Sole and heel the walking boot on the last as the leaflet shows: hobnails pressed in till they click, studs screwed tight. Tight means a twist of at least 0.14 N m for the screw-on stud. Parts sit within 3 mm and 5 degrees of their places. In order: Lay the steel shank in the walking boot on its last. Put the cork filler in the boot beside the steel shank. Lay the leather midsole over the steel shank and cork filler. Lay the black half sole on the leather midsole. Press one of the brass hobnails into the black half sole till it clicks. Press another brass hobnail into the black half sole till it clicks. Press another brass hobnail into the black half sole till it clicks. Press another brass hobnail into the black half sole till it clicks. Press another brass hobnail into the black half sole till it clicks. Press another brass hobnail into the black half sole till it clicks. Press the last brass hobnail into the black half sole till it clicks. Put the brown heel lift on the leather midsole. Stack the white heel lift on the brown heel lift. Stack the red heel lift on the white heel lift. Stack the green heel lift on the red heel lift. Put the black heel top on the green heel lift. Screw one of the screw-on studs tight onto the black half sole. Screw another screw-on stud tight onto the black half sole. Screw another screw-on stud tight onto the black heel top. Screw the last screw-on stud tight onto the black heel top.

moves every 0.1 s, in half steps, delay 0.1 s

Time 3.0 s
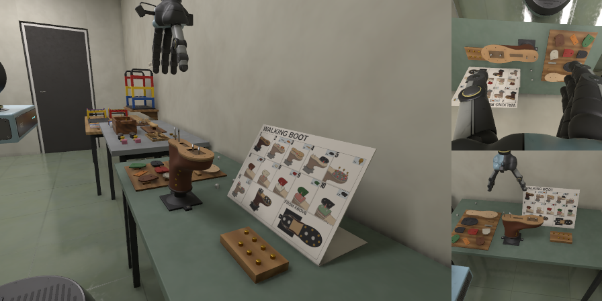C515 R460487448500600500451500587152t500408676i530590678m500590678r470590678e354377430

hold
B505500500
B518500500
B532500500
B538500500
B532500500
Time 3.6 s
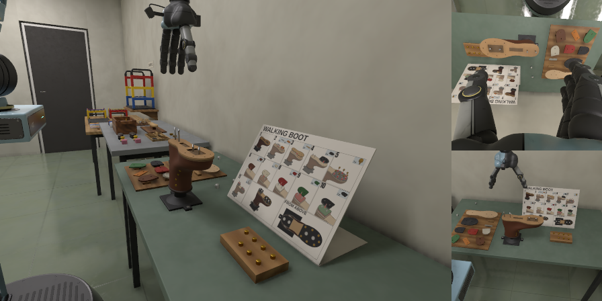C515 R468487453500600500451500587152t500408676i530590678m500590678r470590678e359377434

B516500500
hold
hold
hold
hold
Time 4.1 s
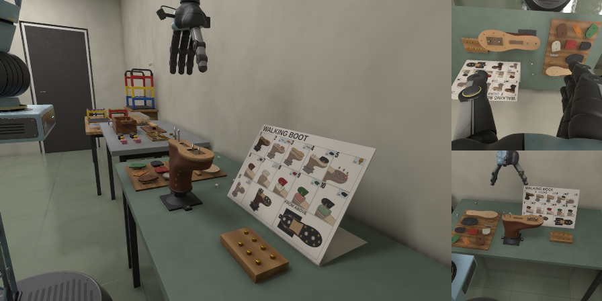C515 R473487456500600500451500587152t500408676i530590678m500590678r470590678e367377438

hold
hold
hold
hold
Ri500505498r500505498
Ri500516492r500516492
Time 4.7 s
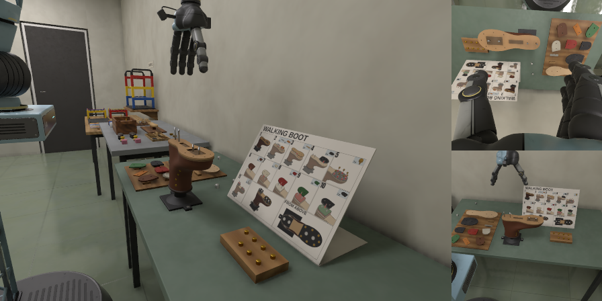C515 R474487456500600500451500587152t500408676i530590678m500590678r470590678e367377438

Ri500522488r500522488
Ri500523486r500523486
Ri500516489r500516489
Ri500513490r500513490
Ri500509493r500509493
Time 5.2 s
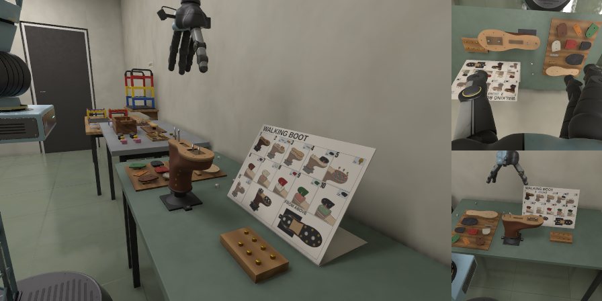C515 R473487456500600500451500587152t500407676i530615664m500590678r470615664e367377438

hold
Rt500502500i500503497m500499500r500503497
R498506504t500505500i500501499m500495500r500501499
R497514510t500508500m500492500
R495528520500504500500t500510500m500490500
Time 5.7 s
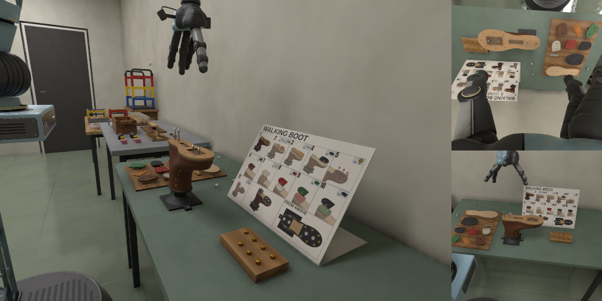C515 R473487456500600500451500587152t500409676i530624657m500588678r470624657e367377438

R494538530500510500500t500511500m500490500
R492542533500526500500t500509500m500490500
R492540529500544500500t500507499m500490499
R492538527500554500500t500506499m500490499
R494538528500558500500t500506499m500490499
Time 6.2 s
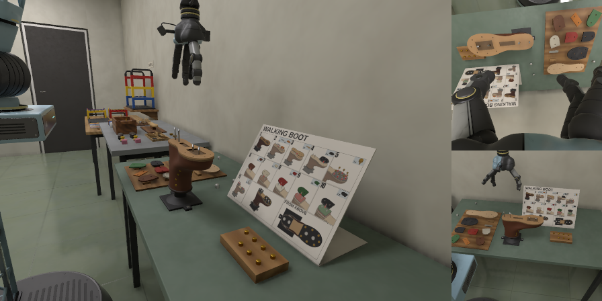C515 R472497463500600500468501595126t500423676i530625657m500572679r470625657e370378440

R494538530500558500500t500507500m500489500
R492538529500558500500t500508500m500489500
R492538527500558500500t500508500m500488500
R492538529500558500500t500509500m500488500
R494538530500558500500t500509500m500488497
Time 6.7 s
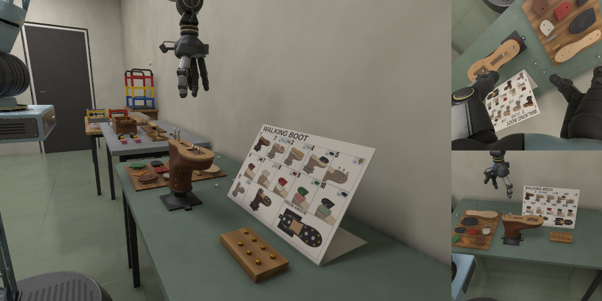C515 R470507470500600499520501598101t500432676i530625657m500556678r470625657e374379444

R494538528500558500500t500509500m500488492
R494538528500558498500t500509500m500488487
R492538529500558498500t500509500m500489485
R492538529500558500500t500509500m500490490
R494538528500558500500t500510497m500490495
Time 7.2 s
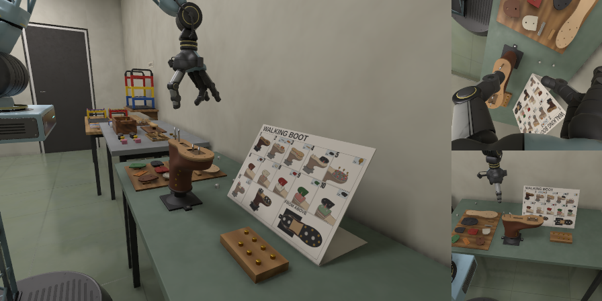C515 R468517478500600499568501574069t500444676i530625657m500537665r470625657e378381450

R494538528500558498500t500511491m500490498
R492538529500556498500t500512486m500494499
R492538529500556500500t500511484m500496499
R494538528500558500500t500510489m500498500
R494540528500558500500t500508494
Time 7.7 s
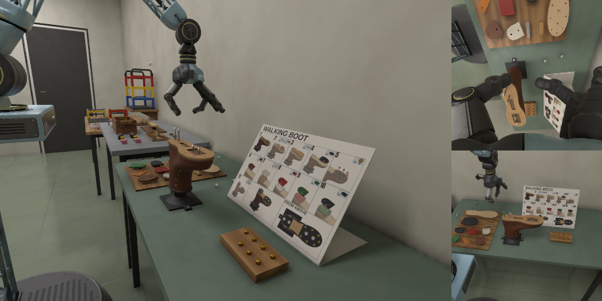C515 R466526485500600499594500535043t500459666i530625657m500526660r470625657e382384457

R492538531500558498500t500507498
R494538528500558498500t500506500
R494538528500558500500t500502502
R494538528500558500500t500504501
R494538528500558498500
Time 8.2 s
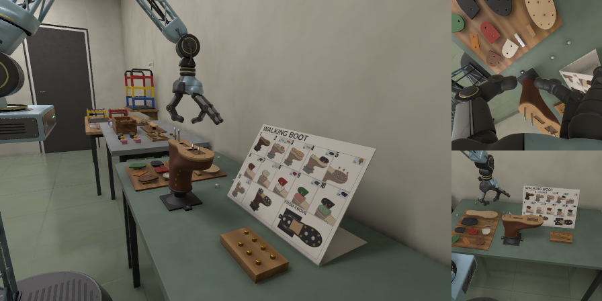C515 R465537493499600499597500476030t500471657i530625657m500524660r470625657e386388467

R492538529500558498500
R492540529500558500500
R494540526500558500500
R494540526498558498500
R494538526498556498500
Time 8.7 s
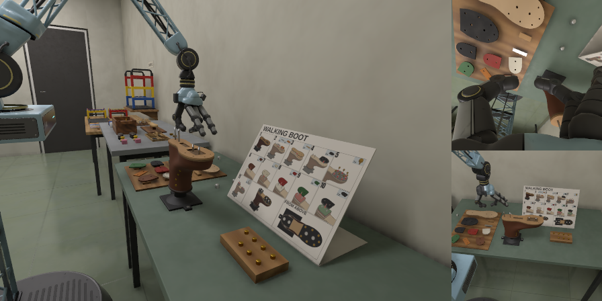C515 R463547500499600499575500434027t500473658i530625657m500524660r470625657e388394479

R494540526500556498500
R496542524500558498500
R496542522500558498500
R497544514500558500500
R496546504500558500500
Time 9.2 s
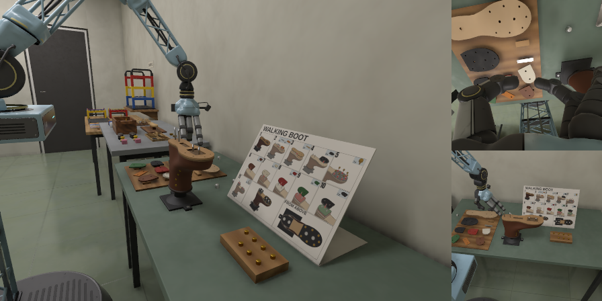C515 R461559507500600498526499403027t500474658i530625657m500524660r470625657e389401492

R499544490500558498500
R499542482500558498500
R500540474500556498500
R502540474500554498500
R500540478500542500500
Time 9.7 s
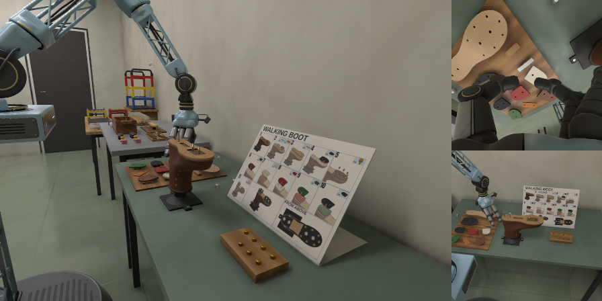C515 R461570505499600499473499404027t500474658i530625657m500524660r470625657e392409500

R499540484500528500500
R499534488498514500500
R500526494
R500514498
hold
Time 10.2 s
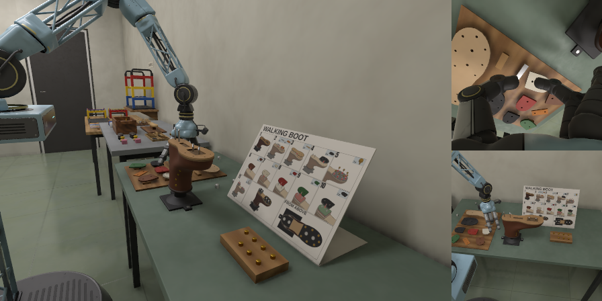C515 R461580501499600498451498413027t500474658i530625657m500524660r470625657e397415504

hold
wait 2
R500500500
hold
hold
R502524502500498500500
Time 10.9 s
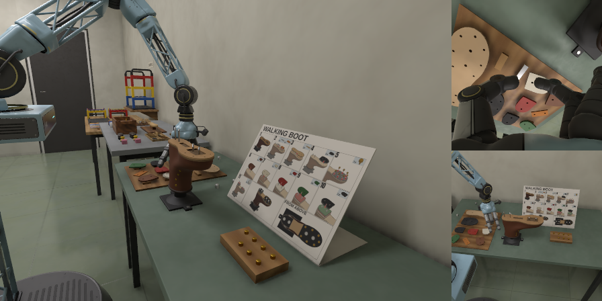C515 R461580501499600498452498412027t500474658i530625657m500524660r470625657e397415504

R504548504
R504560502500498500500
R502556502
R500544500
R500534500
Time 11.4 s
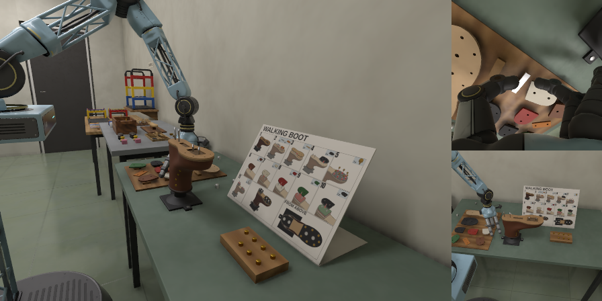C515 R462591501499600498453498412027t500474658i530625657m500524660r470625657e404422506

R498518498
hold
R500498500
hold
hold
hold
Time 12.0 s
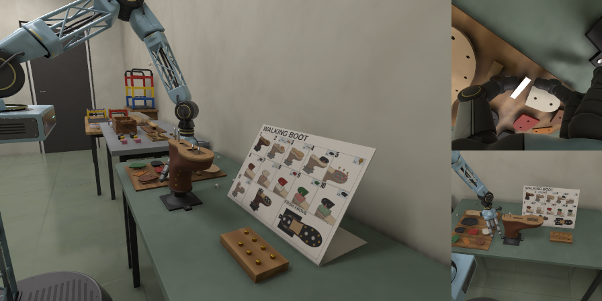C515 R462596501499600498453498412027t500474658i530625657m500524660r470625657e406425506

Rt500502500m500497500
Rt500504500m500495500
hold
Rt500504500m500495500
Rt500504500m500495500
Rm500495500
Rt500504499m500495500
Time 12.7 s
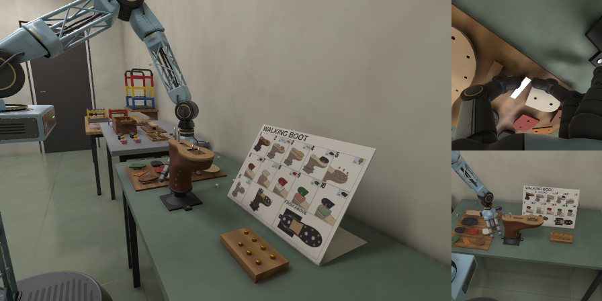C515 R462596501499600498453498412018t500477658i530625657m500519660r470625657e406425506

Rt500504499m500495500
Rt500504499m500495500
Rt500501500m500501500
Rt500501499i500499501m500498499r500499501
Rt500502498i500495505m500495497r500495505
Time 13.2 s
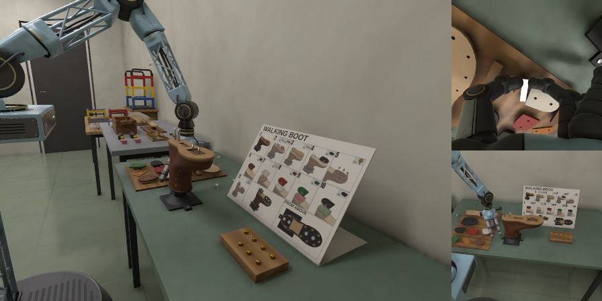C515 R462596501499600498453498412008t500481658i530625657m500512660r470625657e406425506

Rt500505497i500493506m500491496r500493506
Ri500493506r500493506
Ri500492506r500492506
Ri500492506r500492506
Ri500492506r500492506
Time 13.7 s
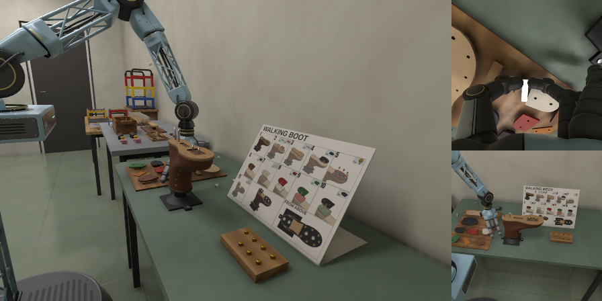C515 R462596501499600498453498412007t500482658i530617663m500512660r470617663e406425506

Ri500492505r500492505
R500498500i500492505r500492505
R500494500i500492505r500492505
R500488500i500492504r500492504
R500482500
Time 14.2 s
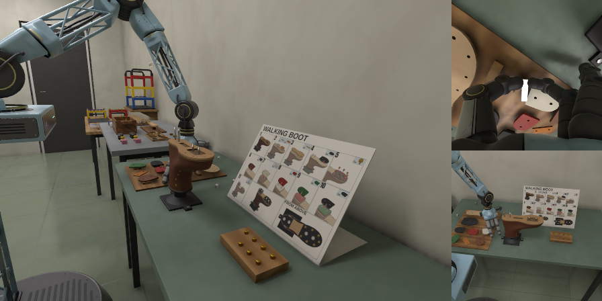C515 R462595501499600498453498412006t500482658i530605671m500512660r470605671e406425506

R500478500
R500474500i500495502r500495502
R500458500
R500434500
R500408500502506500500
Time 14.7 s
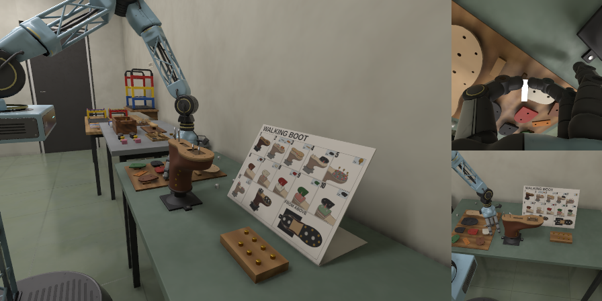C515 R462588501499600498453498412006t500482658i530597675m500512660r470597675e402420505

R500390500502512500500
R500378500500516500500
R500376502498518500500
R500376500500518500500
R502376496500518500500
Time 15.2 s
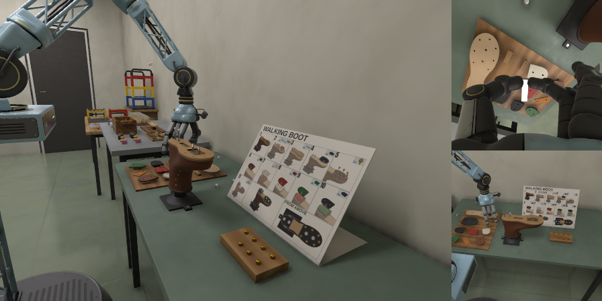C515 R462563501500600499445499416006t500482658i530595676m500512660r470595676e385404501

R503378482500518502500
R506384466500518502500
R512400437500518500500
R518422411500518500500
R521452392498518500500
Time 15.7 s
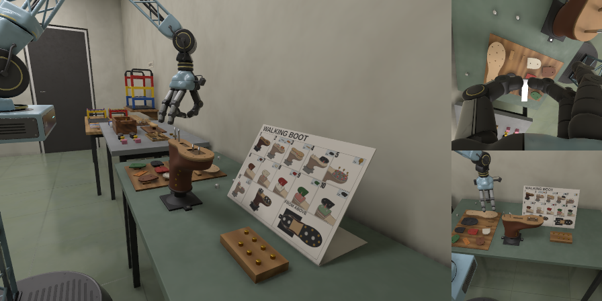C515 R463529494500600500431500428006t500482658i530595676m500512660r470595676e370391489

R522482382498518502500
R521500376500518502500
R521510374500518500500
R521516376500518498500
R522518380500518500500
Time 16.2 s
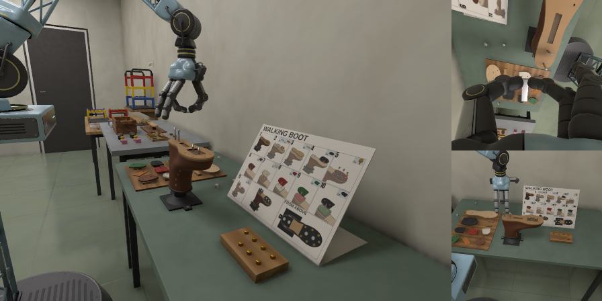C515 R468524464500600500420500440006t500482658i530595676m500512660r470595676e375388479

R520522388498516500500
R517524403
R511526429498504498500
R507524459
R503518484
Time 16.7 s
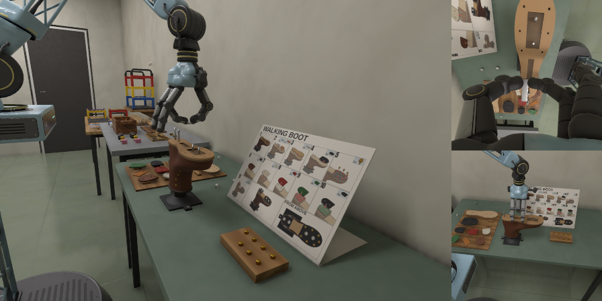C515 R473530437500600500414500449006t500482658i530595676m500512660r470595676e388392473

R500508496
R500500500500500500500
hold
R500500500
hold
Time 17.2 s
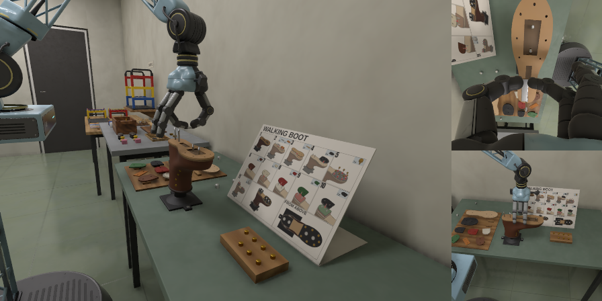C515 R474532435500600500414500449006t500482658i530595676m500512660r470595676e390393473

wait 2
R500510498
R498522496
R495540492500502500500
R493550490
R493546490
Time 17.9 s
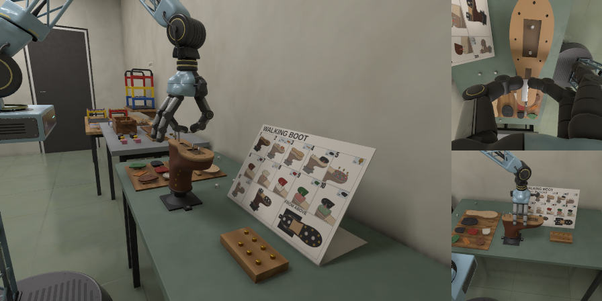C515 R473537434500600500414500449006t500482658i530595676m500512660r470595676e393394473

R496532496
R498516498
hold
hold
hold
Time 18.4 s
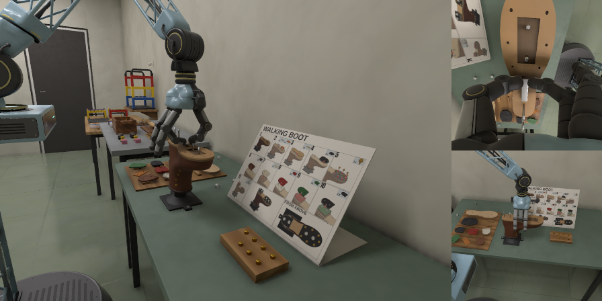C515 R472545433500600500413500450006t500482658i530595676m500512660r470595676e397397473

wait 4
R500502502
R500504502
R500506502
R500506500
hold
R500504500
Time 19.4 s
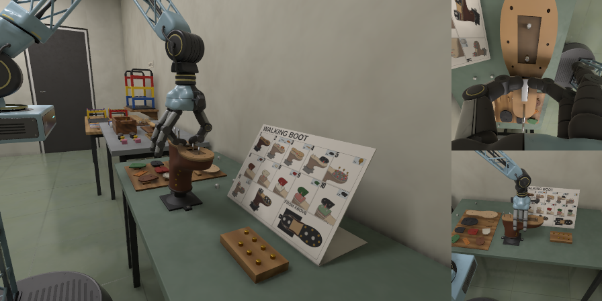C515 R473545433500600500413500450006t500482658i530595676m500512660r470595676e398398473

hold
R500504500
hold
R500504500
R500500500
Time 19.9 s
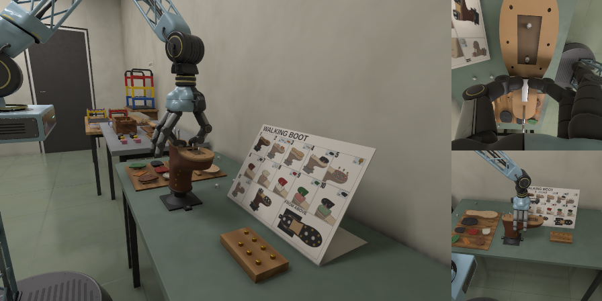C515 R473546433500600500413500450006t500482658i530595676m500512660r470595676e398398473

hold
hold
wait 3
R500500498
hold
R498500498
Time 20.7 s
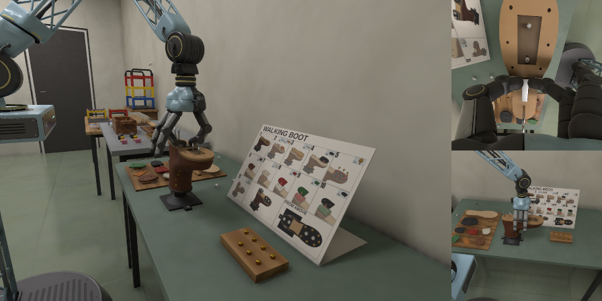C515 R473546433500600500413500450006t500482658i530595676m500512660r470595676e398398473

hold
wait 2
Rt500502499m500496498
Rt500499500m500499500
Rm500501500
Rt500499500
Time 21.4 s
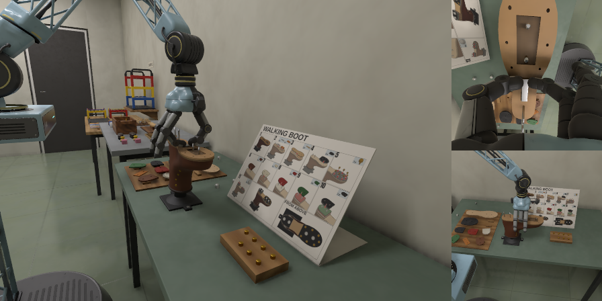C515 R472546433500600500413500450007t500482658i530595676m500512660r470595676e398398473

Rt500498500m500502500
Rt500497500i500510495m500506500r500510495
Rt500496500i500515492m500507500r500515492
Rt500498500i500516491r500516491
Ri500516490m500503500r500516490
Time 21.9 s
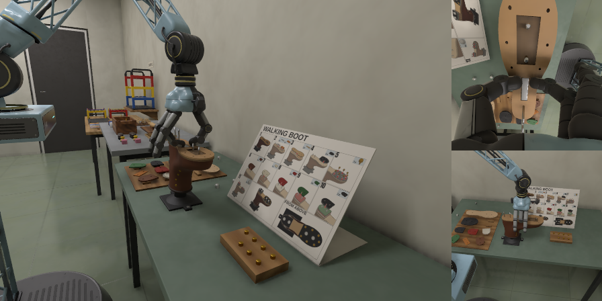C515 R472546433500600500413500450014t500479658i530603672m500516660r470603672e398398473

Rt500501500i500514490r500514490
hold
hold
R502498500
R506498502i500502498r500502498
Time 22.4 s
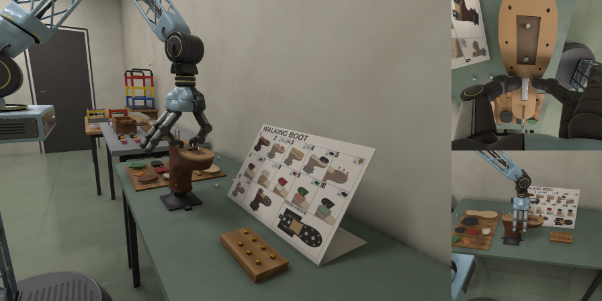C515 R472546433500600500413500450017t500479658i530621660m500519660r470621660e398398473

R506500504i500502498r500502498
Ri500502498r500502498
R496500498i500502498r500502498
R490500495
R489500493
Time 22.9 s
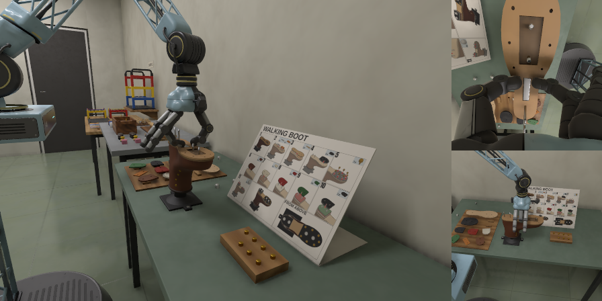C515 R473546434500600500413500450017t500479658i530623658m500519660r470623658e399398474

hold
hold
hold
R498490500t500496500m500503500
R498480500t500493500m500507500
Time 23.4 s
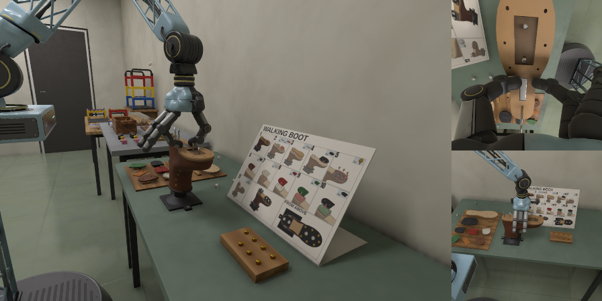C515 R472546433500600500413500450017t500479658i530624657m500519660r470624657e398397473

R500472500t500490500m500510500
R500468502500498500500t500490501m500510500
R500458500500486500500t500493500
R500446500500470500500
R498440502500452500500
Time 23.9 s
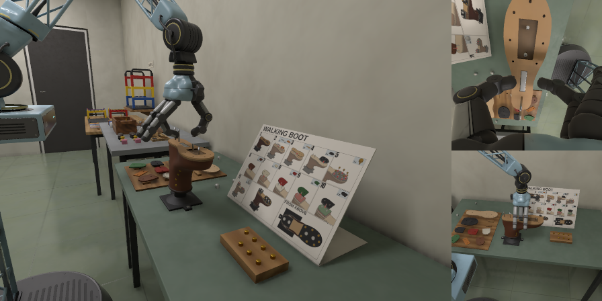C515 R471537433501600500417501444039t500468658i530624657m500530660r470624657e393394472

R496442506500438500500
R485454519500432500500
R472468534500432502500
R463484547500432502500
R461494549500432500500
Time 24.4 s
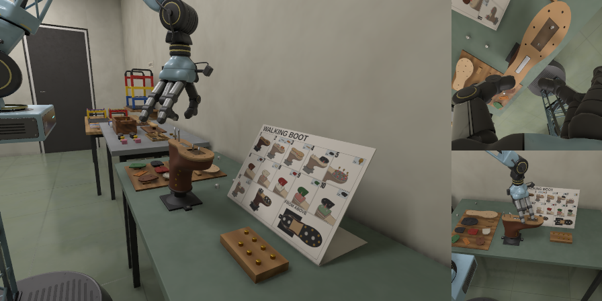C515 R468526436500600500455500411041t500467658i530624657m500531660r470624657e381385464

R459502549500432500500
R461506549500432500500
R461508549502432502500
R461510549502432502500
R461512547500432500500
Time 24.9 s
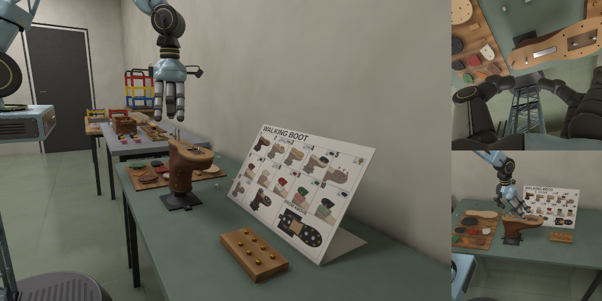C515 R457526450500600500523500403041t500467658i530624657m500531660r470624657e372380458

R459512549500432500500
R461512549500432500500
R461514547502432502500
R461514547502432502500
R461512547502432502500
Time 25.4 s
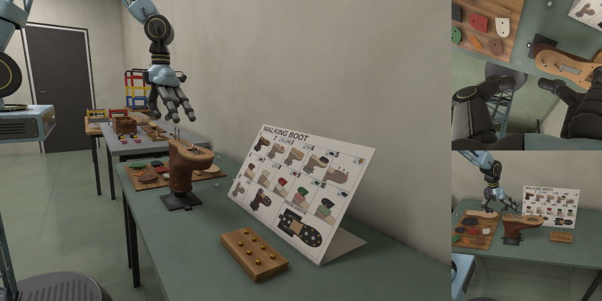C515 R447530463500600500576500435041t500467658i530624657m500531660r470624657e366378456

R461512549500432500500
R461512547500432500500
R461512549502432500500
R461512547502434502500
R461514547502434502500
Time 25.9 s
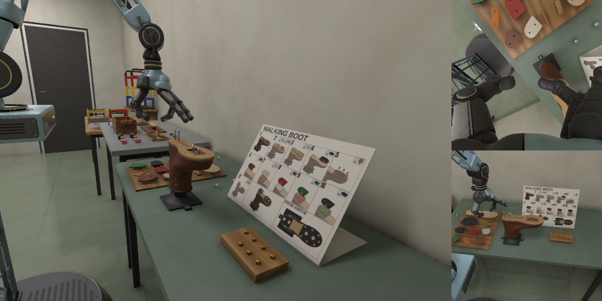C515 R436533476500600500600500492041t500467658i530624657m500531660r470624657e363377455

R463514549502432500500
R461512547502432500500
R461512547502432500500
R463514547502432502500
R463516547500432502500
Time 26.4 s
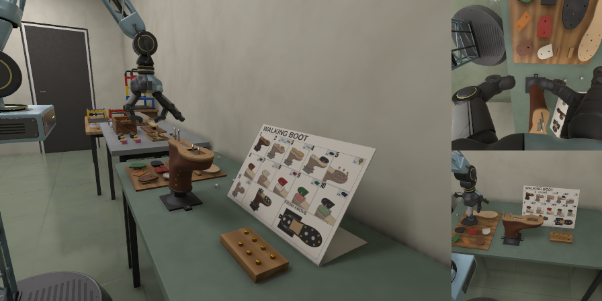C515 R426537488500600500585500552041t500467658i530624657m500531660r470624657e362377456

R461518547500432500500
R461520547502432500500
R463524545502432500500
R467528542502432502500
R469534540502432502500
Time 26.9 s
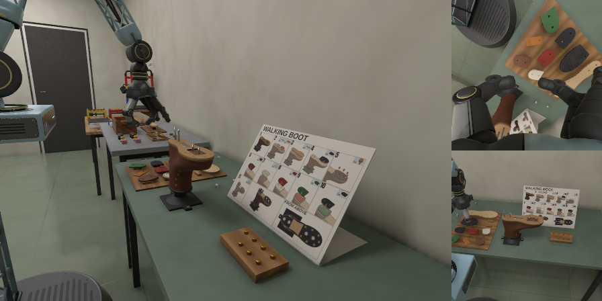C515 R416542500499600500538500592041t500467658i530624657m500531660r470624657e363378459

R471538538502432500500
R472544534502432500500
R476550528502432500500
R481554521502432502500
R487558515502432502500
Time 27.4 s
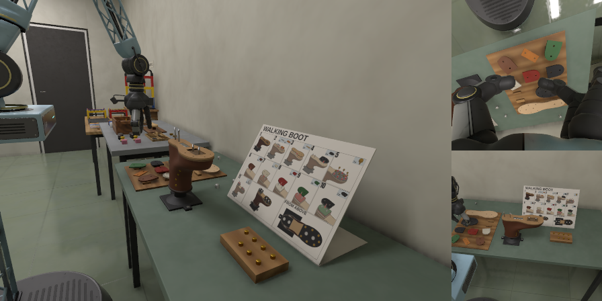C515 R409554509499600500476500597041t500467658i530624657m500531660r470624657e372382466

R493560511502432500500
R496562504502432500500
R498562500502434500500
R500562500502432500500
R500562500502432500500
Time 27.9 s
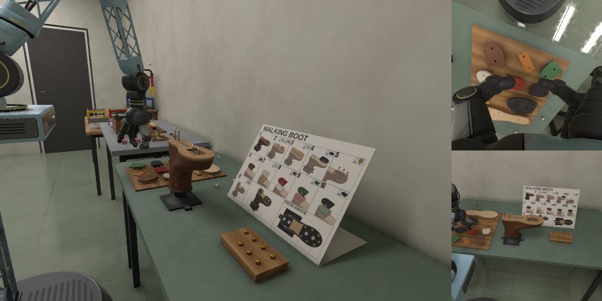C515 R408570511498600500424499565041t500467658i530624657m500531660r470624657e387391474

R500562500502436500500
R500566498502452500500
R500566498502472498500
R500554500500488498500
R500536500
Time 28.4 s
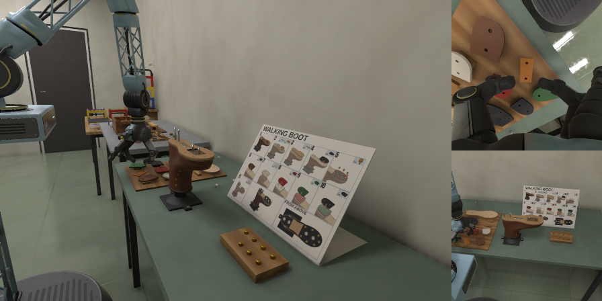C515 R407587511498600500404498526041t500467658i530624657m500531660r470624657e399404485

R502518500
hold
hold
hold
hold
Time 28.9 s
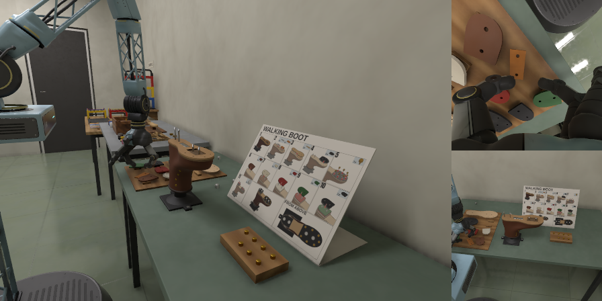C515 R408590511499600500403499526041t500467658i530624657m500531660r470624657e400408491

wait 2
R504500496502496500500t500499500m500501500
R507500489502492500500
R513500479500486500500
R516500475500480500500
R514500477500482500500
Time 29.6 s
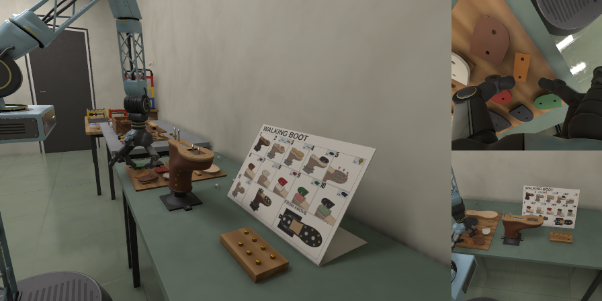C515 R410590508499600500402499519042t500466658i530624657m500532660r470624657e401408489

R511498483500488500500
R505498492500494500500
hold
hold
hold
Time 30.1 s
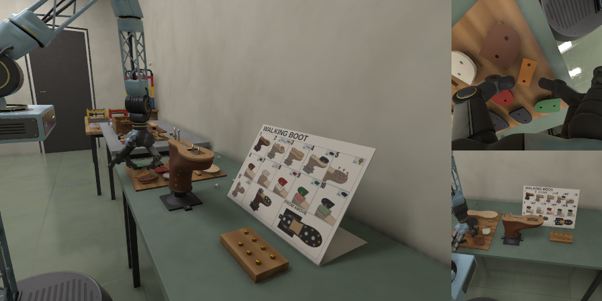C515 R412590505499600500401499511043t500466658i530624657m500532660r470624657e404407485

hold
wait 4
R500494500
R500488500
hold
R498496498
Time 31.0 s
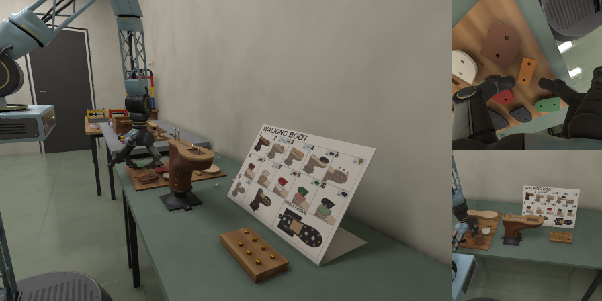C515 R412589505499600500401499511043t500466658i530624657m500532660r470624657e403406484

hold
hold
hold
Rt500493507m500507506
Rt500475518m500525516
Rt500458520m500545519
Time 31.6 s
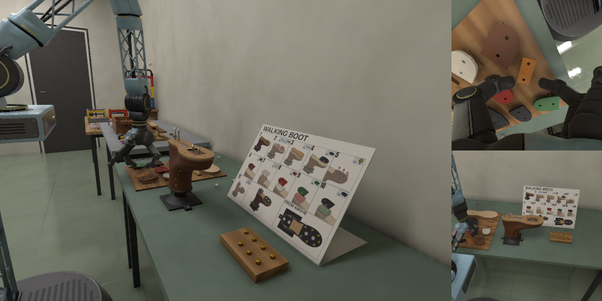C515 R411589505499600500401499511043t500466658i530624657m500532660r470624657e403406484

Rt500453513m500550511
hold
Rt500477497m500517498
Rt500489497m500505499
hold
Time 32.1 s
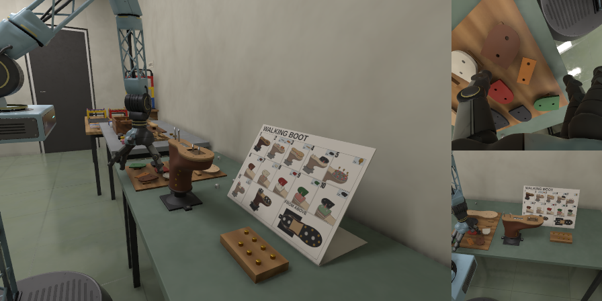C515 R411589505499600500401499511152t500413678i530624657m500589678r470624657e403406484

Rt500500499m500497500
Rt500505500m500494500
Rt500508500m500491500
Rt500510500m500490500
R500500500500502500500t500510500m500490500
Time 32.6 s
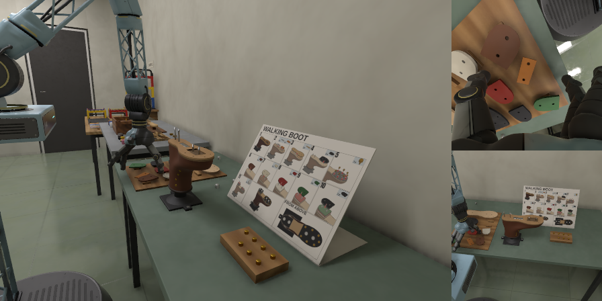C515 R411589505499600500401499511145t500415676i530624657m500583678r470624657e403406484

Rt500509500m500489500
R500498500t500507500m500489500
Rt500506500m500489500
R500498500500502500500t500506499m500489500
Rt500507499m500488500
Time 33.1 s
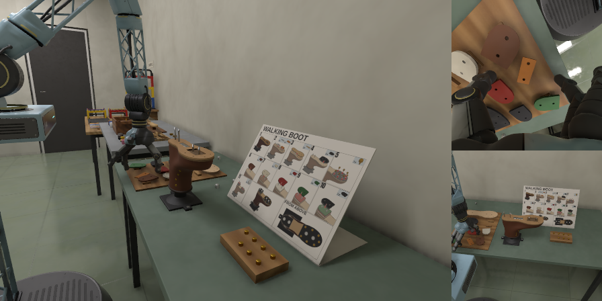C515 R411588505499600500401499512117t500426677i530624657m500567678r470624657e403406483

Rt500507499m500488500
Rt500508500m500488500
R500500500500502500500t500509500m500489500
R500498500t500509500m500488500
R500498500500502500500t500509500m500488500
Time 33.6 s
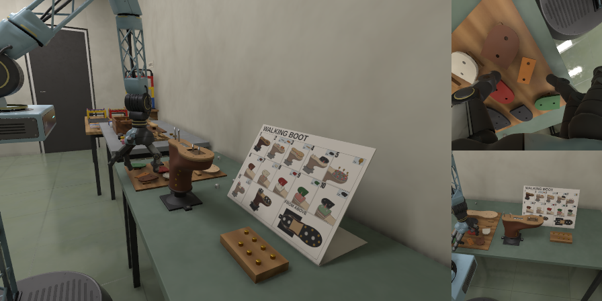C515 R411588505499600500401499513090t500436676i530624657m500550678r470624657e403406483

R500498498500502500500t500510500m500488500
R500498500500504500500t500510500m500488500
Rt500510500m500488500
R500498500500504500500t500510500m500488500
Rt500510500m500488500
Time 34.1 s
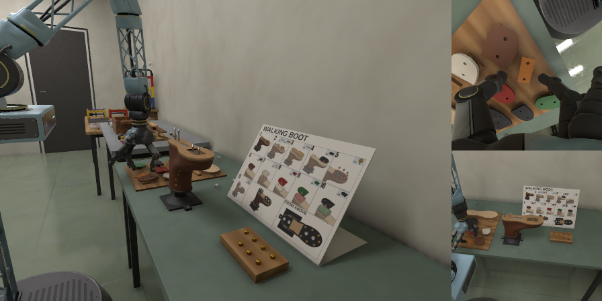C515 R411588505499600500401499515062t500448676i530624657m500534678r470624657e403405483

R502498500500504500500t500511500m500495500
R502496500500504500500t500512500m500494500
R500496500500504500500t500512500m500496500
R500498500500504500500t500512500
R500498500500504500500t500512500
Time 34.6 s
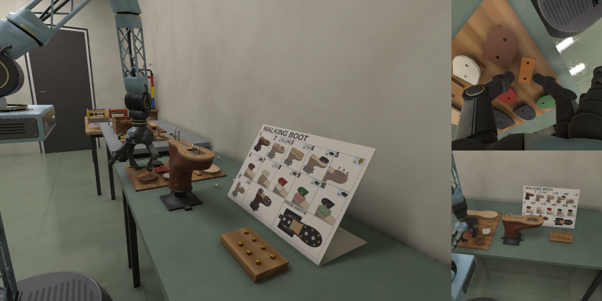C515 R412587505499600500402499519036t500463676i530624657m500523678r470624657e402405483

R500498500500504500500t500502499m500498499
R500496498500504500500t500503499i500498502m500494498r500498502
R500498500500504500500t500502500i500501500m500500499r500501500
R500498500500504500500t500504500m500501500
R500498500500504500500t500504500m500503501
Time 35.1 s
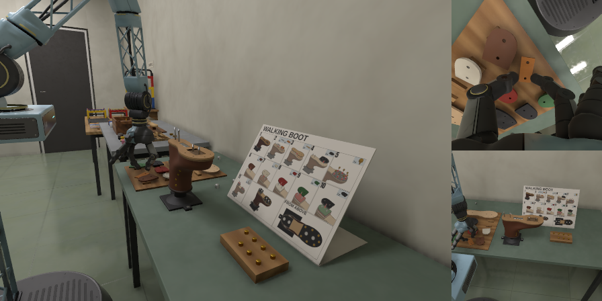C515 R412587505499600500403499523023t500472676i530624657m500518677r470624657e402404482

R500498500500504500500t500505500
R500498500500504500500t500501500i500499501m500498500r500499501
R500498500t500504499i500496504m500492498r500496504
R500498500500502500500t500502500i500499500m500501500r500499500e496498502
R500498500500504500500m500502501e496498502
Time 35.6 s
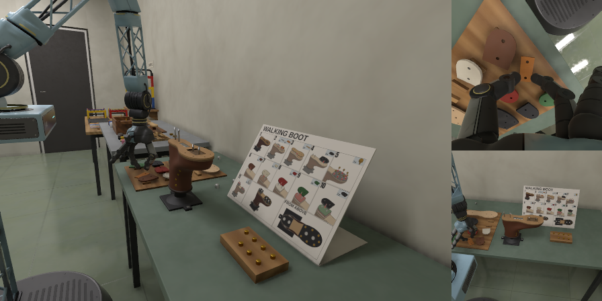C515 R412586505499600500403499526019t500476676i530624657m500518677r470624657e402404482

R500498500i500502498r500502498e498498500
R500498498500502500500i500503497r500503497e500498498
R500498498500502500500i500503497m500501500r500503497e500500498
Ri500505496r500505496
R500500500500502500500
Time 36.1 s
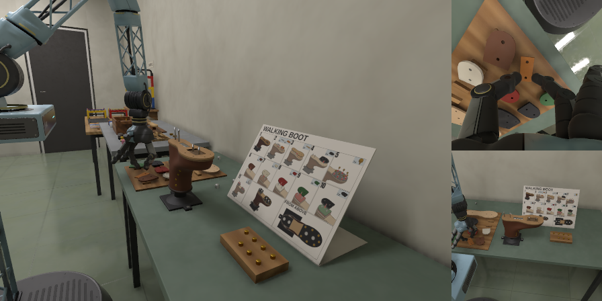C515 R412586505499600500404499528019t500478676i530620661m500520678r470620661e401404482

R500500500i500505496r500505496
Ri500504496r500504496
Ri500502498r500502498
R500498500500502500500
hold
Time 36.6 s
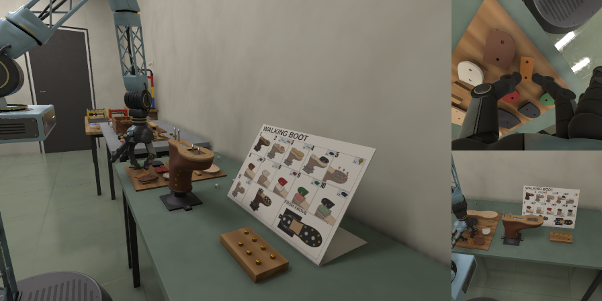C515 R412586505499600500404499529019t500478676i530624657m500520678r470624657e401404482

hold
hold
R500500500500502502500
hold
hold
hold
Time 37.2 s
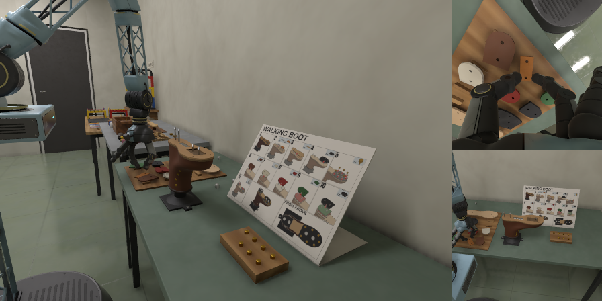C515 R412585505498600501405498531019t500478676i530625657m500520678r470625657e402404481

hold
hold
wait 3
Rt500496502m500504501
Rt500482506m500520505
Rt500453507m500540506
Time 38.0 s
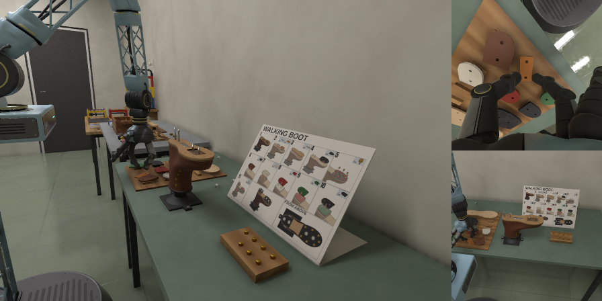C515 R412585505498600500405498531022t500476676i530625657m500522679r470625657e402404481

Rt500441501m500552503
Rt500450497m500545497
Rt500466493m500530494
Rt500483495m500520494
Rt500490497
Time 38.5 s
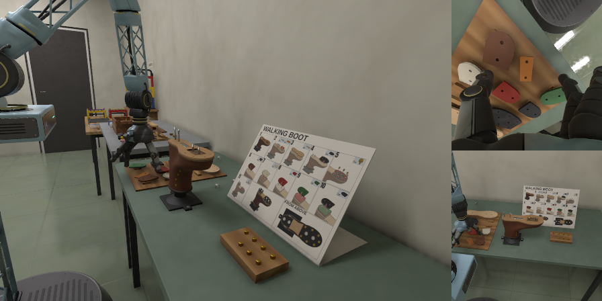C515 R412585505498600500405498531143t500415679i530625657m500581680r470625657e402404481

Rt500494498
Rt500500499m500496500
R500498500t500505499m500491500
Rt500509499m500488500
Rt500510499m500489500
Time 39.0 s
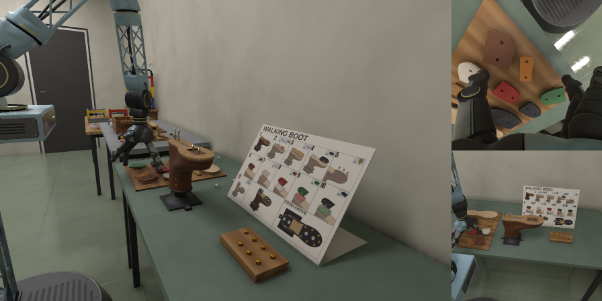C515 R412585505498600501405498531146t500413677i530625657m500582679r470625657e402404481

Rt500509499m500490499
Rt500508500m500490500
Rt500507500m500489500
Rt500507500m500489500
Rt500507500m500488500
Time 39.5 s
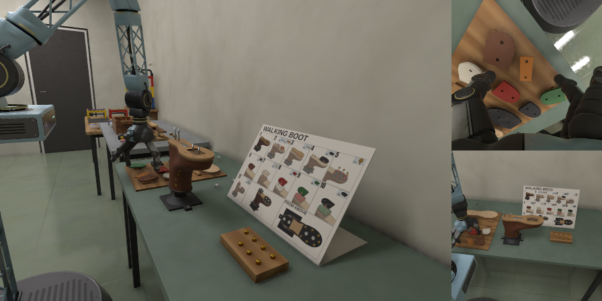C515 R412585505498600500405498531118t500425676i530625657m500566678r470625657e402403481

Rt500508500m500488500
Rt500508499m500488500
Rt500509499m500488499
Rt500509500m500488494
Rt500509500m500488489
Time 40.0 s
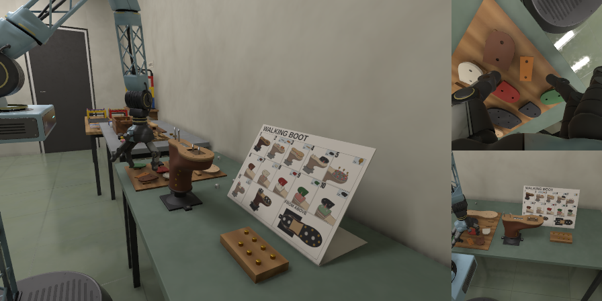C515 R412585505498600500405498531089t500436676i530625657m500549678r470625657e402403481

Rt500510500m500489485
Rt500510500m500490487
Rt500510499m500497492
Rt500510495m500497497
Rt500511490m500498499
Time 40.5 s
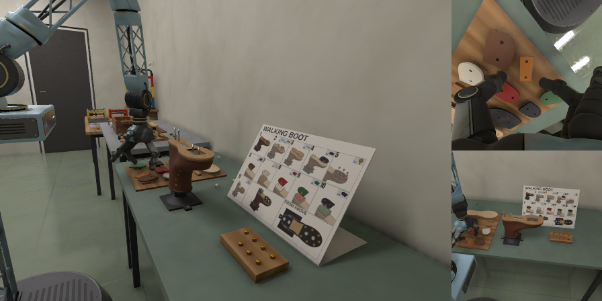C515 R412585505498600500405498531061t500449676i530625657m500533660r470625657e402403481

Rt500511485
Rt500511486
Rt500508494m500498500
Rt500499504i500497503m500495499r500497503
Rt500497502i500500499m500500501r500500499
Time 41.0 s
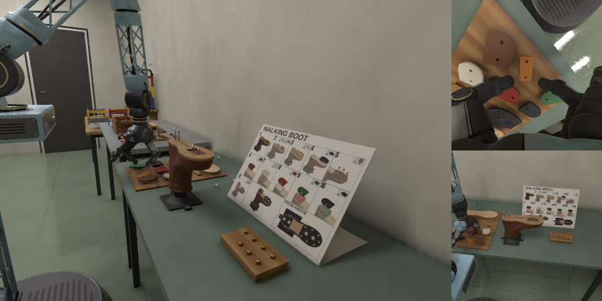C515 R412585505498600500405498531043t500465660i530625657m500531660r470625657e402403481

Rt500500497m500501500
Rt500503495i500501499r500501499
Rt500500498m500499499
Rt500501500i500502498m500496498r500502498
R500498500t500501499i500503497m500501500r500503497
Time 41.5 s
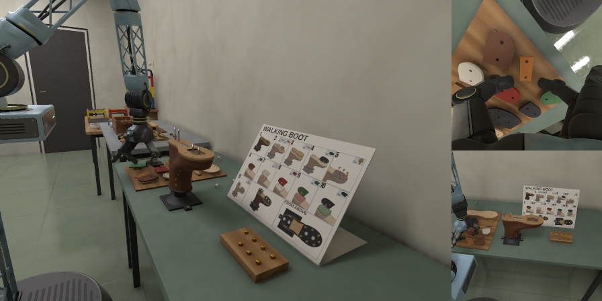C515 R412585505498600500405498531043t500464659i530622659m500530660r470622659e402403481

R500496500t500500499i500502498m500499500r500502498
Rt500502498i500501499m500498499r500501499
R500496498t500503498i500497502m500493498r500497502
R500496500t500505498i500493505r500493505
R500494500t500501501i500505496m500504502r500505496
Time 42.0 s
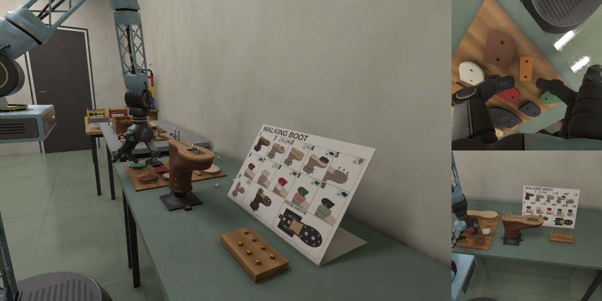C515 R412584505498600500405498531036t500466657i530617664m500526658r470617664e402403480

R500494500i500507494r500507494
R500492500
R500492502t500499500
R500492502
R500494504i500503497r500503497
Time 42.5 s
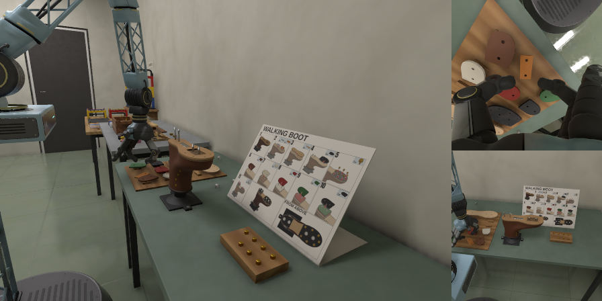C515 R412583505498600501405498531040t500467658i530617663m500531660r470617663e401402478

R500498506
R501502508i500504497r500504497
R501504508
R501506508
R503508508i500505496r500505496
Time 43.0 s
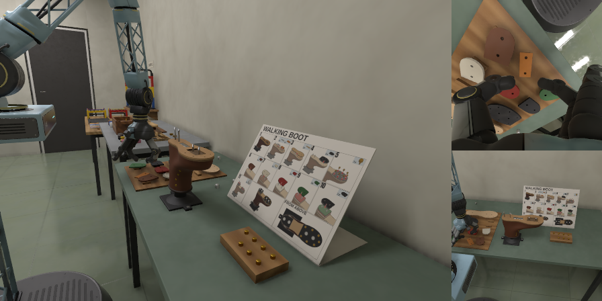C515 R412583507498600500405498531041t500467658i530619662m500531660r470619662e401402479

R503510508i500505496r500505496
R500510506i500505496r500505496
R500510504
R500510502
R500510502
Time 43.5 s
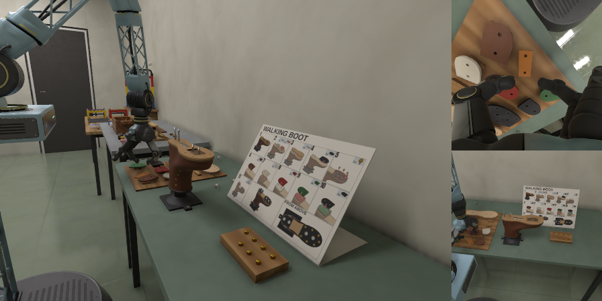C515 R412585509498600500405498531041t500467658i530624658m500531660r470624658e402404481

R500510502
R500508502
R500508502
R500508502
R500508500
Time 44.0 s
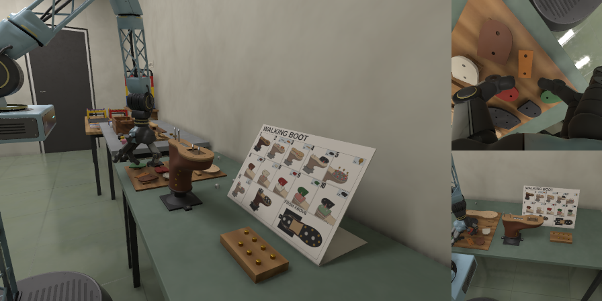C515 R412588509498600501405498531041t500467658i530625657m500531660r470625657e403406484

R500506500
R500506500
R500506500
hold
R500502500500500498500
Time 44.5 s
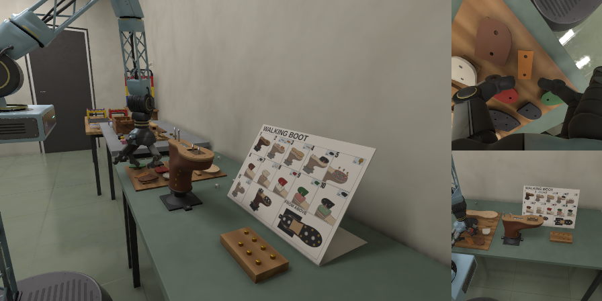C515 R412590509498600500405498531041t500467658i530625657m500531660r470625657e403407486

R500502500
R500504500
hold
hold
R500500500
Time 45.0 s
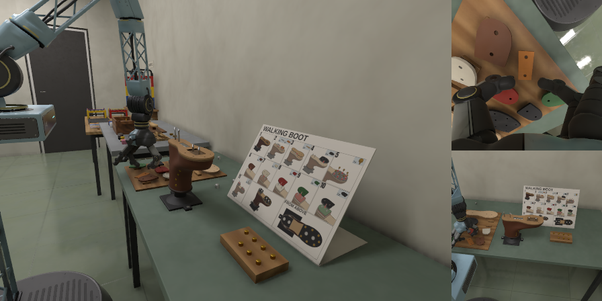C515 R412590509499600500405499531041t500467658i530625657m500531660r470625657e403408487

hold
hold
hold
hold
R500500500
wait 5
R500494500
R500488500
R500488500
hold
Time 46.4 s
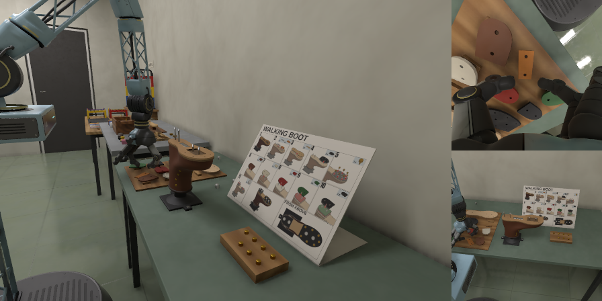C515 R412589509499600500405499531041t500467658i530625657m500531660r470625657e402407486

hold
hold
Rt500498503m500503502
Rt500487512m500515512
Rt500467520m500537519
Rt500449516m500546516
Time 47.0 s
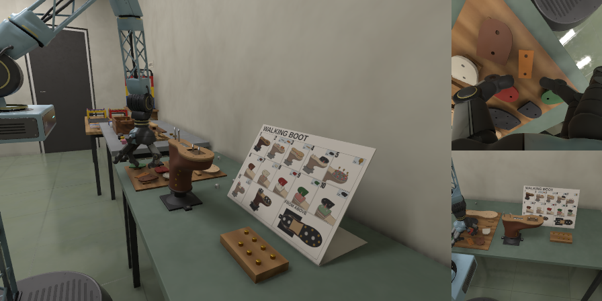C515 R412589510499600500405499531055t500461664i530625657m500539667r470625657e402406486

Rt500456509m500540507
hold
Rm500510499
Rt500494498m500507499
hold
Rt500499498m500497499
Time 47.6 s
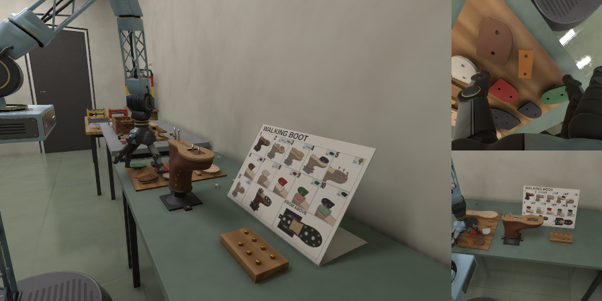C515 R412589510499600500405499531152t500411677i530625657m500588679r470625657e402406486

Rt500504499m500491500
Rt500508500m500489500
Rt500510500m500490500
Rt500510500m500490500
Rt500508499m500489499
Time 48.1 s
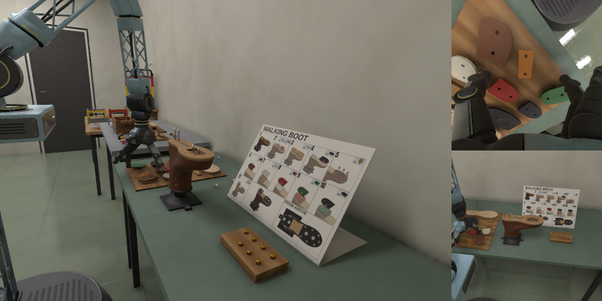C515 R412589510499600500405499531138t500417676i530625657m500578679r470625657e402406486

Rt500507499m500489499
Rt500506500m500489500
Rt500507500m500490500
Rt500508500m500489500
Rt500509500m500488500
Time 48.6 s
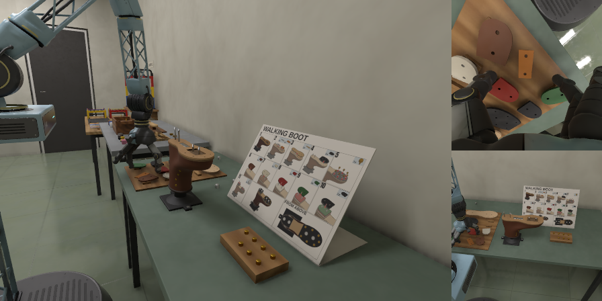C515 R412589510499600500405499531114t500426676i530625657m500564678r470625657e402406486

Rt500509500m500488500
Rt500509500m500488500
Rt500509500m500488500
Rt500509500m500488500
Rt500510499m500488500
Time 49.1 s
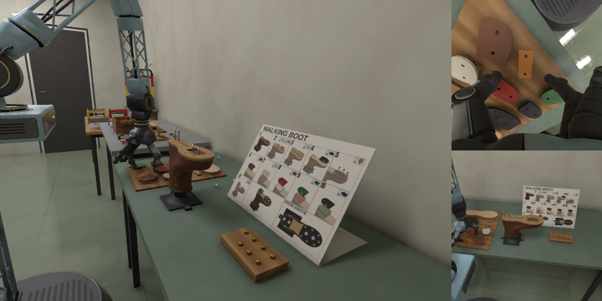C515 R412589510499600500405499531083t500439676i530625657m500545678r470625657e402406486

Rt500510500m500488500
Rt500510500m500488500
Rt500510500m500488500
Rt500511500m500489500
Rt500512500m500495500
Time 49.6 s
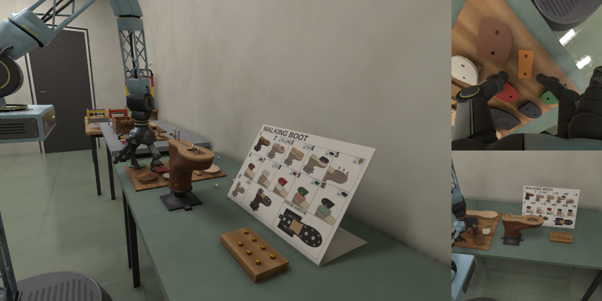C515 R412589510499600500405499531053t500452676i530625657m500528678r470625657e402406486

Rt500512500m500496500
Rt500512500
Rt500512500
Rt500513500
Rt500502499i500499501m500495499r500499501
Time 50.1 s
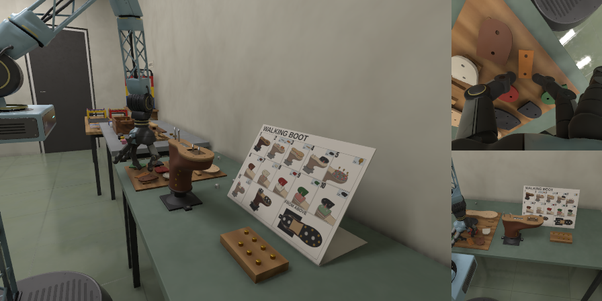C515 R412589510499600500405499531030t500468676i530625657m500521678r470625657e402406486

Rt500501500i500500499m500499500r500500499
Rt500502500i500500499r500500499
Rt500502500i500500499m500499500r500500499
R500500498t500505499i500498502m500495498r500498502
Rt500502500i500501500m500501500r500501500
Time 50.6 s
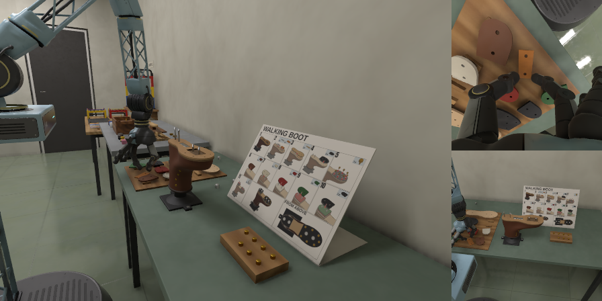C515 R412589510499600500405499531022t500473676i530624657m500519678r470624657e402406486

Rt500503500i500500501r500500501
Ri500501499m500504501r500501499
hold
hold
R500498498
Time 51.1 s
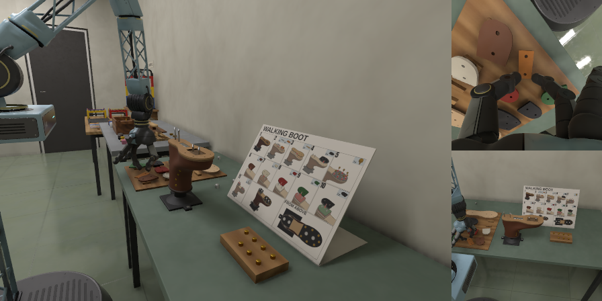C515 R412589509499600500405499531019t500477676i530624658m500520678r470624658e402406486

Ri500503497r500503497
R500498498i500503497r500503497
Ri500503497r500503497
R498498498i500503497r500503497
Ri500503497r500503497
R500498498i500503497r500503497
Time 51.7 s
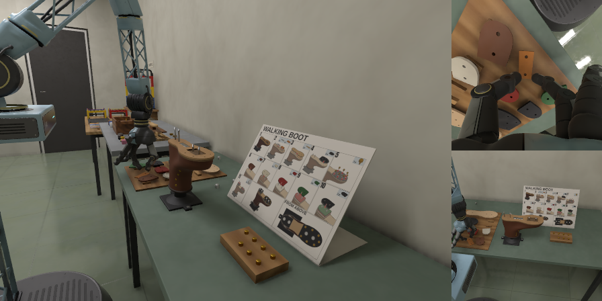C515 R412588509499600500405499531019t500477676i530618663m500520678r470618663e402406485

R500498498
R500498498
R500498498
R500498498i500506495r500506495
R500498496
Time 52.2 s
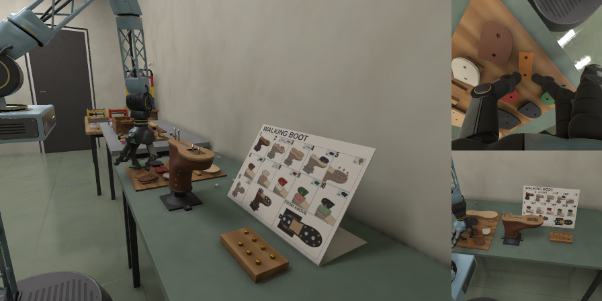C515 R412588508499600500405499531019t500477676i530615665m500520678r470615665e402406485

R500498496
R500498496i500505496r500505496
R500496496i500505496r500505496
Ri500505496r500505496
R500496498i500504496r500504496
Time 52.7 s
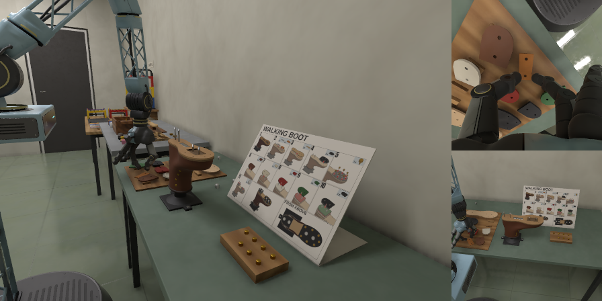C515 R412587507499600500405499531019t500477676i530620661m500520678r470620661e402405484

R500498496i500503497r500503497
R500498496
R500498496
R500498498
R500498498
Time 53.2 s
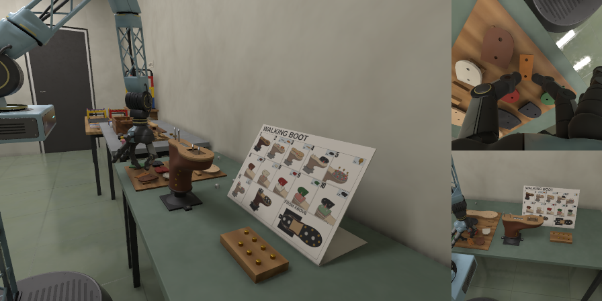C515 R412587507499600500405499531019t500477676i530624657m500520678r470624657e401404483

R500498496
R500498496
hold
R500498498
R500498498
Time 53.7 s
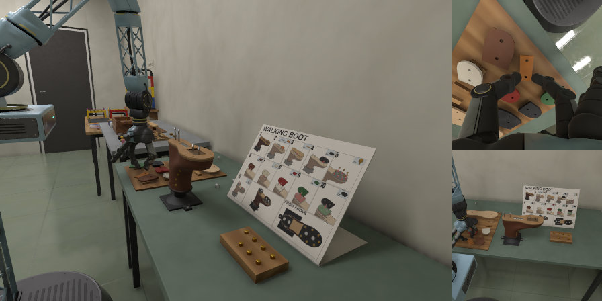C515 R412586506499600500405499531019t500477676i530624657m500520678r470624657e401404483

R500498498
R500498498
hold
hold
R498500498
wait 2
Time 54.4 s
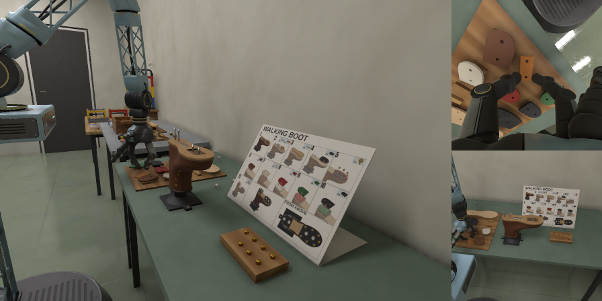C515 R412586506499600500405499531019t500477676i530624657m500520678r470624657e401404482

hold
hold
R500498498
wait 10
Rt500496502m500504502
Rt500482506m500520506
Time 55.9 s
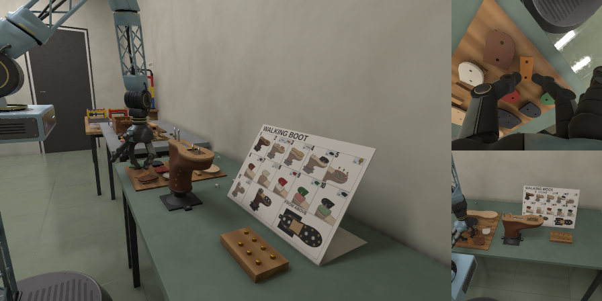C515 R411585505499600500405499531019t500477676i530624657m500520678r470624657e401403482

Rt500453506m500541506
Rt500441501m500551503
Rt500450497m500543498
Rt500467493m500531494
Rt500483495m500521494
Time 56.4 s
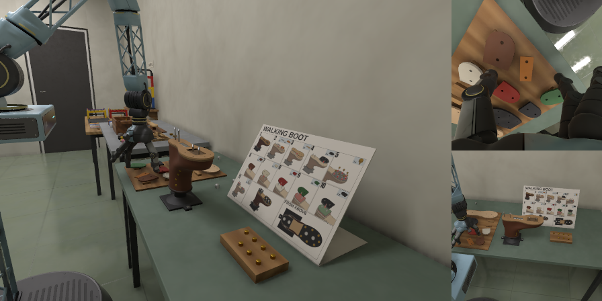C515 R411585505499600500405499531130t500421681i530624657m500574683r470624657e401403482

Rt500490497
hold
Rt500500498m500497499
Rt500506499m500492500
Rt500509499m500489500
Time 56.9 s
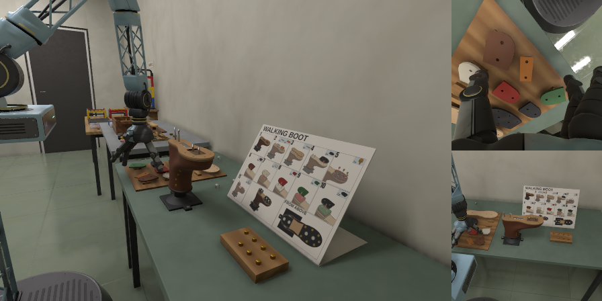C515 R411585505499600500405499531152t500410677i530624657m500587678r470624657e401403482

Rt500510499m500490499
Rt500510499m500490499
Rt500508500m500490500
Rt500507500m500489500
Rt500506500m500488500
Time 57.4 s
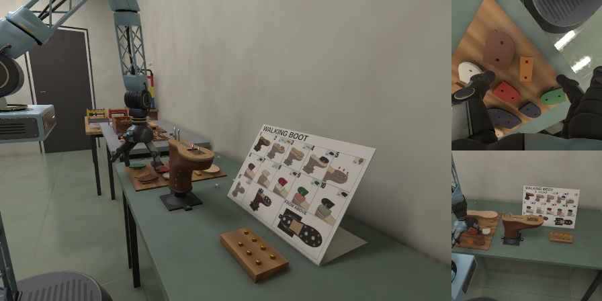C515 R411585505499600500405499531124t500424676i530624657m500571678r470624657e401403482

Rt500507500m500488500
Rt500507500m500488500
Rt500508499m500489500
Rt500509500m500488500
Rt500509500m500488496
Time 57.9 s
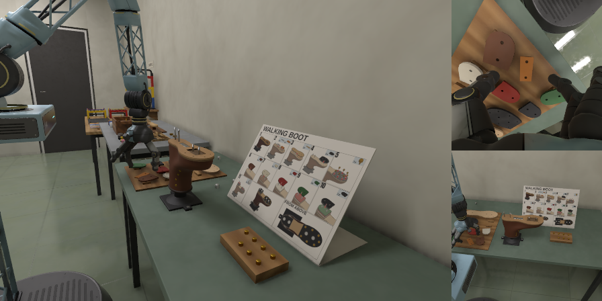C515 R411585505499600500405499531097t500433676i530624657m500554678r470624657e401403482

Rt500509500m500488491
Rt500510500m500488486
Rt500510500m500490486
Rt500509500m500497493
Rt500510496m500497495
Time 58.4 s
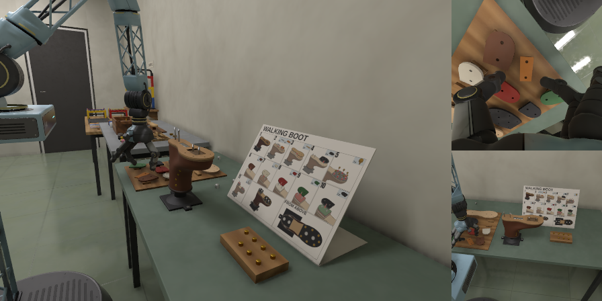C515 R411585505499600500405499531068t500444676i530624657m500536665r470624657e401403482

Rt500511491m500497498
Rt500511486
Rt500511485
Rt500509491
Rt500501502i500498502m500495499r500498502
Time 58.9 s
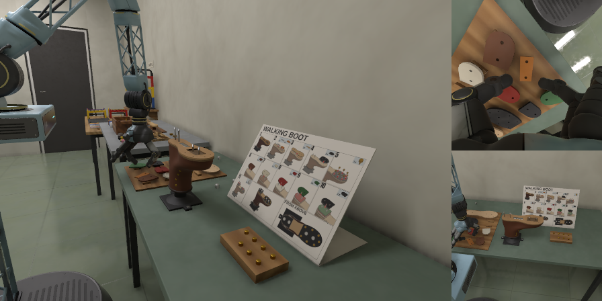C515 R411585505499600500405499531046t500463662i530624657m500532660r470624657e401403482

Rt500495505i500501500m500499500r500501500
Rt500498499
Rt500503495m500502500
Rt500503496m500501500
Rt500501499i500499501m500497499r500499501
R500498500t500500499i500501499m500501500r500501499
Rt500499500m500501500
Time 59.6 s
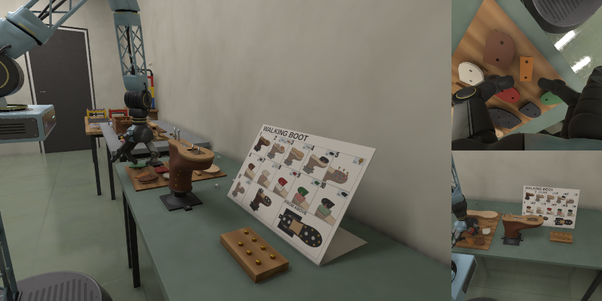C515 R411585505499600500405499531043t500464659i530624658m500531660r470624658e401403482

R500498500t500501498i500499500m500498499r500499500
R500498500t500503498i500496503m500494498r500496503
R500496500t500504498i500492506m500492497r500492506
R500496500t500505498i500493506m500494498r500493506
R500494500t500500501i500511491m500505502r500511491
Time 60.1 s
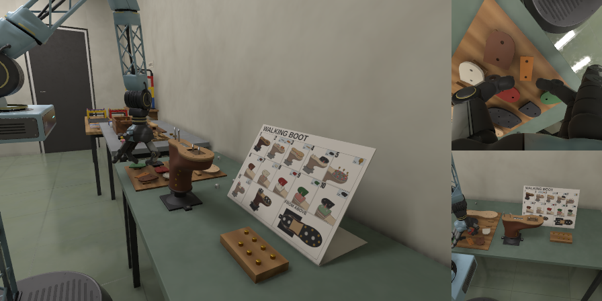C515 R412585505499600500405499531036t500466657i530616664m500526658r470616664e401403481

R500494500t500499501
R500494500i500511491r500511491
R500494500
R500492502
R500492502m500501500
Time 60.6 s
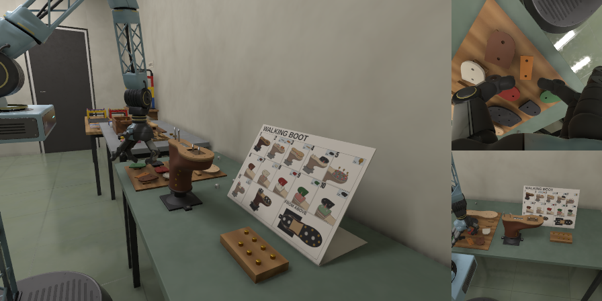C515 R412583505499600500405499531040t500467658i530624657m500530660r470624657e400402480

R502494504
R502498506e498500500
R501502508e500502506
R501504508e503504508
R500506506e503506510
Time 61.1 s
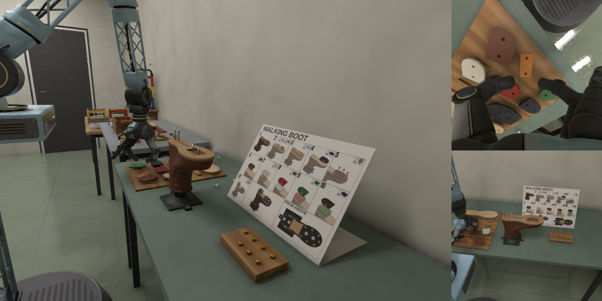C515 R412582507499600500405499531041t500466658i530625657m500531660r470625657e400401479

R502508506e503508510
R500510506e503510512
R500510506e505510512
R500510506e505508512
R502510506e505508512
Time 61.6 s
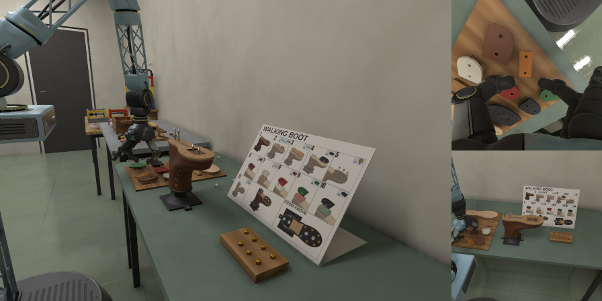C515 R412584508499600500405499531042t500466658i530625657m500531660r470625657e401403482

R500510504e503508512
R500510502e503508510
R500508500e503508508
R500508500e503506508
R500508500e503506508
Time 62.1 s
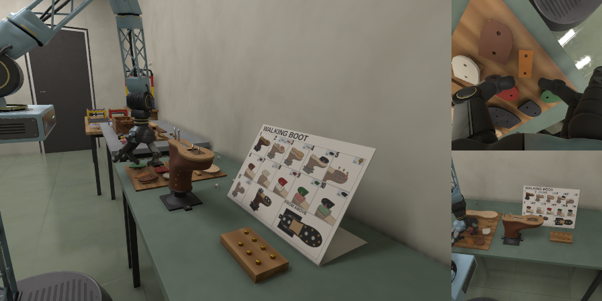C515 R412587509499600500405499531042t500466658i530625657m500531660r470625657e402405484

R500508500e503506508
R500506500e501506508
R500506502e500504506
R500506502e502504506
R500504500e502504504
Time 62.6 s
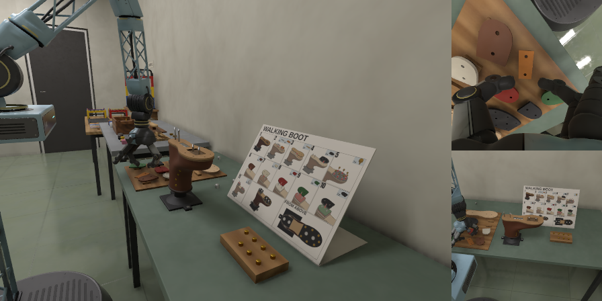C515 R412589509499600500405499531042t500466658i530625657m500531660r470625657e402407486

R500502500e500502504
R500502500e500502504
R500504500e500502504
Re500502502
hold
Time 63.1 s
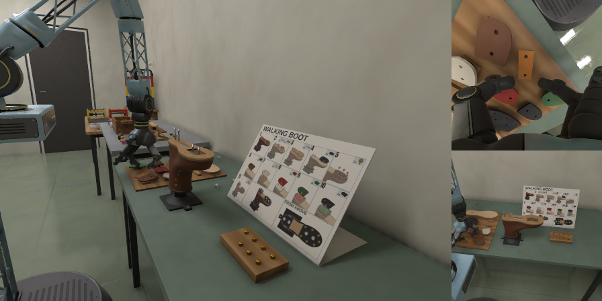C515 R412590510499600500405499531042t500466658i530625657m500531660r470625657e403408487

hold
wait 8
R500500496500496500500
R498500494500490500500
R495500488500480500500
R495500486500472502500
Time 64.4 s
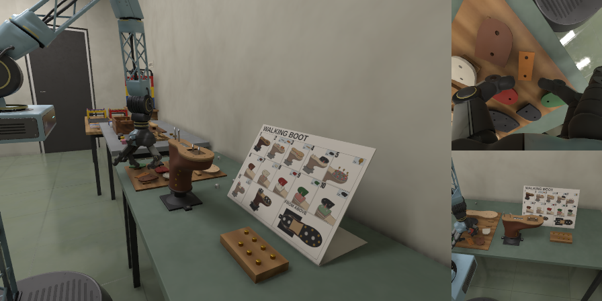C515 R412590509499600500404499529042t500466658i530625657m500531660r470625657e403408487

R497500486500476502500
R497500490500484500500
hold
hold
R502500500500500500500
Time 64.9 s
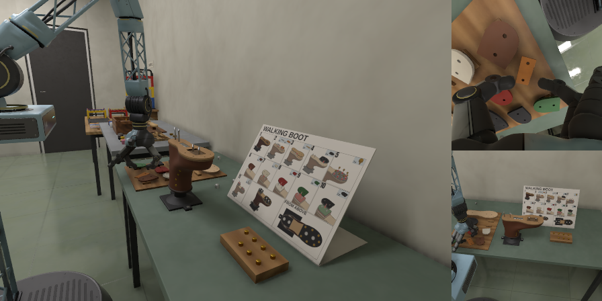C515 R411590506498600500401498511042t500466658i530625657m500531660r470625657e404408486

hold
hold
hold
hold
R500514500
R500528500500498500500
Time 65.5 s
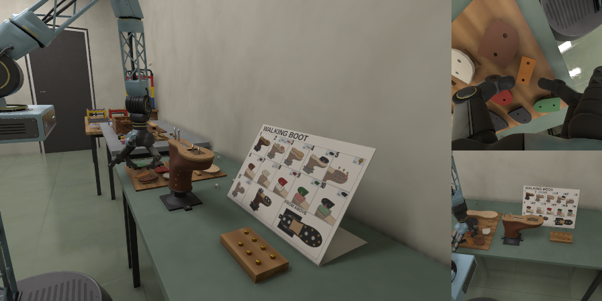C515 R411590506498600500401498511042t500466658i530625657m500531660r470625657e404408486

R500532502
R500526500
R500514498
hold
hold
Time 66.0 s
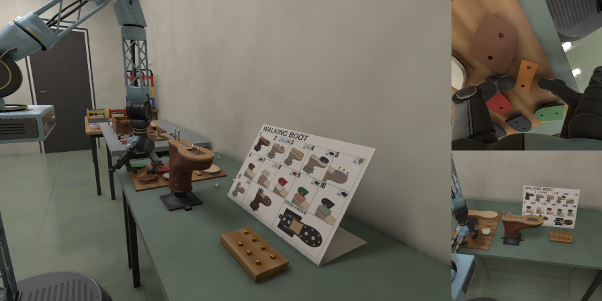C515 R411597506498600500400498510042t500466658i530625657m500531660r470625657e405413492

hold
R500502500
R500504500
R500506500
R500506500
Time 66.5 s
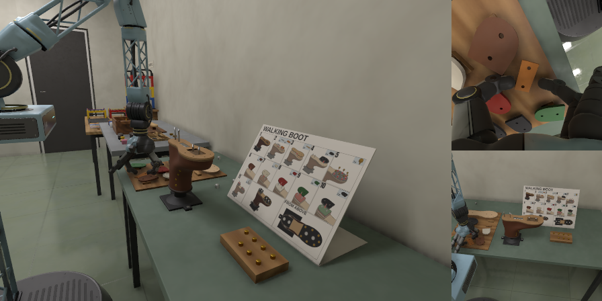C515 R411597506498600500400498510042t500466658i530625657m500531660r470625657e405413492

R500506500
R500504500
R500500500
hold
hold
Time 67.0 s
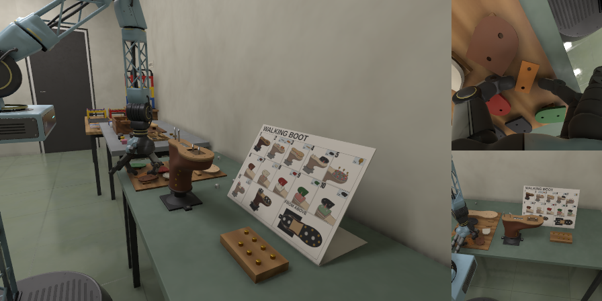C515 R411598506498600500400498510041t500466657i530625657m500531660r470625657e405414494

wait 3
Rt500502500m500499500
Rt500506500m500495500
hold
Rm500495500
Rt500503500m500495500
Rm500495500
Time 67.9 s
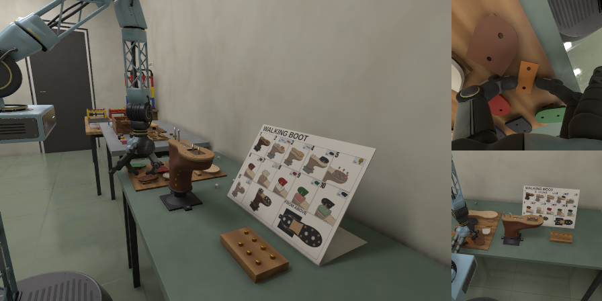C515 R411598506498600500400498510032t500471657i530625657m500527660r470625657e406414493

Rt500502500m500495500
Rt500503500m500495500
Rt500504500m500499500
Rt500500499i500499501m500498499r500499501
Rt500502499i500496504m500495498r500496504
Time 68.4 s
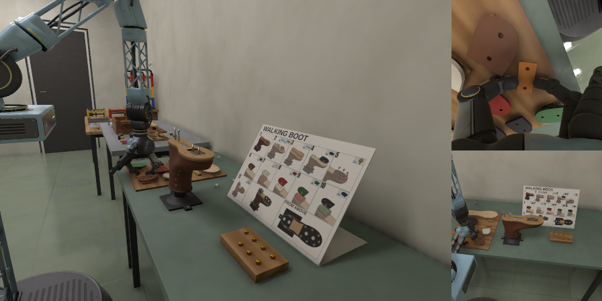C515 R411598506498600500400498510025t500473658i530625657m500522660r470625657e405414493

Ri500492506m500495498r500492506
Rt500503499i500492507m500495498r500492507
R500502500t500504499i500492506m500494498r500492506
Ri500492506r500492506
Ri500492506r500492506
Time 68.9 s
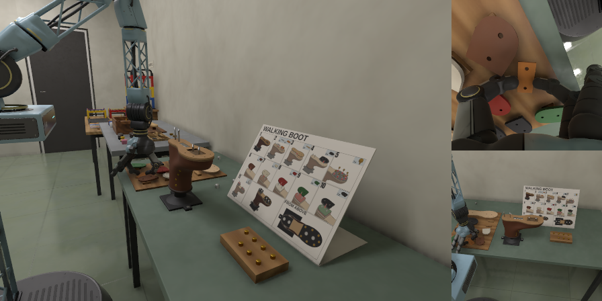C515 R411598506498600500400498510024t500473658i530615665m500521660r470615665e405414493

Ri500492505r500492505
Ri500492505r500492505
hold
Ri500494503r500494503
hold
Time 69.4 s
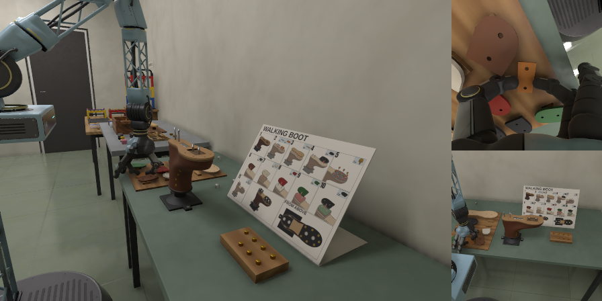C515 R411598506498600500400498510024t500473658i530605672m500521660r470606671e406414493

Ri500495502r500494503
R500502500i500495502r500494503
R500500500t500505498i500495502m500493497r500494503
R500498500i500496502m500491497r500494503
R500492500t500506497m500491496r500493503
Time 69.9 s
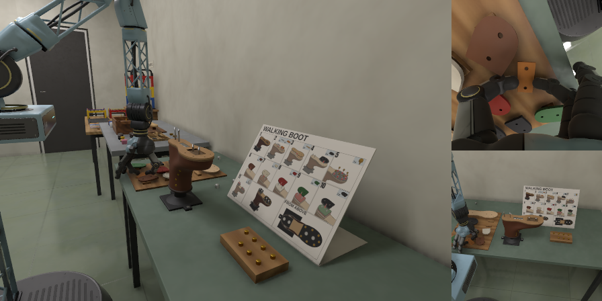C515 R411598506498600500400498510024t500473658i530597675m500521660r470602673e406414492

R500486500
R500482500r500495502
R500478500
R500470500
R500446500500506500500
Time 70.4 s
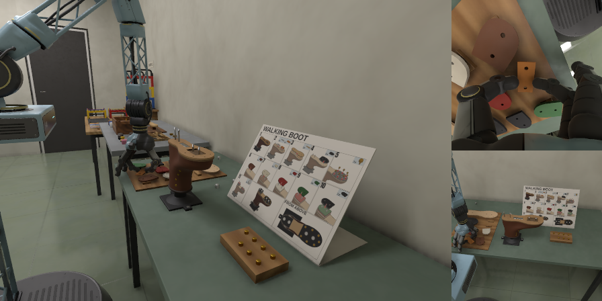C515 R411593506498600500400498510024t500473658i530595676m500521660r470595676e405411489

R500422500500512500500
R500400500500528500500
R500388500500544500500
R500380498498554502500
R502378496498556502500
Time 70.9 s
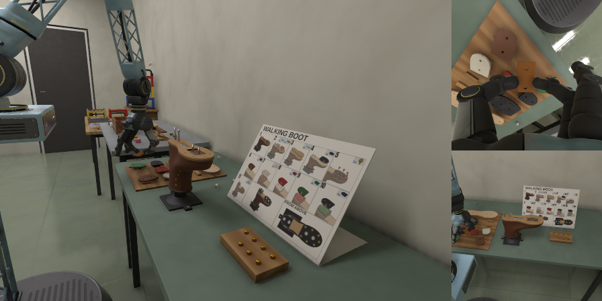C515 R411573506499600500404499529024t500473658i530595676m500521660r470595676e396395470

R513380485500558502500
R524384472500558500500
R541398451500558502500
R555416432498560502500
R568440417498560502500
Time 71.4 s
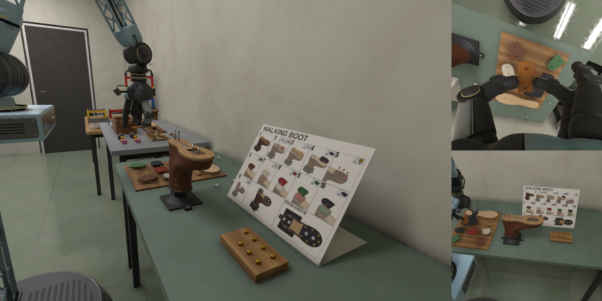C515 R417540498499600501435499576024t500473658i530595676m500521660r470595676e372379450

R576460407498560500500
R579476402498558500500
R581484400498558500500
R581490400498558500500
R579490400498558498500
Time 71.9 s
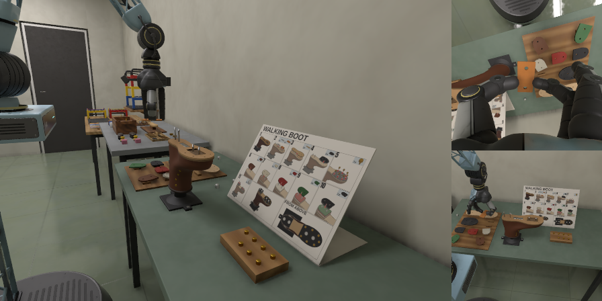C515 R437532474499600501483499598024t500473658i530595676m500521660r470595676e367377442

R579490400498558498500
R579488400498558498500
R579490400498558498500
R579490400498558498500
R579490400498558500500
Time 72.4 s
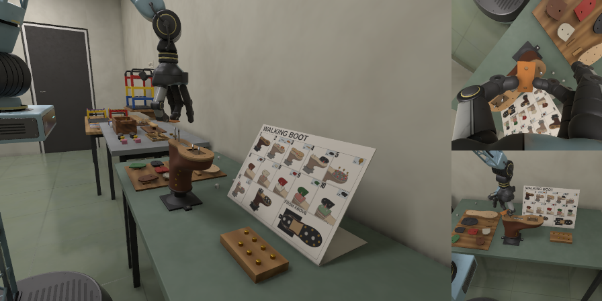C515 R458529448499600501535500594024t500473658i530595676m500521660r470595676e375379436

R579490400498558500500
R579494400498556498500
R579500402498556498500
R561522422498550498500
R539550451498542498500
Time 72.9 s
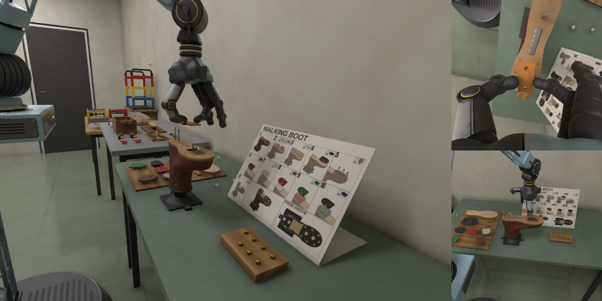C515 R479528422499600501577500563024t500473658i530595676m500521660r470595676e388385431

R517554481498526498500
R506542496
R498524500
hold
R498500502
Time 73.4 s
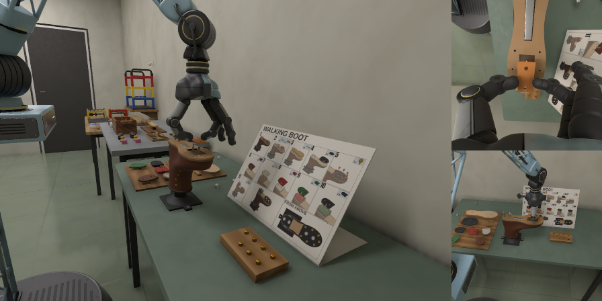C515 R483538418500600500586500550024t500473658i530595676m500521660r470595676e398391430

R500500502
hold
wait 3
R500504502500502500500
R498508504
R498510504500502500500
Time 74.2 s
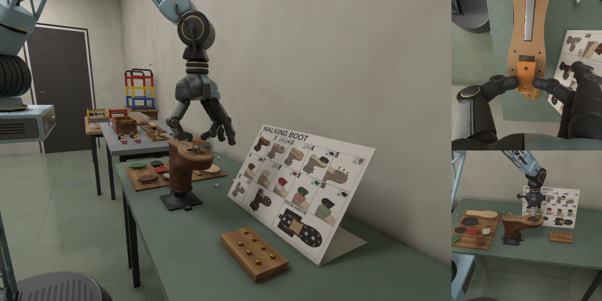C515 R482538418500600500586500550024t500473658i530595676m500521660r470595676e398391430

R500510502
R500508500
R500508498
hold
R500504498
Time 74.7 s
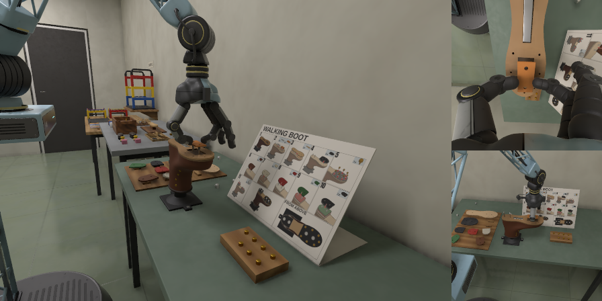C515 R482541419500600500587500550024t500473658i530595676m500521660r470595676e399392431

R500504500
R500504500
R500504500
hold
R500504500
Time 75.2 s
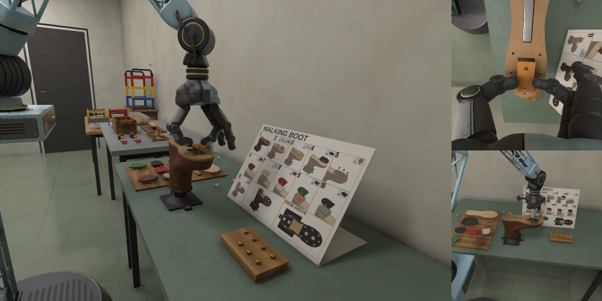C515 R482542418500600500587500550024t500473658i530595676m500521660r470595676e400392430

hold
R500506502
R500508502
R500512500
R500512500
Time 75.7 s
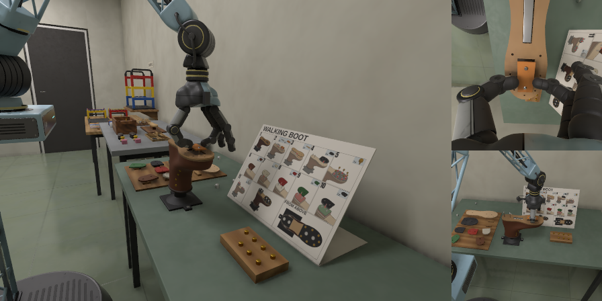C515 R482543419500600500587500550024t500473658i530595676m500521660r470595676e401393430

R500510500
R500510500
R500508500
hold
hold
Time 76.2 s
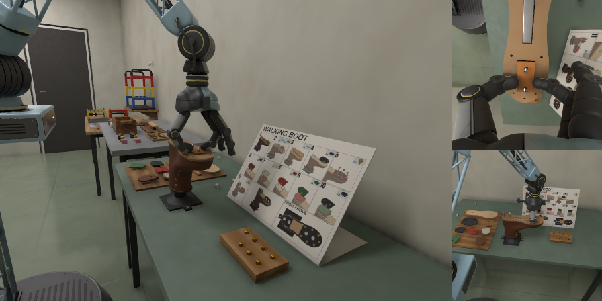C515 R482546418500600500587500550024t500473658i530595676m500521660r470595676e403394430

hold
Rt500503499m500495498
Rt500501500m500499500
Rt500499500m500501500
hold
Rt500498500m500502500
Rt500497500i500505497m500504500r500505498
Ri500517491m500505500r500517491
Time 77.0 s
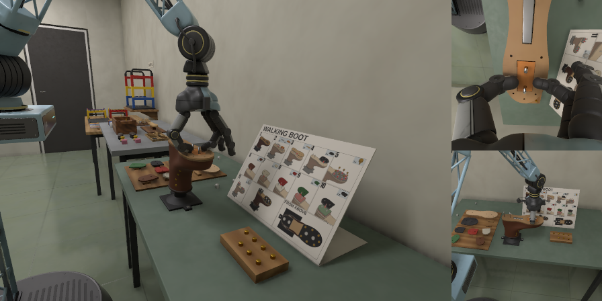C515 R482546419500600500587500550025t500473658i530595676m500521660r470595676e403394430

Rt500499500i500523486r500520489
Ri500519488r500519488
Ri500514490r500514489
Rr500509493
hold
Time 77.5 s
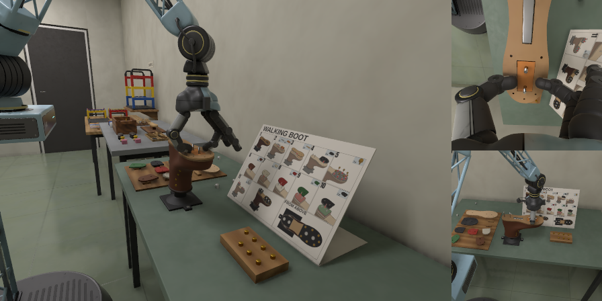C515 R482546418500600500587500550032t500471658i530618662m500526660r470617663e403394430

R500494500
R500486500
R498476500i500501499r500500499
R498468500i500502498r500501499
R500470500r500502498
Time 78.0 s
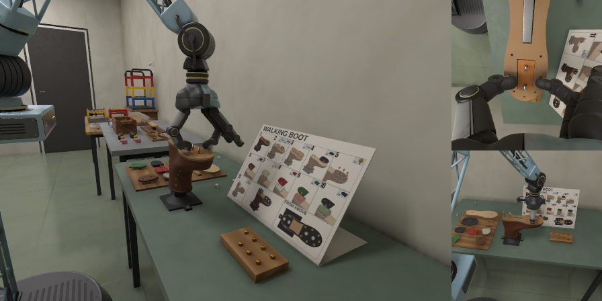C515 R482544418500600500587500550032t500471658i530622659m500526660r470622659e401393430

hold
Ri500501499
R500500500
hold
hold
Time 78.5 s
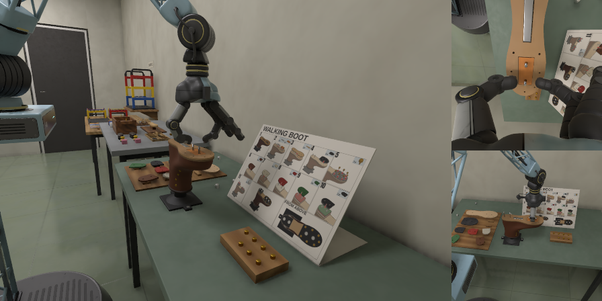C515 R482540418500600500587500550032t500471658i530624657m500526660r470624657e399391430

Rm500501500
Rt500493508m500508507
Rt500476517m500527517
Rt500453520m500549519
Rt500448512m500555510
hold
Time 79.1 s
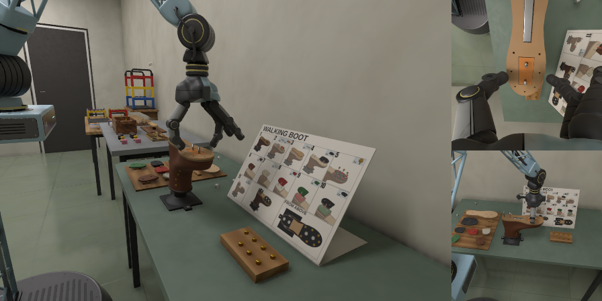C515 R482540418500600500587500550096t500442677i530624657m500561680r470624657e399391430

Rt500475497
Rm500506499
hold
R500498500t500500499m500498500
R500486500t500505500m500494500
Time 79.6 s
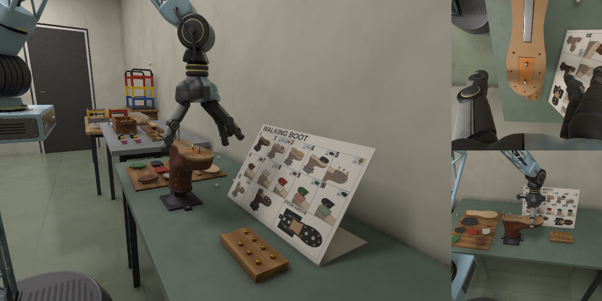C515 R482540418500600500587500550152t500408676i530624657m500590678r470624657e399391430

R500472502t500508500m500491500
R499446514t500510500m500490500
R498428532t500510499m500489499
R499430566t500509499m500489499
R497448598502500500500t500507499m500490499
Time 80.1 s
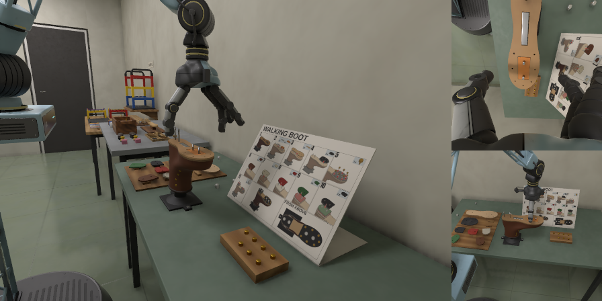C515 R482530422500600500587500550135t500419677i530624657m500577678r470624657e393387432

R496474621t500506500m500490500
R495496627t500506500m500489500
R493512629500500500500t500507500m500488501
R495518629t500508500m500494501
R495520627t500509500m500494500
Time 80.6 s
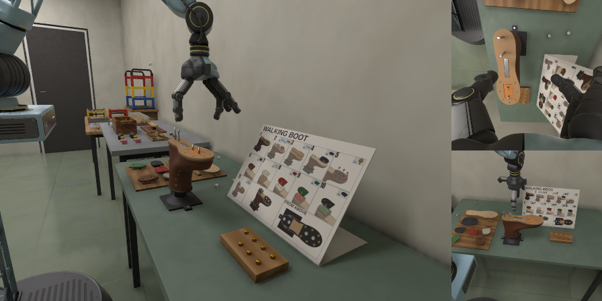C515 R481524455501600500587500549106t500430676i530624657m500559678r470624657e388385442

R495520627t500509500m500496500
R495522627t500509500
R495520627502500498500t500499500
R495520627t500501500i500498502m500493500r500498502
R495518627t500498500i500501500m500499500r500501500
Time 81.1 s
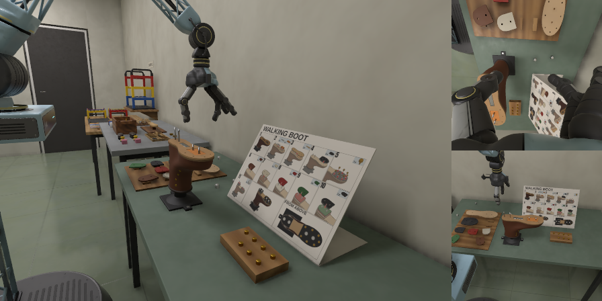C515 R479530488501600500587499549093t500438676i530624657m500555678r470624657e392389455

R495520627t500503500
R495522625502498498500t500506500
R493528623t500505500i500499501m500496500r500499501
R494538621t500501500i500500499m500501500r500501499
R496558613m500501500r500501499
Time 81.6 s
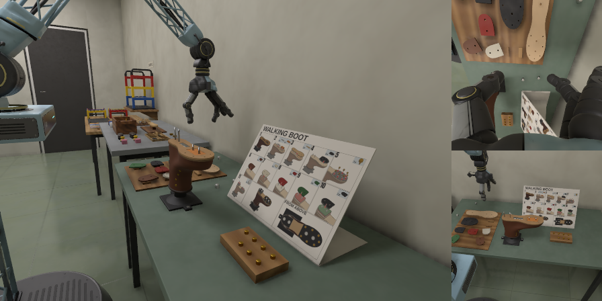C515 R477536521502600501587498550087t500442676i530624658m500552678r470624658e396396471

R497578598t500502500r500501499
R497596574i500505496
R498612552i500505496
R500622530
R501624512
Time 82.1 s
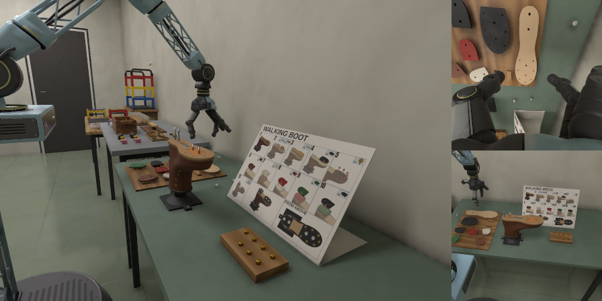C515 R476559542501600500587499550087t500443676i530623658m500554678r470623658e406411488

R500614502
R500598498
R500568496r500502498
R500542496
R500518498
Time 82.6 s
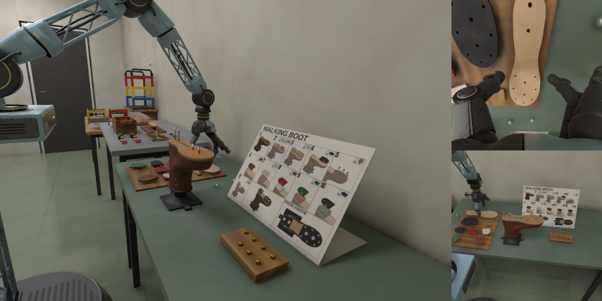C515 R476583543501600501587498550087t500443676i530625657m500554678r470623658e415426496

hold
hold
hold
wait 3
R502516498t500503500m500497500r500502498
R502532496t500506500m500493500
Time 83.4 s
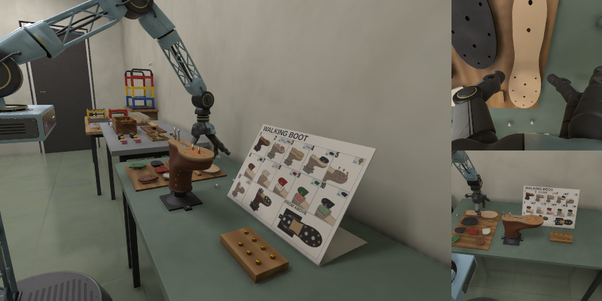C515 R476586543502600501587498550087t500443676i530625657m500554678r470623659e416427497

R502538496t500509500m500490500
R500530498t500511500m500488500
R498516498t500511500m500489500
R500506500t500510500m500495500
Rt500501500m500498500
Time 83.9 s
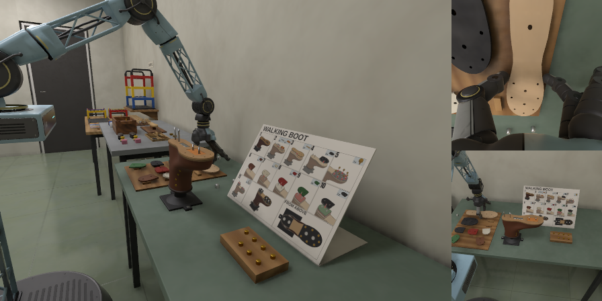C515 R476593542502600501587498550068t500452676i530625657m500543678r470622659e419432498

Rt500507498i500498502m500487497r500501499
Rt500514497i500494505m500475494r500497502
Rt500520496i500493506m500468491r500493505
Ri500492506m500470492r500492506
Rt500522496i500492506m500470492r500494504
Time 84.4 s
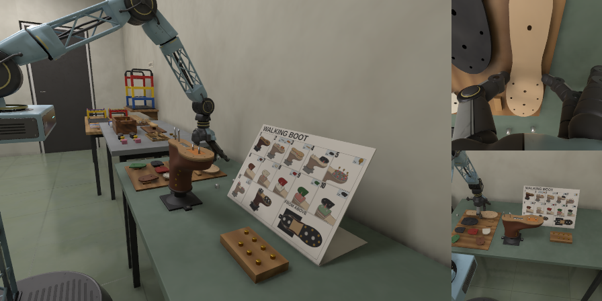C515 R476593542502600501587498550062t500454676i530620661m500540678r470616664e419432498

R500492500i500492506r500498501
R500484498i500492505r500501500
R501476492i500492505r500503498
R501472482i500492505r500503498
R503458460i500492505
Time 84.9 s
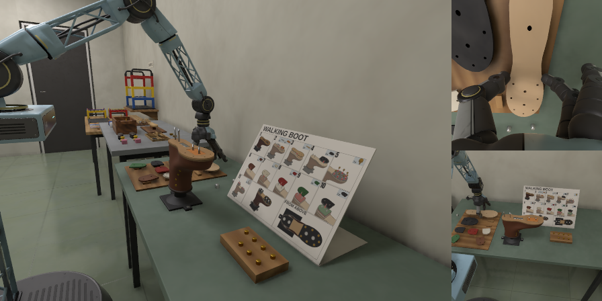C515 R476591542502600501587498550062t500455676i530610668m500540678r470606671e418430497

R508444435i500492505r500498501
R510432409
R511430397
R510428391r500497502
R510428387
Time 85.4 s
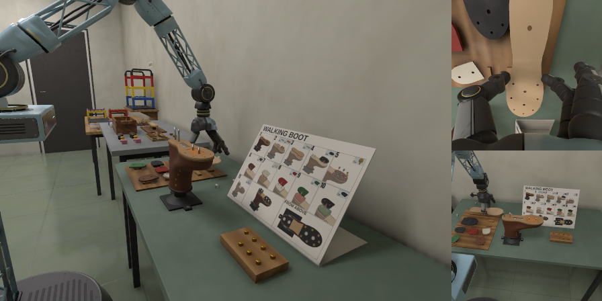C515 R478576524503600502586497550062t500455676i530599675m500540678r470606671e415417483

R510430387
R512430387
R512430389r500501499
R510430389
R510430389
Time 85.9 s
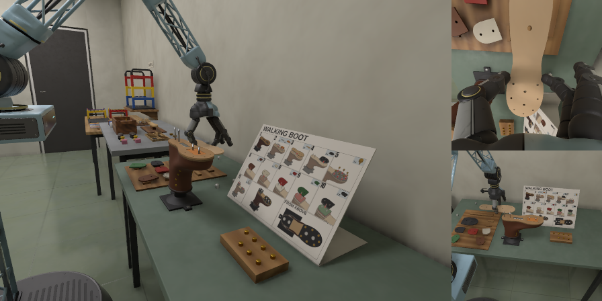C515 R482557494503600502586497550062t500455676i530599675m500540678r470603673e409402463

R510430389r500498501
R512430389
R512432389r500496502
R512432387
R510434389
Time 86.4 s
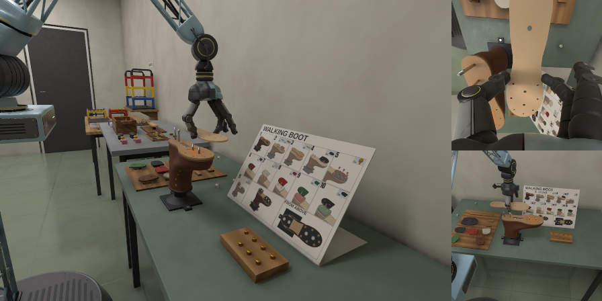C515 R485539465502600501587497550062t500455676i530599675m500540678r470602673e399392446

R509444397500500500500r500497501
R510458411
R508482437
R504502466r500497501
R501508488
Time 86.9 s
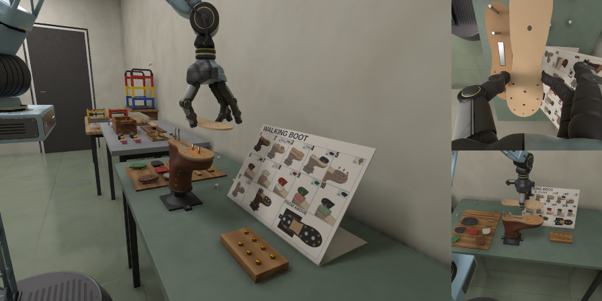C515 R487527440503600502586497550062t500455676i530599675m500540678r470598675e393388435

hold
R500500498
hold
hold
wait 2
R492500497
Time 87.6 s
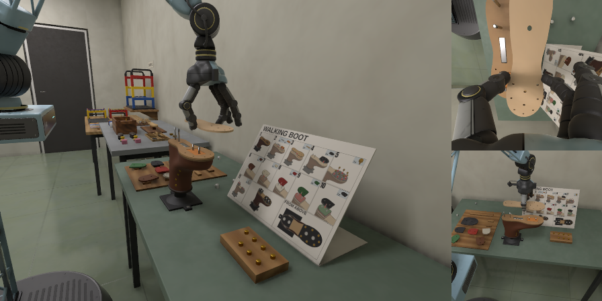C515 R488528439502600501586497550062t500455676i530599675m500540678r470595676e394388435

R481502491
R469502482
R460504477500498502500
R454508473
R456510477
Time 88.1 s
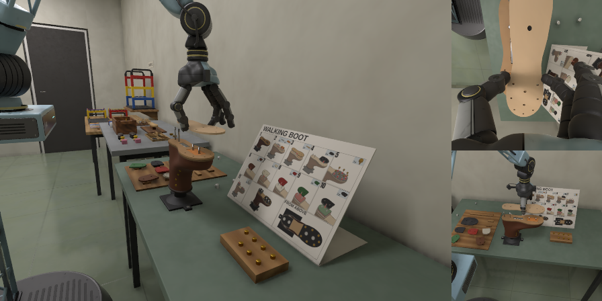C515 R482529435502600501586498551062t500455676i530599675m500540678r470595676e391386433

R467514482498500500500
R481514489
R494510496
R498502498
hold
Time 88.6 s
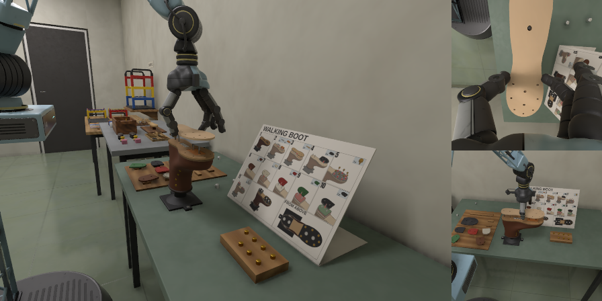C515 R475532431502600501586498551062t500455676i530599675m500540678r470595676e388385432

hold
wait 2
R500502500
R500504500
R502506502
hold
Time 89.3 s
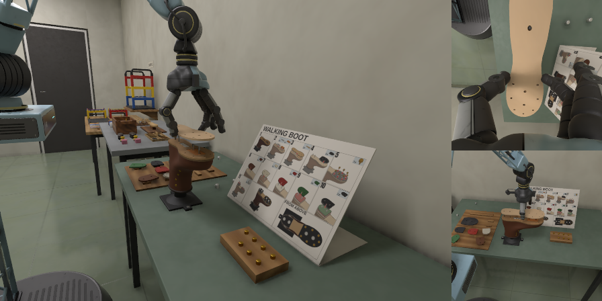C515 R475532431502600501586498551062t500455676i530599675m500540678r470595676e388385432

R500502502
hold
R496500500
R496500498
R498500496
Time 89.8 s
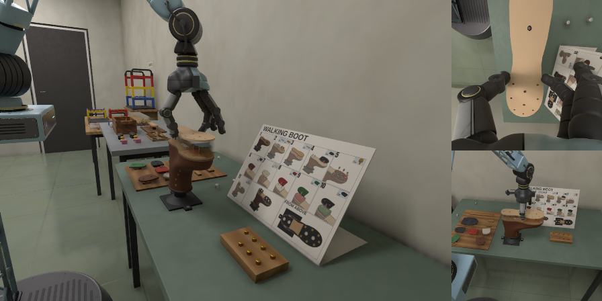C515 R475533432502600501586498551062t500455676i530599675m500540678r470595676e388385433

hold
R502500498
R504500500
R504500502
R502502502
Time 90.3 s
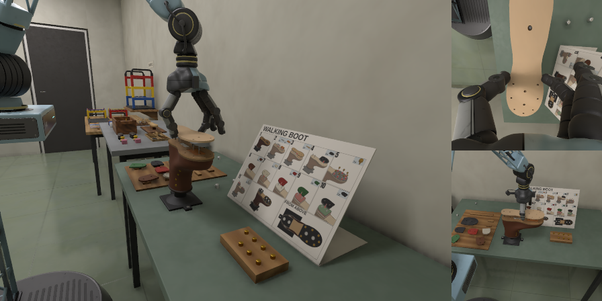C515 R475533431502600501586498551062t500455676i530599675m500540678r470595676e389385432

hold
R498502500
R498504500
R498508500
R500510498
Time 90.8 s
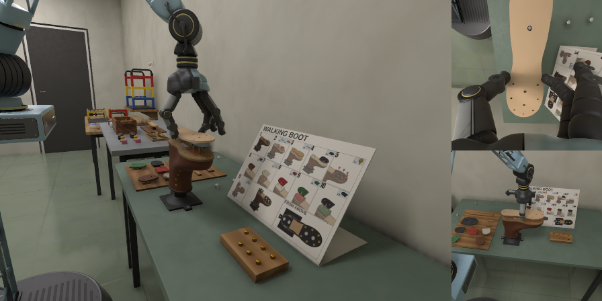C515 R475534432502600501586498551062t500455676i530599675m500540678r470595676e389386432

R500510500
R500510500
R500512500
R500512500
R500510500
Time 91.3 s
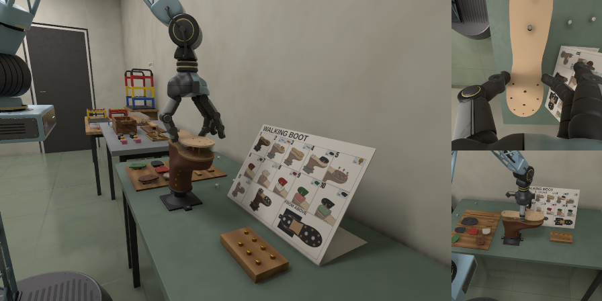C515 R475537431502600501586498551062t500455676i530599675m500540678r470595676e391387432

R500510500
R500510500
R500510500
R500510500
R498512500
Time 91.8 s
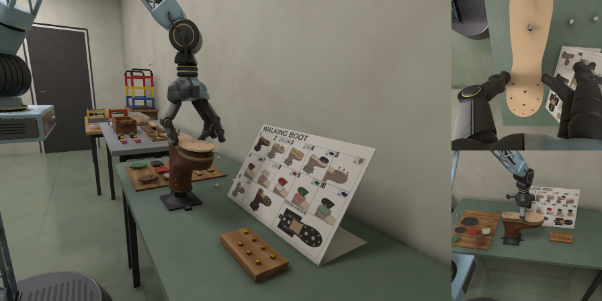C515 R475540432502600501586498551062t500455676i530599675m500540678r470595676e393388432

R498512500
R500512500
R500510500
R500510500
R500508500
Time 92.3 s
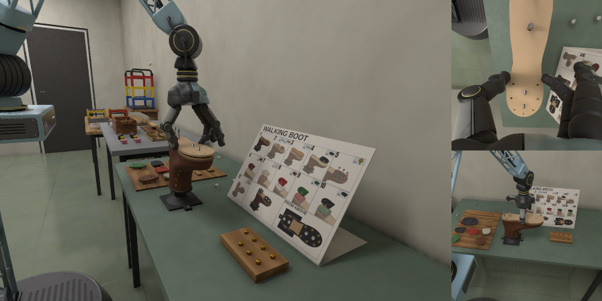C515 R475543432501600501586498551062t500455676i530599675m500540678r470595676e395389432

R500506500
hold
R500500500
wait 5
Rt500520496m500471493r500499500
Rt500510499m500486498
R500498500t500499500m500499500r500501500
Rm500501500r500501500
R500498500t500499500
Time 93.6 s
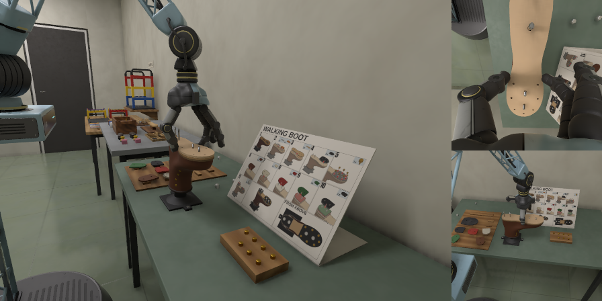C515 R475544432502600501586498551063t500454676i530599675m500541678r470595676e395389432

R500492500
R500482500t500499500m500501500
R500474500t500495500i500503498m500505500r500503498
R500468500t500491500i500514491m500510500r500516491
R497448508t500489500i500516490m500512500r500520489
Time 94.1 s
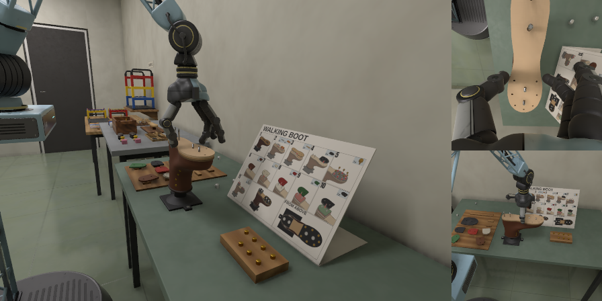C515 R475540432502600501586498551070t500451676i530600674m500544678r470597675e393388432

R494430524t500488500i500516489m500512500r500520488
R484430559t500488500i500514489m500512500r500515489
R478448592t500490500i500511492m500510500
R474478614t500494500
R470504620i500504497r500505496
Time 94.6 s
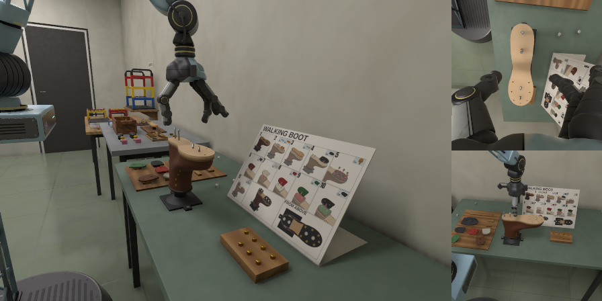C515 R471525446502600501586498551102t500436676i530622659m500561678r470620661e382382436

R468524620
R470532618
R470534616502502500500
R470534616
R468534619
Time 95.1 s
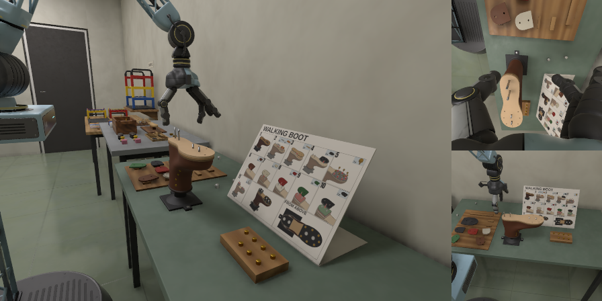C515 R463531477502600500587498550105t500434676i530625657m500563678r470625657e382383447

R470532620
R470532618
R470534616
R470534616
R470536616
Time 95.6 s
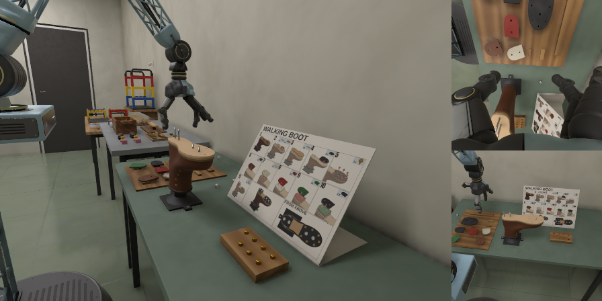C515 R455539505502600501587498550105t500434676i530625657m500563678r470625657e386387461

R470546612
R473556608
R477574596
R480590582
R484606559
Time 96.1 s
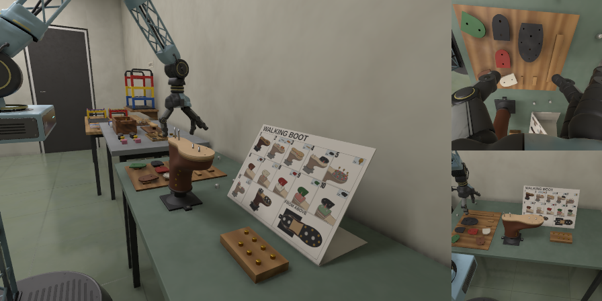C515 R447556536501600500587498550105t500434676i530625657m500563678r470625657e392397480

R489612541
R494606523502500498500
R499592510
R500566500
R500540496
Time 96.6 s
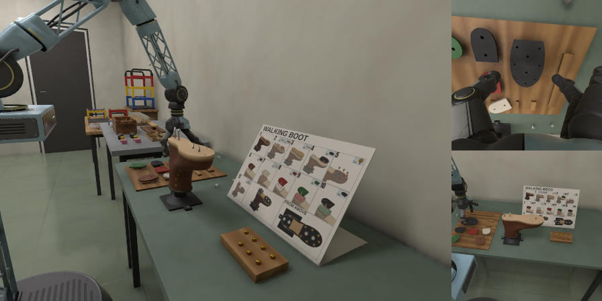C515 R445582544502600501586498550106t500434676i530625657m500563678r470625657e402413497

R500518498
hold
hold
R500498498
hold
hold
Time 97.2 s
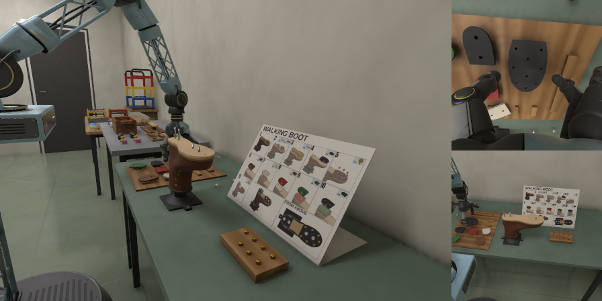C515 R445586544502600501586497550106t500434676i530624657m500563678r470625657e404417499

hold
R502516502t500506500m500497500
R502532504t500509500m500494500
R502538504t500512500m500490500
R500530502t500509500m500489500
R500516500t500506500m500489500
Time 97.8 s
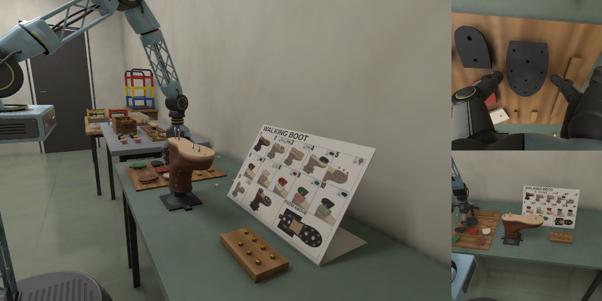C515 R445591544502600501586498550093t500441676i530624657m500558678r470625657e406421502

Rt500492500m500495500
Rt500496500m500496500r500499501
Rt500503500i500496504m500488499r500495504
Rt500512499i500493506m500480497r500493506
Rt500513499i500493506m500479497r500493506
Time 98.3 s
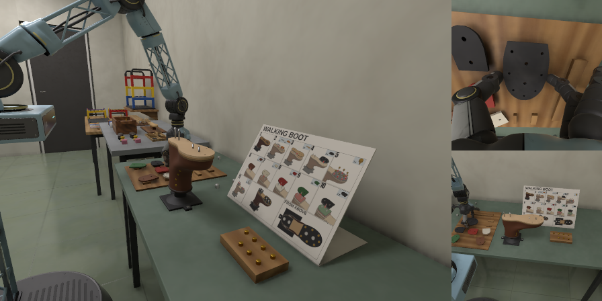C515 R445593544502600501586497550085t500441676i530624658m500549678r470624658e407422502

R500492500t500518499i500492506m500477496r500492506
R500484500t500518499i500492506m500477496r500492506
R500474500i500492506m500477496r500492506
R500466498i500492505r500492505
R502444498i500492505m500476496r500492505
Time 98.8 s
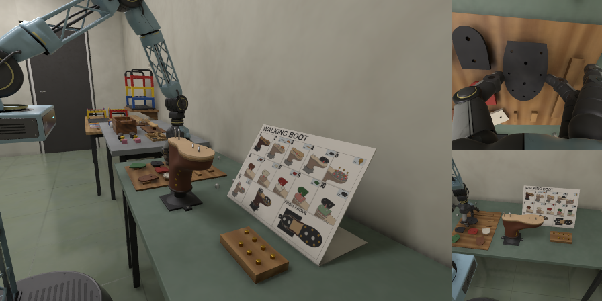C515 R445590544502600501586497550080t500444676i530612667m500547678r470612667e405420501

R503418492
R507396481i500493504r500493504
R512386465
R522388446
R529398430i500496502r500496502
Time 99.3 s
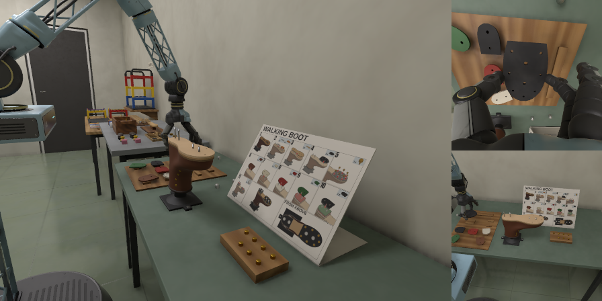C515 R447568541503600502586497550079t500444676i530602673m500546678r470602673e398406490

R536416413
R541430403
R545444393i500497501r500498501
R546452389e497474424
R546456389
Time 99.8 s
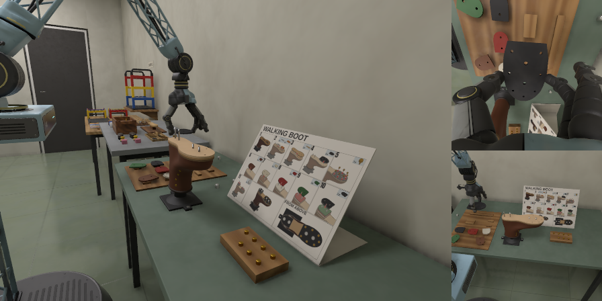C515 R456547518503600502586497550079t500444676i530598675m500546678r470598675e392393470

R546458389i500498501r500498500
R546458389
R546458389
R546458389r500499500
R546458389
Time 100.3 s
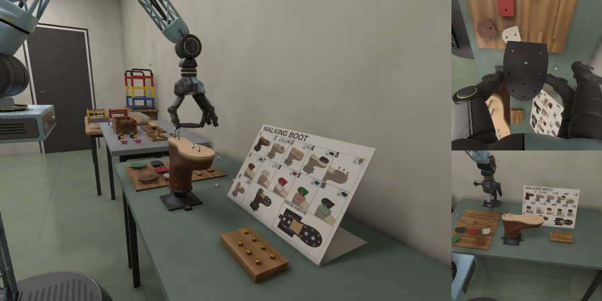C515 R469536489503600502586497550079t500444676i530595676m500547678r470595676e390387453

R546456389
R546456389
R546458389
R546460389
R546462387500500500500
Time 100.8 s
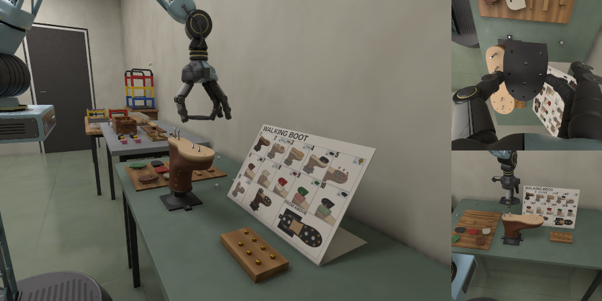C515 R481524459502600501586497550079t500444676i530595677m500547678r470594676e389386441

R546470387
R546496389
R545524395
R531554424
R517570457
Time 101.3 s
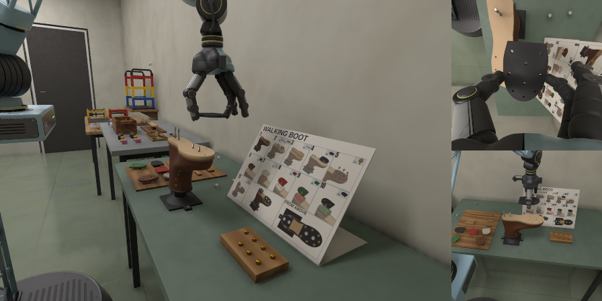C515 R493521430502600502586497550079t500444676i530595677m500547678r470594676e395389431

R505562486
R502540498
R498518500
R498506502
hold
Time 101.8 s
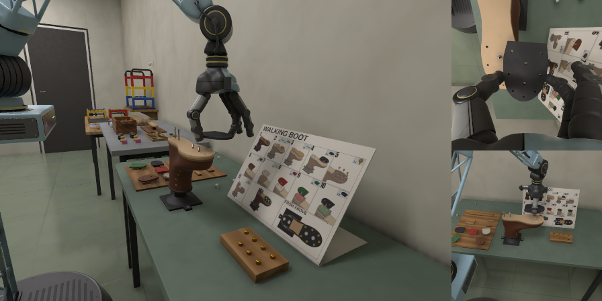C515 R496534424502600502586497550079t500444676i530595677m500547678r470594676e403394428

hold
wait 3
R492500495
R483500489502498502500
R469502482504498502500
R460504477506498502500
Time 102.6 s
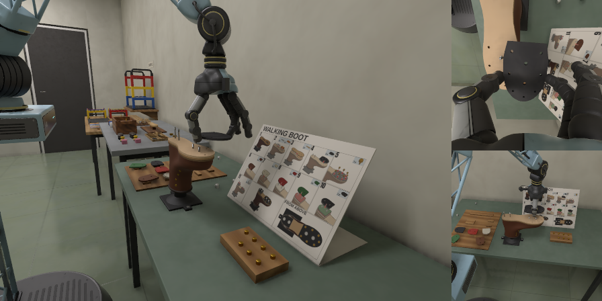C515 R494534424502600502586497551079t500444676i530595677m500547678r470594676e402393427

R454508475506498502500
R456510475504498504500
R469514482
R483512489
R494508496
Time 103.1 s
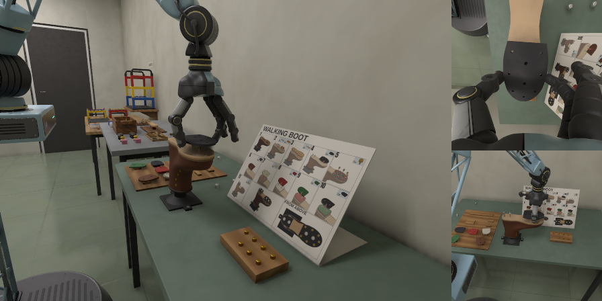C515 R484537418500600506585497552079t500444676i530595677m500547678r470594676e398391423

hold
R500500500
hold
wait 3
R498502502
R498504500
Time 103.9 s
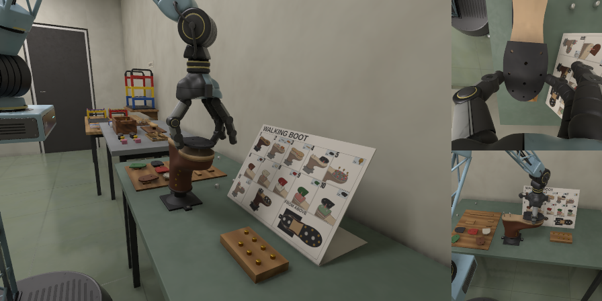C515 R483538417500600506585497552079t500444676i530595677m500547678r470594676e398391423

R500506500
R502504498
R502504498
hold
R500502500
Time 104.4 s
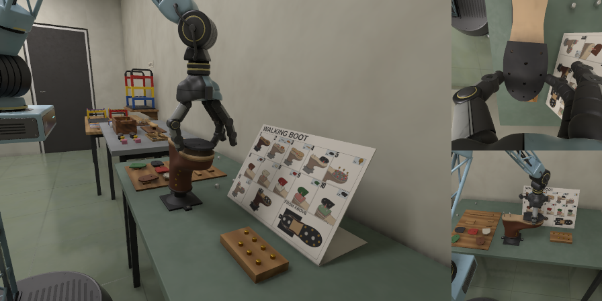C515 R484539417500600506585497552079t500444676i530595677m500547678r470594676e399392422

R498504500
hold
R500504500
R500502502
R500504502
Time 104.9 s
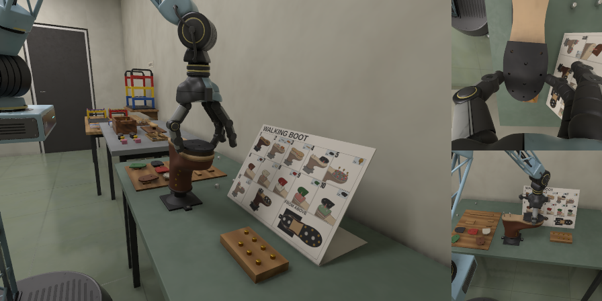C515 R483540417500600506585497552079t500444676i530595677m500547678r470594676e399392422

R500506500
R500508500
R500508500
R500508500
R500508500
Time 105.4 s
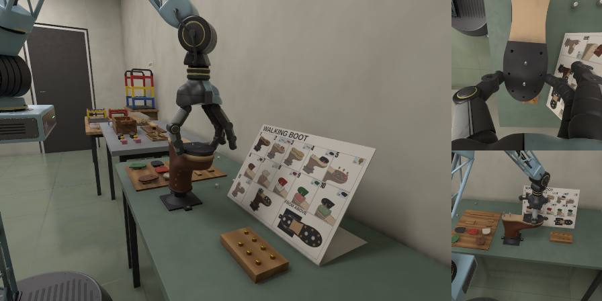C515 R483542417500600506585497552079t500444676i530595677m500547678r470594676e400393422

R500506500
R500500500
hold
hold
hold
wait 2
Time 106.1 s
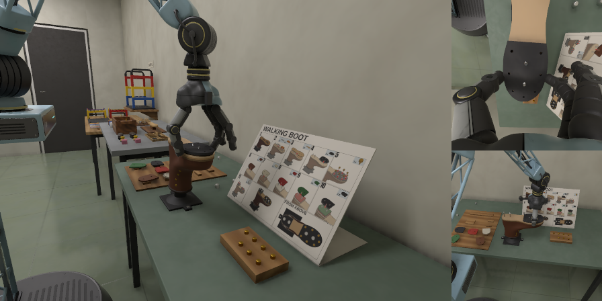C515 R483542417500600506585497552079t500444676i530595677m500546678r470594676e400393422

Rt500515499m500478496
Rt500510501i500505497m500486500r500505498
Rt500492505i500515492m500505505r500513494
Rt500475503i500521487m500527504r500522488
Rt500467499i500521486m500536500r500520487
Rt500474497i500516489m500537496r500516489
Rt500485497i500510492r500511491
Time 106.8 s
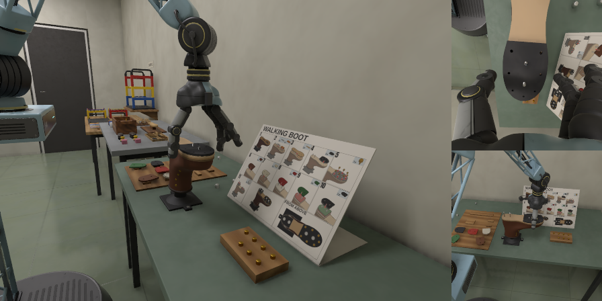C515 R484542417500600506585497552132t500419679i530616664m500574682r470615665e401393422

Rt500494498i500507495
Rt500495499
R500498500t500498499m500499500
R498488500t500503499m500495500r500501499
R498480500t500508499m500492500
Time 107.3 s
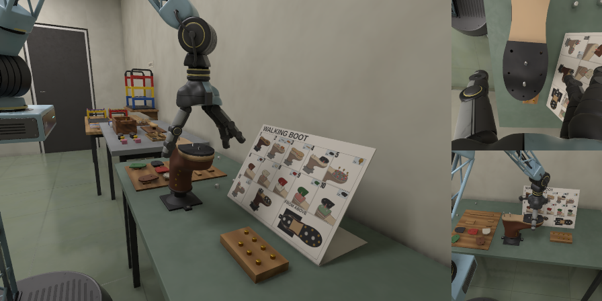C515 R483542417500600506585497552152t500409677i530625657m500589678r470624657e401393422

R500482500t500510499m500490499
R502490500t500510499m500490499
R502494498t500509500m500489500
R504492496t500508500m500489500
R507496489t500506500m500489500
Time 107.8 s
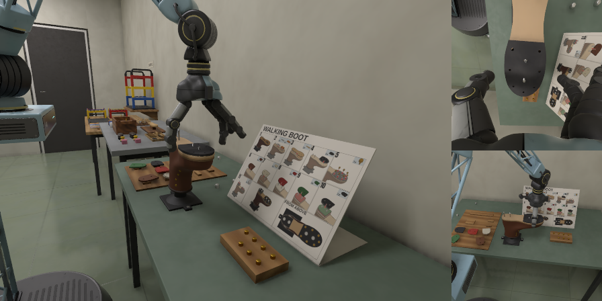C515 R484538417500600506585497552128t500423676i530625657m500574678r470625657e398392422

R513502483t500506500m500489500
R517508479t500507500m500489500
R518510477500502500500t500508499m500488500
R520514475500506500500t500508499m500488500
R522516470500508500500t500508499m500488500
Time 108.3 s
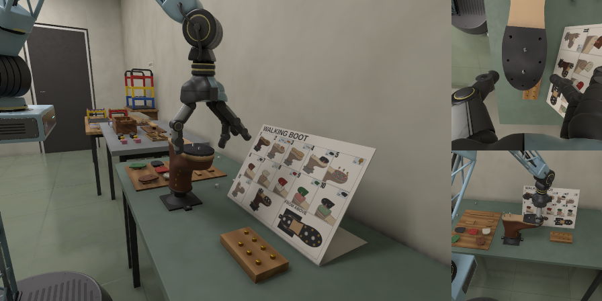C515 R487540412499600506586497551101t500432676i530625657m500557678r470625657e401394420

R524520468498510500500t500508500m500488495
R526522468498512500500t500509500m500488490
R526524468498512500500t500510500m500489485
R526524466498512500500t500510500m500490486
R524526466498512498500t500510499m500490491
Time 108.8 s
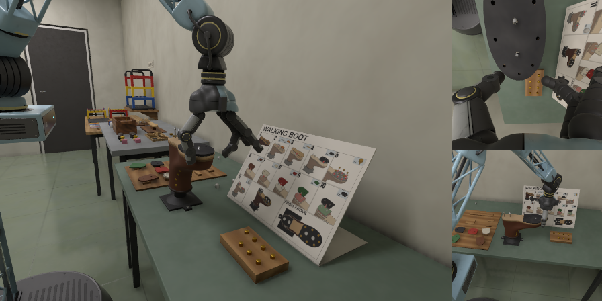C515 R494545405499600505590498543073t500442676i530625657m500539669r470625657e408399418

R526526466498514498500t500510494m500490496
R526526466498514500500t500511489m500490499
R528524466498512500500t500511485m500495500
R526526468498512500500t500511487m500495500
R524526468498512498500t500510491
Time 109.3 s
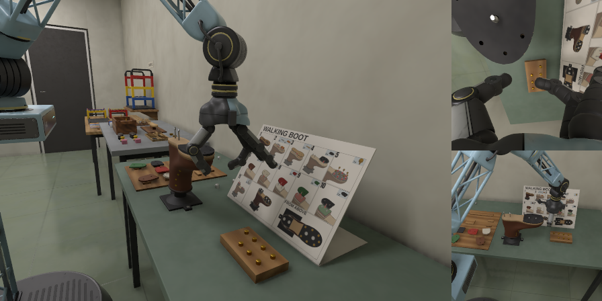C515 R501552395500600504595499532041t500461664i530625657m500525660r470625657e416406415

R524526468498512498500t500508496
R524526466498512500500t500507499
R526526466498512500500t500506501
R526526466498512500500t500506501
R526524468498512498500t500503500i500498501m500497499r500499501
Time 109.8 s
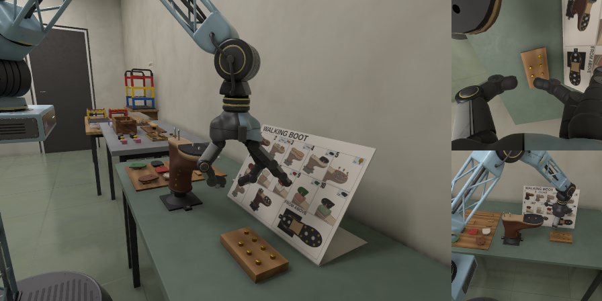C515 R507558387499600502598500522028t500471657i530625657m500523660r470625657e423414412

R526526468498514498500t500501500i500499500m500500501r500499500
R526528468498512500500m500499500r500499500
R524530468500512500500t500501500i500502499m500501500r500501499
R524530470500512498500m500501500
R524528470498512498500
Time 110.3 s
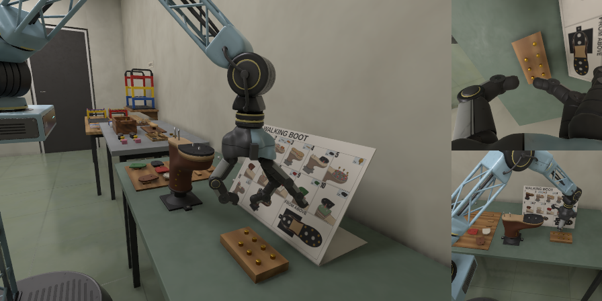C515 R514566379499600502599500510024t500474658i530624657m500522660r470624657e430423409

R522530470498512500500t500501500
R522532470498512500500
R520536471498510498500
R520536475498506498500
R519534479
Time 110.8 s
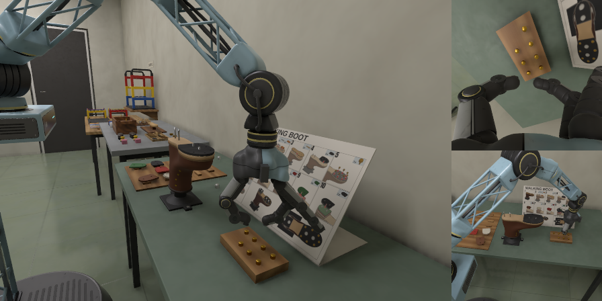C515 R520575370500600500600500499024t500475658i530624657m500522660r470625656e436434406

R515534481
R511532485
R507530489
R506526494
R504524496
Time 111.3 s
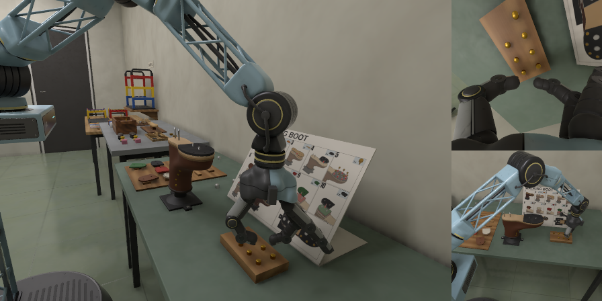C515 R524584366500600500600500499024t500475658i530624657m500522660r470625656e440442402

R502518500
R500514500
R500508500
R500506500
hold
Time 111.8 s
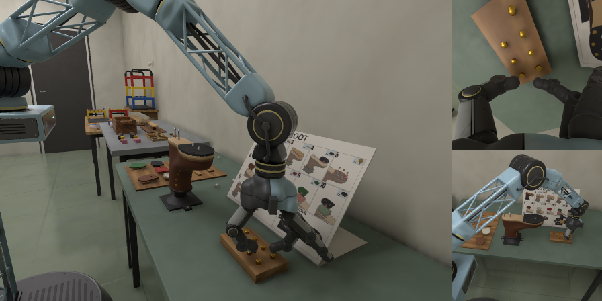C515 R524588366500600500600500499024t500475658i530624657m500522660r470625656e441446402

hold
hold
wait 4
R490502497t500504500m500496500
R484506495t500505500m500495500
R486512497m500495500
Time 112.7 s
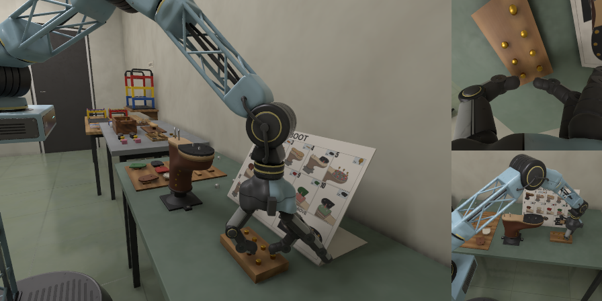C515 R523588365500600500600500499021t500476658i530624657m500521660r470625656e441446401

R496520498t500504500m500495500
R500526500t500503500m500495500
R500524500t500503500m500495500
R500512500t500504500m500495500
R500504500t500504500m500495500
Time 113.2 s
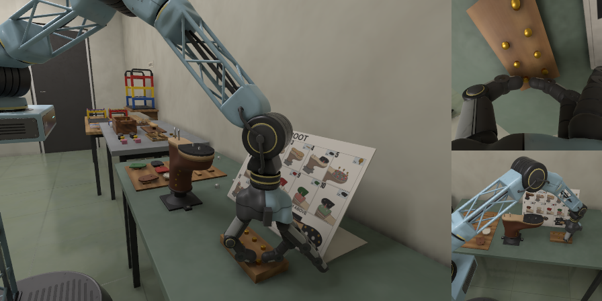C515 R522593365500600500600500499009t500481658i530624657m500514660r470625656e442448401

Rt500504500m500495500
Rt500500499m500499499
Rt500502498i500499501m500495497r500497503
Ri500497503r500493506
R498494500t500503498i500495504m500495497r500493506
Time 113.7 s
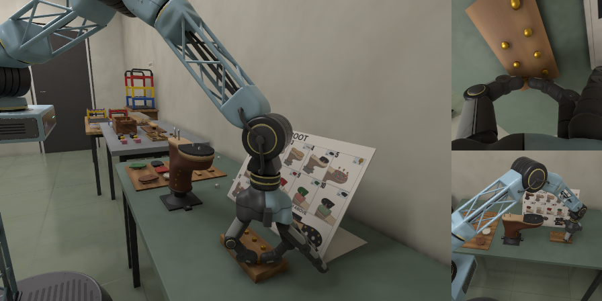C515 R522593365500600500600500499005t500483658i530624658m500511660r470624657e442448400

R498486500i500495504r500494505
R500478500t500504498i500496503m500494497r500494504
R500472500i500494505r500494504
R498472504t500505498i500493505m500493497r500494504
R495470508t500505497i500493505m500492496r500493505
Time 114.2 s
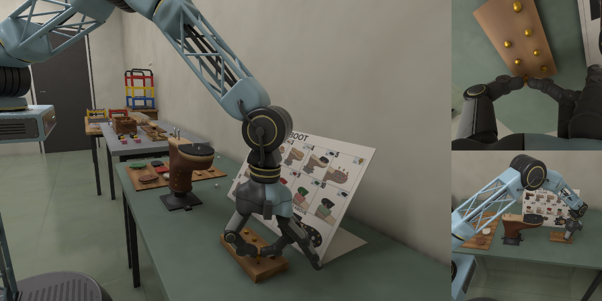C515 R522589365500600500600500499004t500483658i530617664m500511660r470614665e441446401

R483460521t500506497i500496503m500491496r500493505
R474444534i500495503m500490495r500492505
R465424547t500507496i500494504m500489494r500494504
R460414555t500508496i500495503r500494503
R454408559i500494503m500488493r500494503
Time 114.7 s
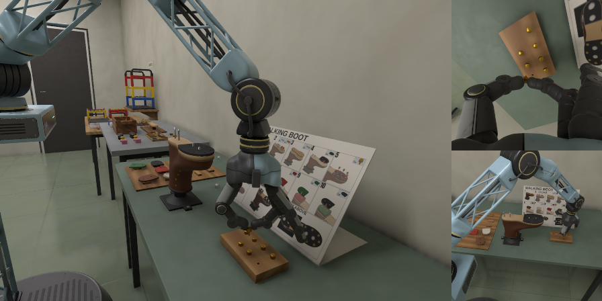C515 R516575373501600500600499499004t500483658i530607670m500511660r470604672e435433406

R452408563
R454408563t500508495i500494503r500495502
R454410563i500493503r500495502
R452410563
R452410563i500494503
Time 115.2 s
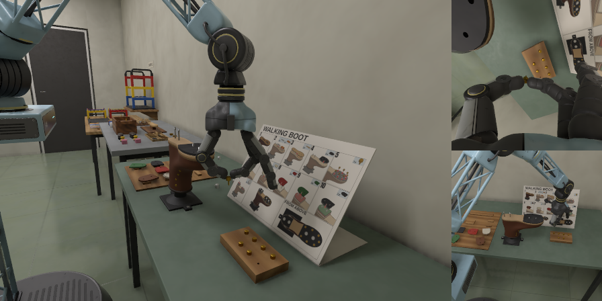C515 R505553387501600500600499499004t500483659i530600674m500511660r470597675e420410417

R452412563
R450422566
R454452559
R461484551
R478510530
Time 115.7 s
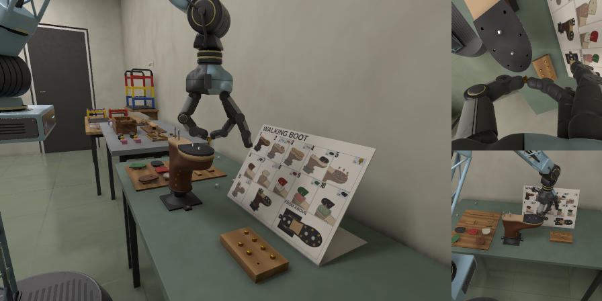C515 R492533404501600499600499499004t500483659i530595676m500511660r470595676e403394427

R493520513
R500514502
hold
R500500500
hold
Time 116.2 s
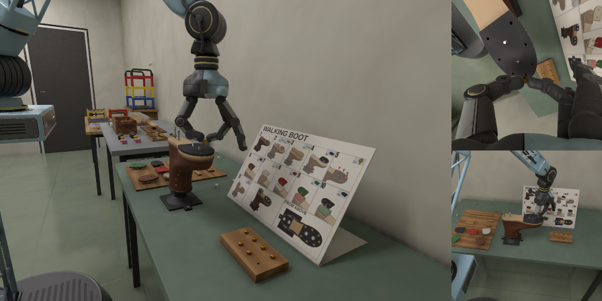C515 R489536408500600500600500499004t500483659i530594677m500511660r470595676e402393429

hold
hold
hold
R500502498
R500506496
R498510496
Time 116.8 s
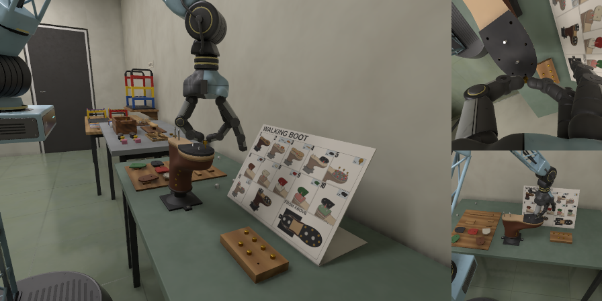C515 R489536407500600500600500499004t500483659i530594677m500511660r470595676e402394429

R498510498
R500510500
R500510500
R500512500
R500510500
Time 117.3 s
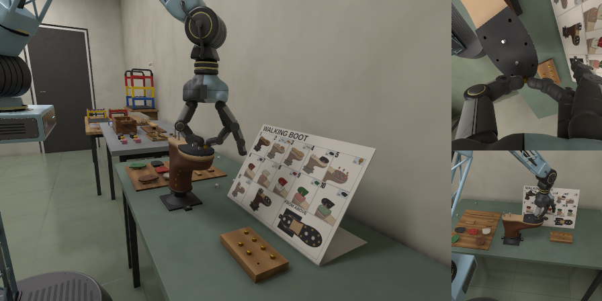C515 R489539407500600500600500499004t500483659i530594677m500511660r470595676e404395428

R500508500
hold
hold
hold
R498504500t500510494i500502499m500485491r500501500
R498508500t500515491i500503498m500478485r500502499
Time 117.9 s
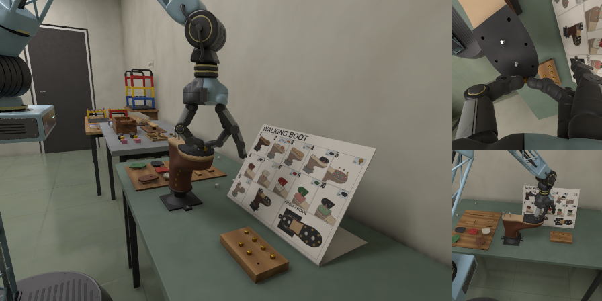C515 R489541407500600500600500499004t500483659i530594677m500511660r470595676e405395428

R500512500t500517489i500502499m500474482r500501500
R500516500r500499500
R500520500i500499501
R500522500i500498501r500498501
R500518500
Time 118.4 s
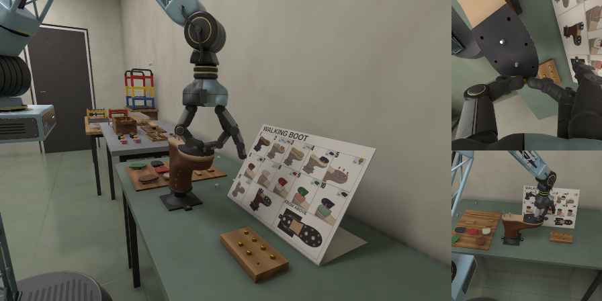C515 R489542407500600500600500499004t500483658i530597675m500511660r470596675e405396428

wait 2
R500508502t500509495m500485492
R500502502t500501500m500499500
R500500502t500499500m500501500
R500498502
R500492500t500498500m500502500
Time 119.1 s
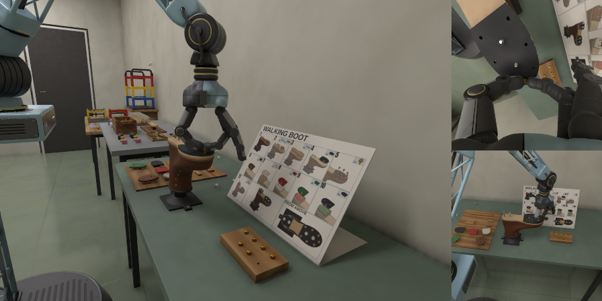C515 R489542407500600500600500499004t500483659i530595676m500511660r470595676e405396428

R500482500t500498500m500502500
R500472498t500495500i500507496m500506500r500507496
R506470498500502500500t500492500i500517491m500509500r500517491
R527472482500504500500i500517491m500509500r500520488
R552480466500508500500t500496500i500516490r500519488
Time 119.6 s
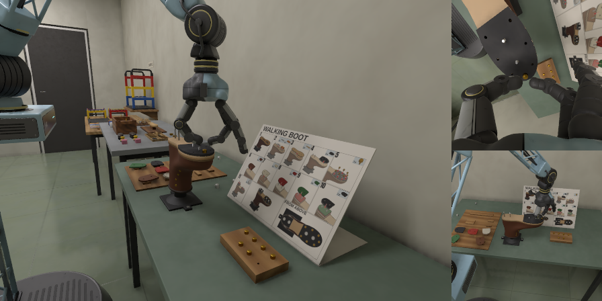C515 R489537407500600500600500498014t500479658i530601673m500516660r470601673e403394428

R575510449502518500500i500514489r500514489
R588544442500528500500i500512490r500510492
R588572442500532500500i500509493r500506495
R580586446500532500500r500504497
R565598453500528498500
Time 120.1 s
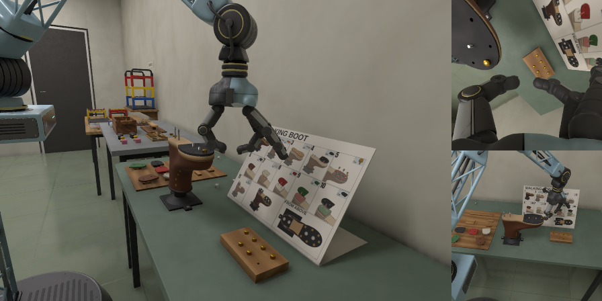C515 R508543395499600500598501480024t500475658i530623658m500522660r470623658e418407424

R554610462498524498500
R538620475
R525624484
R513614491500500496500
R506598496
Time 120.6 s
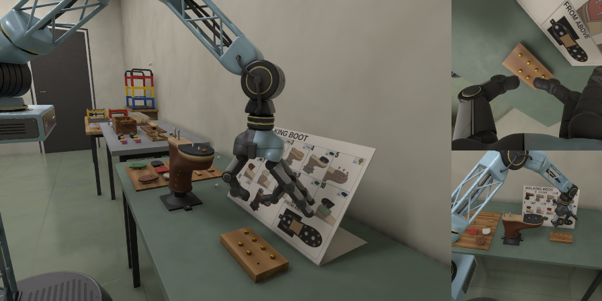C515 R520568386499600500593501464024t500475658i530624657m500522660r470625657e437431419

R500568498
R500542500
R500518502
hold
hold
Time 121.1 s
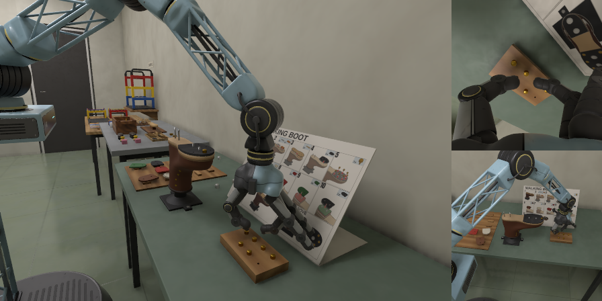C515 R522587385500600500593500464024t500475658i530624657m500522660r470625657e442440416

R500500500
hold
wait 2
R500514500t500504500m500496500
R502526500t500506500m500495500
R502532500m500495500
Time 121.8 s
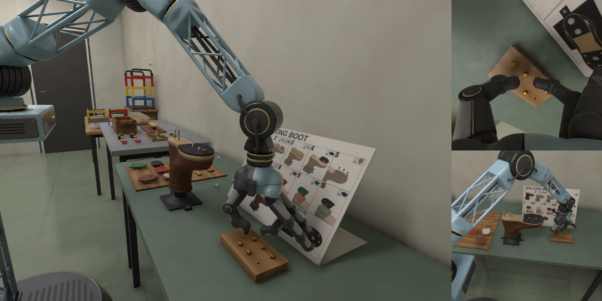C515 R522589385500600500593500464021t500476658i530624657m500521660r470625657e442441416

R502524500t500504500m500495500
R500514502t500503500m500495500
Rt500503500m500495500
Rt500504499m500495500
Rt500504499m500495500
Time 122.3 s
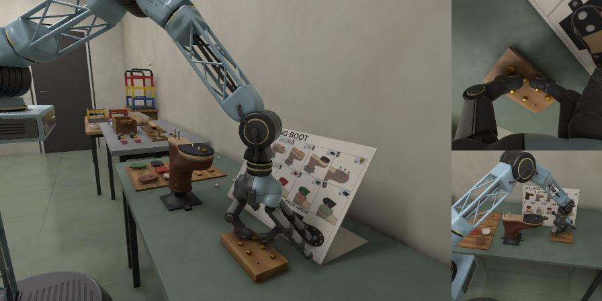C515 R522594385501600500593499464008t500482659i530625657m500514660r470625657e444444416

Rt500505500m500495500
Rt500500499m500498498
Rt500502498i500498502m500495496r500496503
Ri500496504r500494505
R498496500t500504498i500494505m500494497r500493506
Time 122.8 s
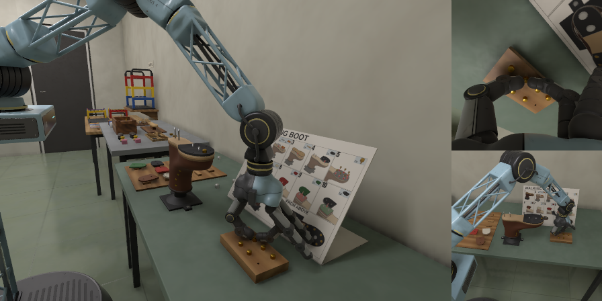C515 R522593385501600500593500464004t500483658i530624658m500511660r470623659e444444416

R498486500i500493506m500493497r500492506
R500478500i500492506m500494498r500492506
R500472500i500492506r500492506
R500468500i500493505r500492505
R500462500i500492505r500492505
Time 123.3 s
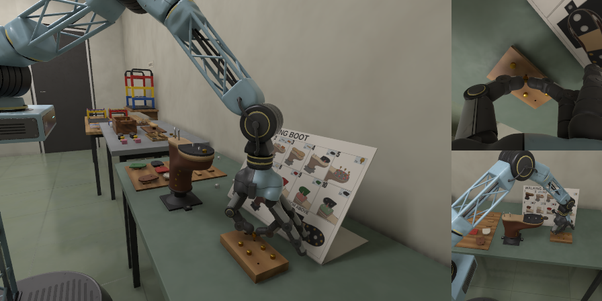C515 R522589385500600500593500464004t500483658i530613666m500511660r470612667e443442416

R498442502i500493504r500492505
R496414506i500494504r500492505
R489390513i500494504r500493504
R479378519500502502500i500494503
R468378530500514502500t500505497i500497502m500492496
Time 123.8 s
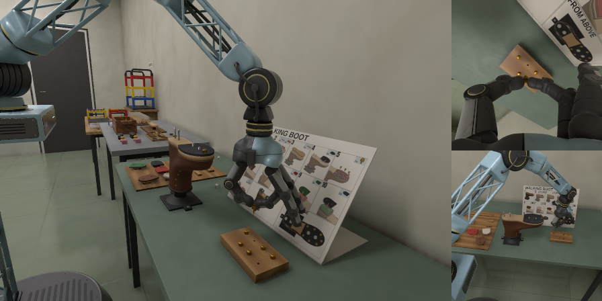C515 R521568387501600500593499464004t500483658i530604672m500511660r470600674e436430419

R457382541500526502500t500506497i500498501m500491495r500497501
R446392554500534502500i500497501m500490494r500497501
R438402562500536502500t500507496i500498501m500489494r500497501
R431414569500538502500t500508496i500498501m500488493r500498501
R425426573500536502500i500497501
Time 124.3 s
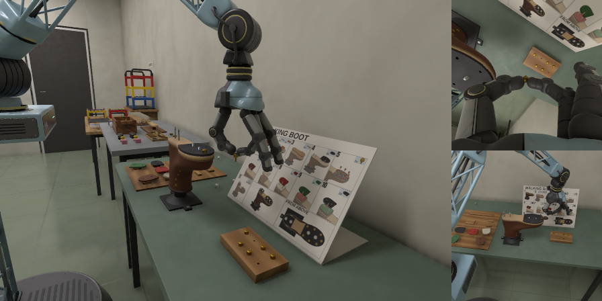C515 R509542398501600500583499445004t500483658i530599675m500511660r470596676e419407430

R429458569500528502500i500498501
R440492558500518502500t500508495i500498501r500499500
R464518535i500498501
R485526513
R498520502t500506496i500499500m500491495
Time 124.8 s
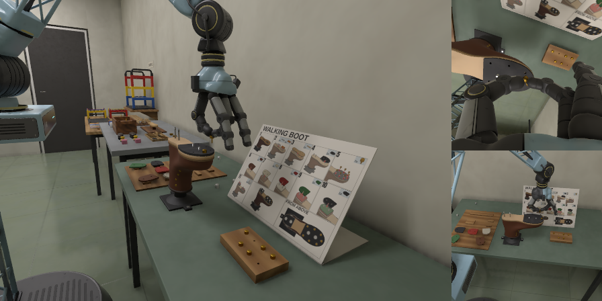C515 R493535413501600500569499428004t500484659i530596676m500511660r470594676e404395441

Rt500504497i500499500m500494497
Ri500500499r500501500
Ri500501499r500502499
Ri500502499r500502499
hold
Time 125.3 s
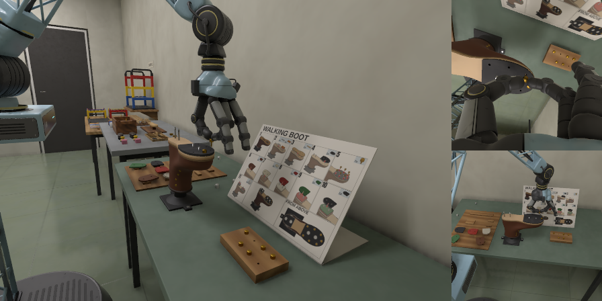C515 R493536414500600500570500428004t500483658i530595676m500511660r470596676e406396441

hold
R498500498
R496504496
R494506494
R496508496
R498510498
R498512500
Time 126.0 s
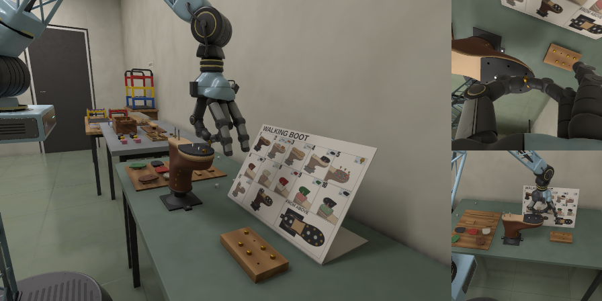C515 R492537413500600500570500428004t500483658i530597675m500511660r470597675e406396440

R500510500
R500510500
R500510500
Rr500501500
R500498500t500505497m500493496r500500501
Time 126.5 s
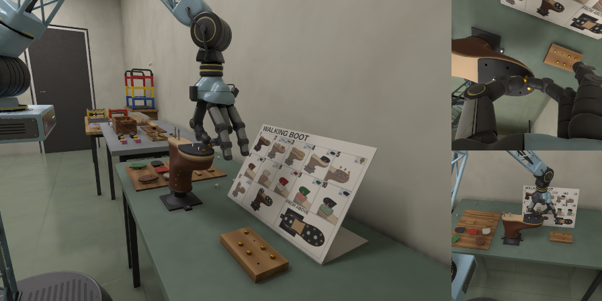C515 R492540413500600500570500428004t500483658i530597675m500511660r470597675e407397440

Ri500499501m500492496r500499501
Rt500506497i500498501r500498501
hold
Rr500498500
hold
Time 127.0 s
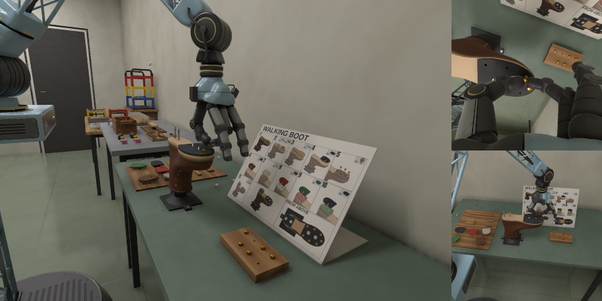C515 R492540413500600500570500428004t500484658i530595676m500511661r470596676e407397440

R500500500t500507496i500501499m500489494r500501499
R500504500t500511493i500504498m500482489r500505498
R500508500t500513492i500503499m500479486r500503499
R500514500t500512493i500500501m500482488r500500501
R498518500t500513492i500498501m500479486
R498520500t500515491i500497501m500477484r500497501
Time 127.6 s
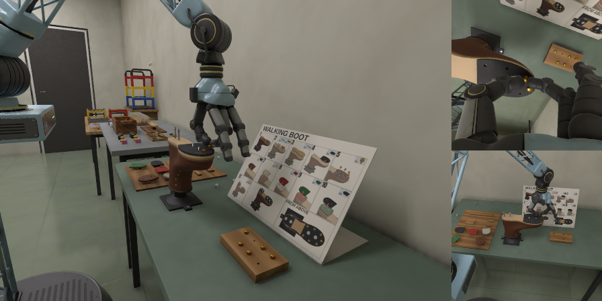C515 R492541413500600500570500428004t500484658i530598675m500511661r470598675e408397440

R500522500t500516490m500474482
Rt500517489m500473481
R498514500
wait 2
R498508500t500509495m500485491
R498500500t500499500m500499500
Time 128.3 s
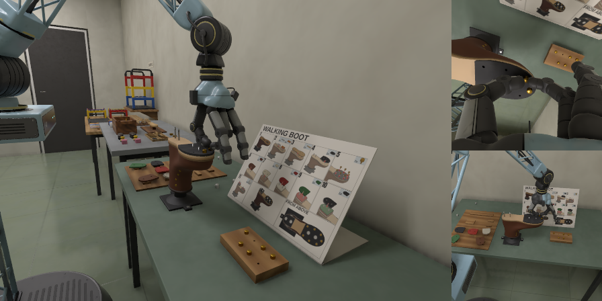C515 R492542413500600500570500428004t500484658i530595676m500511661r470594676e408398440

Rm500501500
R498498500
R498490500t500498500
R500480500t500498500m500502500
R504474496t500495500i500505497m500506500r500505498
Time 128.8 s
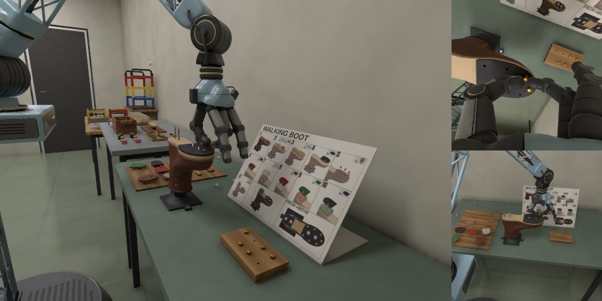C515 R492541413500600500570500428006t500483658i530595676m500512661r470595676e408398440

R511474491t500492500i500516491m500509500r500517491
R534480474500496500500i500517491m500509500r500520489
R559488456500492500500i500521487m500506499r500519488
R582504438500486500500t500498500i500516489r500515489
R589522430500482500500i500511491r500511492
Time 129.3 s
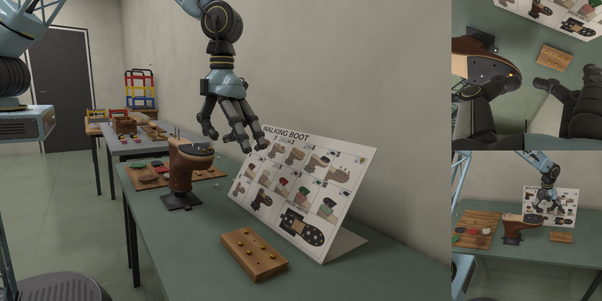C515 R501536406500600500572500431023t500475658i530615665m500522660r470615665e410399438

R580556436500480500500i500506495r500507494
R563586452500480500500i500503497
R538612471500480498500r500501499
R519622487500480498500r500505496
R506626496500480498500r500505496
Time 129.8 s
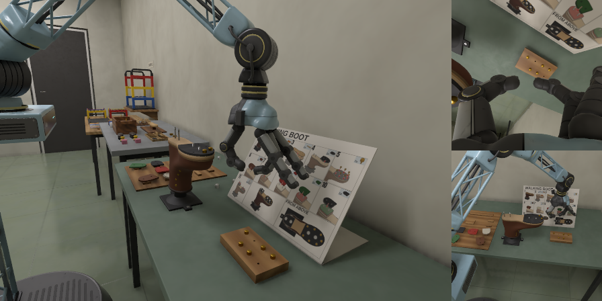C515 R517552394499600500583501444024t500475658i530624657m500523660r470621661e428417427

R502624500500480496500r500503497
R498614500500486496500
R496594500500492498500
R498566502
R500542500r500503497
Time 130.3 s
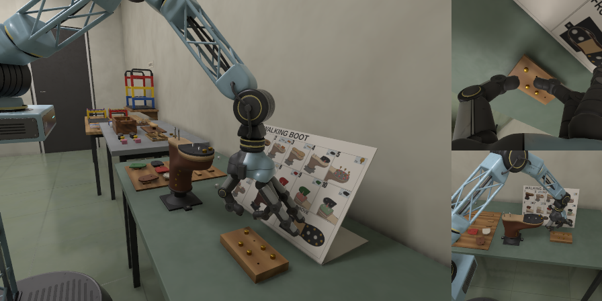C515 R518584393499600500590501456024t500475658i530624657m500522660r470622659e439433422

R498518500
hold
Rr500504496
hold
hold
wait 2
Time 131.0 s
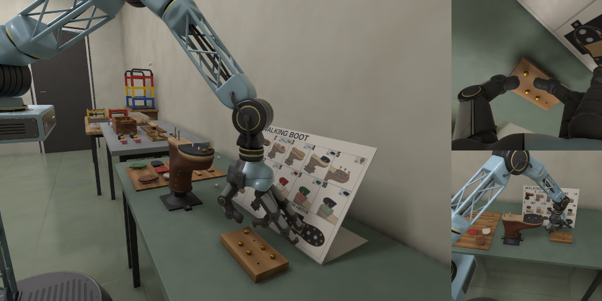C515 R518587393500600500590500456024t500475658i530624657m500522660r470622659e441437422

R500514500t500504500m500497500r500503498
R500526500t500505500m500495500
R500532500t500505500
R500524502t500504500m500495500
R500514502t500503500m500495500
Rt500503500m500495500
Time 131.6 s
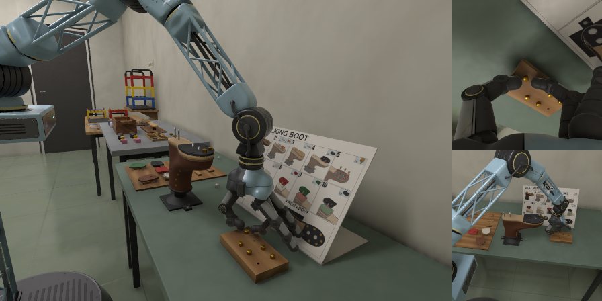C515 R518593393500600500590500456015t500479658i530624657m500518660r470624657e443440421

Rt500504500m500495500
Rt500504500m500495500
Rt500504499m500495500
Rt500500499m500499499
Rt500502498i500498502m500495497r500497502
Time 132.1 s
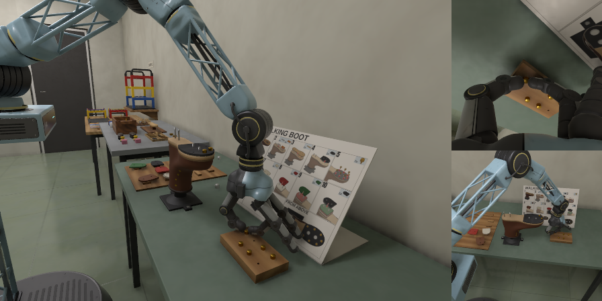C515 R518594393500600500590500456006t500483659i530624657m500512660r470625657e443441421

R500500500i500494505m500496497r500494505
R500494500t500503499i500493506m500495498r500494505
R500486500t500504498i500492506r500495504
R500478500i500492506m500494497r500493505
R500472500t500505497i500492506m500493496r500492505
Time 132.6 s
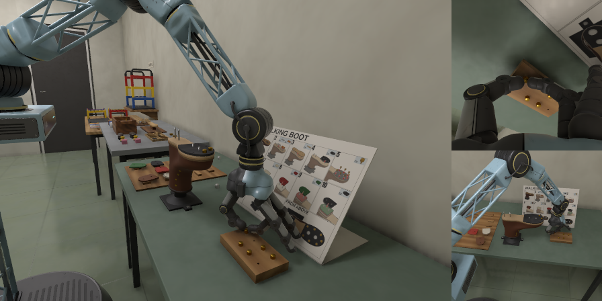C515 R518593393500600500590500456004t500483658i530619662m500511660r470619661e443440421

R500470500i500492505m500492496r500493505
R498468500t500506497i500492505m500491495r500494504
R498450500i500493504m500490495r500495504
R500426500t500507496i500492504r500493504
R502400500t500508496i500492504m500489494r500492504
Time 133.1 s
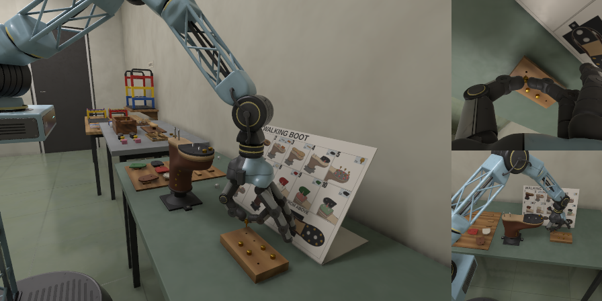C515 R518584393500600500590500456004t500483658i530606670m500511660r470609668e439434422

R500386500i500493504m500488494r500492505
R496378502i500495503m500488493r500494504
R490378505i500496502r500494503
R481382509500502502500r500494503
R465388514500506502500
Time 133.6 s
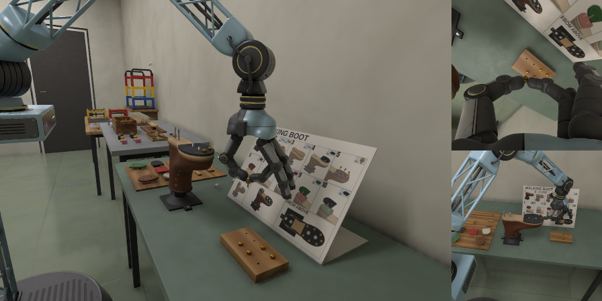C515 R517554394501600500590499456004t500484658i530597675m500511660r470599674e428417425

R439406522500522502500
R416426532500538502500
R401458541500546502500
R395482543500546502500
R402502539500538502500
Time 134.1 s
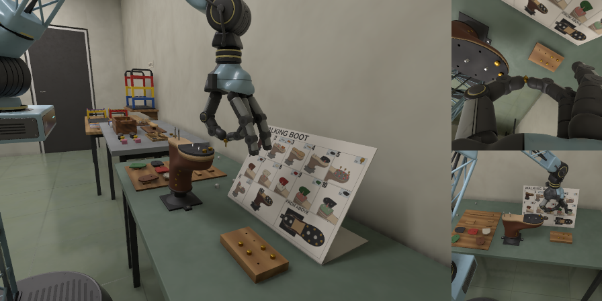C515 R500533400501600500577499436004t500484658i530595676m500511660r470595676e409399433

R420512532500526502500
R449520520500512502500
R476522508
R492516503
hold
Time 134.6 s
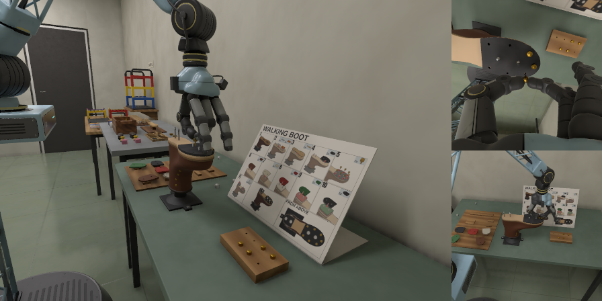C515 R483535407501600500563500422004t500484658i530595676m500511660r470595676e399392438

hold
hold
hold
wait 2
R500502500
R498504498
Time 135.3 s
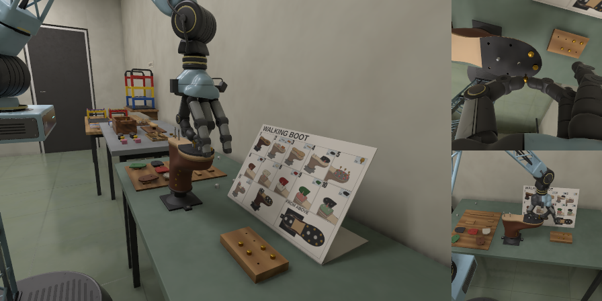C515 R482536407500600500563500422004t500484658i530595676m500511660r470595676e400392438

R498508498
R498510498
R500510500
R500510500
R500510500
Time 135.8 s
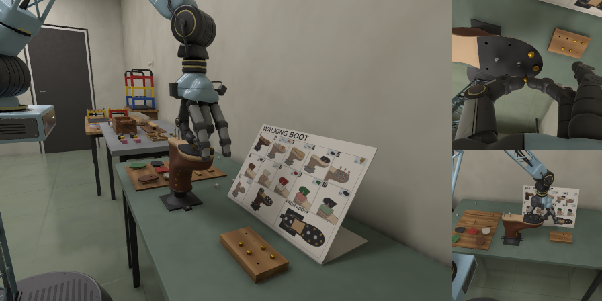C515 R482539407500600500563500422004t500484658i530595676m500511660r470595676e401393438

R500510500
R500508500
hold
R500500500
hold
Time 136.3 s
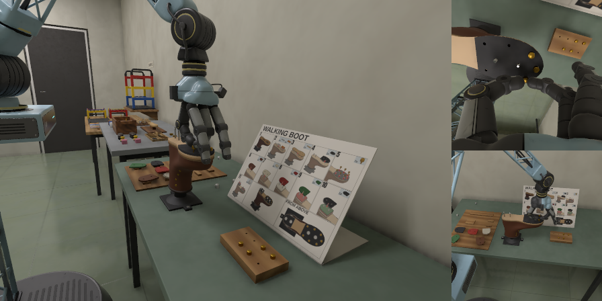C515 R482540407500600500563500422004t500484658i530595676m500511660r470595676e402393438

hold
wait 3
R500504498
R500510498t500512493i500502499m500482488r500502499
R500516500t500516490m500475482
R500518500t500517490i500501500r500501499
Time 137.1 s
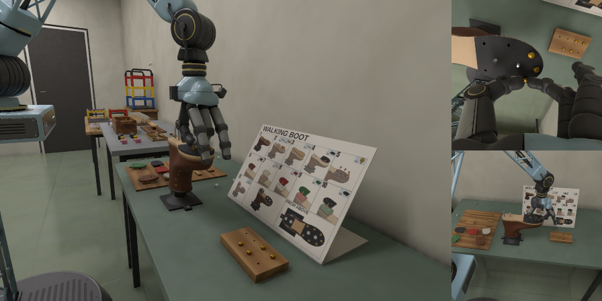C515 R482540407500600500563500422004t500484658i530596676m500511660r470595676e402393437

R500518500i500499501m500474482r500499500
R500522500i500498501
hold
R500514500
hold
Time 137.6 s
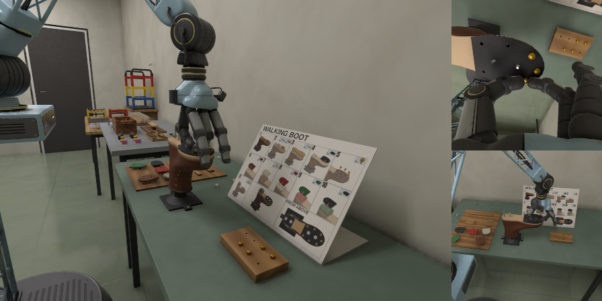C515 R482542407500600500563500422004t500484658i530596676m500511660r470595676e403394437

R502514500
Rt500513492m500480487
R502508500t500505498m500492497
R502502500t500499500m500499500
R502500502m500501500
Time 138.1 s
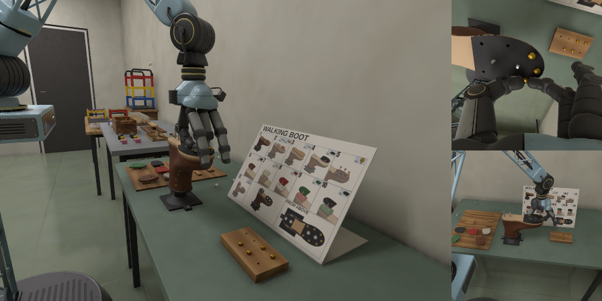C515 R482542406500600500563500422004t500484658i530595676m500511660r470595676e403394437

R502498502t500499500
R500490502t500498500m500502500
R500480500t500497500i500508496m500505500r500508496
R500472498t500494500i500519490m500508500r500519490
R508470493t500492500i500520488m500510500r500520489
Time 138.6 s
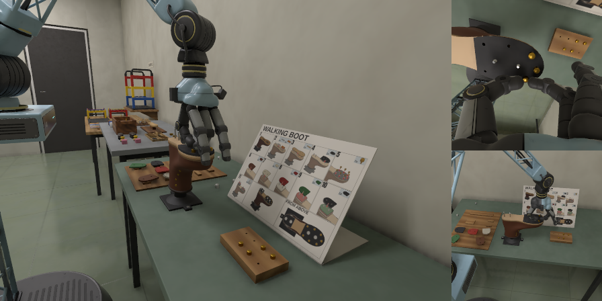C515 R482540407500600500563500422008t500482658i530596676m500513660r470596675e402393438

R531468478500504500500t500495500i500518488r500519487
R557474456500512500500i500512491r500513490
R582498438500528500500i500510492
R595524427500544500500r500505495
R599542423500554500500r500502498
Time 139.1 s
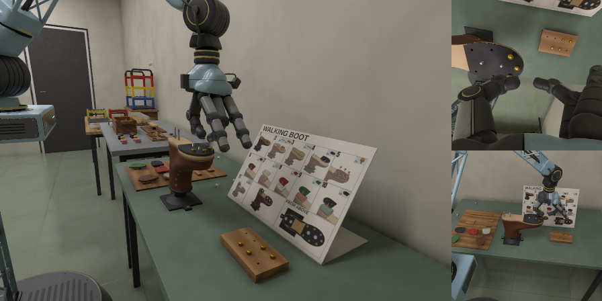C515 R492534399500600500555500416023t500475658i530622659m500522660r470622659e407397436

R597550423500556498500i500503497r500502498
R593558427500554498500
R588566434498552498500
R578582440498548498500
R568598447500542498500
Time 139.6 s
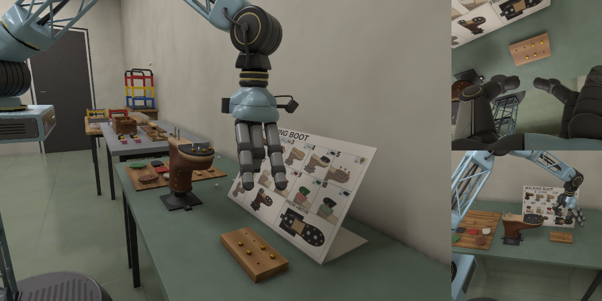C515 R517547380499600500510500400024t500475658i530622659m500523660r470625657e431421430

R553614456500526496500
R540622469
R523616482
R512604493
R504578498498500498500
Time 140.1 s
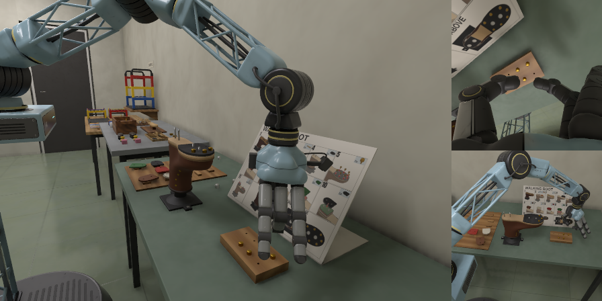C515 R530573370499600501490500401024t500475658i530622659m500523660r470625657e446447421

R500548500
R498522502
R498508500
hold
hold
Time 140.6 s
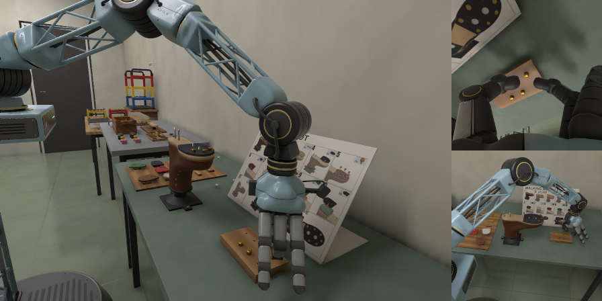C515 R531588369500600500490500401024t500475658i530622659m500523660r470625657e449454420

hold
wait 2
R498512500t500503500i500502498m500497500
R496526498t500505500m500495500
R498532498m500495500
R500524500t500504500i500503497m500495500
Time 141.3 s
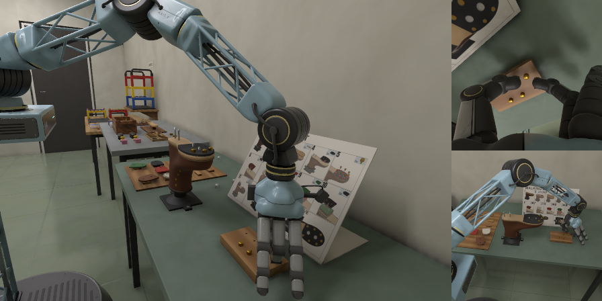C515 R530591369500600500490500401018t500478658i530621660m500520660r470625657e449456420

R500512500t500503500m500495500
Rt500503500m500495500
Rt500504500m500495500
Rt500504500m500495500
Rt500504499m500495500
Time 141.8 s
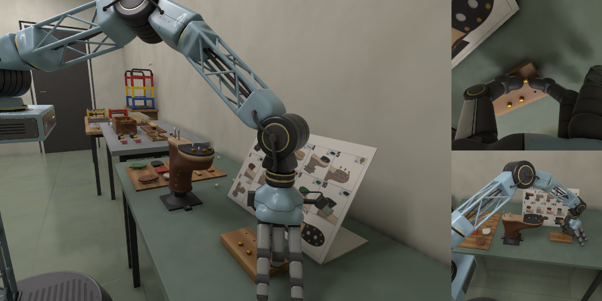C515 R530594369500600500490500401007t500482659i530621661m500513660r470625657e450458419

Rt500500499m500498499
Rt500502498i500502498m500495497r500496503
Rt500502498i500499500r500494505
R500494502t500504498i500499501m500495497r500494505
R500486502i500499501m500494497r500495504
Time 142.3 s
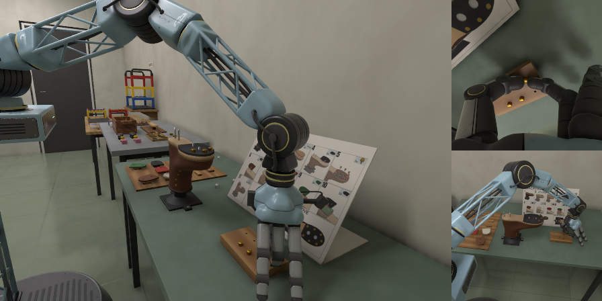C515 R530594369500600500490500401004t500483658i530618663m500511660r470621660e450458419

R500478500i500499500r500494505
R500472500t500505497i500498501m500493496r500493505
R500470500i500497502m500492496r500492505
R500466500t500506497i500492505m500491496r500492505
R498446502m500490495r500493505
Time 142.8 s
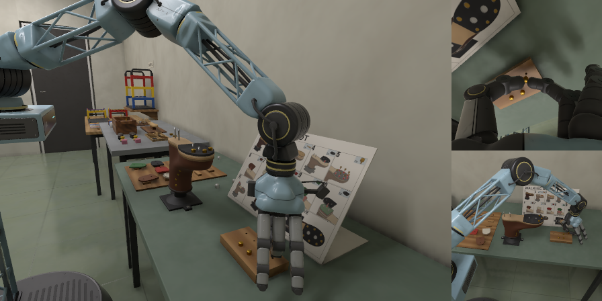C515 R530587369500600500490500401004t500484658i530615665m500511660r470611667e449454420

R496420506t500507496i500492505r500494504
R487396517t500508496i500492505m500488494r500493504
R478386528500498500500i500492505m500488493r500492505
R469386542500484500500i500492505r500492504
R460394557500468502500
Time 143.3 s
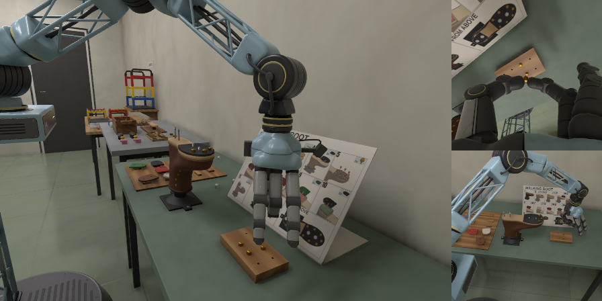C515 R527564373501600499491500400004t500484659i530602673m500511660r470601673e442438425

R449410570500456502500
R441422578502448502500i500498501r500497501
R436432585500446502500
R434438591500446502500
R430444595500444504500
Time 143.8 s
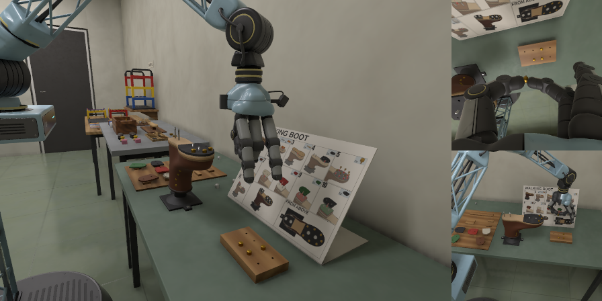C515 R514544390501600500528499404004t500484659i530598675m500511660r470595676e425413433

R430448593500444504500
R430454593500444502500
R430464595502448502500
R438488585502466502500
R452516565500484502500
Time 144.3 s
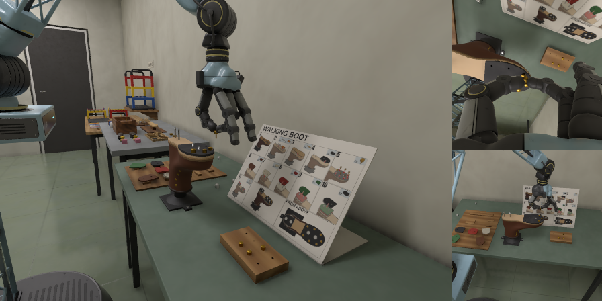C515 R496531415501600500571499429004t500484659i530598675m500511660r470595676e404395440

R475532538
R491530515
R498518502
hold
hold
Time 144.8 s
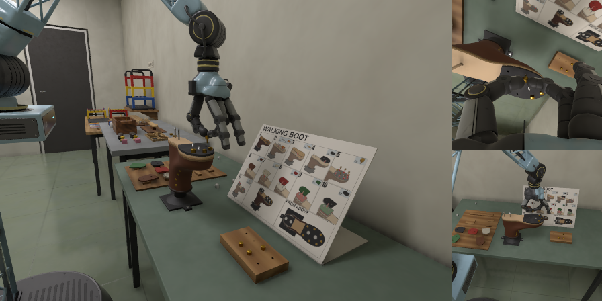C515 R489536424500600500575499434004t500484659i530598675m500511660r470595676e402393443

hold
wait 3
R498500498
R496504494
R493506492
R496508496
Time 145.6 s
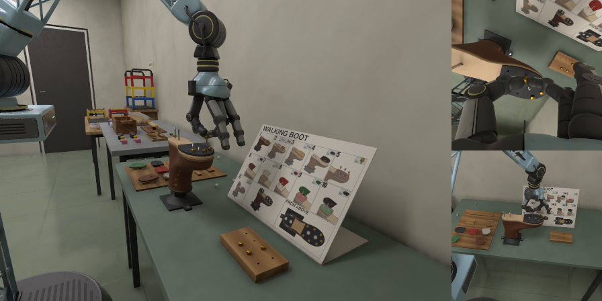C515 R489537423500600500575500434004t500484659i530598675m500511660r470595676e402393443

R498510498
R500510500
R500510500
R500510500
R500512500
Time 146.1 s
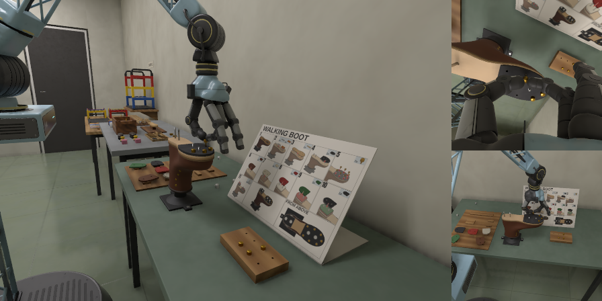C515 R488539423500600500575500434004t500484659i530598675m500511660r470595676e403394443

hold
hold
hold
R500506500t500510494m500485491r500501500
R500512500t500515491i500501499m500478485r500503499
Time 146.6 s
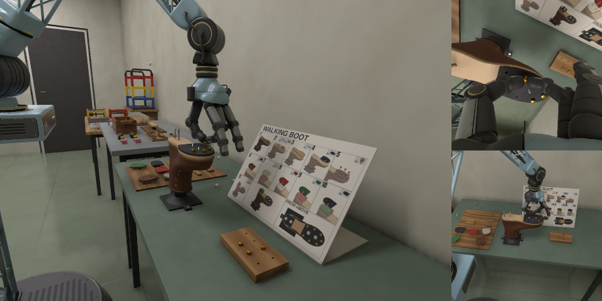C515 R488540423500600500575500434004t500484659i530598675m500511660r470595676e404395443

R500514500t500517489i500500499m500475482r500501500
R498516498i500499500m500474482
R498518498i500497501r500498501
R500520500t500517489
hold
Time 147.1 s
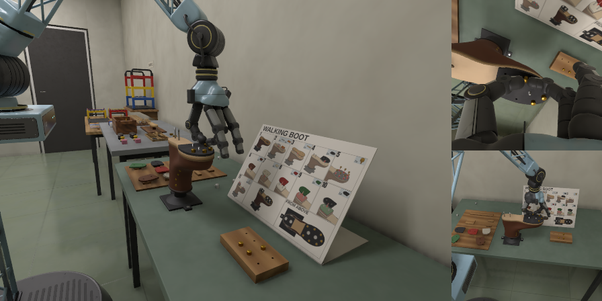C515 R489542423501600500575500434004t500484658i530597675m500511660r470596676e405395443

R498514498
hold
hold
R498508498t500509495m500485492
R498502498t500499500m500499500
R498500498m500501500
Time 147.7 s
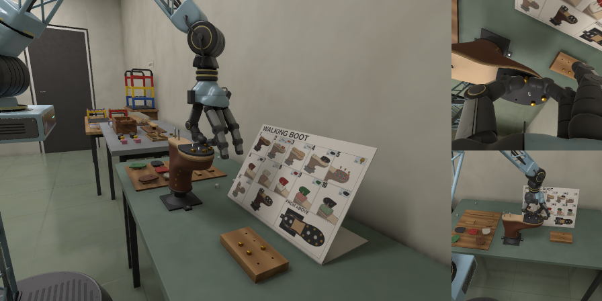C515 R489542423500600500575500434004t500484658i530595676m500511660r470595676e405396443

R498498500t500499500
R498490500t500498500m500502500
R500482500m500502500
R504476494t500495500i500508496m500506500r500508496
R509478487t500492500i500516491m500509500r500517491
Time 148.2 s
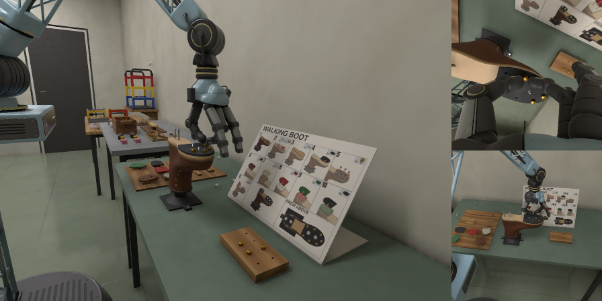C515 R488540423500600500575500434007t500482658i530595676m500513660r470595676e404395443

R526482468i500517491m500509500r500523486
R544486447t500496500i500516490r500516489
R563492423i500514490r500512490
R574496413i500511491r500509493
R578502406i500508493
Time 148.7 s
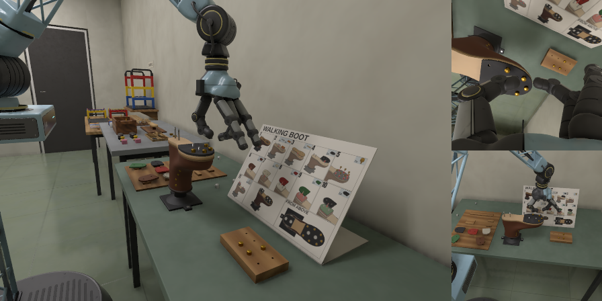C515 R497536412500600500575500434023t500475658i530616664m500522660r470617663e408398438

R578510406r500504497
R576524409
R572538413i500501499
R563562423
R552584434
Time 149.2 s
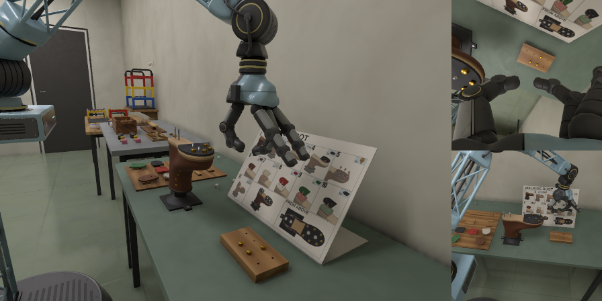C515 R515539391499600500575501434024t500475658i530624657m500523660r470624658e425413426

R537604453
R524614472
R511620487
R504618498
R498608500
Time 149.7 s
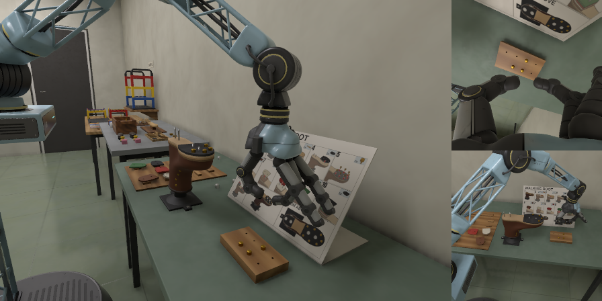C515 R526566377499600500575501434024t500475658i530624657m500523660r470624658e439434417

R498588502
R498562502
R500538502
R500516502
hold
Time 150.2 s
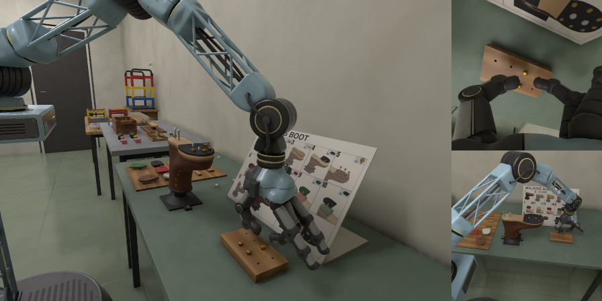C515 R526587377500600500575500434024t500475658i530624657m500523660r470624658e444446415

hold
R498500500
hold
R500500500
hold
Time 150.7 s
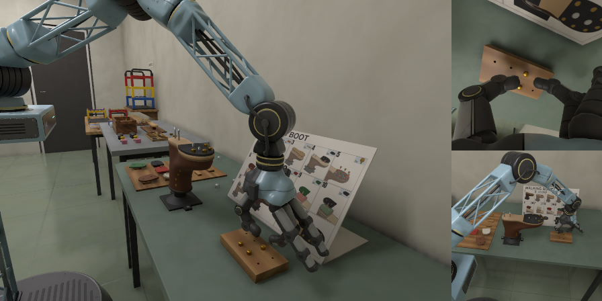C515 R526588377500600500575500434024t500475658i530624657m500523660r470624658e444446415

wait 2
R500512500t500504500m500496500
R500524502t500505500m500495500
R500530502m500495500
R500524500t500504500m500495500
R500514500t500503500m500495500
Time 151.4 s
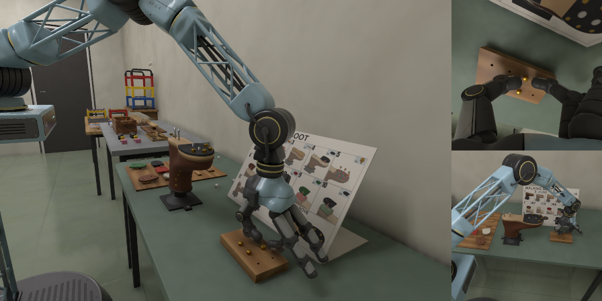C515 R527592378500600500575500434015t500479658i530624657m500518660r470624658e446448415

Rt500503500m500495500
Rt500504500m500494500
Rt500504500m500494500
Rt500504500m500494500
Rt500500499m500499499
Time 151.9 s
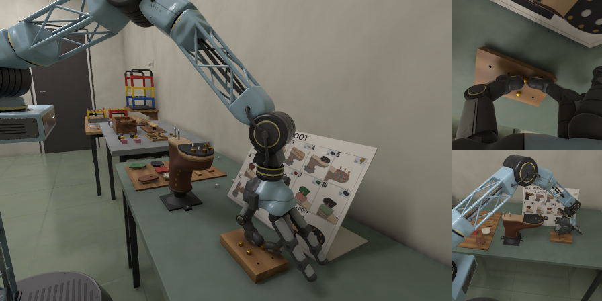C515 R527593377500600500575500434005t500483659i530624657m500512661r470624658e446450415

Rt500503497i500498502m500495496r500499501
Ri500496504r500497503
R498494500t500504498i500495504m500494497r500495504
R498486500i500492506m500493497r500495504
R500476500t500505498i500492506m500492497r500495504
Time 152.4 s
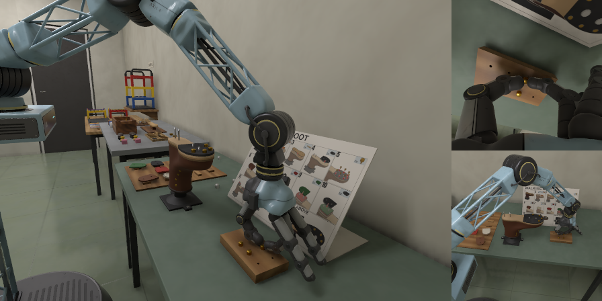C515 R527593378500600500575500434004t500483658i530620661m500511660r470620661e446449415

R500472500t500506497i500493505m500492496r500493506
R500470500i500493505m500491495r500492506
R500466500t500507496i500492505m500490494
R498444502i500492505m500489494
R494420504t500508496i500492505r500495503
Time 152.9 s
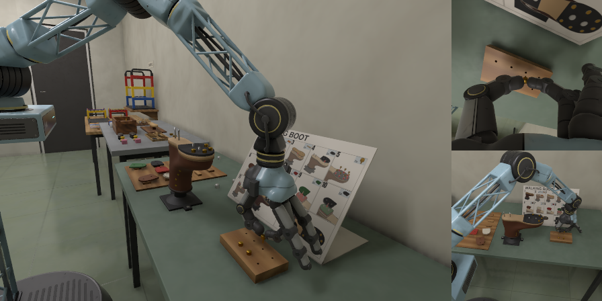C515 R527586377501600500575500434004t500483659i530610668m500510661r470612668e444445415

R485396511t500509495i500493504m500488493r500494503
R473386520i500492504r500494504
R460384529500510502500i500492504r500493504
R448390538500524502500r500493504
R437402548500534502500i500496502r500496502
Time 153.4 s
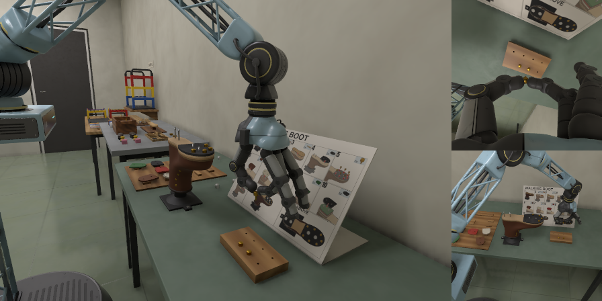C515 R520557382501600500572499431004t500483659i530598675m500510661r470603673e434425421

R426412555500538502500r500497501
R418422562500540502500r500497501
R414430564502542502500
R410436566502542502500r500496502
R408438567500542504500
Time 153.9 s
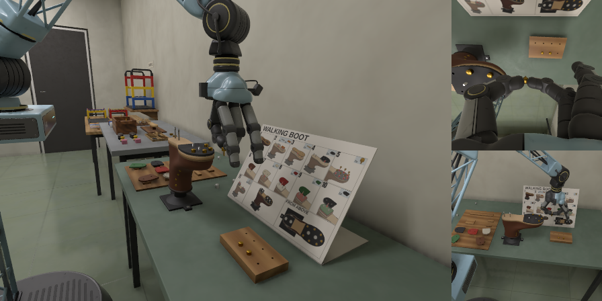C515 R500536397501600500543499410004t500483659i530595676m500510661r470598675e414403435

R407448569500542504500
R409468569500538502500
R424508555500522502500
R447542540500508504500
R475550520
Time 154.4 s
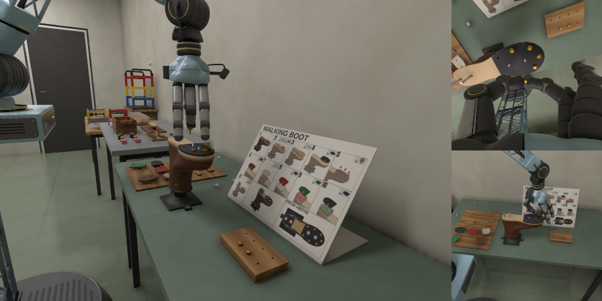C515 R477529413501600500516500401004t500483659i530595676m500510661r470595677e393388445

R492538507500500502500
R498518500
hold
hold
hold
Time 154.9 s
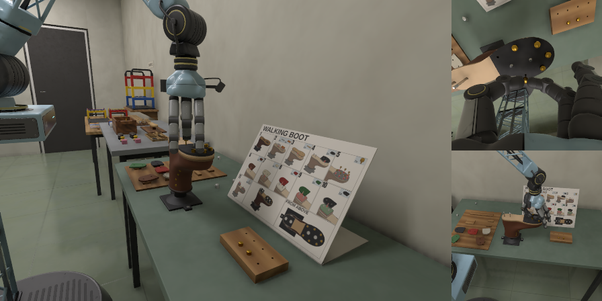C515 R476536414500600500516500401004t500483659i530595676m500510661r470595677e396390446

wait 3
R498502500
R496504500
R496508500
R498510500
R500510500
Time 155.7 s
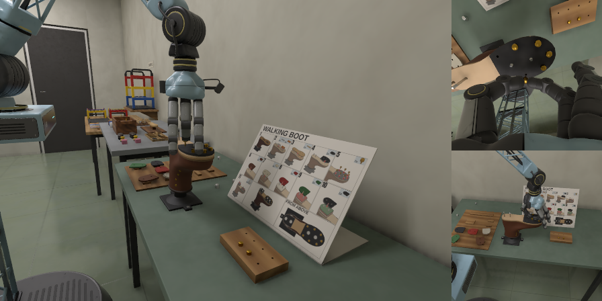C515 R475537415500600500516500401004t500483659i530595676m500510661r470595677e396390446

R500510500
R500510500
R500510500
R500508500
hold
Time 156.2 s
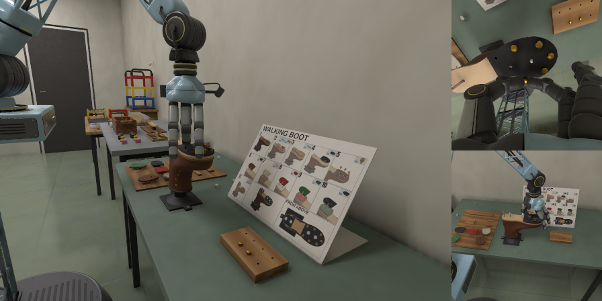C515 R475540415500600500516500401004t500483659i530595676m500510661r470595677e397391447

R500500500
hold
hold
hold
hold
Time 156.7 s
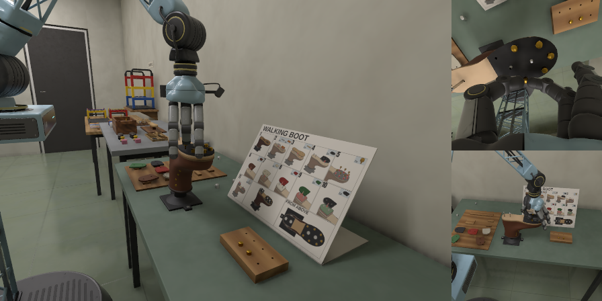C515 R475540415500600500516500401004t500483659i530595676m500510660r470595677e397391447

hold
R500506498t500510494i500501500m500485492r500501499
R500512498t500515490i500502499m500478485r500503498
R498516500t500518488i500501500m500474482r500502499
R498520500r500501500
R498520500i500499501r500499501
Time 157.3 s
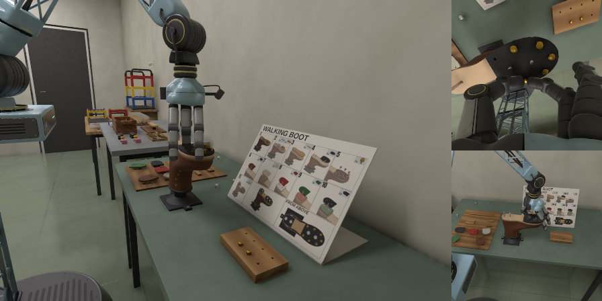C515 R475541415500600500516500401004t500484658i530597675m500511660r470597675e398391446

R500522500r500498501
R500522498
hold
hold
R500508500t500509495m500485492
R500502500t500501500m500499500
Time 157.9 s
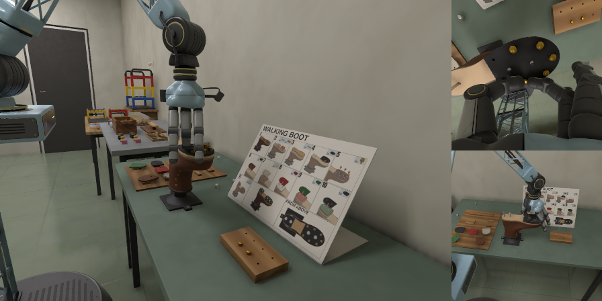C515 R475543415500600500516500401004t500484658i530596676m500511660r470595676e399392446

Rt500499500m500501500
R500500500
R500492500t500498500
R500482500t500498500m500502500
R504476496t500495500i500512493m500507500r500513493
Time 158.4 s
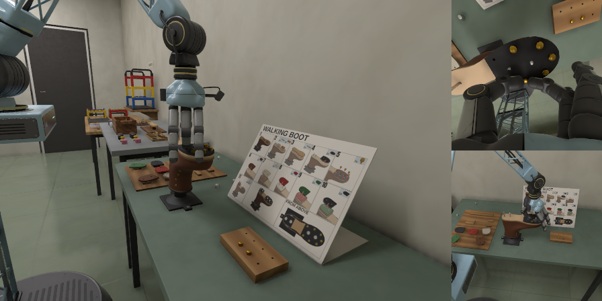C515 R475541415500600500516500401006t500482658i530596676m500512660r470595676e399392446

R511478487t500492500i500517490m500510500r500517491
R530482470500502500500i500517490m500509500r500520488
R551484450500504500500t500496500i500516489m500506500r500516489
R569492431500510500500i500514490r500513490
R581498418500516500500i500511492r500509492
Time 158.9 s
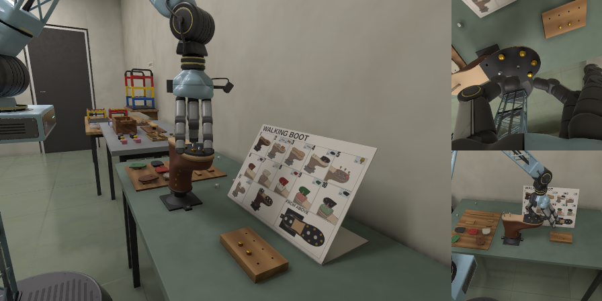C515 R481536409500600500514500401023t500475658i530613666m500521660r470615665e400393445

R586504414500520500500r500506495
R586508412500520498500i500502498
R582520414500520498500
R579536418500520498500i500502498
R571560427500514498500i500504496
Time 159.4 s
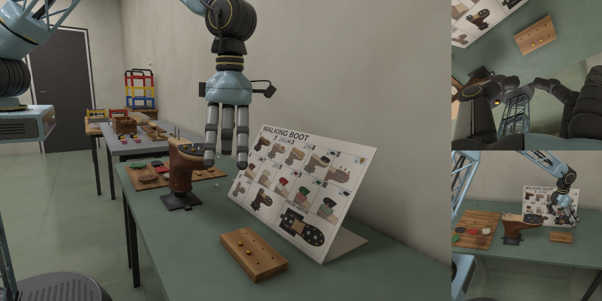C515 R505539385499600500496500400024t500475658i530621660m500522660r470625657e419407436

R562582440500510498500
R543602457
R528614474
R513620487
R504620496
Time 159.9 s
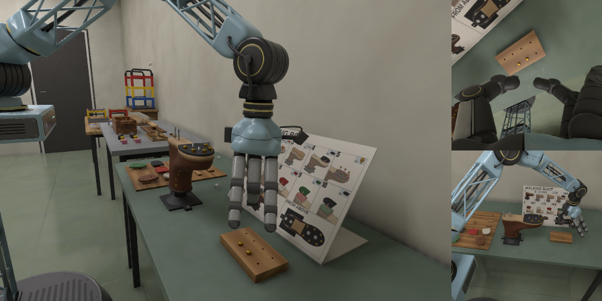C515 R517560373499600501490501401024t500475658i530622659m500522660r470625657e436428426

R498608500
R498590502
R498562502
R498538502498500498500
R498514500
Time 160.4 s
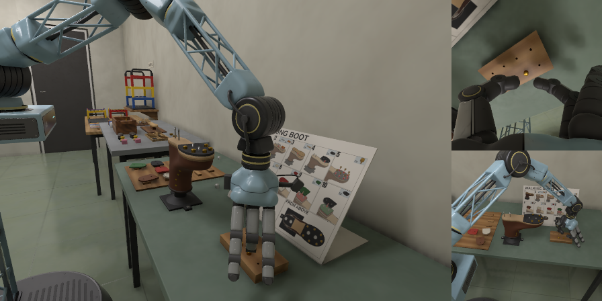C515 R518586372499600501490500401024t500475658i530622659m500522660r470625657e444443422

hold
R500500500
hold
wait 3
R498514500t500504500i500503497m500496500
R498528502t500505500m500495500
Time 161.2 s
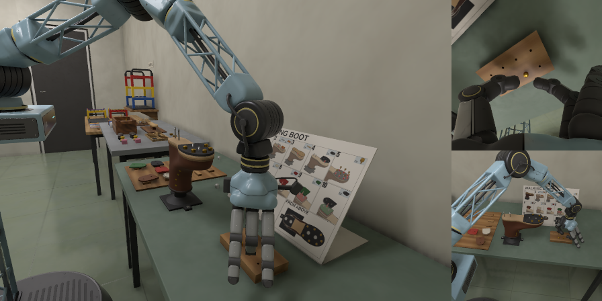C515 R517587372500600500490500401024t500475658i530622659m500522660r470625657e445444423

R498532500t500505500m500495500
R500524500t500504500i500503497m500495500
R500512500t500503500m500495500
Rt500503500m500495500
Rt500504500m500495500
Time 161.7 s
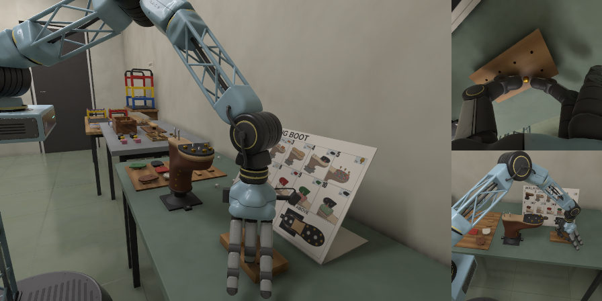C515 R517594372500600500490500401012t500480658i530621660m500516660r470625657e446447422

R500500500t500504500m500495500
Rt500505499m500495500
Rt500501499m500498499
Rt500502498i500502498m500495497r500498502
R500500500i500500499r500496504
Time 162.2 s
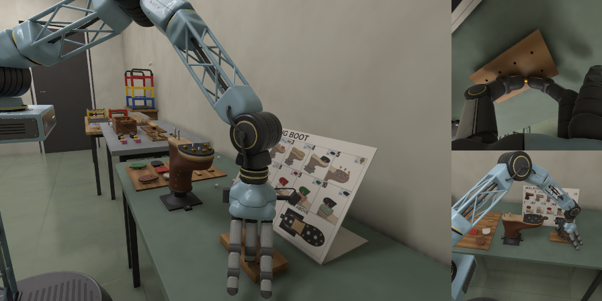C515 R517593372500600500490500401005t500484659i530621661m500512661r470625657e446447422

R500494500t500504498i500499501m500494497r500495504
R500486500r500495504
R500478500i500500499m500494497r500496503
R500474500t500505497i500499501m500493496r500493505
R500470500i500497502m500492496r500492506
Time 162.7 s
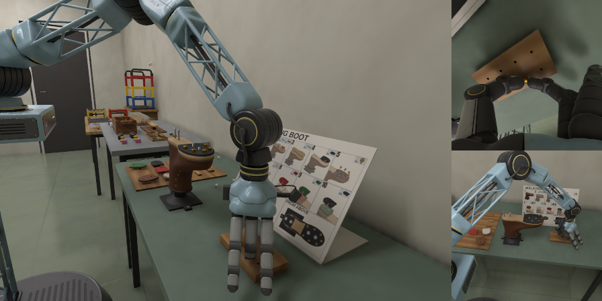C515 R517591372500600500490500401004t500483658i530618663m500511660r470619662e446446422

R498466500t500506497i500493505m500491496r500492506
R498448502i500496503m500491495r500492505
R496426506t500507496i500499501m500490494
R493402517i500503498m500489494r500495503
R486390527500498500500t500508495i500501499m500488493r500494504
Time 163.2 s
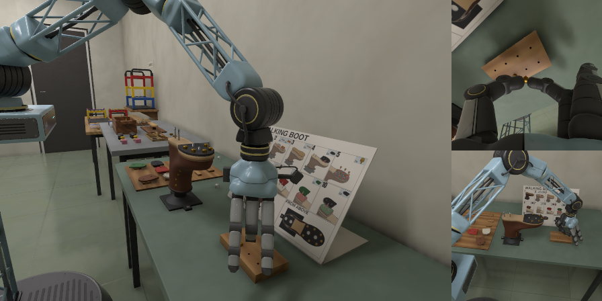C515 R517579373500600500490500401004t500483659i530609669m500511660r470607670e442438424

R477390540500484502500i500499501r500492504
R470396552500468502500
R464408565502452502500i500496502r500496502
R459416573502440502500i500497502r500496502
R453428579500434502500
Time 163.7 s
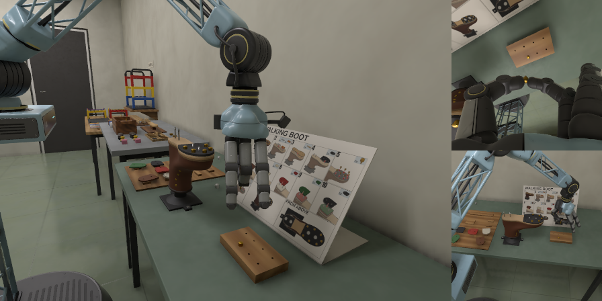C515 R511552384501600500510500401004t500483659i530609670m500511660r470598675e428417431

R452436588500434502500i500496502
R450442592500434502500i500497501r500498501
R448444590500434502500
R448446592502432502500i500496502
R448448594502434502500i500494503
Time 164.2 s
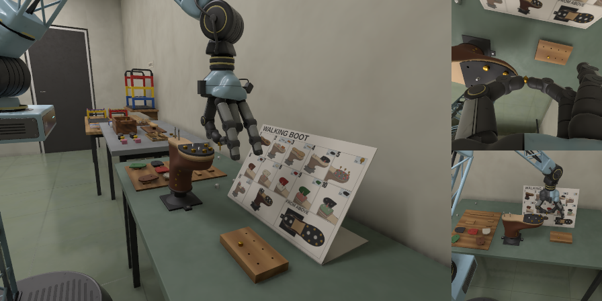C515 R498535406501600499565499424004t500483659i530604672m500511660r470595676e409398437

R447462596500438502500
R446480594500446502500
R457516575500468502500i500496502
R473546548502488502500
R488552523
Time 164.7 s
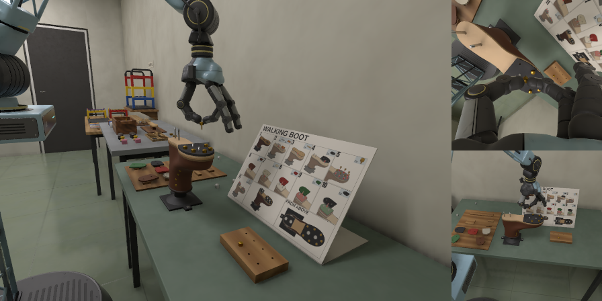C515 R484528429501600499593499464004t500483659i530598675m500511660r470595677e393388441

R497536508
R498514500
hold
R500500500
R500500500
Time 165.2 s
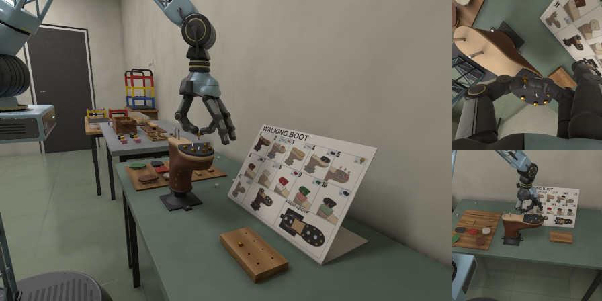C515 R482536432500600500593500464004t500483659i530596676m500511660r470595677e397390442

hold
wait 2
R500502498
R498506496
R498510496
R498510498
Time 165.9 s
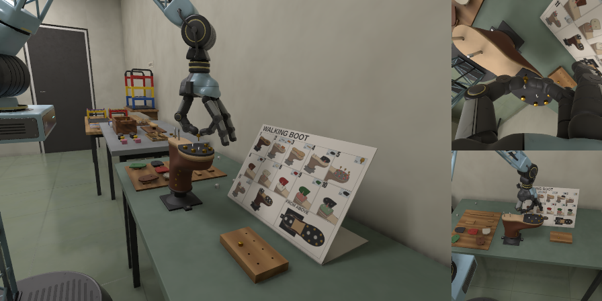C515 R482537432500600501593500464004t500483659i530596676m500511660r470595677e397390442

R500510500
R500510500
R500510500
R500510500
R500510500
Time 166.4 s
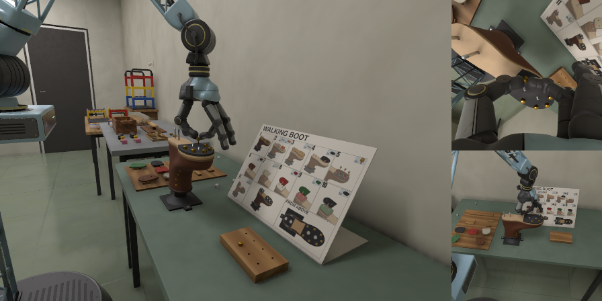C515 R482539431500600501593500464004t500483658i530596676m500511660r470595677e398391442

R500500500
hold
hold
hold
hold
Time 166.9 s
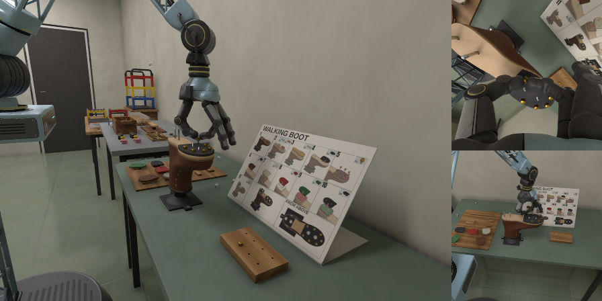C515 R482540431500600501593500464004t500483658i530596676m500511660r470595677e399391442

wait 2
R500506500t500512493i500502499m500481489r500502499
R500510500t500517489m500475482
R500514500i500500499m500474482r500501499
R500516500i500499500
R500516500r500499500
R500518500i500499501
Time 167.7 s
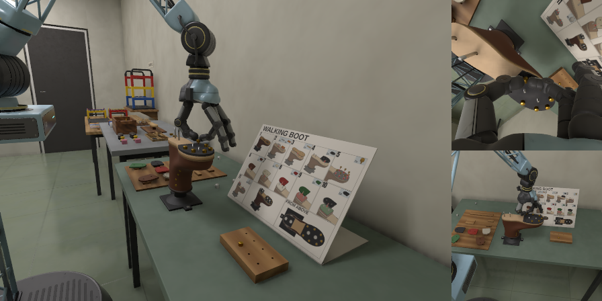C515 R482541432500600501593500464004t500484658i530596676m500511660r470596676e400392442

R500520500
R500522500
hold
R500514500
hold
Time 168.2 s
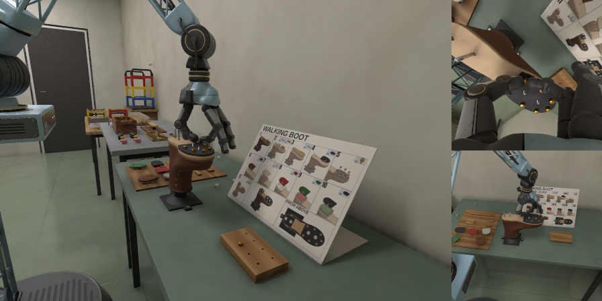C515 R482543431500600501593500464004t500484658i530595676m500511660r470595676e401392442

hold
R500508500t500509495m500485492
R500502500t500499500m500499500
Rm500501500
R498500500t500499500
R498492500t500499500m500502500
R500482500t500498500m500502500
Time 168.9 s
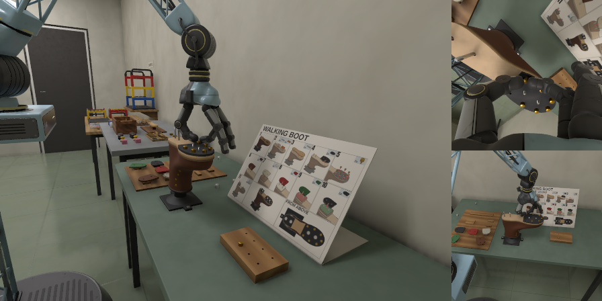C515 R482542431500600501593500464005t500483658i530595677m500512660r470595676e400392442

R504476496t500495500i500505497m500506500r500505497
R509478487t500492500i500517491m500509500r500515492
R521482462i500519489m500509500r500517491
R536484439500502500500t500496500i500519488r500521487
R550490416500504500500i500513490r500516489
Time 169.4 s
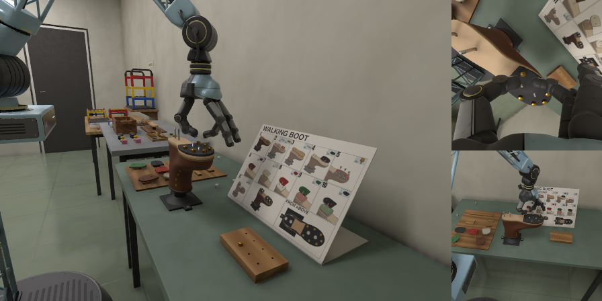C515 R484537428500600500593500464020t500477658i530608670m500520660r470607670e399391441

R559498402500506500500i500511491r500512491
R563504395500506500500
R563510393498506500500i500505496
R563520397498506498500r500501499
R559536402500506498500r500501499
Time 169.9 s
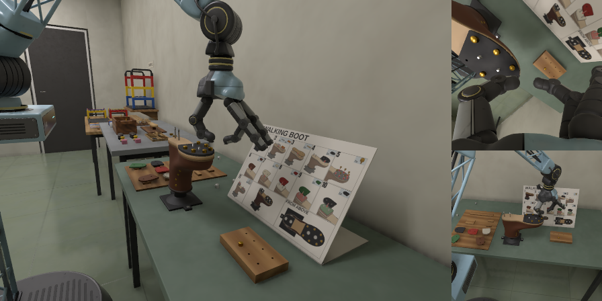C515 R498537406499600501592501461024t500475658i530623659m500523660r470623658e411400431

R552560412500506498500
R543584427r500502498
R531602450498502498500
R520614469
R509620485
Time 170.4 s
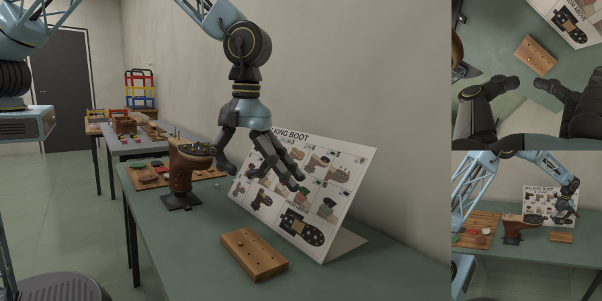C515 R512554383499600501590501456024t500475658i530625657m500523660r470623659e427417419

R502620496
R500606502
R498588502
R498562502
R498538500
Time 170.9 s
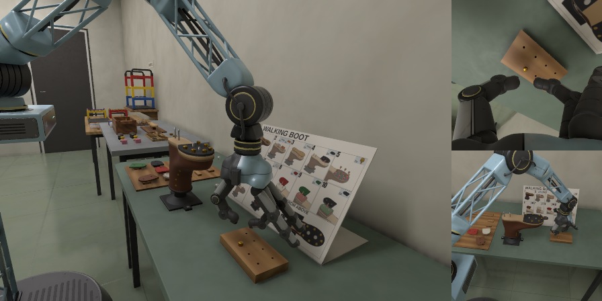C515 R514583380499600500590501456024t500475658i530625657m500523660r470623659e438433415

R500516500
hold
hold
hold
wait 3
R500512502t500504500m500497500r500502498
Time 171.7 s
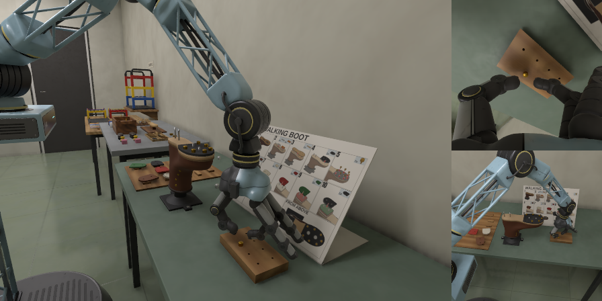C515 R514588380500600500590500456024t500475658i530625657m500523660r470623659e439436414

R498526502t500505500m500495500
R498530502
R500524500t500504500m500495500
R500514500t500503500m500495500
Rt500503500m500495500
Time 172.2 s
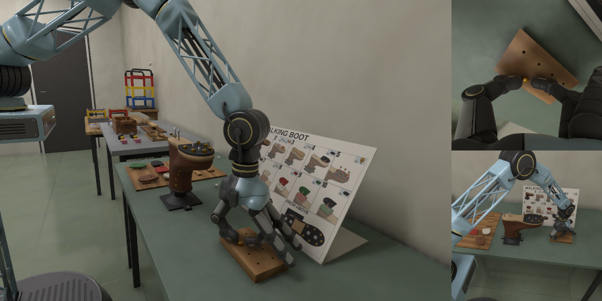C515 R513593381500600500590500456015t500480658i530625657m500518660r470622660e441439414

Rt500503500m500495500
Rt500504500m500495500
Rt500504500m500495500
Rt500500499m500499500
Rt500502498i500499501m500496497r500502498
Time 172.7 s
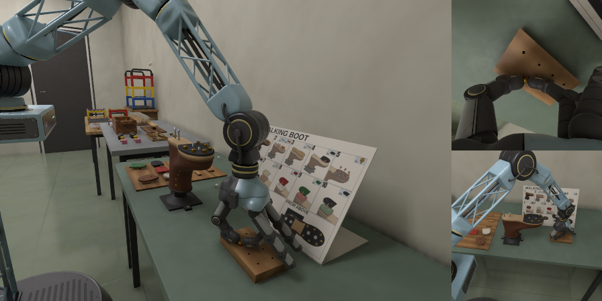C515 R513594381500600500590500456005t500483659i530625657m500512661r470622660e441440414

R500500500i500496503m500495497r500499501
R500494500t500503498i500495504m500495497r500498502
R500486500i500495504r500498502
R500478500t500504498i500492506m500494497r500497502
R500472500i500492506m500493497r500496503
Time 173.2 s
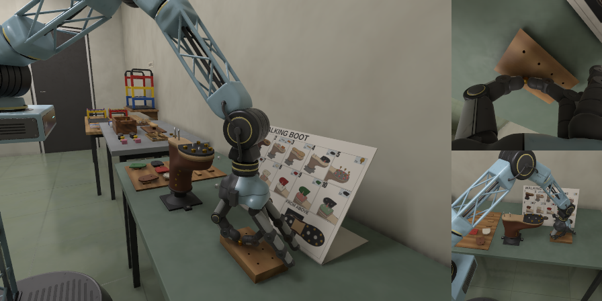C515 R513592381500600500590500456005t500483658i530620661m500511660r470620662e441439414

R500468500t500505498i500492506r500496503
R500464500i500492505m500492496r500499501
R500442500t500506497i500492505m500491495r500499500
R498418500t500507496i500493504m500490494
R496392504i500492504m500489494r500499501
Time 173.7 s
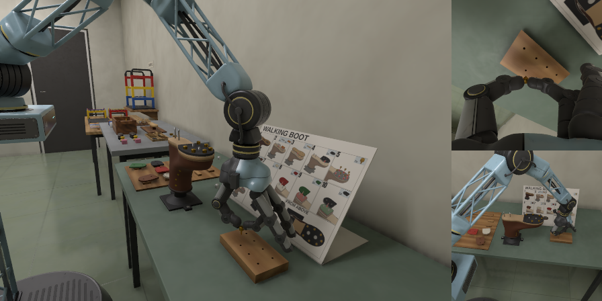C515 R514580381500600500590500456004t500483658i530607670m500511660r470612668e437433415

R493378509t500508496i500492504m500488493r500493504
R483374519i500493504r500492505
R472380532500504502500i500494503r500494504
R461396543500526502500r500493504
R453410549500548502500
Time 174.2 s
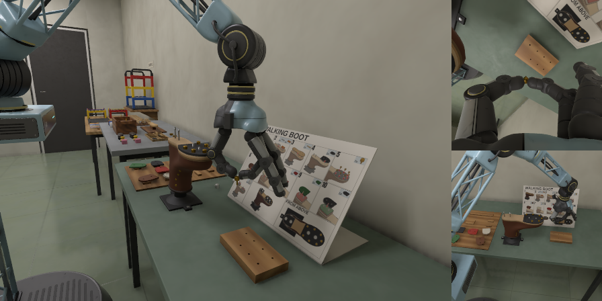C515 R509550386501600500589499454004t500484658i530597675m500511660r470605672e424414421

R448426556502564502500i500498501r500497502
R442436562502568502500r500498501
R436448567500570502500
R435454571500570502500r500499500
R433460575500570502500r500499500
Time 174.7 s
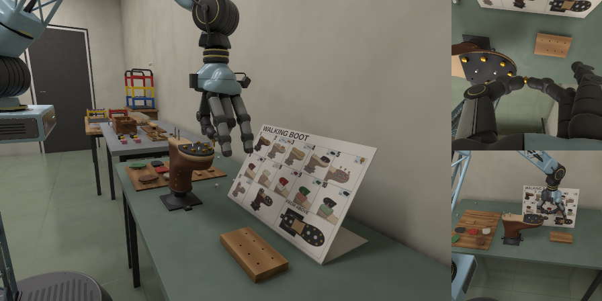C515 R494532401501600500548500412004t500484658i530595676m500511660r470600675e408397436

R431466575500570502500
R427478575500568502500r500497501
R429494575500560502500
R442526562500538502500r500496501
R459552545
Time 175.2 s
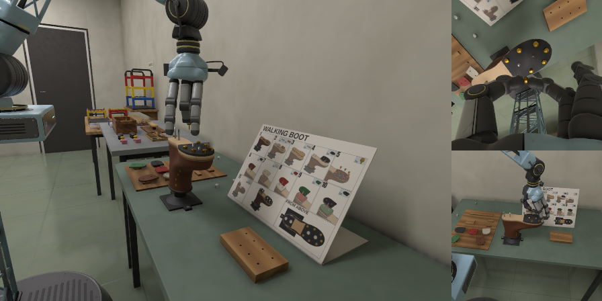C515 R476526420501600500492500400004t500484658i530595676m500511660r470597675e390387449

R478554524
R493538509
R498520502
hold
hold
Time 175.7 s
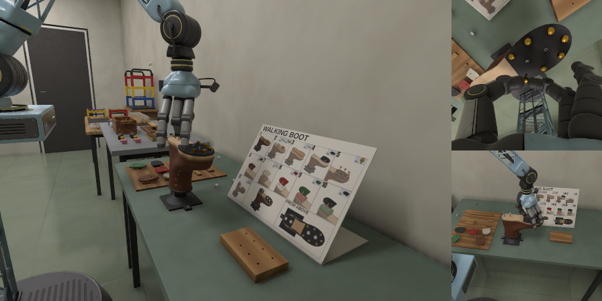C515 R471537424500600500490500401004t500484658i530595676m500511660r470594676e392388453

hold
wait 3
R498500500
R498504500
R498506500
R500508500
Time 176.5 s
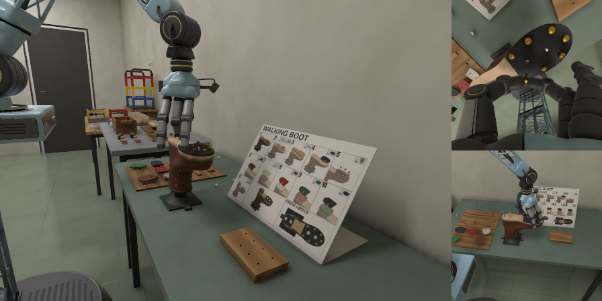C515 R471537425500600500490500401004t500484658i530595676m500511660r470594676e392388452

R500510500
R500512500
R500512500
R500510498
R500500500
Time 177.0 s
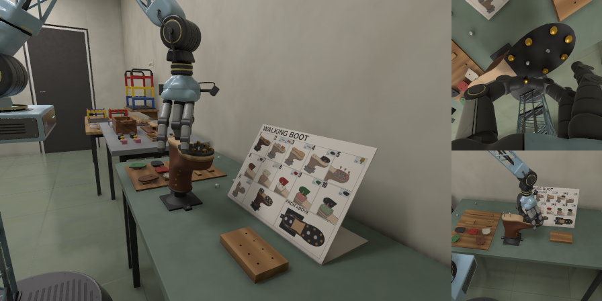C515 R471539425500600500490500401004t500484658i530595676m500511660r470594676e393389453

hold
hold
R498500498
hold
hold
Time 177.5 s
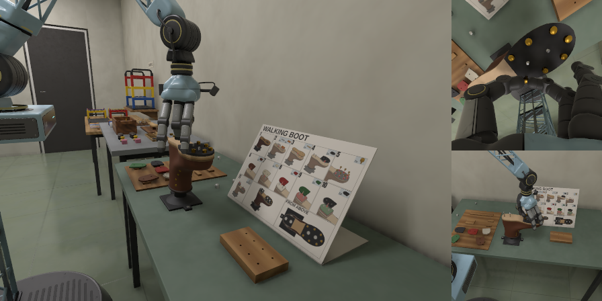C515 R471539425500600500490500401004t500484658i530595676m500511660r470594676e393389453

R500504500t500509495i500501500m500485491r500501500
R500508500t500512493m500481488
R500510500
R500508500i500499500
Rr500499500
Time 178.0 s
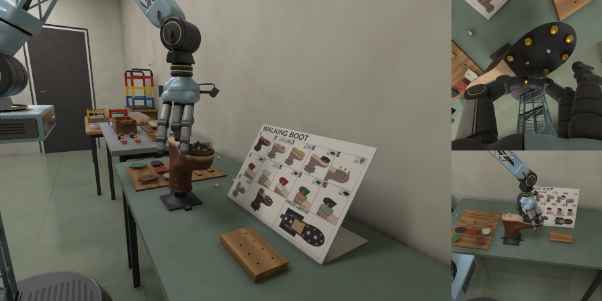C515 R471540425500600500490500401004t500484658i530596676m500511660r470595676e394389453

R500506500
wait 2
R500510500t500516490m500475483
R500514500t500517489m500474482
R500516500
R500516500
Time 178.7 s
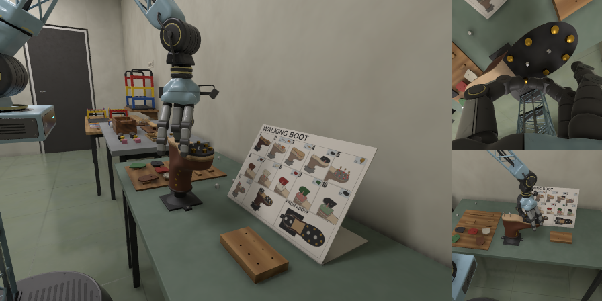C515 R471541425500600500490500401004t500484658i530595676m500511660r470594676e395390453

R500518500
R500520500
hold
hold
R500506500t500513493m500479488
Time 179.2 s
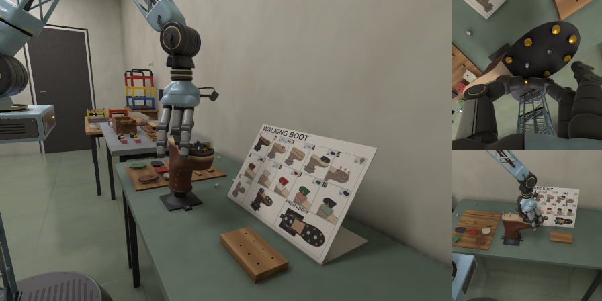C515 R471543424500600500490500401004t500484658i530595676m500511660r470594676e396391453

R500502500t500505498m500492497
Rt500499500m500499500
R500500502m500501500
R500492502t500499500
R500480502t500498500m500502500
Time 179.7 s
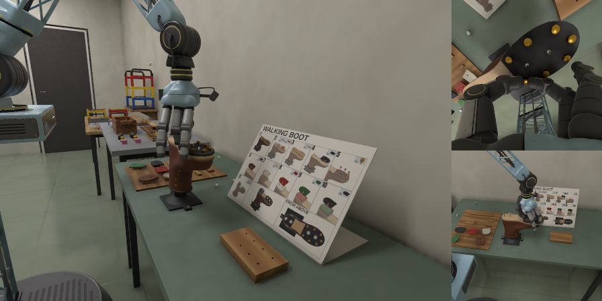C515 R471542424500600500490500401005t500483658i530595676m500511660r470594676e395391453

R500470500t500496500i500502499m500504500r500502499
R500468500t500497500i500511494m500505500r500511495
R500480500t500499500i500520489r500516491
R500492500i500520488r500521488
Ri500518488r500519487
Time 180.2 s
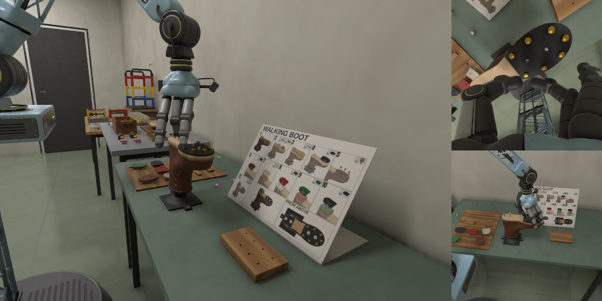C515 R471536424500600500490500401013t500480658i530608669m500516660r470606670e391388452

Ri500512491r500514490
Rm500501500r500508494
Rt500492508i500504497m500509507
Rt500470520i500502498m500531518r500502498
Rt500445521m500550520
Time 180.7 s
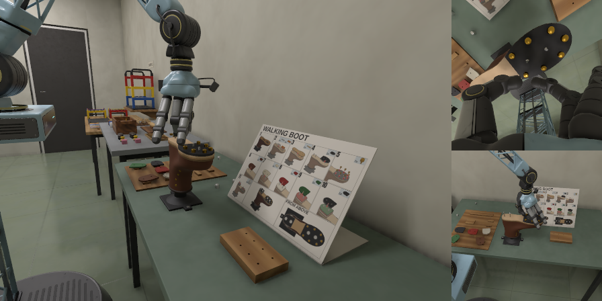C515 R471536424500600500490500401015t500480659i530623658m500518662r470624658e391388452

Rt500438511i500500499m500558511r500501499
Rt500452501i500504496m500542502
Rt500470495i500503497m500528496
Ri500503497m500513497
Ri500503497
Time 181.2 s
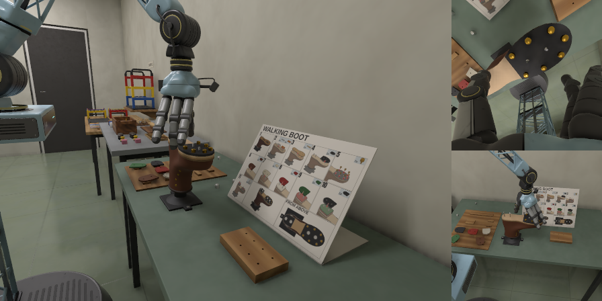C515 R471536424500600500490500401148t500413678i530621660m500584680r470625657e391388452

R500498500t500500499i500505496m500499499
R500488500t500504500m500494500
R496476504t500508500m500491500
R485460521t500510500m500490500
R473450540500498500500t500511500m500489500
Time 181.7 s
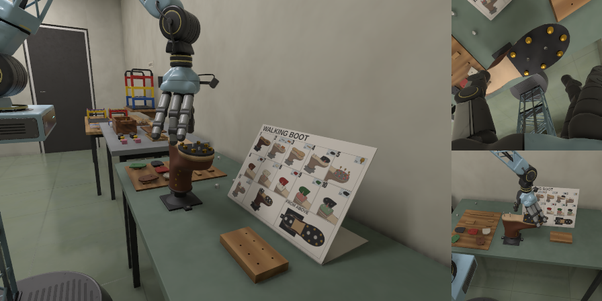C515 R471533425500600500490500401145t500414676i530623659m500582678r470625657e389387452

R455454567500482500500t500509500m500489500
R440468586500464500500t500507500m500489500
R433482599498454500500t500506499m500489500
R433490601498450500500t500506499m500489500
R431496601500448502500t500507499m500488500
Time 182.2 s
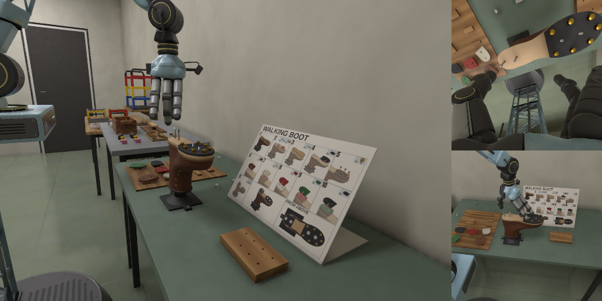C515 R457524445501600499516499401116t500426676i530623659m500566678r470625657e371379452

R431500599500448502500t500508500m500488500
R431502601500450500500t500509500m500489500
R431504603500450500500t500509500m500495500
R433512599500450502500t500509500m500496500
R436528595500450502500t500509500
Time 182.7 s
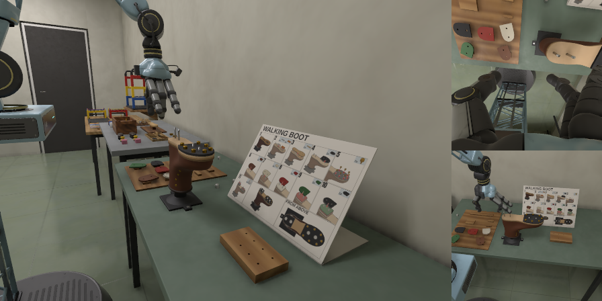C515 R439524472502600498559497419092t500437676i530623659m500552678r470625657e357375451

R442552586500458500500t500510500
R449574576500470500500t500501500m500495500
R462596555500484502500t500509500i500499501m500481498r500496504
R476610536t500499500i500502498m500499500r500500499
R489618517t500503500i500502498m500504500r500500499
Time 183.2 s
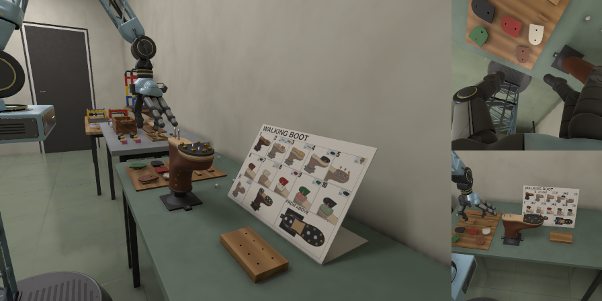C515 R425542491502600497579497439072t500446676i530623659m500541678r470623658e361378461

R496620504t500503500m500508501r500502498
R502622498t500502500i500503497m500505500
R502620496502502498500
R502608496
R500590496
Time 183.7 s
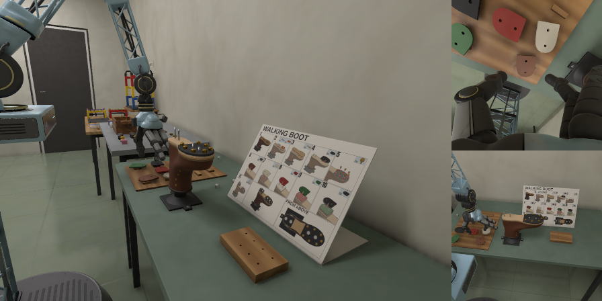C515 R424573493502600498579497439077t500448676i530623659m500549678r470625657e385393480

R502562496
R502538498
R500518500
hold
R500500498
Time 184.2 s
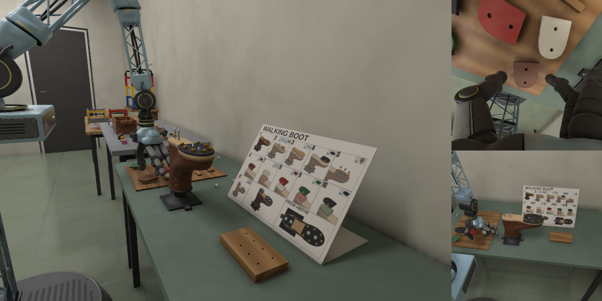C515 R424586493502600498579497439078t500448676i530623659m500549678r470625657e399403485

hold
hold
hold
hold
R500516500t500503500i500502498m500496500
R500532500t500507500m500493500
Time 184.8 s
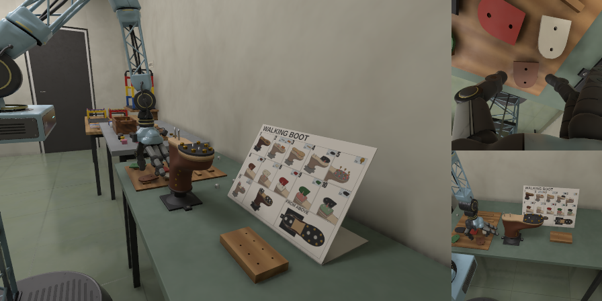C515 R424585492502600499579497439078t500448676i530623659m500549678r470625657e399403485

R500538500t500510500m500490500
R500530500t500512500m500489500
R500518500t500512500m500490500
Rt500503499m500496499r500499501
Rt500507499i500500499m500489498r500495504
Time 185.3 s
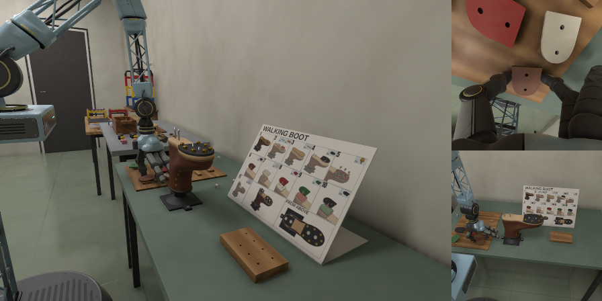C515 R424593492502600499579498439056t500458676i530622660m500538678r470625657e405410487

Rt500511497i500497503m500480495r500493506
Rt500514497i500493505m500477494r500492506
Rt500516497i500493505m500477494r500492506
Ri500493505r500492506
Ri500492505r500492505
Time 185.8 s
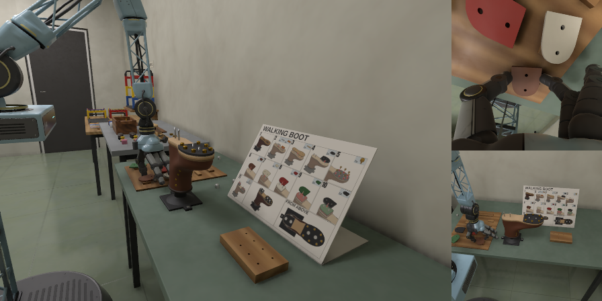C515 R424593492502600499579498439053t500459676i530614665m500536678r470616663e405410487

R500492500i500492505r500492505
R500484500i500492505r500492505
R500476500i500492505m500477494r500492505
R500468500500502500500i500493504r500492505
R500448500500510500500i500496502r500491504
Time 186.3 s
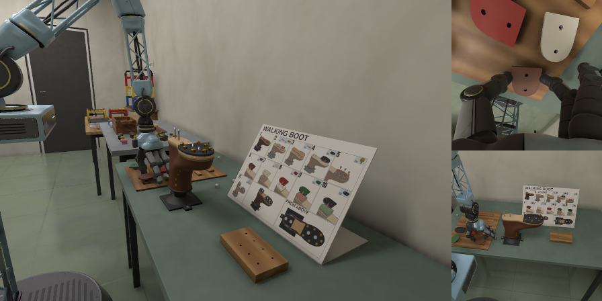C515 R424590492502600499579498438053t500460676i530604672m500536678r470605671e403407486

R498426500500520500500
R500404502500538500500i500498501r500495502
R500392500500554502500
R506388496500564502500e390436474
R513386487500568500500e397444467
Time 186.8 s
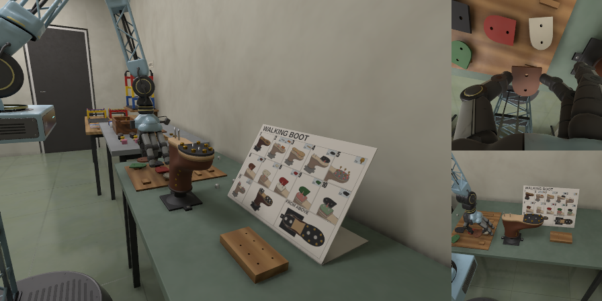C515 R424570492502600499560498420053t500460676i530598675m500536678r470595676e383393481

R526392474500568500500
R537398461500568502500
R550412446500568502500
R562422436498568502500
R567432429498568500500
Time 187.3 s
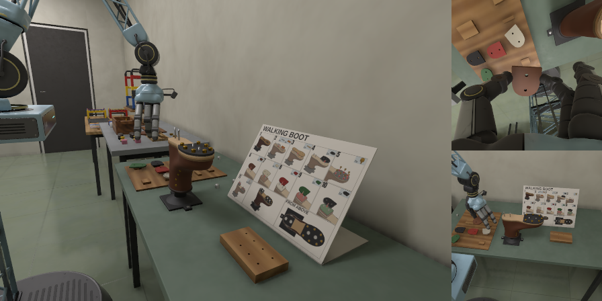C515 R432542484500600500503500400053t500460676i530598675m500536678r470595676e363381470

R571440425498568500500
R573446421498568500500
R575450421498566502500
R575456421498566502500
R573462421498566500500
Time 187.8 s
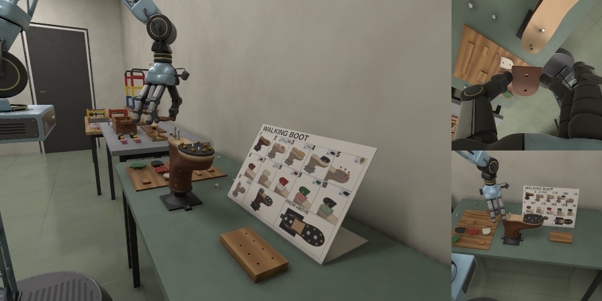C515 R450527465499600499445499417053t500460676i530598676m500536678r470595676e364380467

R556494438496556500500
R536528463498544500500
R515544485498526500500
R506534496
R498518498
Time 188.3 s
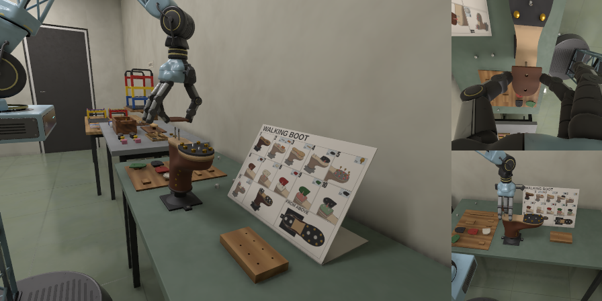C515 R462527452497600499414497449053t500460676i530598676m500536678r470595676e376386473

hold
hold
hold
hold
hold
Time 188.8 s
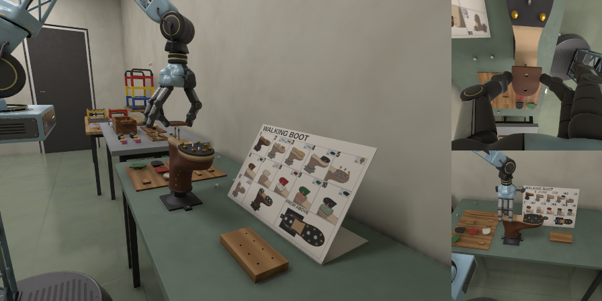C515 R462530452497600499414497449053t500460676i530598676m500536678r470595676e377387474

hold
R500502500
R500506500
R500510500
R500512498
R500510498
R500508500
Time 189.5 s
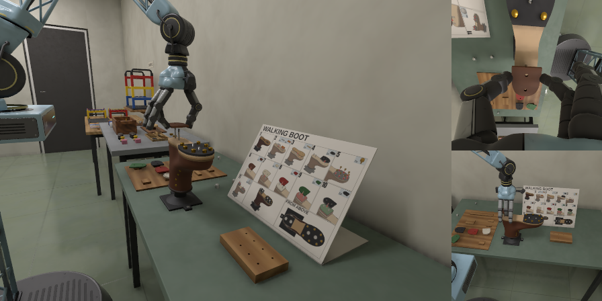C515 R462531452497600499414497449053t500460676i530598676m500536678r470595676e378388475

R500506500
R500506500
R498504502
R498504502
hold
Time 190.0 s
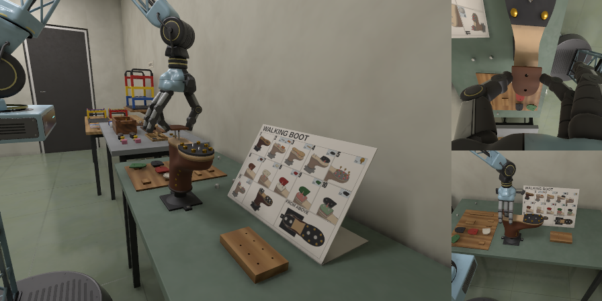C515 R462533452497600499414497449053t500460676i530598676m500536678r470595676e379388475

R500504500
hold
R500504500
hold
R500504498
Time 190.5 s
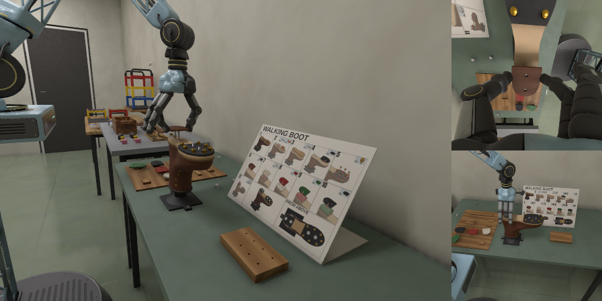C515 R462534452497600499414497449053t500460676i530598676m500536678r470595676e380389476

R500508498
R500510500
R500512500
R500510500
R500512500
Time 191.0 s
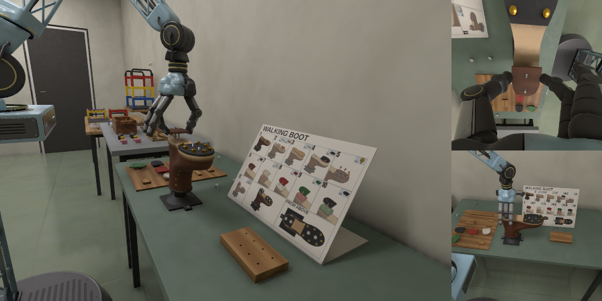C515 R462536452497600499414497449053t500460676i530598676m500536678r470595676e381389476

R500512500
R500512500
R500510500
R500510500
R500512500
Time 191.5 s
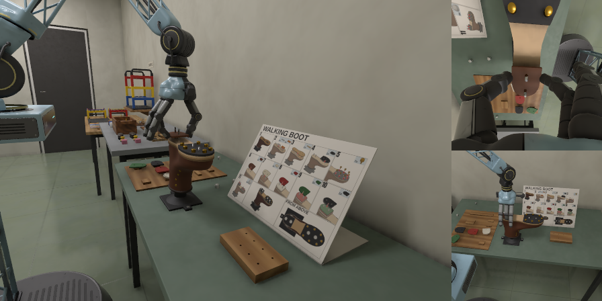C515 R462539452497600499414497449053t500460676i530598676m500536678r470595676e383391477

R500512498
R500510500
R500510500
R500510500
hold
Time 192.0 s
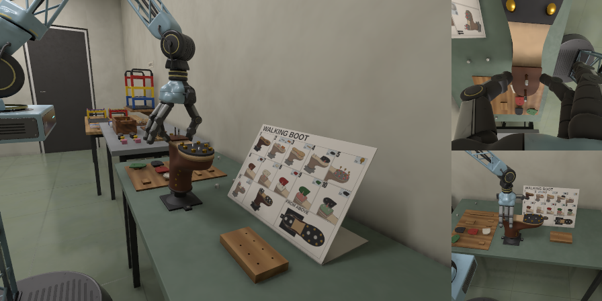C515 R462542452497600499414497449053t500460676i530598676m500536678r470595676e385392478

R500500500
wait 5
Rt500510498m500485497
R500498498t500502500m500496500
Rt500499500m500501500
R500498500
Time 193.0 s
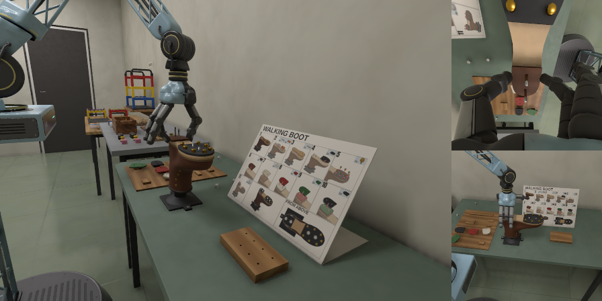C515 R462542452497600499414497449054t500459676i530598676m500537678r470595676e385392478

R500492500t500499500
R498484502t500499500m500500499
R496476506t500496500m500503500
R495474514500498500500t500492500i500511494m500509500r500512494
R489472537500490500500t500490499i500516490m500511500r500517491
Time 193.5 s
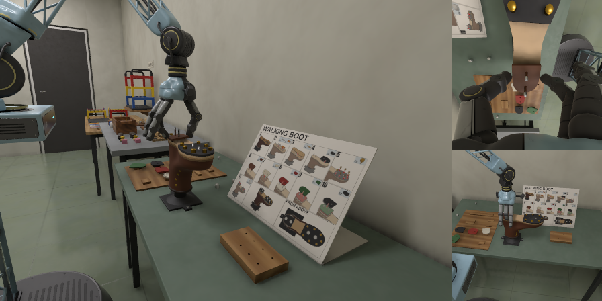C515 R462539453498600499414497449060t500456676i530598675m500539678r470595676e383391477

R480472560500480500500t500493500i500516490m500508500r500517490
R472474580500460500500t500497500i500514490r500516489
R468478590500444500500i500513490r500513490
R468484594502434500500r500510493
R469490596502432500500i500506495r500507495
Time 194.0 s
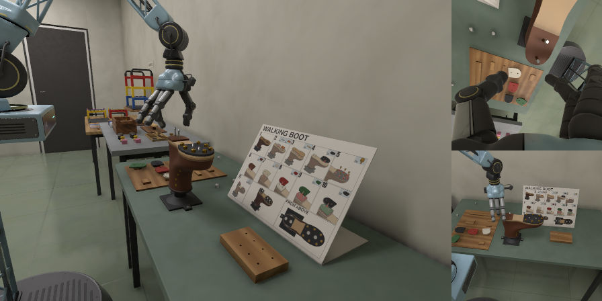C515 R456532471498600498435498424076t500449676i530620661m500548678r470619661e372386476

R468502594502432500500
R468518592502434500500r500501499
R472544580502434500500
R478568564500432500500
R487586543500432500500r500502498
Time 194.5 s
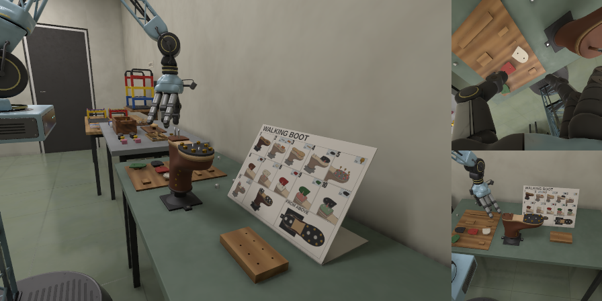C515 R447537494500600498491498400076t500449676i530624657m500548678r470623659e368385478

R492596525502434500500
R497600508502434500500
R500602500500434500500
R500604498500434500500
R500602496500438498500
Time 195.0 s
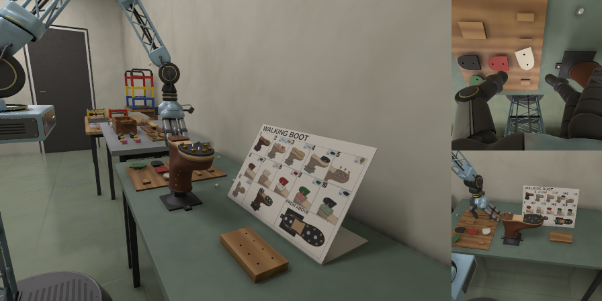C515 R446563499501600497551497414076t500449676i530624657m500548678r470622659e384394485

R500594496502458498500
R500584498502478500500
R500564498
R500540498
R500518498
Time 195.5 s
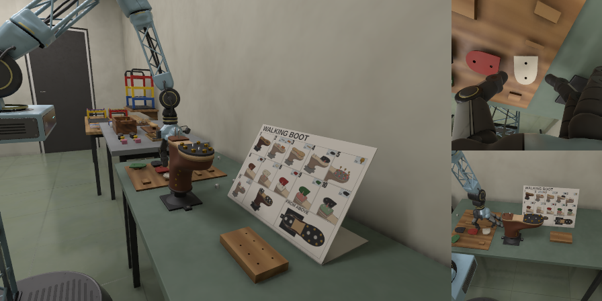C515 R446584499501600498573498431076t500449676i530624657m500548678r470622659e402407488

hold
hold
hold
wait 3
R500498502494498504500t500504500m500497500
R502498504489496511500t500503500m500496500r500502498
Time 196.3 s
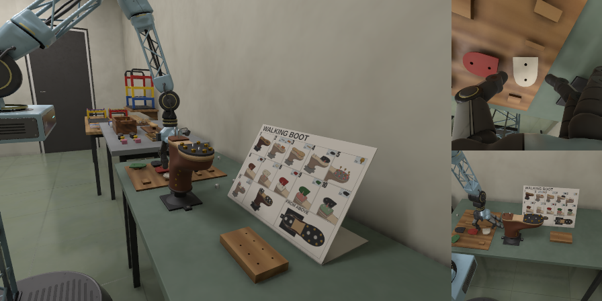C515 R446586499502600498572498431076t500449676i530624657m500548678r470622659e404409488

R502498506487496515500t500508499i500497502m500489499r500499500
R504500504487496517500t500502500i500500499m500498500r500502498
R504498504487496515500t500506500i500500499m500493500r500502498
R502500506487496515500t500499501i500503498m500504501r500505496
Rt500499500r500505496
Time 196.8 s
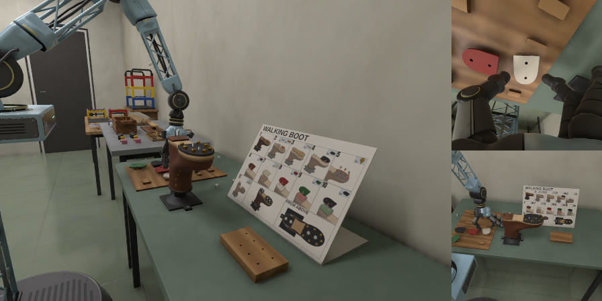C515 R446585499490599488575500434064t500454676i530623658m500542678r470620661e403414497

R500500500496498504500
Rm500502500
R500500500t500499500
Rr500501499
hold
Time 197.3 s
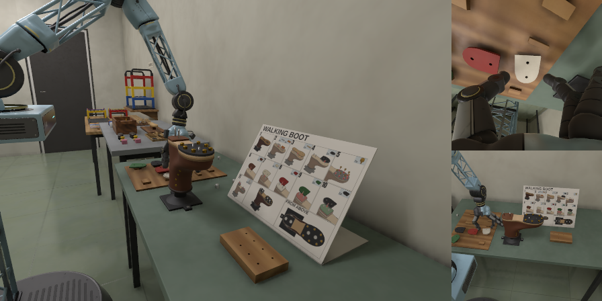C515 R446585500486598484576500435068t500453676i530625657m500545678r470624658e403416499

hold
hold
R502520500
R502538502500500502500
R502542502
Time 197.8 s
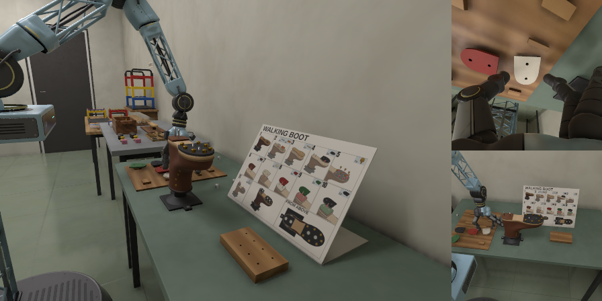C515 R446588500485598484576500435068t500453676i530625657m500545678r470625657e404417499

R502528500
R500512498
R500504500
hold
hold
Rt500502500m500498500
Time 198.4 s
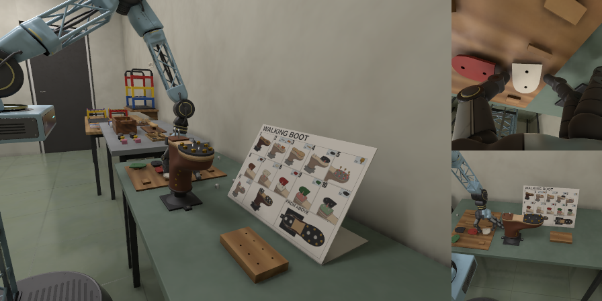C515 R447593500485597484576501435068t500453676i530625657m500545678r470625657e407422501

Rt500505500m500495500
Rt500509500m500491500
Rt500511500m500489500
Rt500504499i500499501m500494499r500499501
Rt500508498i500496503m500487497r500495504
Rt500513497i500492506m500479494r500493506
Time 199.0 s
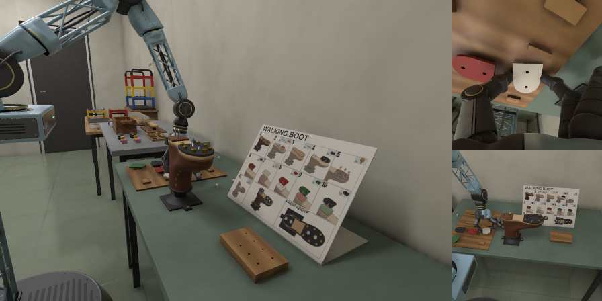C515 R447593500485597484576501435055t500460676i530625657m500538678r470624657e407422501

Rt500514497i500493506m500478494r500493506
Rt500516497i500492506m500478495r500492506
Ri500492506r500492506
Ri500492506r500492506
R500492498i500492505m500477494r500492505
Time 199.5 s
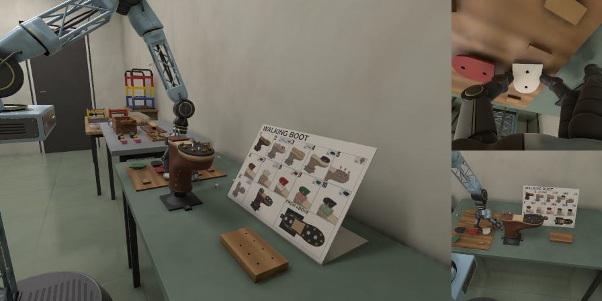C515 R447593500485597484576501435052t500462676i530614666m500537678r470614665e407422501

R500484498i500492505r500492505
R500476500t500514497i500492505r500493504
R500468500500502500500i500492504r500493504
R502446500500506500500
R500422500498514498500i500496502r500495503
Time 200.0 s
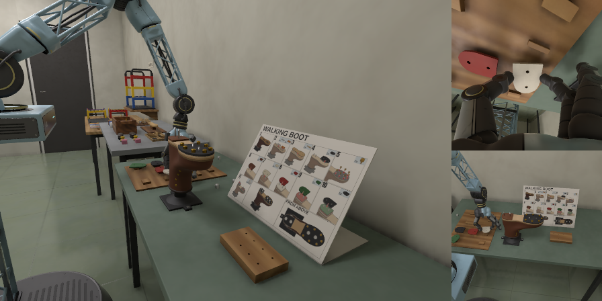C515 R447588500485597484575501434052t500462676i530603673m500537678r470604672e405418500

R500404500495534492500i500495502r500496502
R498396500495554488500
R498392500495566488500
R500390498495568488500
R502392496495568488500r500499500e430446473
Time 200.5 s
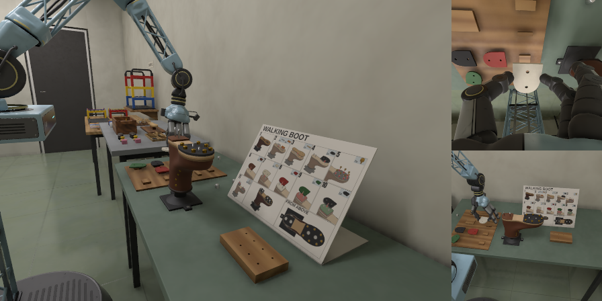C515 R447564500487598487547494412052t500462676i530595676m500537678r470598675e389403495

R503394488495568488500
R508398473495568490500
R513404459497566492500r500498501
R520416440497568492500
R525432422497568492500
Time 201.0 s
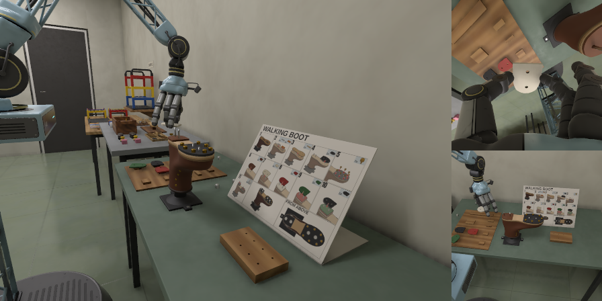C515 R449534493490599492481490402052t500462676i530595676m500537678r470596676e372390486

R528456408497568492500
R531476402497568492500
R531490396497568492500
R531498396498564494500
R528506406500550496500
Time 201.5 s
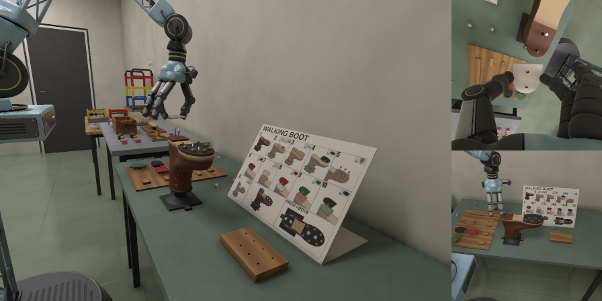C515 R456526469493600496426492433052t500462676i530595676m500537678r470595677e369385478

R527512420500532496500
R516518445498516498500
R508518471
R503514492
hold
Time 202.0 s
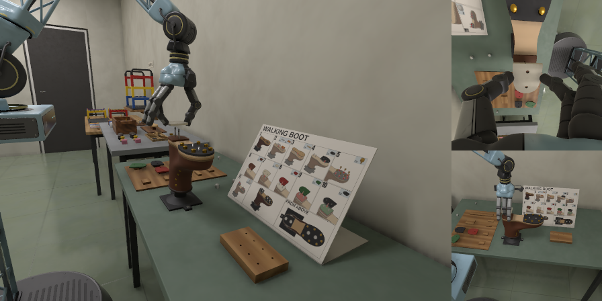C515 R461529454494600497414493450052t500462676i530595676m500537678r470595677e377388478

hold
R498498500500500498500
hold
hold
hold
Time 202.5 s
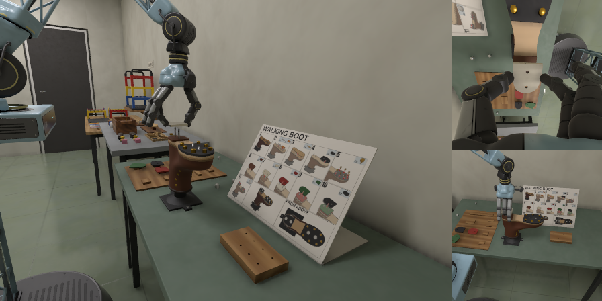C515 R461530453495600497414494450052t500462676i530595676m500537678r470595677e377388478

hold
R502502500500500504500
R506506500501502508500
R508510499501502508500
R504508498
R500506498
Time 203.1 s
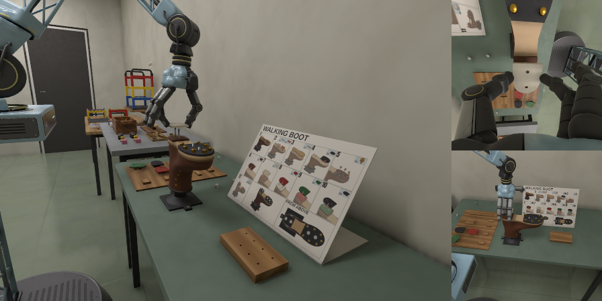C515 R462530454491600497414491450052t500462676i530595676m500537678r470595677e381390479

R498506500
R498506502
hold
R500502502
R500504502
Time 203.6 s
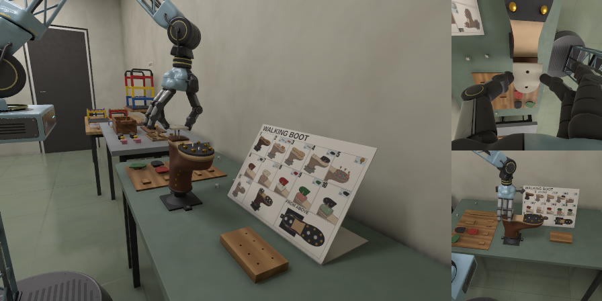C515 R462532454490599497414490450052t500462676i530595676m500537678r470595677e382391480

R500504500
hold
R500502498
R500504500
R500506500
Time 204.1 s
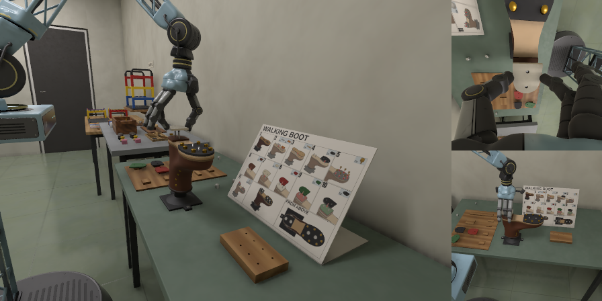C515 R462533454491600497414490450052t500462676i530595676m500537678r470595677e382391480

R500508500
R500510500
R500512500
R500512500
R500512498
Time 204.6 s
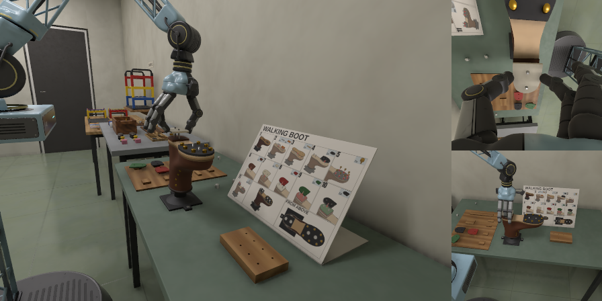C515 R462535454491600497414490450052t500462676i530595676m500537678r470595677e384392481

R500510498
R500510500
R500510500
R500510500
R500510500
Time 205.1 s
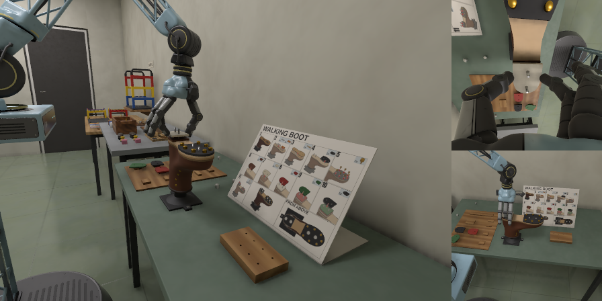C515 R462538454490599497414490450052t500462676i530595676m500537678r470595677e385393481

R500512500
R500510500
hold
hold
Rt500508498m500487497
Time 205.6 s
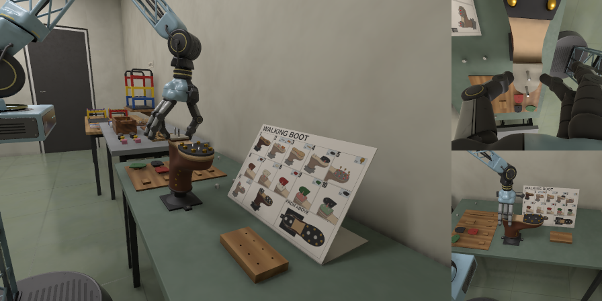C515 R462541454491600497414490450052t500462676i530595676m500537678r470595677e387394482

R500498500t500501500m500499500
Rt500499500m500501500
R500498500
R500492500t500499500m500500499
R498482500t500499500m500501500
R496476504t500495500m500504500
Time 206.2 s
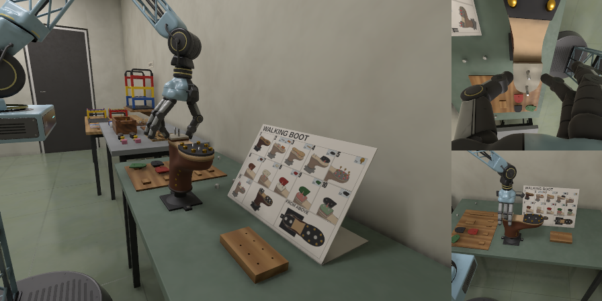C515 R462539454491600497414490450055t500460676i530595676m500539678r470595677e386394482

R493476515t500491500i500514493m500508500r500515492
R483476537502492500500t500490500i500520489m500509500r500520488
R472476558502480500500t500492500i500522486m500506500r500521487
R467480566504460500500i500515489r500516489
R467484568506442500500i500511491r500512491
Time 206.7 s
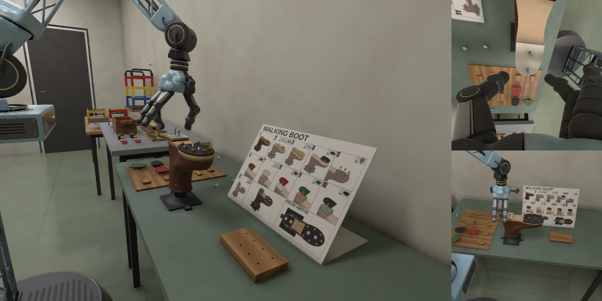C515 R458533463491600497419491442073t500451676i530615665m500548678r470614665e378390481

R467488568506434500500i500507494
R467490568506432500500i500505496r500504497
R465492571506430500500r500503497
R467492570506430500500r500502498
R467490570506432500500
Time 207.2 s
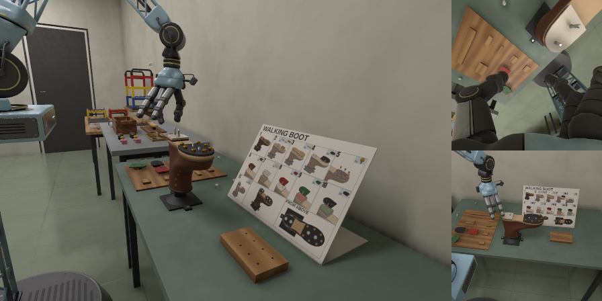C515 R450530479493600497461495408075t500450676i530624657m500548678r470623658e368384476

R467492570506432500500
R467494568506432500500
R465498569506432500500
R465504569506432500500
R467512568506432500500
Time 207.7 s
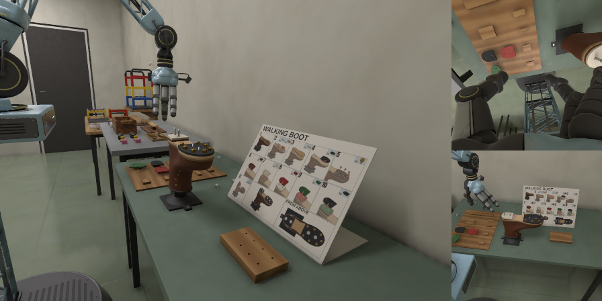C515 R440529499496600498530500404075t500450676i530625657m500548678r470624657e363381472

R470522564504432498500
R472532560504432498500
R474546552504430498500
R479558542504430498500
R486568529504432498500
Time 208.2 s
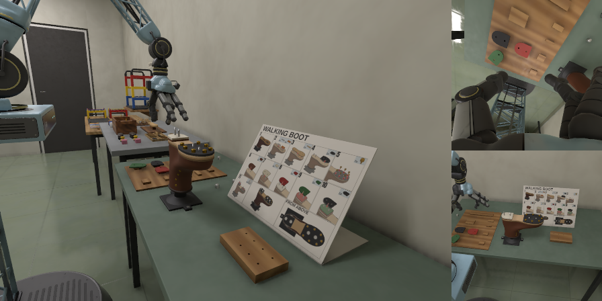C515 R432537515498600499581501441075t500450676i530625657m500548678r470624657e364383476

R491574519504432498500
R495576508504432498500
R496578502502432498500
R500578500502432498500
R502578498502432498500
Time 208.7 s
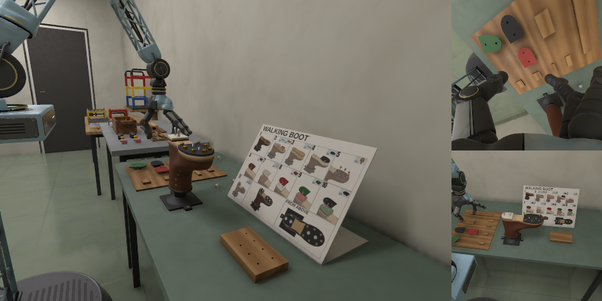C515 R430557519500600500600500501075t500450676i530625657m500548678r470624657e376390483

R500576496502432496500
R498576498502436496500
R498580500502454498500
R502580498500476498500
R502562498500492500500
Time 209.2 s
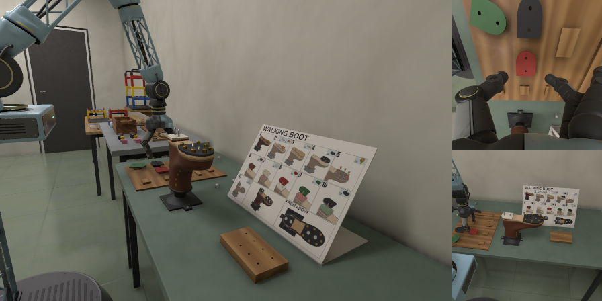C515 R430578519502600501586498551075t500450676i530624657m500548678r470624657e393401488

R500540500
R500518500
hold
hold
R500498498
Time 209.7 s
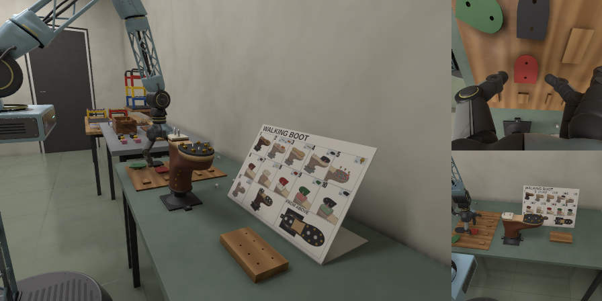C515 R430585519502600501585498552075t500450676i530624657m500548678r470624657e399408492

hold
hold
hold
R498516500t500504500m500497500
R498534502t500507500m500493500
R498540502t500510500m500490500
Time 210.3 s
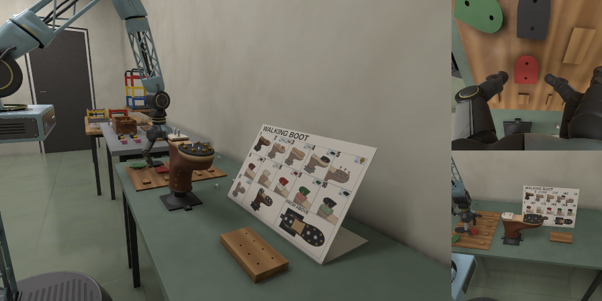C515 R430586518502600501585498552074t500450676i530624657m500548678r470624657e399408493

R500532500t500512500m500488500
R500516498t500503500m500498500
Rt500505499i500498502m500493499r500498501
Rt500509498i500493506m500486497r500494505
Rt500514497m500477494r500493506
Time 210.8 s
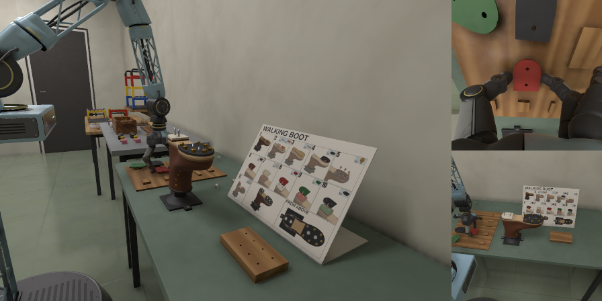C515 R430593519502600501585498552054t500460676i530624658m500538678r470623658e403413496

Rt500514497i500492506r500492506
R500498500t500516497i500492506m500478495r500492506
R500492500i500492506r500492506
R500484500i500492505r500492505
R500476500i500492505m500477494r500492505
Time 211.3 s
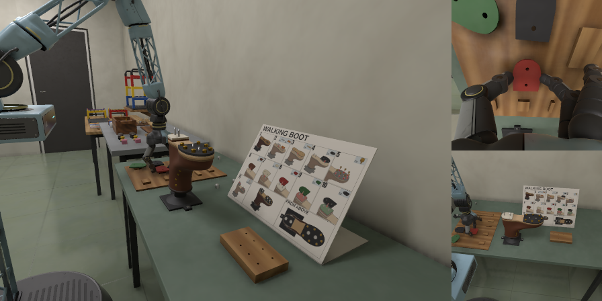C515 R430592519502600501585498552051t500462676i530612667m500536678r470612667e402413495

R500470500i500492505r500492505
R502450498i500492505r500492505
R502426496i500492505r500492505
R505404488
R510392475500502500500
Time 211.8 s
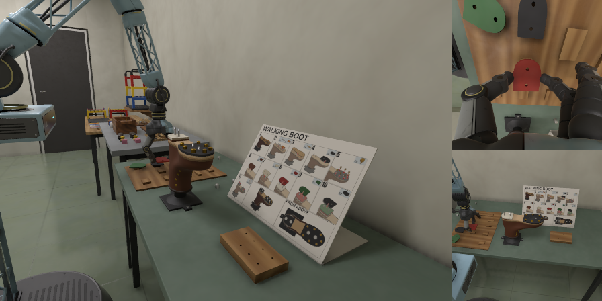C515 R430578518502600501585498552051t500462676i530600674m500536678r470600674e396404490

R519390463
R525394450
R532404436
R537414423
R542426415
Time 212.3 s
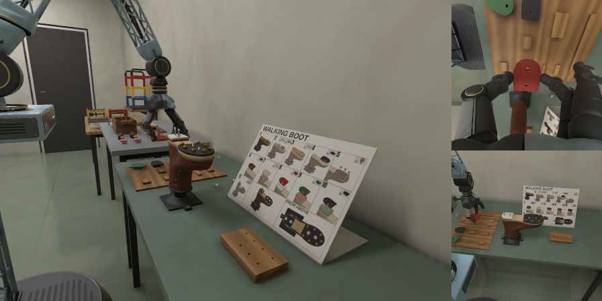C515 R436551505503600502586497551051t500462676i530598675m500536678r470598675e382387470

R544434409
R546440407500502500500
R547442404
R547444402
R547446404
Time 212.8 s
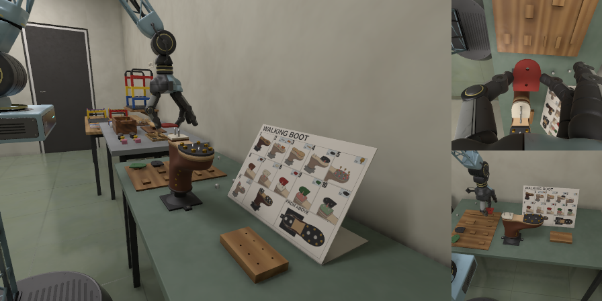C515 R448534481502600502586497551051t500462676i530598675m500536678r470598675e374380453

R547450402498502500500
R547460402
R542484413
R533508432
R519524461
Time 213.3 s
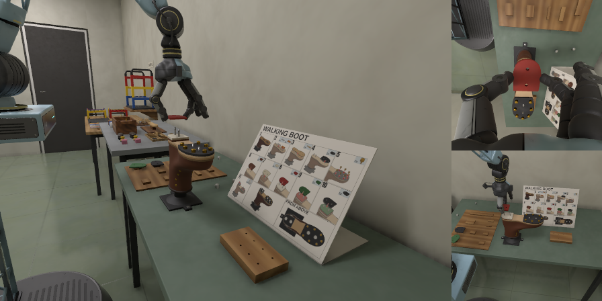C515 R459525459502600502587497550051t500462676i530598675m500536678r470598675e372379444

R507526485
R500516498
hold
hold
hold
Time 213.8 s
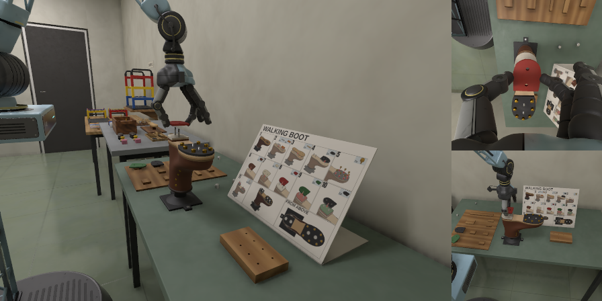C515 R462529454502600501587497550051t500462676i530598676m500536678r470598675e377380443

hold
hold
R500500500
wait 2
R498502500
R496506502
R494510502
R496510502
R498510500
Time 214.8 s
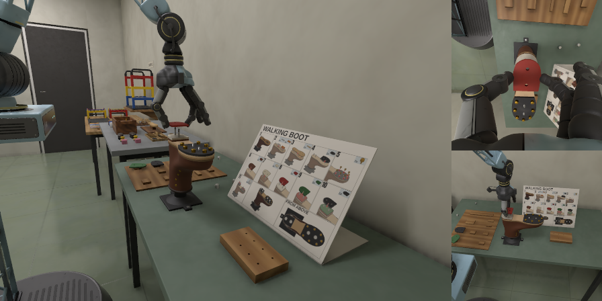C515 R461531454502600501587497550051t500462676i530598675m500536678r470598675e377380444

R500508500
R500506500
R500504498
R500504498
R502504498
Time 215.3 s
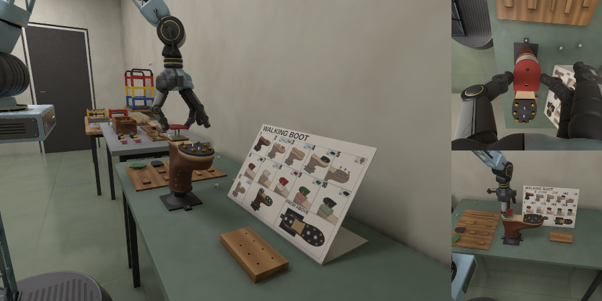C515 R461533454502600501587497550051t500462676i530598675m500536678r470598675e378381444

R502504498
R500506500
R500500500
hold
hold
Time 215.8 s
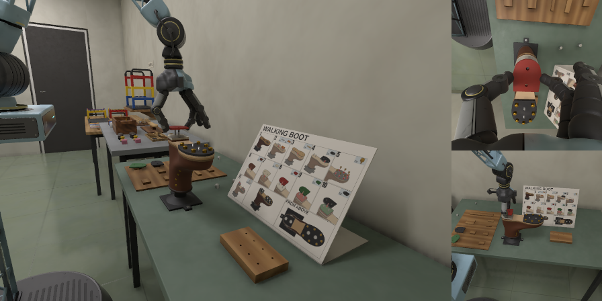C515 R461533454502600501587497550051t500462676i530598675m500536678r470598675e379381444

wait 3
R500500498
hold
R500502496
hold
R502502496
hold
R500502498
R498500500
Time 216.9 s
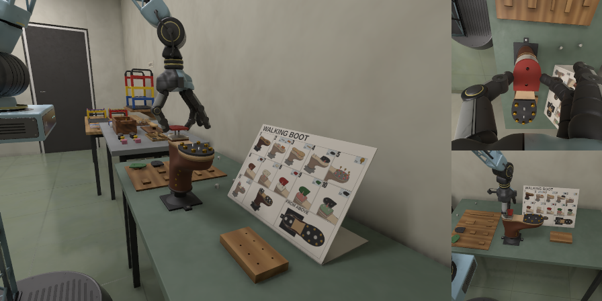C515 R461533454502600501587497550051t500462676i530598675m500536678r470598675e379381444

R498502502
R496502504
hold
hold
R498502500
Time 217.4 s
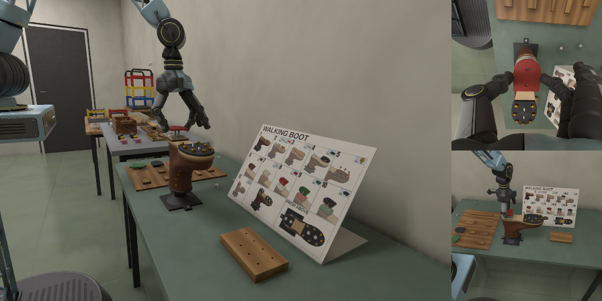C515 R461534454502600501587497550051t500462676i530598675m500536678r470598675e379381444

R500502498
R500502496
R500502498
R500502498
hold
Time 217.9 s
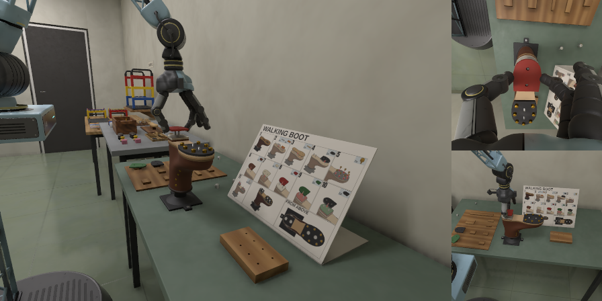C515 R461534454502600501587497550051t500462676i530598675m500537678r470598675e380381444

hold
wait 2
R500500500
R500502500
R500504500
R500504500
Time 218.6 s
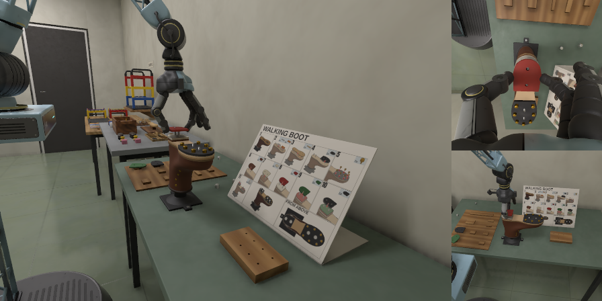C515 R461534454502600501587497550051t500462676i530598675m500536678r470598675e380382444

R500504500
R500506500
R500508500
R500510500
R498510500
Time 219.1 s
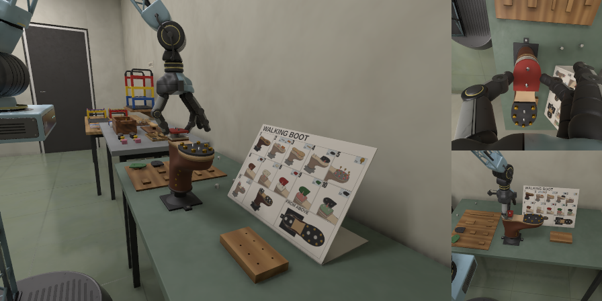C515 R461536454502600501587497550051t500462676i530598675m500536678r470598675e381382444

R498510500
R500510500
R500512500
R500510500
R500506500
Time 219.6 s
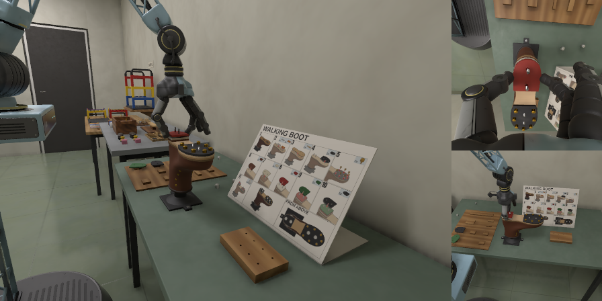C515 R461538454502600501587497550051t500462676i530598675m500536678r470598675e383383445

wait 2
R500500500t500510498m500483496
R500498500t500503499m500495499
R500496500t500499500m500501500
hold
R500490500t500499500
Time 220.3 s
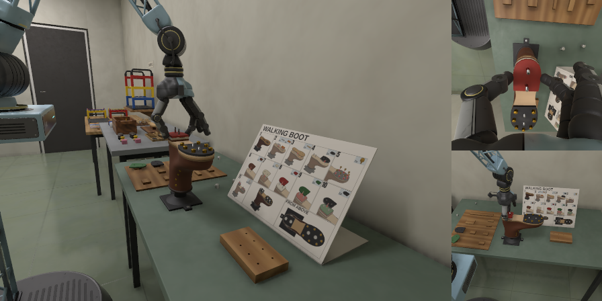C515 R461539454502600501587497550053t500461676i530598675m500538678r470598675e383383445

R498484500t500499500m500501500
R494480506t500497500m500503500
R487484515t500492500i500510494m500507500r500510494
R470498536500508500500t500490500i500515491m500510500r500515491
R454512557500520500500i500516490m500507500r500520487
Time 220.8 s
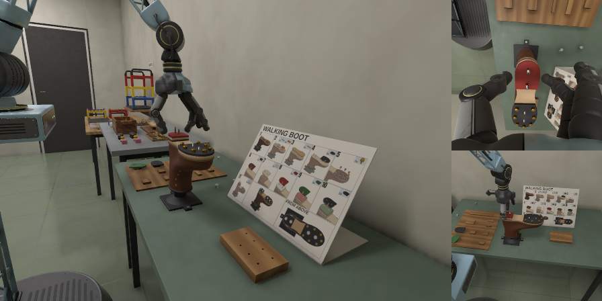C515 R460535455503600501587497550059t500458676i530599675m500541678r470599675e380382445

R439528576500540502500t500495500i500514490r500515489
R434538585500556502500i500511491r500512490
R434542585500562502500i500510492r500508493
R436540583500560502500i500507494
R437540581500560500500
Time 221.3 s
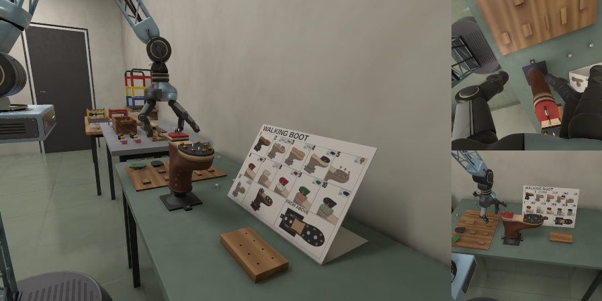C515 R443544476502600500600498509074t500450676i530622659m500548678r470623658e376381455

R437542579500560500500
R437542579500558500500i500503498
R439540576500556500500
R439538576502556500500i500503497
R439540576502558500500i500501499
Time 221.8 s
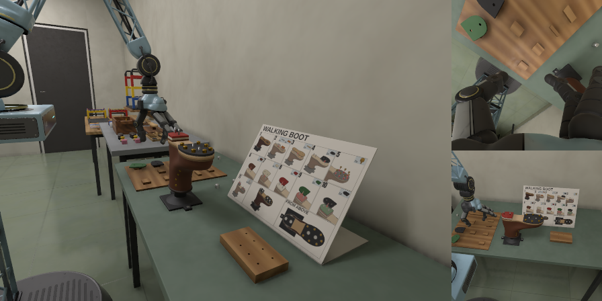C515 R428554495502600499592498462074t500450676i530624658m500548678r470624657e373385472

R439540578500560500500
R437542581500560500500
R435544581500560500500
R433548581500562500500
R434552585502564500500
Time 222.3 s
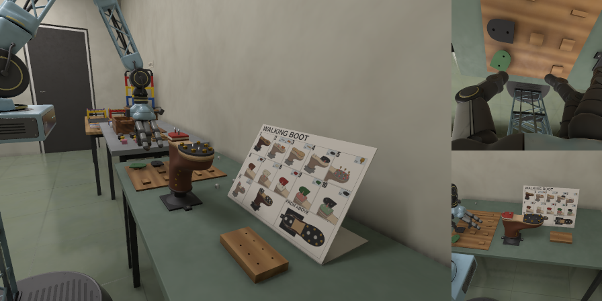C515 R410566517501600498554498416074t500450676i530625657m500548678r470624657e366391493

R443562574502562498500
R463572547500552498500
R483568521500536500500
R496550506
R500528500502504500500
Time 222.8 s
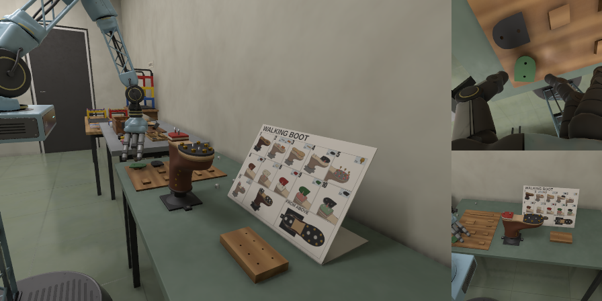C515 R399583531500600497512497401074t500450676i530625657m500548678r470624657e361404514

R500512500
hold
hold
hold
hold
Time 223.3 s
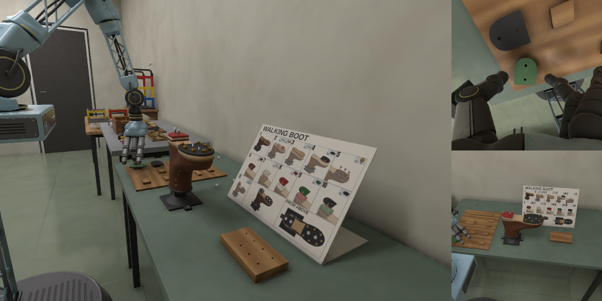C515 R399585531501600497512497401074t500450676i530625657m500548678r470624657e364407516

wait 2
R502516502t500503500m500497500
R504532504500498500500t500507500m500493500
R506538502t500510500m500490500
R502532500t500512500m500488500
R500518498t500512500m500489500
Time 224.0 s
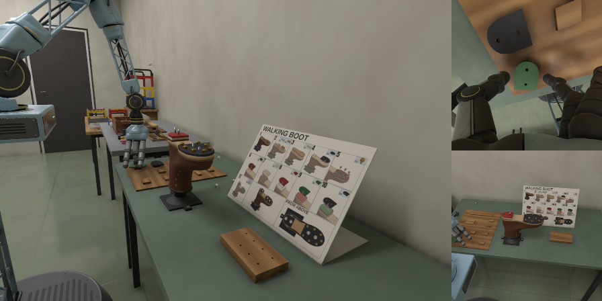C515 R400590531500600497513497401064t500455676i530625657m500542678r470624657e368411518

Rt500504500i500499501m500494499r500499501
Rt500508498i500493506m500487496r500495505
Rt500513497m500478494r500493506
Rt500514496i500492506m500478493r500492506
R500498500t500516496i500492506m500477494r500492506
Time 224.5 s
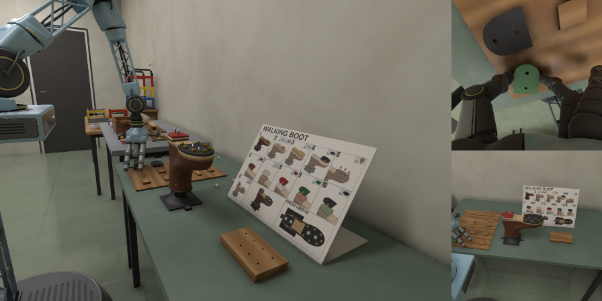C515 R400593531501600498513497401050t500462676i530620661m500535678r470621660e371412519

R500492500i500492506r500492506
R500484500i500492505r500492505
R500476500i500492505r500492505
R502468496i500492505r500492505
R513452485i500492505r500492505
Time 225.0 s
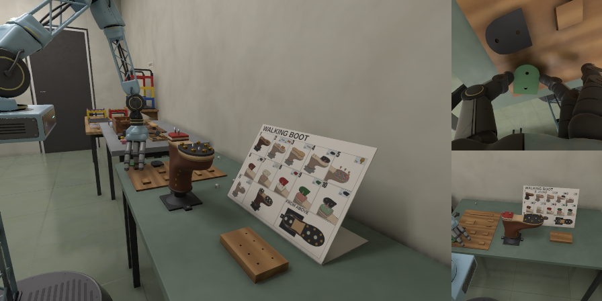C515 R400591531501600498513497401049t500462676i530610668m500535678r470609669e368410518

R524434470500496500500i500492505r500492505
R539422453500478502500i500493504r500494503
R548420437500456502500
R557424428500440502500
R559428424500434500500r500497501
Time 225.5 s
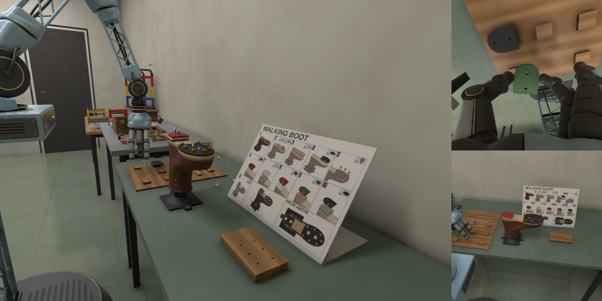C515 R407573522500600498528498404049t500462676i530598675m500535678r470598675e365398504

R561432422500434500500
R561434422500434500500
R561436422500432502500
R563436421498432500500
R563436421498432500500
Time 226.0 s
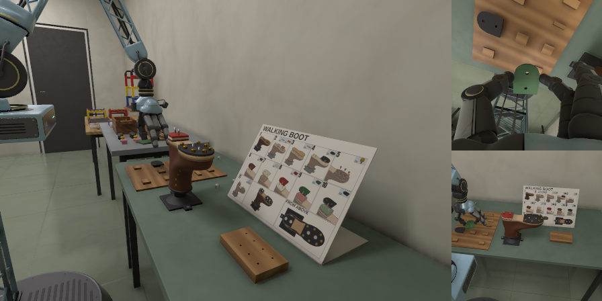C515 R423555502501600500578499438049t500462676i530598676m500535678r470596676e370385478

R563436421500434500500
R563436421500434500500
R563436419500432500500
R561438424500434498500
R559440424500436498500
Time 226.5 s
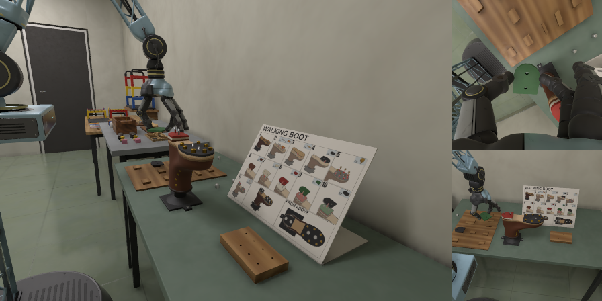C515 R440538481501600501600499494049t500462676i530598676m500535678r470595676e369379457

R561444424498436498500
R563450421498436498500
R557476428498452500500
R550502436500476500500
R533522460500492500500
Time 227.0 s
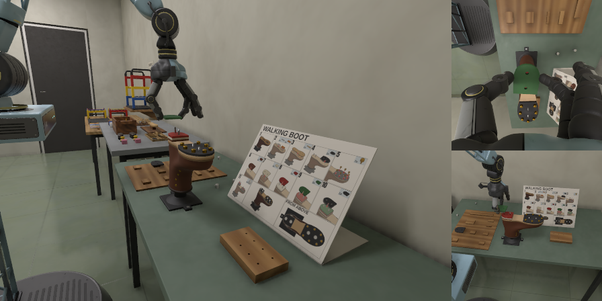C515 R456525461502600502588497547049t500462676i530597676m500535678r470595676e370378447

R515526481
R500520496
R498508502498500498500
hold
hold
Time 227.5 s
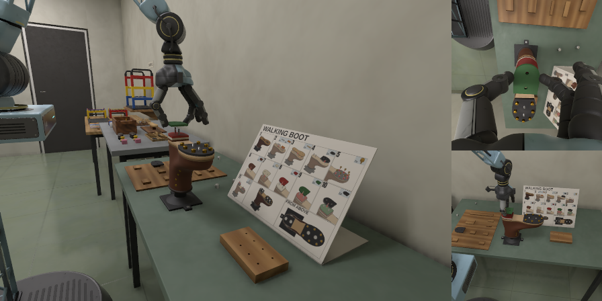C515 R460530456502600501586498550049t500462676i530597676m500535678r470595676e376380446

hold
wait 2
R500502500
R500506502
R498510502500498500500
R498510502
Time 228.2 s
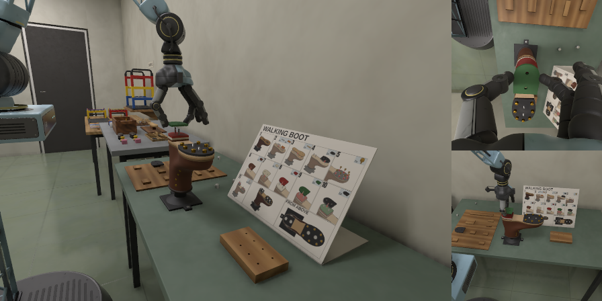C515 R460530456502600501586497550049t500462676i530597676m500535678r470595676e376380447

R500508500
R500508500
R500506500
R500506498
R502504498
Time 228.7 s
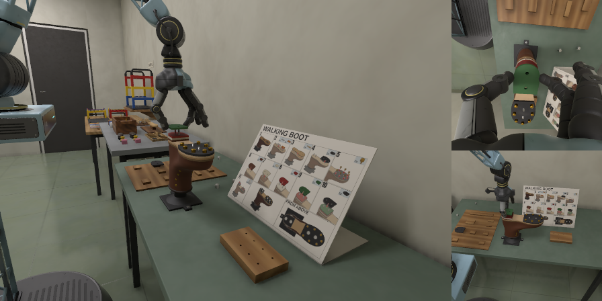C515 R460532456502600501586497551049t500462676i530597676m500535678r470595676e377381447

R500504498
R500504500
hold
R500500500
hold
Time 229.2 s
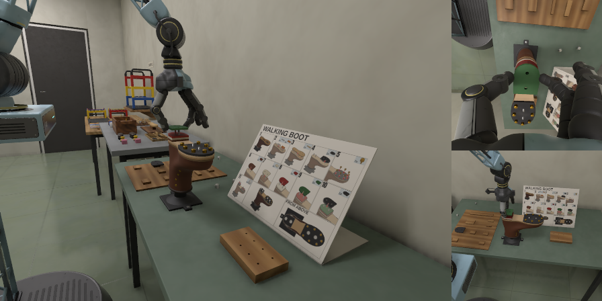C515 R460533456502600501586497551049t500462675i530597676m500535678r470595676e378381447

hold
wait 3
R500500498
hold
R502502498
R502502496
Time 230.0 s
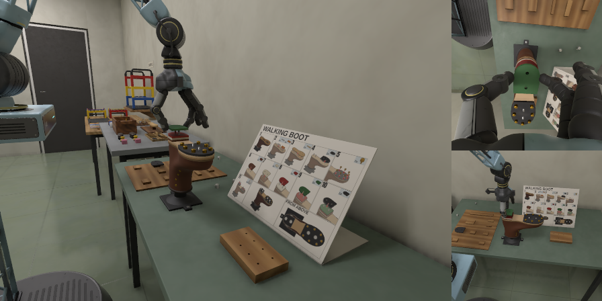C515 R460533456502600501586497551049t500463675i530597676m500535678r470595676e378381447

R502502496
R500502498
R500502500
R498502502
R498500504
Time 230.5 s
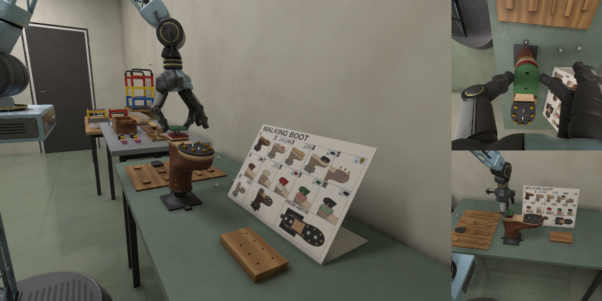C515 R460533456502600501586497551049t500462675i530597676m500535678r470595676e378381447

R496500504
R498502502
hold
R500502498
R502502498
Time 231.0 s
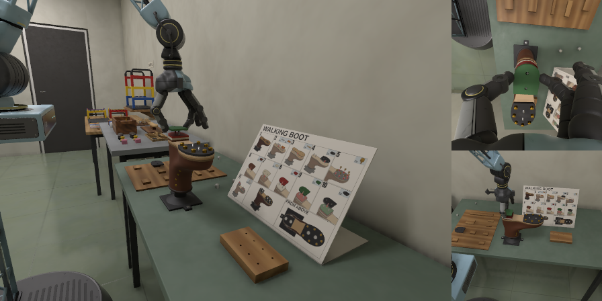C515 R460534456502600501586497551049t500463675i530597676m500535678r470595676e378381447

R502502498
hold
hold
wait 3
R500502500
R500504498
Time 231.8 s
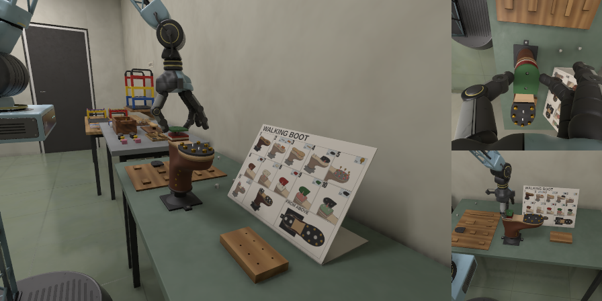C515 R460534456502600501586497551049t500463675i530597676m500535678r470595676e379381447

R500504498
R500504500
R500506500
R500510500
R500510500
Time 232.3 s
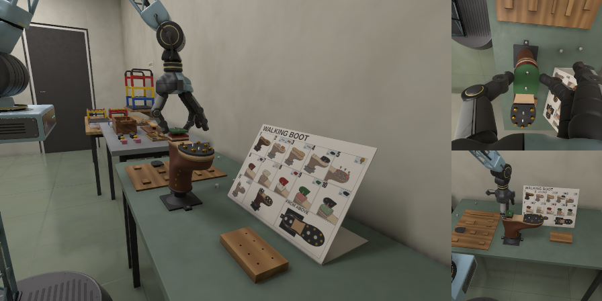C515 R460536456502600501586497551049t500463675i530597676m500535678r470595676e380382448

R500510500
R500510500
R500510500
hold
R500500500
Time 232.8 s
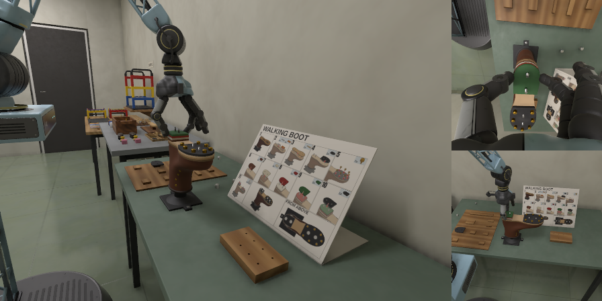C515 R460538456502600501586497551049t500463675i530597676m500535678r470595676e382383448

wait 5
R500500500t500513497i500499500m500481495r500499500
R500498498t500505499m500492499
Rt500499500i500501500m500500501r500501500
R500498500i500501500m500501500r500501500
R500492500t500499500
R498484502t500499500m500500499
R495480508t500498500m500501499
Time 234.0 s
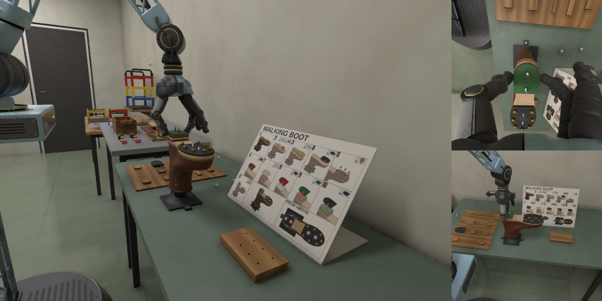C515 R460537456502600501586497551053t500461676i530598676m500538678r470596676e381382448

R489486521t500493500i500506497m500506500r500507497
R479504546t500490500i500514491m500509500r500517491
R467524570i500515491m500509500r500517490
R456542593i500514490r500515490
R451552604i500515489r500510492
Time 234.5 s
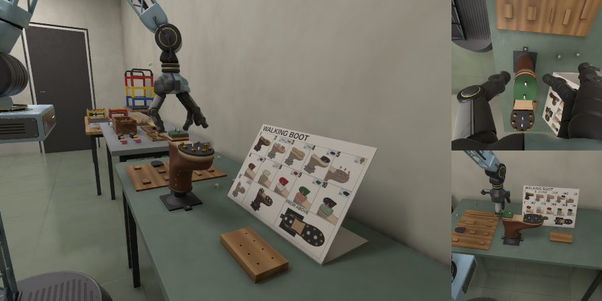C515 R456536465502600501586497551068t500453676i530608669m500545678r470609669e378381450

R447558606i500512491r500511491
R447560606r500509493
R449560606i500503497
R449560608i500502498
R449562606
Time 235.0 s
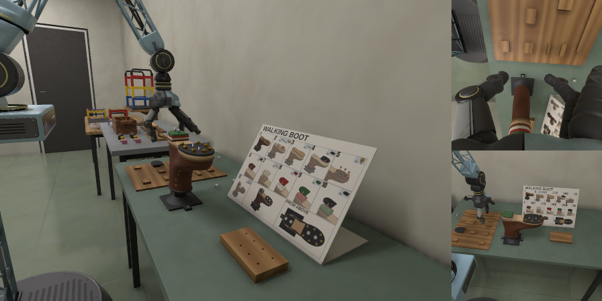C515 R442551492502600501586498551073t500451676i530622659m500547678r470624658e382386466

R449560606i500504496
R451560606502502500500
R449560606
R449564604
R451564602i500504496
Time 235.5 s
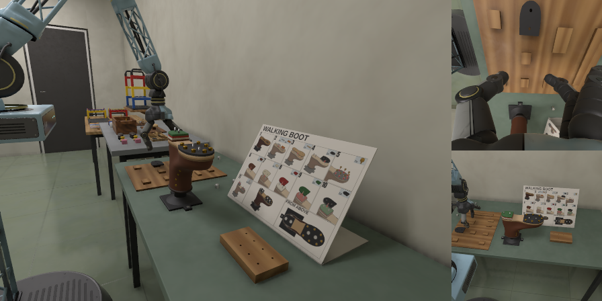C515 R429568520502600501586498550073t500451676i530622659m500547678r470625657e384396488

R456562589
R465558575
R477546548
R490532523
R498516506
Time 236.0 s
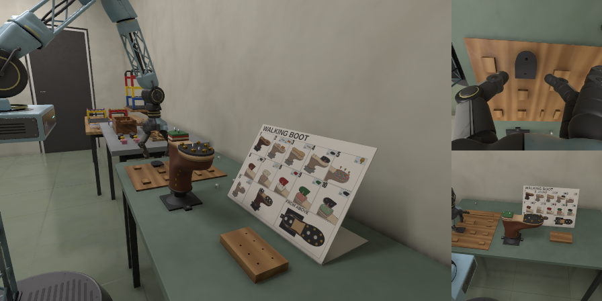C515 R418583541502600501586498550073t500451676i530622659m500547678r470625657e383408507

hold
hold
hold
hold
hold
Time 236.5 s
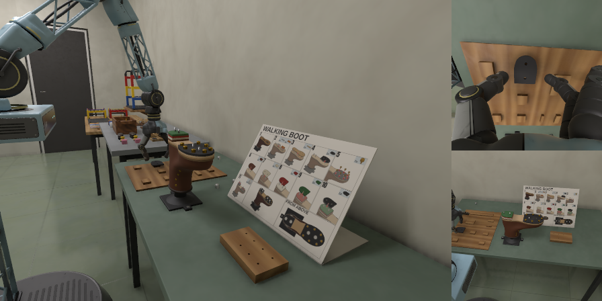C515 R418585542502600501586497550073t500451676i530622659m500547678r470625657e384410509

hold
R498516498t500504500i500503497m500497500
R498532496t500507500m500493500
R498538498t500510500m500490500
R500532500t500512500i500503497m500488500
R500518500t500507500m500493500
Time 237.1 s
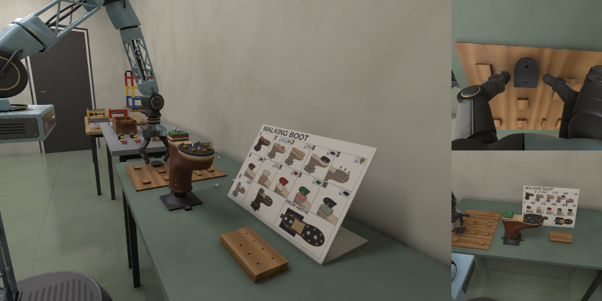C515 R418590542502600501586498550066t500454676i530621660m500544678r470625657e387413511

Ri500503498m500494499r500499501
R500500498t500508498i500499500m500487497r500496503
Rt500513497i500496503m500479495r500492506
Rt500514497i500492506m500479495r500493506
R500498500t500515497i500492506m500478495r500492506
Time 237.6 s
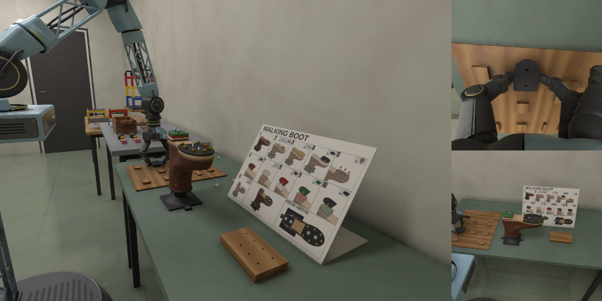C515 R418593542502600502586497550049t500462675i530620661m500535677r470620661e388415512

R500492500t500515497i500492506r500492506
R500484500i500492505r500492506
R500476498i500492505m500479494r500492505
R502470496i500492505m500478494r500492505
R507454485i500492505r500493504
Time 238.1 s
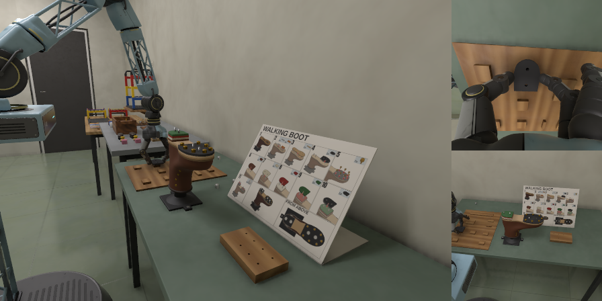C515 R418590542502600502586497550048t500463675i530608669m500534678r470610669e387413511

R516436469i500492505r500493504
R526422446
R535418427
R540422417i500499500r500497501
R544428411
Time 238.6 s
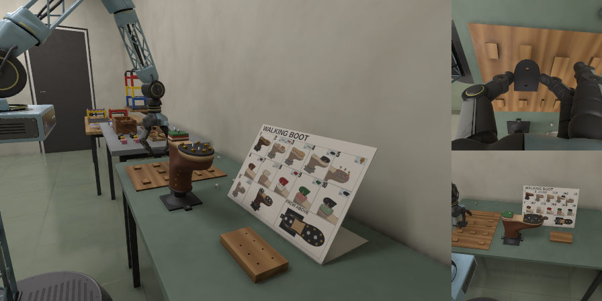C515 R423573532503600502586497551048t500463675i530598675m500534678r470600674e383400496

R544432409r500497501
R546434409i500498501r500496501
R546434407
R544434407
R544434407
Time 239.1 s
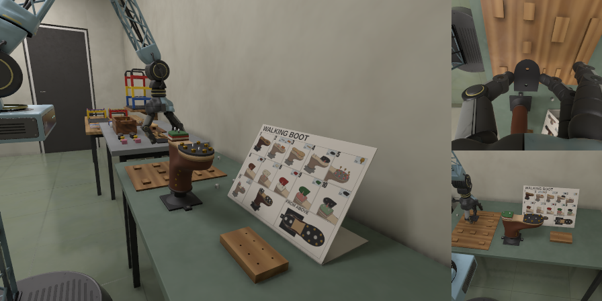C515 R433557510502600502586497551048t500463675i530597675m500534678r470596676e381388474

R546434409
R548436408
R548436408
R546436407
R546436407
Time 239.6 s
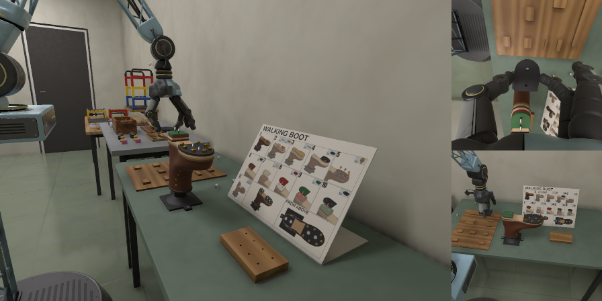C515 R447538483502600502586497551047t500463675i530596676m500534678r470594676e374381456

R547442404
R547452404
R542480415
R531508434
R519524463e528510506
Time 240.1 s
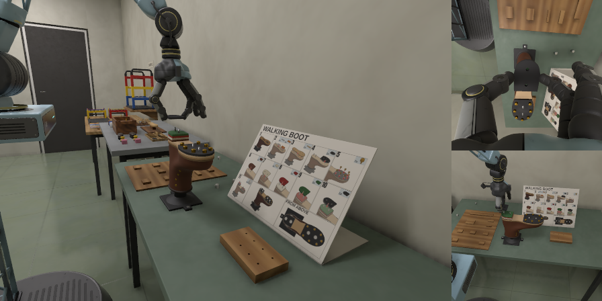C515 R459525459502600502586497551047t500463675i530596676m500534678r470594676e372379446

R507526485
R500518500
hold
hold
hold
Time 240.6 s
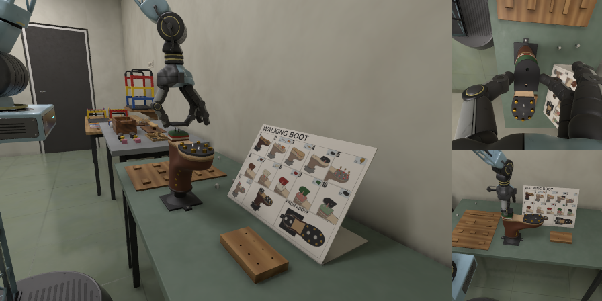C515 R461530454502600501586497550047t500463675i530596676m500534678r470594676e377380447

hold
hold
hold
R498502500
R498506500
R496508502
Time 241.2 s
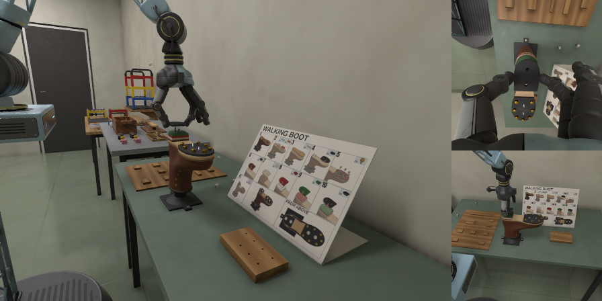C515 R461530454502600501586497550047t500463675i530596676m500534678r470594676e377380447

R498510502
R500508500
R502506498
R502504498
R500504498
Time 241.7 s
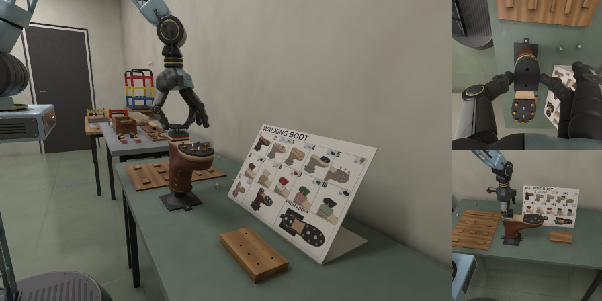C515 R461532454502600501586497550047t500463675i530596676m500534678r470594676e378381448

R500504498
hold
R500504500
hold
R500506500
hold
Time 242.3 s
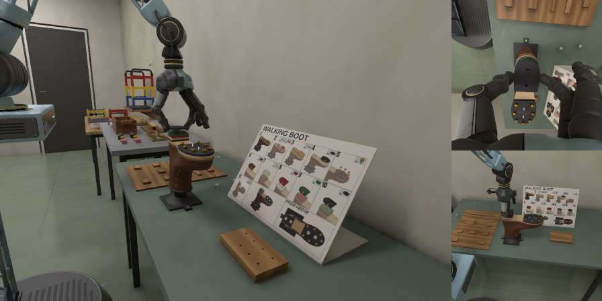C515 R461533454502600501586497550047t500464675i530596676m500534678r470594676e379381448

R498504500
R498506500
R500508500
R500510500
R500510500
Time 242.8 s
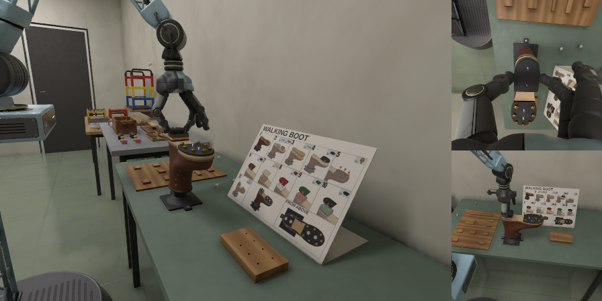C515 R461535454502600501586497551047t500464675i530596676m500535678r470594676e380382448

R500508500
R500506500
hold
hold
Rt500512498m500480495r500501500
Rt500498503i500507496m500494501r500508497
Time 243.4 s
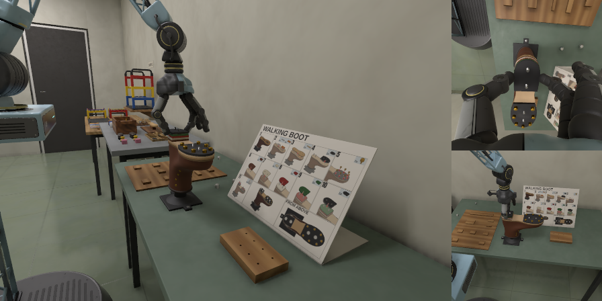C515 R461536454502600501586497550047t500464675i530596676m500534678r470594676e381382448

Rt500474507i500515491m500518505r500518490
Rt500453503i500522486m500544504r500520488
Rt500449498i500523484m500548501r500520487
Rt500465495m500537496r500516488
Rt500481494i500509493m500521494
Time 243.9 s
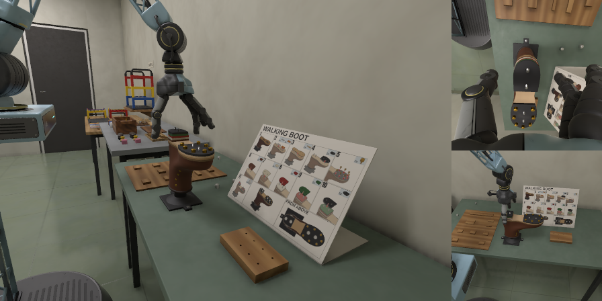C515 R461537454502600501586497550120t500427682i530616664m500570684r470615665e381382449

Rt500493497m500510496
Rt500495498r500505496
R500496500t500500499m500498500r500504496
R500484500t500504499m500494500
R500476500t500508499m500490500
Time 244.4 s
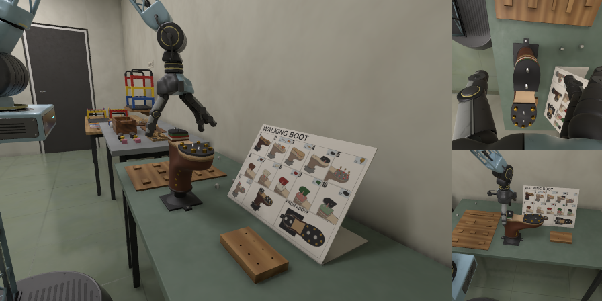C515 R461536454502600501586497550152t500409676i530625657m500589678r470624658e381382449

R500480500t500510499m500490499
R500486500t500510500m500490500
R502482502t500509500m500490500
R506474504t500508500m500489500
R513470511t500506500m500488500
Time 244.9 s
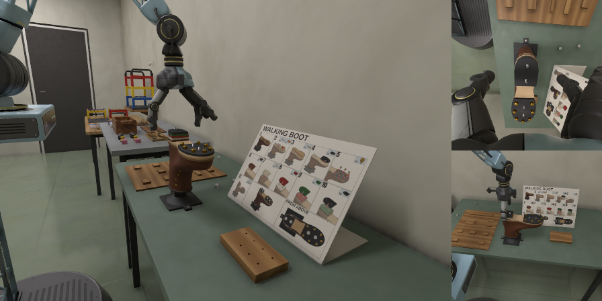C515 R461530454502600501586497550126t500423676i530625657m500572678r470625657e377381448

R523472520t500506500m500489500
R536476530t500507500m500489500
R545482535500498500500t500508500m500489500
R551490541t500508500m500488500
R553496542502498500500t500509499m500488498
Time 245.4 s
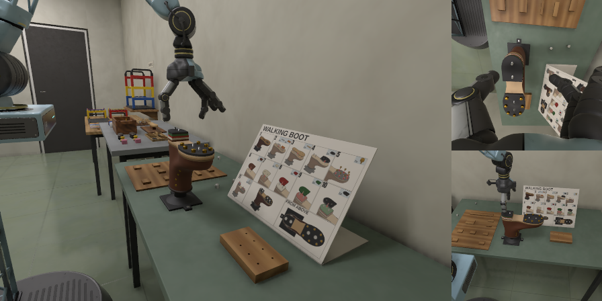C515 R469524461502600501586498551100t500432676i530625657m500556678r470625657e378381449

R553502544502498498500t500509500m500488493
R555506544t500509500m500488488
R553508544500498498500t500509500m500489485
R553508542500496498500t500510500m500490488
R553510542502496498500t500509498m500490493
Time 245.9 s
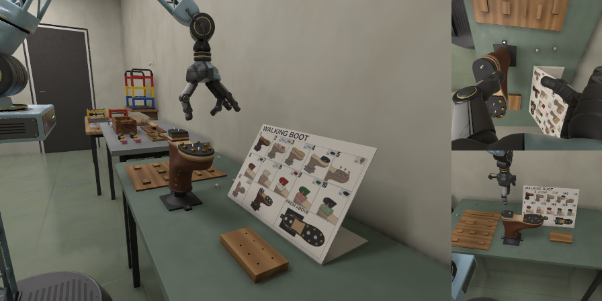C515 R482525472503600502585497552072t500443676i530625657m500538667r470625657e389387455

R553510542t500510494m500491498
R553514542502498498500t500511488m500497499
R553516542t500511485m500496500
R551520543500498498500t500511487
R549526541500498498500t500510492
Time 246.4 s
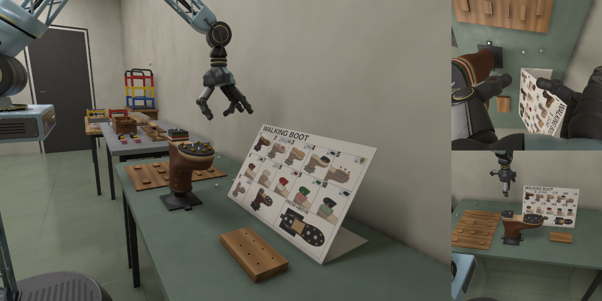C515 R497529484503600502584496554043t500461664i530625657m500527660r470625657e400395461

R547534537502498498500t500508496
R542540533502498498500t500507499
R538546529502498498500t500495504i500499501m500497499r500499501
R534552528t500503501i500499500m500501500r500500501
R528558522m500501500
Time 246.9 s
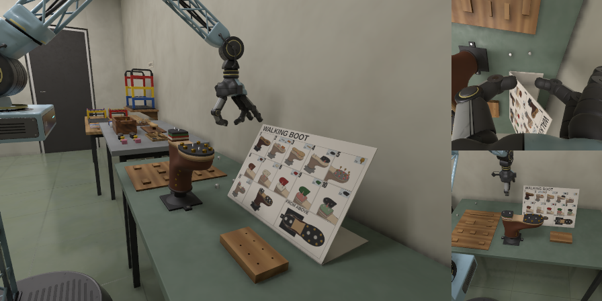C515 R509539494504600503583495556033t500468659i530625657m500524660r470624657e411405467

R521562517i500501499m500501500
R515564513i500505496
R511566509i500505496
R506568506
R504570502
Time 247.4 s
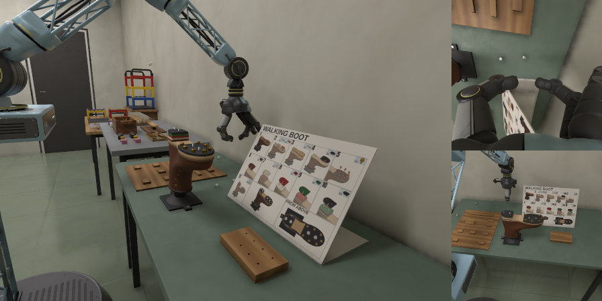C515 R513556497504600503583495556030t500472658i530625657m500526660r470624657e421416471

R500568500
R500568500
R500568500
R500568498
R500566498
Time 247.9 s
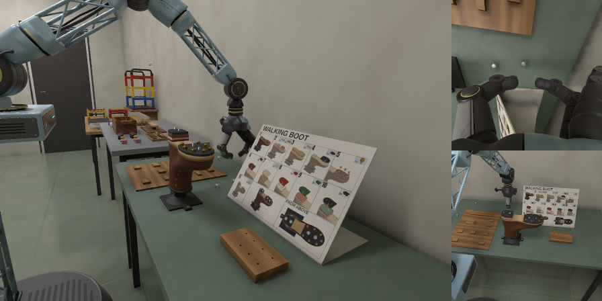C515 R514572498504600503583495556030t500472658i530623658m500526660r470624657e428426473

R498560500
R500552502
R498544500
R500534500
R498526500
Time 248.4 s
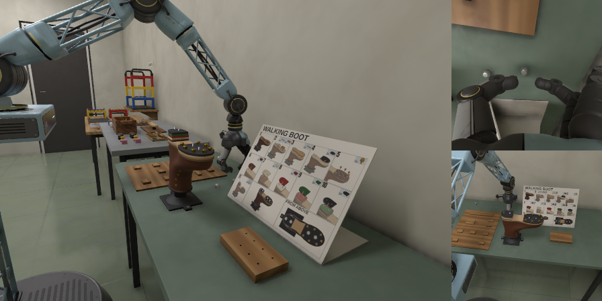C515 R514587498504600503583495556030t500472658i530623658m500526660r470624657e433434474

R500516500
R500510500
hold
hold
hold
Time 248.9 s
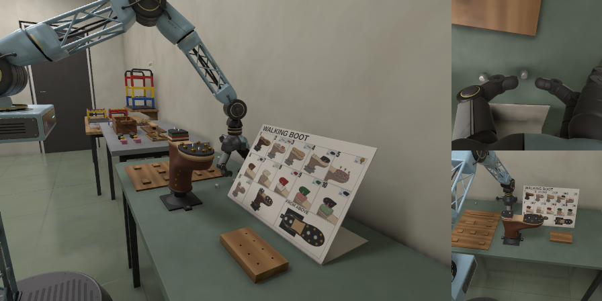C515 R514591498504600503583495556030t500472658i530623658m500526660r470624657e435437475

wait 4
R498514496t500502500m500497500
R498528494t500505500m500495500
R498534494e507520510
R500526498m500495500e505518512
Rt500503499m500495500e502510506
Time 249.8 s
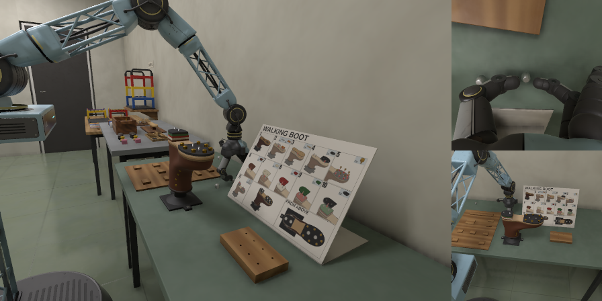C515 R513597497504600503583495556022t500476658i530623658m500521660r470624657e436440475

R500504500t500503499m500495500
Rt500503500m500495500
R500500500t500504500m500495500
Rt500504500m500495500
Rt500504500m500495500
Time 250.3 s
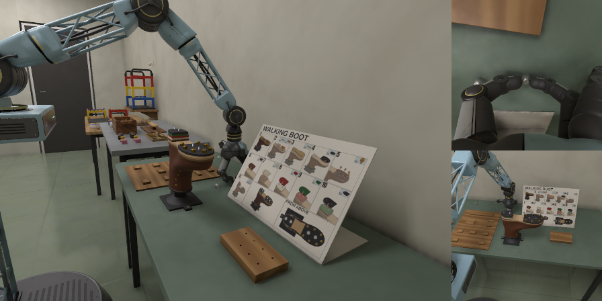C515 R513598497504600503583495556011t500480658i530623658m500514660r470624657e437441476

Rt500501499i500501499m500498499
Rt500504497i500498501m500493495r500495504
R500496500t500507495i500494505m500488492r500493506
R500486500t500508495i500492507m500487492r500493506
R500476500t500509495i500493505m500486493r500492506
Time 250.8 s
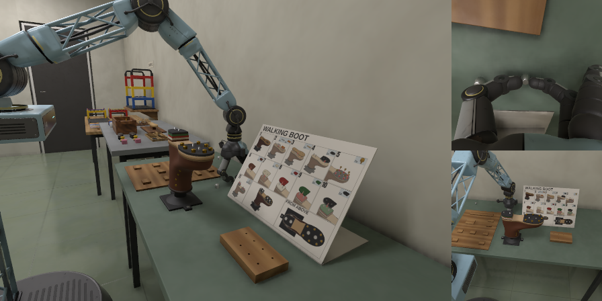C515 R513597497504600503583495556010t500480658i530617664m500514660r470620661e436441476

R500472500i500494504r500492506
R500470500i500495503r500492506
R500464500i500493505r500492505
R498440500i500492505m500486492r500492505
R500412498r500492505
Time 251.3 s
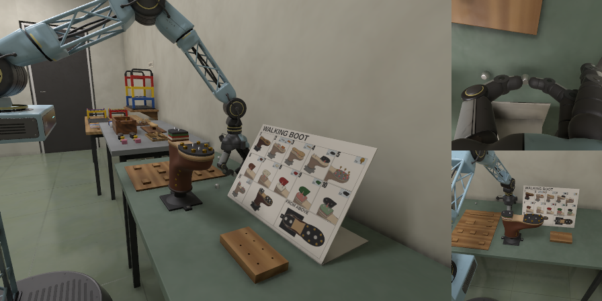C515 R513590497504600503583494556010t500480658i530609669m500514660r470610669e434436475

R500386494i500499500r500492504
R495376486i500499500
R488376473498498502500i500498501r500496502
R483382455498492502500i500496502r500495502
R478396437498462502500i500495502
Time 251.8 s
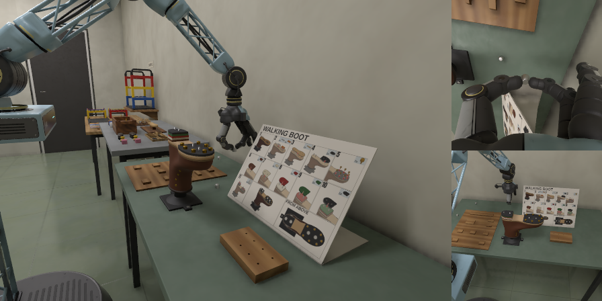C515 R512559493505600503582495557010t500480658i530602673m500514660r470599674e423418471

R473414424496430500500
R470434414496416500500i500497501
R466448410496416502500i500496502
R466460408496418502500
R467466406496418502500
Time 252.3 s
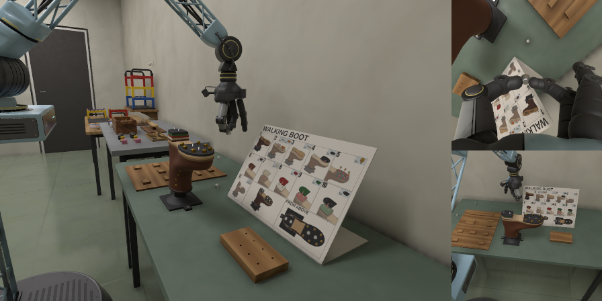C515 R504540472503600502533497594010t500480658i530596676m500514660r470595676e412402451

R468470408496420502500
R468470408496422502500
R466470408498422500500
R466470408498422502500
R468470410498424502500
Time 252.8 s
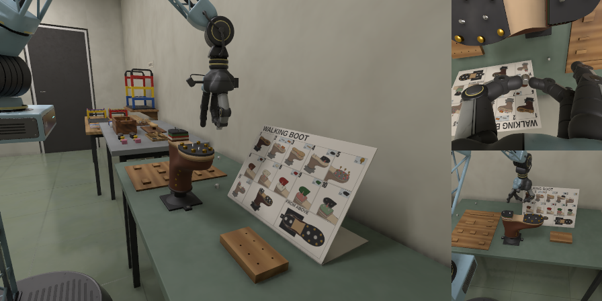C515 R495532448502600501461500592010t500480658i530594677m500514660r470595676e404394432

R468474412498424502500
R466478410498424502500
R466484410498426502500
R470502414498446502500
R470524422500470500500
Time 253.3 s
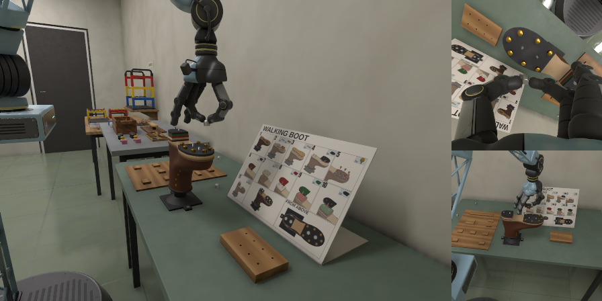C515 R488526426500600500415500552010t500480658i530594677m500514660r470595676e394390417

R480536447500488500500
R490536477
R500522498
hold
R500500500
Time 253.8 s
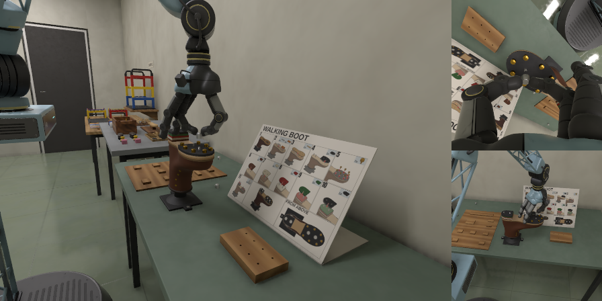C515 R484533415500600500408500540010t500480658i530594677m500514660r470595676e394391411

hold
hold
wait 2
R500500500
R498504498
R498510496
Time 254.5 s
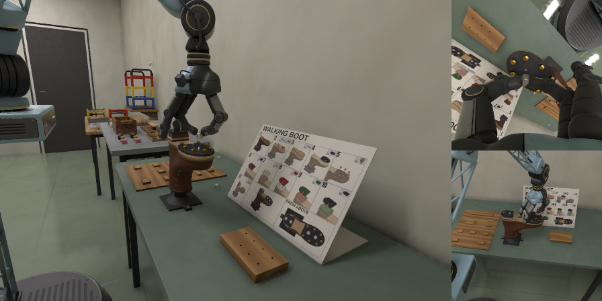C515 R484533415500600500408500540010t500480658i530594677m500514660r470595676e394391411

R498512494
R498510494
R498510496
R498512498
R500512500
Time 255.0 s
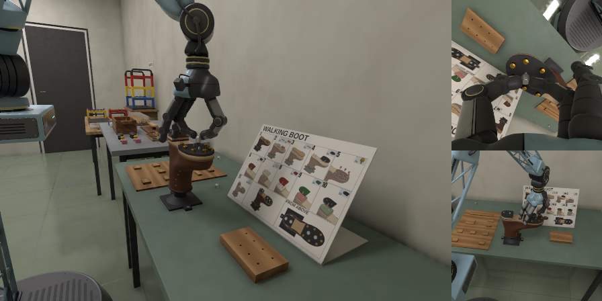C515 R483536414500600500408500540010t500480658i530594677m500514660r470595676e395392410

R500510500
R500508500
R500508502
R502506504
R502504504
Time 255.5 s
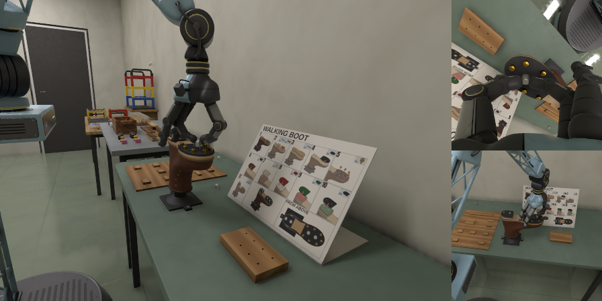C515 R483539413500600500408500540010t500480658i530594677m500514660r470595676e397393410

R500504502
hold
R500506500
R500506500
R500504498
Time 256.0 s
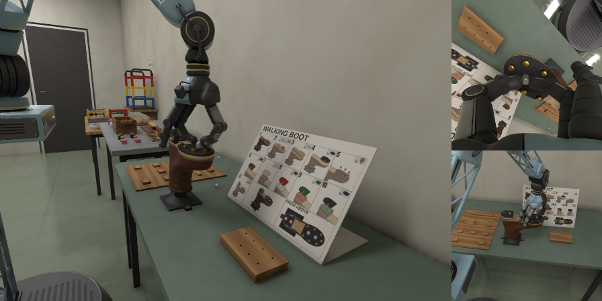C515 R483540414500600500408500540010t500480658i530594677m500514660r470595676e397393410

R500500500
hold
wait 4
R500500500500524502500
R502500500502550502500
R502500500502576502500
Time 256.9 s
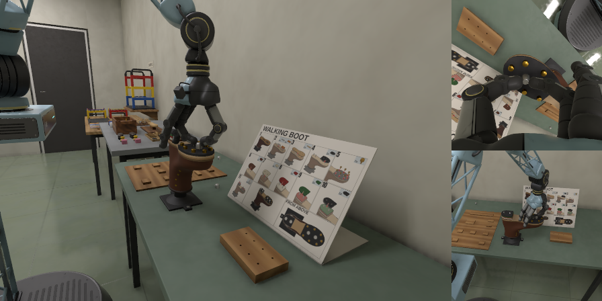C515 R483540414500600500411500545010t500480658i530594677m500514660r470595676e398393410

R502500502502594502500
R504500500502604504500
R504500500502604502500
R504500500500600500500
R506500500498596500500
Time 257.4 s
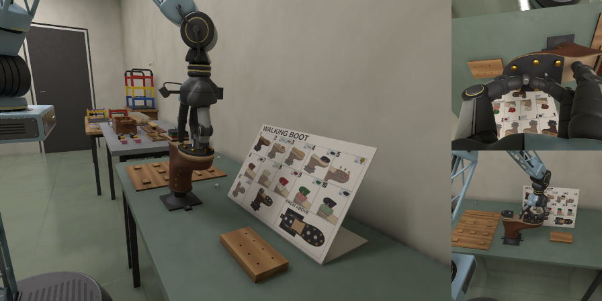C515 R484540414499600503473497596010t500481658i530594677m500514661r470595676e399393417

R506500500496594500500
R506500498494594500500
R506500498494594500500
R506500496496594500500
R506500494498596500500
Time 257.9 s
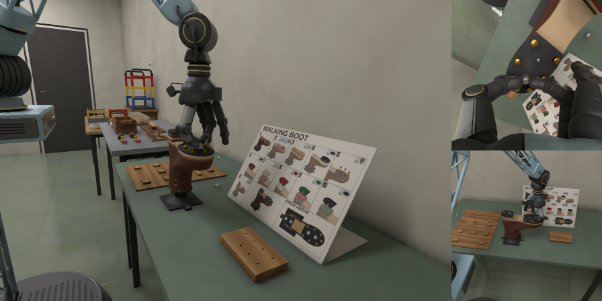C515 R484540415500600500555500583010t500481658i530594677m500514660r470595676e400392428

R506500494500598500500
R505498492500600500500
R505498492500602500500
R503498492498604500500
R503498490498602500500
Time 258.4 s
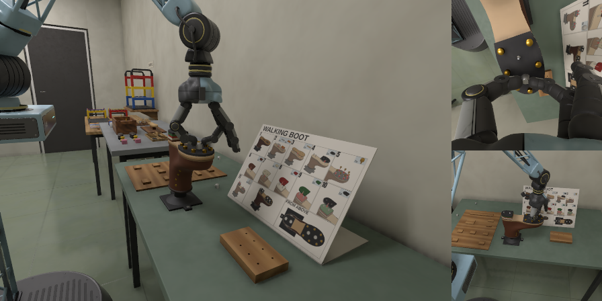C515 R485540415500600501600500509010t500480658i530594677m500513660r470595676e402393437

R501498490498602500500
R499498490500602498500e507510546
R499498492500602498500e507510548
R497498492498602500500e507512544
R497498492498602500500e509512543
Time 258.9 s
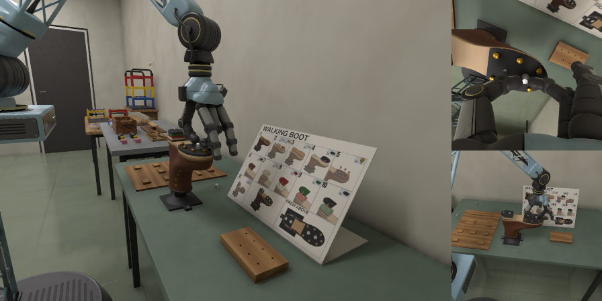C515 R485540414500600501567500425009t500480658i530594677m500513660r470595676e404396448

R498498494498602500500
R498498494500602500500
R498498496500602500500
R498498496498602500500
R498498498498602500500
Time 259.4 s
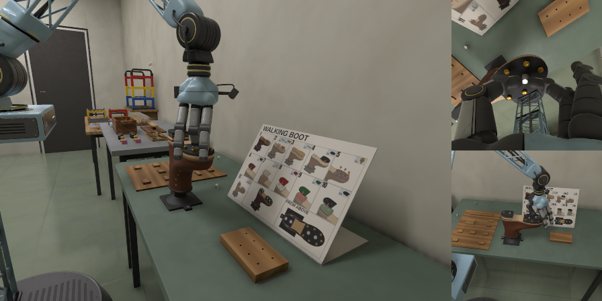C515 R484540413500600501480501402009t500480659i530594677m500512660r470595676e406399460

R498498498498602500500
R500498498500600500500
R500498498500598500500
R500498500500588500500
R502498500500572500500
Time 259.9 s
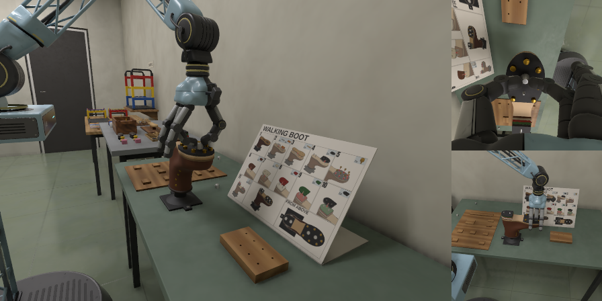C515 R483540414500600500410500456009t500480659i530594677m500513660r470595676e409405472

R502498498500544500500
hold
hold
hold
R502496498t500505497m500493496
R502494498500496500500t500501500m500499500
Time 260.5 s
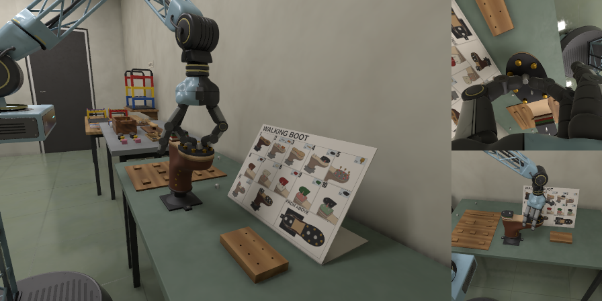C515 R483540414500600500401500489009t500480659i530594677m500513661r470595676e410408477

R504494498500478500500t500499500m500501500
R504496498500456500500e497490484
R502500498500430500500t500498500m500501499
R500502498498412500500t500497500i500510495m500504500r500510495
R500500498498402500500t500496500m500507500
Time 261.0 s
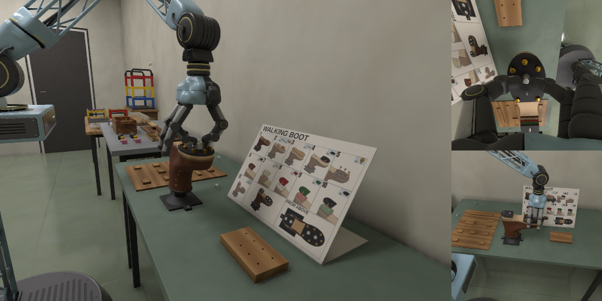C515 R484540414500600500408500461011t500480658i530594677m500514660r470595676e409406474

R500500498498400502500t500498500i500516491m500505500r500515492
R502500500500400502500i500516490r500515490
R502500500502402500500t500501499i500516489r500515489
R500500500502404500500i500513490r500513490
R500500500502404500500i500509493
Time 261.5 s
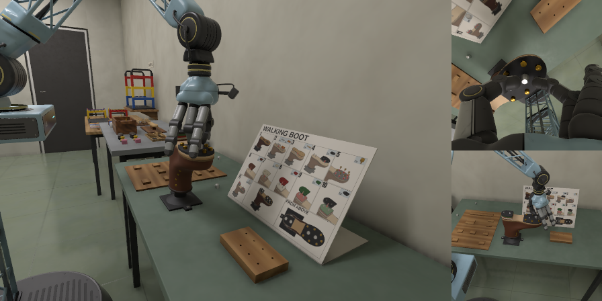C515 R484540413500600500483499402019t500477658i530617664m500520661r470616663e407400461

R502500500502402500500t500501500i500506495r500505496
R502500500502400500500r500503497
R500498500500400500500
R500498500500400498500r500502499
R500500500500400498500
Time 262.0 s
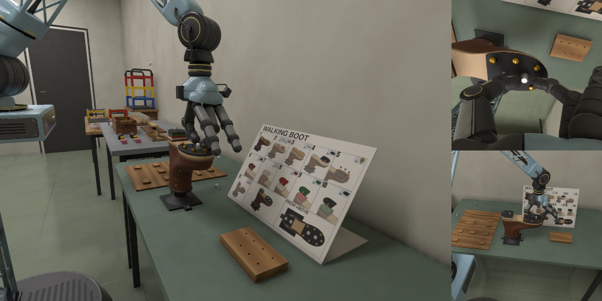C515 R485540413500600500567500426019t500478658i530624657m500520661r470624657e404396449

R500500502500400498500
R500500502500402498500
R500500502500402500500
R500500500500402502500
R500500502500402502500
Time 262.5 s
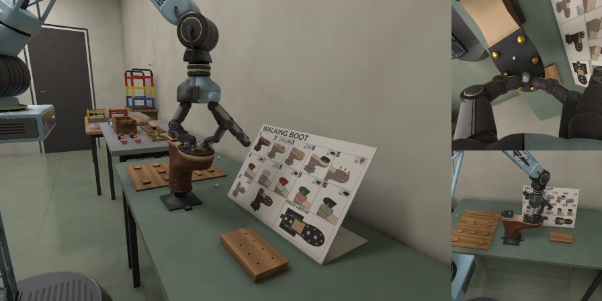C515 R485540414501600500600499507018t500478658i530624657m500520661r470625657e402393438

R498500502500402502500e496498470
R498500502500402502500
R500500502500400502500
R500500500500402500500
R498500500504408498500
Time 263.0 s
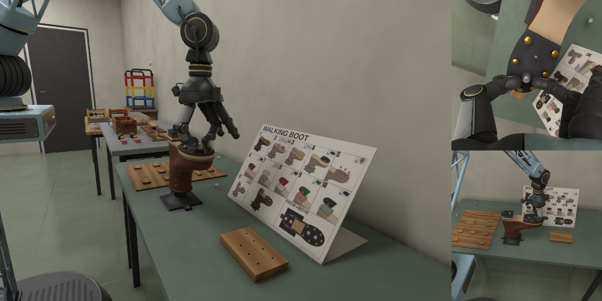C515 R485540414499600499556501583018t500478658i530624657m500520661r470625657e401393429

R498500500508414497500
R498500498510414499500
R498500498508410499500
R498500500506404500500
R498502500502402500500
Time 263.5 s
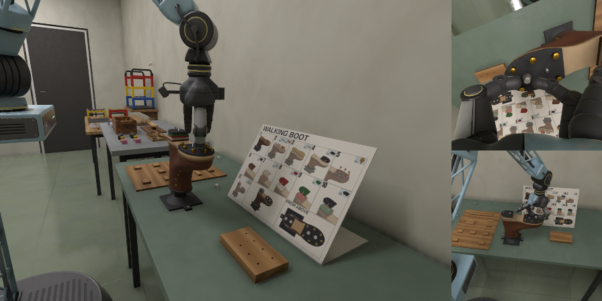C515 R484540414499600505477495597018t500478658i530624657m500520661r470625657e399393418

R500504500502410500500
R500504500502424502500
R500502500502450502500
R500502500500478500500
hold
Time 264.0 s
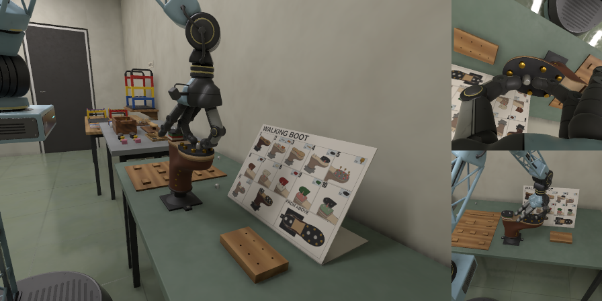C515 R484541414495600504424494564018t500478658i530624657m500520661r470625657e400395409

hold
Rm500499500
Rt500504500m500495500
Rt500505500m500494500
hold
Rt500504500m500499499
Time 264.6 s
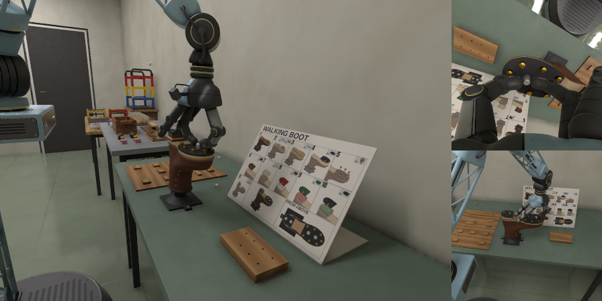C515 R484541414495600504422494563015t500479658i530624657m500518661r470625657e400395409

Rt500500499m500496498
R500500500t500501498i500498502m500494496r500497502
R500500500500514500500i500496504r500496504
R500500500500534500500t500502499i500495504m500494498r500495504
R502500500498560500500r500493505
R502500500498584500500t500503499i500496503m500494498r500494505
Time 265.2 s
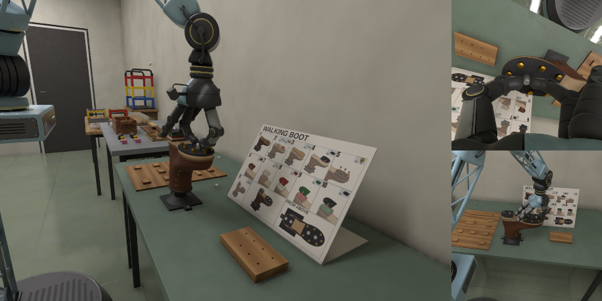C515 R484541414496600504430494571010t500481657i530621660m500515660r470621660e400395410

R502500500498596498500t500503498i500493505m500493497r500493505
R502500500498598498500t500504498i500492506m500492496r500492505
R504500500496594500500i500492506m500491496r500494504
R504500500492590503500t500505497i500492505m500490495r500493504
R504500500488588503500m500489495r500493504e510500561
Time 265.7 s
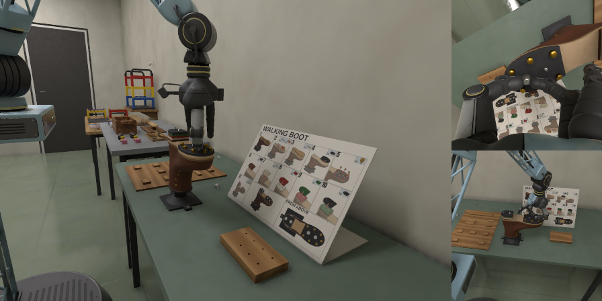C515 R484541414500600505495495600010t500482658i530613666m500515660r470611667e400393419

R506500498492590501500t500506497i500495503r500493504
R506500498498596500500i500494503m500488494r500494504
R504500494500600498500t500508496i500493504r500494503
R504500494500600500500i500493504m500488494r500494503
R504500494500600500500i500494503r500495502
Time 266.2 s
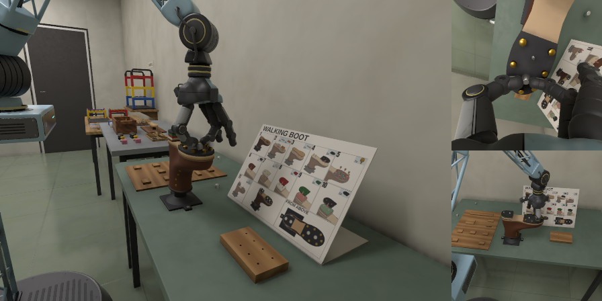C515 R484541415500600500577500564010t500481658i530602672m500515660r470601673e401393431

R504500494500602498500t500508495i500495502r500496502
R504500494498602496500
R502500494498600498500
R501500492500598502500
R501500492500600502500
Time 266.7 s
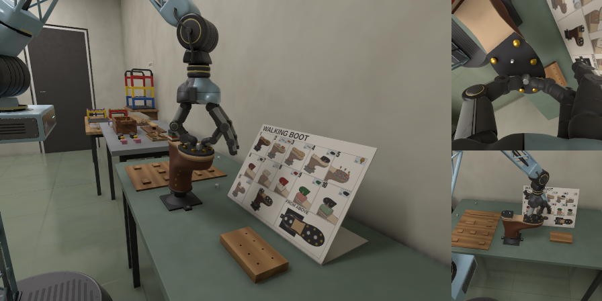C515 R484541414501600500598499478010t500481658i530595676m500514660r470595676e402394441

R501500492500602502500e513514547
R500500494500602500500
R500500494500602500500
R498500494498600500500
R498500496498600500500
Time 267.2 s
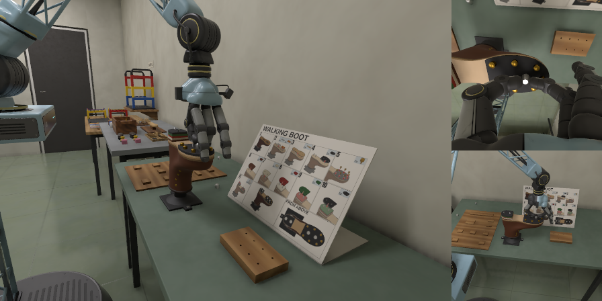C515 R484541414500600501542500409010t500480658i530595676m500513660r470595676e405397452

R498500496498598500500
R500500496498598500500
R500500498498598500500
R500500498500600500500
R500500498502602500500
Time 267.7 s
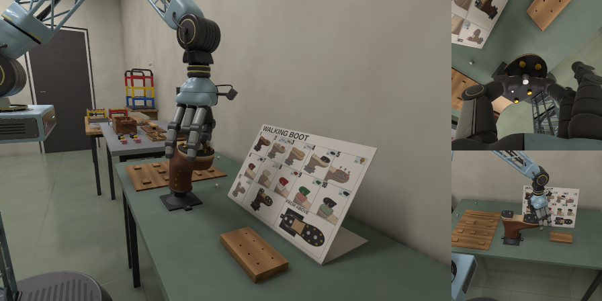C515 R484541414500600499456499410010t500481658i530595676m500514660r470595676e407401464

R500500498500600500500
R502500498500594500500e514532553
R502500498500582498500
R502498498500562498500
R502498498500534500500
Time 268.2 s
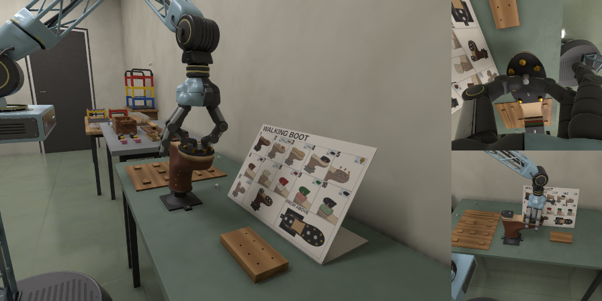C515 R483541414500600500405500469010t500481658i530595676m500514660r470595676e410408477

hold
hold
Ri500499501m500490495r500499500
R502496498500496500500t500504498i500499500m500495498
R502494498500478500500t500499500i500500499m500499500r500501500
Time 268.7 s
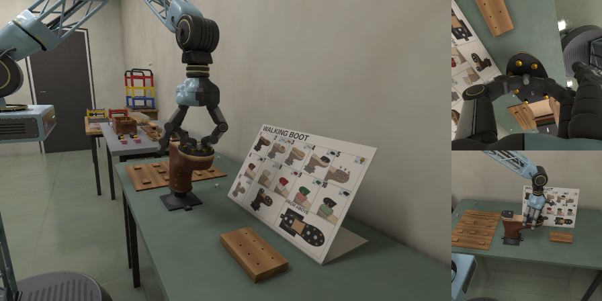C515 R483541414500600500400500490010t500481658i530595676m500514661r470594676e410410479

R502494496500454500500i500501500m500501500r500501500
R502496496500428500500t500498500i500501500
R502500498500412500500t500498500m500502499
R500500500498404502500t500497500m500503500
R500500500498400502500t500497500i500508496m500505500r500508496
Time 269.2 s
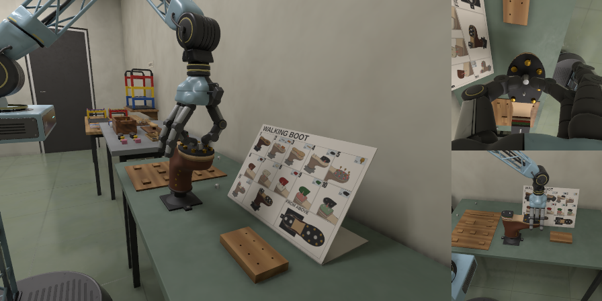C515 R484540413500600500416500446012t500480658i530596676m500515661r470596676e409405472

R500500500500400502500i500515492m500504500r500515492
R500500498500402500500t500499500i500517490r500517490
R500500500502402500500i500516489r500516489
R500498502502402500500t500501500i500514490r500514490
R502500500502404500500i500511492r500511491
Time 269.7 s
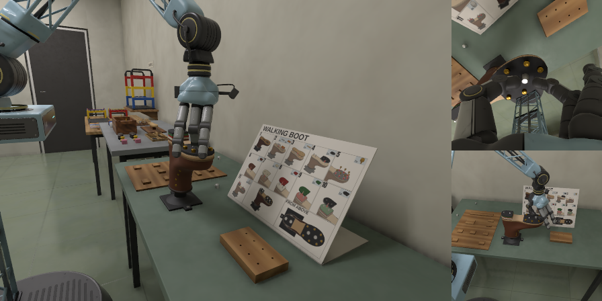C515 R484540413500600499500499400019t500477658i530614665m500520661r470614665e406399459

R502500500502402500500i500507494m500499500r500508494
R502500500500400500500i500503497
R500498500500398500500i500501499e492488465
R500500500500400498500t500501499
R500500502500402498500i500503497
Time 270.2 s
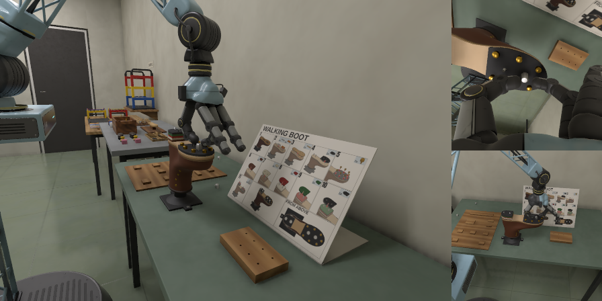C515 R485540413500600500573500432018t500478659i530620661m500519661r470625657e404395448

R500500502500402498500i500504496
R500500502500400500500i500504496
R500500500500400502500
R500500500500402502500
R498500502500402502500r500500499
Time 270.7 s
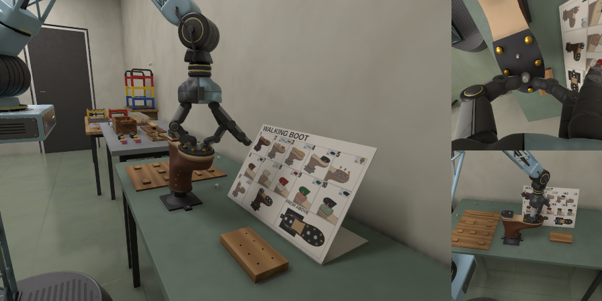C515 R485540414500600500597500525017t500478658i530621660m500519661r470624657e402393437

R498500502500402502500
R498500502500400502500r500501499
R498500500502404500500r500505496
R498498500504410498500r500505496
R498498500508414497500r500503497
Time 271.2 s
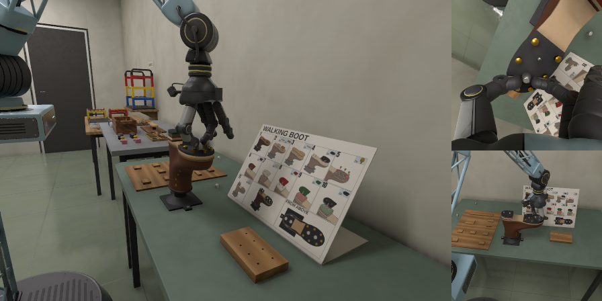C515 R484540414500600500542500591017t500479658i530621660m500519661r470624658e401392428

R498500500508414499500
R500502498508412499500
R500502498506408500500r500503497
R498502498504404500500
R498502500502408500500e504508474
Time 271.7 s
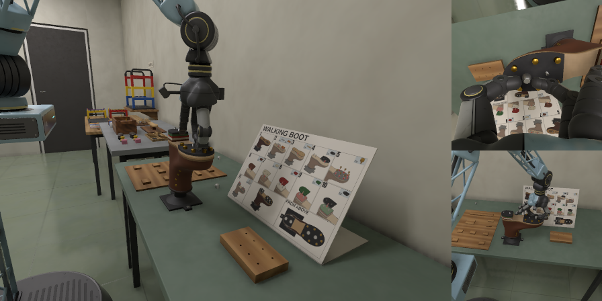C515 R484540414498600505462495592017t500479658i530621660m500519661r470622659e400393415

R500504500502422502500
R500504500500446502500
R500502500500476500500
hold
R500498502500500500500
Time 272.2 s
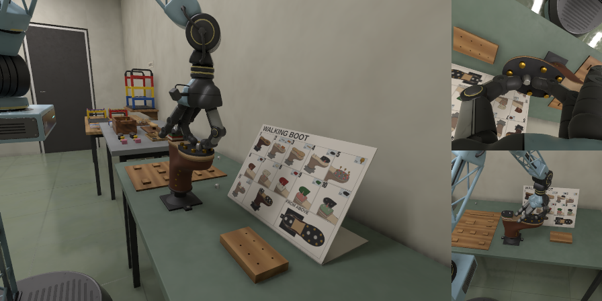C515 R484541414495600504422494563017t500479658i530621660m500519661r470623659e401395410

R500500500
hold
Rt500503500i500504497m500496499r500502498
Rt500505500m500494499
hold
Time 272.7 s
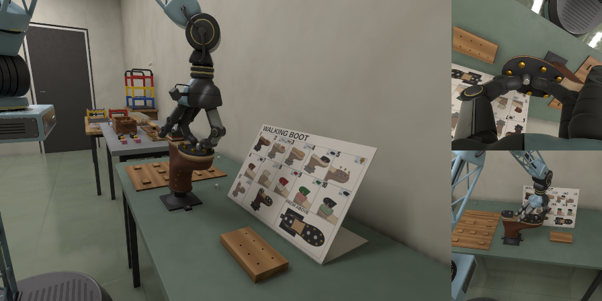C515 R484541414495600504422494563015t500479658i530623659m500518660r470622659e401395410

Rt500504500m500495500
Rt500500499m500498499
Rt500502498i500496503m500495497r500501499
R500502500500512500500i500494505r500499501
R500500500500532498500t500503498i500493506m500494497r500498502
R500500500498558498500i500493505r500498502
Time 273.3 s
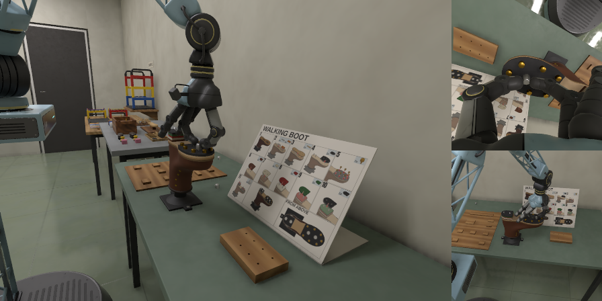C515 R484541414495600504423494563010t500481658i530623659m500515660r470621660e401395411

R500500500498582500500t500504498i500492506m500493497r500497502
R502500500498596500500i500493505m500492496r500497503
R502500500498598500500t500505498i500493505m500491496r500497502
R502500500496594498500i500493504r500499501
R504500500492590501500t500506497i500494504m500490495r500497502
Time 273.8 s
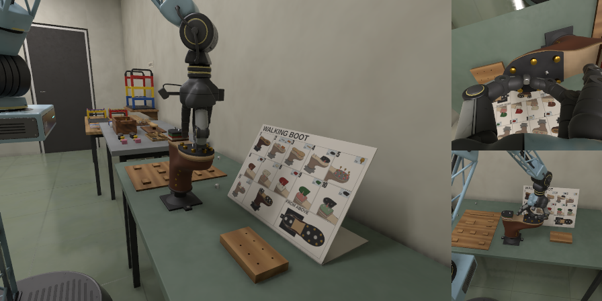C515 R484541414499600505486495599010t500482658i530611667m500515660r470615665e400393418

R504500500490586503500i500494503m500489494r500495504
R504500498492588503500t500506497i500494503m500488494r500496503
R504500498496596500500i500494503m500487494r500496503
R504500496500600500500t500507496i500495503m500487493r500498501
R504500496500602500500t500508496i500495503r500498501
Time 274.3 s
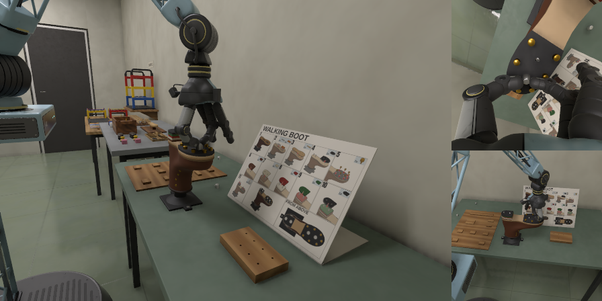C515 R484541414500600500564500577010t500482658i530602673m500515660r470611668e401393430

R504502494500602498500
R504500494500602496500i500496502r500501499
R504500494500600498500
R504500494500598500500
R502502494500598502500
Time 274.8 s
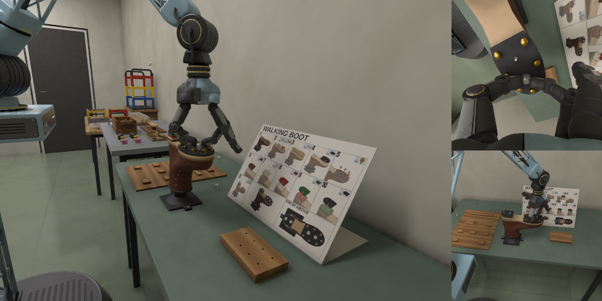C515 R484541414501600500600499504010t500482658i530597676m500515660r470604673e402393439

R502502494500600502500
R502500494500600500500e511514549
R502500494498600500500
R500500494498602500500
R500502494498602500500
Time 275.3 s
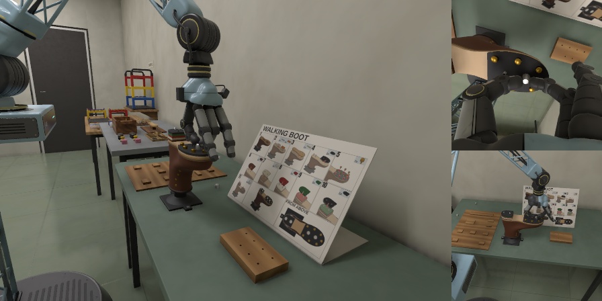C515 R484541414500600501565500424010t500481659i530596676m500514660r470603674e405396451

R500502494498602500500
R500500496498600500500
R500500496498598500500
R500500496498598500500
R500500496500600500500
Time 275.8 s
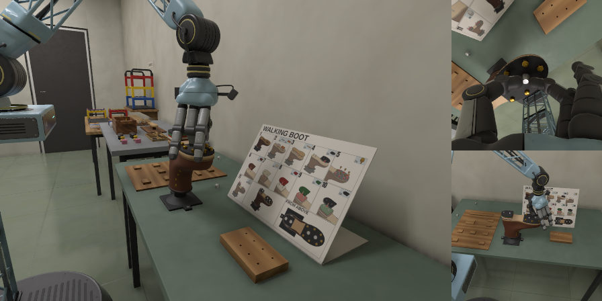C515 R484541414500600500470500405010t500481659i530596676m500514660r470603674e407401463

R500500498500600500500
R502500498500598500500
R502500498500592500500
R502500498500580500500
R502500498500560498500
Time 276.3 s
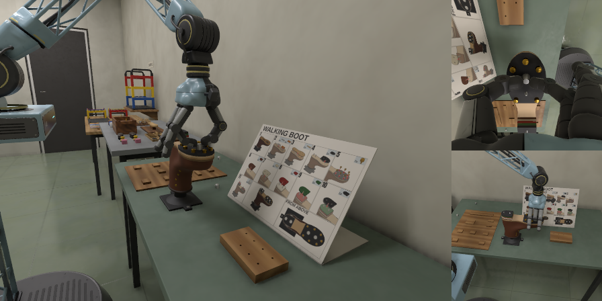C515 R484541414500600500410500456010t500481659i530596676m500514660r470602674e410407475

R502500496500530498500
R502500496500508500500
hold
hold
R502498496t500505497m500492497r500503498
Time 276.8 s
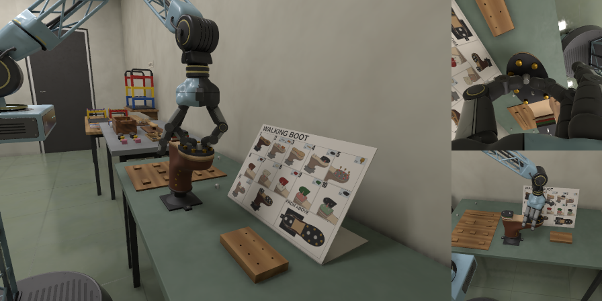C515 R483541414501600500400501490010t500482659i530596676m500515660r470602674e410409479

R502496496500496500500t500501499m500498499r500501500
R502496496500478500500t500499500m500501500
R502496496500454502500
R500498498500428502500t500498500m500501499e494482470
R500500500500412500500t500498500m500502500
R500500498500404500500t500496500i500511494m500504500r500508495
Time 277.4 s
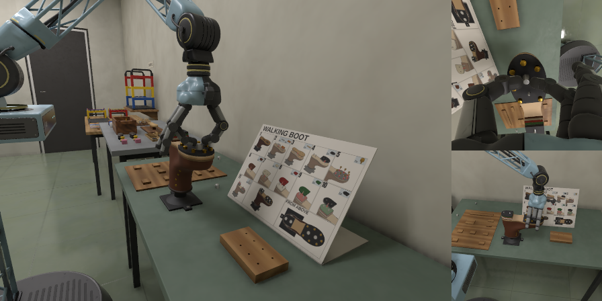C515 R484540413500600500408500461011t500481659i530596676m500515660r470603673e410407475

R500500498498400502500i500516491r500512492
R500500500498398502500t500498499i500519489r500512492
R500500502498398500500i500517488r500512491
R500498498498398500500i500513490r500510491
R502500500500398500500i500509492r500507494
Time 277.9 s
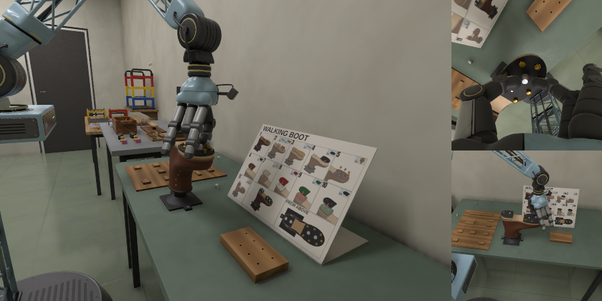C515 R484540413500600499474499403018t500478658i530614665m500519660r470615665e407400463

R502500502500400500500t500501500i500506495r500505495
R500500500500402500500r500504497
R498500500500404500500
R500500500500404500500
R502500500500404500500
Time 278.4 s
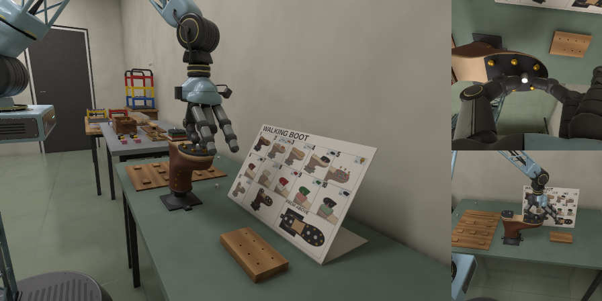C515 R484540413501600498561498421018t500478658i530624657m500519660r470625657e404396451

R500500500502404500500
R500498502502404500500
R500498500500402502500
R500500502500400504500
R500502502500400504500
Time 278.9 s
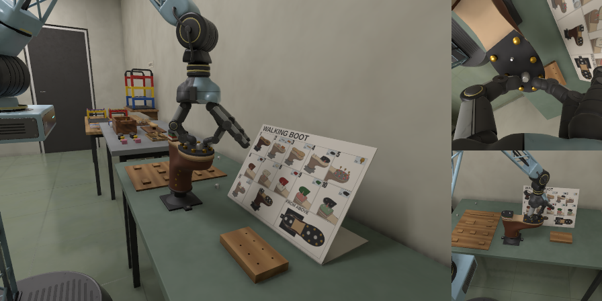C515 R485540414501600500600499497018t500478658i530624657m500519660r470625657e402393439

R500500500500402502500e496498470
R498498500500402500500
R498500502500402500500
R498500500502404500500
R498500500506410498500i500501500
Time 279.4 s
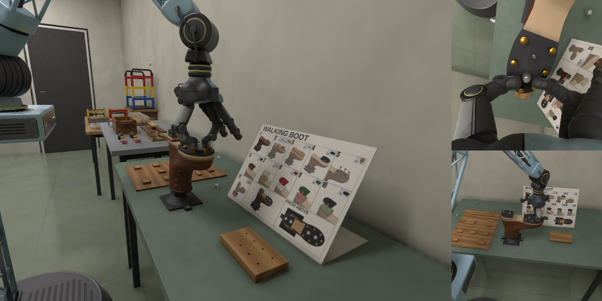C515 R484540414500600500564500577018t500478658i530624657m500519660r470625657e401393430

R498500500510416497500
R498500498508416497500
R500500498506412500500
R500500500504406500500
R498502500502402500500
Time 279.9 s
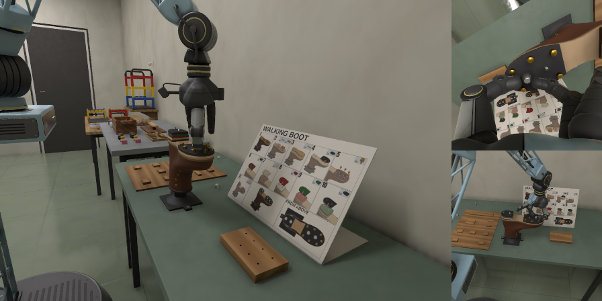C515 R484540414499600505488495599018t500478658i530625657m500519660r470625657e399393418

R498504500500408500500
R500504500502422502500
R500504500502446502500
R500502498500474500500
R498500500500494500500
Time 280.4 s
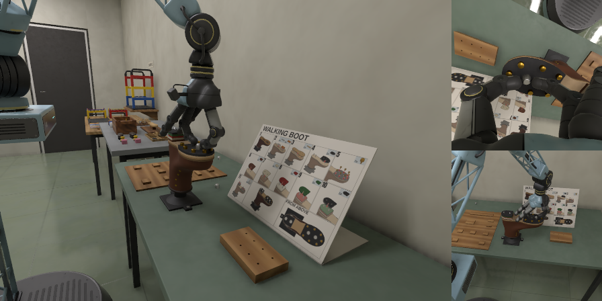C515 R484541414495600504424493565018t500478658i530625657m500519660r470625657e400395410

hold
hold
Rt500503500m500496500
Rt500505500m500495500
Rm500495500
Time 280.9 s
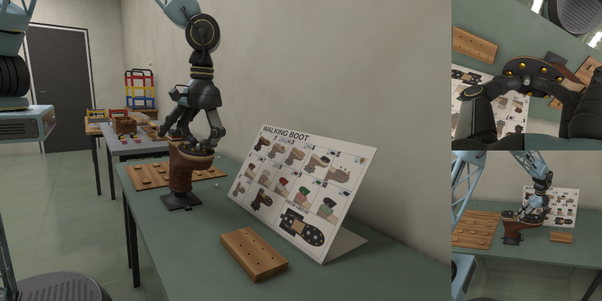C515 R484541414495600504422493563017t500479658i530625657m500519660r470625657e400395409

Rt500504500m500495500
Rt500500499i500499501m500497498
Rt500502498i500496504m500494497r500498502
R500502500500512500500i500494505r500496504
R502500500498532498500t500503498r500495504
R502500500498558498500i500496503m500494498r500496504
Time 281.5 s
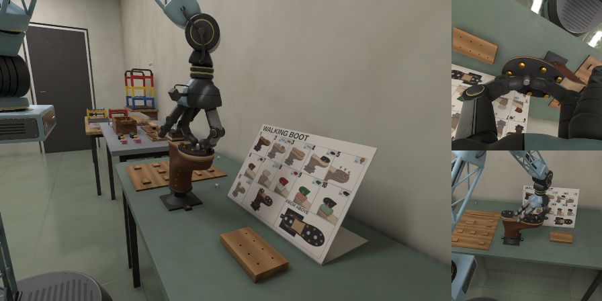C515 R484541414495600504424493565010t500481658i530622659m500515660r470623658e400395410

R502500502498582500500i500495504r500497503
R502500500500596500500t500503499i500494505m500493497r500495504
R504500500498600500500t500504498i500493505m500492496
R504500500496598500500r500497502
R506502500492592501500t500505498m500491496r500500499e506496556
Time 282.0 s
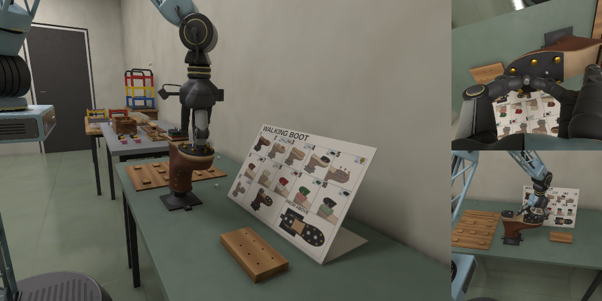C515 R484541414499600505486495599010t500482658i530614666m500515660r470614666e400393417

R506500500490586501500t500505497i500496503m500490495r500502499
R506500498492588503500t500506497i500494504m500489495r500502499
R506500496496596500500i500494504r500502499
R506500496498602500500t500507496m500488494r500499501
R506500494500602500500i500496502r500498501
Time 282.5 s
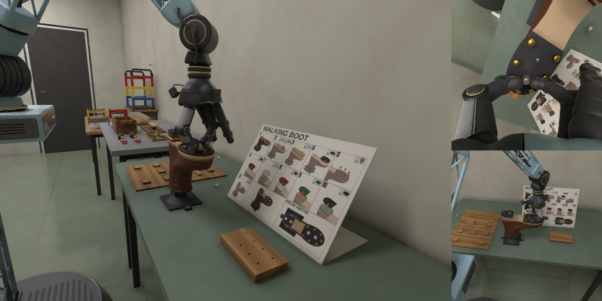C515 R484541415500600500563500577010t500482658i530606671m500515660r470612667e401393430

R506500494500602498500t500508495i500496502m500487493r500497502
R504500494500602496500
R503500492500602496500i500495502
R503500492500602498500
R501500492498600500500i500495502r500501499
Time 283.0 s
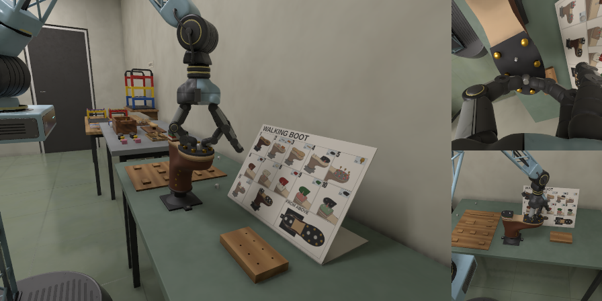C515 R484541414501600500600499506010t500481658i530602673m500514660r470607671e402394439

R501500492498598500500i500496502
R499500492498598500500e511512549
R499500492500598498500e511514549
R500500494500598500500
R500500494498600500500
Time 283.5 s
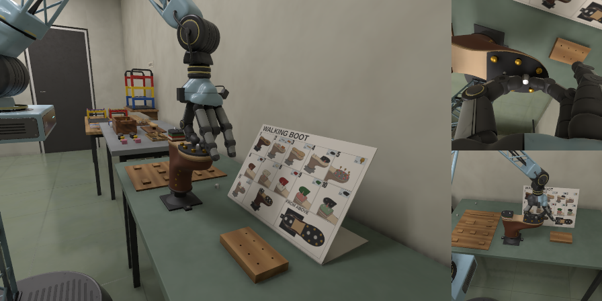C515 R484541414501600499560499420010t500481658i530595676m500514660r470603674e405396451

R500500494498602500500
R498500496500602500500
R498500496500602500500
R500500496500602500500
R500500498500604498500
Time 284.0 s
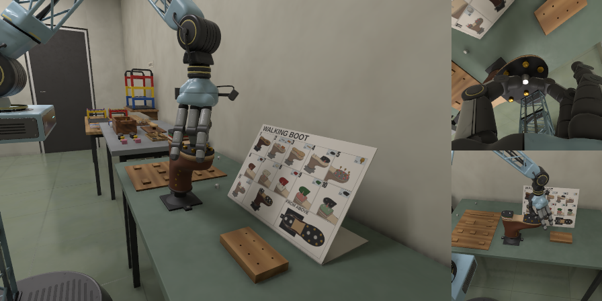C515 R484541414500600499473499404010t500480658i530595676m500513660r470602674e407401463

R500500498502602498500
R500500498502600500500
R502500498500594500500
R502500498500582498500
R502500498500564498500e506522536
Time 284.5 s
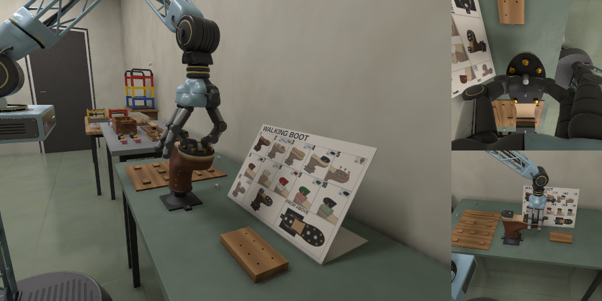C515 R483541414500600500408500461010t500481658i530595676m500514660r470602674e410407475

R502500498500536498500
hold
hold
R504498498t500508495m500489494
R502496498500496500500t500504498m500495498r500502499
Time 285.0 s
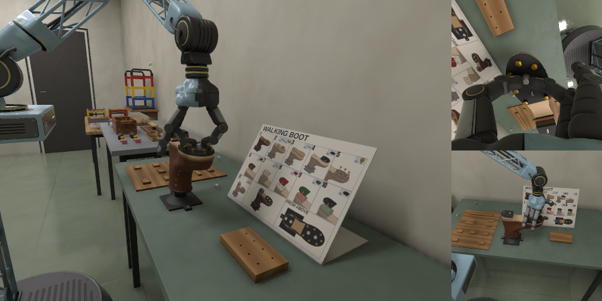C515 R483541414501600500401501490010t500481658i530595676m500514660r470602674e410410480

R502496496500478500500t500499500m500499500r500501500
R502496496500454500500m500501500
R502496496500428502500t500498500
R502498498498410502500t500498500m500502500r500499500
R502500500498400502500t500498500i500505497m500503500r500503498
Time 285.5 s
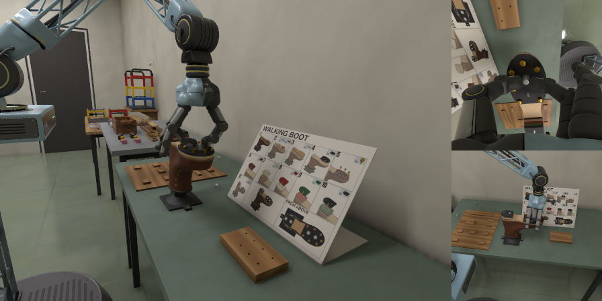C515 R484541413501600500405501468011t500480658i530595676m500515660r470603674e410407475

R500500500498398502500t500497500i500512494m500504500r500509494
R500500500498396502500t500499500i500517491r500516490
R500500500496396502500i500516490r500514490
R500500500498398500500i500515489r500512491
R502500500502400500500i500513490e489480455
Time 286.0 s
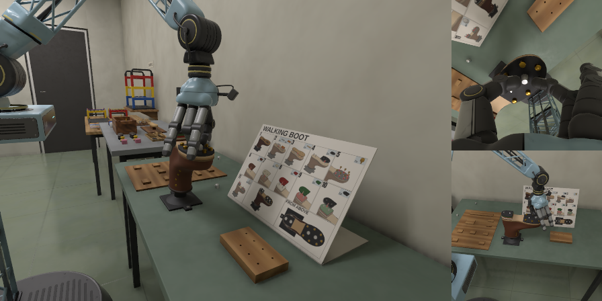C515 R484541413499600498468498405017t500478658i530608670m500519660r470613667e407401463

R502500498502402500500i500510492
R502500500502404500500i500506495r500505496
R500500500500404500500t500501499r500504496
R500500500500404500500
R500498502500404500500
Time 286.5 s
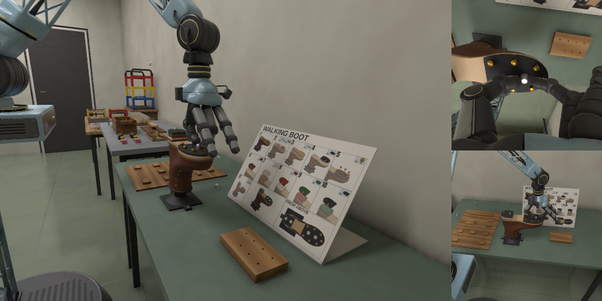C515 R485541413501600498562498422018t500477659i530624658m500519660r470623659e404396451

R500500500500404500500
R500500500502404500500
R500500502502402502500
R500500502500400504500
R500500502500398504500
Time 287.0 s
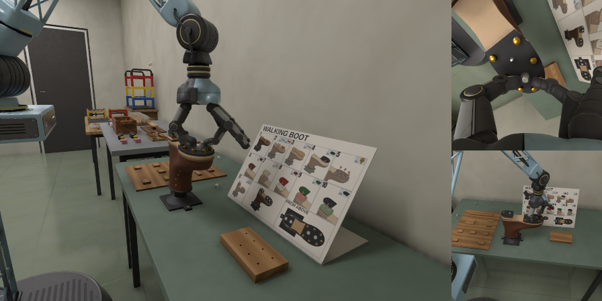C515 R485541414501600500600499499018t500478658i530624657m500519660r470624657e402393439

R498500502500398502500
R498500500500398500500
R498500500498396502500
R498500500502402500500
R500500500506410498500
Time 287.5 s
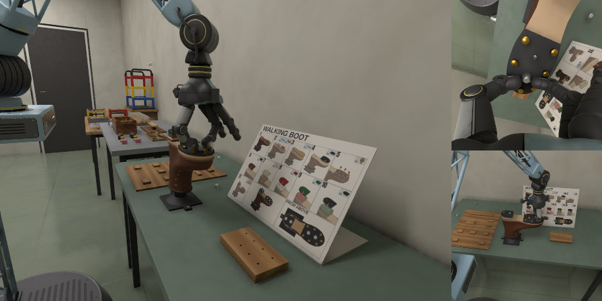C515 R484541414499600499560501580018t500478658i530624657m500519660r470624657e401393429

R498498498510414497500
R498500500508410499500
R498500500508408499500e499506458
R500502500504404500500
R498502500502404500500
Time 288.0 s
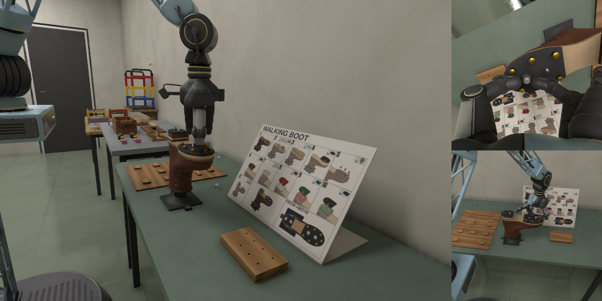C515 R484541414499600504489496599018t500478658i530624657m500519660r470624657e400393418

R500504500502414502500
R500504498502430502500
R500502500502458502500
R500500500500484500500
hold
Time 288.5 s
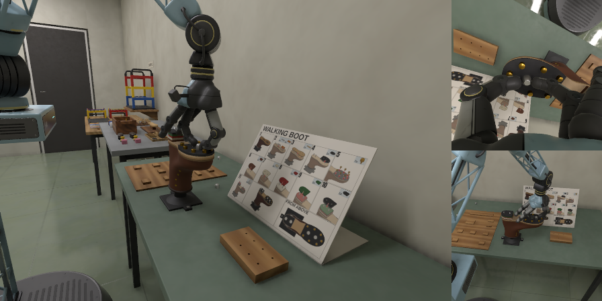C515 R484542414495600504423493564018t500478658i530624657m500519660r470624657e401396410

hold
Rt500501500m500498500
Rt500505500m500495500
Rm500494500
Rt500505500m500498500
R500500500t500501500m500500499
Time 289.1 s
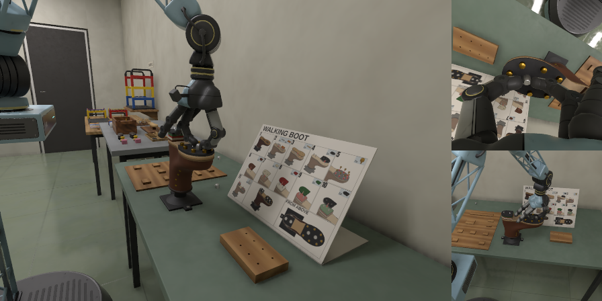C515 R484541414495600504423494563012t500481658i530624657m500517661r470624657e401395410

Rt500502498i500498502m500494496r500498502
R498502500500502500500i500496503r500496504
R498502502500516500500i500495504m500493497r500495505
R500500500500536498500i500495504m500494498r500495504
R500500500498558498500r500499501
R502500500498574500500i500498502
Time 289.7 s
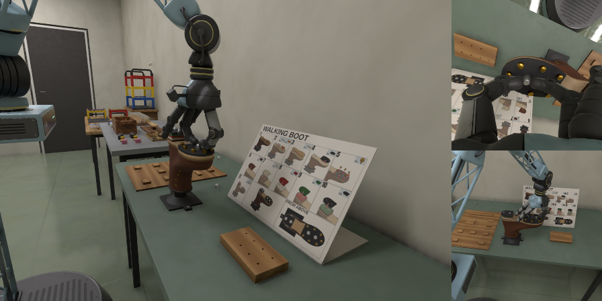C515 R484542414496600504431494572011t500481657i530620661m500516660r470620661e401395411

R502502500500584500500r500499500
R502502500500588500500i500499501r500499500
R504500500496586500500
R504502500492584501500r500499501
R504502500490584501500
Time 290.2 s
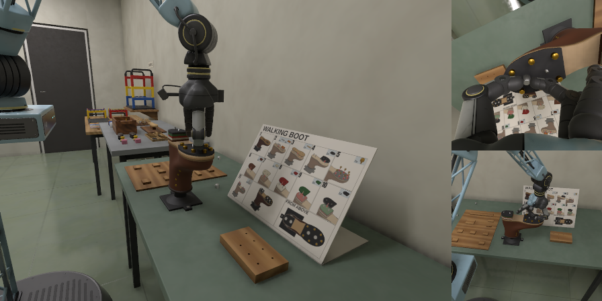C515 R484541414499600505497495600011t500482657i530618663m500516660r470619662e400393419

R504502500490588503500
R504502498494590502500
R504502498498592500500
R504502496500592498500t500503498i500499501r500499501
R502502496500592498500
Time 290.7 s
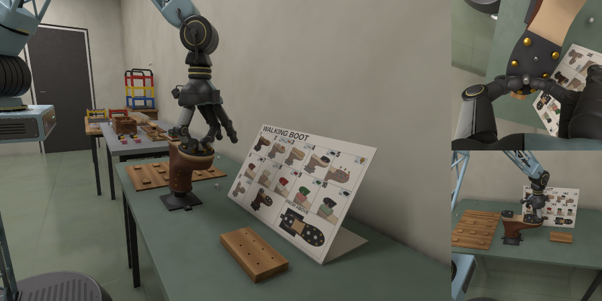C515 R484542414500600500570501571010t500481657i530618663m500515659r470617663e402393431

R502502496500592498500t500504498i500497502m500494498r500498502
R502502496502592498500t500505498i500498501m500493498r500499501
R502502496502592498500e505504540
R502502496500592496500t500507497i500498501m500492496r500501499
R502502496498592498500
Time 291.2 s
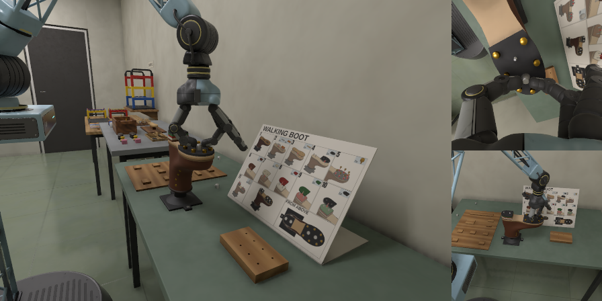C515 R484541414502600500600498495010t500481658i530615665m500514660r470616664e403394440

R502502496500592500500t500508496i500497502m500491495
R502502496500592502500
R502502496500592500500t500509495i500497502m500489494r500502498
R502502496498592500500
R502502496498592500500t500510495i500497502m500488494r500502499
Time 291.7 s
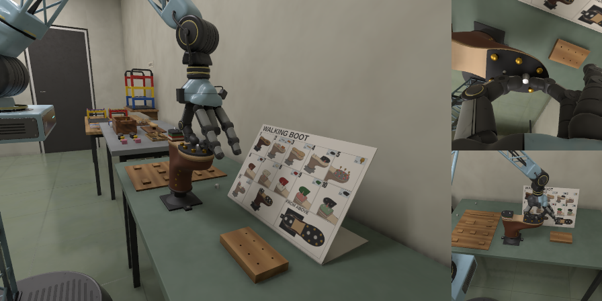C515 R484542414501600499563498422010t500480658i530612667m500514660r470614666e404396451

R502502496498592500500
R502502496498592500500t500511494i500497502m500487493r500503498
R502502496500588500500
R502502496500582500500t500512493i500497502m500486491r500499501
R504502496502570500500
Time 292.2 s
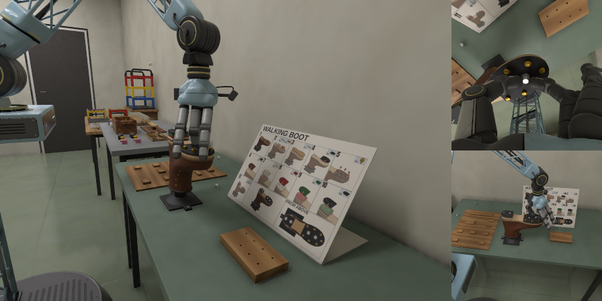C515 R484542414500600498486498401010t500480658i530608669m500513660r470616665e407400462

R504502496502558500500t500513492i500497502m500484490
R504502496502550498500
R504502496500548498500e508516528
R504500496500548500500t500514491i500498501m500482489r500498501
R504502496500548500500t500515491i500497501m500481489
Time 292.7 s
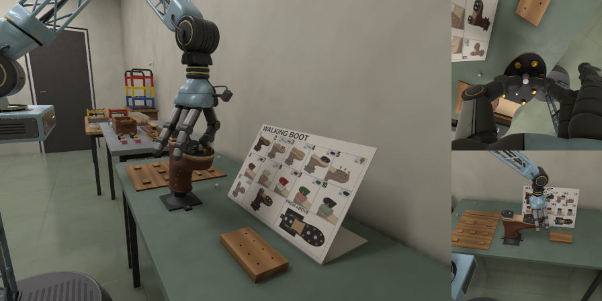C515 R483542414500600500441500419010t500480658i530605671m500514660r470614666e408404469

R502502496500544500500
R502502498500538500500t500516490i500497501m500479487r500495503
R502502498500530502500i500498501r500493504
R500502498500524500500i500498502m500478486r500493504
R500502500500518500500t500517489i500498502m500477485r500493504
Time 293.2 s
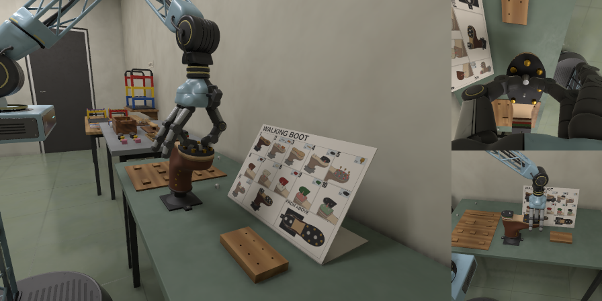C515 R484542413500600500414500449011t500480658i530601672m500515661r470609669e410407474

R500502500500512500500i500498502m500476485r500493504
R500502500500508500500
Rt500518488i500497501m500475484r500495502
hold
R500502500500502500500t500519487m500474482r500496501
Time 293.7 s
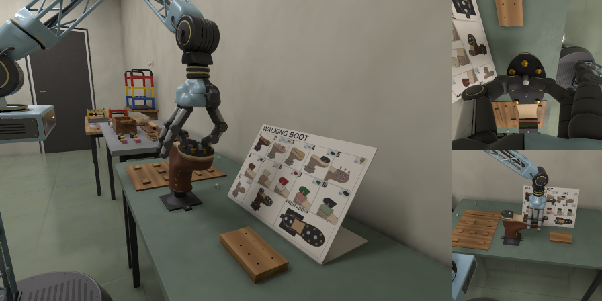C515 R484542413501600500409501458011t500480658i530598675m500515661r470599675e410408475

Ri500498501r500497501
hold
Rt500518488m500475484r500499501
Rt500509495m500487493
R500500500t500499500i500501499m500499500r500501500
Rm500501500
R500498502t500499500
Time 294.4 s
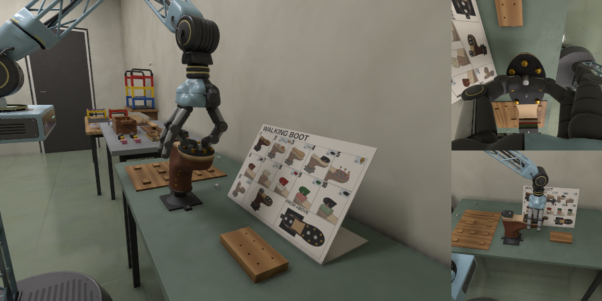C515 R484541413501600500409501459011t500480658i530595676m500514661r470596676e410408475

R500492502t500498500m500502500
R500482500m500502500
R500476498t500495500i500507497m500506500r500507496
R500470500t500493500i500514492m500509500r500517490
R499456510i500517490m500509500r500519489
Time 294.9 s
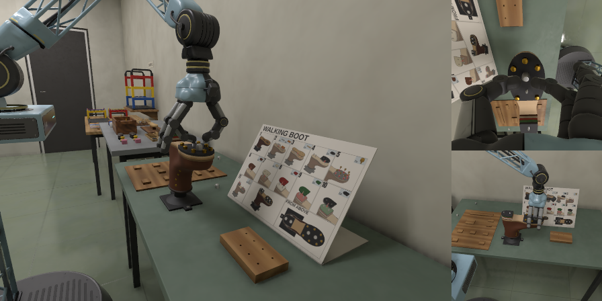C515 R484538413501600500409501459018t500477658i530599674m500518661r470599674e408406475

R494434524i500516490r500519487
R486426553500490500500i500513491r500512491
R478438588500474500500i500510492r500509493
R474462614500460502500i500508494m500500499r500506495
R471486624498450500500e428470527
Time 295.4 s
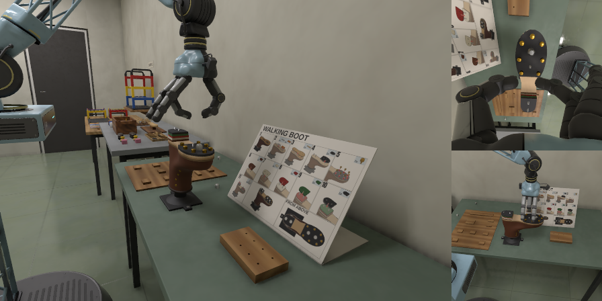C515 R480522427501600500414501448031t500472658i530620660m500526661r470622659e395398478

R471502626500444500500e435476523
R469510628500442500500
R471512626500442500500
R471514626500442500500
R471514626500442500500
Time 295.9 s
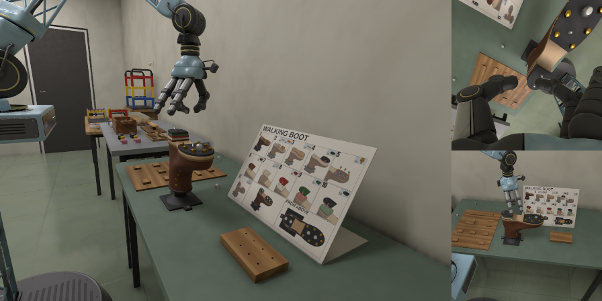C515 R473523457502600499446500416030t500472658i530625657m500526660r470624657e378391483

R471512626500444500500
R469512626500444500500
R469514626500442498500
R471514626500442498500
R471512624500444500500
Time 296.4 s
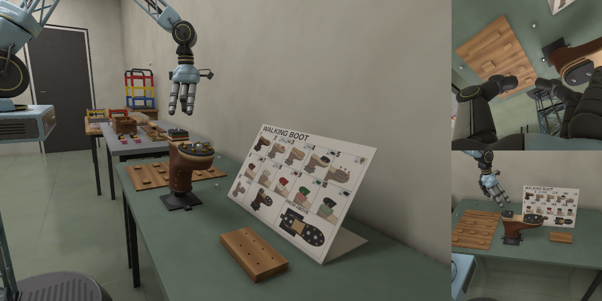C515 R464527493503600499502499400030t500472658i530625657m500526660r470624657e369390487

R471512624500444500500
R469514626500444500500
R471514626500444500500
R471514626498442500500e491520541
R471514626498442498500
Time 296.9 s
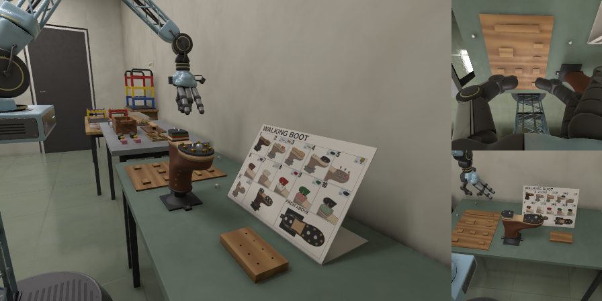C515 R457530523503600499546498411030t500472658i530625657m500526660r470624657e366392495

R469514626500444498500
R471514624500444500500
R471516624500442500500
R471526624498442500500
R470540618498444500500
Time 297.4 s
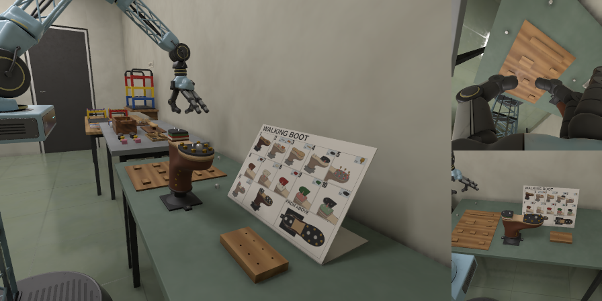C515 R448534560504600498588495452030t500472658i530625657m500526660r470624657e365399506

R475564606500454500500
R480586588502468500500
R486606565502484498500
R491620541502494498500
R497628518502500500500
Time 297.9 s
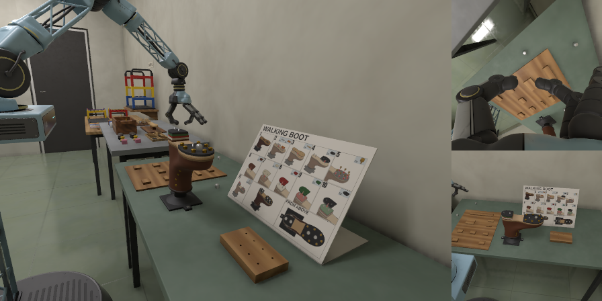C515 R442552582505600498598495481030t500472658i530625657m500526660r470624657e370414521

R500630504
R504622498e527568540
R502610496
R502584496
R502556496
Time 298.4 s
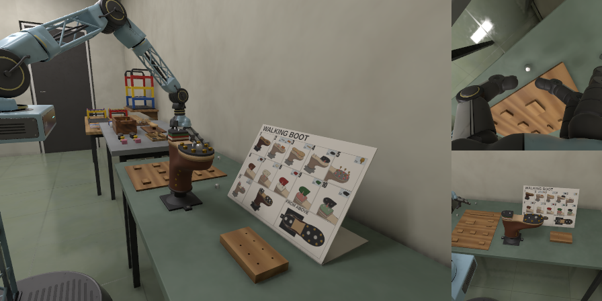C515 R441584585505600498598495482030t500472658i530624657m500526660r470624657e377432533

R502526496
hold
hold
R500500500
hold
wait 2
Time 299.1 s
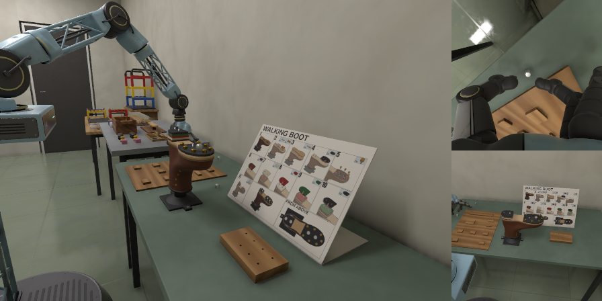C515 R442591585505600499598495481030t500472658i530624657m500526660r470624657e379437535

R506514502t500503499m500498500
R510528503t500506499m500495500
R508534503t500505500
R502526502t500504500m500495500
R500514498t500503500m500495500
Rt500503500m500495500
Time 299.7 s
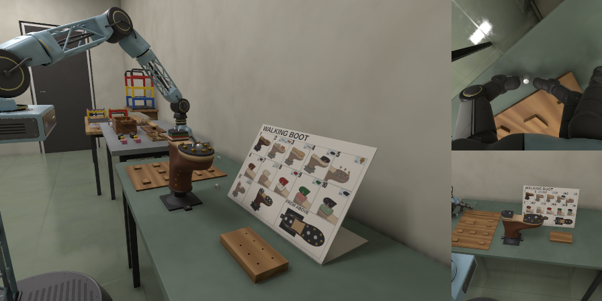C515 R443597585505600499598495481021t500476658i530624657m500521660r470624657e381442536

Rt500503500m500495500
Rt500504500m500495500
Rt500504500m500495500
R500500500t500504499m500495500
Rt500501499m500498499
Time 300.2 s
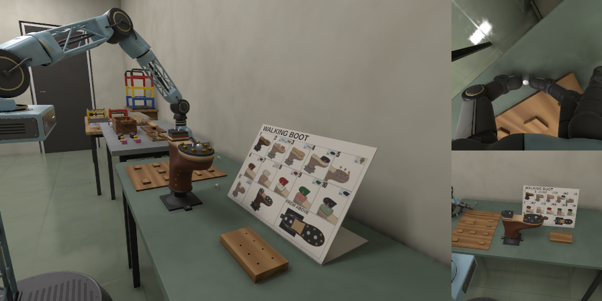C515 R443598585505600499598495481011t500480658i530624657m500515660r470624657e381442536

R500500500t500504497i500496503m500493496r500496504
R500494500t500507495i500493506m500488492r500493506
R500486500t500508495i500493506m500487492r500493506
R500478500t500509495i500492506m500486492r500492506
R500474498i500492506r500492506
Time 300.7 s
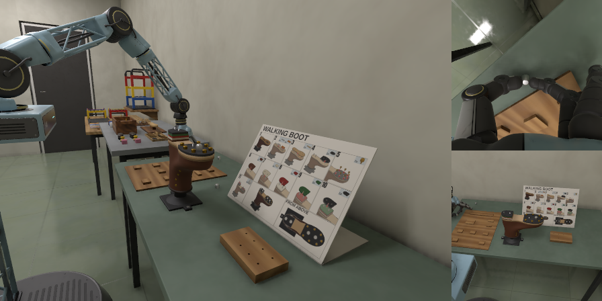C515 R443596585505600499598495481010t500480658i530618662m500514660r470618662e381441536

R500472498i500492506r500492506
R502466494i500492505r500492505
R504454476i500492505r500492505
R509440453500498500500i500493504r500492505
R517432425498488500500i500492504r500492505
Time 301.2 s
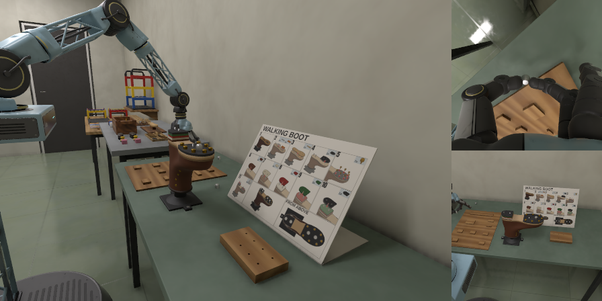C515 R444587582505600499598495481010t500480659i530606671m500514660r470607670e379435533

R521432404498476502500i500493504r500492504
R523438394498468502500
R524444390498466502500i500495502
R524448388496466502500i500497501r500496501
R522450386496466502500
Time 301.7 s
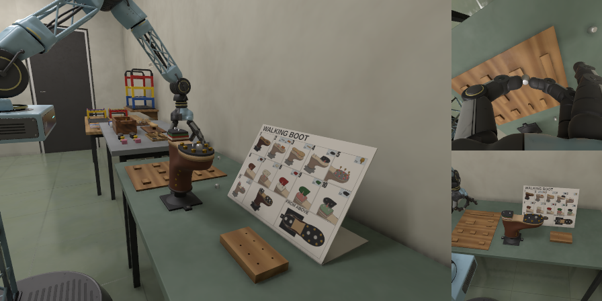C515 R449570557505600500600495505010t500480659i530597675m500514660r470597675e384415515

R524450386498466502500i500498501
R524450386498466504500
R524450386498466504500
R524450388498466502500
R524448388498466502500
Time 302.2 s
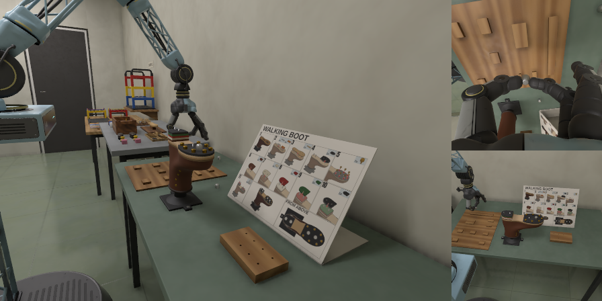C515 R456557527503600500593497536010t500480659i530595676m500514660r470594676e389401492

R524448388498466502500
R524450386498468502500
R524450388498468502500
R524450388498466502500
R524450388498466502500
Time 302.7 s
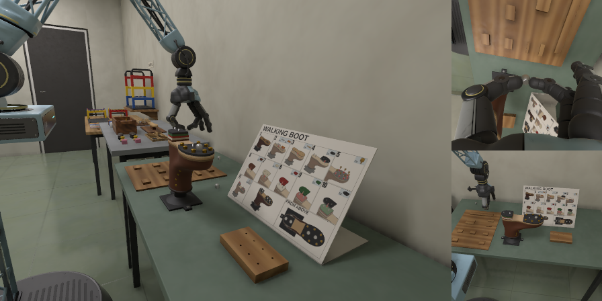C515 R462545500503600500580498560010t500480659i530594677m500514660r470594676e388390469

R524450386498466502500
R522450388498466502500e482480443
R524450388498466502500
R524450388498466502500
R524450388500466502500
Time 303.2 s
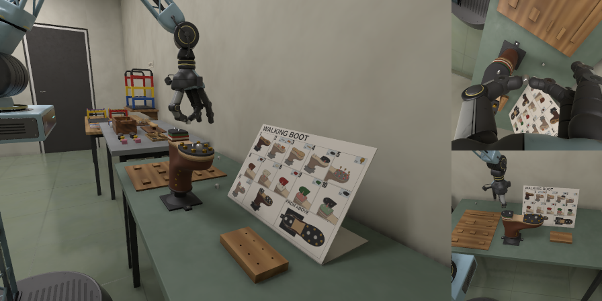C515 R468532471501600500557499582010t500480659i530594677m500514660r470594676e384384452

R524452388500466502500
R526454386498468500500
R524464386498468500500
R524488386498472502500
R523516392500478502500
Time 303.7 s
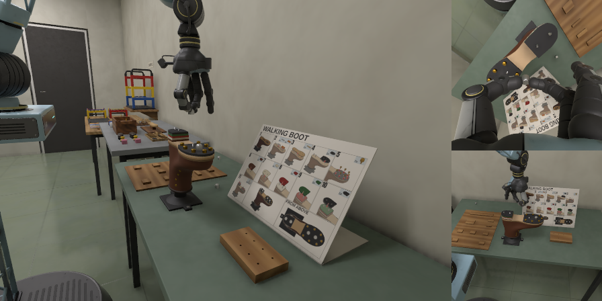C515 R475520441501600500529500596010t500480659i530594677m500514660r470594676e381382439

R519550421500488500500
R509568455
R503560486
R500540498
R498518500
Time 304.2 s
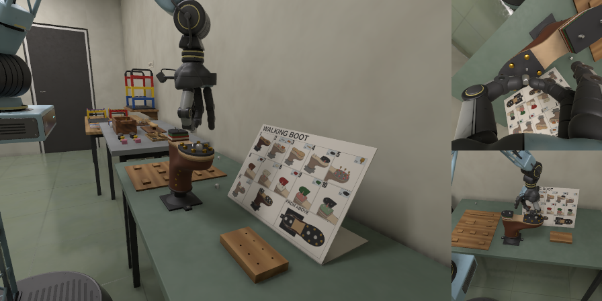C515 R479531423500600501519499598010t500480659i530594677m500514660r470594676e391387432

hold
R500500502
hold
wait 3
R500502500
R498506502
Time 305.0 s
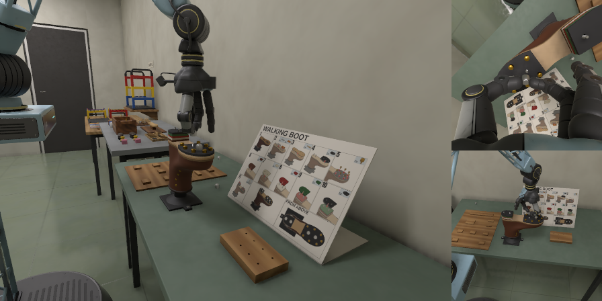C515 R479533424500600500519500598010t500480659i530594677m500514660r470594676e392387432

R496510504
R494510504
R494510504
R496510502
R498512500
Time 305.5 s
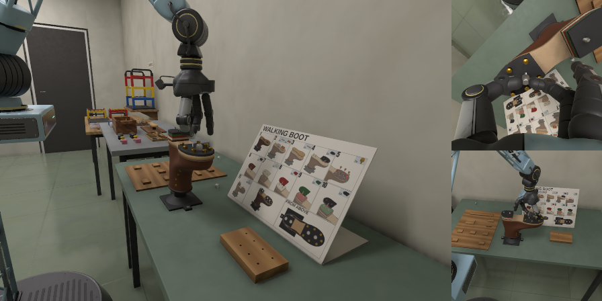C515 R478536424500600500519500598010t500480659i530594677m500514660r470594676e393388432

R500512500
R500510500
R502508500
R502506500
R504504500
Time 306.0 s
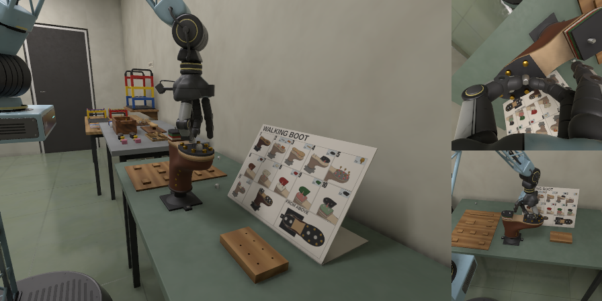C515 R478539424500600500519500598010t500480659i530594677m500514660r470594676e395389432

R504504500
R502504500
R500504500
R498504500
R498506500
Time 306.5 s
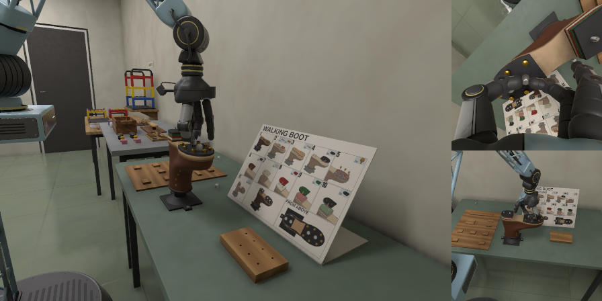C515 R478540424500600500519500598010t500480659i530594677m500514660r470594676e396389432

hold
hold
R500500500
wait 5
R500500500500520500500
R500500500500546500500m500487494
R502500500500572500500
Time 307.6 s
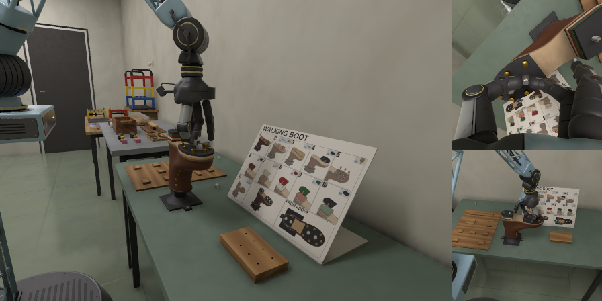C515 R478540424500600500524500597010t500480658i530594677m500514660r470594676e396390433

R502500498500588500500
R502500498500596500500
R502500498498598500500
R502500496498598500500
R502500496500598500500
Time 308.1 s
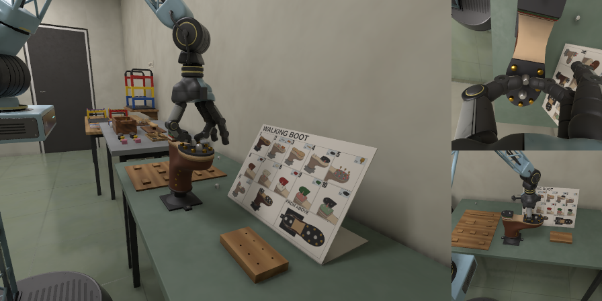C515 R479540425500600500585500552010t500480659i530594677m500514660r470594676e397390440

R500500496500598498500
R500500494500598496500
R498500496497596492500
R498500496495592490500
R498500496493588488500e490504563
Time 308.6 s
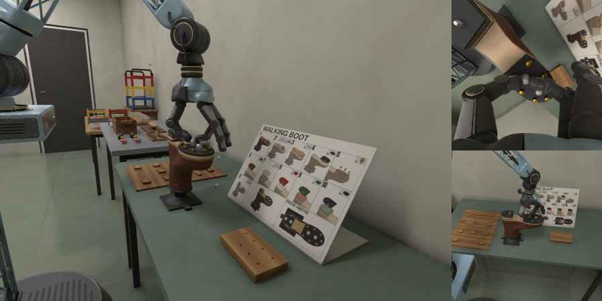C515 R479540424502600500597498475010t500481659i530594677m500514660r470594676e397391450

R498500496493588492500
R498500496496590498500
R498500496500594502500
R498500496502598502500
R498500496506602500500
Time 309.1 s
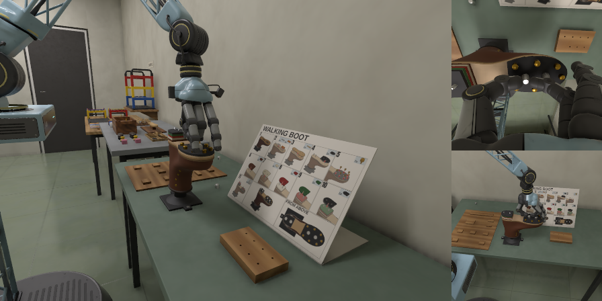C515 R479540423503600492539491408009t500481658i530594677m500514661r470594676e398395466

R496500496512606499500
R496500496514606497500
R496500496510604497500
R496500498504602500500
R496500500500600500500
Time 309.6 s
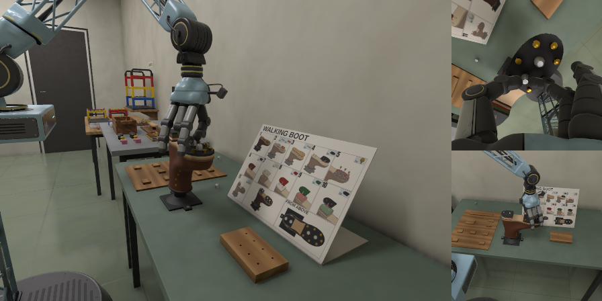C515 R478540423500600499456499410009t500480659i530594677m500513661r470594676e402401474

R496500500500596500500e508534558
R498498500500584500500
R498498500500568500500
R500498500500540500500
hold
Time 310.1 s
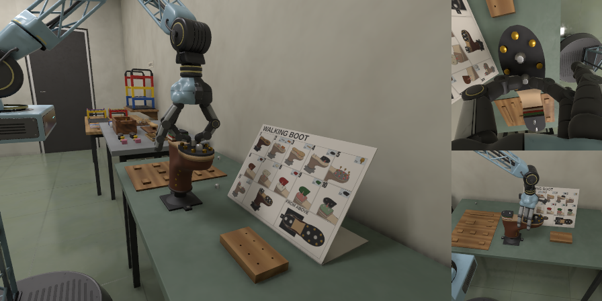C515 R478540423500600500402500478009t500480659i530594677m500513661r470594676e404408487

hold
hold
Rt500505497m500494496
R500496500500496500500t500501500m500499500
R500494500500478500500t500499500m500501500
R500496500500456500500
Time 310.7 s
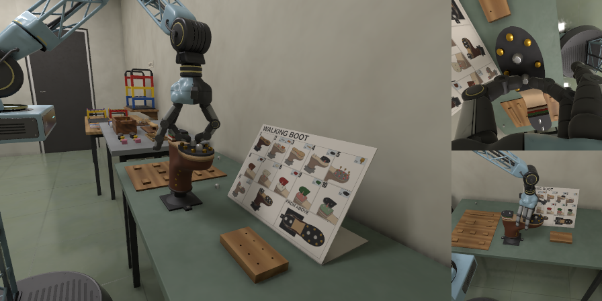C515 R478540423500600500401500483009t500480659i530594677m500513661r470594676e404409488

R500498500500430500500t500498500m500501500
R500500500500412500500t500498500i500502499m500502500r500502499
R500500498500404500500t500495500i500506497m500506500r500506498
R502500498498400502500t500498499i500517491m500506499r500517491
R502500500492398505500t500500499i500519489r500520489
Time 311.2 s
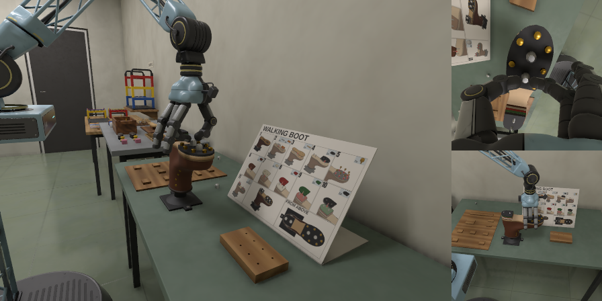C515 R478540423500600500431500428014t500478659i530596676m500515661r470596675e402402477

R500500502486396505500i500518488r500519488
R500498504484394503500i500514490r500514490
R500500502486394501500i500511491r500510492e474476478
R500500500492398499500
R498500500498404498500i500503497
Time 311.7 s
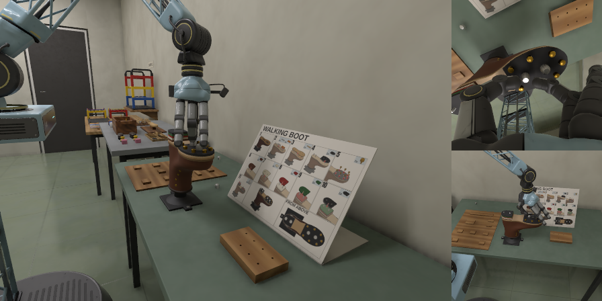C515 R478540423502599489519489403019t500478658i530622660m500520660r470621660e398396470

R498498498502410500500i500505496r500502498
R500500500504412504500i500505496
R502500500507414510500i500504496
R502500500507414514500i500501499
R502500500507410516500i500501499
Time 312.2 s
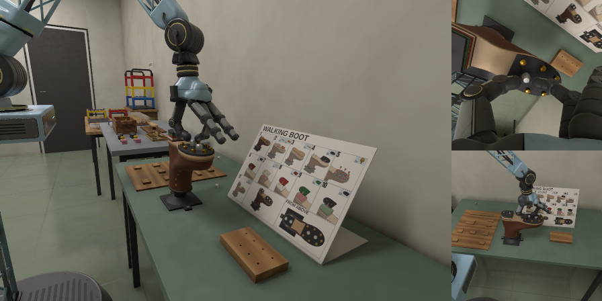C515 R479540424508600494582490443019t500478658i530625657m500520660r470624657e395391454

R502500502505408512500i500503497
R500500502502406506500i500503497
R498500500502404502500e500496470
R498500500500404500500
R500502502500408500500
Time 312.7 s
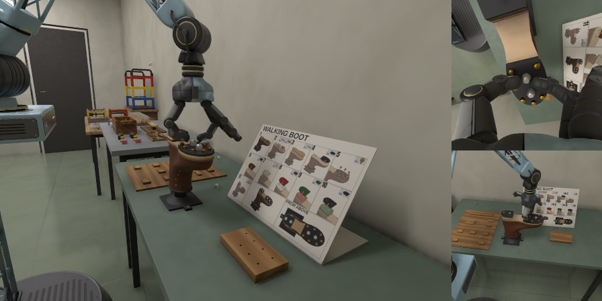C515 R479540424500600500597500523019t500478658i530623659m500520660r470625657e397391443

R498504502500420500500
R498504500502438500500
R500502500502468500500
R500500500500490500500
hold
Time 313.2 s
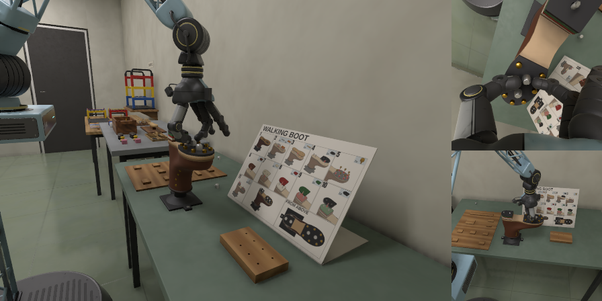C515 R478541424500600500559500581019t500478658i530622659m500520660r470625657e397390436

hold
Rt500503500i500502498m500497500
Rt500505500m500495500
Rm500495500
Rt500504500m500495500
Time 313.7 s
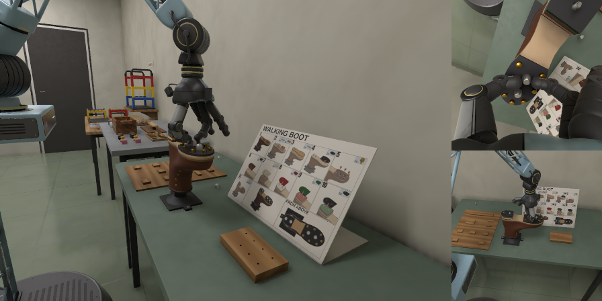C515 R478541424500600500558500581015t500479658i530622660m500518660r470625657e397390436

Rt500504500m500495500
Rt500500499m500497498r500499501
Rt500503497i500499500m500492495r500494505
Rt500506495i500496503m500488492r500493506
R500500500500506500500t500505496i500494505m500490494r500492506
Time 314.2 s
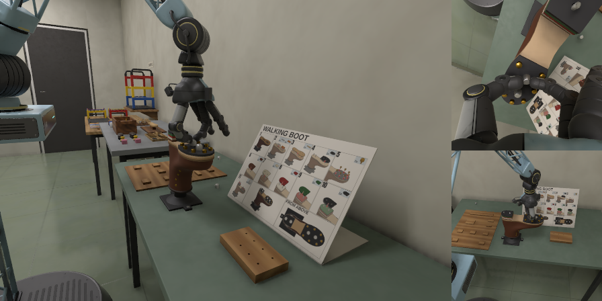C515 R478540424500600500558500581010t500482658i530621661m500515660r470623658e397390436

R500500498500526500500t500507496i500495504m500489494r500492506
R502500498500550500500i500497502m500488494r500492506
R502500498500576500500t500508496i500496502m500487494r500492505
R502500498500594500500i500496502r500492505
R502500498500598500500i500494504r500492505
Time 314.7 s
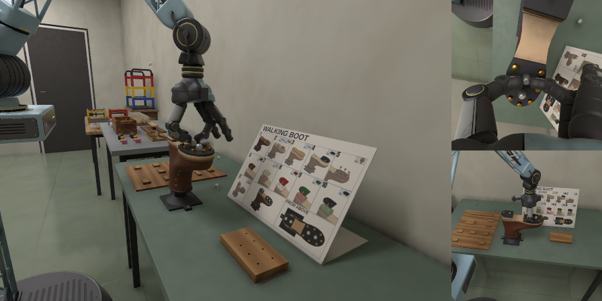C515 R479541424500600500582500557010t500482658i530611668m500515660r470611667e398390440

R500500496500598500500i500492505r500492505
R500500496498598496500i500492505r500492505
R498500496497598488500i500496502r500491504
R498500496495594484500i500498501
R496500496493588486500i500498501r500495502
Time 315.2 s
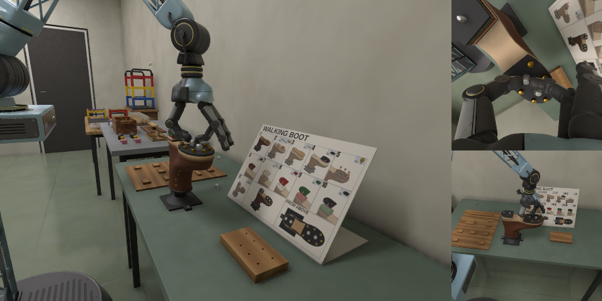C515 R479541424502600499598498481010t500482658i530602673m500515660r470601673e397391449

R498500496491586491500
R498500496494588496500e505520576
R498500496498592498500
R498500496502598500500
R496500496506602502500
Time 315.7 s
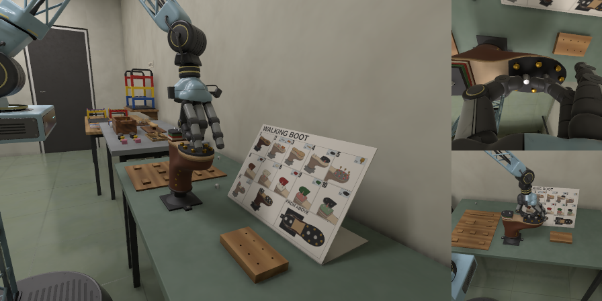C515 R479540424506599490545488412010t500482658i530600674m500515661r470595676e396394466

R496500494512606501500
R496500494516606499500
R494502496514606497500
R494502498508606497500
R496500500502604498500e510530551
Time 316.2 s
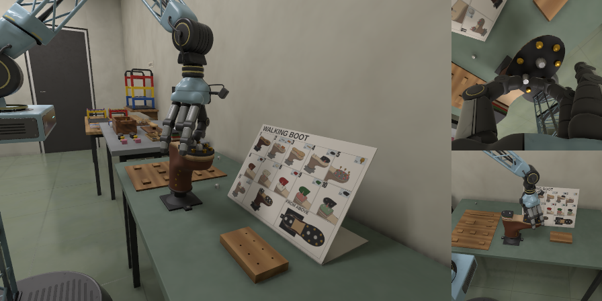C515 R478541423499600498463498407009t500481659i530600674m500514661r470595676e402401474

R496500502500600500500
R498500502500588500500
R498500502500572500500
R498500502500546500500
R498500502500520500500
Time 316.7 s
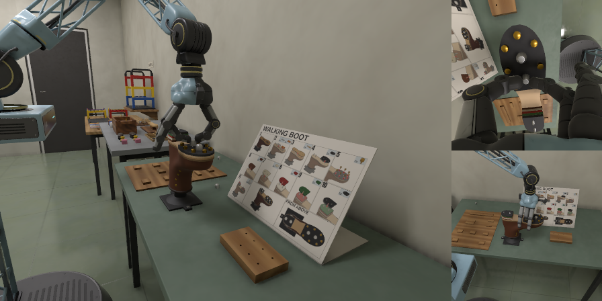C515 R478541423500600500403500475009t500481659i530600674m500514661r470595676e404408486

hold
hold
R500498502t500506497i500499500m500492496
R500496500500494500500t500501499i500499500m500498499
R500496500500476500500t500499500i500501500m500501500
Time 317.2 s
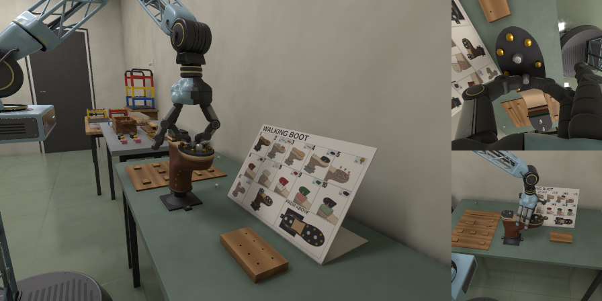C515 R478541423500600500401500484009t500481659i530600675m500514661r470595676e404409488

R500496500500454500500i500501500
R500496500500430500500t500498500m500501500e492476468
R500498498500414500500t500498500m500502500
R500500498500404500500t500496500m500504500
R500500498498400502500t500497500i500510494m500505500r500512494
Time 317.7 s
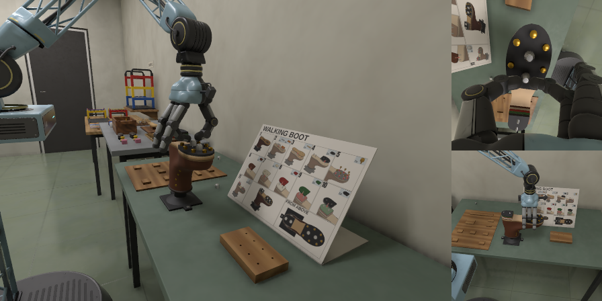C515 R478540423500600500425500434013t500479659i530600675m500515661r470595676e403404481

R500498500492398505500t500499499i500513492m500504499r500520489
R502498502486396505500i500514491r500520488
R502500504484394503500t500501499i500511492r500518488
R500500502486394499500i500509493r500512491
R498500500492398499500i500508493r500508493
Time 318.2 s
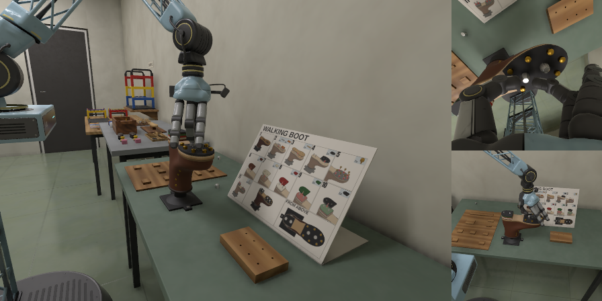C515 R478540423501600490510490401019t500477658i530616665m500520660r470618662e399398472

R498500500498404500500i500507494r500504497
R500500498502408502500i500505495r500503497
R502500500504412504500
R500500500507414508500r500502498
R500500500507414512500e510498445
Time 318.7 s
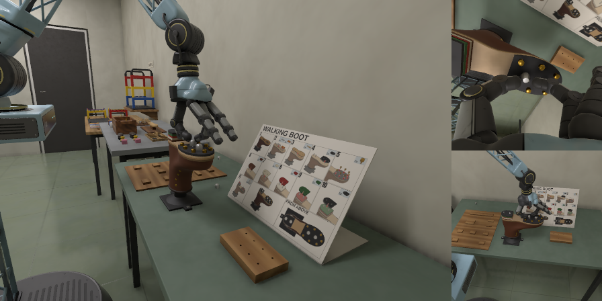C515 R479540424508600494582490443019t500478658i530624657m500520660r470624657e395391457

R502500500507410516500
R502500502505406514500
R500500500502402506500
R498500500502402502500
R498500500500402500500
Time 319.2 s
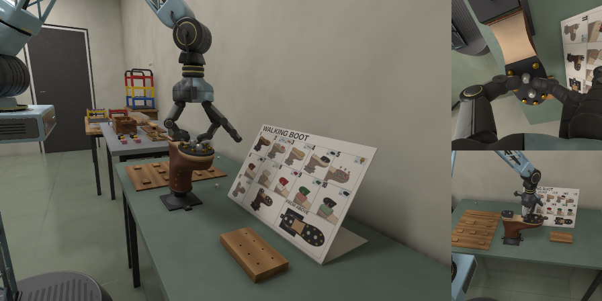C515 R479540424500600500599500516019t500478658i530624657m500520660r470625657e398391444

R500502502500408500500
R498504502500422500500
R498504500502442500500
R500502500502470500500
hold
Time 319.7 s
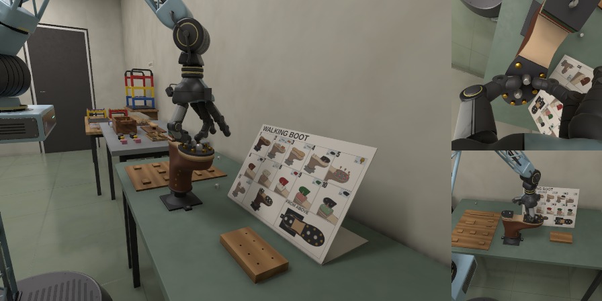C515 R478541424500600500561500579019t500478658i530624657m500520660r470625657e397390436

hold
Rt500501500m500499500
Rt500504500m500496500
Rt500505500m500495500
Rm500495500
Rt500504500m500495500
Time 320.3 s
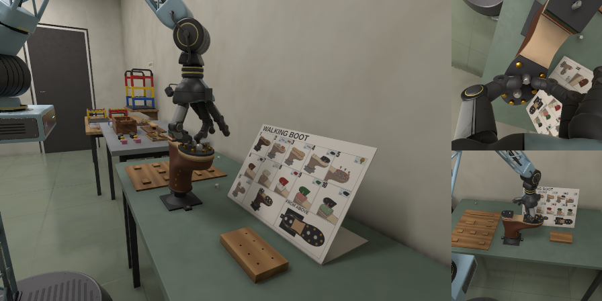C515 R479541424500600500558500581013t500480658i530624657m500517660r470625657e397390435

Rt500499500m500499500
Rt500501499i500499501m500496498r500498501
Rt500504497i500496504m500492495r500493506
Ri500494505r500493506
R500500500500516500500t500505497i500492506m500491495r500492506
R500500500500540500500t500506497i500492506m500490495r500492506
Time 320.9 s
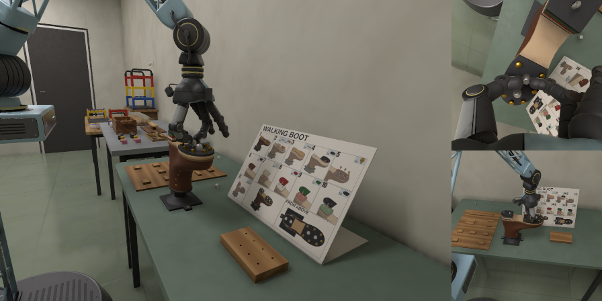C515 R479541424500600500558500581010t500481658i530621660m500515660r470620661e397390435

R500500500498566500500i500492506m500489495r500492506
R500500498498588500500t500507496i500492505m500489494r500492505
R500500498500598500500i500492505m500488494r500492505e505506544
R500500498500598500500t500508496i500492505m500487493r500492505
R500500498500596498500i500493504r500492505
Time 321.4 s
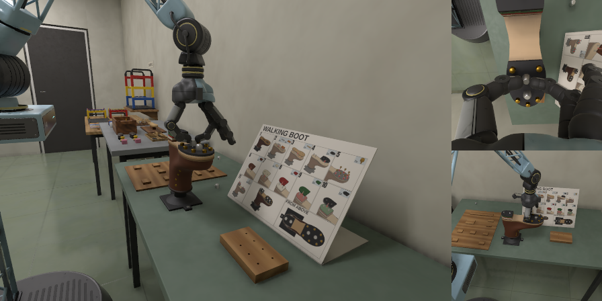C515 R479541424500600500595500532010t500482658i530609668m500515660r470608669e398391443

R498500498497596490500i500493504r500492505
R498500498495596486500i500493504r500493503
R498500498493592486500i500494503
R498500498493586488500t500507496i500494503m500486492r500497501
R498500496493586492500i500495502r500498501
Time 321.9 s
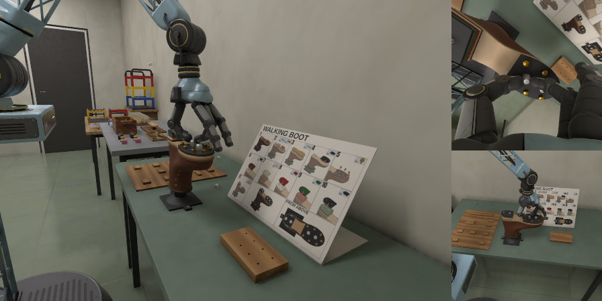C515 R479541424506600497589494455010t500482658i530600673m500515661r470598675e396391454

R498500496496590496500
R498500496500596500500
R498500496504600502500
R498500496510604501500
R496500496514606499500
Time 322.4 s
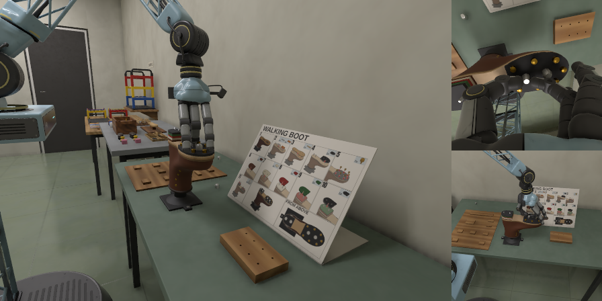C515 R479541424504599490527489404010t500482658i530595676m500515661r470595676e398397470

R496500496516606497500e520524527
R496500498510606497500
R496500500504604498500
R496500500502600500500
R498500502502592500500
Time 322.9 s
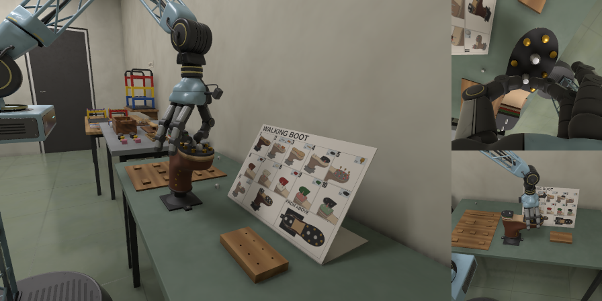C515 R478541423500600499429500429009t500481659i530595676m500514661r470595676e403403479

R498500502500580500500
R498500502500560500500
R500500500500530502500
R500500500
R500500500500500500500
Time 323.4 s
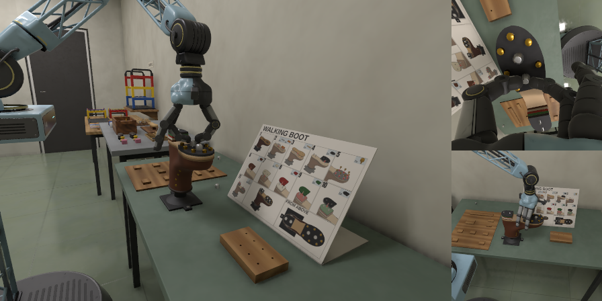C515 R478541424500600500401500484009t500481659i530595676m500514660r470595676e404409488

hold
hold
R500498500t500505497m500493496
R500496500500496500500t500501499m500499499
R500496500500478500500t500499500m500501500
R500494500500456500500
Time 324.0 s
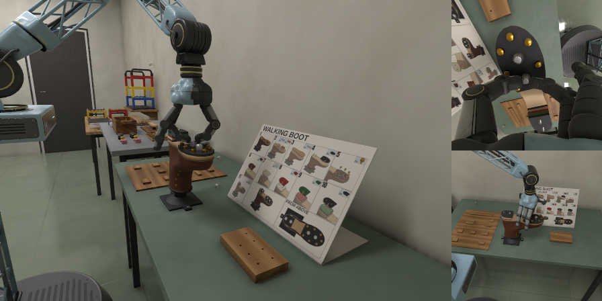C515 R478541424500600500401500483010t500481659i530595676m500514661r470595676e404409488

R500496498500430500500t500498500m500501500
R500498498500412500500t500498500m500502500
R500500498500404500500t500496500i500509496m500505500r500508496
R500500498498400500500t500498500i500519490r500517491e491474457
R500500500492398503500i500518490r500520488
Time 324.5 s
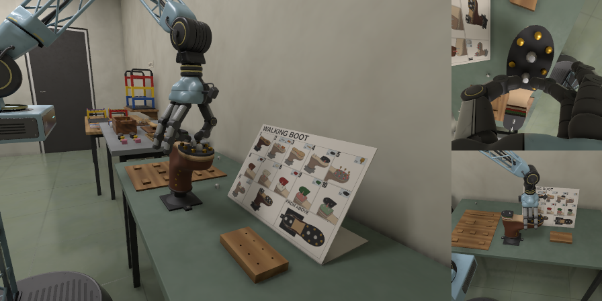C515 R478540423500600500431500427014t500479658i530596675m500516661r470596676e402402478

R500500502486396505500t500501499i500516490r500516490
R502500504484394503500i500513490r500514489
R500500502486394501500i500511492r500510492
R500500500490398499500i500507494r500507494
R500498500496404498500i500504497
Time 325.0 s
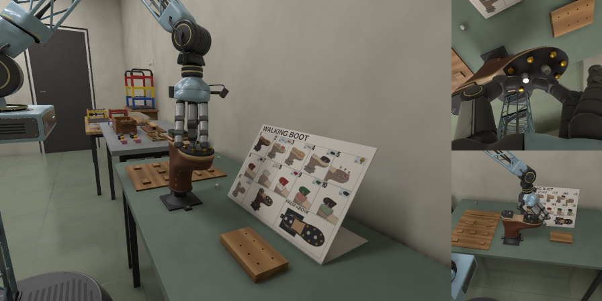C515 R478540423502599490520490403018t500478658i530621660m500519661r470621660e398397470

R500500500502410502500
R500500498506412506500r500501499
R500500500507414508500
R500498500507414512500
R500500502507410516500
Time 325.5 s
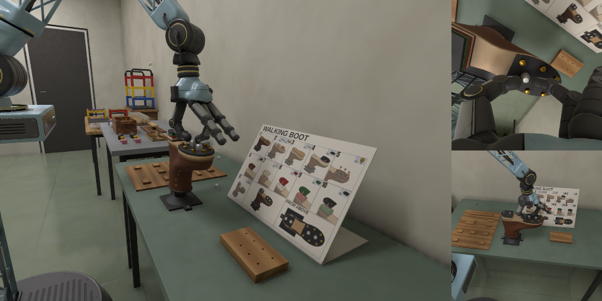C515 R479540423507600494582491443018t500478658i530625657m500519661r470624657e395391454

R502500500505406514500
R502500500502402506500
R498500502502402500500e498496468
R498502502500402500500
R498504502500408500500
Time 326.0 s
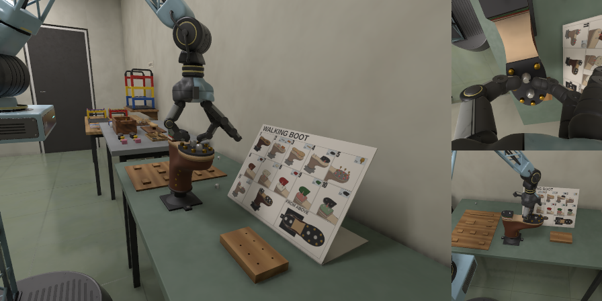C515 R479540424500600500597500525018t500478658i530625657m500519661r470624657e398391443

R500502500500422500500
R498502500502442500500
R500502500502470500500
hold
hold
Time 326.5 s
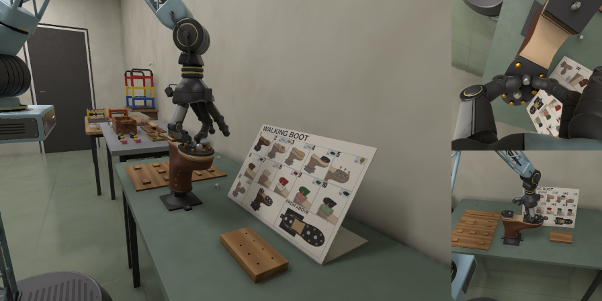C515 R478541424500600500558500581018t500478658i530625657m500519661r470624657e397390436

hold
Rt500503500m500496499
Rt500505500m500494499
hold
Rt500504500m500495500
Rt500499500m500499500
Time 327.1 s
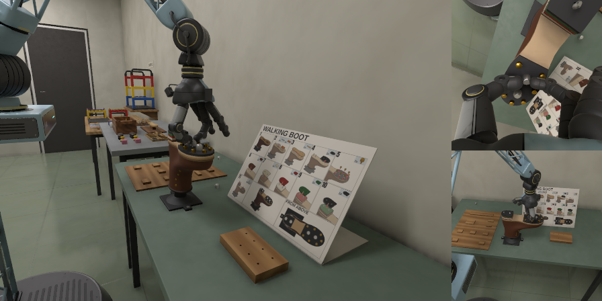C515 R478541424500600500558500581010t500482658i530625657m500515660r470624657e397390436

Rt500502498i500498501m500494497r500497503
Rt500505497i500494505m500490494r500493506
Rt500503498i500493506m500493496r500493506
R500500500500508500500t500504498i500492506m500492496r500492506
R500500500498528500500t500505498i500492506m500491496r500492506
R500500500498552500500i500493505r500492506
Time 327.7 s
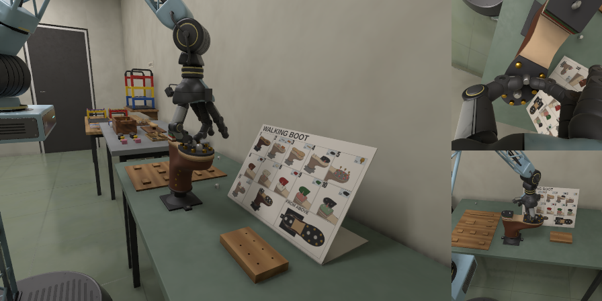C515 R479541424500600500560500580010t500481658i530618663m500515660r470618663e397390436

R500500498500576500500t500506497i500492505m500490495r500492505
R500500498500590500500t500507496i500492505m500489494r500492505
R500500498500596500500i500492505m500488494r500493504
R500500498500596500500t500507496i500492505m500487493r500492504
R500500496500596494500t500508496i500492504r500493504
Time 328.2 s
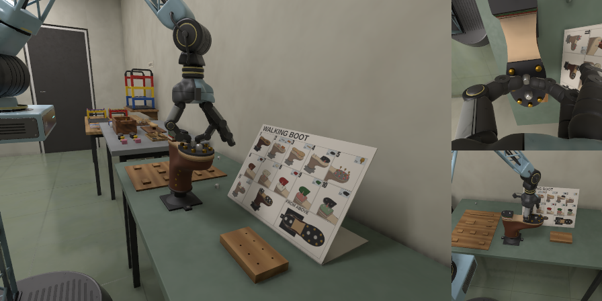C515 R479541424500600500597500525010t500482658i530606670m500515660r470606671e398391444

R498500496497598488500r500493504
R498500496495594486500i500496502r500494503
R498500498493588486500i500496502m500486493
R498500498491586491500e493510575
R498500498494588494500
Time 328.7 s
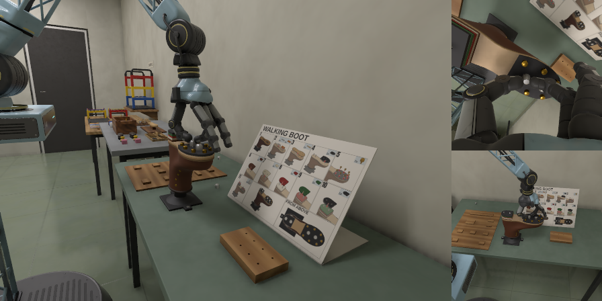C515 R479541424507600495582492443010t500482658i530598675m500515661r470596676e396391455

R498500496496592498500
R498500496502598502500
R498500496506602502500
R496502496512606501500
R496502496516606497500
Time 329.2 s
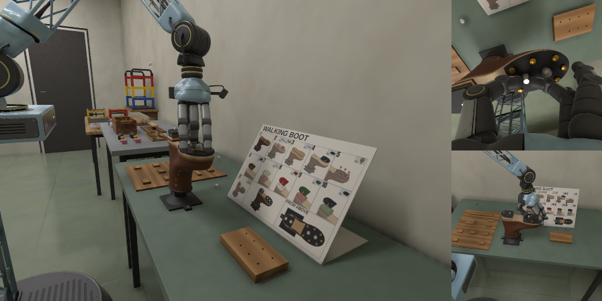C515 R479541424501600491510491401009t500482658i530595676m500514662r470595676e399398472

R496502496514606497500
R496502498508606497500
R496502500504604498500e509530549
R496500502500598498500
R498500502500586500500
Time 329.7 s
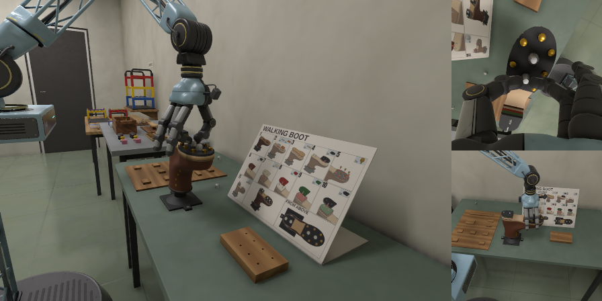C515 R478541423500600500424500435009t500481659i530595676m500514661r470595676e403404480

R498500502500572502500
R498500502500548502500
R500500502500520500500
hold
hold
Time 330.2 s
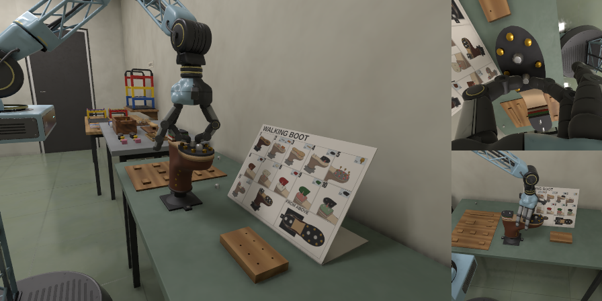C515 R478541424500600500401500484009t500481659i530595676m500514661r470595676e405410488

R500498500t500506496m500492495r500499500
R500496500500496500500t500501499m500498499r500499500
R500496500500478500500t500499500m500501500r500501500
R500496500500456500500r500501500
R500496500500430500500t500498500m500501500
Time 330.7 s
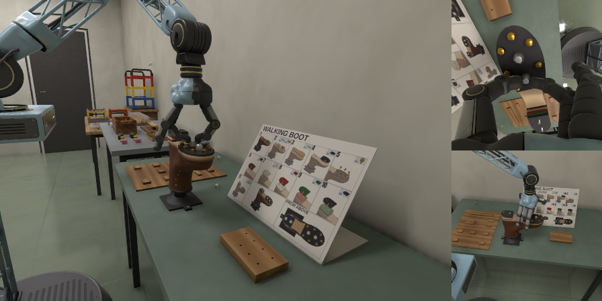C515 R478541424500600500402500478010t500481659i530595676m500514661r470595676e404409487

R500498498500412500500t500498500m500502500
R500500498500402500500t500496500i500502499m500505500r500502499
R500500498498400500500i500513493m500506499r500513493e491474457
R500500500492398503500t500499499i500517491m500504499r500518489
R500500502486396505500i500520488r500522486
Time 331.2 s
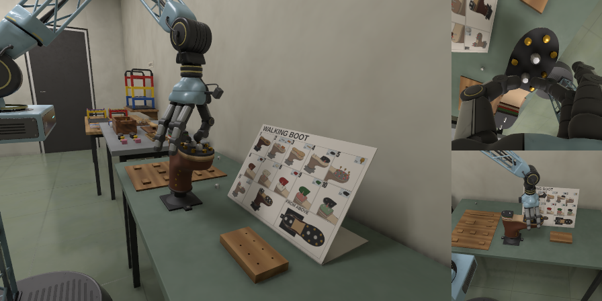C515 R478540423500600500446500416017t500477659i530598675m500518661r470598675e402401476

R502500502484394503500t500501499i500516489r500516489
R502498502486394501500i500510492r500511492
R498498500490398499500t500501500i500507494r500506495
R498500500496404498500i500505496
R500500500502410500500r500503498
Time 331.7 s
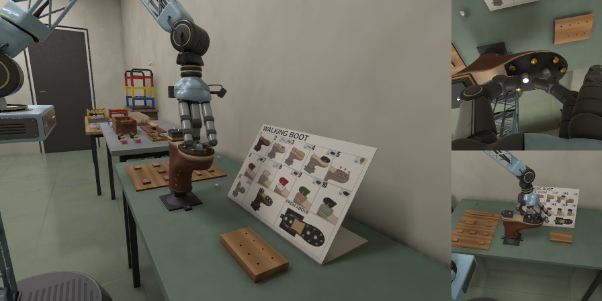C515 R479540423503599489529489405019t500478658i530620661m500520660r470621660e397395468

R502500500506414506500
R500500500507414510500i500502498
R500500500507412512500
R502500500507410514500
R502500500505406512500
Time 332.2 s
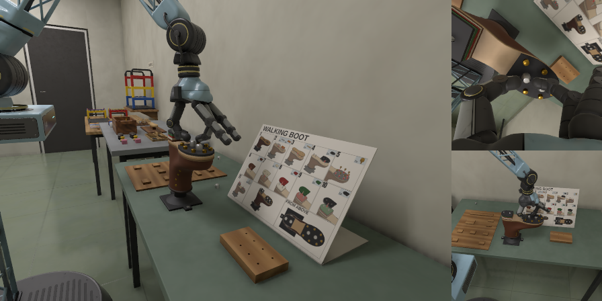C515 R479540424506600496590493457018t500478658i530624657m500520660r470624658e396391451

R500500502503402508500
R498500502500402502500e500498470
R498500500500402500500
R498504502500408500500
R500504500502422500500
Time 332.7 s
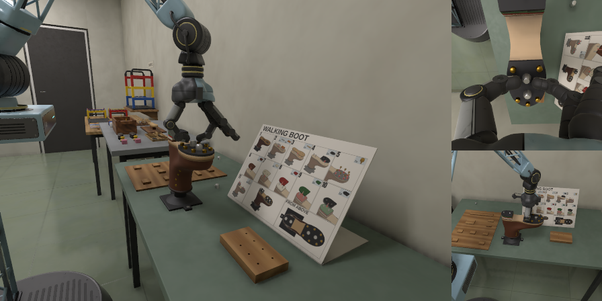C515 R479540424500600500587500549018t500478658i530625657m500520660r470624658e398391441

R500504500502442500500
R500500500500470500500
hold
hold
hold
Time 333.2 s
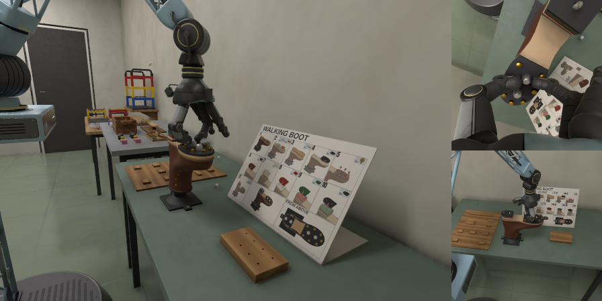C515 R479541424500600500558500582018t500478658i530625657m500520660r470623658e397390437

Rt500503500m500497500
Rt500505500m500495500
Rm500495500
Rt500504500m500495500
Rt500499500m500495500
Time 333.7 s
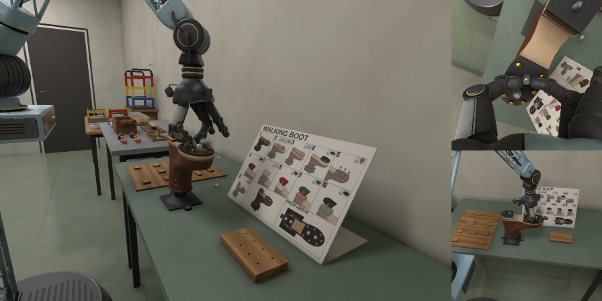C515 R478541424500600500558500581011t500482658i530625657m500516660r470623658e397390437

Rt500500499m500498499
R500502500t500503497i500496504m500494496r500499501
Rt500503498i500493506m500496497r500496503
R500500500500508500500t500504498i500493506m500495497r500495504
R500500500500528500500i500495504m500494497r500495504
R500500498500552500500t500505498i500495504m500493497r500493505
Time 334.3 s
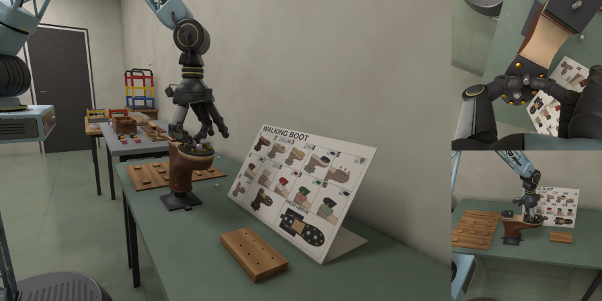C515 R479541424500600500560500580010t500481658i530619662m500515660r470620661e397390437

R500500498500576500500i500494504m500492496r500492506
R502500498500590500500i500494504m500491496r500492505
R502500498500596500500t500506497i500494504m500490495r500492505
R500500496498596500500i500493504m500489495r500493504
R500500496498596494500t500507496i500492505m500488494r500492505
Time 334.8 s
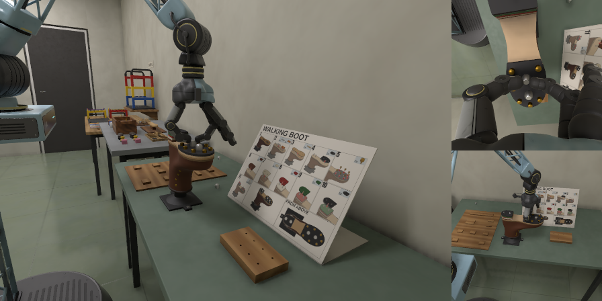C515 R479541424500600500597500525010t500482658i530611667m500515660r470609668e398391443

R498500496497596488500i500492504r500492504
R498500496495594484500t500508496i500492504m500487493r500492504e486498555
R498500496493590486500i500493504m500486492r500494503
R498500496491586491500i500494503r500496502
R498500496494588494500
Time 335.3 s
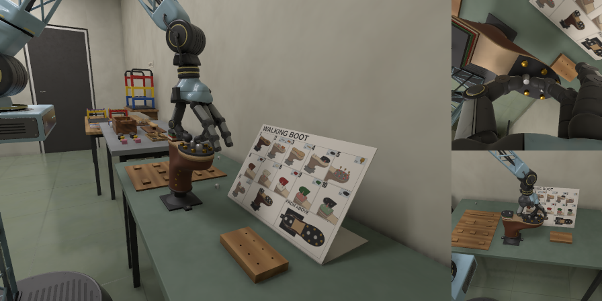C515 R479541424507600495582491443010t500482658i530600674m500515661r470599674e396391456

R498502496498592498500i500496502r500497501
R498502496502598500500
R498500496506602502500
R496500494512606501500
R496502496516606499500
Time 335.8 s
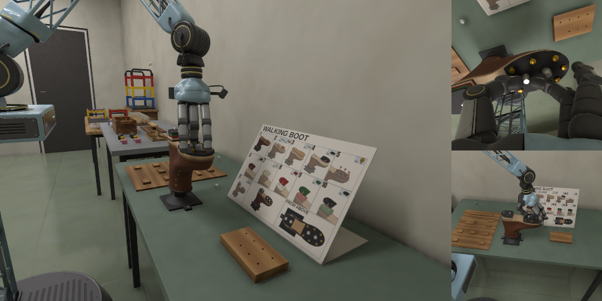C515 R479541424502600491510491401009t500482658i530595676m500515661r470595676e399398472

R496502496514606497500
R494500498508606497500e511526539
R496500500502602498500
R496500502500598500500
R496500502500588500500
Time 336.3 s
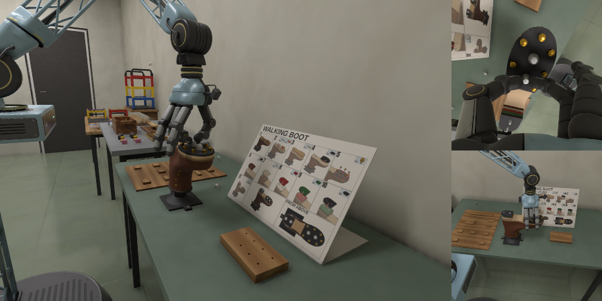C515 R478541423500600500424500435009t500481659i530595676m500514661r470595676e403404480

R498500502500574500500
R498500502500548500500
hold
hold
Rt500508495m500489493
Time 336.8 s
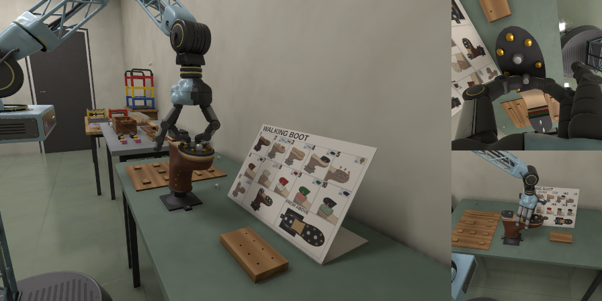C515 R478541423500600500401500484009t500481659i530595676m500514661r470595676e404410488

R500496500500496502500t500504498m500495497
R500496500500478502500t500499500m500500501
R500496500500454500500m500501500
R498496500500430498500e490472467
R500498498500412500500t500498500m500502499
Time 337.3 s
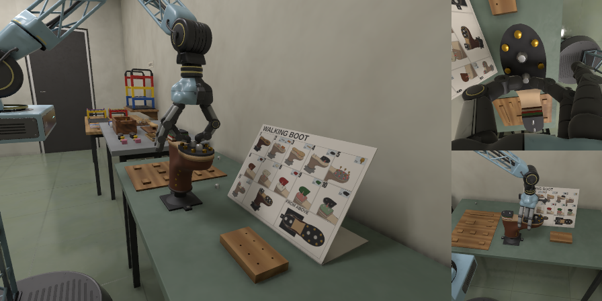C515 R478541424500600500407500463011t500480659i530595676m500514661r470595676e404408486

R500500500500404502500t500498500i500502499m500503500r500502499
R502500498500400502500t500495500i500504498m500505500r500504498
R500498500494398502500t500498500i500516491r500516491
R500498500486396503500t500499499i500519489m500503499r500520489
R500500504484394503500t500501499i500519488r500517490
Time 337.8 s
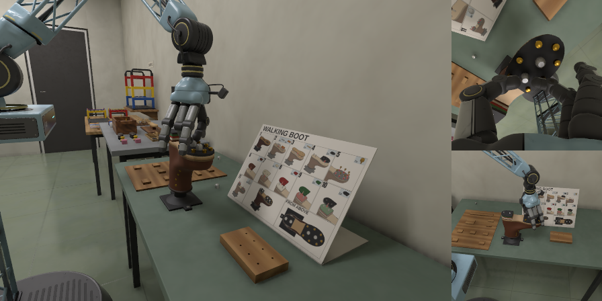C515 R478540423499600497471497404019t500477659i530603672m500519661r470603671e402400474

R500500502486394501500i500515489r500515490
R500500500490398499500i500511491r500510492
R500500500496404498500r500508494
R500500500502408500500i500504496
R500500498506412504500i500502498r500502498e493482434
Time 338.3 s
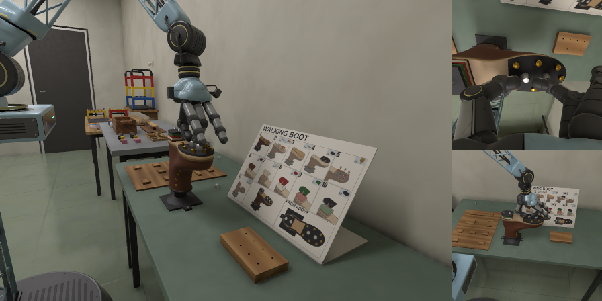C515 R479541424507599490559488420019t500478658i530623658m500520660r470623658e396394465

R500500498507414508500
R502500502507414512500
R502500502507410516500i500501500r500501499
R502500500505406514500
R500500500501402508500
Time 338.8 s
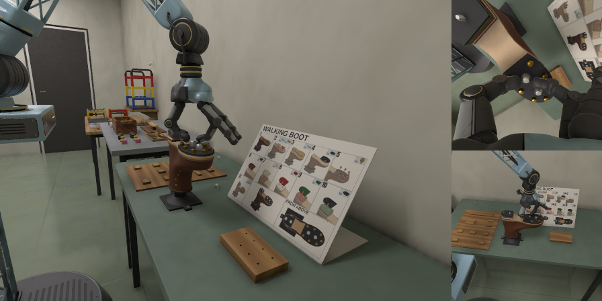C515 R479540424503600499598497480019t500478658i530625656m500520660r470624657e397391450

R498500502500402502500
R498500502502402500500
R498502500502408500500
R500504500500422500500
R498504502500442498500
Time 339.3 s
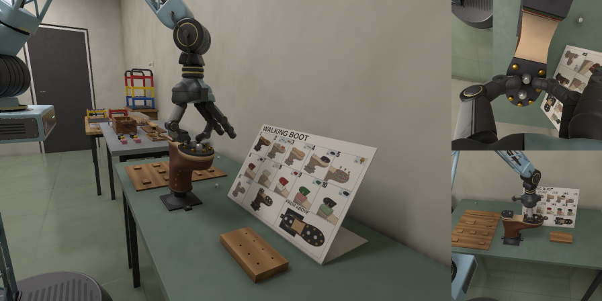C515 R479541424500600500573500569019t500478658i530625657m500520660r470624657e398390439

R500502502500470498500
hold
hold
R500500500
Rt500503500m500497500
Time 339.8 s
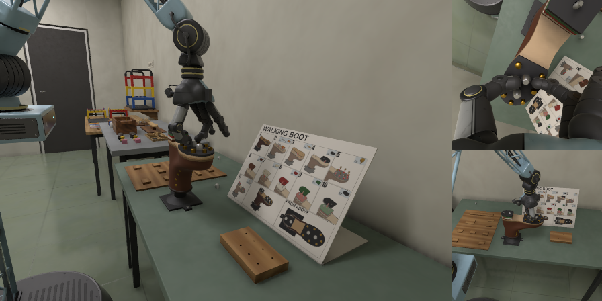C515 R479541424500600500558500582019t500478658i530625657m500520660r470624657e397390437

Rt500505500m500495500
Rt500505500
Rt500504500m500495500
Rt500499500m500495500
Rt500500499m500499499
Rt500502498i500498502m500495497r500497503
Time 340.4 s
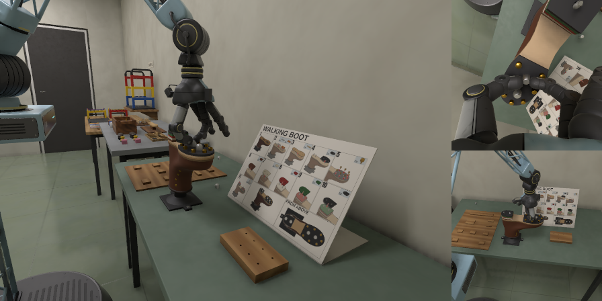C515 R479541424501600500558500581010t500481659i530625657m500515661r470624657e397390437

Ri500496504m500496497r500494505
R500500498500508502500t500504498i500495504m500495498r500493506
R500500498500528502500i500495504m500494497r500493506
R500500498500552500500t500505498i500495504m500493497r500492506
R500500498500578498500i500492506r500493505
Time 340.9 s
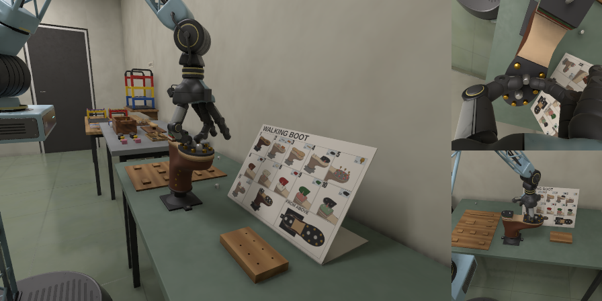C515 R479541424500600500568500573010t500481658i530619662m500515660r470618663e398390437

R500500498500594500500t500505497i500492506m500492496
R500500498500600502500t500505497i500493505m500490495r500494504
R500500498500598500500t500506497i500494504r500493504
R500500498498596494500i500494504m500489494r500493504e495502544
R498500496497596488500t500507496i500494503m500488494r500493504
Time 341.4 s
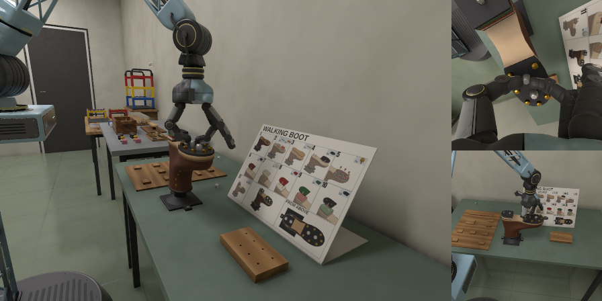C515 R479541424500600500600500506010t500482658i530610668m500515660r470609669e399392445

R498500498495594484500t500508496i500494503m500487493r500493504
R498500498493588486500i500495503r500492504
R498500498491586491500i500493504m500486492
R498500498494588496500i500493503r500495502e505520578
R498500496498592498500
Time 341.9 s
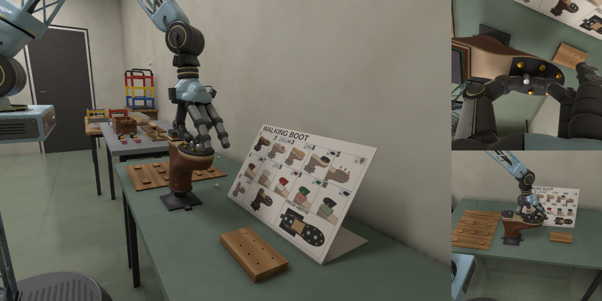C515 R479541424508599491565489425010t500482658i530601674m500515661r470598675e396392459

R498500496502598500500
R498500496506604502500i500498501
R498500496512606501500
R496500496516606499500
R496500496514606495500
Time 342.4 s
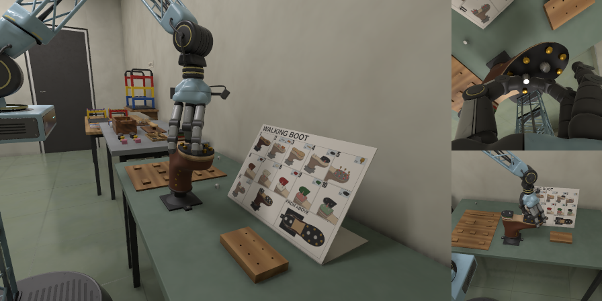C515 R478541423499600495479495402009t500481658i530595676m500514661r470596676e401400474

R496500498508606495500
R496500500502602498500e510532551
R498500500502598500500
R498500502500586502500
R498500502500572502500
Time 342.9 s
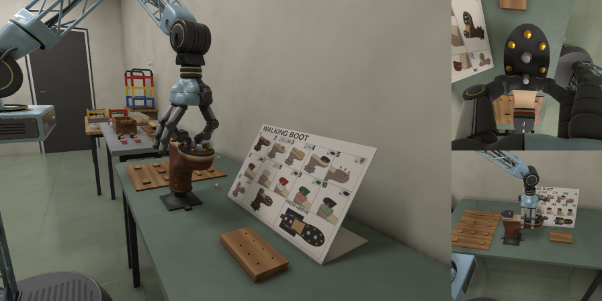C515 R478541423501600500409501458009t500481659i530595676m500514661r470596676e404406483

R498500502500544500500
hold
R500500500500502500500
hold
Rt500508495m500489493r500499501
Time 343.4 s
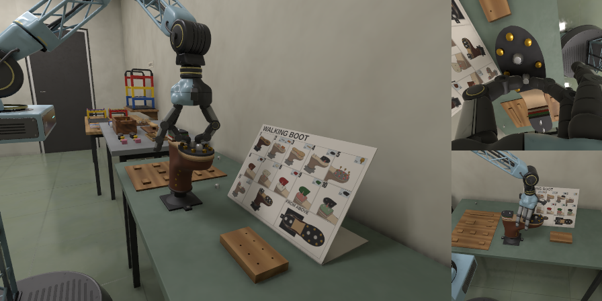C515 R478541424500600500401500484009t500481659i530595676m500514661r470596676e405410489

R500498500t500503498m500495497
R500496500500498500500t500499500m500500501r500500499
R500496500500482500500m500501500r500500499
R500496500500460500500t500498500
R500500498500436500500m500502499r500501500
R500500498500416500500t500497500i500504498m500504500r500504499
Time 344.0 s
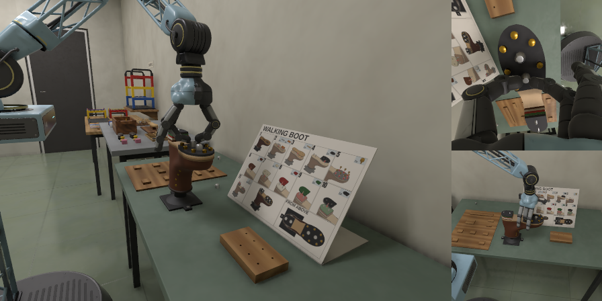C515 R478541424500600500404500471011t500480659i530595676m500514661r470595675e404408486

R500500498500406500500t500497500i500513493m500505500r500511495e493470452
R500500498500404500500t500498499i500520489m500504500r500516491
R500500500498402500500t500500499i500520488r500516490
R502498502490398503500i500517488r500516489
R500498502484394503500i500511491r500512491
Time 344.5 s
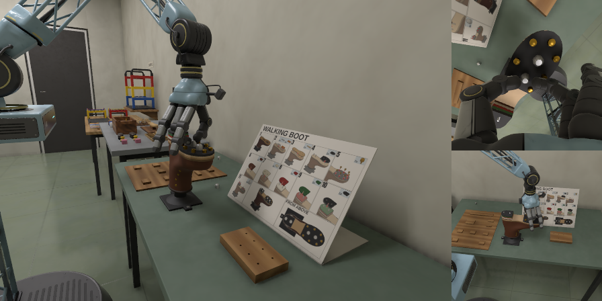C515 R478541423500600500457500410018t500477658i530613667m500519661r470610668e402401474

R500500504482394501500i500507494r500509493
R500500500486396499500r500506495
R500500500494402498500i500502498r500504497
R500500500500408500500
R500500500504412504500
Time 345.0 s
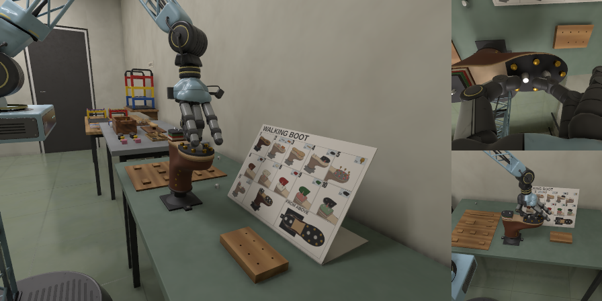C515 R478541423505599489541488410018t500478658i530624658m500520661r470623658e397394466

R500500500507414508500
R500500500507414510500e508496443
R502500500507412514500
R502500500505408514500
R502500500503404510500
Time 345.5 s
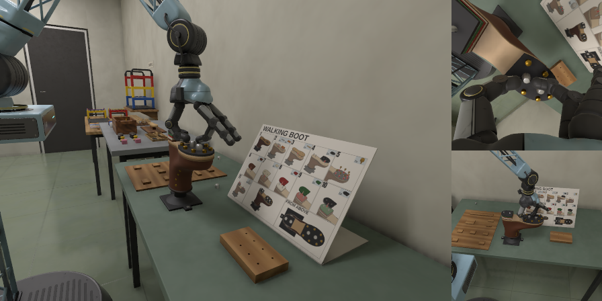C515 R479541424503600498597496475018t500478658i530624657m500520661r470625657e397391450

R500500500500400504500
R498500502500402500500
R498502502502406498500
R498504500502418500500
R498504500500432500500
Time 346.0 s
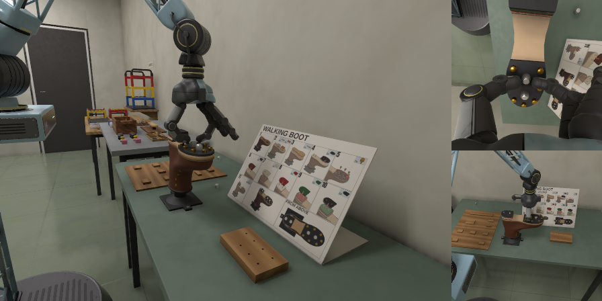C515 R479541424500600500585501552018t500478658i530624657m500520661r470625657e398391440

R500502502500460500500
hold
hold
hold
Rt500504500m500496500
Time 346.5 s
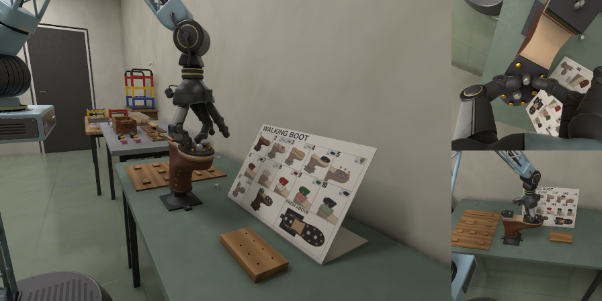C515 R479542424500600500558500582018t500478658i530624657m500520661r470625657e398390436

Rt500505500m500494500
hold
Rt500504500m500494500
Rt500502498i500499501m500494497r500499501
Ri500497503r500497503
R500502500500508500500i500495504m500495496r500495504
R500502500500520500500i500495505
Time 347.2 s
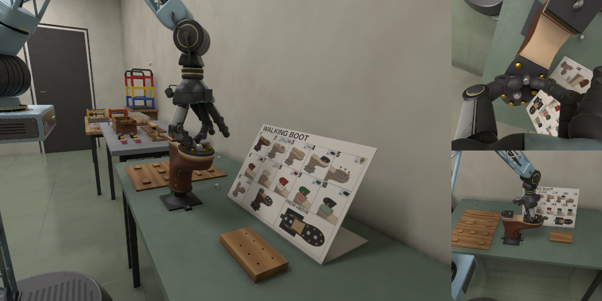C515 R479541424500600500558500581010t500481658i530624658m500515661r470624658e398390436

R500500498500534500500i500496504m500496498r500498502
R500500498500544500500i500497502r500498502
R500500500500552500500i500499500
R500500498500560500500t500503499i500501499m500494498r500499500
R500500498500566500500t500504499m500493497
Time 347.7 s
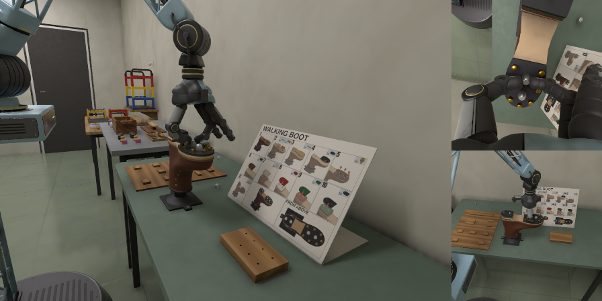C515 R479542424500600500578500563010t500481657i530617664m500515660r470620661e398391440

R500500498498568502500t500504498i500505496r500499500e508508535
R500500498498570502500t500505498i500503497m500491496r500496503
R500502498500570498500t500505497i500502498m500490495
R498500498500568494500t500506497r500495504
R498500498497568490500i500503498m500489495
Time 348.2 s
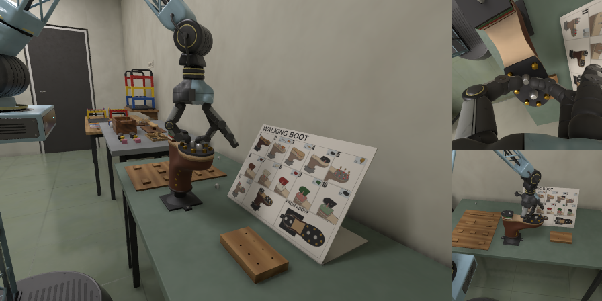C515 R479541424500600500600500501010t500481658i530615665m500515660r470616664e399392447

R498500498495568488500t500507497m500488494r500497502
R498500498495570486500
R498502498493570488500t500508496i500502499m500486492r500498502
R498502498493568492500
R498502498496568496500t500509496i500499500m500484491r500497502
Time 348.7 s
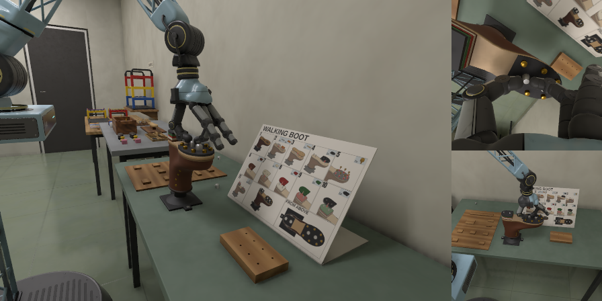C515 R479541424508600494581490442010t500482658i530616664m500515661r470612667e396391457

R500502498498568498500i500498501m500483490r500499500
R500502496500568500500t500510495i500496503
R498502496502568502500i500493505m500482489r500498501
R498502496504570502500e519528543
R498502496508570501500t500511494i500496502m500481487r500496503
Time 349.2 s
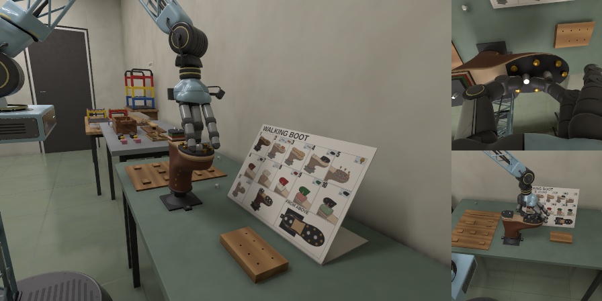C515 R479541424504599490531489406010t500482658i530612667m500515661r470610668e398396469

R498502496510564501500i500498501m500480487r500496502
R498502496510554501500t500512494i500497501r500497502
R498502496508544499500t500513493i500496502m500479486r500497501
R498502498508538497500
R498502498506534498500t500514492i500497502m500478485r500498501
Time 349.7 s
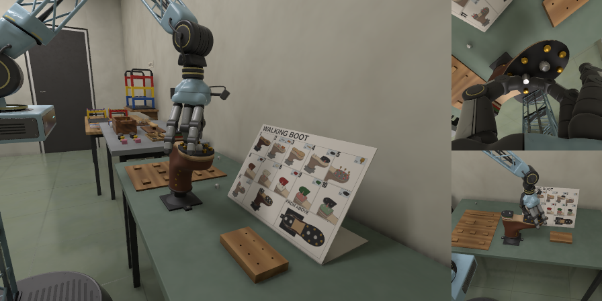C515 R478541423499600497478497403009t500481658i530606670m500514661r470605671e402400473

R498502498504534500500
R498502498504534500500t500515491i500497502m500477485r500498502
R498502498502534500500
R498502500502534500500t500516490i500497501m500476483r500497502
R498502500500534500500
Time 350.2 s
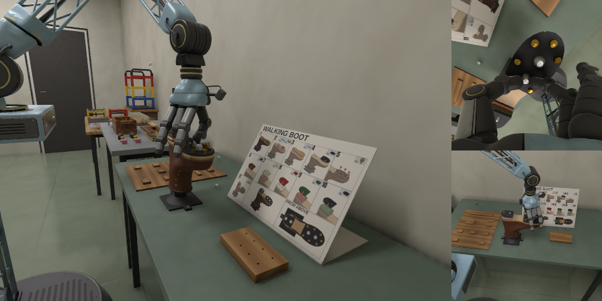C515 R478541423501600501451501413009t500481659i530602673m500514661r470603672e403401475

R498502500500532500500t500517489i500497501m500475482
R498502500498528502500
R498502500498524502500t500518489i500498501m500474482r500498501
R498502500498520502500t500518488i500498502m500473481r500497501
R498502500500516500500
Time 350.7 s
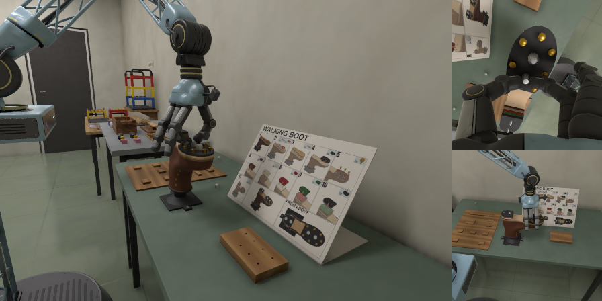C515 R478542423501600500429501429009t500481659i530599674m500514661r470601674e403404479

R498502500500512500500t500519488i500497502m500472480r500497501
Rr500497501
R498502500500504502500
hold
hold
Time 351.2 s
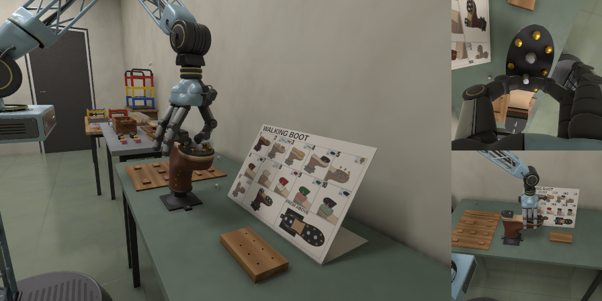C515 R478542423501600500422501437009t500481659i530596676m500514661r470595676e403405481

R498502500500502500500
hold
hold
R498502500500502502500
hold
R498502500500504500500
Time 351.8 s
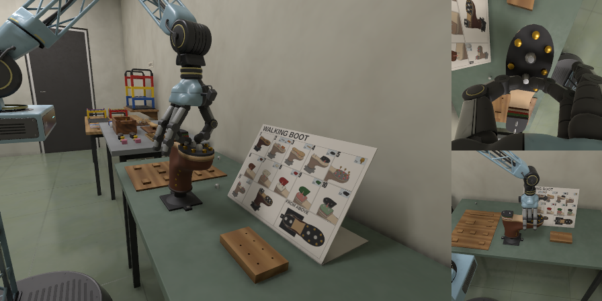C515 R478542423500600500421500438009t500481659i530596676m500514661r470595676e403405481

hold
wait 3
R498500500t500510494m500485491
Rt500501500m500499500e503506510
R498498500t500499500m500501500
R498496500t500499500
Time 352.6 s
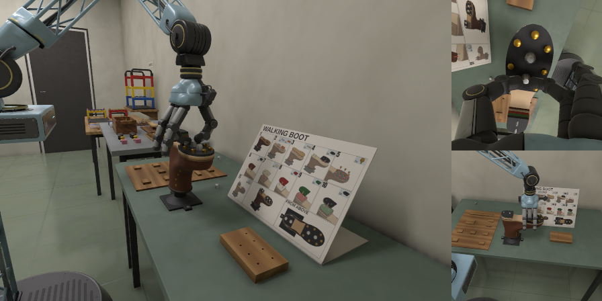C515 R478541423501600500420501439009t500481659i530596676m500514661r470595676e403405481

R500488500t500498500m500502500
R500480500m500502500
R500474502t500495499i500504498m500506500r500504498
R502470506t500493499i500516491m500509499r500515492
R510462527t500492499i500517490m500509499r500517491
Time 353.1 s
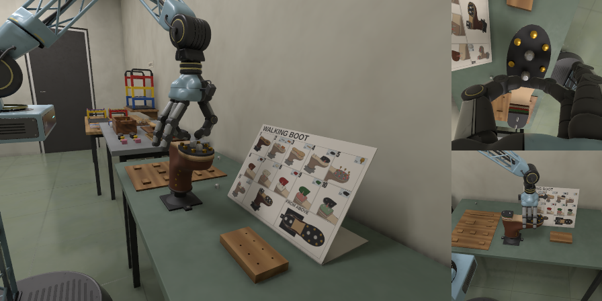C515 R478539423500600500420500440013t500479659i530596676m500516661r470595676e402404482

R515458549500494500500t500495500i500516490r500516490
R516468559500464500500t500498500i500515489r500515490
R516484553500430500500i500512490r500513490
R517496547500414500500i500509493
R515502547500410498500i500505496r500504496
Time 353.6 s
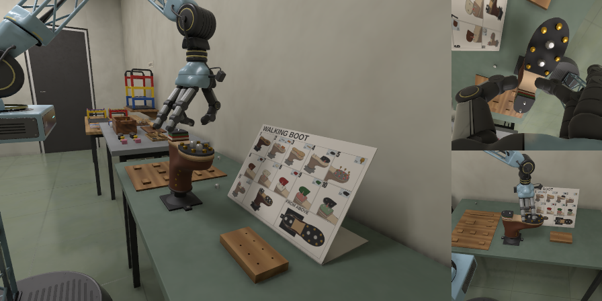C515 R481530433501600500432500427030t500472658i530618663m500525660r470618663e395400483

R516502551500410498500r500504496
R513504549500410498500
R515506549500410498500
R515508547500410498500
R515506549500410498500e503494482
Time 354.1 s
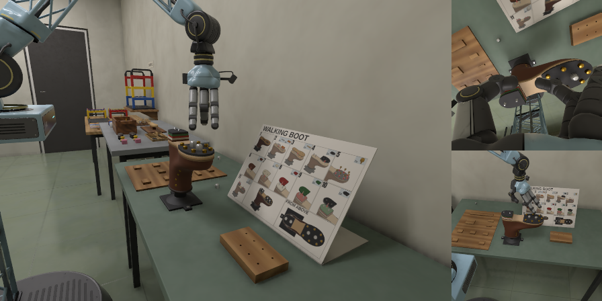C515 R485531447502600500516500401030t500472658i530624657m500525660r470621661e393396476

R515508547500412498500e505496484
R513512547500412498500e507498483
R513514545500410498500e509500481
R515516547500410496500e511502483
R515518545500410496500
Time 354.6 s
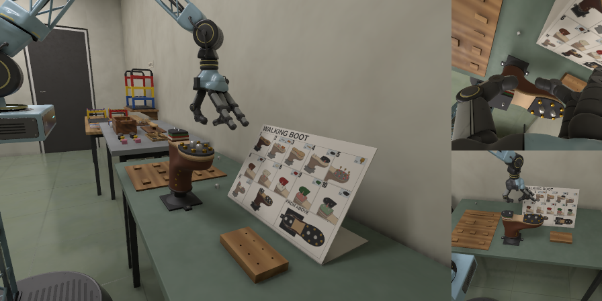C515 R489533459502600501578499437030t500472658i530624657m500525660r470621660e395395471

R511524543500410496500
R513526541498412496500
R511530539498412496500
R513538537498416496500
R513562541498442498500
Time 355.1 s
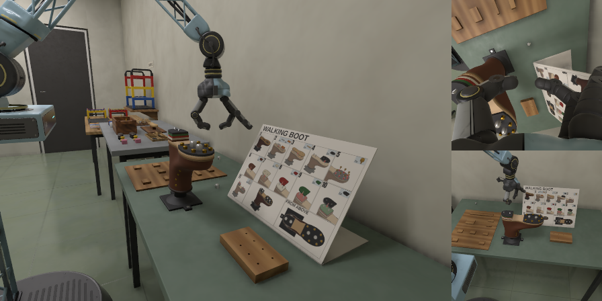C515 R493539472504600502597495523030t500472658i530624657m500525660r470621660e400397467

R515588547500474500500
R511612539500492500500
R508620524
R503622508e560566522
R500622502e559568516
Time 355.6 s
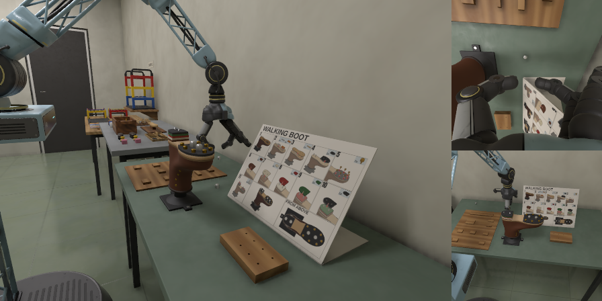C515 R495560481504600502587496549030t500472658i530624657m500525660r470621660e414409471

R500612498e553564510
R500592496
R498564498
R498538500
R500516500
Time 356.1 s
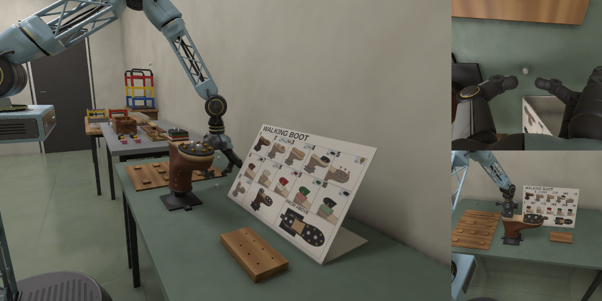C515 R496589481504600502587495549030t500472658i530624657m500525660r470621660e427425474

R500504500
R500500500
hold
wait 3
R498514502t500504500m500497500r500504496
R498528504t500505500m500495500
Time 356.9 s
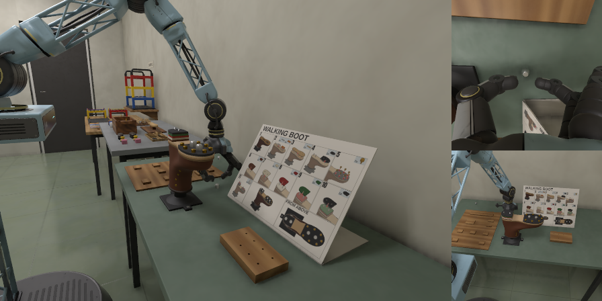C515 R496592481505600503587495549030t500472658i530624657m500525660r470621660e428426474

R498534504t500505500
R500526502t500504500m500495500r500504496
R500514500t500503500m500495500
Rt500503500m500495500
Rt500503500m500495500
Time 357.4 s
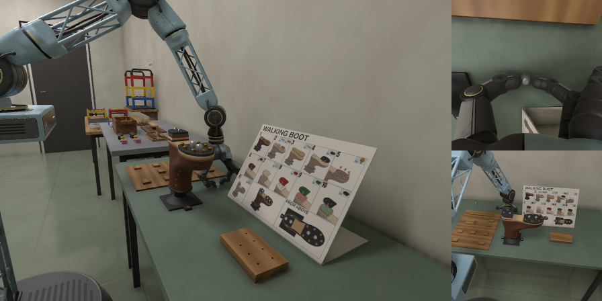C515 R495598482504600503587495549017t500478658i530624657m500518660r470620661e431431475

Rt500504500m500495500
Rt500504499m500495500
Rt500504499m500495500
Rt500501498m500497498r500504496
Rt500504497i500497503m500492495r500501499
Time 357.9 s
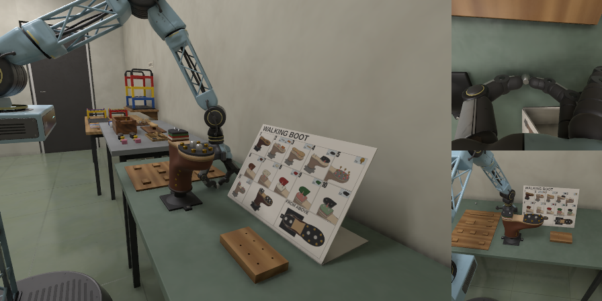C515 R495598482505600503587495549010t500481659i530624657m500514661r470620661e431431475

R500494500t500507495i500493506m500487492r500497502
R500486500t500508495i500490508m500487492r500494504
R500478500t500509495m500486492r500494505
R500474500i500492506r500497502
R500468500i500492505r500499501
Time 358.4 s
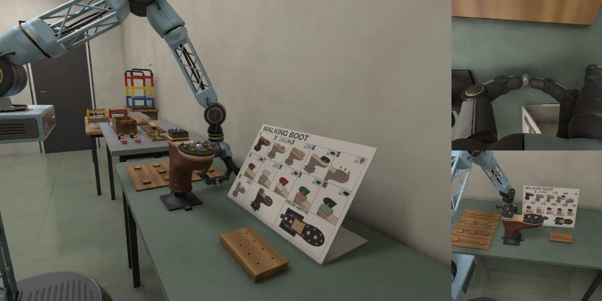C515 R495595482505600503587495549010t500480658i530615665m500514660r470610669e430429474

R500462500500496500500i500492505
R500444500498478500500i500492505r500497502
R500422500498454500500i500492505r500498501
R496400498496430500500i500492505
R489392493496414500500i500494503r500498501
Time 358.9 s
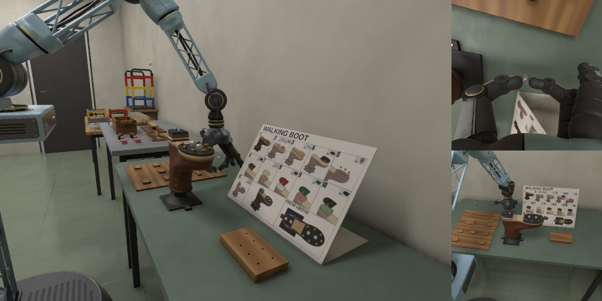C515 R495582482505600503578495562010t500480658i530605672m500514660r470607671e424420471

R477392488496406500500r500496502
R462396477496404502500e443428436
R450400469496404502500i500498501r500496502
R443406466496404502500i500497501r500496502
R437414460496406502500r500496502
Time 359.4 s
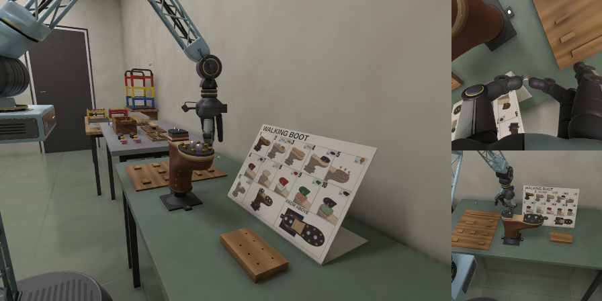C515 R488555478503600502506498600010t500480658i530598675m500514660r470603673e410401455

R435420460496410502500
R435426460498412502500i500499500r500496502
R437430462498414502500
R437434460498418504500
R439438464498422504500
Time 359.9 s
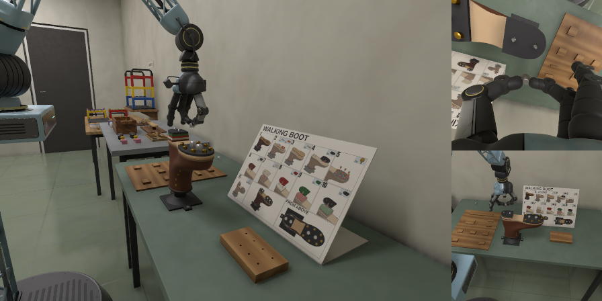C515 R470532466502600501426501567010t500480658i530595676m500514660r470598675e390386439

R441446466498426504500
R450470469498430504500
R462496477500440502500
R479518487500464502500
R494526496
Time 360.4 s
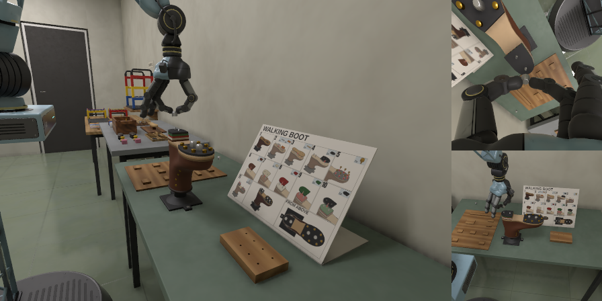C515 R458524459501600500401501512010t500480658i530595676m500514660r470597676e374379432

R500520500
hold
hold
hold
hold
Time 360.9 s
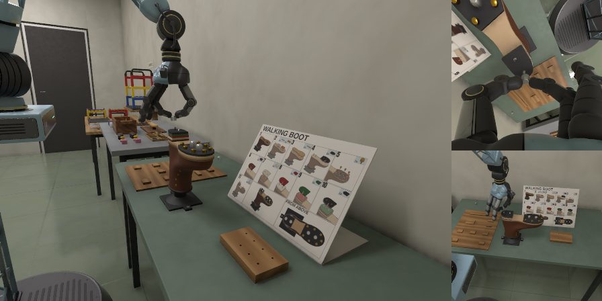C515 R457527458500600500400500510010t500480658i530595676m500514660r470597676e376380431

hold
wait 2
R502504500
R502510500
R504512500
R504512500
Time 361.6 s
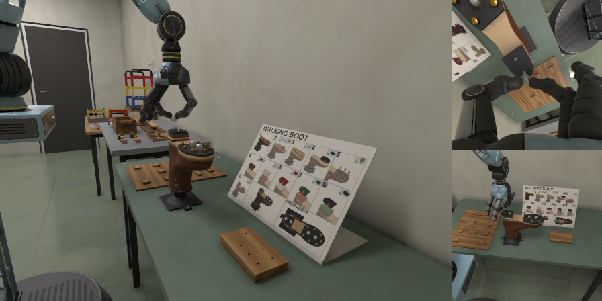C515 R458528458500600500401500510010t500480658i530595676m500514660r470597676e377380431

R502510500
R502512500
R500512500
R500510500
R500508500
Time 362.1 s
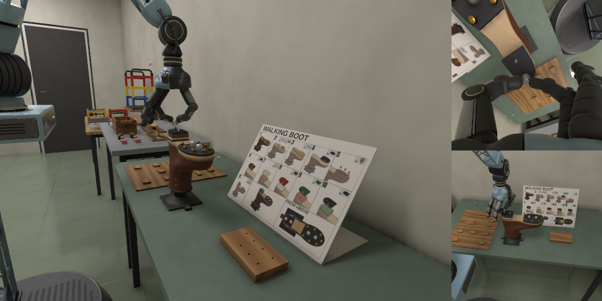C515 R458531458500600500400500510010t500480658i530595676m500514660r470597676e380381431

R500506502
R500506502t500509496m500485491r500498500
R500504504
R500504502
R500504500
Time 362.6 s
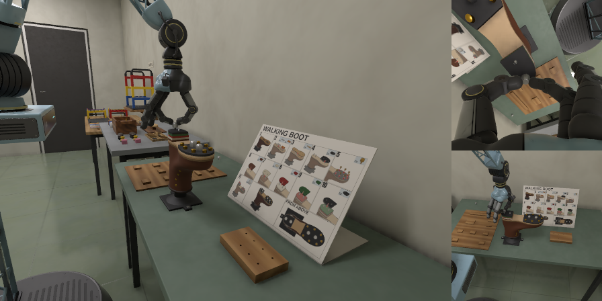C515 R458533459500600500400500510010t500480659i530595676m500514660r470595676e381382431

R500506500
R500506500
R500504500
R500500500
hold
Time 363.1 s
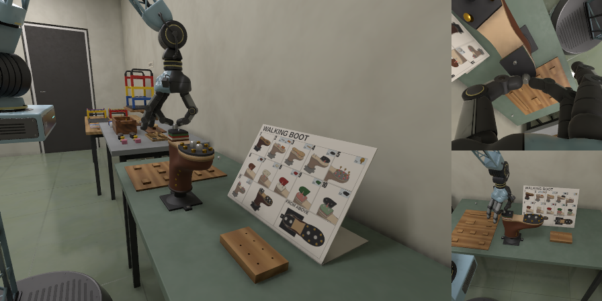C515 R458534459500600500401500510010t500481659i530595676m500513660r470595676e382382431

hold
hold
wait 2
R500500500500522500500
R500500502500548500500
R500500502500570500500
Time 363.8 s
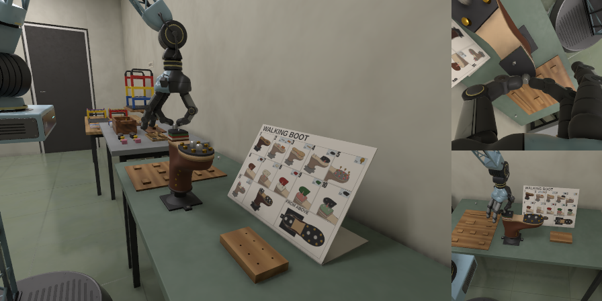C515 R458534459500600500401500515009t500480659i530595676m500513660r470595676e382382432

R502500502500584500500m500486492r500499501
R502500502500592500500
R502500502500594500500
R504500502500594500500
R504500502500592500500
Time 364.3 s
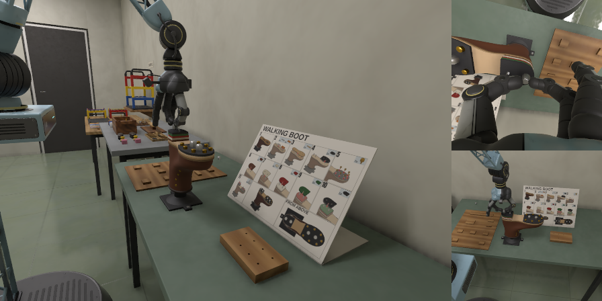C515 R458534459500600500445500584009t500481659i530595676m500513660r470595676e381382437

R504500500500592500500
R504500500500594500500
R506500500500594500500
R506500500500592500500
R506500498500592500500
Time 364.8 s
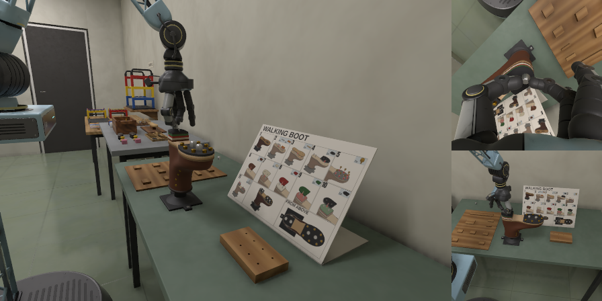C515 R459534459500600500527500596009t500481659i530595676m500513660r470594677e380382443

R506500498500594500500
R506500498500594500500
R506500496500592500500
R504500496500592500500
R504500496500594500500
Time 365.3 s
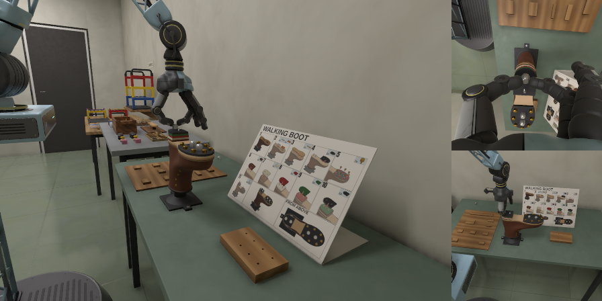C515 R459534459500600500586500551009t500481659i530595676m500513661r470594677e379382448

R504500496498594500500
R504500496498592500500
R502500494500592500500
R502500494500594498500
R502500496500594498500
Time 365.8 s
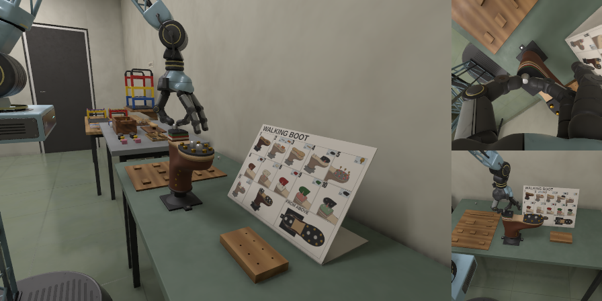C515 R459534459500600501592501461009t500480659i530595676m500513661r470594677e379382454

R500500496498592500500
R500500496500592500500
R500500496500594500500
R500500496500596500500
R500500498498596500500
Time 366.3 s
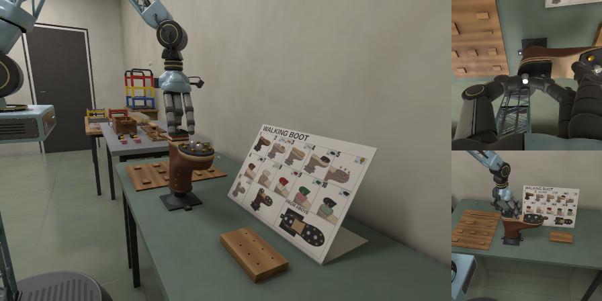C515 R459534458500600501531501405009t500480659i530595676m500513661r470594677e377383460

R500500498498596500500
R500500498498596500500
R500500500500598500500
R500500500500598500500
R500500500500594500500e495514548
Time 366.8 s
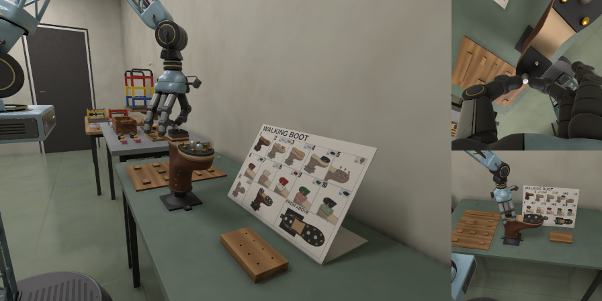C515 R458534458500600500454500411009t500480659i530595676m500513661r470594677e376384468

R500500500500584502500
R502500500500568502500
R502500500498538500500
R502500500498512500500
hold
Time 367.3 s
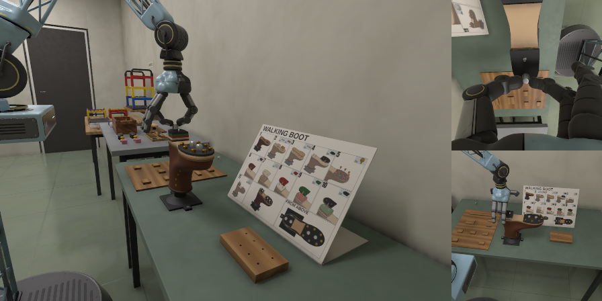C515 R458534458500600500409500459009t500481659i530595676m500514661r470594677e375387477

hold
R502498498t500506496m500490494
R502496498500496500500t500502499m500497498
R502498498500478500500t500499500m500501500
R504498498500454500500
R502500498500428500500t500498500m500501500
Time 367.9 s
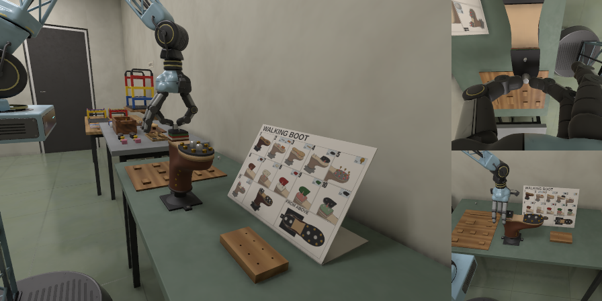C515 R458534458500600500411500454010t500481659i530595676m500514661r470594677e375387477

R502500498500412500500t500498500m500501500
R500500500500404500500t500496500m500504500
R502500500500402500500i500513493m500505500r500514493
R500500500500404500500t500499499i500520489m500504499r500517491
R502500500500404500500r500517490
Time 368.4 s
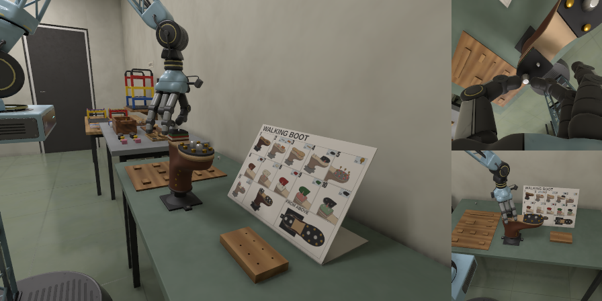C515 R459534458500600500460500408015t500478659i530595676m500517661r470595676e376384468

R502500500502404500500i500515490r500515489
R502500500502404500500i500512491r500514490
R500500500500404500500i500510492r500511491
R500500500500404500500r500507494
R500500502500406500500
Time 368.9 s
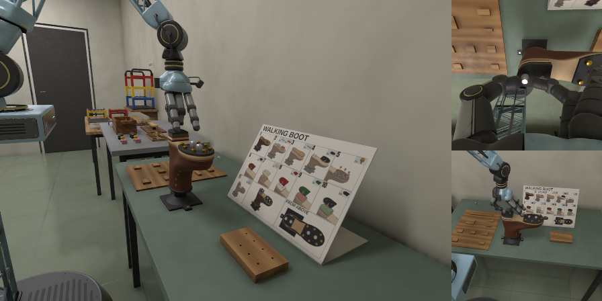C515 R459534458500600500545500411019t500478658i530620661m500520660r470620661e377383459

R502500500500408500500
R500500500500408500500
R500500502500408502500
R500500502500408502500
R500500502500408500500
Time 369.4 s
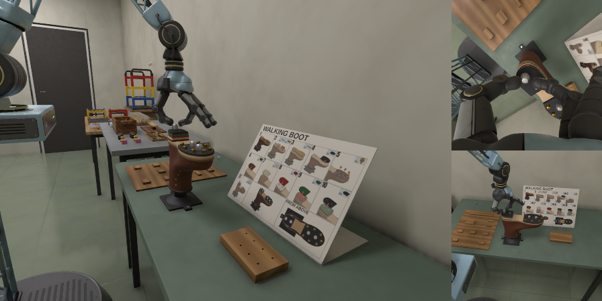C515 R460534459500600500599500485018t500478658i530624657m500520660r470624657e379382453

R498500500502408500500
R498500500502408500500
R500500500500408500500
R500500502500408500500
R498498502500408500500
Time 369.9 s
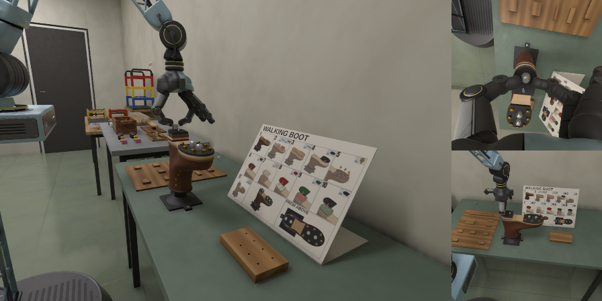C515 R459534459500600500577500564019t500478658i530624657m500520660r470624657e380382447

R498498500500408500500
R498500500500408500500
R498500500500408500500
R500500500500408500500
R498500500502408500500
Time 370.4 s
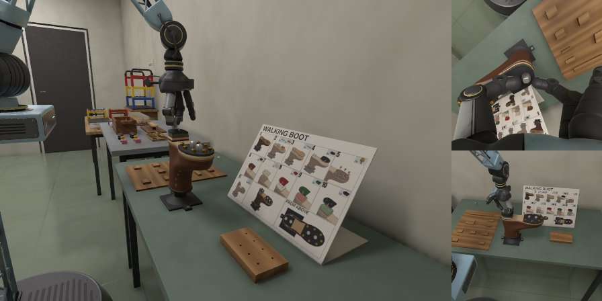C515 R459534459500600500503500600019t500478658i530624657m500520660r470624657e380382442

R498500500502408500500
R498502498500406500500
R500502498500406500500
R500502498500414500500
R500504498500426500500
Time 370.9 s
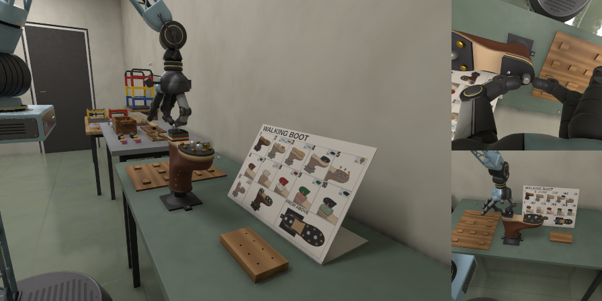C515 R459534459500600500427500568019t500478658i530624657m500520660r470624657e381382436

R498504500500448500500
R500502502500476500500
R500500500
hold
hold
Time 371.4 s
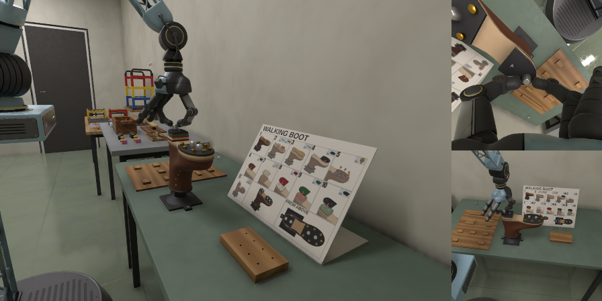C515 R459535459500600500406500535019t500478658i530624657m500520660r470624657e382382433

Rt500504500m500496500
Rt500505500m500495500
Rm500495500
Rt500504500m500495500
Rt500500499m500498498
Rt500502498i500497503m500495497r500497503
R500502500500512500500i500495504r500496504
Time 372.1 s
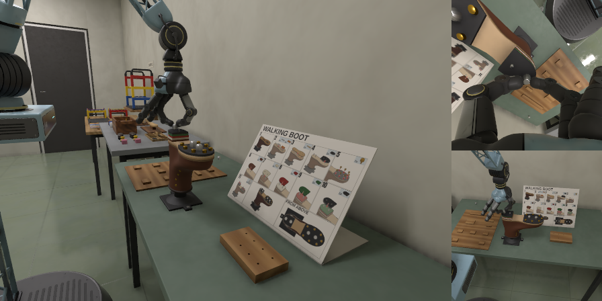C515 R459535459500600500407500536011t500481658i530624657m500516661r470624657e382382433

R500500500500532500500t500503498i500494505m500495498r500494505
R500500500500556500500t500503499r500492506
R502500500500576500500i500495504
R502500500500588500500i500495504r500495504
R502500502500592500500
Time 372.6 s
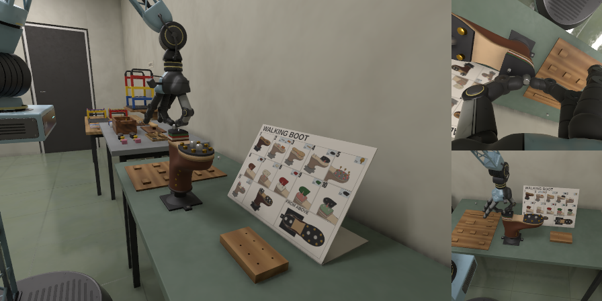C515 R459535459500600500421500561010t500481657i530619662m500515660r470617663e382382435

R502500502500594500500
R502500500500594500500
R504500500500592500500
R504500500500592500500i500499501m500494498r500498501
R504500500500592500500t500503498i500498501m500494497r500497502
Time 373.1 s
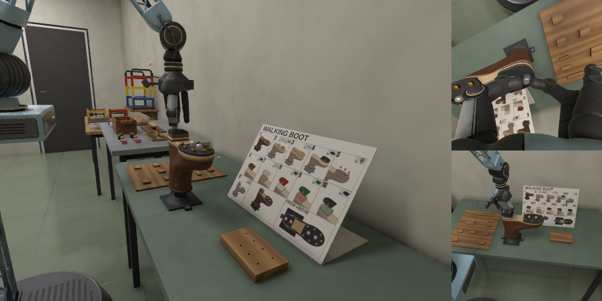C515 R459535459500600500501500600010t500482658i530614666m500515660r470613666e381382441

R504502500500592500500t500504498m500493497r500496502
R504502498500592500500t500505498m500492497r500496503
R504500498500592500500t500506497i500496503m500492496r500495503
R504500498500594500500i500493504m500491496r500495503
R504502498500594500500
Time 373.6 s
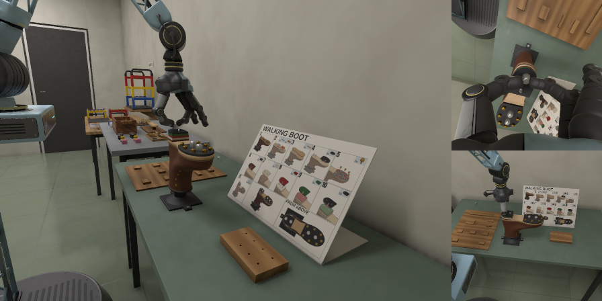C515 R459535459500600500575500566010t500481658i530612667m500515660r470608669e380382447

R504502498500592500500t500507496i500495503m500490495r500495503
R502502498500592500500t500508496i500494503m500489495r500494503
R502502498500592500500i500493504m500489494r500494503
R502502498498592500500r500494503
R502502496498592500500t500509495i500494503r500495502
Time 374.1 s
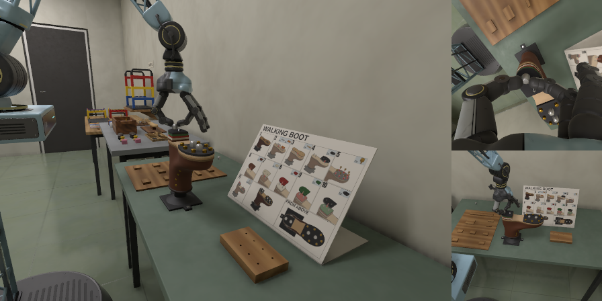C515 R459535459500600500600500495010t500481658i530603672m500514660r470601673e379382452

R502502496500596500500
R502502496500596500500
R502502498500596500500e497506536
R502502498500598500500
R502502498498598500500
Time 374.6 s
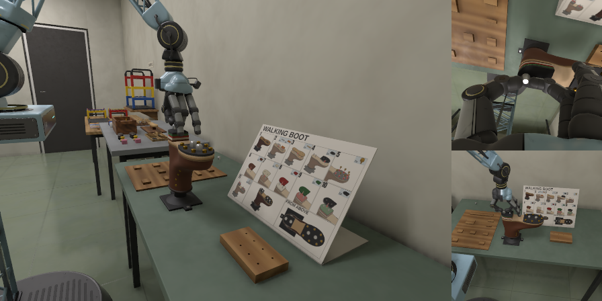C515 R459535458500600500554500416010t500481658i530596676m500514660r470595676e378383459

R502500498498596500500
R502500498498596500500
R502500498500598500500
R502502498500598500500i500499500m500489494r500499501
R502500498500596500500
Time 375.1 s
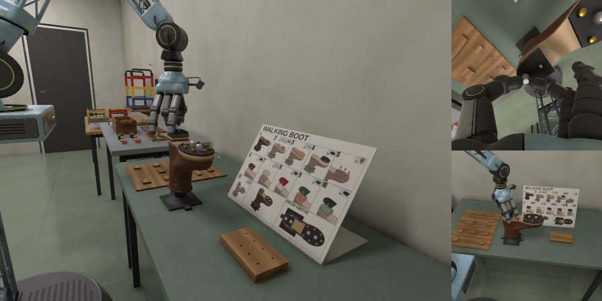C515 R458535458500600500469500405010t500481658i530596676m500514660r470595676e376385468

R502500498500594500500
R502500498500582500500
R502500498500564500500
R502500498500536500500
hold
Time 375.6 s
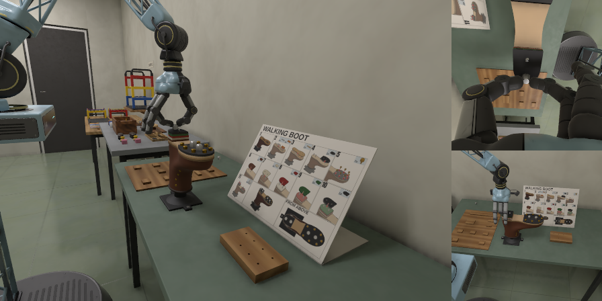C515 R458535459500600500411500454010t500481658i530595676m500514660r470594676e375387477

R502500498500502502500
hold
hold
Rt500506497m500491496
R502498496500494500500t500502499m500497499
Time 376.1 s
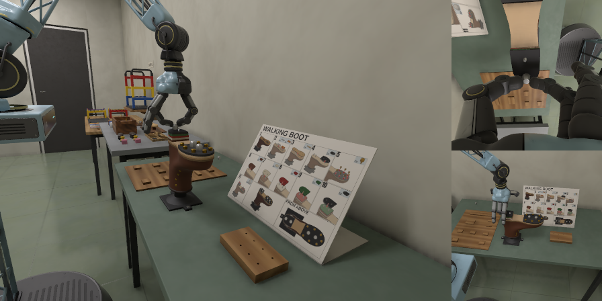C515 R458535459500600500409500460010t500482658i530595676m500515660r470594676e375388479

R502496496500476500500t500499500m500501500
R502496496500454500500
R502498498500430500500t500498500m500501500
R500500498500412500500t500498500m500502500
R500500500500404500500t500496500i500502499m500504500r500502499
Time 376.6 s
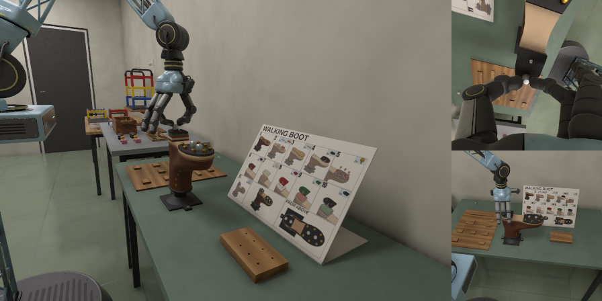C515 R459534458500600500431500428012t500480658i530595676m500516660r470594676e376386474

R500500500500402500500t500497500i500511494r500511494
R502500500500402500500i500515492r500516491
R502500500500404500500i500516491r500520489
R502498500502404500500t500500499i500514491r500518488
R500498500502404500500i500512491r500513490
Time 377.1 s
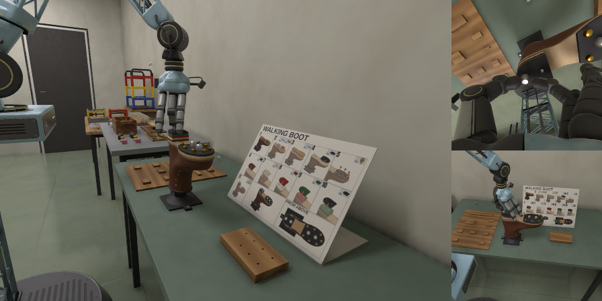C515 R459534458500600499512499401018t500478658i530610668m500519661r470613666e377384465

R500500500500404500500t500501500i500511492r500505495
R502502500500406500500r500507494
R502500502500406500500i500505496
R500500500502408500500i500503498
R500500500502408500500
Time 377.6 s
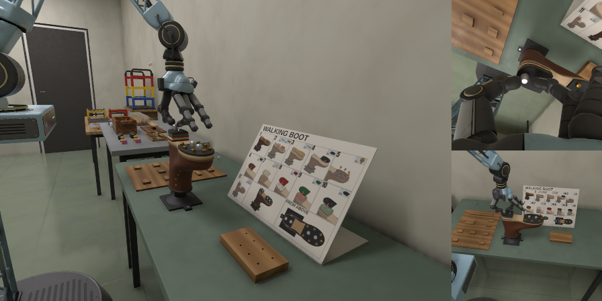C515 R460534458500600500584500446018t500478658i530623658m500519661r470620661e378383457

R500500500500408500500r500505496
R500500502500408500500
R498500502500408500500r500503497
R500500502500408500500
R500500502500408500500
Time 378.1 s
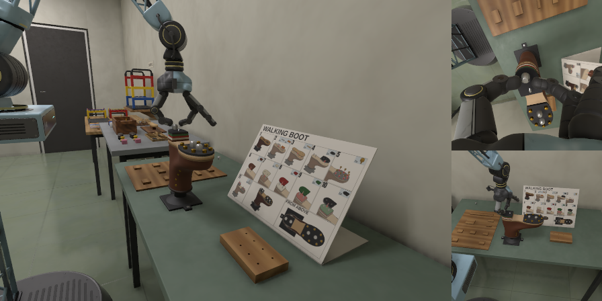C515 R459534459500600500596500526018t500478658i530625657m500519661r470625657e379382451

R500500502500408500500
R498500500500408500500
R498498500500408500500
R498498500502408502500
R498500500500406502500
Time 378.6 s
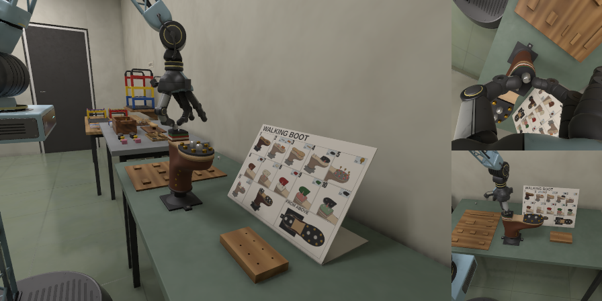C515 R459534459500600500552500586018t500478658i530625657m500519661r470625657e380382445

R500502500500408500500
R498500500500408500500
R498500500502408500500
R498500500502408500500
R498500500500408500500
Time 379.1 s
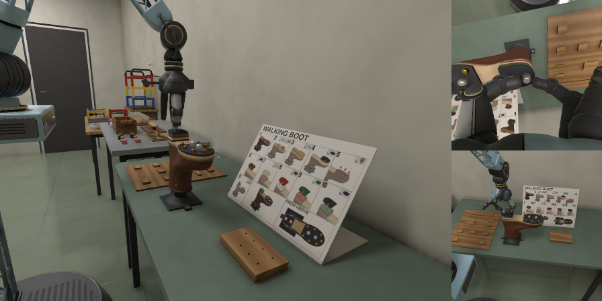C515 R459534459500600500462500592018t500478658i530625657m500519661r470625657e381382439

R500502498500408500500
R500504498500414500500
R500504498500424500500
R498502500500446500500
R498502500500476500500
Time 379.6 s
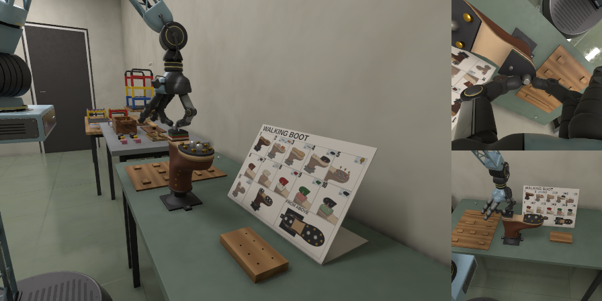C515 R459535459500600500411500545018t500478658i530625657m500519661r470625657e382382434

hold
R500500500
hold
Rt500504500m500496500
Rt500505500m500494500
hold
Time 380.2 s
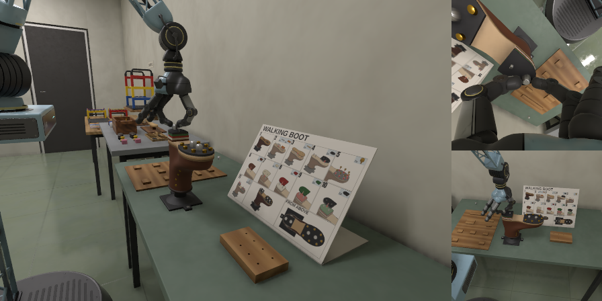C515 R459535459500600500406500535015t500480658i530625657m500518661r470625657e382383433

Rt500501500m500494500
Rt500501499i500499501m500496498r500499501
Rt500502497i500497503m500495496r500495504
R500502500500510500500t500504497i500495504m500494496r500493506
R502500500500532500500t500504498i500495504r500493506
R502500500500556500500i500496503r500493505
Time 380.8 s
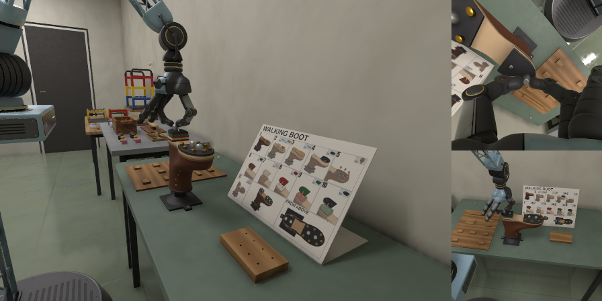C515 R458535459500600500409500541010t500481658i530621660m500515660r470620661e382382433

R502500502500576500500i500495504r500495504
R502500502500590500500i500494504r500496503
R502500502500594500500
R502500502500592500500
R504500500500592500500t500504498i500497502m500493497r500497502
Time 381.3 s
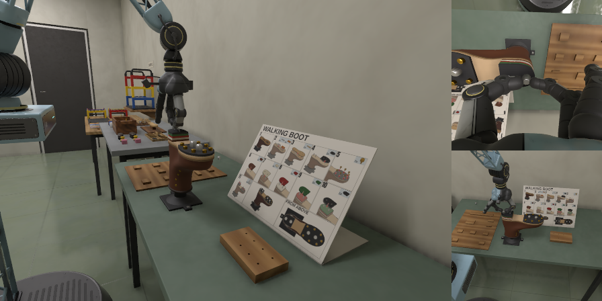C515 R459535459500600500460500592010t500481658i530613666m500515660r470614666e381382438

R504500500500592500500i500496503m500492497r500496502
R504500500500592500500t500505498i500495504m500491496r500495503
R504500500500592500500i500495504r500495503
R504500500500594500500t500506497i500494503m500490495r500495503
R506500500498594500500m500489495r500494503
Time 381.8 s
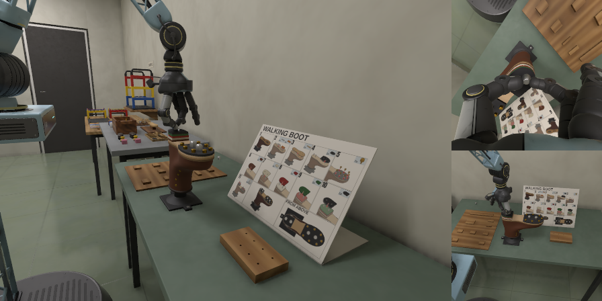C515 R459535459500600500534500594010t500482658i530609669m500515660r470609669e381382443

R506502498498592500500t500507496i500496502m500489494r500494503
R504500498500592498500t500508496i500495503m500488494r500494503
R504500496500592498500i500494503m500488493r500495503
R504500496500592500500i500493503m500487493r500495503
R504502496500594500500i500495502r500495503e498504530
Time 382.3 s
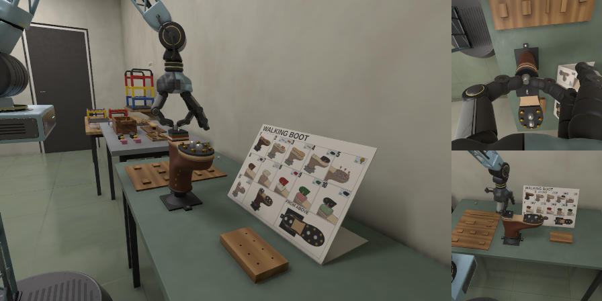C515 R459535459500600500596500529010t500481658i530600674m500514660r470600673e380382449

R504502496500594500500
R504500496500592500500i500498501r500497501
R502500496500592500500
R502502496498594500500
R502502496498596500500
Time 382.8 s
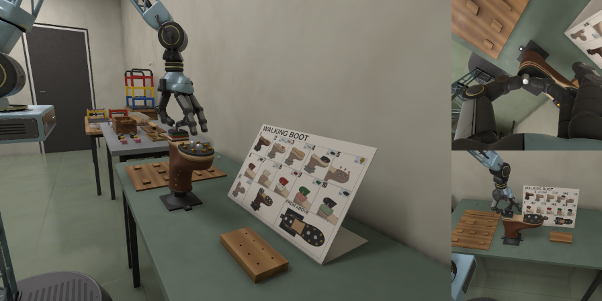C515 R459535459500600501585500447010t500481659i530596675m500514661r470595676e379383456

R500502496500598500500
R500502496500598500500
R500502498498598500500
R500502498498596500500
R500502498498596500500
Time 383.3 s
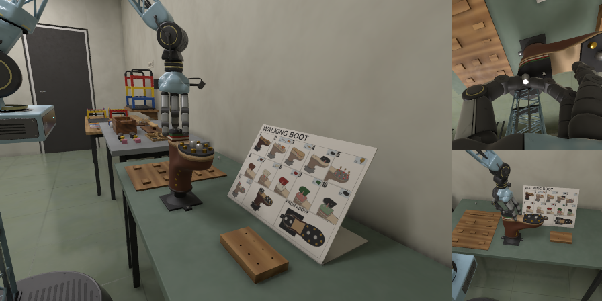C515 R459535458500600500512500401010t500481658i530595675m500514661r470595676e377384463

R500502498500596500500
R500502500500598500500
R500500500500598500500
R502500500498594500500
R502500500500582500500
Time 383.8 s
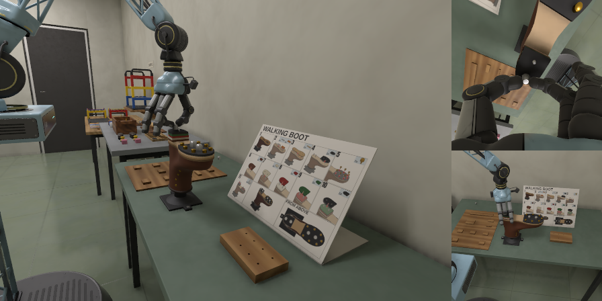C515 R458535458500600500438501422010t500481659i530595675m500514661r470595676e376386472

R502500500500564500500
R502500498500536502500
hold
R502500498500502500500
hold
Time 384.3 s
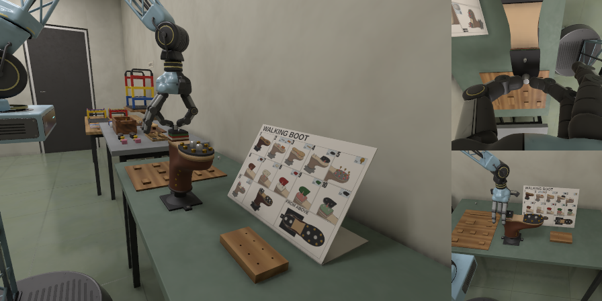C515 R458535459500600500409500459010t500481659i530595676m500514661r470595676e375388479

hold
Rt500506496m500491495
R502498498500494500500t500502499m500497499
R502496498500476500500t500499500m500501500
R502496498500454500500
R502498498500428500500t500498500m500501500
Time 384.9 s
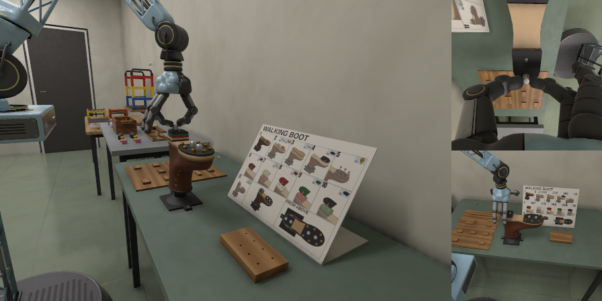C515 R459535458500600500414500450010t500481658i530595676m500515661r470595676e375388478

R500500500500408500500t500498500m500502500
R500500500500402500500t500496500i500504498m500504500r500504498
R502500498500402500500t500497500i500514493r500514493
R502500500500402500500i500520489m500503499r500517491
R502500500500404500500t500500499i500517490r500520488
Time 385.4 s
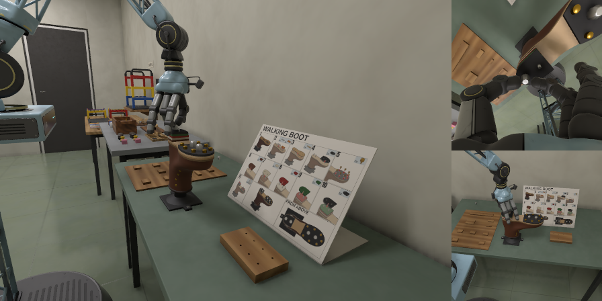C515 R459534458500600500479500402017t500478659i530603672m500519661r470602672e376385468

R500498500500404500500i500515489r500517488
R500498500500404500500i500511491r500513490
R500500500500404500500
R502500500500404502500i500505496
R502500502500404502500
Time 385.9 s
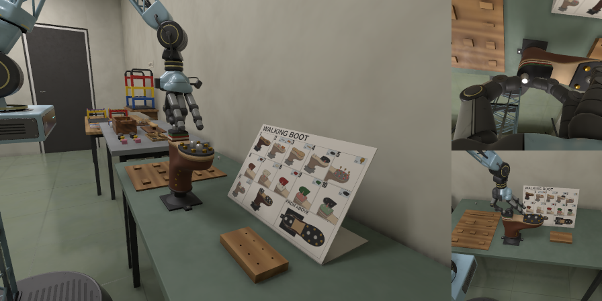C515 R459534458500600500562499421018t500478658i530623658m500520660r470623658e377383460

R500500502502404500500r500501499
R500500500502406500500
R500500500500408500500
R500500502500408500500
R498500502500408500500
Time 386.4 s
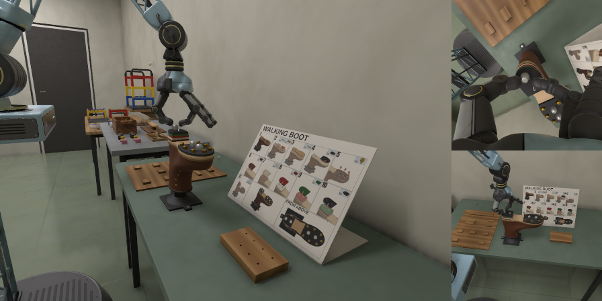C515 R460534459500600500600500496018t500478658i530625657m500520660r470624657e379382453

R498500500500408500500
R500500500500408500500
R500500502502408500500
R500500502502408500500
R498500500500408500500
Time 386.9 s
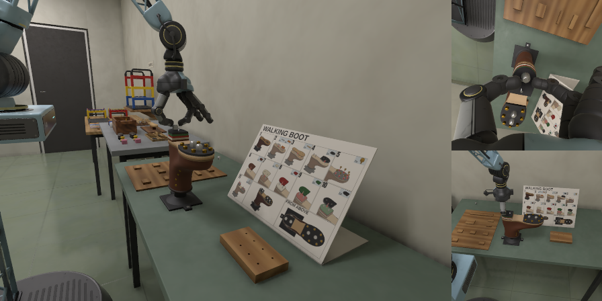C515 R459534459500600500569500572018t500478658i530625657m500520660r470624657e380382447

R498500500500408500500
R498500500500408500500
R500500500500408500500
R500502500500412500500
R498504500498424500500
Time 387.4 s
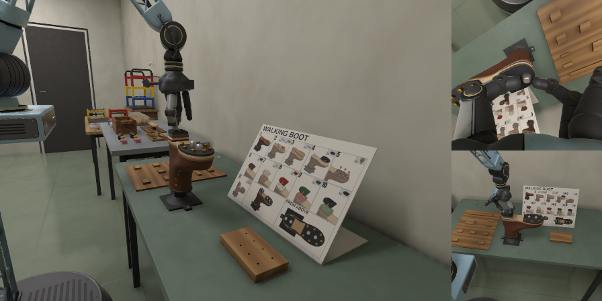C515 R459534459500600500500500600018t500478658i530625657m500520660r470624657e380382441

R498504500498442500500
R500502502498470500500
R500500500500492500500
hold
hold
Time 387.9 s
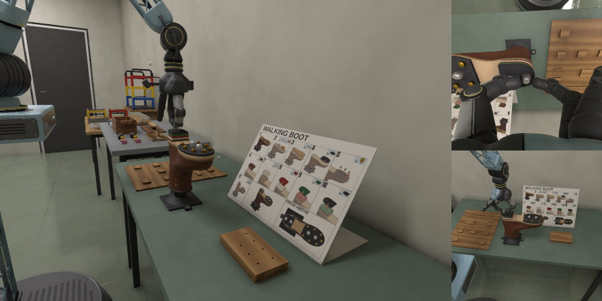C515 R459535459500600499458501591018t500478658i530625657m500520660r470624657e381382439

Rt500503500m500497500
Rt500505500m500495500
Rm500495500
Rt500504500m500495500
Rt500499500m500498500
Rt500501499i500499501m500496498r500499501
Rt500504497i500495504m500491495r500493506
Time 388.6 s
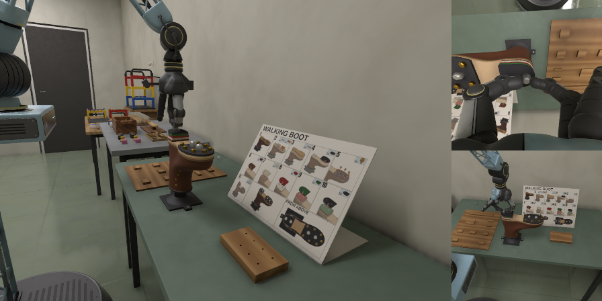C515 R459535459500600499459501591011t500481658i530625657m500516661r470624657e381382439

Rt500503498i500493506m500493496
R500500500500508500500t500505498i500492506m500492497r500492506
R500500500502528500500i500492506m500492496r500492506
R502502500502550500500t500506497i500492506m500491495r500492506
R502502498500572500500i500492505m500490495r500492505
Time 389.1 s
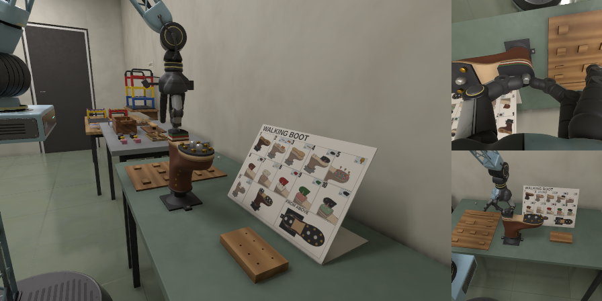C515 R459535459500600500467501594010t500481658i530616664m500515660r470616664e381382439

R502502500500588500500t500507496i500492505m500489494r500492505
R502502500500594500500i500492505m500488494r500492505
R502502500500594500500t500508496i500492505m500487493r500492505
R504502500500592500500i500492505r500492504
R504502498500592500500
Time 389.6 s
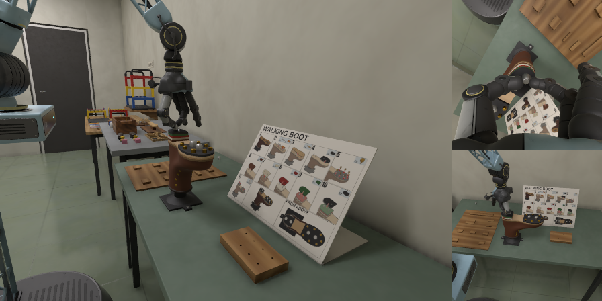C515 R459535459500600500549500587010t500481658i530603672m500515660r470603673e381382444

R504502498500592500500i500495502r500495502
R504502498500594500500r500496502
R504502498500594500500e496502530
R504502498500592500500i500497501
R504500498500592498500
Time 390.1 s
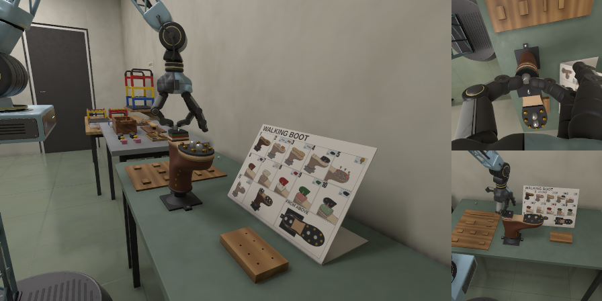C515 R459535459500600500598500522010t500481658i530597675m500515660r470596676e380382450

R504500498498594498500
R502502498498596500500
R502502498500598500500
R502502498500598500500
R502502498500598500500
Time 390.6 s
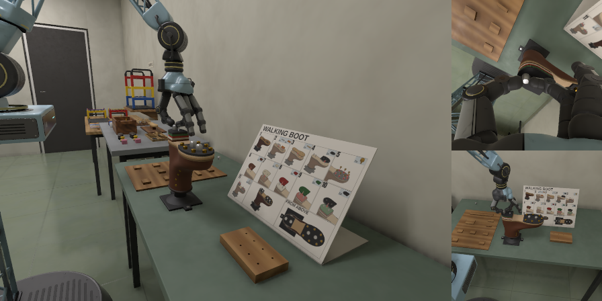C515 R459535458500600500580500439010t500481658i530595676m500514660r470595676e378383457

R502502498498596500500
R502502498498596500500
R502502498498598500500
R502502498500598500500
R502502498500598500500
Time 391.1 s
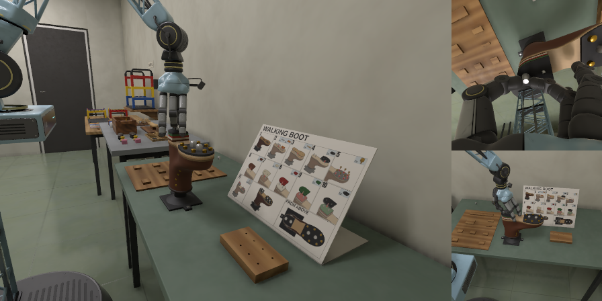C515 R459535458500600500513500401010t500481658i530595676m500514660r470595676e377384465

R502500498498598500500
R502500498498598500500
R502502498498600500500
R502500498500590500500
R502500498500576500500
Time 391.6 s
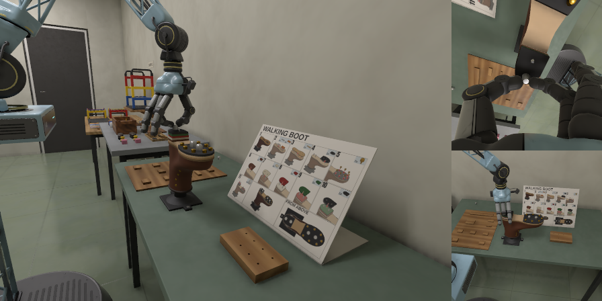C515 R458535459500600500430500428010t500481658i530595676m500514660r470595676e376387474

R504500498500548500500
R504500498498520500500
hold
R502500496500500500500
Rm500488494
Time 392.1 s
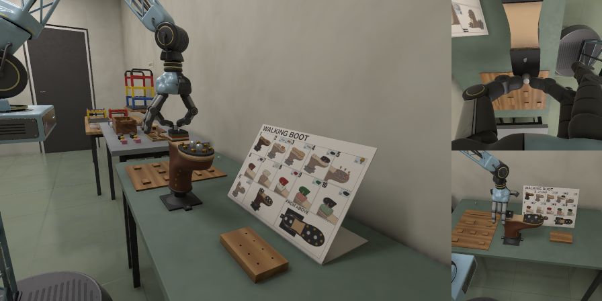C515 R458535459500600500409500459010t500482658i530595676m500515660r470595676e375388480

Rt500503498m500495498
R502498496t500499500m500500501
R502498496500484500500m500501500
R502498498500462500500
R502500498500434500500t500498500m500502499
R500500498500412500500t500497500m500503500
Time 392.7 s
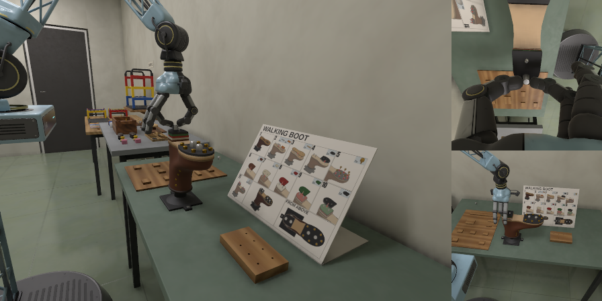C515 R459535458500600500414500448011t500481658i530595676m500515661r470595676e375388478

R500500498500402500500t500496500i500507497m500504500r500507497
R502500498500402500500t500498500i500515492r500515492
R502500500500404500500i500520489r500517490
R502500500500404500500i500519488r500516490
R500498500498402500500i500515489r500516489
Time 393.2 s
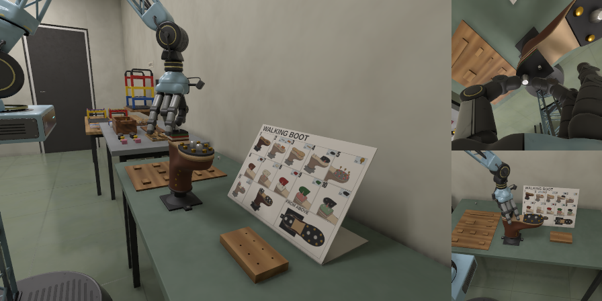C515 R459535458500600500474500404018t500478658i530604672m500519660r470604672e377385467

R502498502498400500500i500510492r500512491
R500500502498400498500r500508493
R500500500500406500500i500504497
R500500500502410502500r500502498
R502500500502410504500
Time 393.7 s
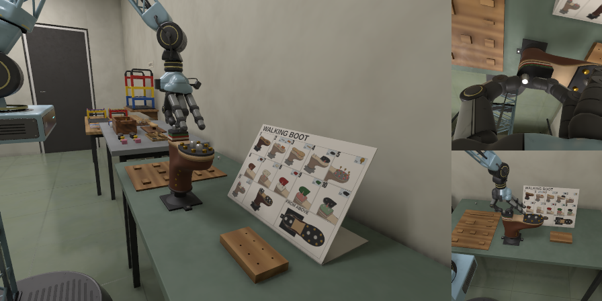C515 R459535458501600499566498425018t500478658i530624658m500519660r470623658e377383459

R502500502502408502500i500501499
R500500502502408500500
R498500500500408500500i500502498
R500500500500408500500
R500500502500408500500
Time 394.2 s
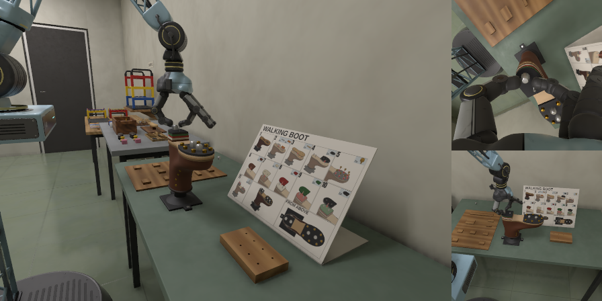C515 R459535458500600500600500498018t500478658i530623659m500519660r470625657e379382452

R500500502500408500500
R498500502500408500500i500503497
R500500500500408500500
R498500500500408500500
R498500500500408500500
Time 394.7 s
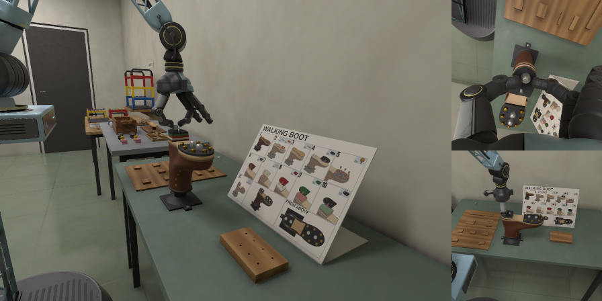C515 R459535459500600500568500574018t500478658i530623659m500519660r470625657e380382447

R498500500500408502500
R500500500500406502500
R500500500498404500500
R498500500496400498500
R496500500494398498500
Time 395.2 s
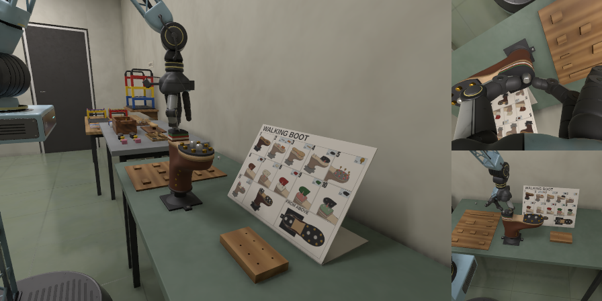C515 R459535459500600499488501599018t500478658i530622659m500519660r470625657e381382441

R498500498498404500500
R500502498504414504500
R500502498506424504500
R500504498504430504500
R498504500500444502500
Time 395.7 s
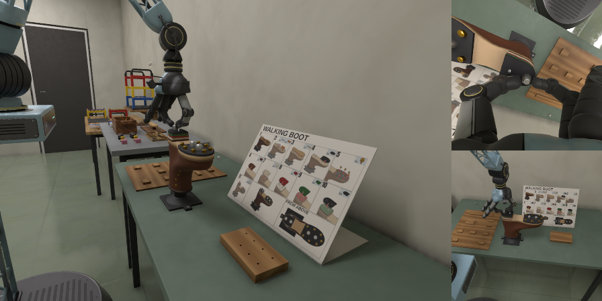C515 R459535459500600500419501558018t500478658i530622659m500519660r470625657e382382435

R500502500500470500500
hold
hold
hold
Rt500503500i500502498m500497500
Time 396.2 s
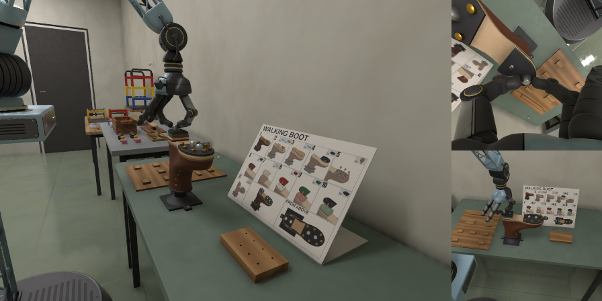C515 R459536459500600500406500535018t500478658i530622659m500519660r470625657e383383433

Rt500505500m500494500
Rt500505500
Rt500504500m500494500
Rt500501499m500496498
Rt500502498i500501499m500494496r500497503
R500502500500508500500r500495504
R500502500500526500500t500504498i500500499m500494497r500495505
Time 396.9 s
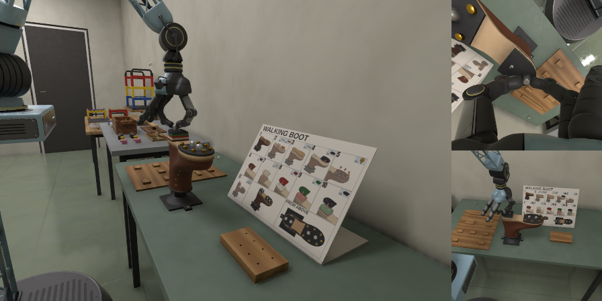C515 R459535459500600500406500535011t500481658i530621660m500515661r470624657e383383433

R500500500500546500500i500500499r500497502
R500500502498566496500i500501499r500497502
R500500502496578496500
R502500502496584496500e495498536
R502502502498588500500
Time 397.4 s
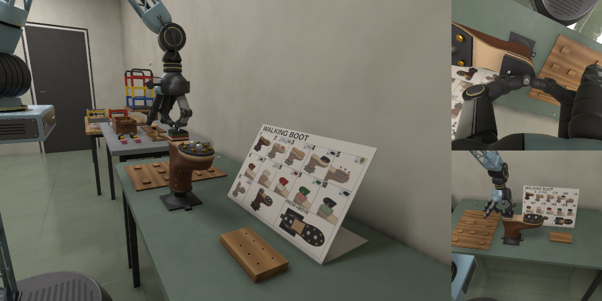C515 R459535459502600499432502573010t500481658i530616664m500515660r470618662e381382437

R502502500502592500500
R504502500506596502500
R504502500506598502500
R504502500502596500500
R504502500500594500500
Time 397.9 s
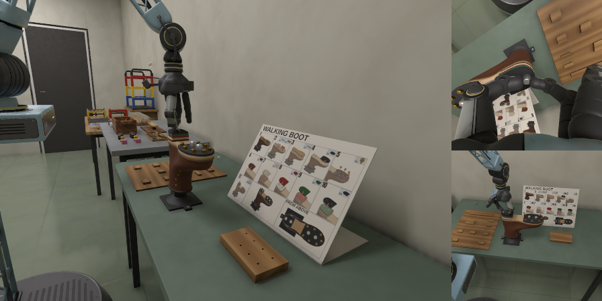C515 R459535459500600500510500600010t500482658i530617664m500515660r470617663e381382443

R504502500500594500500
R504502498500594500500
R504502498500594500500
R504502498500594500500
R504502498500594500500
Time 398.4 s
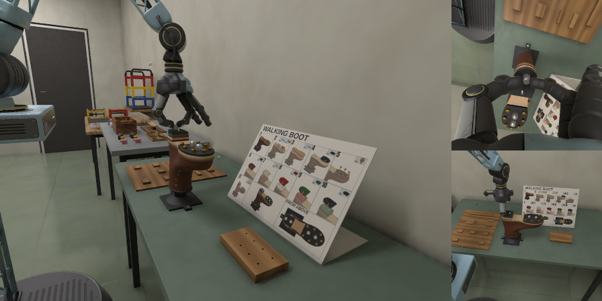C515 R459535459500600500576500564010t500481658i530617664m500515660r470617663e380382449

R504502498500594500500
R504502498500594500500
R504502496500594500500
R502502496498596500500
R502502496498594500500t500505498i500503498m500494497r500499501
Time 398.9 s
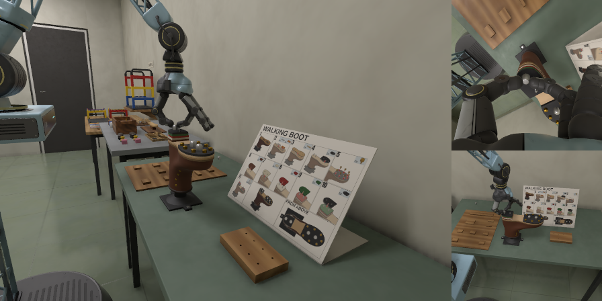C515 R459535459500600500599500484010t500481658i530617664m500514660r470617663e379383455

R502502498498590496500i500502498m500493497r500498502
R502502498496588496500
R502502498498592498500t500506497m500492496r500497502
R502502498502596500500t500507496i500496503m500491495r500497502
R502502498504598500500i500494504r500497502e501510536
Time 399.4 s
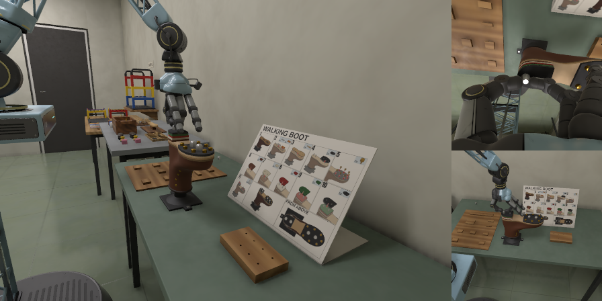C515 R459535458501600498554498416010t500481658i530619662m500514660r470616664e377384462

R502502498502598502500t500508496m500490495
R502502498500598502500i500495503m500489494r500498502
R502502498500596500500t500509495i500497502r500498502
R502502498500586500500m500488493r500497502
R502502500500574500500t500510495i500498502m500487493r500499500
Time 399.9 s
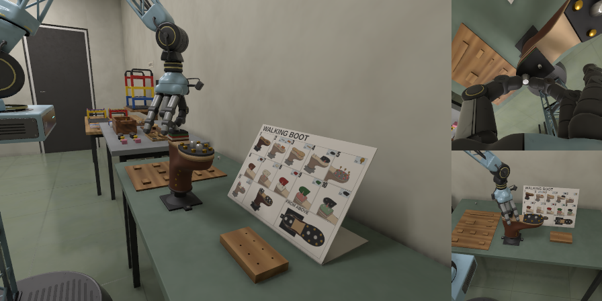C515 R458536458500600500461500408010t500481658i530612667m500514660r470612667e377386471

R502502500498562500500
R502502498498554500500t500511494i500497502m500485492r500498501
R502502498500550500500
R502502498500548500500i500497501m500484490r500496503
R502502498500546500500t500512493i500498501m500483490r500497502
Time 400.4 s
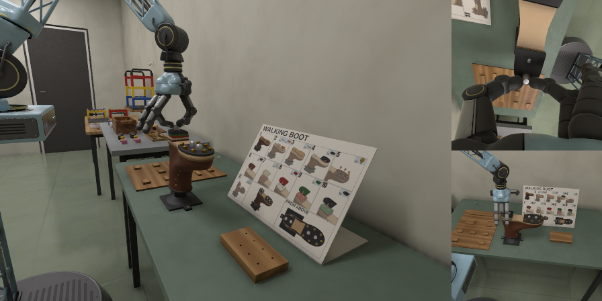C515 R458536459500600500417500444010t500481658i530608669m500514660r470609668e375388479

R502502498500544500500
R502502498500536500500i500498501m500481489r500497501
R502502498500528500500t500513492i500497502m500481488r500497501
R502502498500520500500
R502502498500512500500t500514491i500497502m500479487r500498501
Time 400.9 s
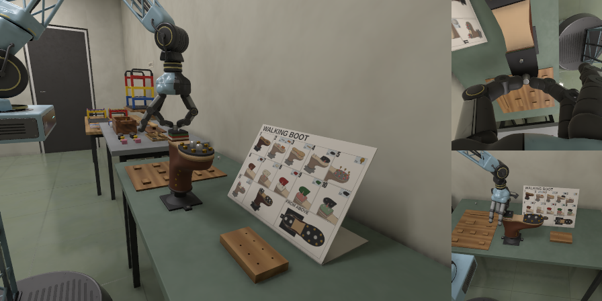C515 R458536459500600500403500475010t500481658i530606670m500514660r470605671e375390484

R502502498500506500500
R502502498500504500500t500515491i500498501m500478486r500498502
hold
Rt500515490i500497501m500477485r500497502
hold
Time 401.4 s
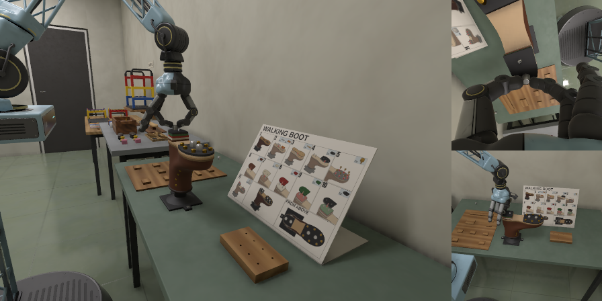C515 R458536459500600500401500484010t500481658i530602673m500514660r470603673e375391486

Rt500516490i500497501m500475484
R502502498500500500500t500517489i500498501r500497501
R502502498500508500500m500474483
R502502498500518500500
R502502498500524500500t500518488i500498501m500473482r500498501
R502502498500526500500
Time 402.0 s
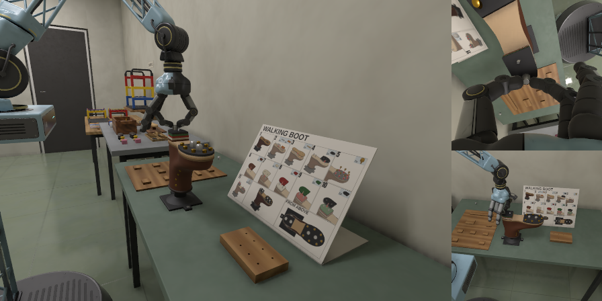C515 R458536459500600500400500493010t500482658i530598674m500515661r470598675e375391487

R502502498500526500500i500497502m500472480r500498501
R502502498500524500500
R502502498500524500500e502516528
R502502498500524500500e503524544
R502502498500520500500e503526544
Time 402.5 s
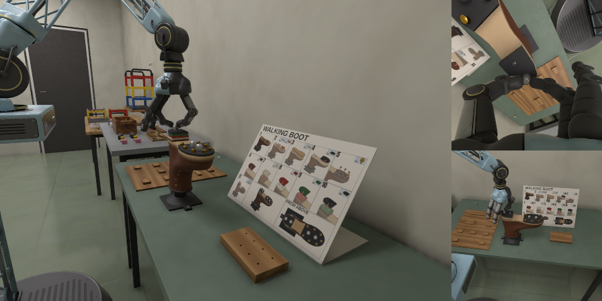C515 R458536459500600500401500514010t500482658i530596676m500515661r470596676e374394492

R502502498500512500500e502522534
R502502498500506500500e502518526
R502502498500504500500t500518487i500499500r500498501e502516522
Re503512516
hold
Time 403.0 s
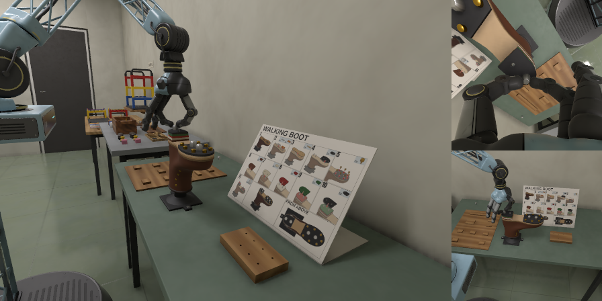C515 R458536459500600500403500525010t500482658i530595676m500515661r470595676e374399500

hold
hold
R502500498500508500500e502518522
R502500500500518500500e501534546
R502500500500522500500e502544556
R504500500500522500500e504544554
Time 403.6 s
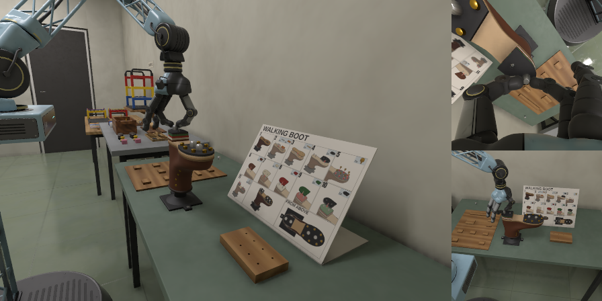C515 R458536459500600500404500529010t500482658i530594676m500515661r470594676e374402505

R504500500500516500500e503540546
R504500500500510500500e504532534
R504500500500506500500e502526528
R504500500500504500500e502522524
hold
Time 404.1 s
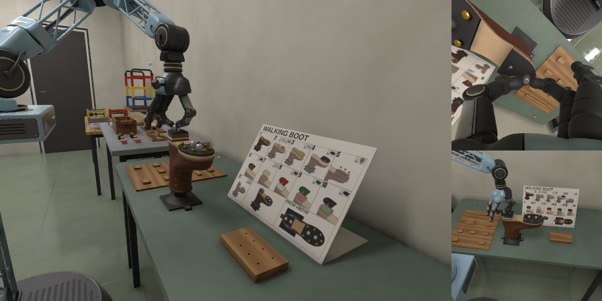C515 R458536459500600500410500544009t500482658i530594676m500515661r470594676e374411516

hold
R504498500500500500500t500514491m500478486
R504496500500496500500t500505497m500492496
R504496500500478500500t500499500m500500501
R502496498500456500500m500501500
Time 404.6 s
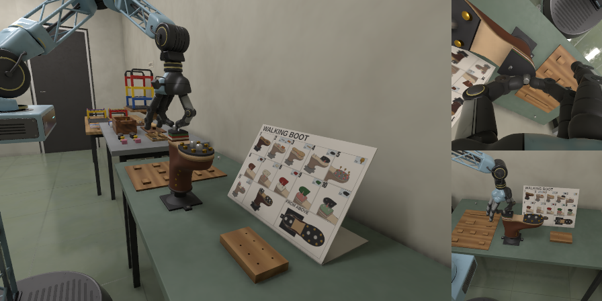C515 R458536459500600500410500543009t500482658i530594676m500515661r470594676e374413517

R502496498500430500500t500498500
R500500498500410500500t500498500m500501499
R500500496500400500500t500496500m500503499
R500500496500400500500t500496500m500504499
R500500498500400500500t500497500i500514493r500515492e500460442
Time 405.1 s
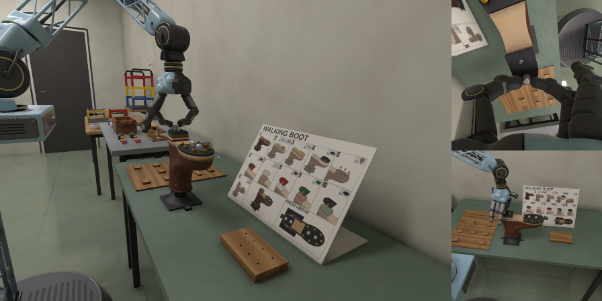C515 R458535458500600500402500481013t500480658i530594676m500517661r470594676e374403506

R500502500500400500500t500499500i500517491r500517491
R502502500500412500500i500517490m500500499r500517490
R502502500500428498500i500516489r500516489
R500502500500454500500i500514490r500514489
R498502500500480500500i500511492
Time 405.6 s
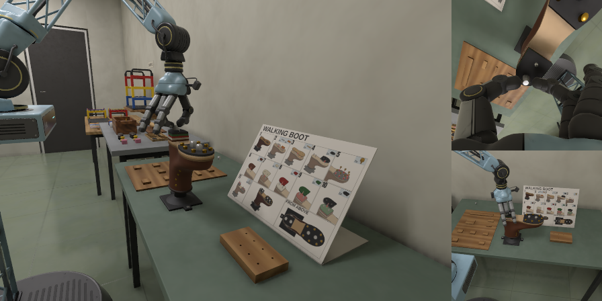C515 R459536458500600500451500413019t500478658i530615664m500520660r470616664e375394491

Rt500501500i500506495r500506495
R500500500
Ri500501499r500502499
Rt500504500m500496500
Rt500505500m500495500
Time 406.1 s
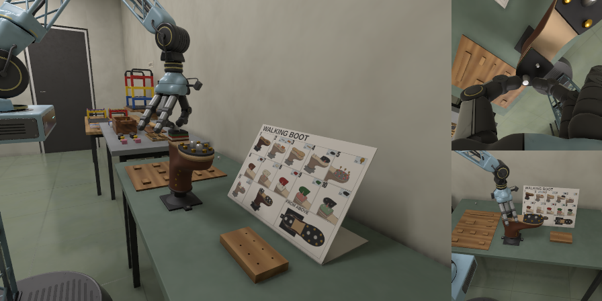C515 R459536458500600500455500411018t500478658i530622660m500520660r470625657e375393490

hold
Rt500499499m500495500
Rt500498499m500495500
Rt500501499m500499499
Rt500504499i500500499m500497498r500498502
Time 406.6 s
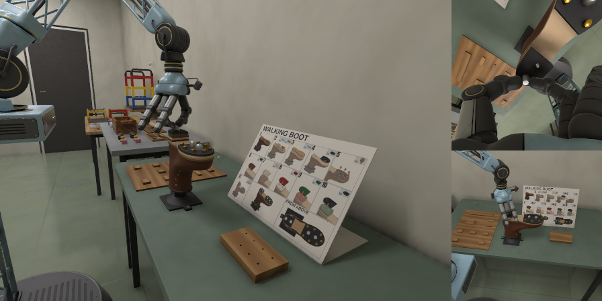C515 R459536458500600500455500411011t500480658i530623659m500514660r470625657e375393490

Ri500499500m500496498r500497503
Ri500499501m500495498
Rt500504498i500501499m500494497r500497503
Rt500505498i500502498m500493497r500497502
Rm500492496r500497502
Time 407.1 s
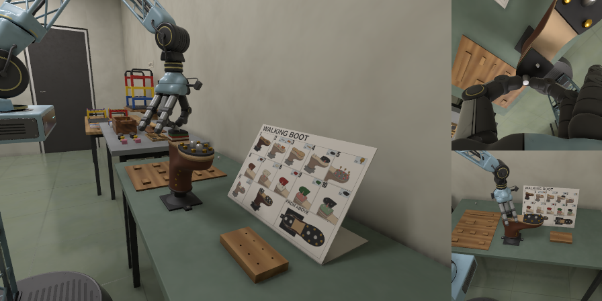C515 R459536458500600500455500411010t500481658i530619662m500514660r470621660e375393490

Rt500506497i500497502
Ri500495504m500491495r500502499
Rt500507497i500494505m500490495r500503497
R500502500500502500500
Rt500508496i500497502m500489494r500500499
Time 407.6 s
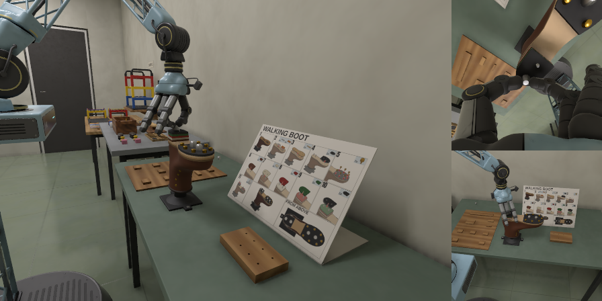C515 R459536458500600500455500411010t500481658i530616664m500514660r470616664e375393490

Ri500499500m500488494r500495504
R500502500500502500500
Rt500509495i500497502m500486492r500494504
R500502500500502500500
R500502500500502500500t500510495i500496503m500485492
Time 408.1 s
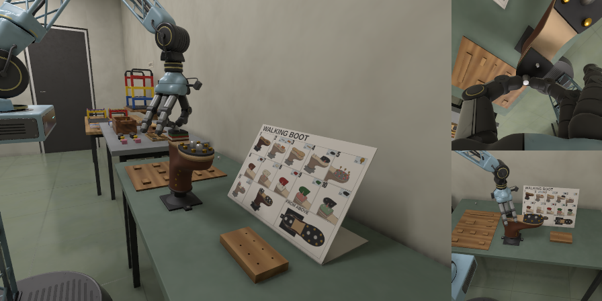C515 R459536458500600500454500411010t500481658i530612667m500514660r470611668e375393490

R500502500500504500500t500511494i500497502m500484491r500498501
Ri500497502r500497502
R500502500500504500500i500497502m500483490
hold
R500502500500504500500t500512493i500498501m500481489r500497502
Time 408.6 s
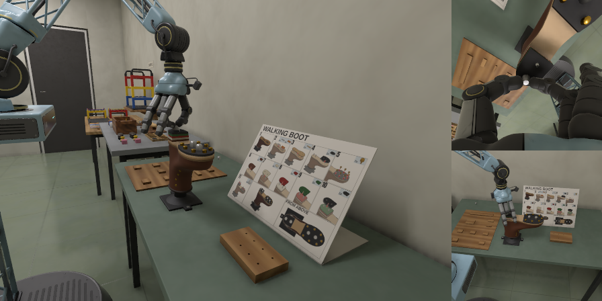C515 R459536458500600500451500413010t500481658i530607670m500514660r470607670e375393490

R500502500500504500500
R500502500500506500500t500513492i500498501m500480488r500497502
R500502500500506500500t500514492i500497501
R500502500500508500500m500479487r500498501
R500502500500510500500i500497501m500478487r500498501
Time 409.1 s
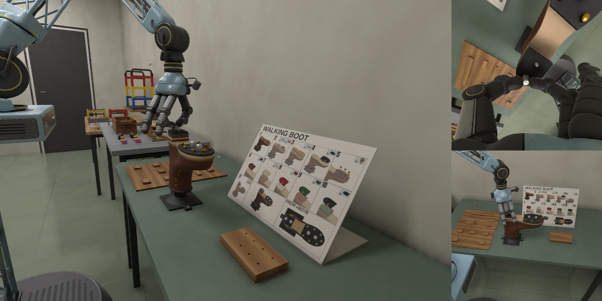C515 R459536458500600500448500414010t500481658i530605671m500514660r470604672e375393491

R500502500500512500500
R500502500500514500500t500515491i500498501m500477486r500497501
R500502500500514502500t500516490i500498501m500476485
R500502500500514502500
R500502500500514500500i500497502m500475484r500498501
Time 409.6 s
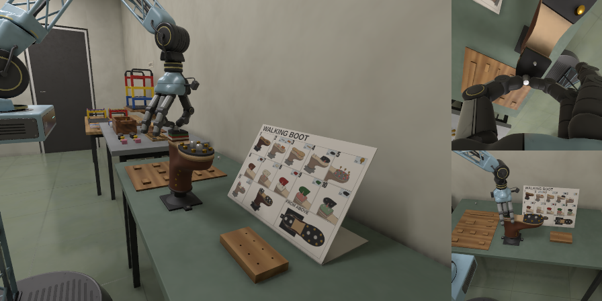C515 R459536458500600500439500421010t500481658i530601673m500515660r470600673e375394492

R500502500498516500500
R500502500498514500500t500517489i500497502m500474482r500497502
R500502500500512500500
R500502500500512500500t500518488i500497501m500472481r500497502
R500502500500514500500
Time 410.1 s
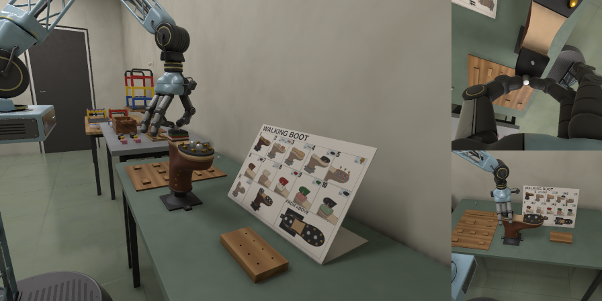C515 R459536458500600500430500428010t500481658i530597675m500514660r470597675e375396495

R500502500500510500500
R500502500500508500500
R500502500500506500500
R500502500500506500500
R500502500500506500500
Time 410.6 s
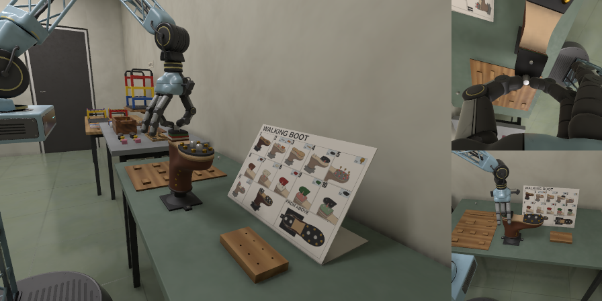C515 R459536458500600500425500434010t500481658i530595676m500515660r470596676e375396496

hold
R500502500500504500500
hold
hold
R500502502500512500500
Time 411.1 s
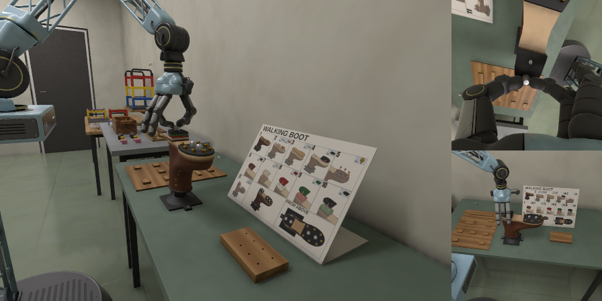C515 R459536458500600500423500436010t500481658i530595676m500515660r470596676e375397496

R500502502500520500500
R500502502500524500500e502514524
R500502502500522500500
R500502502500518500500
R500500502500512500500
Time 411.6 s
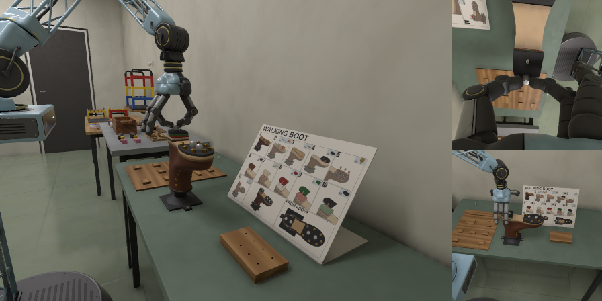C515 R459536458500600500414500449010t500482658i530595676m500515660r470596676e375399500

R500502502500508500500
R500502502500506500500
hold
hold
R500502502500510500500
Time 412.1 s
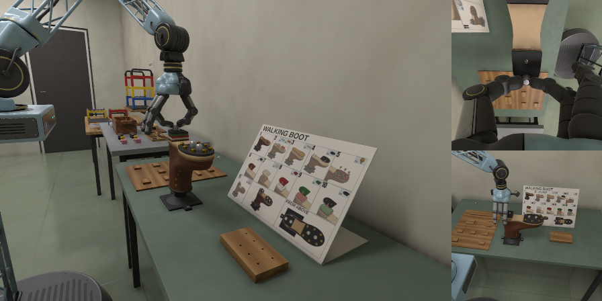C515 R458536458500600500411500454010t500482658i530595676m500515660r470596676e375399501

R500502502500520500500
R500502502500524500500
R502500502500524500500
R502500502500518500500
R502502502500512500500
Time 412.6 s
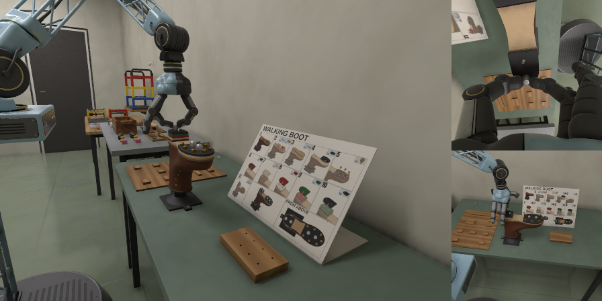C515 R458536458500600500405500468010t500482658i530595676m500515660r470596676e374401503

R502502502500508500500
R502502502500506500500
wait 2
R502500502t500510494m500484491
R502498502t500501500m500499500
R502498502500502500500t500499500m500501500
R502496502
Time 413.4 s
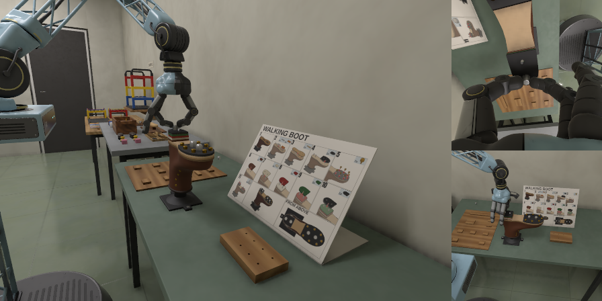C515 R458536458500600500404500473010t500482658i530595676m500515661r470596676e374402504

R500488502t500498500m500501500
R500480500t500497500m500501500
R500474500t500495500i500504498m500505500r500504498
R502468502t500492500i500515492m500508500r500516491
R505446512i500517491m500509499r500519489
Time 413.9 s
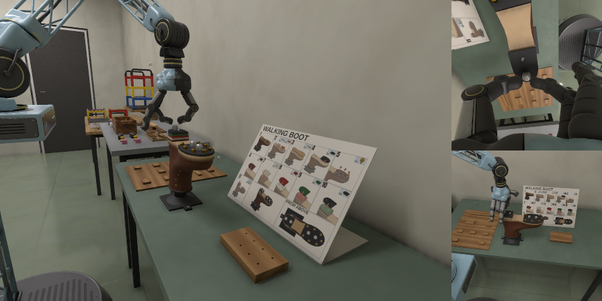C515 R458533458500600500404500473013t500480658i530595676m500516661r470596676e372400504

R508430528500496500500i500520487r500518489
R514444555500474500500i500516489r500515489
R522474579500446502500i500512491m500501500r500510492
R524504585500424502500t500499500i500507494r500506494
R524520583500412500500r500505496
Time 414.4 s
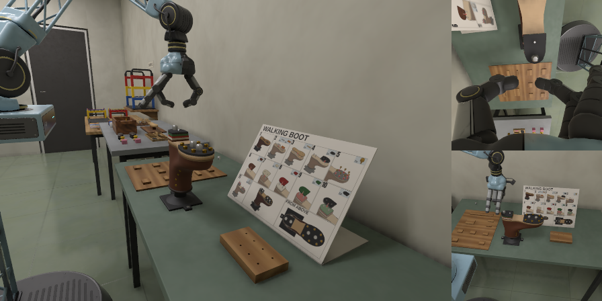C515 R461519469500600500410500456029t500473658i530622660m500526660r470620661e365396502

R522530579502408500500r500505496e517500487
R521536577502406500500e523504490
R519540575504408500500i500501499r500503497e528506492
R519540573504408498500
R521540573504408498500
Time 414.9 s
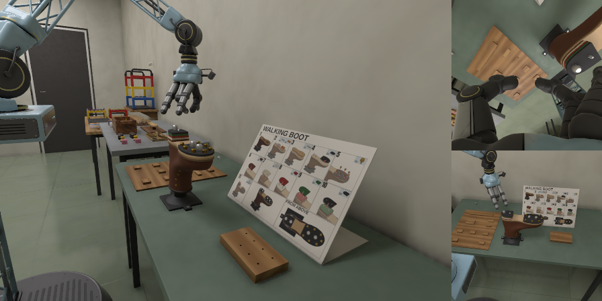C515 R467527490499600500472500404030t500472658i530624657m500526660r470624657e370397500

R521540575502408498500
R521540575502408498500
R519540573504408500500
R519540573504408500500
R521540573504408498500e539524507
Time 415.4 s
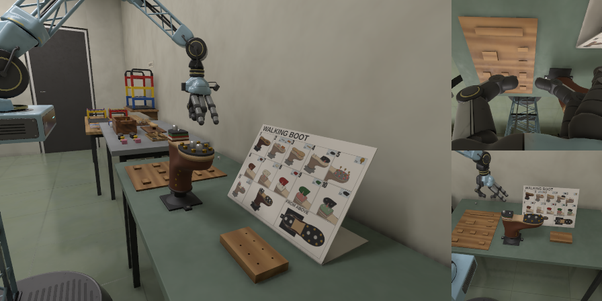C515 R472537508499600501547501412030t500472658i530625657m500526660r470624657e380401500

R519540575504408498500
R519542575504408498500
R521542573504408498500
R521540573504408498500
R521540573504408498500
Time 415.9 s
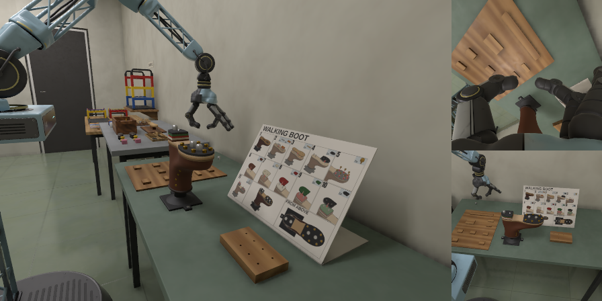C515 R477548529498600502599502485030t500472658i530625657m500526660r470625657e391408501

R521542573504408498500
R521542573504408498500
R521540573504408496500e543546509
R519540573504408496500e541548511
R519542573504408498500e545552509
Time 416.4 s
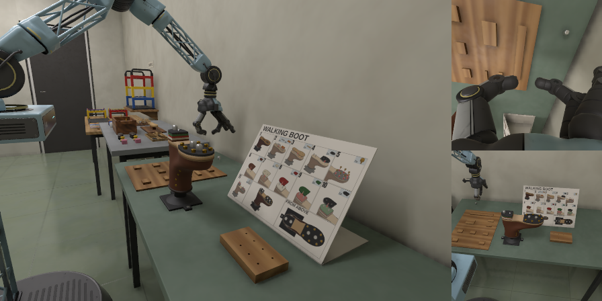C515 R483559549498600503577500564030t500472658i530625657m500526660r470625657e403420503

R521542573504408498500e547556509
R521544573506408498500e545560509
R519544573506408496500e543564509
R519548571504410496500
R519554569504414496500
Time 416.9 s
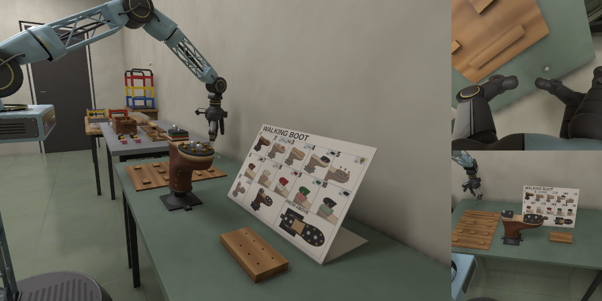C515 R488570568497600504502496600030t500472658i530625657m500526660r470625657e415435506

R519560567504424498500
R516568559504452498500
R513574547
R506560528
R503540510
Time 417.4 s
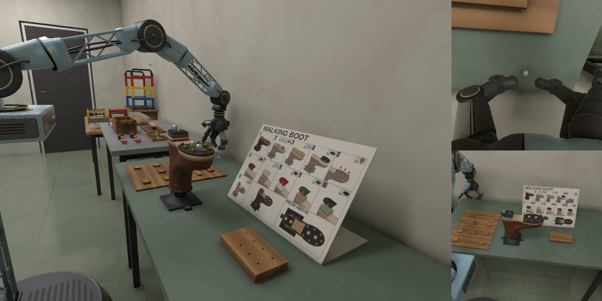C515 R492586584497600504451495587030t500472658i530625657m500526660r470625657e423458512

R500516502
R498506500
hold
R500500498
hold
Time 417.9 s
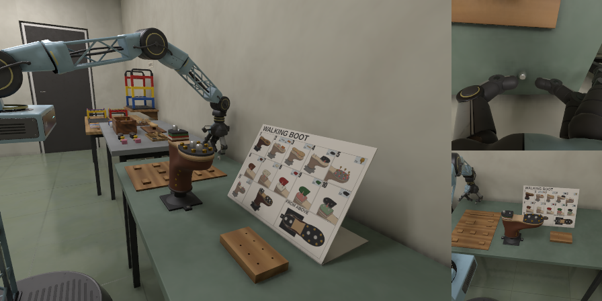C515 R492591586497600504451495587030t500472658i530625657m500526660r470625657e424462513

hold
hold
R506502498t500504500m500497500
R512508493t500505500m500495500
R512518493t500505500
R506524498t500504500m500495500
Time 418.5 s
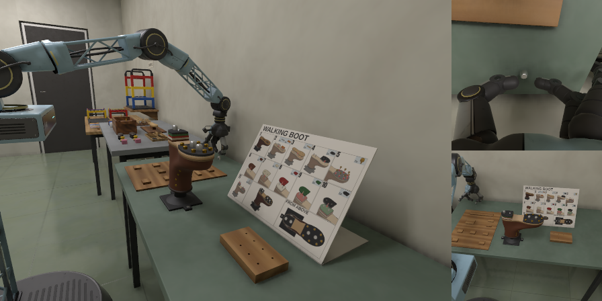C515 R494592585497600505452495587026t500474658i530625657m500524660r470625657e424463513

R500524500t500503500m500495500
R500522500t500503500m500495500
R500516500t500503500m500495500
Rt500504500m500495500
Rt500504499m500499500
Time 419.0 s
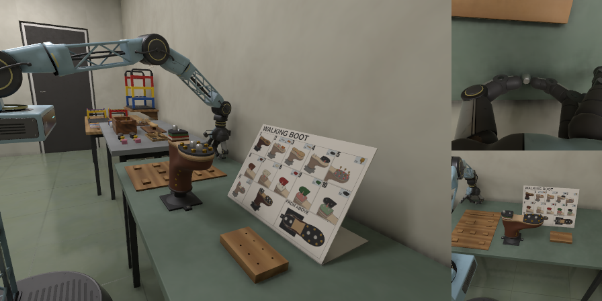C515 R494598585497600505452495587014t500479658i530625657m500516660r470625657e426468513

Rt500501498i500499501m500497498r500499501
Rt500501498i500497503m500495497r500495504
Rt500502498i500496504m500494497r500493506
R500492498i500495505r500492506
R500486498t500503499i500493506m500495498r500493505
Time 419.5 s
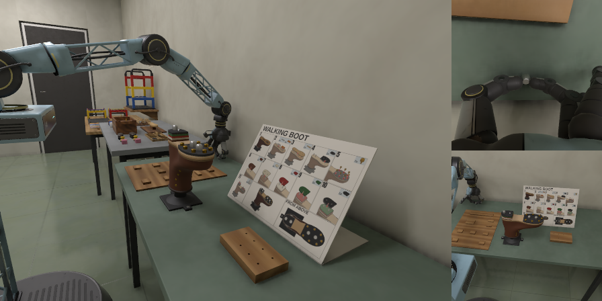C515 R494598585498600505452495587011t500480658i530623659m500515659r470621660e426468513

R500476500t500504499i500493505m500494498r500493505
R498474500t500505498i500496503m500493497r500494504
R498474494i500495503m500492497r500495504
R497474482t500506497i500493505m500491496r500494504
R491468459500498500500i500492505m500490495r500494504
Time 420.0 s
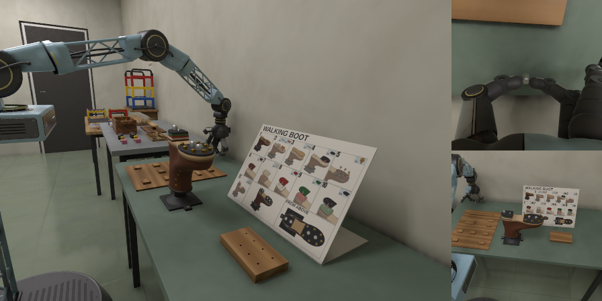C515 R494593585498600505452495587011t500480658i530615665m500514660r470611667e425463512

R485458435500494500500t500507496i500492505m500489494r500494504
R482446411500486500500t500508496i500494504m500488494r500494503
R477442399498480500500i500493504m500488493r500495503
R474442392498478500500t500509496i500494503m500487493r500495502e485400435
R472444392498478500500t500509495m500486492r500495502
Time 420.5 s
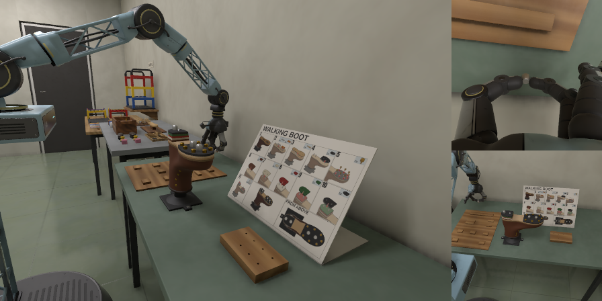C515 R490581567498600504444495583011t500480658i530604672m500514660r470603672e424443501

R472444390498476500500i500495502r500495502
R474444390498476500500i500495502r500496502
R474442390498478500500
R474444392498478500500
R474444390498476500500
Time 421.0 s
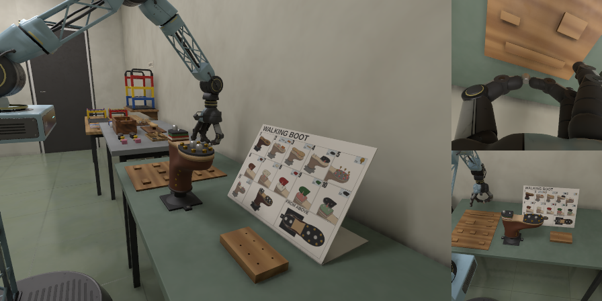C515 R484568541499600504429497571011t500480658i530597675m500514660r470597675e419419481

R474444392498476502500
R474444392498478502500
R474444392498478500500
R474444390498476500500
R472444390498476500500i500499501r500499501e449448433
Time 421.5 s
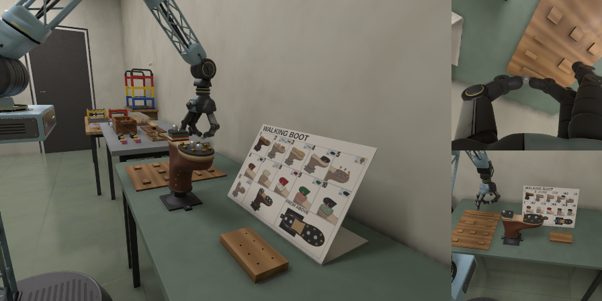C515 R477552510500600503415498553010t500480658i530596675m500514660r470596676e409402460

R474444392498478502500
R475444394498478502500
R476444391498476500500
R476444389498476500500
R474446392498478500500
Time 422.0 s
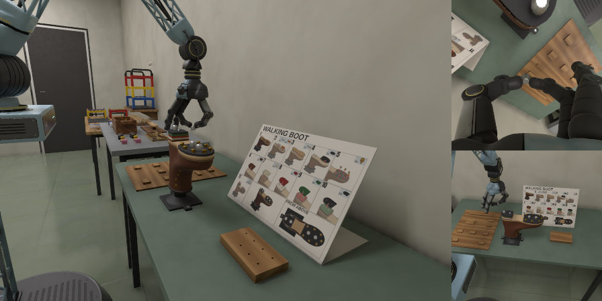C515 R470538481500600502406499533010t500480658i530595676m500514660r470595676e395389443

R473450394498478500500
R475460401498484500500
R480472417498490502500
R488492443498496502500
R496506470
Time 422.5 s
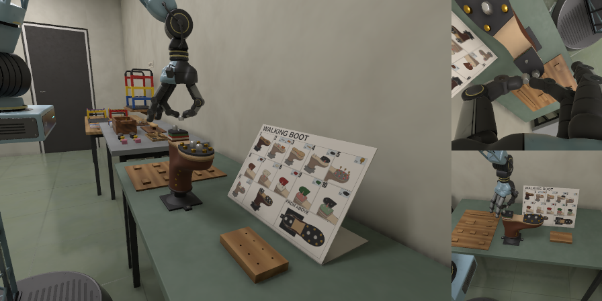C515 R464526455500600501401500517010t500480658i530595676m500514660r470595677e379381432

R497508488
hold
R500500500
hold
hold
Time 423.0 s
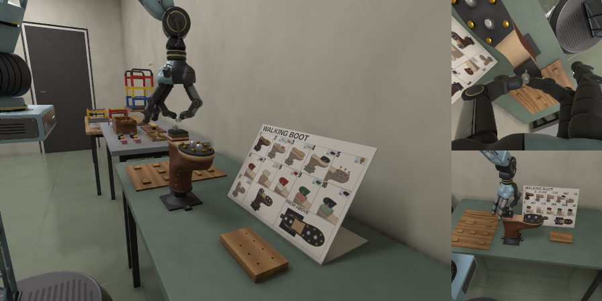C515 R463527450500600500401500517010t500480658i530595676m500514660r470595677e379381430

hold
hold
R500502500
R500508498
R500512498502500500500
R500512498
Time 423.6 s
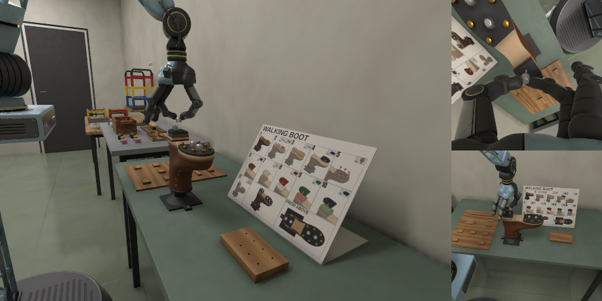C515 R463528450500600500401500517010t500480658i530595676m500514660r470595677e380381430

R500510498
R500510500
R500512500
R500512500
R500508500
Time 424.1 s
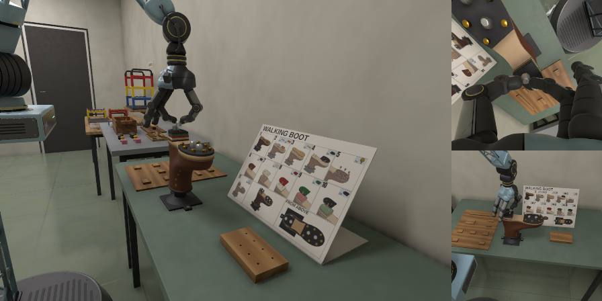C515 R463531450500600501401500517010t500480658i530595676m500514660r470595677e382382430

R500506502
R500504504
R500504504
R500504502
R500506500
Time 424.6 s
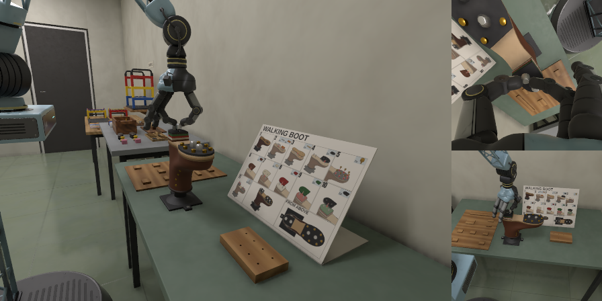C515 R463533451500600501401500517010t500480658i530595676m500514660r470595677e383383430

R500506498
R500504498
hold
R500500500
hold
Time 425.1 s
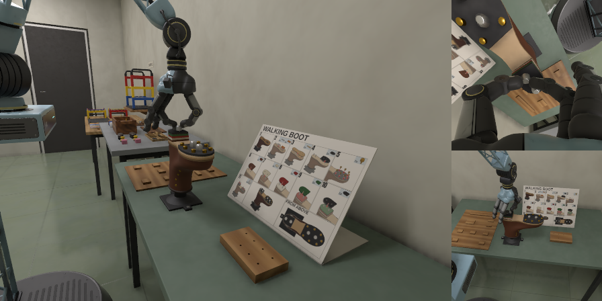C515 R463534451500600501401500517010t500481658i530595676m500514660r470595677e384383430

hold
R500500500500522500500
R502500500500548502500
R502500500502574504500
R504500500504592506500
R504500500504600506500
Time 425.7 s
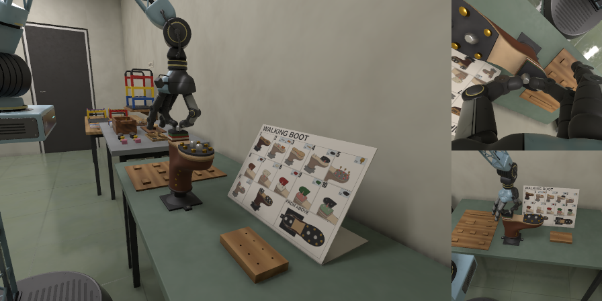C515 R463534451499600502415498553010t500481658i530595676m500514660r470595677e384383432

R504500500504602504500
R504500500500594502500
R504500500494584498500
R504500500490578499500t500507497
R504500500492580499500
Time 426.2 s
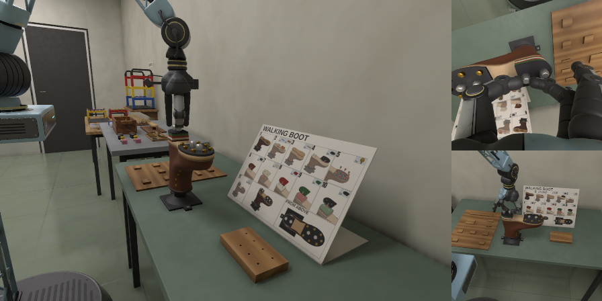C515 R463534451500600503484497599010t500481658i530595676m500514660r470595677e383383437

R506500498496586500500
R506500498498590500500
R506500498498592500500
R506500496498594500500e500504532
R506500496500594500500
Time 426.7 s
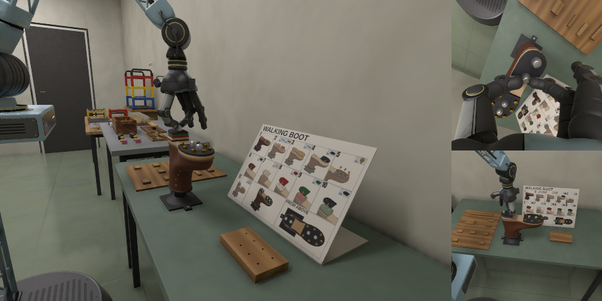C515 R464534451501600500553500585010t500481659i530595676m500514660r470595677e382383444

R506500494500592500500
R504500494500592500500
R504500494498594500500
R504500494500594498500
R501500492500594500500
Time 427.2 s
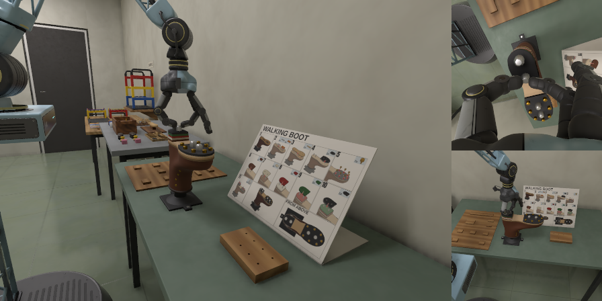C515 R464534450499600499600501507009t500480659i530595676m500513660r470595677e382384451

R501500492500596500500
R499500492500602504500
R500500494505608510500
R500502494507606508500
R498500494502602502500
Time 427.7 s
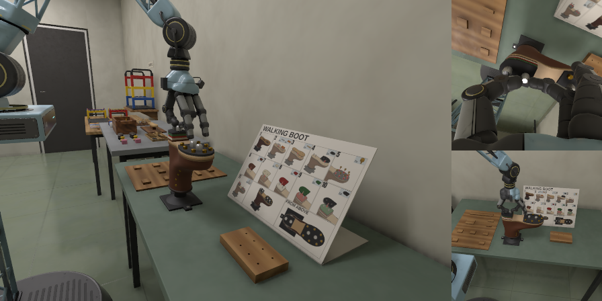C515 R464534450496600503566505425009t500480659i530595676m500512660r470595677e383385458

R496500496496596498500e491504537
R498500498492588499500t500510495
R498500500490584501500
R498500500492588501500
R498500500496596500500
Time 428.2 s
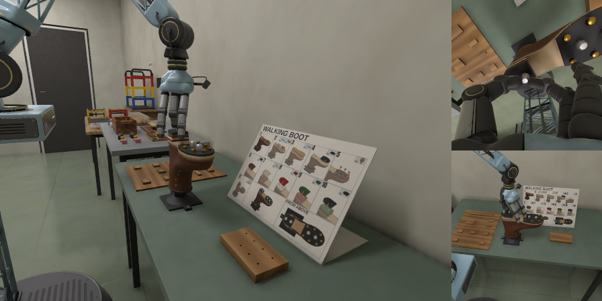C515 R463534450499600502488501401009t500480659i530595676m500512660r470595677e381386467

R500500500498600500500
R500500500498602502500
R500500500498596500500
R502500500500584500500
R502500500500562500500
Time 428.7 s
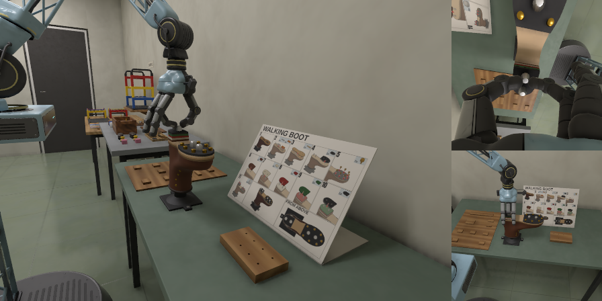C515 R463534450500600501420500440009t500480659i530595676m500513660r470595677e380390478

R502500500500532502500
hold
R502500498500500500500
hold
hold
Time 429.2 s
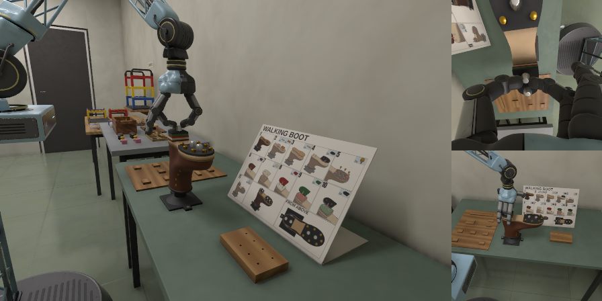C515 R463534450500600501406500466009t500481659i530595676m500513660r470595677e380392483

R502498498t500505497m500492496
R502496498500494500500t500501499m500498499
R504496498498476500500t500499500m500501500
R504496496498454500500
R502498496498428500500t500498500m500501499
R502500498500408500500t500497500i500509496m500504500r500509496
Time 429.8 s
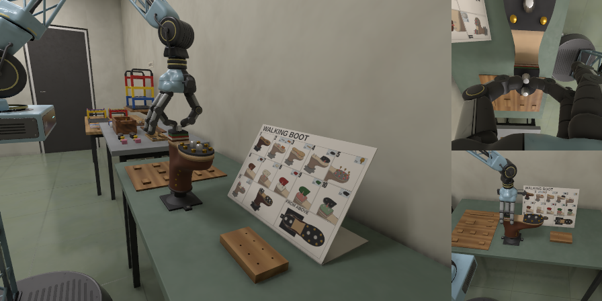C515 R463534450500600500416500446010t500480659i530595676m500514661r470595677e380391481

R500500500500400500500t500496500i500517491m500505500r500517491
R500500500500402500500t500498499i500520488r500520487
R500500500504406498500i500519487r500518488
R502500498508412499500t500501499i500513490r500512491
R502500496510414499500i500510492r500510492
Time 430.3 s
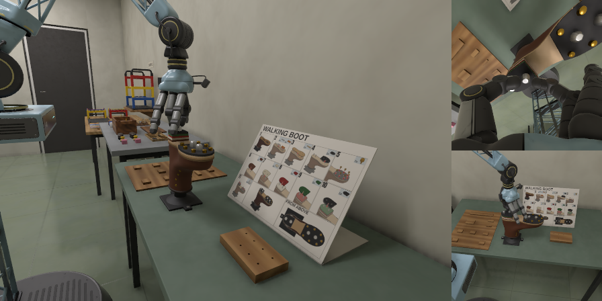C515 R464534450500600501488501401018t500477658i530617664m500519661r470617664e380386468

R502500500510414501500
R502498502508412501500r500504496
R502500502502406500500i500501499
R500500500496398496500
R498500502493396492500
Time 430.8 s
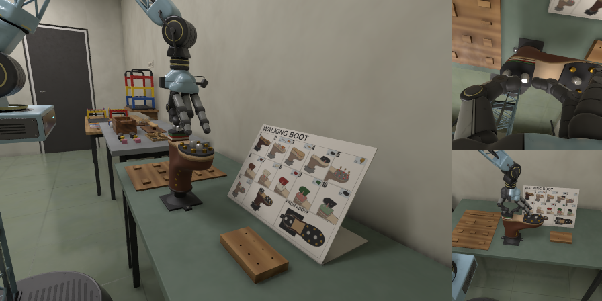C515 R464534450496600505557506418018t500478658i530624658m500519661r470624657e383385458

R500498502495398492500i500501499
R500500502498402494500
R500500500500404496500
R498500502500406498500
R500498502500408500500
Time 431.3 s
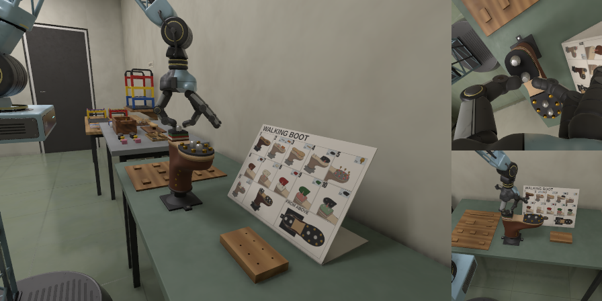C515 R464534450500600500600500497018t500478658i530625657m500519661r470624657e382383452

R500500502500408500500
R500500500500408500500
R498500500500408500500
R498500500500408500500e501500484
R498500500500408500500
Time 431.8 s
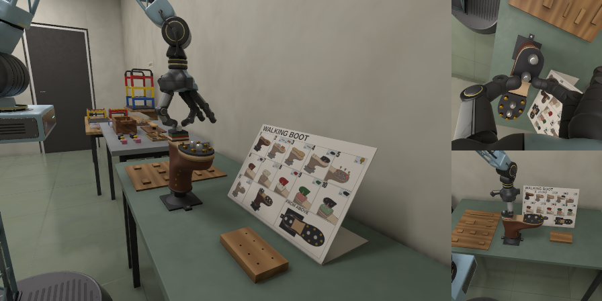C515 R464534450500600500562500578018t500478658i530625657m500519661r470624657e382383446

R498500502504412500500
R498500500508420499500
R500500498510426499500
R500500498512426501500
R500500498512426503500
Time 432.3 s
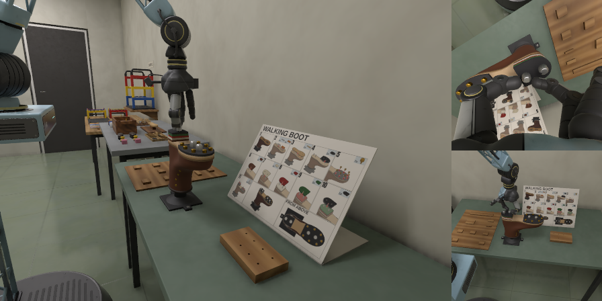C515 R464534451500600504498496600018t500478658i530625657m500519661r470624657e382383439

R500500498510424503500
R500502500504414500500
R500502500498404496500
R498504500493410492500
R498504500493426490500
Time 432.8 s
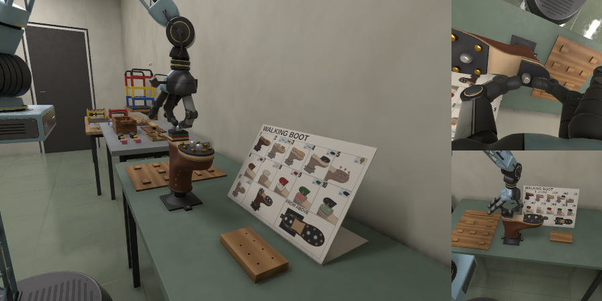C515 R463534450494600506424492564018t500478658i530625657m500519661r470624657e386384432

R498502500495454492500
hold
hold
Rt500501500m500498500
Rt500505500m500495500
Rm500494500
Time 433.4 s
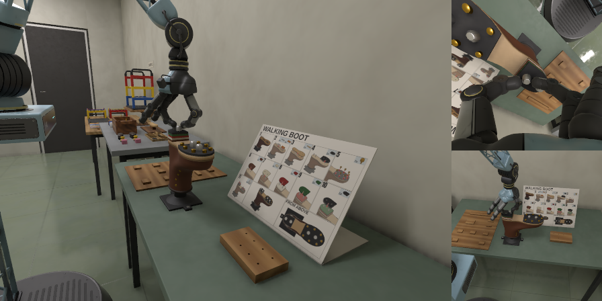C515 R463534450497600502409497541017t500478658i530625657m500519661r470624657e385384432

Rt500505500m500494500
Rt500504500m500498500
Rt500500499m500497498
Rt500503497i500495504m500492495r500496503
Rt500505496i500493506m500487493r500494505
Rt500507496i500493506m500486492r500492506
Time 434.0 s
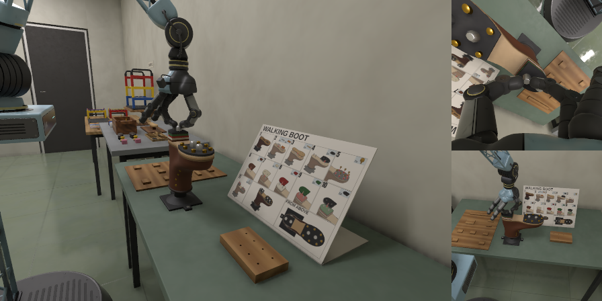C515 R463534450497600502409497542010t500482658i530624657m500515661r470624657e385384432

R500500500500518504500i500492506r500492506
R500500500503540508500t500508496i500492506r500492506
R502500500507568510500i500492506m500486492r500492505
R502500500509590507500i500492505r500492505
R502500500504596504500i500492505r500492505
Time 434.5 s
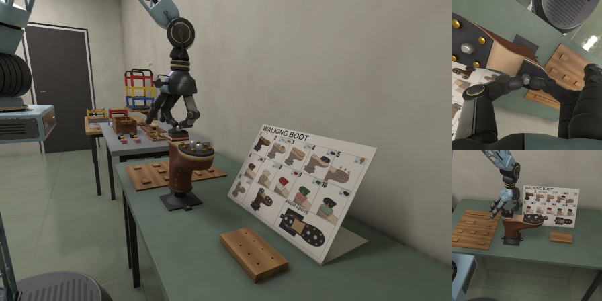C515 R463534450494600505424492564010t500482658i530612667m500515661r470612666e386384432

R502500502498590500500t500507496i500492505r500494504
R502500502492582497500i500492505m500485491r500494504
R502500502488578497500i500492504r500494504
R504500502486574499500i500495502r500493504
R504500500488576501500i500497501r500493504
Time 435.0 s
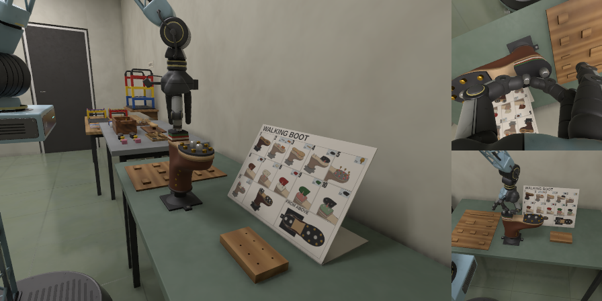C515 R463534451500600506494494600010t500482658i530601674m500515661r470603672e383383438

R504500500494582502500i500496501r500494503
R506500498496590500500
R506500498498592500500
R506500496498592500500e500502532
R506500496500592500500
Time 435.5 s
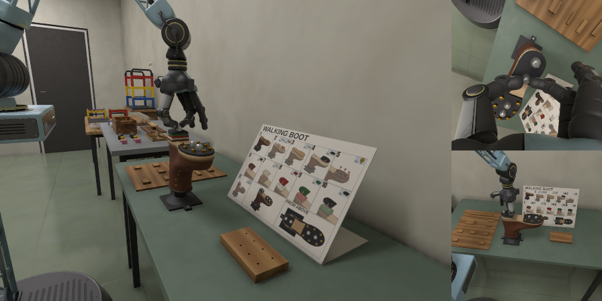C515 R463534451500600500565500576010t500481658i530594676m500514661r470595676e382383446

R504500496500592500500
R504500494500594500500
R504500494500596500500
R504500494498598500500
R502500494500598504500
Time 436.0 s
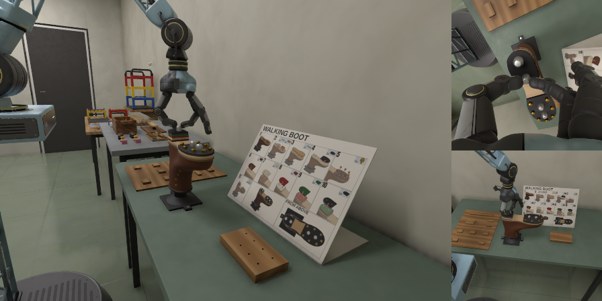C515 R464534451500600501600500501010t500481658i530594676m500514661r470595676e382384453

R502500494502600506500
R501500492505604508500
R499500492507604508500m500488493
R500500494502598504500
R498500496498592500500
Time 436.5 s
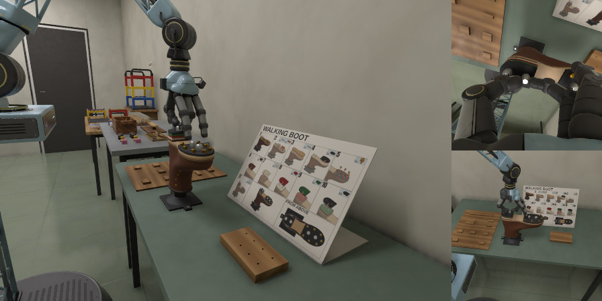C515 R464535450496600505560507421009t500480659i530594676m500513660r470595676e384385458

R498500498492588499500
R498500498490584499500e488508551
R498500498490584501500
R500500500492588501500
R500500498496594502500
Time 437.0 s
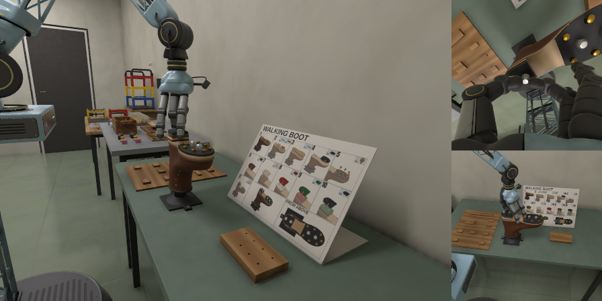C515 R463535450500600502484502401009t500480659i530594676m500513661r470595676e381387469

R500500500498598500500
R500500500500600500500
R500498500500588500500
R502500500500572502500
R502498498500544500500
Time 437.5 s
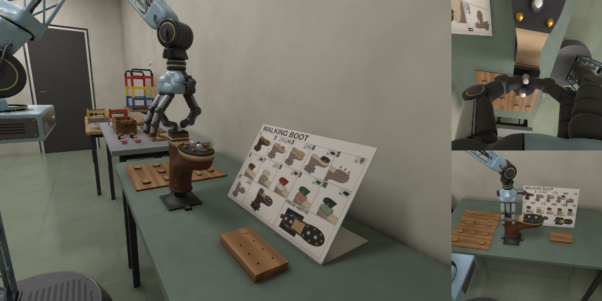C515 R463535450500600500415500447009t500481659i530594676m500514661r470595676e380391481

R502498498500518500500
hold
hold
Rt500505497m500492496
R502496498500496500500t500501499m500498499
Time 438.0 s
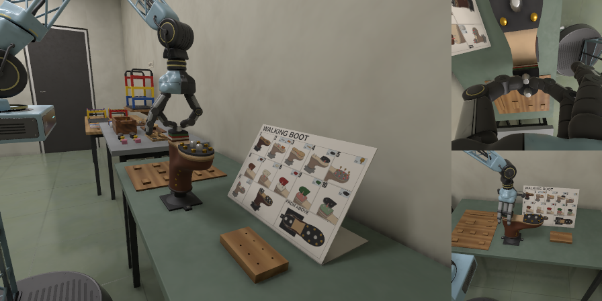C515 R463535450500600500406500466009t500481659i530594676m500514661r470595676e380392484

R502494498500478500500t500499500m500501500
R502494498500454500500
R502496498500426500500t500498500m500501499
R500500500500408500500t500497500i500506498m500503500r500505497
R500500498500402500500t500496500i500518491m500505500r500516491
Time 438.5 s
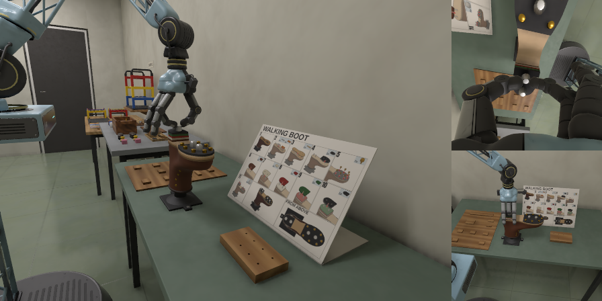C515 R463534450500600500426500432011t500480658i530594676m500515661r470595676e380390480

R500500498500402500500t500498500i500520489m500504500r500517491
R502500500504406500500i500518488r500516490
R502500500508410499500i500514489m500501499r500514490
R502500498510414499500i500511492r500512490
R502500498510414499500r500510492
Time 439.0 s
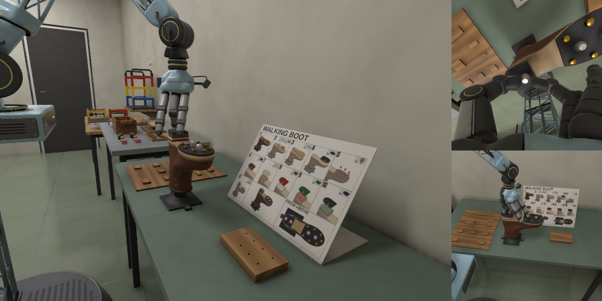C515 R464534450499600503504503400018t500478658i530619661m500519660r470617663e381386467

R502500500508412501500i500504497
R500500502502406500500
R500500502496398496500
R500498502493396492500
R500498502495398492500
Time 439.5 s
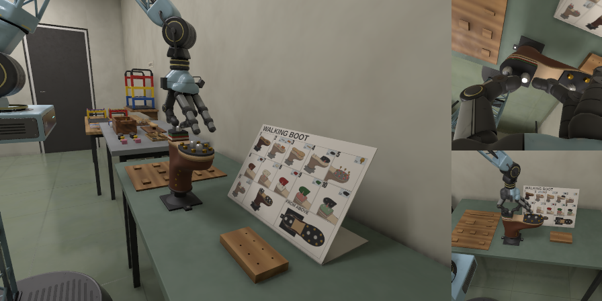C515 R464534450497600503578504438018t500478658i530625657m500520660r470625657e383385458

R500500502498400494500
R498500502500402496500
R498500502500404498500
R500500500500406500500
R500500500500408500500
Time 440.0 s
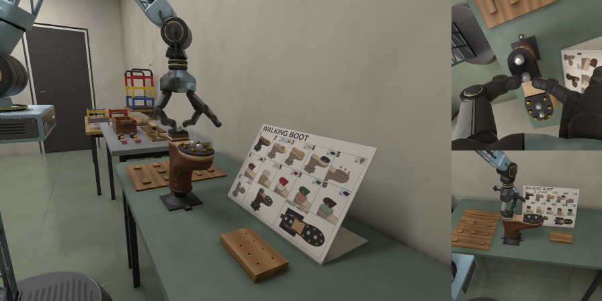C515 R464534450500600500597500523018t500478658i530625657m500520660r470625657e382383451

R500500502500408500500
R498500502500408500500
R498500502500408500500
R498500500502408500500
R498500500504414500500e501500480
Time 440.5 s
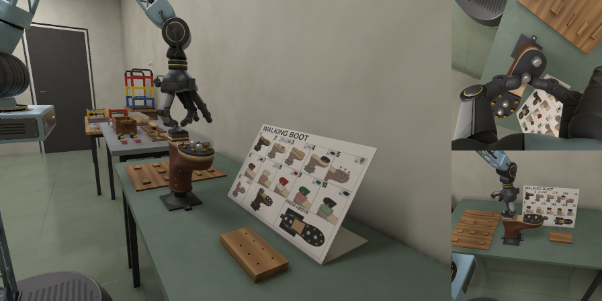C515 R464534451500600500547500588018t500478658i530625657m500520660r470625657e382383445

R500500498508420499500
R500500500510424499500
R500500496512426501500
R500500498512426503500
R500500500510424503500
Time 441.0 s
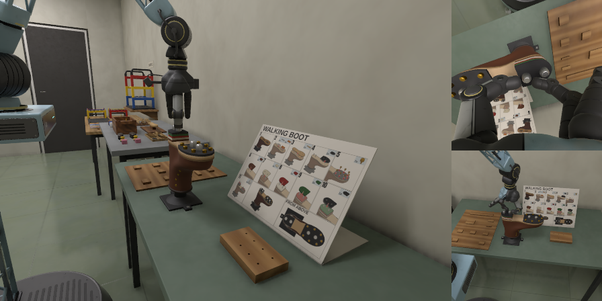C515 R463534450498600507477492597018t500478658i530625657m500520660r470625657e383383437

R498500500504414500500
R498502500498404496500
R498504500493410492500
R500504500491428491500
R498502500495458492500
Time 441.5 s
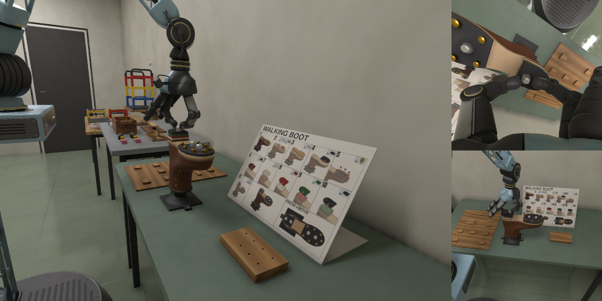C515 R463534450495600503415494552018t500478658i530625657m500520660r470625657e386384432

hold
hold
hold
Rt500502499m500499500
Rt500505499m500495500
Rt500505500
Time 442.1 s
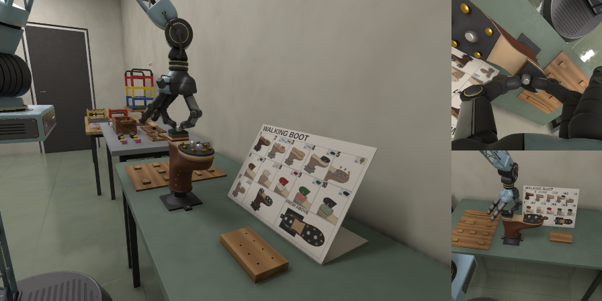C515 R463535450497600502409497542018t500478658i530625657m500520660r470625657e385384432

Rm500495500
Rt500504500m500495500
R500500500t500499500m500499500
Rt500502498i500498501m500496497r500498502
Rt500504496i500495504m500491494r500493506
R500500500500502500500t500507496i500493506m500488493
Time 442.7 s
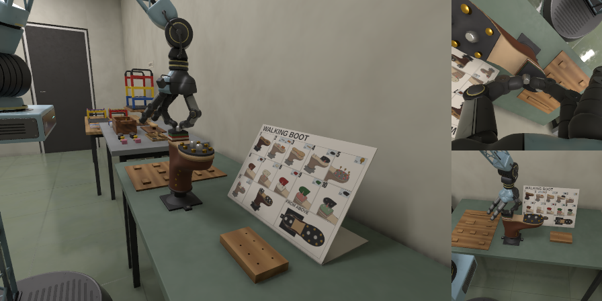C515 R463534450497600502409497542010t500481658i530624657m500515660r470624657e385384432

R500500500500518504500i500492506r500492506
R502500500505542508500t500508496i500492506m500487493r500492506
R502500500507570510500i500492506r500492506
R502500500509592507500i500492505r500492505
R502500500502596504500i500492505r500492505
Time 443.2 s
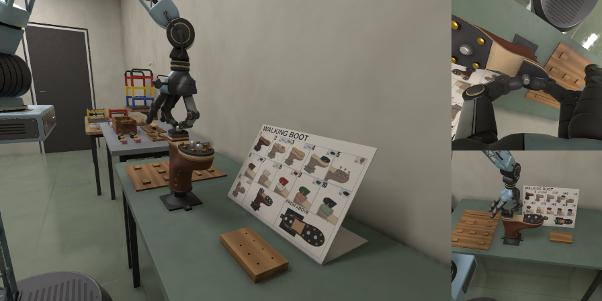C515 R463535450494600506425492566010t500482658i530613666m500515660r470613666e386384432

R502500502496590498500i500492505m500486492r500492505
R502500502492582497500i500492505r500492505
R502500502488576499500i500492505r500492505
R504500502486574501500i500492504r500493504
R504500500488576501500
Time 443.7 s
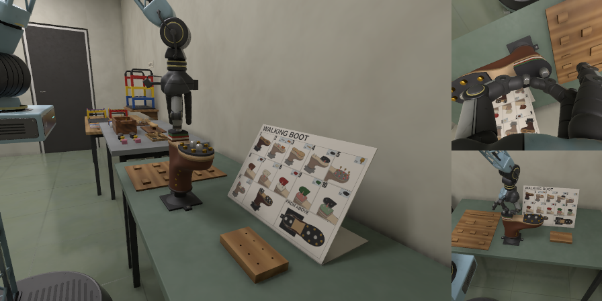C515 R463535451499600506495494600010t500482658i530602673m500515660r470602673e383383438

R504500500494584500500
R506500498496590500500i500497501
R506500498498592500500
R506500496498592500500e500502532
R506500496500592500500
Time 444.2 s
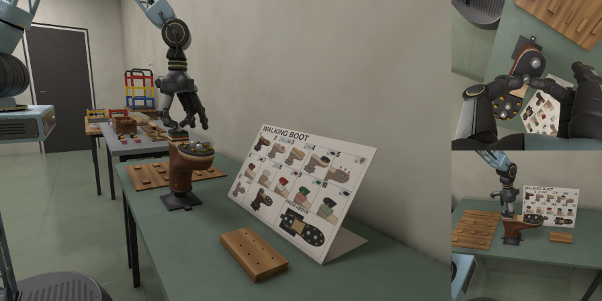C515 R463535451500600500566500575010t500482658i530595676m500515660r470597676e383383446

R504500496500592500500
R504500494500594500500
R504500494498596500500
R504500494498598500500
R502500494500598502500
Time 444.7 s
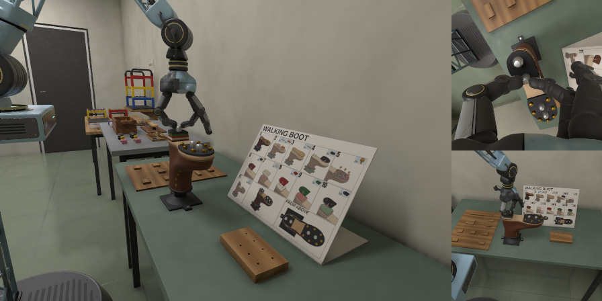C515 R464535451499600500600501499010t500481659i530594676m500514660r470597676e382384453

R502500494502600506500
R501500492507604510500
R499500492507604508500
R500500494502598502500
R498500496496592498500m500489494r500499500
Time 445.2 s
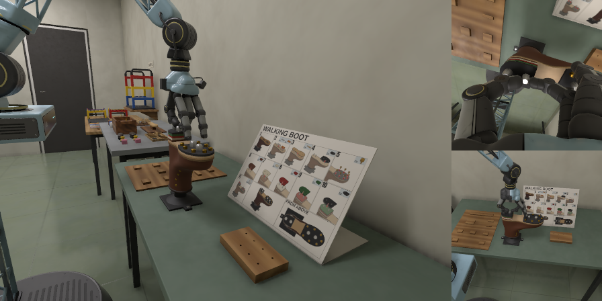C515 R464535450496600506559507420009t500480659i530594676m500513660r470597676e384386459

R498500498492586499500e487504543
R498500498490584501500
R498500500490584501500r500498500
R500500498494588500500
R500500498496594500500
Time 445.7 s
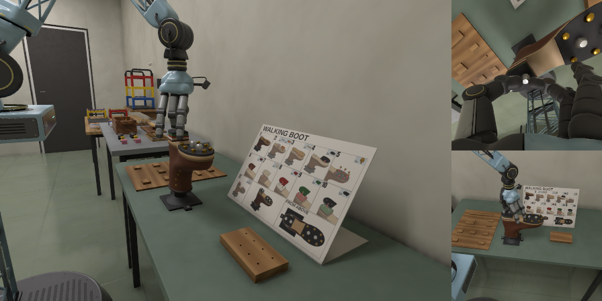C515 R463535450500600501483501401009t500480659i530594676m500513660r470596676e381387469

R500500500498598502500
R500500500500600502500
R500500500500588500500
R502500500500570500500
R502500500500542500500
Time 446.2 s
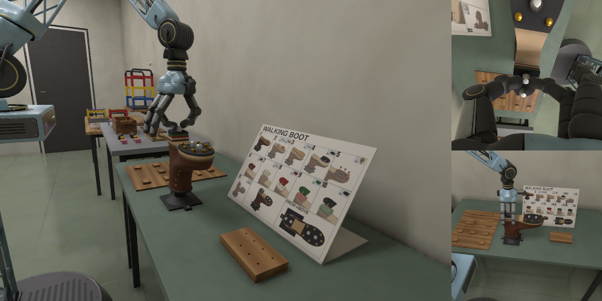C515 R463535450500600500414500448009t500481659i530594676m500514660r470594676e380391482

hold
hold
R502498498t500507496m500490495
R502496498500496500500t500503498m500496498
R502494498500478500500t500499500m500501500
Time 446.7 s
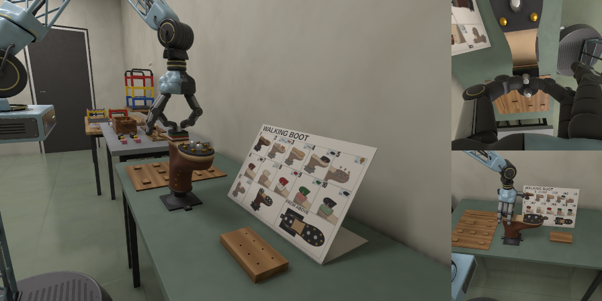C515 R463535450500600500406500466009t500481659i530594676m500514661r470594676e380393485

R502494498500454500500
R502496498500426500500t500498500
R500500498500408500500t500497500i500509496m500503500r500509496
R500500498500400500500t500496500i500517491m500505500r500519490
R500500498500398500500t500498500i500520488r500518490
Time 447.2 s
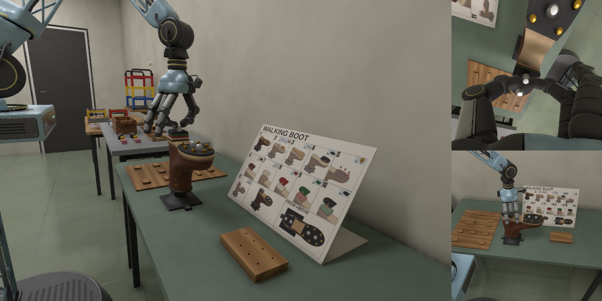C515 R463534450500600500440500420013t500480659i530598675m500516661r470598674e380389477

R502500500504404500500t500499499i500516490r500516490
R502500500508410499500i500515489r500513490
R502500498510414499500i500511492r500511492
R502500500510414501500i500507494r500508494
R502500502508412501500
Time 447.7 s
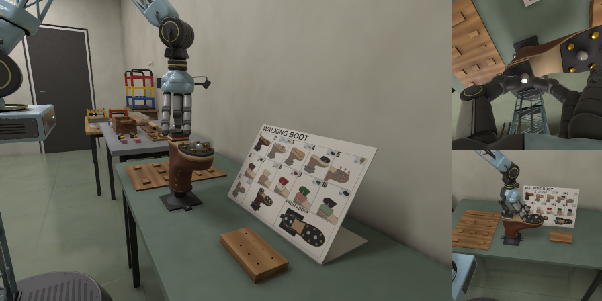C515 R464534449499600504520505402018t500478658i530623659m500520661r470622659e382386464

R502500502504404500500r500501499e508500477
R500500500498398496500i500503497
R498500502493394492500r500501499
R498500502493394490500r500502498
R498498502497398492500i500504496
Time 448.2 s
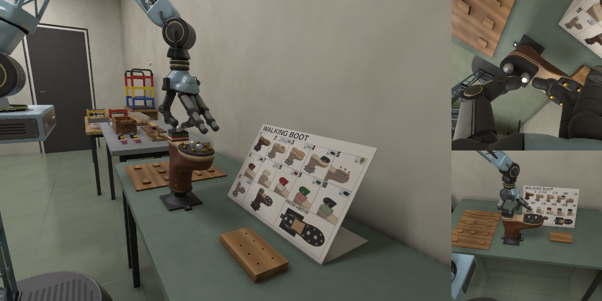C515 R464534450497600502585504447018t500478658i530622660m500520661r470623659e383385457

R500498502500402496500
R500500500500404500500r500503497
R500500500500406500500
R500500502500408500500
R500500502500408500500i500503497
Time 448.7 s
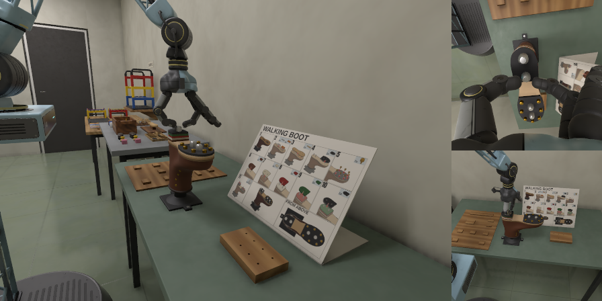C515 R464534450500600500591500542018t500478658i530622659m500520661r470623659e382383450

R500500500500408500500
R498500500502410500500i500504496
R498500500502412500500
R498500500506416498500
R498500500510424497500i500503497
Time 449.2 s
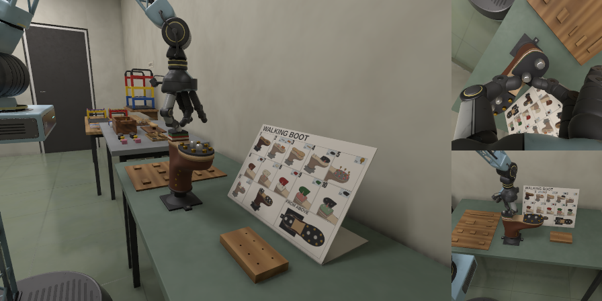C515 R464534451500600501530499595018t500478658i530622660m500520661r470622659e382383444

R498500496512428499500
R500500498512426501500
R502500500512422503500
R500500500508418503500i500503497
R498502498502408500500
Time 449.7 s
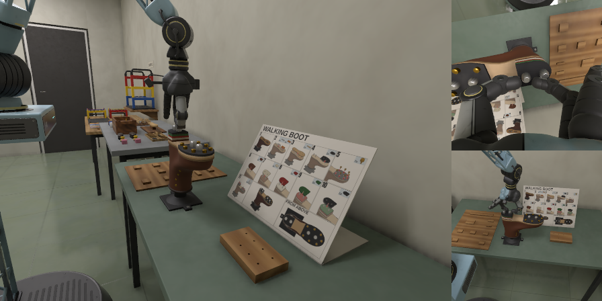C515 R464534451495599510462489592018t500478658i530621661m500520661r470622659e384383435

R498502500498402496500
R498504500493412492500i500503497
R500504500493434490500
R500502502496464494500i500503497
Ri500506495
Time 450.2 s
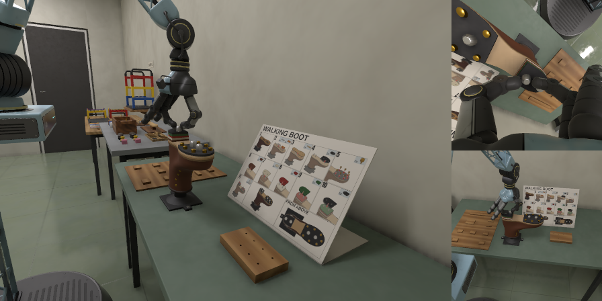C515 R463535450495600503412494546018t500478658i530619662m500520661r470622659e386384431

hold
hold
Rt500502500m500497499r500502498
Rt500505500m500494499
hold
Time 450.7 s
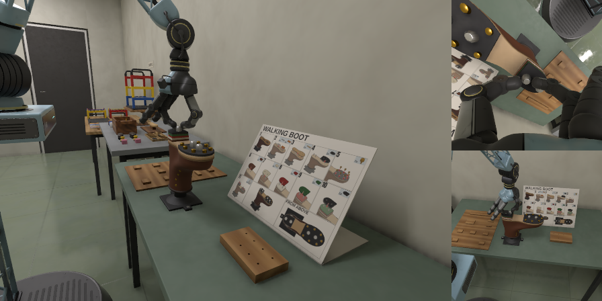C515 R463535450496600502409495542017t500479658i530624658m500519660r470622659e386384432

Rm500495500
Rt500503500m500500501
Rt500500499m500497498
Rt500503497i500496503m500492495r500499500
Rt500506496i500492506m500487493r500495504
R500500500502504500500i500492507r500492506
R500500500502524504500t500507496i500492506m500487493r500494505e504502506
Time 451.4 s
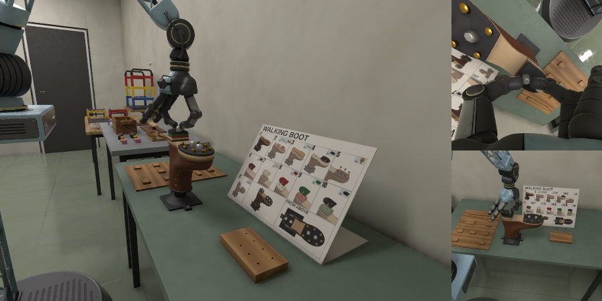C515 R463535450496600502409495542010t500482657i530620661m500515660r470617663e386384432

R500500500505548508500i500492506r500496503
R502500500507576508500i500492506r500498501
R502500500506596506500i500497502
R502500500500598502500
R502500500496590500500t500507497m500486492r500496502
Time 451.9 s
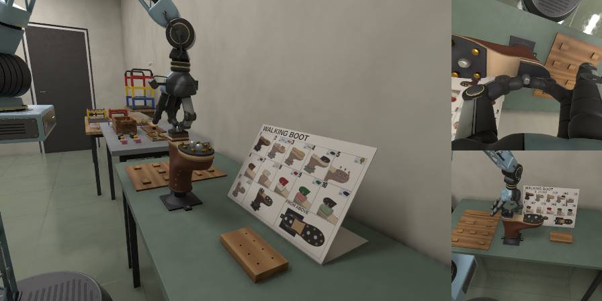C515 R463535450494599509442489581010t500482657i530608671m500515661r470608670e386384433

R502500502492582499500i500499501r500494503
R502500502488576499500i500497502r500494503
R502500502486572499500r500494503
R504500500488576501500i500499500r500494503
R504500500492582503500
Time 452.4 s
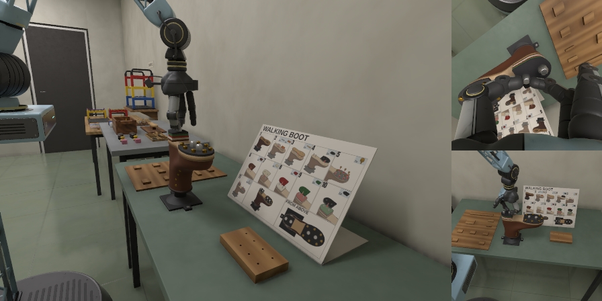C515 R463535451500600504513496599010t500482658i530606672m500515660r470602673e383383441

R504500498496588502500i500499500r500495502
R504500498498592500500i500496502r500496502
R504500496498592500500i500494503
R504500496498594500500
R504500496500594500500i500495502m500487493e498504532
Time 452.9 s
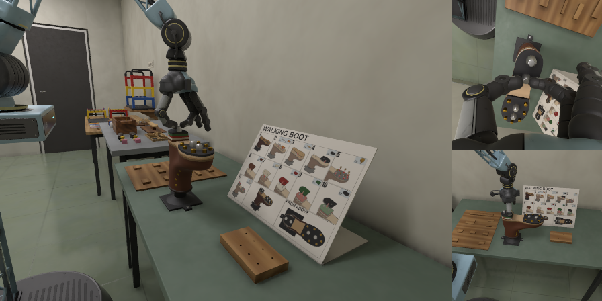C515 R464535451500600500580500560010t500481658i530602673m500515660r470595676e383383448

R504500494500594500500i500496502
R504500494500592500500i500496502
R504500494498594502500
R502500494500598506500
R502500494503596508500
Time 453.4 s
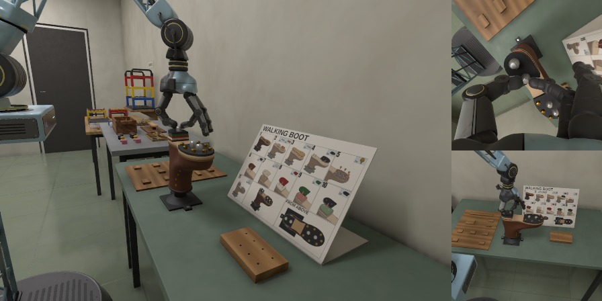C515 R464535451499600501598501479010t500481659i530596676m500514660r470595677e382384456

R502500494505584508500
R500500494504564506500
R500500496502534504500
hold
R500500496500500500500
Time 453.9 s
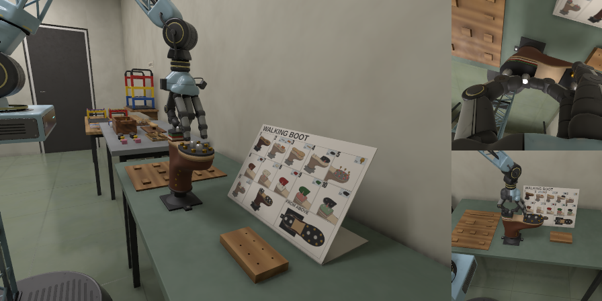C515 R464535450495600506565507425009t500480659i530596676m500513660r470595677e385386459

hold
Rt500506496i500499500m500493496
R500498498t500502499i500499500m500498499
R500496498500492500500t500499500i500501500m500501500
R500496498498472498500i500501500
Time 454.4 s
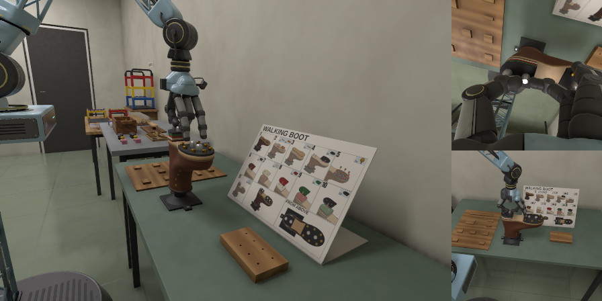C515 R464535450495600506564508424009t500480659i530595676m500513660r470595677e385386459

R500496500496448494500t500498500m500502500
R500498500493422492500m500502500
R500498500495404490500t500496499i500505497m500505500r500505497
R498500502498400494500t500497499i500509495m500505500r500510495
R498500502500402496500t500499499i500516491r500516491
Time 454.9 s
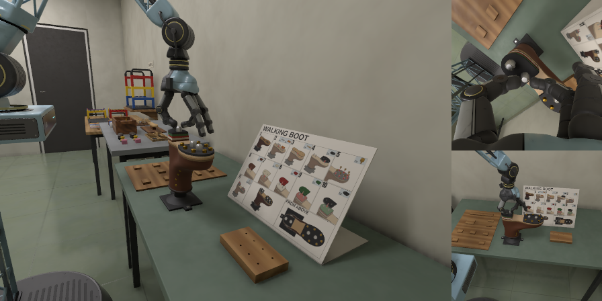C515 R464534450499600501594501467014t500478659i530597676m500515660r470595676e382384456

R500502502500404498500t500501499i500516490r500516490
R500500502500404500500i500516489r500516489
R498498500500404500500i500513490r500514490
R500498500500404500500t500501500i500510492r500510492
R498500500500406500500r500506495
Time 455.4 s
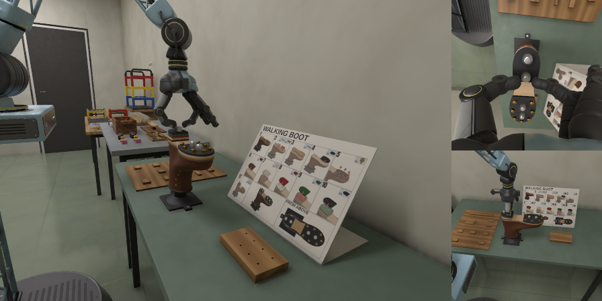C515 R464534450500600500580500560019t500477658i530620661m500519660r470620661e382383449

R498502502502408500500r500503497
R498504502502412500500
R500504498506424500500i500501499
R500504498508442499500
R500502498506470498500
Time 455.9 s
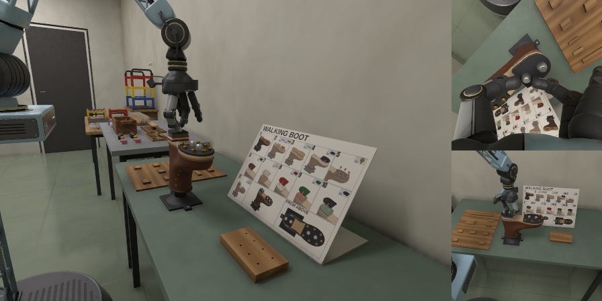C515 R464535451500600503516497599018t500478658i530624657m500519660r470624657e383383442

hold
hold
hold
Rt500503500m500497500
Rt500505500m500495500
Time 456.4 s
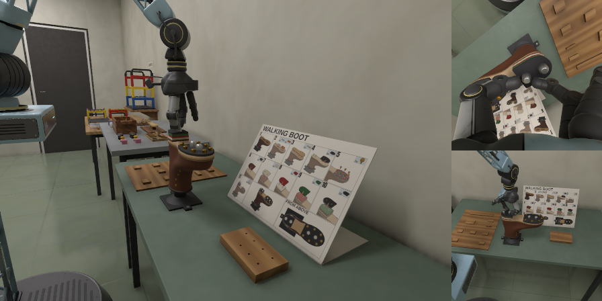C515 R464535451501600504508496600018t500478658i530625657m500519660r470624657e383383440

Rm500495500
Rt500504500m500495500
Rt500504500m500498500
Rt500499499m500498499
Rt500502498i500496503m500493496r500497503
Rt500505496i500493506m500489493r500493506
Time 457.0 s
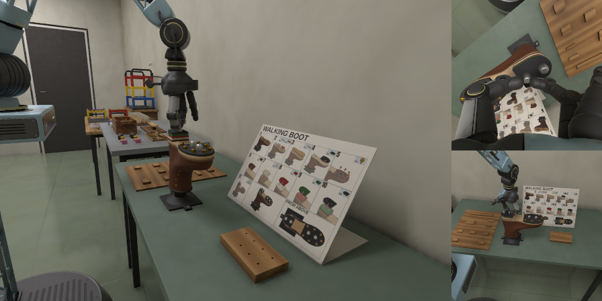C515 R464535451501600504508496600010t500482658i530625657m500516661r470624657e383383440

R500500500498508502500t500507496i500493506m500487493r500493506
R500500500494528502500i500492506r500492506
R500500500494550502500i500492506m500486493r500492506
R502500500494572500500i500492506r500492506
R502500500496586500500i500492505r500492505e498502534
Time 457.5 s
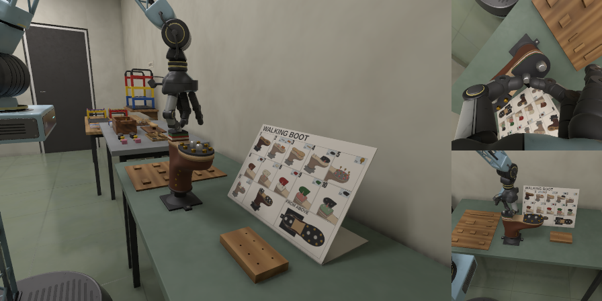C515 R464535451500600501533499594010t500482658i530613666m500515660r470614666e383383443

R502500498498594500500i500492505r500492505
R502500498500596500500i500492505m500487493r500492505
R502500498500596500500t500508495i500492505r500492505
R502500498500596500500i500492504r500492504
R502500498500596500500
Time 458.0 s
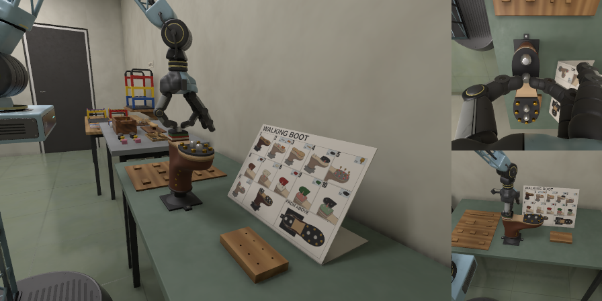C515 R464535450500600500590500545010t500481658i530603673m500514660r470603672e383384450

R502500498500596500500
R502500498500598502500i500497501r500496502
R502500496502602506500
R504500496505596510500
R504500496505582510500
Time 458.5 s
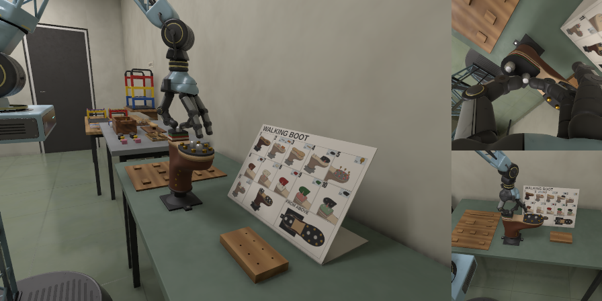C515 R464535450497600502586503450010t500481658i530596676m500514660r470595676e383385457

R502500498504558506500e509506517
R502500498502528502500
Rt500510494m500490494
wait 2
R502498500t500505497m500494497
R502496500500494500500t500501500m500499500
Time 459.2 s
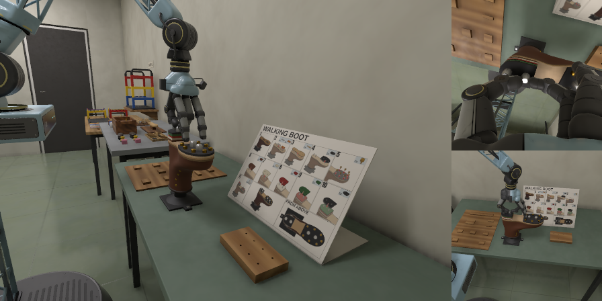C515 R464535450495600506564508423009t500480659i530595676m500513660r470594677e385386460

R502494500498476498500t500499500m500501500
R502494502496454494500
R500496502495426492500t500499499m500502500
R500500502495406490500t500498499m500502500
R500500500497400492500t500497499i500511494m500506500r500511494
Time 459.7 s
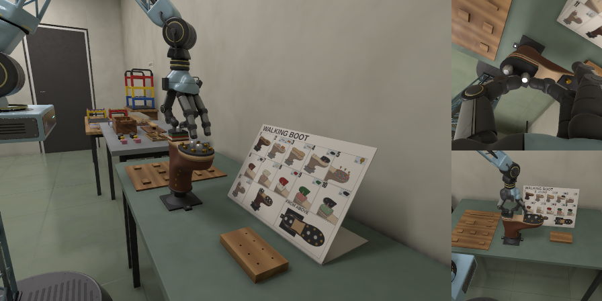C515 R464534450497600502585504447011t500479659i530595676m500514660r470594677e383385458

R498500502498402496500t500499499i500519489m500505500r500517491
R498500502500404500500i500520488r500517490
R500500502500404500500i500517488r500516489
R500500500500404500500t500501500i500511492r500514490
R498500500500404500500i500508494r500512491
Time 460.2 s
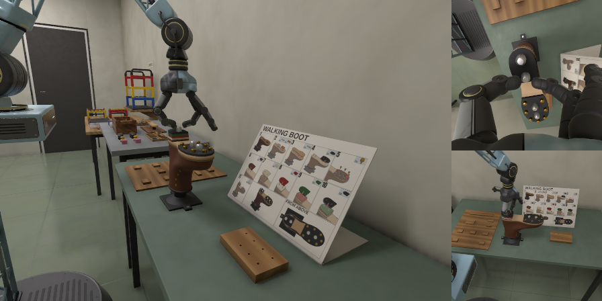C515 R464534450500600500594500533018t500477658i530615664m500519660r470612667e382383451

R498500502500406500500i500505496
R500500500502408500500i500503498r500503497
R498502500502410500500
R500504500506420500500i500501499r500501499
R500504500508438497500r500504496
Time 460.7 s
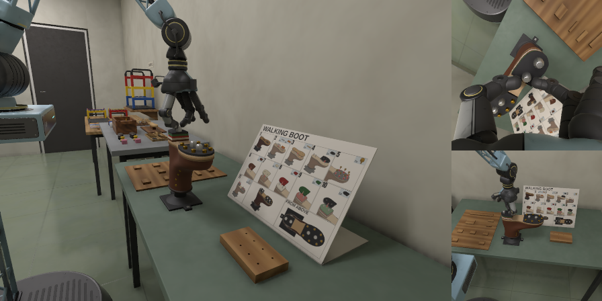C515 R464534450500600500537500593018t500478658i530625657m500519660r470622659e383383444

R500502498506466498500
R498500500502488500500r500504496
hold
hold
Rt500502500m500498500r500503498
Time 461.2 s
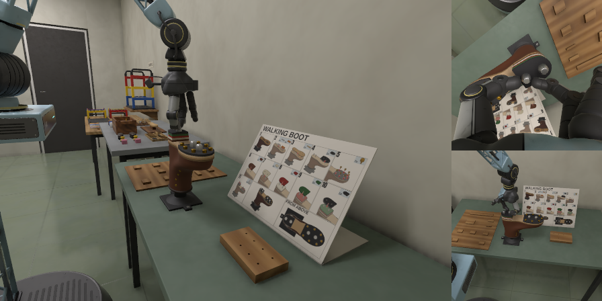C515 R464535451500600504508496600018t500478658i530624657m500519660r470622659e383383440

Rt500505500m500495500
hold
Rt500504500m500495500
Rt500504500m500495500
Rt500500499m500497498
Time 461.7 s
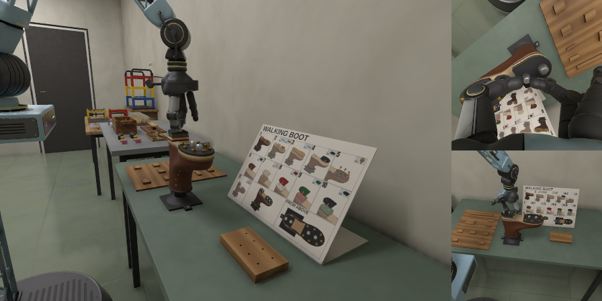C515 R464535451500600504508496600010t500482658i530624657m500515660r470624657e383383440

Rt500503497i500494505m500492495r500494505
Rt500506495i500493506m500488492r500493506
R500500498500504500500i500492506r500493506
R500500498496524500500t500508496i500492506m500487493r500492506
R502500500494546500500i500492506r500492506
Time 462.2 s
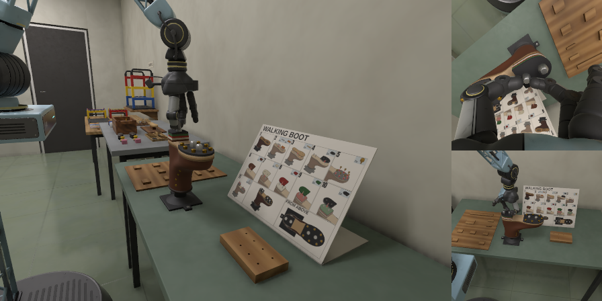C515 R464535451500600504511496599010t500482658i530617663m500515660r470618663e383383441

R502500500494570502500i500492505r500492506
R502500498496584502500i500492505r500492505
R502500498498592500500i500492505r500492505
R502500498498596500500i500492505r500492505
R502500498500596500500i500492505r500492505e498504534
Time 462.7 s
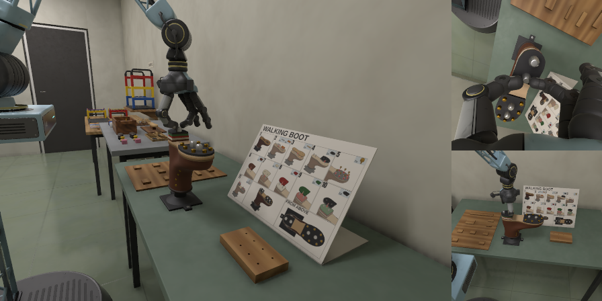C515 R464535451500600500566500575010t500482658i530607670m500515660r470607670e383383447

R504500498500596500500i500491504r500493504
R504500496500596500500
R504500496500596500500i500495502
R502500496500598502500
R502500496500602506500
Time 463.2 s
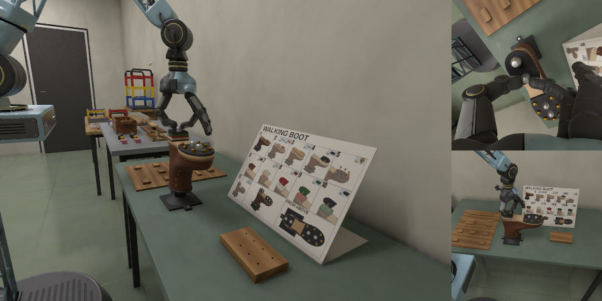C515 R464535450500600501599500488010t500481658i530595676m500514660r470599675e382384454

R504500496503598508500
R502500496505584508500
R502500496504564506500
R502500498504534504500
hold
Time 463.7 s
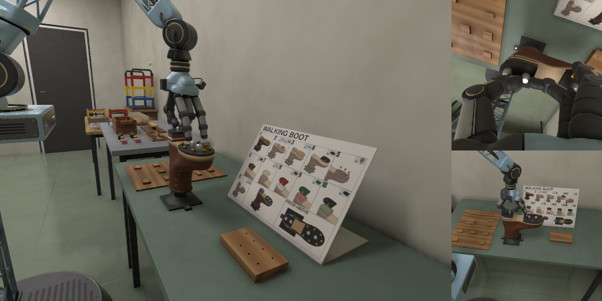C515 R464535450495600505565507425009t500480659i530595676m500513660r470598675e385386460

R502500498500500500500
hold
hold
R502498498t500506496m500493496r500499500
R502496498500494500500t500502499m500498499r500499500
R502496500498478496500t500499500m500501500r500501500
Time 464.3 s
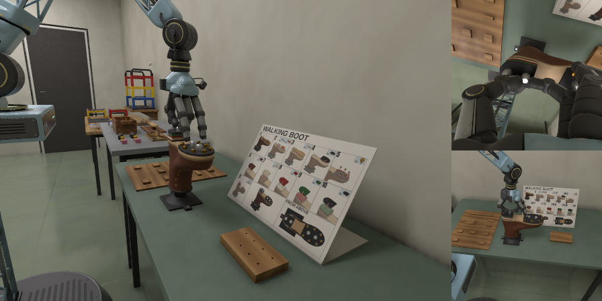C515 R464535450495600506564508424009t500480659i530595676m500513660r470598675e385386460

R502496500496454494500r500501500
R500498502493426492500t500499499m500502500
R500500502495404490500t500499499m500502500
R500500500498398494500t500496499m500504500
R500500500500400498500t500496500m500504500
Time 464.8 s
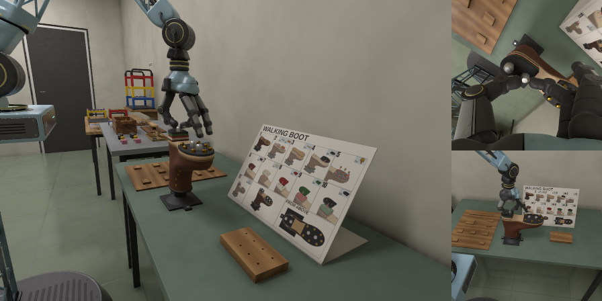C515 R464535450499600501593501463012t500478659i530595676m500514660r470599675e383385457

R500500502500404500500t500498500i500512494m500504500r500511494
R498500502500404500500t500501499i500517491r500518488
R498500502500404500500i500517490r500518488
R500500502500404500500i500516489r500514490
R500500502502404500500t500502500i500514490r500510492
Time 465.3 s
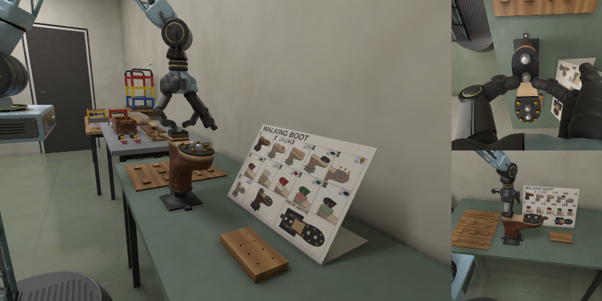C515 R464535450500600500587500550019t500476658i530609669m500519660r470613666e383383450

R498500500502406500500r500507494
R498500500504410498500i500507495
R498500500506416498500r500505496
R498498498510422499500
R500500498512426499500i500502498r500502498
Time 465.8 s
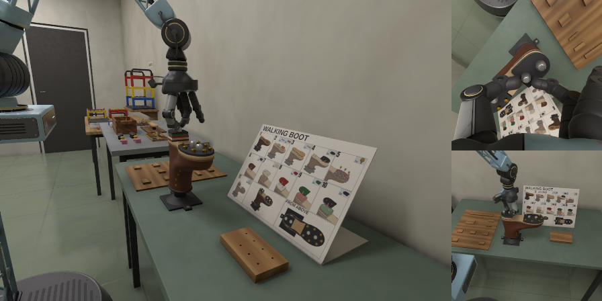C515 R464535451500600502521498598017t500478658i530623658m500519660r470623659e383383442

R500500498512426501500e512506471
R500500498512424503500
R500500500508416501500
R500500500502404500500
R498500500496396494500i500503497
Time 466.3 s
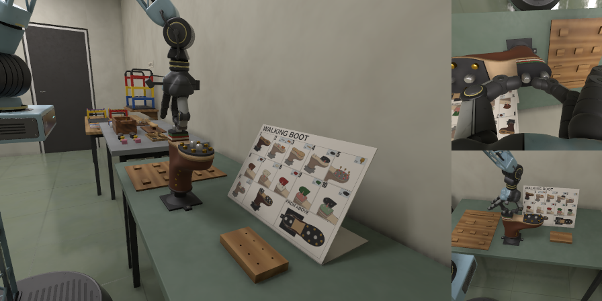C515 R464534451495599510460489591017t500478658i530623659m500519660r470625657e386384434

R498502502491394489500
R496504500491404487500
R498504500495420488500
R498504498497446492500
R500502498500476496500
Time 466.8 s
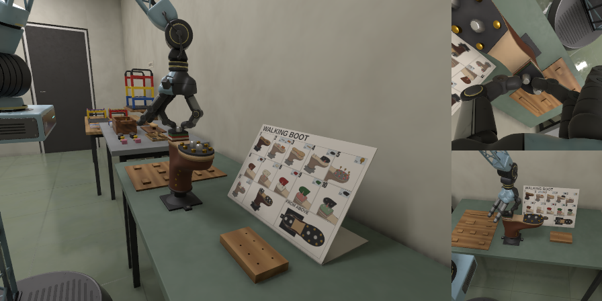C515 R463535450498600501403498525017t500478658i530622659m500519660r470625657e385384431

hold
hold
hold
R500498500500500500500t500504500i500502498m500497500
Rt500505500m500495500
Rt500505500
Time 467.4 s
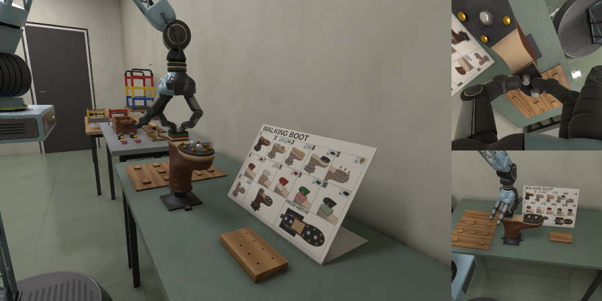C515 R463535450500600500400500508017t500478658i530622659m500519660r470625657e384383431

Rt500504500m500495500
Rt500499500m500500501
Rt500505496i500501499m500490494r500497503
Rt500512492i500498502m500480487r500493506
Ri500495504m500481488r500493506
R500500500500508502500t500513492i500495504m500479487r500493506
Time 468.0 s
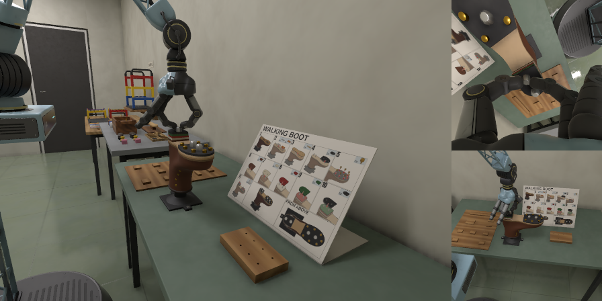C515 R463535450500600500400500508010t500482658i530621661m500515660r470624658e384383431

R500500500500520502500t500514492i500495504m500478487r500492506
R500500502500530502500i500494504m500477486r500492506
R500500502500536504500t500514491r500495504
R500502502503546508500t500515491m500476485r500495503
R502502502505556510500i500495503m500476484
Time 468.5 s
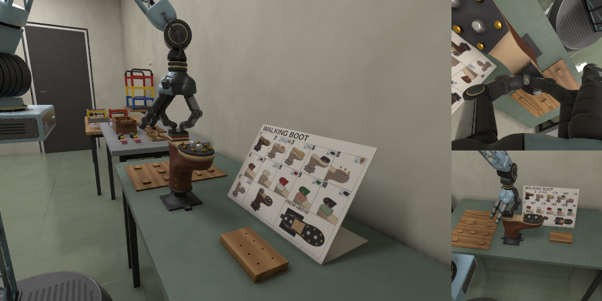C515 R463535450498600500404498527010t500482658i530611668m500515661r470612668e385384432

R502502500507562510500t500516490i500493504m500475483r500498501
R502502502507564510500i500493504m500474482r500495503
R502502502507566508500i500493504m500473481r500494503
R502502502504566504500t500516490i500494503m500472480
R502500502500564502500i500494503m500471479r500495503
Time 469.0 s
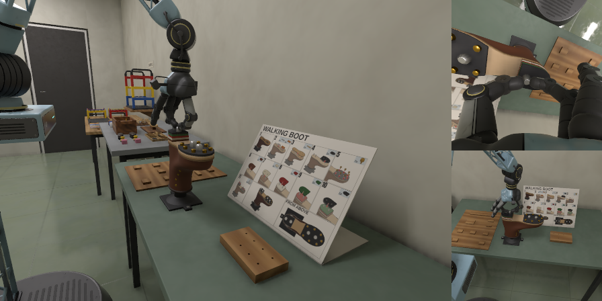C515 R463535450493599508433489573010t500483658i530604672m500516661r470605671e387385432

R502500502498564500500t500517490i500495502r500494503
R504502502496566498500i500495502r500494503
R504502502492566497500
R504502504488564499500
R506502502488564501500r500498501
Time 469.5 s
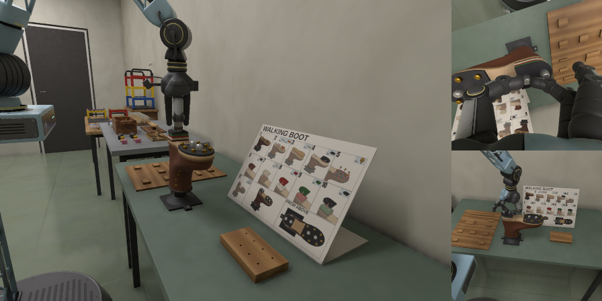C515 R463535450498600508485491599009t500483658i530596675m500516661r470597675e384383437

R506502502490566501500e497502542
R506502500492566501500
R508502499494566500500
R508502497496566500500
R508502497498562500500
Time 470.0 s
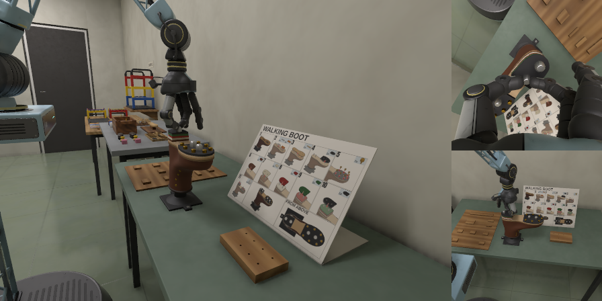C515 R463535451500600501537499593009t500482659i530595676m500515661r470596676e383383446

R508502495500556500500
R508502495500550500500
R506502496500544500500
R506502496500538498500
R506502496500536498500
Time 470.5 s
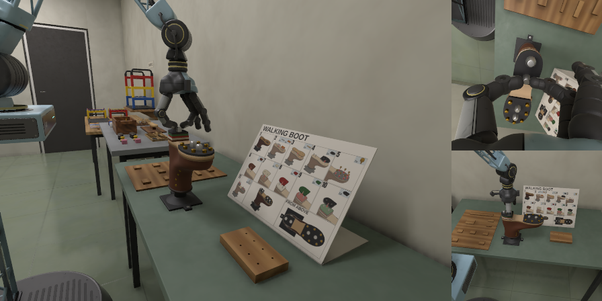C515 R463535451499600500577500564010t500482659i530595676m500515661r470595676e383384450

R506502494500530500500
R506502496500522500500
R504502496500516500500
R504502496500512498500
R504502496500512498500
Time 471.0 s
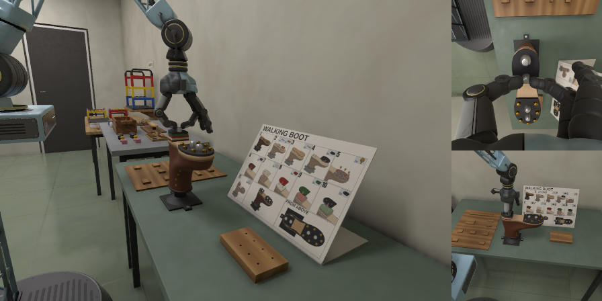C515 R464535451500600500591500542010t500482659i530595676m500515661r470595676e383384451

R504502496500512498500
R504502496500512500500
R504502498500512500500
R504502498500514500500
R504502498500514500500
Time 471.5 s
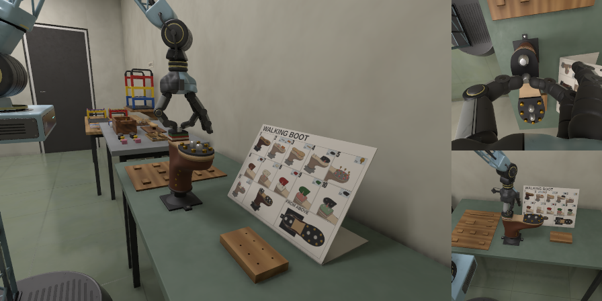C515 R464535451500600500594500533010t500481659i530595676m500515661r470595676e383384452

R504502498500512498500
R502502498500512498500
R502502498500516498500
R502502498500524500500
R502502498500526500500
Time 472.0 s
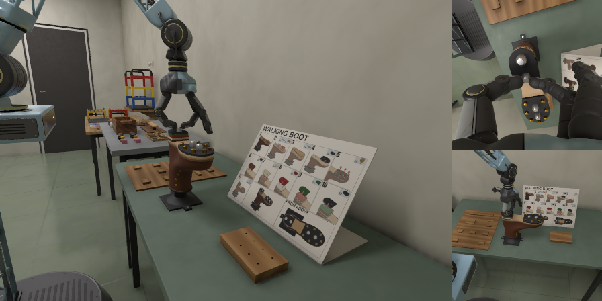C515 R464535450500600500598500522010t500481659i530595676m500515661r470595676e382384453

R502504500500524500500
R502502500500520500500
R502502500500518500500
R502502500500514498500
R502502502500508498500
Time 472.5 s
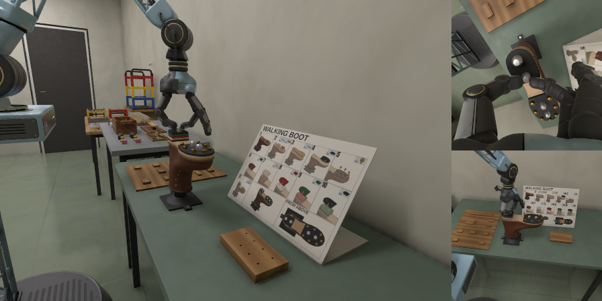C515 R464535450499600500600501503010t500481659i530595676m500515661r470595676e382384454

R502502502500506500500
hold
R502502502500504498500
R502502502500504498500
hold
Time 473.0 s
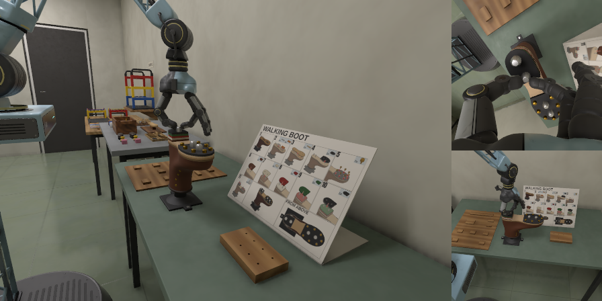C515 R464535450499600500600501498010t500481659i530595676m500515661r470595676e382384455

hold
R502502502500510500500t500519487r500499500
R502502502500518500500
R502502502500524500500
R502502500500522498500
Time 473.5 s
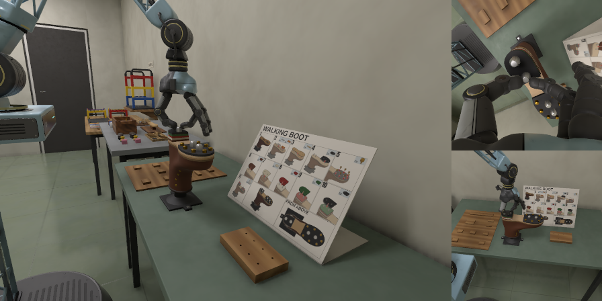C515 R464535450499600500600501490010t500481659i530595676m500514661r470594676e382384455

R504502500500516498500
R504502500500512498500
R504502502500508500500
R504502502500506500500
hold
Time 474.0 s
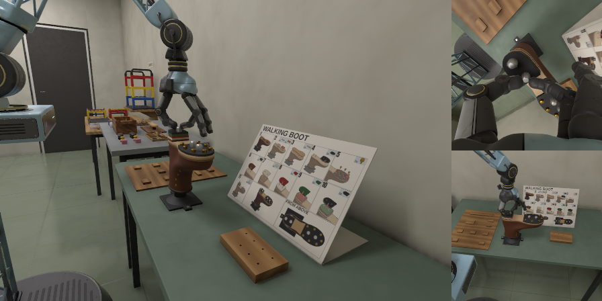C515 R464535450500600500597500477009t500481659i530595676m500514660r470594676e382384456

hold
Rt500515490m500478485
R504500500t500505497m500492496
Rt500499500m500500501
R502496500m500501500
R502488502t500499500m500502500
R500478500t500499500m500503500
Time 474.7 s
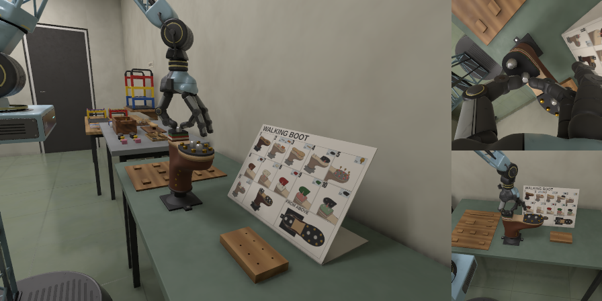C515 R464535450500600500597500476010t500480660i530595676m500514661r470594676e382384456

R492458495t500497500i500502499m500504500r500502499
R483440489t500495499i500514492m500507500r500515492
R479430489t500492499i500517491m500509500r500517491
R477430490t500490499i500521487m500511499r500517490
R479430489t500489501i500517489m500511500r500515489
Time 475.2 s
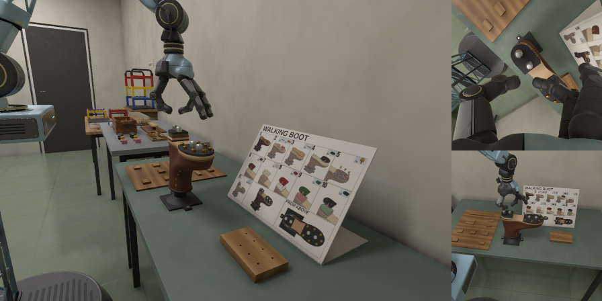C515 R461521448500600500597500475024t500475659i530609669m500522661r470608669e372380452

R479428487t500491499i500512491m500509499r500513490
R479430487i500507494m500506500r500510492
R481436489t500497499i500504497
R487460493t500499500r500503497
R496484498
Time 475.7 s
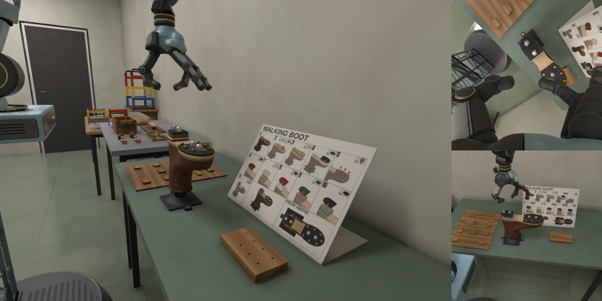C515 R456503445501600500597499475044t500465658i530624658m500532660r470623658e357375444

Rr500502499
Rr500501500
hold
Rr500499501
hold
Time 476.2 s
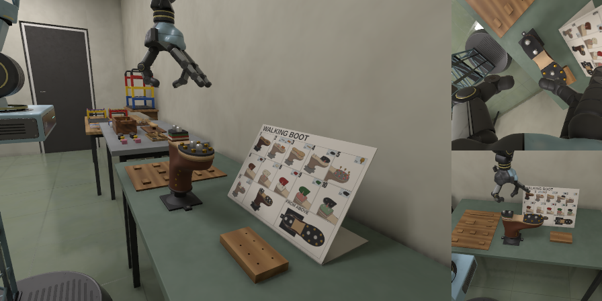C515 R455503445500600500597500475044t500465658i530625657m500533660r470625657e356375444

hold
hold
hold
hold
hold
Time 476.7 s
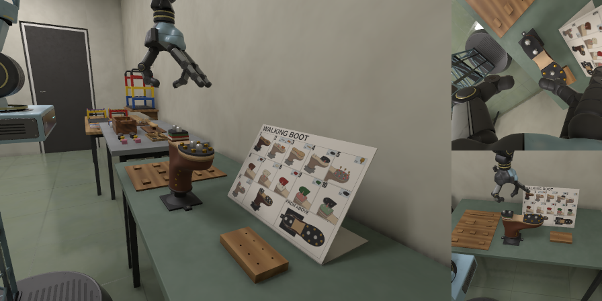C515 R455503445500600500597500475044t500465658i530625657m500533660r470625657e356375444

hold
hold
hold
hold
hold
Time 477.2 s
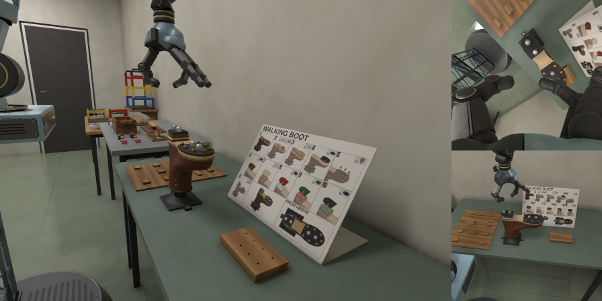C515 R455503445500600500597500475044t500465658i530625657m500533660r470625657e356375444

done
